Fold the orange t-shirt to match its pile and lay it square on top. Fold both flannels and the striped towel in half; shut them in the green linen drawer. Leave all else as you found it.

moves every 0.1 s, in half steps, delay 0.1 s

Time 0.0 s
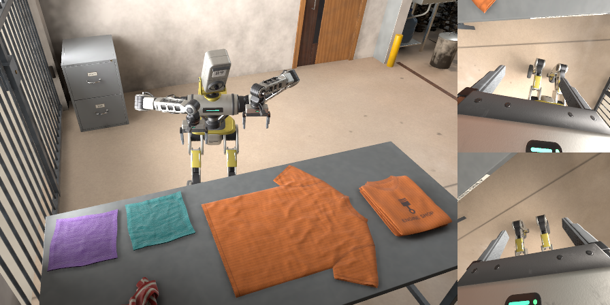C539 R460787628500600500400500496110e394743656 L539774644500600500400500496110e587729697

hold
B500500506
B500500520
L502500501 B500500537
B500500551
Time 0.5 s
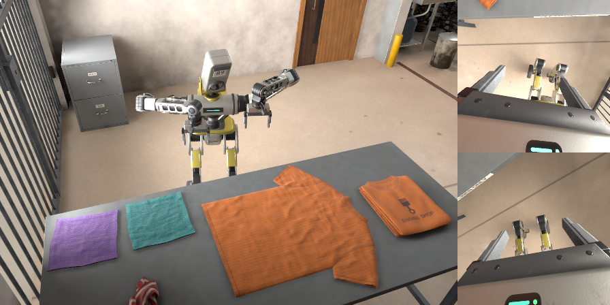C539 R465787627500600500400500490110e398743651 L544774648500600500400500490110e589729704

R503500499 B500500559
B500500560
R502500501 B500500554
B500500541
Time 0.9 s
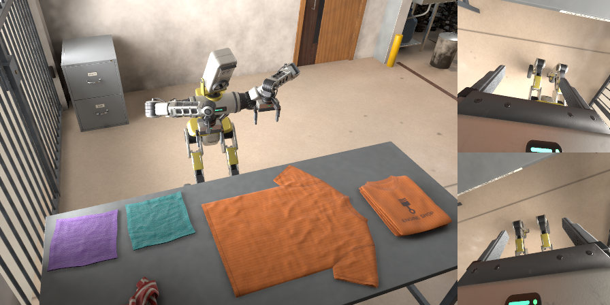C539 R484787626500600500404500473110e413743637 L557774661500600500404500473110e591729723

B500500523
R496500498 B503500507
L498500499 B512500499
B526500498
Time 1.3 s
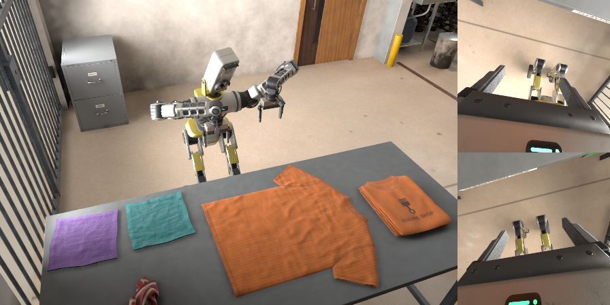C539 R488787624500600500405500469110e417743633 L560773662500600500405500469110e592729726

B540500500
B550500500
B556500500
B559500500
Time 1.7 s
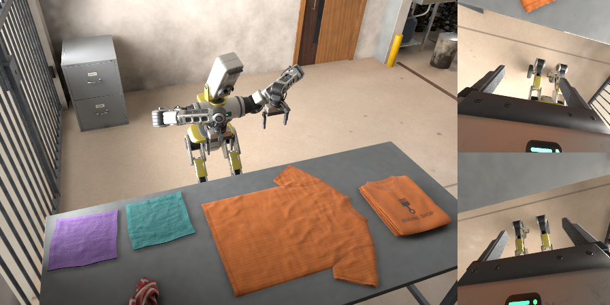C539 R494787604500600500405500469110e424743613 L566774642500600500405500469110e598729706

B558500500
B552500500
B543500500
B532500500
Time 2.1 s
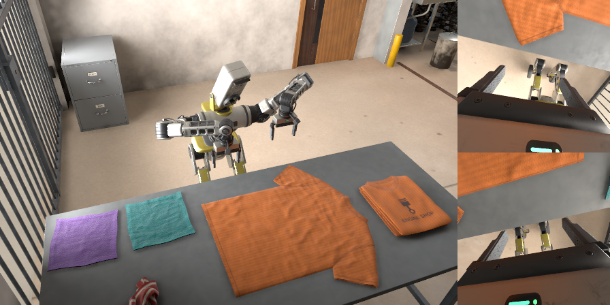C539 R501787584500600500405500469110e429743595 L573774621500600500405500469110e604729688

B519500500
hold
R498498504
hold
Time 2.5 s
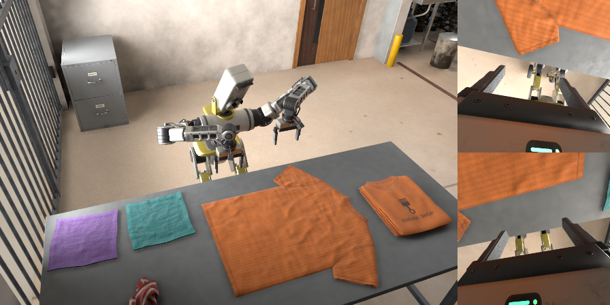C539 R503787577500600500405500469110e432743586 L575774615500600500405500469110e607729679

hold
L501500498
hold
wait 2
R500496500 L500496500
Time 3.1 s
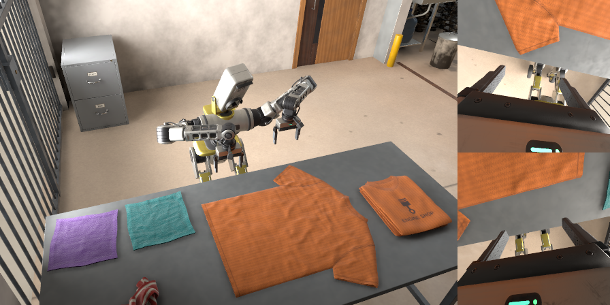C539 R503787578500600500405500469110e432743586 L575774615500600500405500469110e607729679

R500486500e500486500 L500486500e500486500
R500476500e500474500 L500476500e500474500
R500466500e500464500 L500466500e500464500
R500458500e500460500 L500458500e500460500
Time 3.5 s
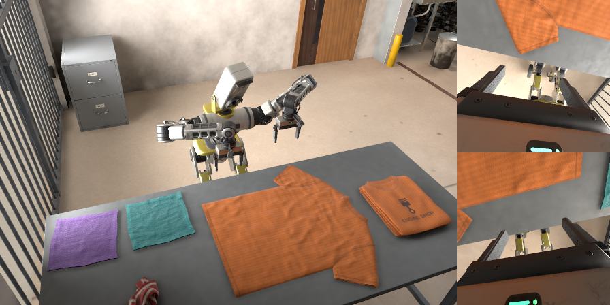C539 R503783577500600500405500469110e432738586 L575770615500600500405500469110e606724679

R500448500e502456501 L500448500e497456501
R500452500e502458501 L500452500e497458501
R500458500e500460500 L500458500e500460500
R500462500e500460500 L500462500e500460500
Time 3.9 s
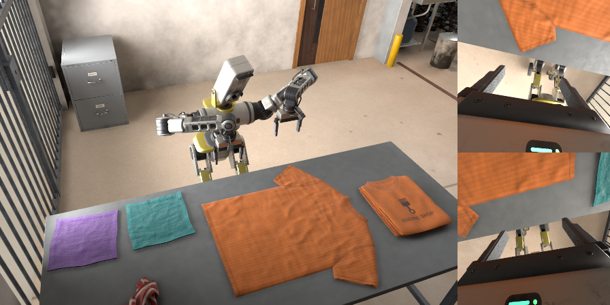C539 R503773577500600500405500469110e432728587 L575759615500600500405500469110e606715679

R500460500e500460500 L500460500e500460500
R500462500e500460500 L500462500e500462500
R500464500e500462500 L500464500e502462501
R500462500e500462500 L500464500e502462501
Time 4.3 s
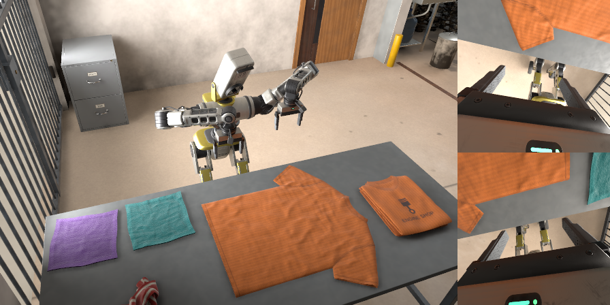C539 R503765577500600500405500469110e432722587 L575751615500600500405500469110e606708679

R500460500e500460500 L500460500e500460500
R500462500e500460500 L500460500e500460500
R500462500e500460500 L500462500e500460500
R500462500e500462500 L500462500e500460500
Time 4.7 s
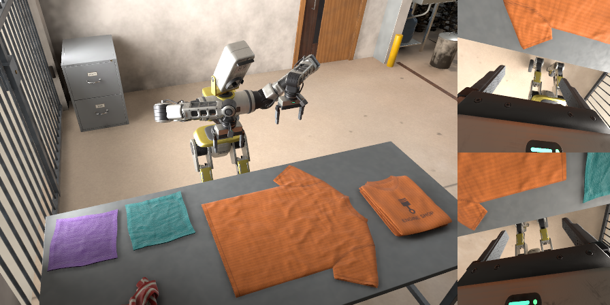C539 R503755577500600500405500469110e432711587 L575741615500600500405500469110e606697679

R500460500e500460500 L500460500e500460500
R500458500e500460500 L500458500e500460500
R500460500e500460500 L500460500e500460500
R500462500e500460500 L500462500e500460500
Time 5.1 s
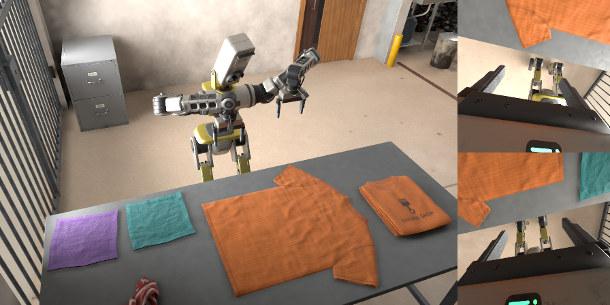C539 R503747577500600500405500469110e432704587 L575733615500600500405500469110e606690679

R500462500e500460500 L500462500e500460500
R500466500e498462499 L500466500e502462501
R500476500e499468497 L500476500e504468500
R500488500e499482497 L500488500e504482500
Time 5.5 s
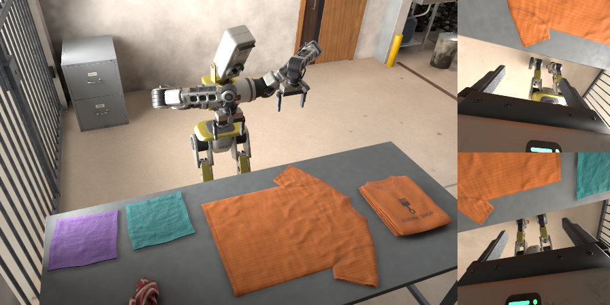C539 R503738577500600500405500469110e432694586 L575724615500600500405500469110e606680679

hold
hold
L500498500
hold
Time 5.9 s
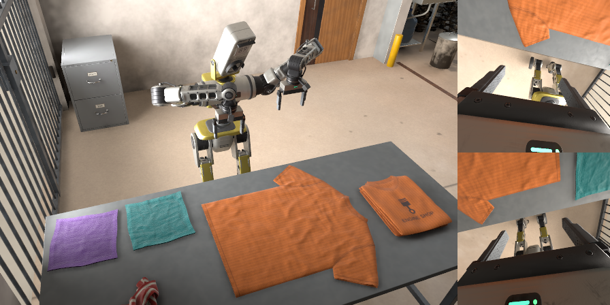C539 R503737577500600500405500469110e432693586 L575724615500600500405500469110e607679679

hold
R499502497 L507502499498498499500
R495508496498500499494 L517506496496496498500
R489514491496500498500 L530514491497494497500
R485520485494500498494 L543520485493490495500
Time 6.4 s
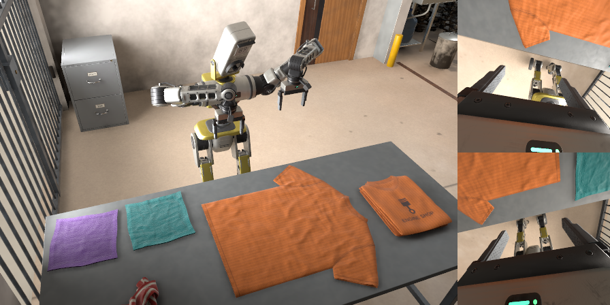C539 R502739577500600499405500469104e431694586 L578725614501600498406500467110e608681680

R481528479493500497500 L558528481492486494500
R479534478490500498493 L570532477490486494500
R476536475490500498500 L575534475489484491500
R476538475491500496493 L577536476487482490500
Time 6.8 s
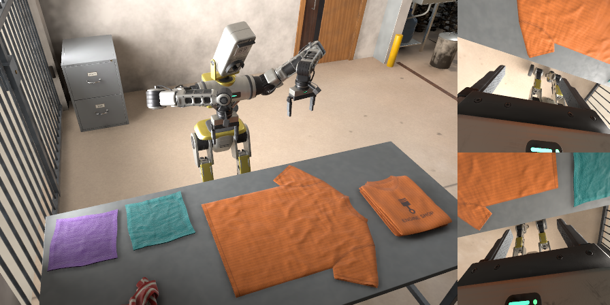C539 R498745572502600493405500469091e424698586 L591731610506600492409502458110e612686682

R474538474491500496500 L577536476487482490500
R476536475489500495493 L577536476489484491500
R476536475488500497500 L577536476489484491500
R474538474490500498493 L575536477488482493500
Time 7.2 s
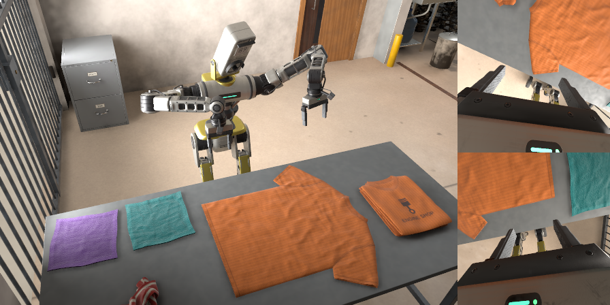C539 R493753567505599486405500469077e419702586 L606738605513598485415503447110e615690683

R476536475491500496500e471516507 L576534478488482493500
R476536475491500496493 L577534476487484490500
R474536474490500498500 L575536475487484490500
R474538474490500498493 L575536475489482491500e510522491
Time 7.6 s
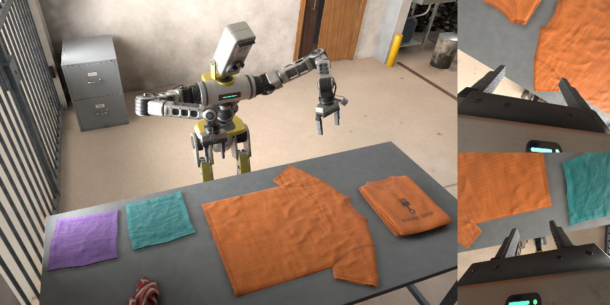C539 R487762561507597478405500469063e411708588 L625747599523595478424503435110e619696683

R476536475489500495500 L575534475489482491500e509522489
R478536476491500496496 L572534478489484491500
R481530479493500497500 L562528482490486494500
R484524482494500500500 L550522484492490494500
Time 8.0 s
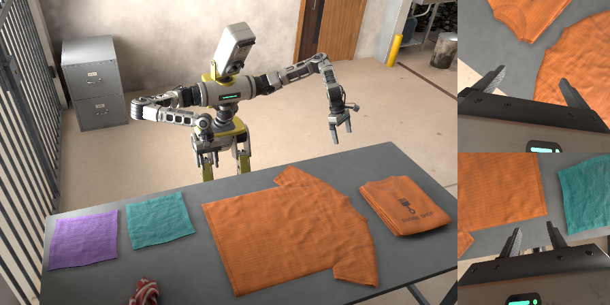C539 R482769556510595471405500469052e407712589 L640754594531592474432501426110e620699681

R488516488494500500500 L533514488493492495500
R492510492 L520508493
L510504498
hold
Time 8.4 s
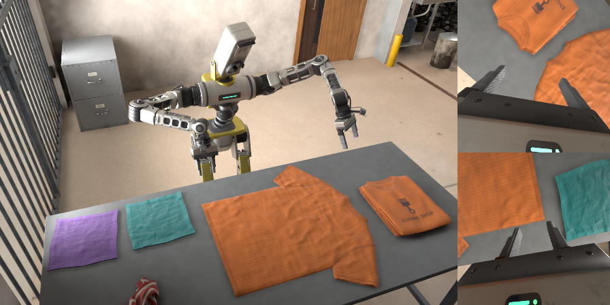C539 R479773553510594467405500469052e404715590 L648758592535589472437500422110e621701678

hold
hold
hold
L490500502500500500497
R500500500498500499497 L481504505500502500490
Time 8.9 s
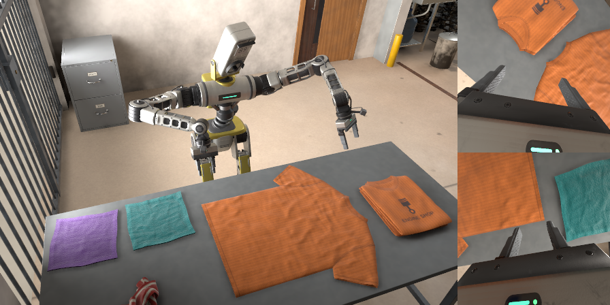C539 R479773553510594468405500469052e404715590 L648758592535589472437500422107e621701678

R500504500 L467510512500506500500
R500506500 L452514517500510500488
R500510500498500499500 L434522523500512500500
R500516500 L422530526502514501490
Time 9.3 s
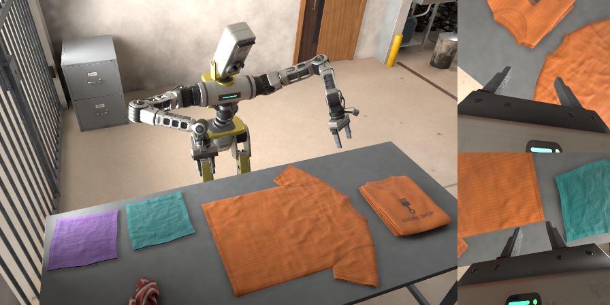C539 R479775553511593466405500469049e404715590 L637762595533589469432500427088e622702684

R500520500498500499500 L419536527502518501500
R501524498496500498497 L419540527501518503490
R502530496496500498500e499508497 L422544526501518503500
R500532496496500498500e503504497 L427546524502518501492
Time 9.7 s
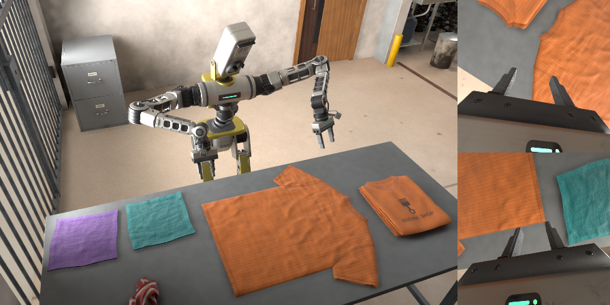C539 R479780553512593464405500469046e404717590 L619770601528590466423500437068e623706688

R502536496e502508496 L430552523502518501500
R501538498498500499500 L434554523501518503494
R502542496496500498500 L439556522501518503500
R502544496 L442558519502518501496
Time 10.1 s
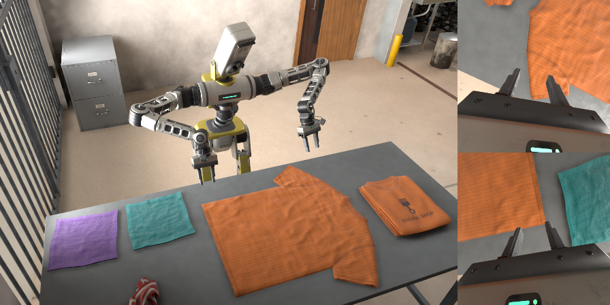C539 R480789552513592462405500469046e405720589 L605782607523590463415500448054e624709687

R502544496498500499500 L446560516502518501500
R502546496496500498500 L450560516499518502497
R502548494 L454562516499516502500
R500550494498500499500 L459564515502514501500
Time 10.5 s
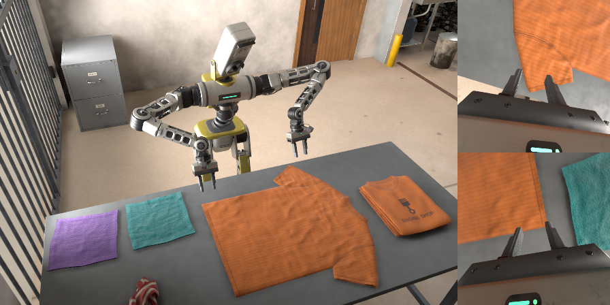C539 R480798551513591461405500469046e406723587 L595794610518590461409500458047e624710682

R500556494 L464568513502512501500
R502560494 L469570511500510500500
R503554493 L477562508500508500500e495520444
R502544494 L482552506499506502500e490510446
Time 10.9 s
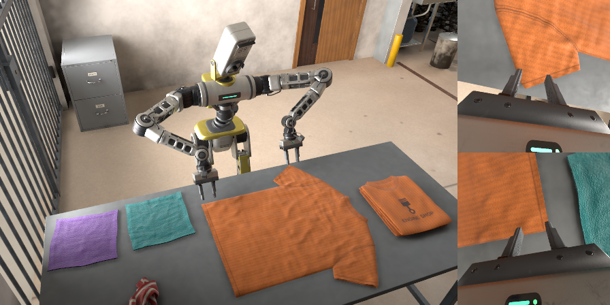C539 R480811549513591460405500469046e409730585 L587811613514591460406500467047e624715668

R502532496 L488536504e492506462
R501518498 L494520504500502500500e493504475
R500506500 L499508502
R500502500
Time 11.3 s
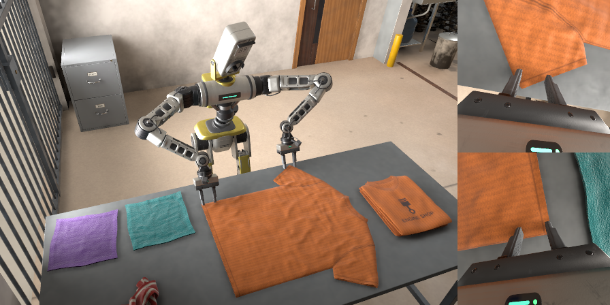C539 R481816549514591460405500469046e411733584 L585816614513591460405500469047e623716662

hold
L500500500
R500500500 L500502500
R500506500 L500508500
R500514500 L500514500e498504488
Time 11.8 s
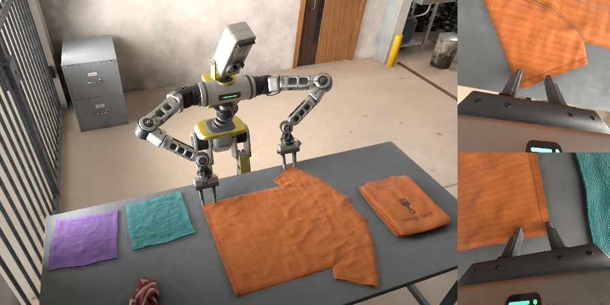C539 R481816549514591460405500468046e411733584 L585817614513591460405500469047e623717661

R500518500 L500516500e491496475
R500516500 L500516500e486488466
R500508500500500500497 L500508500500500500497e490492478
R500508500500500500509 L500508500
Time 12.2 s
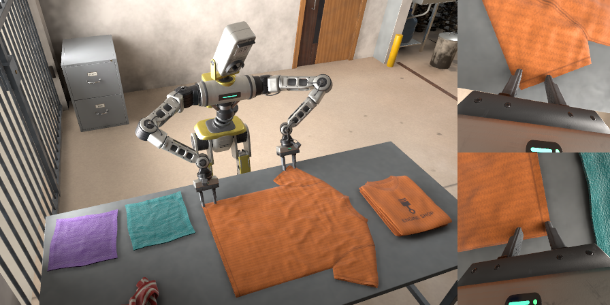C539 R481819549514590460405500468046e412734583 L585819614514590459405500469045e621715656

hold
hold
hold
hold
R497506501502500501495 L500506500501500503495
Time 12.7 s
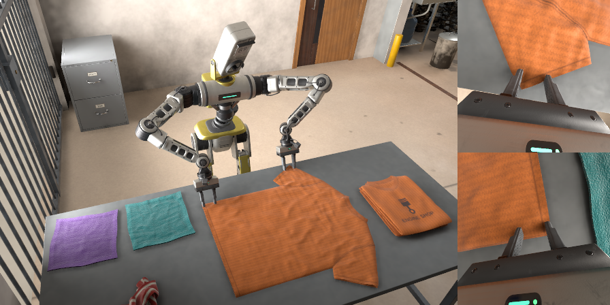C539 R481819549514590459405500468045e412734583 L585819614514590459405500469044e620715656

R497504501502500501490 L500504500501500503490
hold
R498504499502502501497 L500504500500500500497
hold
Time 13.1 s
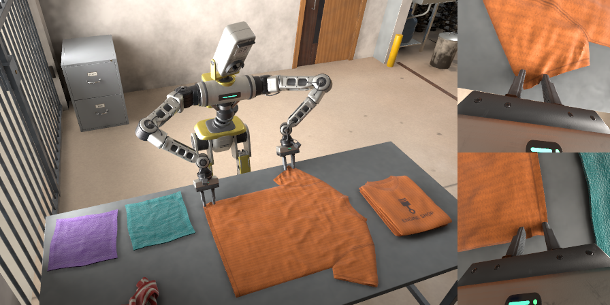C539 R481819549513590459405500468032e412734583 L585819613513590460405500469031e620715656

hold
R500504500501500498496 L500504500501500503497
hold
hold
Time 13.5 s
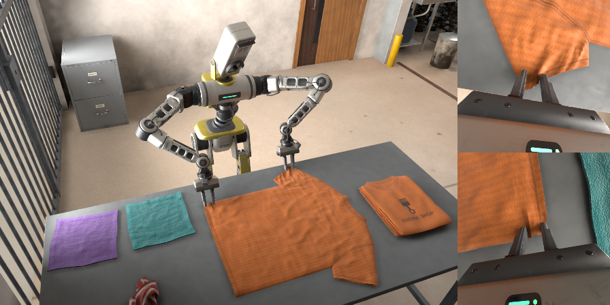C539 R481819549514590459405500469028e411734584 L585819613513591460405500469028e620715656

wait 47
R498504499502500501494 L500504500500500500494
hold
R500504500500500500500
hold
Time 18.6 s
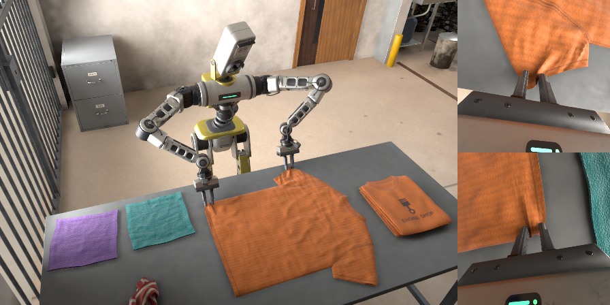C539 R481819549514590460405500469022e412734583 L585819613513590459405500469022e620715656

hold
R497504501502500501495 L500504500502500501494
hold
R498504499500500500497
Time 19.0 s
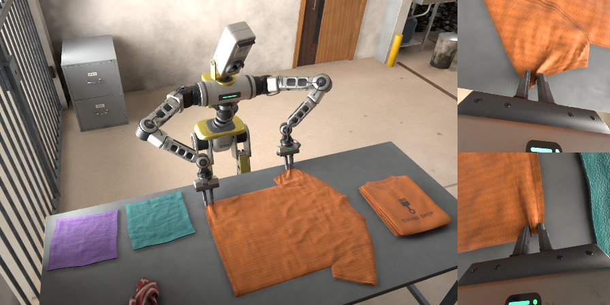C539 R481819549514591460405500468017e412734583 L585819613513591460405500469016e620715656

hold
hold
R498504499502502501497 L502504501499500502495
hold
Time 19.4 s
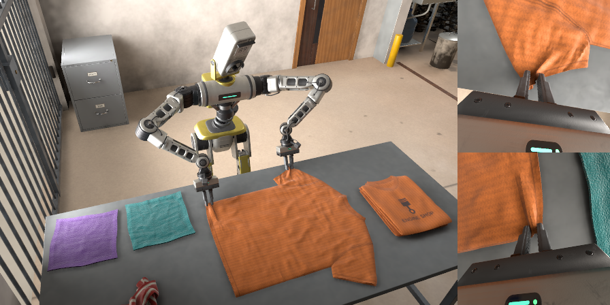C539 R481819549514590460405500469012e412734583 L585819613513590459405500469011e621715656

R497504501500500500497
hold
hold
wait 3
R498504499502500501505
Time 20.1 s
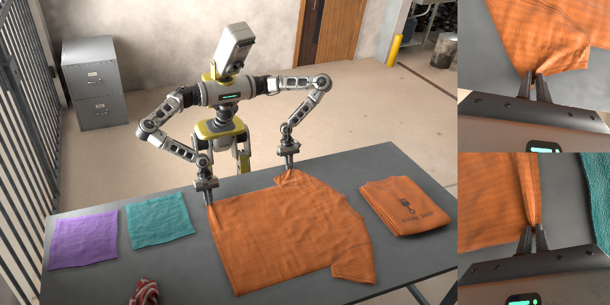C539 R481819549514590459405500468009e411734584 L585819613513590459405499469011e621715657

hold
R498504499502500501497
hold
hold
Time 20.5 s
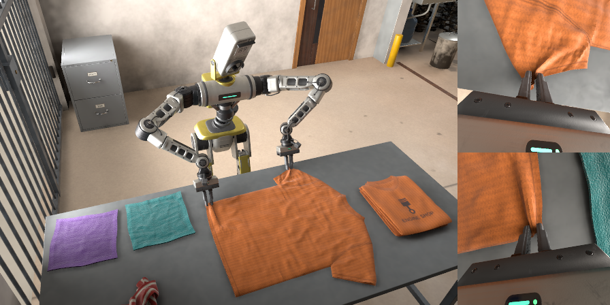C539 R481819549514591460405501468012e411734584 L585819613513590459405499469011e621715657

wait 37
R500504500499502502496 L500504500500498500496
hold
R497504501500500500500 L500504500502500501500
R497504501
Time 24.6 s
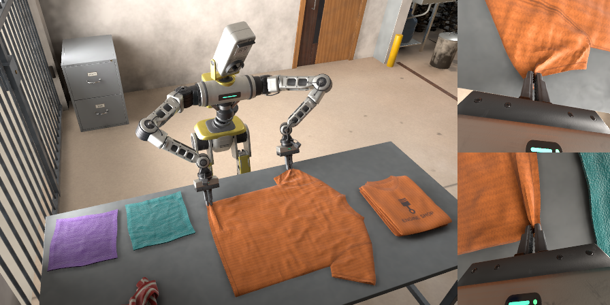C539 R481819549513590459405500469006e412734583 L585819613513590459405499469006e621715657

hold
hold
R498504499502500501495 L502504501500500500495
hold
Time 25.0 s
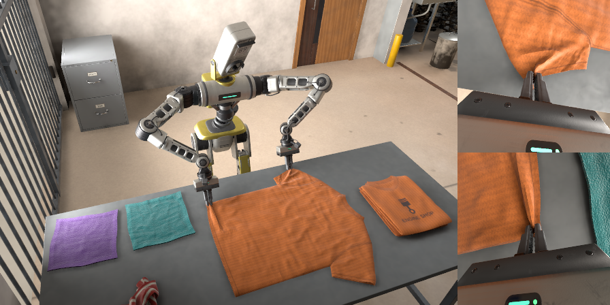C539 R481819549514590460405500468005e411734584 L585819613513590459405500469003e621715657

hold
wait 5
R499504502 L499502502502500501500
R499502502 L499502502504500502500
R500500504504500502500 L497500501507500503500
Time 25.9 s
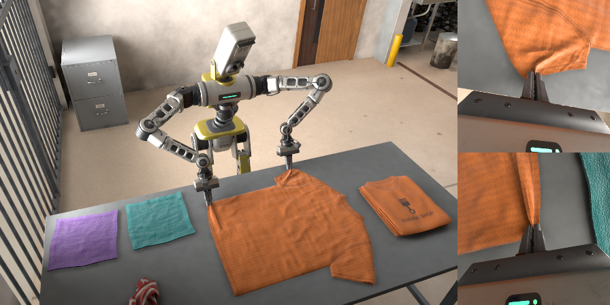C539 R481819549514591460405500469003e411734583 L585819614513591460405500469003e620714656

R500498506506500502500 L497496503510500502500
R501496509506500502500 L493492506514500504500
R502494512506500502500 L491490507517500505500
R502492516507500503500 L490488509519500506500e479464483
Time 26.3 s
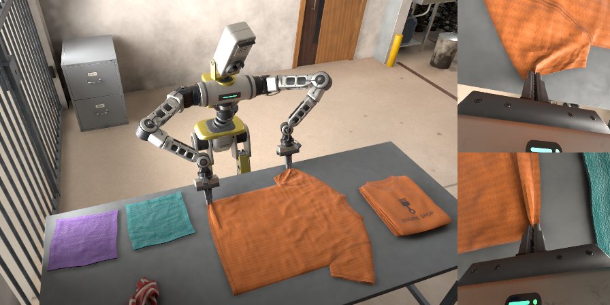C539 R481818551512592464405500469003e412733583 L583817615510595470405500469003e617708652

R501490518507500503500e505486498 L488486512521500507500e481468488
R502490522509500504500 L489486515523500507500e487472495
R499490523510500502500 L489484515522500509500e488476497
R498492525510500502500 L486484518522500509500e491482501
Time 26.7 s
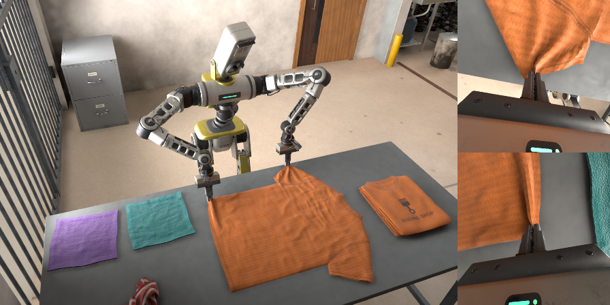C539 R481816555510595470405500469003e412731583 L581814618504599486405500469003e614702651

R496492526509500504500 L487484521523500507500e498492506
R495492528511500505500 L489484521525500508500e506502511
R495492528511500505500 L490484524525500508500e512508514
R494492530514500504500 L488484528523500507500e509506510
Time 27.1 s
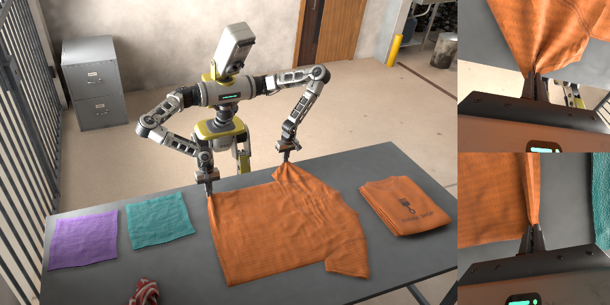C539 R480814562507597478405500469003e412729583 L578810622499600504405500469003e615702653

R491494533516500504500 L488482530523500507500e505500509
R490494535515500506500 L485480531525500508500
R490492539515500506500 L484482532525500508500
R488492540516498504500 L485482537522500509500
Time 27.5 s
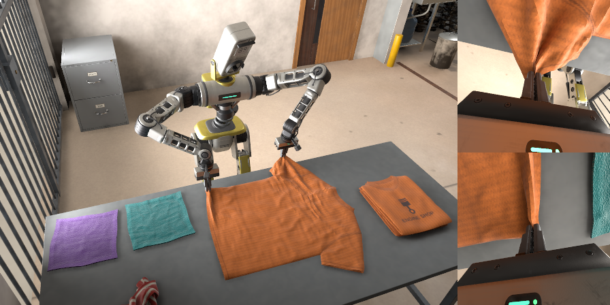C539 R478812569503599489405500469003e411728584 L575806629493597522405500469003e615702654

R487494542516500504500 L486482540522500509500
R487494547515500506500 L485480541523500507500
R486494548515500506500 L485480541523500507500
R484494550516500504500 L483480545525500508500
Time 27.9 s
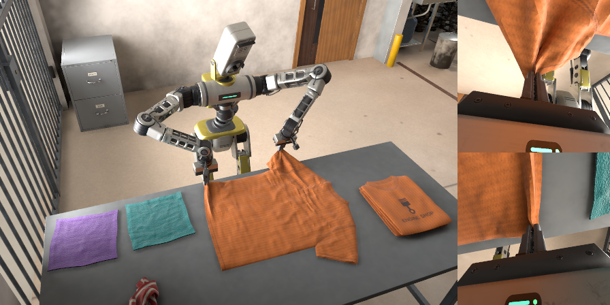C539 R475811580500600500405500469003e409728585 L572802638487592538405499469003e616702656

R483494551516500504500 L485480548525500508500
R482494553515500506500e494492504 L484480550523500507500
R484496554515500506500 L484480550521500507500
R486496550514500504500 L485482546519500506500
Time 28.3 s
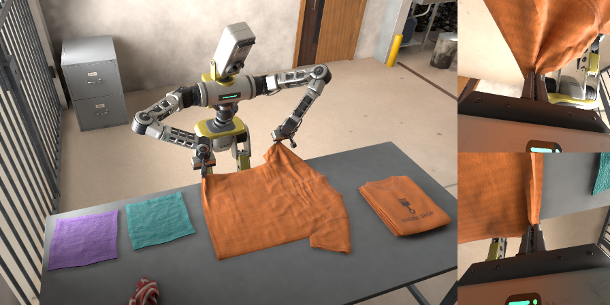C539 R472809591496599511405500469003e407727586 L568797649482583553405500469003e617703657

R484496543512500503500 L486484540517500505500
R487498536509500504500 L489488532516500504500
R490498528507500503500 L492490525511500505500
R494498519 L495494517507500503500
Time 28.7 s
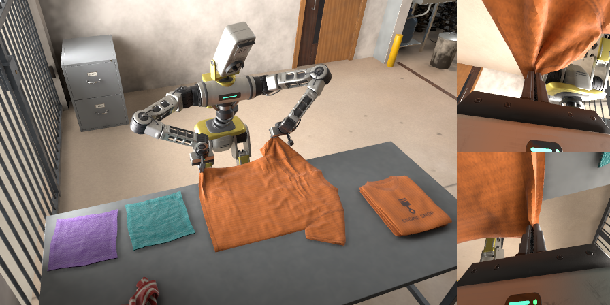C539 R469809599494598518405500469003e406727587 L566794656480576561405500469003e617704657

R497500512 L495496511504500502500
R498500506502498501500 L498498506
hold
R500500500500500500500
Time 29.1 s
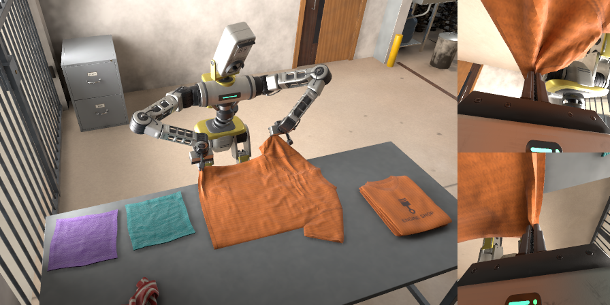C539 R468809601494598520405500469003e405728587 L566794658479574563405500469003e617704658

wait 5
R501498498 L502496496
R502494494502500501500 L503488493
R502490490 L507478483496500498500
R504486486502500501500 L511470474494500498500
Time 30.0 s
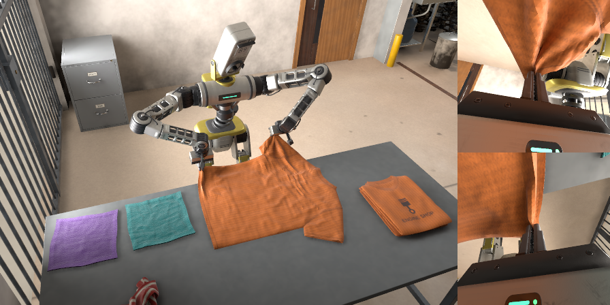C539 R469808601494598520405500469003e405727587 L566792657479575563405500469003e617703658

R505482483504500502500 L512464466494500498500
R505480478504500502500 L514460460493500497500
R505480478504500502500 L516460457493500497500
R505482478506500502500 L517464455492500499500
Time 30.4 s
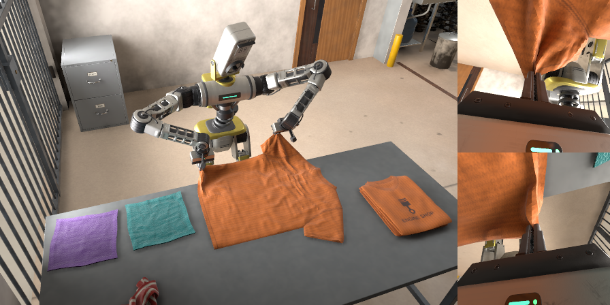C539 R469804596493597523405500469003e406725587 L569784648481579559405500469003e616698662

R505486478 L517470453492500499500
R507490479504500502500 L517474453493500497500
R507492477504500502500 L518478451494500498500
R506492476504500500500 L519482449494500498500
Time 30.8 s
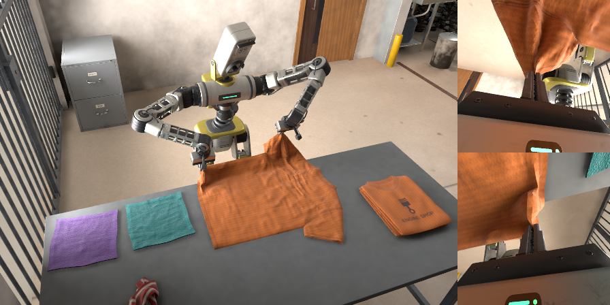C539 R471801591491596526405500469003e408725586 L573777638482582554405500469003e614695661

R507492477506500500500e514492493 L520484448494500498500e495502481
R507494477 L518484447494500498500e503514482
R506496474504498502500 L520488446494500498500e500514478
R506498476504500502500 L520492446494500498500
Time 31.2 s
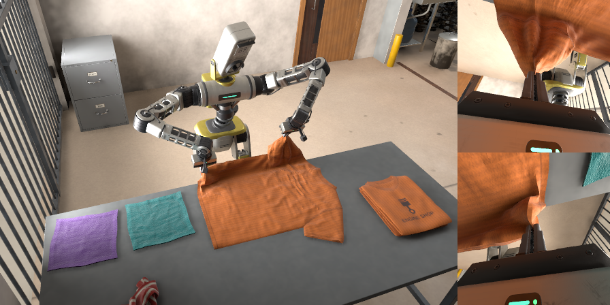C539 R472799586491595530405500469003e411723584 L577773626483585551405500469003e614697657

R507498479504500502500 L516494450
R505498483 L513496458496500500500
R504500486502500501500 L512498470
R503500493 L507498483498500499500
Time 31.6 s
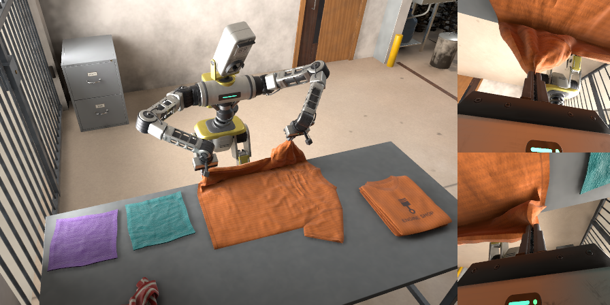C539 R473799582490594532405500469003e414724583 L581772616483586548405499469003e612697652

R502500496 L501500492
hold
L500500500498500499500
hold
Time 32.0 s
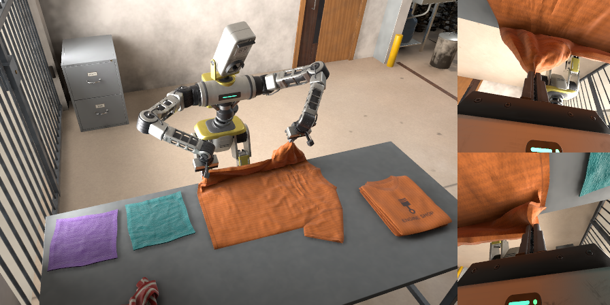C539 R474799581490594532405500469003e414724582 L581772614484586548405500469003e611697651

hold
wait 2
R499500502 L499500502
R498500506 L500500504 B502500500
R497500507 L499500508 B504500500
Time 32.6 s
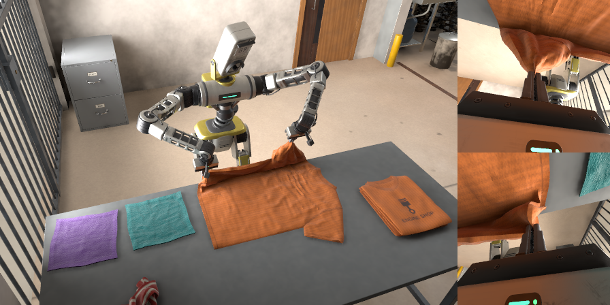C539 R474799581490594532405500469003e414724582 L581772614484587547405500469003e611697652

R496500509 L496500509 B505500500
R495500511 L495500511 B506500500
R496500516 L496500516 B508500500
R495500517 L495500517 B509500500
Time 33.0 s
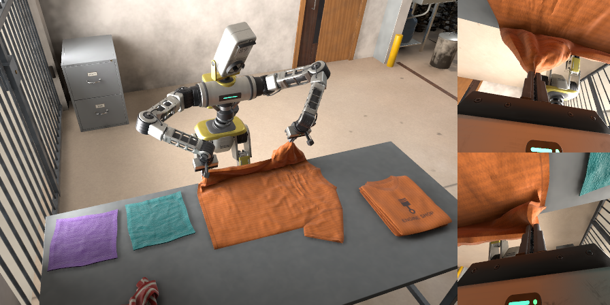C539 R474799581490594532405501469003e413724581 L581772615484587547405500469003e613696651

R494500519 L494500519 B511500500
R491500522 L493500523 B512500500
R492500525 L492500525 B513500500
R491500527 L492500525 B513500500
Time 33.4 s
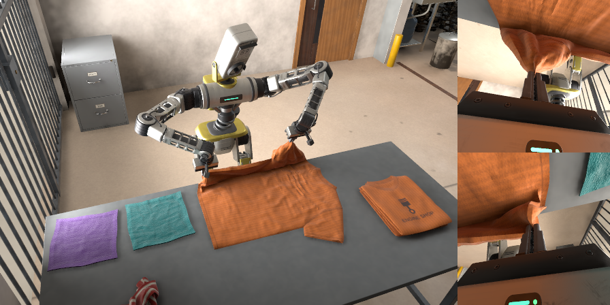C539 R474799581490594532405500469003e412724577 L581772615484587547405500469003e616696650

R491500527 L491500527 B514500500
R491500527 L490500528 B515500500
R490500528 L490500528 B516500500
R490500530 L490500528 B516500500
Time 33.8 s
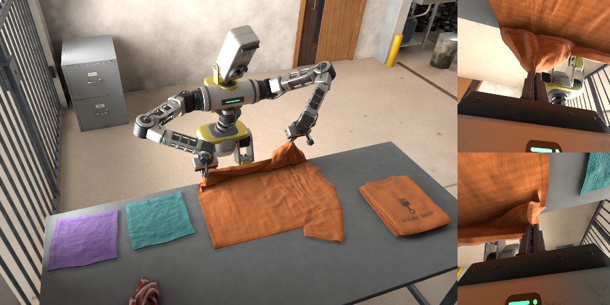C539 R474799581490594532405500469003e411724574 L581772615484587547405500469003e619696648

R491500531e493494506 L490500530 B516500500
R491500531 L490498530 B516500500
R490500530 L491500531 B516500500
R490500530 L490500530 B516500500
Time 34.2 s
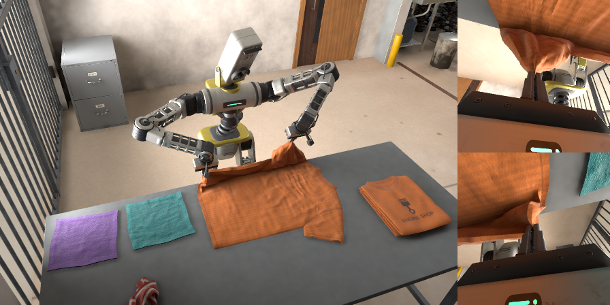C539 R474799581490594532405500469003e411724567 L581772614484587547405500469003e623696646

R490500530 L490500528502500501500 B516500500
R490500528 L491500527 B515500499
R491500527 L491500527 B514500499
R492500525 L491500527 B513500500
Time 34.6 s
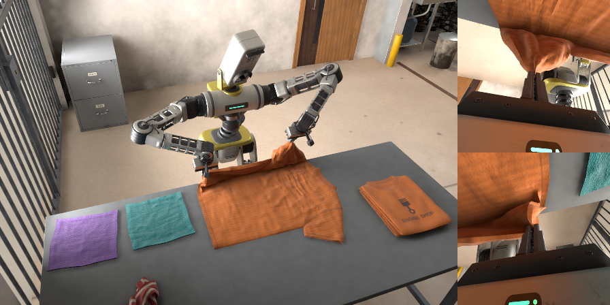C539 R474799581490594532405500469003e410725563 L581772614484586548405500469003e627696643

R493500523 L492500525 B513500501
R493500523 L493500521 B512500500
R493500521 L494498519 B510500500
R493500517 L495498517 B509500500
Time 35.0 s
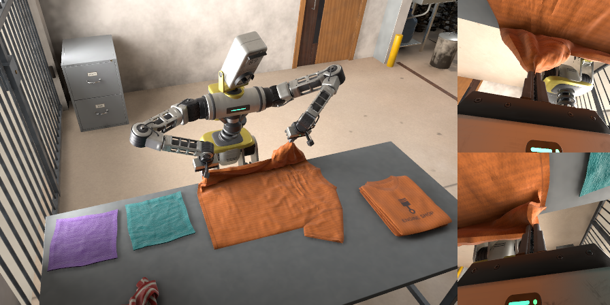C539 R474799581490594532405500469003e410725559 L581772614484587548405500469003e629697642

R494500515 L496500516 B508500500
R497500512 L495500511 B507500500
R498500510 L496500509 B505500500
R498500506 L497500507 B503500500
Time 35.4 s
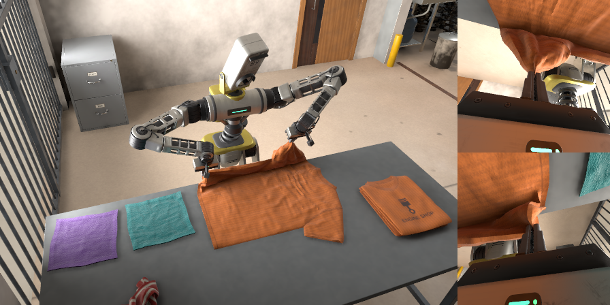C539 R474799581490594532405500469003e410726557 L581772614484587548405500469003e630697641

R498500504
hold
hold
hold
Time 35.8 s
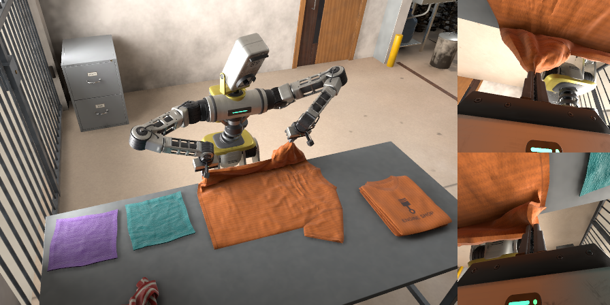C539 R474799581490594532405500469003e411726557 L581772614484586548405500469003e631698641

hold
R501500498 L502500496
R502500496 L504502491498500499500
R501502492502500501500 L507504483
R503502488504500502500 L510506476496500498500
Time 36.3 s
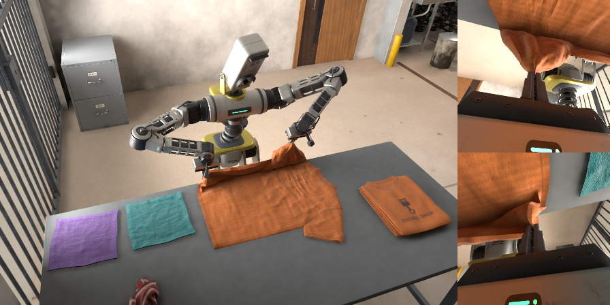C539 R474799580490594532405500469003e411726556 L582772613484587547405500469003e631697640

R505504483506500502500 L512510466494500498500
R507504479506500502500 L515514459493500497500
R507506479506500502500 L517518455492500499500
R507508477506500502500 L517520453492500499500
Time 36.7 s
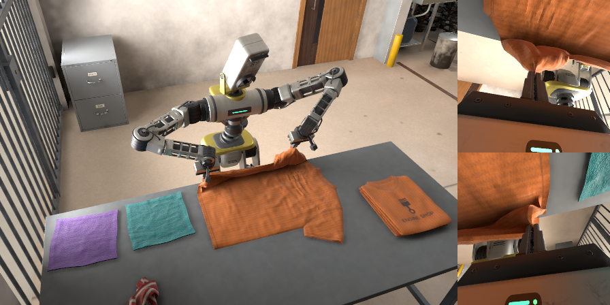C539 R475800576488592536405500469003e413726555 L585775605486589544405500469003e630696636

R507508477506500500500 L517522453491500496500
R505510478506500500500 L517524453491500496500
R504510480506500502500 L516524457490500498500
R506510481506498502500 L517526459490500498500
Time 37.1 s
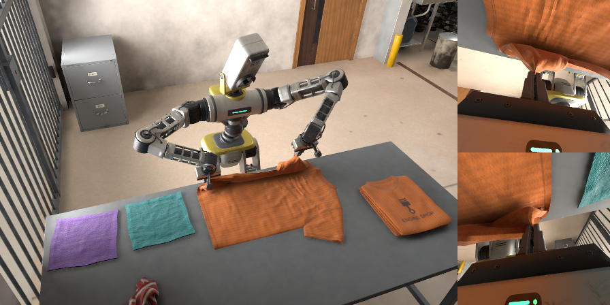C539 R476802571487590541405500469003e416727552 L589780593488592537405500469003e628697629

R505510483507498503500 L515528463493500497500
R505512483507500503500 L513530462493500497500
R504514484506500502500 L513532464491500496500
R504514486506500502500 L513534469491500496500
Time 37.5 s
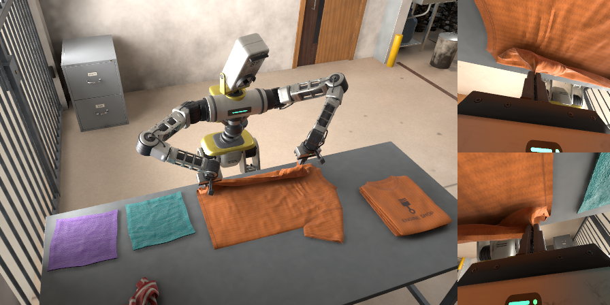C539 R478805567485587546405500469003e420729550 L592787585490594531405500469003e627699623

R504514486506500502500 L512536470492500499500
R504516486506500502500 L513540469492500499500
R504516486506500502500 L510544470493500497500
R503518488506500502500 L510546472493500497500
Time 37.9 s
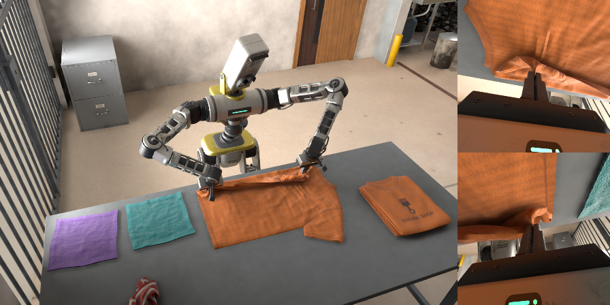C539 R478808564484585550405500469003e423731548 L595796578492596526405500469003e626702617

R503520488506500502500 L511546474491500496500
R502520490506500502500e516506492 L510548476490500498500
R501518492 L508548480492500499500
R501516492504500502500 L507544483494500498500
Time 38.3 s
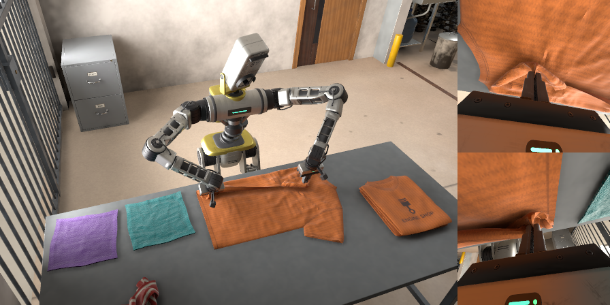C539 R479812562483583553405500469003e426733547 L596806573493598521405500469003e626706613

R500516494 L504536486494500498500
R502512496504500502500 L505528489
R501508498 L503518493496500498500
L502510496
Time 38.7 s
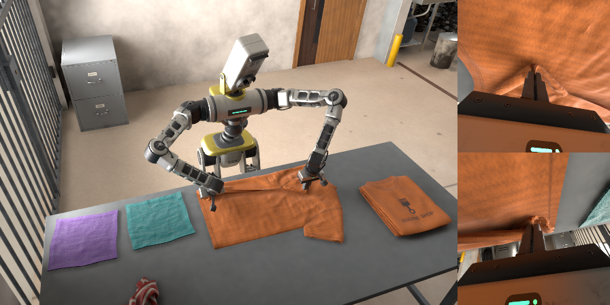C539 R479815561482581556405500469003e428735546 L598813571494598518405500469003e625710609

L500506500
hold
hold
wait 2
R501502498500500500537 L501500498500500500537
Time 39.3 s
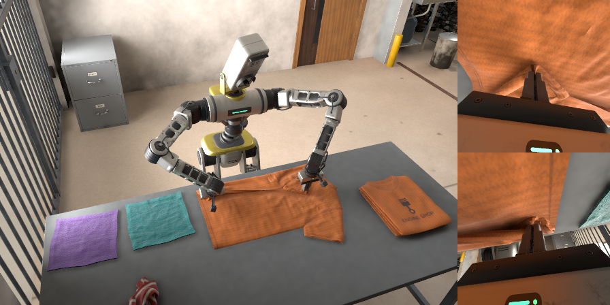C539 R479815561482581556405500469003e428735545 L598814570495598517405500469003e625711608

R502500496 L502498496
R502500494 L502498496
L502500496
R502500496 L500500496
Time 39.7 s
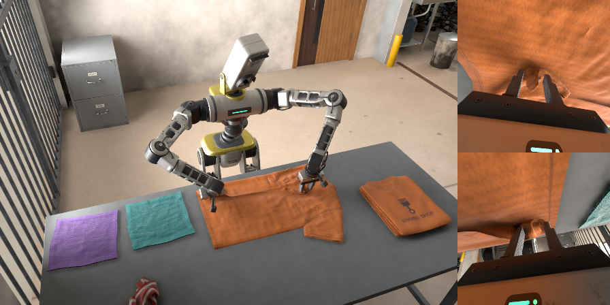C539 R479815560482581556405500469040e428735545 L598814570495598517405500469040e625711608

R502498494 L500498494
R502494490496500498500 L502492490496500498500
R505488483493500497500 L504486484492500499500
R509478473485500494500 L507474477488500497500
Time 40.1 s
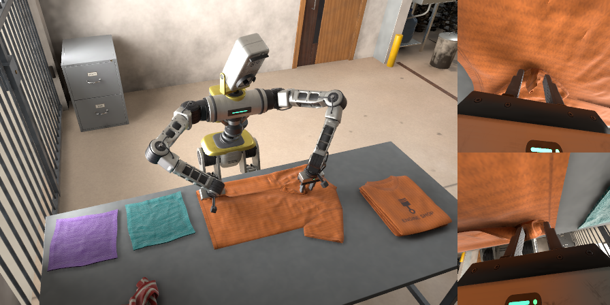C539 R480815558482582554405500469040e428734545 L598813568495599515405500469040e624710609

R513470464479500493500 L510462472484500496500
R512464460477500493500 L510456472483500493500
R511460457477500493500 L510454476483500493500e497466518
R509456458475500492500 L507452479484500496500
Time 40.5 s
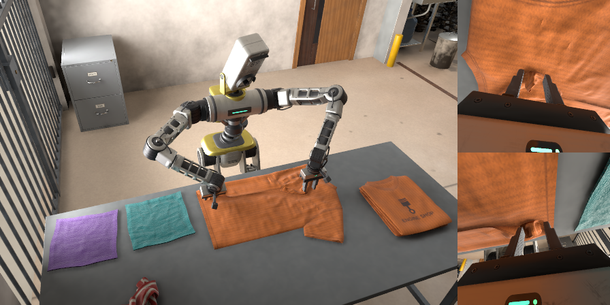C539 R482808550487590541405500469040e425728547 L600804562499600503405500469040e624704612

R508454460475500492500 L506452481484500496500
R508452460477500493500e487468510 L505452487485500494500
R505454461479500493500 L504452491487500495500
R503464471483500495500 L502462494491500496500
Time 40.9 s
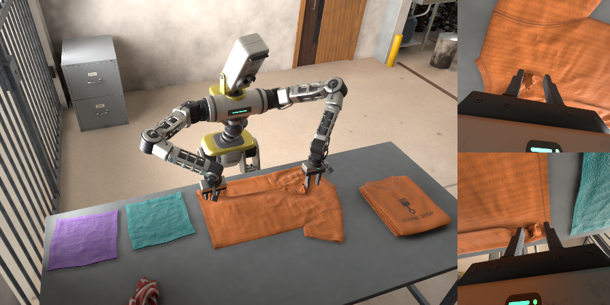C539 R484797541493597523405500469040e422722549 L602794558503600491405500469040e625698618

R503476482488500497500 L501476498493500497500
R501488492 L501488498
hold
hold
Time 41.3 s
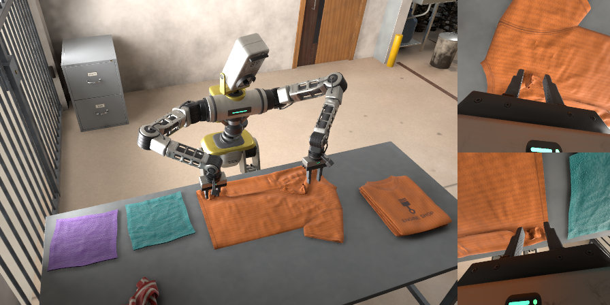C539 R485792538494599516405500469040e421720550 L602789558505599487405500469040e625696621

hold
hold
L502500501
L504500500498504499500
L509498499498508495500
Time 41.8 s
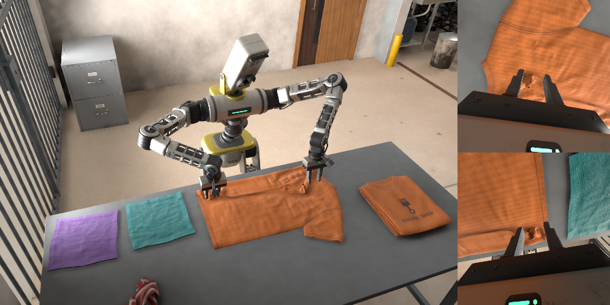C539 R485793538494598516405500469040e421720550 L602789558505599486405500470040e625696621

L513496499497514492500
L519496497494518489500
L525494497493524486500
L528492496494528484500
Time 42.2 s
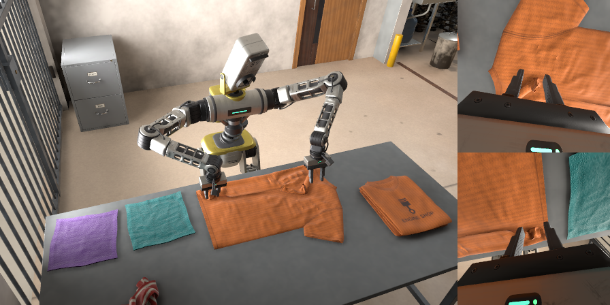C539 R485793538494598516405500469040e421720550 L606788557511598481402508483040e625695623

L528490494492532482500
L530488495492536477500e498486514
L533484494492542473500
L533482494493546471500
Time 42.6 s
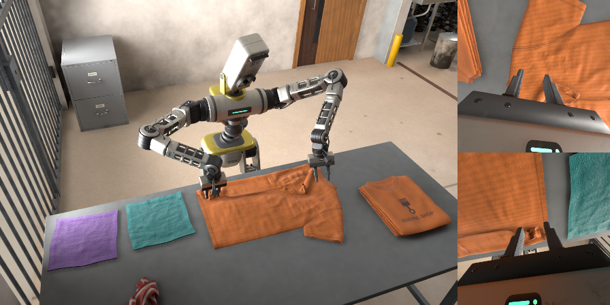C539 R485792538494598516405500469040e421720550 L612786556519594473402521506040e626694626

L533480494493548469500
L532476492495552465500
L527474492494556463500
L523470492495560459500
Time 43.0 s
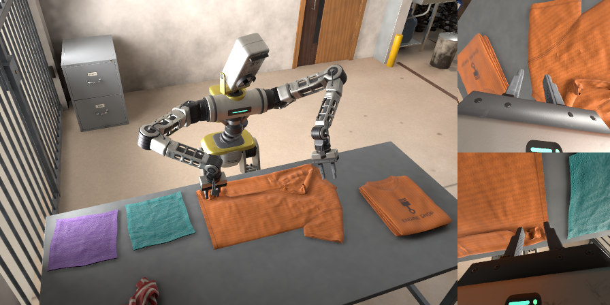C539 R485793538494598517405500469040e421720550 L620780554529585456424548544040e626692633

L519466491494562456500
L515464491493564454500
L510462491494564452500
L506456492493566449500
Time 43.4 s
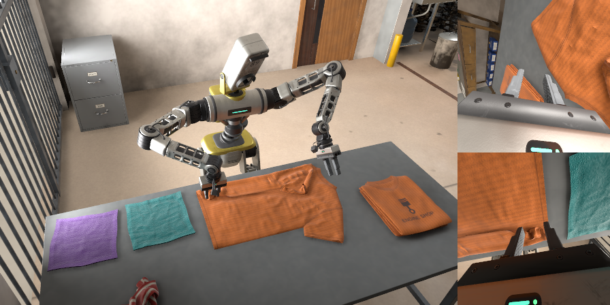C539 R485793538494598517405500469040e421720550 L623773553531574440467568566040e627691639

L499452493489568448500
L493450497487566449500
L490452498485562453500
L485458500485558459500
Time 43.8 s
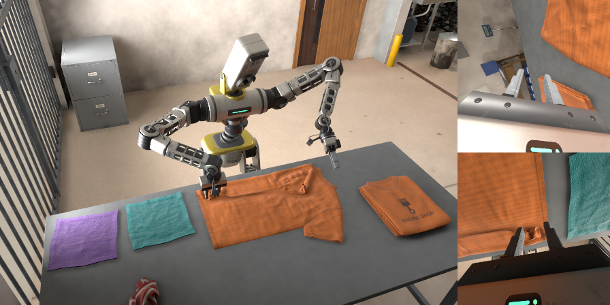C539 R485793538494598517405500469040e421720550 L622762551521557420529574561040e628691651

L479464504482556464500e510542565
L473470508482554466500e511550561
L465476511482552464500e510550550
L453484513480554464500
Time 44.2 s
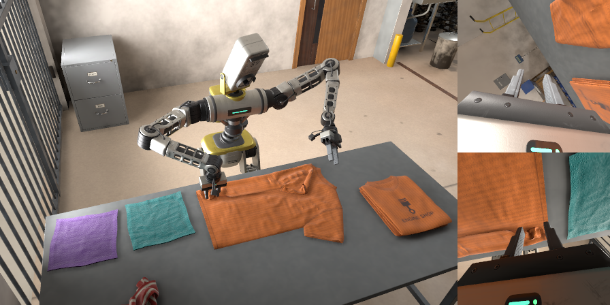C539 R485793538494598517405500469040e421720550 L617755553498543410569566529040e629699665

L444490516481556462500
L438498518482556460500
L431506519480558459500
L428512522478560458500
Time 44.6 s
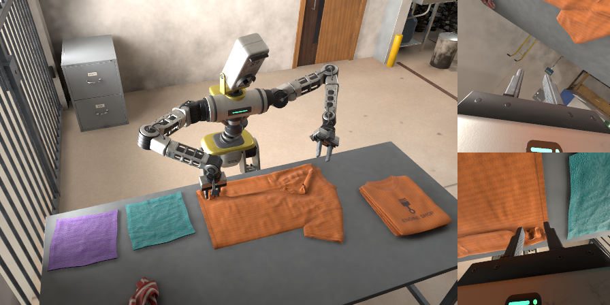C539 R485793538494598517405500469040e421720550 L602754557466533412590539480040e632713673

L426518526477562456500e512558498
L425524529478562454500e512558492
L428530533478562454500e511550483
L432536534478564454500e515542474
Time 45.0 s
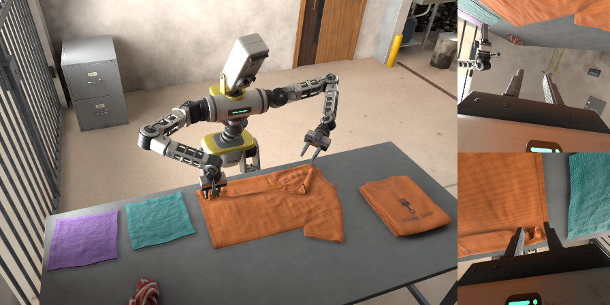C539 R485793538494598516405500469040e421720550 L585759564439536429576501435040e635725672

L440542534479564452500e511536468
L449544535477562451500
L459546535479562452500
L470546535481560453500e510522461
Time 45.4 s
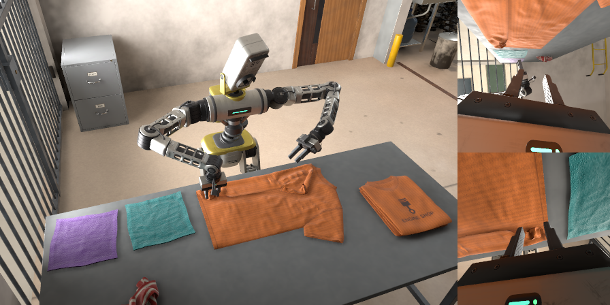C539 R485793538494598516405500469040e421720550 L574769572427551455531466411040e637733664

Re499496502 L482548532482558454500e508506460
L492548529482558454500e509500458
L504546526483558452500e508500456
L515540521487552453500e504498458
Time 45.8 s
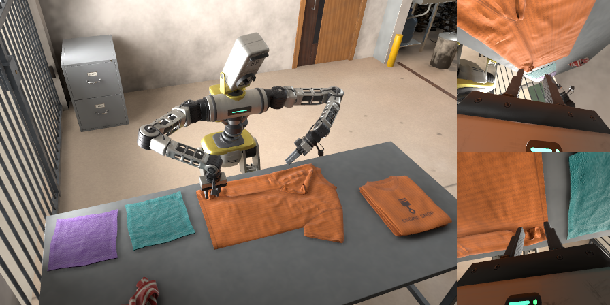C539 R485793538494598516405500469040e421720550 L572779578434572478476453415040e638734655

L525534519491548455500e503492460
L531530515492546458500e504486465
L536526508493542460500e504484465
L539520505495538461500e499486471
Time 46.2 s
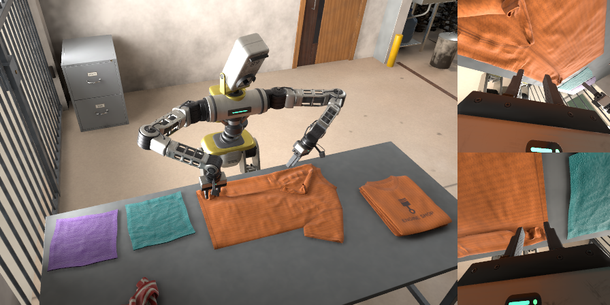C539 R485793538494598516405500469040e421720550 L579786581456590492434462435040e639731648

Re500500500 L542514504496534464500e500484474
L542508502499530467500e498482478
L541504500500526470500e497480477
L538502498499524471500
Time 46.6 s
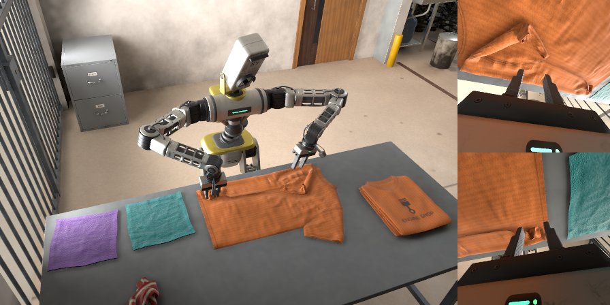C539 R485793538494598516405500469040e421721550 L588788582480598498413481454040e639727643

L534498497500520474500
L529498499502516479500
L523498497501512483500e498484488
L518498499501508487500
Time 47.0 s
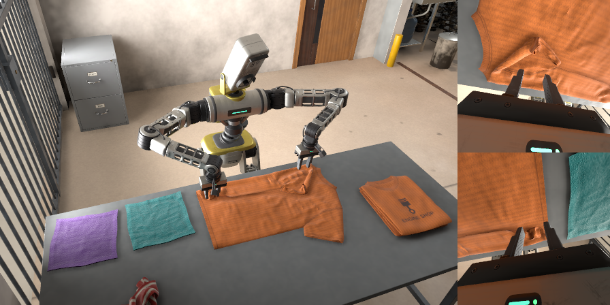C539 R485792538494598516405500469040e421721550 L594788581496600500406496466040e638725640

L512496498499506491500
L507498499
hold
hold
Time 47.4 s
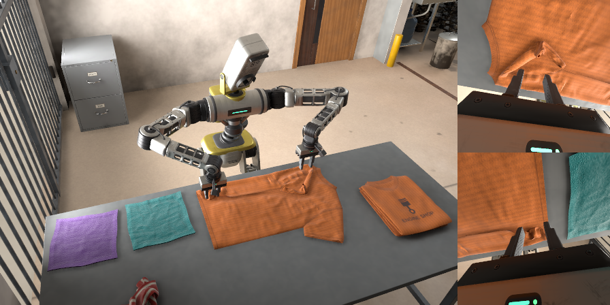C539 R485793538494598516405500469040e421721550 L596788581500600500405500469040e638724639

R500500511 L497504501
R499500523500504500494 L497508501502500501494
R498502540500508500500 L497514503
R499506556500512500494 L494520504502500501494
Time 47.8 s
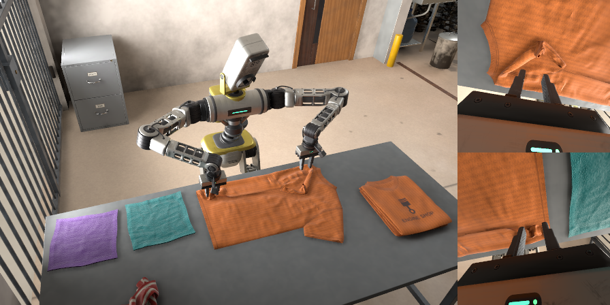C539 R484793541495598517404500471034e420721550 L596789581500600500405500469034e638724639

R498510566500514500500 L494528504502500501500
R499516571501516498495e485502509 L495532502502500501495
R498520568501518498500 L495534502502500501500
R498522562500518500497 L495536502502500501496
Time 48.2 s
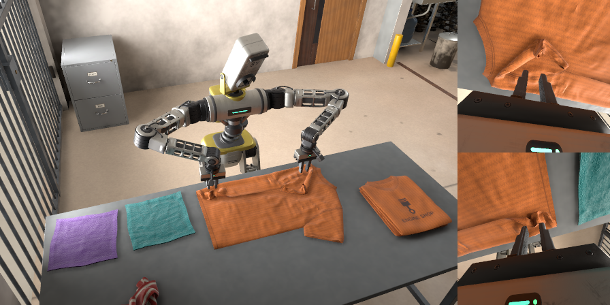C539 R484796558498599517401500484023e416722553 L594796582499600502405500469023e638726637

R497526553502516501500 L497538501502500501500
R499530545502516501497 L497538501502500501500
R497532538500516500500 L497538501502500501500
R496534531500516500500 L498538499504500502496
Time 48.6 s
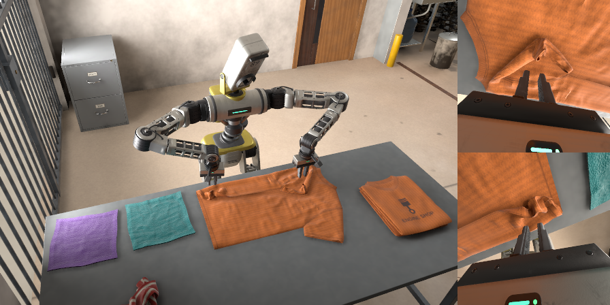C539 R484803568499598517400500497017e416725552 L594805582499600504405500469019e638729634

R496538520500516500500 L500540500
R496544514500516500497 L501542498504500502500
R497548507500512500500e507522494 L501540498504500502500
R498548504500510500500 L502536496504500502500
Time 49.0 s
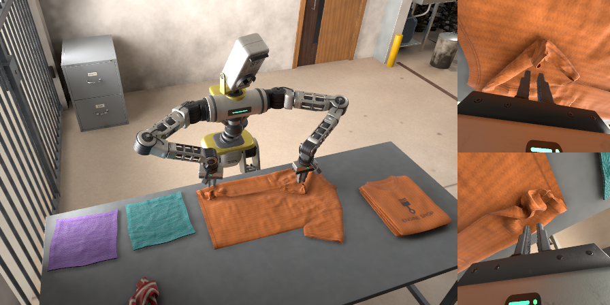C539 R483812572501598517400500508014e416730552 L594814582498600507405500469015e637732630

R498536504501508498500 L502526496
R499520502 L501514498e498498490
R499508497 L501506498
R500502496 L502502494500500500500
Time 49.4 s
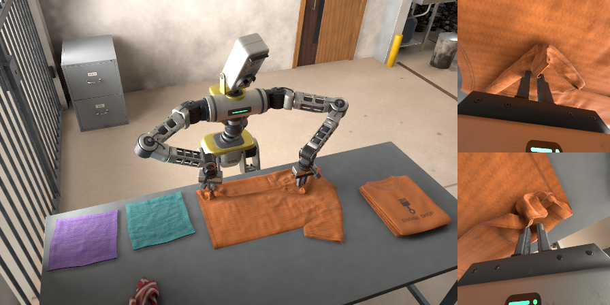C539 R483817572502598518401500512014e417733552 L594818581497600508405500469015e636733628

R499500491 L503500493
R500500485 L504500486
R498500480 L506500481
R495500476 L509500478
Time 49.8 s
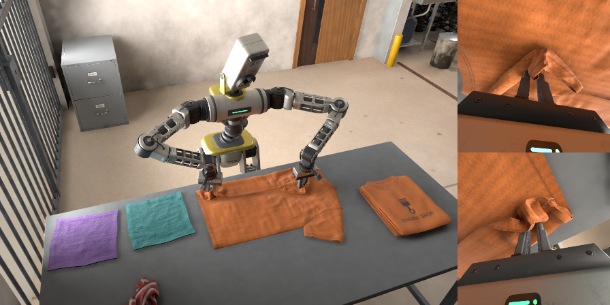C539 R482818569502598518401500512014e416733552 L595818578497600508405500469015e636733626

R494500472 L511500474
R496500468 L512500470
R495500465 L513500469500500500497
R493502465 L513500469500500500496
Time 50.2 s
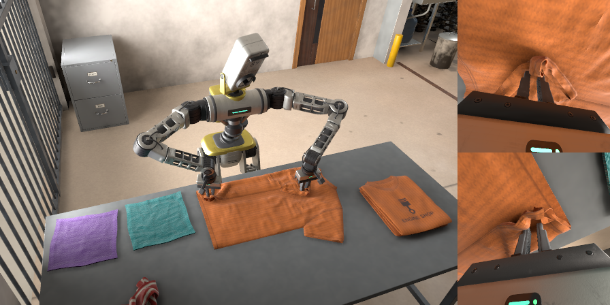C539 R481818562502598518401500512014e415732553 L598818572497600508405500469012e635733623

R492502466 L513500469
R494500467e501490498 L513500469500500500503
R493500465 L514500467
R492500462 L515502465
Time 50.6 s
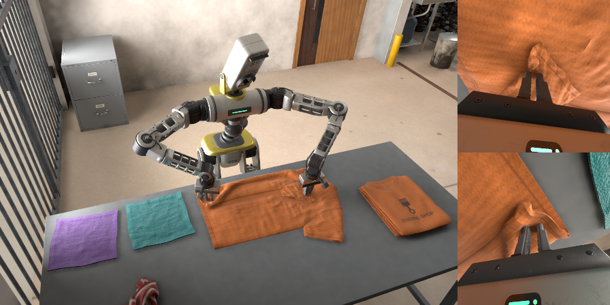C539 R480818555502598518401500512014e415731553 L601818565497600509405500469014e633733618

R491500464 L514502467
R493500465 L513500469
R493500465 L512500470
R496500468499502502500 L512500472
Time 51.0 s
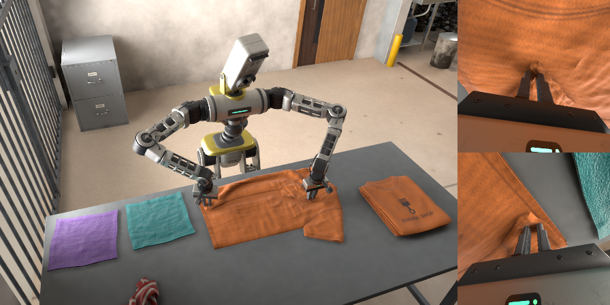C539 R478818547502598518401500512014e414730553 L603818559497600509405500469014e631734615

R497498471497504501500 L511498474498500499500
R500496474496506500500 L509496478496500498500
R499490476496508500500 L506490481496500498500
R501484477496508500500 L506484481494500498500
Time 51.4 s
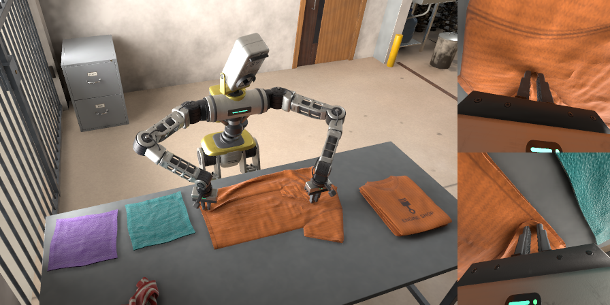C539 R478817540503599515401500516014e415730553 L605817553498600507405500469014e629734611

R501480477496508500500 L506478481
R501474477496508500500 L507472483496500498500
R502468479495510502500 L504468484494500498500
R502466484497510503500 L505468487
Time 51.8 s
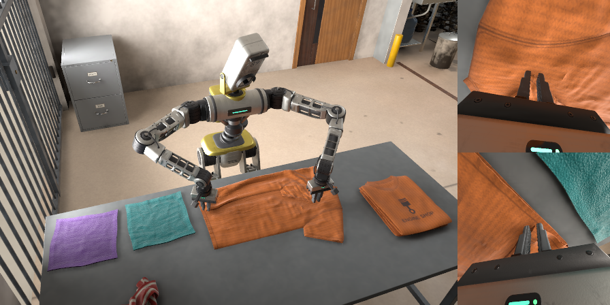C539 R478812536503599512402500521014e415729553 L607812549499600504405500469014e629733611

R504468486497508501500e499494502 L505468489496500498500e502480501
R504472486496506500500e499484502 L501472492
R502476490497504501500 L502476494498500499500
R501480492498504499500 L502480496497500501500
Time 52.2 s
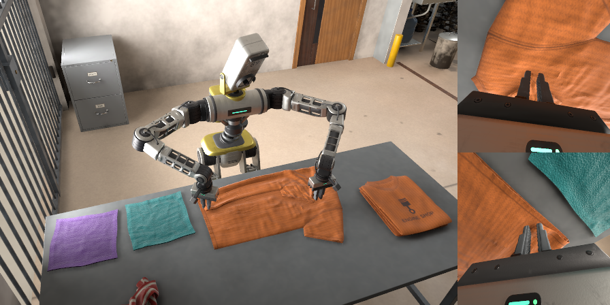C539 R478804533502600509404500527014e414725554 L607805547500600501405500469014e630729612

R500488496 L501486498
R501494498500502500500 L500492500
R501496498
hold
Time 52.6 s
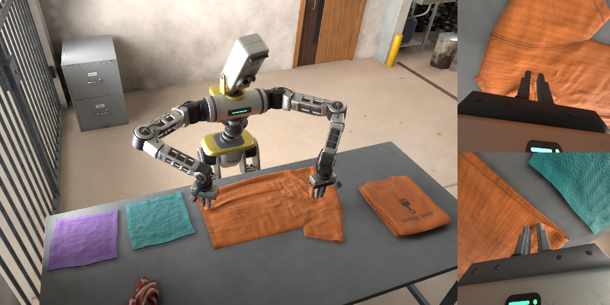C539 R479803532503600509404500529014e414724554 L607803547500600500405500469014e630728612

R500500500
hold
B501500500
B508500500
B519500500
B525500500
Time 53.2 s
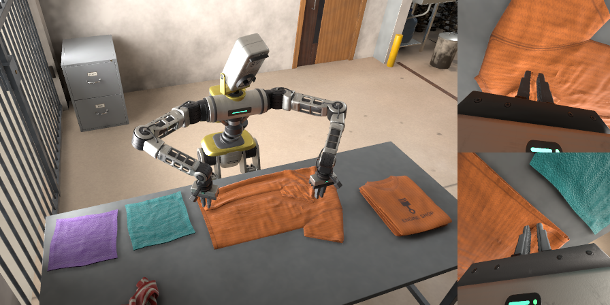C539 R479802530503600508404500529014e415724550 L608802545500600500405500469014e631728609

B520500500
hold
L498496504498500499500
hold
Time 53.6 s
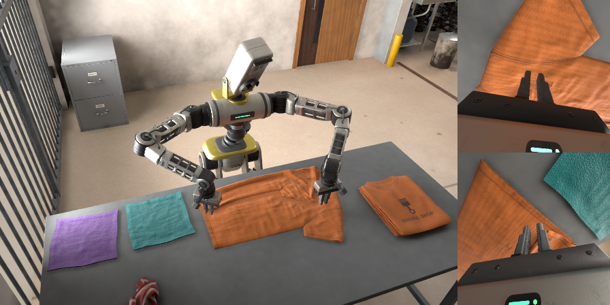C539 R481803523503600509404500529014e417724545 L610803538500600500405500469014e633728604

hold
hold
hold
R501500498500502500500 L500500500500498500500
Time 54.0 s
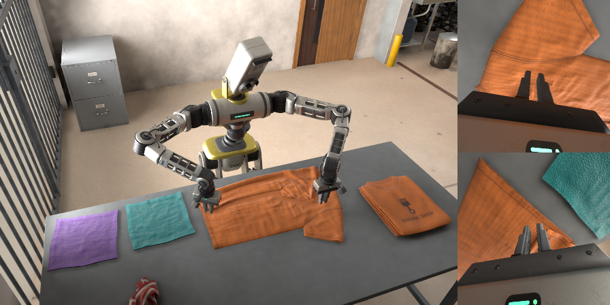C539 R481803523503600509404500529014e417724546 L610803538500600500405500469014e633728604

R502500496500504500503 L501500498500494500503
R503500493500506500500 L500500496500490500500
R503500488499508502500 L500500496500486500500
R505500483499512502500 L500500494500480500500
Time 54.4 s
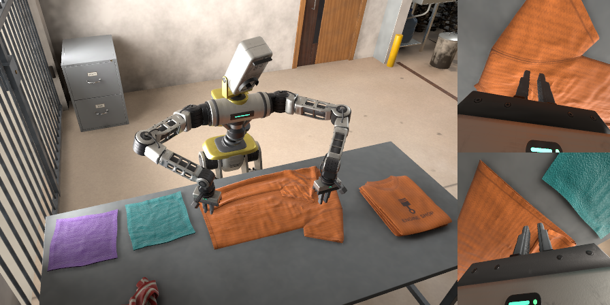C539 R482803522503600508405500533017e418724545 L610802538500600500407500463017e632728604

R507500479497516501505 L500500489500474500505
R507502477497518501500 L501500487500470500500
R508502475499518502500 L502502486500466500500
R508502475499520502500 L502502486500464500500
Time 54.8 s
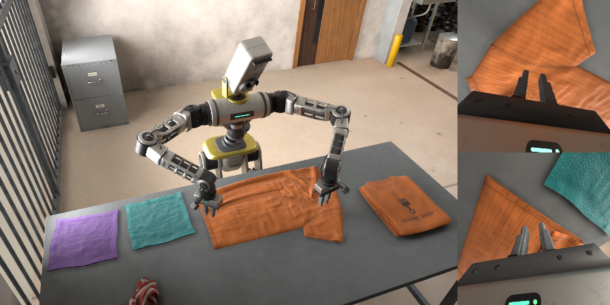C539 R483803518503600507409500542022e420724543 L610802536500600500415500448022e632728602

R508502475497522501505 L502502484500464500505
R508500475497522501500 L502500484500464500500
R509500473497520501500 L504500484500464500500
R508502475497520501500 L505502483500466500500
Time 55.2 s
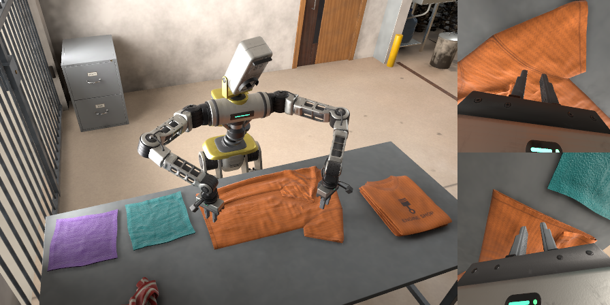C539 R485803512502600505419499558027e424724541 L611803532500600500435500424027e630729599

R508504475497520501504 L505504483500466500504
R507504477499520502500 L503502482500464500500
R507504477499522502500 L503502482500464500500
R506506476497522501500 L505504483498464499500
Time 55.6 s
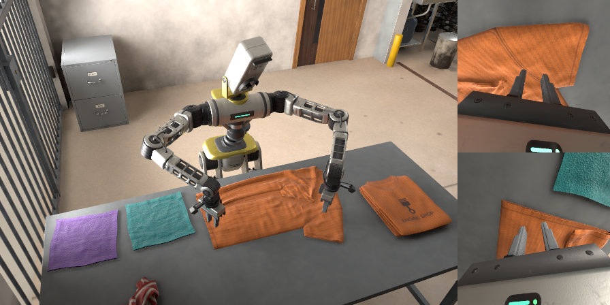C539 R487804507502600504427499569031e426725539 L612803528500600500455500411031e628730596

R507506477497520501500 L506504481498464499500
R507504477497520501500 L506504481500466500500e485498483
R507506479497520501503 L506504481500466500503
R507508479499520502500 L504504480500464500500
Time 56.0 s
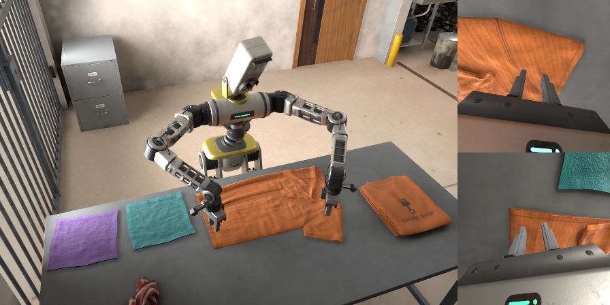C539 R488805502502600502440499580031e430725538 L613804524500600500481500402031e625730593

R507508479499522502500 L506506481500464500500
R508508480497522501500 L507506479500464500500
R507510479497520501500 L506508481500466500500
R506518481497518501500 L505518483500472500500
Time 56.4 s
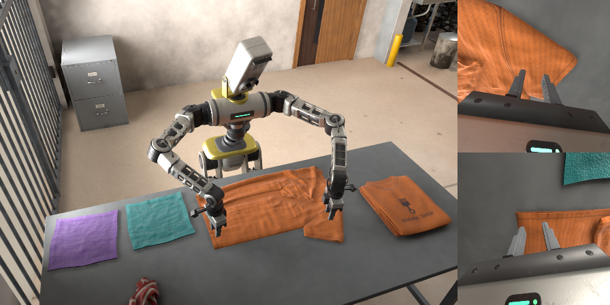C539 R490807497500600501455500589034e435727535 L614805519500600500513500401034e621732588

R504528484499516502500 L505530483500478500500
R505538489500514500500e518514494 L506542485498484499500
R504546491500510500500e518516494 L505550489498488499500
R502536494500506500500 L503542493500492500500
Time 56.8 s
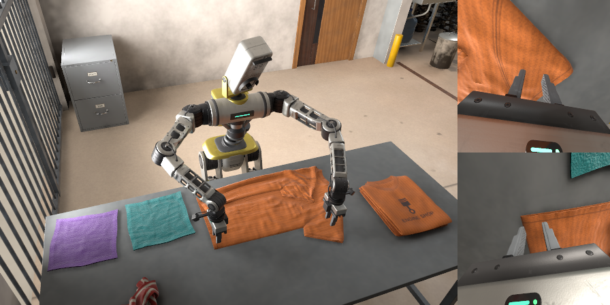C539 R491813494500600500465500594034e438729534 L615812516500600500527500404034e618736585

R502522496500504500500 L502524496
L501510498
R500502500
hold
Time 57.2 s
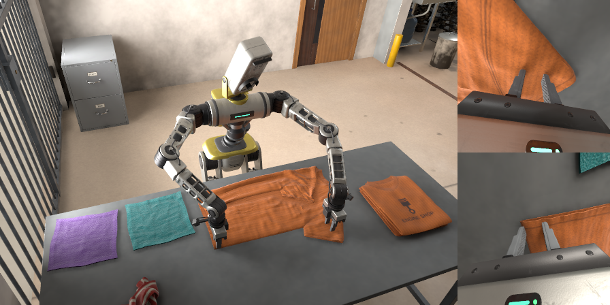C539 R491818493500600500468500595034e440732533 L616818515500600500531500405034e615740583

hold
L504500500
R499500502 L509502499
R499502502 L511504500
R499504502 L511504500
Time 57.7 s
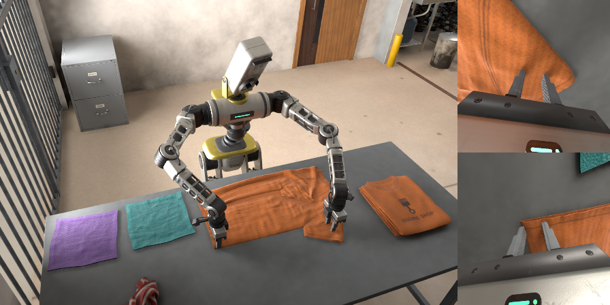C539 R491818493500600500468500595034e440732534 L617818515500600500531500405034e615740583

R499508502 L507506499
R500508500 L503508499
R500508500 L502508501
R500508500 L500508500
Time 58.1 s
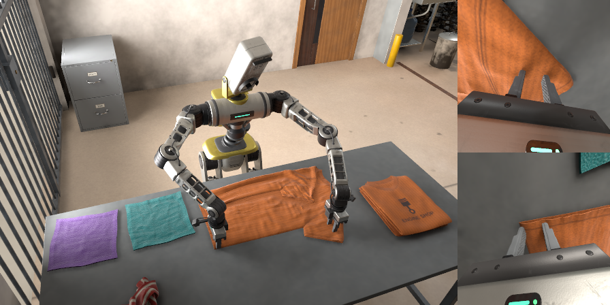C539 R491820493500600500468500595034e440733533 L618820515500600500531500405034e615741583

L500506500
hold
hold
R500506500500500500497 L500506500500500500497
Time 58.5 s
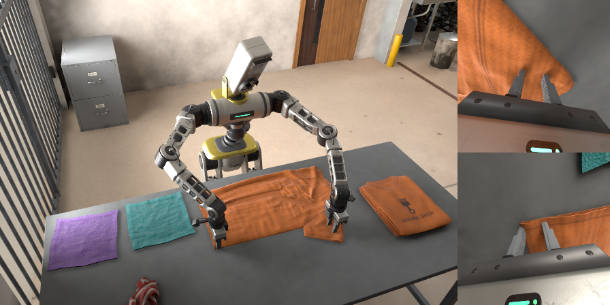C539 R491820493500600500468500595034e440733533 L618820515500600500531500405034e615742583

L500506500500500500497
R501506498500500500497 L500506500500500500497
hold
R501506498500500500497 L500506500500500500497
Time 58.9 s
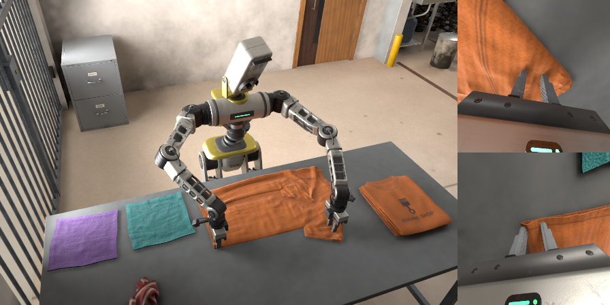C539 R491820493500600500468500595028e441733533 L618820515500600499531499405028e615742583

hold
hold
hold
R501506498500500500497 L500506500503500499497
hold
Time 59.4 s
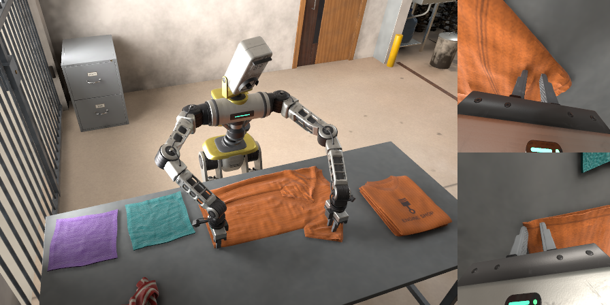C539 R491820493500600500468500595022e441733533 L618820515500600500531500405022e614742583

L500504500500500500500
hold
R501506498500500500497 L501506498500500500497
hold
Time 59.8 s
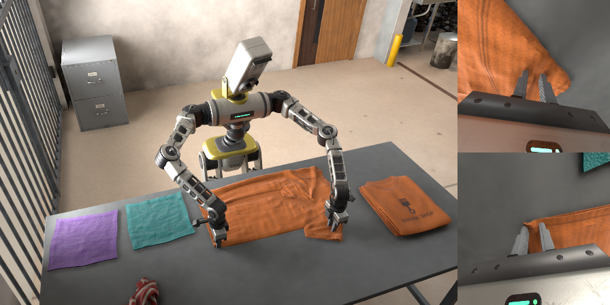C539 R491820493500600500468500595019e441733533 L618820514500600499531499405019e615742583

R499506497500500500497 L500504500500500500497
hold
R498506499500500500497 L502504501500500500497
hold
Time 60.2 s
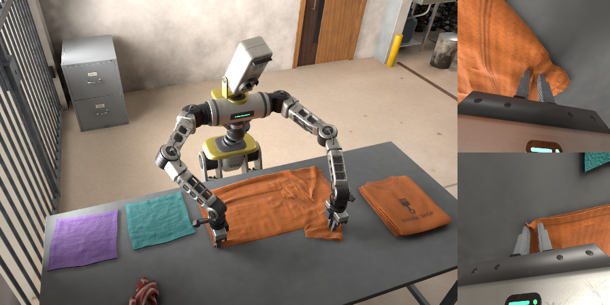C539 R491820492500600500468500595014e441733533 L619820514500600499531499405014e615742583

R501506498500500500497 L501504498500500500497
hold
R499506497
hold
R499506497500500500497 L500504500502500501497
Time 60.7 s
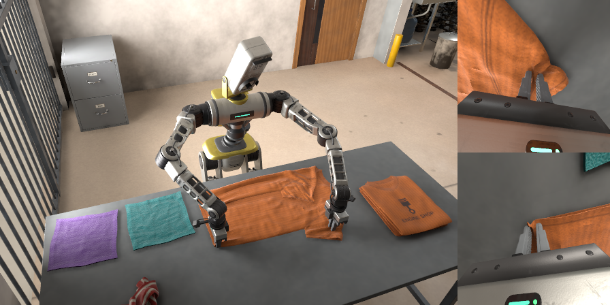C539 R491820492500600500469500595011e442733533 L619820514500600499531499405011e615742583

R499506497500500500506 L500504500502500501506
hold
hold
R500506500500500500497 L500504500501500498497
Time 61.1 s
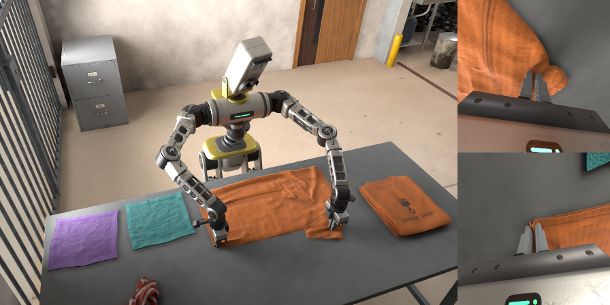C539 R491820492500600500469500595008e442733533 L619820514500600500531500405007e614742583

hold
R499506497 L501504498500500500500
L501504498500500500503
hold
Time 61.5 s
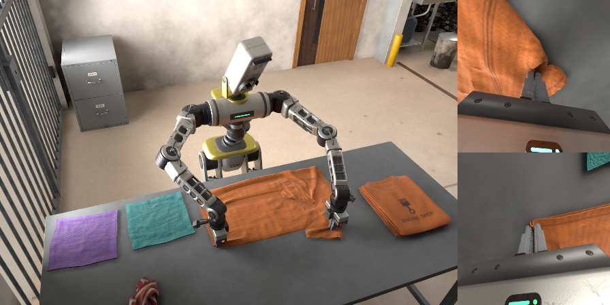C539 R491820492500600500469500595005e442733533 L619820514500600500531500405004e614742582

hold
R501506498499500502490
hold
R499506497500500500500
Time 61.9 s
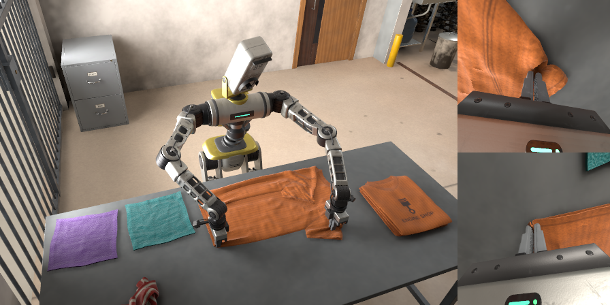C539 R492820491500600500469500595004e442733533 L619820514500600500531500405004e614742582

hold
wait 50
R498504499 L500502500
R499502497 L500500500
R500498494 L500494500
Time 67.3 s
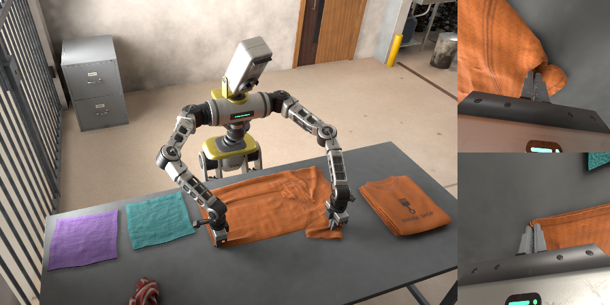C539 R492820491500600500469500595004e442733533 L619820514500600500531500405004e614742582

R501494492 L500488500
R504490491 L501484498
R504486491 L500480500
R503484493 L500476500
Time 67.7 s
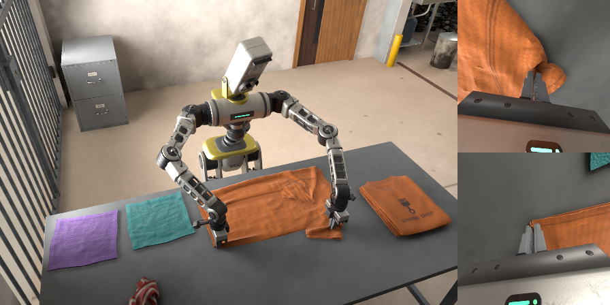C539 R492818490500600500469500595004e443733533 L619817514500600500531500405004e615740583

R502484496498500499500 L499472502498500499500
R500484500496500498500 L498466506496500498500
R498482504494500498500 L498462510496500500500
R498482506494500498500 L496458516496500500500
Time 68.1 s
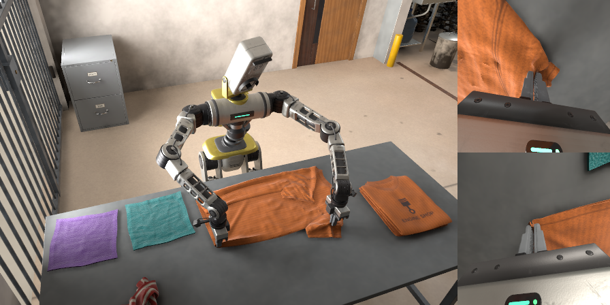C539 R492814489501600498468502595004e441731533 L618810515501600498531498405004e619735586

R496482509496500498500 L494458519496500498500
R495482511496500498500 L494458526496500498500
R495484511494500500500 L492460529496500498500e527464535
R495486511494502498500 L492464529494500498500
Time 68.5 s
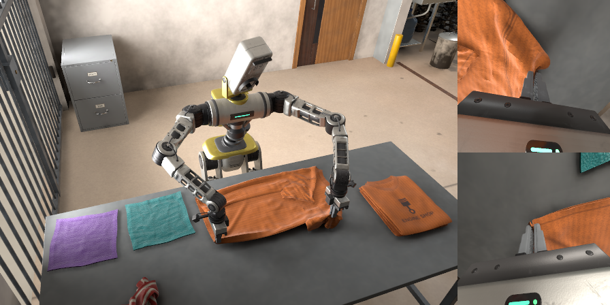C539 R492810491502600494468506595004e437728535 L617801520502600495531494405004e626728593

R495488511494502498500 L490470528
R495492513494500498500 L491476531496500498500
R495492513492500499500 L491480533492500499500
R493492517492500499500 L489482537492500499500
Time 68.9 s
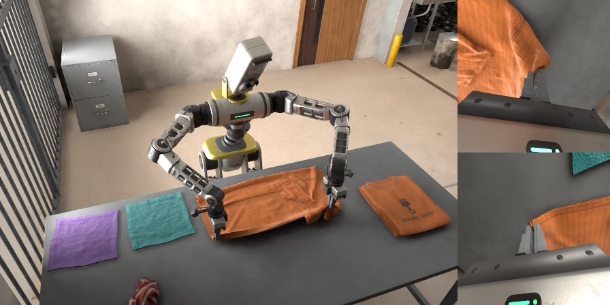C539 R491808494504599489469512594004e432726537 L615794527503599490531490405004e631724602

R494492519493500497500 L488482538493500497500
R493492521493500497500 L488484540493500497500
R493494523491500496500e478488512 L486486544494500498500
R493496523491500496500 L486486544494500498500
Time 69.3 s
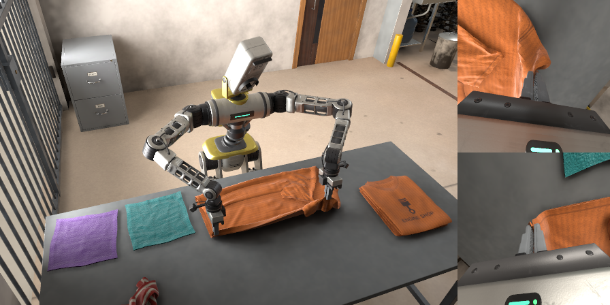C539 R489806498506598482469519593004e426724539 L612790536505599484531483406004e636722611

R493494523492500499500 L484488543492500499500
R491496522492500499500 L486494544492500499500
R493498521491500496500 L486496544493500497500
R494500519491500496500 L486500544493500497500
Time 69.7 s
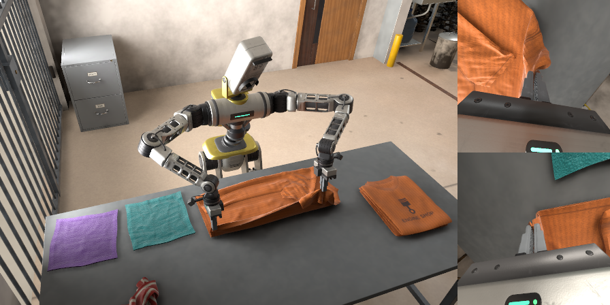C539 R487805503508597476470526592004e421723542 L609788546507597478530477408004e639722621

R492502518491500496500 L487504542493500497500
R492504518490500498500 L487510542493500497500
R492508518490500498500 L486514544493500497500
R495510517491500496500 L486518544493500497500
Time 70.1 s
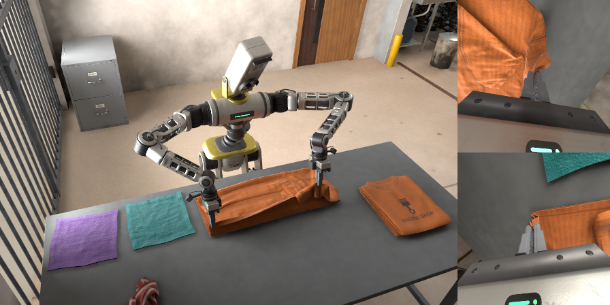C539 R486805507510595469470532590004e418724545 L606789554509596473530471409004e640724628

R495510517491500496500 L485520541490500498500
R496510516490500498500 L487522538490500498500
R495510513489500495500 L489524537493500497500
R495512513491500496500e485518511 L491526533493500497500
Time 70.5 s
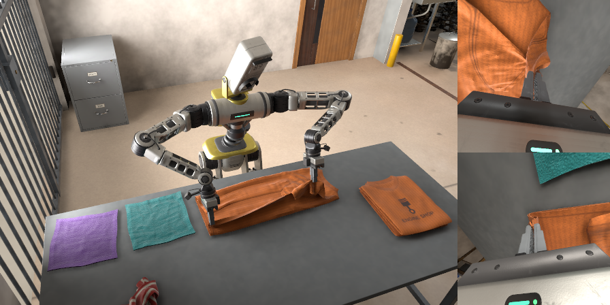C539 R485808511513591461471541587004e414727547 L603794564511593465529463411004e642728639

R495512513493500497500e487522510 L490526528493500497500
R498510510492500499500e491518507 L492530525493500497500e500508511
R497512507492500499500 L493534523493500497500
R497514507493500497500 L493534523492500499500
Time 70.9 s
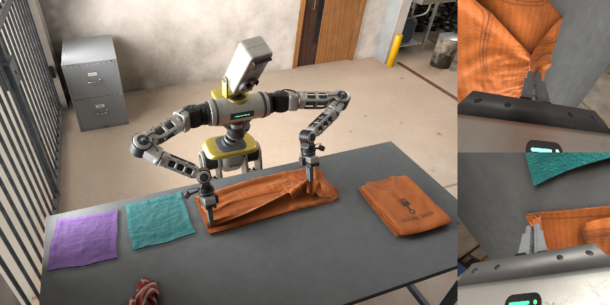C539 R484810514514589456472547584004e412731549 L601800570514591460528457414004e641730643

R499512508494500498500 L494534519494500500500
R499512508496500498500 L494532515494500498500
R498512506496500498500 L495532511494500498500e498520504
R497510503496500498500 L496528509496500498500e499518502
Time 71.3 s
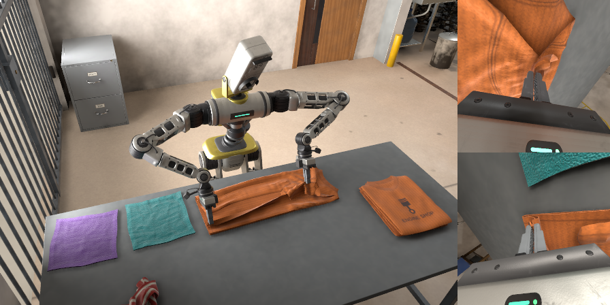C539 R484813515516587452473550582004e411734550 L600808574515588455527453416004e641734644

R497508501496500498500 L499524508496500498500e500510500
R499506502496500498500 L498518504496500498495
R499506502 L498516504
L499510502
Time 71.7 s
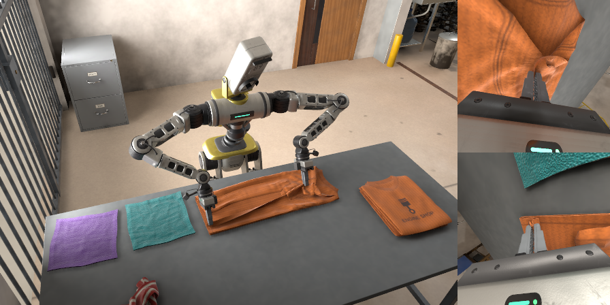C539 R483815516517585450473552581004e411735550 L599812576516587453527450417003e641736644

R500502500 L501506503
L500502500498500499500
L500500500
hold
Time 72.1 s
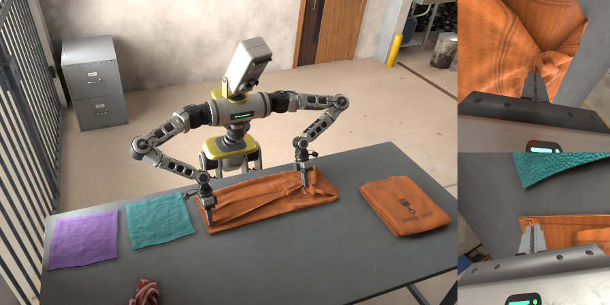C539 R483815516517585450473553581004e411735550 L599814576516586452527450418003e641736643

hold
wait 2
R500500500498502499518 L500500500500500500519
L500500500502500501500
R499500502500500500500 L499500502506500502500
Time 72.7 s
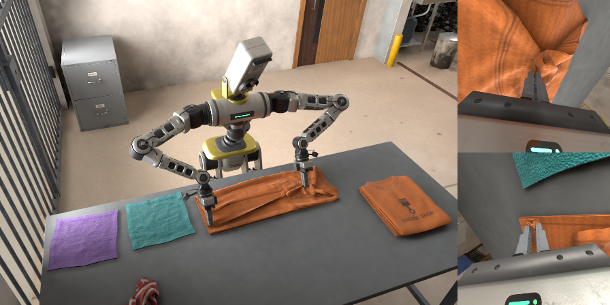C539 R483815516517585450474553581022e411735550 L599814576516587453527450418022e641736644

R498500504 L498500504507500503500
R498498506 L498498504507500503500
L498498504507500503500
R498500504 L500500504507500503500
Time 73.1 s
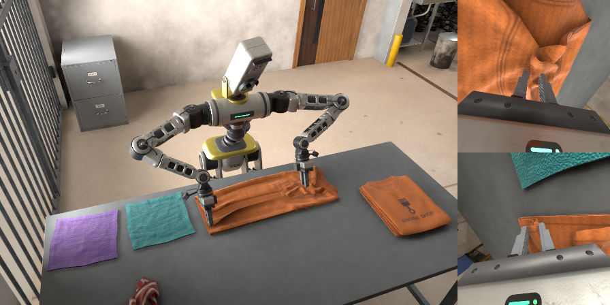C539 R483815517517585450474553581022e410735551 L599814577514589457528455415022e641735643

R498500504 L500500506508500501500
R499498508504500502500 L497498507510500502500
R497492512506500502500 L495496513517500505500
R496486516507500503500 L495492517525500508500
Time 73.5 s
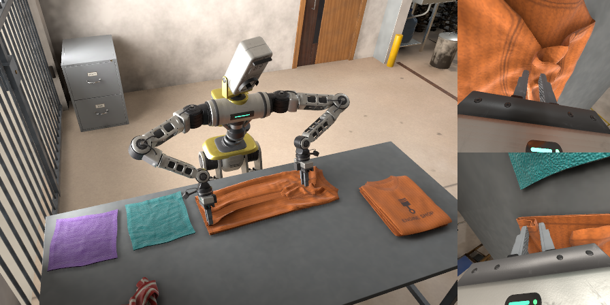C539 R483815518516586451473551581022e410735551 L598813578512593464529462412022e641735642

R494482519509500504500 L495486517530500510500
R492478518511498505500e491480505 L496482514532500511500
R492474518515494506500e493476506 L497478507527506509500
R494472519516488509500e496476505 L499474502521514507500e501496487
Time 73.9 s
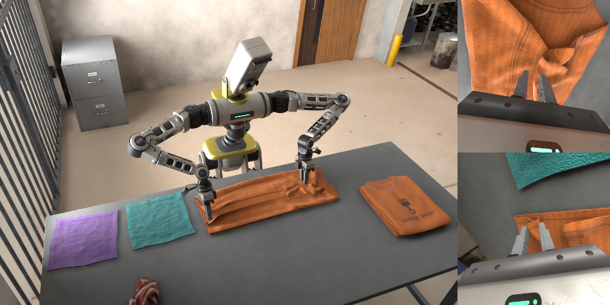C539 R481811522514589457472546584022e408732552 L598811581506598483530482406022e642733640

R497466518519482512500 L503468499516518504500e500498494
R498460516522478514500 L506462496512522503500
R499452517522476514500 L511452489510524502500
R499450517522478514500 L512450488510524502500
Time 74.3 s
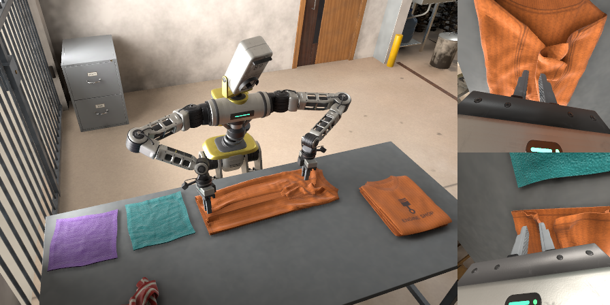C539 R480802526510596474455528585022e408724553 L598802581500600496515496401022e642730638

R500448515521478513500 L513448484509522504500
R501450513517480511500 L516450483509520504500
R502464512513486510500 L512462486506514500500
R501478507508492506500 L506476490504508500500
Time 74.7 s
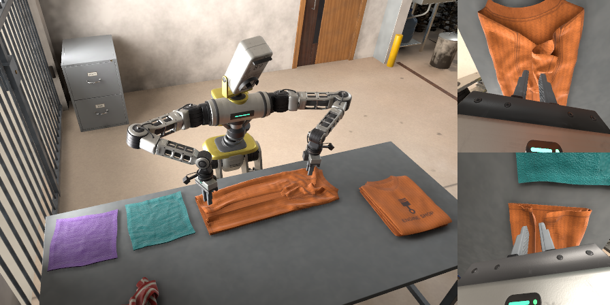C539 R480791529504599489440512579022e410720552 L602791577498600503499503400022e641727635

R501490503504496502500 L504488495
hold
R500500500 L500500500
hold
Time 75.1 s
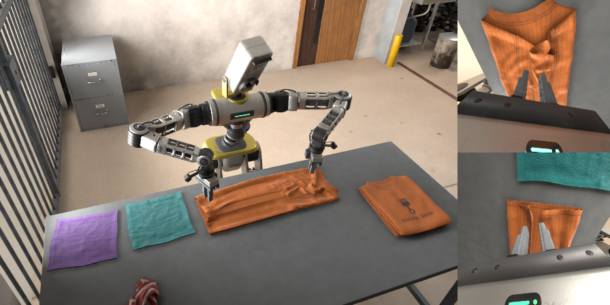C539 R481789530503600492438508578022e411719552 L602789576498600505497505400022e641727635

B500500499
B497500491
B493500476
R497500501 L497500501500502500500 B489500460
B485501447
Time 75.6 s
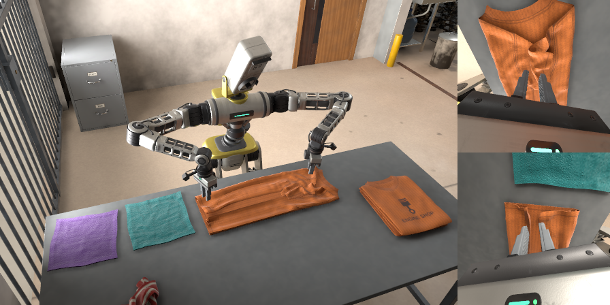C539 R475789533502600491442508581022e404719561 L599789574499600505492505400022e640727628

R497500501 L498500499 B483501438
B482501434
B482501434
B483501440
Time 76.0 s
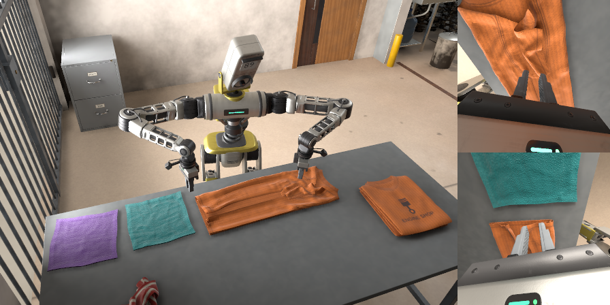C539 R454789550501600491459509591022e390719592 L583789565500600505472505404022e635727610

B486501450
B490501463
B495500479
hold
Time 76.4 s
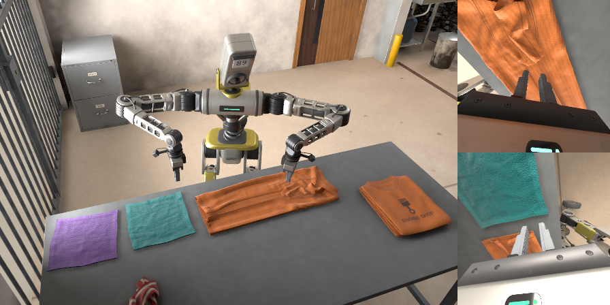C539 R443789563500600491471509595022e385719609 L573789562500600505460505408022e630727601

R502500496 L503500499
hold
R502500501
hold
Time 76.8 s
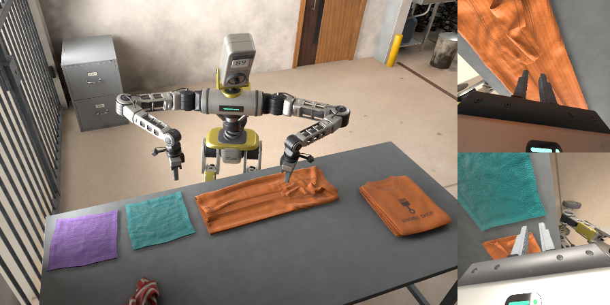C539 R442789564500600491472509596022e385719610 L572789561500600505459505409022e630727600

hold
hold
R503500497500498500500 L494500500
R506500490500496500500 L485500500500502500500
R512500481500492500500 L472500499500504500500
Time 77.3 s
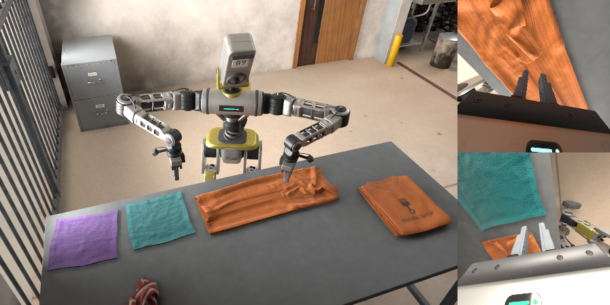C539 R443789563500600491471508595022e386719609 L570789561500600505459505409022e629726599

R519500475499488502503 L461500501500506500503
R525500467499484502500 L445500501500508500500
R530500458499480502500 L434502498499510502500
R536502450499476502500 L421502497499510502500
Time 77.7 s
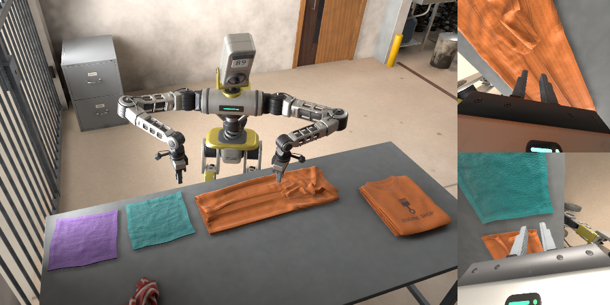C539 R448789556499600491459508591025e390717601 L559789561500600505453505412025e623726589

R540502445497472501504 L414502499497512501504e441488432
R543502444497470501500e542494450 L409502501497514501500
R543502444499470502500e547494448 L407500500500514500500
R540504445497470501500e548498453 L409502499499514502500
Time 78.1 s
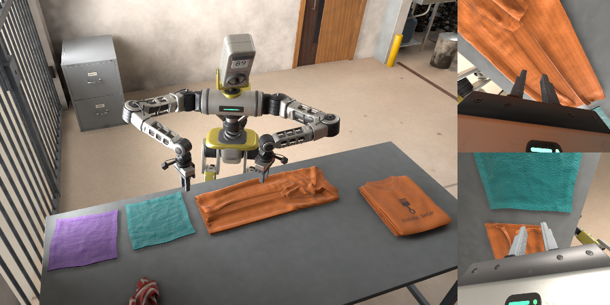C539 R457789543500599490440508579029e400716589 L539789561501600504445504417029e608723574

R539508449497470501504 L414506499499514502504
R537504453497468503500 L416504498499514502500
R537504453497468503500 L418504499497514501500
R535508456499470502500 L423506498497516501500
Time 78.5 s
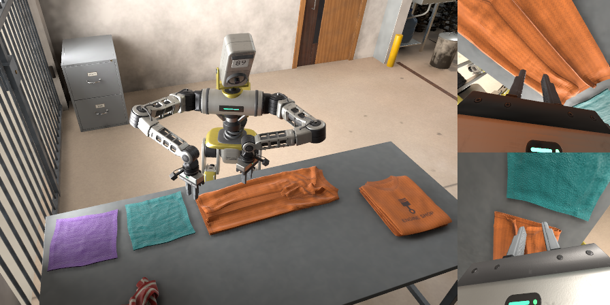C539 R465791532501599488422508563033e409718581 L520790561501600503436503423033e591723564

R534508460499470502503 L427508498499516502503
R533508462497468503500 L430508497499514502500
R531508463497468503500 L432508498497514501500
R529512467497470501500 L434508497497514501500
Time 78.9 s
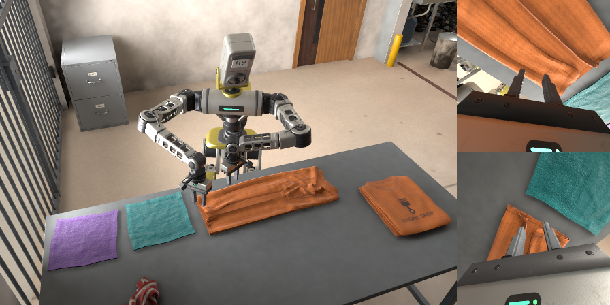C539 R473793523502599488410507542036e418720575 L504792561501600502427502431036e575725559

R528512468497470501500 L436508497499514502500
R527512472498468504500 L441510497499514502500
R524512473498468504500 L443512496499514502500
R523514477497470503500 L446512495497514501500
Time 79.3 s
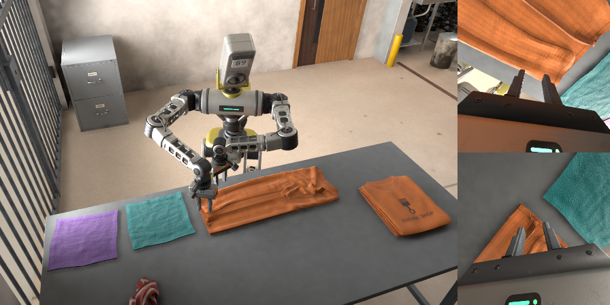C539 R478795518503599488403505522036e424723572 L492794560500600501421501439036e565727558

R522514479497470501500 L448512496497516501500
R520514482499468502500 L451514497500516500500
R520518484498470504500 L457518495500516500500
R519528486497470503500 L461530495497518501500
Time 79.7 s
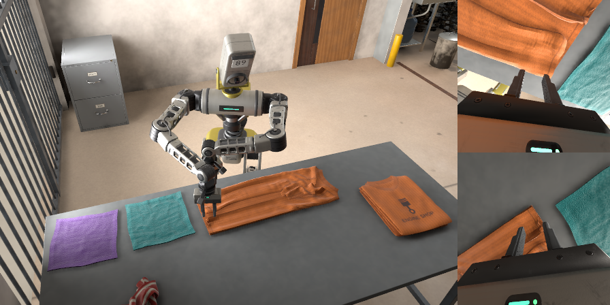C539 R483799513504599487400503496036e431727569 L480798559501600501414501450036e550730559

R517540490495472502500 L463542495499520502500
R512546492495476502500 L469550496500520500500
R509548495495478502500 L477552497500518500500
R506542496497482503500 L484544498499514502500
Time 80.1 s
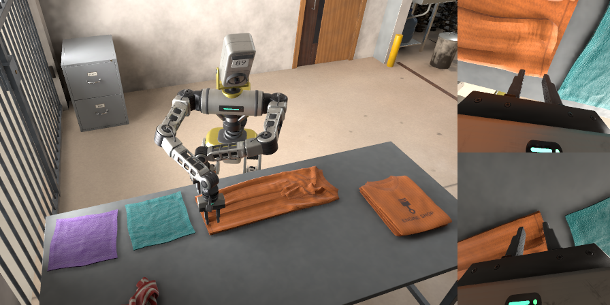C539 R486809511505599485403501476036e435733568 L473808558500600501407501463036e543737561

R507534499497488501500 L488536497499510502500
R504522500497492501500 L492524499500506500500
R500512500 L494514500500504500500
R500504500500498500500 L498506499
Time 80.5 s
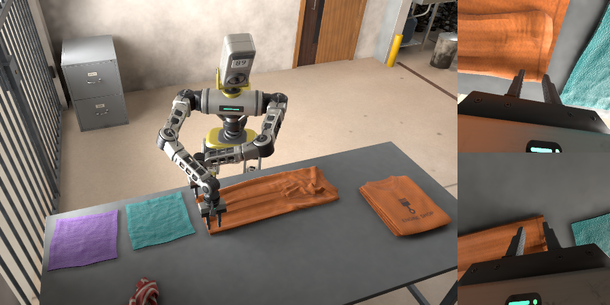C539 R487814511505599484405500469036e436736568 L471813558500600501405500468036e540740562

hold
hold
R500500500
R500502500 L500500500
R500504500 L500504500
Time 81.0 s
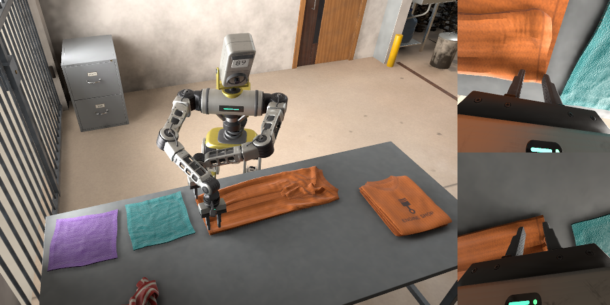C539 R487814510505599484405500469036e436736568 L471814558500600500405500469036e540740562

R502508501 L501508503
R502512501 L501514503
R500516500 L501516503
R500516500 L501518503
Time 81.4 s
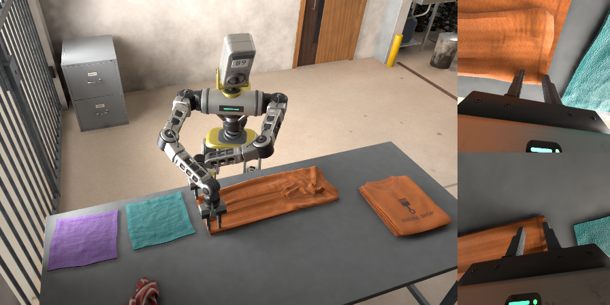C539 R487817511505599484405500469036e437738568 L471817558500600501405500469036e540742562

R500516500 L499518502
R500514500 L500514500
R500512500 L500510500
L500508500
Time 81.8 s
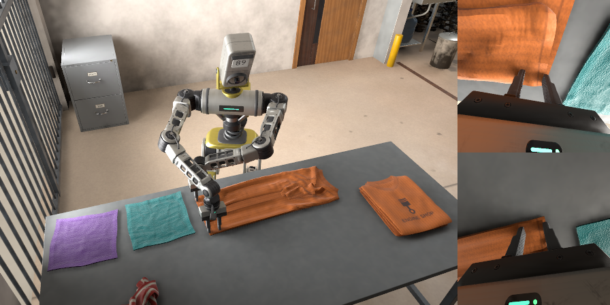C539 R488819511505598483405500469036e438739568 L471819558500600500405500469036e540743563

hold
hold
R500508500500500500497 L500508500500500500497
hold
hold
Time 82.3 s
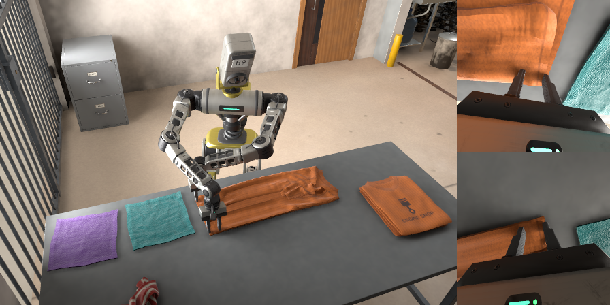C539 R488819510505598483405499469033e438739568 L471819558499600500405499469033e540743563

hold
R499508502501500498495 L503506499501500498496
hold
L501508498500500500497
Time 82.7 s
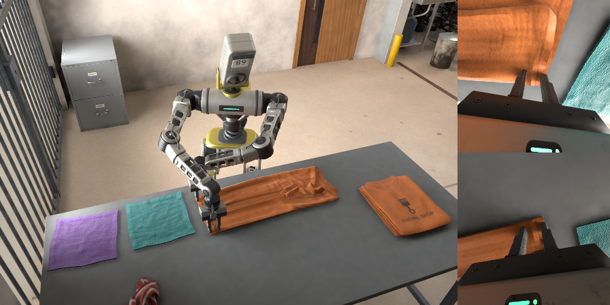C539 R488819510506598483405500469029e437739568 L471819558500600500405500469029e540743563

R500508500502500501500
R500508500502500501495 L503506499500500500497
hold
R499508502
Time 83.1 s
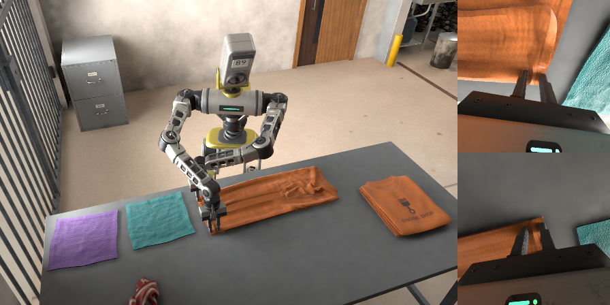C539 R488819510505598483405500469024e438739568 L471819558499600500405499469024e540743563

hold
R499508502500500500495 L500506500501500498495
hold
hold
R499508502503500499500
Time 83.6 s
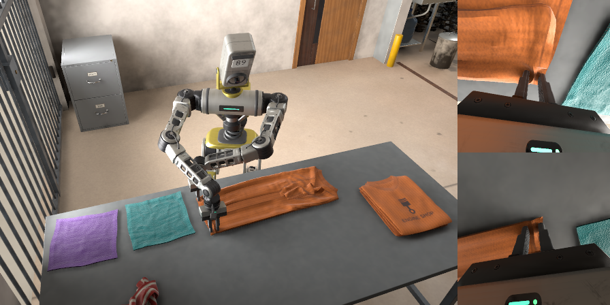C539 R488819510505598483405499469019e438739568 L471819558500600500405500469019e540743563

R499508502503500499495 L501506498500500500495
hold
hold
hold
R500508500500500500495 L502506501500500500495
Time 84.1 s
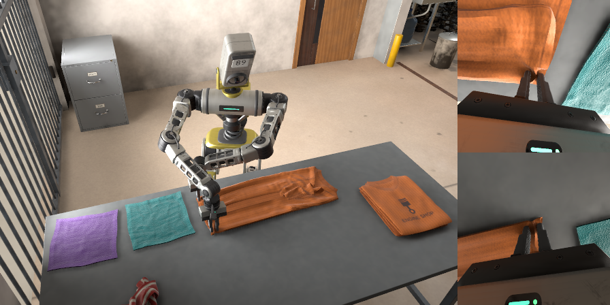C539 R488819511505598483405500469015e438739568 L471819558500600500405500469015e540743563

hold
R499508502502500501497 L501506498500500500497
hold
hold
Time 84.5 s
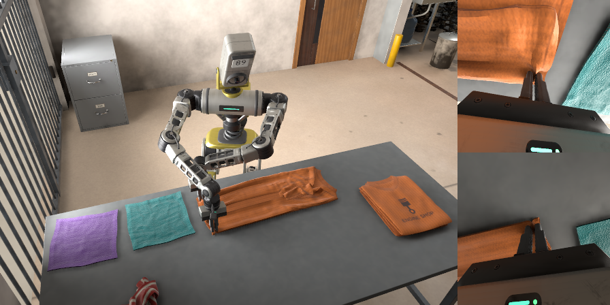C539 R488819511505598483405500469007e438739568 L471819558500600500405500469006e540743563

L500506500500500500497
hold
hold
hold
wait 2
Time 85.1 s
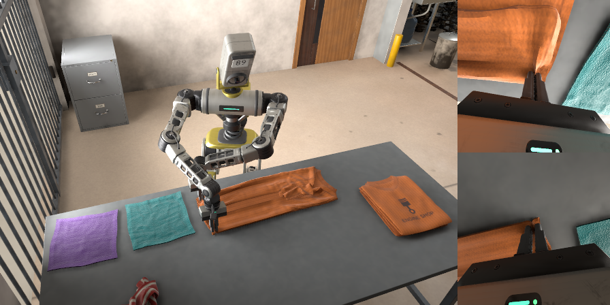C539 R488819511505598483405500469007e438739568 L471819558500600500405499469002e540743563

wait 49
R497502501500500500500 L498500499
R494494500 L494492500501500503500
R489482495499500502500 L487480499500500506500
R483470493497500503500 L484468498497500507500
R477466493496502505500 L477464497496500509490
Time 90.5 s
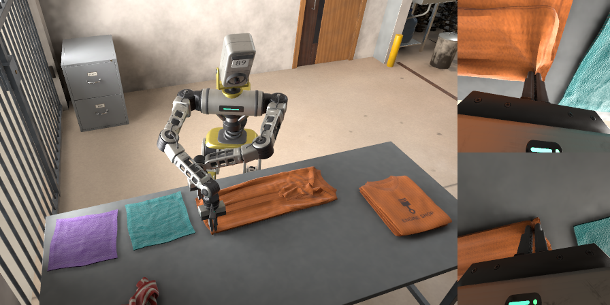C539 R486816510504598483405499469007e436737568 L469816558497600499405497469002e540741562

R473468491496502505500 L472468495495500511500
R472472490496502505500e483474504 L469472496496500514500
R467474491496502505500e484472502 L466472494496500514500
R463474489496500505500e481480503 L463474491495500513500
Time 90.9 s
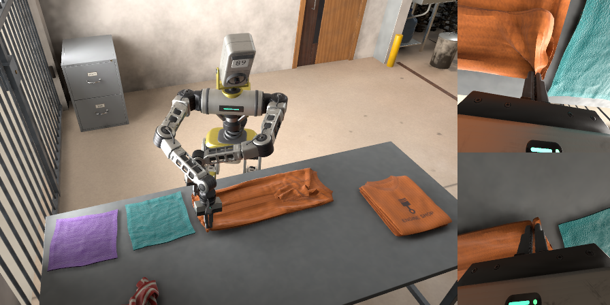C539 R481810508501598480405495470007e433733569 L464810557489599497406489469002e540739562

R462476488498500506500 L459476489495500513500
R458480487496502505500 L456480491496500514500
R456484486496502505500 L454484490496500514500
R456486486496502505500 L454486490495500513500
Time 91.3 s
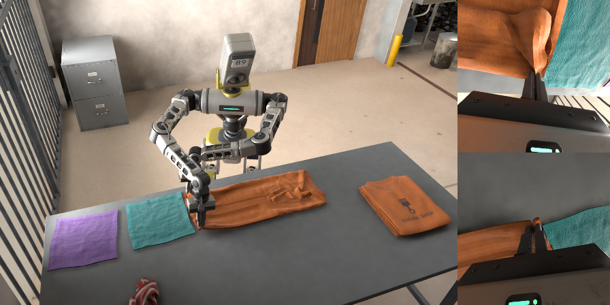C539 R471804506497597476405490471007e427728570 L454804555478597493408477470002e536738563

R458488487 L457490489495500511500
R470494490498500504500 L469494491497500507500
R482498492 L481498494498500506500
R491500496 L491500496
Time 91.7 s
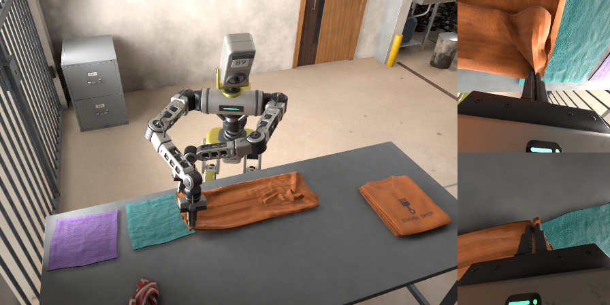C539 R464802503494597475405487472007e424727571 L446802553472596491409471470002e532738565

hold
hold
hold
hold
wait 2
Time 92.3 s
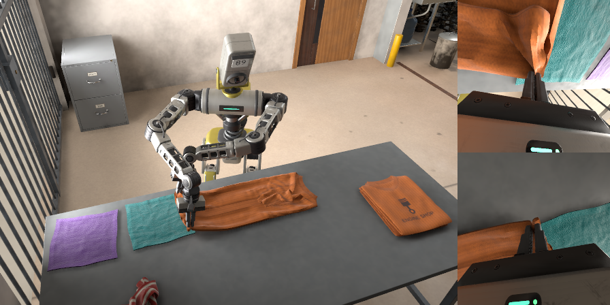C539 R462802503494597475405486472007e424727572 L445802553471595490410469470002e532738565

R502496501 L502496501
R504490502 L504490502
R507480503499500497500 L506480502501500498500
R509472504 L509472504502500496500
R514464504502500496500 L515464506502500496500
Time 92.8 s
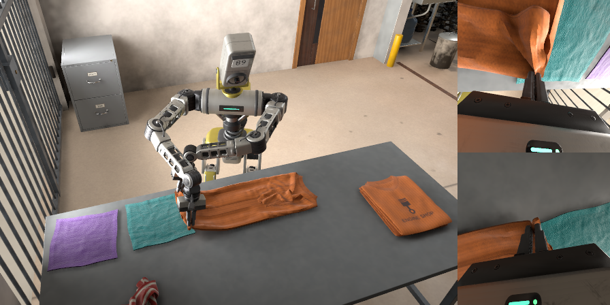C539 R464799503495597474405487472007e423725572 L446799553472595491409470470002e533736564

R519456506502498494500 L521456507502500496500
R527448509500498494500 L527448507502500494500
R530442510500498494500 L530444510503500493500
R534442512502498494500 L532444511503500493500
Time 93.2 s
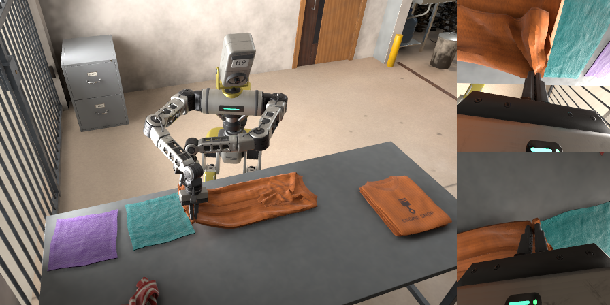C539 R467790504498597475405491471007e423722572 L450790554474596492408473470002e536731563

R534444512502498494500 L536444513503500493500
R538448512501498492500 L538446512503500493500
R540450512501498492500 L540450514502500494500
R540452512500500494500 L541452515502500494500
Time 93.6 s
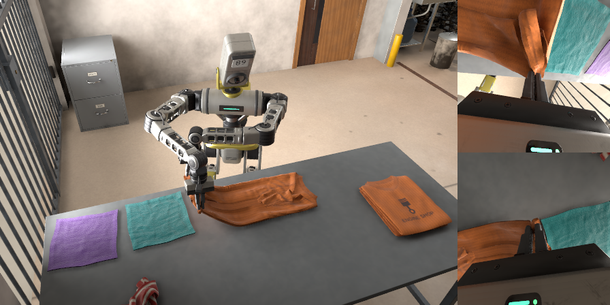C539 R476777508504597476405497469007e425715573 L459776557480598494407479470002e543722561

R542454513500500494500 L544456514502500494500
R545456517e522472500 L546458515501500498500
R550460516 L548458515499500502500
R551460517498500499500 L553458518500500504500
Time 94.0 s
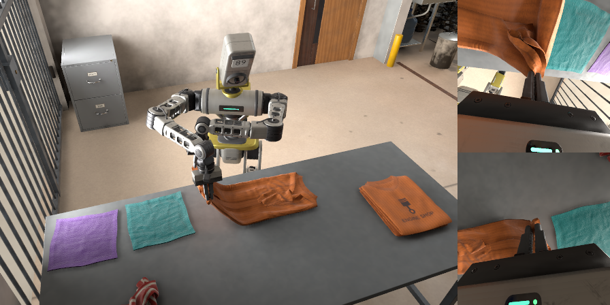C539 R485768510508597477405500469007e428711573 L468768560482598494407481470002e550717560

R553462518 L555462519500500504500
R557464519498500499500 L557466519498500504500
R560468518498500499500 L559468520498500504500
R560474518496500498500 L561474519
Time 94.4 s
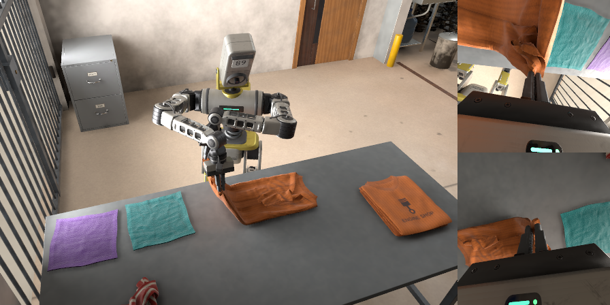C539 R498758515508597475405500469007e438706572 L482758565478597493407477470002e566713560

R559478520 L561480519500500504500
R559482520 L559484520499500508500
R561486521498500499500 L561486521496500509500
R561488521496500498500 L561488521496500509500
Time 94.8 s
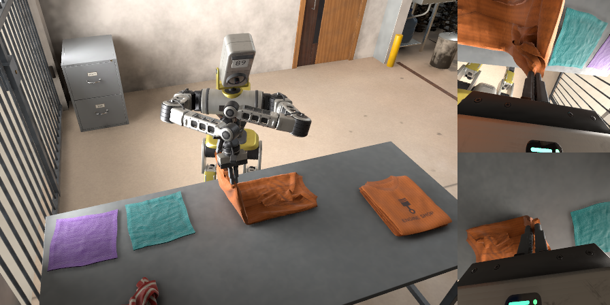C539 R512754519509596474405500469007e447703571 L495753569474596492409472470002e582713562

R559490520 L559490520499500508500e570502525
R555492519498498499500 L555492519499500508500
R548494515498500499500 L548494515497500507500
R538496512498500499500 L538496513498500506500
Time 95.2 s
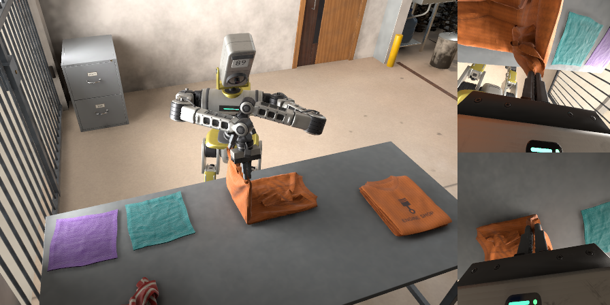C539 R524752524509596472405500468007e456702572 L508751573467594489411465471002e597715568

R531498509498500499500 L530498510500500504500
R521500507 L519500506
R512500503 L512500503
R504500502
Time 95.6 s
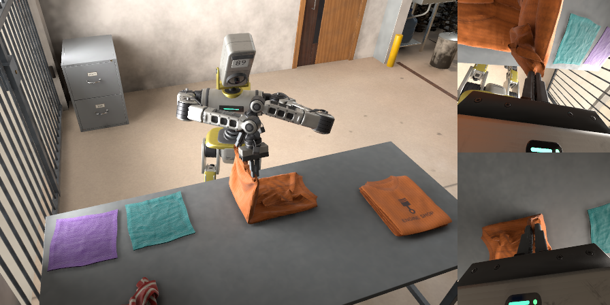C539 R531751525509595471405500469007e460702572 L514751575465593489412463471002e603716571

hold
L500500500
hold
L500500500499500502500
hold
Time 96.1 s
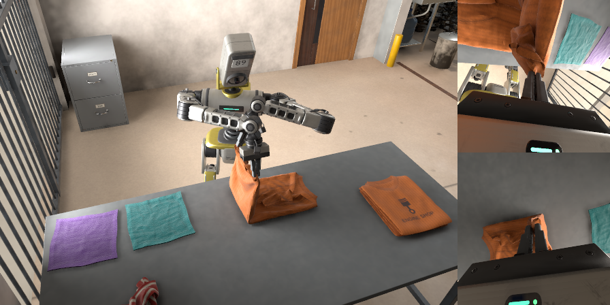C539 R531751525509595471405500469007e460702572 L514751575465593489412463471002e603716571

hold
B500500501
R498500499 L498500499 B500500503
R496500498 B500500504
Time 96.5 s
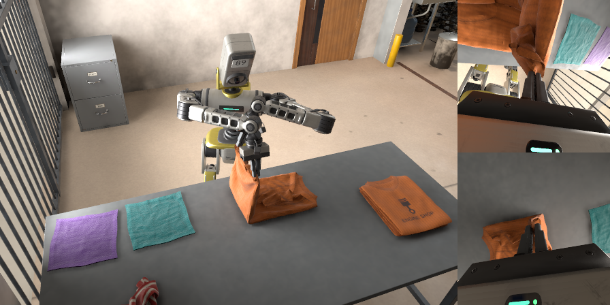C539 R531751525510595471405500468007e460702572 L514751575464593489412462471002e604716572

R496500498500502500500 L497500501 B500500505
R494500500 L496500500500502500500 B500500506
R492498499 L494500500 B500500506
R490498498498502499500 L494500500500502500500 B500500507
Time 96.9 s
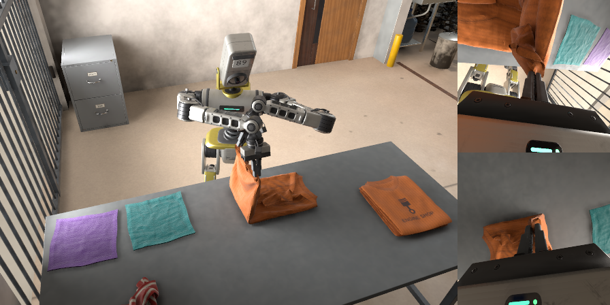C539 R532751526510595471405500468007e461702571 L515751576464593488412463470002e604716573

R488500497500504500500 L494500500500504500500 B500500509
R488500497 L494500500 B500500510
R486500496500504500500 L492500499500504500500 B500500511
R484500498 L489500500 B500500512
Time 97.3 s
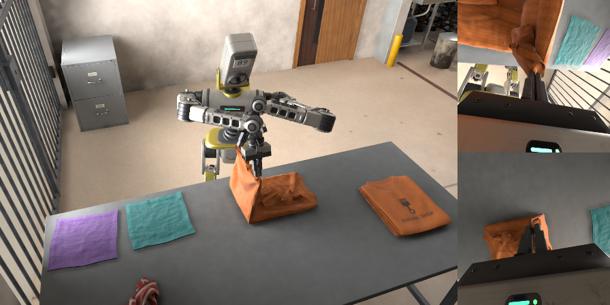C539 R533751526510595471406500467007e461701570 L515751576465593488412463470002e605716574

R482500497500504500500 L487500499500504500500 B500500512
R480500496500506500500 L487500499499504502500 B500500513
R478500495500506500500 L487500499499504502500 B500500514
R477500497500504500500e481490503 L487500499500506500500 B500500516
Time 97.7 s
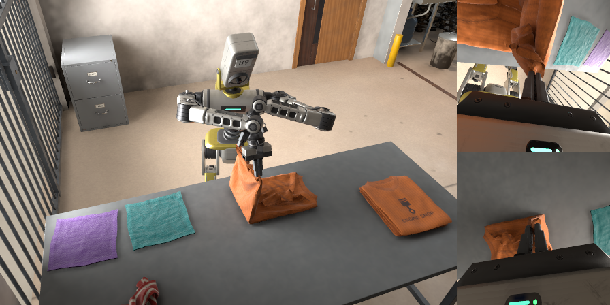C539 R533751526510595471406500467007e460701567 L516751576464593488413462469002e605716577

R476500496500504500500 L486500498500506500500 B500500516
R474500494500506500500 L486500498500506500500 B500500517
R473500493500508500500 L483498499500506500500 B500500518
R470500494500508500500 L483500499500508500500 B500500518
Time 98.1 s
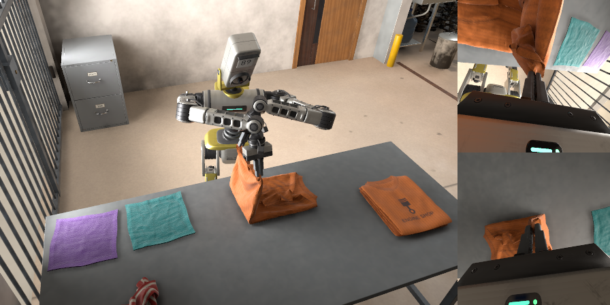C539 R534751526511595471406500466007e460699565 L516751576465593488413463468002e606716580

R469500496500506500500 L481500499500508500500 B500500519
R468500493500506500500 L479500498500506500500 B500500520
R468500493500508500500 L481500499499506502500 B500500520
R466500492500508500500 L481498499499508502500 B500500521
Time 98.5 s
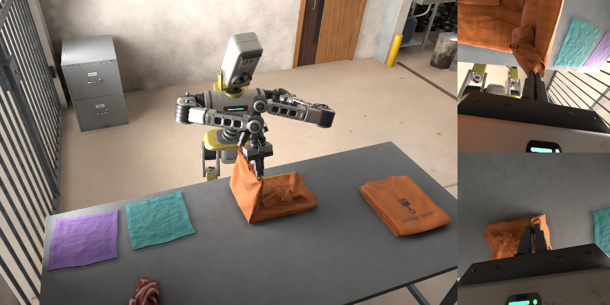C539 R535751526511595471406500466007e459699563 L516751576465593487413463468002e606716582

R466498494500508500500 L479498498500508500500 B500500522
R464498494500508500500 L479500498500508500500 B500500522
R464500492500508500500 L479500498500508500500 B500500522
R463500491499508502500 L477500497500510500500 B500500523
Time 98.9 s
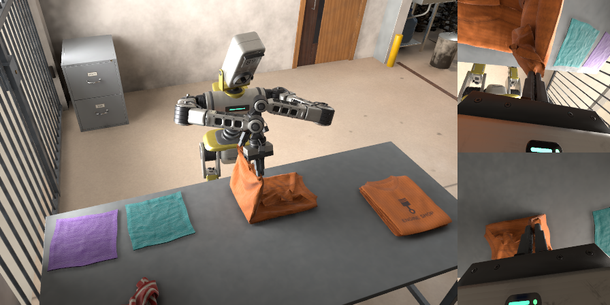C539 R535751526511595471406500465007e459698558 L517751576465593487413463468002e606716587

R460500492499510502500 L477500497500510500500 B500500523
R462500493500510500500 L477500499500508500500 B500500523
R462500493500510500500 L477500499499508502500e480494490 B500500524
R460500492500510500500 L476500496499510502500 B500500524
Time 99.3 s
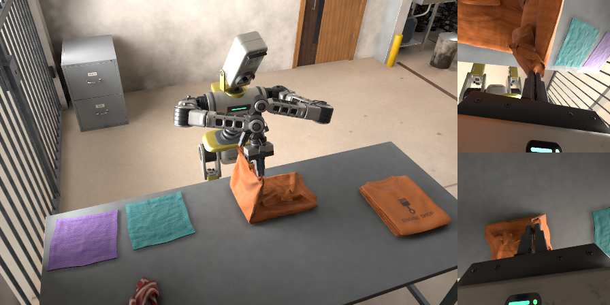C539 R535751526511595471406500465007e459698556 L517751576465593487413463468002e606716590

R460500492500508500500 L477500497500510500500 B500500524
R458500491500508500500 L475500498500510500500 B500500525
R458500491500510500500 L475500498500510500500 B500500525
R460500492502510501500 L476500496500508500500 B500500524
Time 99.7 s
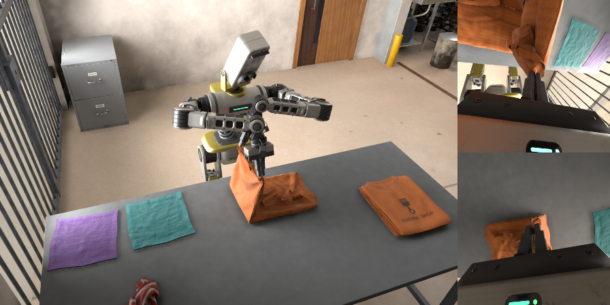C539 R536751526511595471406500465007e458698551 L517751576465593487413463468002e606716596

R458500491502510501500e465494505 L475500498500508500500 B500500524
R456500491500510500500 L475498498499510502500 B500500525
R458498491500510500500 L475498498499510502500 B500500525
R458500491500510500500 L475500498500510500500 B500500524
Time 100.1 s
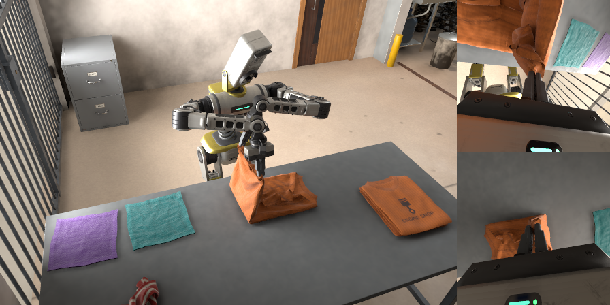C539 R536751526511595471406500465007e458697549 L517751576465593487413462467002e605716599

R458500491500510500500 L476500496500510500500 B500500524
R458500491500510500500 L476500496500510500500 B500500524
R460500492500510500500 L475500498500510500500 B500500524
R460500492500510500500 L475500498500510500500 B500500523
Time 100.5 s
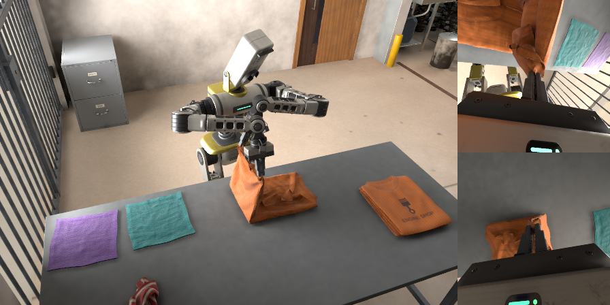C539 R536751526511595471406500465007e458698545 L517751576465593487413463468002e604716603

R458500491500510500500 L476500496499508502500 B500500522
R460500492499508502500 L477500497499508502500 B500500522
R462500493499508502500 L477500497500510500500 B500500522
R463500491500510500500 L477500499500510500500 B500500522
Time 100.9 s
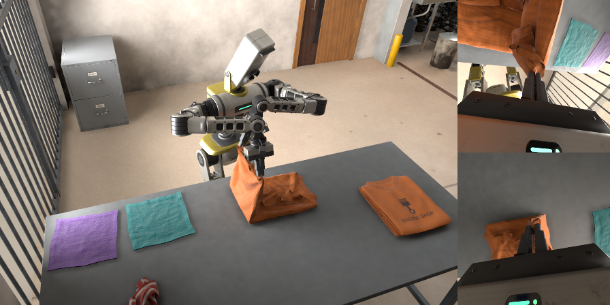C539 R535751526511595471406500465007e457699542 L517751576465593487413462468002e603716607

R462500493500510500500 L477500499500508500500 B500500521
R464500494500508500500e467500506 L477500497500508500500 B500500520
R464500492500508500500e467502506 L479498498500508500500 B500500520
R466500492500508500500e470504505 L479500498500508500500 B500500519
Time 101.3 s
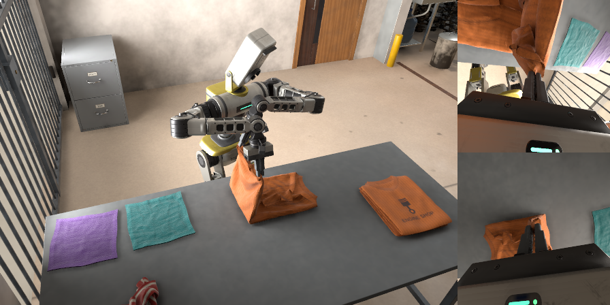C539 R535751526511595471406500466007e457700539 L517751576465593487413463468002e601716611

R466500492500508500500 L481500499500508500500 B500500518
R466498492500508500500 L481500499499508502500 B500500518
R467500495500506500500 L481500499499506502500 B500500517
R470500494500506500500 L481500499500506500500 B500500516
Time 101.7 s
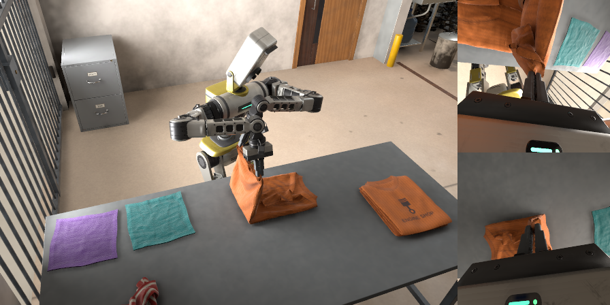C539 R534751526511595471406500466007e456702537 L516751576464593487413462468002e599716614

R472500495500508500500 L482498497500506500500 B500500515
R473500493500508500500 L484500498500506500500 B500500514
R474500494500506500500 L486500498500506500500 B500500513
R476500496500506500500 L486500498500506500500 B500500513
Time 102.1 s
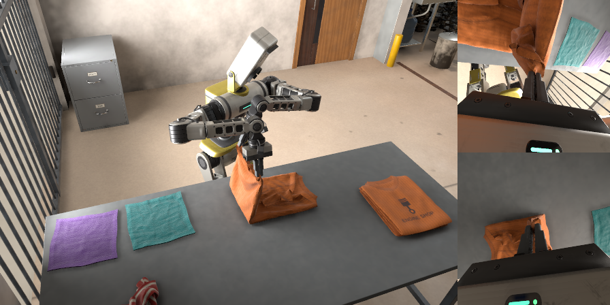C539 R534751526511595471406500466007e456704535 L516751576465593487413463469002e598716615

R477500497 L486500498500506500500 B500500512
R478500495499504502500 L487500499500506500500 B500500511
R480500496499506502500 L487500499 B500500510
R482500497 L489498500499504502500 B500500508
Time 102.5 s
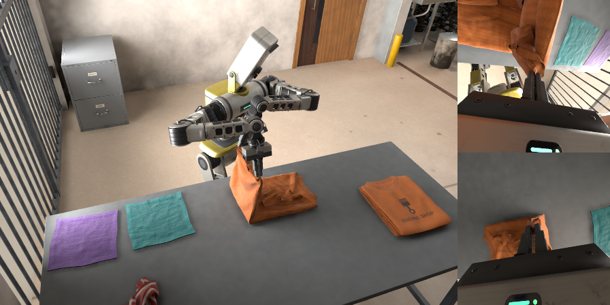C539 R533751526510595470406500467007e456706534 L516751576465593488412463469002e596716617

R482500497500504500500 L489498500499504502500 B500500507
R484500496500504500500 L489500500500504500500 B500500507
R488500497500504500500 L492500499 B500500506
R490500498 L494500500500502500500 B500500504
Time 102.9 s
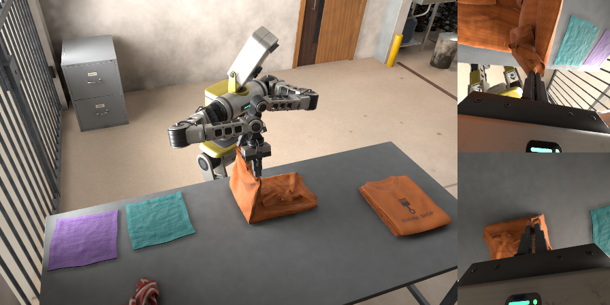C539 R532751526510595470405500468007e456707533 L515751576465593488412463470002e595716618

R490498498500502500500 L496500500500502500500 B500500503
R490498498 L496500500500502500500 B500500502
R494500500 L496500498500502500500 B500500502
R496500498500502500500
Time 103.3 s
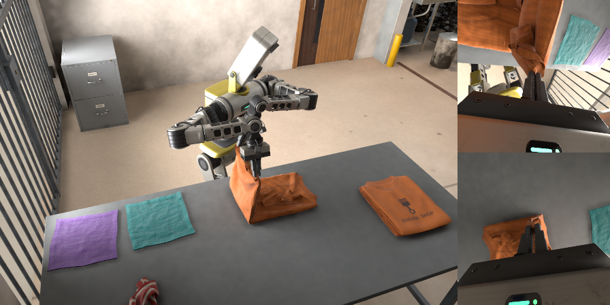C539 R531751526510595470405500468007e455708533 L515751576465593488412463470002e595716618

R496500498 L498500499
L497500501
hold
hold
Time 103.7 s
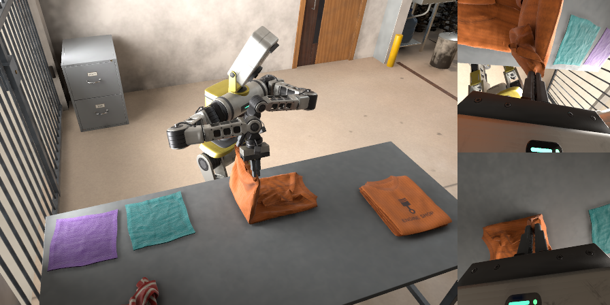C539 R531751525509595470405500469007e455708533 L514751575465593488412463471002e594716618

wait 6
R504500502 L504500502
R507500503 L507500503
R514500504499500502500 L514502504
R519502506 L519502506
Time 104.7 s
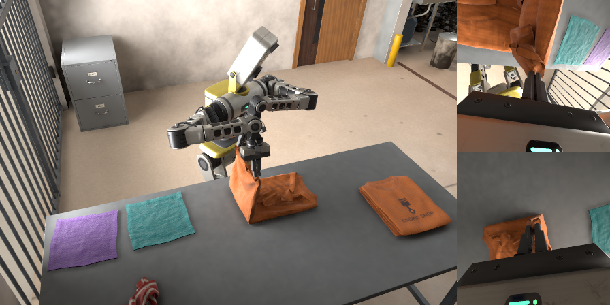C539 R532751526509595470405499469007e457707533 L515751576465593488412463471002e596716618

R527504509497502501500 L528504510499500502500
R534504512497502503500 L533504514
R542506513 L540508514
R546510515497502503500 L546510515501500503500
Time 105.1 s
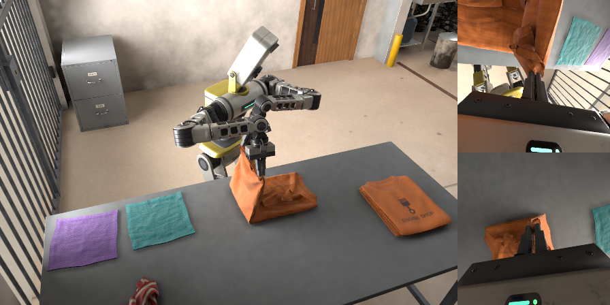C539 R539752528507595469405497469007e465704532 L522752578464592487412462471002e602718623

R550512516496502505500 L551514517
R553514518496502505500 L552514520499502502500
R553516518496502505500 L552516520499502502500
R551518517496502505500e568486509 L553518518499500502500
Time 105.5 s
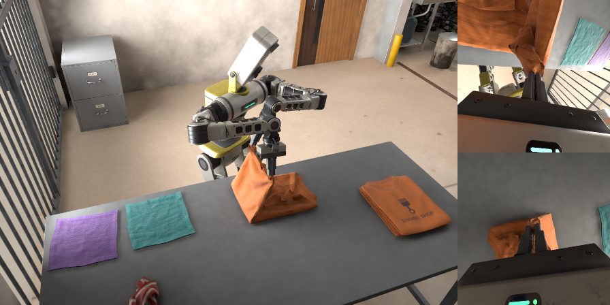C539 R548755531504594466405493471007e476701532 L532755581462592488413460471002e609722629

R551520517496502505500e567488511 L551520517499500502500
R551522517496502505500e566494512 L551522519498500504500
R550524516496502505500 L551526519
R550528516498502506500 L551528517501500503500
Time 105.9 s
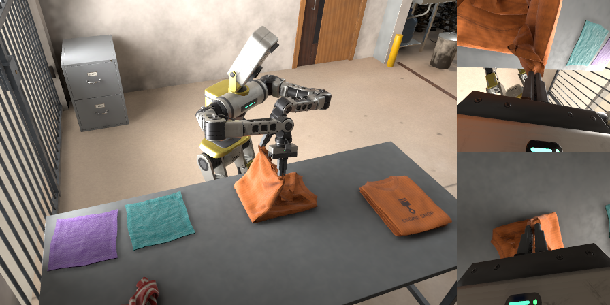C539 R561760535498593463404488473007e496699535 L545760586460591486414458472002e620729641

R550532516496502505500 L550532516500500504500
R548536515496504505500 L550536516
R546536515496502505500 L548536515498500504500
R542538513496502505500 L546538515498500504500
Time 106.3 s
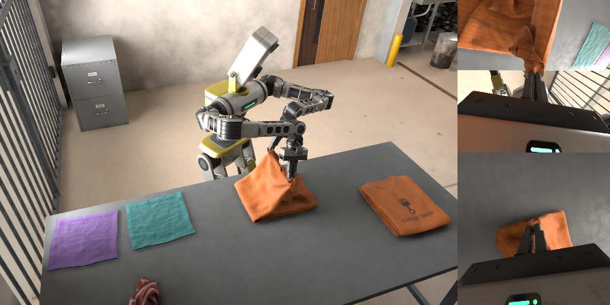C539 R571766538494592461404483476007e507701538 L554766589458590487415456472002e624734649

R540540512496502505500 L541540515498500504500
R538542513495502507500 L538542513
R534542512496502505500 L536542513498500504500
R530542510496502505500 L532544511498500504500
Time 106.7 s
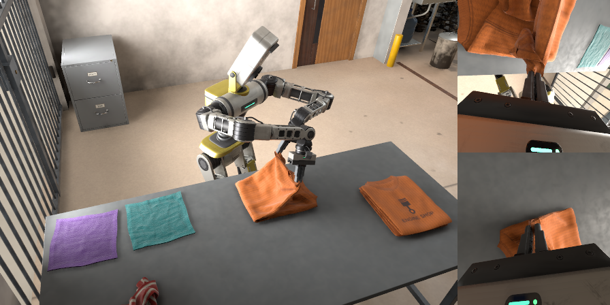C539 R581776542488590458405477478006e522708544 L565776593456588485416453472002e627742662

R528544510496502505500 L530546510498500504500
R528548510496502505500 L530546510498500504500
R528550510497502503500 L530548510498500506500
R527552509497502503500 L527552509e501516533
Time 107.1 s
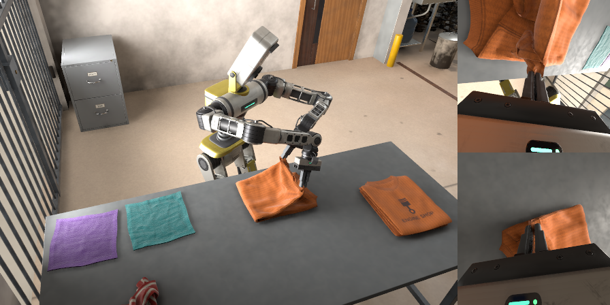C539 R587787544484588455406473481006e531716550 L572786595453587484418450473002e628748670

R525554508496502505500 L524554510498500504500
R523554507496502505500 L525554508498500504500
R521552507497502503500 L523554507500500504500
R517550505497502503500 L517550507500500504500
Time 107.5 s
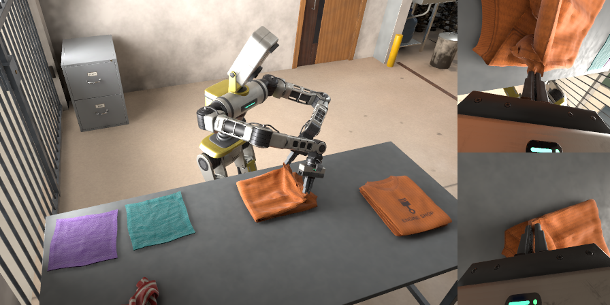C539 R593799546480586453406469483006e539726557 L577799597450585484419447474002e627752675

R514544504497502503500 L513544505498500504500
R509538504497502503495 L511538505
R507530503 L507530503499500502500
R506524502497500501500 L506524502
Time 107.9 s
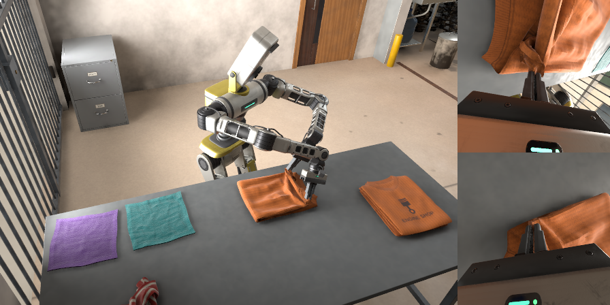C539 R596808547477585452407467486004e543734563 L580808598448584483421445474002e626756677

R504516500 L504516502499498502500
R502510501 L502510501
R500504500
hold
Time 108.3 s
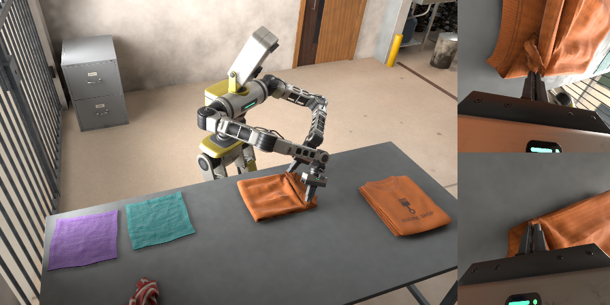C539 R596811547477584451407466486004e543736564 L581811598447583482421444474002e626757678

hold
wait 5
R504506502 L504504502
R508510501501500498500 L508510501
R508512501502498496500 L509512504
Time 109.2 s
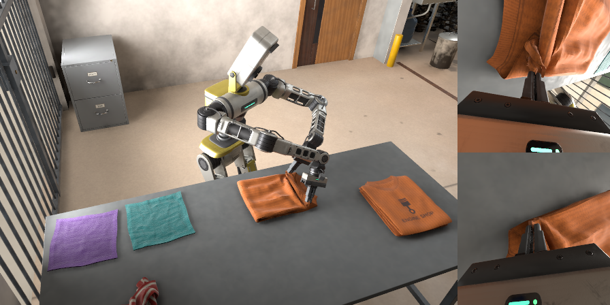C539 R597812547477584451407467486004e544737565 L582812599447583482421444474002e625757678

R507512503502498496521 L507510503500502500524
R506508502 L507506503
R506502502 L506504502
R506500502 L506500500
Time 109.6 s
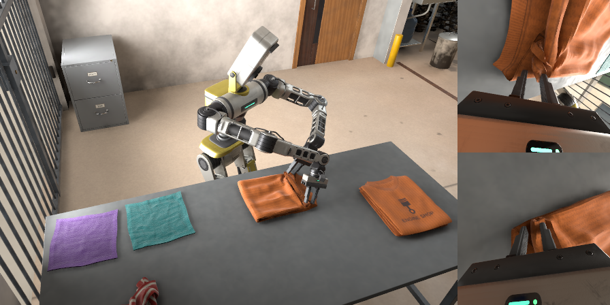C539 R598814547479585452406468485025e544738566 L583814599447583483421444474026e625758679

R506500502 L506498500
R506500502 L506500502
R507498503501500498504 L506500502500500500504
R509496504502498494500 L510496502502498496500
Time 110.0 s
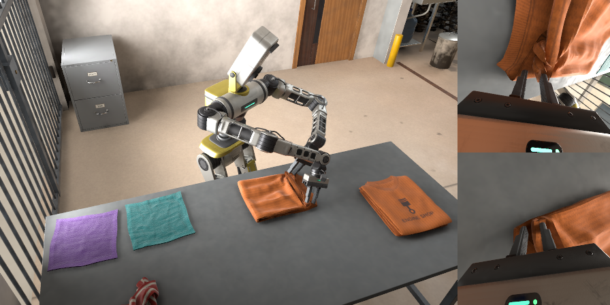C539 R600814548480585452406469485030e545739567 L584814600447583483421444474030e625758679

R511490505506496492509 L514490504503498488508
R516484504510492487500 L517484507507500479500
R519478506514490482505 L520478508509500473505
R513476505516492483500 L514474504510500470500
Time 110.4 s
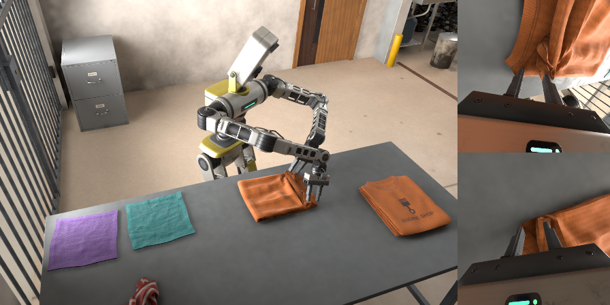C539 R603810549491590457405480478044e542734562 L588810601459590486414457472043e627753678

R505474504514494486504 L504474502512500470504
R497474501514494488500 L498474499510500470500
R494474500515496489500 L496474498511500468500
R492474499515496489500 L493476497510500470500
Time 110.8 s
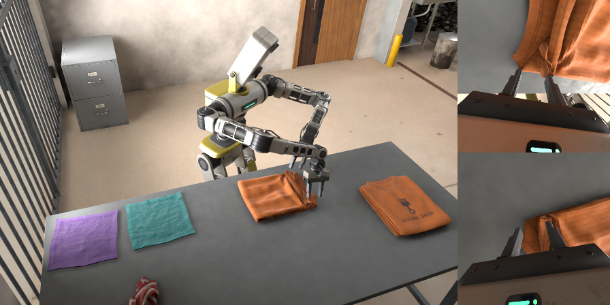C539 R603805550500594466404490472048e538729555 L589805601479597493407478469047e628749673

R489476495513496490500 L491476496510500472500
R488482497509496493500 L491482496507500477500
R490488498506498496500 L493488497504500484503
L496494500
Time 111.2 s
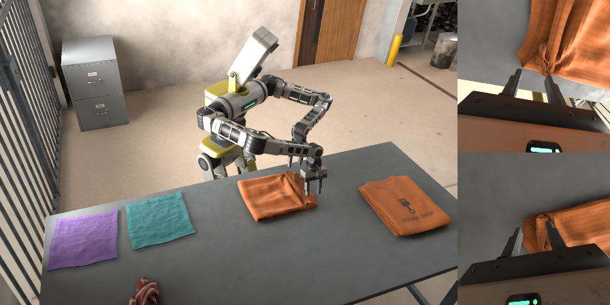C539 R601800549508596475405500469048e530725546 L587800600500600499405500468048e627744661

R498500499502500501500
hold
R500500500500500500500
R500500500
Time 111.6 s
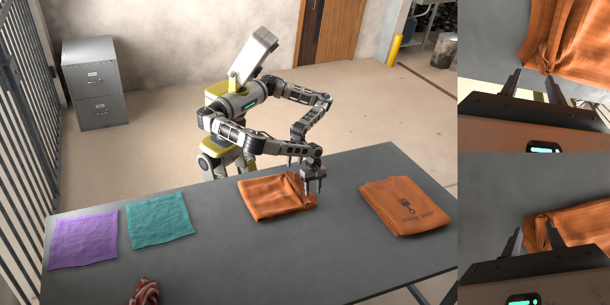C539 R601800549508597475405500469048e529725546 L586800600500600499405500468050e627744660

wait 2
R494506498502500501507 L495506496502500501507
R489514495503500503515 L490514494501500503520
R485524494506500507500 L484524491498500504500
R483530493508502508503 L482530490498500506504
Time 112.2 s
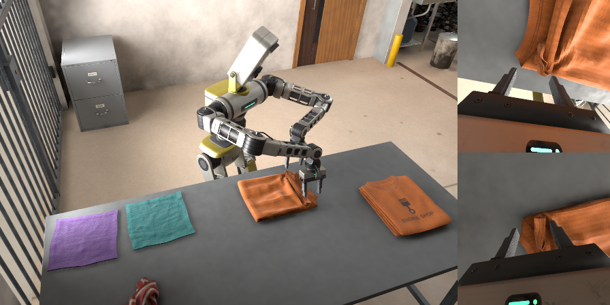C539 R599802548506597477405499469063e529727545 L585802599499600500405499468070e626746659

R487532495508502508500 L485532494498502506500
R491534496505500509500 L491534496498502506500
R496536498502500505500 L496536498498500506500
R500536500501500503500 L500536500498498506500
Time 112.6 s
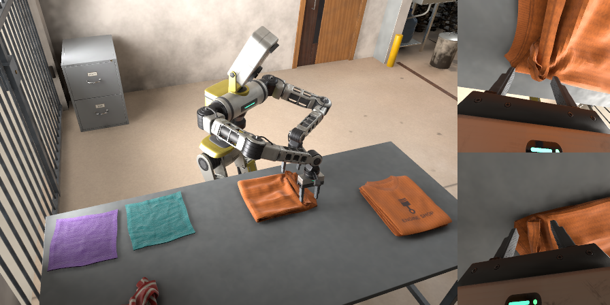C539 R596809547501598481405495470066e529730546 L582809598495600499405495469074e625749659

R500528500499502502500 L500528500498500504500
R500520500499500502497 L500520500498500504496
R502512501 L503510499
R504506502500500500500 L504504502500500500492
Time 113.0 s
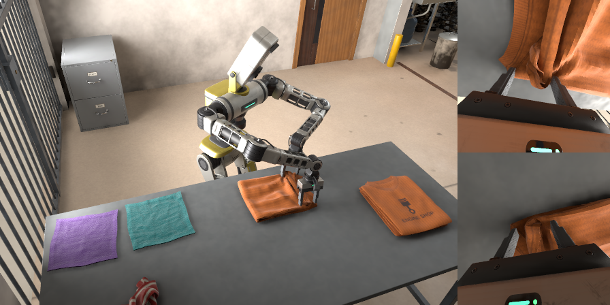C539 R596815547499598482405493470066e531734547 L582815598492600497405491469070e624752660

R504502502500500500494 L506502502
R506502502500500500490 L507502503500500500492
R506502500 L509504504
R506502502500500500495 L507504503500500500496
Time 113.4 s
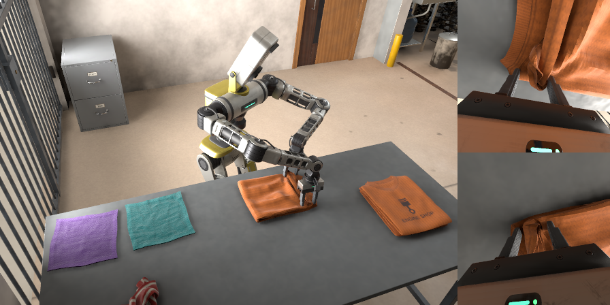C539 R597816548499598482405493470053e532736548 L583816598491600497405491469054e625753662

R506502502 L506502500
R506502502 L506502500
R502506501 L504506502
R500512500 L502512501
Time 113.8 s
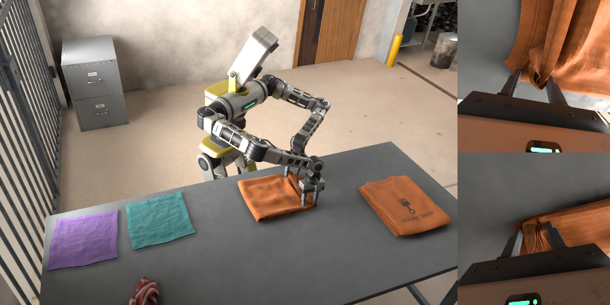C539 R599817548499598482405493470048e533736549 L585817599491600497405491469050e625753663

R500514500 L500514500
R500512500 L498514499
R500508500
hold
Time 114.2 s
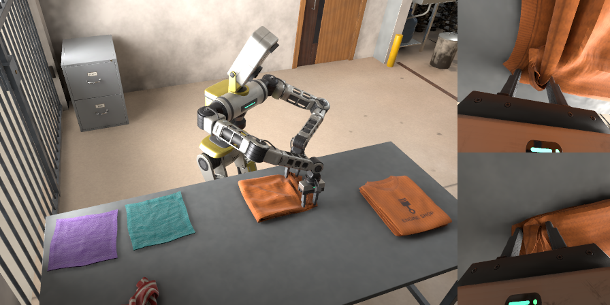C539 R598818548499598482405493470048e533737550 L585819599492600497405491469050e625754663

hold
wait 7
R500506500500500500495 L502506501500500500494
R500506500499500502490 L502506501499500502490
L501506503501500503500
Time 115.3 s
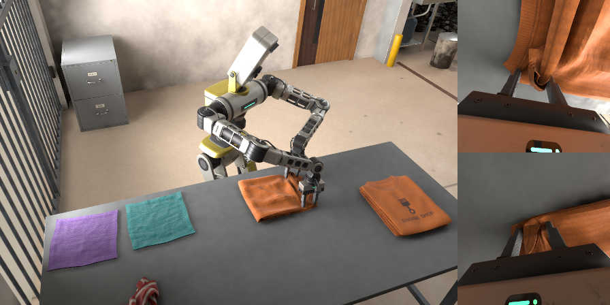C539 R598819548498598481405493470044e533738550 L585819599491600497405491469044e625754663

R502506501499502502494 L501506503501500503493
hold
R502506501499500502494 L500506500501500503494
R500506500501500503500
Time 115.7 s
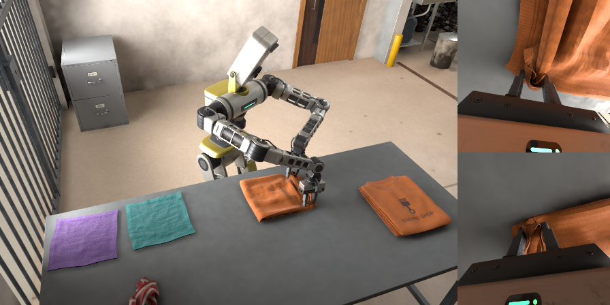C539 R598818548496598480405490471027e534738551 L585819599489599496405489469028e625754664

R500506500501500503494 L501508503499498502494
R502506501499500502500 L501506503499498502500
R502506501499500502494 L503506503501500503494
R500506500499500502500 L504508502501500503500
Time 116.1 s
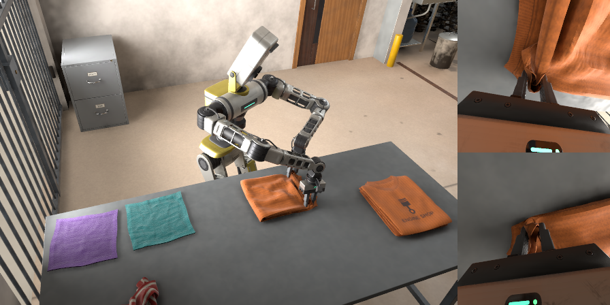C539 R598818548495598480405489471022e535738552 L585818599488599495406487469023e625754664

R500508500499500502494 L502508501501500503492
hold
R500508500501500503496 L501508503501500503494
R500508500501502503500
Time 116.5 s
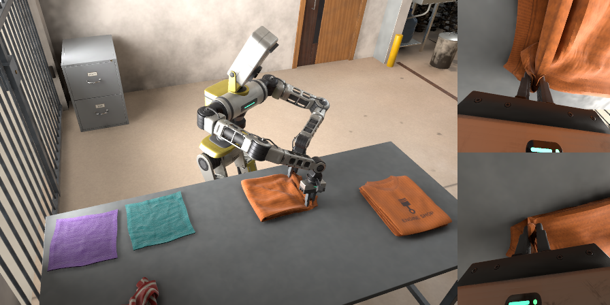C539 R598818548493598479405487471009e536738553 L585818599485599495406485470011e625754665

R502508501499502502500 L502508501501498503495
R500508500499500502500 L502508501501498503495
R500508500501500503500 L504510502500500500495
R500508500501500503500 L502510501500500500495
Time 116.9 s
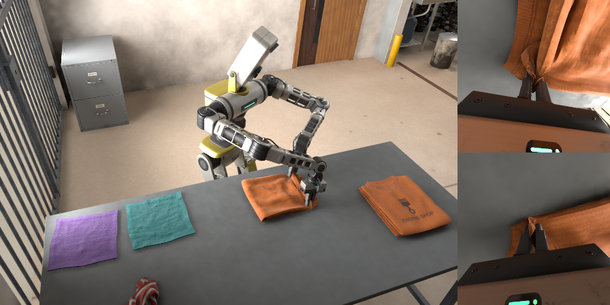C539 R599818548491597479405485472009e536739554 L585818599483598494407482469009e625754666

hold
hold
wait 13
R500502500 L502504501
R498496499499500502500 L502498501502500501500
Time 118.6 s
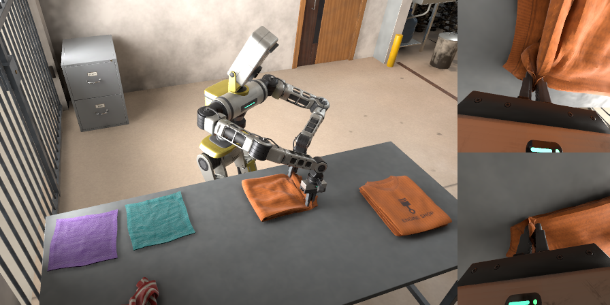C539 R599818548490597479405485472009e537739555 L585818599483598493406482470008e625754666

R496486498498500504500 L500488500501500503500
R496474498497502503500 L497478501500500504500
R496468498497502503500 L496470500500500504500
R496468498497500503500 L494468498498500504500
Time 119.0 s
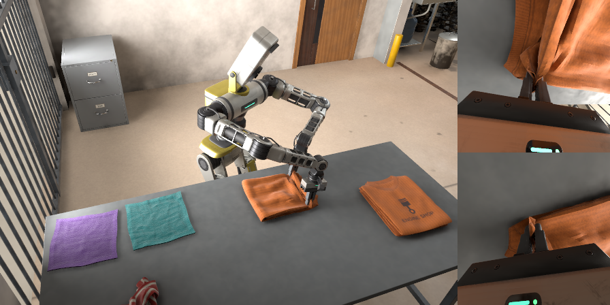C539 R598814548488597477405482473007e537736554 L584814599481598494407480470007e626752667

R496468498496500505500 L494468498498500506500
R494468498496502505500 L496466498
R496470500498502506500 L496468498498500506500
R496472498 L494470498
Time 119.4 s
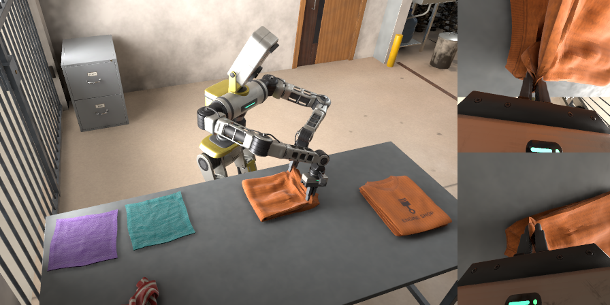C539 R597808547486596475406479474007e537732554 L583808598478597493407477470007e627750667

R496478498497500503500 L496478498498500504500
R496486498 L498486499
R499494502 L500494500
R500498500 L500498500
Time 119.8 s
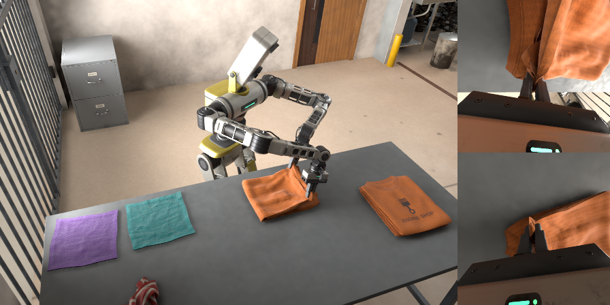C539 R596803547483595473406476474007e537729554 L583803598476597492408474470007e627749668

hold
hold
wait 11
R500502500
R501510503503500499500 L502508501
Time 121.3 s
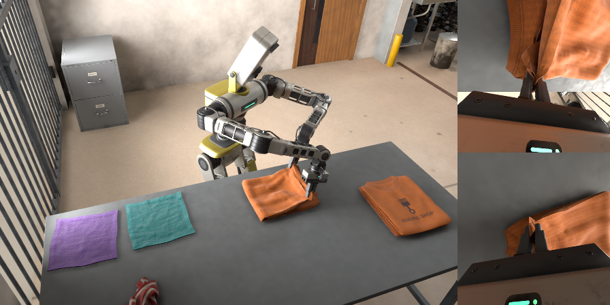C539 R596803547483595473406476475007e537729554 L583803598476597492408474470007e627749668

R504520506505500498500 L504518502
R505528509508500497500 L506526502
R508534512510498496500 L507530503
R508538512510498496500 L507534503499500502500
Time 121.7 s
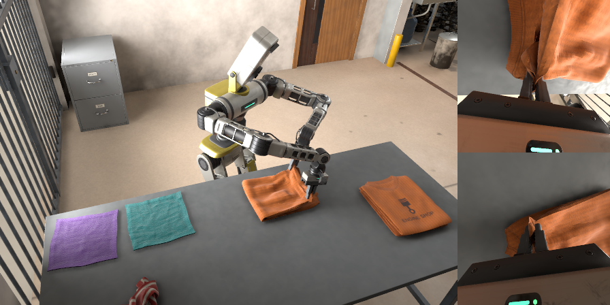C539 R597808549485596478406479473007e537732554 L583807598476597492408474470007e627750668

R508538512510500496500 L506534502
R507532509508500497500 L506528500
R504522506505498498500 L504520502
R501512503 L502510501
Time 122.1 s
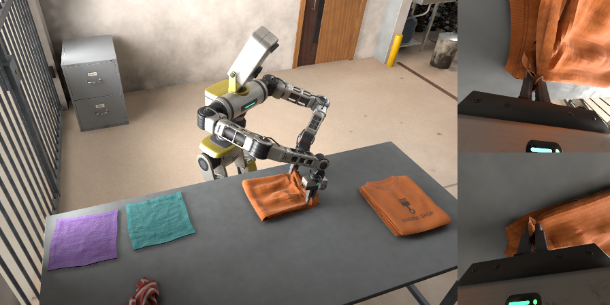C539 R599816551488598484406484471007e537738555 L585814599475596492408474470007e626754670

R500504500503500499500
hold
R500500500
L500500500
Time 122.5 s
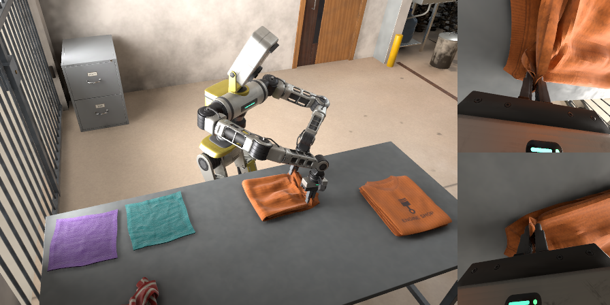C539 R599816551488598486406485471007e537738555 L585814599475596492408474470007e626754670

R502500501500500500504
R504502502
R507502503500500500511
R509500504
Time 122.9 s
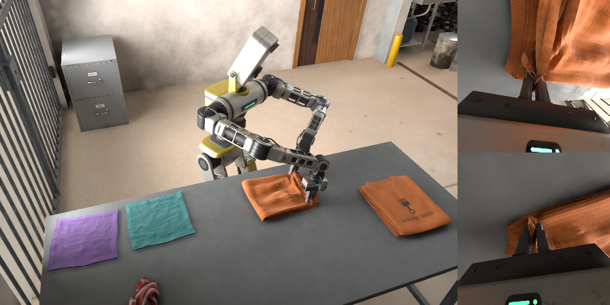C539 R600816551488598486406485471023e538739556 L585814599475596492408474470007e626754670

R511500505500500500511
R512500503
R510500502500500500511
R509500504
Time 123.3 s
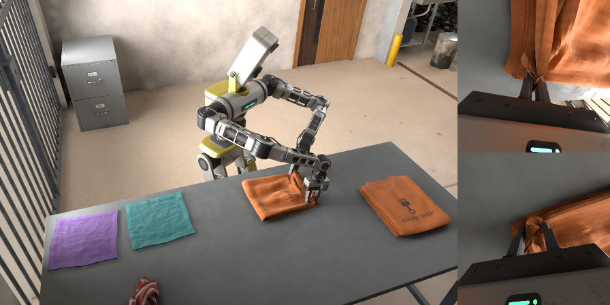C539 R602816552488598486406485471045e540740559 L585814599475596492408474470007e626754670

R509500504
R506504502
R502508501
R501512498
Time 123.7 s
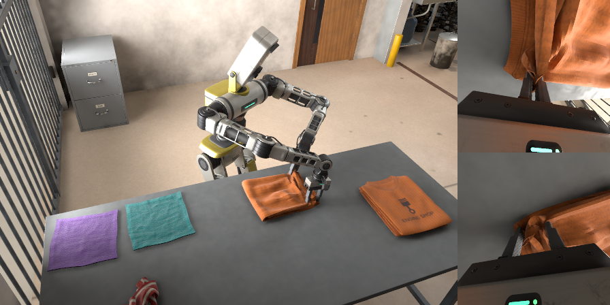C539 R603817553488598486406485471045e541741561 L585814599475596492408474470007e626754670

R500512500
R500512500
R500510500
R500510500
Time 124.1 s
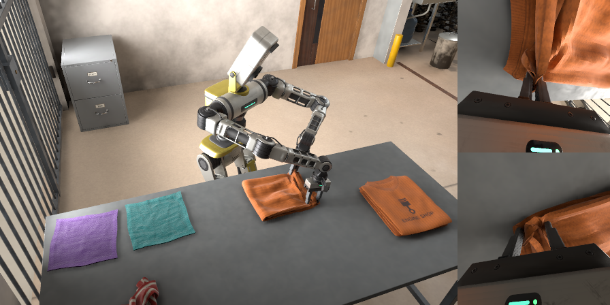C539 R603819553489598485406485471044e541742562 L585814599475597492408474470007e626754670

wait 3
R498510499499500502495
R496510498498500504490
R496510498496500505500
R494508498497502503495
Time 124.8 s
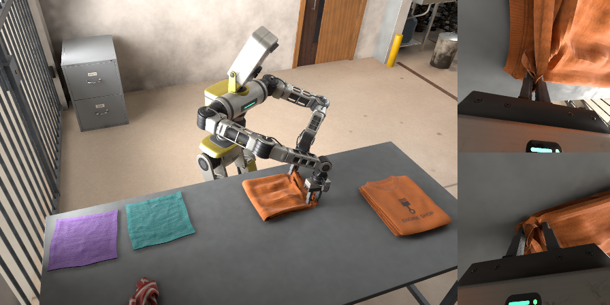C539 R603819553488598485406484471035e542742562 L585814599475596492408474470007e626754670

R493510497498502504500
R493508497498500504495
R492508499498500506500
R493510497498500506494
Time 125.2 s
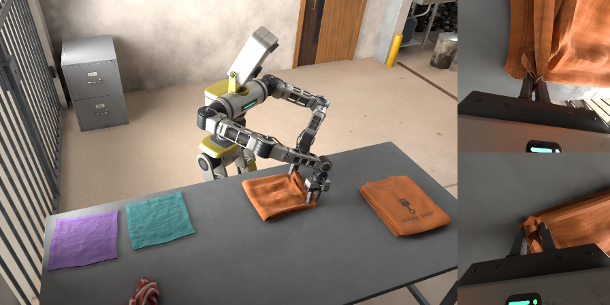C539 R602819552486598483406482472026e542742563 L585814599475596492408474470007e626754670

R493510497
R493510497498500504494
R491510496
R492510499497500503493
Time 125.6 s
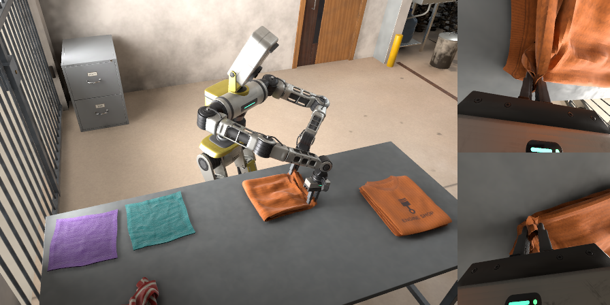C539 R601818552483597482406479472017e542742563 L585814599475597492408474470007e626754670

R493510497
R494512498498502504495
R493512497
R492512499499500502494
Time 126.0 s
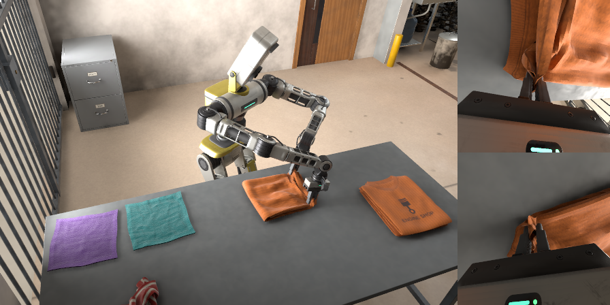C539 R601818552482596480407477473011e542742564 L585814599475596492408474470007e626754670

R492512499498500504494
R493512497498500504495
R494512498499500502495
R494512498500500500495
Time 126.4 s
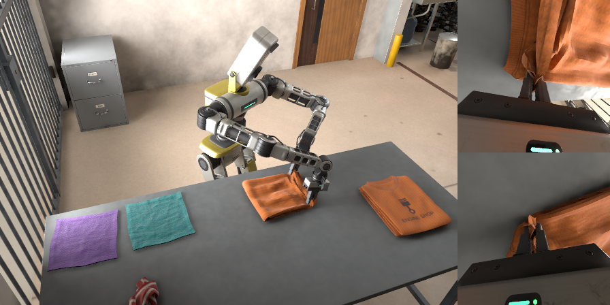C539 R600818551480596479407475473009e543742564 L585814599475596492408474470007e626754670

hold
hold
R496512498501502503500
hold
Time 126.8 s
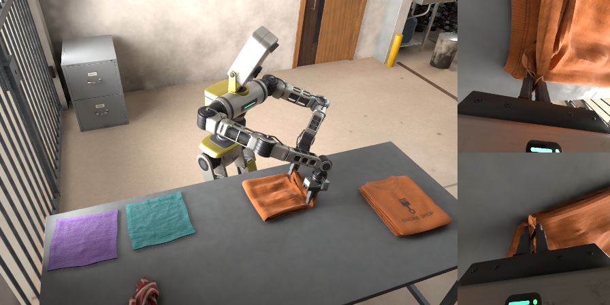C539 R600818551480596479407475473009e543743564 L585814599475596492408474470007e626754670

hold
hold
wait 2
R494508498 L498498499
R494502498500500500500 L498492499
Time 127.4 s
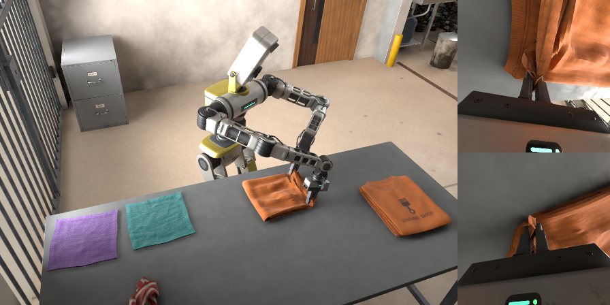C539 R600818551479596479407474474009e543742564 L585814599475596492408474470007e626754670

R493490497 L496482498e503486497
R491478496497500501500 L494476500499500502500
R492470494 L492472499
R492464494497500503500 L492470499501500503500
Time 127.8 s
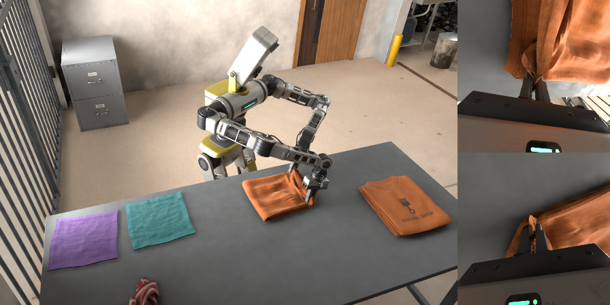C539 R598814551479595478407474474008e541739561 L584809599475596491408473470007e627751669

R492458494495500502500 L492468499500500504500
R493460495 L491468501
R493460495497502501500 L491468501499500502500
R493460495497502503500 L492470499499500502500
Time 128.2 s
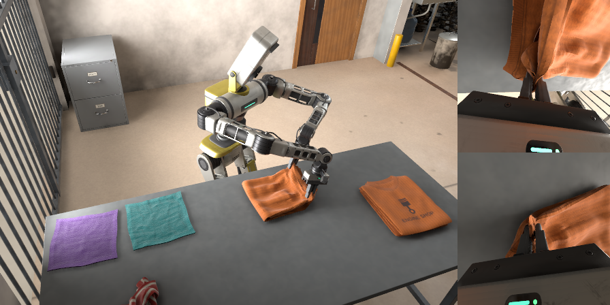C539 R596805549478594475407472475008e539732557 L582802599473596491409471470007e627748669

R493462497497500503500 L490470498498500504500
R493462497497500501500 L489468500
R493464495496500500500 L491470501499500502500
R493468495 L494474500
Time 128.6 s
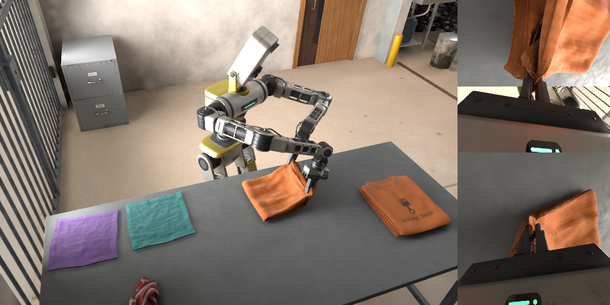C539 R595797549477594473407471476008e538728556 L580796599472595490409470470007e628747668

R494478498 L496482500499500502500
R496486498499502502500 L496488500
hold
hold
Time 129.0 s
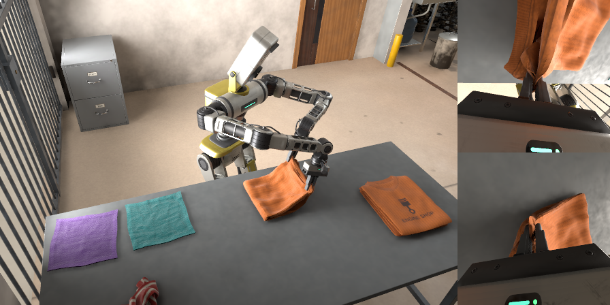C539 R594793548477593472408470477008e537725555 L579792599471595490410469470007e628745668

hold
R500500500
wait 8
R500498500 L500496500
R498494499 L498492499
R498486499503500499500 L496486498501500498500
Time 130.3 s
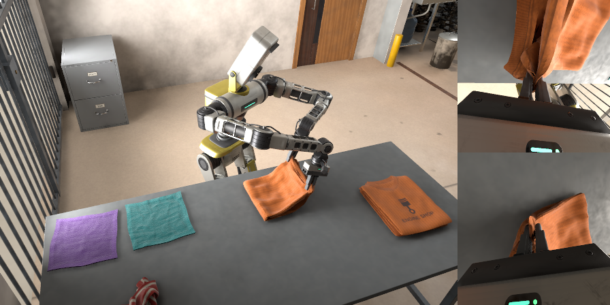C539 R594793548476593472408470477008e537725555 L579792599471595490410469470007e628745668

R498480499505500498500 L496482498502500496500
R496472498506500496500 L494474498502500494500
R496466498509500495500 L492468499502502494500
R494462498511500494500 L490462498503502493500
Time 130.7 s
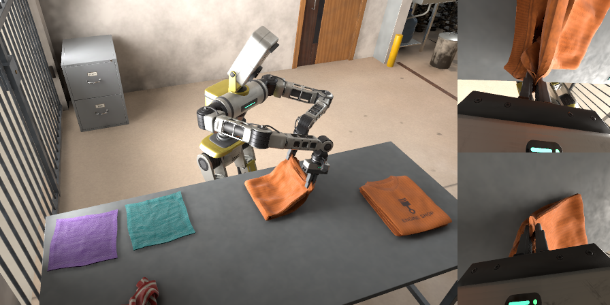C539 R594787548479595476407473476008e534721552 L578787598474596491408473470007e628741664

R493456497511500494500 L493456497503502493500
R493450497511500494500 L493450497504502491500
R493446497514502493500 L493446497505502489500
R491444496517502490500 L493442497504502486500
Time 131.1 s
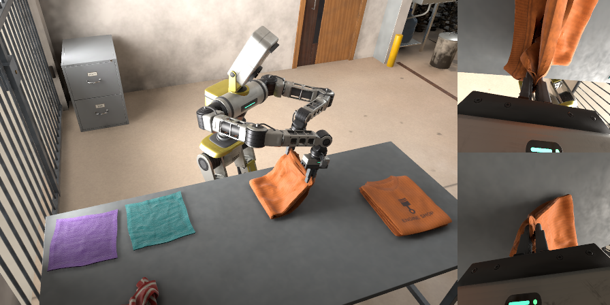C539 R592779548483597483406479474008e530717548 L576779598480598494407479471007e628736660

R489442495517502490500 L494442498504502486500
R488444497515504489500 L498444499504504484500
R488446497512506488500 L502446501504506484500e490450478
R487448495506510485500 L504448500502506484500e488448482
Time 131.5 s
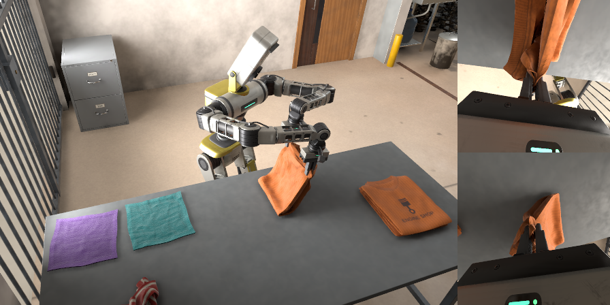C539 R590765547492600497404492474008e521711542 L575764597492600497404492473007e625724652

R486450496504514484500 L506450500502506484500e488444488
R488452497502516484500 L510452502502508484500e486436496
R486454496502516484500 L516454502502508484500e486436503
R486456496502516484500 L517456501502508484500e484438506
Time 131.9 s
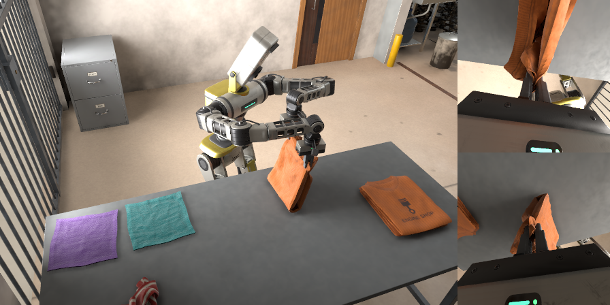C539 R587754546504600499401504484008e512707538 L577753597504600499403504478007e622711651

R486458496502516484500 L517460501502508484500e482440508
R488462497502516484500 L519462501502508484500e481444509
R488464497502516484500 L519464501501508483500e480446511
R488470497501516483500 L518468499498506484500e480450516
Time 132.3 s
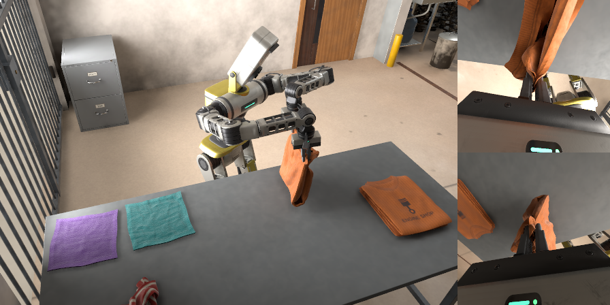C539 R584746545515599500401515495008e505704536 L581746598515599500403515483007e619701652

R488470497500516485500e462486493 L518472499495506485500e482454518
R487472499499516487500e465484496 L518472499494506484500e483460521
R487474499497518486500 L520474498493506486500e488472519
R487476499497518486500 L519474495493506486500
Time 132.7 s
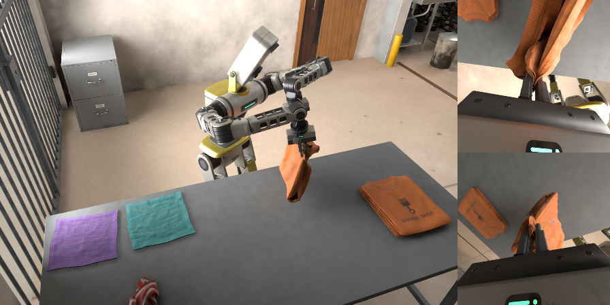C539 R581739545526596497404527507008e497701534 L585739597527596496404526487007e615691656

R489474500497518486500 L519476495493506486500
R489476500497518486500 L521476496493506486500
R489478500497518486500 L522478494493506486500
R491482501497518486500 L523480492493506486500
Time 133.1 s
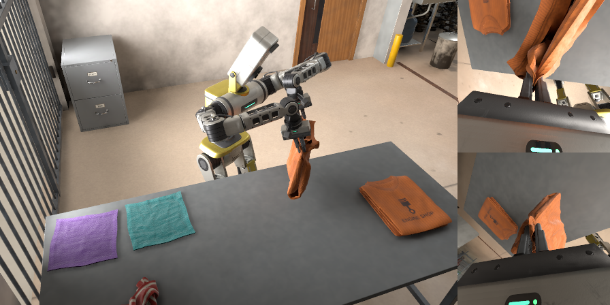C539 R579734545536593490409537519008e491699534 L590734596536593489407535490007e614688659

R491482501497518486500 L523482492493504486500
R492484503497518486500 L522484494493504486500
R492486503497518486500 L522486494493506486500
R495486502496518488500 L523488492491508490500
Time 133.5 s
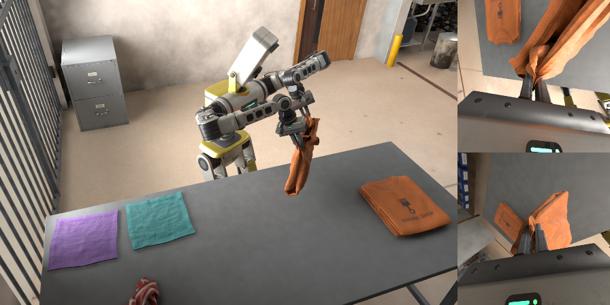C539 R577729545545587482418548531008e485698533 L595729594545587482411544491007e614687662

R497488503494518489500 L522488490488508493500
R496490505494518489500 L522488490485508494500
R493488506494520489500 L524488490485508494500
R494490504494520489500 L524490490486508492500
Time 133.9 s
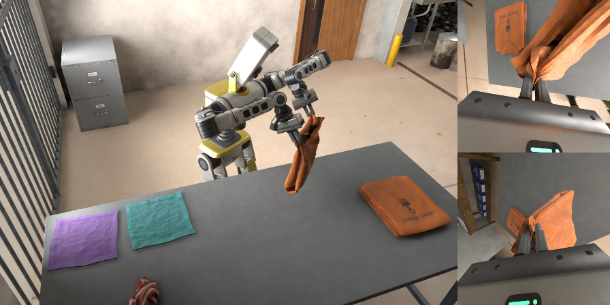C539 R576727546549582472428557539007e483696535 L600727592548583471413548492007e616688667

R496490505494518489500 L522492488488508493500
R496492505493516491500 L522492488487508495500
R496494505493516491500 L520494489489506495500
R498496506495514491500 L519496491492506494500
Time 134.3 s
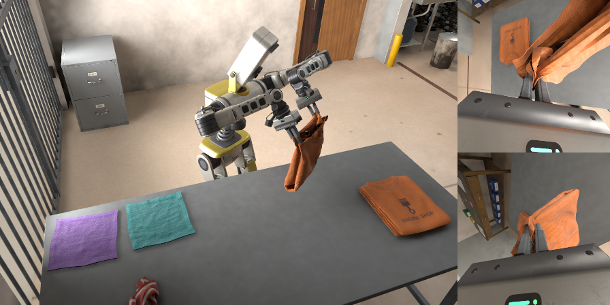C539 R575725547551577462437563545007e483694536 L605725590550578461414551492007e618690670

R498496506496512494500 L516496492492506494500
R498496504496512494500 L514496493491504496500
R498498504496510494500 L512498492493504497500
R498498504498508495500 L509498493494504498500
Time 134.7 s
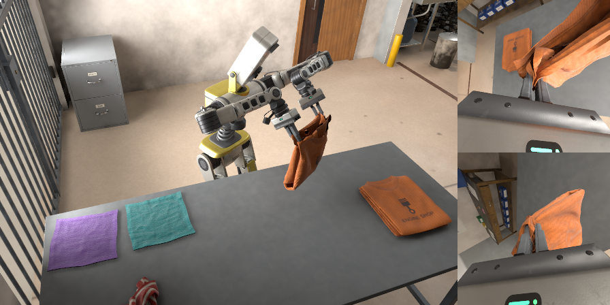C539 R574724548551573454446569548007e485691537 L609724588551573454416553492007e620693673

R497498501499506497500 L507498494496502498500
R497498501 L505498498
R499500502499502497500 L503500499498500499500
hold
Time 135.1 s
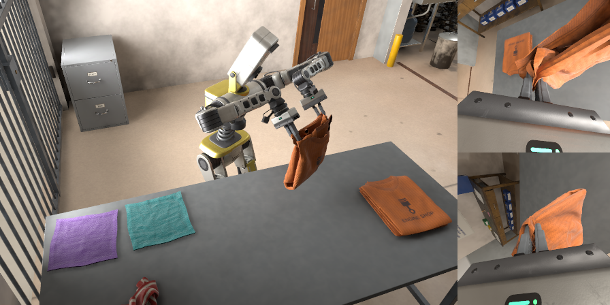C539 R574724549550571451449570549007e485691537 L610724586550571451416554492007e621694674

hold
hold
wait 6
B499500504
B497500512
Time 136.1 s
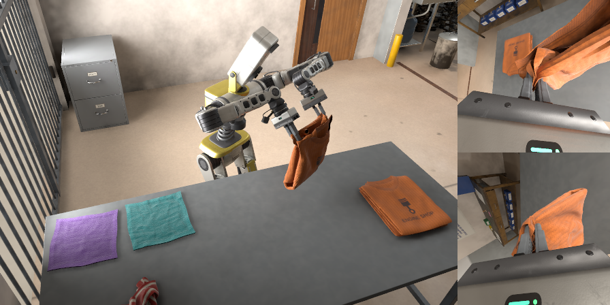C539 R574724549551571451449571549007e485691537 L610724586550571451416554491007e621694674

B495500521
L501498503 B493500530
B491500538
L501500503 B490499546
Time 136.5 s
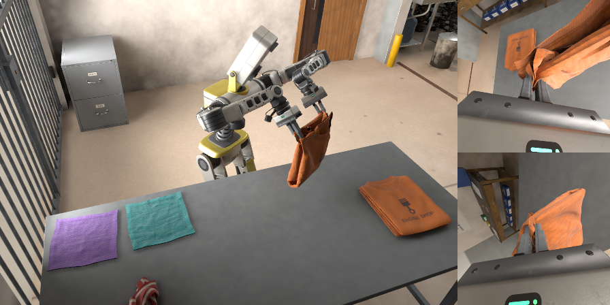C539 R579724556554571455446571545007e493691538 L613724596554571455417554485007e616694686

R501498503 B488499553
B486499559
L501498503 B485499565
B484499570
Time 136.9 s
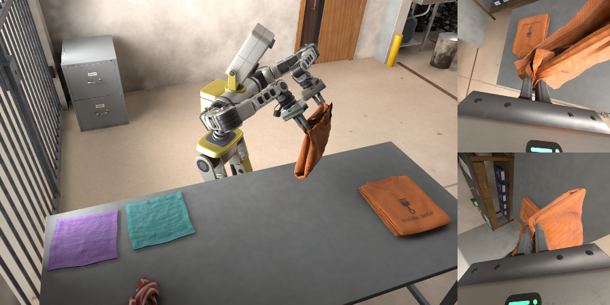C539 R589724570560571463440571537007e505691540 L616724615560571463420554473007e607694703

R500500500 B483499574
Re497494503 B483499577
B482499579
B482499580
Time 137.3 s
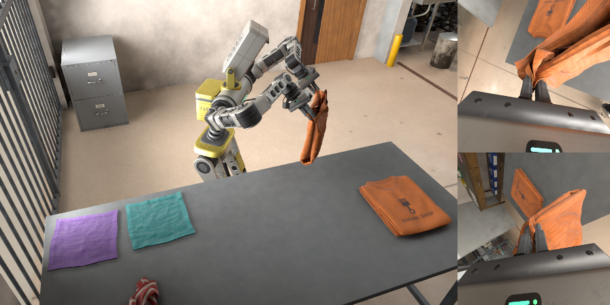C539 R599724595567571478433571523007e523690546 L615724645567571478428554456007e586694728

B482498580
B482498578
B482499576
B483499573
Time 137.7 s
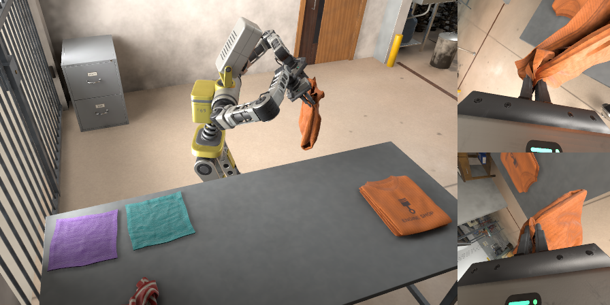C539 R603724627571571497429571504007e545690562 L605724679570571497443554438007e550694754

B485499569
B486499564
B487499559
B488499552
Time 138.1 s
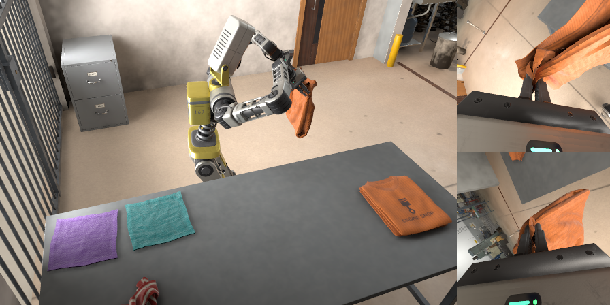C539 R600724652570571512430571489007e557690575 L591724703570571511457554428007e523694764

B490500544
R501500498 L501500498 B492500537
R501500498 B493500529
B495500519
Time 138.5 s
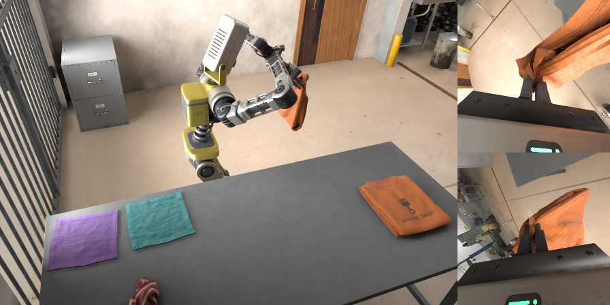C539 R595724666568571521432571480007e562690584 L580724716567571520467554423007e507694768

R499500497498500499500 B498500510
R502500496 L501500498 B501500503
B506500500
B513500500
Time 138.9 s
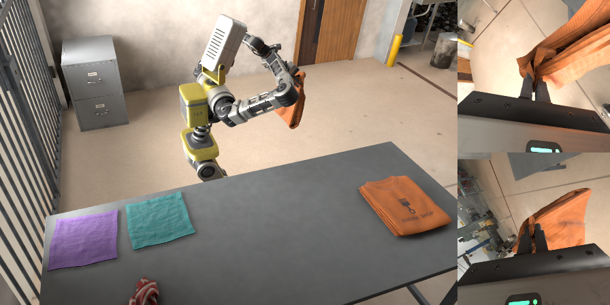C539 R595724669567571522433571478007e564690585 L578724718567571522469554422007e505694768

L502500501 B521500500
B529500500
B536500500
B542500500
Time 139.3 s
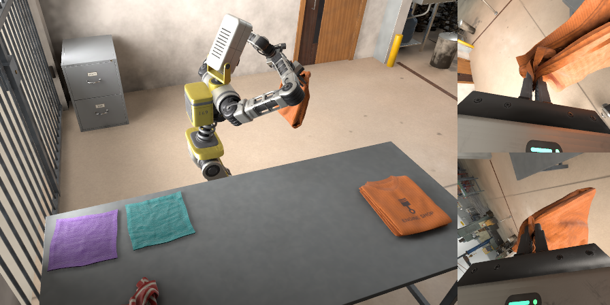C539 R602724671567570522433571478007e571690588 L585724721567571522469554422007e513694771

B547500501
B552500501
B557500500
B561500500
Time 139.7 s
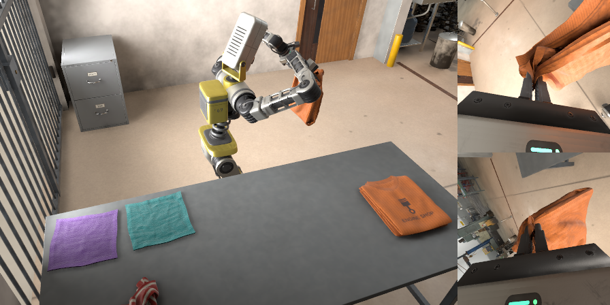C539 R625724679567570522433571478007e597690596 L608724729567571522469554422007e539694779

B564500500
B567500500
B569500501
B570500501
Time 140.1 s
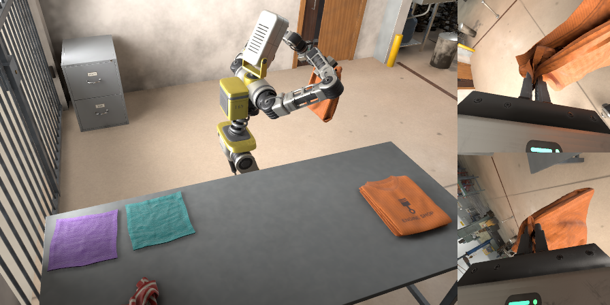C539 R653724689567571522433571478007e626690606 L636724738567571522469554422007e567694789

B570500500
R500500500500498500500 B569500500
B567500500
B565500500
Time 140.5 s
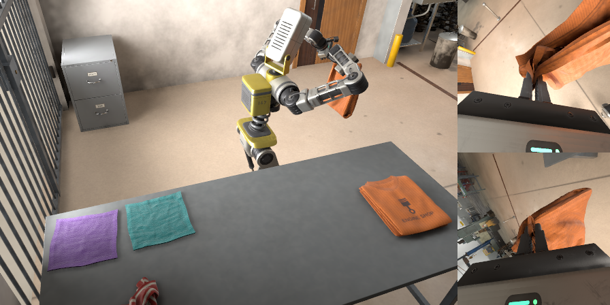C539 R679724698567571522433571477007e648690613 L662724747567571523469554422007e589694796

B563500501
B559500501
B554500500
B549500500
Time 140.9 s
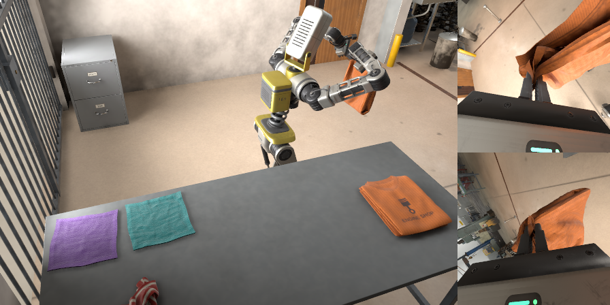C539 R706724707567571523433571477007e675690622 L688724756567571523469554422007e615694805

B544500500
B538500500
R498498499 B531500500
B524500500
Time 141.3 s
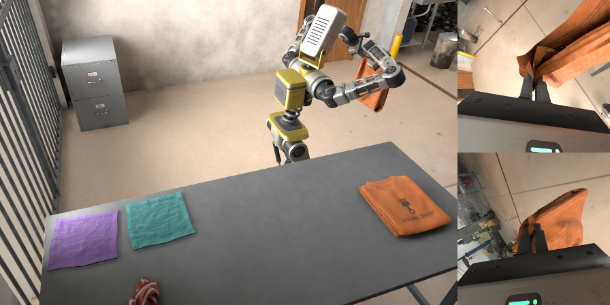C539 R726724714567571523433571477007e697690630 L709724763567571523469554422007e637694813

B516500500
B509500500
hold
B501500495
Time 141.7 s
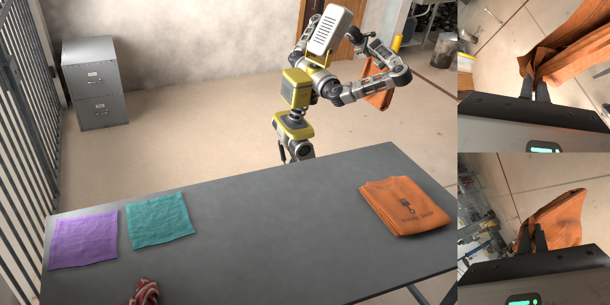C539 R732724716567571523433571477007e701690631 L715724765567571523469554422007e642694814

B502500489
B504500482
B506500475
B508500468
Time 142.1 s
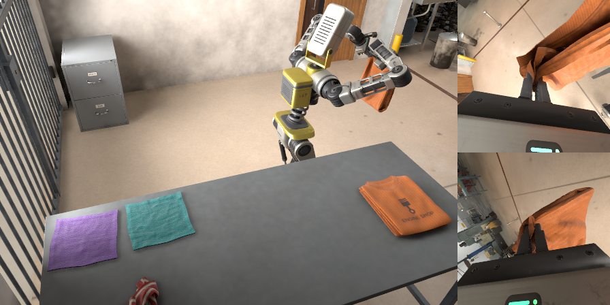C539 R733724711568571520432571480007e699690627 L718724761568571520466554423007e649694813

L501500498 B509500462
R501500498 B510500457
B510499451
B511499446
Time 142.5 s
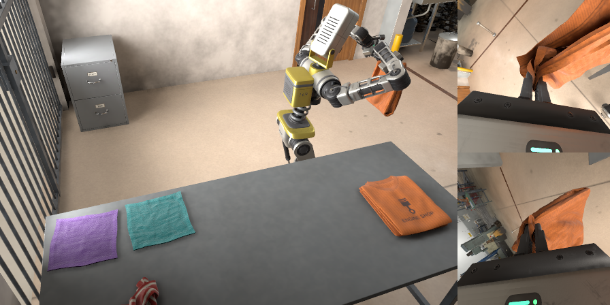C539 R737724697570571512430571488007e692690618 L729724749570571511457554428007e667694808

R499500497 L501498498 B513499441
B514500436
R501500498500502500500 B515499432
B516499429
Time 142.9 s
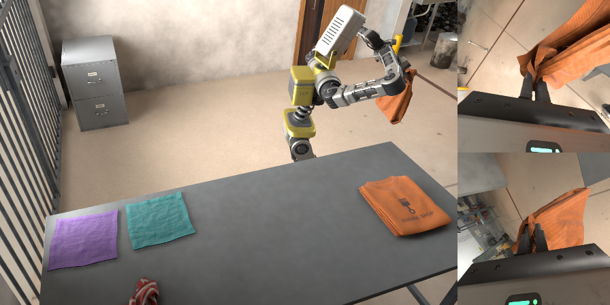C539 R740724675571571498429571502007e679690605 L741724727570571498444554437007e693694797

L499500497 B516499426
L501500498500502500500 B516499423
B517499420
B518499419
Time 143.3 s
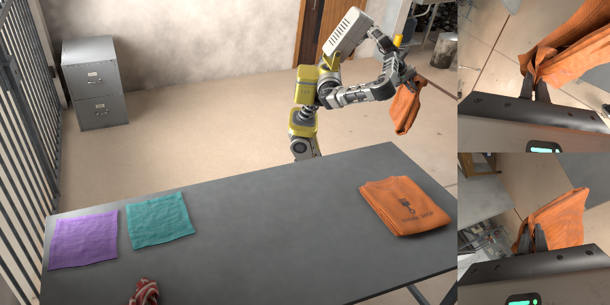C539 R737724648568571481432571518007e662690594 L750724698568571482431554452007e720694777

B518498418
B518498417
B518499417
B518499418
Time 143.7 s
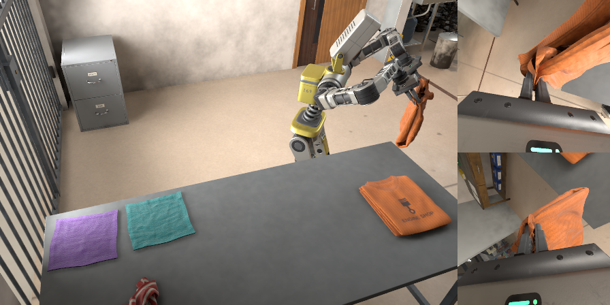C539 R728724623562571467438571533007e646690588 L753724669562571467422554469007e738694756

L499500502 B517499419
B517499421
B517499423
B516498426
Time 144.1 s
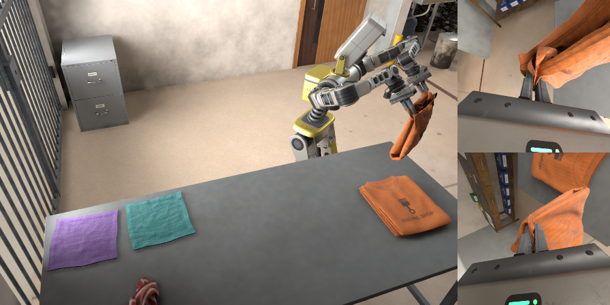C539 R712724598552571452448571548007e623690585 L747724637552571452416554489006e755694725

B515498429
B515499433
B514500437
R502500501 B513500441
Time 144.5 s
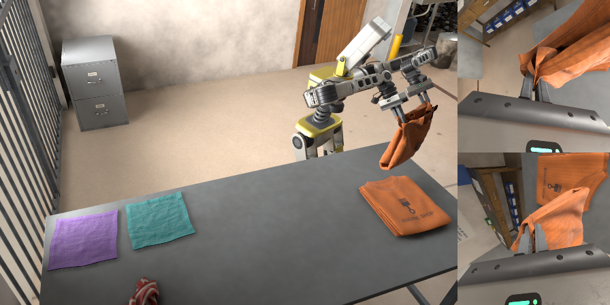C539 R691724579539571441461571559007e600690588 L734724607539571441416554510006e764694687

B511499446
B510499451
B509500457
L501500503 B508500463
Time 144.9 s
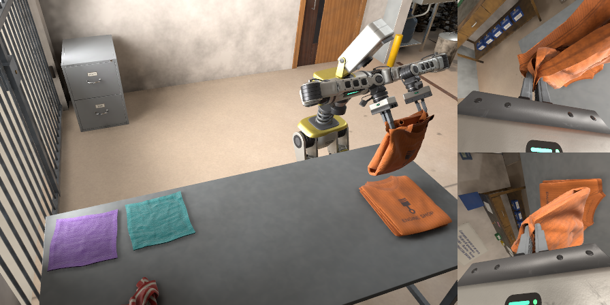C539 R676724570530571436470571564007e589690591 L723724592530571436419554522006e765694670

L504500502e500494506 B507500469
R502498501 B506500476
B504500482
L503500503 B502500489
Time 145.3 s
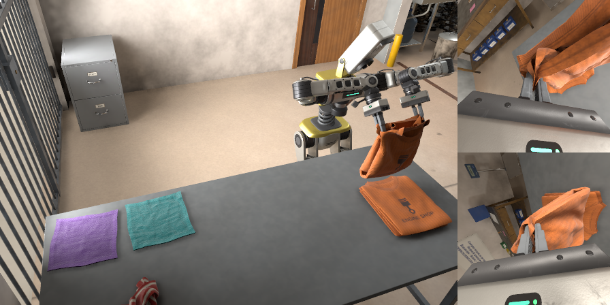C539 R665724565523571433477571567007e581690595 L715724582523571433422554531006e764693655

B501500495
hold
hold
hold
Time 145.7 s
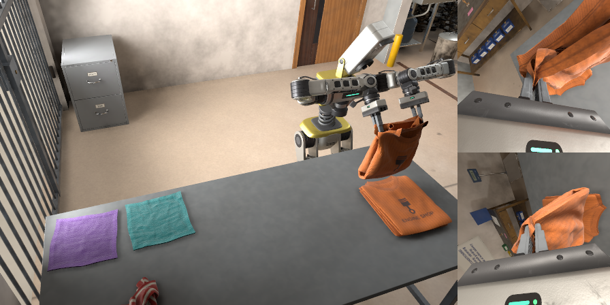C539 R664724564522571433478571567007e580690596 L714724581522571433422554532006e764693654

hold
hold
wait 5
R502500496 L502500496
R505502493 L505500493
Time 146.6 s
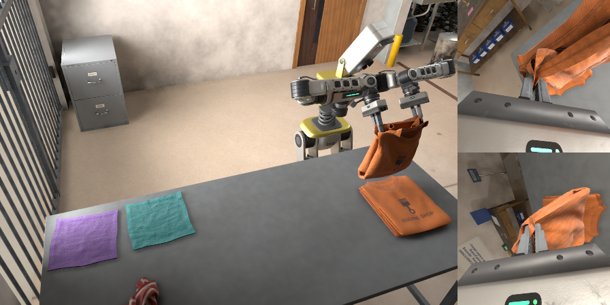C539 R664724564522571433478571567007e580690596 L714724581522571433422554532006e764693654

R509504489498500499500 L509502489498500499500
R514506482496500498500 L514504482496500498500
R519508475494500498500 L519504475494500498500
R524510469494500498500 L524504469494500498500
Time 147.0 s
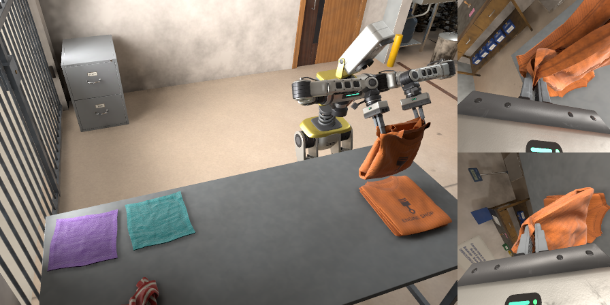C539 R666725562522570432478572566007e582691595 L716724578522570432422555531006e764694654

R526512463494502498500 L529506462494500498500
R530514458493502497500 L531508457493500497500
R532514455493500497500 L532508455493502497500
R532516455493500497500 L530508454492502499500
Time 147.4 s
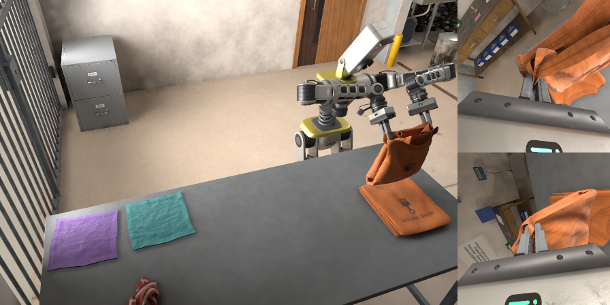C539 R673728552523565428480576562007e589693591 L722726569524566428423558528006e766698652

R530516454492500494500 L530510454490500498500
R528516453492500494500 L530510454491500496500
R528516453493500497500 L528508453493500497500
R528516453493500497500e527510492 L528510453493500497500
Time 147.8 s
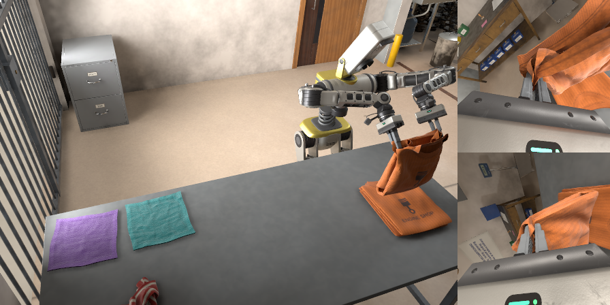C539 R679732542525561424481580558007e595697588 L729728558525561425424561524006e766702650

R526518452491500496500 L526512452491500496500
R524518454491500496500 L524512452491500496500
R524518454493500497500 L524510452493500497500
R524518452493500497500 L524512452493500497500
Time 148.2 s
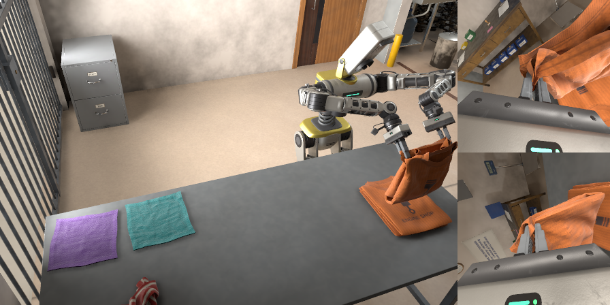C539 R685736531526556421483583553007e601701586 L735731547526556421426564520006e765705646

R524518452491500496500 L522512453491502496500
R523518451491500496500 L522512453491502496500
R522520453491500496500 L523514451491500496500
R522520453490500498500 L521514450491500496500
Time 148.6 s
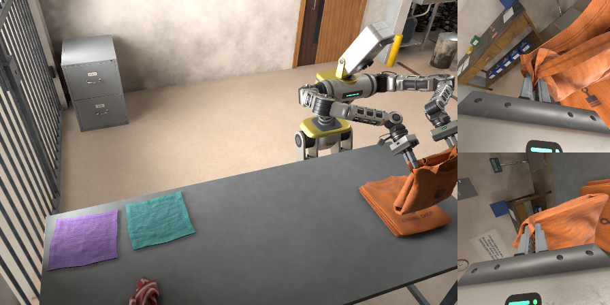C539 R691740520527550418485587548007e607706584 L740734536527550418427567517006e763709642

R521520450490500498500 L520516452493502495500
R521520450491500496500 L520516452492502494500
R520520452491500496500 L522516453491500496500
R519520454493500497500 L519516454493500497500e480512476
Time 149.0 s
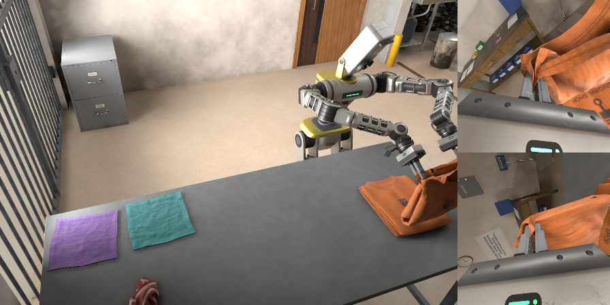C539 R695745509528544415486590542007e614713582 L745738525528544415430570513006e760714637

R517518459493500497500 L515514459493502495500e478500480
R513516464493500497500 L513514464493502495500e478500480
R510512472494500498500 L512508472494500498500e483504484
R507510477496500498500 L509508478496500498500
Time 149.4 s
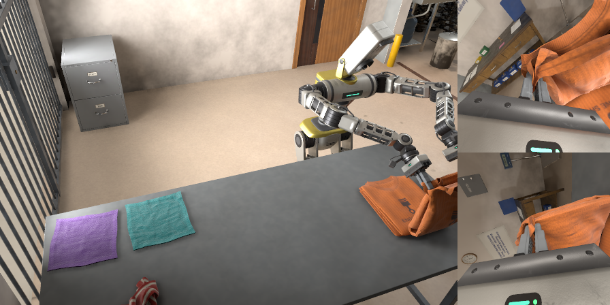C539 R699749500529540413488592538007e621718583 L748741516529540413432572511006e755714632

R506506485496500498500 L506504485496500498500
R503502493 L503502493e493496495
R501500498 L502500496
R500500500 L500498500
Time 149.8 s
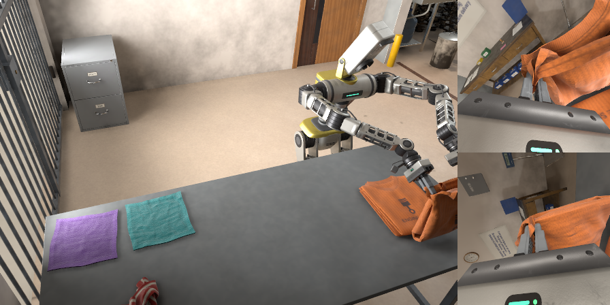C539 R700750497529538412488593536007e623720583 L749742513529538412432573509006e753714631

hold
hold
hold
hold
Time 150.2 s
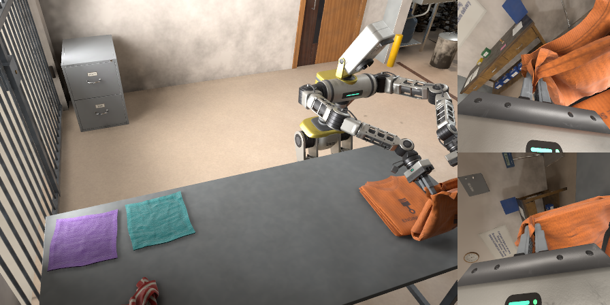C539 R700750497529538412488593536007e623720583 L749742513529538412432573509006e753714631

hold
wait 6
L500500500
R498498499 L500502500
L498506499
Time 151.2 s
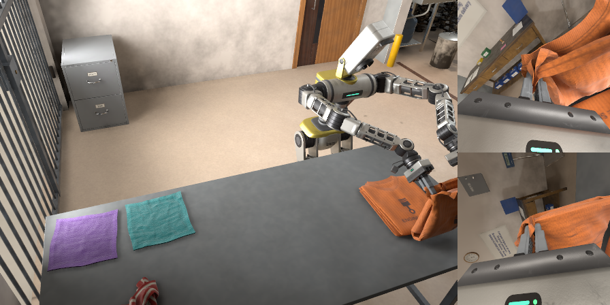C539 R700750497529538412488593536007e623720583 L749742513529538412432573509006e753714631

R497496501498500499500 L497508501
R495496502 L497512503
R495496502 L498514504
R496498505 L498516506
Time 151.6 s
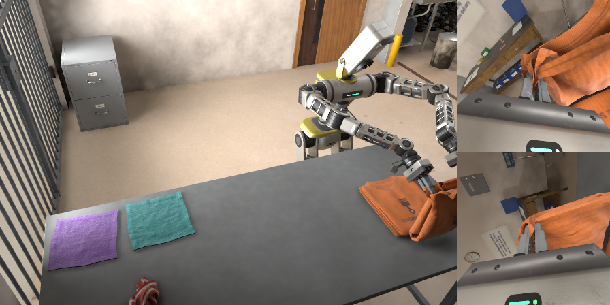C539 R699750498529537412488593536007e622719583 L748744514529538412432573509006e753715631

R495500507 L497518507501500498500
R495506511500500500500 L495518511502500496500
R495510513502500501500 L496520516503502497500
R495518517 L494522519503502497500
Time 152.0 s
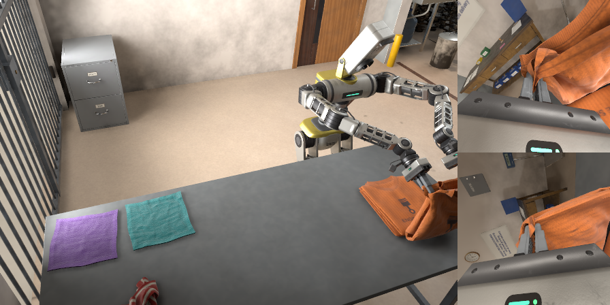C539 R698751500529538412488593536007e619719582 L748749516529538412433574510006e755717632

R493524523502500501500 L493522523503502497500
R491530527 L491522527506502496500
R490532528502500501500 L490524530506502496500
R491532527504500502500e488502497 L490524528506502496500
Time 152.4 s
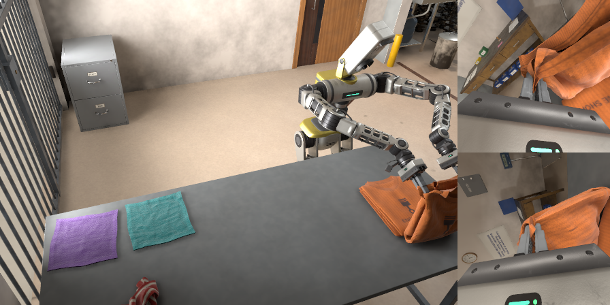C539 R697755504529539413488592537007e617719581 L746753520529541413435574513006e757717634

R491528527504502500500e492496499 L492526529507504494500
R491524527504502500500e490500498 L490524528507504494500
R491524527504500502500 L491524527507504494500
R492524525504500502500 L491524527507506494500
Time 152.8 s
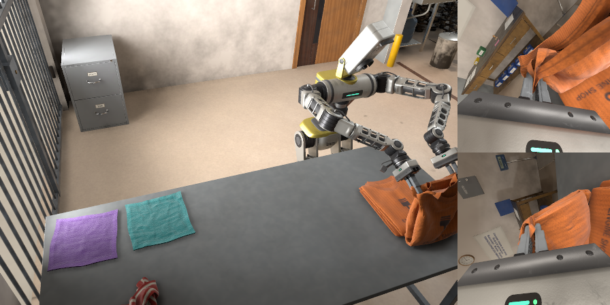C539 R695762511528542414487591540007e613720581 L744759528528544415438576519006e761717637

R491524527504500502500 L490524528508506492500
R491524527504500502500 L490524528508504492500
R491522527504500502500 L490524528509504495500
R491522527506500500500 L490524528509504495500
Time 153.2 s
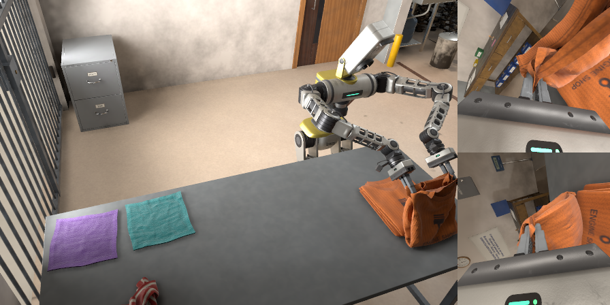C539 R693767516528545415486589543007e611721580 L742764533527547416442578525006e763717638

R492522529 L492522529508504492500
R490522528504500502500 L490522528508506492500
R491524527506500502500 L491524527509506495500
R491522527 L493524527509504495500
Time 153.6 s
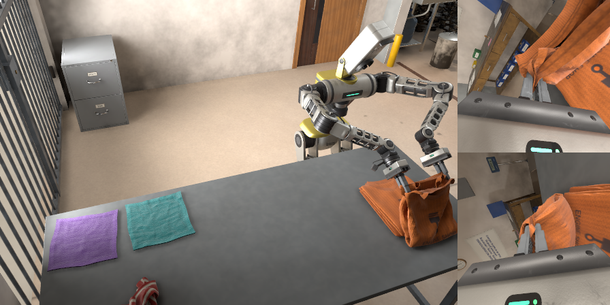C539 R691773523527549417485587546007e608722580 L740770540526551418448579533006e765717641

R493524527504500502500 L492524529508504492500
R491524527506500502500 L490524528508506492500
R491524527506500500500 L490524528507506494500
R491522527 L490524528509504495500
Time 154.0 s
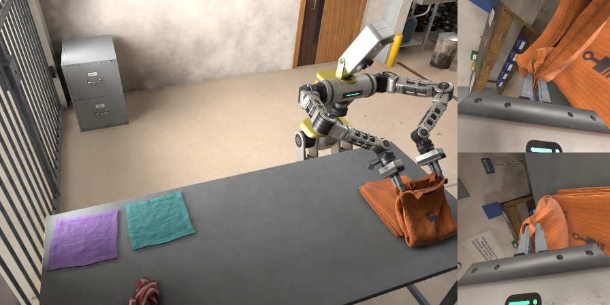C539 R689778529527552419484585550007e607724580 L738775547526555420453579539006e766718642

R491522527504500502500 L491526527509506495500
R491524527506500502500e500502500 L491524527509506495500
R491526527e500502500 L492526529509506495500
R493524527504500502500 L491526527507506494500
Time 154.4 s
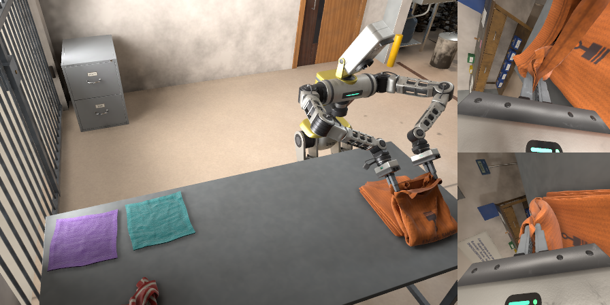C539 R687782534526555420483584552007e606725580 L736780552525558423457578545006e767718643

R493524527 L491526527507506494500
R491526527504502502500 L491526527509506495500
R491524527506500502500 L491524527509506495500
R491522527 L490524528509506495500
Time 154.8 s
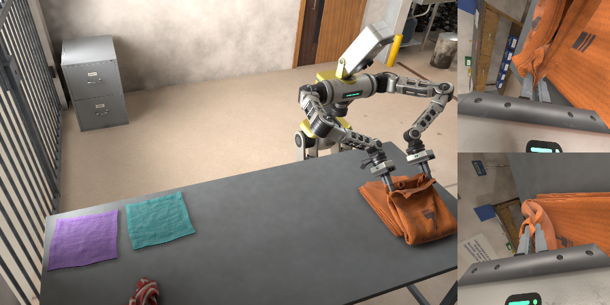C539 R685789541525557422482582554007e606727580 L734787559524562425463577552006e768719644

R491524527504500500500 L490526528509506495500
R491526527504500500500 L493526527509506495500
R492524525504500502500 L493526527509506495500
R492524525504502502500 L491526527509506495500
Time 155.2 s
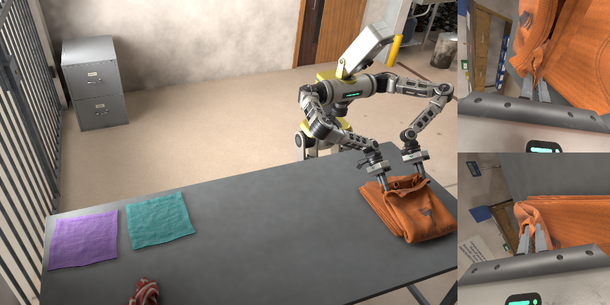C539 R683794547526559424481580556007e605730580 L732792565523566428468575558006e768720644

R493524527506500502500 L491524527508504497500
R492522525506500502500 L491524527506504496500
R491520522506500500500 L492522525506506496500
R493520521506500500500 L491522522508506497500
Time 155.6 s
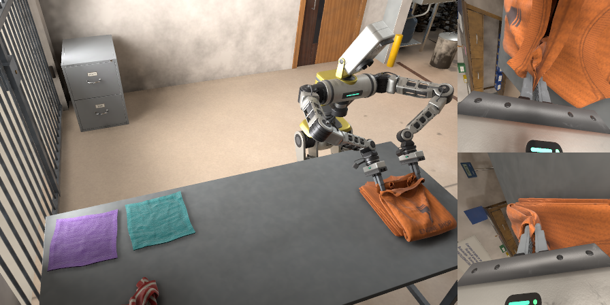C539 R682798552524562425481579559007e605732580 L731797570523568431472573562006e768722644

R494518519506500502500 L494520519507504499500
R495516517 L495516517507502499500
R494512515504500502500 L495514517505502498500
R495510513 L494512515504504500500
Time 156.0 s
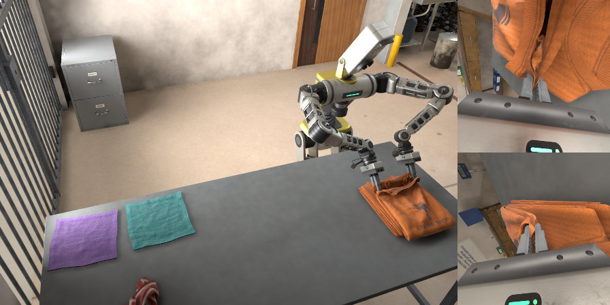C539 R680803556524565428480576562007e605734580 L729802575522571434475570567006e768723643

R495510511504500502500 L495512511504504500500
R499508508 L496510509
R500506506 L497506507503500499500
R498504506502502501500 L498504506
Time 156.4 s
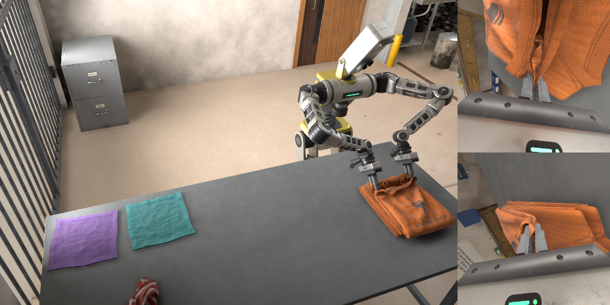C539 R680804558524566429479575563007e605735580 L728804577521573435477569569006e768724643

R498502504 L498502504
R499500502503500499500
R500500500
hold
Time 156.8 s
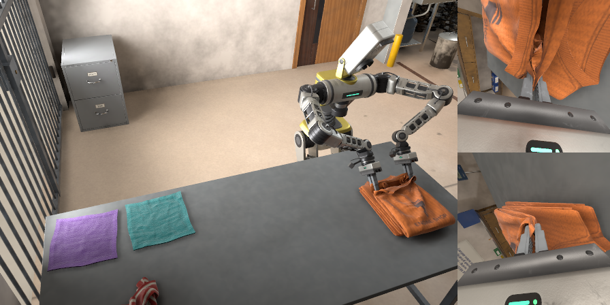C539 R679805559523567429479574564007e605736580 L728804578522573435477568569006e768724643

hold
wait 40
R498502504 L498502504503502499500
R497502507 L499504508
R495502513502500501500 L497504512504500502500
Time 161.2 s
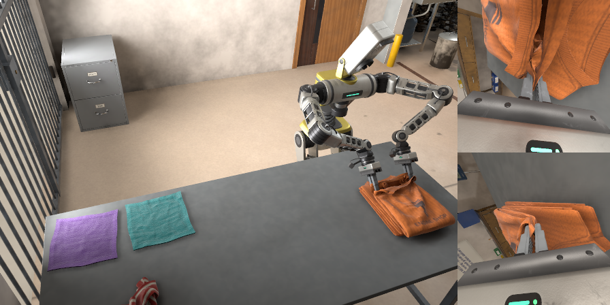C539 R679805559523567430479574564007e605736580 L728805578521573436477568570006e768724643

R496504516e504494500 L496506514506500502500
R496504516502500501500e504494500 L496504514
R495502513 L496504514504500502500
R495504513502500501500 L497504512506500502500
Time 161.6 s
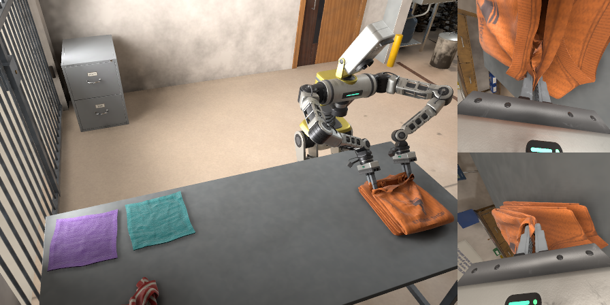C539 R678806562523568430479574564007e605735580 L727806581521575437477566571006e768724644

R496504509 L497504507
R498502506502500501500
R499500502
L499500502
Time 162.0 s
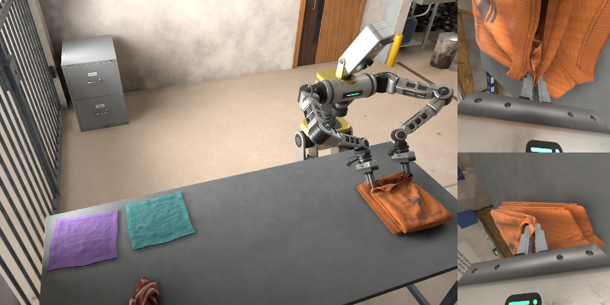C539 R678806564523568431479573565007e605735580 L727806582520576439476564573006e768724644

hold
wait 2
R500500500502500501517 L500500500502500501518
R499500502500500500500 L499500502500500500500
R498498504 L499498502
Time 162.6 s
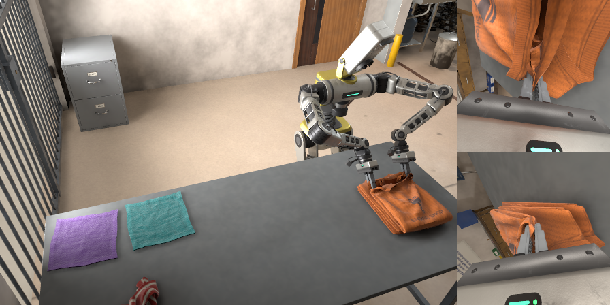C539 R678806564523568431479573565024e605735580 L727806582520577439476564573006e768724644

R498498504 L498498504
R499496502 L498498504
R499498502 L498498504
R498498504 L500498504
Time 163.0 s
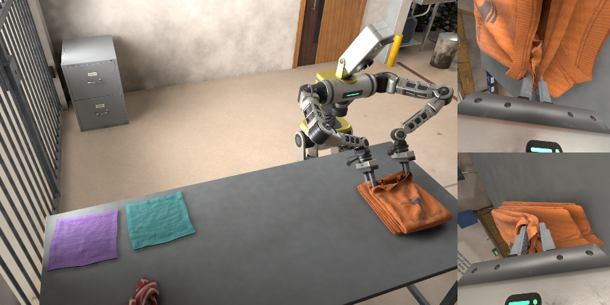C539 R678806565523568431479573565024e605735580 L726806583520576439476565573024e768723644

R496496509502500501500 L499496508502500501500
R496494516503500503500 L496494516504498502500
R490492528505498504500 L491490527507496505500
R488488540508496506500 L487488536510494508500
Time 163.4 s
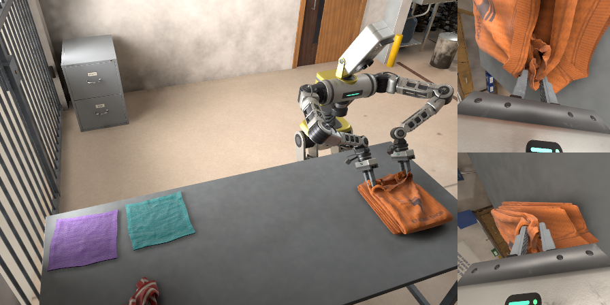C539 R677805567522570432478572566024e605734580 L725805586520578441474563574024e769722645

R486482540510494508500 L487482538511490511500
R491478531511492511500 L490480530511488511500
R493476521510490513500 L492478518508486512500
R496476516508486512500 L495476513506484511500
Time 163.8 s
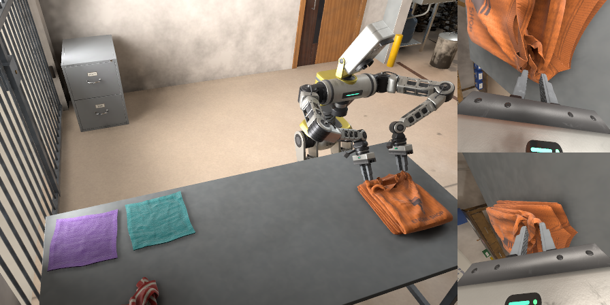C539 R674801575521575437471566569024e603731580 L723801593518583447466556576024e770720648

R496476514508484512500 L495474511506484511500
R497476512509484515500 L496474509506484511500
R498474510509484515500 L497474507504484510500
R499472508508484512500 L497474507504484510500
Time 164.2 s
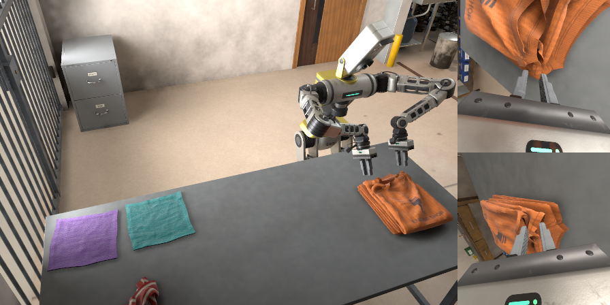C539 R673795578519582446455557569024e601723580 L722795596516587454450548572024e771716651

R497472507508486512500 L498474506506484511500
R498472506507486514500 L498472504506482511500
R500472504509484515500 L497470503504482510500e501478509
R501472503509484515500 L497472503504484510500
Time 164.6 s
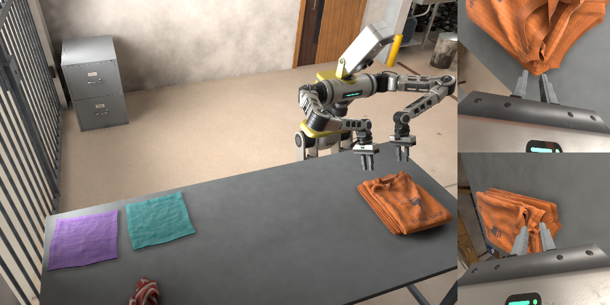C539 R673789580517587453441547566024e600717581 L721789597514590460437540567024e772712653

R500474500506488511500e500472506 L497474501505488509500
R500478500505490509500 L500478500505490509500
R500484500504492506500 L500484500502492505500
R500490500503496503500 L500490500501494503500
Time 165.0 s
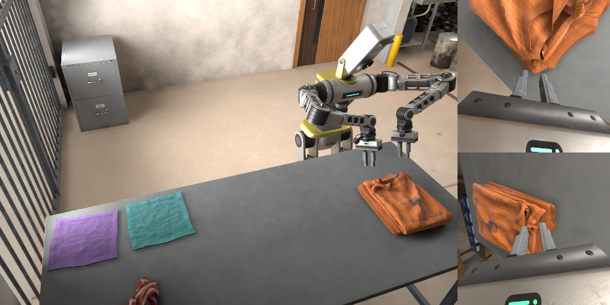C539 R673784580514590459432539562024e600712582 L721784597512592464429534562024e772710654

R500496500501498503500
hold
hold
hold
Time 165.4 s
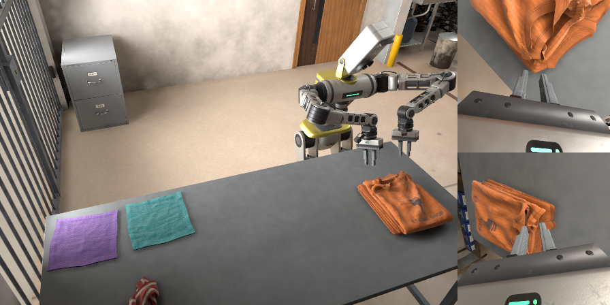C539 R673782580513591460430537561024e600712582 L721783597512593464427533561024e772710655

L497498497499498502503
L495494496501492503510
L490490492502486505500
L488484486501480507510
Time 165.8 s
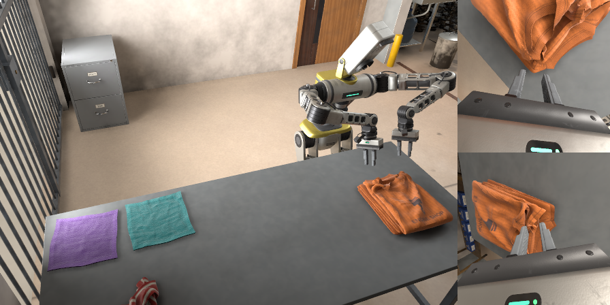C539 R673782580513591460430537561024e600712582 L720781596512593466423530556034e771709653

L485480483501474509500
L482478482501468509512
L478476480502466512500
L479476478502468512510
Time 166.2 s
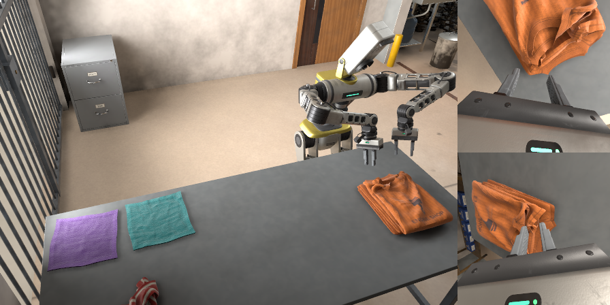C539 R673783580513591460430537561024e600712582 L716776592512594469410524537056e767707648

L482476480502468512500
L482474482502466512512
L480476481502466512500
L481476479502468512511e477484482
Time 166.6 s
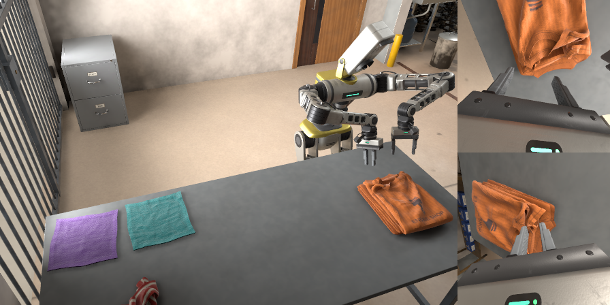C539 R673782580513591460430537561024e600712582 L712771588511596474402515513078e763705644

L481476479502468512500
L481474479502468512511
L481476479502468512500
L482478482501468509507
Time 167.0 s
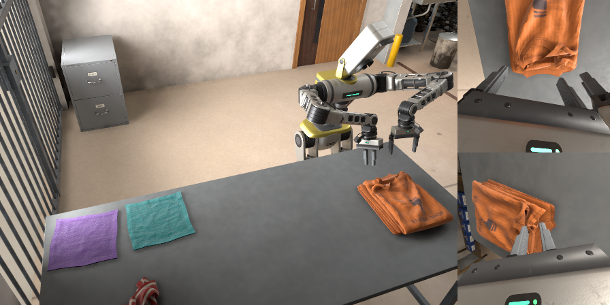C539 R673782580513591460430537561024e600712582 L708766584509597477401507492100e759703641

L483480484501472509500
L486482486501476509500
L491488490500484506500
L494494493501492503500
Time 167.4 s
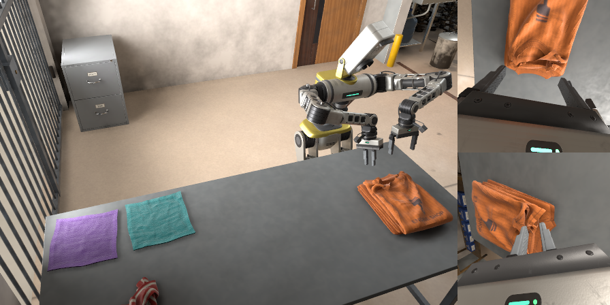C539 R673783580513591460430537561024e600712582 L704762580507598480404500470107e755701638

L497498497502496501500
hold
L500500500
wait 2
R503500497500498500500 L503500497498500499500
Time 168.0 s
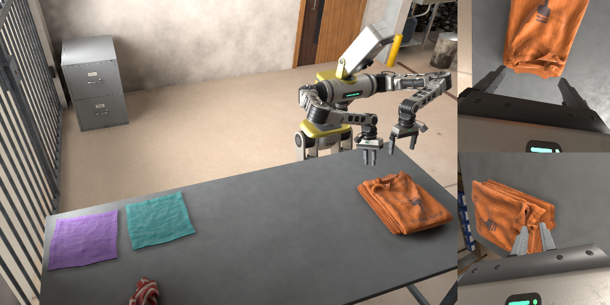C539 R673782580513591460430537561024e600712582 L704761580507598481405500469107e754701637

R506500492499494502503 L509500495498500499490
R511500485498490504500 L517502490498500499500
R516500478499486508503 L524504484496500498482
R519502469498480510500 L532506481496500500500
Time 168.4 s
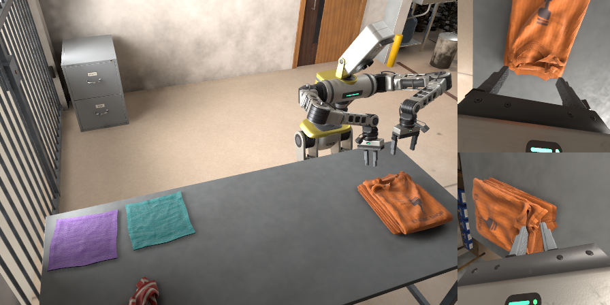C539 R675782577513591460426536557030e601712582 L706762578507598479405500469085e756702638

R523502464498474510504 L537510479496500500488
R524502462497472512500 L539514475494500498500
R524502462497470512500 L537518474494500498489
R524502462495470511500 L533524477494500498500
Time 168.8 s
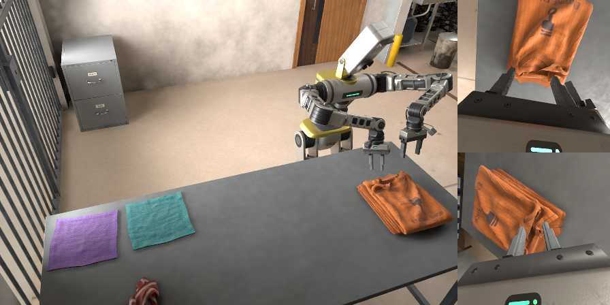C539 R680783570513591461414530541034e604712582 L714764573508597476405500469062e759705639

R522502464495470511504 L533528479494500498491
R518502466496470514500 L530530480494500498500
R518504466496472514500 L527532481494500498494e504510500
R518506468497472512500 L523536481493500497500
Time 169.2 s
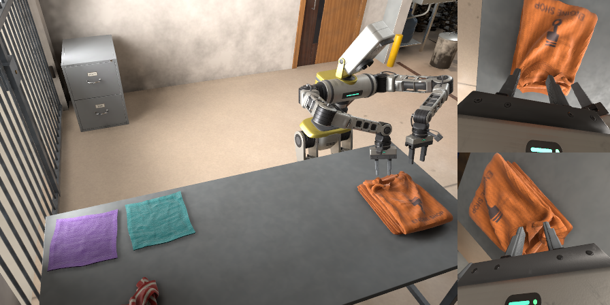C539 R684783563513591462405523521038e607713582 L720770569509596472405500469053e760708640

R516506472497470512503 L520538482493500497496
R514506471496470514500 L518542484494500500500
R513508473496470514500 L515542485494500500500
R511508474495472511500 L512546488494500498500
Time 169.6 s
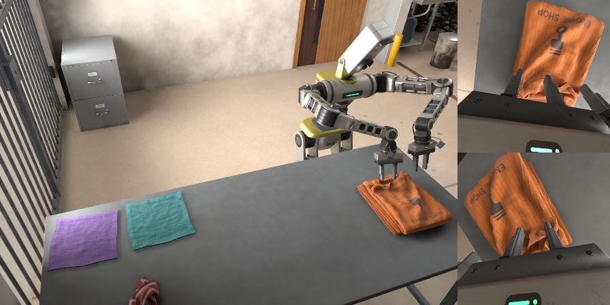C539 R687785556512592463401513499041e611715582 L725778564511594467405500469043e761712639

R508514475495472511500 L509550489494500498500
R509536478494476508500 L506558490494500498500
R508560482493482506500 L506568492494500498500
R504570484493486506500 L503566493494500500500
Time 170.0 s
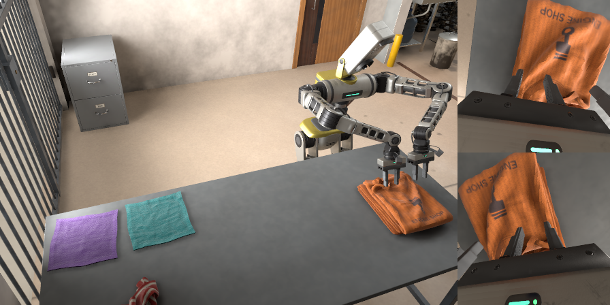C539 R690791550513592462403504477041e615720581 L728792562512592463405500469043e761720637

R505566489496488505500 L500558496494500500500
R503548493497492501500 L501540498496500498500
R502528496497496501500 L500524500
R497512501 L499510502
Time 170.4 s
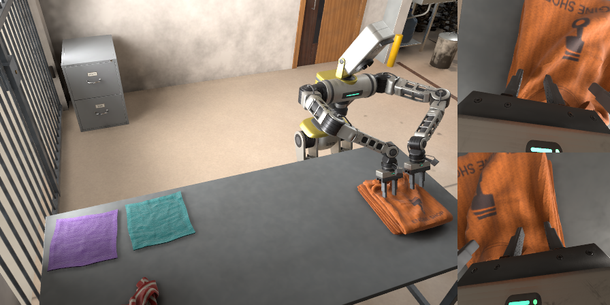C539 R691804547513591460405500469041e618726581 L728803561513591460405500469043e761725635

R498504506 L500504506
R495500511e496490500 L496502514
R495500517e496488500 L494502519
R493502523 L493502523
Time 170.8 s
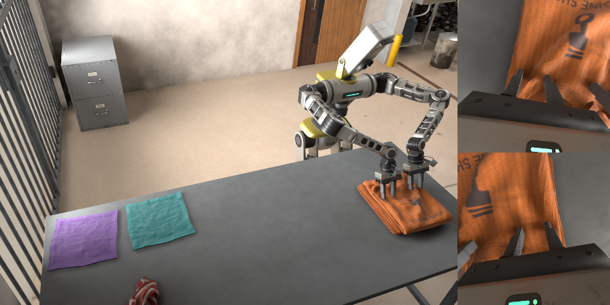C539 R690805549513591460405500469041e618725581 L727804563513591460405500469043e762725636

R490504528 L491504527500500500497
R490502528 L490504528500500500496
R490502528 L490504528
R490502528 L490504528500500500503e506496507
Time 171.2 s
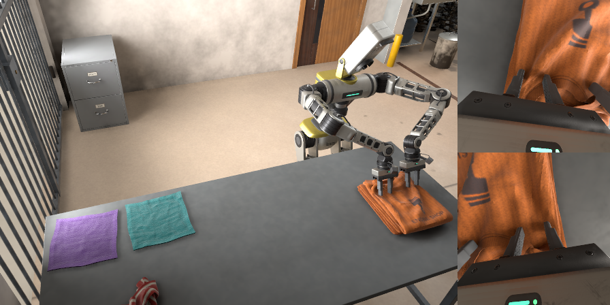C539 R688805555513591460405500469041e616724581 L725805569513591460405500469039e764724638

R490500528 L490504528e504490506
R490500528 L490502530e504494506
R490502528 L490502530
R490502528 L490502528
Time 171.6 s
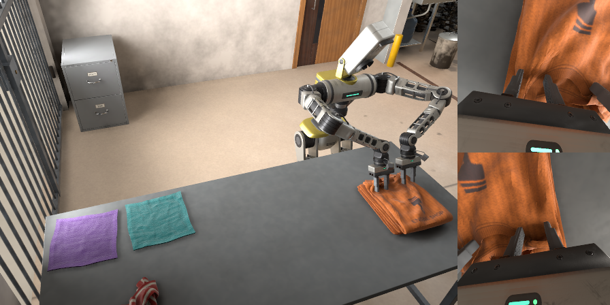C539 R686805562513591460405500469041e614723581 L723805575513591460405500469042e765723640

R490502530 L490502528
R490500530 L490502528
R490500528 L490502528
R492502525 L491500527
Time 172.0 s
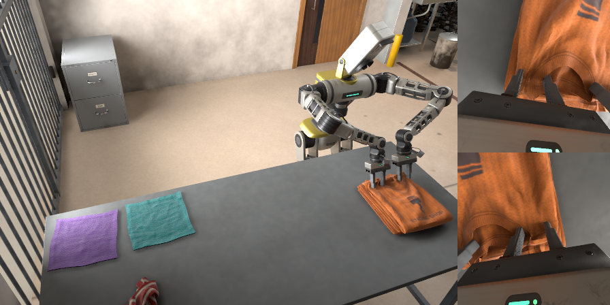C539 R684806568513591460405500469041e613722581 L721806581513591460405500469042e766723641

R493502521 L493500521
R496500516 L496500514
R497500507 L497502507
R498500504 L498502504
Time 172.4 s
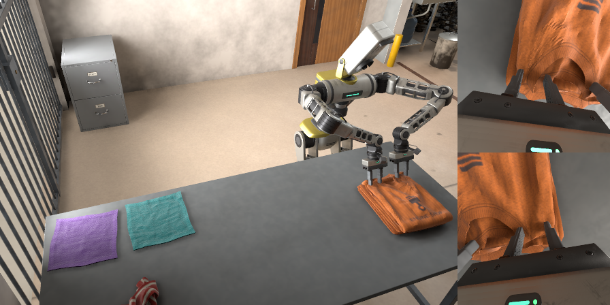C539 R682806572513591460405500469041e613722581 L720806586513591460405500469042e767724642

L499500502
hold
hold
hold
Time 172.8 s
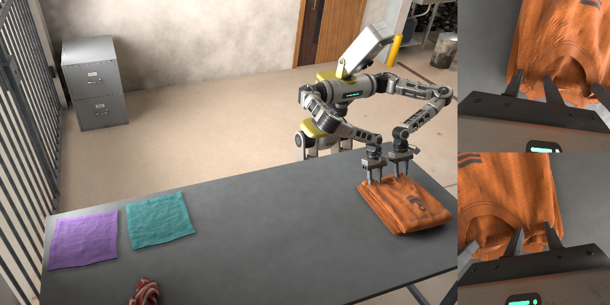C539 R682806573513591460405500469041e613722581 L720806586513591460405500469042e767724642

hold
R499500502 L499500502
R499500508 L497500507
R496502514502498501500 L496502514
R494502519 L495502517502500501500
R492502520502500501500 L494502519
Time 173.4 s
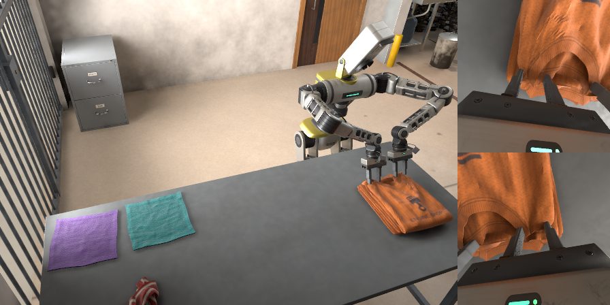C539 R682806575513591461405500468041e613722581 L719806588513591460405500469042e767724643

R491502522 L493502521502500501500
R493502523504500500500 L493502521504500502500
R493502523 L491502522
R493502523502500501500 L492502520502500501500
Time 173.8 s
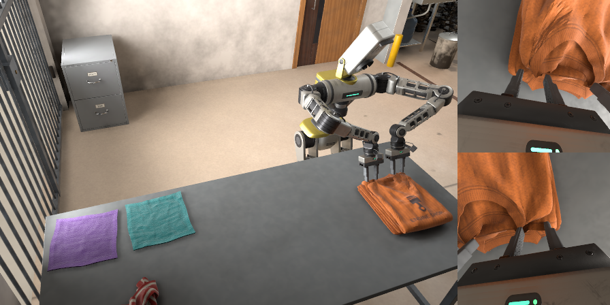C539 R680806580513592462405500469041e612722580 L717806593512592462405500469042e768724644

R493502521502500501500 L493502521
R493502521504500502500 L493502521504500502500
R494502519 L494504519
R496502516 L495502513
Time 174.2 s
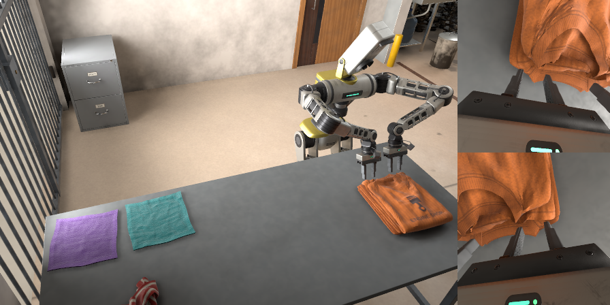C539 R678807585512593464405500469041e612722580 L716807598511593464405500469042e769725644

R498502510 L496502509
R498502504
hold
hold
R497492501502500501505 L501492503503500499504
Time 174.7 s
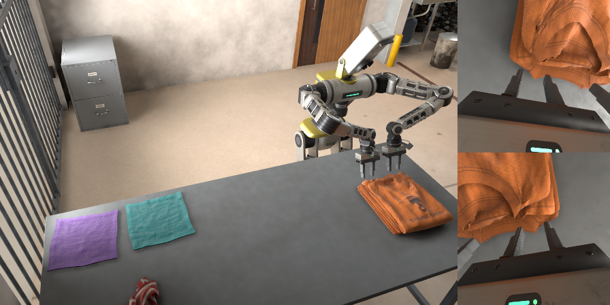C539 R678807586512593464405500469041e613723580 L715807599511593464405500469042e769725644

R496480505502500501516 L500480506503500499516
R493464506502500501500e490470502 L501464509502500501500
R491452507504500502513 L502452510504500502513
R491444505504500502500 L503444508504500502500
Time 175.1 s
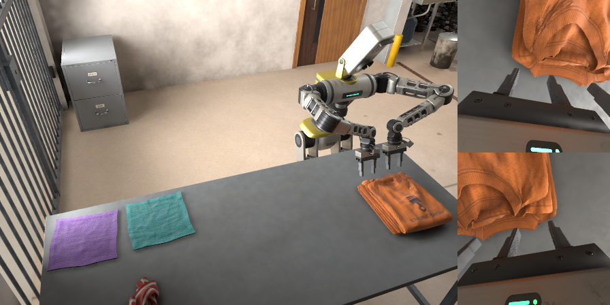C539 R677801587511593466405500469070e610717581 L715801601511593466405500469070e770720647

R491440501504498502511 L503440503504502502511
R492440492506494502500 L503440499506506502500e504460521
R496442490506488502510 L505442493506512500510
R499442482506486502500 L507442483506514500500
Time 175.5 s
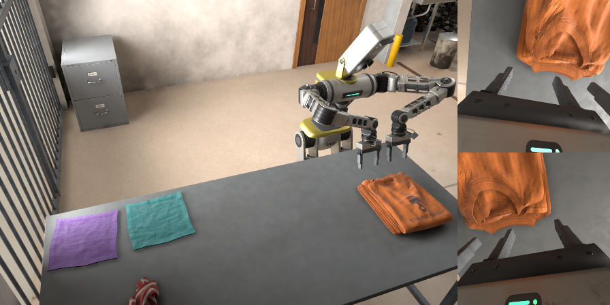C539 R675788587511595469406500465091e604710582 L716788601509594469404500472092e771712652

R499442476507484503510 L509442478506516500510
R502444470507484503500 L510444470506516500500
R504446465506486502506 L512446466508514501506
R506450459503486503500 L513450462506514502500
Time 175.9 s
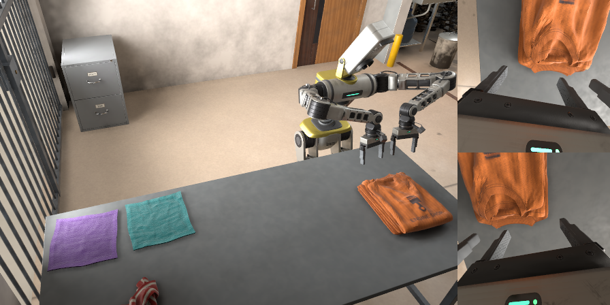C539 R675775581513596476411500454108e598706584 L718775596505596472401501484108e771708654

R507456462503488503503 L513456462504512502500
R505468472504492502500 L510468472504508500500
R503482482502494501500 L506480481503506499500
R502492490
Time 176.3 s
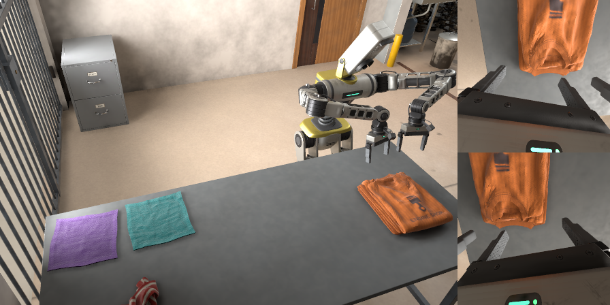C539 R676767574513597479415500447110e597705584 L720767589502597476400500492108e770706653

hold
R500500500500500500500 L500500500
hold
R500502500500500500492 L501502498500500500494
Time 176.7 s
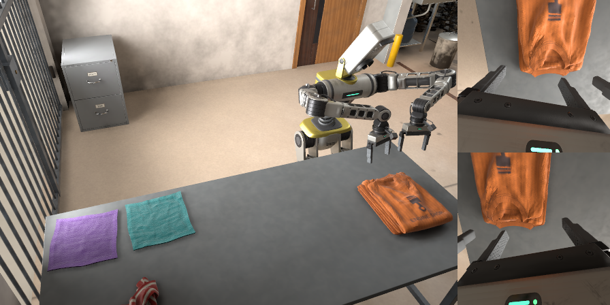C539 R676766573513597479415500447110e597704584 L721766588502597476400500493108e770706653

R503508499500502500500 L503508499500498500500
R503516497500504500478 L503518497500496500473
R506532496500506500500 L504532495500494500500
R507546494498508499479e515512495 L508544492497492501479e500512494
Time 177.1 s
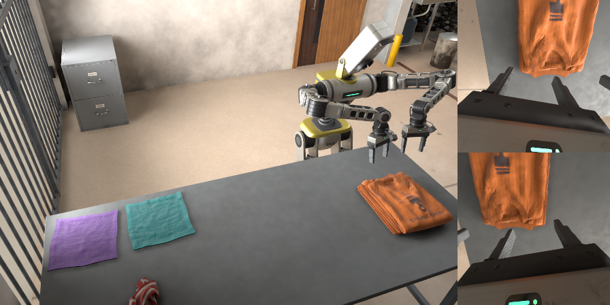C539 R677770573512597479414500449080e599706584 L721770587503597476401500490079e770708652

R508554492498508499500 L509554493497492501500
R508556492498510499484 L508558492498490499485
R508560492498510499500 L506560490498490499500
R508560492498510499492 L508560490498490499492
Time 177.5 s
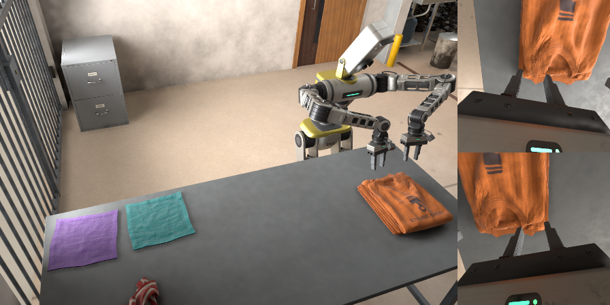C539 R679783571511597477411500455042e603711582 L723783585504597475401500483043e770712649

R506560492498510499500 L507558494498490499500
R506560492499510497500 L505558493498490499500
R504558491499510497500 L503558493497490501500
R502558490498510499500 L503558493497490501497e492520484
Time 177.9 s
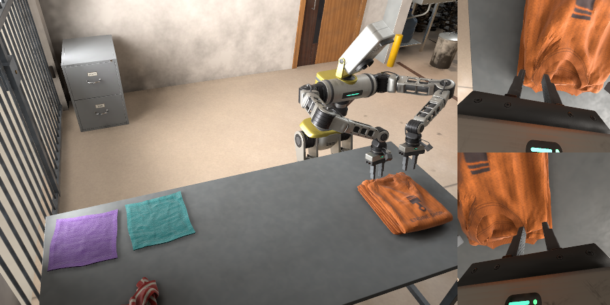C539 R680794569511596475408500462034e606716581 L724794584507596474403500476035e769717647

R503554493498510499500 L503554493498490499500e492520484
R502548494500508500497 L502548494500492500500e490522483
R502536494500506500500 L501534498500494500500e494518489
R502522496 L501520498
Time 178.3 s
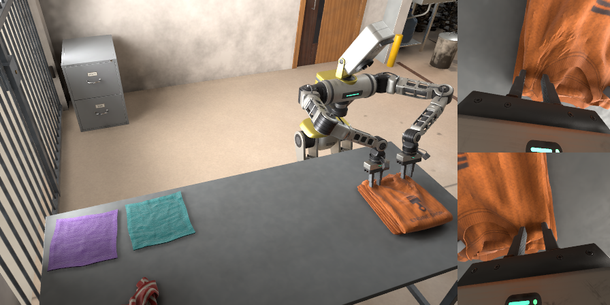C539 R680806568509596474405500468031e609723580 L725806583508596474405500470032e767722643

R499508497
hold
R500500500 L500500500
hold
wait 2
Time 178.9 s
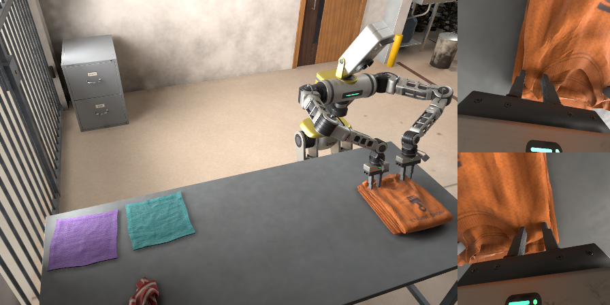C539 R681808567509596474405500469031e610725580 L725807582508596474405500469032e767724642

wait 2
R500500500500500500496 L500500500500500500495
hold
R500502500500500500497
hold
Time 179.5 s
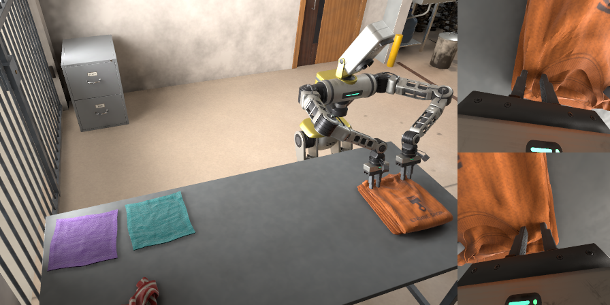C539 R681808567509596474405500469024e610725580 L725807582508596474405500469027e767724642

L501502498
R500500500
hold
hold
R500500500500500500503
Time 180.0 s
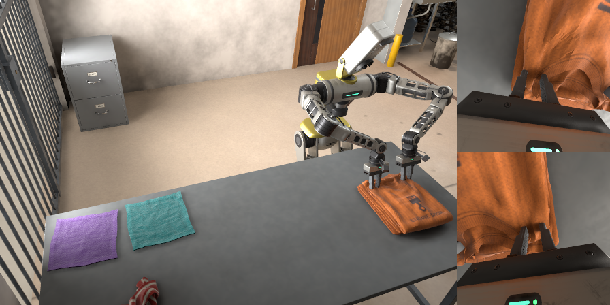C539 R681808567509596474405500469024e610725580 L725808582508596474405500469027e767724642

hold
R500500500500500500497
hold
hold
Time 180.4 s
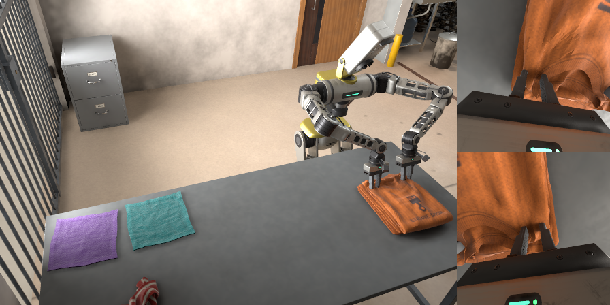C539 R681808567509596474405500469024e610725580 L725808582508596474405500469027e767724642

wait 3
R500500500500500500503
hold
hold
R500500500500500500497
hold
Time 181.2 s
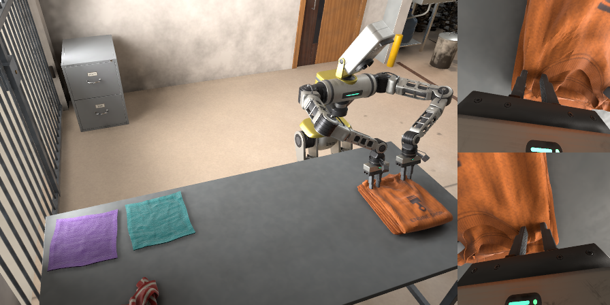C539 R681808567509596474405500469027e610725580 L725808582508596474405500469027e767724642

hold
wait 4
R500500500500500500503
hold
hold
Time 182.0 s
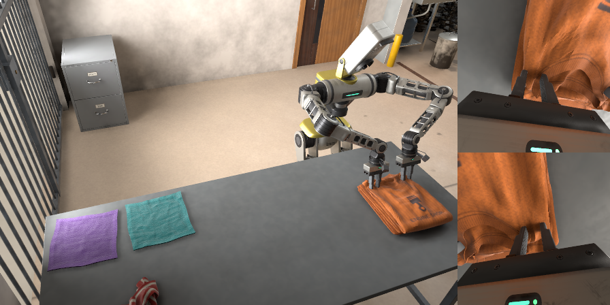C539 R681808567509596474405500469027e610725580 L725808582508596474405500469027e767724642

R500502500500500500497
hold
hold
R500500500
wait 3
R500500500500500500503
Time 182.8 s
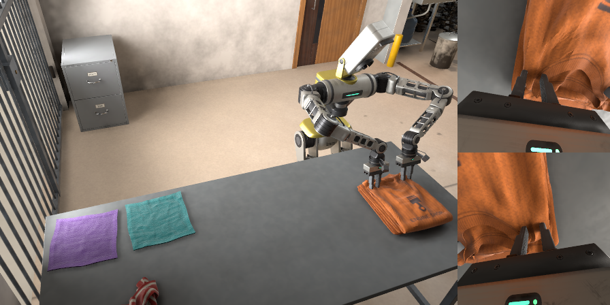C539 R680808567509596474405500469024e610725580 L725808582508596474405500469027e767724642

hold
R500500500500500500497
hold
hold
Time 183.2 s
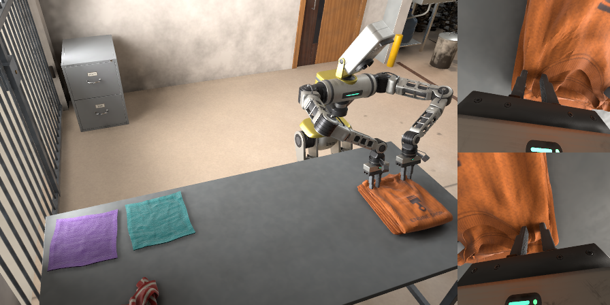C539 R680808567509596474405500469024e610725580 L725808582508596474405500469027e767724642

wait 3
R500500500500500500503
hold
hold
R500500500500500500497
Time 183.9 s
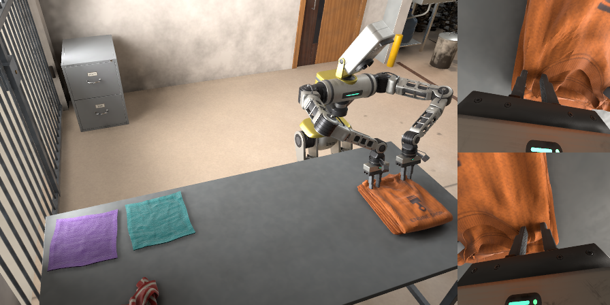C539 R680808567509596474405500469027e610725580 L725808582508596474405500469027e767724642

hold
hold
R501500498500500500497 L500500500500500500494
hold
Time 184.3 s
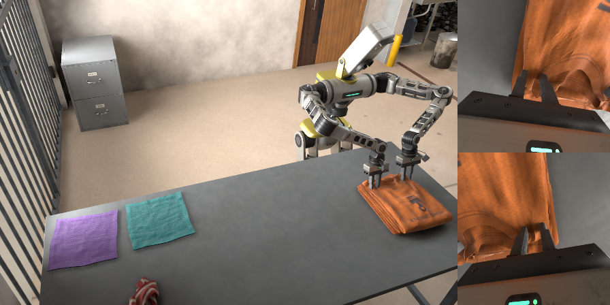C539 R680808567509596474405500469021e610725580 L725808582508596474405500469021e767724642

R500502500
hold
hold
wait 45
R500500500500500500495 L500500500500500500495
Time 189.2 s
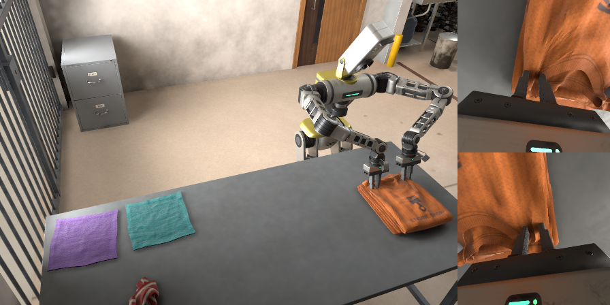C539 R680808567509596474405500469021e610725580 L725808582508596474405500469021e767724642

hold
hold
R500500500500500500497
hold
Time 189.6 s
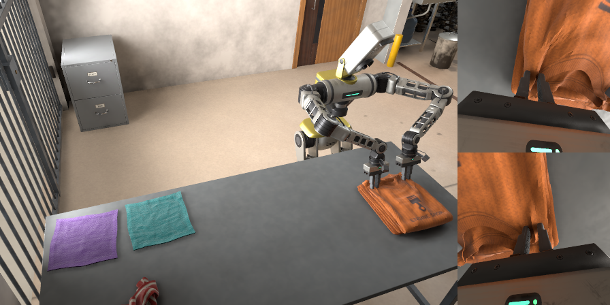C539 R680808567509596474405500468013e610725580 L725808582508596474405500469016e767724642

hold
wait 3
R500500500500500500503
hold
R500500500500500500497
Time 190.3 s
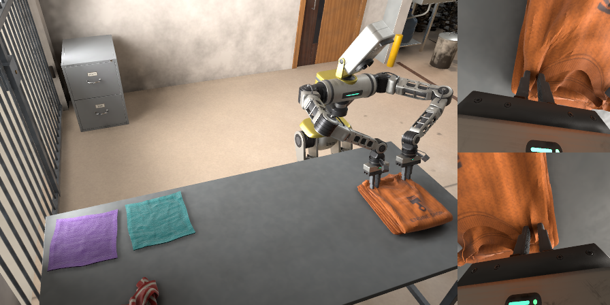C539 R680808567509596474405500468017e610725580 L725808582508596474405500469016e767724642

hold
hold
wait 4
R500500500500500500503
hold
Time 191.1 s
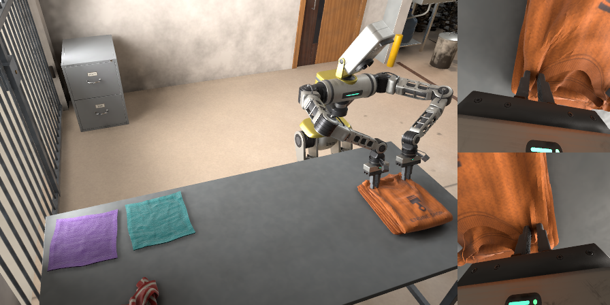C539 R680808567509596474405500468014e610725580 L725808582508596474405500469016e767724642

R500500500500500500497
hold
hold
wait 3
R500502500500500500503
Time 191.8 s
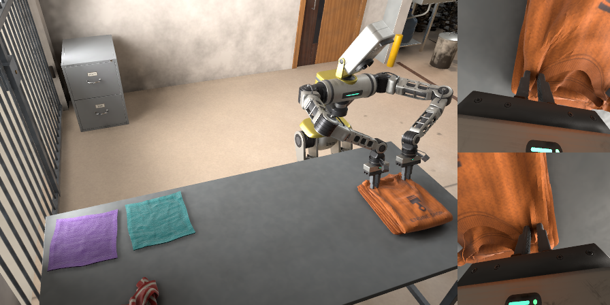C539 R680808567509596474405500468014e610725580 L725808582508596474405500469016e767724642

hold
hold
R500500500500500500497
hold
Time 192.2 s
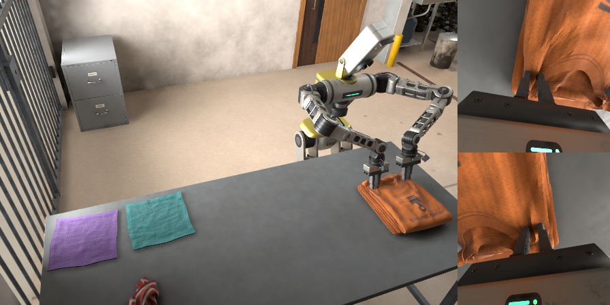C539 R680808567509596474405500469017e610725580 L725808582508596474405500469016e767724642

hold
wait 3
R500500500500500500503
hold
R500500500500500500497
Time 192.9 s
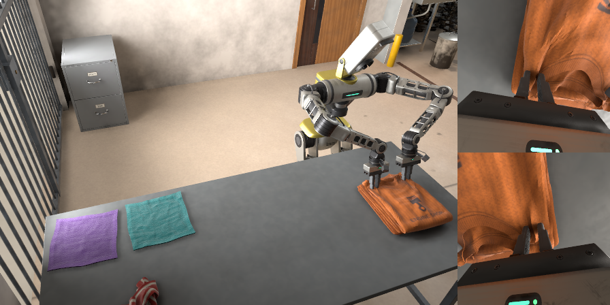C539 R680808567509596474405500468017e610725580 L725808582508596474405500469016e767724642

hold
hold
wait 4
R500500500500500500503
hold
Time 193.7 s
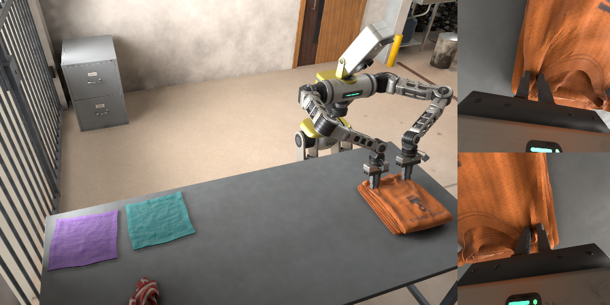C539 R680808567509596474405500468017e610725580 L725808582508596474405500469016e767724642

R500500500500500500497
hold
hold
hold
R500500500500500500497 L500502500500500500495
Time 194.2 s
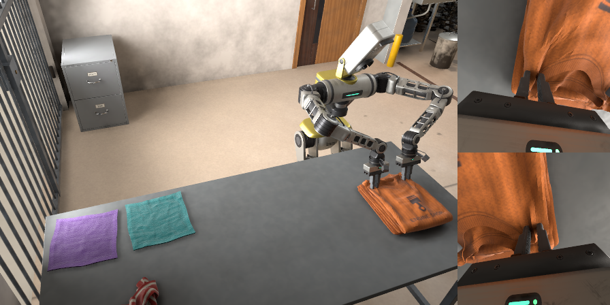C539 R680808567509596474405500468014e610725580 L725808582508596474405500469016e767724642

hold
R500500500500500500497
L500500500
R500502500500500500504
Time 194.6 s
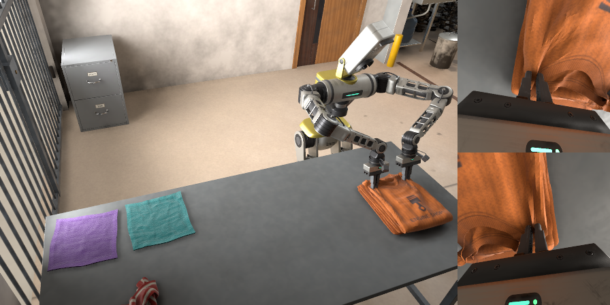C539 R680808567509596474405500468007e610725580 L725808582508596474405500469011e767724642

hold
hold
hold
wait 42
R500500500500500500497 L500500500500500500497
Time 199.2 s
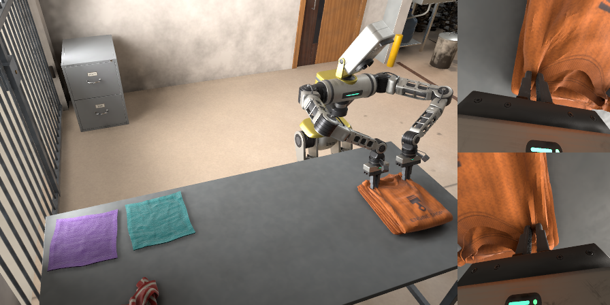C539 R680808567509596474405500468011e610725580 L725808582508596474405500469011e767724642

L500500500500500500504
hold
hold
R500500500500500500495 L500502500500500500490
hold
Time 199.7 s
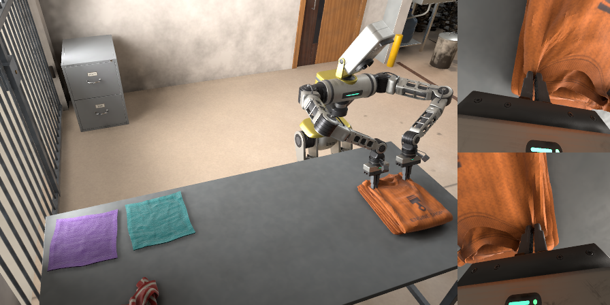C539 R681808567509596474405500468002e610725580 L725808582508596473405500469003e767724642

hold
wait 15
R500498500 L502496501
R499492502 L501492503
R498488504 L498490504
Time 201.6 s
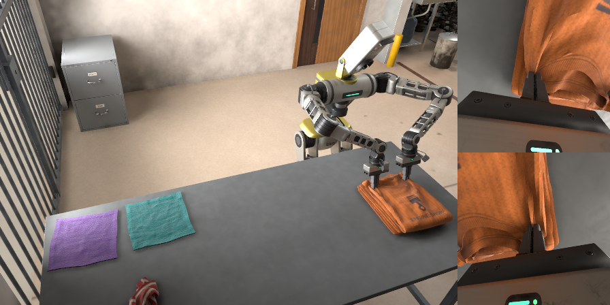C539 R681808567509596474405500468002e610725580 L725808582508596473405500469003e767724642

R498486506 L497488507
R497488507 L496490509
R495492511 L498492510
R495494513 L497494512
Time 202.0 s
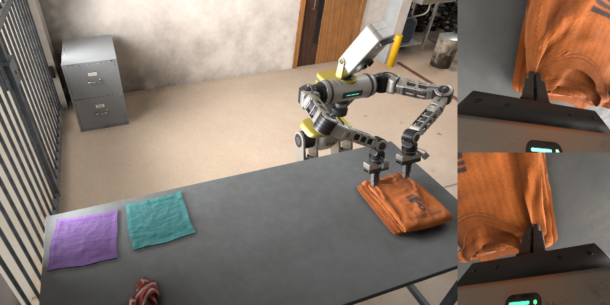C539 R680805569509596474405500468002e609723580 L724805584508596473405500469003e768722644

R495496513 L496494514
R495498511 L497496512
R496498509 L498500510
hold
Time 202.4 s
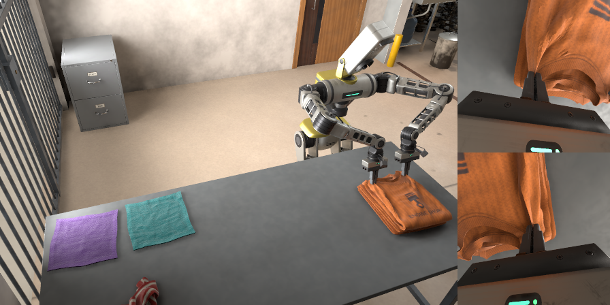C539 R679804571509596474405500468002e608722580 L723804587508596473405500469003e769722645

R499500502
hold
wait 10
R498500504 L498500504
R497500507 L497500507
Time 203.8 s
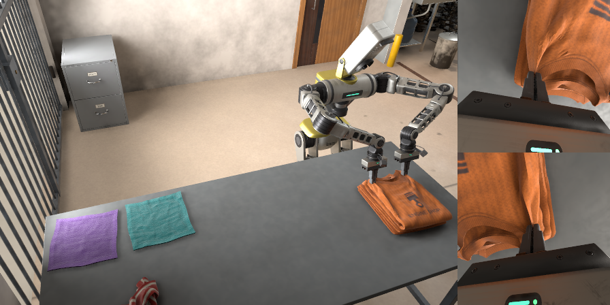C539 R679804572509596474405500468002e608722580 L723804587508596473405500469003e769722645

R495500511 L498500510
R496502514e504492502 L497500512
R496504514 L495502513
R496504514 L495504513
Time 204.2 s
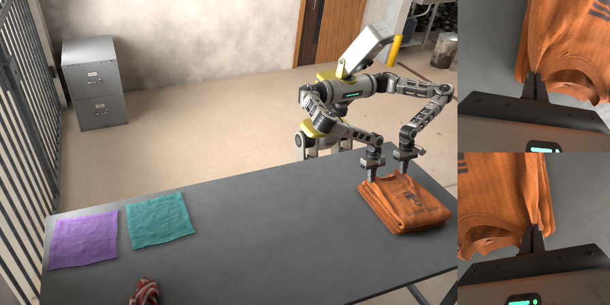C539 R678805575509596473405500469002e608721580 L722804590508596473405500469003e769722646

R496506516502500501500 L495506511
R495508513 L496510509
R496508509 L497510507
R498508506500500500532 L496506505500500500531
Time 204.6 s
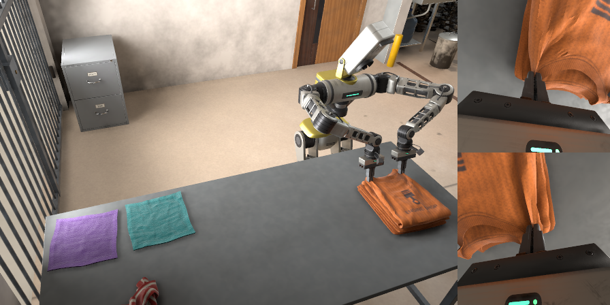C539 R677806577509596474405500469002e608722580 L722806592508596473405500469003e769723646

L497502503
R501500503 L499500502
hold
hold
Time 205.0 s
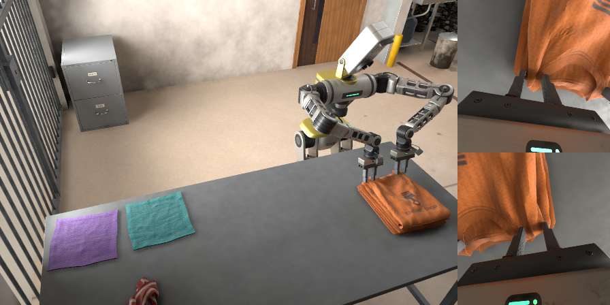C539 R677807578509596474405500468034e608722580 L721806592508596473405500469034e769723646

L499500502
R499498502 L499498502
hold
R499496502500500500505 L499496502500500500505
R497490501 L499490502
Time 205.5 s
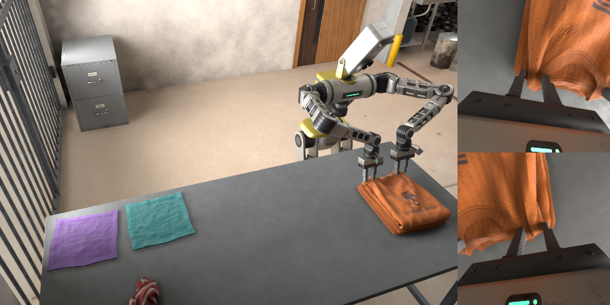C539 R677806578509596474405500468036e608722580 L721806593508596473405500469034e770723646

R498480504500500500513 L498480504500500500513
R498462504 L498462506
R498446506500500500513 L497446507502500501513
R498438504500498500500 L496438505502502501500e503462514
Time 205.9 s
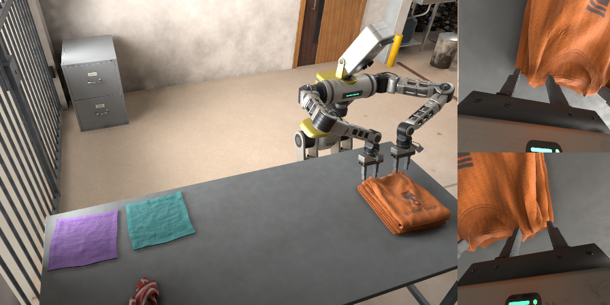C539 R677801579509596474405500468052e607719580 L721801593508596473405500469052e770721647

R500436500500494500514 L497436501500506500514
R500436496502488501500 L500436496503512499500
R500436494504484502514 L499436493504516500514
R501434487504484502500 L501434487502516501500
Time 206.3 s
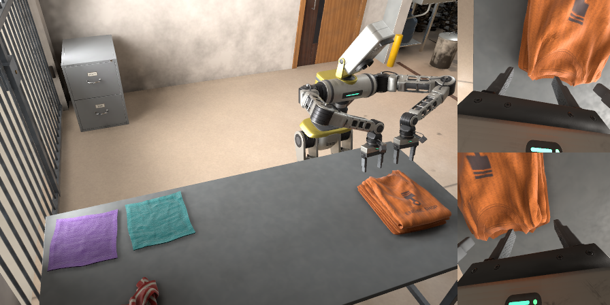C539 R676787579510596475407500464079e603712582 L720787594507596474403500474079e771713651

R501436483502484501513 L502436486502516501513
R500440480502484501500 L503440482502516501500
R500444480502484501504 L502444479502516501504
R500458485502488501500 L501458483503512499500
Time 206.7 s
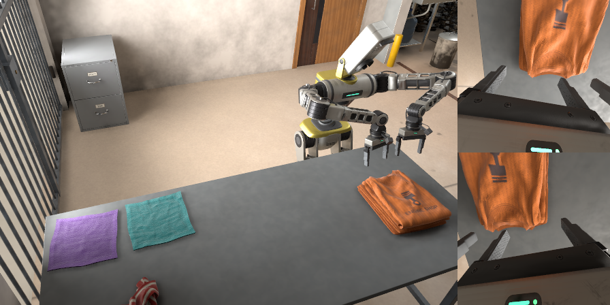C539 R676771575513597479413501451110e598706584 L721771590503597475401500488110e771707653

R500474489499494502500 L500474489503508499500
R500488494499498502500 L500488494
R501498498500498500500
hold
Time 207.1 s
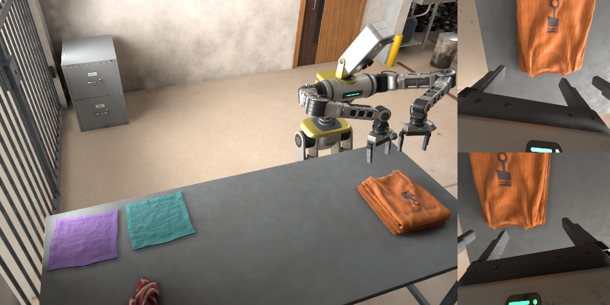C539 R676766573513597480415500447110e598705584 L721766588502597476400500493110e770706652

R500500500
hold
R502500494 L501502498
R505500489500502500494 L502502494498498499495
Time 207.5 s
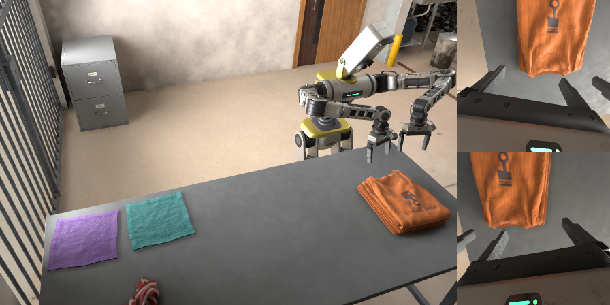C539 R677766573513597479416500446110e598705584 L721766588502597476400500493110e770706652

R510502480498502499500 L502500490
R514502471496502498488 L502500486500498500495e494494493
R518504462494504498500 L502502479499496502500e491494490
R522504453494506498491 L502504475497496501492
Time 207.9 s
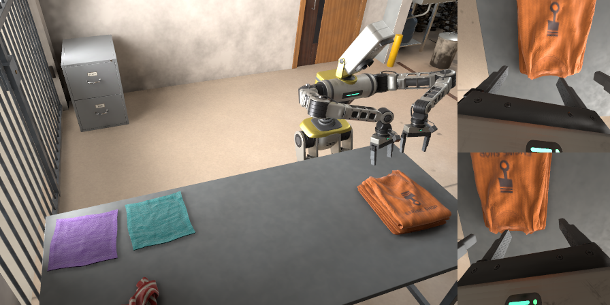C539 R680767567514596477414500448098e600706584 L721766584502597475400500491099e768706651

R526506444494506498500e527504498 L503508471496494498500
R527508440493506497493 L504510469496494498493
R529512441491506496500 L504512469498494499500
R529516441492506494492 L504514469498494499494
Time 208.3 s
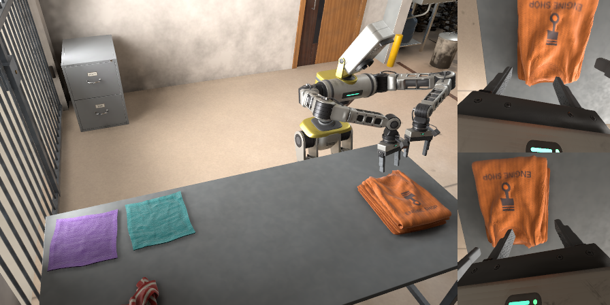C539 R685769554514595471412499453082e607708583 L722769578504596474401500486084e766706647

R526516442492506494500 L504516469496492500500
R525520445491506496494 L503518471496492500494
R525520450491506496500 L503522473496494498500
R522522453493506497495 L503524473496494498496
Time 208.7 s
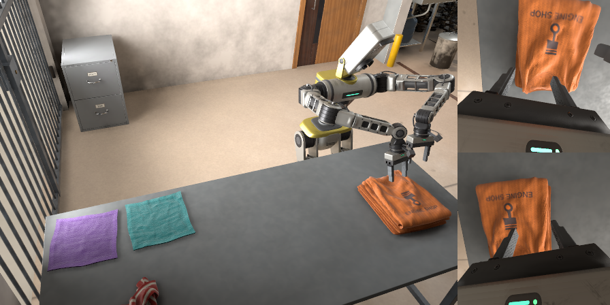C539 R691773541516592465410499457068e614713582 L723773571506596472402500481072e764709643

R519524454493508497500 L502524475498494499500
R519526458491508496497 L503526477498494499496
R520528463491506496500 L502528479496494500500
R516528466492506494500 L501528481496492500500
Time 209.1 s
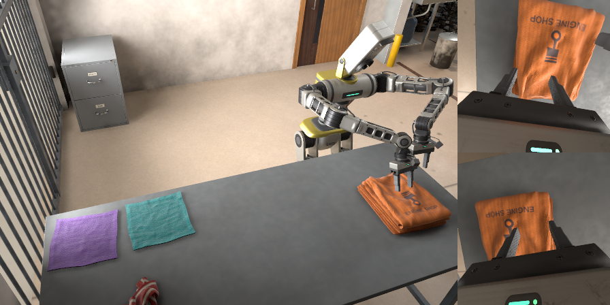C539 R696779532516590459408499462060e621718583 L723779566508595470403500476064e762712639

R515530469492506494500 L501530483498492499500
R513530473491506496496 L501532483498494499500
R512532477493506497500 L502532486496494498500
R510532480493506497500 L499532487496494498497
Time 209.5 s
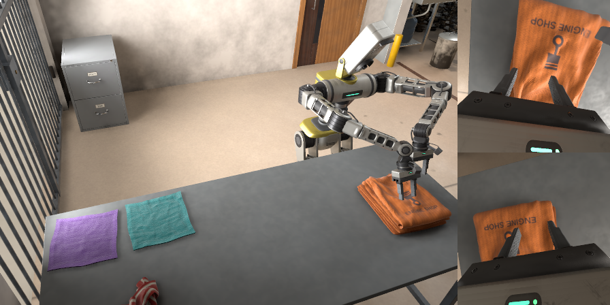C539 R699786526517587453406500466056e626724583 L723786562510594468404500471064e759715636

R507534483494506498500 L499534487497496501500
R507538488 L500538489
R507544488498500499500 L501544492
R505550489 L499550491
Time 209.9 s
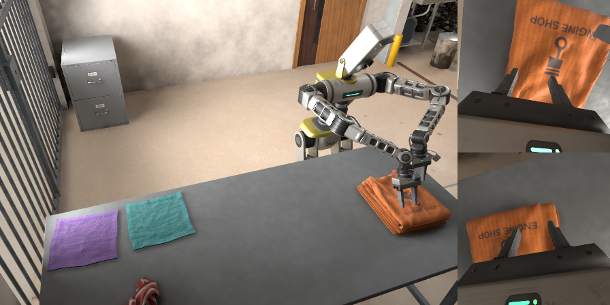C539 R700793523516585450405500469056e629728584 L723793560510594468405500469061e758719634

R501548492 L499548493
R502544494 L500544496e489516489
R503536497 L500536496
R501528498 L499528497
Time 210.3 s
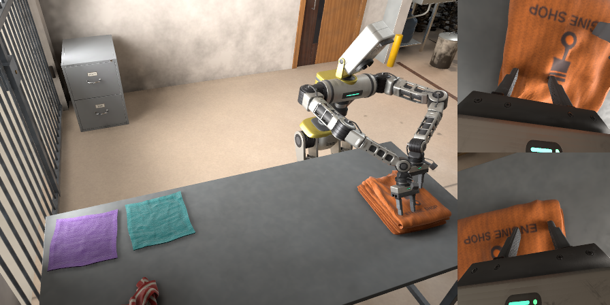C539 R701804521517585450405500468056e633737586 L723804558510594468405500469061e756724631

R500518500 L500518500
R500512500 L500512500
R500506500 L500508500
R500504500
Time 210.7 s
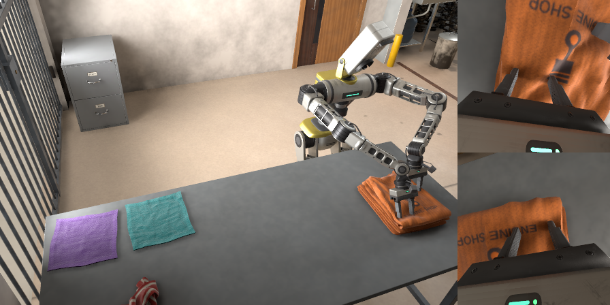C539 R701807521517585450405500468056e634739587 L723807558510594468405500469061e755726630

R500506500 L500504500
R500506500 L500506500
R500506500
hold
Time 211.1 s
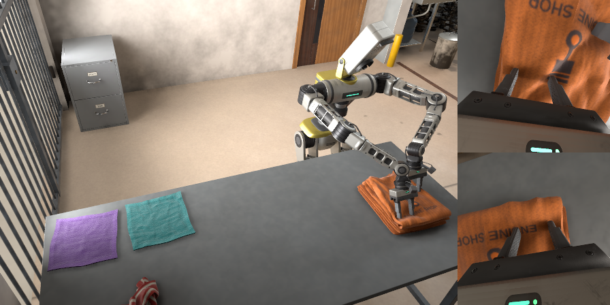C539 R701808521517585450405500468056e634739587 L723808558510594467405500469061e755727630

R498496499 L500496500
R498486499 L500488500
R497472501 L502474501
R496456505 L503460503
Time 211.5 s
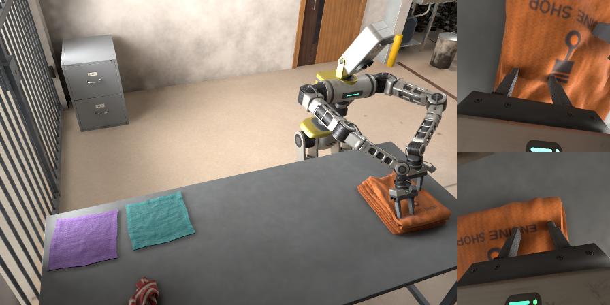C539 R701805521517585450405500468056e633737586 L723805559510594468405500469061e756725631

R494442508 L501446507
R492434514 L502438512
R490438518 L502440512
R487444521504498502503 L503446514501502498503
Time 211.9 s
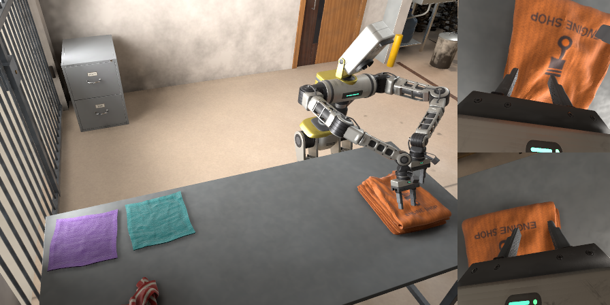C539 R699793524517585450405500468056e629730584 L724794560510594467405500469061e758720633

R486452524507494503500 L502452516503506499500
R483456530509492504504 L499456519504508502503
R482458538511492505500e473460497 L500458522504508502500
R481458542511492505507 L498458525504508500506
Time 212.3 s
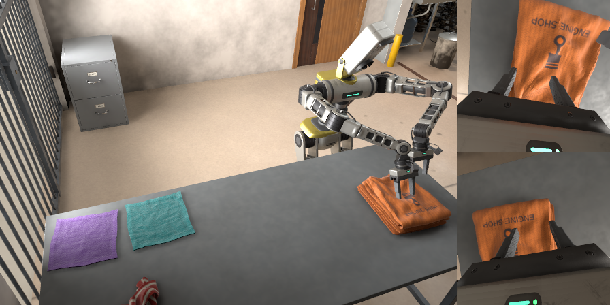C539 R695781531517588456407500463063e620719582 L724782565508595469403500474068e761713638

R476462548510490506500 L497458527504508500500
R473466554512490507509 L497464529504510502508
R474466558511492505500 L497466533506510502500
R473470565511492505510 L496468535504508500509
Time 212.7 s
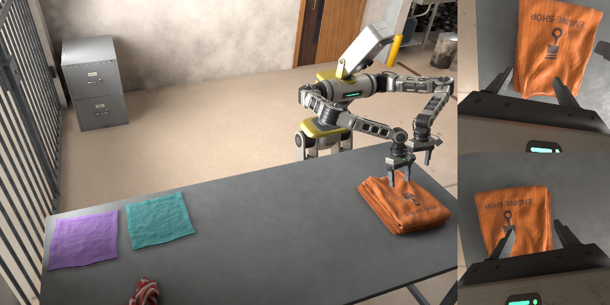C539 R690773543516592464410499457079e612712582 L723774572505596471402500481082e764709643

R468474571511490505500 L495472539504508500500
R467478575511490505511 L494474541504508502510
R466482577512492507500 L494480541504508502500e514486528
R466486577510492506507 L494486541504508502507e512486524
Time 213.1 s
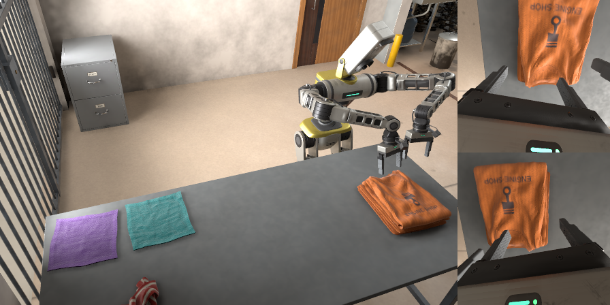C539 R683768557515595472413499451100e605708583 L722768579504596473401500487101e767707647

R470492568509494504500 L495490537504508500500
R475496555507496503503 L495494528504506500500
R485500537506496502500 L497498518
R491500522 L499500513502502501500
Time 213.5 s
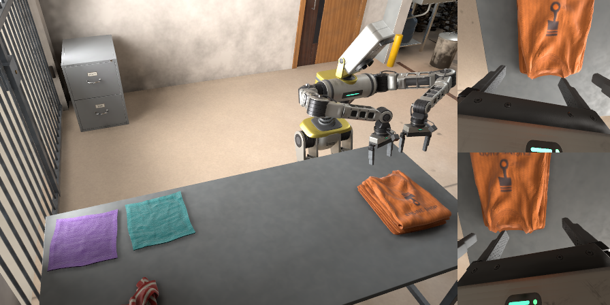C539 R677766572513597478415500447110e598705584 L721766587502597476400500492108e769705652

R495500511
R498500504502500501500
hold
hold
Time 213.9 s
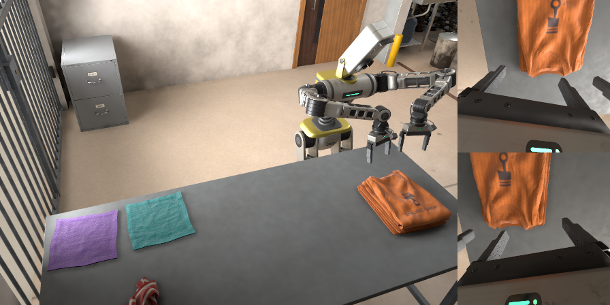C539 R676766573513597480415500447110e597705584 L721766588502597476400500493108e770705653

B499500500
B490500500
B477500500
B466500500
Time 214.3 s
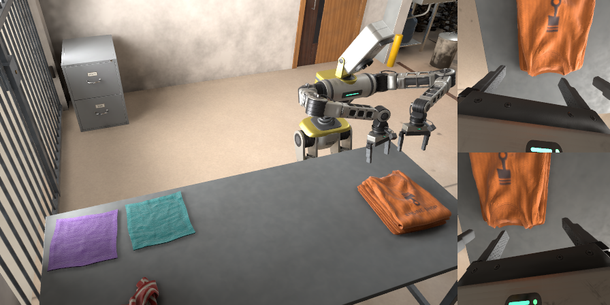C539 R676767575513597480415500447110e597705586 L720767590502597477400500493108e769705654

L498496506 B465500500
B476500500
B491500499
L502504494500500500500 B499500495
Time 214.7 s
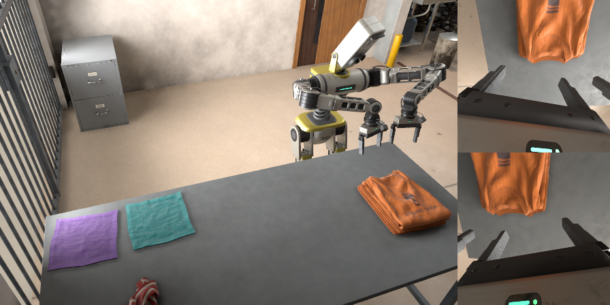C539 R671766588513597479415500447110e592705599 L716766603502597476400500493108e765705667

L502502496 B500500488
B497500481
B495500475
L498500499 B493500468
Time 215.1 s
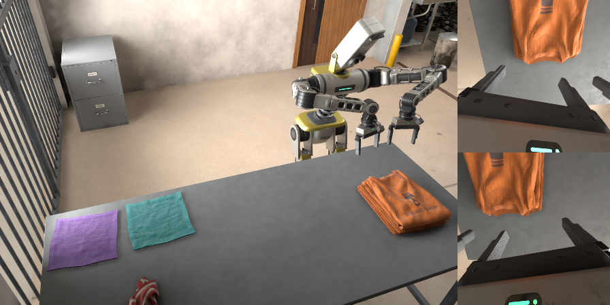C539 R665766588512597479413500451110e587705603 L710766600501597476400500498108e763705662

B491500462
L498500499 B490501456
B489501451
R500500500 B487501445
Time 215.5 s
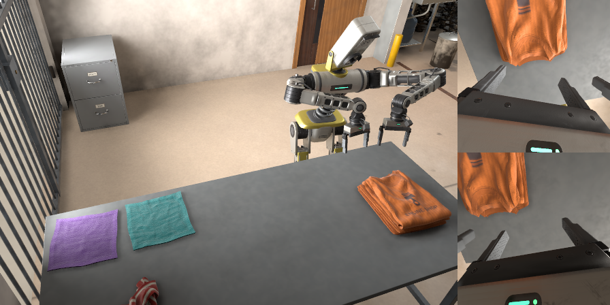C539 R652766590509597478408500462110e578705612 L698766597498597476400500509108e758705654

R498500499 B486500440
B486500435
B485501432
L498500499 B484502428
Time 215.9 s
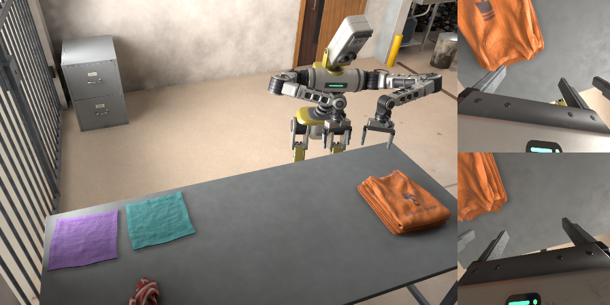C539 R626766598504597476402500483110e558705639 L673766595493597477405500531108e743705637

B484501425
R499500502 B483501422
B482501420
B482502419
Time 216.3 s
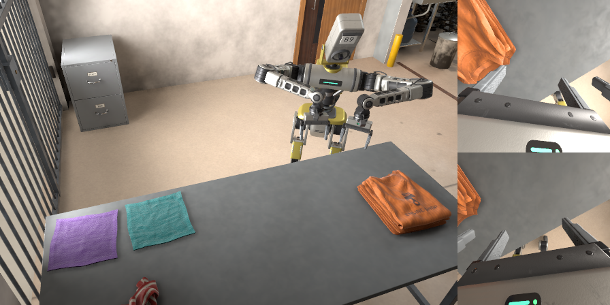C539 R602766614499597476400500507110e545705670 L646766599488597480415500553108e724705623

B482502418
B482501417
B482501418
B482501419
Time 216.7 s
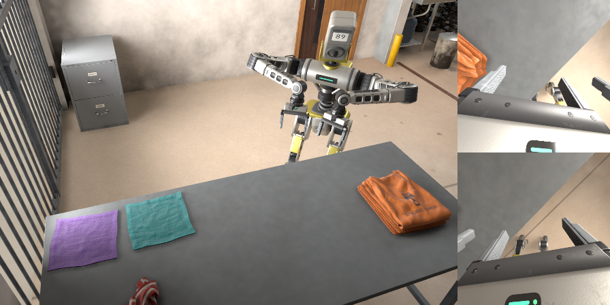C539 R580766636493597477405500532110e539705705 L620766611483597483431500573108e701705614

B482501420
B483501422
B483502424
B484502427
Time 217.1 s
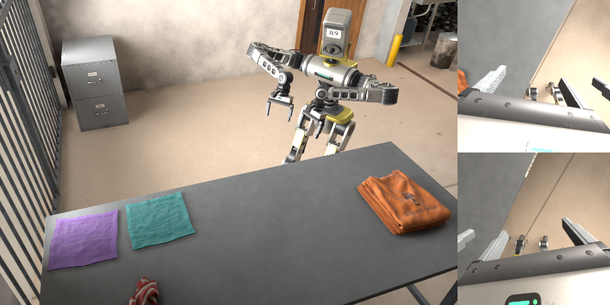C539 R566766662487597479416500554110e543705738 L598766628479597488451500587108e678705611

B485501431
B486500435
B487501439
B487501443
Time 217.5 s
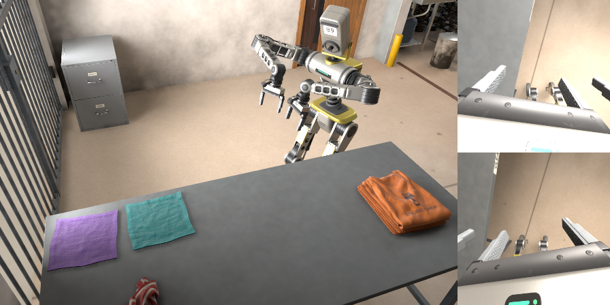C539 R560766683484597482427500568110e549705759 L585766644477597492467500595108e663705613

B488500449
L501500498 B490500455
B492501461
R499500497 B493501467
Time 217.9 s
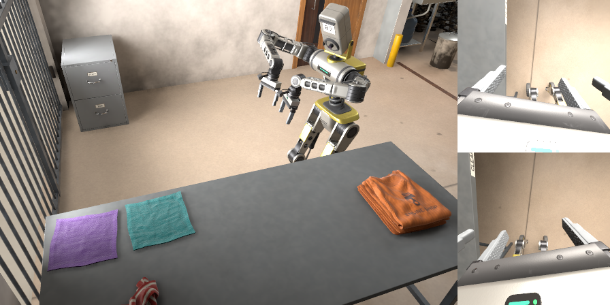C539 R557766703481597485439500579110e562705783 L576766660476597496484500599108e645705617

B494500473
R501500498 L502500501 B496500480
B497500486
L502500496 B498500493
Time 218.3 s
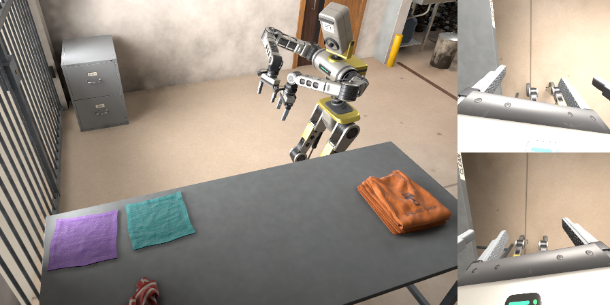C539 R557766711480597486445500583110e567705790 L573766667476597497490500600108e639705619

B501500499
L500500500 B507500501
B515500500
B522500500
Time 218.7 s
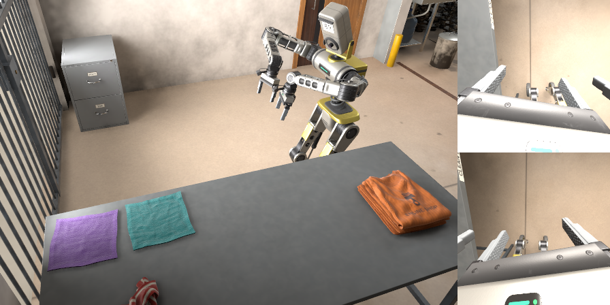C539 R555766710480597487445500583110e564705789 L571766666476597497490500600108e637705618

B528500500
B534500500
B540500500
B546500500
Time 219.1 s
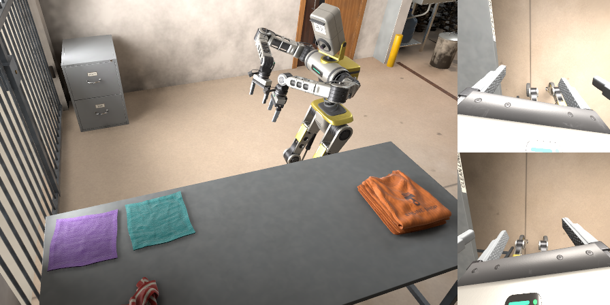C539 R541766705480597487445500583110e550705784 L557766661476597497490500600108e623705613

B552500500
B556500500
B560500500
B563500500
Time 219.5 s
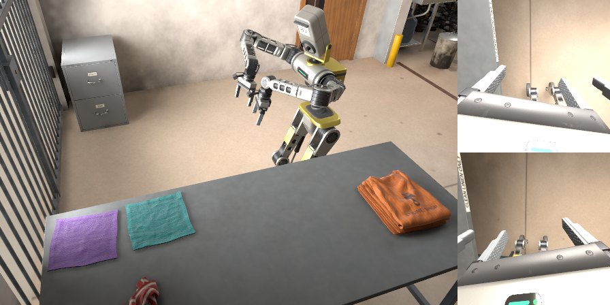C539 R521766698480597487445500583110e533705778 L537766654476597498490500600108e606705607

B566500500
B568500500
B570500501
B570500501
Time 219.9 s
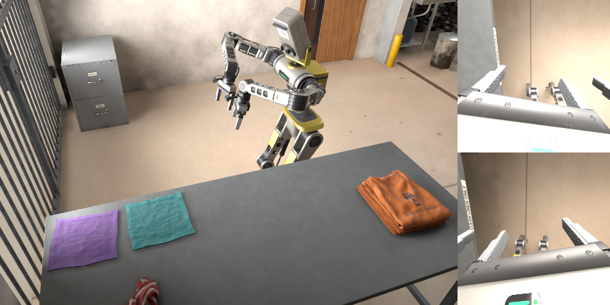C539 R489766686480597487445500583110e498705765 L505766642476597497490500600108e571705595

B570500500
B570500500
B569500500
B567500500
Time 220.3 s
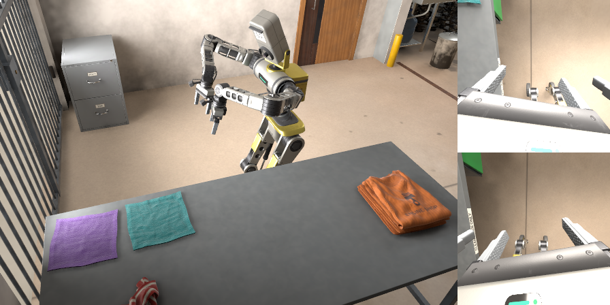C539 R463766677480597487445500583110e476705758 L479766633476597497490500600108e549705587

B564500500
B560500500
B556500500
B552500500
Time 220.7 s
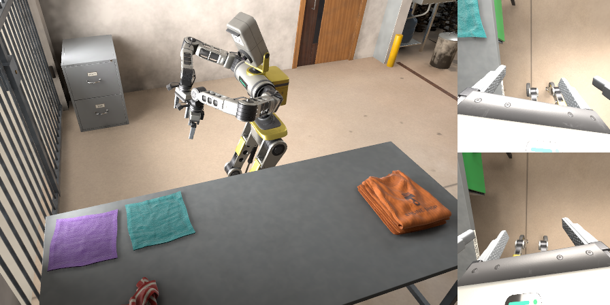C539 R437766668480597487445500583110e449705748 L452766623476597498490500600108e522705577

B547500500
B542500501
B536500501
B529500500
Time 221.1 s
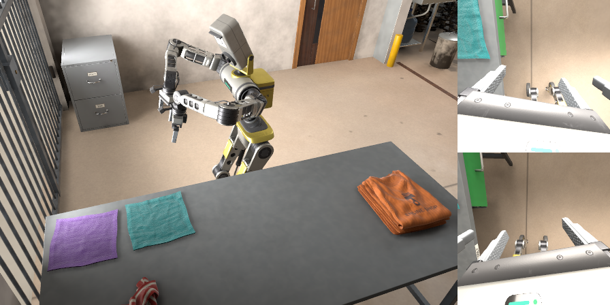C539 R416766660480597487445500583110e425705739 L432766616476597497490500600108e498705569

B522500500
B516500500
B509500500
B503500501
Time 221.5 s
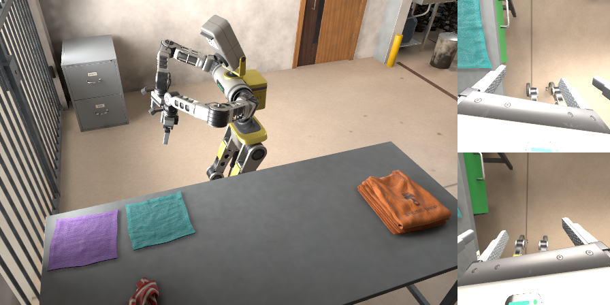C539 R409766657480597487445500583110e418705737 L425766613476597498490500600108e491705566

B501500505
B503500511
B506500518
B509500525
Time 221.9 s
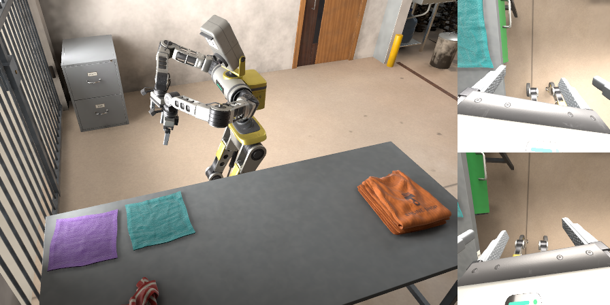C539 R409766654480597486442500581110e415705733 L426766610476597497487500599108e494705565

R501500498 L501500498 B511500532
B512500538
B514501544
R501500498 B516501549
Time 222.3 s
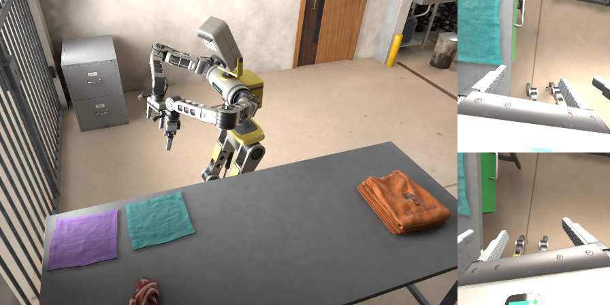C539 R408766639482597484433500574110e405705719 L430766598477597494476500597108e503705561

B518501554
B519501560
L501500498 B520501564
B521501568
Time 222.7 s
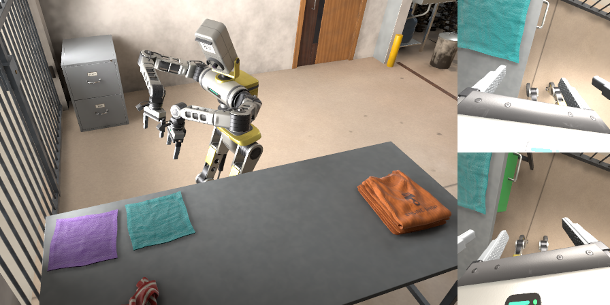C539 R411766616485597481421500561110e393705694 L440766579478597490458500591108e518706556

B523501572
B524502575
R501500498 B524502577
B525502579
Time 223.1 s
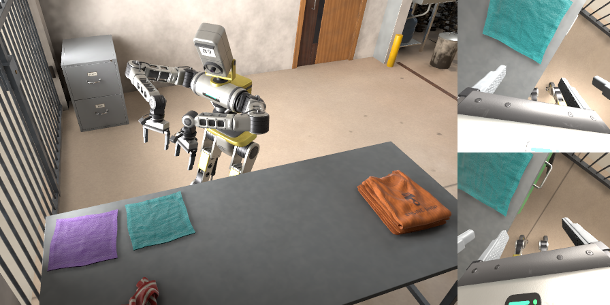C539 R418766592490597478410500544110e387705669 L454766562481597486441500581108e533706555

L502500501 B526502581
B526502582
B526502583
B526502583
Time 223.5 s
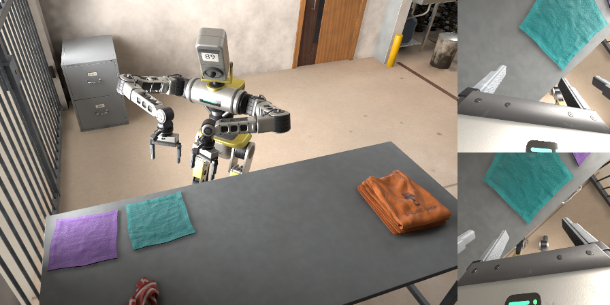C539 R437766561496597476401500517110e385705622 L480766543485597481421500561108e560706559

B526502582
B525502580
B524502578
B524502576
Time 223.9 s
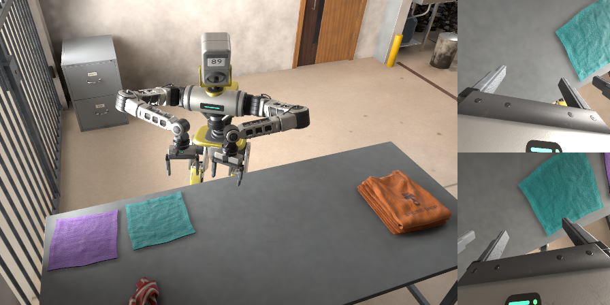C539 R460766540502597476400500492110e395705586 L506766532491597478408500539108e580706568

B523501573
B522501570
B521501566
B520501561
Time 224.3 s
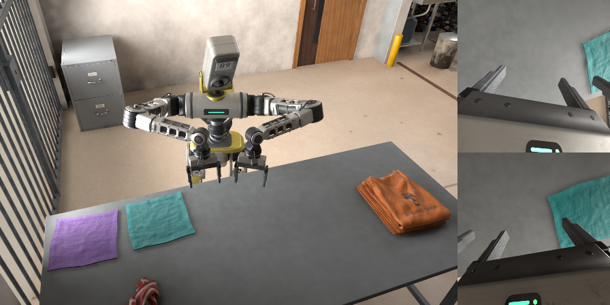C539 R484766526507597477405500470110e411705557 L531766529496597476402500518108e594706580

B518501557
L498500499 B516501552
B515501546
R497500501 B513501540
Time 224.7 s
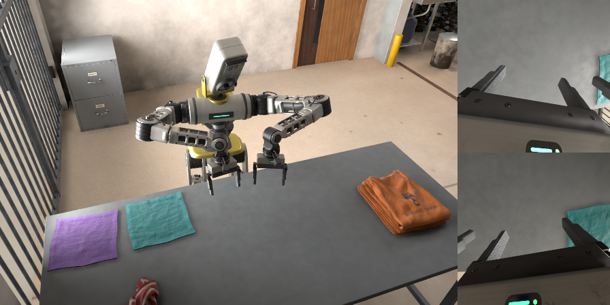C539 R504766519511597479411500455110e426705538 L549766530500597476400500502108e604706590

B511500534
B509500528
B506500521
L498500499 B504500515
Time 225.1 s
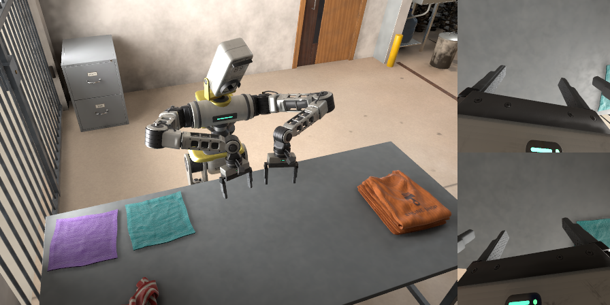C539 R514766517513597480415500447110e435705529 L559766532502597476400500493108e608706597

R498500499 B503500508
hold
hold
hold
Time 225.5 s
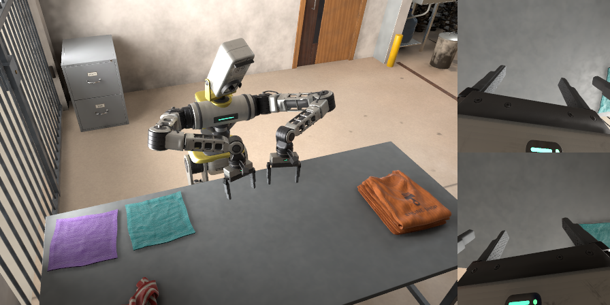C539 R516766516513597480416500446110e437705527 L560766532502597476400500492108e608706597

hold
hold
R495502496
R488502493500502500497
R479506487500504500500
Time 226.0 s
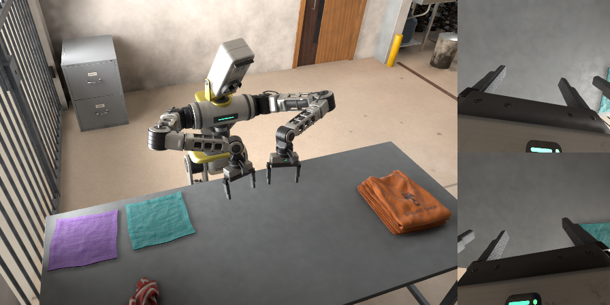C539 R515767516513597480416500446110e436705527 L560766532502597476400500492108e608706597

R469508481498506499497
R458512472498508499500
R447514465498510499496
R437518459497512501500
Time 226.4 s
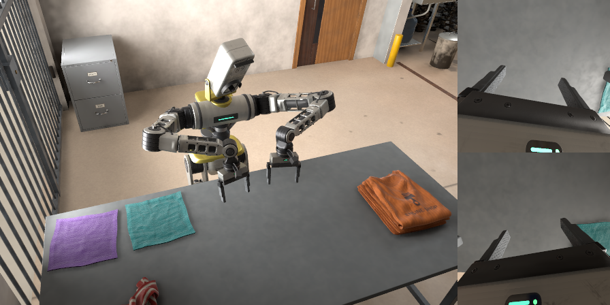C539 R509768512513597478413500450104e430706527 L560766532502597476400500492108e608706597

R430520454496512500496
R427520452496512498500
R427520452498514499495e443512517
R427520452498514499500
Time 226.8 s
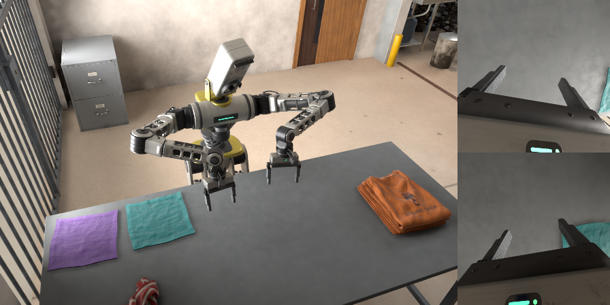C539 R492773501511596475409500459091e414711531 L560766532502597476400500492108e608706597

R427518450496514500496
R427520452496514500500
R427520452496512498496
R427520452498512499500
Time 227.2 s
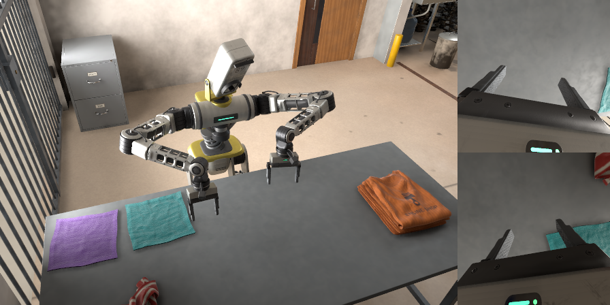C539 R477777491509596472405499468087e406714534 L560766532502597476400500492108e608706597

R427520452497514501496
R427520452496514500500e471510518
R427520452496514498495
R427518450496514498500
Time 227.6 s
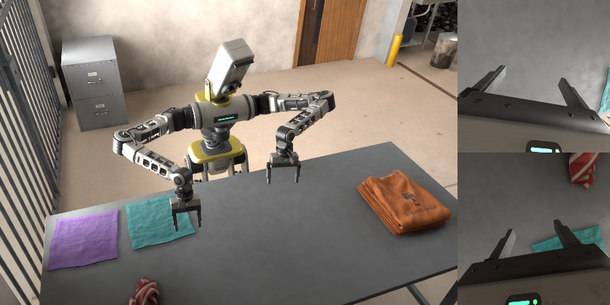C539 R459782480506595468402499479074e397719539 L560766532502597476400500492108e608706597

R427520450496514500496
R427520452496514500500
R427520452498512499496
R427520452498512499500
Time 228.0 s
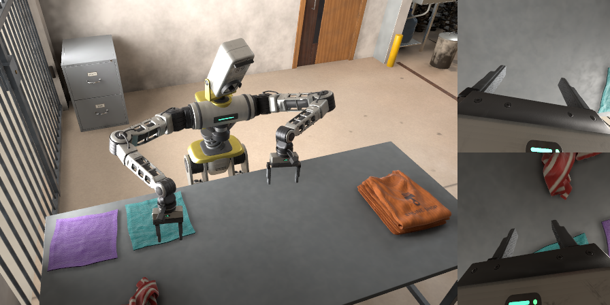C539 R442787469503594466401499489066e394722541 L560766532502597476400500492108e608706597

R430518454496514500497
R435516458496512500500e501506498
R442516463496510498500e504500495
R454512470498508499500e503506497
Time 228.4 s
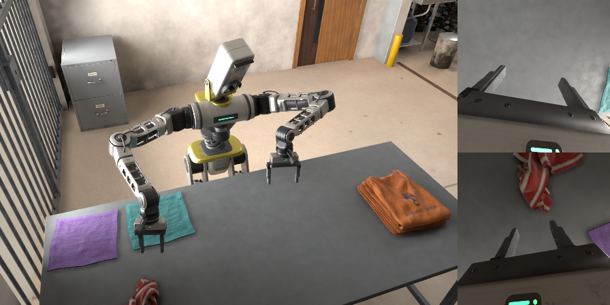C539 R427791459500593464400500498063e394724541 L560766532502597476400500492108e608705597

R466508477497506501497e504508495
R478506484497504501500
R487504490500504500500
R493502495
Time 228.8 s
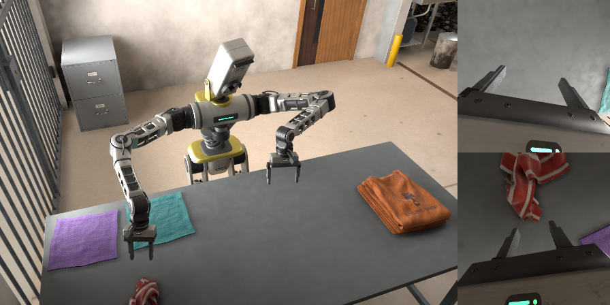C539 R421792455499593462400500502060e394725540 L560766532502597476400500492108e608706597

hold
hold
R500508500500498500494
R497518497500496500482
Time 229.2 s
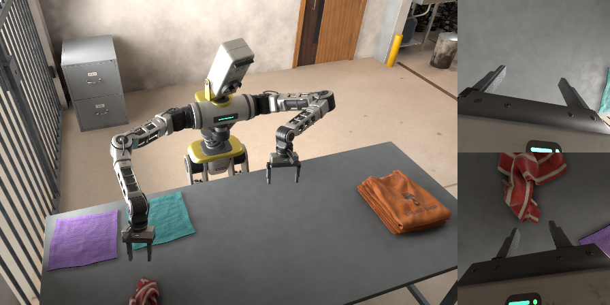C539 R420793454499593463400500503060e395725540 L560766532502597476400500492108e608705597

R496530494500494500500
R497542492498492499491
R498546490498490499500
R498548490500490500495
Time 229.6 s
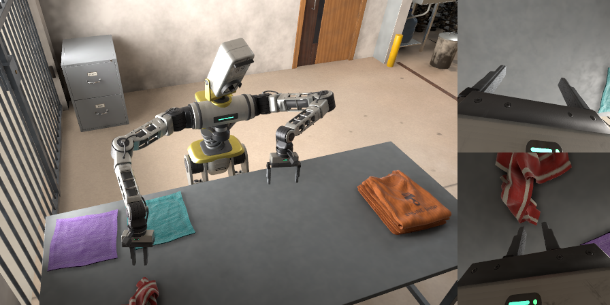C539 R419799453501593463400500499033e396728539 L560766532502597476400500492108e608705597

R499548491500490500500
R499548491500490500500
R499546491
R499544491500496500500
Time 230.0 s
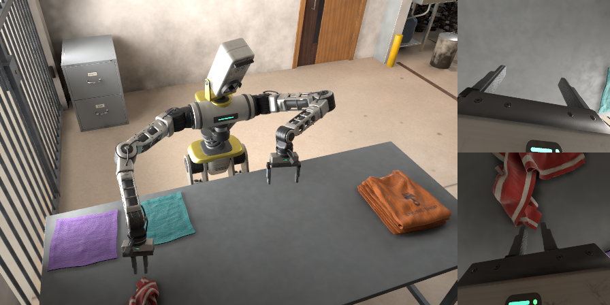C539 R419811450504593463400500491028e400735536 L560766532502597476400500492108e608705597

R500534494
R500522496
R499514497
R500510500
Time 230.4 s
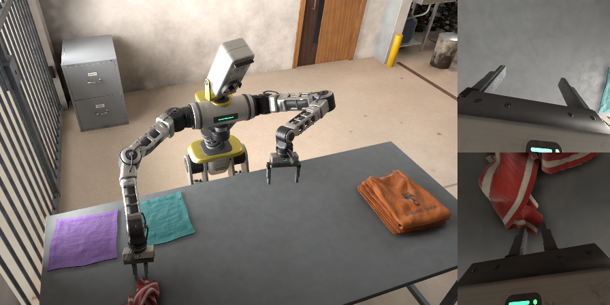C539 R419818449504593463401500489028e403738534 L560766532502597476400500492108e608705597

R500508500
R500506500
R500504500
hold
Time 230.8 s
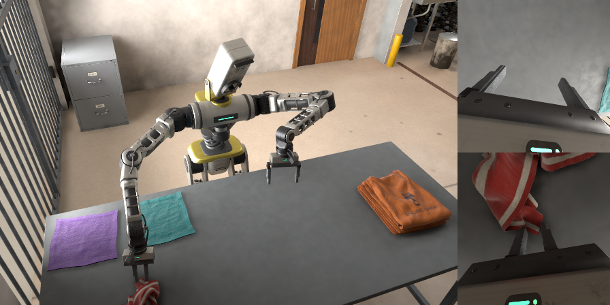C539 R419819449504593463401500489028e403739534 L560766532502597476400500492108e608705597

hold
R500502500500500500496
R500502500502500501490
hold
R500502500502500501490
R500502500502500501500
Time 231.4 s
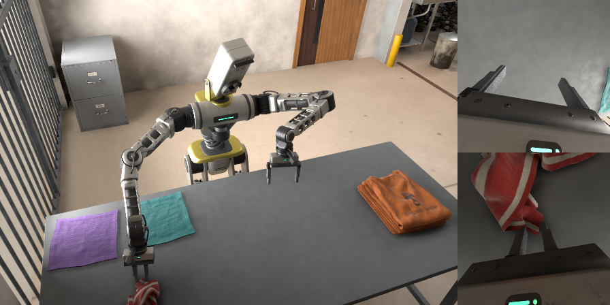C539 R419820449504593464401500489028e404739534 L560766532502597476400500492108e608705597

R500502500504500500490
R500502500504500500492
R500500500502500501492
R500500500502500501497
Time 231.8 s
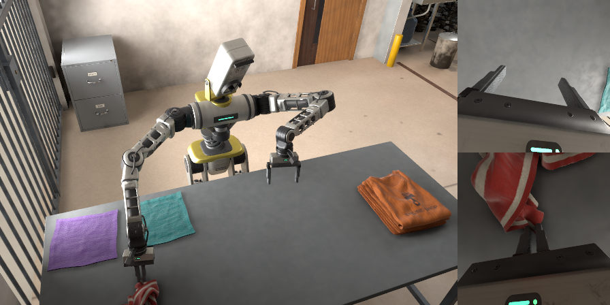C539 R419820449504594466401500489007e405739533 L560766532502597476400500492108e608705597

hold
R501500498502500501495
hold
hold
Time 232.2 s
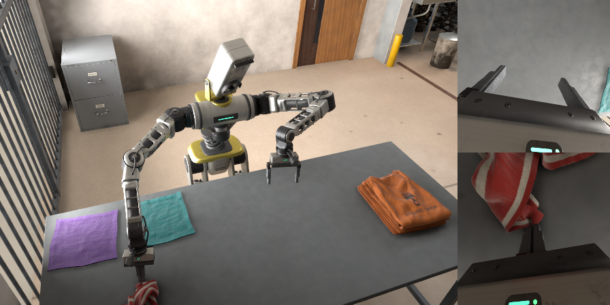C539 R419820449503594467401500489002e406739533 L560766532502597476400500492108e608705597

hold
R499498502
R499496502
R500490500
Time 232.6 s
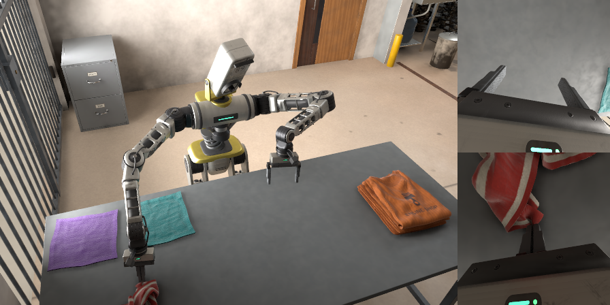C539 R419819449503594467401500489002e406739533 L560766532502597476400500492108e608705597

R502484501500498500500
R504478502498496499500
R504472502498496499500
R504466502498496499500
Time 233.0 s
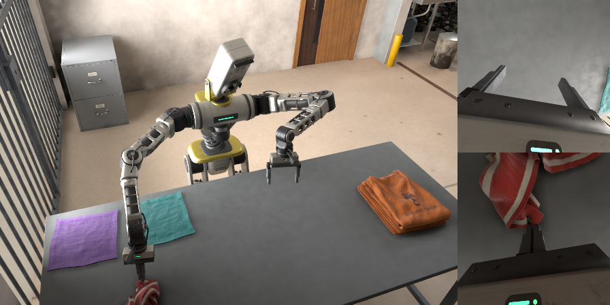C539 R419815449504594467401500488002e404737533 L560766532502597476400500492108e608705597

R506462502498494499500
R505456504498494499500
R507450505498494499500
R509444504498494499500e485470509 Le500500500
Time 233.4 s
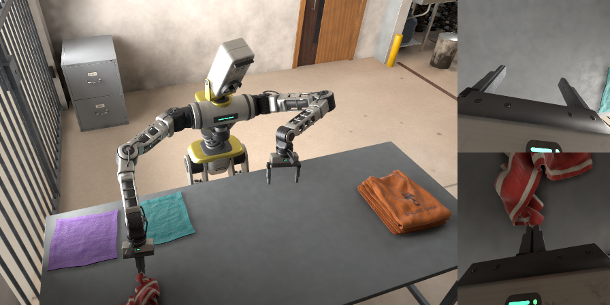C539 R420806450506594465401500484002e400733535 L560766532502597476400500492108e608705597

R511440505498494499500
R512436507498492499500
R512434507496492498500
R515432506494494498500
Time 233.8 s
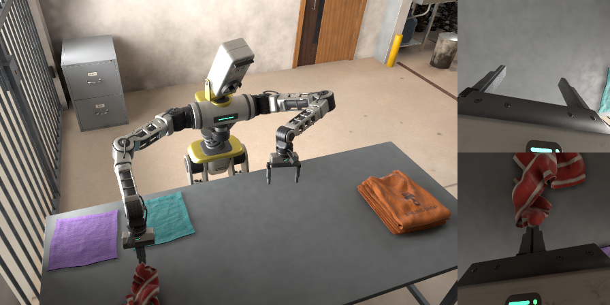C539 R423791452509593463403500478002e396726539 L560766532502597476400500492108e608706597

R517430507494496500500
R518430508492498499500
R520430510493498497500
R520432510494496498500
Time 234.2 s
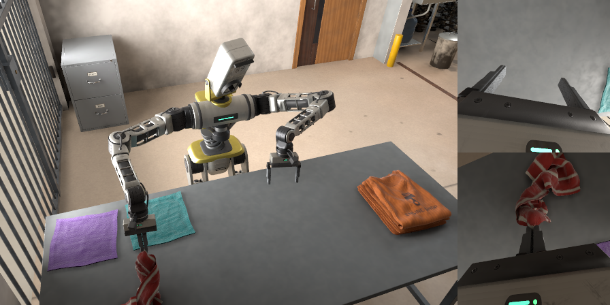C539 R427775454511590458403500476002e392722542 L560766532502597476400500492108e608706597

R522432509494496498500
R525432508493498497500e497474507
R527430509492498499500e496478509
R528430512492498499500e497484507
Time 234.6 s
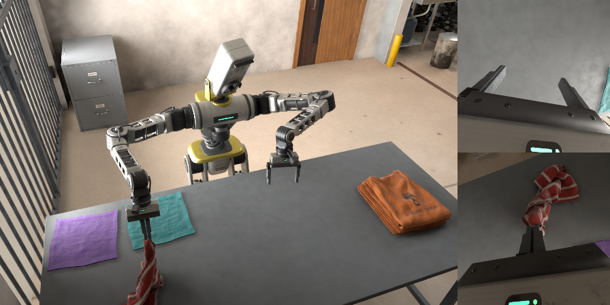C539 R432759456513588454403500474002e391717544 L560766532502597476400500492108e608705597

R526432511493498497500e500482504
R528432512493496497500e504478502
R530434512493496497500
R530434512493498497500
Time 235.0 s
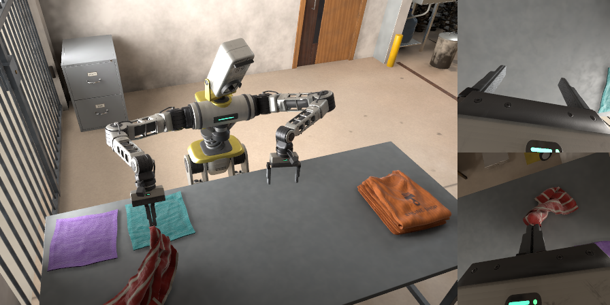C539 R438746458515585449404500472002e391714545 L560766532502597476400500492108e608706597

R531436513494498500500
R531436513494498500500
R531438513493496497500
R533438514493496497500
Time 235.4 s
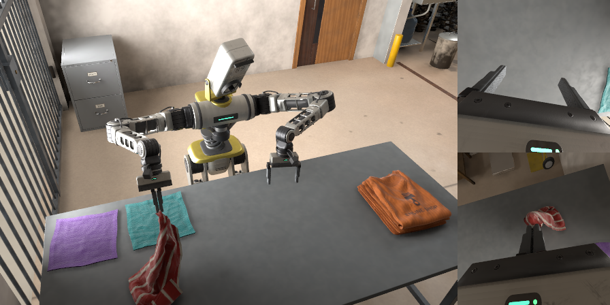C539 R446730461517581445405500470002e393709545 L560766532502597476400500492108e608705597

R533440514493498497500
R535442515493498497500
R534444516492498499500
R536444517494498500500e517470501
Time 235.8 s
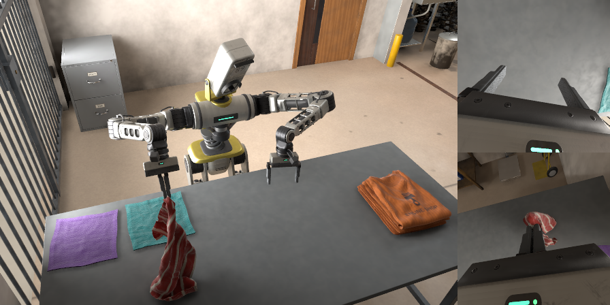C539 R452718464520578441405500469002e395705544 L560766532502597476400500492108e608705597

R536444517494500498500
R538444518494500498500
R542446519493500497500
R544448520493500497500
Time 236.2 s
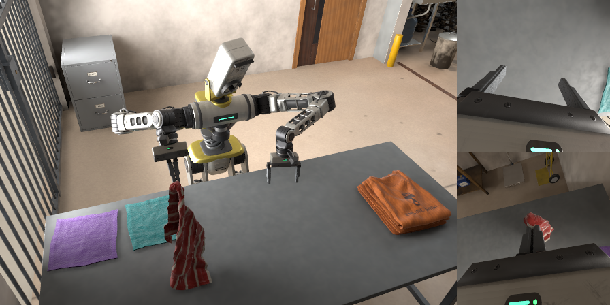C539 R462705469521575437405500469002e401698544 L560766532502597476400500492108e608705597

R543448522494500498500
R543448522494500498500
R545448523493500497500
R548450524493500497500
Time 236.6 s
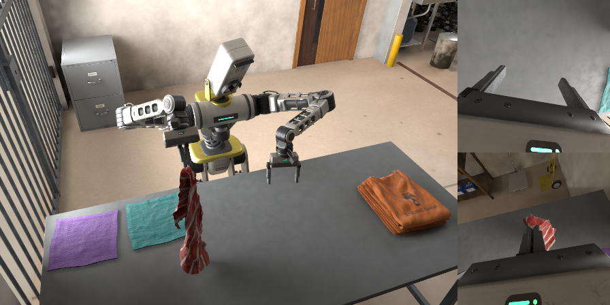C539 R470695473522572434405500469002e406693544 L560766532502597476400500492108e608705597

R549450527494498500500
R549452527494498500500e536464508
R549452527493500497500
R548456524493500497500
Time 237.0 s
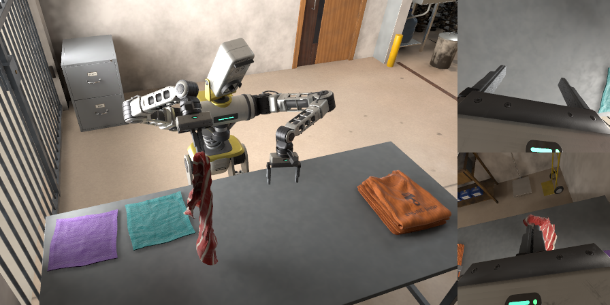C539 R483682479523567430405500469002e415684545 L560766532502597476400500492108e608706597

R546460524494500498500
R541464521494500498500
R538468522
R535472519496500498500
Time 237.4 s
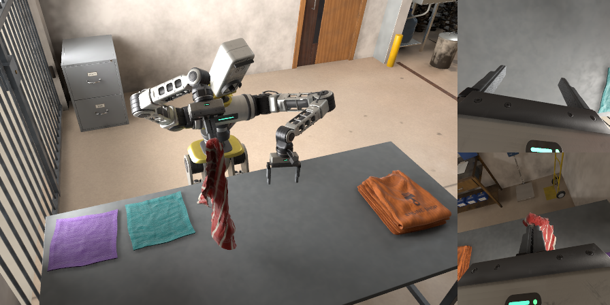C539 R491675484524564427405500469002e421680546 L560766532502597476400500492108e608706597

R532476516496500498500
R526480515496498498500
R521482513496498498500
R518486510
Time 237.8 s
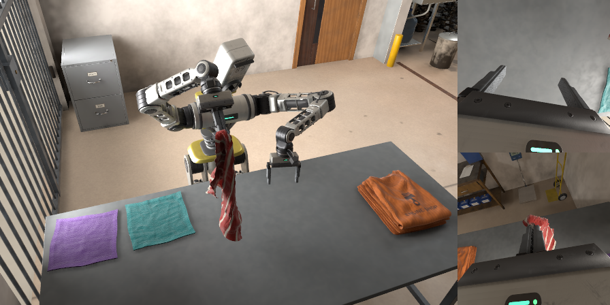C539 R498669488525562426405500469002e428676548 L560766532502597476400500492108e608706597

R515490506498500499500
R511492505
hold
R501498503
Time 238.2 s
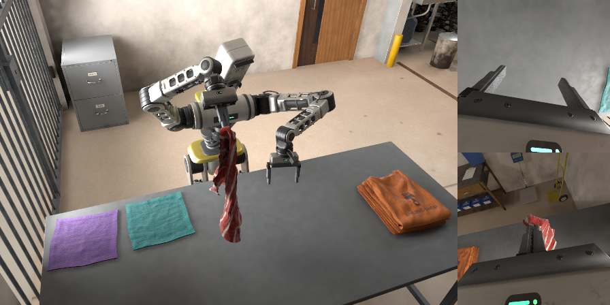C539 R500668489525562425405500469002e430675548 L560766532502597476400500492108e608706597

hold
hold
hold
hold
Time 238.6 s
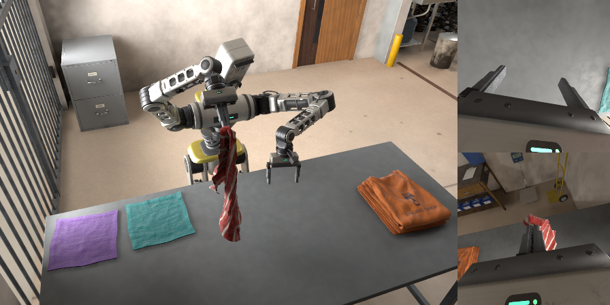C539 R501668489525562425405500469002e430675548 L560766532502597476400500492108e608706597

hold
hold
hold
hold
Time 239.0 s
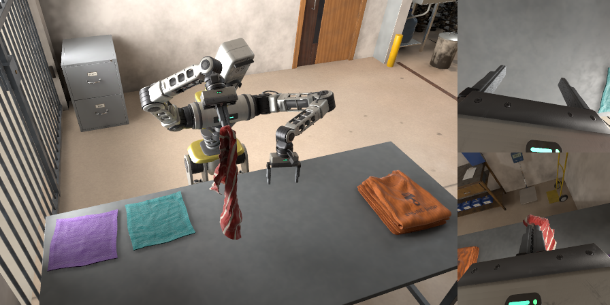C539 R501668489525562425405500469002e430675548 L560766532502597476400500492108e608706597

hold
hold
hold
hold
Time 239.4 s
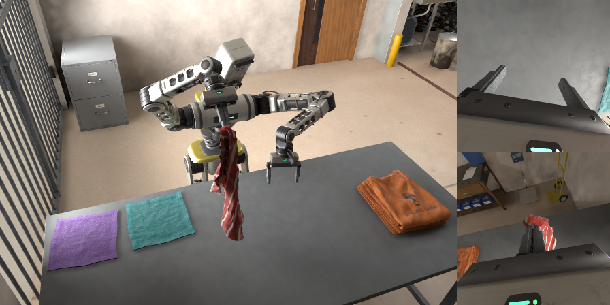C539 R501668489525562425405500469002e430675548 L560766532502597476400500492108e608706597

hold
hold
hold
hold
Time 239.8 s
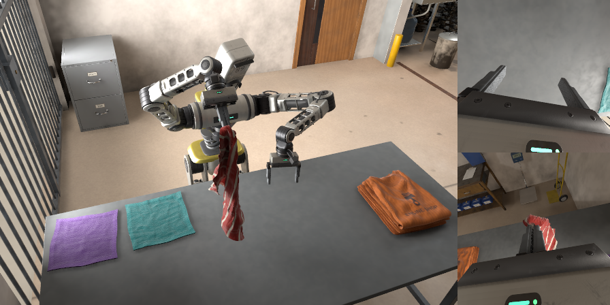C539 R501668489525562425405500469002e430675548 L560766532502597476400500492108e608706597

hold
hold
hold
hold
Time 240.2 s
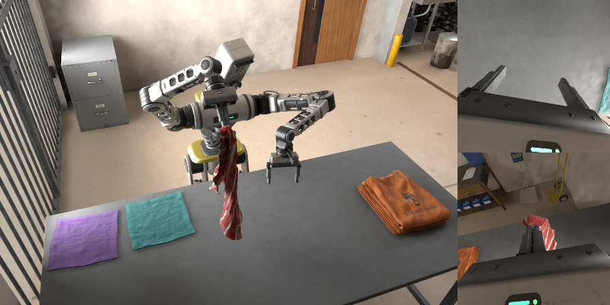C539 R500668489525562425405500469002e430675548 L560766532502597476400500492108e608706597

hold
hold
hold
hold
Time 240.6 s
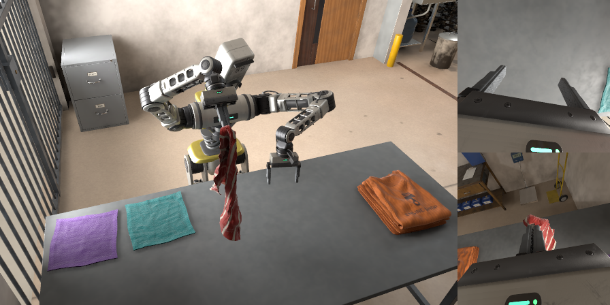C539 R500668489525562425405500469002e430675548 L560766532502597476400500492108e608706597

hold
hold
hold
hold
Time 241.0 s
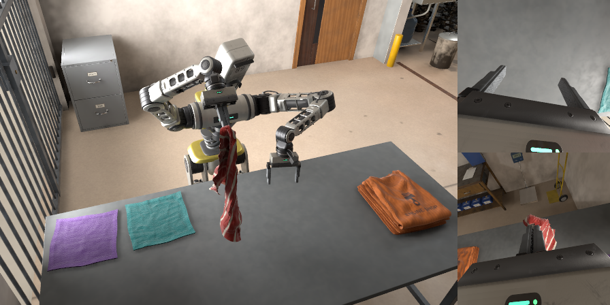C539 R500668489525562425405500469002e430675548 L560766532502597476400500492108e608706597

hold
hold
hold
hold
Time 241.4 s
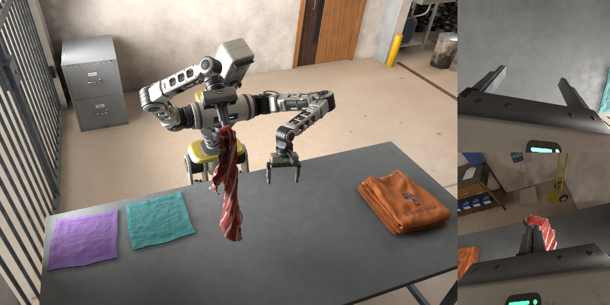C539 R500668489525562425405500469002e430675548 L560766532502597476400500492108e608706597

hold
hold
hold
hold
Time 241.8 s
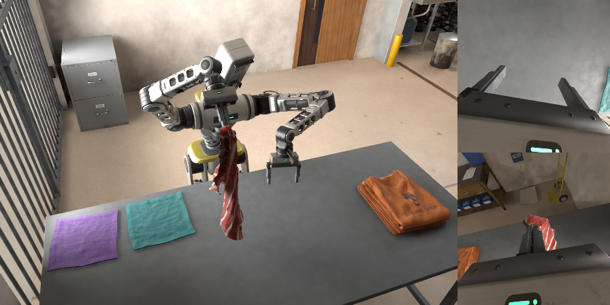C539 R501668489525562425405500469002e430675548 L560766532502597476400500492108e608706597

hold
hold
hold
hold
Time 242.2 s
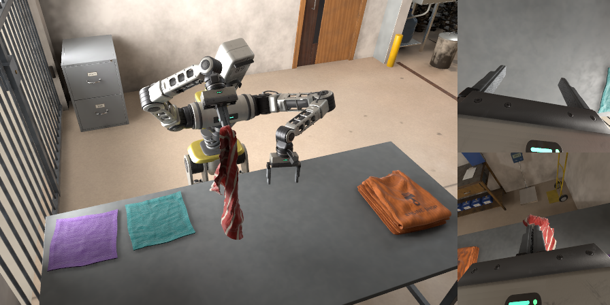C539 R501668489525562425405500469002e430675548 L560766532502597476400500492108e608706597

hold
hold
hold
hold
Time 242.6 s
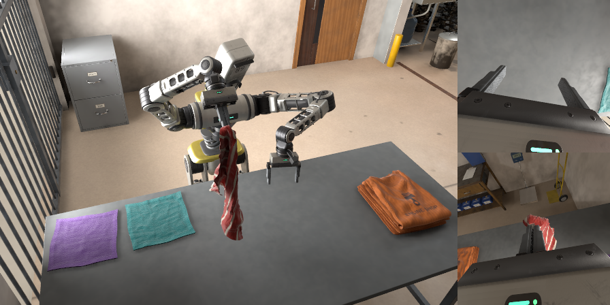C539 R501668489525562425405500469002e430675548 L560766532502597476400500492108e608706597

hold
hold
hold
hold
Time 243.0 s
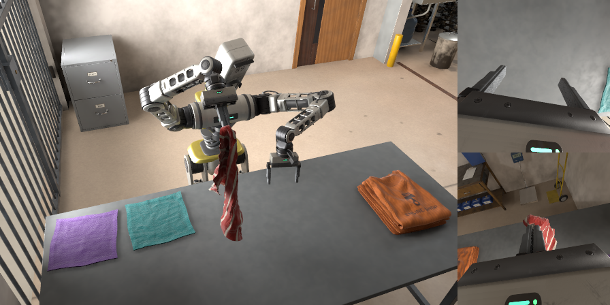C539 R501668489525562425405500469002e430675548 L560766532502597476400500492108e608706597

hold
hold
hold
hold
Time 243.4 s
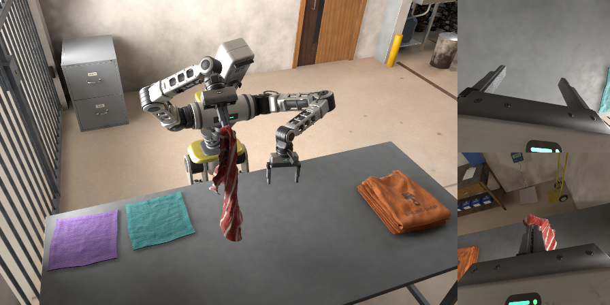C539 R500668489525562425405500469002e430675548 L560766532502597476400500492108e608706597

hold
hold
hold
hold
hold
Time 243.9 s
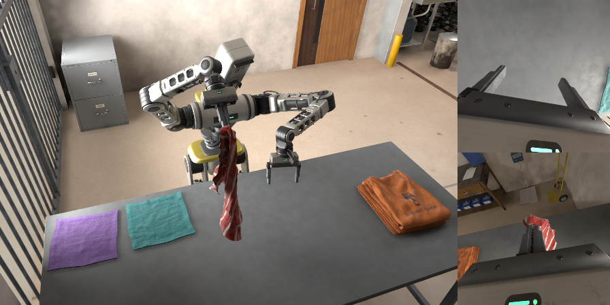C539 R500668489525562425405500469002e430675548 L560766532502597476400500492108e608706597

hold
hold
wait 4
R504500500
R508500497
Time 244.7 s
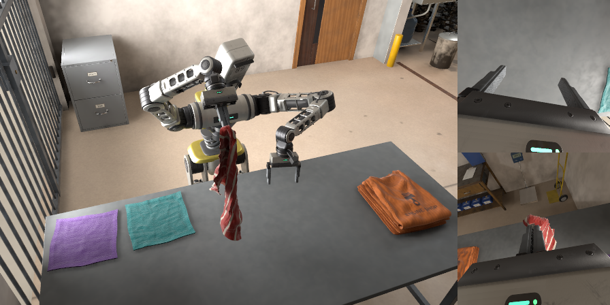C539 R501668489525562425405500469002e431675548 L560766532502597476400500492108e608706597

R515500495500498500500
R520500493498496499500
R528502490498494499500
R535502489498494499500
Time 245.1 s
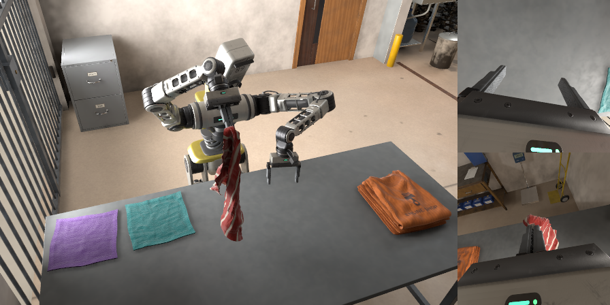C539 R505668487527561426406500466002e434675547 L560766532502597476400500492108e608706597

R544502488498494499500
R548504488498492499500
R553508487498492499500
R556510486498490499500
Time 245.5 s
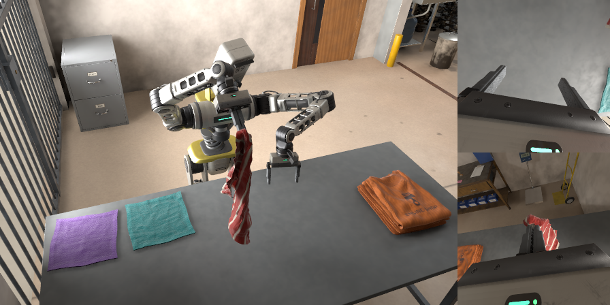C539 R516669485531560427408501461002e442676546 L560766532502597476400500492108e608706597

R560514486498488499500
R562516487498488499500
R563522489498486499500
R562524491496486498500
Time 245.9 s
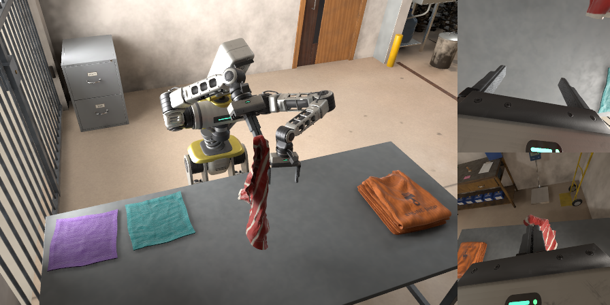C539 R528672482537560429411500454002e450677545 L560766532502597476400500492108e608705597

R556528491496484498500
R550532495498484499500
R540536497499484497500
R530538502498484499500
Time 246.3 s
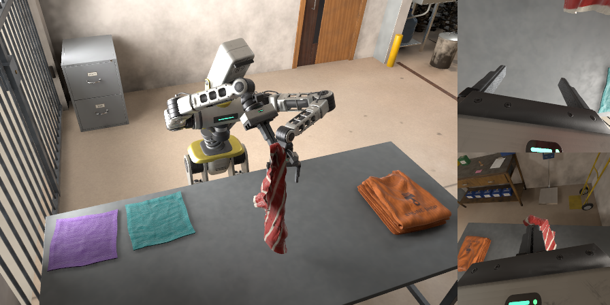C539 R541680480547558433418500443002e456682541 L560766532502597476400500492108e608706597

R518542503500486500500
R510546508504490502500
R506558516507494505500e483510489
R502566520506494507500
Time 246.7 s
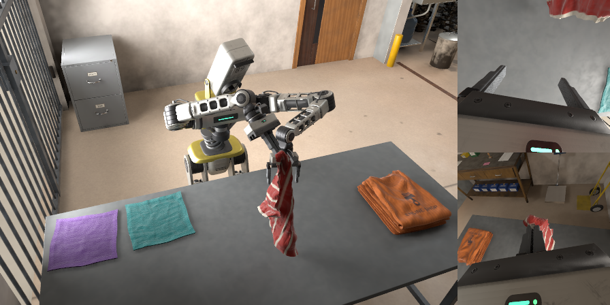C539 R543689482551559438423500437002e454686538 L560766532502597476400500492108e608706597

R498572525506494507500
R495576528508496506500
R494572530508496506500
R492568529508496508500
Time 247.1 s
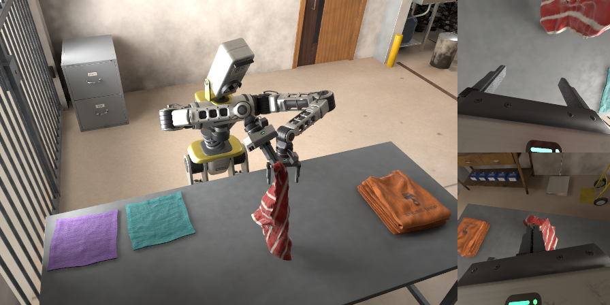C539 R543707488550565443425500434002e447690534 L560766532502597476400500492108e608705597

R487562527510496508500
R480558526510498508500
R474556526508500508500
R469556528508500508500
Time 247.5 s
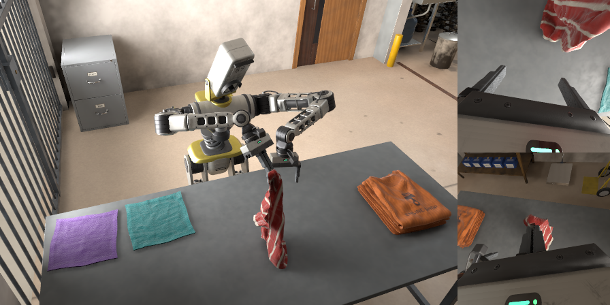C539 R540719494547571448426500433002e444692533 L560766532502597476400500492108e608705597

R464554529510500508500
R459552526510500508500e468506500
R456552527510500508500
R454550528510500508500
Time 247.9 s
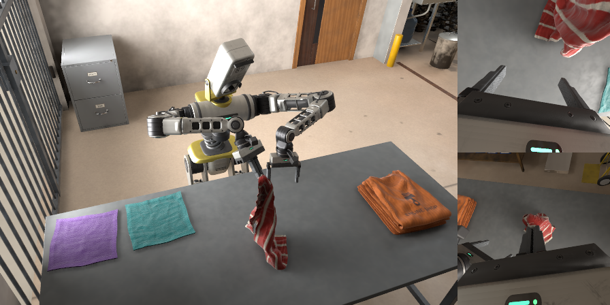C539 R530732501542578453426500433002e435695532 L560766532502597476400500492108e608706597

R451550529510500508500
R449550529510500508500
R449550529510498508500
R449548529510498508500
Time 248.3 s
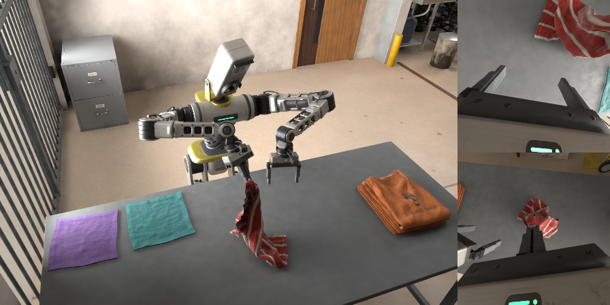C539 R519743507538583459426500433002e426698532 L560766532502597476400500492108e608706597

R449548529508500508500
R451548529508500508500
R453548530510500508500
R455548531511500511500e474510504
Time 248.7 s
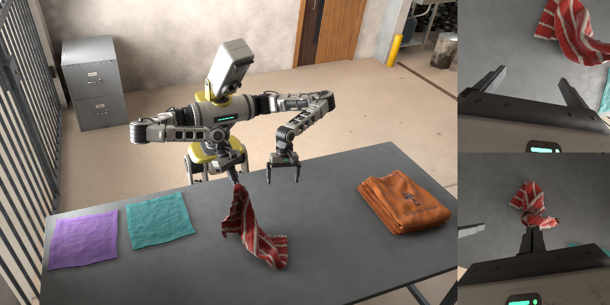C539 R508754514533588464426500433002e418702532 L560766532502597476400500492108e608706597

R456546532511500511500e476508505
R458546533511502509500
R456546532511502509500
R456546532511500511500
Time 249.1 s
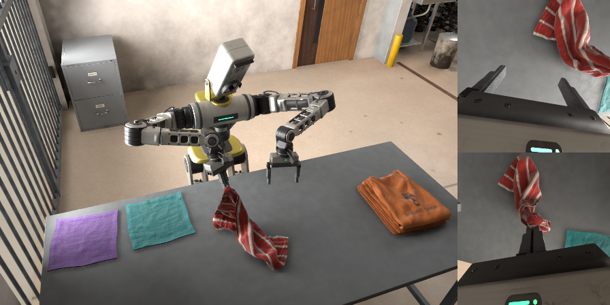C539 R498764521526592471425500433002e412705533 L560766532502597476400500492108e608706597

R456546534511500511500
R454546533513502510500
R454544533513502510500
R456544534511500511500
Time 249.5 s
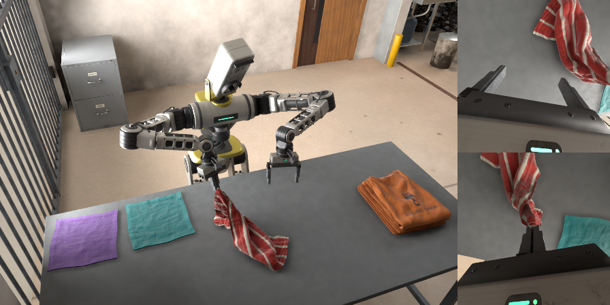C539 R488775528518596480425501434002e407710535 L560766532502597476400500492108e608706597

R456542532511500511500e482512508
R456540532511502509500
R459536531510502508500
R464532529508500508500
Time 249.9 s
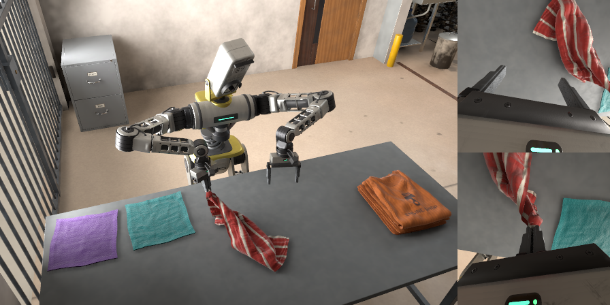C539 R478784535511599487424500435002e402713536 L560766532502597476400500492108e608706597

R468530526508500508500
R469528522508502508500
R472524521506500507500
R477520519507500505500
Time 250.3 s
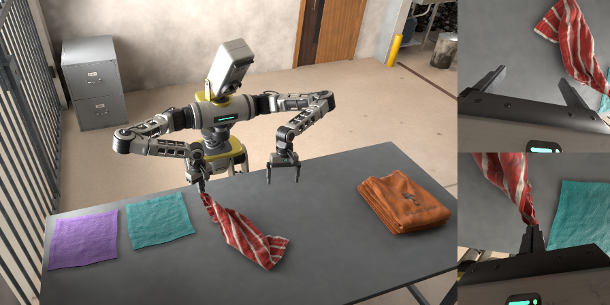C539 R472790541506600493424500435002e399717538 L560766532502597476400500492108e608706597

R480518516507500505500
R481516514505500504500
R485512511
R490508509501500503500
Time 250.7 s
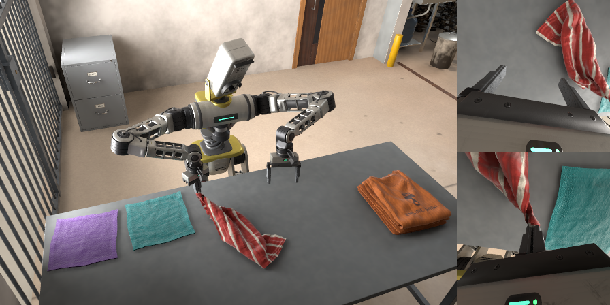C539 R468793544503600496424500435002e396719539 L560766532502597476400500492108e608706597

R493506506
R497504503502500501500
hold
hold
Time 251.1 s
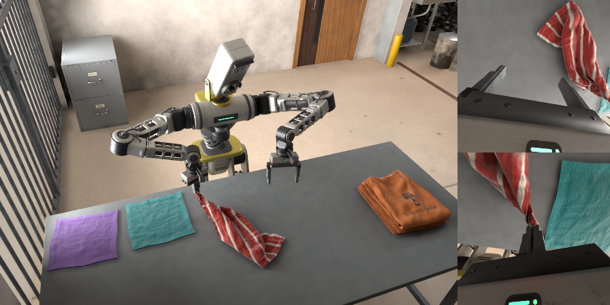C539 R467794545503600497424500435002e396720539 L560766532502597476400500492108e608706597

hold
R502496501 L502500501
R504490502500502500500 L506500502
R507482503500504500500 L511500505500498500500
R512476503500504500500e513480495 L517500507502498501496
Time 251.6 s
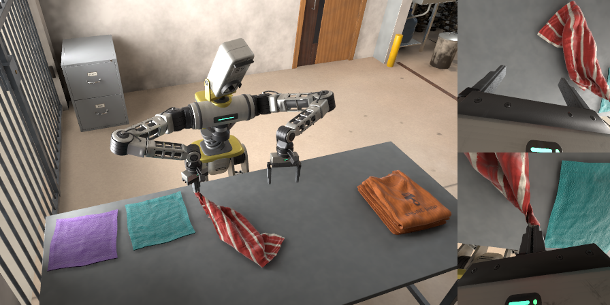C539 R467792545502600497423500437002e397719539 L561766532502597476400500491108e609706598

R519468506498506499500 L520500510502498501500
R523460507498508499500 L525500513502496501494
R528454510498510499500 L531500515
R534452512499512497500 L534500516503496499494
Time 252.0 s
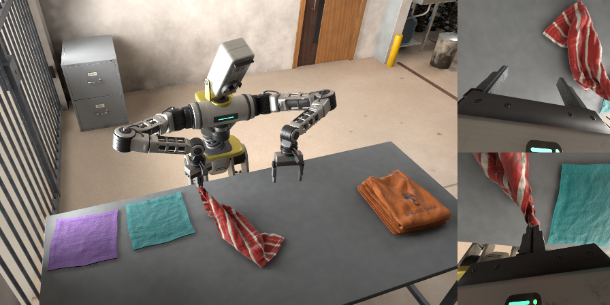C539 R472783546503600495419499441002e402713537 L567766535502597477401500489100e612707603

R540454514499514497500 L537500520503494499500
R542460513498514499500 L537500520502494501495
R546474515498514499500e556464484 L537500520502494501500
R548486515499516497500e560468486 L537502520502494501493
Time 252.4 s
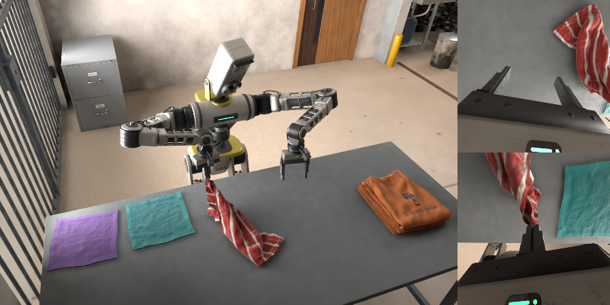C539 R480775549503600494414500449002e409707534 L574766539503598479401500485089e614709608

R550494514499518497500 L535502521504496502500
R556500512498518499500 L536502522504496500493
R562506513496520498500 L536504522504494500500
R564506512496520498500 L536504522504494502494
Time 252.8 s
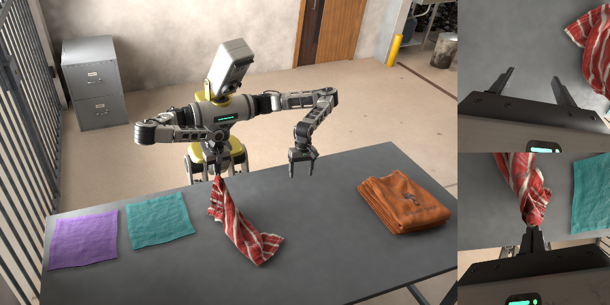C539 R492774552503600492408499461002e424701531 L582767543503598481402500482075e617711615

R567508511496520498500 L536504522504494502500
R568510509496520498500e582490500 L535506521504494500494
R567512506497520497500e578492506 L530506521504494500500
R563512505497520497500 L528506520504494500496
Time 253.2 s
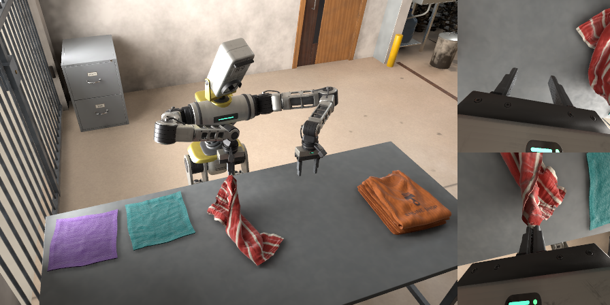C539 R509777554502599488402499478002e447699529 L591768549503599485403500476063e620714622

R559514503496520498500 L525506517
R556516501496518498500 L520506515502496501496e502504516
R553520503496516498500 L518506514504496502500e502500516
R549524503498514499500 L516504513502496501496
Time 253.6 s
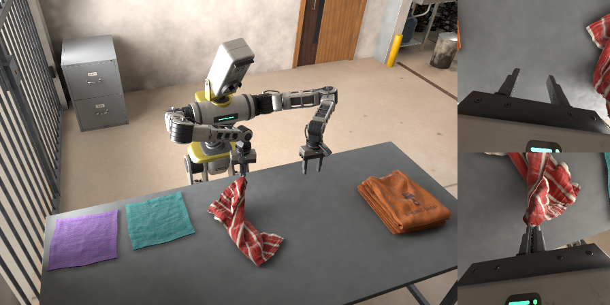C539 R522781555501599485400500492002e462700531 L596769552503599487404500473055e620715626

R547532502498514499500 L516506513502496501500
R546538499498514499500 L516506513504498502497
R544544499498514499500 L514506512504498502500
R544550499498514499500 L512506512
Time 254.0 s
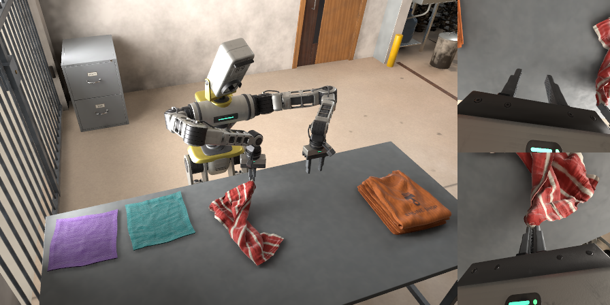C539 R532789555499599484400500503002e473706534 L599771555503599489404499471048e621717629

R539550499498512499500 L511508509503498499500
R536550497498512499500 L510506508503496499497
R530546495498510499500 L506504507
R525540497498508499500 L504504506502498501500
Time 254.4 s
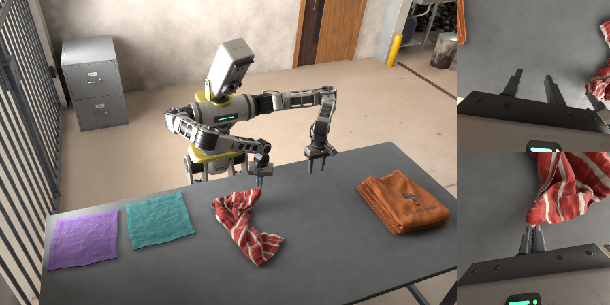C539 R539799555498599483401500511002e481712536 L601772557503600491405500469045e621718631

R519532497498508499500 L503504503
R514526497 L501504503
R509518499501504498500
R505510498
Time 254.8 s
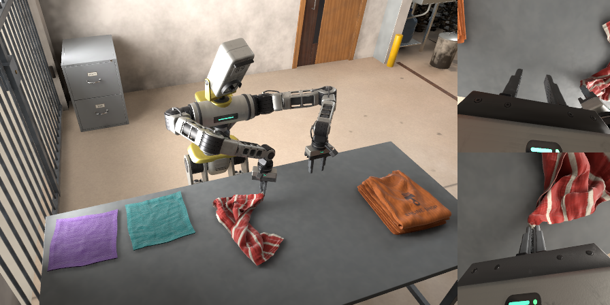C539 R544806554497598483401500516002e486719538 L602773558503600491405500469045e621719632

L500500500
hold
hold
hold
R505510504
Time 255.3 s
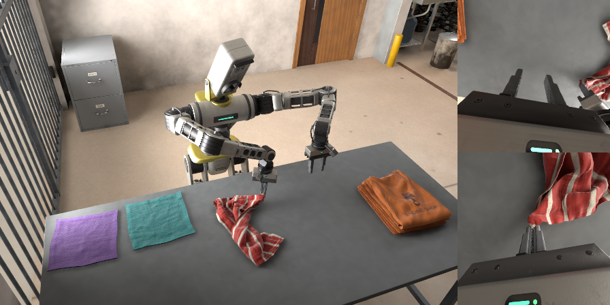C539 R544806554498598483401501517002e486719538 L602773558503600491405500469045e621719632

R510520506
R516528509502500501500e513532505
R517534511e513544505
R519536517503502499500e509554504
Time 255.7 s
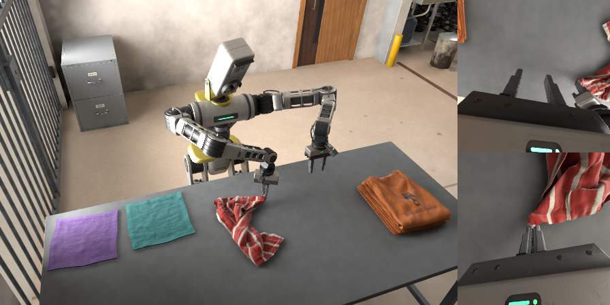C539 R547812556497599484401500517002e489726539 L602773558503600491405500469045e621718632

R520534519505502498500e507556505
R515528515505500498500e503546503
R512520512505500498510e501532503
R508510508504500500500e499518502 Le499494497
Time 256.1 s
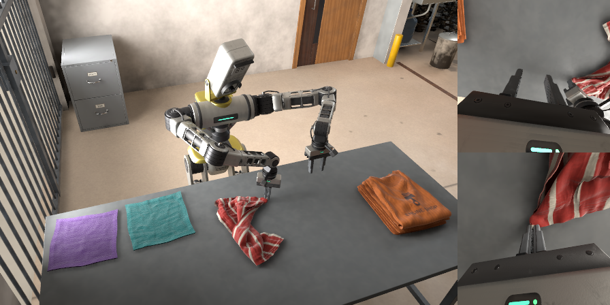C539 R550819559498599488402500517002e490736540 L602773558503600491405500469045e621719632

R505502504504500500525
R503498503507500499500
R501496503507500499509
R502492501505500498500
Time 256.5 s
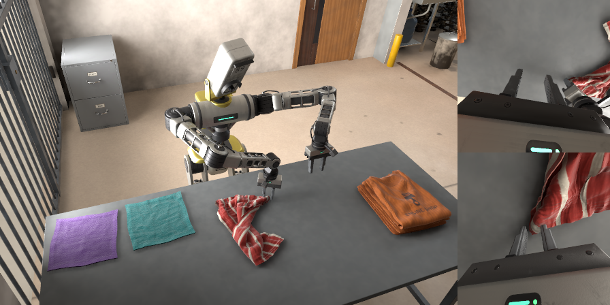C539 R551818560499600492401500517036e489737540 L602773558503600491405500469045e621718632

R499490502505500498500
hold
hold
hold
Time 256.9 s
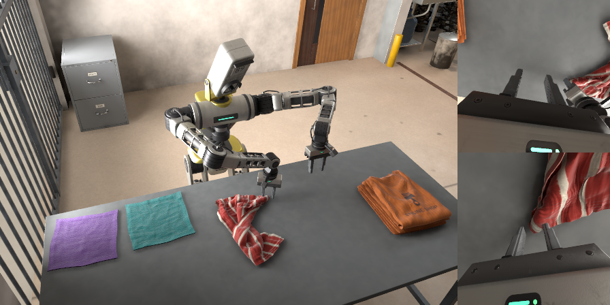C539 R551817560500600494401501517036e488737539 L602773558503600491405500469045e621718632

R502496501
R500490500
R500480500500498500500
R498470499
R498460499500496500500 L497500501
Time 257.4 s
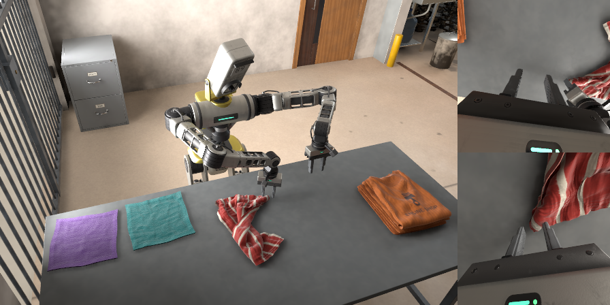C539 R551815560500600495401501517036e488735538 L602773558503600491405500469045e621718632

R496454500500496500503 L496502500
R492454499502496501500 L493502501502500501500
R486456496502494501500 L488504502
R474456494500492500500 L480506500502500501500
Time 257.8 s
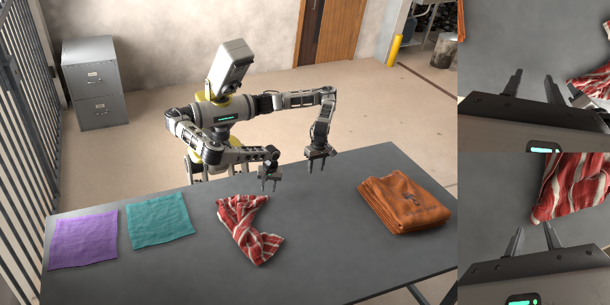C539 R550805560500600495401501514039e486730537 L601773558503600492405500469045e621718631

R461458490500492500500 L474506500
R450462486502492501500 L468508500502500501500
R442464483502492501500 L463512500502500501497
R437468480500494500500 L459514500502500501500
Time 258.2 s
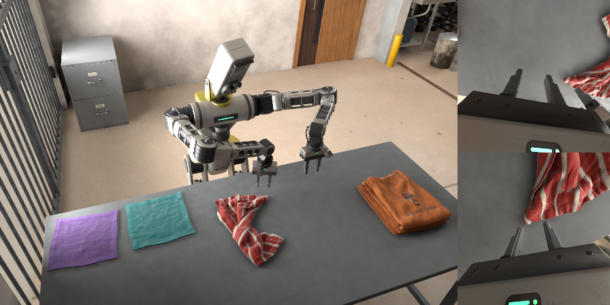C539 R540795558500600496400501507039e474722530 L594775558502600493405500469044e621717628

R433472479499494502500 L456514501502500501500
R432480481501492503500 L454514501
R436488482502492501500 L454514501502500501500
R440494484502492501500 L454516501
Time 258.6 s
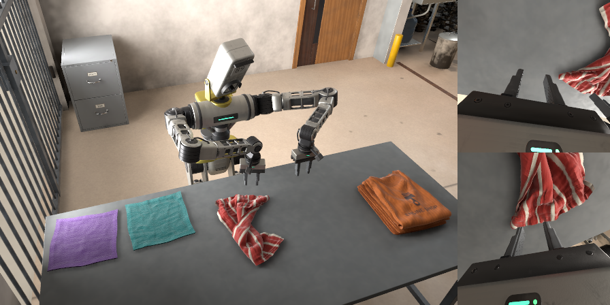C539 R526789553500600496400500501039e460719525 L584778558502600495405500469042e620716622

R442500483502494501500 L454518501502500501500e493490469
R442502483502494501500 L456518501504500502500e492490466
R442502483502492501500 L454520501e491494464
R442504483502492501500 L451524499501500503500e488496460
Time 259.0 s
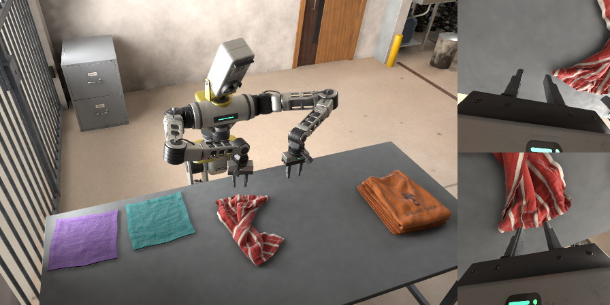C539 R513789550501600497400501496039e445718523 L574782558502600497405500469042e618715614

R440508484502494501500 L450526501501500503500
R440510484502494501500 L450526501504500502500
R442512484502494501500 L448526500504500502497
R446516484501494503500 L450526501
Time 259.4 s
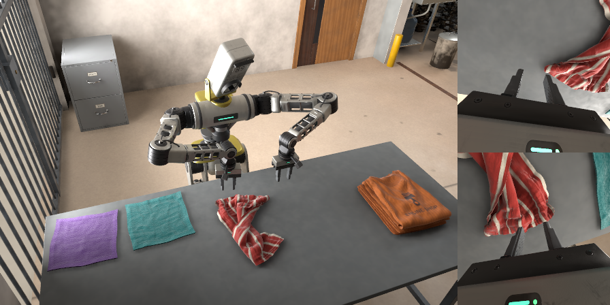C539 R499791546501600499400501490039e430720524 L563788559500600499405500469042e615715604

R452516486501494503500 L455524503
R461514490 L465520501502500501500
R469512491500498500500 L472514499
R481510494500498500500e478498506 L481510499
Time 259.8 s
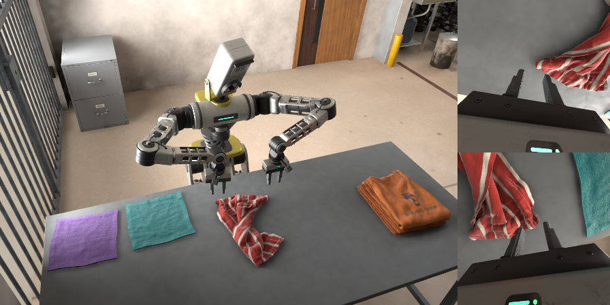C539 R489794543500600499401500487039e421722526 L554793559500600500405500468039e611716596

R488506497 L488506502
hold
hold
hold
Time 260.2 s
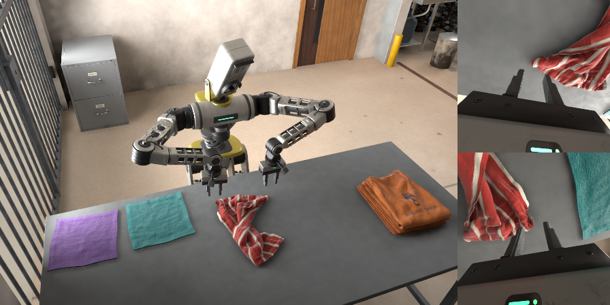C539 R487795543500600499401500486039e419721527 L552794559500600500405500468039e610717595

R500504500 L500506500
R499508502500500500497 L498516499500500500497e495500491
R498514504500502500500 L496528500
R498522506502504501496 L496536500500500500495
R498528506500504500500 L496542500
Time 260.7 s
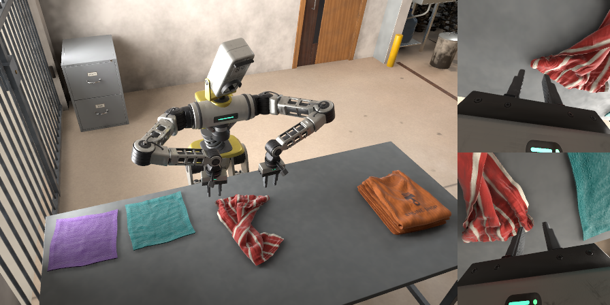C539 R487797543500600499401500487036e419722526 L551797559500600500405500468036e610717594

R498530504500504500500 L496544500
R498532506500504500500 L496542500
R498534504500504500500 L496540500
R498534504501504498500 L497538503
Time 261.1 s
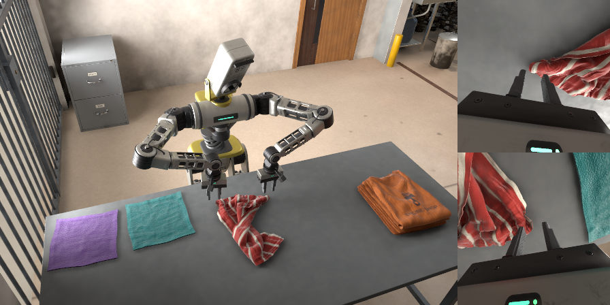C539 R486804544500600500400500490035e421727526 L550808559500600500405500468033e608724590

R499536502500504500500 L497536501
R499538502500504500500 L497534501
R500540500 L499532502
R500540500500502500500 L500526500
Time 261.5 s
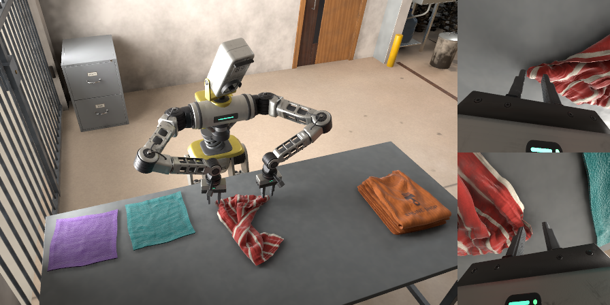C539 R486813545500600500400500493035e422732525 L550816560500600500405500468033e607728588

R500538500 L498522499
R502528501 L500516500
R500516500 L500510500
R499508502500502500500
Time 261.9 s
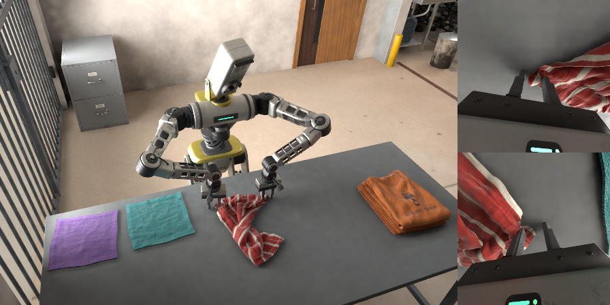C539 R486820545500600500400500494035e423736525 L549820559500600500405500468033e607730587

L500504500500500500497
R499504502500500500500
hold
hold
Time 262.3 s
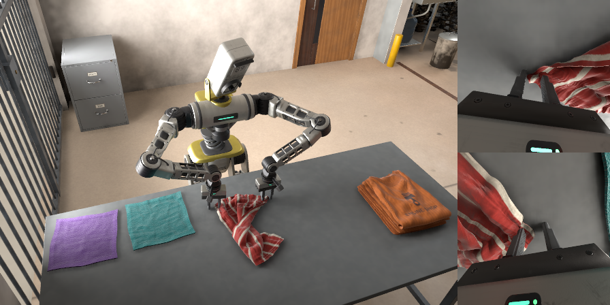C539 R486820545501600499400501495035e423736525 L549820559500600499405500469030e607731587

hold
R500504500502500501494 L502504501502500501497
R500504500502500501489 L502502501504500500492
R498504499504500502500
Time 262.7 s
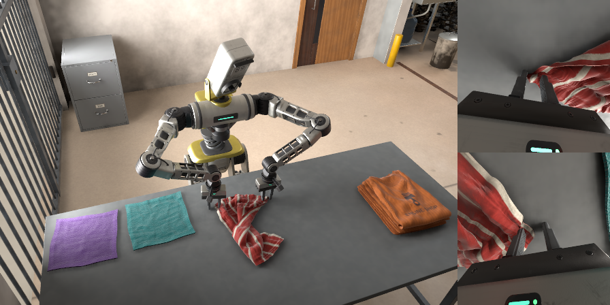C539 R487820545501600500400501495024e423736525 L549820559499600501405500469022e607731587

R497504501504500502495 L502504501502500501496
L502504501502500501500
R497504501502500501495 L501502503503500499496
R497504501504500502500 L501502503503500499500
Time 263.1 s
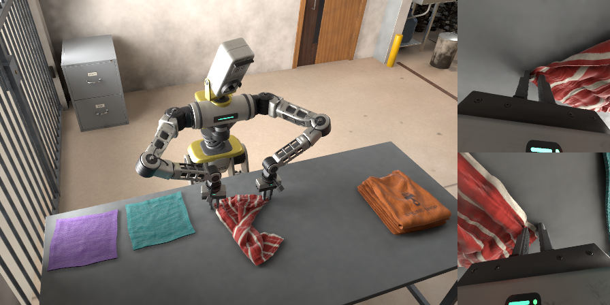C539 R487820545501600501400501495014e422736525 L549820559499600501405500469014e606731587

R497504501504500502496 L502504501504500502495
hold
R498504499502500501497 L502502501503500499497
R498504499504500502500 L500502500503500499500
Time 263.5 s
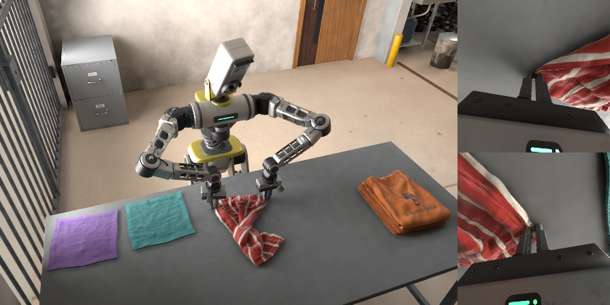C539 R487820545501600503400501495005e422736526 L549820559499600503405500469003e606731587

R498504499504500502495 L500502500504500502495
hold
hold
hold
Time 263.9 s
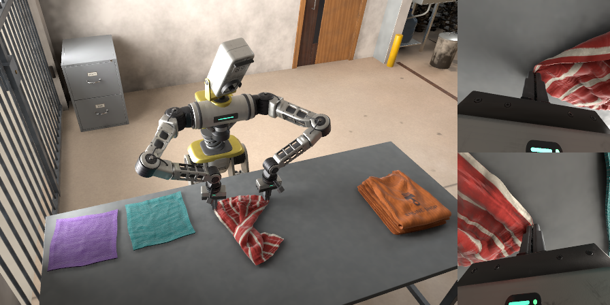C539 R486820545501600504400501495001e422736526 L549820559498600504405499469002e606731587

hold
R498500499501498503500 L502498501
R499494497499496502500 L502492501
R500482494496492498500 L503482499496502498500e499482502
R499468491494488498500 L502470496494504498500
R498460488492484499500e498466499 L502460496493504497500
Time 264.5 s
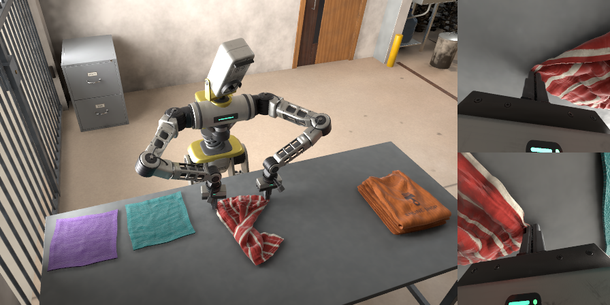C539 R486817544501600503401501490001e421734526 L550817559499600503405500470002e607727588

R500454485491482501500 L504454495491504496500
R501450481491482501500 L503450493490504498500
R500448480490482498500 L504448491490504498500
R500448478490488498500 L505448489491500496500
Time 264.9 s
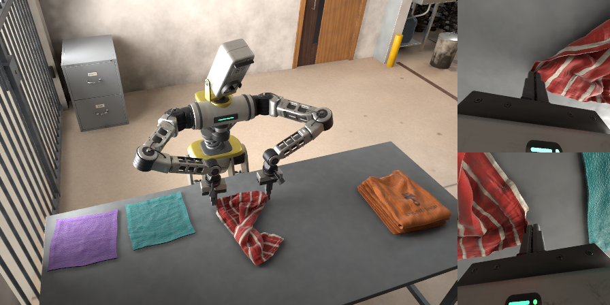C539 R486808541501600497402500478001e420727526 L550808558501600496404500473002e608723590

R501448477490494498500 L505448487491498496500
R502446475488498497500 L505446483491498496500
R503444473489498495500 L506444481489498495500e500466511
R503444471489498495500 L507444479488498497500e501466513
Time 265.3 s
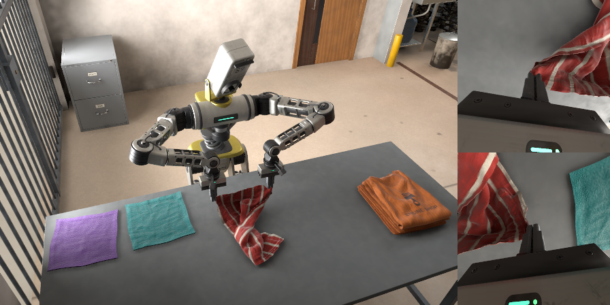C539 R486796536503599488404500472001e417721528 L551796555503599489404500472002e609717593

R504444469488498497500 L507444477488496497500e499472513
R506442470488496497500 L508444475489496495500e501470513
R505442467490498498500 L509442473491498496500
R504448469490498498500 L508448475490498498500
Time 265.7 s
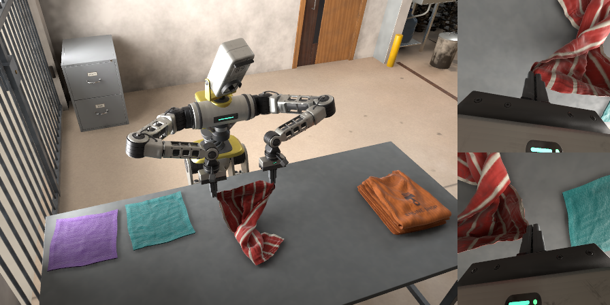C539 R488782528507598479405500470001e413713530 L553782549507598479405500470002e609708597

R504458474492498499500 L507458479492498499500
R503470482494498498500 L506470485494498498500
R501482487 L502482490
R500492496498500499500 L500492494498500499500
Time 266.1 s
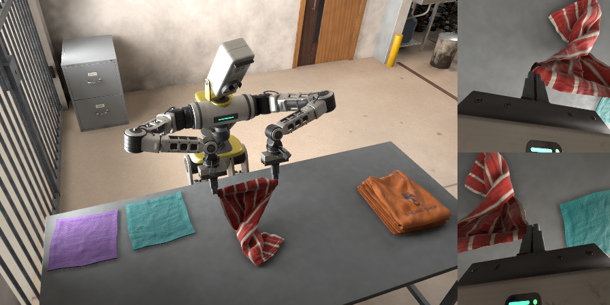C539 R488774523509596474405500469001e412711532 L555773546508596475405500469002e609706598

hold
hold
hold
hold
R501496498 L501496498
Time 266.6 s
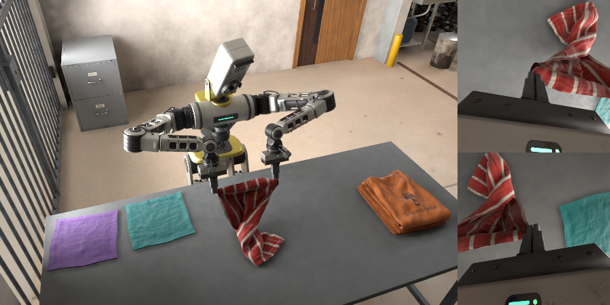C539 R488773523509596473405500469001e412710532 L555772545508596474405500469002e609706598

R502490494 L502490496498500499500
R502480490496500500500 L504480491496500498500
R504470486494500500500 L505470487496500498500
R508458482494500498500 L508460482494500498500
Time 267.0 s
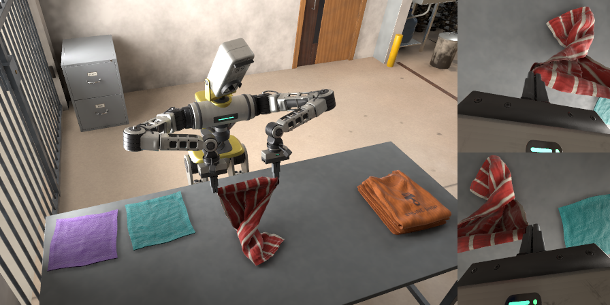C539 R489768521509595471405500469001e412709532 L555768543509596472405500469002e609704599

R507450477493500497500e501476509 L507450477493500497500
R510442472491500496500e500472511 L510440472491500496500
R511434468491500496500 L511434468490498498500
R511430468490500498500 L512432466490500498500e491472507
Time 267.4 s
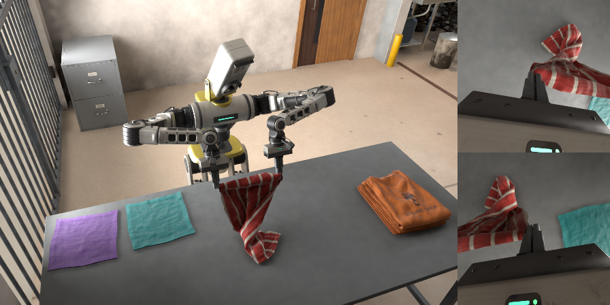C539 R491758516511593466405501469001e412705534 L557757538511594467405500469002e608701600

R510432465490500498500 L512432466489500495500
R510432465489500495500 L512432466489500495500
R510432465488500497500 L510432465491500496500
R513432464488500497500 L513432464491500496500
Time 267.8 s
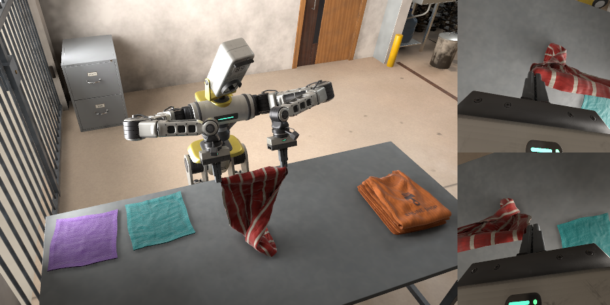C539 R493740507514590458405500469001e414698535 L560740529514590459405500469002e605695601

R513434464491500496500 L513434464488500497500
R511432463491500496500 L513432464488500497500
R511432463488500497500 L513432462489500495500
R512434462488500497500e518476510 L512434462489500495500e478476495
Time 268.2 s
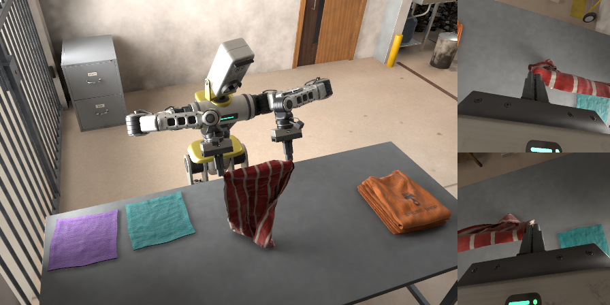C539 R496725499516586451405500469001e418694536 L563725521516586452405500469002e602691600

R513434462488500497500 L512434462489498495500
R513434462488500497500 L513434462489500495500
R512434460487500495500 L514434460486500496500
R512434460487498495500 L515436459486500496500
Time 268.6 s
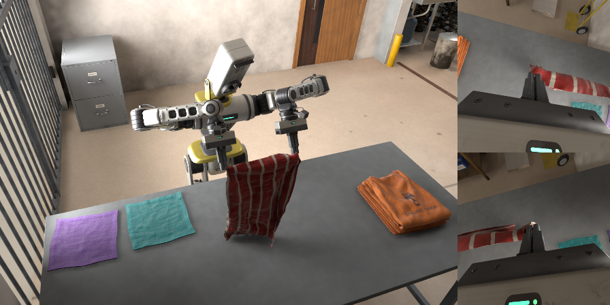C539 R499712492518582445405500469001e421690537 L565712513518582446405500469002e598687599

R512434460488500497500 L512436460489500495500
R512436460488500497500 L514436460489500495500
R514438460489500495500 L514436460489500495500
R513442464489500495500 L513442464488500497500
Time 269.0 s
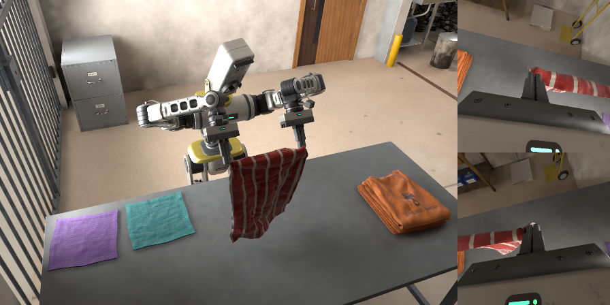C539 R502696481521576438405500469001e429686538 L569696503520576438405500469002e591684594

R509450467490500498500 L509450467490500498500
R509460473492500499500 L509460473493500497500
R507468479494500498500 L508470480494498498500
R504478486494500498500 L506480485494498498500
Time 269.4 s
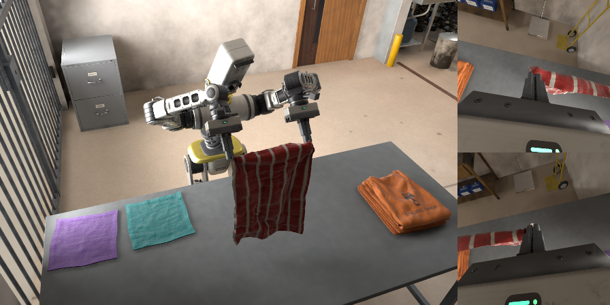C539 R504687475522572434405500469001e436684539 L571687497522572434405500469002e586682591

R503488493 L501488492496500498500
R502496496 L502494496
hold
hold
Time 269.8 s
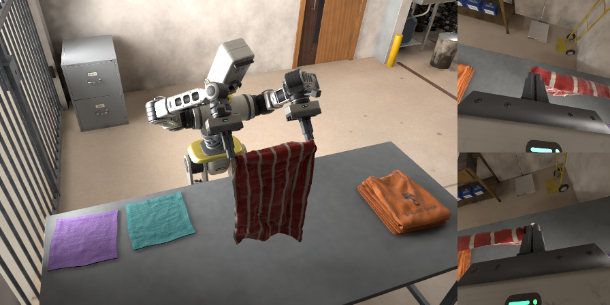C539 R504685474522570433405500469001e436683539 L571685496522571433405500469002e585681590

hold
hold
hold
hold
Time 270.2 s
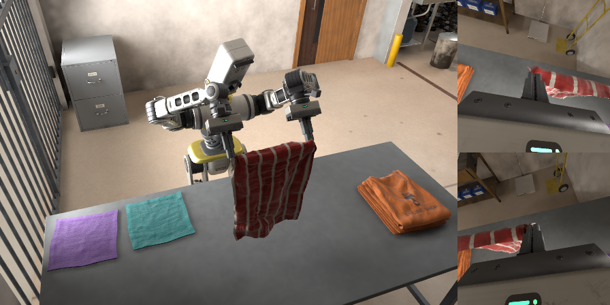C539 R504685474522570433405500469001e436683539 L571685496522571433405500469002e585681590

hold
hold
hold
hold
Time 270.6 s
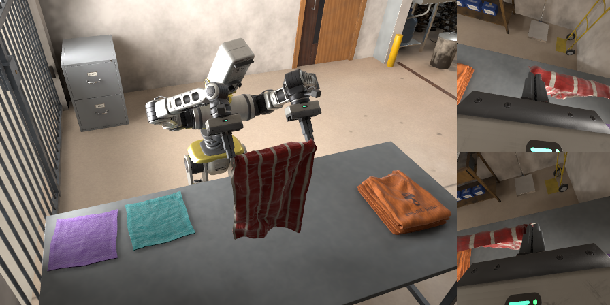C539 R504685474522570433405500469001e436683539 L571685496522571433405500469002e585681590

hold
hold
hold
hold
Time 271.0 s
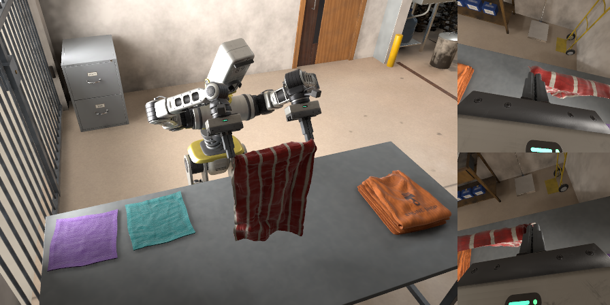C539 R504685474522570433405500469001e436683539 L571685496522571433405500469002e585681590

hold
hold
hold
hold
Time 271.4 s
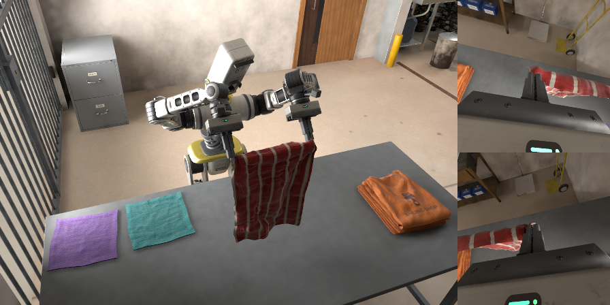C539 R504685474522570433405500469001e436683539 L571685496522571433405500469002e585681590

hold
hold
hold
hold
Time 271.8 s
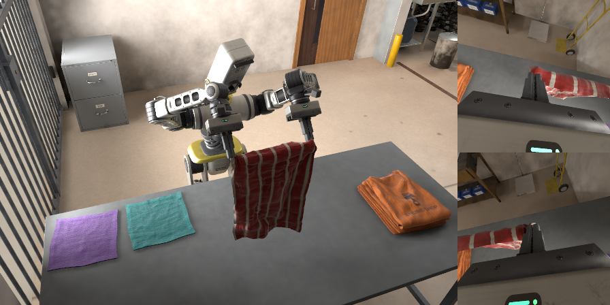C539 R504685474522570433405500469001e436683539 L571685496522571433405500469002e585681590

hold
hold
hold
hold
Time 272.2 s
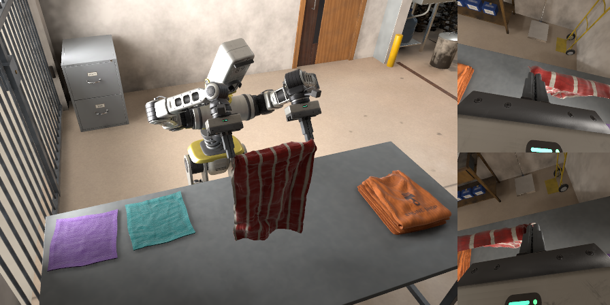C539 R504685474522570433405500469001e436683539 L571685496522571433405500469002e585681590

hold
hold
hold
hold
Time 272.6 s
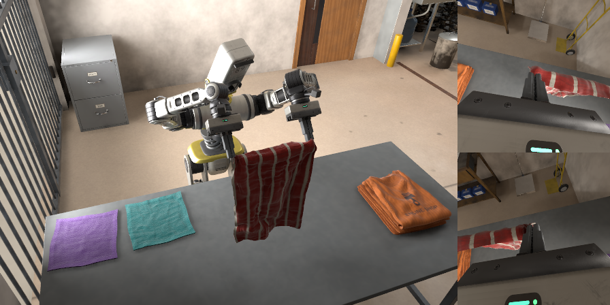C539 R504685474522570433405500469001e436683539 L571685496522571433405500469002e585681590

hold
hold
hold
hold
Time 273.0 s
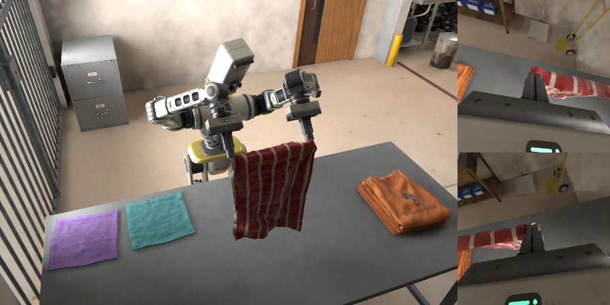C539 R504685474522570433405500469001e436683539 L571685496522571433405500469002e585681590

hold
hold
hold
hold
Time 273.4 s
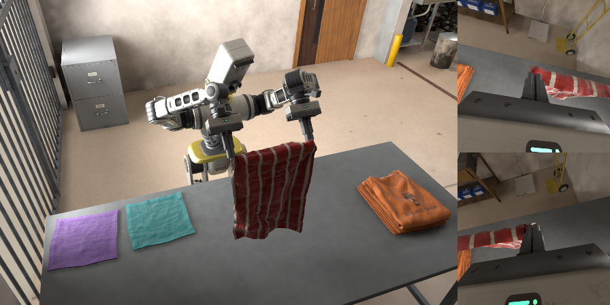C539 R504685474522570433405500469001e436683539 L571685496522571433405500469002e585681590

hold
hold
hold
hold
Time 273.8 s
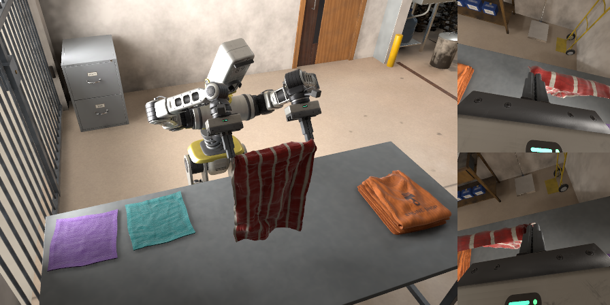C539 R504685474522570433405500469001e436683539 L571685496522571433405500469002e585681590

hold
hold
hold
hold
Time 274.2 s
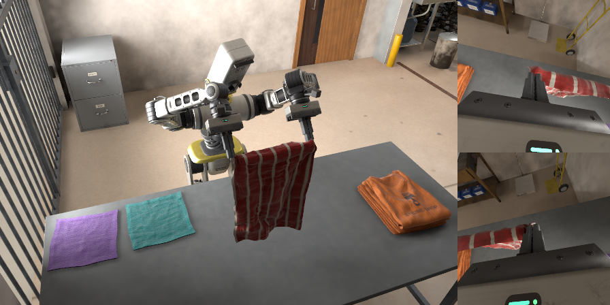C539 R504685474522570433405500469001e436683539 L571685496522571433405500469002e585681590

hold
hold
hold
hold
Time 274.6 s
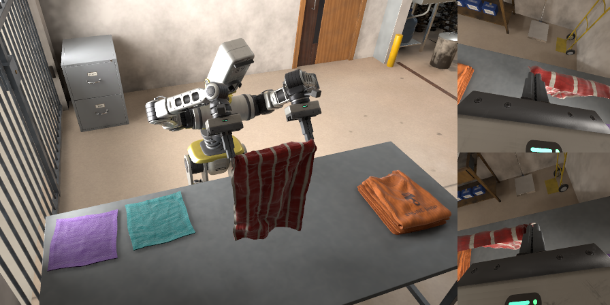C539 R504685474522570433405500469001e436683539 L571685496522571433405500469002e585681590

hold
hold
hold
R499500497 L501500498
R500502494 L500502494
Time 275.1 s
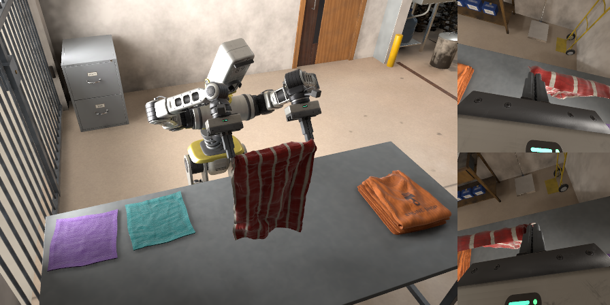C539 R504685474522570433405500469001e436683539 L571685496522571433405500469002e585681590

R504506486 L502506486
R504508480 L504508480
R503510473 L504512476
R502514470 L503514471502500501500
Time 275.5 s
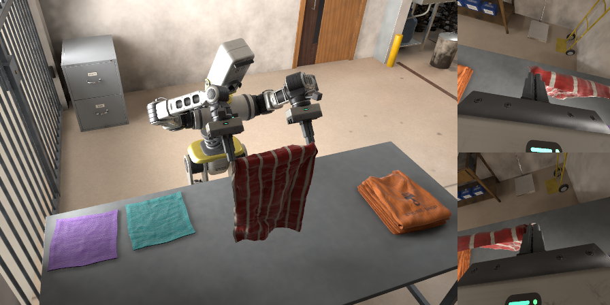C539 R505687470522571433405500469001e438684538 L571687492522571433405500469002e583683588

R503520467502500501500 L504518465
R503524460 L502524460
R500530459 L502532460
R496536462 L498534462500500500500
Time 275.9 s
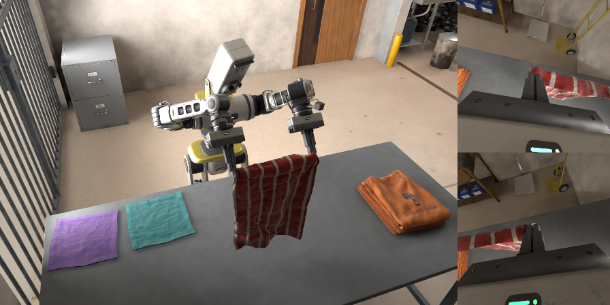C539 R505691463522571433405500469001e441687536 L572691485522572434405500469002e580685583

R492542466502500501500 L492542466502500501500
R488550471 L488552471
R484562476504500502500 L484562476504500502500
R480568481504500502500 L480568481506500502500
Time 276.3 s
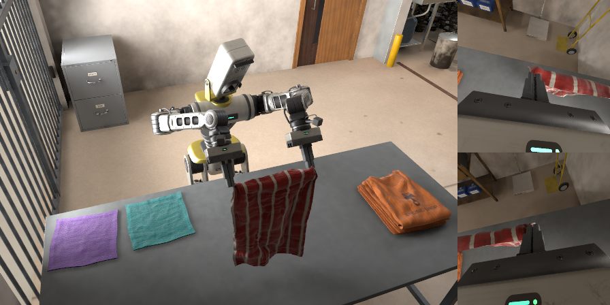C539 R503704455522573435405500469001e440693532 L569704477521573435405500469002e577691577

R479564493506500502500 L479562493506500502500
R478554510506500502500e462512497 L478554510506500502500e516504504
R476544538506500502500 L476544538506500502500e529494519
R469538559507500503500 L471538559507500503500
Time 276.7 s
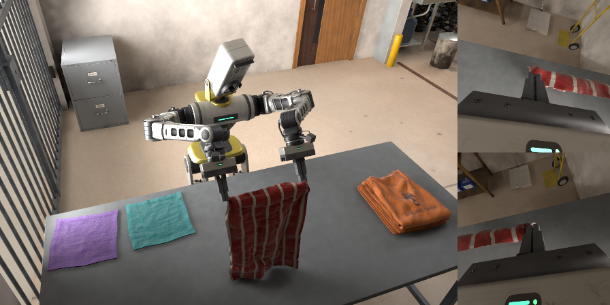C539 R498716457520576438405500469001e430697531 L564716479520576438405500469002e581692578

R469536565509500504500 L470536568507500503500
R471538564510500502500 L472538566510500502500
R476540564512500503500 L477540562512500503500
R477540560511500505500 L477540560511500505500
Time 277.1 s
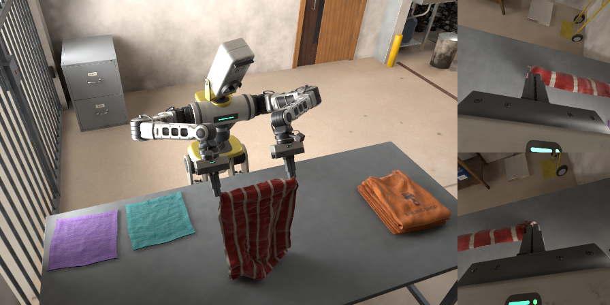C539 R491725472519580443405500469001e418699534 L558725494519580443405500469002e588692584

R478540558511500505500 L478538558511500505500
R479542556514500504500 L478540558514500504500
R479544556514498504500 L479542556514500504500
R480544554513498505500 L480544554513500505500
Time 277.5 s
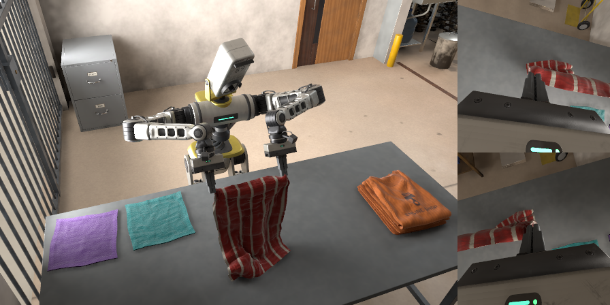C539 R487734485517585450405500469001e411702535 L553734507516585451405500469002e593693587

R482546553515500506500 L480546552515500506500
R483550551516500504500 L481548551516500504500
R482552549516500504500e480510507 L482552549514500504500e509506504
R482552549515500506500 L482554549514500504500e509506504
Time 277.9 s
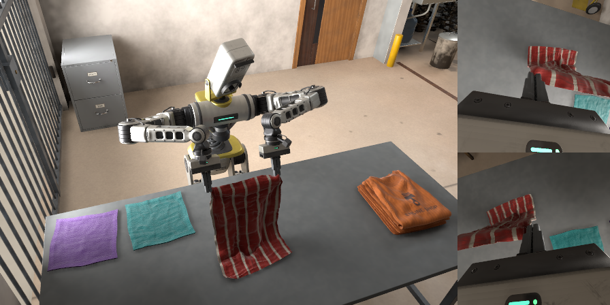C539 R483745496513591460405500469001e406705537 L549745518513591460405500469002e596695588

R484552550513500505500 L482552549515500506500
R485554548514500504500 L485554548515498506500
R483554545516500504500 L485554548516500504500
R483554545515500506500 L483554547516500504500
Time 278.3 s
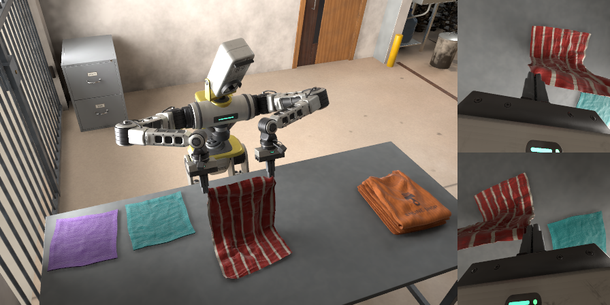C539 R479757507510595470405500469001e403709537 L545757529510595470405500469002e598698588

R483556545515500506500 L483554545513500505500
R485556546514500504500 L485556546513500505500
R485556546514500504500 L485556546516500504500
R486556544515500506500 L484556543516500504500e501516492
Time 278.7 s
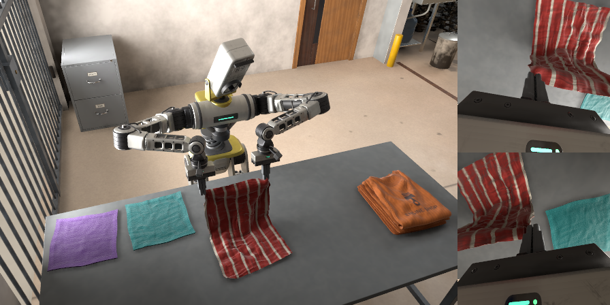C539 R476769517507598480405500469001e400713538 L542769539506598481405500468002e599703587

R486558544515500506500e496514498 L484558543513500505500
R486558544516500504500e494516500 L486558544513500505500
R487556542514500504500e496520498 L487558542516500504500
R485558541513500505500e497522497 L485558541516500504500
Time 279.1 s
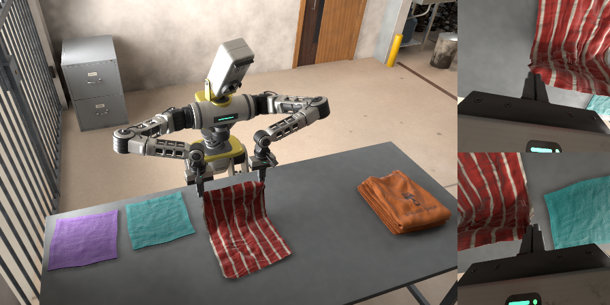C539 R473782527503600491405500469001e400717537 L539782549503600492405500469002e600708584

R486558540516498504500e502520496 L486556540515500506500
R488556538517498505500 L487554538515500506500
R489552532515500506500 L490552535515500506500
R490546528513500505500 L490548530513500505500
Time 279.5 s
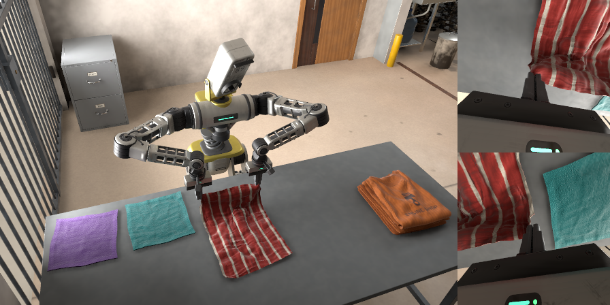C539 R470793534499600502405500468001e400721536 L536793556499600502405500469002e599713582

R492540525514500504500 L492542525514500504500
R493538523512500503500 L493536523512500503500
R494532519509500504500 L494530519509500504500
R495526517507500503500 L496526516507500503500
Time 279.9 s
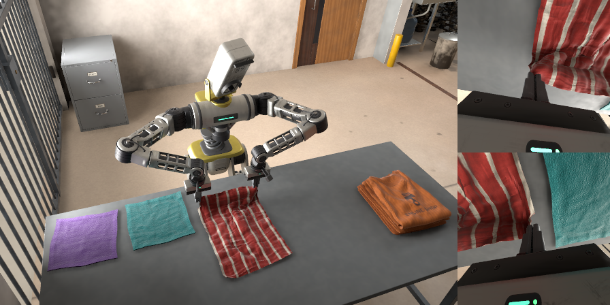C539 R468803540496599512405500469001e402726535 L534803562496599512405500469002e599721580

R495522513506500500500 L497522512507500503500
R496518509506500502500 L496518509506500502500
R498510506504500502500 L497512507
R498506504 L498506504
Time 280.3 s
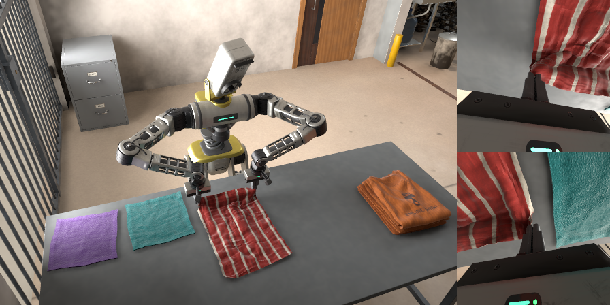C539 R467807543495599516405500469001e402728534 L534807565495599516405500469002e599724579

hold
L500500500502500501500
L500500500
L500500500500500500500
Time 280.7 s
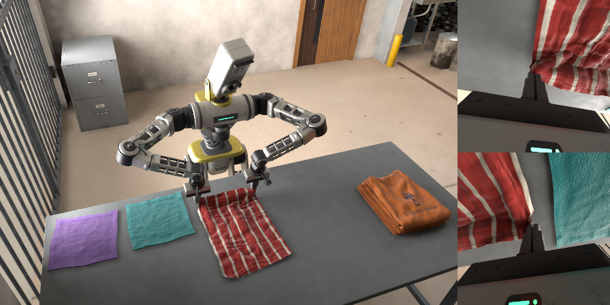C539 R467807543495599516405500469001e402728534 L533807565494598517405500469002e599725579

B499500500
B490500500
B475500500
B462500500
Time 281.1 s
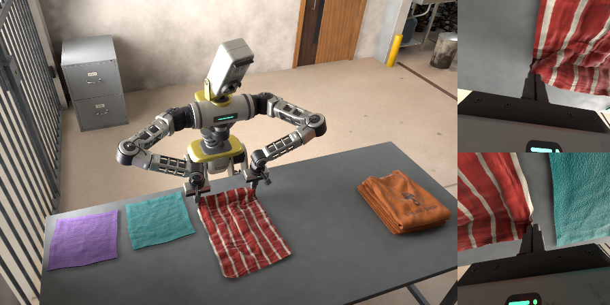C539 R466808547495599516405500469001e400728539 L532807569494598517405500469002e597725584

B456500500
B461500500
B474500500
hold
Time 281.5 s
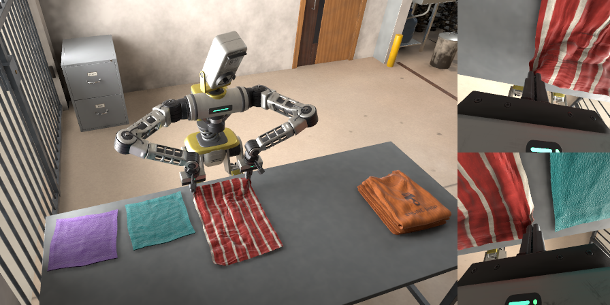C539 R460807562495599516405500469001e396728552 L527807585494599516405500469002e593725597

R502502496502500501500
hold
hold
hold
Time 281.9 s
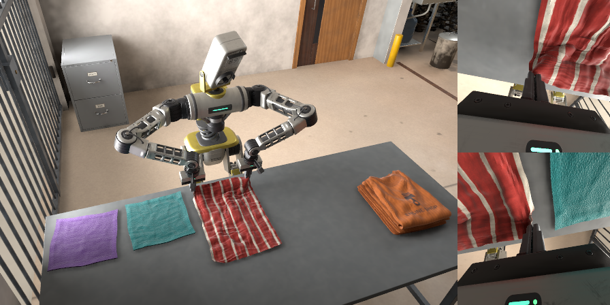C539 R460807563495599516405500469001e395728554 L527807585494598517405500469002e592725599

hold
R499506502498500499500 L499506502498500499500
R497512507 L497514507
R495520513496500498500 L496522514494500498500
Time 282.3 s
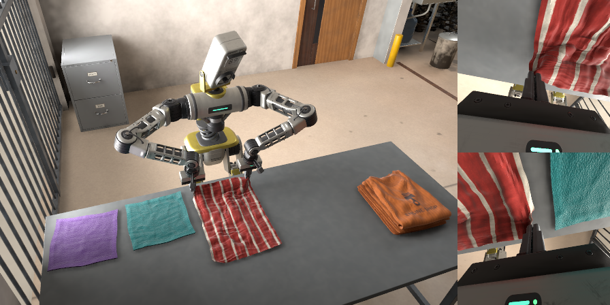C539 R460809563495599515405500469001e395729554 L526808586495599516405500469002e592725599

R496526516492500499500 L495526517493500497500
R494528519492500499500 L494528519493500497500
R494528519493498497500 L492528518492500499500
R492528520491498496500 L493528523490500498500
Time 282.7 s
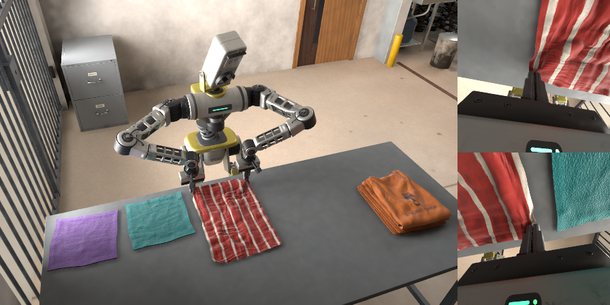C539 R459815567497599510405500468001e394732555 L525815590497599510405500469002e591728597

R491524522490500498500 L493524523491500496500
R494518519493500497500 L494518519493500497500
R496512514494500498510 L495512513494500498510
R497506507496500498507 L497506507496500498507
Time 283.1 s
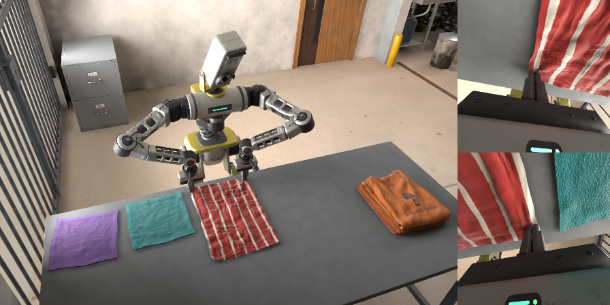C539 R458819571499600504405500468011e393735556 L524819594499600504405500469012e589732596

R498502504496500498507 L501502503496500498507
R499498502494500498500 L501498503494500498500
R497494503494500500514 L501494503494500500516
R497490503496500500500 L500490504496500500500
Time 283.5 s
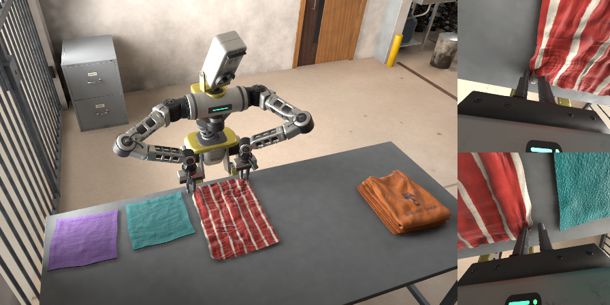C539 R457819572500600500405500468028e393736556 L524819595500600500405500469028e588732596

R499488502496500498500 L500488504496500498500
R499492502
L500498500
hold
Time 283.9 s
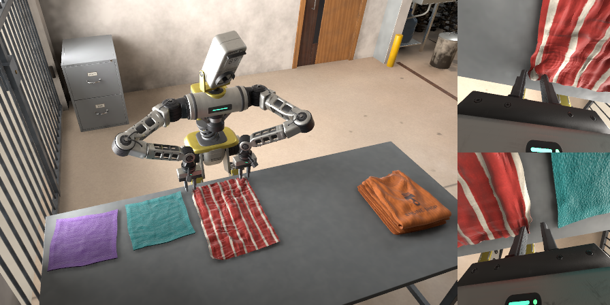C539 R457817573501600498405500468028e391735557 L524817595500600498405500469028e589731596

hold
R500496500500502500500 L501494498500498500500
R501488498502506501500 L501488498502494501500
R501476498502510501500 L503476499502490501500
R502466496502514501503 L503466499502486501500
R500458494502520501500 L502460494502480501500
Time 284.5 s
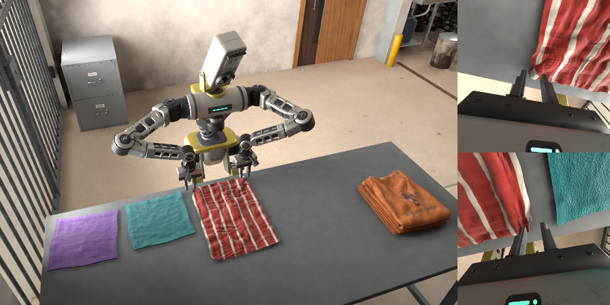C539 R457814572500600499404500472028e391734557 L524814595500600499406500465028e590729597

R504456491502524501500 L504458491502474501503
R506460485502530501500e496476498 L506460485502470501500e506472511
R508464480500534500504 L507464479500468500500
R510468472500534500500 L508466471500466500500
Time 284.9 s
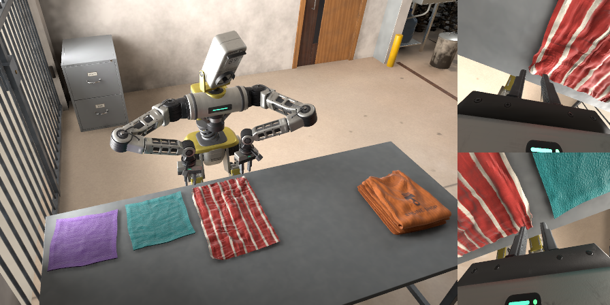C539 R458804570500600500400500494032e390728558 L525804592500600500416500445031e592722600

R512470466500534500500 L511470463500466500500
R514474460500534500500 L513474458500466500500
R516476457500534500500 L515476454500466500503
R518480456500534500500 L515480452500466500500
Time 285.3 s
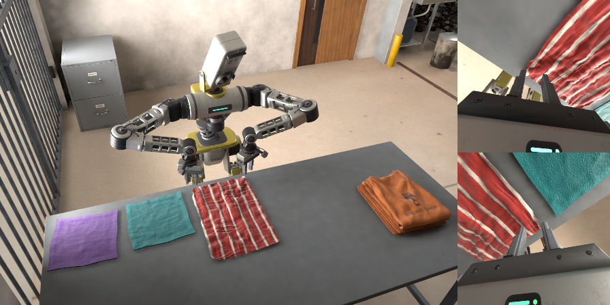C539 R460798563500600500402500517032e390726558 L527798585500600500431500427031e594720601

R519484454500534500500 L515484452500464500500
R517490453500534500500 L515488452500464500500
R517494455498536499503e520490489 L515494454500466500500
R518496458498536499500 L513498453500466500500
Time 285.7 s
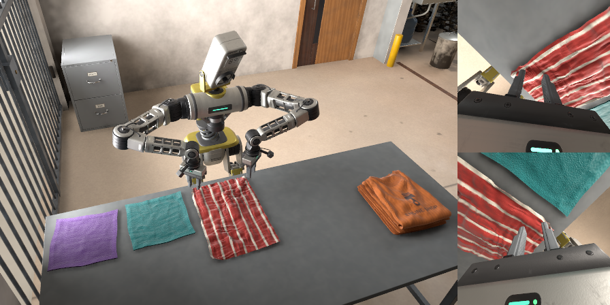C539 R465794551500600500411500546032e395724555 L531794573500600500456500410034e594719602

R518498458500534500500 L512500455500466500500
R518502458500534500500 L512500455498466499500e490494492
R518502458500534500500 L512500455498466499500
R520502456500534500500 L512502455500466500500
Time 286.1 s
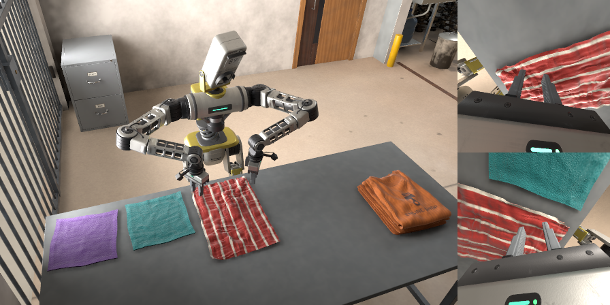C539 R469794542500600500427500568035e400724552 L534794563500600500482500402034e592718600

R520502456500534500500 L512504455500466500500
R520504456498534499500 L513504453500466500500
R520504456498534499500 L511504453500466500500
R519506460500530500500 L509506456500470500500
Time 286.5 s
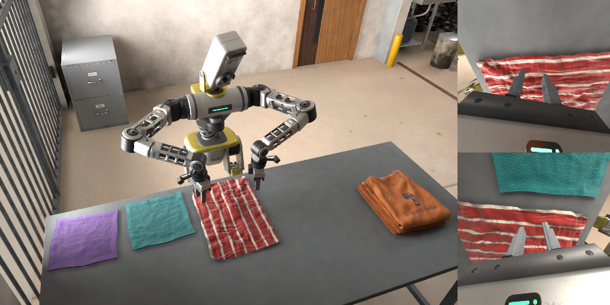C539 R473795532500600500447500585035e405725549 L536795553500600500508500400034e589720597

R517506464500526500500 L509506463498474499500
R514506471498522499500 L506506470498478499500
R511504479498516499500 L506506476500484500500
R508504486500510500500 L504504484500490500500
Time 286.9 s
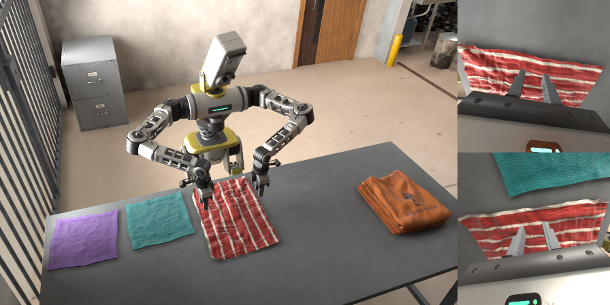C539 R476796525500600500465500594035e410726547 L538796545500600500527500404034e586722595

R504502491500506500500 L502502490500494500500
L502500496500496500500
R501500498
R501500498500500500500 L500500500
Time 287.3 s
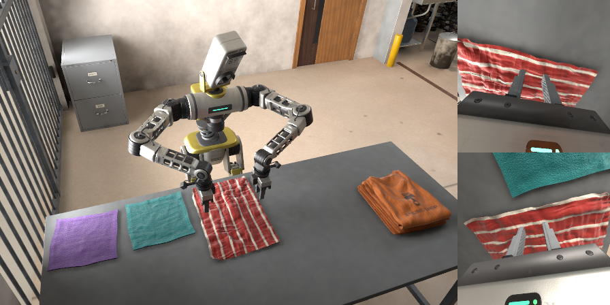C539 R477796523500600500468500595035e411726547 L539796543500600500531501405034e586722594

hold
R499502502
R499508502 L499508502
R499516502 L501516503
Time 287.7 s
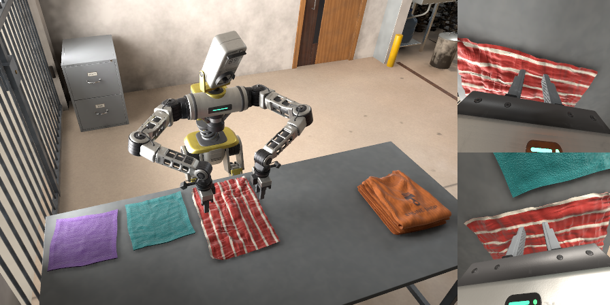C539 R477797523500600500468500595035e411726547 L539797543500600500532500405034e586722594

R497530501e503506499 L502530505
R497540503500498500500 L501540507500498500500
R497544503 L501544507
R495546502 L500546506
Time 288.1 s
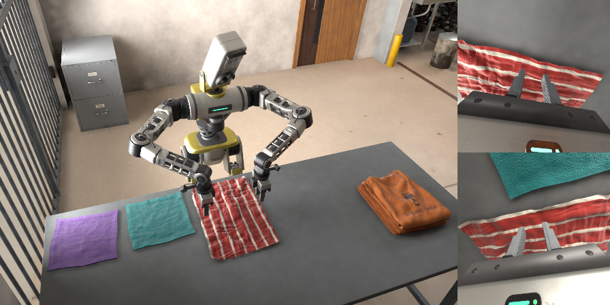C539 R477804523500600500468500595035e412729546 L539804544500600500532500405034e586726594

R496546500 L500546504
R498546499500498500500 L500546504500498500500
R498546499 L499546502
R498544499 L499544502
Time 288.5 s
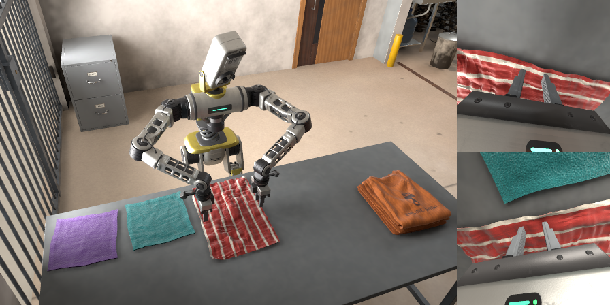C539 R476814524500600500467500594035e413734546 L539814545500600500533501406034e585732593

R498534499 L500532500
R500520500 L500520500e493502495
R500508500 L500510500e498498499
R500506500500500500497 L501506503500500500497
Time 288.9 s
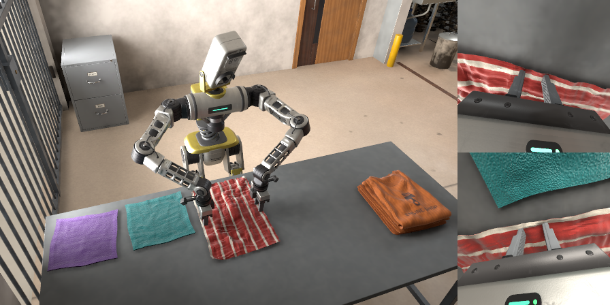C539 R476820523500600500467500594035e414736546 L539820545500600500533500406034e584734592

hold
hold
L500506500
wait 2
R499506502501500498497 L500506500500500500497
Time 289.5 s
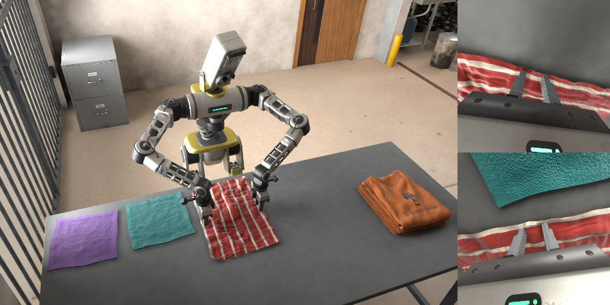C539 R476820523500600500467500594032e414736546 L539820545500600500533500406031e584734592

R499506502501500498492 L500506500499500502492
hold
R500506500501500498495 L502504501501500503496
hold
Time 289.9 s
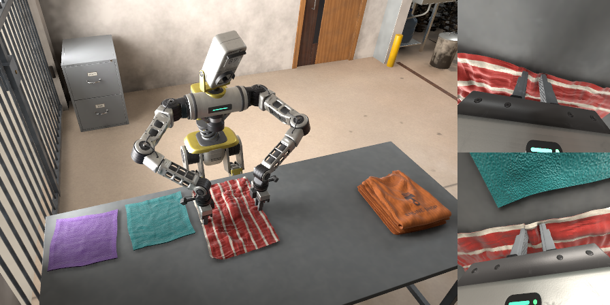C539 R476820524501600500467500594019e413736546 L539820545499600500533500406019e585734593

R498506499501500498495 L502504501499500502495
hold
R498504499503500499496 L500504500500500500495
hold
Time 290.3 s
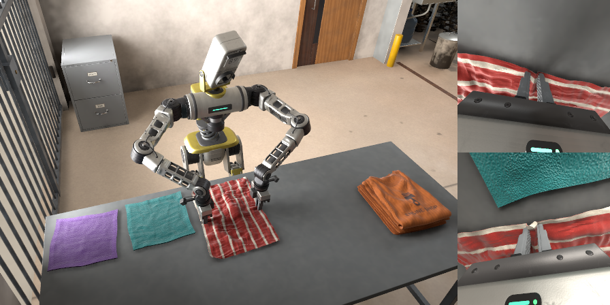C539 R476820524502600500467500594010e413736546 L539820545498600499533500406009e585734593

R498504499501500498497 L501504503499500502497
hold
R497504501501502498495 L500504500501500503495
L500504500
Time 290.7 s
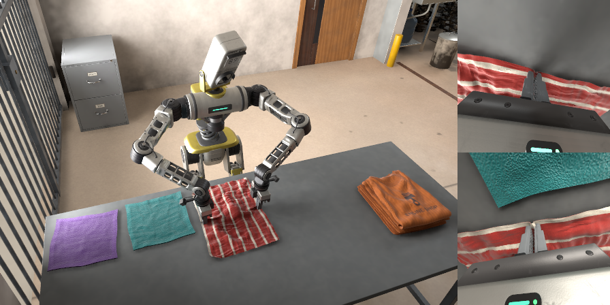C539 R476820523503600501467500594002e412737547 L539820546497600499533500406002e586734593

hold
L500504500499500502500
hold
hold
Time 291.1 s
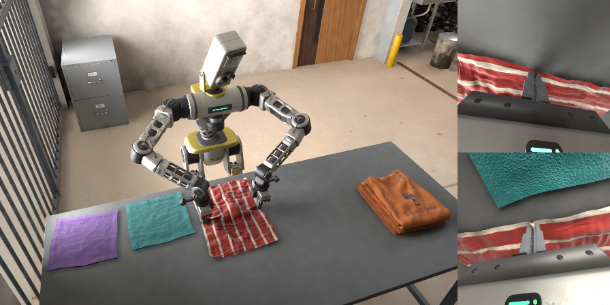C539 R476820523504600501467500594002e412737547 L539820546496600498533500406002e586734594

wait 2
R499500502 L500500500
R499494502 L503492499
R498480499 L503480499501500498500
R499466497499500502500 L502466496502502496500
R501454498498502504500 L502454494502502496500
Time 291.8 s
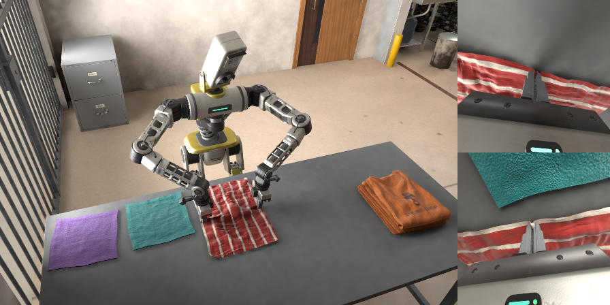C539 R476818523504600501467500595002e411736547 L539818545496600499533500406002e586733594

R502446496498502504500 L503446493502502496500
R502440494498502504500 L504442491502502496500
R503440493498502504500e503466499 L505440489e500484500
R503440488 L505440487499500497500e497464501
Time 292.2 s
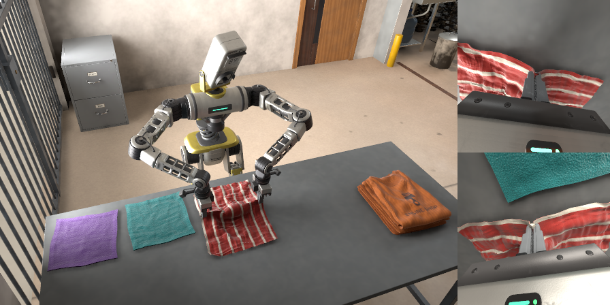C539 R476805523501600500469500595002e411728547 L540805543499600500531500405002e587726594

R504440486 L506442485
R505440483498500499500 L505440483498500499500
R506442481 L506440481
R508442480498500499500 L507442479498500499500
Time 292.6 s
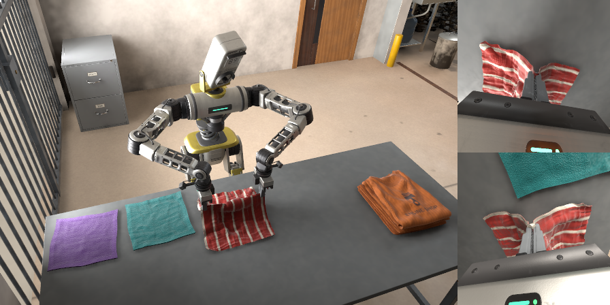C539 R477791519500600499469501595002e411723547 L541791540500600498531498405002e586719595

R508442475496500498500 L506442476
R508444475 L507444477498500499500
R506444474496500498500 L508444475496500498500
R509446473 L507448473496500498500
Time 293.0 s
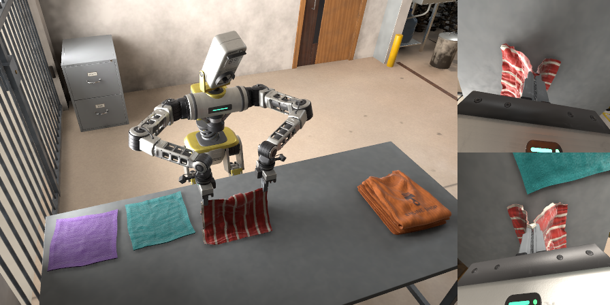C539 R479779514501600497469503595002e413718547 L543778535501600497531497405002e584714594

R510448472496500500500 L508448471496500498500
R509452469494500500500 L510450470496500498500
R509452469494500498500 L509452469494500498500
R507460473496500498500 L507462473
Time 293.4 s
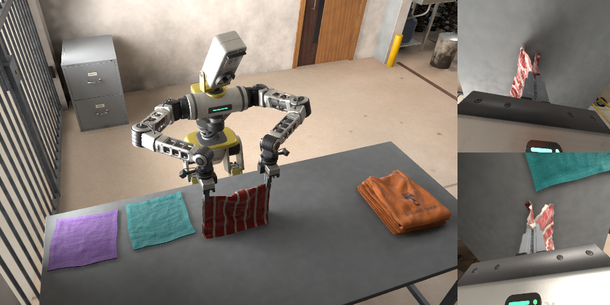C539 R480768508502600494469506595002e416715547 L544768529502600494531494405002e581711593

R506470476e517482501 L505470478496500498500
R504480484498500499500 L504480484
R504488491 L504488491
hold
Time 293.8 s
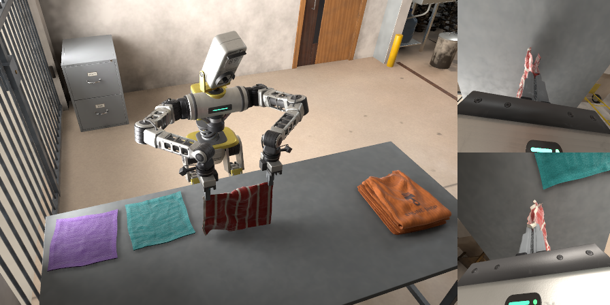C539 R482761503503600492469508595002e420711547 L546761524503600492531492405002e578708592

hold
L500500500
hold
hold
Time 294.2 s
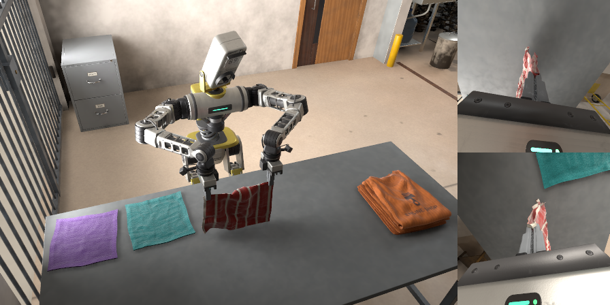C539 R482761503503600492469508595002e420711547 L546761524503600492531491405002e578708592

hold
hold
hold
hold
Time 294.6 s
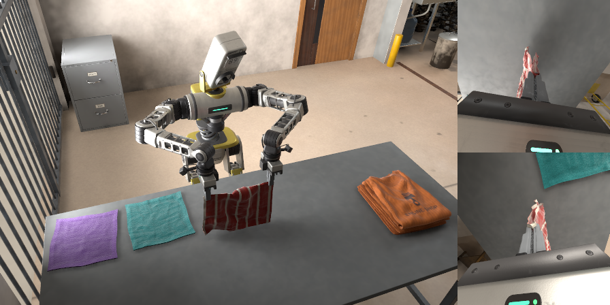C539 R482761503503600492469508595002e420711547 L546761524503600492531491405002e578708592

hold
hold
hold
hold
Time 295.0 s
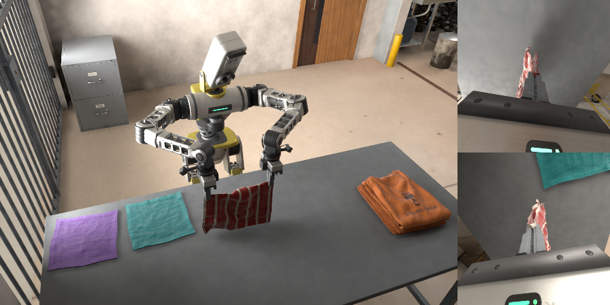C539 R482761503503600492469508595002e420711547 L546761524503600492531491405002e578708592

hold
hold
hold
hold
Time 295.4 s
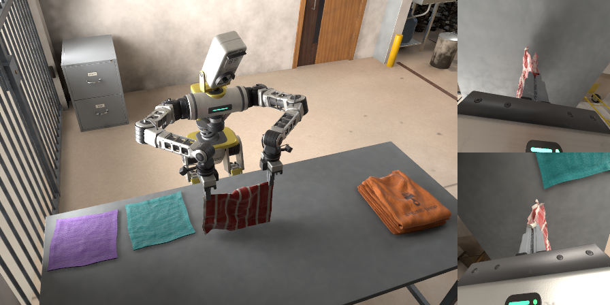C539 R482761503503600492469508595002e420711547 L546761524503600492531491405002e578708592

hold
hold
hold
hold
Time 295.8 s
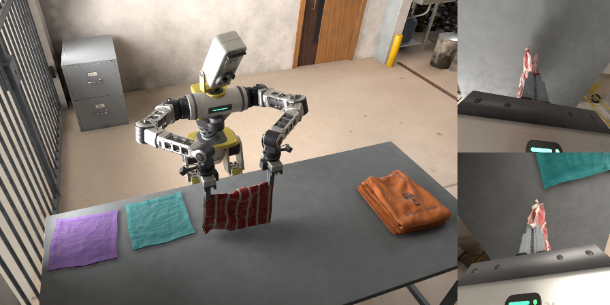C539 R482761503503600492469508595002e420711547 L546761524503600492531491405002e578708592

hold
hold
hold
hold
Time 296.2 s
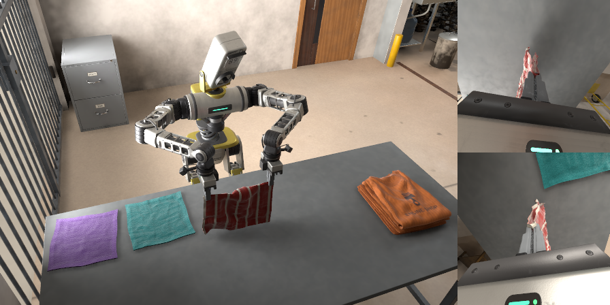C539 R482761503503600492469508595002e420711547 L546761524503600492531491405002e578708592

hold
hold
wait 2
R499502502 L499502502
R496504505 L498506504
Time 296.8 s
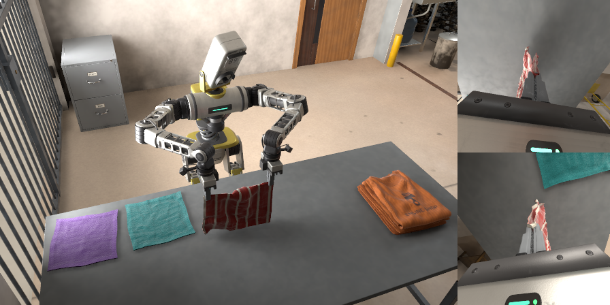C539 R482761503503600492469508595002e420711547 L546761524503600492531491405002e578708592

R494510508 L496510509
R494514515 L492514514
R492518520 L492518520
R490522524 L489522526
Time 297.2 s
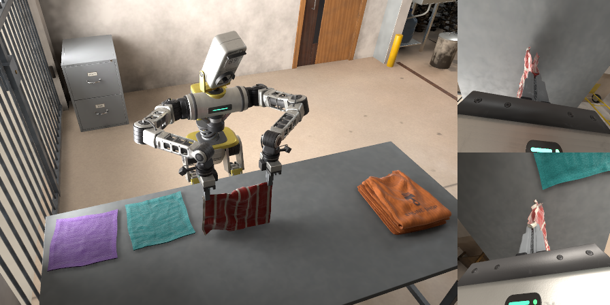C539 R481763505503600492469509595002e417713547 L544763526503600492531491405002e580709593

R488526530 L487526531
R483530536 L485528535
R481530542 L483528541e518498514
R481528546 L479528545
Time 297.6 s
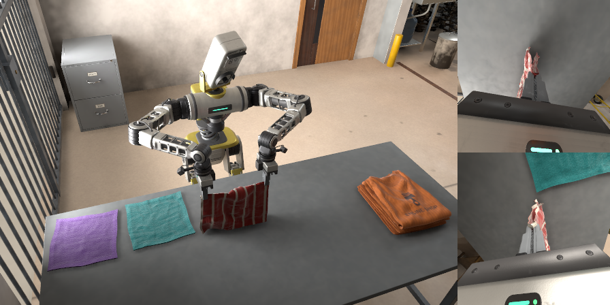C539 R478769512503600492469509595002e410715549 L542769533503600492531491405002e584709596

R480526548 L478526547
R480528548 L480528548
R481530546 L483530547
R482530544 L483532545
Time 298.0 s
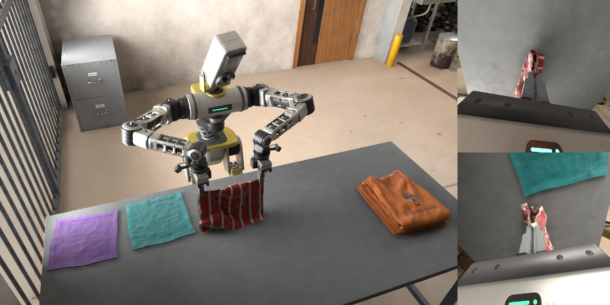C539 R473776523503600492469509595002e403717551 L537775544503600492531491405002e587710598

R484534543 L484534543
R485536541 L483536541500500500500
R486538540498500499500e478508510 L484538539
R486540540 L486540540
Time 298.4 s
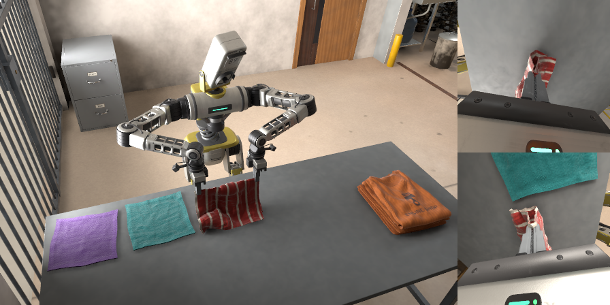C539 R470783533503600492469509595002e397720554 L533783553503600492531491405002e589713599

R486540540 L486540540498500499500
R486542540 L486542540
R487542538 L486542540e500512496
R487542538498500499500 L488542538e498512495
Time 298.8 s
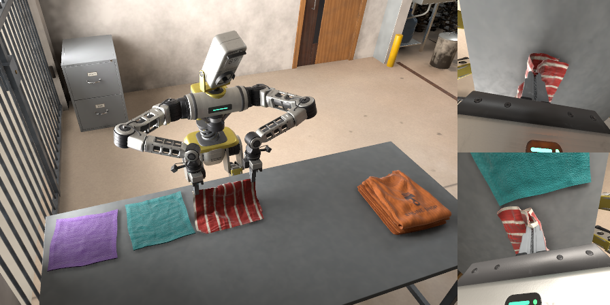C539 R467791540503600491469510594002e395723555 L531791561503600491531490406002e590715599

R487542538 L487540538498500499500e498512495
R487542538496500498500 L487542538496500498500
R487542538 L487542538496500498500
R487542538496500500500 L487542538496500500500
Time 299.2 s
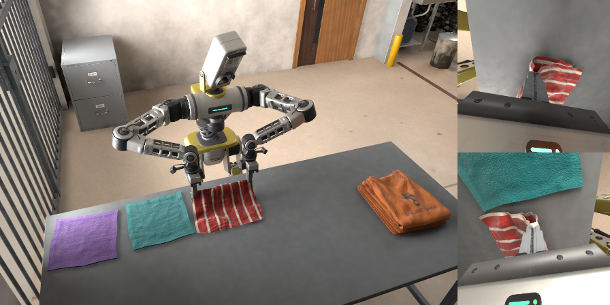C539 R464802550504599489469512594002e391729557 L527802571504599489531488406002e588720597

R487542538496500500500 L487542538496500500500
R488540538496500498500 L488540538496500498500
R488538538494500498500e497518503 L487536538496500498500
R487534536494500498500 L487534538494500498500
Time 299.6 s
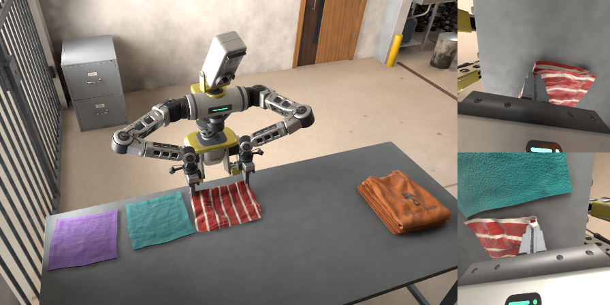C539 R461811558505599486469515594002e390733558 L525811579505599486531485406002e586726594

R489526532494500498500 L490528535494500498500
R490522530496500498500 L492522529494500498500
R492516525496500498500 L493516523
R492512518 L492512518496500498500
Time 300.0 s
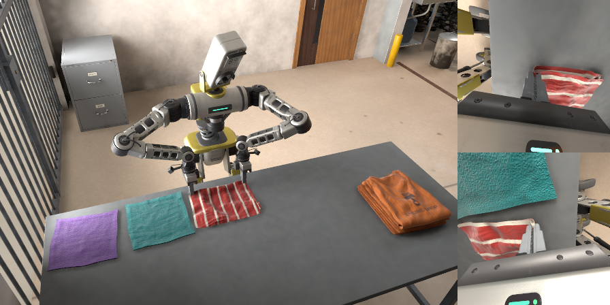C539 R458817566506598482469519593002e389737559 L522817587506598482531481407002e584732592

R495508511498500499500 L495508513
R498506506 L499506508
R498504504
R499502502
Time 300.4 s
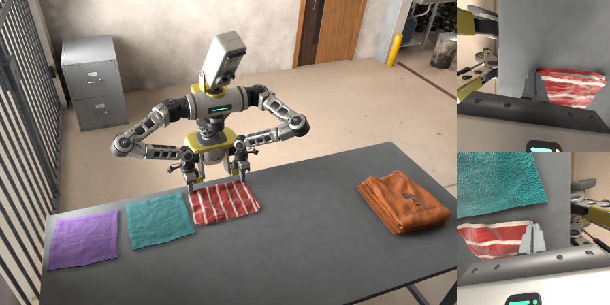C539 R458818568507598481469520593002e389739559 L521818589506598481531480407002e583733591

hold
hold
hold
hold
R499500502504500502510 L499500502504500502510
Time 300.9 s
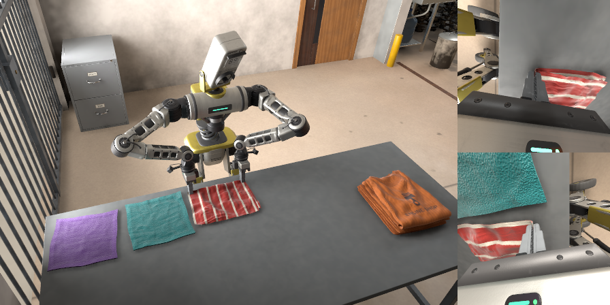C539 R458818568507598481469520593002e389739559 L522818589506598481531480407002e583733591

R499498502509500504518 L499498502509500504518
R499494502513500505500 L500494500514500504500
R500488500515500506506 L500490500516500504506
R500484500514500504500 L499484502513500505500e508480506
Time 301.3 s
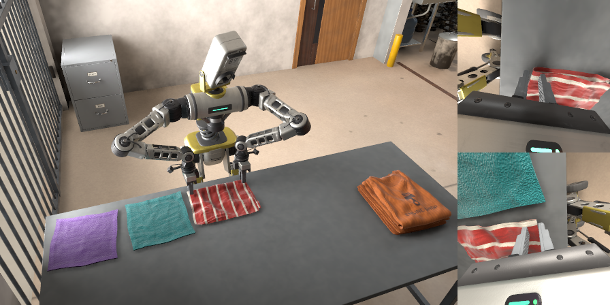C539 R457817568503599490469511594026e390737558 L521817589504599490531489406026e585731593

R502480501512500503500 L499480502511500505500
R502482501 L501480498507500503500
R505482498504500502500 L502482496
R509470495504500502500 L508470492504500502500
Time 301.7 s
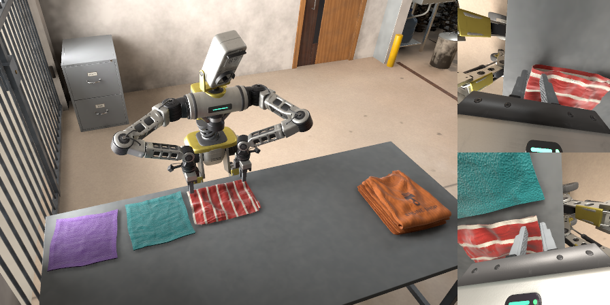C539 R458813568502600496469504595026e390734558 L522813589501600495532495405026e586727594

R515458489504500502504 L511458489504500502504
R523452486506500502500 L518452484506500502500
R529452482506500502504 L521454481506502500500
R534460480e532472481 L526460478504500500500
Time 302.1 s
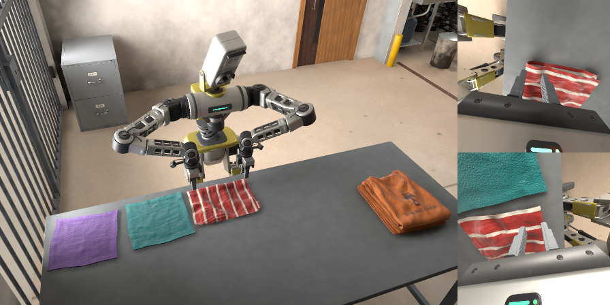C539 R462804566500600499469501595032e392730556 L525804586500600499532499405030e590722597

R537468479 L529468477e522476526
R542472476 L534472475e522478526
R548474474 L537474474500500500504e524480530
R552476474 L541478474
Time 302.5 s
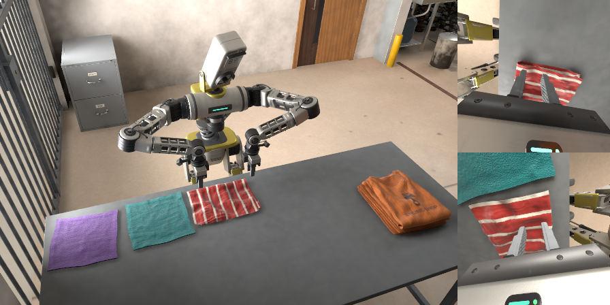C539 R472796560500600500468500595032e403724550 L532796580500600500532500405034e596716604

R555478473500500500503 L544478473
R559480473 L548480472
R562484471 L551484471
R567488469 L555488471
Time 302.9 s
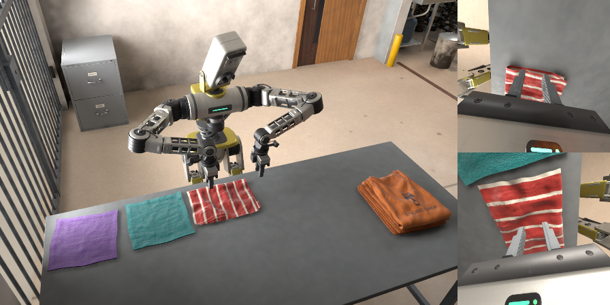C539 R483792555500600500468500595035e411722547 L542792575500600500532500405034e600715610

R569490470 L558490470
R564494472 L553494472
R556496475 L544496477
R537498483 L532498485
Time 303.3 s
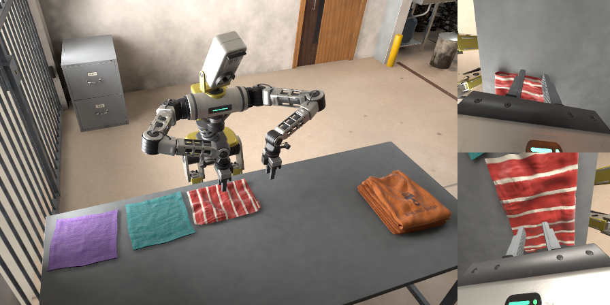C539 R498790548500600500468500595035e425722544 L553790569500600500532500405034e604716616

R524500490 L521500491
R510500496
hold
hold
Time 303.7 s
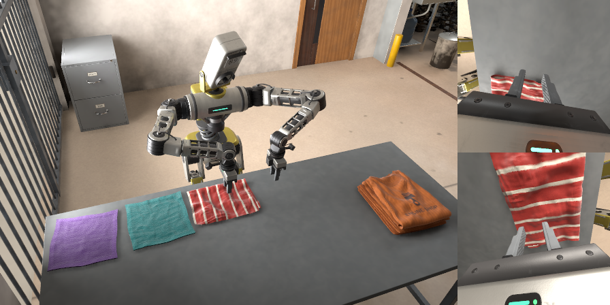C539 R502790546500600500468500595035e431722543 L557790567500600500532500405034e605716618

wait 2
B500500504
B499500511
B498500518
B497500525
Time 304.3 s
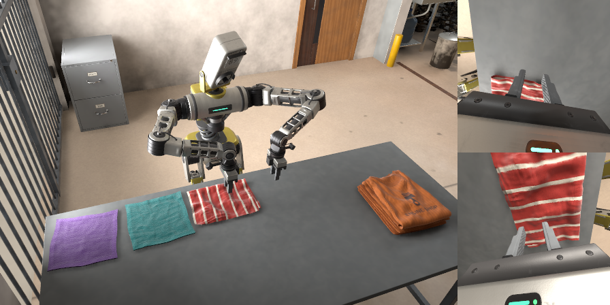C539 R504790547500600500466500594035e434722542 L559790569500600500534500406034e605716622

R502500501 L502500501 B496500533
B496500540
B495500546
B494500552
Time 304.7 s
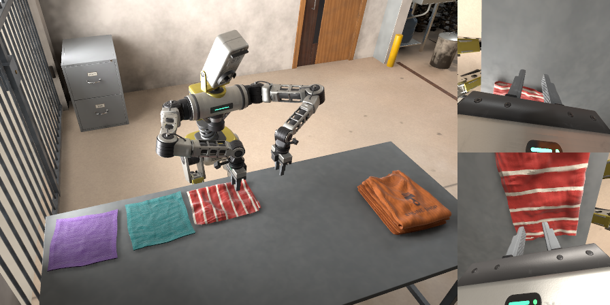C539 R514790551500600500456500590035e446722538 L566790579500600500544500410034e607716638

B493499557
B493499563
R502500501 B493499567
R502500501 L502500501 B492500571
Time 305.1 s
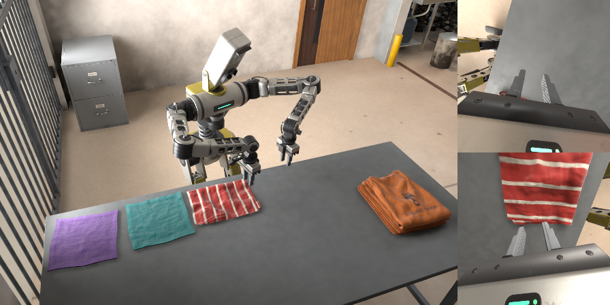C539 R528790560500600500443500582035e461722536 L575790595500600500557500418034e606716657

B491500575
B491499578
B491499579
B491499581
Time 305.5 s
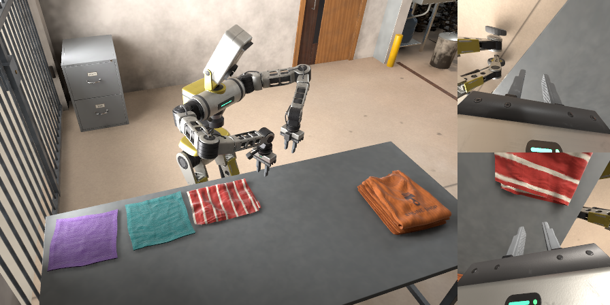C539 R547790578500600500423500564035e492723539 L583790625500600500577500436034e596716697

B491499582
B491500582
B491500581
B491499579
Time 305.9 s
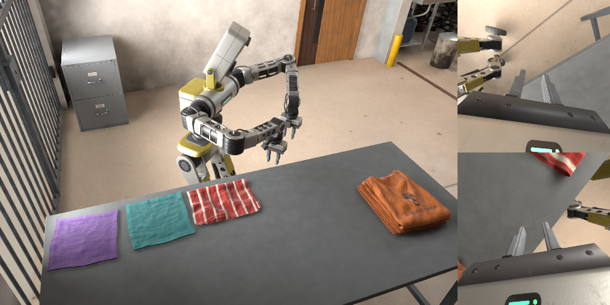C539 R561790600500600500410500543035e517723548 L584790654500600500590500457034e578716727

B491499577
B492499575
B492500572
L500500500 B493500567
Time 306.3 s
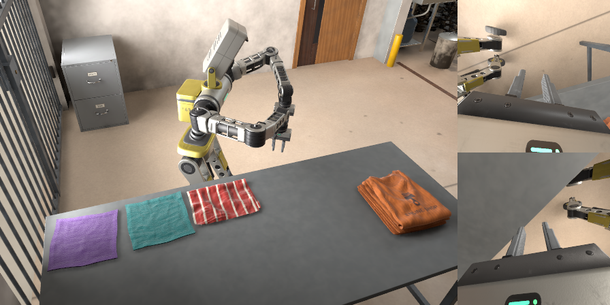C539 R568790623500600500402500520035e537722562 L578790681500600500598500480034e555716750

B493500562
B493499558
B494499552
B495500546
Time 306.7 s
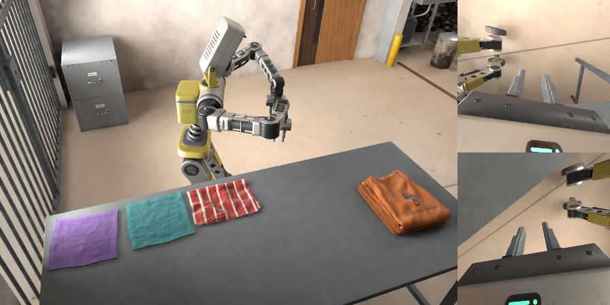C539 R570790642500600500400500501035e551722575 L568790701500600500600500498034e534716763

L501500498 B496500540
B496500533
B497500526
R499500497 L501500498 B498500518
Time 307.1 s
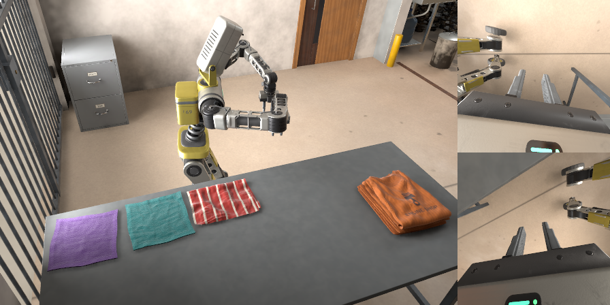C539 R569790654500600500401500490035e557722584 L561790712500600500599500510034e521716770

R501500498 B499500511
B499500504
B495500500
B487500499
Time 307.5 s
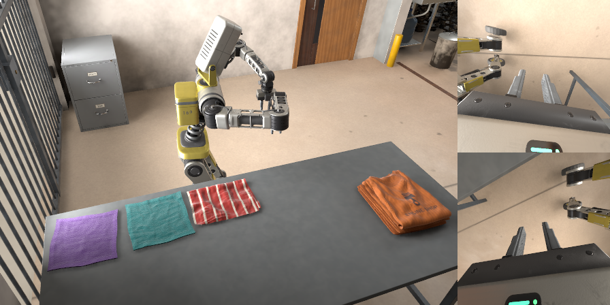C539 R569790656500600500401500487035e558722586 L559790714500600500599500513034e518716771

B478500500
R496498498 B469500501
B462500500
B455500500
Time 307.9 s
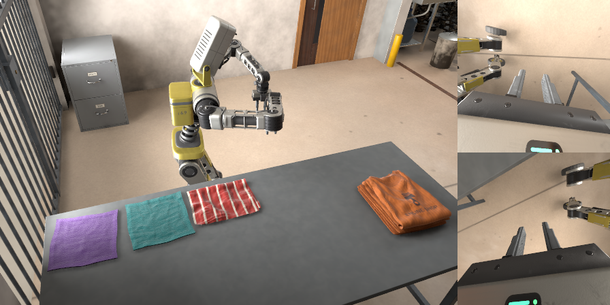C539 R558790655500600500401500487035e545722584 L548790713500600500599500513034e505716769

B449500500
B443500500
B439500500
B435500500
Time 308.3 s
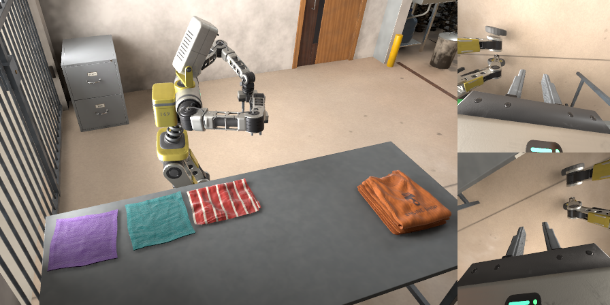C539 R534790651500600500401500487035e520722580 L525790709500600500599500513034e480716765

B433500500
B432500500
B432500500
B432500500
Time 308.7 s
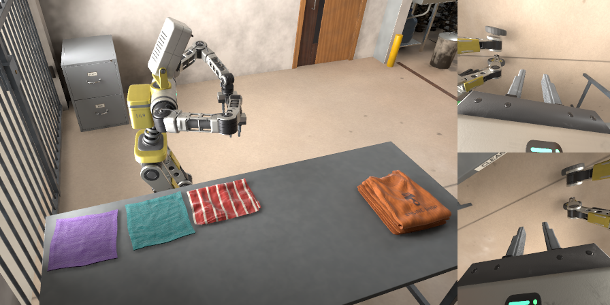C539 R504790647500600500401500487035e490722576 L495790705500600500599500513034e450716761

B434500500
B438500500
B442500500
B447500500
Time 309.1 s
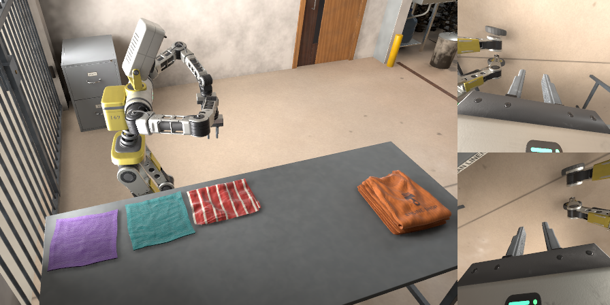C539 R479790644500600500401500487035e469722573 L469790702500600500599500513034e429716758

B452500500
B459500500
B467500500
B475500500
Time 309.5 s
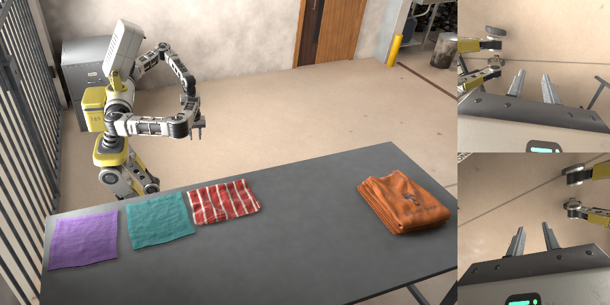C539 R456790640500600500401500487035e444722570 L446790699500600500599500513034e404716755

B483500500
B492500500
B499500498
B502500493
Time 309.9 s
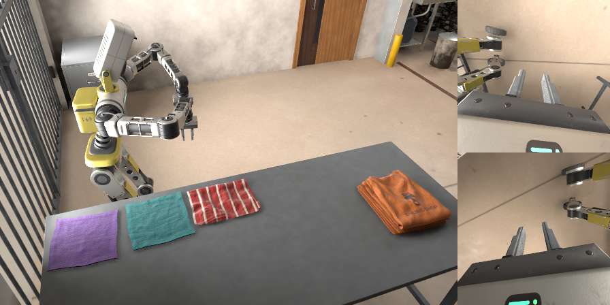C539 R449790640501600500401501487035e439722569 L439790698500600500599500513034e399716754

B503500485
B504500478
L501500498 B505500471
B507499464
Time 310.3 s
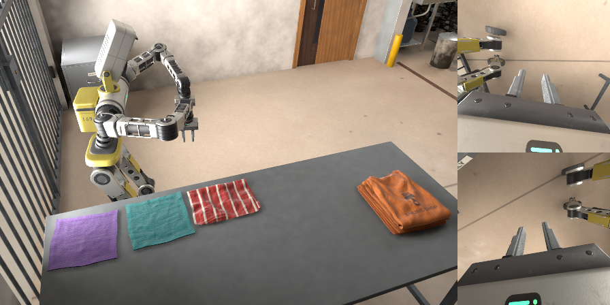C539 R451790634500600500400500492035e436722564 L444790693500600500600500508034e409716751

R501500498 L501500498 B508499457
B510500451
B511500445
B512499440
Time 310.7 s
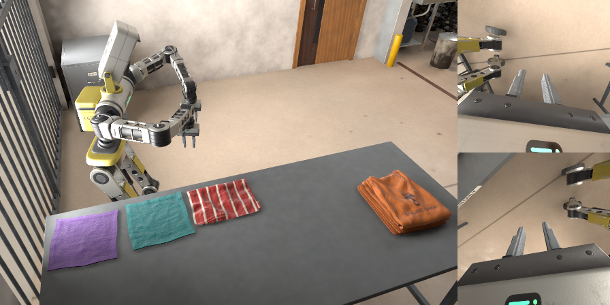C539 R453790622500600500400500504035e431722555 L453790681500600500600500496034e423716744

L501500498 B512499435
B513499431
B514499428
B515499425
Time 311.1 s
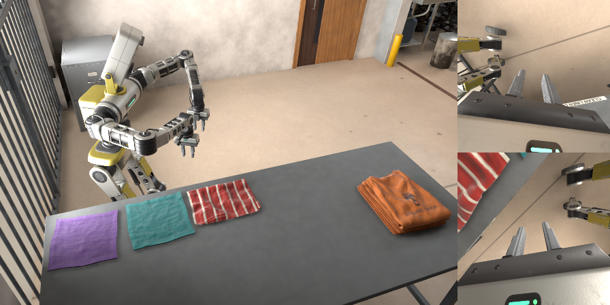C539 R453790602500600500403500524035e417722540 L465790659500600500597500476034e447716727

L500500500500502500500 B516499422
R498500499500502500500 B516499420
B516499418
B516499418
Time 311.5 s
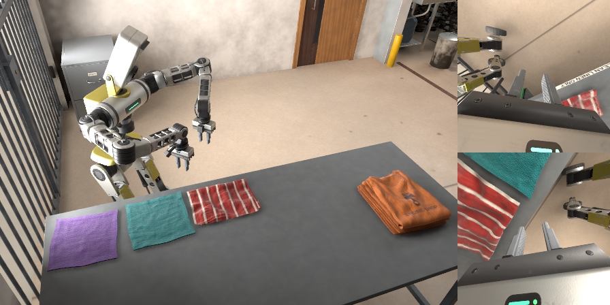C539 R446790575500600500413500550035e392722524 L473790627500600500587500450034e477716693

B516499419
B516499420
B516499421
B516499423
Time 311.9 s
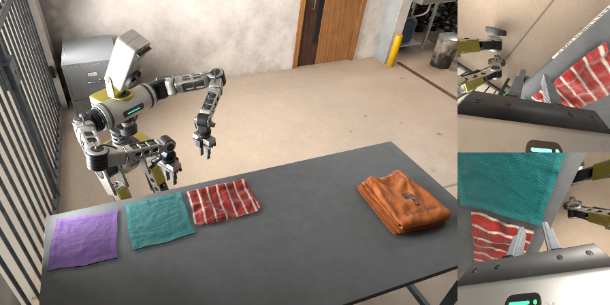C539 R435790555500600500427500568035e375722518 L473790600500600500573500432034e490716668

B515499426
B514499429
R500500500 B513499433
B512499438
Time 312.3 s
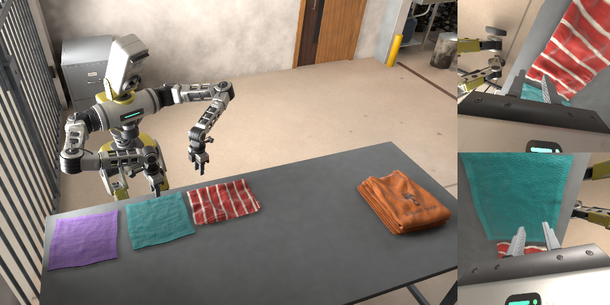C539 R418790536500600500446500584035e347722515 L466790569500600500554500416034e500716627

B511499443
B510499449
B509500455
B508500461
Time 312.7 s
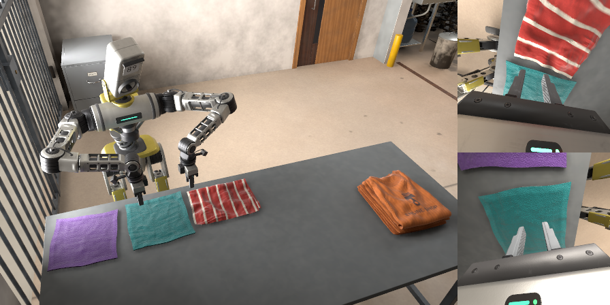C539 R403790525500600500462500592035e331723517 L457790550500600500538500408034e500716602

R502500501 B506500467
B505500475
R502500501500498500500 B504500482
L503500503500498500500 B502500489
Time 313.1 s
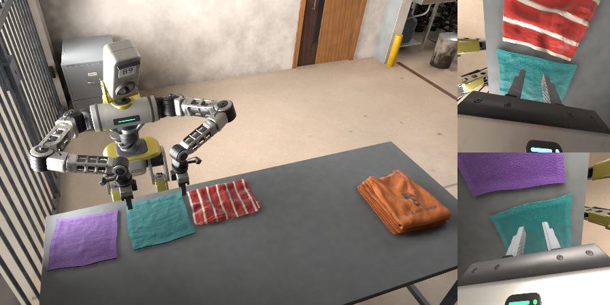C539 R396790521500600500470500595035e325723519 L451790542500600500530500405034e499716592

hold
hold
hold
R500500500 L499500497
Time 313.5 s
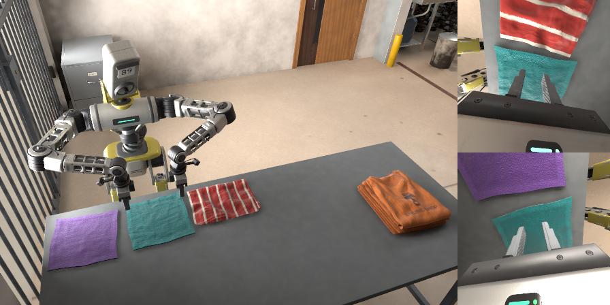C539 R394790521500600500471500596035e323723519 L450790540500600500529500404034e499716590

hold
L500500500
hold
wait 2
R501506498 L501506498
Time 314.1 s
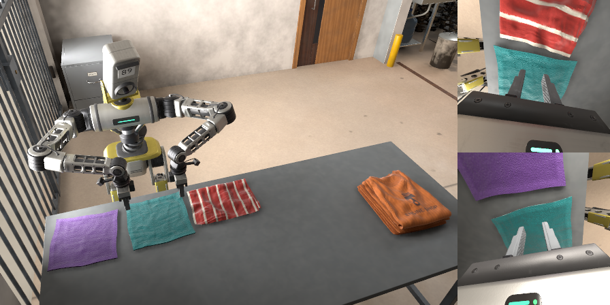C539 R394790521500600500471500596035e323723519 L450790540500600500529500404034e499716590

R500516496 L501516498500498500500
R499530493500498500500 L502530496
R500540489500496500500 L502540494500498500500
R500546489500496500500 L502546494500496500500
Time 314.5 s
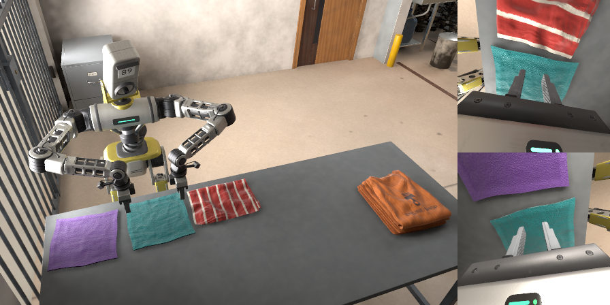C539 R394795520500600500470500595035e323724519 L450795539500600501530500405034e498718589

R499550491500496500500 L502548494500496500500
R499550491500496500500 L502550496498496499500
R501550492500496500500 L502550496498496499500
R502550496500496500500 L502550496500496500500
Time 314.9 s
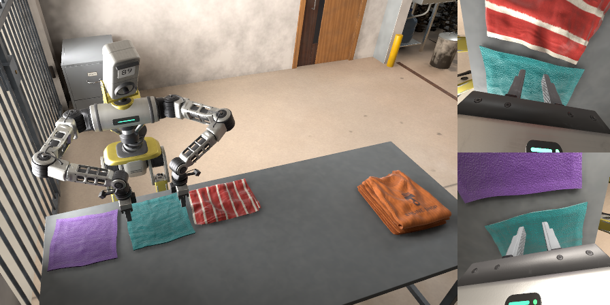C539 R394807517500600500466500594035e325732519 L451807538500600500534500406034e497724585

R499550497 L501550498
R499548497500498500500 L501548498e494516489
R501544498 L500544500
R500532500 L502532501
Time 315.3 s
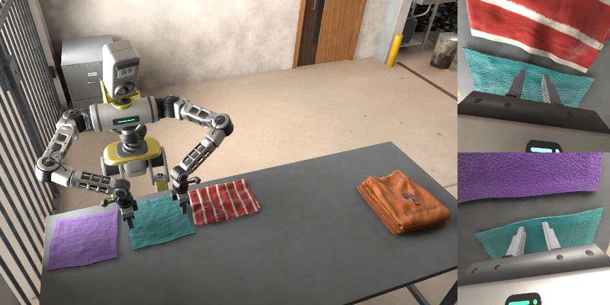C539 R394817517500600500465500594035e326736519 L451817538500600500534500406034e496728583

R500518500 L500520500
R500510500500500500497 L500508500
L500508500499498502500
hold
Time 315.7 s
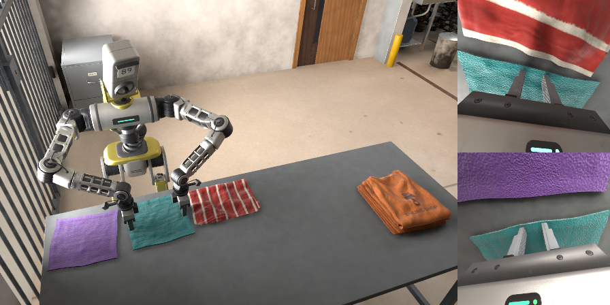C539 R394820517500600500465500594032e327739519 L451820538500600500535500406034e496730583

L500508500500500500500
hold
hold
R500508500501502498497 L500508500502500501495
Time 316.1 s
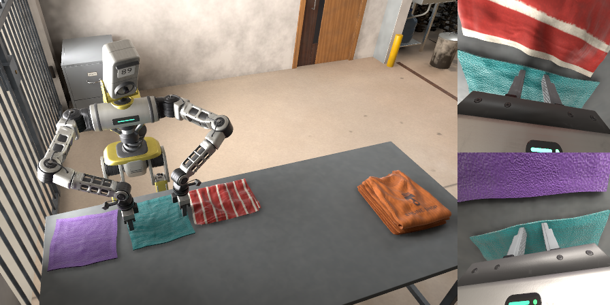C539 R394820517500600500465500594032e327739519 L451820538500600499535499406034e496730583

R500508500501502498492 L500508500501500503490
L500508500499500502500
R499508502503500499495 L502508501499500502495
hold
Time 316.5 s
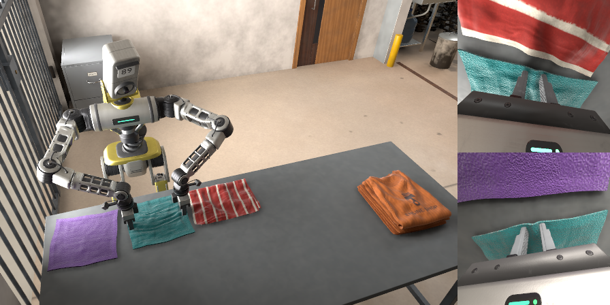C539 R395820517501600500465500594019e327739519 L451820538499600499535499406019e496730583

R497508501501500498495 L502508501502500501495
hold
R497508501503500499496 L501508503499500502495
hold
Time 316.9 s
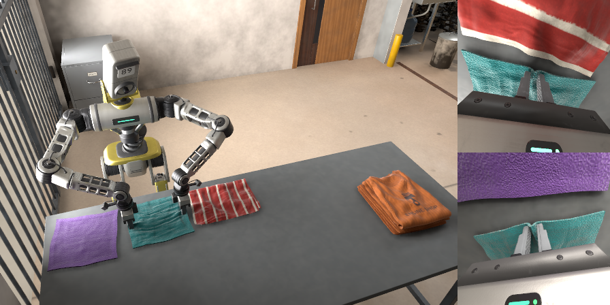C539 R395820517503600501465500594011e326739519 L451819538498600498535499406010e496730584

R498508499502500501497 L501508503501500503497
R498508499500500500500
R498506499501500498500
hold
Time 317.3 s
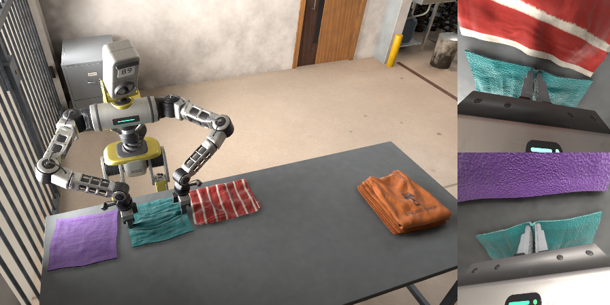C539 R395819517504600501465500594007e325739519 L451819538497600498535500406006e497730584

L501508503499500502500
hold
L501508503502500501500
hold
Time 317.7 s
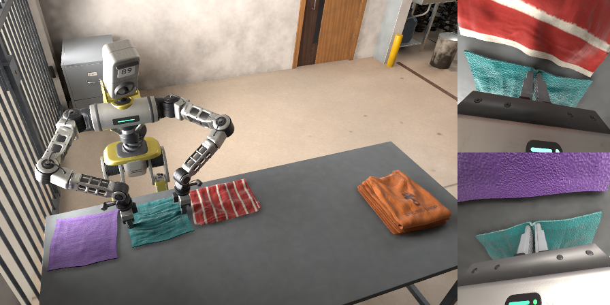C539 R395819517504600501465500594007e325739519 L451819538496600498535499406006e497731585

hold
R498502499 L501502503
R498496499 L501496503503500499500
R498482499499500502495 L502482501502500496500
R498468499498500504500 L501468498502500496500
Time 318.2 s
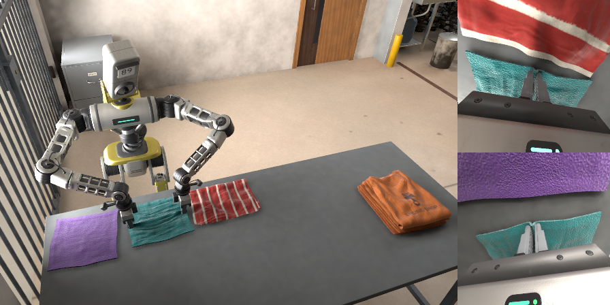C539 R394819517504600501465500594006e325738519 L451819538496600499535500406005e497730585

R499458497498502506500 L502456496502500496500
R502452496 L504452495502500496500
R502450494499500502500 L505450493502502496500
R502450490499500502500 L504450491
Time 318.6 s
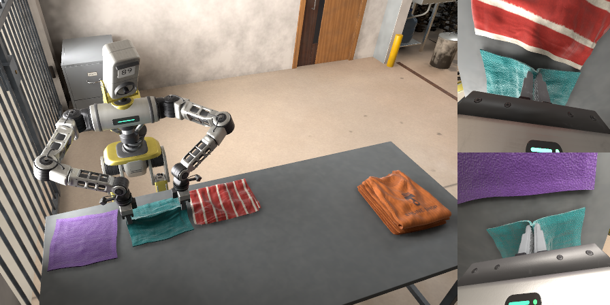C539 R394809516501600500466500594004e325733519 L451809537499600500535500406005e497725585

R503450488499502502500 L504452484499500497500
R504452484e502468501 L506454481
R506454481 L507454479498502499500e496472500
R507454479498502499500 L507454477e494474498
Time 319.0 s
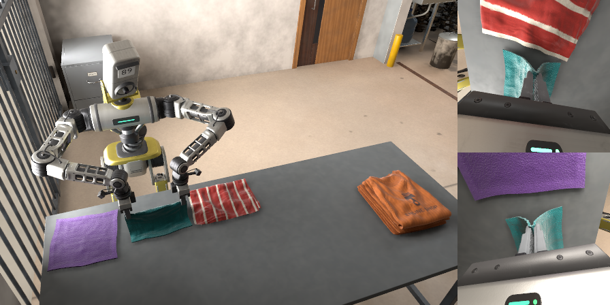C539 R395798513500600499466501594004e325726519 L452798533500600499534499406005e497720586

R507456479 L508456475498502499500
R507458479496502498500 L508458475498502499500
R507460477 L509458473498502499500
R506460474496502500500 L510460472496502498500
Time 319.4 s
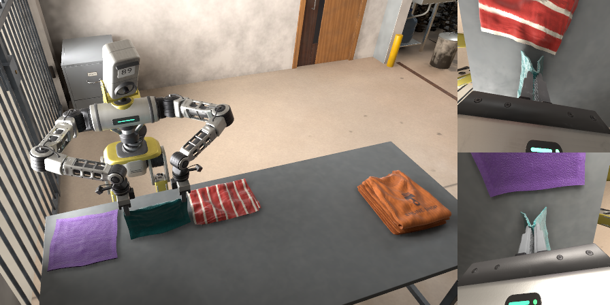C539 R397789509501600498468502595004e325723519 L454789529501600498533497406005e496717585

R506466476 L509466473
R507472479498500499500 L507472477498500499500
R504480484498500499500 L504480484
R501488492 L502490490498502499500
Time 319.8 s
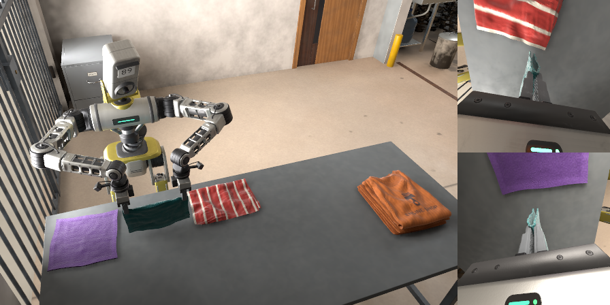C539 R398781503502600496468505595004e327719519 L456781522501600496532495405005e494714584

R502496496 L502496496
hold
R500500500
hold
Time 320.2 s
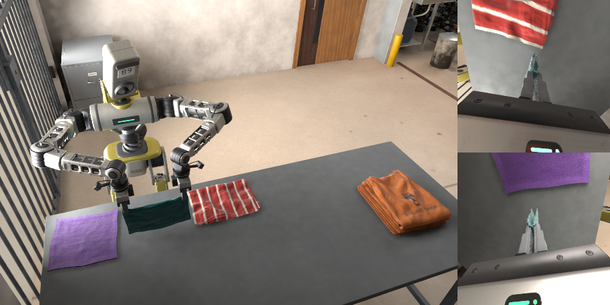C539 R399780503501600495468505595004e327719519 L456780522501600495531495405005e494714584

hold
hold
hold
hold
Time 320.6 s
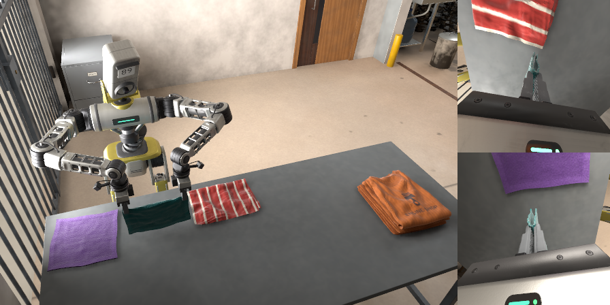C539 R398780503502600495468505595004e327719519 L456780522501600495531495405005e494714584

hold
hold
hold
hold
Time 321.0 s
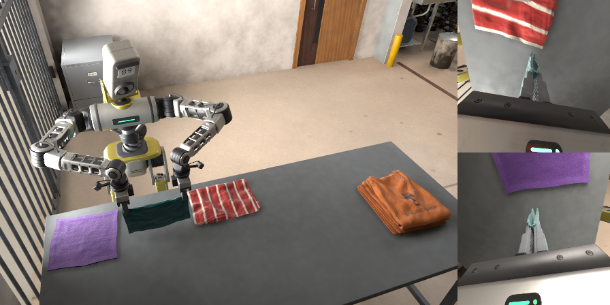C539 R398780503502600495468505595004e327719519 L456780522501600495531495405005e494714584

hold
hold
hold
hold
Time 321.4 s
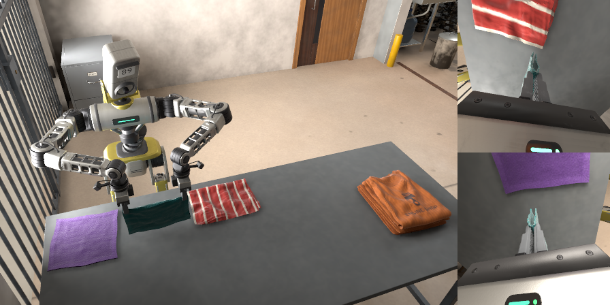C539 R398780503502600495468505595004e327719519 L456780522501600495531495405005e494714584

hold
hold
hold
hold
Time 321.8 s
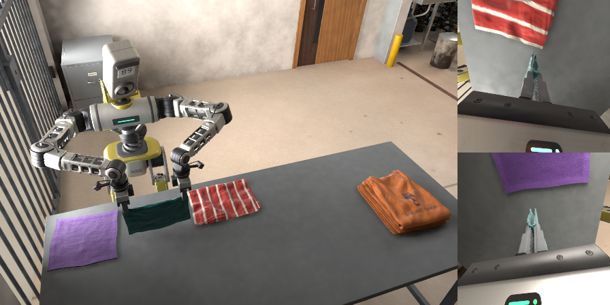C539 R398780503502600495468505595004e327719519 L456780522501600495531495405005e494714584

R499504502 L500502500
R498506504 L498506504
R497512507 L498514510
R496518514 L498518514
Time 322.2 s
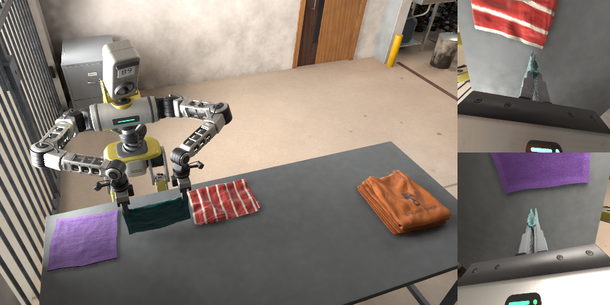C539 R398781503502600495468505595004e327719519 L456781522501600495531495405005e495714584

R496524520 L496524520
R494528526 L494528526
R491530531 L491528531
R489528537498500499500 L490526535
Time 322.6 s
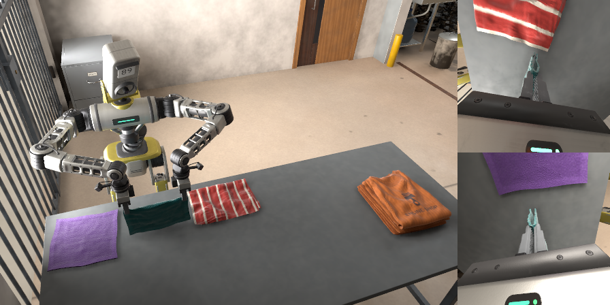C539 R397787508502600495468505595004e325722519 L454787527501600495531495405005e497716586

R488524540 L488526538498500499500e509502515
R487524542498502499500 L487524542e510500517
R487524542 L487524542498500499500
R486526540498500499500 L488526538
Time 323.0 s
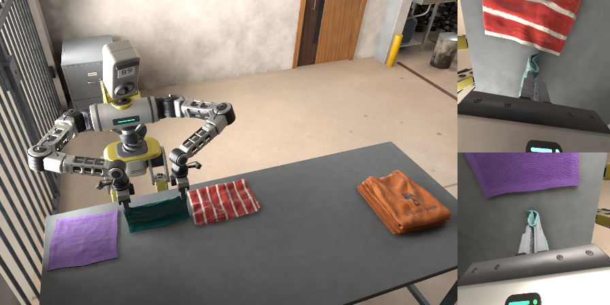C539 R394792517502600494469507595004e322724519 L452792536502600494531493405005e499717590

R487528536496500498500 L489528537498500499500
R490530535496500498500 L489530537496500498500
R490534535496500498500 L489534537496500498500
R490534535496500498500 L490534535496500498500
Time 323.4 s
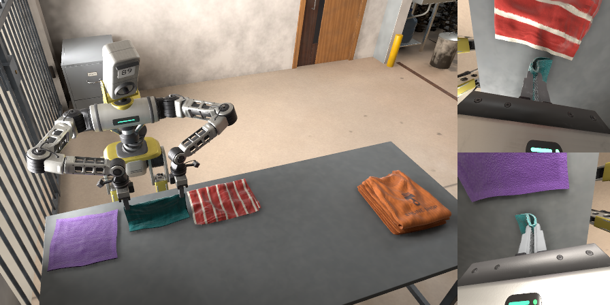C539 R392799526503600492469509595004e321727519 L449799544503600491531491405005e501720592

R488534534496500498500 L491534533496500498500
R488534534496500500500 L490534535496500498500
R488532534494500500500e508512497 L490534535494500498500
R490532535493500497500e510512498 L490534535493500497500
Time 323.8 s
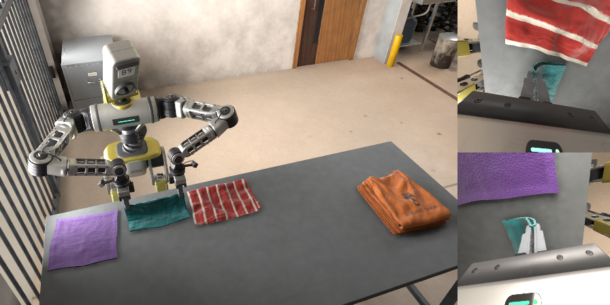C539 R390805532504599489469512594004e321730519 L447806551504599489531488406005e502723593

R489532537493500497500 L488532534493500497500e501518498
R488532534493500497500 L488530534493498497500e502514496
R489528532491500496500 L488528534491500496500
R490526530490500498500 L490526530491500496500
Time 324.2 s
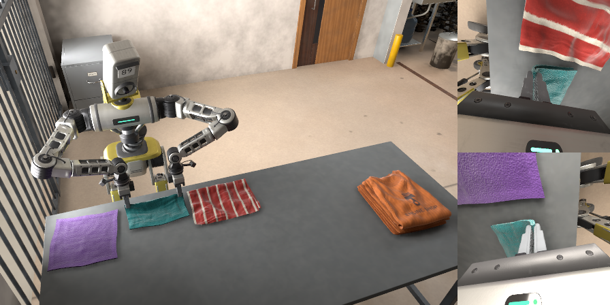C539 R387814541506598483469518593004e324735519 L444814560506598482531481407005e502729593

R492520525490500498500 L492520525493500497500e503538508
R492514518492500499500 L494514519494500498500e505538513
R495510513 L496510514494500500500
R497506507496500498500 L499506508
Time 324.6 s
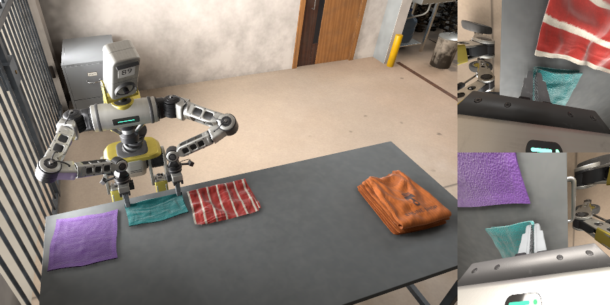C539 R385817546508597476469525592004e327738519 L443817565508597476530475408005e503736595

R498502504
L499502502
hold
hold
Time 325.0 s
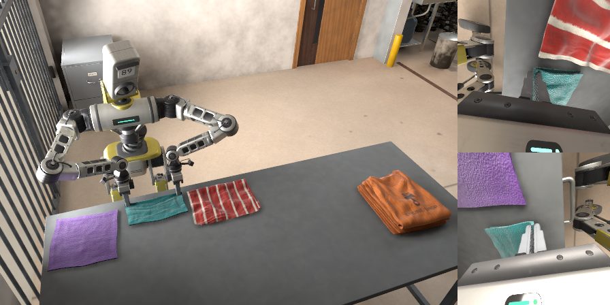C539 R385818547508597475470526592004e327739519 L442818566508597475530474408006e503736595

R500500500506500502510 L500500500504500500505
R500498500511500505519 L499498502510500502517
R498494499514500504500 L499494502514500504500
R499488502516500504505 L500488500515500506505
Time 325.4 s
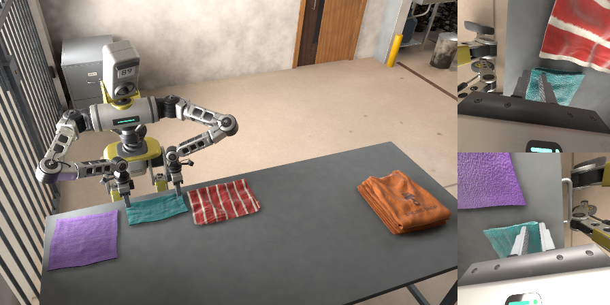C539 R385817547506598482469519593023e325738519 L442818566507598482531481407023e503735594

R499484502513500505500 L500482500515500506500
R500480500511500505500 L500480500511500505500
R499484497 L498484499506500502500
R497486497504500502500 L495486496504500502500
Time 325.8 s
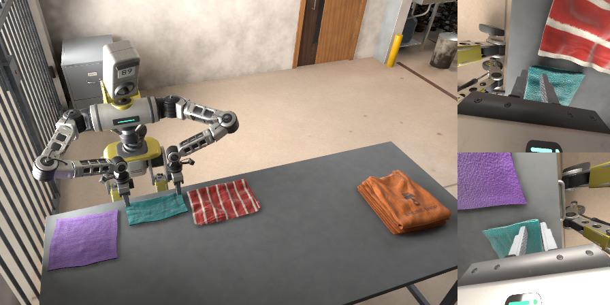C539 R385814547503599490469511594028e324735519 L442814566503599490531489406027e503732595

R494480493502500505500 L493480491503500503500
R491472485501500507500 L491472485502500505503
R485462479502502510500 L487462479503500508500
R481458473504502512503 L480458474505502509500e494474489
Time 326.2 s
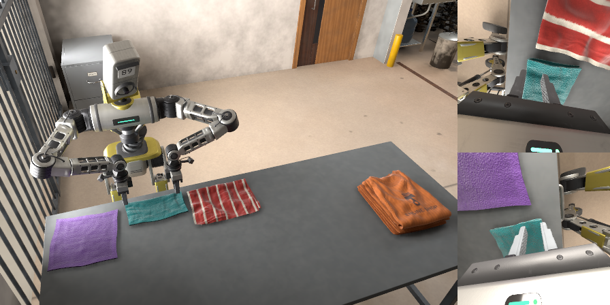C539 R382807544498600492469507595028e322730519 L440808563499600492532493405030e503728594

R474466468503502514500 L473464467502502510500e486474477
R468474463501502513500 L468474463502502510500
R460482460500502511500 L463484459501502509500
R457488458498502510500 L457488456499502508500
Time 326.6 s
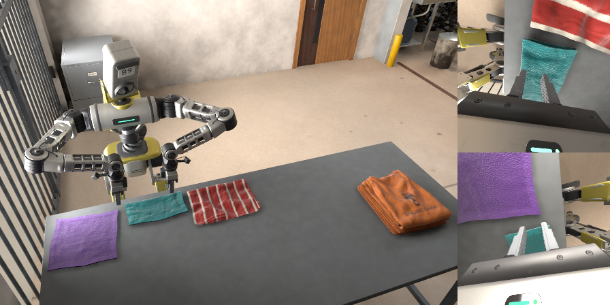C539 R376801536488599493470503595031e316725520 L433801555492600494530497405030e499724588

R450490458497504512500 L452490454499504508500
R447490456497504512500 L450490453500504506500
R445492455500502511500e458486513 L446492452500502506500
R443494455500502511503e460486514 L445492451499502508503
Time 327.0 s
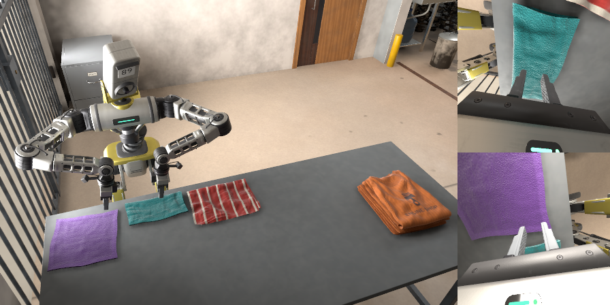C539 R364799526480598493472501596031e307722522 L422799544487599494528498404030e492725578

R440494456498504510500 L443494450499504508500
R439494455498504510500 L443496450499504508500
R441496454498502510500 L441496449499504508500
R441498454498502510500 L443496450499502508500
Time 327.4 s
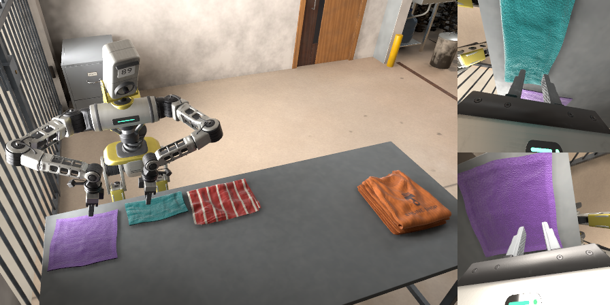C539 R351798516473596492474500596034e298721526 L409798533480598494526500403033e482727568

R441498454497504512500 L443498450499502508500
R444498457498504510500 L445498451499502508500
R446502458498502510500 L446502454497502507500
R448504459496500509500 L447504454497502507500e453508472
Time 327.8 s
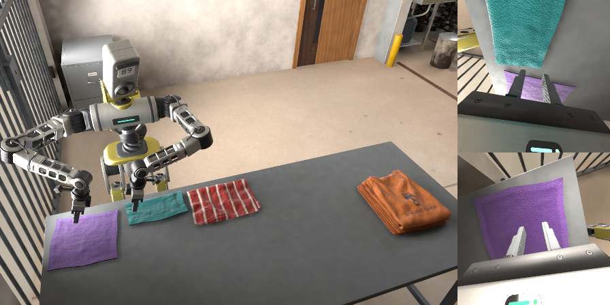C539 R338798507465593492476500597034e292722529 L396798523475597494524500403033e471730561

R450510460497500507500e485500509 L447510454497500507500
R450516460500500506500e488500508 L449514455497500507500
R456518465500500506500 L454518459497500507500
R461516469498500506500 L460518466498500506500
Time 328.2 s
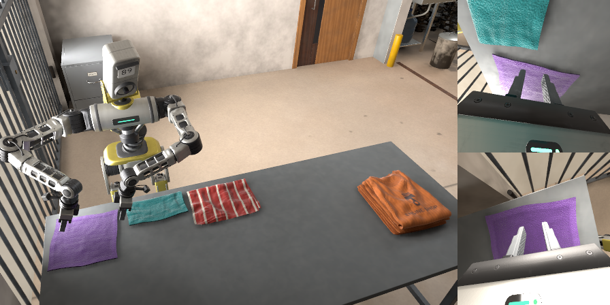C539 R327801498460591491476499597034e289722531 L385801513469595493524500403033e461734556

R469514476498500506500 L468514474498500504500
R475512481 L474512478498500504500
R484508487 L485508485
R492506492499500502500 L490504492
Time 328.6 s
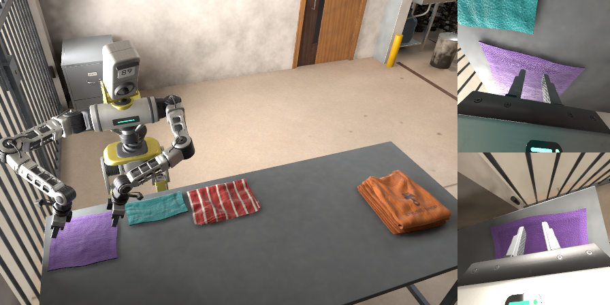C539 R321803494458590490476499597034e288723532 L380804508467594492524500403033e455737555

R497502497 L495502496
hold
hold
hold
R497504501500500496500 L498504499501500498500
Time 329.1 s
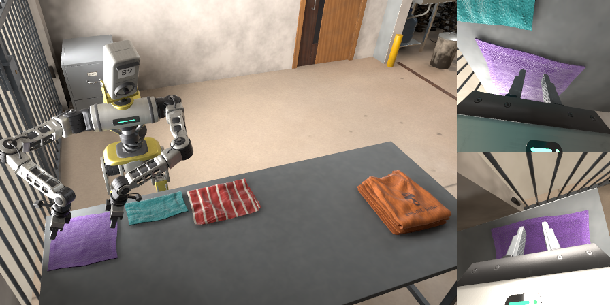C539 R321804493457590490476499597034e288724532 L379804507467594492524500403033e453738554

R494512500501500492500 L496510498502500494500
R490520498502500490500 L494520500503500488500
R490526498504500486500 L494528500504500486500
R492532499504500484500 L492532499504500484500
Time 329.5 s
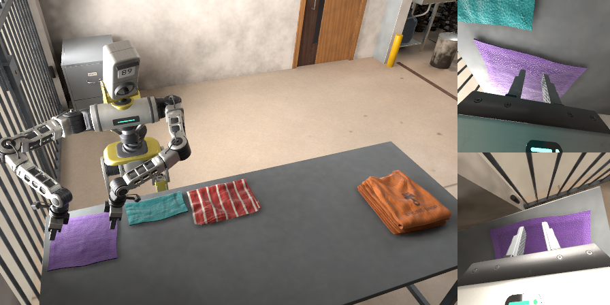C539 R319807493463592491476500597034e284726534 L378807507473596494524500403033e448738553

R494536500504500484500 L494536498502500484500
R494540500503500488500 L496540498503500488500
R496540500500500494500 L497540501500500494500
R498534499 L497534501
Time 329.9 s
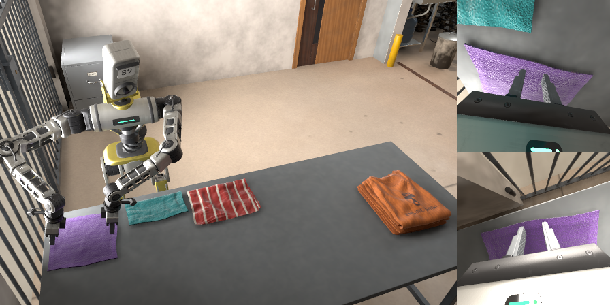C539 R318815493472596494476500597034e282729535 L376815507482598496524500403033e440742553

R500524500501500498500 L498524499
R502512501 L500514500
hold
hold
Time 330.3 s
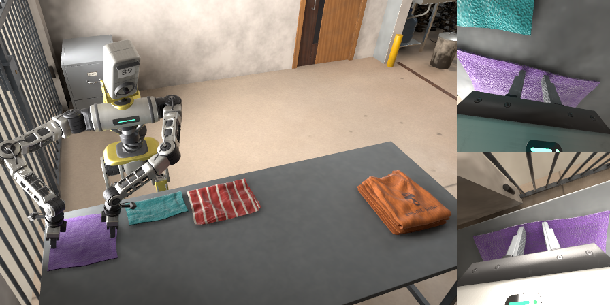C539 R318819493473596493476500597034e283730535 L376819507483598495524499403033e439744553

hold
R499506502500500500496 L500506500502500501496
R500506500501500498490 L500506500502500501491
hold
R498506499501500498496 L500506500500500500495
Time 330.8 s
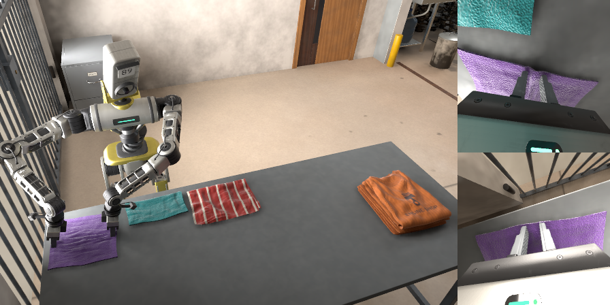C539 R318819493474596494476500597024e283730535 L376819507482598496524500403025e439744553

L500506500499500502500
R499506502501500498495 L502506501499500502495
hold
R497504501503500499495 L502506501500500500495
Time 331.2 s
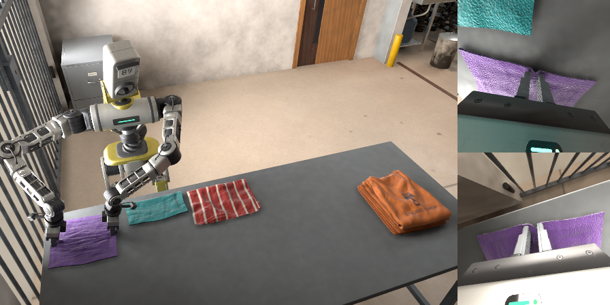C539 R318819493475597493476501597015e282730535 L376819507481598495524500403015e440744553

L502506501501500503500
R498506499501500498497 L503506499501500503497
hold
hold
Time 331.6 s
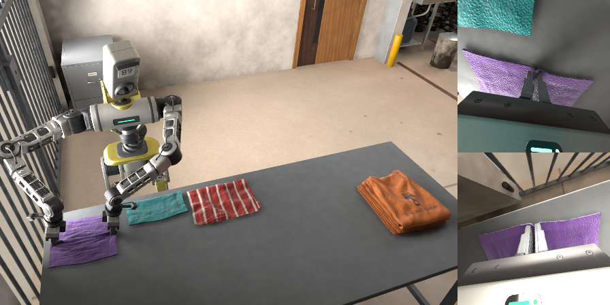C539 R318819493477597494476500597007e282730536 L376819507480598495524500403005e441744553

R497504501501500498500 L500504500499500502500
hold
R498504499500500500495
hold
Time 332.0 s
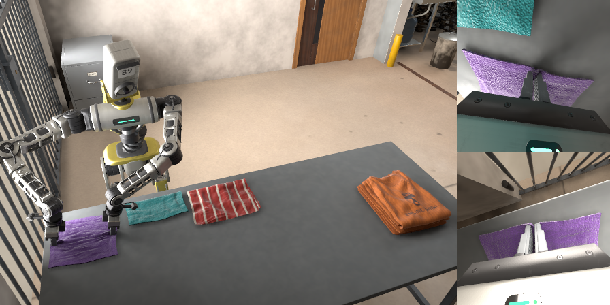C539 R318819493478597494476500597007e281730536 L376819507479598495524500403005e441744553

hold
R499500502 L502500501
R499494502 L503494499
R498482499 L503482499
R501468498 L503468499
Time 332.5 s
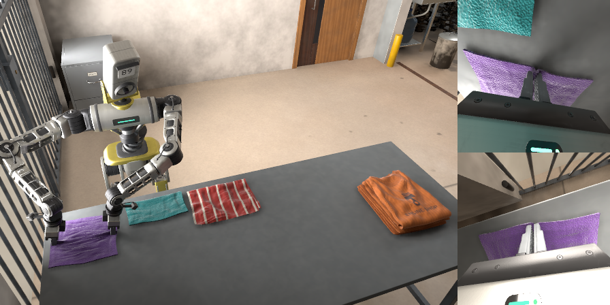C539 R318818493477597494476500597004e281730536 L376818507479598495524500403005e442743553

R503458497e496478505 L503456497
R504454495 L504452495
R503452493 L506452496500498500500
R505452493499498502500 L506452496497498501500
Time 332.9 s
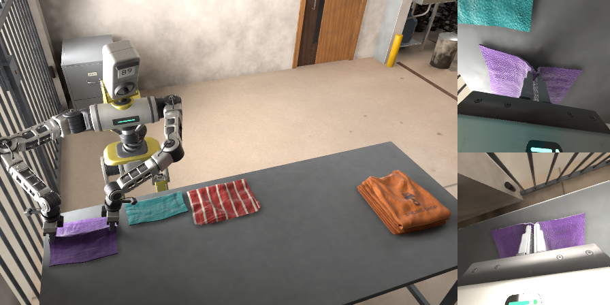C539 R318810492477597494476501597004e280726537 L377810506479598495524500403005e444739553

R508452490497498501500 L509452495497498501500
R512452488497498501500 L511452494497498501500
R514452486497496501500 L512452492497496501500
R515452485495496502500 L514454493497496501500
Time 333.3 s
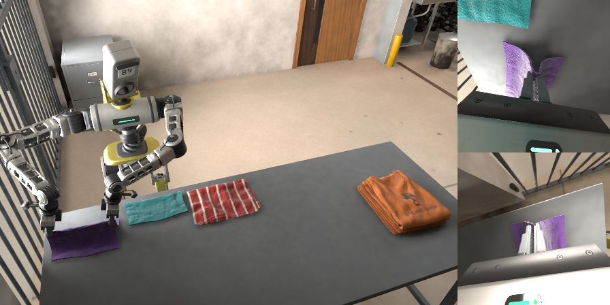C539 R321798490477597492474502597004e280723538 L379798505478597492526498403005e448731553

R515456485495498502500 L514454493495496502500
R516456483495498502500 L512456492
R517458481495496502500 L515458489496496500500
R517460479495494502500 L515460489495496502500
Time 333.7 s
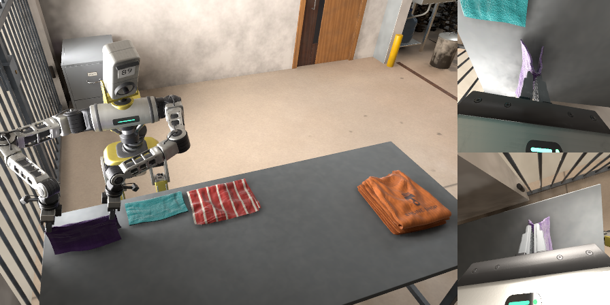C539 R324787486476596488472505596003e282719536 L382788503477597489528495404005e452726554

R517464481495496502500 L514464488495496502500
R513470484495498502500 L513472490496498500500
R509482489497498501500e510484496 L509480493497498501500
R508490492498498499500 L506488496497498501500
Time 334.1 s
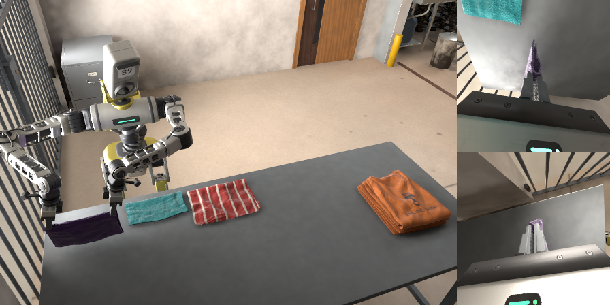C539 R327780482475595484469508595003e285716535 L385780501477596484531492405005e454723555

hold
R500498500
R498500499
L500500500
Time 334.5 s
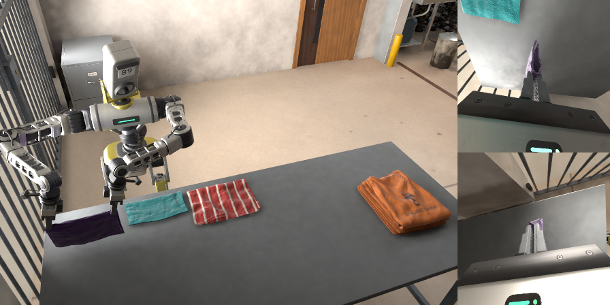C539 R328779482475595483469509595003e285716535 L386779501476596483531491405005e455722555

hold
hold
hold
hold
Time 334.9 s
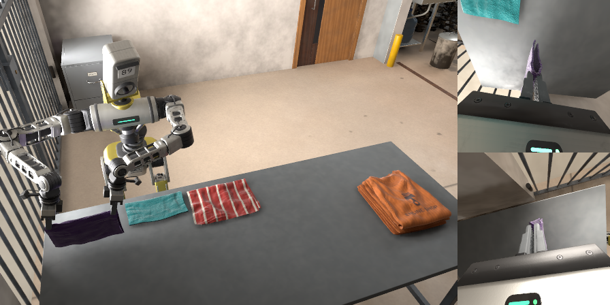C539 R328779481475595483469509595003e285716535 L386779501476596483531491405005e455722555

hold
hold
hold
hold
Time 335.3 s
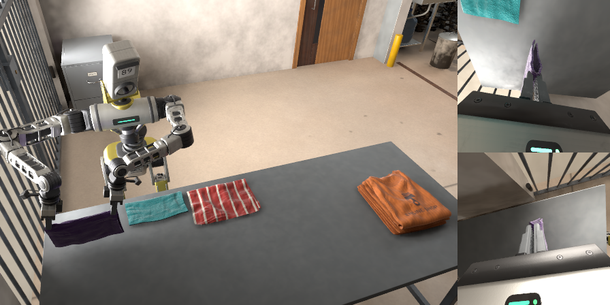C539 R328779481475595483469509595003e285716535 L386779501476596483531491405005e455722555

hold
hold
R499504502 L499504502
R500508506499500502500 L500508504
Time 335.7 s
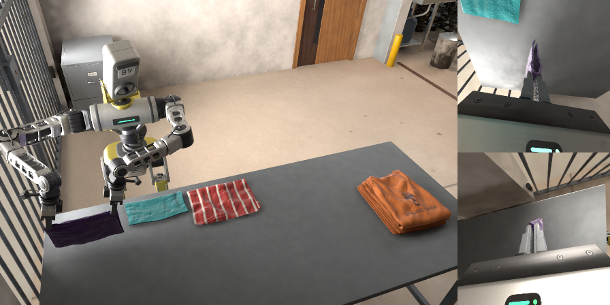C539 R328779481475595483469509595003e285716535 L386779501476596483531491405005e455722555

R498514510 L500514511
R498520514 L498520516
R495528522499500502500 L495528522
R493532527 L496532526
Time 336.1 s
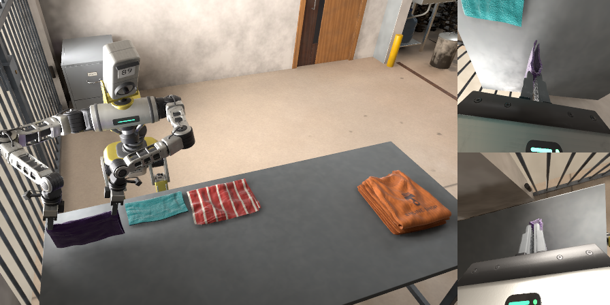C539 R328783484474595483469509595003e285717535 L385783503476596483531491405005e456723555

R491530533499500502500 L492530534
R490530539499500502500 L490528539
R489528541 L489528543
R487526542499500502500 L489528543
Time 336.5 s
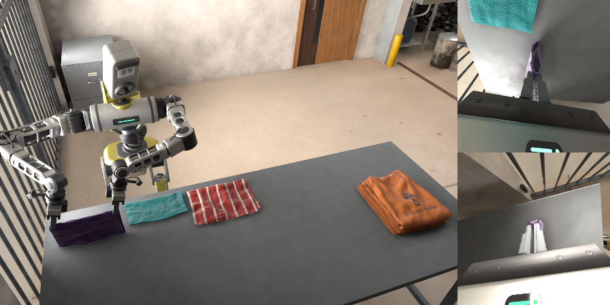C539 R325791493473595482469509595003e280720538 L383791512476596483531491405005e458726556

R487528542498500504500 L488528540e500500500
R488530540 L488530540
R488532538497500501500 L488530538499500497500
R489534537497500503500 L489534537497500497500
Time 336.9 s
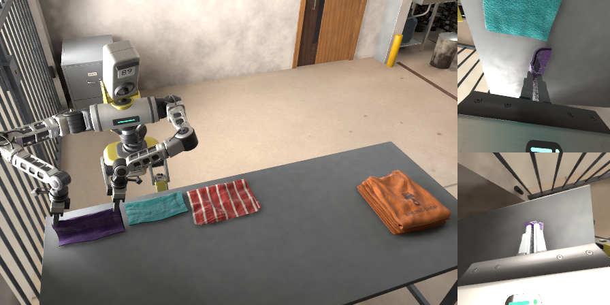C539 R323796501472594481469509595003e277723541 L381796520477596483531491406005e459726556

R487536536497500503500 L487536536
R487536536497500503500 L487536536499500497500
R487536536496500500500 L490536535497500497500
R490536535494500500500 L489534537495500496500
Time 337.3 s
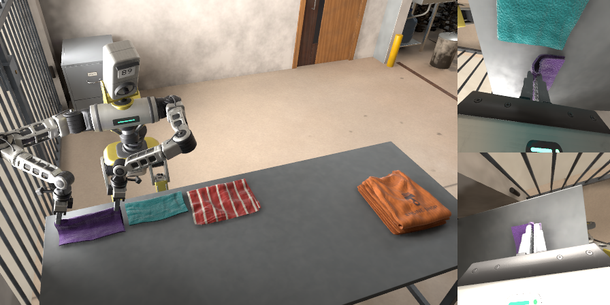C539 R320805510470593478469512594003e273727544 L378805529479596481531488406005e456730555

R489534537494500500500e485526515 L489534537495500496500
R487534536493500501500 L487534536495500496500
R486532533492500499500 L488532534493500497500
R489528532492500499500 L488528534493500497500
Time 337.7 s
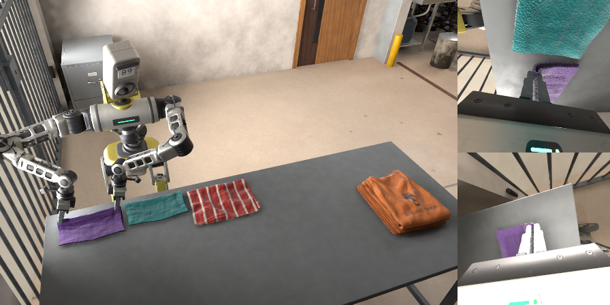C539 R317813518470592473469517593003e270732548 L375813537482595476531483406005e452733554

R490522528494500500500 L490522528493500497500
R493518523494500498500e490516518 L493518521494500498500
R494512515e489514517 L496512514496500498500
R496508509498500499500e494510510 L498508510
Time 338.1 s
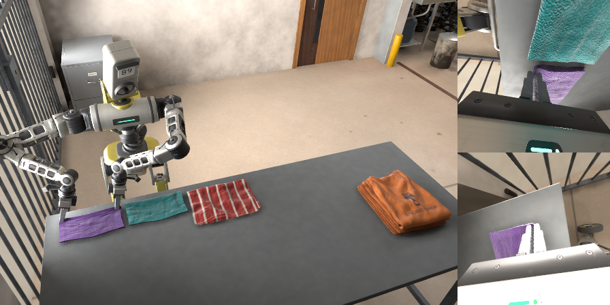C539 R316817523471591469469521593003e268735551 L373817542483595472530478407005e448736553

hold
hold
hold
R498500499504500502510 L500500500504498502504
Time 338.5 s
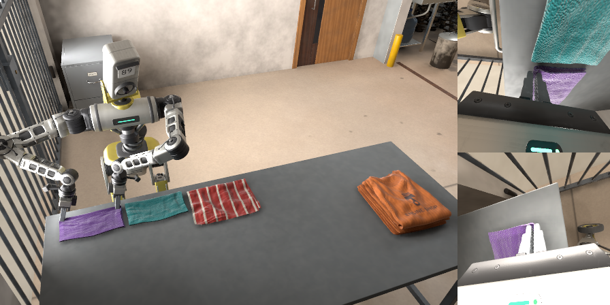C539 R316817524471591469469522593003e268735551 L373817543483595472530478407005e448736553

R499500502507500503518 L500498500507498503516
R502496501511500505500 L499494502512500503500
R504490502513500505507 L501490503514502504507
R504484502512500503500 L502484501513500505500
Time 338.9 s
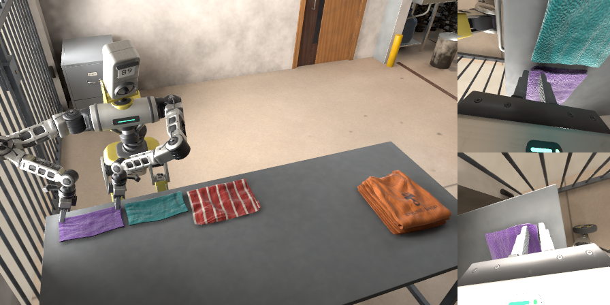C539 R316816524468592476469514594028e269735549 L373816543481596480531486406028e450736553

R505480504510500502500 L504480502511500505500
R506482502506500502500 L506482502
R509486499 L508486501503500499500
R513480499502500501500 L515482500503500499500
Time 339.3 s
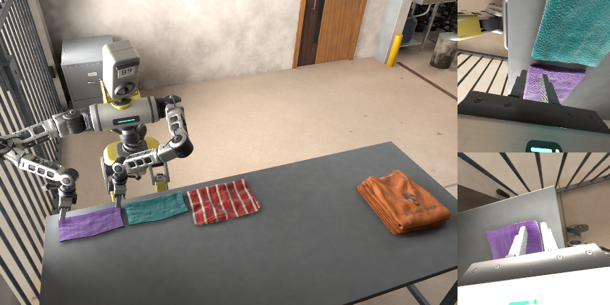C539 R317812525467592481468509594028e270734548 L375812543480597485531492405028e453734554

R519470497502500501503 L522474498503500499500
R525462497 L531464498505500498500
R531458498 L539458499507500499500e536464513
R538468496 L549464501505500498500
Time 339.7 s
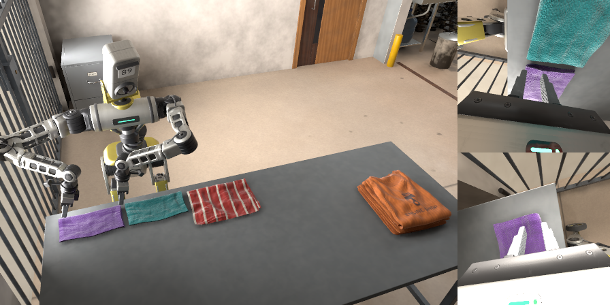C539 R322806524467593481468508595031e272733546 L380806543481597488531494405028e458730555

R544482494498500499500 L556472501506500496500
R544492492494500498500 L562478502507500494500
R544498494493500497504 L564482503505500493500
R544500494493500497500 L565486505502500494500
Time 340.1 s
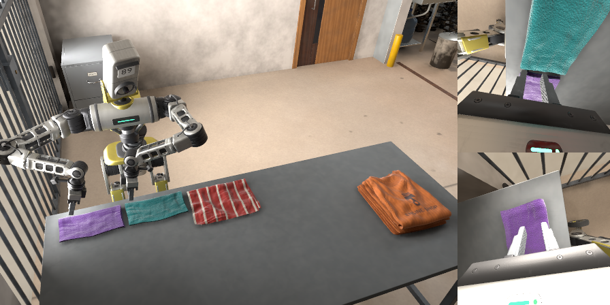C539 R332802523468592478468512594035e280731537 L395799544484598492531497405028e471723561

R544500494491500496500 L567488506503500493500
R544500494492500494500 L568488504503500493500
R544502494493500495500e539498473 L569488505503500493500
R544500492491500496500 L570488508503500493500
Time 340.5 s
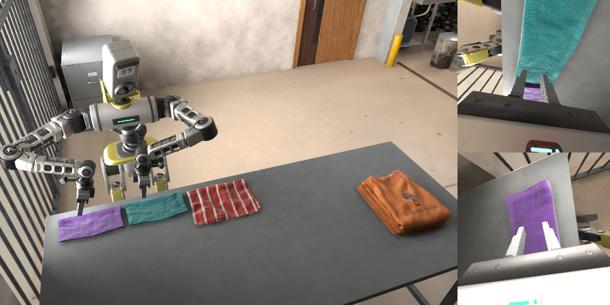C539 R341802521471592473469517593035e286732532 L408797544488599494531497405028e479721566

R544500492491500496503 L572490508502500494500
R544500492491500496500 L574492509505500493500e545484547
R544500494493500497500 L576492510505498493500
R544500494493498497500 L576492510503498493500
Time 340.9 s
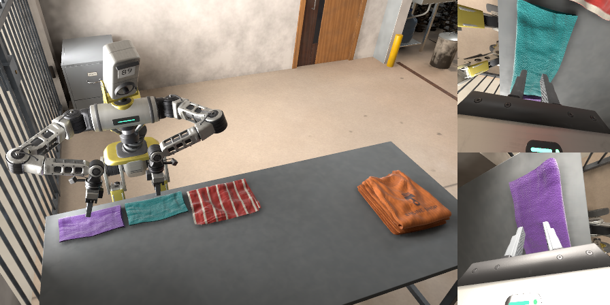C539 R351802520473590467470525592038e296733527 L424795546493600496531499405028e489718576

R544500492491498496500 L578494511503500493500
R544500492492500494500 L580494510503500493500
R544502492492500494500 L583494513503500493500
R542502492491500496500 L583496515503500493500e530498558
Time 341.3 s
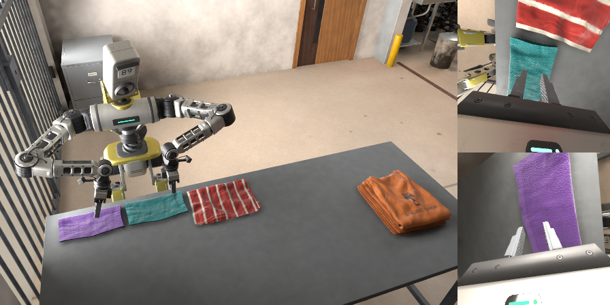C539 R361802518476589461470531590038e305734523 L442793549498600498532499405028e498718588

R542500493493500497500 L583496515503500493500e527498559
R538500492493500497500 L579498513502500494500e524502558
R533502494493500497500 L571500512502500494500
R528502496494500498500 L556500510
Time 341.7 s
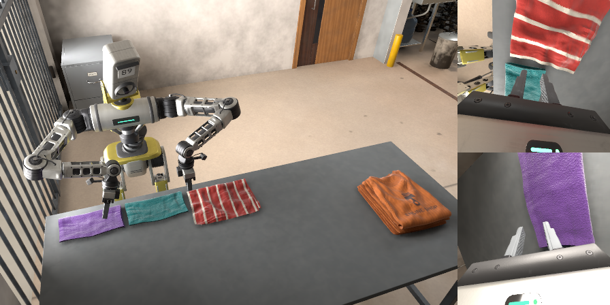C539 R370802516478587455471538588038e316736520 L461793552503600500531499405028e506718604

R521500496496500498500 L544500508502500496500
R514500497 L530500506502500496500
R508500497498498499500 L518500503
R503500499 L508500501
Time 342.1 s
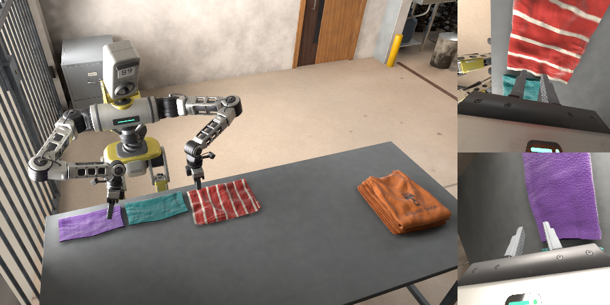C539 R374802516479586453471540587038e319736519 L469793554505600501531500405028e507719609

hold
hold
hold
B496500496
B486500483
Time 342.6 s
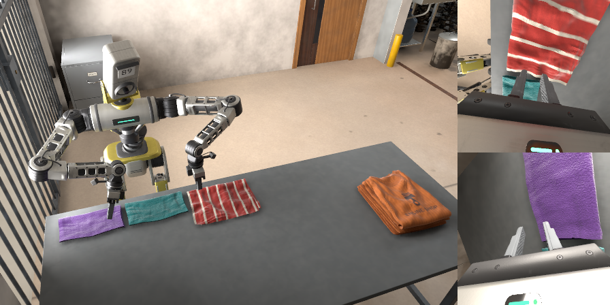C539 R374802516479586453471540587038e319736519 L469793554505600501531500405028e507719609

L499498502 B472501466
L497496503 B459502451
R497498503 B450502441
B447503437
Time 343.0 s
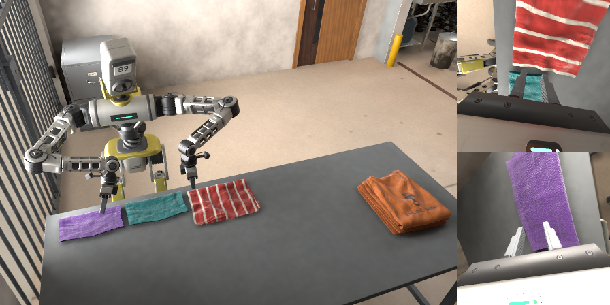C539 R358803530474586456481540590038e301736546 L457793557505600501520500402028e500719608

R500500500500502500500 L498500499 B449503438
B455503446
R501500498500500500500 B465502458
R501500498 L503502499 B479501474
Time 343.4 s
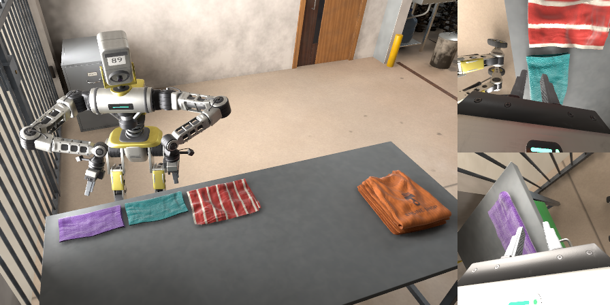C539 R339802554467586461497540591038e287736573 L441792564505600500504500400028e493719607

B492500493
R504502495 L503502497 B492500512
B480499530
L502498505 B465498545
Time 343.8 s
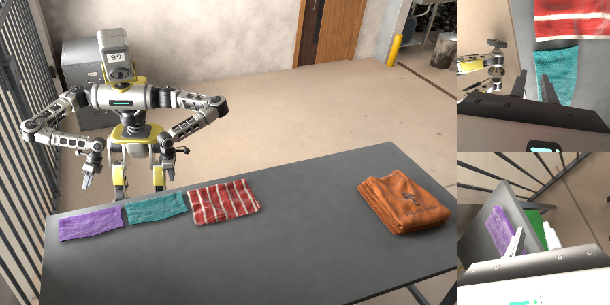C539 R337803562466586462498540592038e287736583 L439793570505600500502500400028e493719616

R501496507 B455498556
L500498504 B450498562
L502500501 B449497564
R500500500 B452497560
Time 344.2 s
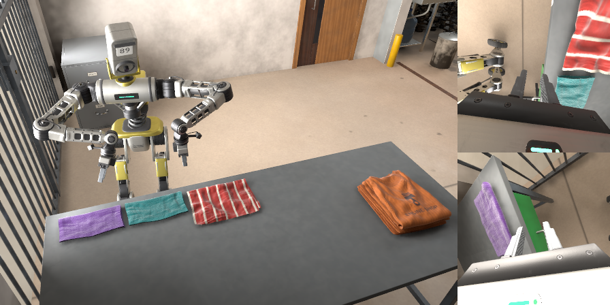C539 R352802576472586457485540590038e298736587 L451793599505600501517500401028e497719649

B459498551
B470499537
R499502497 B484499521
hold
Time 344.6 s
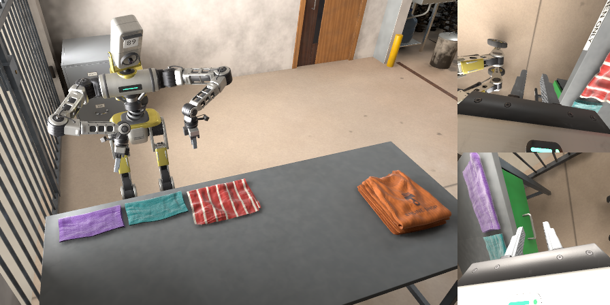C539 R365802593480586452470541586038e310736595 L459792633505600501533499406028e496720690

R497502497 L498502495
hold
hold
hold
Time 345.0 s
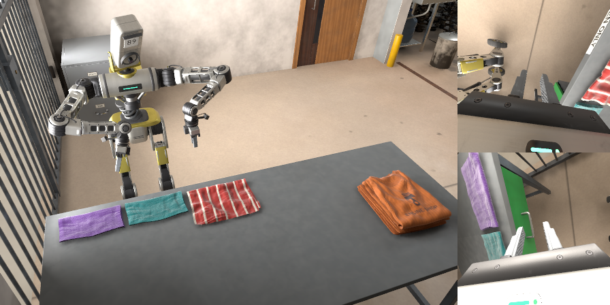C539 R365802592480586453470540586038e310736595 L459793632505600501533500406028e496719689

hold
R501506498498500499500
R503512497496500498500
R509522495494500498500
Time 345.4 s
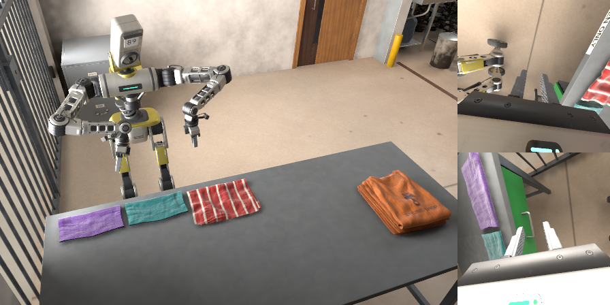C539 R365803592481585452470541586038e310737595 L459793632505600501533500406028e496719689

R512534492491502496500
R514544488486502496500
R515550485483502495497
R516554483483500493500
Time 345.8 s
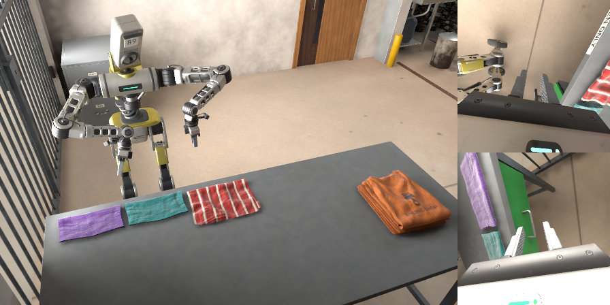C539 R367811590482582445472549582037e315743596 L459793632505600501533500406028e496719689

R517554481483500493500
R516554476485502494500
R517552475487500495500
R518550473489500495500
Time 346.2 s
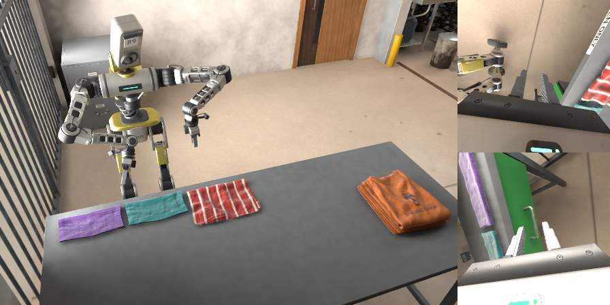C539 R371824585485575436475560576035e320751597 L459793632505600501533500406028e496719689

R519550471490500498500
R519550469493500497500
R516548466493500497500
R515546463493498497500
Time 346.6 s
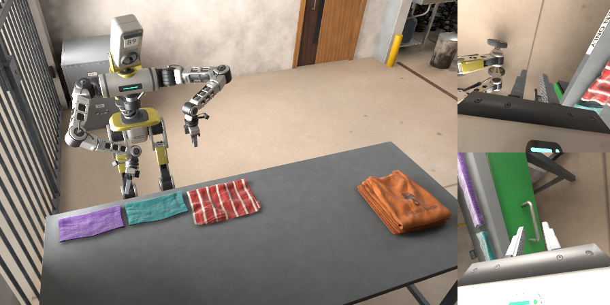C539 R375835578486571431477566572035e325758600 L459793632505600501533500406028e496719689

R515546465493498497500
R507542462494500498500
R501540461
R495534465
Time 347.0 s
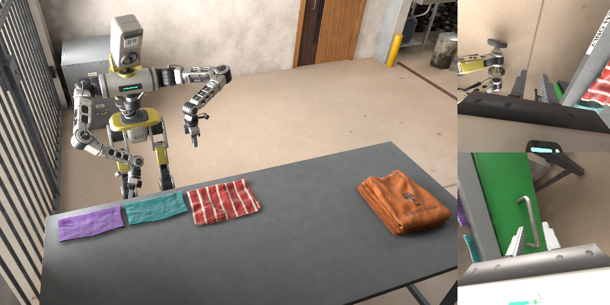C539 R377845570487567427478570568035e328763603 L459793632505600501533500406028e496719689

R493526471
R493516480
R496510488
hold
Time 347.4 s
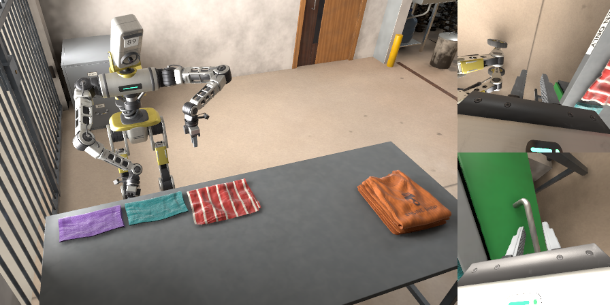C539 R376850564488568427478569568035e329765604 L459793632505600501533500406028e496719689

hold
hold
R500500500500500500465
hold
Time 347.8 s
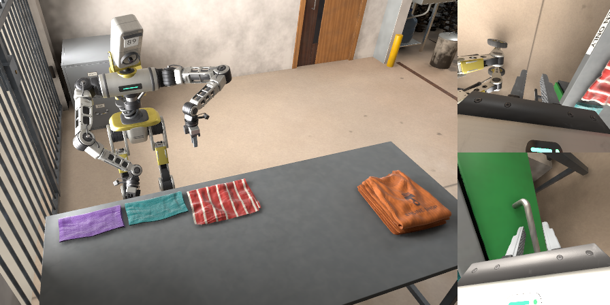C539 R376850564488568427477569568035e329765604 L459793632505600501533500406028e496719689

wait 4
R498502504
R497502507
R495502517502500501500
R490502528
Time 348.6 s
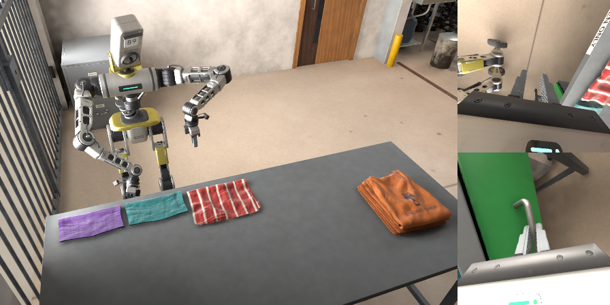C539 R376850564488567427477570568012e329765604 L459793632505600501533500406028e496720689

R487502538504500502500
R486502544
R484502550506500502500
R481502555
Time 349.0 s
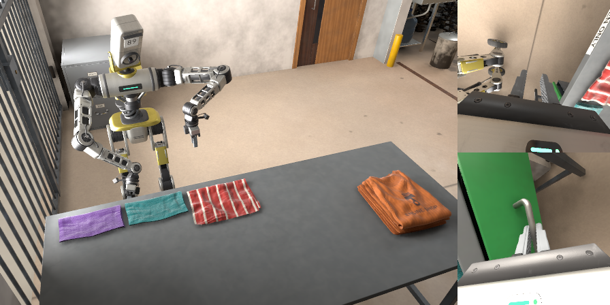C539 R374850570488568428477569569012e326765603 L459793632505600502533500406028e496719689

R481502557507500503500
R481502557509500504500
R481502555512500503500
R481502557512502503500
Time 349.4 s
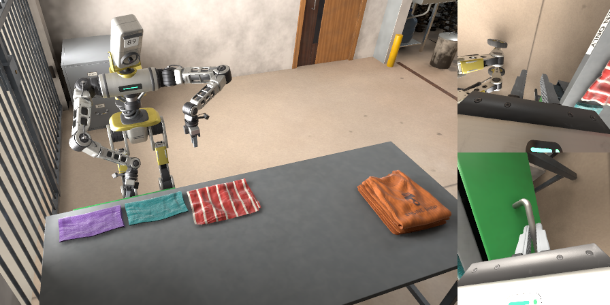C539 R370850580487571430476566571012e323766603 L459793632505600502533500406028e496719689

R481502557511502505500e494498500
R481502557513500505500
R481502557513500505500
R481502557511502505500
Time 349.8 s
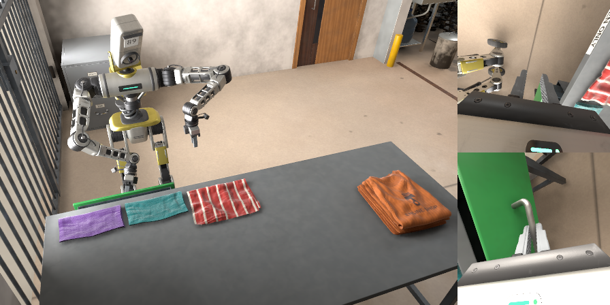C539 R367850590485575435475560576012e322766603 L459793632505600501533500406028e496719689

R480502559511502505500
R480502559513500505500
R481502557513500505500
R481502557512500503500
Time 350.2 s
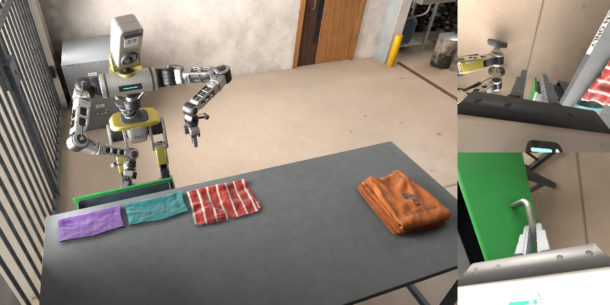C539 R364850601484579440473555579012e320767604 L459793632505600502533500406028e496719689

R480502559512500503500
R480502559511500505500
R482502553511502505500
R484502550511502505500
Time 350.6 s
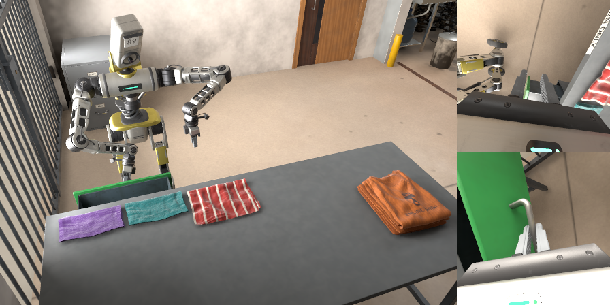C539 R361850610482581445473550582012e319769605 L459793632505600501533500406028e496719689

R484502543509500504500
R487502536508500501500
R491502527508500501500
R493502521
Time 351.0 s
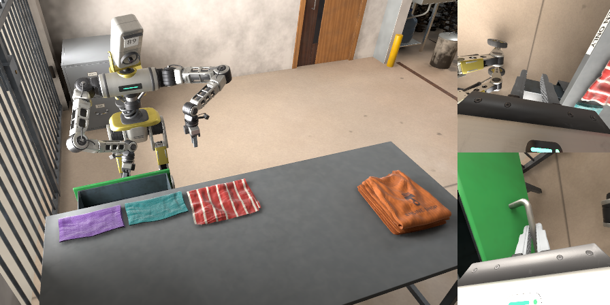C539 R359850617481583448472546584012e319770606 L459793632505600501533500406028e496719689

hold
hold
hold
R493502517
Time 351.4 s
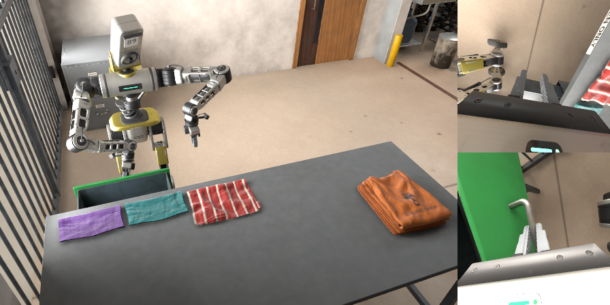C539 R358850618481584449472545585012e319771606 L459793632505600501533500406028e496719689

R493502523
R490502530
R487502536
R486502540
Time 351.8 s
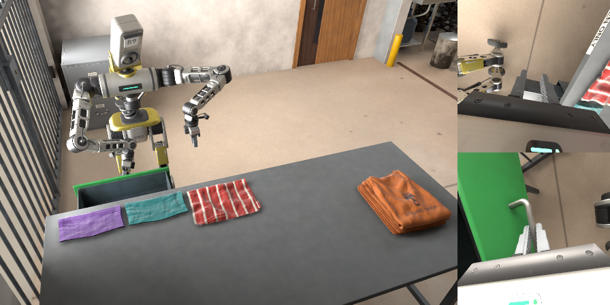C539 R357850622481584449472545585012e319772607 L459793632505600501533500406028e496719689

R486502540
R487502538
R487502538
R489502532
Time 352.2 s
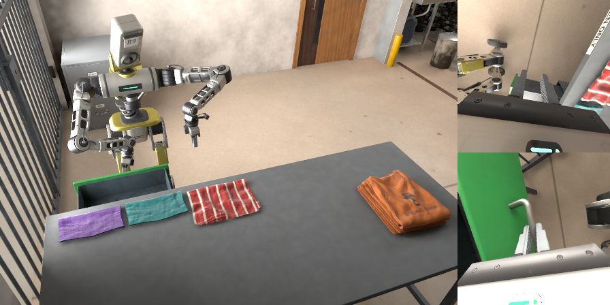C539 R355850627481584449472546584012e319774609 L459793632505600501533500406028e496719689

R491502527
hold
hold
hold
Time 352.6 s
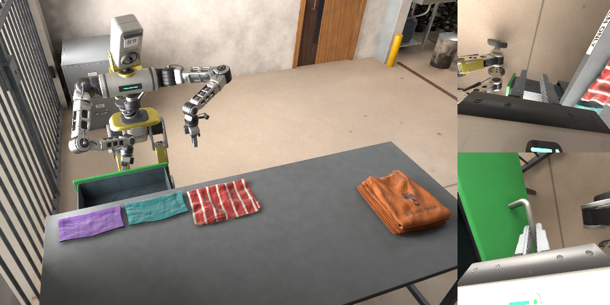C539 R354850630481584449472545585012e319776610 L459793632505600501533500406028e496719689

R497502507
R498502504 B498500500
R501502498 B494500500
R502502490 B491500500
R504502486 B489500500
R504502484 B488500500
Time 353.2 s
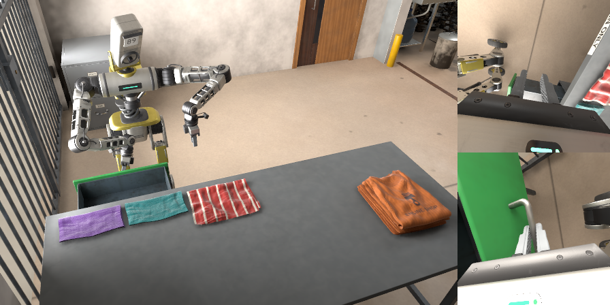C539 R354850630481584449472545585012e318774612 L458793635505600501533500406028e495719692

R506502481 B486500500
R506502481 B486500500
R505502483 B487500500
R504502484 B488500500
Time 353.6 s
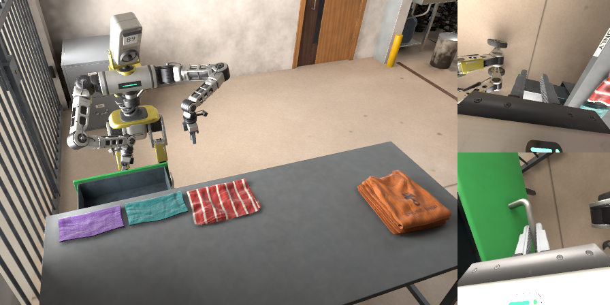C539 R354850630481584449472545585012e316772616 L456793641505600501533500406028e493719698

R504502486 B489500500
R503502493 B491500500
R501502498 B494500500
R498502504
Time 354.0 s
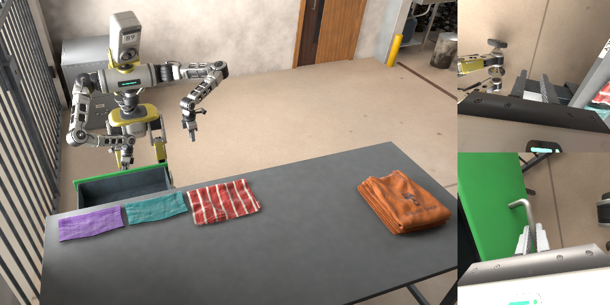C539 R354850630481584449472545585012e314770619 L455793645505600501533500406028e492719702

hold
hold
hold
R497500507500500500500
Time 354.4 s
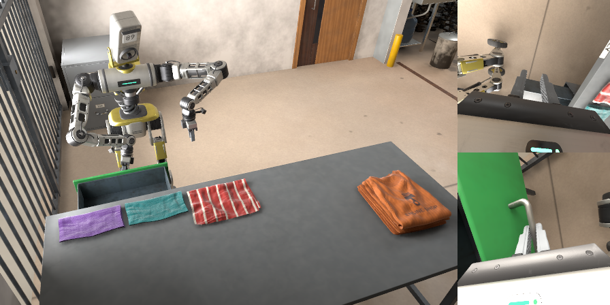C539 R354850630481584449472545585012e314770619 L455793645505600501533500406028e492719702

R495500517
R490502528
R487502536
R488502534
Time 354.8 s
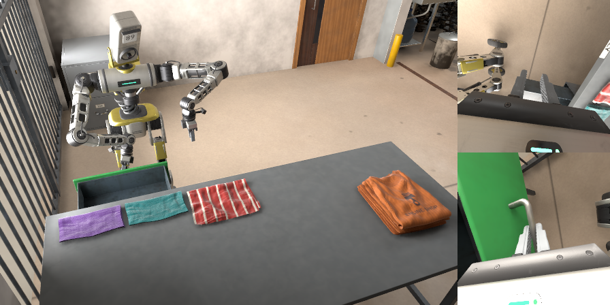C539 R353850633481584449472545585012e314772620 L455793645505600501533500406028e492719702

R490502528504502502500
R493502521
hold
hold
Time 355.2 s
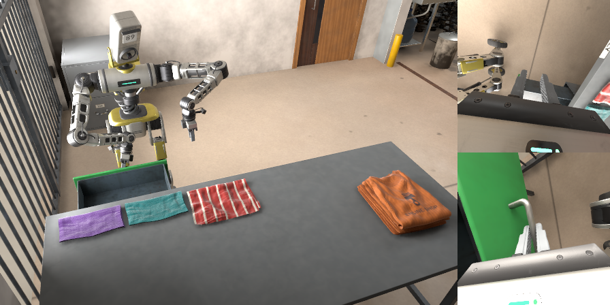C539 R352850636481584449472545585012e314773620 L455793645505600501533500406028e492719702

R495502511
R495502513
R492502518
R491502527
R489502532
R488502534
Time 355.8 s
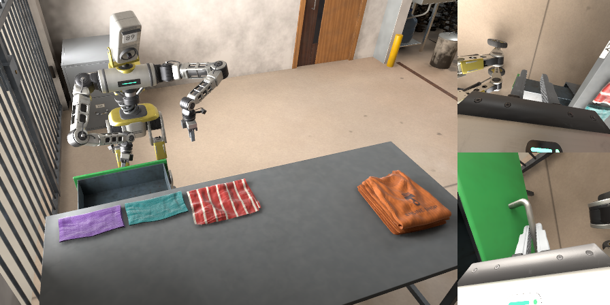C539 R352850638481584449472545585012e315774621 L455793645505600501533500406028e492719702

R489502532
R490502528
R493502523
hold
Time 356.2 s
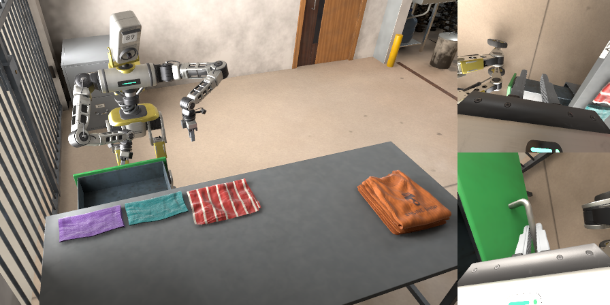C539 R350850642481584449472545585012e315776623 L455793645505600501533500406028e492719702

hold
R496502509
R496502509504500502517
R498500506 L503500499
R500496500502502501519 L505500498
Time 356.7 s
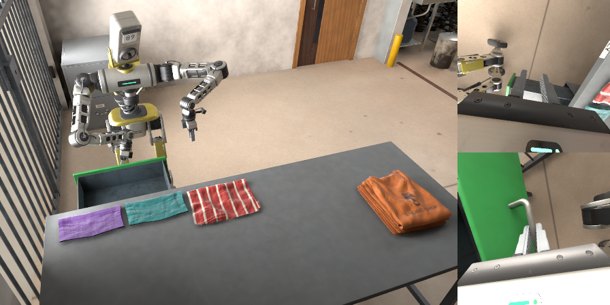C539 R350850644481584450471544585029e315776623 L455793645505600501533500406028e492719702

R502490494 L508500497
R501488498500500500500 L508500497
R499488502 L505500498
R498488504 L504500500
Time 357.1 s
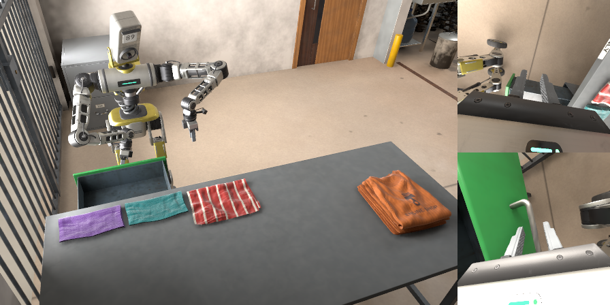C539 R350848643480584450472544585039e315775622 L456793644505600501533500406028e492720702

R499490502 L504500500
R502490501503500499500 L505500498
R502484501506500500500 L507500499
R502476501506498500500 L512502498501502498500
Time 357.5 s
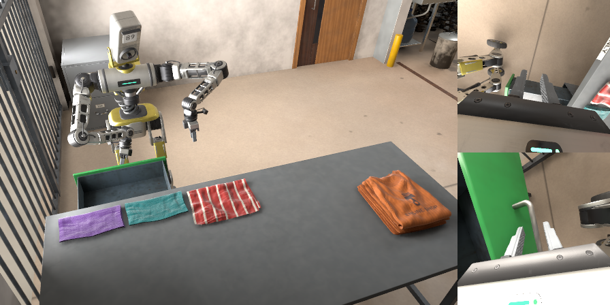C539 R350846644481585451472543586039e314773621 L457793644505600501533500406028e492720703

R507466499509498499500 L516502498
R510460498513500501500e500466478 L519502497501502498500
R512454496513498499500e501460477 L521502496501502498500
R519448495513498495497 L524502495501502498500
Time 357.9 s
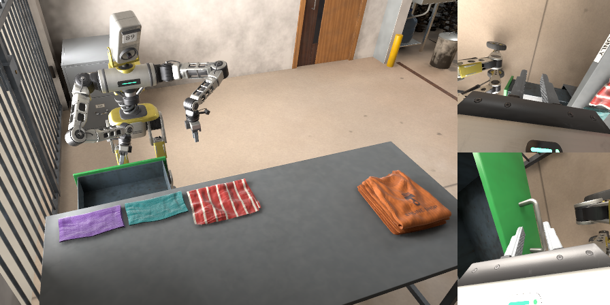C539 R352838643481589458471536589039e313767617 L461793644506600502532500405028e492720703

R525440491514498493500 L525502493
R533436488516496494500 L526504494499500497503
R542436483516496492500 L526504494
R547440481515496491500 L526504494
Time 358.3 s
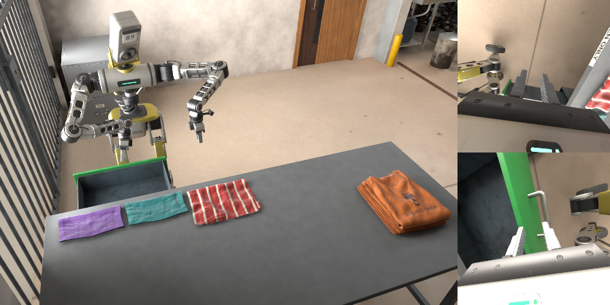C539 R358824641487594468470527592036e311758612 L467794642508600502531499405031e492721704

R550448478515496491500 L525502493499500497500
R552456478515498491500 L526504494
R552468478513498490500 L526504494
R552478478511498489500 L527504492
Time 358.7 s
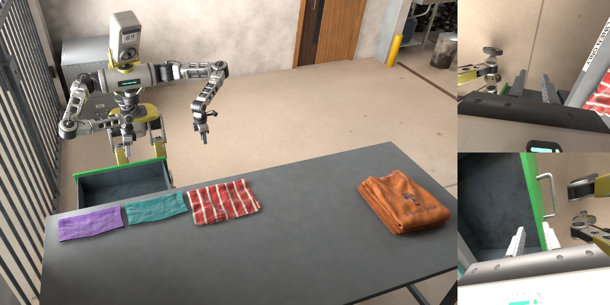C539 R368814637493597478470519593036e311752611 L472794641509600501531499405031e493721705

R554482479508498490500 L527504492499500497500
R556484480506498490500 L529506493
R556484480505498487500 L529506493
R557484478507498488500 L529504493499500497500
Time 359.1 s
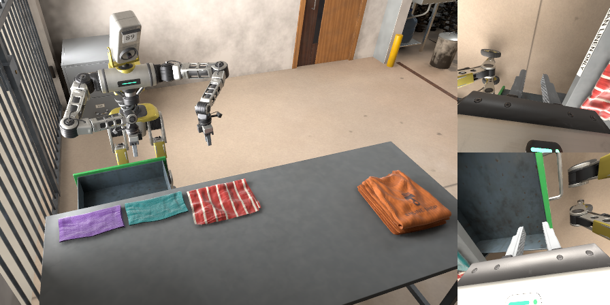C539 R381809632502599485470515594036e315750610 L479796639510600501531498405031e493722705

R559486477506498490500 L530504491
R561486478506500490500 L532506492
R564488477506500490500 L532508492
R564488477506498490500 L530508491499500497503
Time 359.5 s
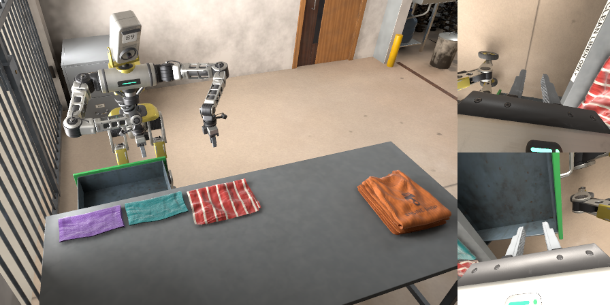C539 R395806627511599491470512595036e321749610 L486797637511599501531497405031e493723705

R566490476507498488500 L530506491
R566490476507498488500 L532506492499500497500e499498493
R568492476505498489500 L532508492e499496493
R571492475505498489500 L532508492
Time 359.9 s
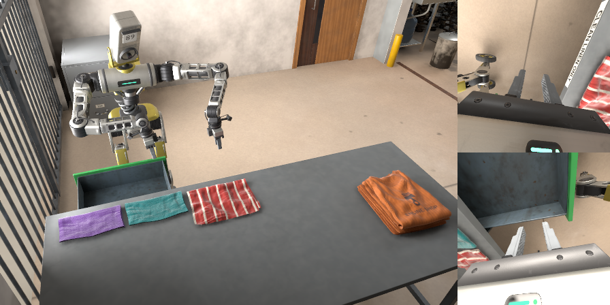C539 R410804621519598496469510595036e329749611 L492798635512599500531496405034e493723704

R574494474507500488500 L532508492501500498500
R574494474507500488500 L532508490499500497500
R571496475506498490500 L531508489499500497500
R566496477504498491500 L529506493
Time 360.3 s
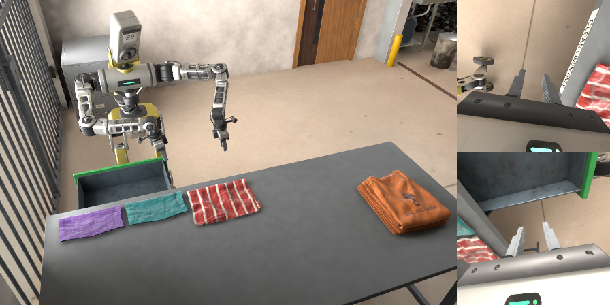C539 R424803616526597501470507595036e337750614 L499800633513599500531496405034e492723702

R558498481504500491500 L525506493
R551498482503500493500 L522506494499500497500
R540500486502500494500 L518504494
R532500490502500494500 L512502496
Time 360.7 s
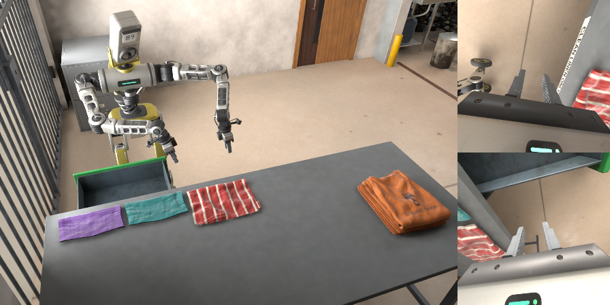C539 R437802612532595505469506595036e348749618 L504801632515599500531495405034e492724700

R521500491 L508502497
R512500496501500498500 L505502498
R505498498
hold
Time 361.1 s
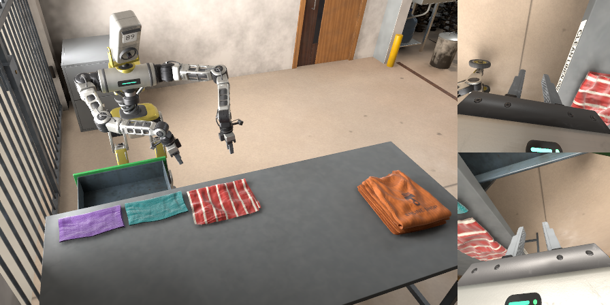C539 R442802610534594506469505595036e353749621 L507802631515599499531495405034e492725699

hold
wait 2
B501500500
B503500500
B505500500
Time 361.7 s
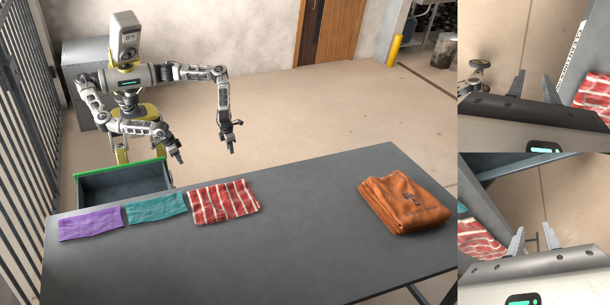C539 R442802610534594506469505595036e353749620 L507802631515599499531495405034e492725699

B506500500
B507500500
B508500500
B508500500
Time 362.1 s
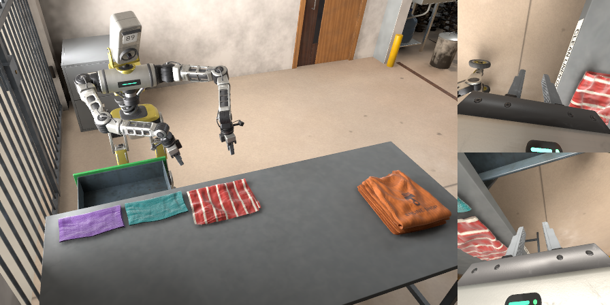C539 R443802607534594506469505595036e354749617 L508802628515599499531495405034e493725696

B509500500
B510500500
B510500500
B510500500
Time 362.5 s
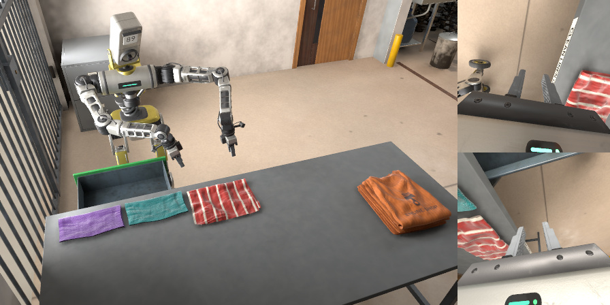C539 R445802603534594506469505595036e355749613 L509802624515599499531495405034e494725692

B510500500
B509500500
B509500500
B508500500
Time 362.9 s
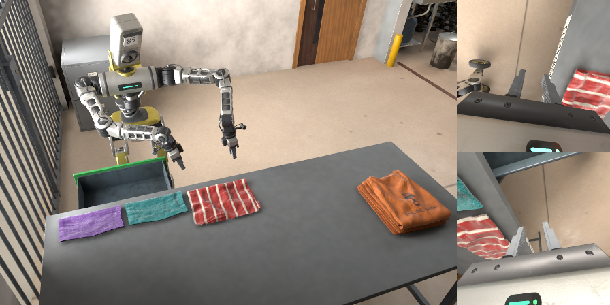C539 R446802599534594506469505595036e356749609 L510802620515599499531495405034e496725688

B507500500
B506500500
B505500500
B503500500
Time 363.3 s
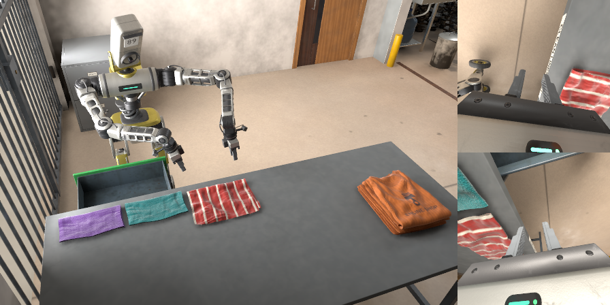C539 R447802596534594506469505595036e357749607 L511802617515599499531495405034e496725686

hold
hold
B501500500
hold
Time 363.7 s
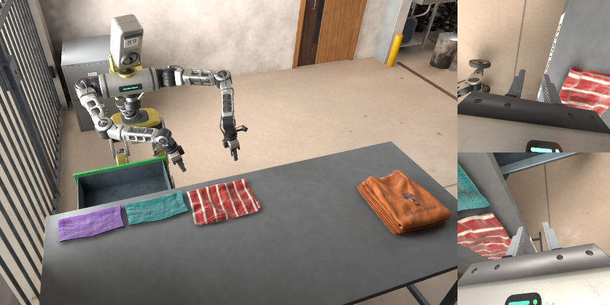C539 R447802596534594506469505595036e357749606 L511802617515599499531495405034e497725685

hold
B501500500
B502500500
B503500500
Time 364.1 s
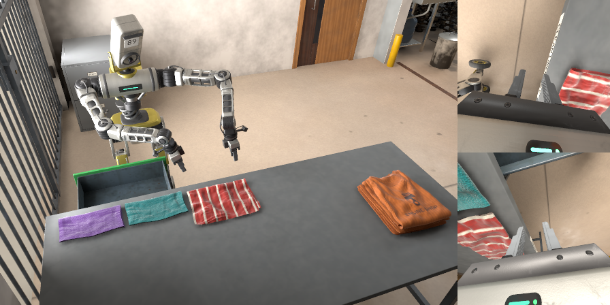C539 R447802595534594506469505595036e358749606 L512802616515599499531495405034e497725684

hold
B502500500
B503500500
B504500500
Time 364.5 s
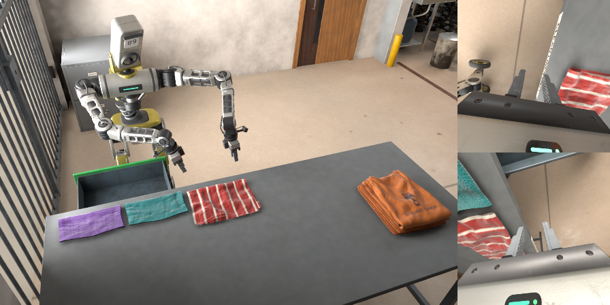C539 R447802594534594506469505595036e358749605 L512802615515599499531495405034e497725684

B504500500
B504500500
B504500500
B504500500
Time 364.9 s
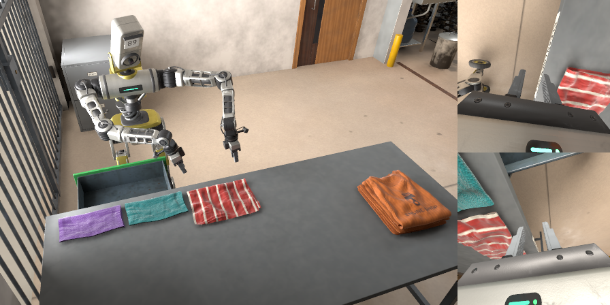C539 R448802592534594506469505595036e359749603 L512802613515599499531495405034e498725682

B504500500
B505500500
B505500500
B505500500
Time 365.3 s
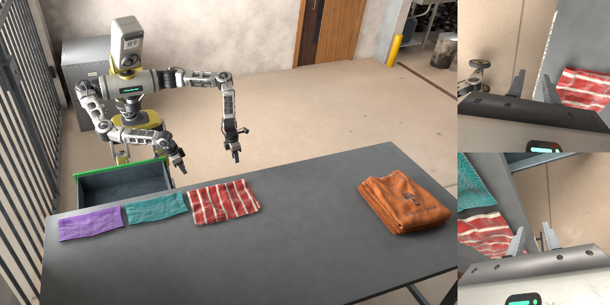C539 R449802591534594506469505595036e359749601 L513802612515599499531495405034e498725680

B505500501
B505500501
B506500500
B506500500
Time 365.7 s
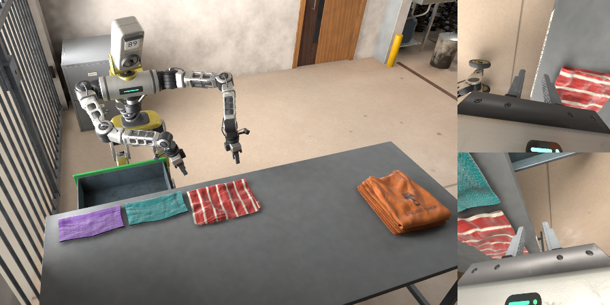C539 R449802589534594506469505595036e360749599 L514802610515599499531495405034e499725678

B505500500
B505500500
B505500500
B506500500
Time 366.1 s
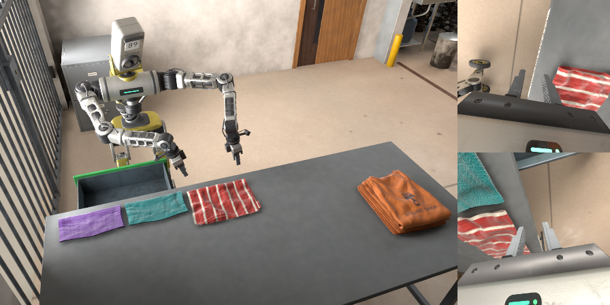C539 R450802586534594506469505595036e361749596 L515802607515599499531494405034e500725675

B506500500
B505500500
B504500500
B505500500
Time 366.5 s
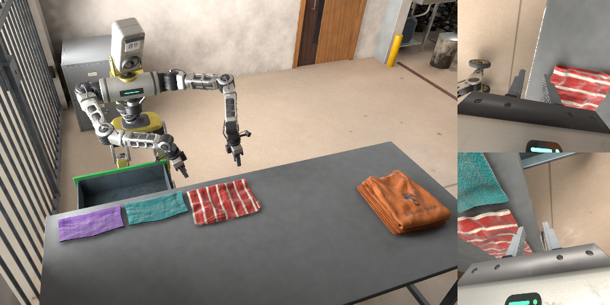C539 R451802584534594506469505595036e362749594 L515802605515599499531495405034e501725673

B505500500
B504500500
B504500500
B504500500
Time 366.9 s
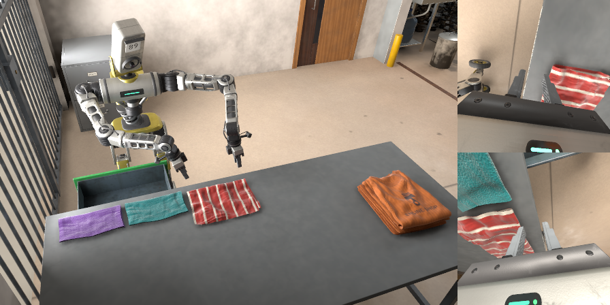C539 R452802582534594506469505595036e362749592 L516802603515599499531495405034e501725671

B504500500
B504500500
B503500500
B503500500
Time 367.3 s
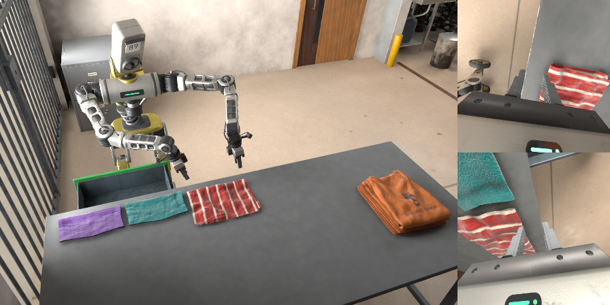C539 R452802581534594506469505595036e363749591 L516802602515599499531495405034e502725670

hold
B502500500
B502500500
hold
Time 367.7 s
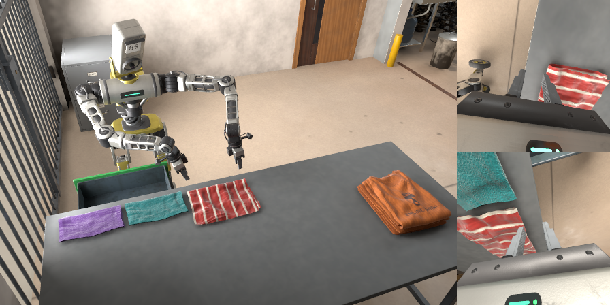C539 R452802580534594506469505595036e363749590 L517802601515599499531495405034e502725669

B501500500
hold
hold
B501500500
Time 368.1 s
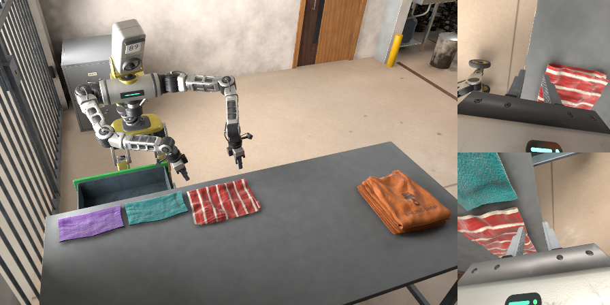C539 R453802579534594506469505595036e363749590 L517802600515599499531495405034e502725669

B502500500
B504500500
B507500500
B509500500
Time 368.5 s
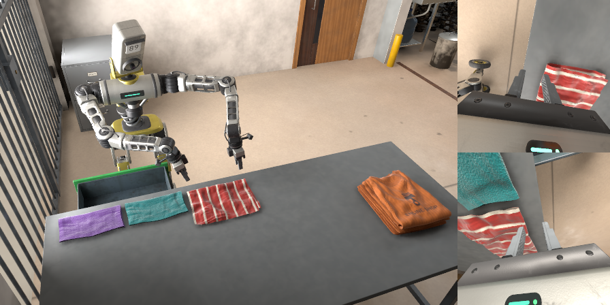C539 R453802577534594506469505595036e364749588 L517802599515599499531494405034e503725667

B509500500
B509500500
B508500500
B507500500
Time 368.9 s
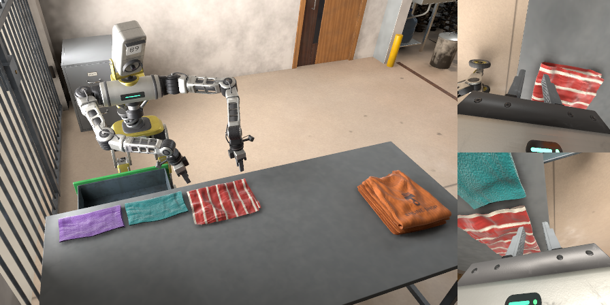C539 R454802574534594506469505595036e365749585 L519802595515599499531495405034e504725664

B505500500
hold
hold
hold
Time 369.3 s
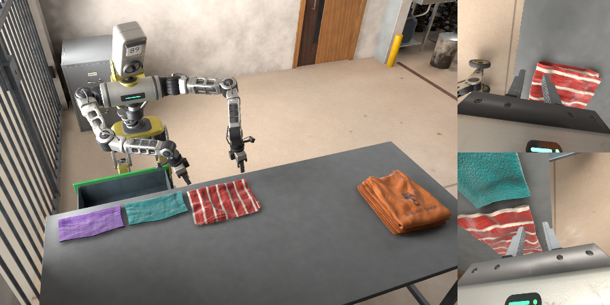C539 R455802572534594506469505595036e365749583 L519802593515599499531495405034e504725662

B495500500
B483500500
B470500500
B465500500
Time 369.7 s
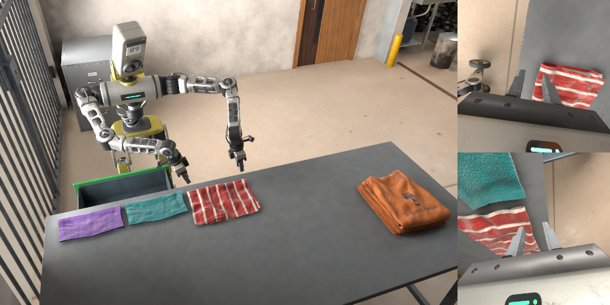C539 R454802576534594506469505595036e364749586 L518802597515599500531495405034e503725665

B471500500
hold
hold
hold
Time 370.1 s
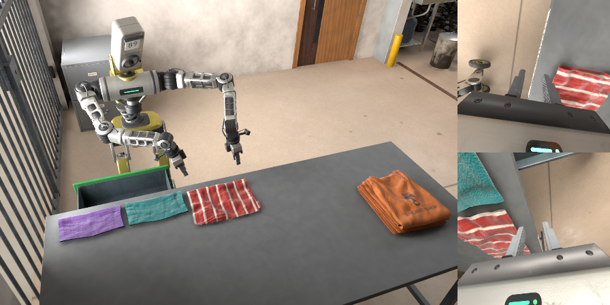C539 R450802586534594506469506595036e361749597 L515802607515599499531494405034e500725676

hold
hold
hold
hold
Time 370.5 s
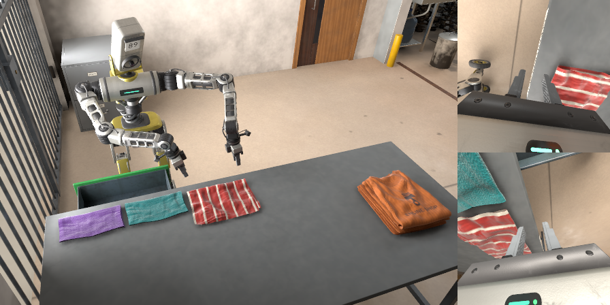C539 R450802586534594506469505595036e361749596 L515802607515599499531495405034e500725675

R493500501500500500497 L500498500
R484500502501500503495 L500494500
R468500504502500505500 L500488500
R454500507503500508496 L500484500
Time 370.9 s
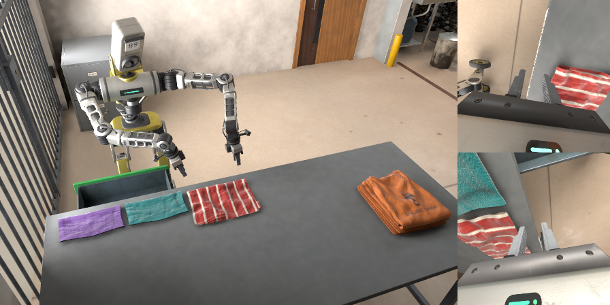C539 R447802586532594507469504595031e358749594 L515801607515599499531495405034e500724676

R438500509507500509500 L500480500501500498500
R426502511508500512495 L498476499
R419502512508498512500 L499474497501500498500
R418502516507498514496 L501474498501500498500
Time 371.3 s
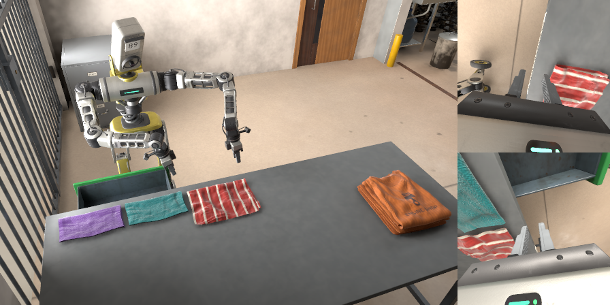C539 R431802589525596511468497595022e346750589 L515796607516599500531495405034e500723676

R416502515507500514500 L501474498501500498500
R416502515509500515496 L500476500501500498500
R418504516509500515500 L501476498501500498500
R418504516507498514497 L501476498501500498500
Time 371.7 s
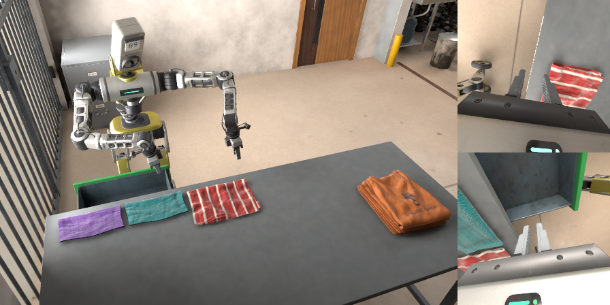C539 R415802592516597516469489594014e336750587 L515791606517598500531495405034e500721677

R418506516507498514500 L501476498501500498500
R417508517510498513500 L501476498501500498500
R419512518510498513500 L502478496501500498500
R419516518508498512497 L502478496501500498500
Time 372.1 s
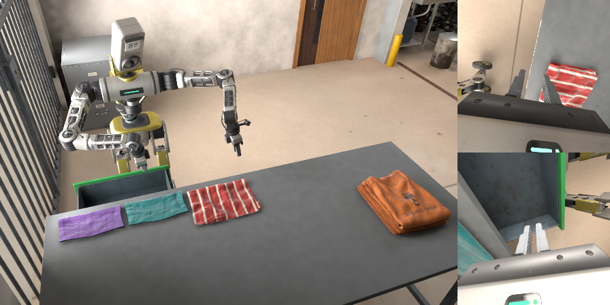C539 R394804596505597523469480593011e319751586 L515785606519598501531495405034e500719677

R419518518508496512500 L502478496
R419520518508496512500 L502478496501498498500
R422522520508498512500 L502480496
R427522519508498512495 L502482496501500498500
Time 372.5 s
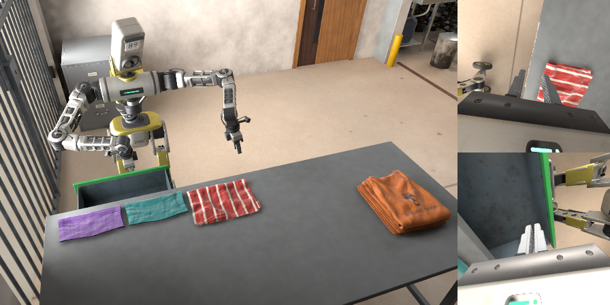C539 R376809600496596529470472591005e306752588 L515780605520598501532495405034e499718676

R439520516506498511500 L502486496
R452516511505498509500 L501488498501500498500
R466510508 L501492498
R481506505501500503500
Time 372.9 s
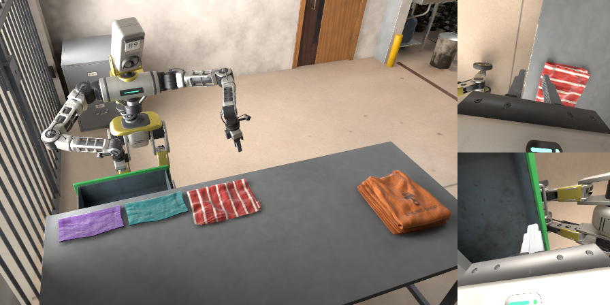C539 R366812603490594532470466589000e300753590 L516778605521598502531495405034e499717675

R493504501501500503500 L500498500
hold
hold
hold
R500502500 L500504500
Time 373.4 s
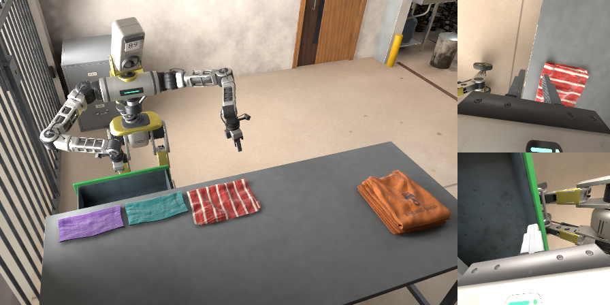C539 R364813603489594533471465589000e299753591 L516777605521598502531495405034e499717675

R500514500e500516500 L500516500e498508499
R500530500e500532500 L500530500e498526499
R500544500e500542500 L500542500e500542500
R500552500e502546501 L500552500e501546498
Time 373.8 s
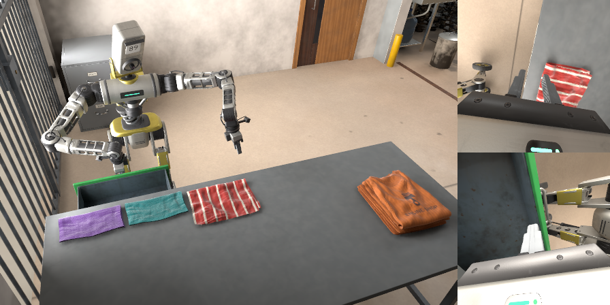C539 R364819603489594533471466589000e299759591 L516783604521598502531495405034e499722675

R500550500e502546501 L500552500e501544498
R500544500e500542500 L500546500e500542500
R500540500e500542500 L500540500e500542500
R500540500e500542500 L500540500e500542500
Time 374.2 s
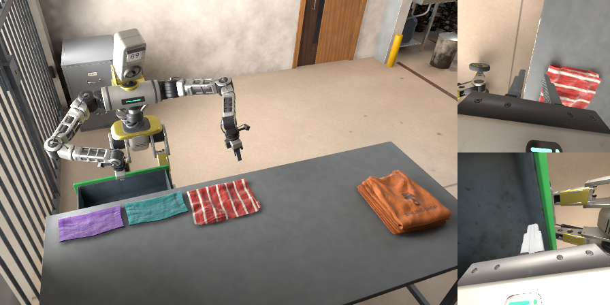C539 R364828603489594533471466589000e299766591 L516793604521598502531495405034e499730675

R500542500e500542500 L500540500e500542500
R500538500e500540500 L500538500e500540500
R500526500e499534497 L500526500e500536500
L500510500
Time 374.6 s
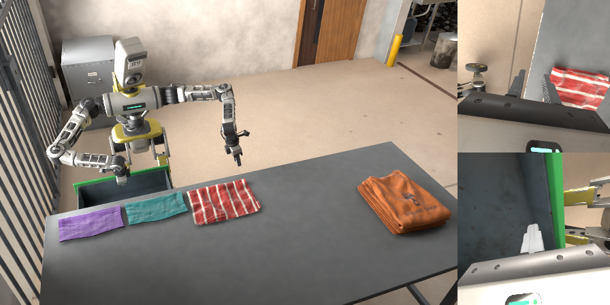C539 R364838603489594533471465589000e299777591 L516802604521598502531495405034e499741675

hold
hold
hold
hold
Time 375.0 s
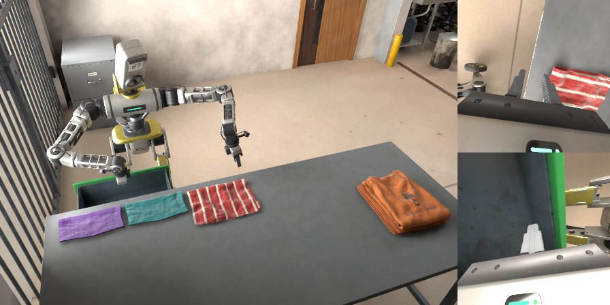C539 R364837603489594533471466589000e299778590 L516802604521598502531495405034e499741675

R500502506
R497502512
R492500518
R491500527
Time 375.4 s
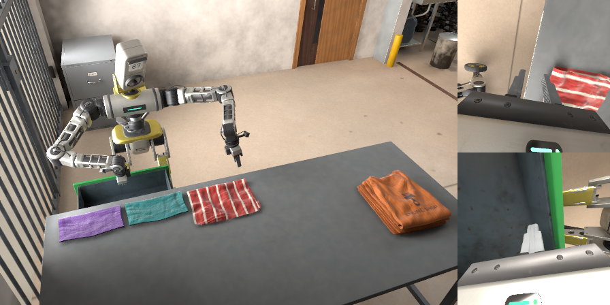C539 R363838606489594533471466589000e298778591 L516802604521598502531495405034e499741675

R489500532
R490500535
R489502537500500500500
R486502544
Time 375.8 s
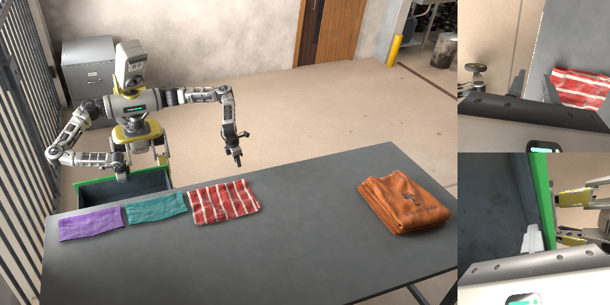C539 R362837612490595531471467590000e295778592 L516802604521598502531495405034e499741675

R485502546
R486502544
R486502544
R487502542
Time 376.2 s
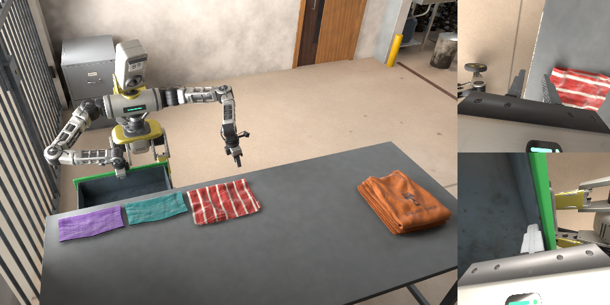C539 R359837619490595531471468590000e293779593 L516802604521598502531495405034e499741675

R490504535
R494504526
hold
R497504512
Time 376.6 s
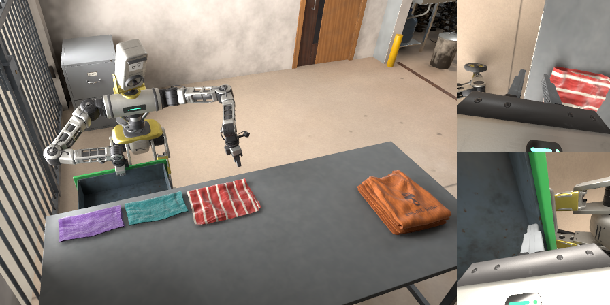C539 R358837623490595531471467590000e293780594 L516802604521598502531495405034e499741675

hold
hold
R493504521
R490504535
R488504540
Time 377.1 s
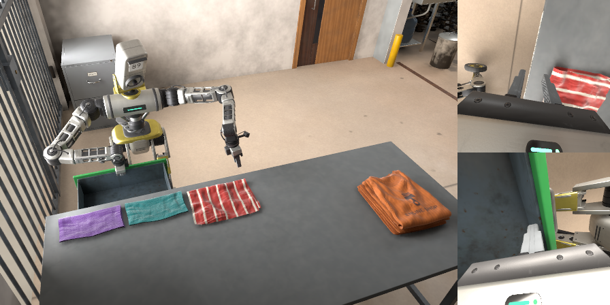C539 R357837624490595531471467590000e292780594 L516802604521598502531495405034e499741675

R488504538
R493504527
hold
hold
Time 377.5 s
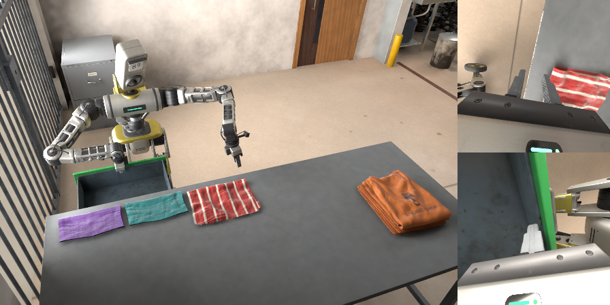C539 R356837629489594531471467590000e292781595 L516802604521598502531495405034e499741675

R499500508 L500500500
R500494506503500499510
R501484503499500497507 L500500500
R503472499497500497510
R505462493497500497500 L501500498
R508458486497500497506 L502502496499500502500
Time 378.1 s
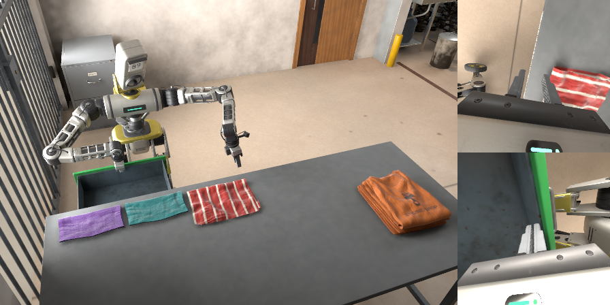C539 R356834629491595529470470590009e291780594 L516802604521598502531495405034e499741675

R511456479493502495500 L502502496
R516456476492502494504 L502502496
R523460471492502492500 L500502496499502502500
R532462466494502489504 L502502494
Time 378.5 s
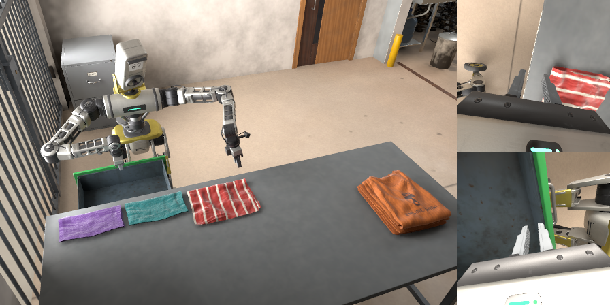C539 R359825625495597525470475592019e292775592 L516802603520598501532495405034e499741674

R541464463495502487500 L502502494499500502500
R549466464494500489500 L500502494499500502497
R558468464496500490500 L502502494499500502500
R565472464496502490504 L503502493498500504500
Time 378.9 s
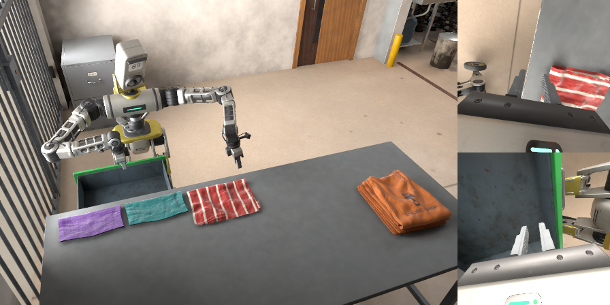C539 R369816616505598520469483593023e298771589 L516803602519598501531495405031e498742673

R569474464495502487500e544484483 L503502493
R572478463495502487500 L503502493499500502500
R572482463494502489500 L502502494499500502500
R574484463494502489500 L502502494499500502500
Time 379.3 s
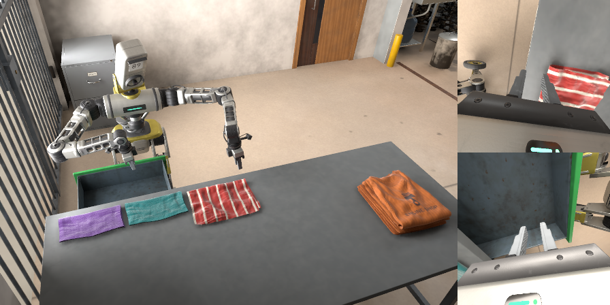C539 R385810607514598516469489594027e308768585 L517803600517599500531495405031e498742672

R571486465495500487500 L501502492499500502500
R567490463495500487500 L501502492499500502500
R565492462496502490500 L503502493499500502500
R567494465498502490500 L503502493498500504500
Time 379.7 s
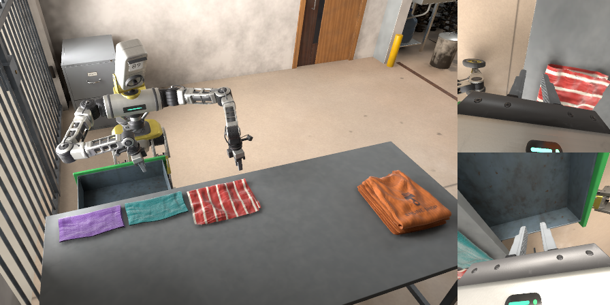C539 R398808600521597513468495595027e316768584 L517804599515599500531495405031e498742670

R567496465499500491500 L503504493
R567496465499500491500 L503504493499500502500
R567496465498500490500 L503504493498500504500
R567496465498500490500 L504504491498500504497
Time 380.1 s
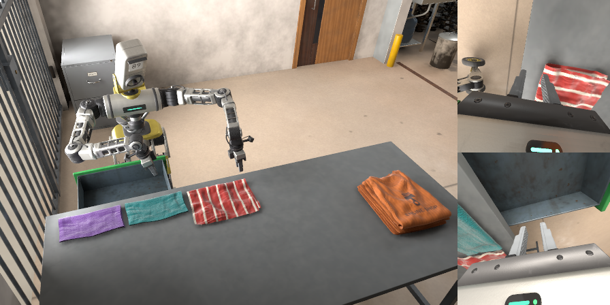C539 R413807592527595512469497595027e327768584 L518804598513599499531495405031e497743669

R567498463499500491500 L502504490
R569498464499500491500 L502506490499500502500
R568498466498500490500 L503506493
R566498467498500490500 L506506492498500504500
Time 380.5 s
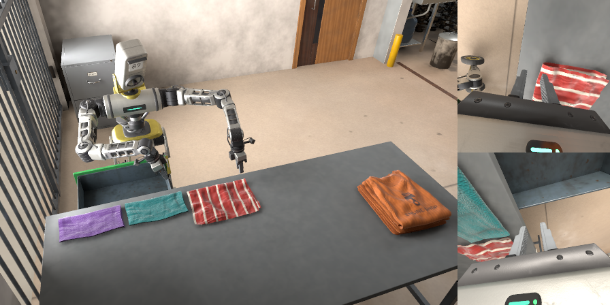C539 R430806583534593511468500595027e342767586 L519806595511599498531495405028e496744666

R564498466498500490500 L505506489
R563498468498500490500 L504508491499502502500
R560504471499502491500 L504510491
R552510474499502493500 L504512491499500502500
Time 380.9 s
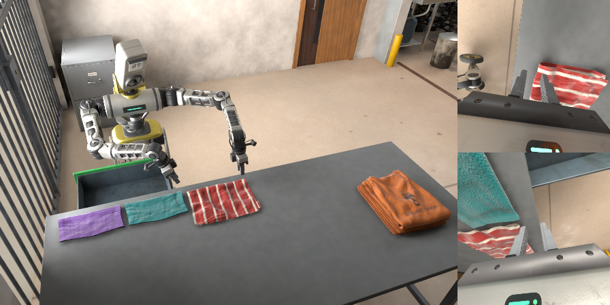C539 R444806576541591510468503595027e355765591 L520807593509600497531495405028e495745664

R544514477498500495500 L505512489
R538518481500500496500 L504512491499500502500
R530518484500500496500 L503512493
R522514490 L502510494
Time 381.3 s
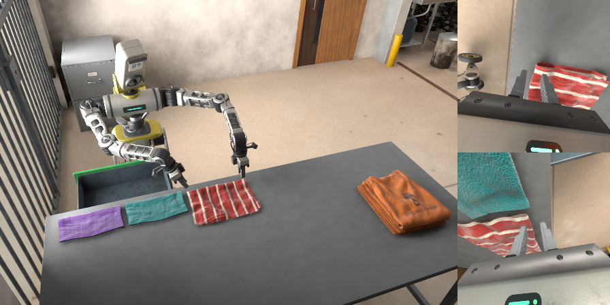C539 R454809571544589510469504595027e365764597 L521810591508600497531495405028e494747661

R514508493499500497500 L500506496
R509504495 L501504498499500502500
hold
hold
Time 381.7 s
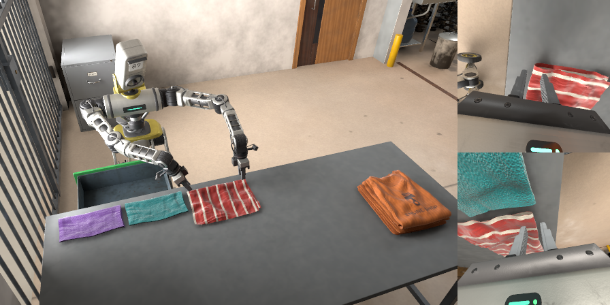C539 R456811570545589510469505595027e369764600 L521811590507600496531495405028e494747660

R500500500
hold
R500502500
R502510501 L500510500
R502518501 L501520498
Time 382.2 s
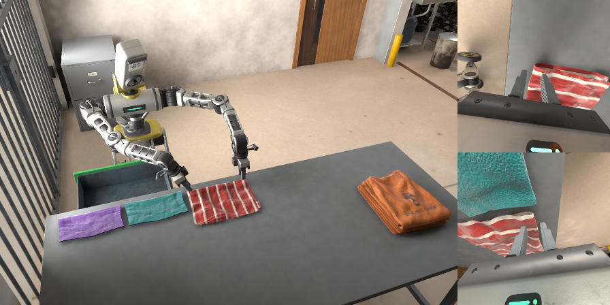C539 R457812570545589510469505595027e369764600 L521812590507600496531494405028e494748660

R502526501 L501530498
R502530501 L501532498
R502526501 L501530498
R500520500 L501524498
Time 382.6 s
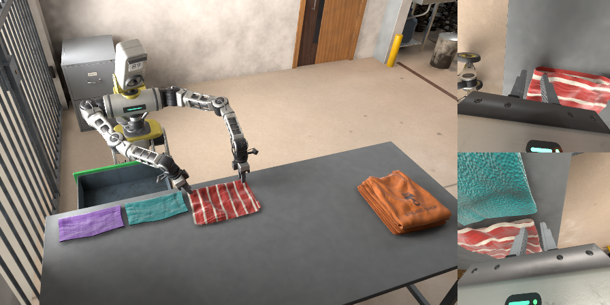C539 R457818570545589510469505595027e370767601 L521819590507600496531495405028e494751659

R500512500 L500512500
R500504500 L500504500
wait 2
R501504498500500500497 L500504500501500498496
R501504498499500502493 L501504498501500498491
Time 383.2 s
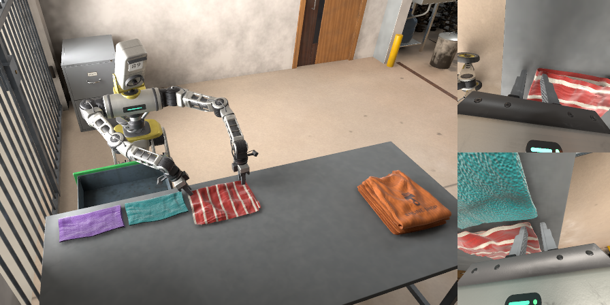C539 R457819570546589510469506595027e370767602 L521820590507600496531494405028e494751659

hold
R501502498501500503487 L501504498503500499495
hold
R501504498499500502496 L501504498501500498495
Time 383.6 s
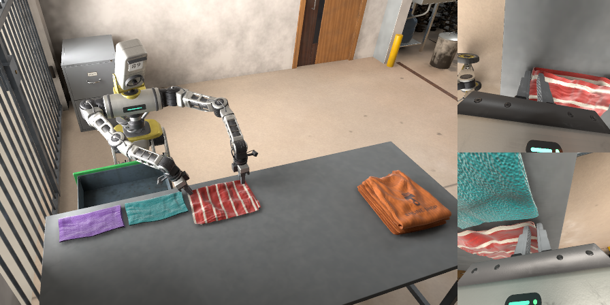C539 R457819570545589510469506595014e372766603 L521820589508600497531495405014e493751658

R501504498499500502500
R501502498499500502497 L503504499501500498497
hold
R499504497501500503495 L501504498503500499495
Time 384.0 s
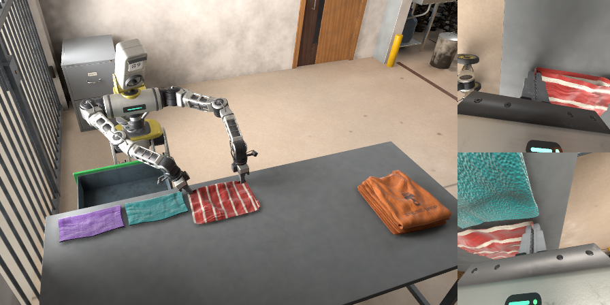C539 R457819569544589509469506595003e373766604 L521820589509600497531494405003e493751658

hold
R501502498499500502500 L501504498501500498500
hold
L502504501
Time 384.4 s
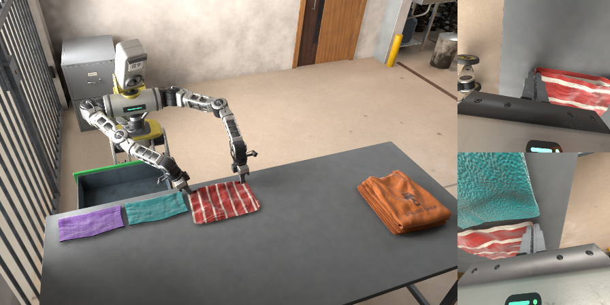C539 R457819569543590509468505595002e375765605 L521820589510599498531495405002e493751657

hold
hold
R498500499 L502502501
R500498500 L501498503
R500492500 L500492504
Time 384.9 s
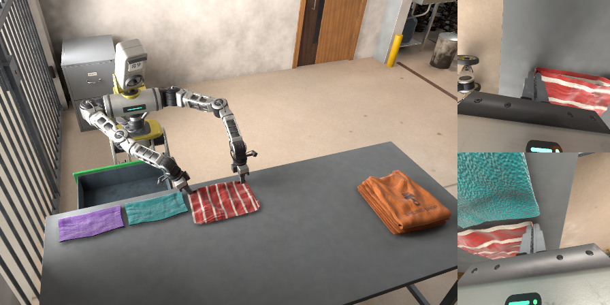C539 R457819569543590509468506595002e374765605 L521820589510599498531495405002e493751657

R500486504498502499500 L500486504498500499500
R498480504 L498480506
R496478505498500499500 L495474507498500499500
R496472509 L497470507498500499500
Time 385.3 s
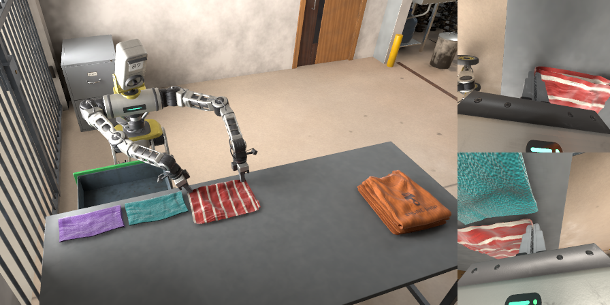C539 R457816570543590508469507595002e371765602 L521817590511599497531494405002e494750659

R495468511498500499500 L496464509498500499500
R495462511496500498500 L495460513496502498500
R495458513496500498500 L496456516
R493452517496500500500 L493452517496500500500
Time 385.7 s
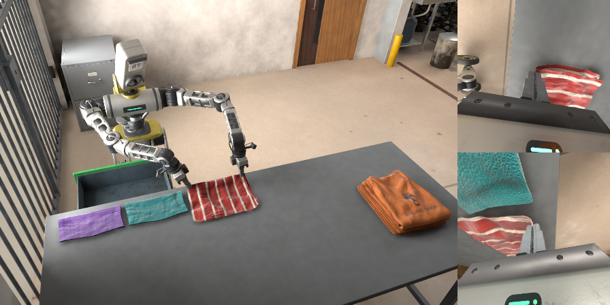C539 R456808572544590505469510595002e365763597 L520808592512599494530491405002e496745666

R492450520494500500500 L490448520494500500500e509474541
R488444523494500498500 L487442525493500497500
R485440526494500498500 L484440528494500498500
R482440527492500499500 L481440531494498498500
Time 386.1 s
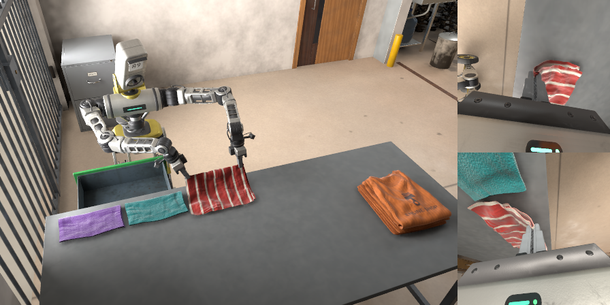C539 R454796577545589501470514594002e359758593 L517796597513599489530486406002e499740676

R481442529492500499500 L481442531492498499500
R480444528494498498500 L480444528492500499500
R476446527494498498500 L476446527494500498500
R468446524494500500500 L468446524496500498500
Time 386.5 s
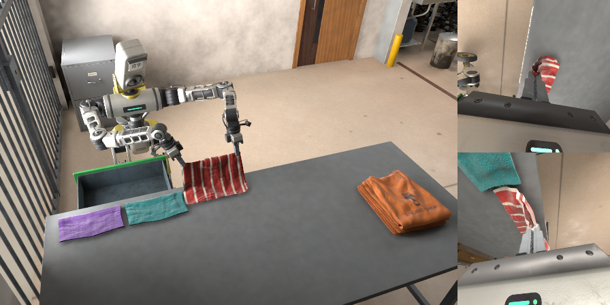C539 R449783583546589496469520593002e354752590 L513783604515598484530480407002e500739685

R461446521496500500500 L461446521496500500500
R452448517496500500500 L450448516496500500500
R445452512496500500500 L443454513496500500500
R441462506496500500500e453488487 L441464506496500500500
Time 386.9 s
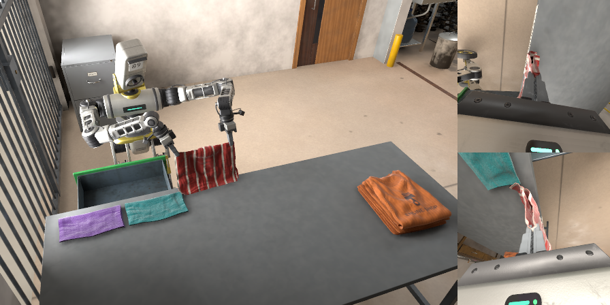C539 R440771587546588492470524592002e345746587 L503771608515597480530476408002e500737689

R442474500e453498487 L442474498496500500500e494482498
R444488490497500501500e451500488 L442486489
R443494485e454504490 L443494485499502502500
R440498482499500502500 L442500483
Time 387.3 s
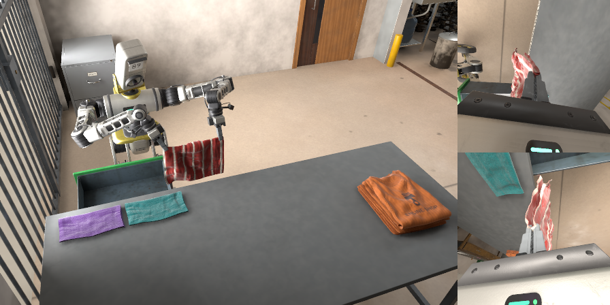C539 R429766587546588490470526592002e337746585 L492766608515596478530474408002e499734687

R439500481501500503500 L439500481
R437500480 L435498479
R433500479499500502500 L433498479
R433498479 L433498479
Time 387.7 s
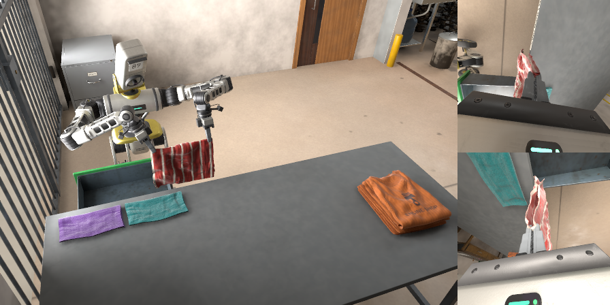C539 R415766583545589490470526592002e325748583 L478766604514596478530475408002e497730681

R431498478499502502500 L431500478499500502500e481476462
R431500478 L431500478e477474460
R431500478499500502500 L432498476e476476460
R433500479 L431500478e474478459
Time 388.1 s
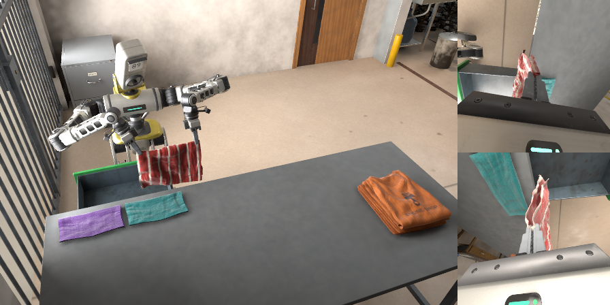C539 R398766577545589489470526592002e307750585 L461766598514597478530475408002e491723670

R434500477499500502500 L433500479
R434502477501500503500 L434500477499500502500
R434504477501500503500 L435502475501500503500
R431506473501500503500 L431506473
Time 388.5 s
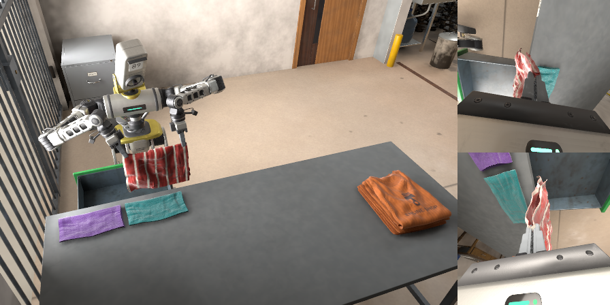C539 R383766572543589490470525592002e295752588 L446766593513597478530475408002e484719659

R428510470501500503500 L428510470501502503500
R427514467503502503500 L429516468
R431518467 L431520467501500503500e449490451
R438522468501500503500 L438522468502500501500e450494453
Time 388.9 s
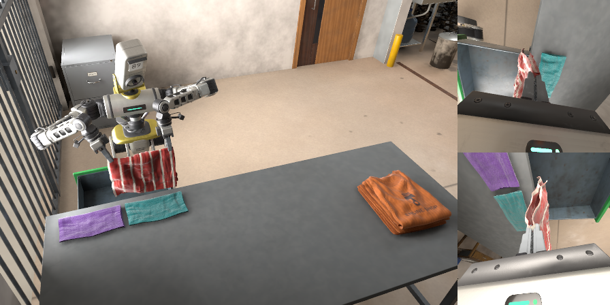C539 R367768566542590491470523592002e284755594 L430769587512597479530477408002e474718648

R444524468501500503500 L446522469502500501500
R457526473504500502500 L457526473501500503500
R468528478504500502500 L467528480503500503500
R478534484503500503500 L478532484
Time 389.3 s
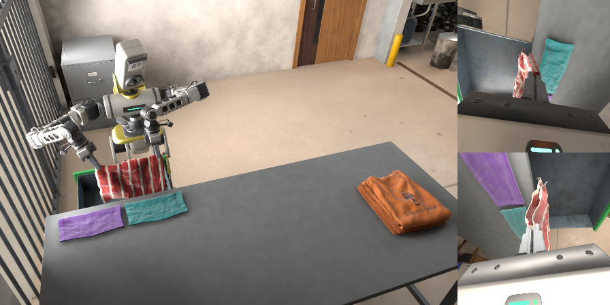C539 R356774560541591493469521593002e278757597 L419774581510598481531479407002e465720639

R486538488503502503500 L486538486504500502500
R489542489503502503500 L492544488506500502500
R493546491503500503500 L493546491
R495546491504500502500 L494546493502500501500
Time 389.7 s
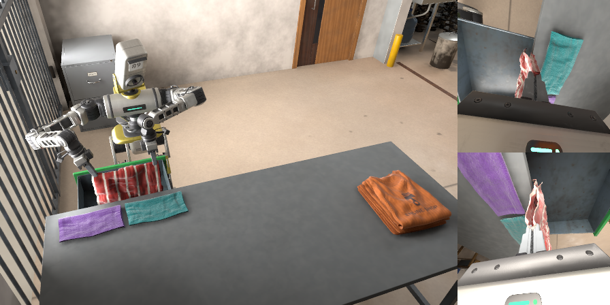C539 R352783557538592495469518594002e277760599 L416783578509598485531483406002e463724635

R497542492504500502500 L496542494504500502500
R499538493 L498538495
R500534496502500501500 L500534496
R499526497502500501500 L502526496502500501500
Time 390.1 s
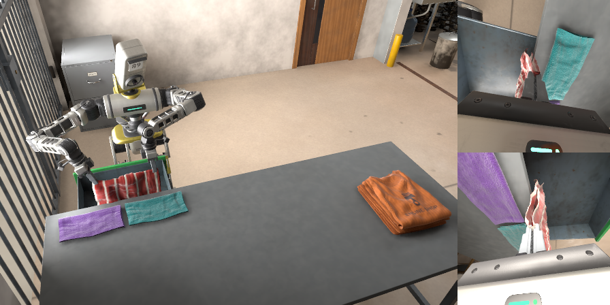C539 R352792555537593497469515594002e277763599 L415792576508599487531485406002e463729633

R501520498 L501520498
R501514498 L501514498
R500508500 L500508500
hold
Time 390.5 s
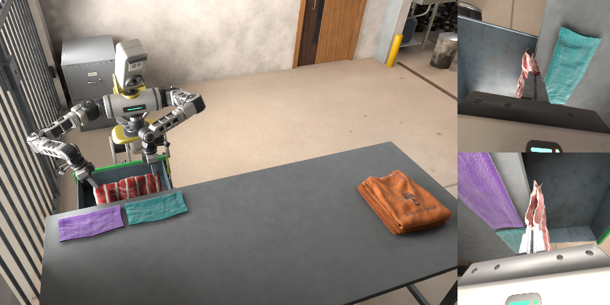C539 R352796555537593498469515594002e277764599 L415796576508599488531486406002e463730632

hold
R500500500
hold
hold
hold
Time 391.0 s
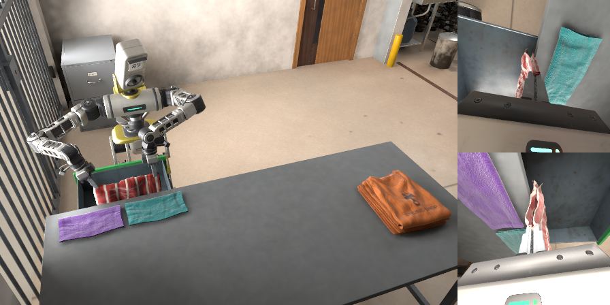C539 R352796555537593498469515594002e277764599 L415797576508599488531486406002e463731632

hold
hold
R501504498502500501500 L501504498
R502508496 L502510496502500501500
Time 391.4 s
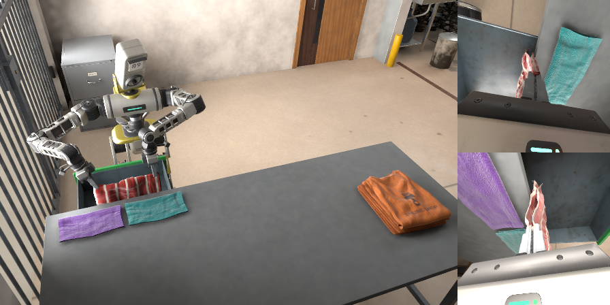C539 R352796555537593498469515594002e277764599 L415797576508599488531486406002e463731632

R502516496502500501500 L502518494
R502524494502500501500 L502524496502500501500
R502532496504500502500 L502530496504500502500
R500536500506500502500 L500534500506500502500
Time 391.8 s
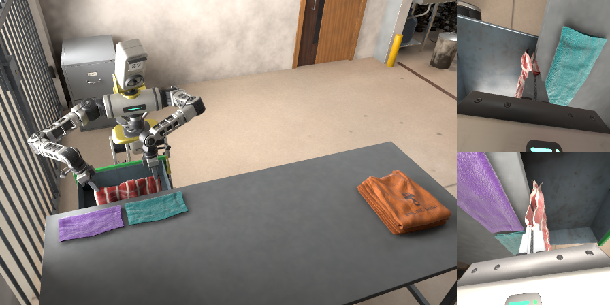C539 R352802554536593500469512594002e278766599 L416802575507599490531488406002e462734630

R495538513506500502500 L495538513506500500500e498514495
R491538527507500503500 L490538528508502501500e501510498
R486536540509500504500 L486536540509502504500e506510500
R485534548509500504500 L485536548509500504500
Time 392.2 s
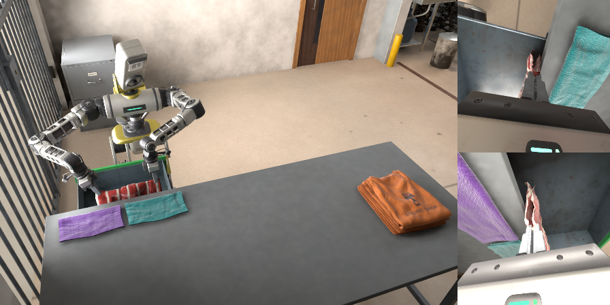C539 R350810559534594505469506595002e276768601 L414810580505600496531494405002e462737630

R483532551509500504500 L483532551509498504500
R483530551511500505500 L484530550511500505500
R482530549510500506500 L486530550512500503500
R485532548510500506500 L485532548512500503500
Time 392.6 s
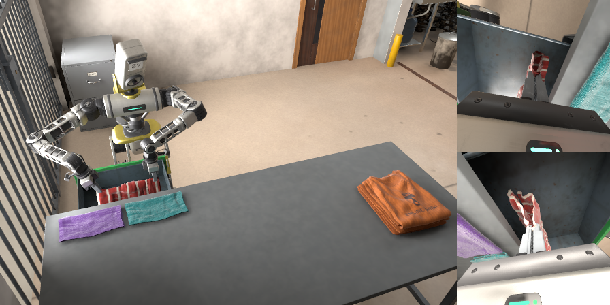C539 R347817570531594512469498595002e271769605 L410817591503600503531502405002e464740630

R485536546509500504500 L485534546509500504500
R485538541509500504500 L486538544509500504500
R486540540509500504500 L485540541509500504500
R486544540509500504500 L486544540510500502500
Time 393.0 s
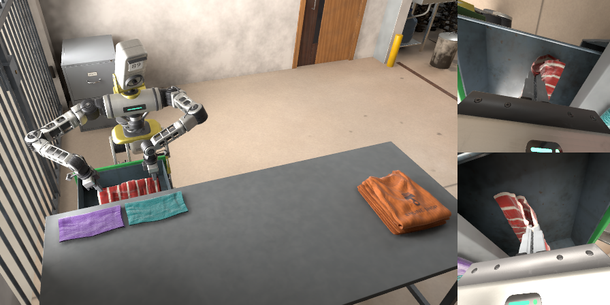C539 R343825580528594519469490595002e268770609 L407826601500599511531510405002e465745629

R488546540509498504500 L488544538510500502500
R488544538508500506500 L488546538509500504500
R487544538508500506500 L487546538509500504500
R487544538509500504500e495502507 L487544538509500504500
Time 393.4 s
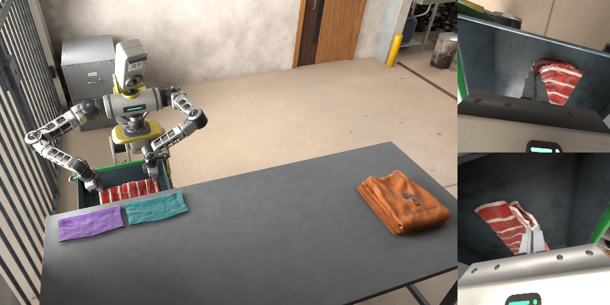C539 R341834588525594524469484594002e267771611 L405835609498599517531516406002e465749628

R487546536509500504500 L487544538509500504500
R487544536509500504500 L488544538509500504500
R488546538509500504500 L488546538510500502500e493528497
R487544538507500505500 L487544536507500503500e489526495
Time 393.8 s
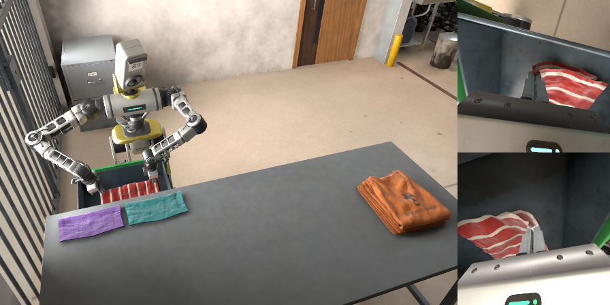C539 R338846597522592532470476592002e266773613 L402846618496597525530525408002e463758627

R487544538507498505500 L487542536507500503500
R489540537508500506500 L488540538507500503500
R489532532507500505500 L491534533506500502500
R490528528 L490528528506500502500
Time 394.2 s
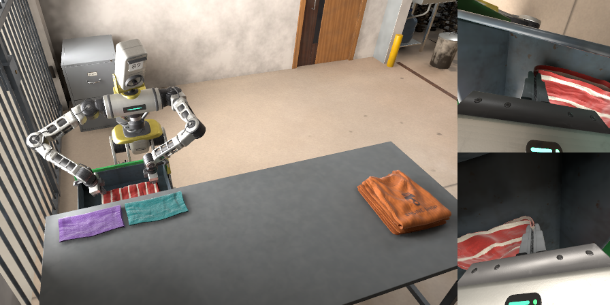C539 R335855605518591536471470591002e266776614 L399855626494595529530530409002e461764627

R492522525504498502500 L492520525
R492516520 L494516519502500501500
R495510511501500503500 L495510513502500501500
R497506507 L497506507
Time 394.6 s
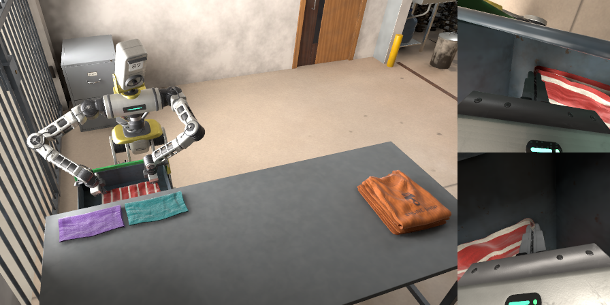C539 R334858609517591538470468590002e265777615 L398859631493595531529532410002e460768627

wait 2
L500500500
hold
R500498500500500500515 L500500500502500501515
R500494500 L500496500
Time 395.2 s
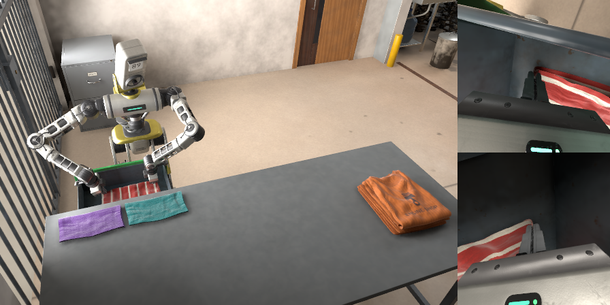C539 R334859610516591538470468590002e265777615 L397859631493595532530532410002e460768627

R500490500500500500508 L499492502500500500522
R499486502 L499488502
R499484502 L499484502
R499484502 L500484500
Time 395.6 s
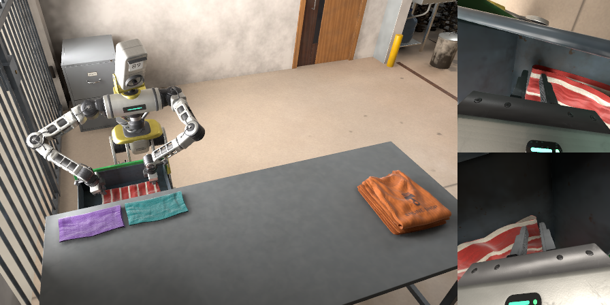C539 R333856610516591538470468590024e264776616 L397857631493595532529532410024e461766627

R499486502 L500486500
R500488500 L500486500
R501486498500500500503 L501484498498500499503
R503476497497500501500 L502476496
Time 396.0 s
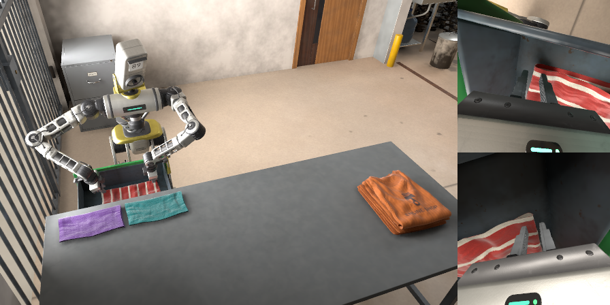C539 R333853610516591538470468590024e264774616 L397854631493595532529532410024e462764627

R506466496496500500500 L504466495496500498500
R511456494494498500500 L506454492494500498500
R515446489491498501500 L507444488493500497500
R518440484490500502500 L512440481493500497500
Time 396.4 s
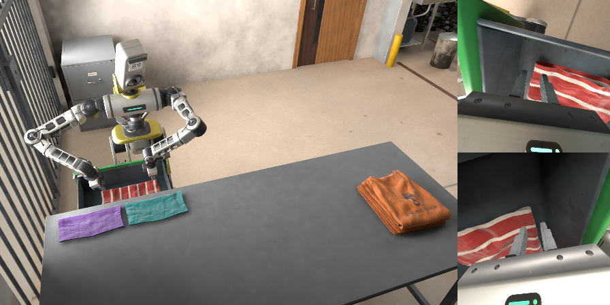C539 R335845609516593534470472591027e263771616 L398845630494596528530528409027e464757628

R524438480488500502503 L516438476491500496503
R531438472488498502500 L521436470488500497500e520446515
R534438464488498504500 L528438464488500497500e518446518
R539440458488498504500e532496459 L534442456490500498500
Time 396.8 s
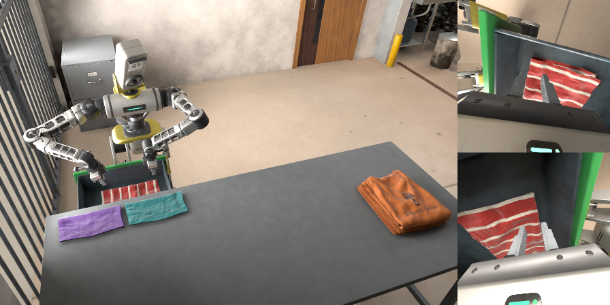C539 R341831603514596525470480593030e266771611 L402831624497598520531520407030e468745631

R543444455488500504500 L535444452490500498500
R545448449486500503500 L537448446488500497500
R546454447486498503500 L540454445489500495500
R546460446488498502500 L543460444489500495500
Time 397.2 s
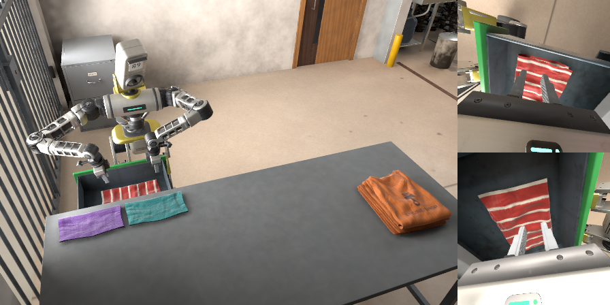C539 R350818593512598515469489595030e276770601 L410819613498599512531512406030e473738636

R546466446488500502503 L541466443488500497503
R546470446486500503500 L541472443490500498500
R547476444486500503500 L543476442490500498500
R549480440488500504500 L544478440490500498500
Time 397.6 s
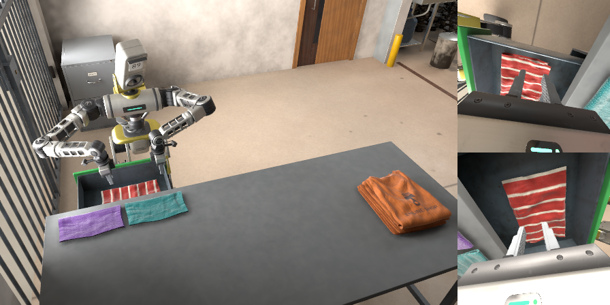C539 R361811581509599506469497595033e288769593 L420811600500600504531504405033e476736639

R549480438488500504500 L545480439490500498500
R549482438488500504500 L546482437488500497500
R549486438488500504500 L547486435488500497500
R548490437488500504500 L544490436491500496500e493498495
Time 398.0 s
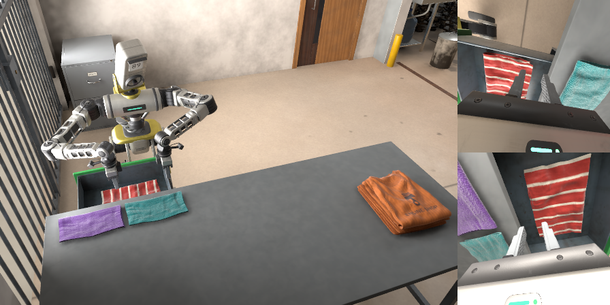C539 R370807568507600498469504595033e298767588 L429807588502600497531496405033e477736640

R545494439488500502500 L541496439491500496500
R538504444489500500500 L535504443490500498500
R533514453491500501500 L531514452494500500500
R525518461494500500500 L522518462496500498500
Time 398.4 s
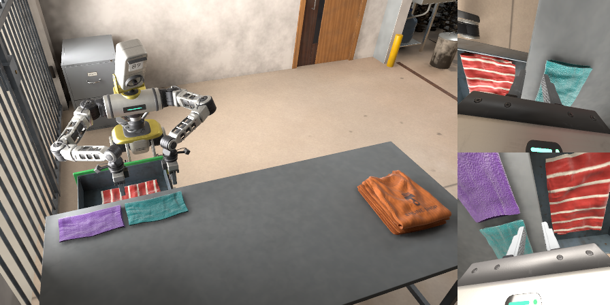C539 R380806555505599490469511594033e311765584 L438807574504599490531489406033e475737638

R519518471496500500500 L517518470496500498500
R512516481 L511514479496500498500
R507510488498500499500 L507510488
hold
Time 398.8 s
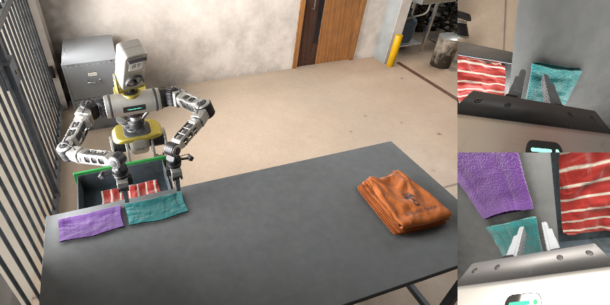C539 R385810548504599487469513594033e317766584 L442810567504599487531486406033e474741636

hold
R500500500 L500500500
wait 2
R500506500 L500506500
R500514500502500501500 L500514500502500501500
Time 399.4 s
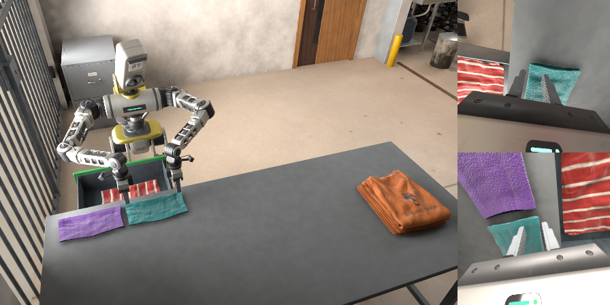C539 R385811548505599487469514594033e317766584 L442811567504599487531486406033e473741636

R500522500 L500522500
R500526500502500501500 L500524500502500501500
R500526500502500501500 L501526498502500501500
R500526500504500502500 L501526498504500502500
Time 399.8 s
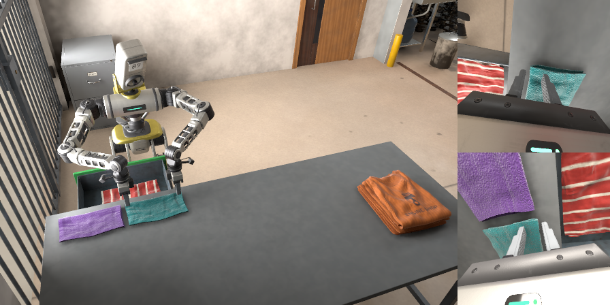C539 R385816547504599488469513594033e318768584 L442816567504599488531488406033e473744635

R500522500 L500522500
R500516500 L500516500
R500508500 L500510500
hold
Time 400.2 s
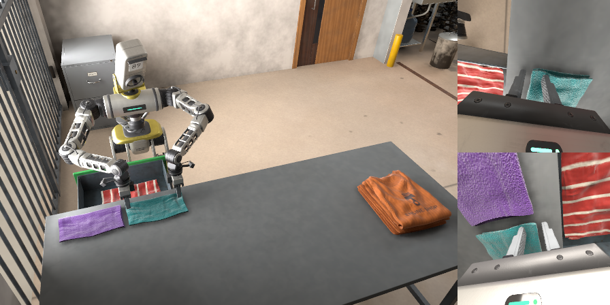C539 R385819547503599489469511594033e318770584 L442819566503599489531489406033e472746634

hold
R501504498502500501494 L500506500502500501494
R501504498503500499490 L500506500502500501490
L500506500
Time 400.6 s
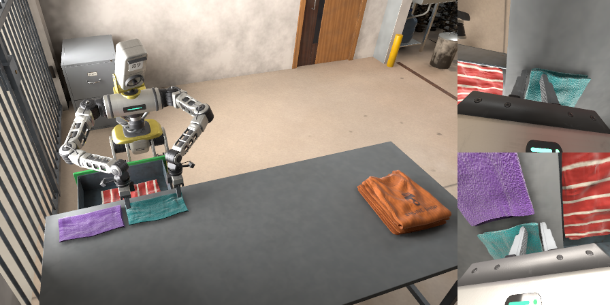C539 R385819547504599490469511594023e318770584 L442819566503599489531489406023e472746634

R500504500501500498495 L500506500502500501495
R501504498 L500506500501500503500
R501504498503500499496 L500506500501500503495
hold
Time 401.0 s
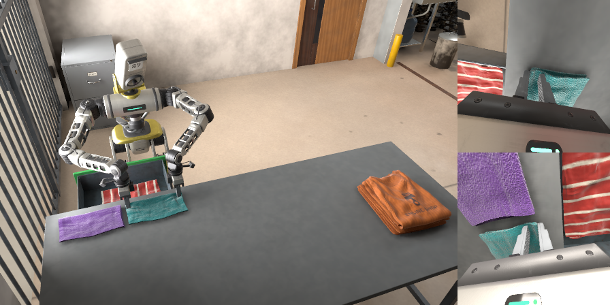C539 R385819547505599490469511594015e318770584 L442819566502599489531489406014e473746634

R501506498500500500495 L500506500502502501496
R501504498500500500500 L501506498
R501506498503500499497 L501506498501500503496
L501506498
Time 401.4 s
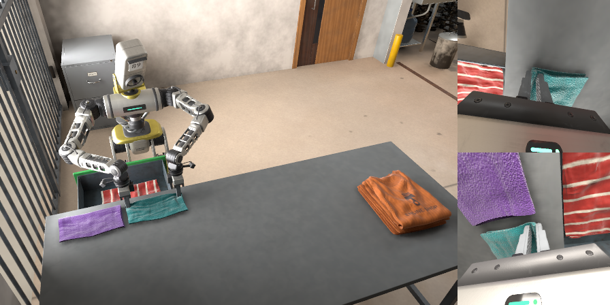C539 R385819547506599490469511595008e318770584 L442819566502599489531489405008e473747634

R501506498
R502504496 L501508498
R502504496501500498500 L501508498499500502500
hold
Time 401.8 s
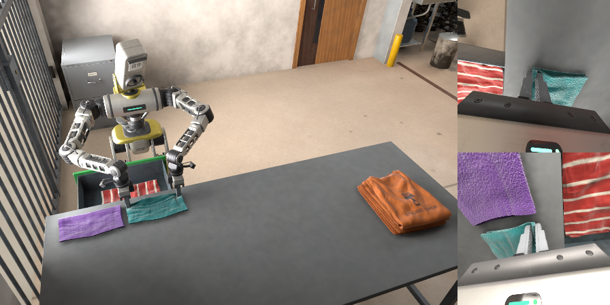C539 R386819547506599491469511595008e318770584 L442819565501599489531489406008e473747634

hold
hold
R498502499 L502502501
R498496499 L502496501
R499484502499500502500 L499486502
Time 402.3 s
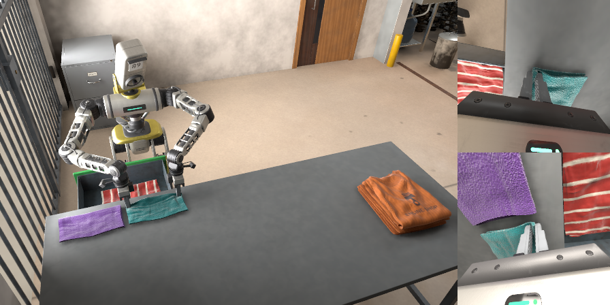C539 R385818547507599491469511595008e318770584 L442819566500599489531489406007e473747635

R498472506 L498474506501500498500
R498462510497500501495 L498462510499500497500
R495454513 L496454514
R495446517497500501500 L495446517499500497500
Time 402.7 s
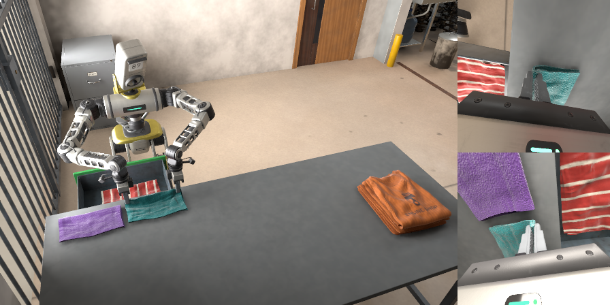C539 R385811548506599490469512594004e316766584 L442811567501599488531488406006e475742636

R493442523 L493442523e506462516
R490440528497500501500 L488440530499500497500e507456520
R486442533497500501500 L486442533499500497500
R485448537 L487448538
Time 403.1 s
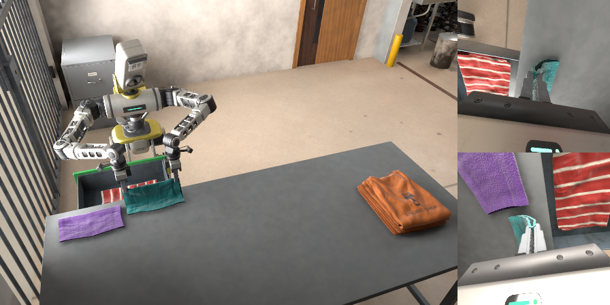C539 R383797555505599487469514594004e313761584 L439798574504599487530486406006e476733641

R481456540499500502500e478472502 L483456541501498498500
R469464543e464466504 L469464543
R456472543502500501500e450464510 L455472542502500501500e500488506
R448484531504500502500e447472513 L448484531e487486495
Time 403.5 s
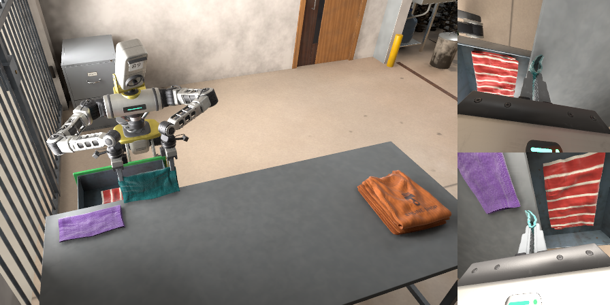C539 R376789564504599487469514594004e305754585 L433789583504599487531487406006e478728644

R447496517504500502500e448486515 L446496516504500502500e475484483
R442514504504500502500 L440514503
R437528495504500502500 L437528495504500502500
R438540492504500502500 L441540491504500502500
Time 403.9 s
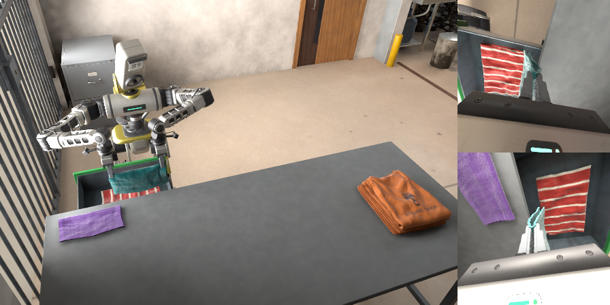C539 R363791566503599489469511594004e293754589 L420792585503599490531489406006e471727639

R446548490504500502500 L446548489504500502500
R463552491504500502500 L462552493
R477552493 L476552494502500501500
R487554495 L487554495
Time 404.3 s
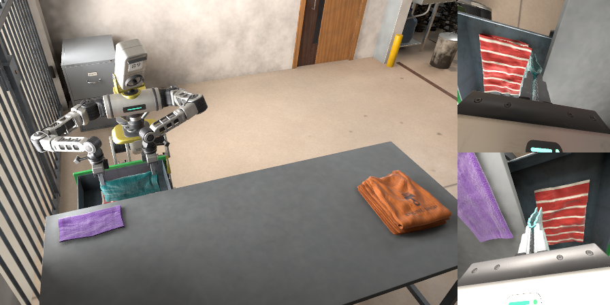C539 R354802564503600492469509595004e285759593 L411803583503600492531492405006e464733632

R489558495502500501500 L491558496502502501500
R493558497 L493558497
R494554498 L496554498
R496546498 L498546499
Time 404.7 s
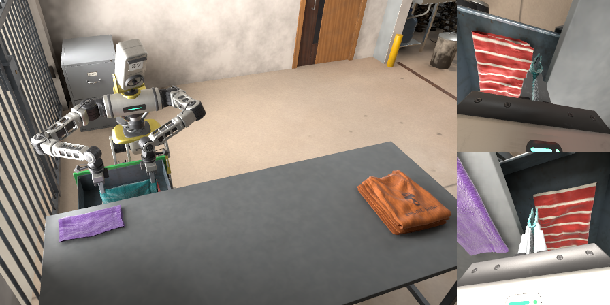C539 R352815563502600493469508595004e284763594 L409815582503600493531493405006e462739629

R498536499 L498536499e493510495
R500524500 L500524500502500501500e493506495
R499514502502500501500 L500512500
R500506500 L500506500
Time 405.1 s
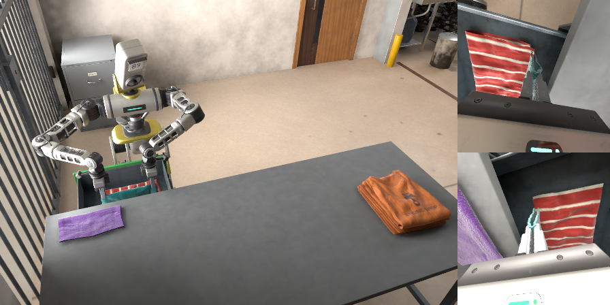C539 R352821563502600493469508595004e284765594 L409821582502600494531493405006e461741628

hold
L500500500
hold
hold
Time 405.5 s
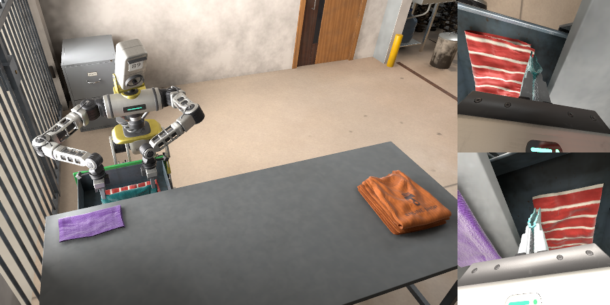C539 R352821563502600493469507595004e284766594 L409822582502600494531493405006e461742628

hold
hold
R499504502 L499504502
R500510504 L498510504
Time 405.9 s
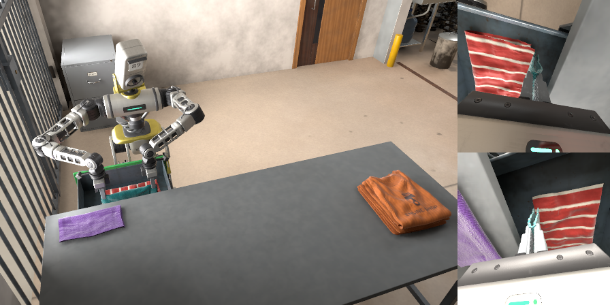C539 R352822563502600493469507595004e284766594 L409822582502600494531493405006e461742628

R499518508 L499518508
R495524511 L497524512
R493530517 L493530517
R492532525 L490534524
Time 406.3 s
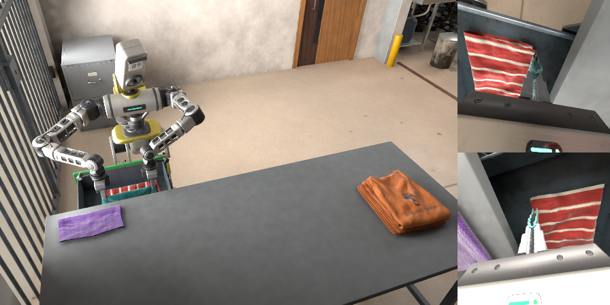C539 R351826565502600493469507595004e283767595 L409826584502600494531493405006e461743627

R491532533 L489532532
R487528538 L488528538
R485526541 L488526540
R488526540 L488526540
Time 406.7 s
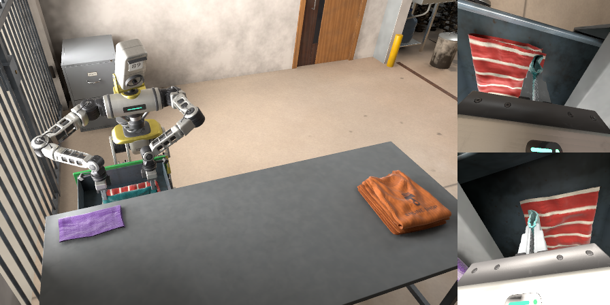C539 R349833574502600493469507595004e279770599 L406834593502600494531493405006e461746627

R488530538 L488528540
R487534536 L487532536
R488536534 L488536534
R490536535 L488536534
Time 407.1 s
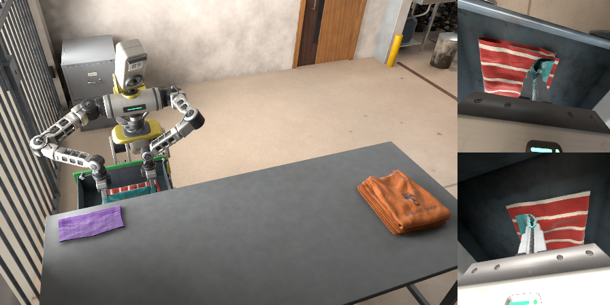C539 R346840582502600493469507595004e276772602 L403841601502600494531493405006e460750626

R488536534 L488536534
R488534534 L488536534
R488534534498500499500 L490534535498500499500
R490534535 L490534535e484516491
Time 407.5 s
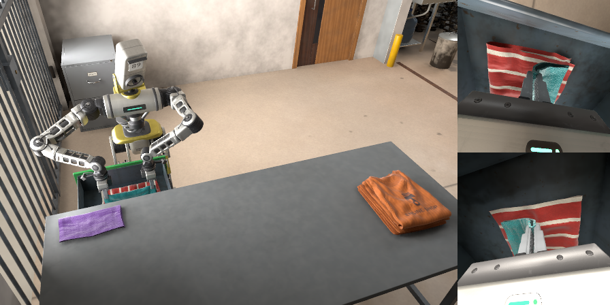C539 R344847589502600493469507595004e274774604 L401848608502600494531493405006e459753625

R488534534498500499500 L488532534498500499500
R489532532 L489530532498500499500
R490524528498500499500 L491526527496500498500
R493520523498500499500 L493520521
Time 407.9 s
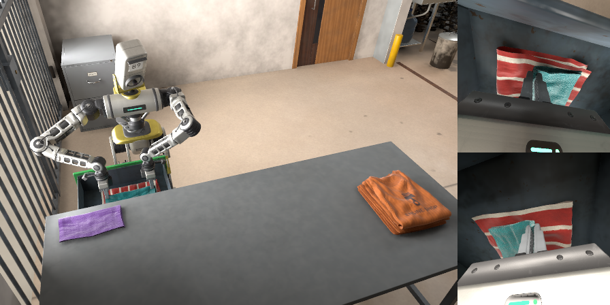C539 R341855597503600491469509595004e271777608 L398855616503600491531490405006e455759624

R494514515498500499500 L496512516
R496508509 L498508510
hold
hold
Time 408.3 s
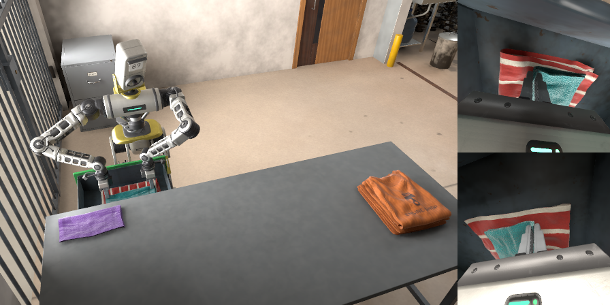C539 R340857599503599490469510594004e271778609 L398857618503600491531490405006e454761624

hold
R500494500500500500517 L499494502500500500515
R499490502500500500524 L499490502500500500522
R499486502 L499486502
R500484500502500501500 L499484502
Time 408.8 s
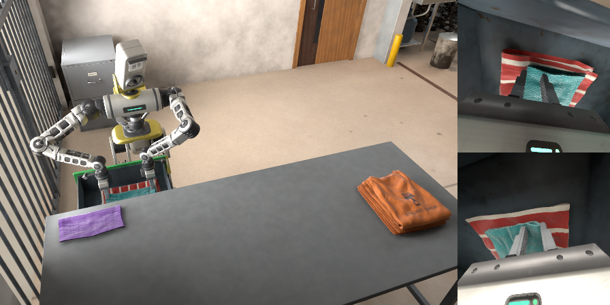C539 R340856599503599490469510594028e270777609 L397856618503600491531490405028e455759624

R500484500 L500486500502500501500
R500488500502500501500 L500488500
R500490500 L500488500
R500488500 L500486500
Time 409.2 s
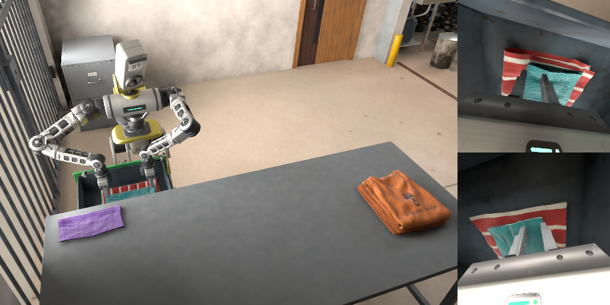C539 R340853599503600491469509595028e270776609 L397853619503600492531491405028e456757624

R500478500502500501500 L501478498502498501500
R501468498501500503500 L500470496
R500458494503500503500 L499458493503500503500
R499450491503500503503 L499450493503502503503
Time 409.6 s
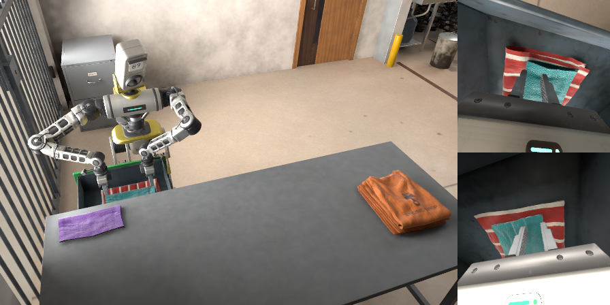C539 R340848599502600492469508595028e269775609 L397848618503600492532492405028e457755624

R499442487503500503500 L499442487502500505500e513458510
R497438481 L497438481502500505500
R493436471500500504500 L492436473500500506500
R489436465 L489436463498500506500
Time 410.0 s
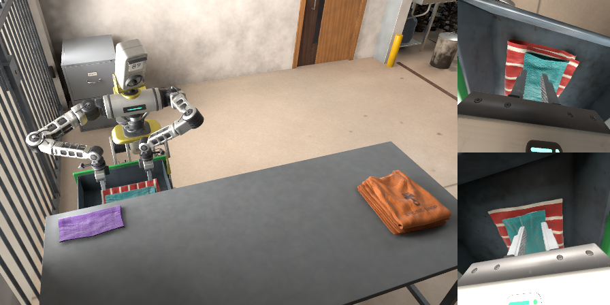C539 R340834596500600494469506595031e269769607 L397834615498600494531495405031e461744627

R484436454498502504500 L484436454497500507500
R480438448498502504500 L480438448497500507500
R478444443498500504500 L478444443497502507500
R477452441498500506500 L477452441499502508500
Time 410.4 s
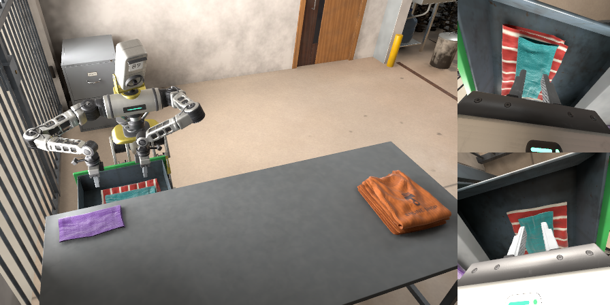C539 R336820585497600493469505595031e268763607 L393820604493599492531494405031e461739628

R476460438e505480493 L478460439499500508500
R476466438498500504500 L476466438497500507500
R475474440498500504500 L474474437494500508500
R474480437498500504500 L474480437494500508500
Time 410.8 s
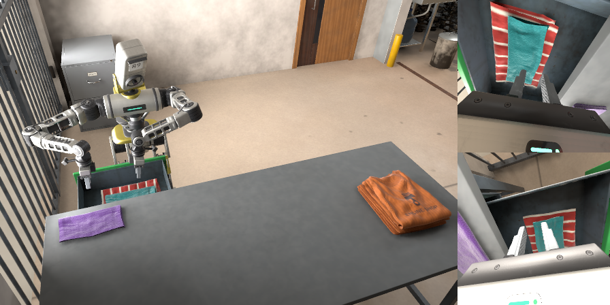C539 R330811572494599492469506595031e269760606 L387811590487599490531495405031e457740626

R472482432496500505500 L473482435494500508500
R470482431494500504500 L471484429494500508500
R468484430 L470484427494502510500
R470488427497500503503 L470488427494502510503
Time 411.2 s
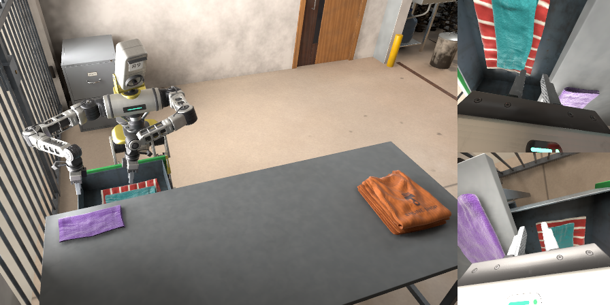C539 R325807559491599490469507595031e270760604 L382808577481597487531493405031e452742624

R472490426496500505500 L472490428494500508500
R473492428496500505500 L475492429494500508500
R479496431497500503500 L481496431494500508500
R485502433495500502500 L484502435494500508500
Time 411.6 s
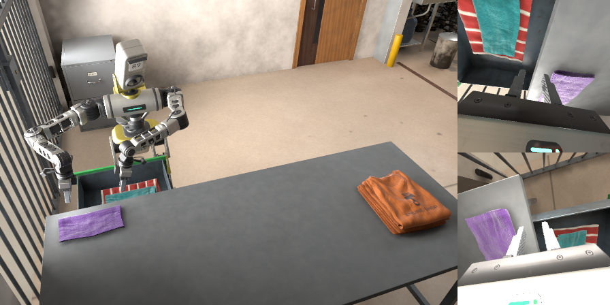C539 R318805541489599488469508595034e276759599 L375805559473595483531492405034e439748620

R490512442 L487510443495500507500
R493518449497500503500 L492518451496500505500
R495520459 L496522462495500502500
R498518469497500501500 L499518471
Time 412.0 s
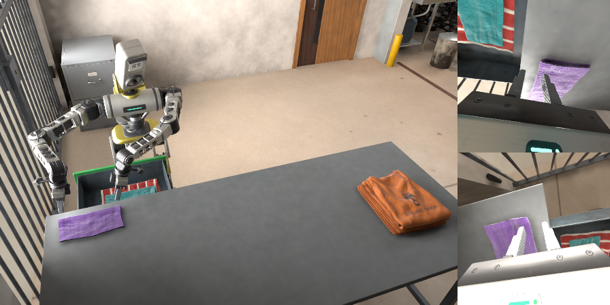C539 R316808528487598486469509595034e283760595 L373808548469593481531491405034e428754618

R500512480 L499512482497500501500
R501508487498500499500 L498506488
R500504494 L500504494
hold
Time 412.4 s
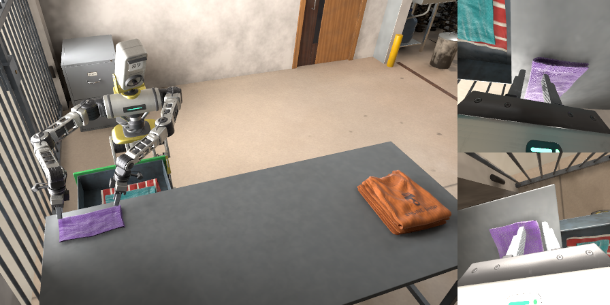C539 R315810524487598485469510594034e285761593 L372810544468593479531490405034e424756619

L500500500
hold
L500500500
R500506500 L500506500
R500514500500500500497 L499512497500500500497
R501522498 L499520497
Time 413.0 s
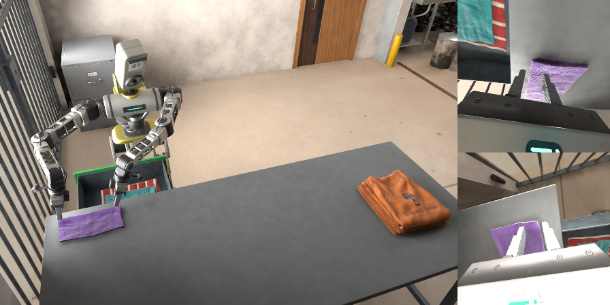C539 R315811524487598485469511594034e285761593 L372811544469593479531489405034e424756619

R499526497 L498524499
R499526497 L500526500
R501526498 L499524497
R500522500 L499520497
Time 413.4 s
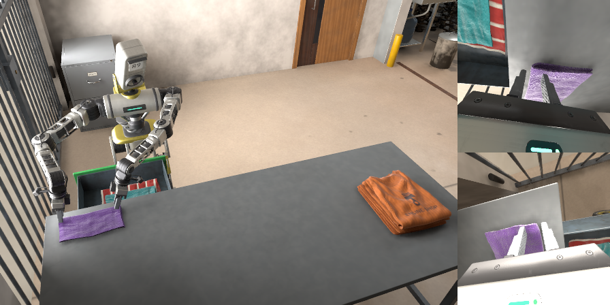C539 R315817523487598485469510594031e285764593 L372817544468593479531489405031e422759619

R500516500 L500516500
R500508500 L500510500
hold
hold
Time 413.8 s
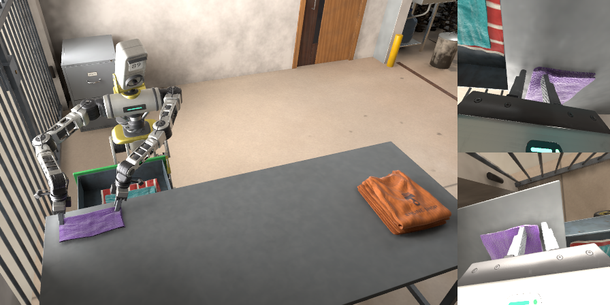C539 R315819523487598484469511594031e285764594 L372819543468593479531489406031e421760619

R501504498500500500496 L500506500502500501496
R501504498500500500492 L501506498502500501492
hold
R498504499503500499495 L500506500500500500495
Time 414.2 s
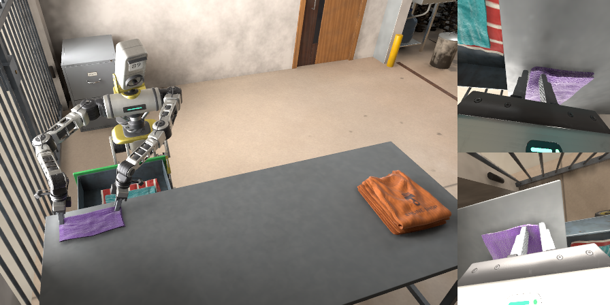C539 R316819523487598484469512594023e285764594 L372819543468592479531489406023e421760619

hold
R501504498502500501495 L500506500501500503495
hold
R501504498501500498496 L500506500502500501496
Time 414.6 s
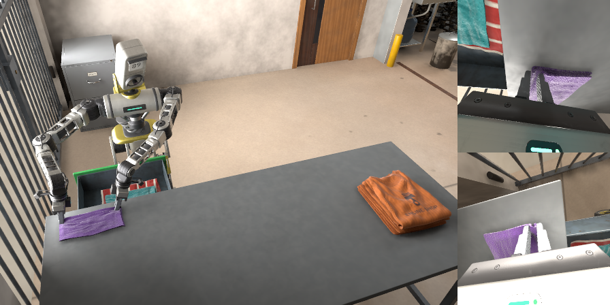C539 R316819523488598485469511594014e286764593 L372818543467592478531489406014e422760619

hold
R498504499503500499497 L500506500502500501497
R499504497
L501508498
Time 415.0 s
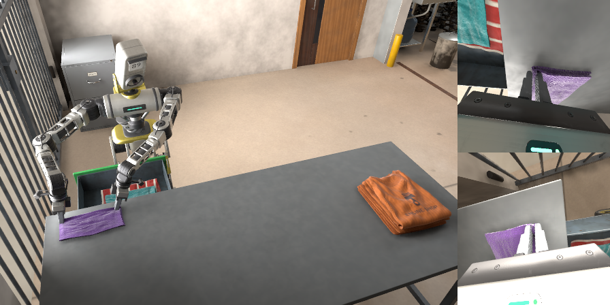C539 R316819523489598485469511595007e286764593 L372818543467592479531489406008e421761619

L501506498500500500500
L501506498
hold
hold
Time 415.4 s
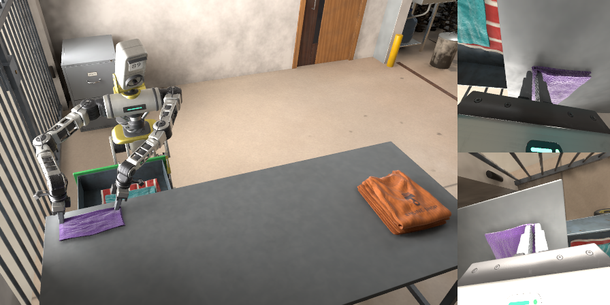C539 R316819523489598485469511595007e286764593 L372818542466592478531489406008e421761619

R500502500 L503504499
R500496500 L502498501
R497488501 L501490503500500500500
R498480504498498499500 L500482504
R497470507 L500472506
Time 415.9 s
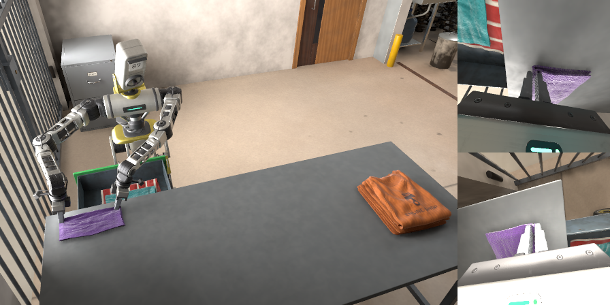C539 R316817523489598485469511594007e285763593 L372817543466592478531489406006e424759619

R497462512 L496464509498498499495
R496454516498500499500 L496456514
R496450520 L499452519
R496446526498500499500 L496446524498500499500
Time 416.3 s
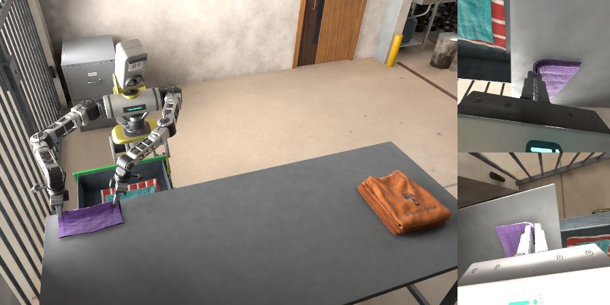C539 R315808526490598484468512594007e281760595 L372808545467592477532488406004e430753618

R496444531499500497500 L496444531
R495446537 L498446536499500497500
R498450540 L499450539
R501460544500500500500 L502460542501500498500e530458510
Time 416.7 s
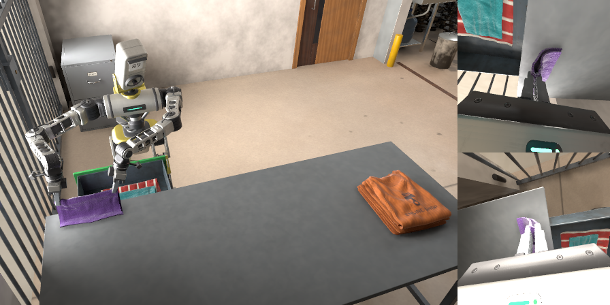C539 R314796533491598483468514594007e276756599 L371796552468592476532486406004e437744620

R507468546e478486517 L509468545502500496500
R517476553501500498500e482490516 L518476551502500494500
R529482555503500497500e489492511 L529482555504500495500
R537488552 L538488550506500496500
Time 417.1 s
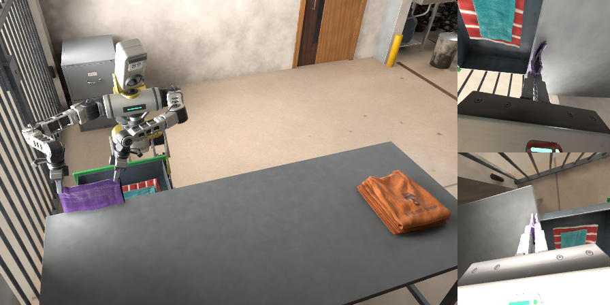C539 R316790543492598482468514594007e272755602 L373790562471593476532486406004e443738622

R544494544504502500500 L543492544504500495500
R549502538 L549502538504500495500
R555508534503500499500 L555508534
R559516531503498499500 L560516532503500497500
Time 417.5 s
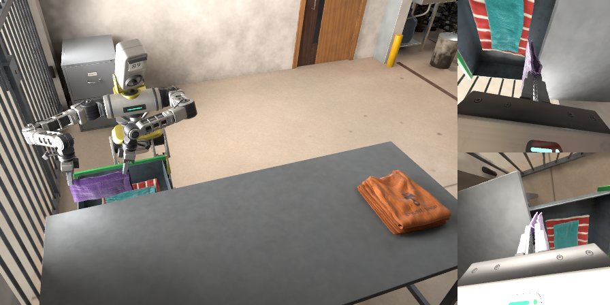C539 R327788554492599485469512594007e275754600 L384789573474594479531488406004e458734628

R561522530503500499500 L561522530503500497500
R559526529503500499500 L559528529505500498500
R556530526503500499500 L556530526505500498500
R550532521503500499500 L549532523503500497500
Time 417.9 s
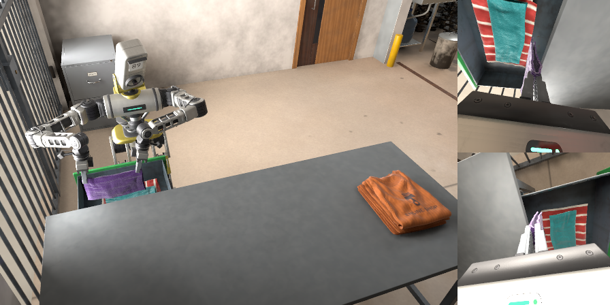C539 R339792560493599486469511594007e279756597 L396793578475595481531490406004e467736632

R540536519 L540534519504500495500
R529540514503500499500 L529538514
R520544508 L522544509503500497500
R515548506503500499500 L518550508503500497500
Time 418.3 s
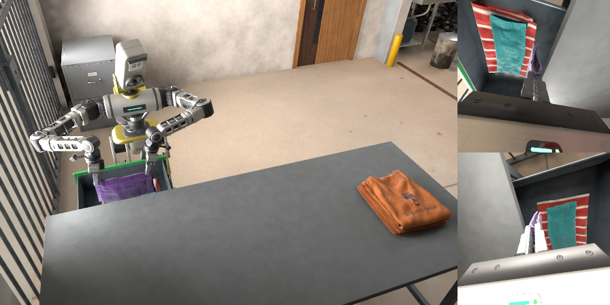C539 R348800564493599488469509595007e285759593 L405801583477596484531491405004e473739636

R515552506 L515552506
R511550505 L511550505501500498500
R506546502502500501500 L507546503501500498500
R502538501 L504538502e494512493
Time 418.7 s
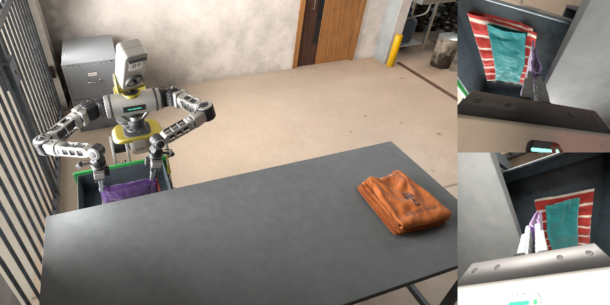C539 R352813565494599490469508595007e287765593 L408813584478597485531492405004e475746636

R502530501 L503530499503498499500
R502520501501500498500 L502520501
R500512500 L502512501501500498500
L500506500
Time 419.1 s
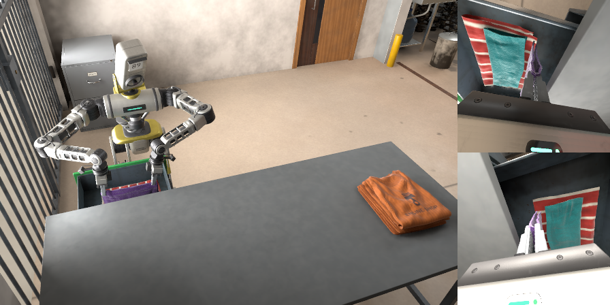C539 R352819565494599491469507595007e287767593 L409819584479597486531493405004e474747635

hold
hold
hold
hold
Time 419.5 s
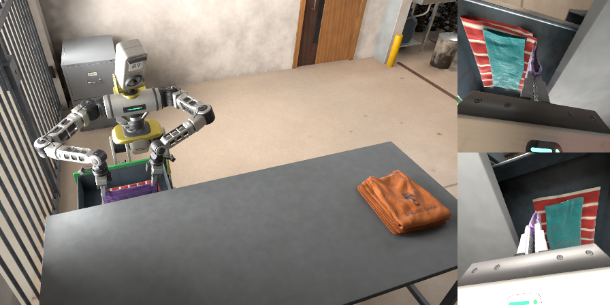C539 R352819565494599491469507595007e287767593 L409820584480597486531493405004e474747635

hold
R499504502 L499504502
R498510504 L498508504
R498518506 L499516508
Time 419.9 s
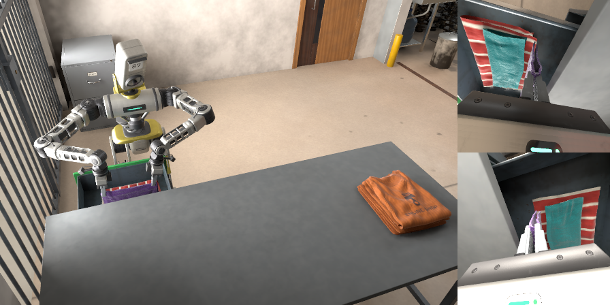C539 R352820566494599491469507595007e286767593 L409820584480597486531493405004e474748635

R496524509 L497524512
R494530515 L496530516
R493532523 L493532521
R490530530e485502509 L490532530
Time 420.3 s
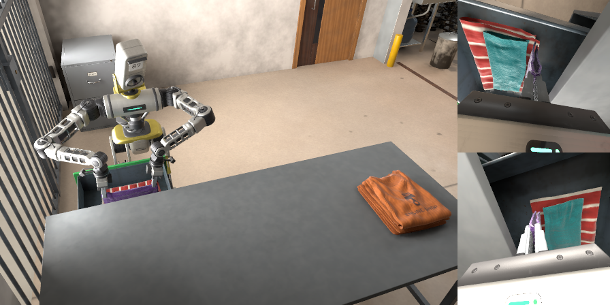C539 R351826568494599491469507595007e285769595 L408826587480597486531493405004e474751635

R487528536 L489528537
R487526538 L488526540
R486528540 L488528540
R487530538 L488530538
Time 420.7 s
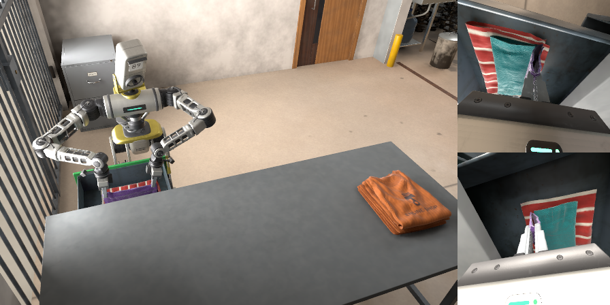C539 R349831575494599491469507595007e282770597 L405831594480597486531493405004e475752635

R488532534 L490532535
R489534532 L491534533e499512497
R488534534 L489534532
R488534534 L488534534
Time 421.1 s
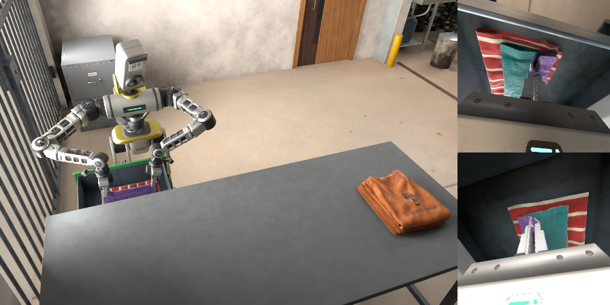C539 R346839584494599491469507595007e278774600 L403839603480597486531493405004e475757635

R489534532 L490534535
R488534534 L490534535
R488532534 L488532534501500498500
R489530532 L489532532
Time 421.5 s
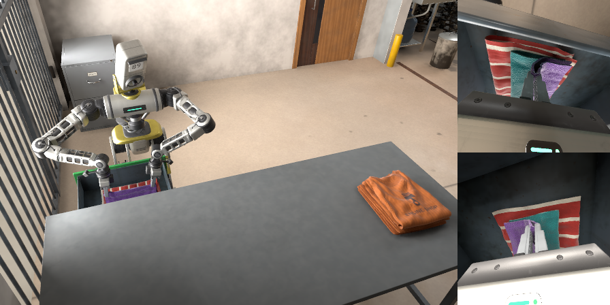C539 R343846591494599491469507595007e276776602 L400846610480597486531493405004e474761635

R490530530 L491530531501500498500
R491524527498500499500 L492524529499500497500
R493518523 L493518523
R493512517497500501500 L496512516498500499500
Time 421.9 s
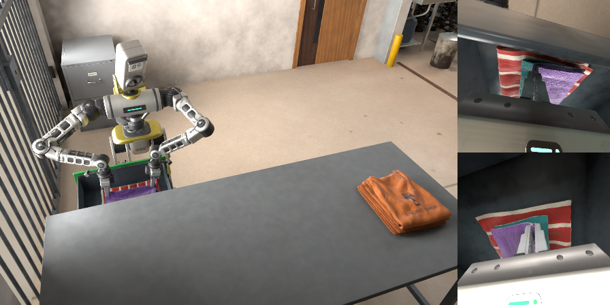C539 R341852598495599490469508595007e274779605 L398853617481597486531492405004e472768634

R496506509 L498506510
R498504504
L499502502
R500500500
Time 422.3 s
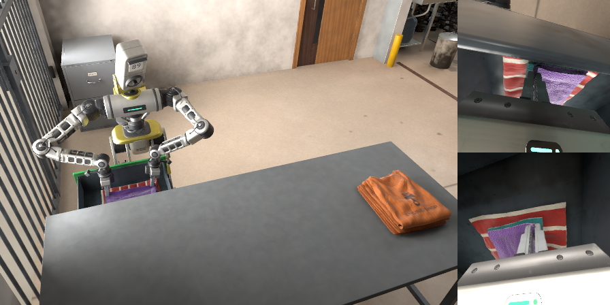C539 R340854600494599489469509595007e274779606 L397854619481597485531491405004e472769634

hold
R500498500500500500515 L500498500500500500518
R500494500 L500494500
R499490502500500500510 L502490501500500500516
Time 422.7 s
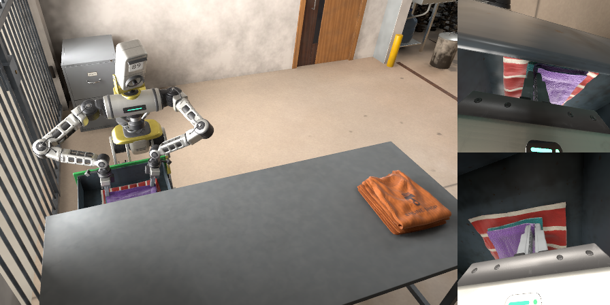C539 R340854600494599489469509595022e274779606 L397854619481597485531491405022e472769634

R499486502 L501486503502500501500e499482497
R499484502502500501500 L501484503e501482498
R499486502 L501486503502500501500
R502488501502500501500 L502488501
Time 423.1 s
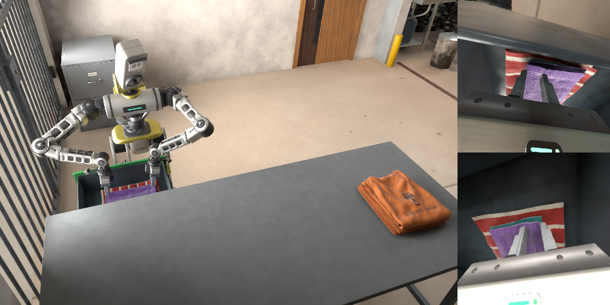C539 R340851600494599490469508595028e274778606 L398851620481597486531492405028e473766634

R502488501 L502488501
R502486501504500502500 L503488499
R502478501506500502500 L503480499503500499500
R503470503507500503500 L504472500503500499503
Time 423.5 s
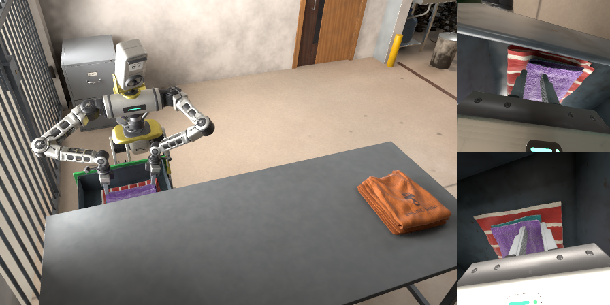C539 R341847601493599492469506595028e274776605 L398848620481597487531493405028e473763635

R502460505508500506500 L509462499503500499500
R503452508512500507500 L513454499505500498503
R506450511514500508500 L517448501505500498500
R507452514513500510497 L520444500503500497504
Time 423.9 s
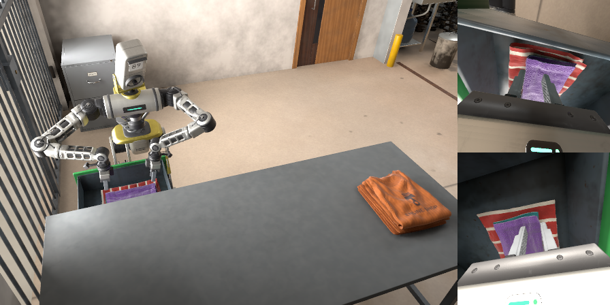C539 R341839602490599498469498595028e275774603 L400840619482598489531495405034e475758636

R509458519511498511497 L527446498504500495500e517450516
R510462522509498510500 L533448499504500495505
R511464526509500510500 L539450499505500493500
R513468531509500510493 L544450499505500493507
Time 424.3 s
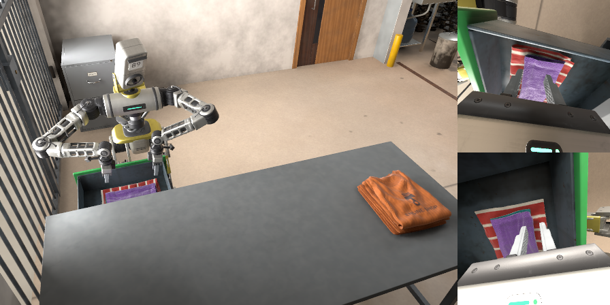C539 R343829606482598506469488594025e281772598 L406828619485598492531497405043e479748640

R513470536507498509500e540488471 L546452498504500495500
R514474538507498509496e545478469 L548454498504500495506
R514478540509500510500e544476473 L551456497504500495500
R514484540507500509496e547478476 L554458496504500495508
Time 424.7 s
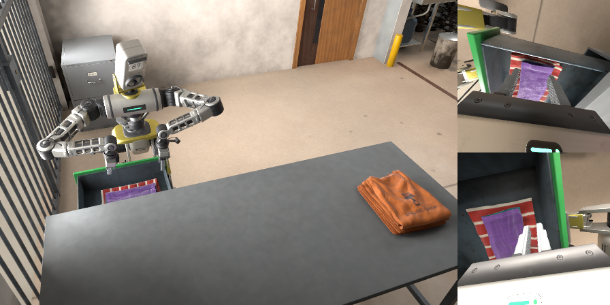C539 R346822614474596513469479593014e292768591 L417816619489599495531499405056e487740651

R513494542505498509500e548484479 L555462497504500495500
R513498547505498509500e550486479 L555464497503500493508
R511502552506498507500e550496484 L556466495503500493500
R509506556504500506490 L559466494503500493509
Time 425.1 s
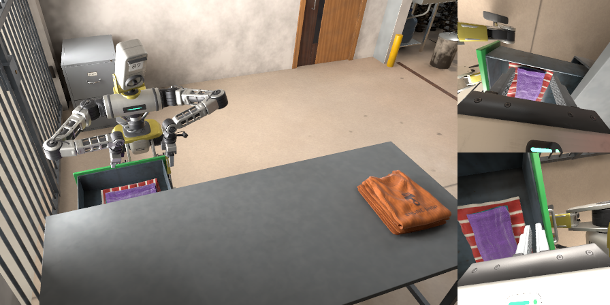C539 R349821624467593516470474592010e303766586 L430808618494600498531500405072e492737660

R511508557502500505500 L561468493503500493500
R512508555502498505500 L561472495502500494511
R509512547502498505500 L556476495500498494500e510490532
R506518537503500503500 L550478495500498494509
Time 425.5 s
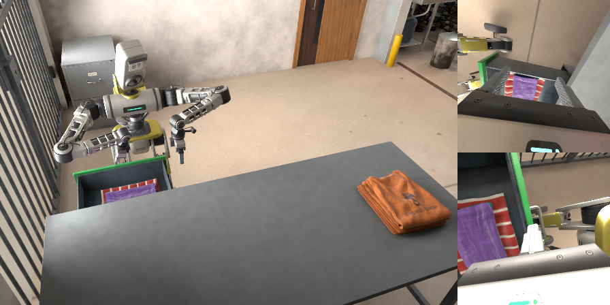C539 R351822635463591517470471591000e312769585 L441801617497600500531500405092e495737666

R506530526 L540482497502500496500
R506538518 L531488498501500498506
R504540512 L525492497
R503536508 L518494499
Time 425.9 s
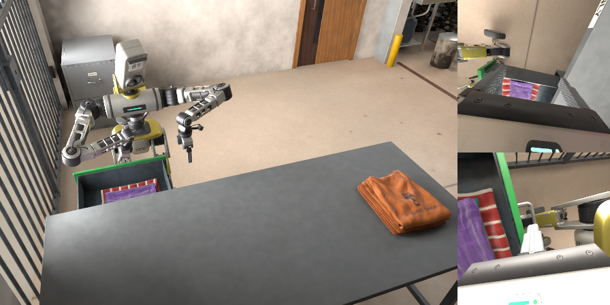C539 R353829642462591518471469591000e318776586 L451797616500600500531500405107e497736672

R503526503 L512496498
R502516501 L507498499
hold
R500502500
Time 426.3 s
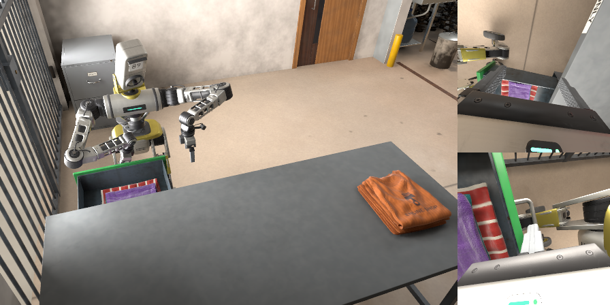C539 R353834643462591518470469590000e319779587 L454797616500600500531500405107e497736673

hold
hold
R501500498
R502500496498500499500
R503500493496500500500
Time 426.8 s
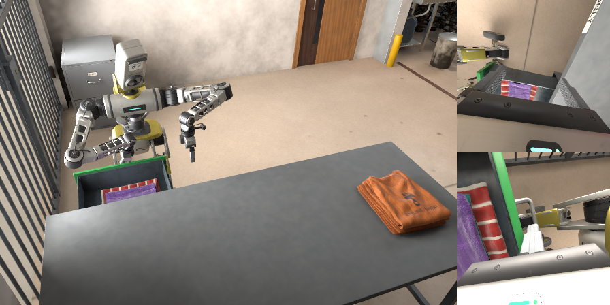C539 R353835643462591518470469591000e319779587 L454797616500600500532500405107e497736673

R502500490494500500500
R504500484493500497500
R508500475491500496500
R511500468488500497500
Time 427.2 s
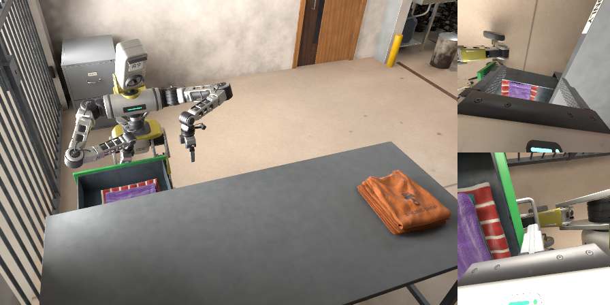C539 R354835641463592514470474592000e319778586 L454796616501600500531500405107e497736673

R513500464484500496500
R512500460483500495500
R514500456481500494500
R515502452482502492500
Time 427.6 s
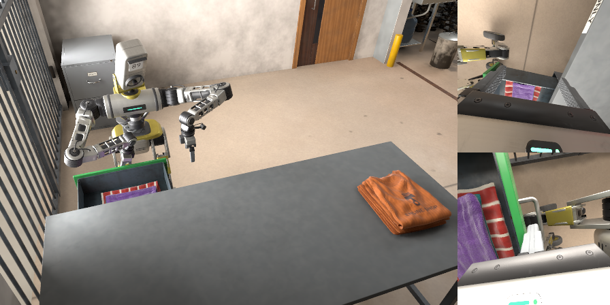C539 R356835634466594503469485594000e320775586 L454796616501600500532500405107e497736673

R516502450482502492500
R518502447479500493500
R518504447479500493500
R518504447482502492500
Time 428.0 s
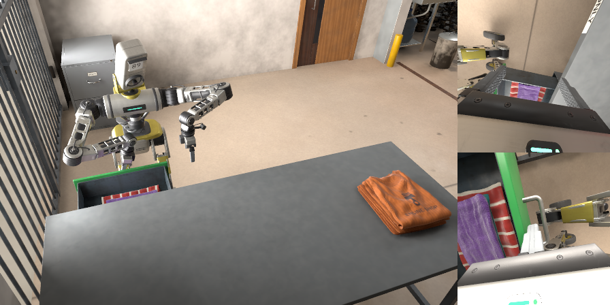C539 R359836625471595491468500595000e319773585 L454796616501600500532500405107e497736673

R519504445482502492500
R519506445480500492500
R518506447480500492500
R516506450482502492500
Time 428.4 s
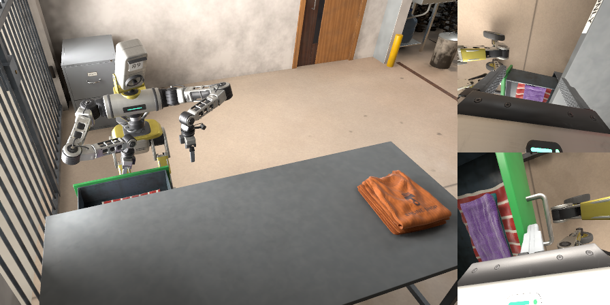C539 R362836616476595479468513594000e319771585 L454796616501600500532500405107e497736673

R516506450482502492500
R515506452481500494500
R515506452479500493500
R515508454480500492500
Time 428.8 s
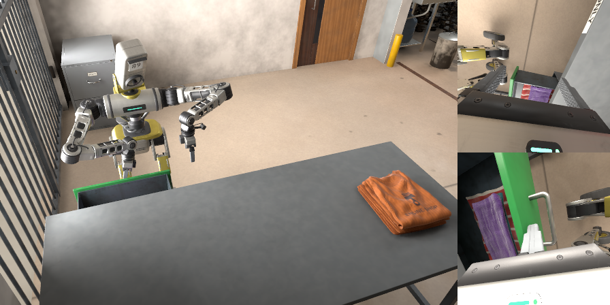C539 R365837608480592467469526592000e319769584 L454796616501600500532500405107e497736673

R514508456482500492500
R514508456482500492500
R515508454482500492500
R515508454482502492500e507492499
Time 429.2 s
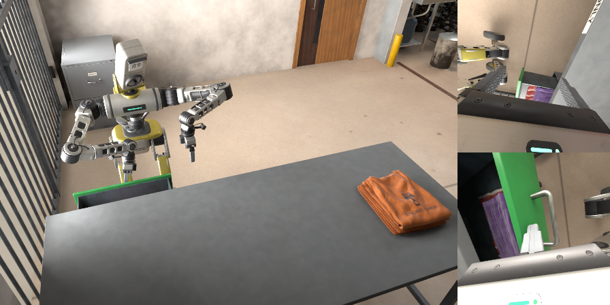C539 R368837599486587453471542586000e319769584 L454796616501600500532500405107e497736673

R515508454482500492500e509492499
R514508452481500494500e503498499
R514508450482500492500
R515508448482500492500
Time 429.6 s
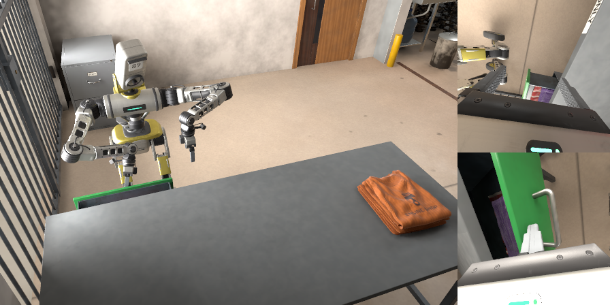C539 R370838590491581442474554580000e320767584 L454796616501600500532500405107e497736673

R516508446481500494500
R517508444481502494500
R517508444481502494500
R517506444483500495500
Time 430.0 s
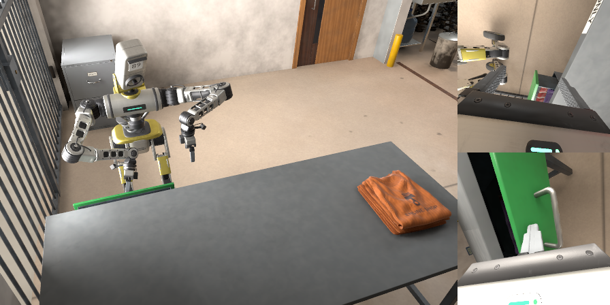C539 R374838580494572431477566571000e322768584 L454796616501600500532500405107e497736673

R517506444484500496500
R516506446489500495500
R515506452494500498500
R513506458496500498500
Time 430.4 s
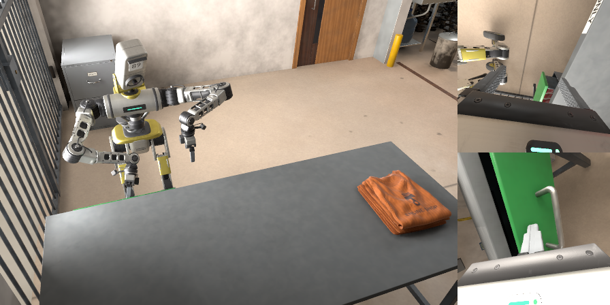C539 R377838572496566425479573565000e322768584 L454796616501600500532500405107e497736673

R511506463
R509504469498500499500
R507504473498500499500
R507504479
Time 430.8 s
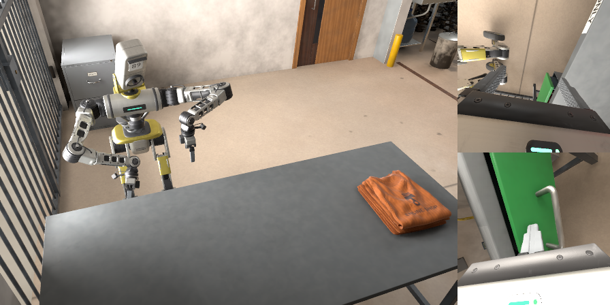C539 R379838565496565424479574564000e322767584 L454796616501600500532500405107e497736673

R504504484
R503504488
hold
hold
R504504486
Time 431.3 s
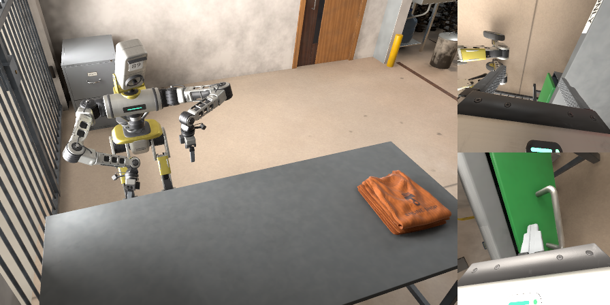C539 R379838564496565424479574564000e323767584 L454796616501600500532500405107e497736673

R506506481
R506506474
R507506473
R507506473
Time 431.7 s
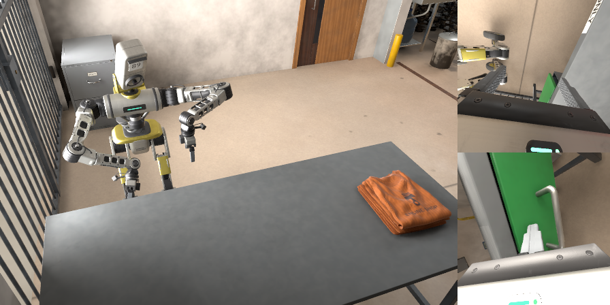C539 R380838562496564424479574564000e323767584 L454796616501600500532500405107e497736673

R507506473
R506506474
R507506479
hold
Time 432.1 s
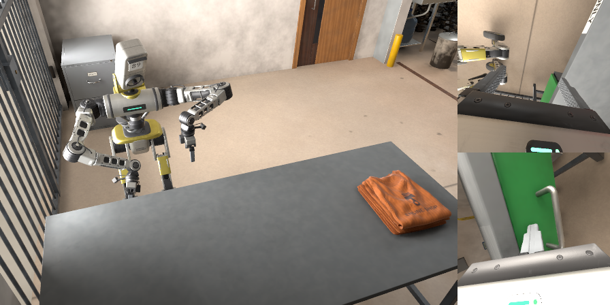C539 R381838559496565424479574564000e323766584 L454796616501600500531500405107e497736673

R505506478498500499500
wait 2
R504504484
R503500493
R499494508500500500500
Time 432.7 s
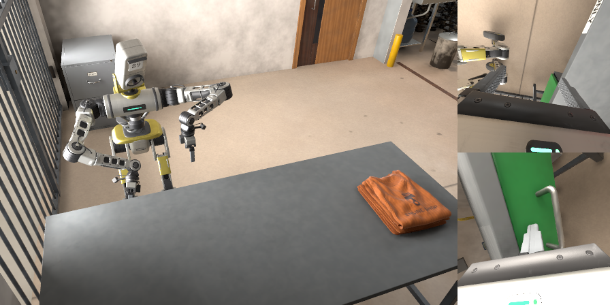C539 R381838559496565424479574564000e323766584 L454796616501600500532500405107e497736673

R494484526502500501500
R485476546504500502500
R482470553506500500510e490482498
R481466551514498502509e482470497
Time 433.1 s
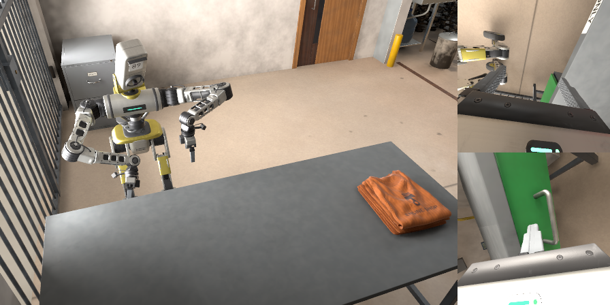C539 R378833567496567426479572566009e321764583 L454796616500600500532500405107e497736673

R479462545523496503517
R474460541525496502500
R472458536525496502537
R470458531525494502500
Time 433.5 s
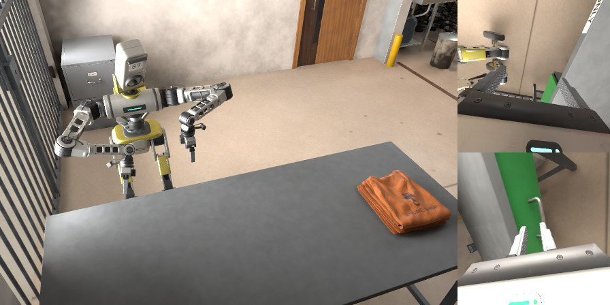C539 R374826576497577437476561576040e315758583 L454797616500600500532500405107e497736673

R470458526525494502515
R472458521525496502500
R472460516526498500514
R471460512527498498500
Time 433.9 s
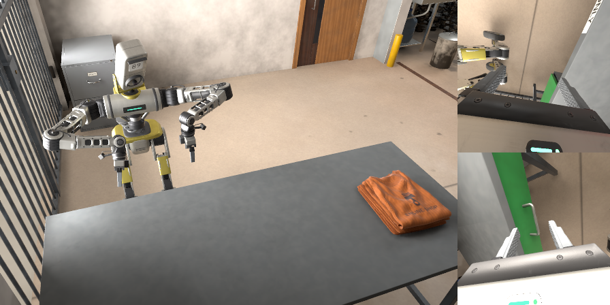C539 R366815582499589455472543586074e299749587 L454797616500600500532500405107e497736673

R469460511527496498514
R468460508524496499500
R465460505524498499512
R464462503525498497500
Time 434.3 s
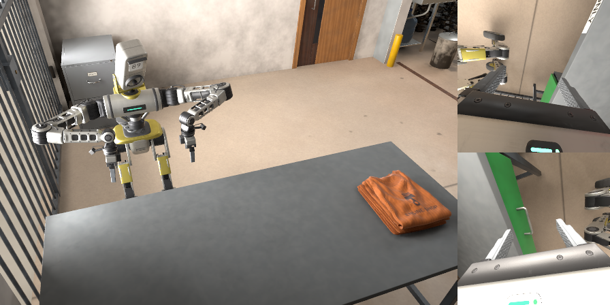C539 R359806584501596473470526592100e287745593 L454797616500600500532500405107e497736673

R467464501524498499507
R472470499520498500500
R477476497516498498503
R484484496511500500500
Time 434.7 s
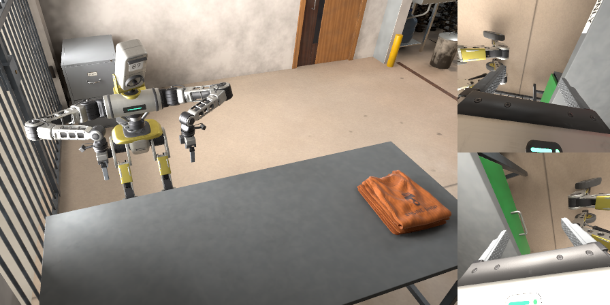C539 R353799584503599487469513594110e280745597 L454797616500600500532500405107e497736673

R491490496506500500500
R496496498
hold
hold
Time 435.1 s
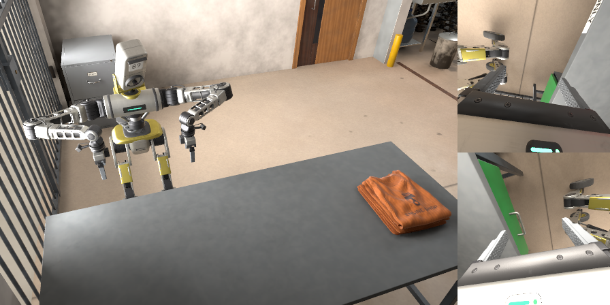C539 R351797583503600492469509595110e278745598 L454797616500600500532500405107e497736673

hold
hold
hold
hold
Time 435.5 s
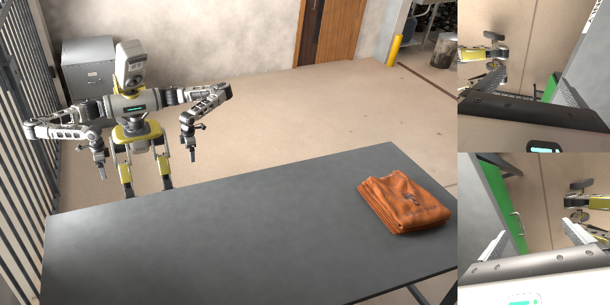C539 R351798583503600492469509595110e278745598 L454797616500600500532500405107e497736673

hold
hold
hold
hold
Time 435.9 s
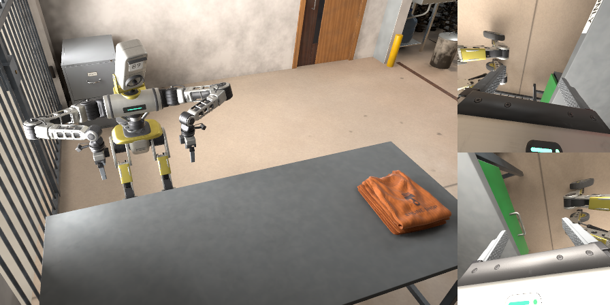C539 R351798583503600492469509595110e278745598 L454797616500600500532500405107e497736673

done
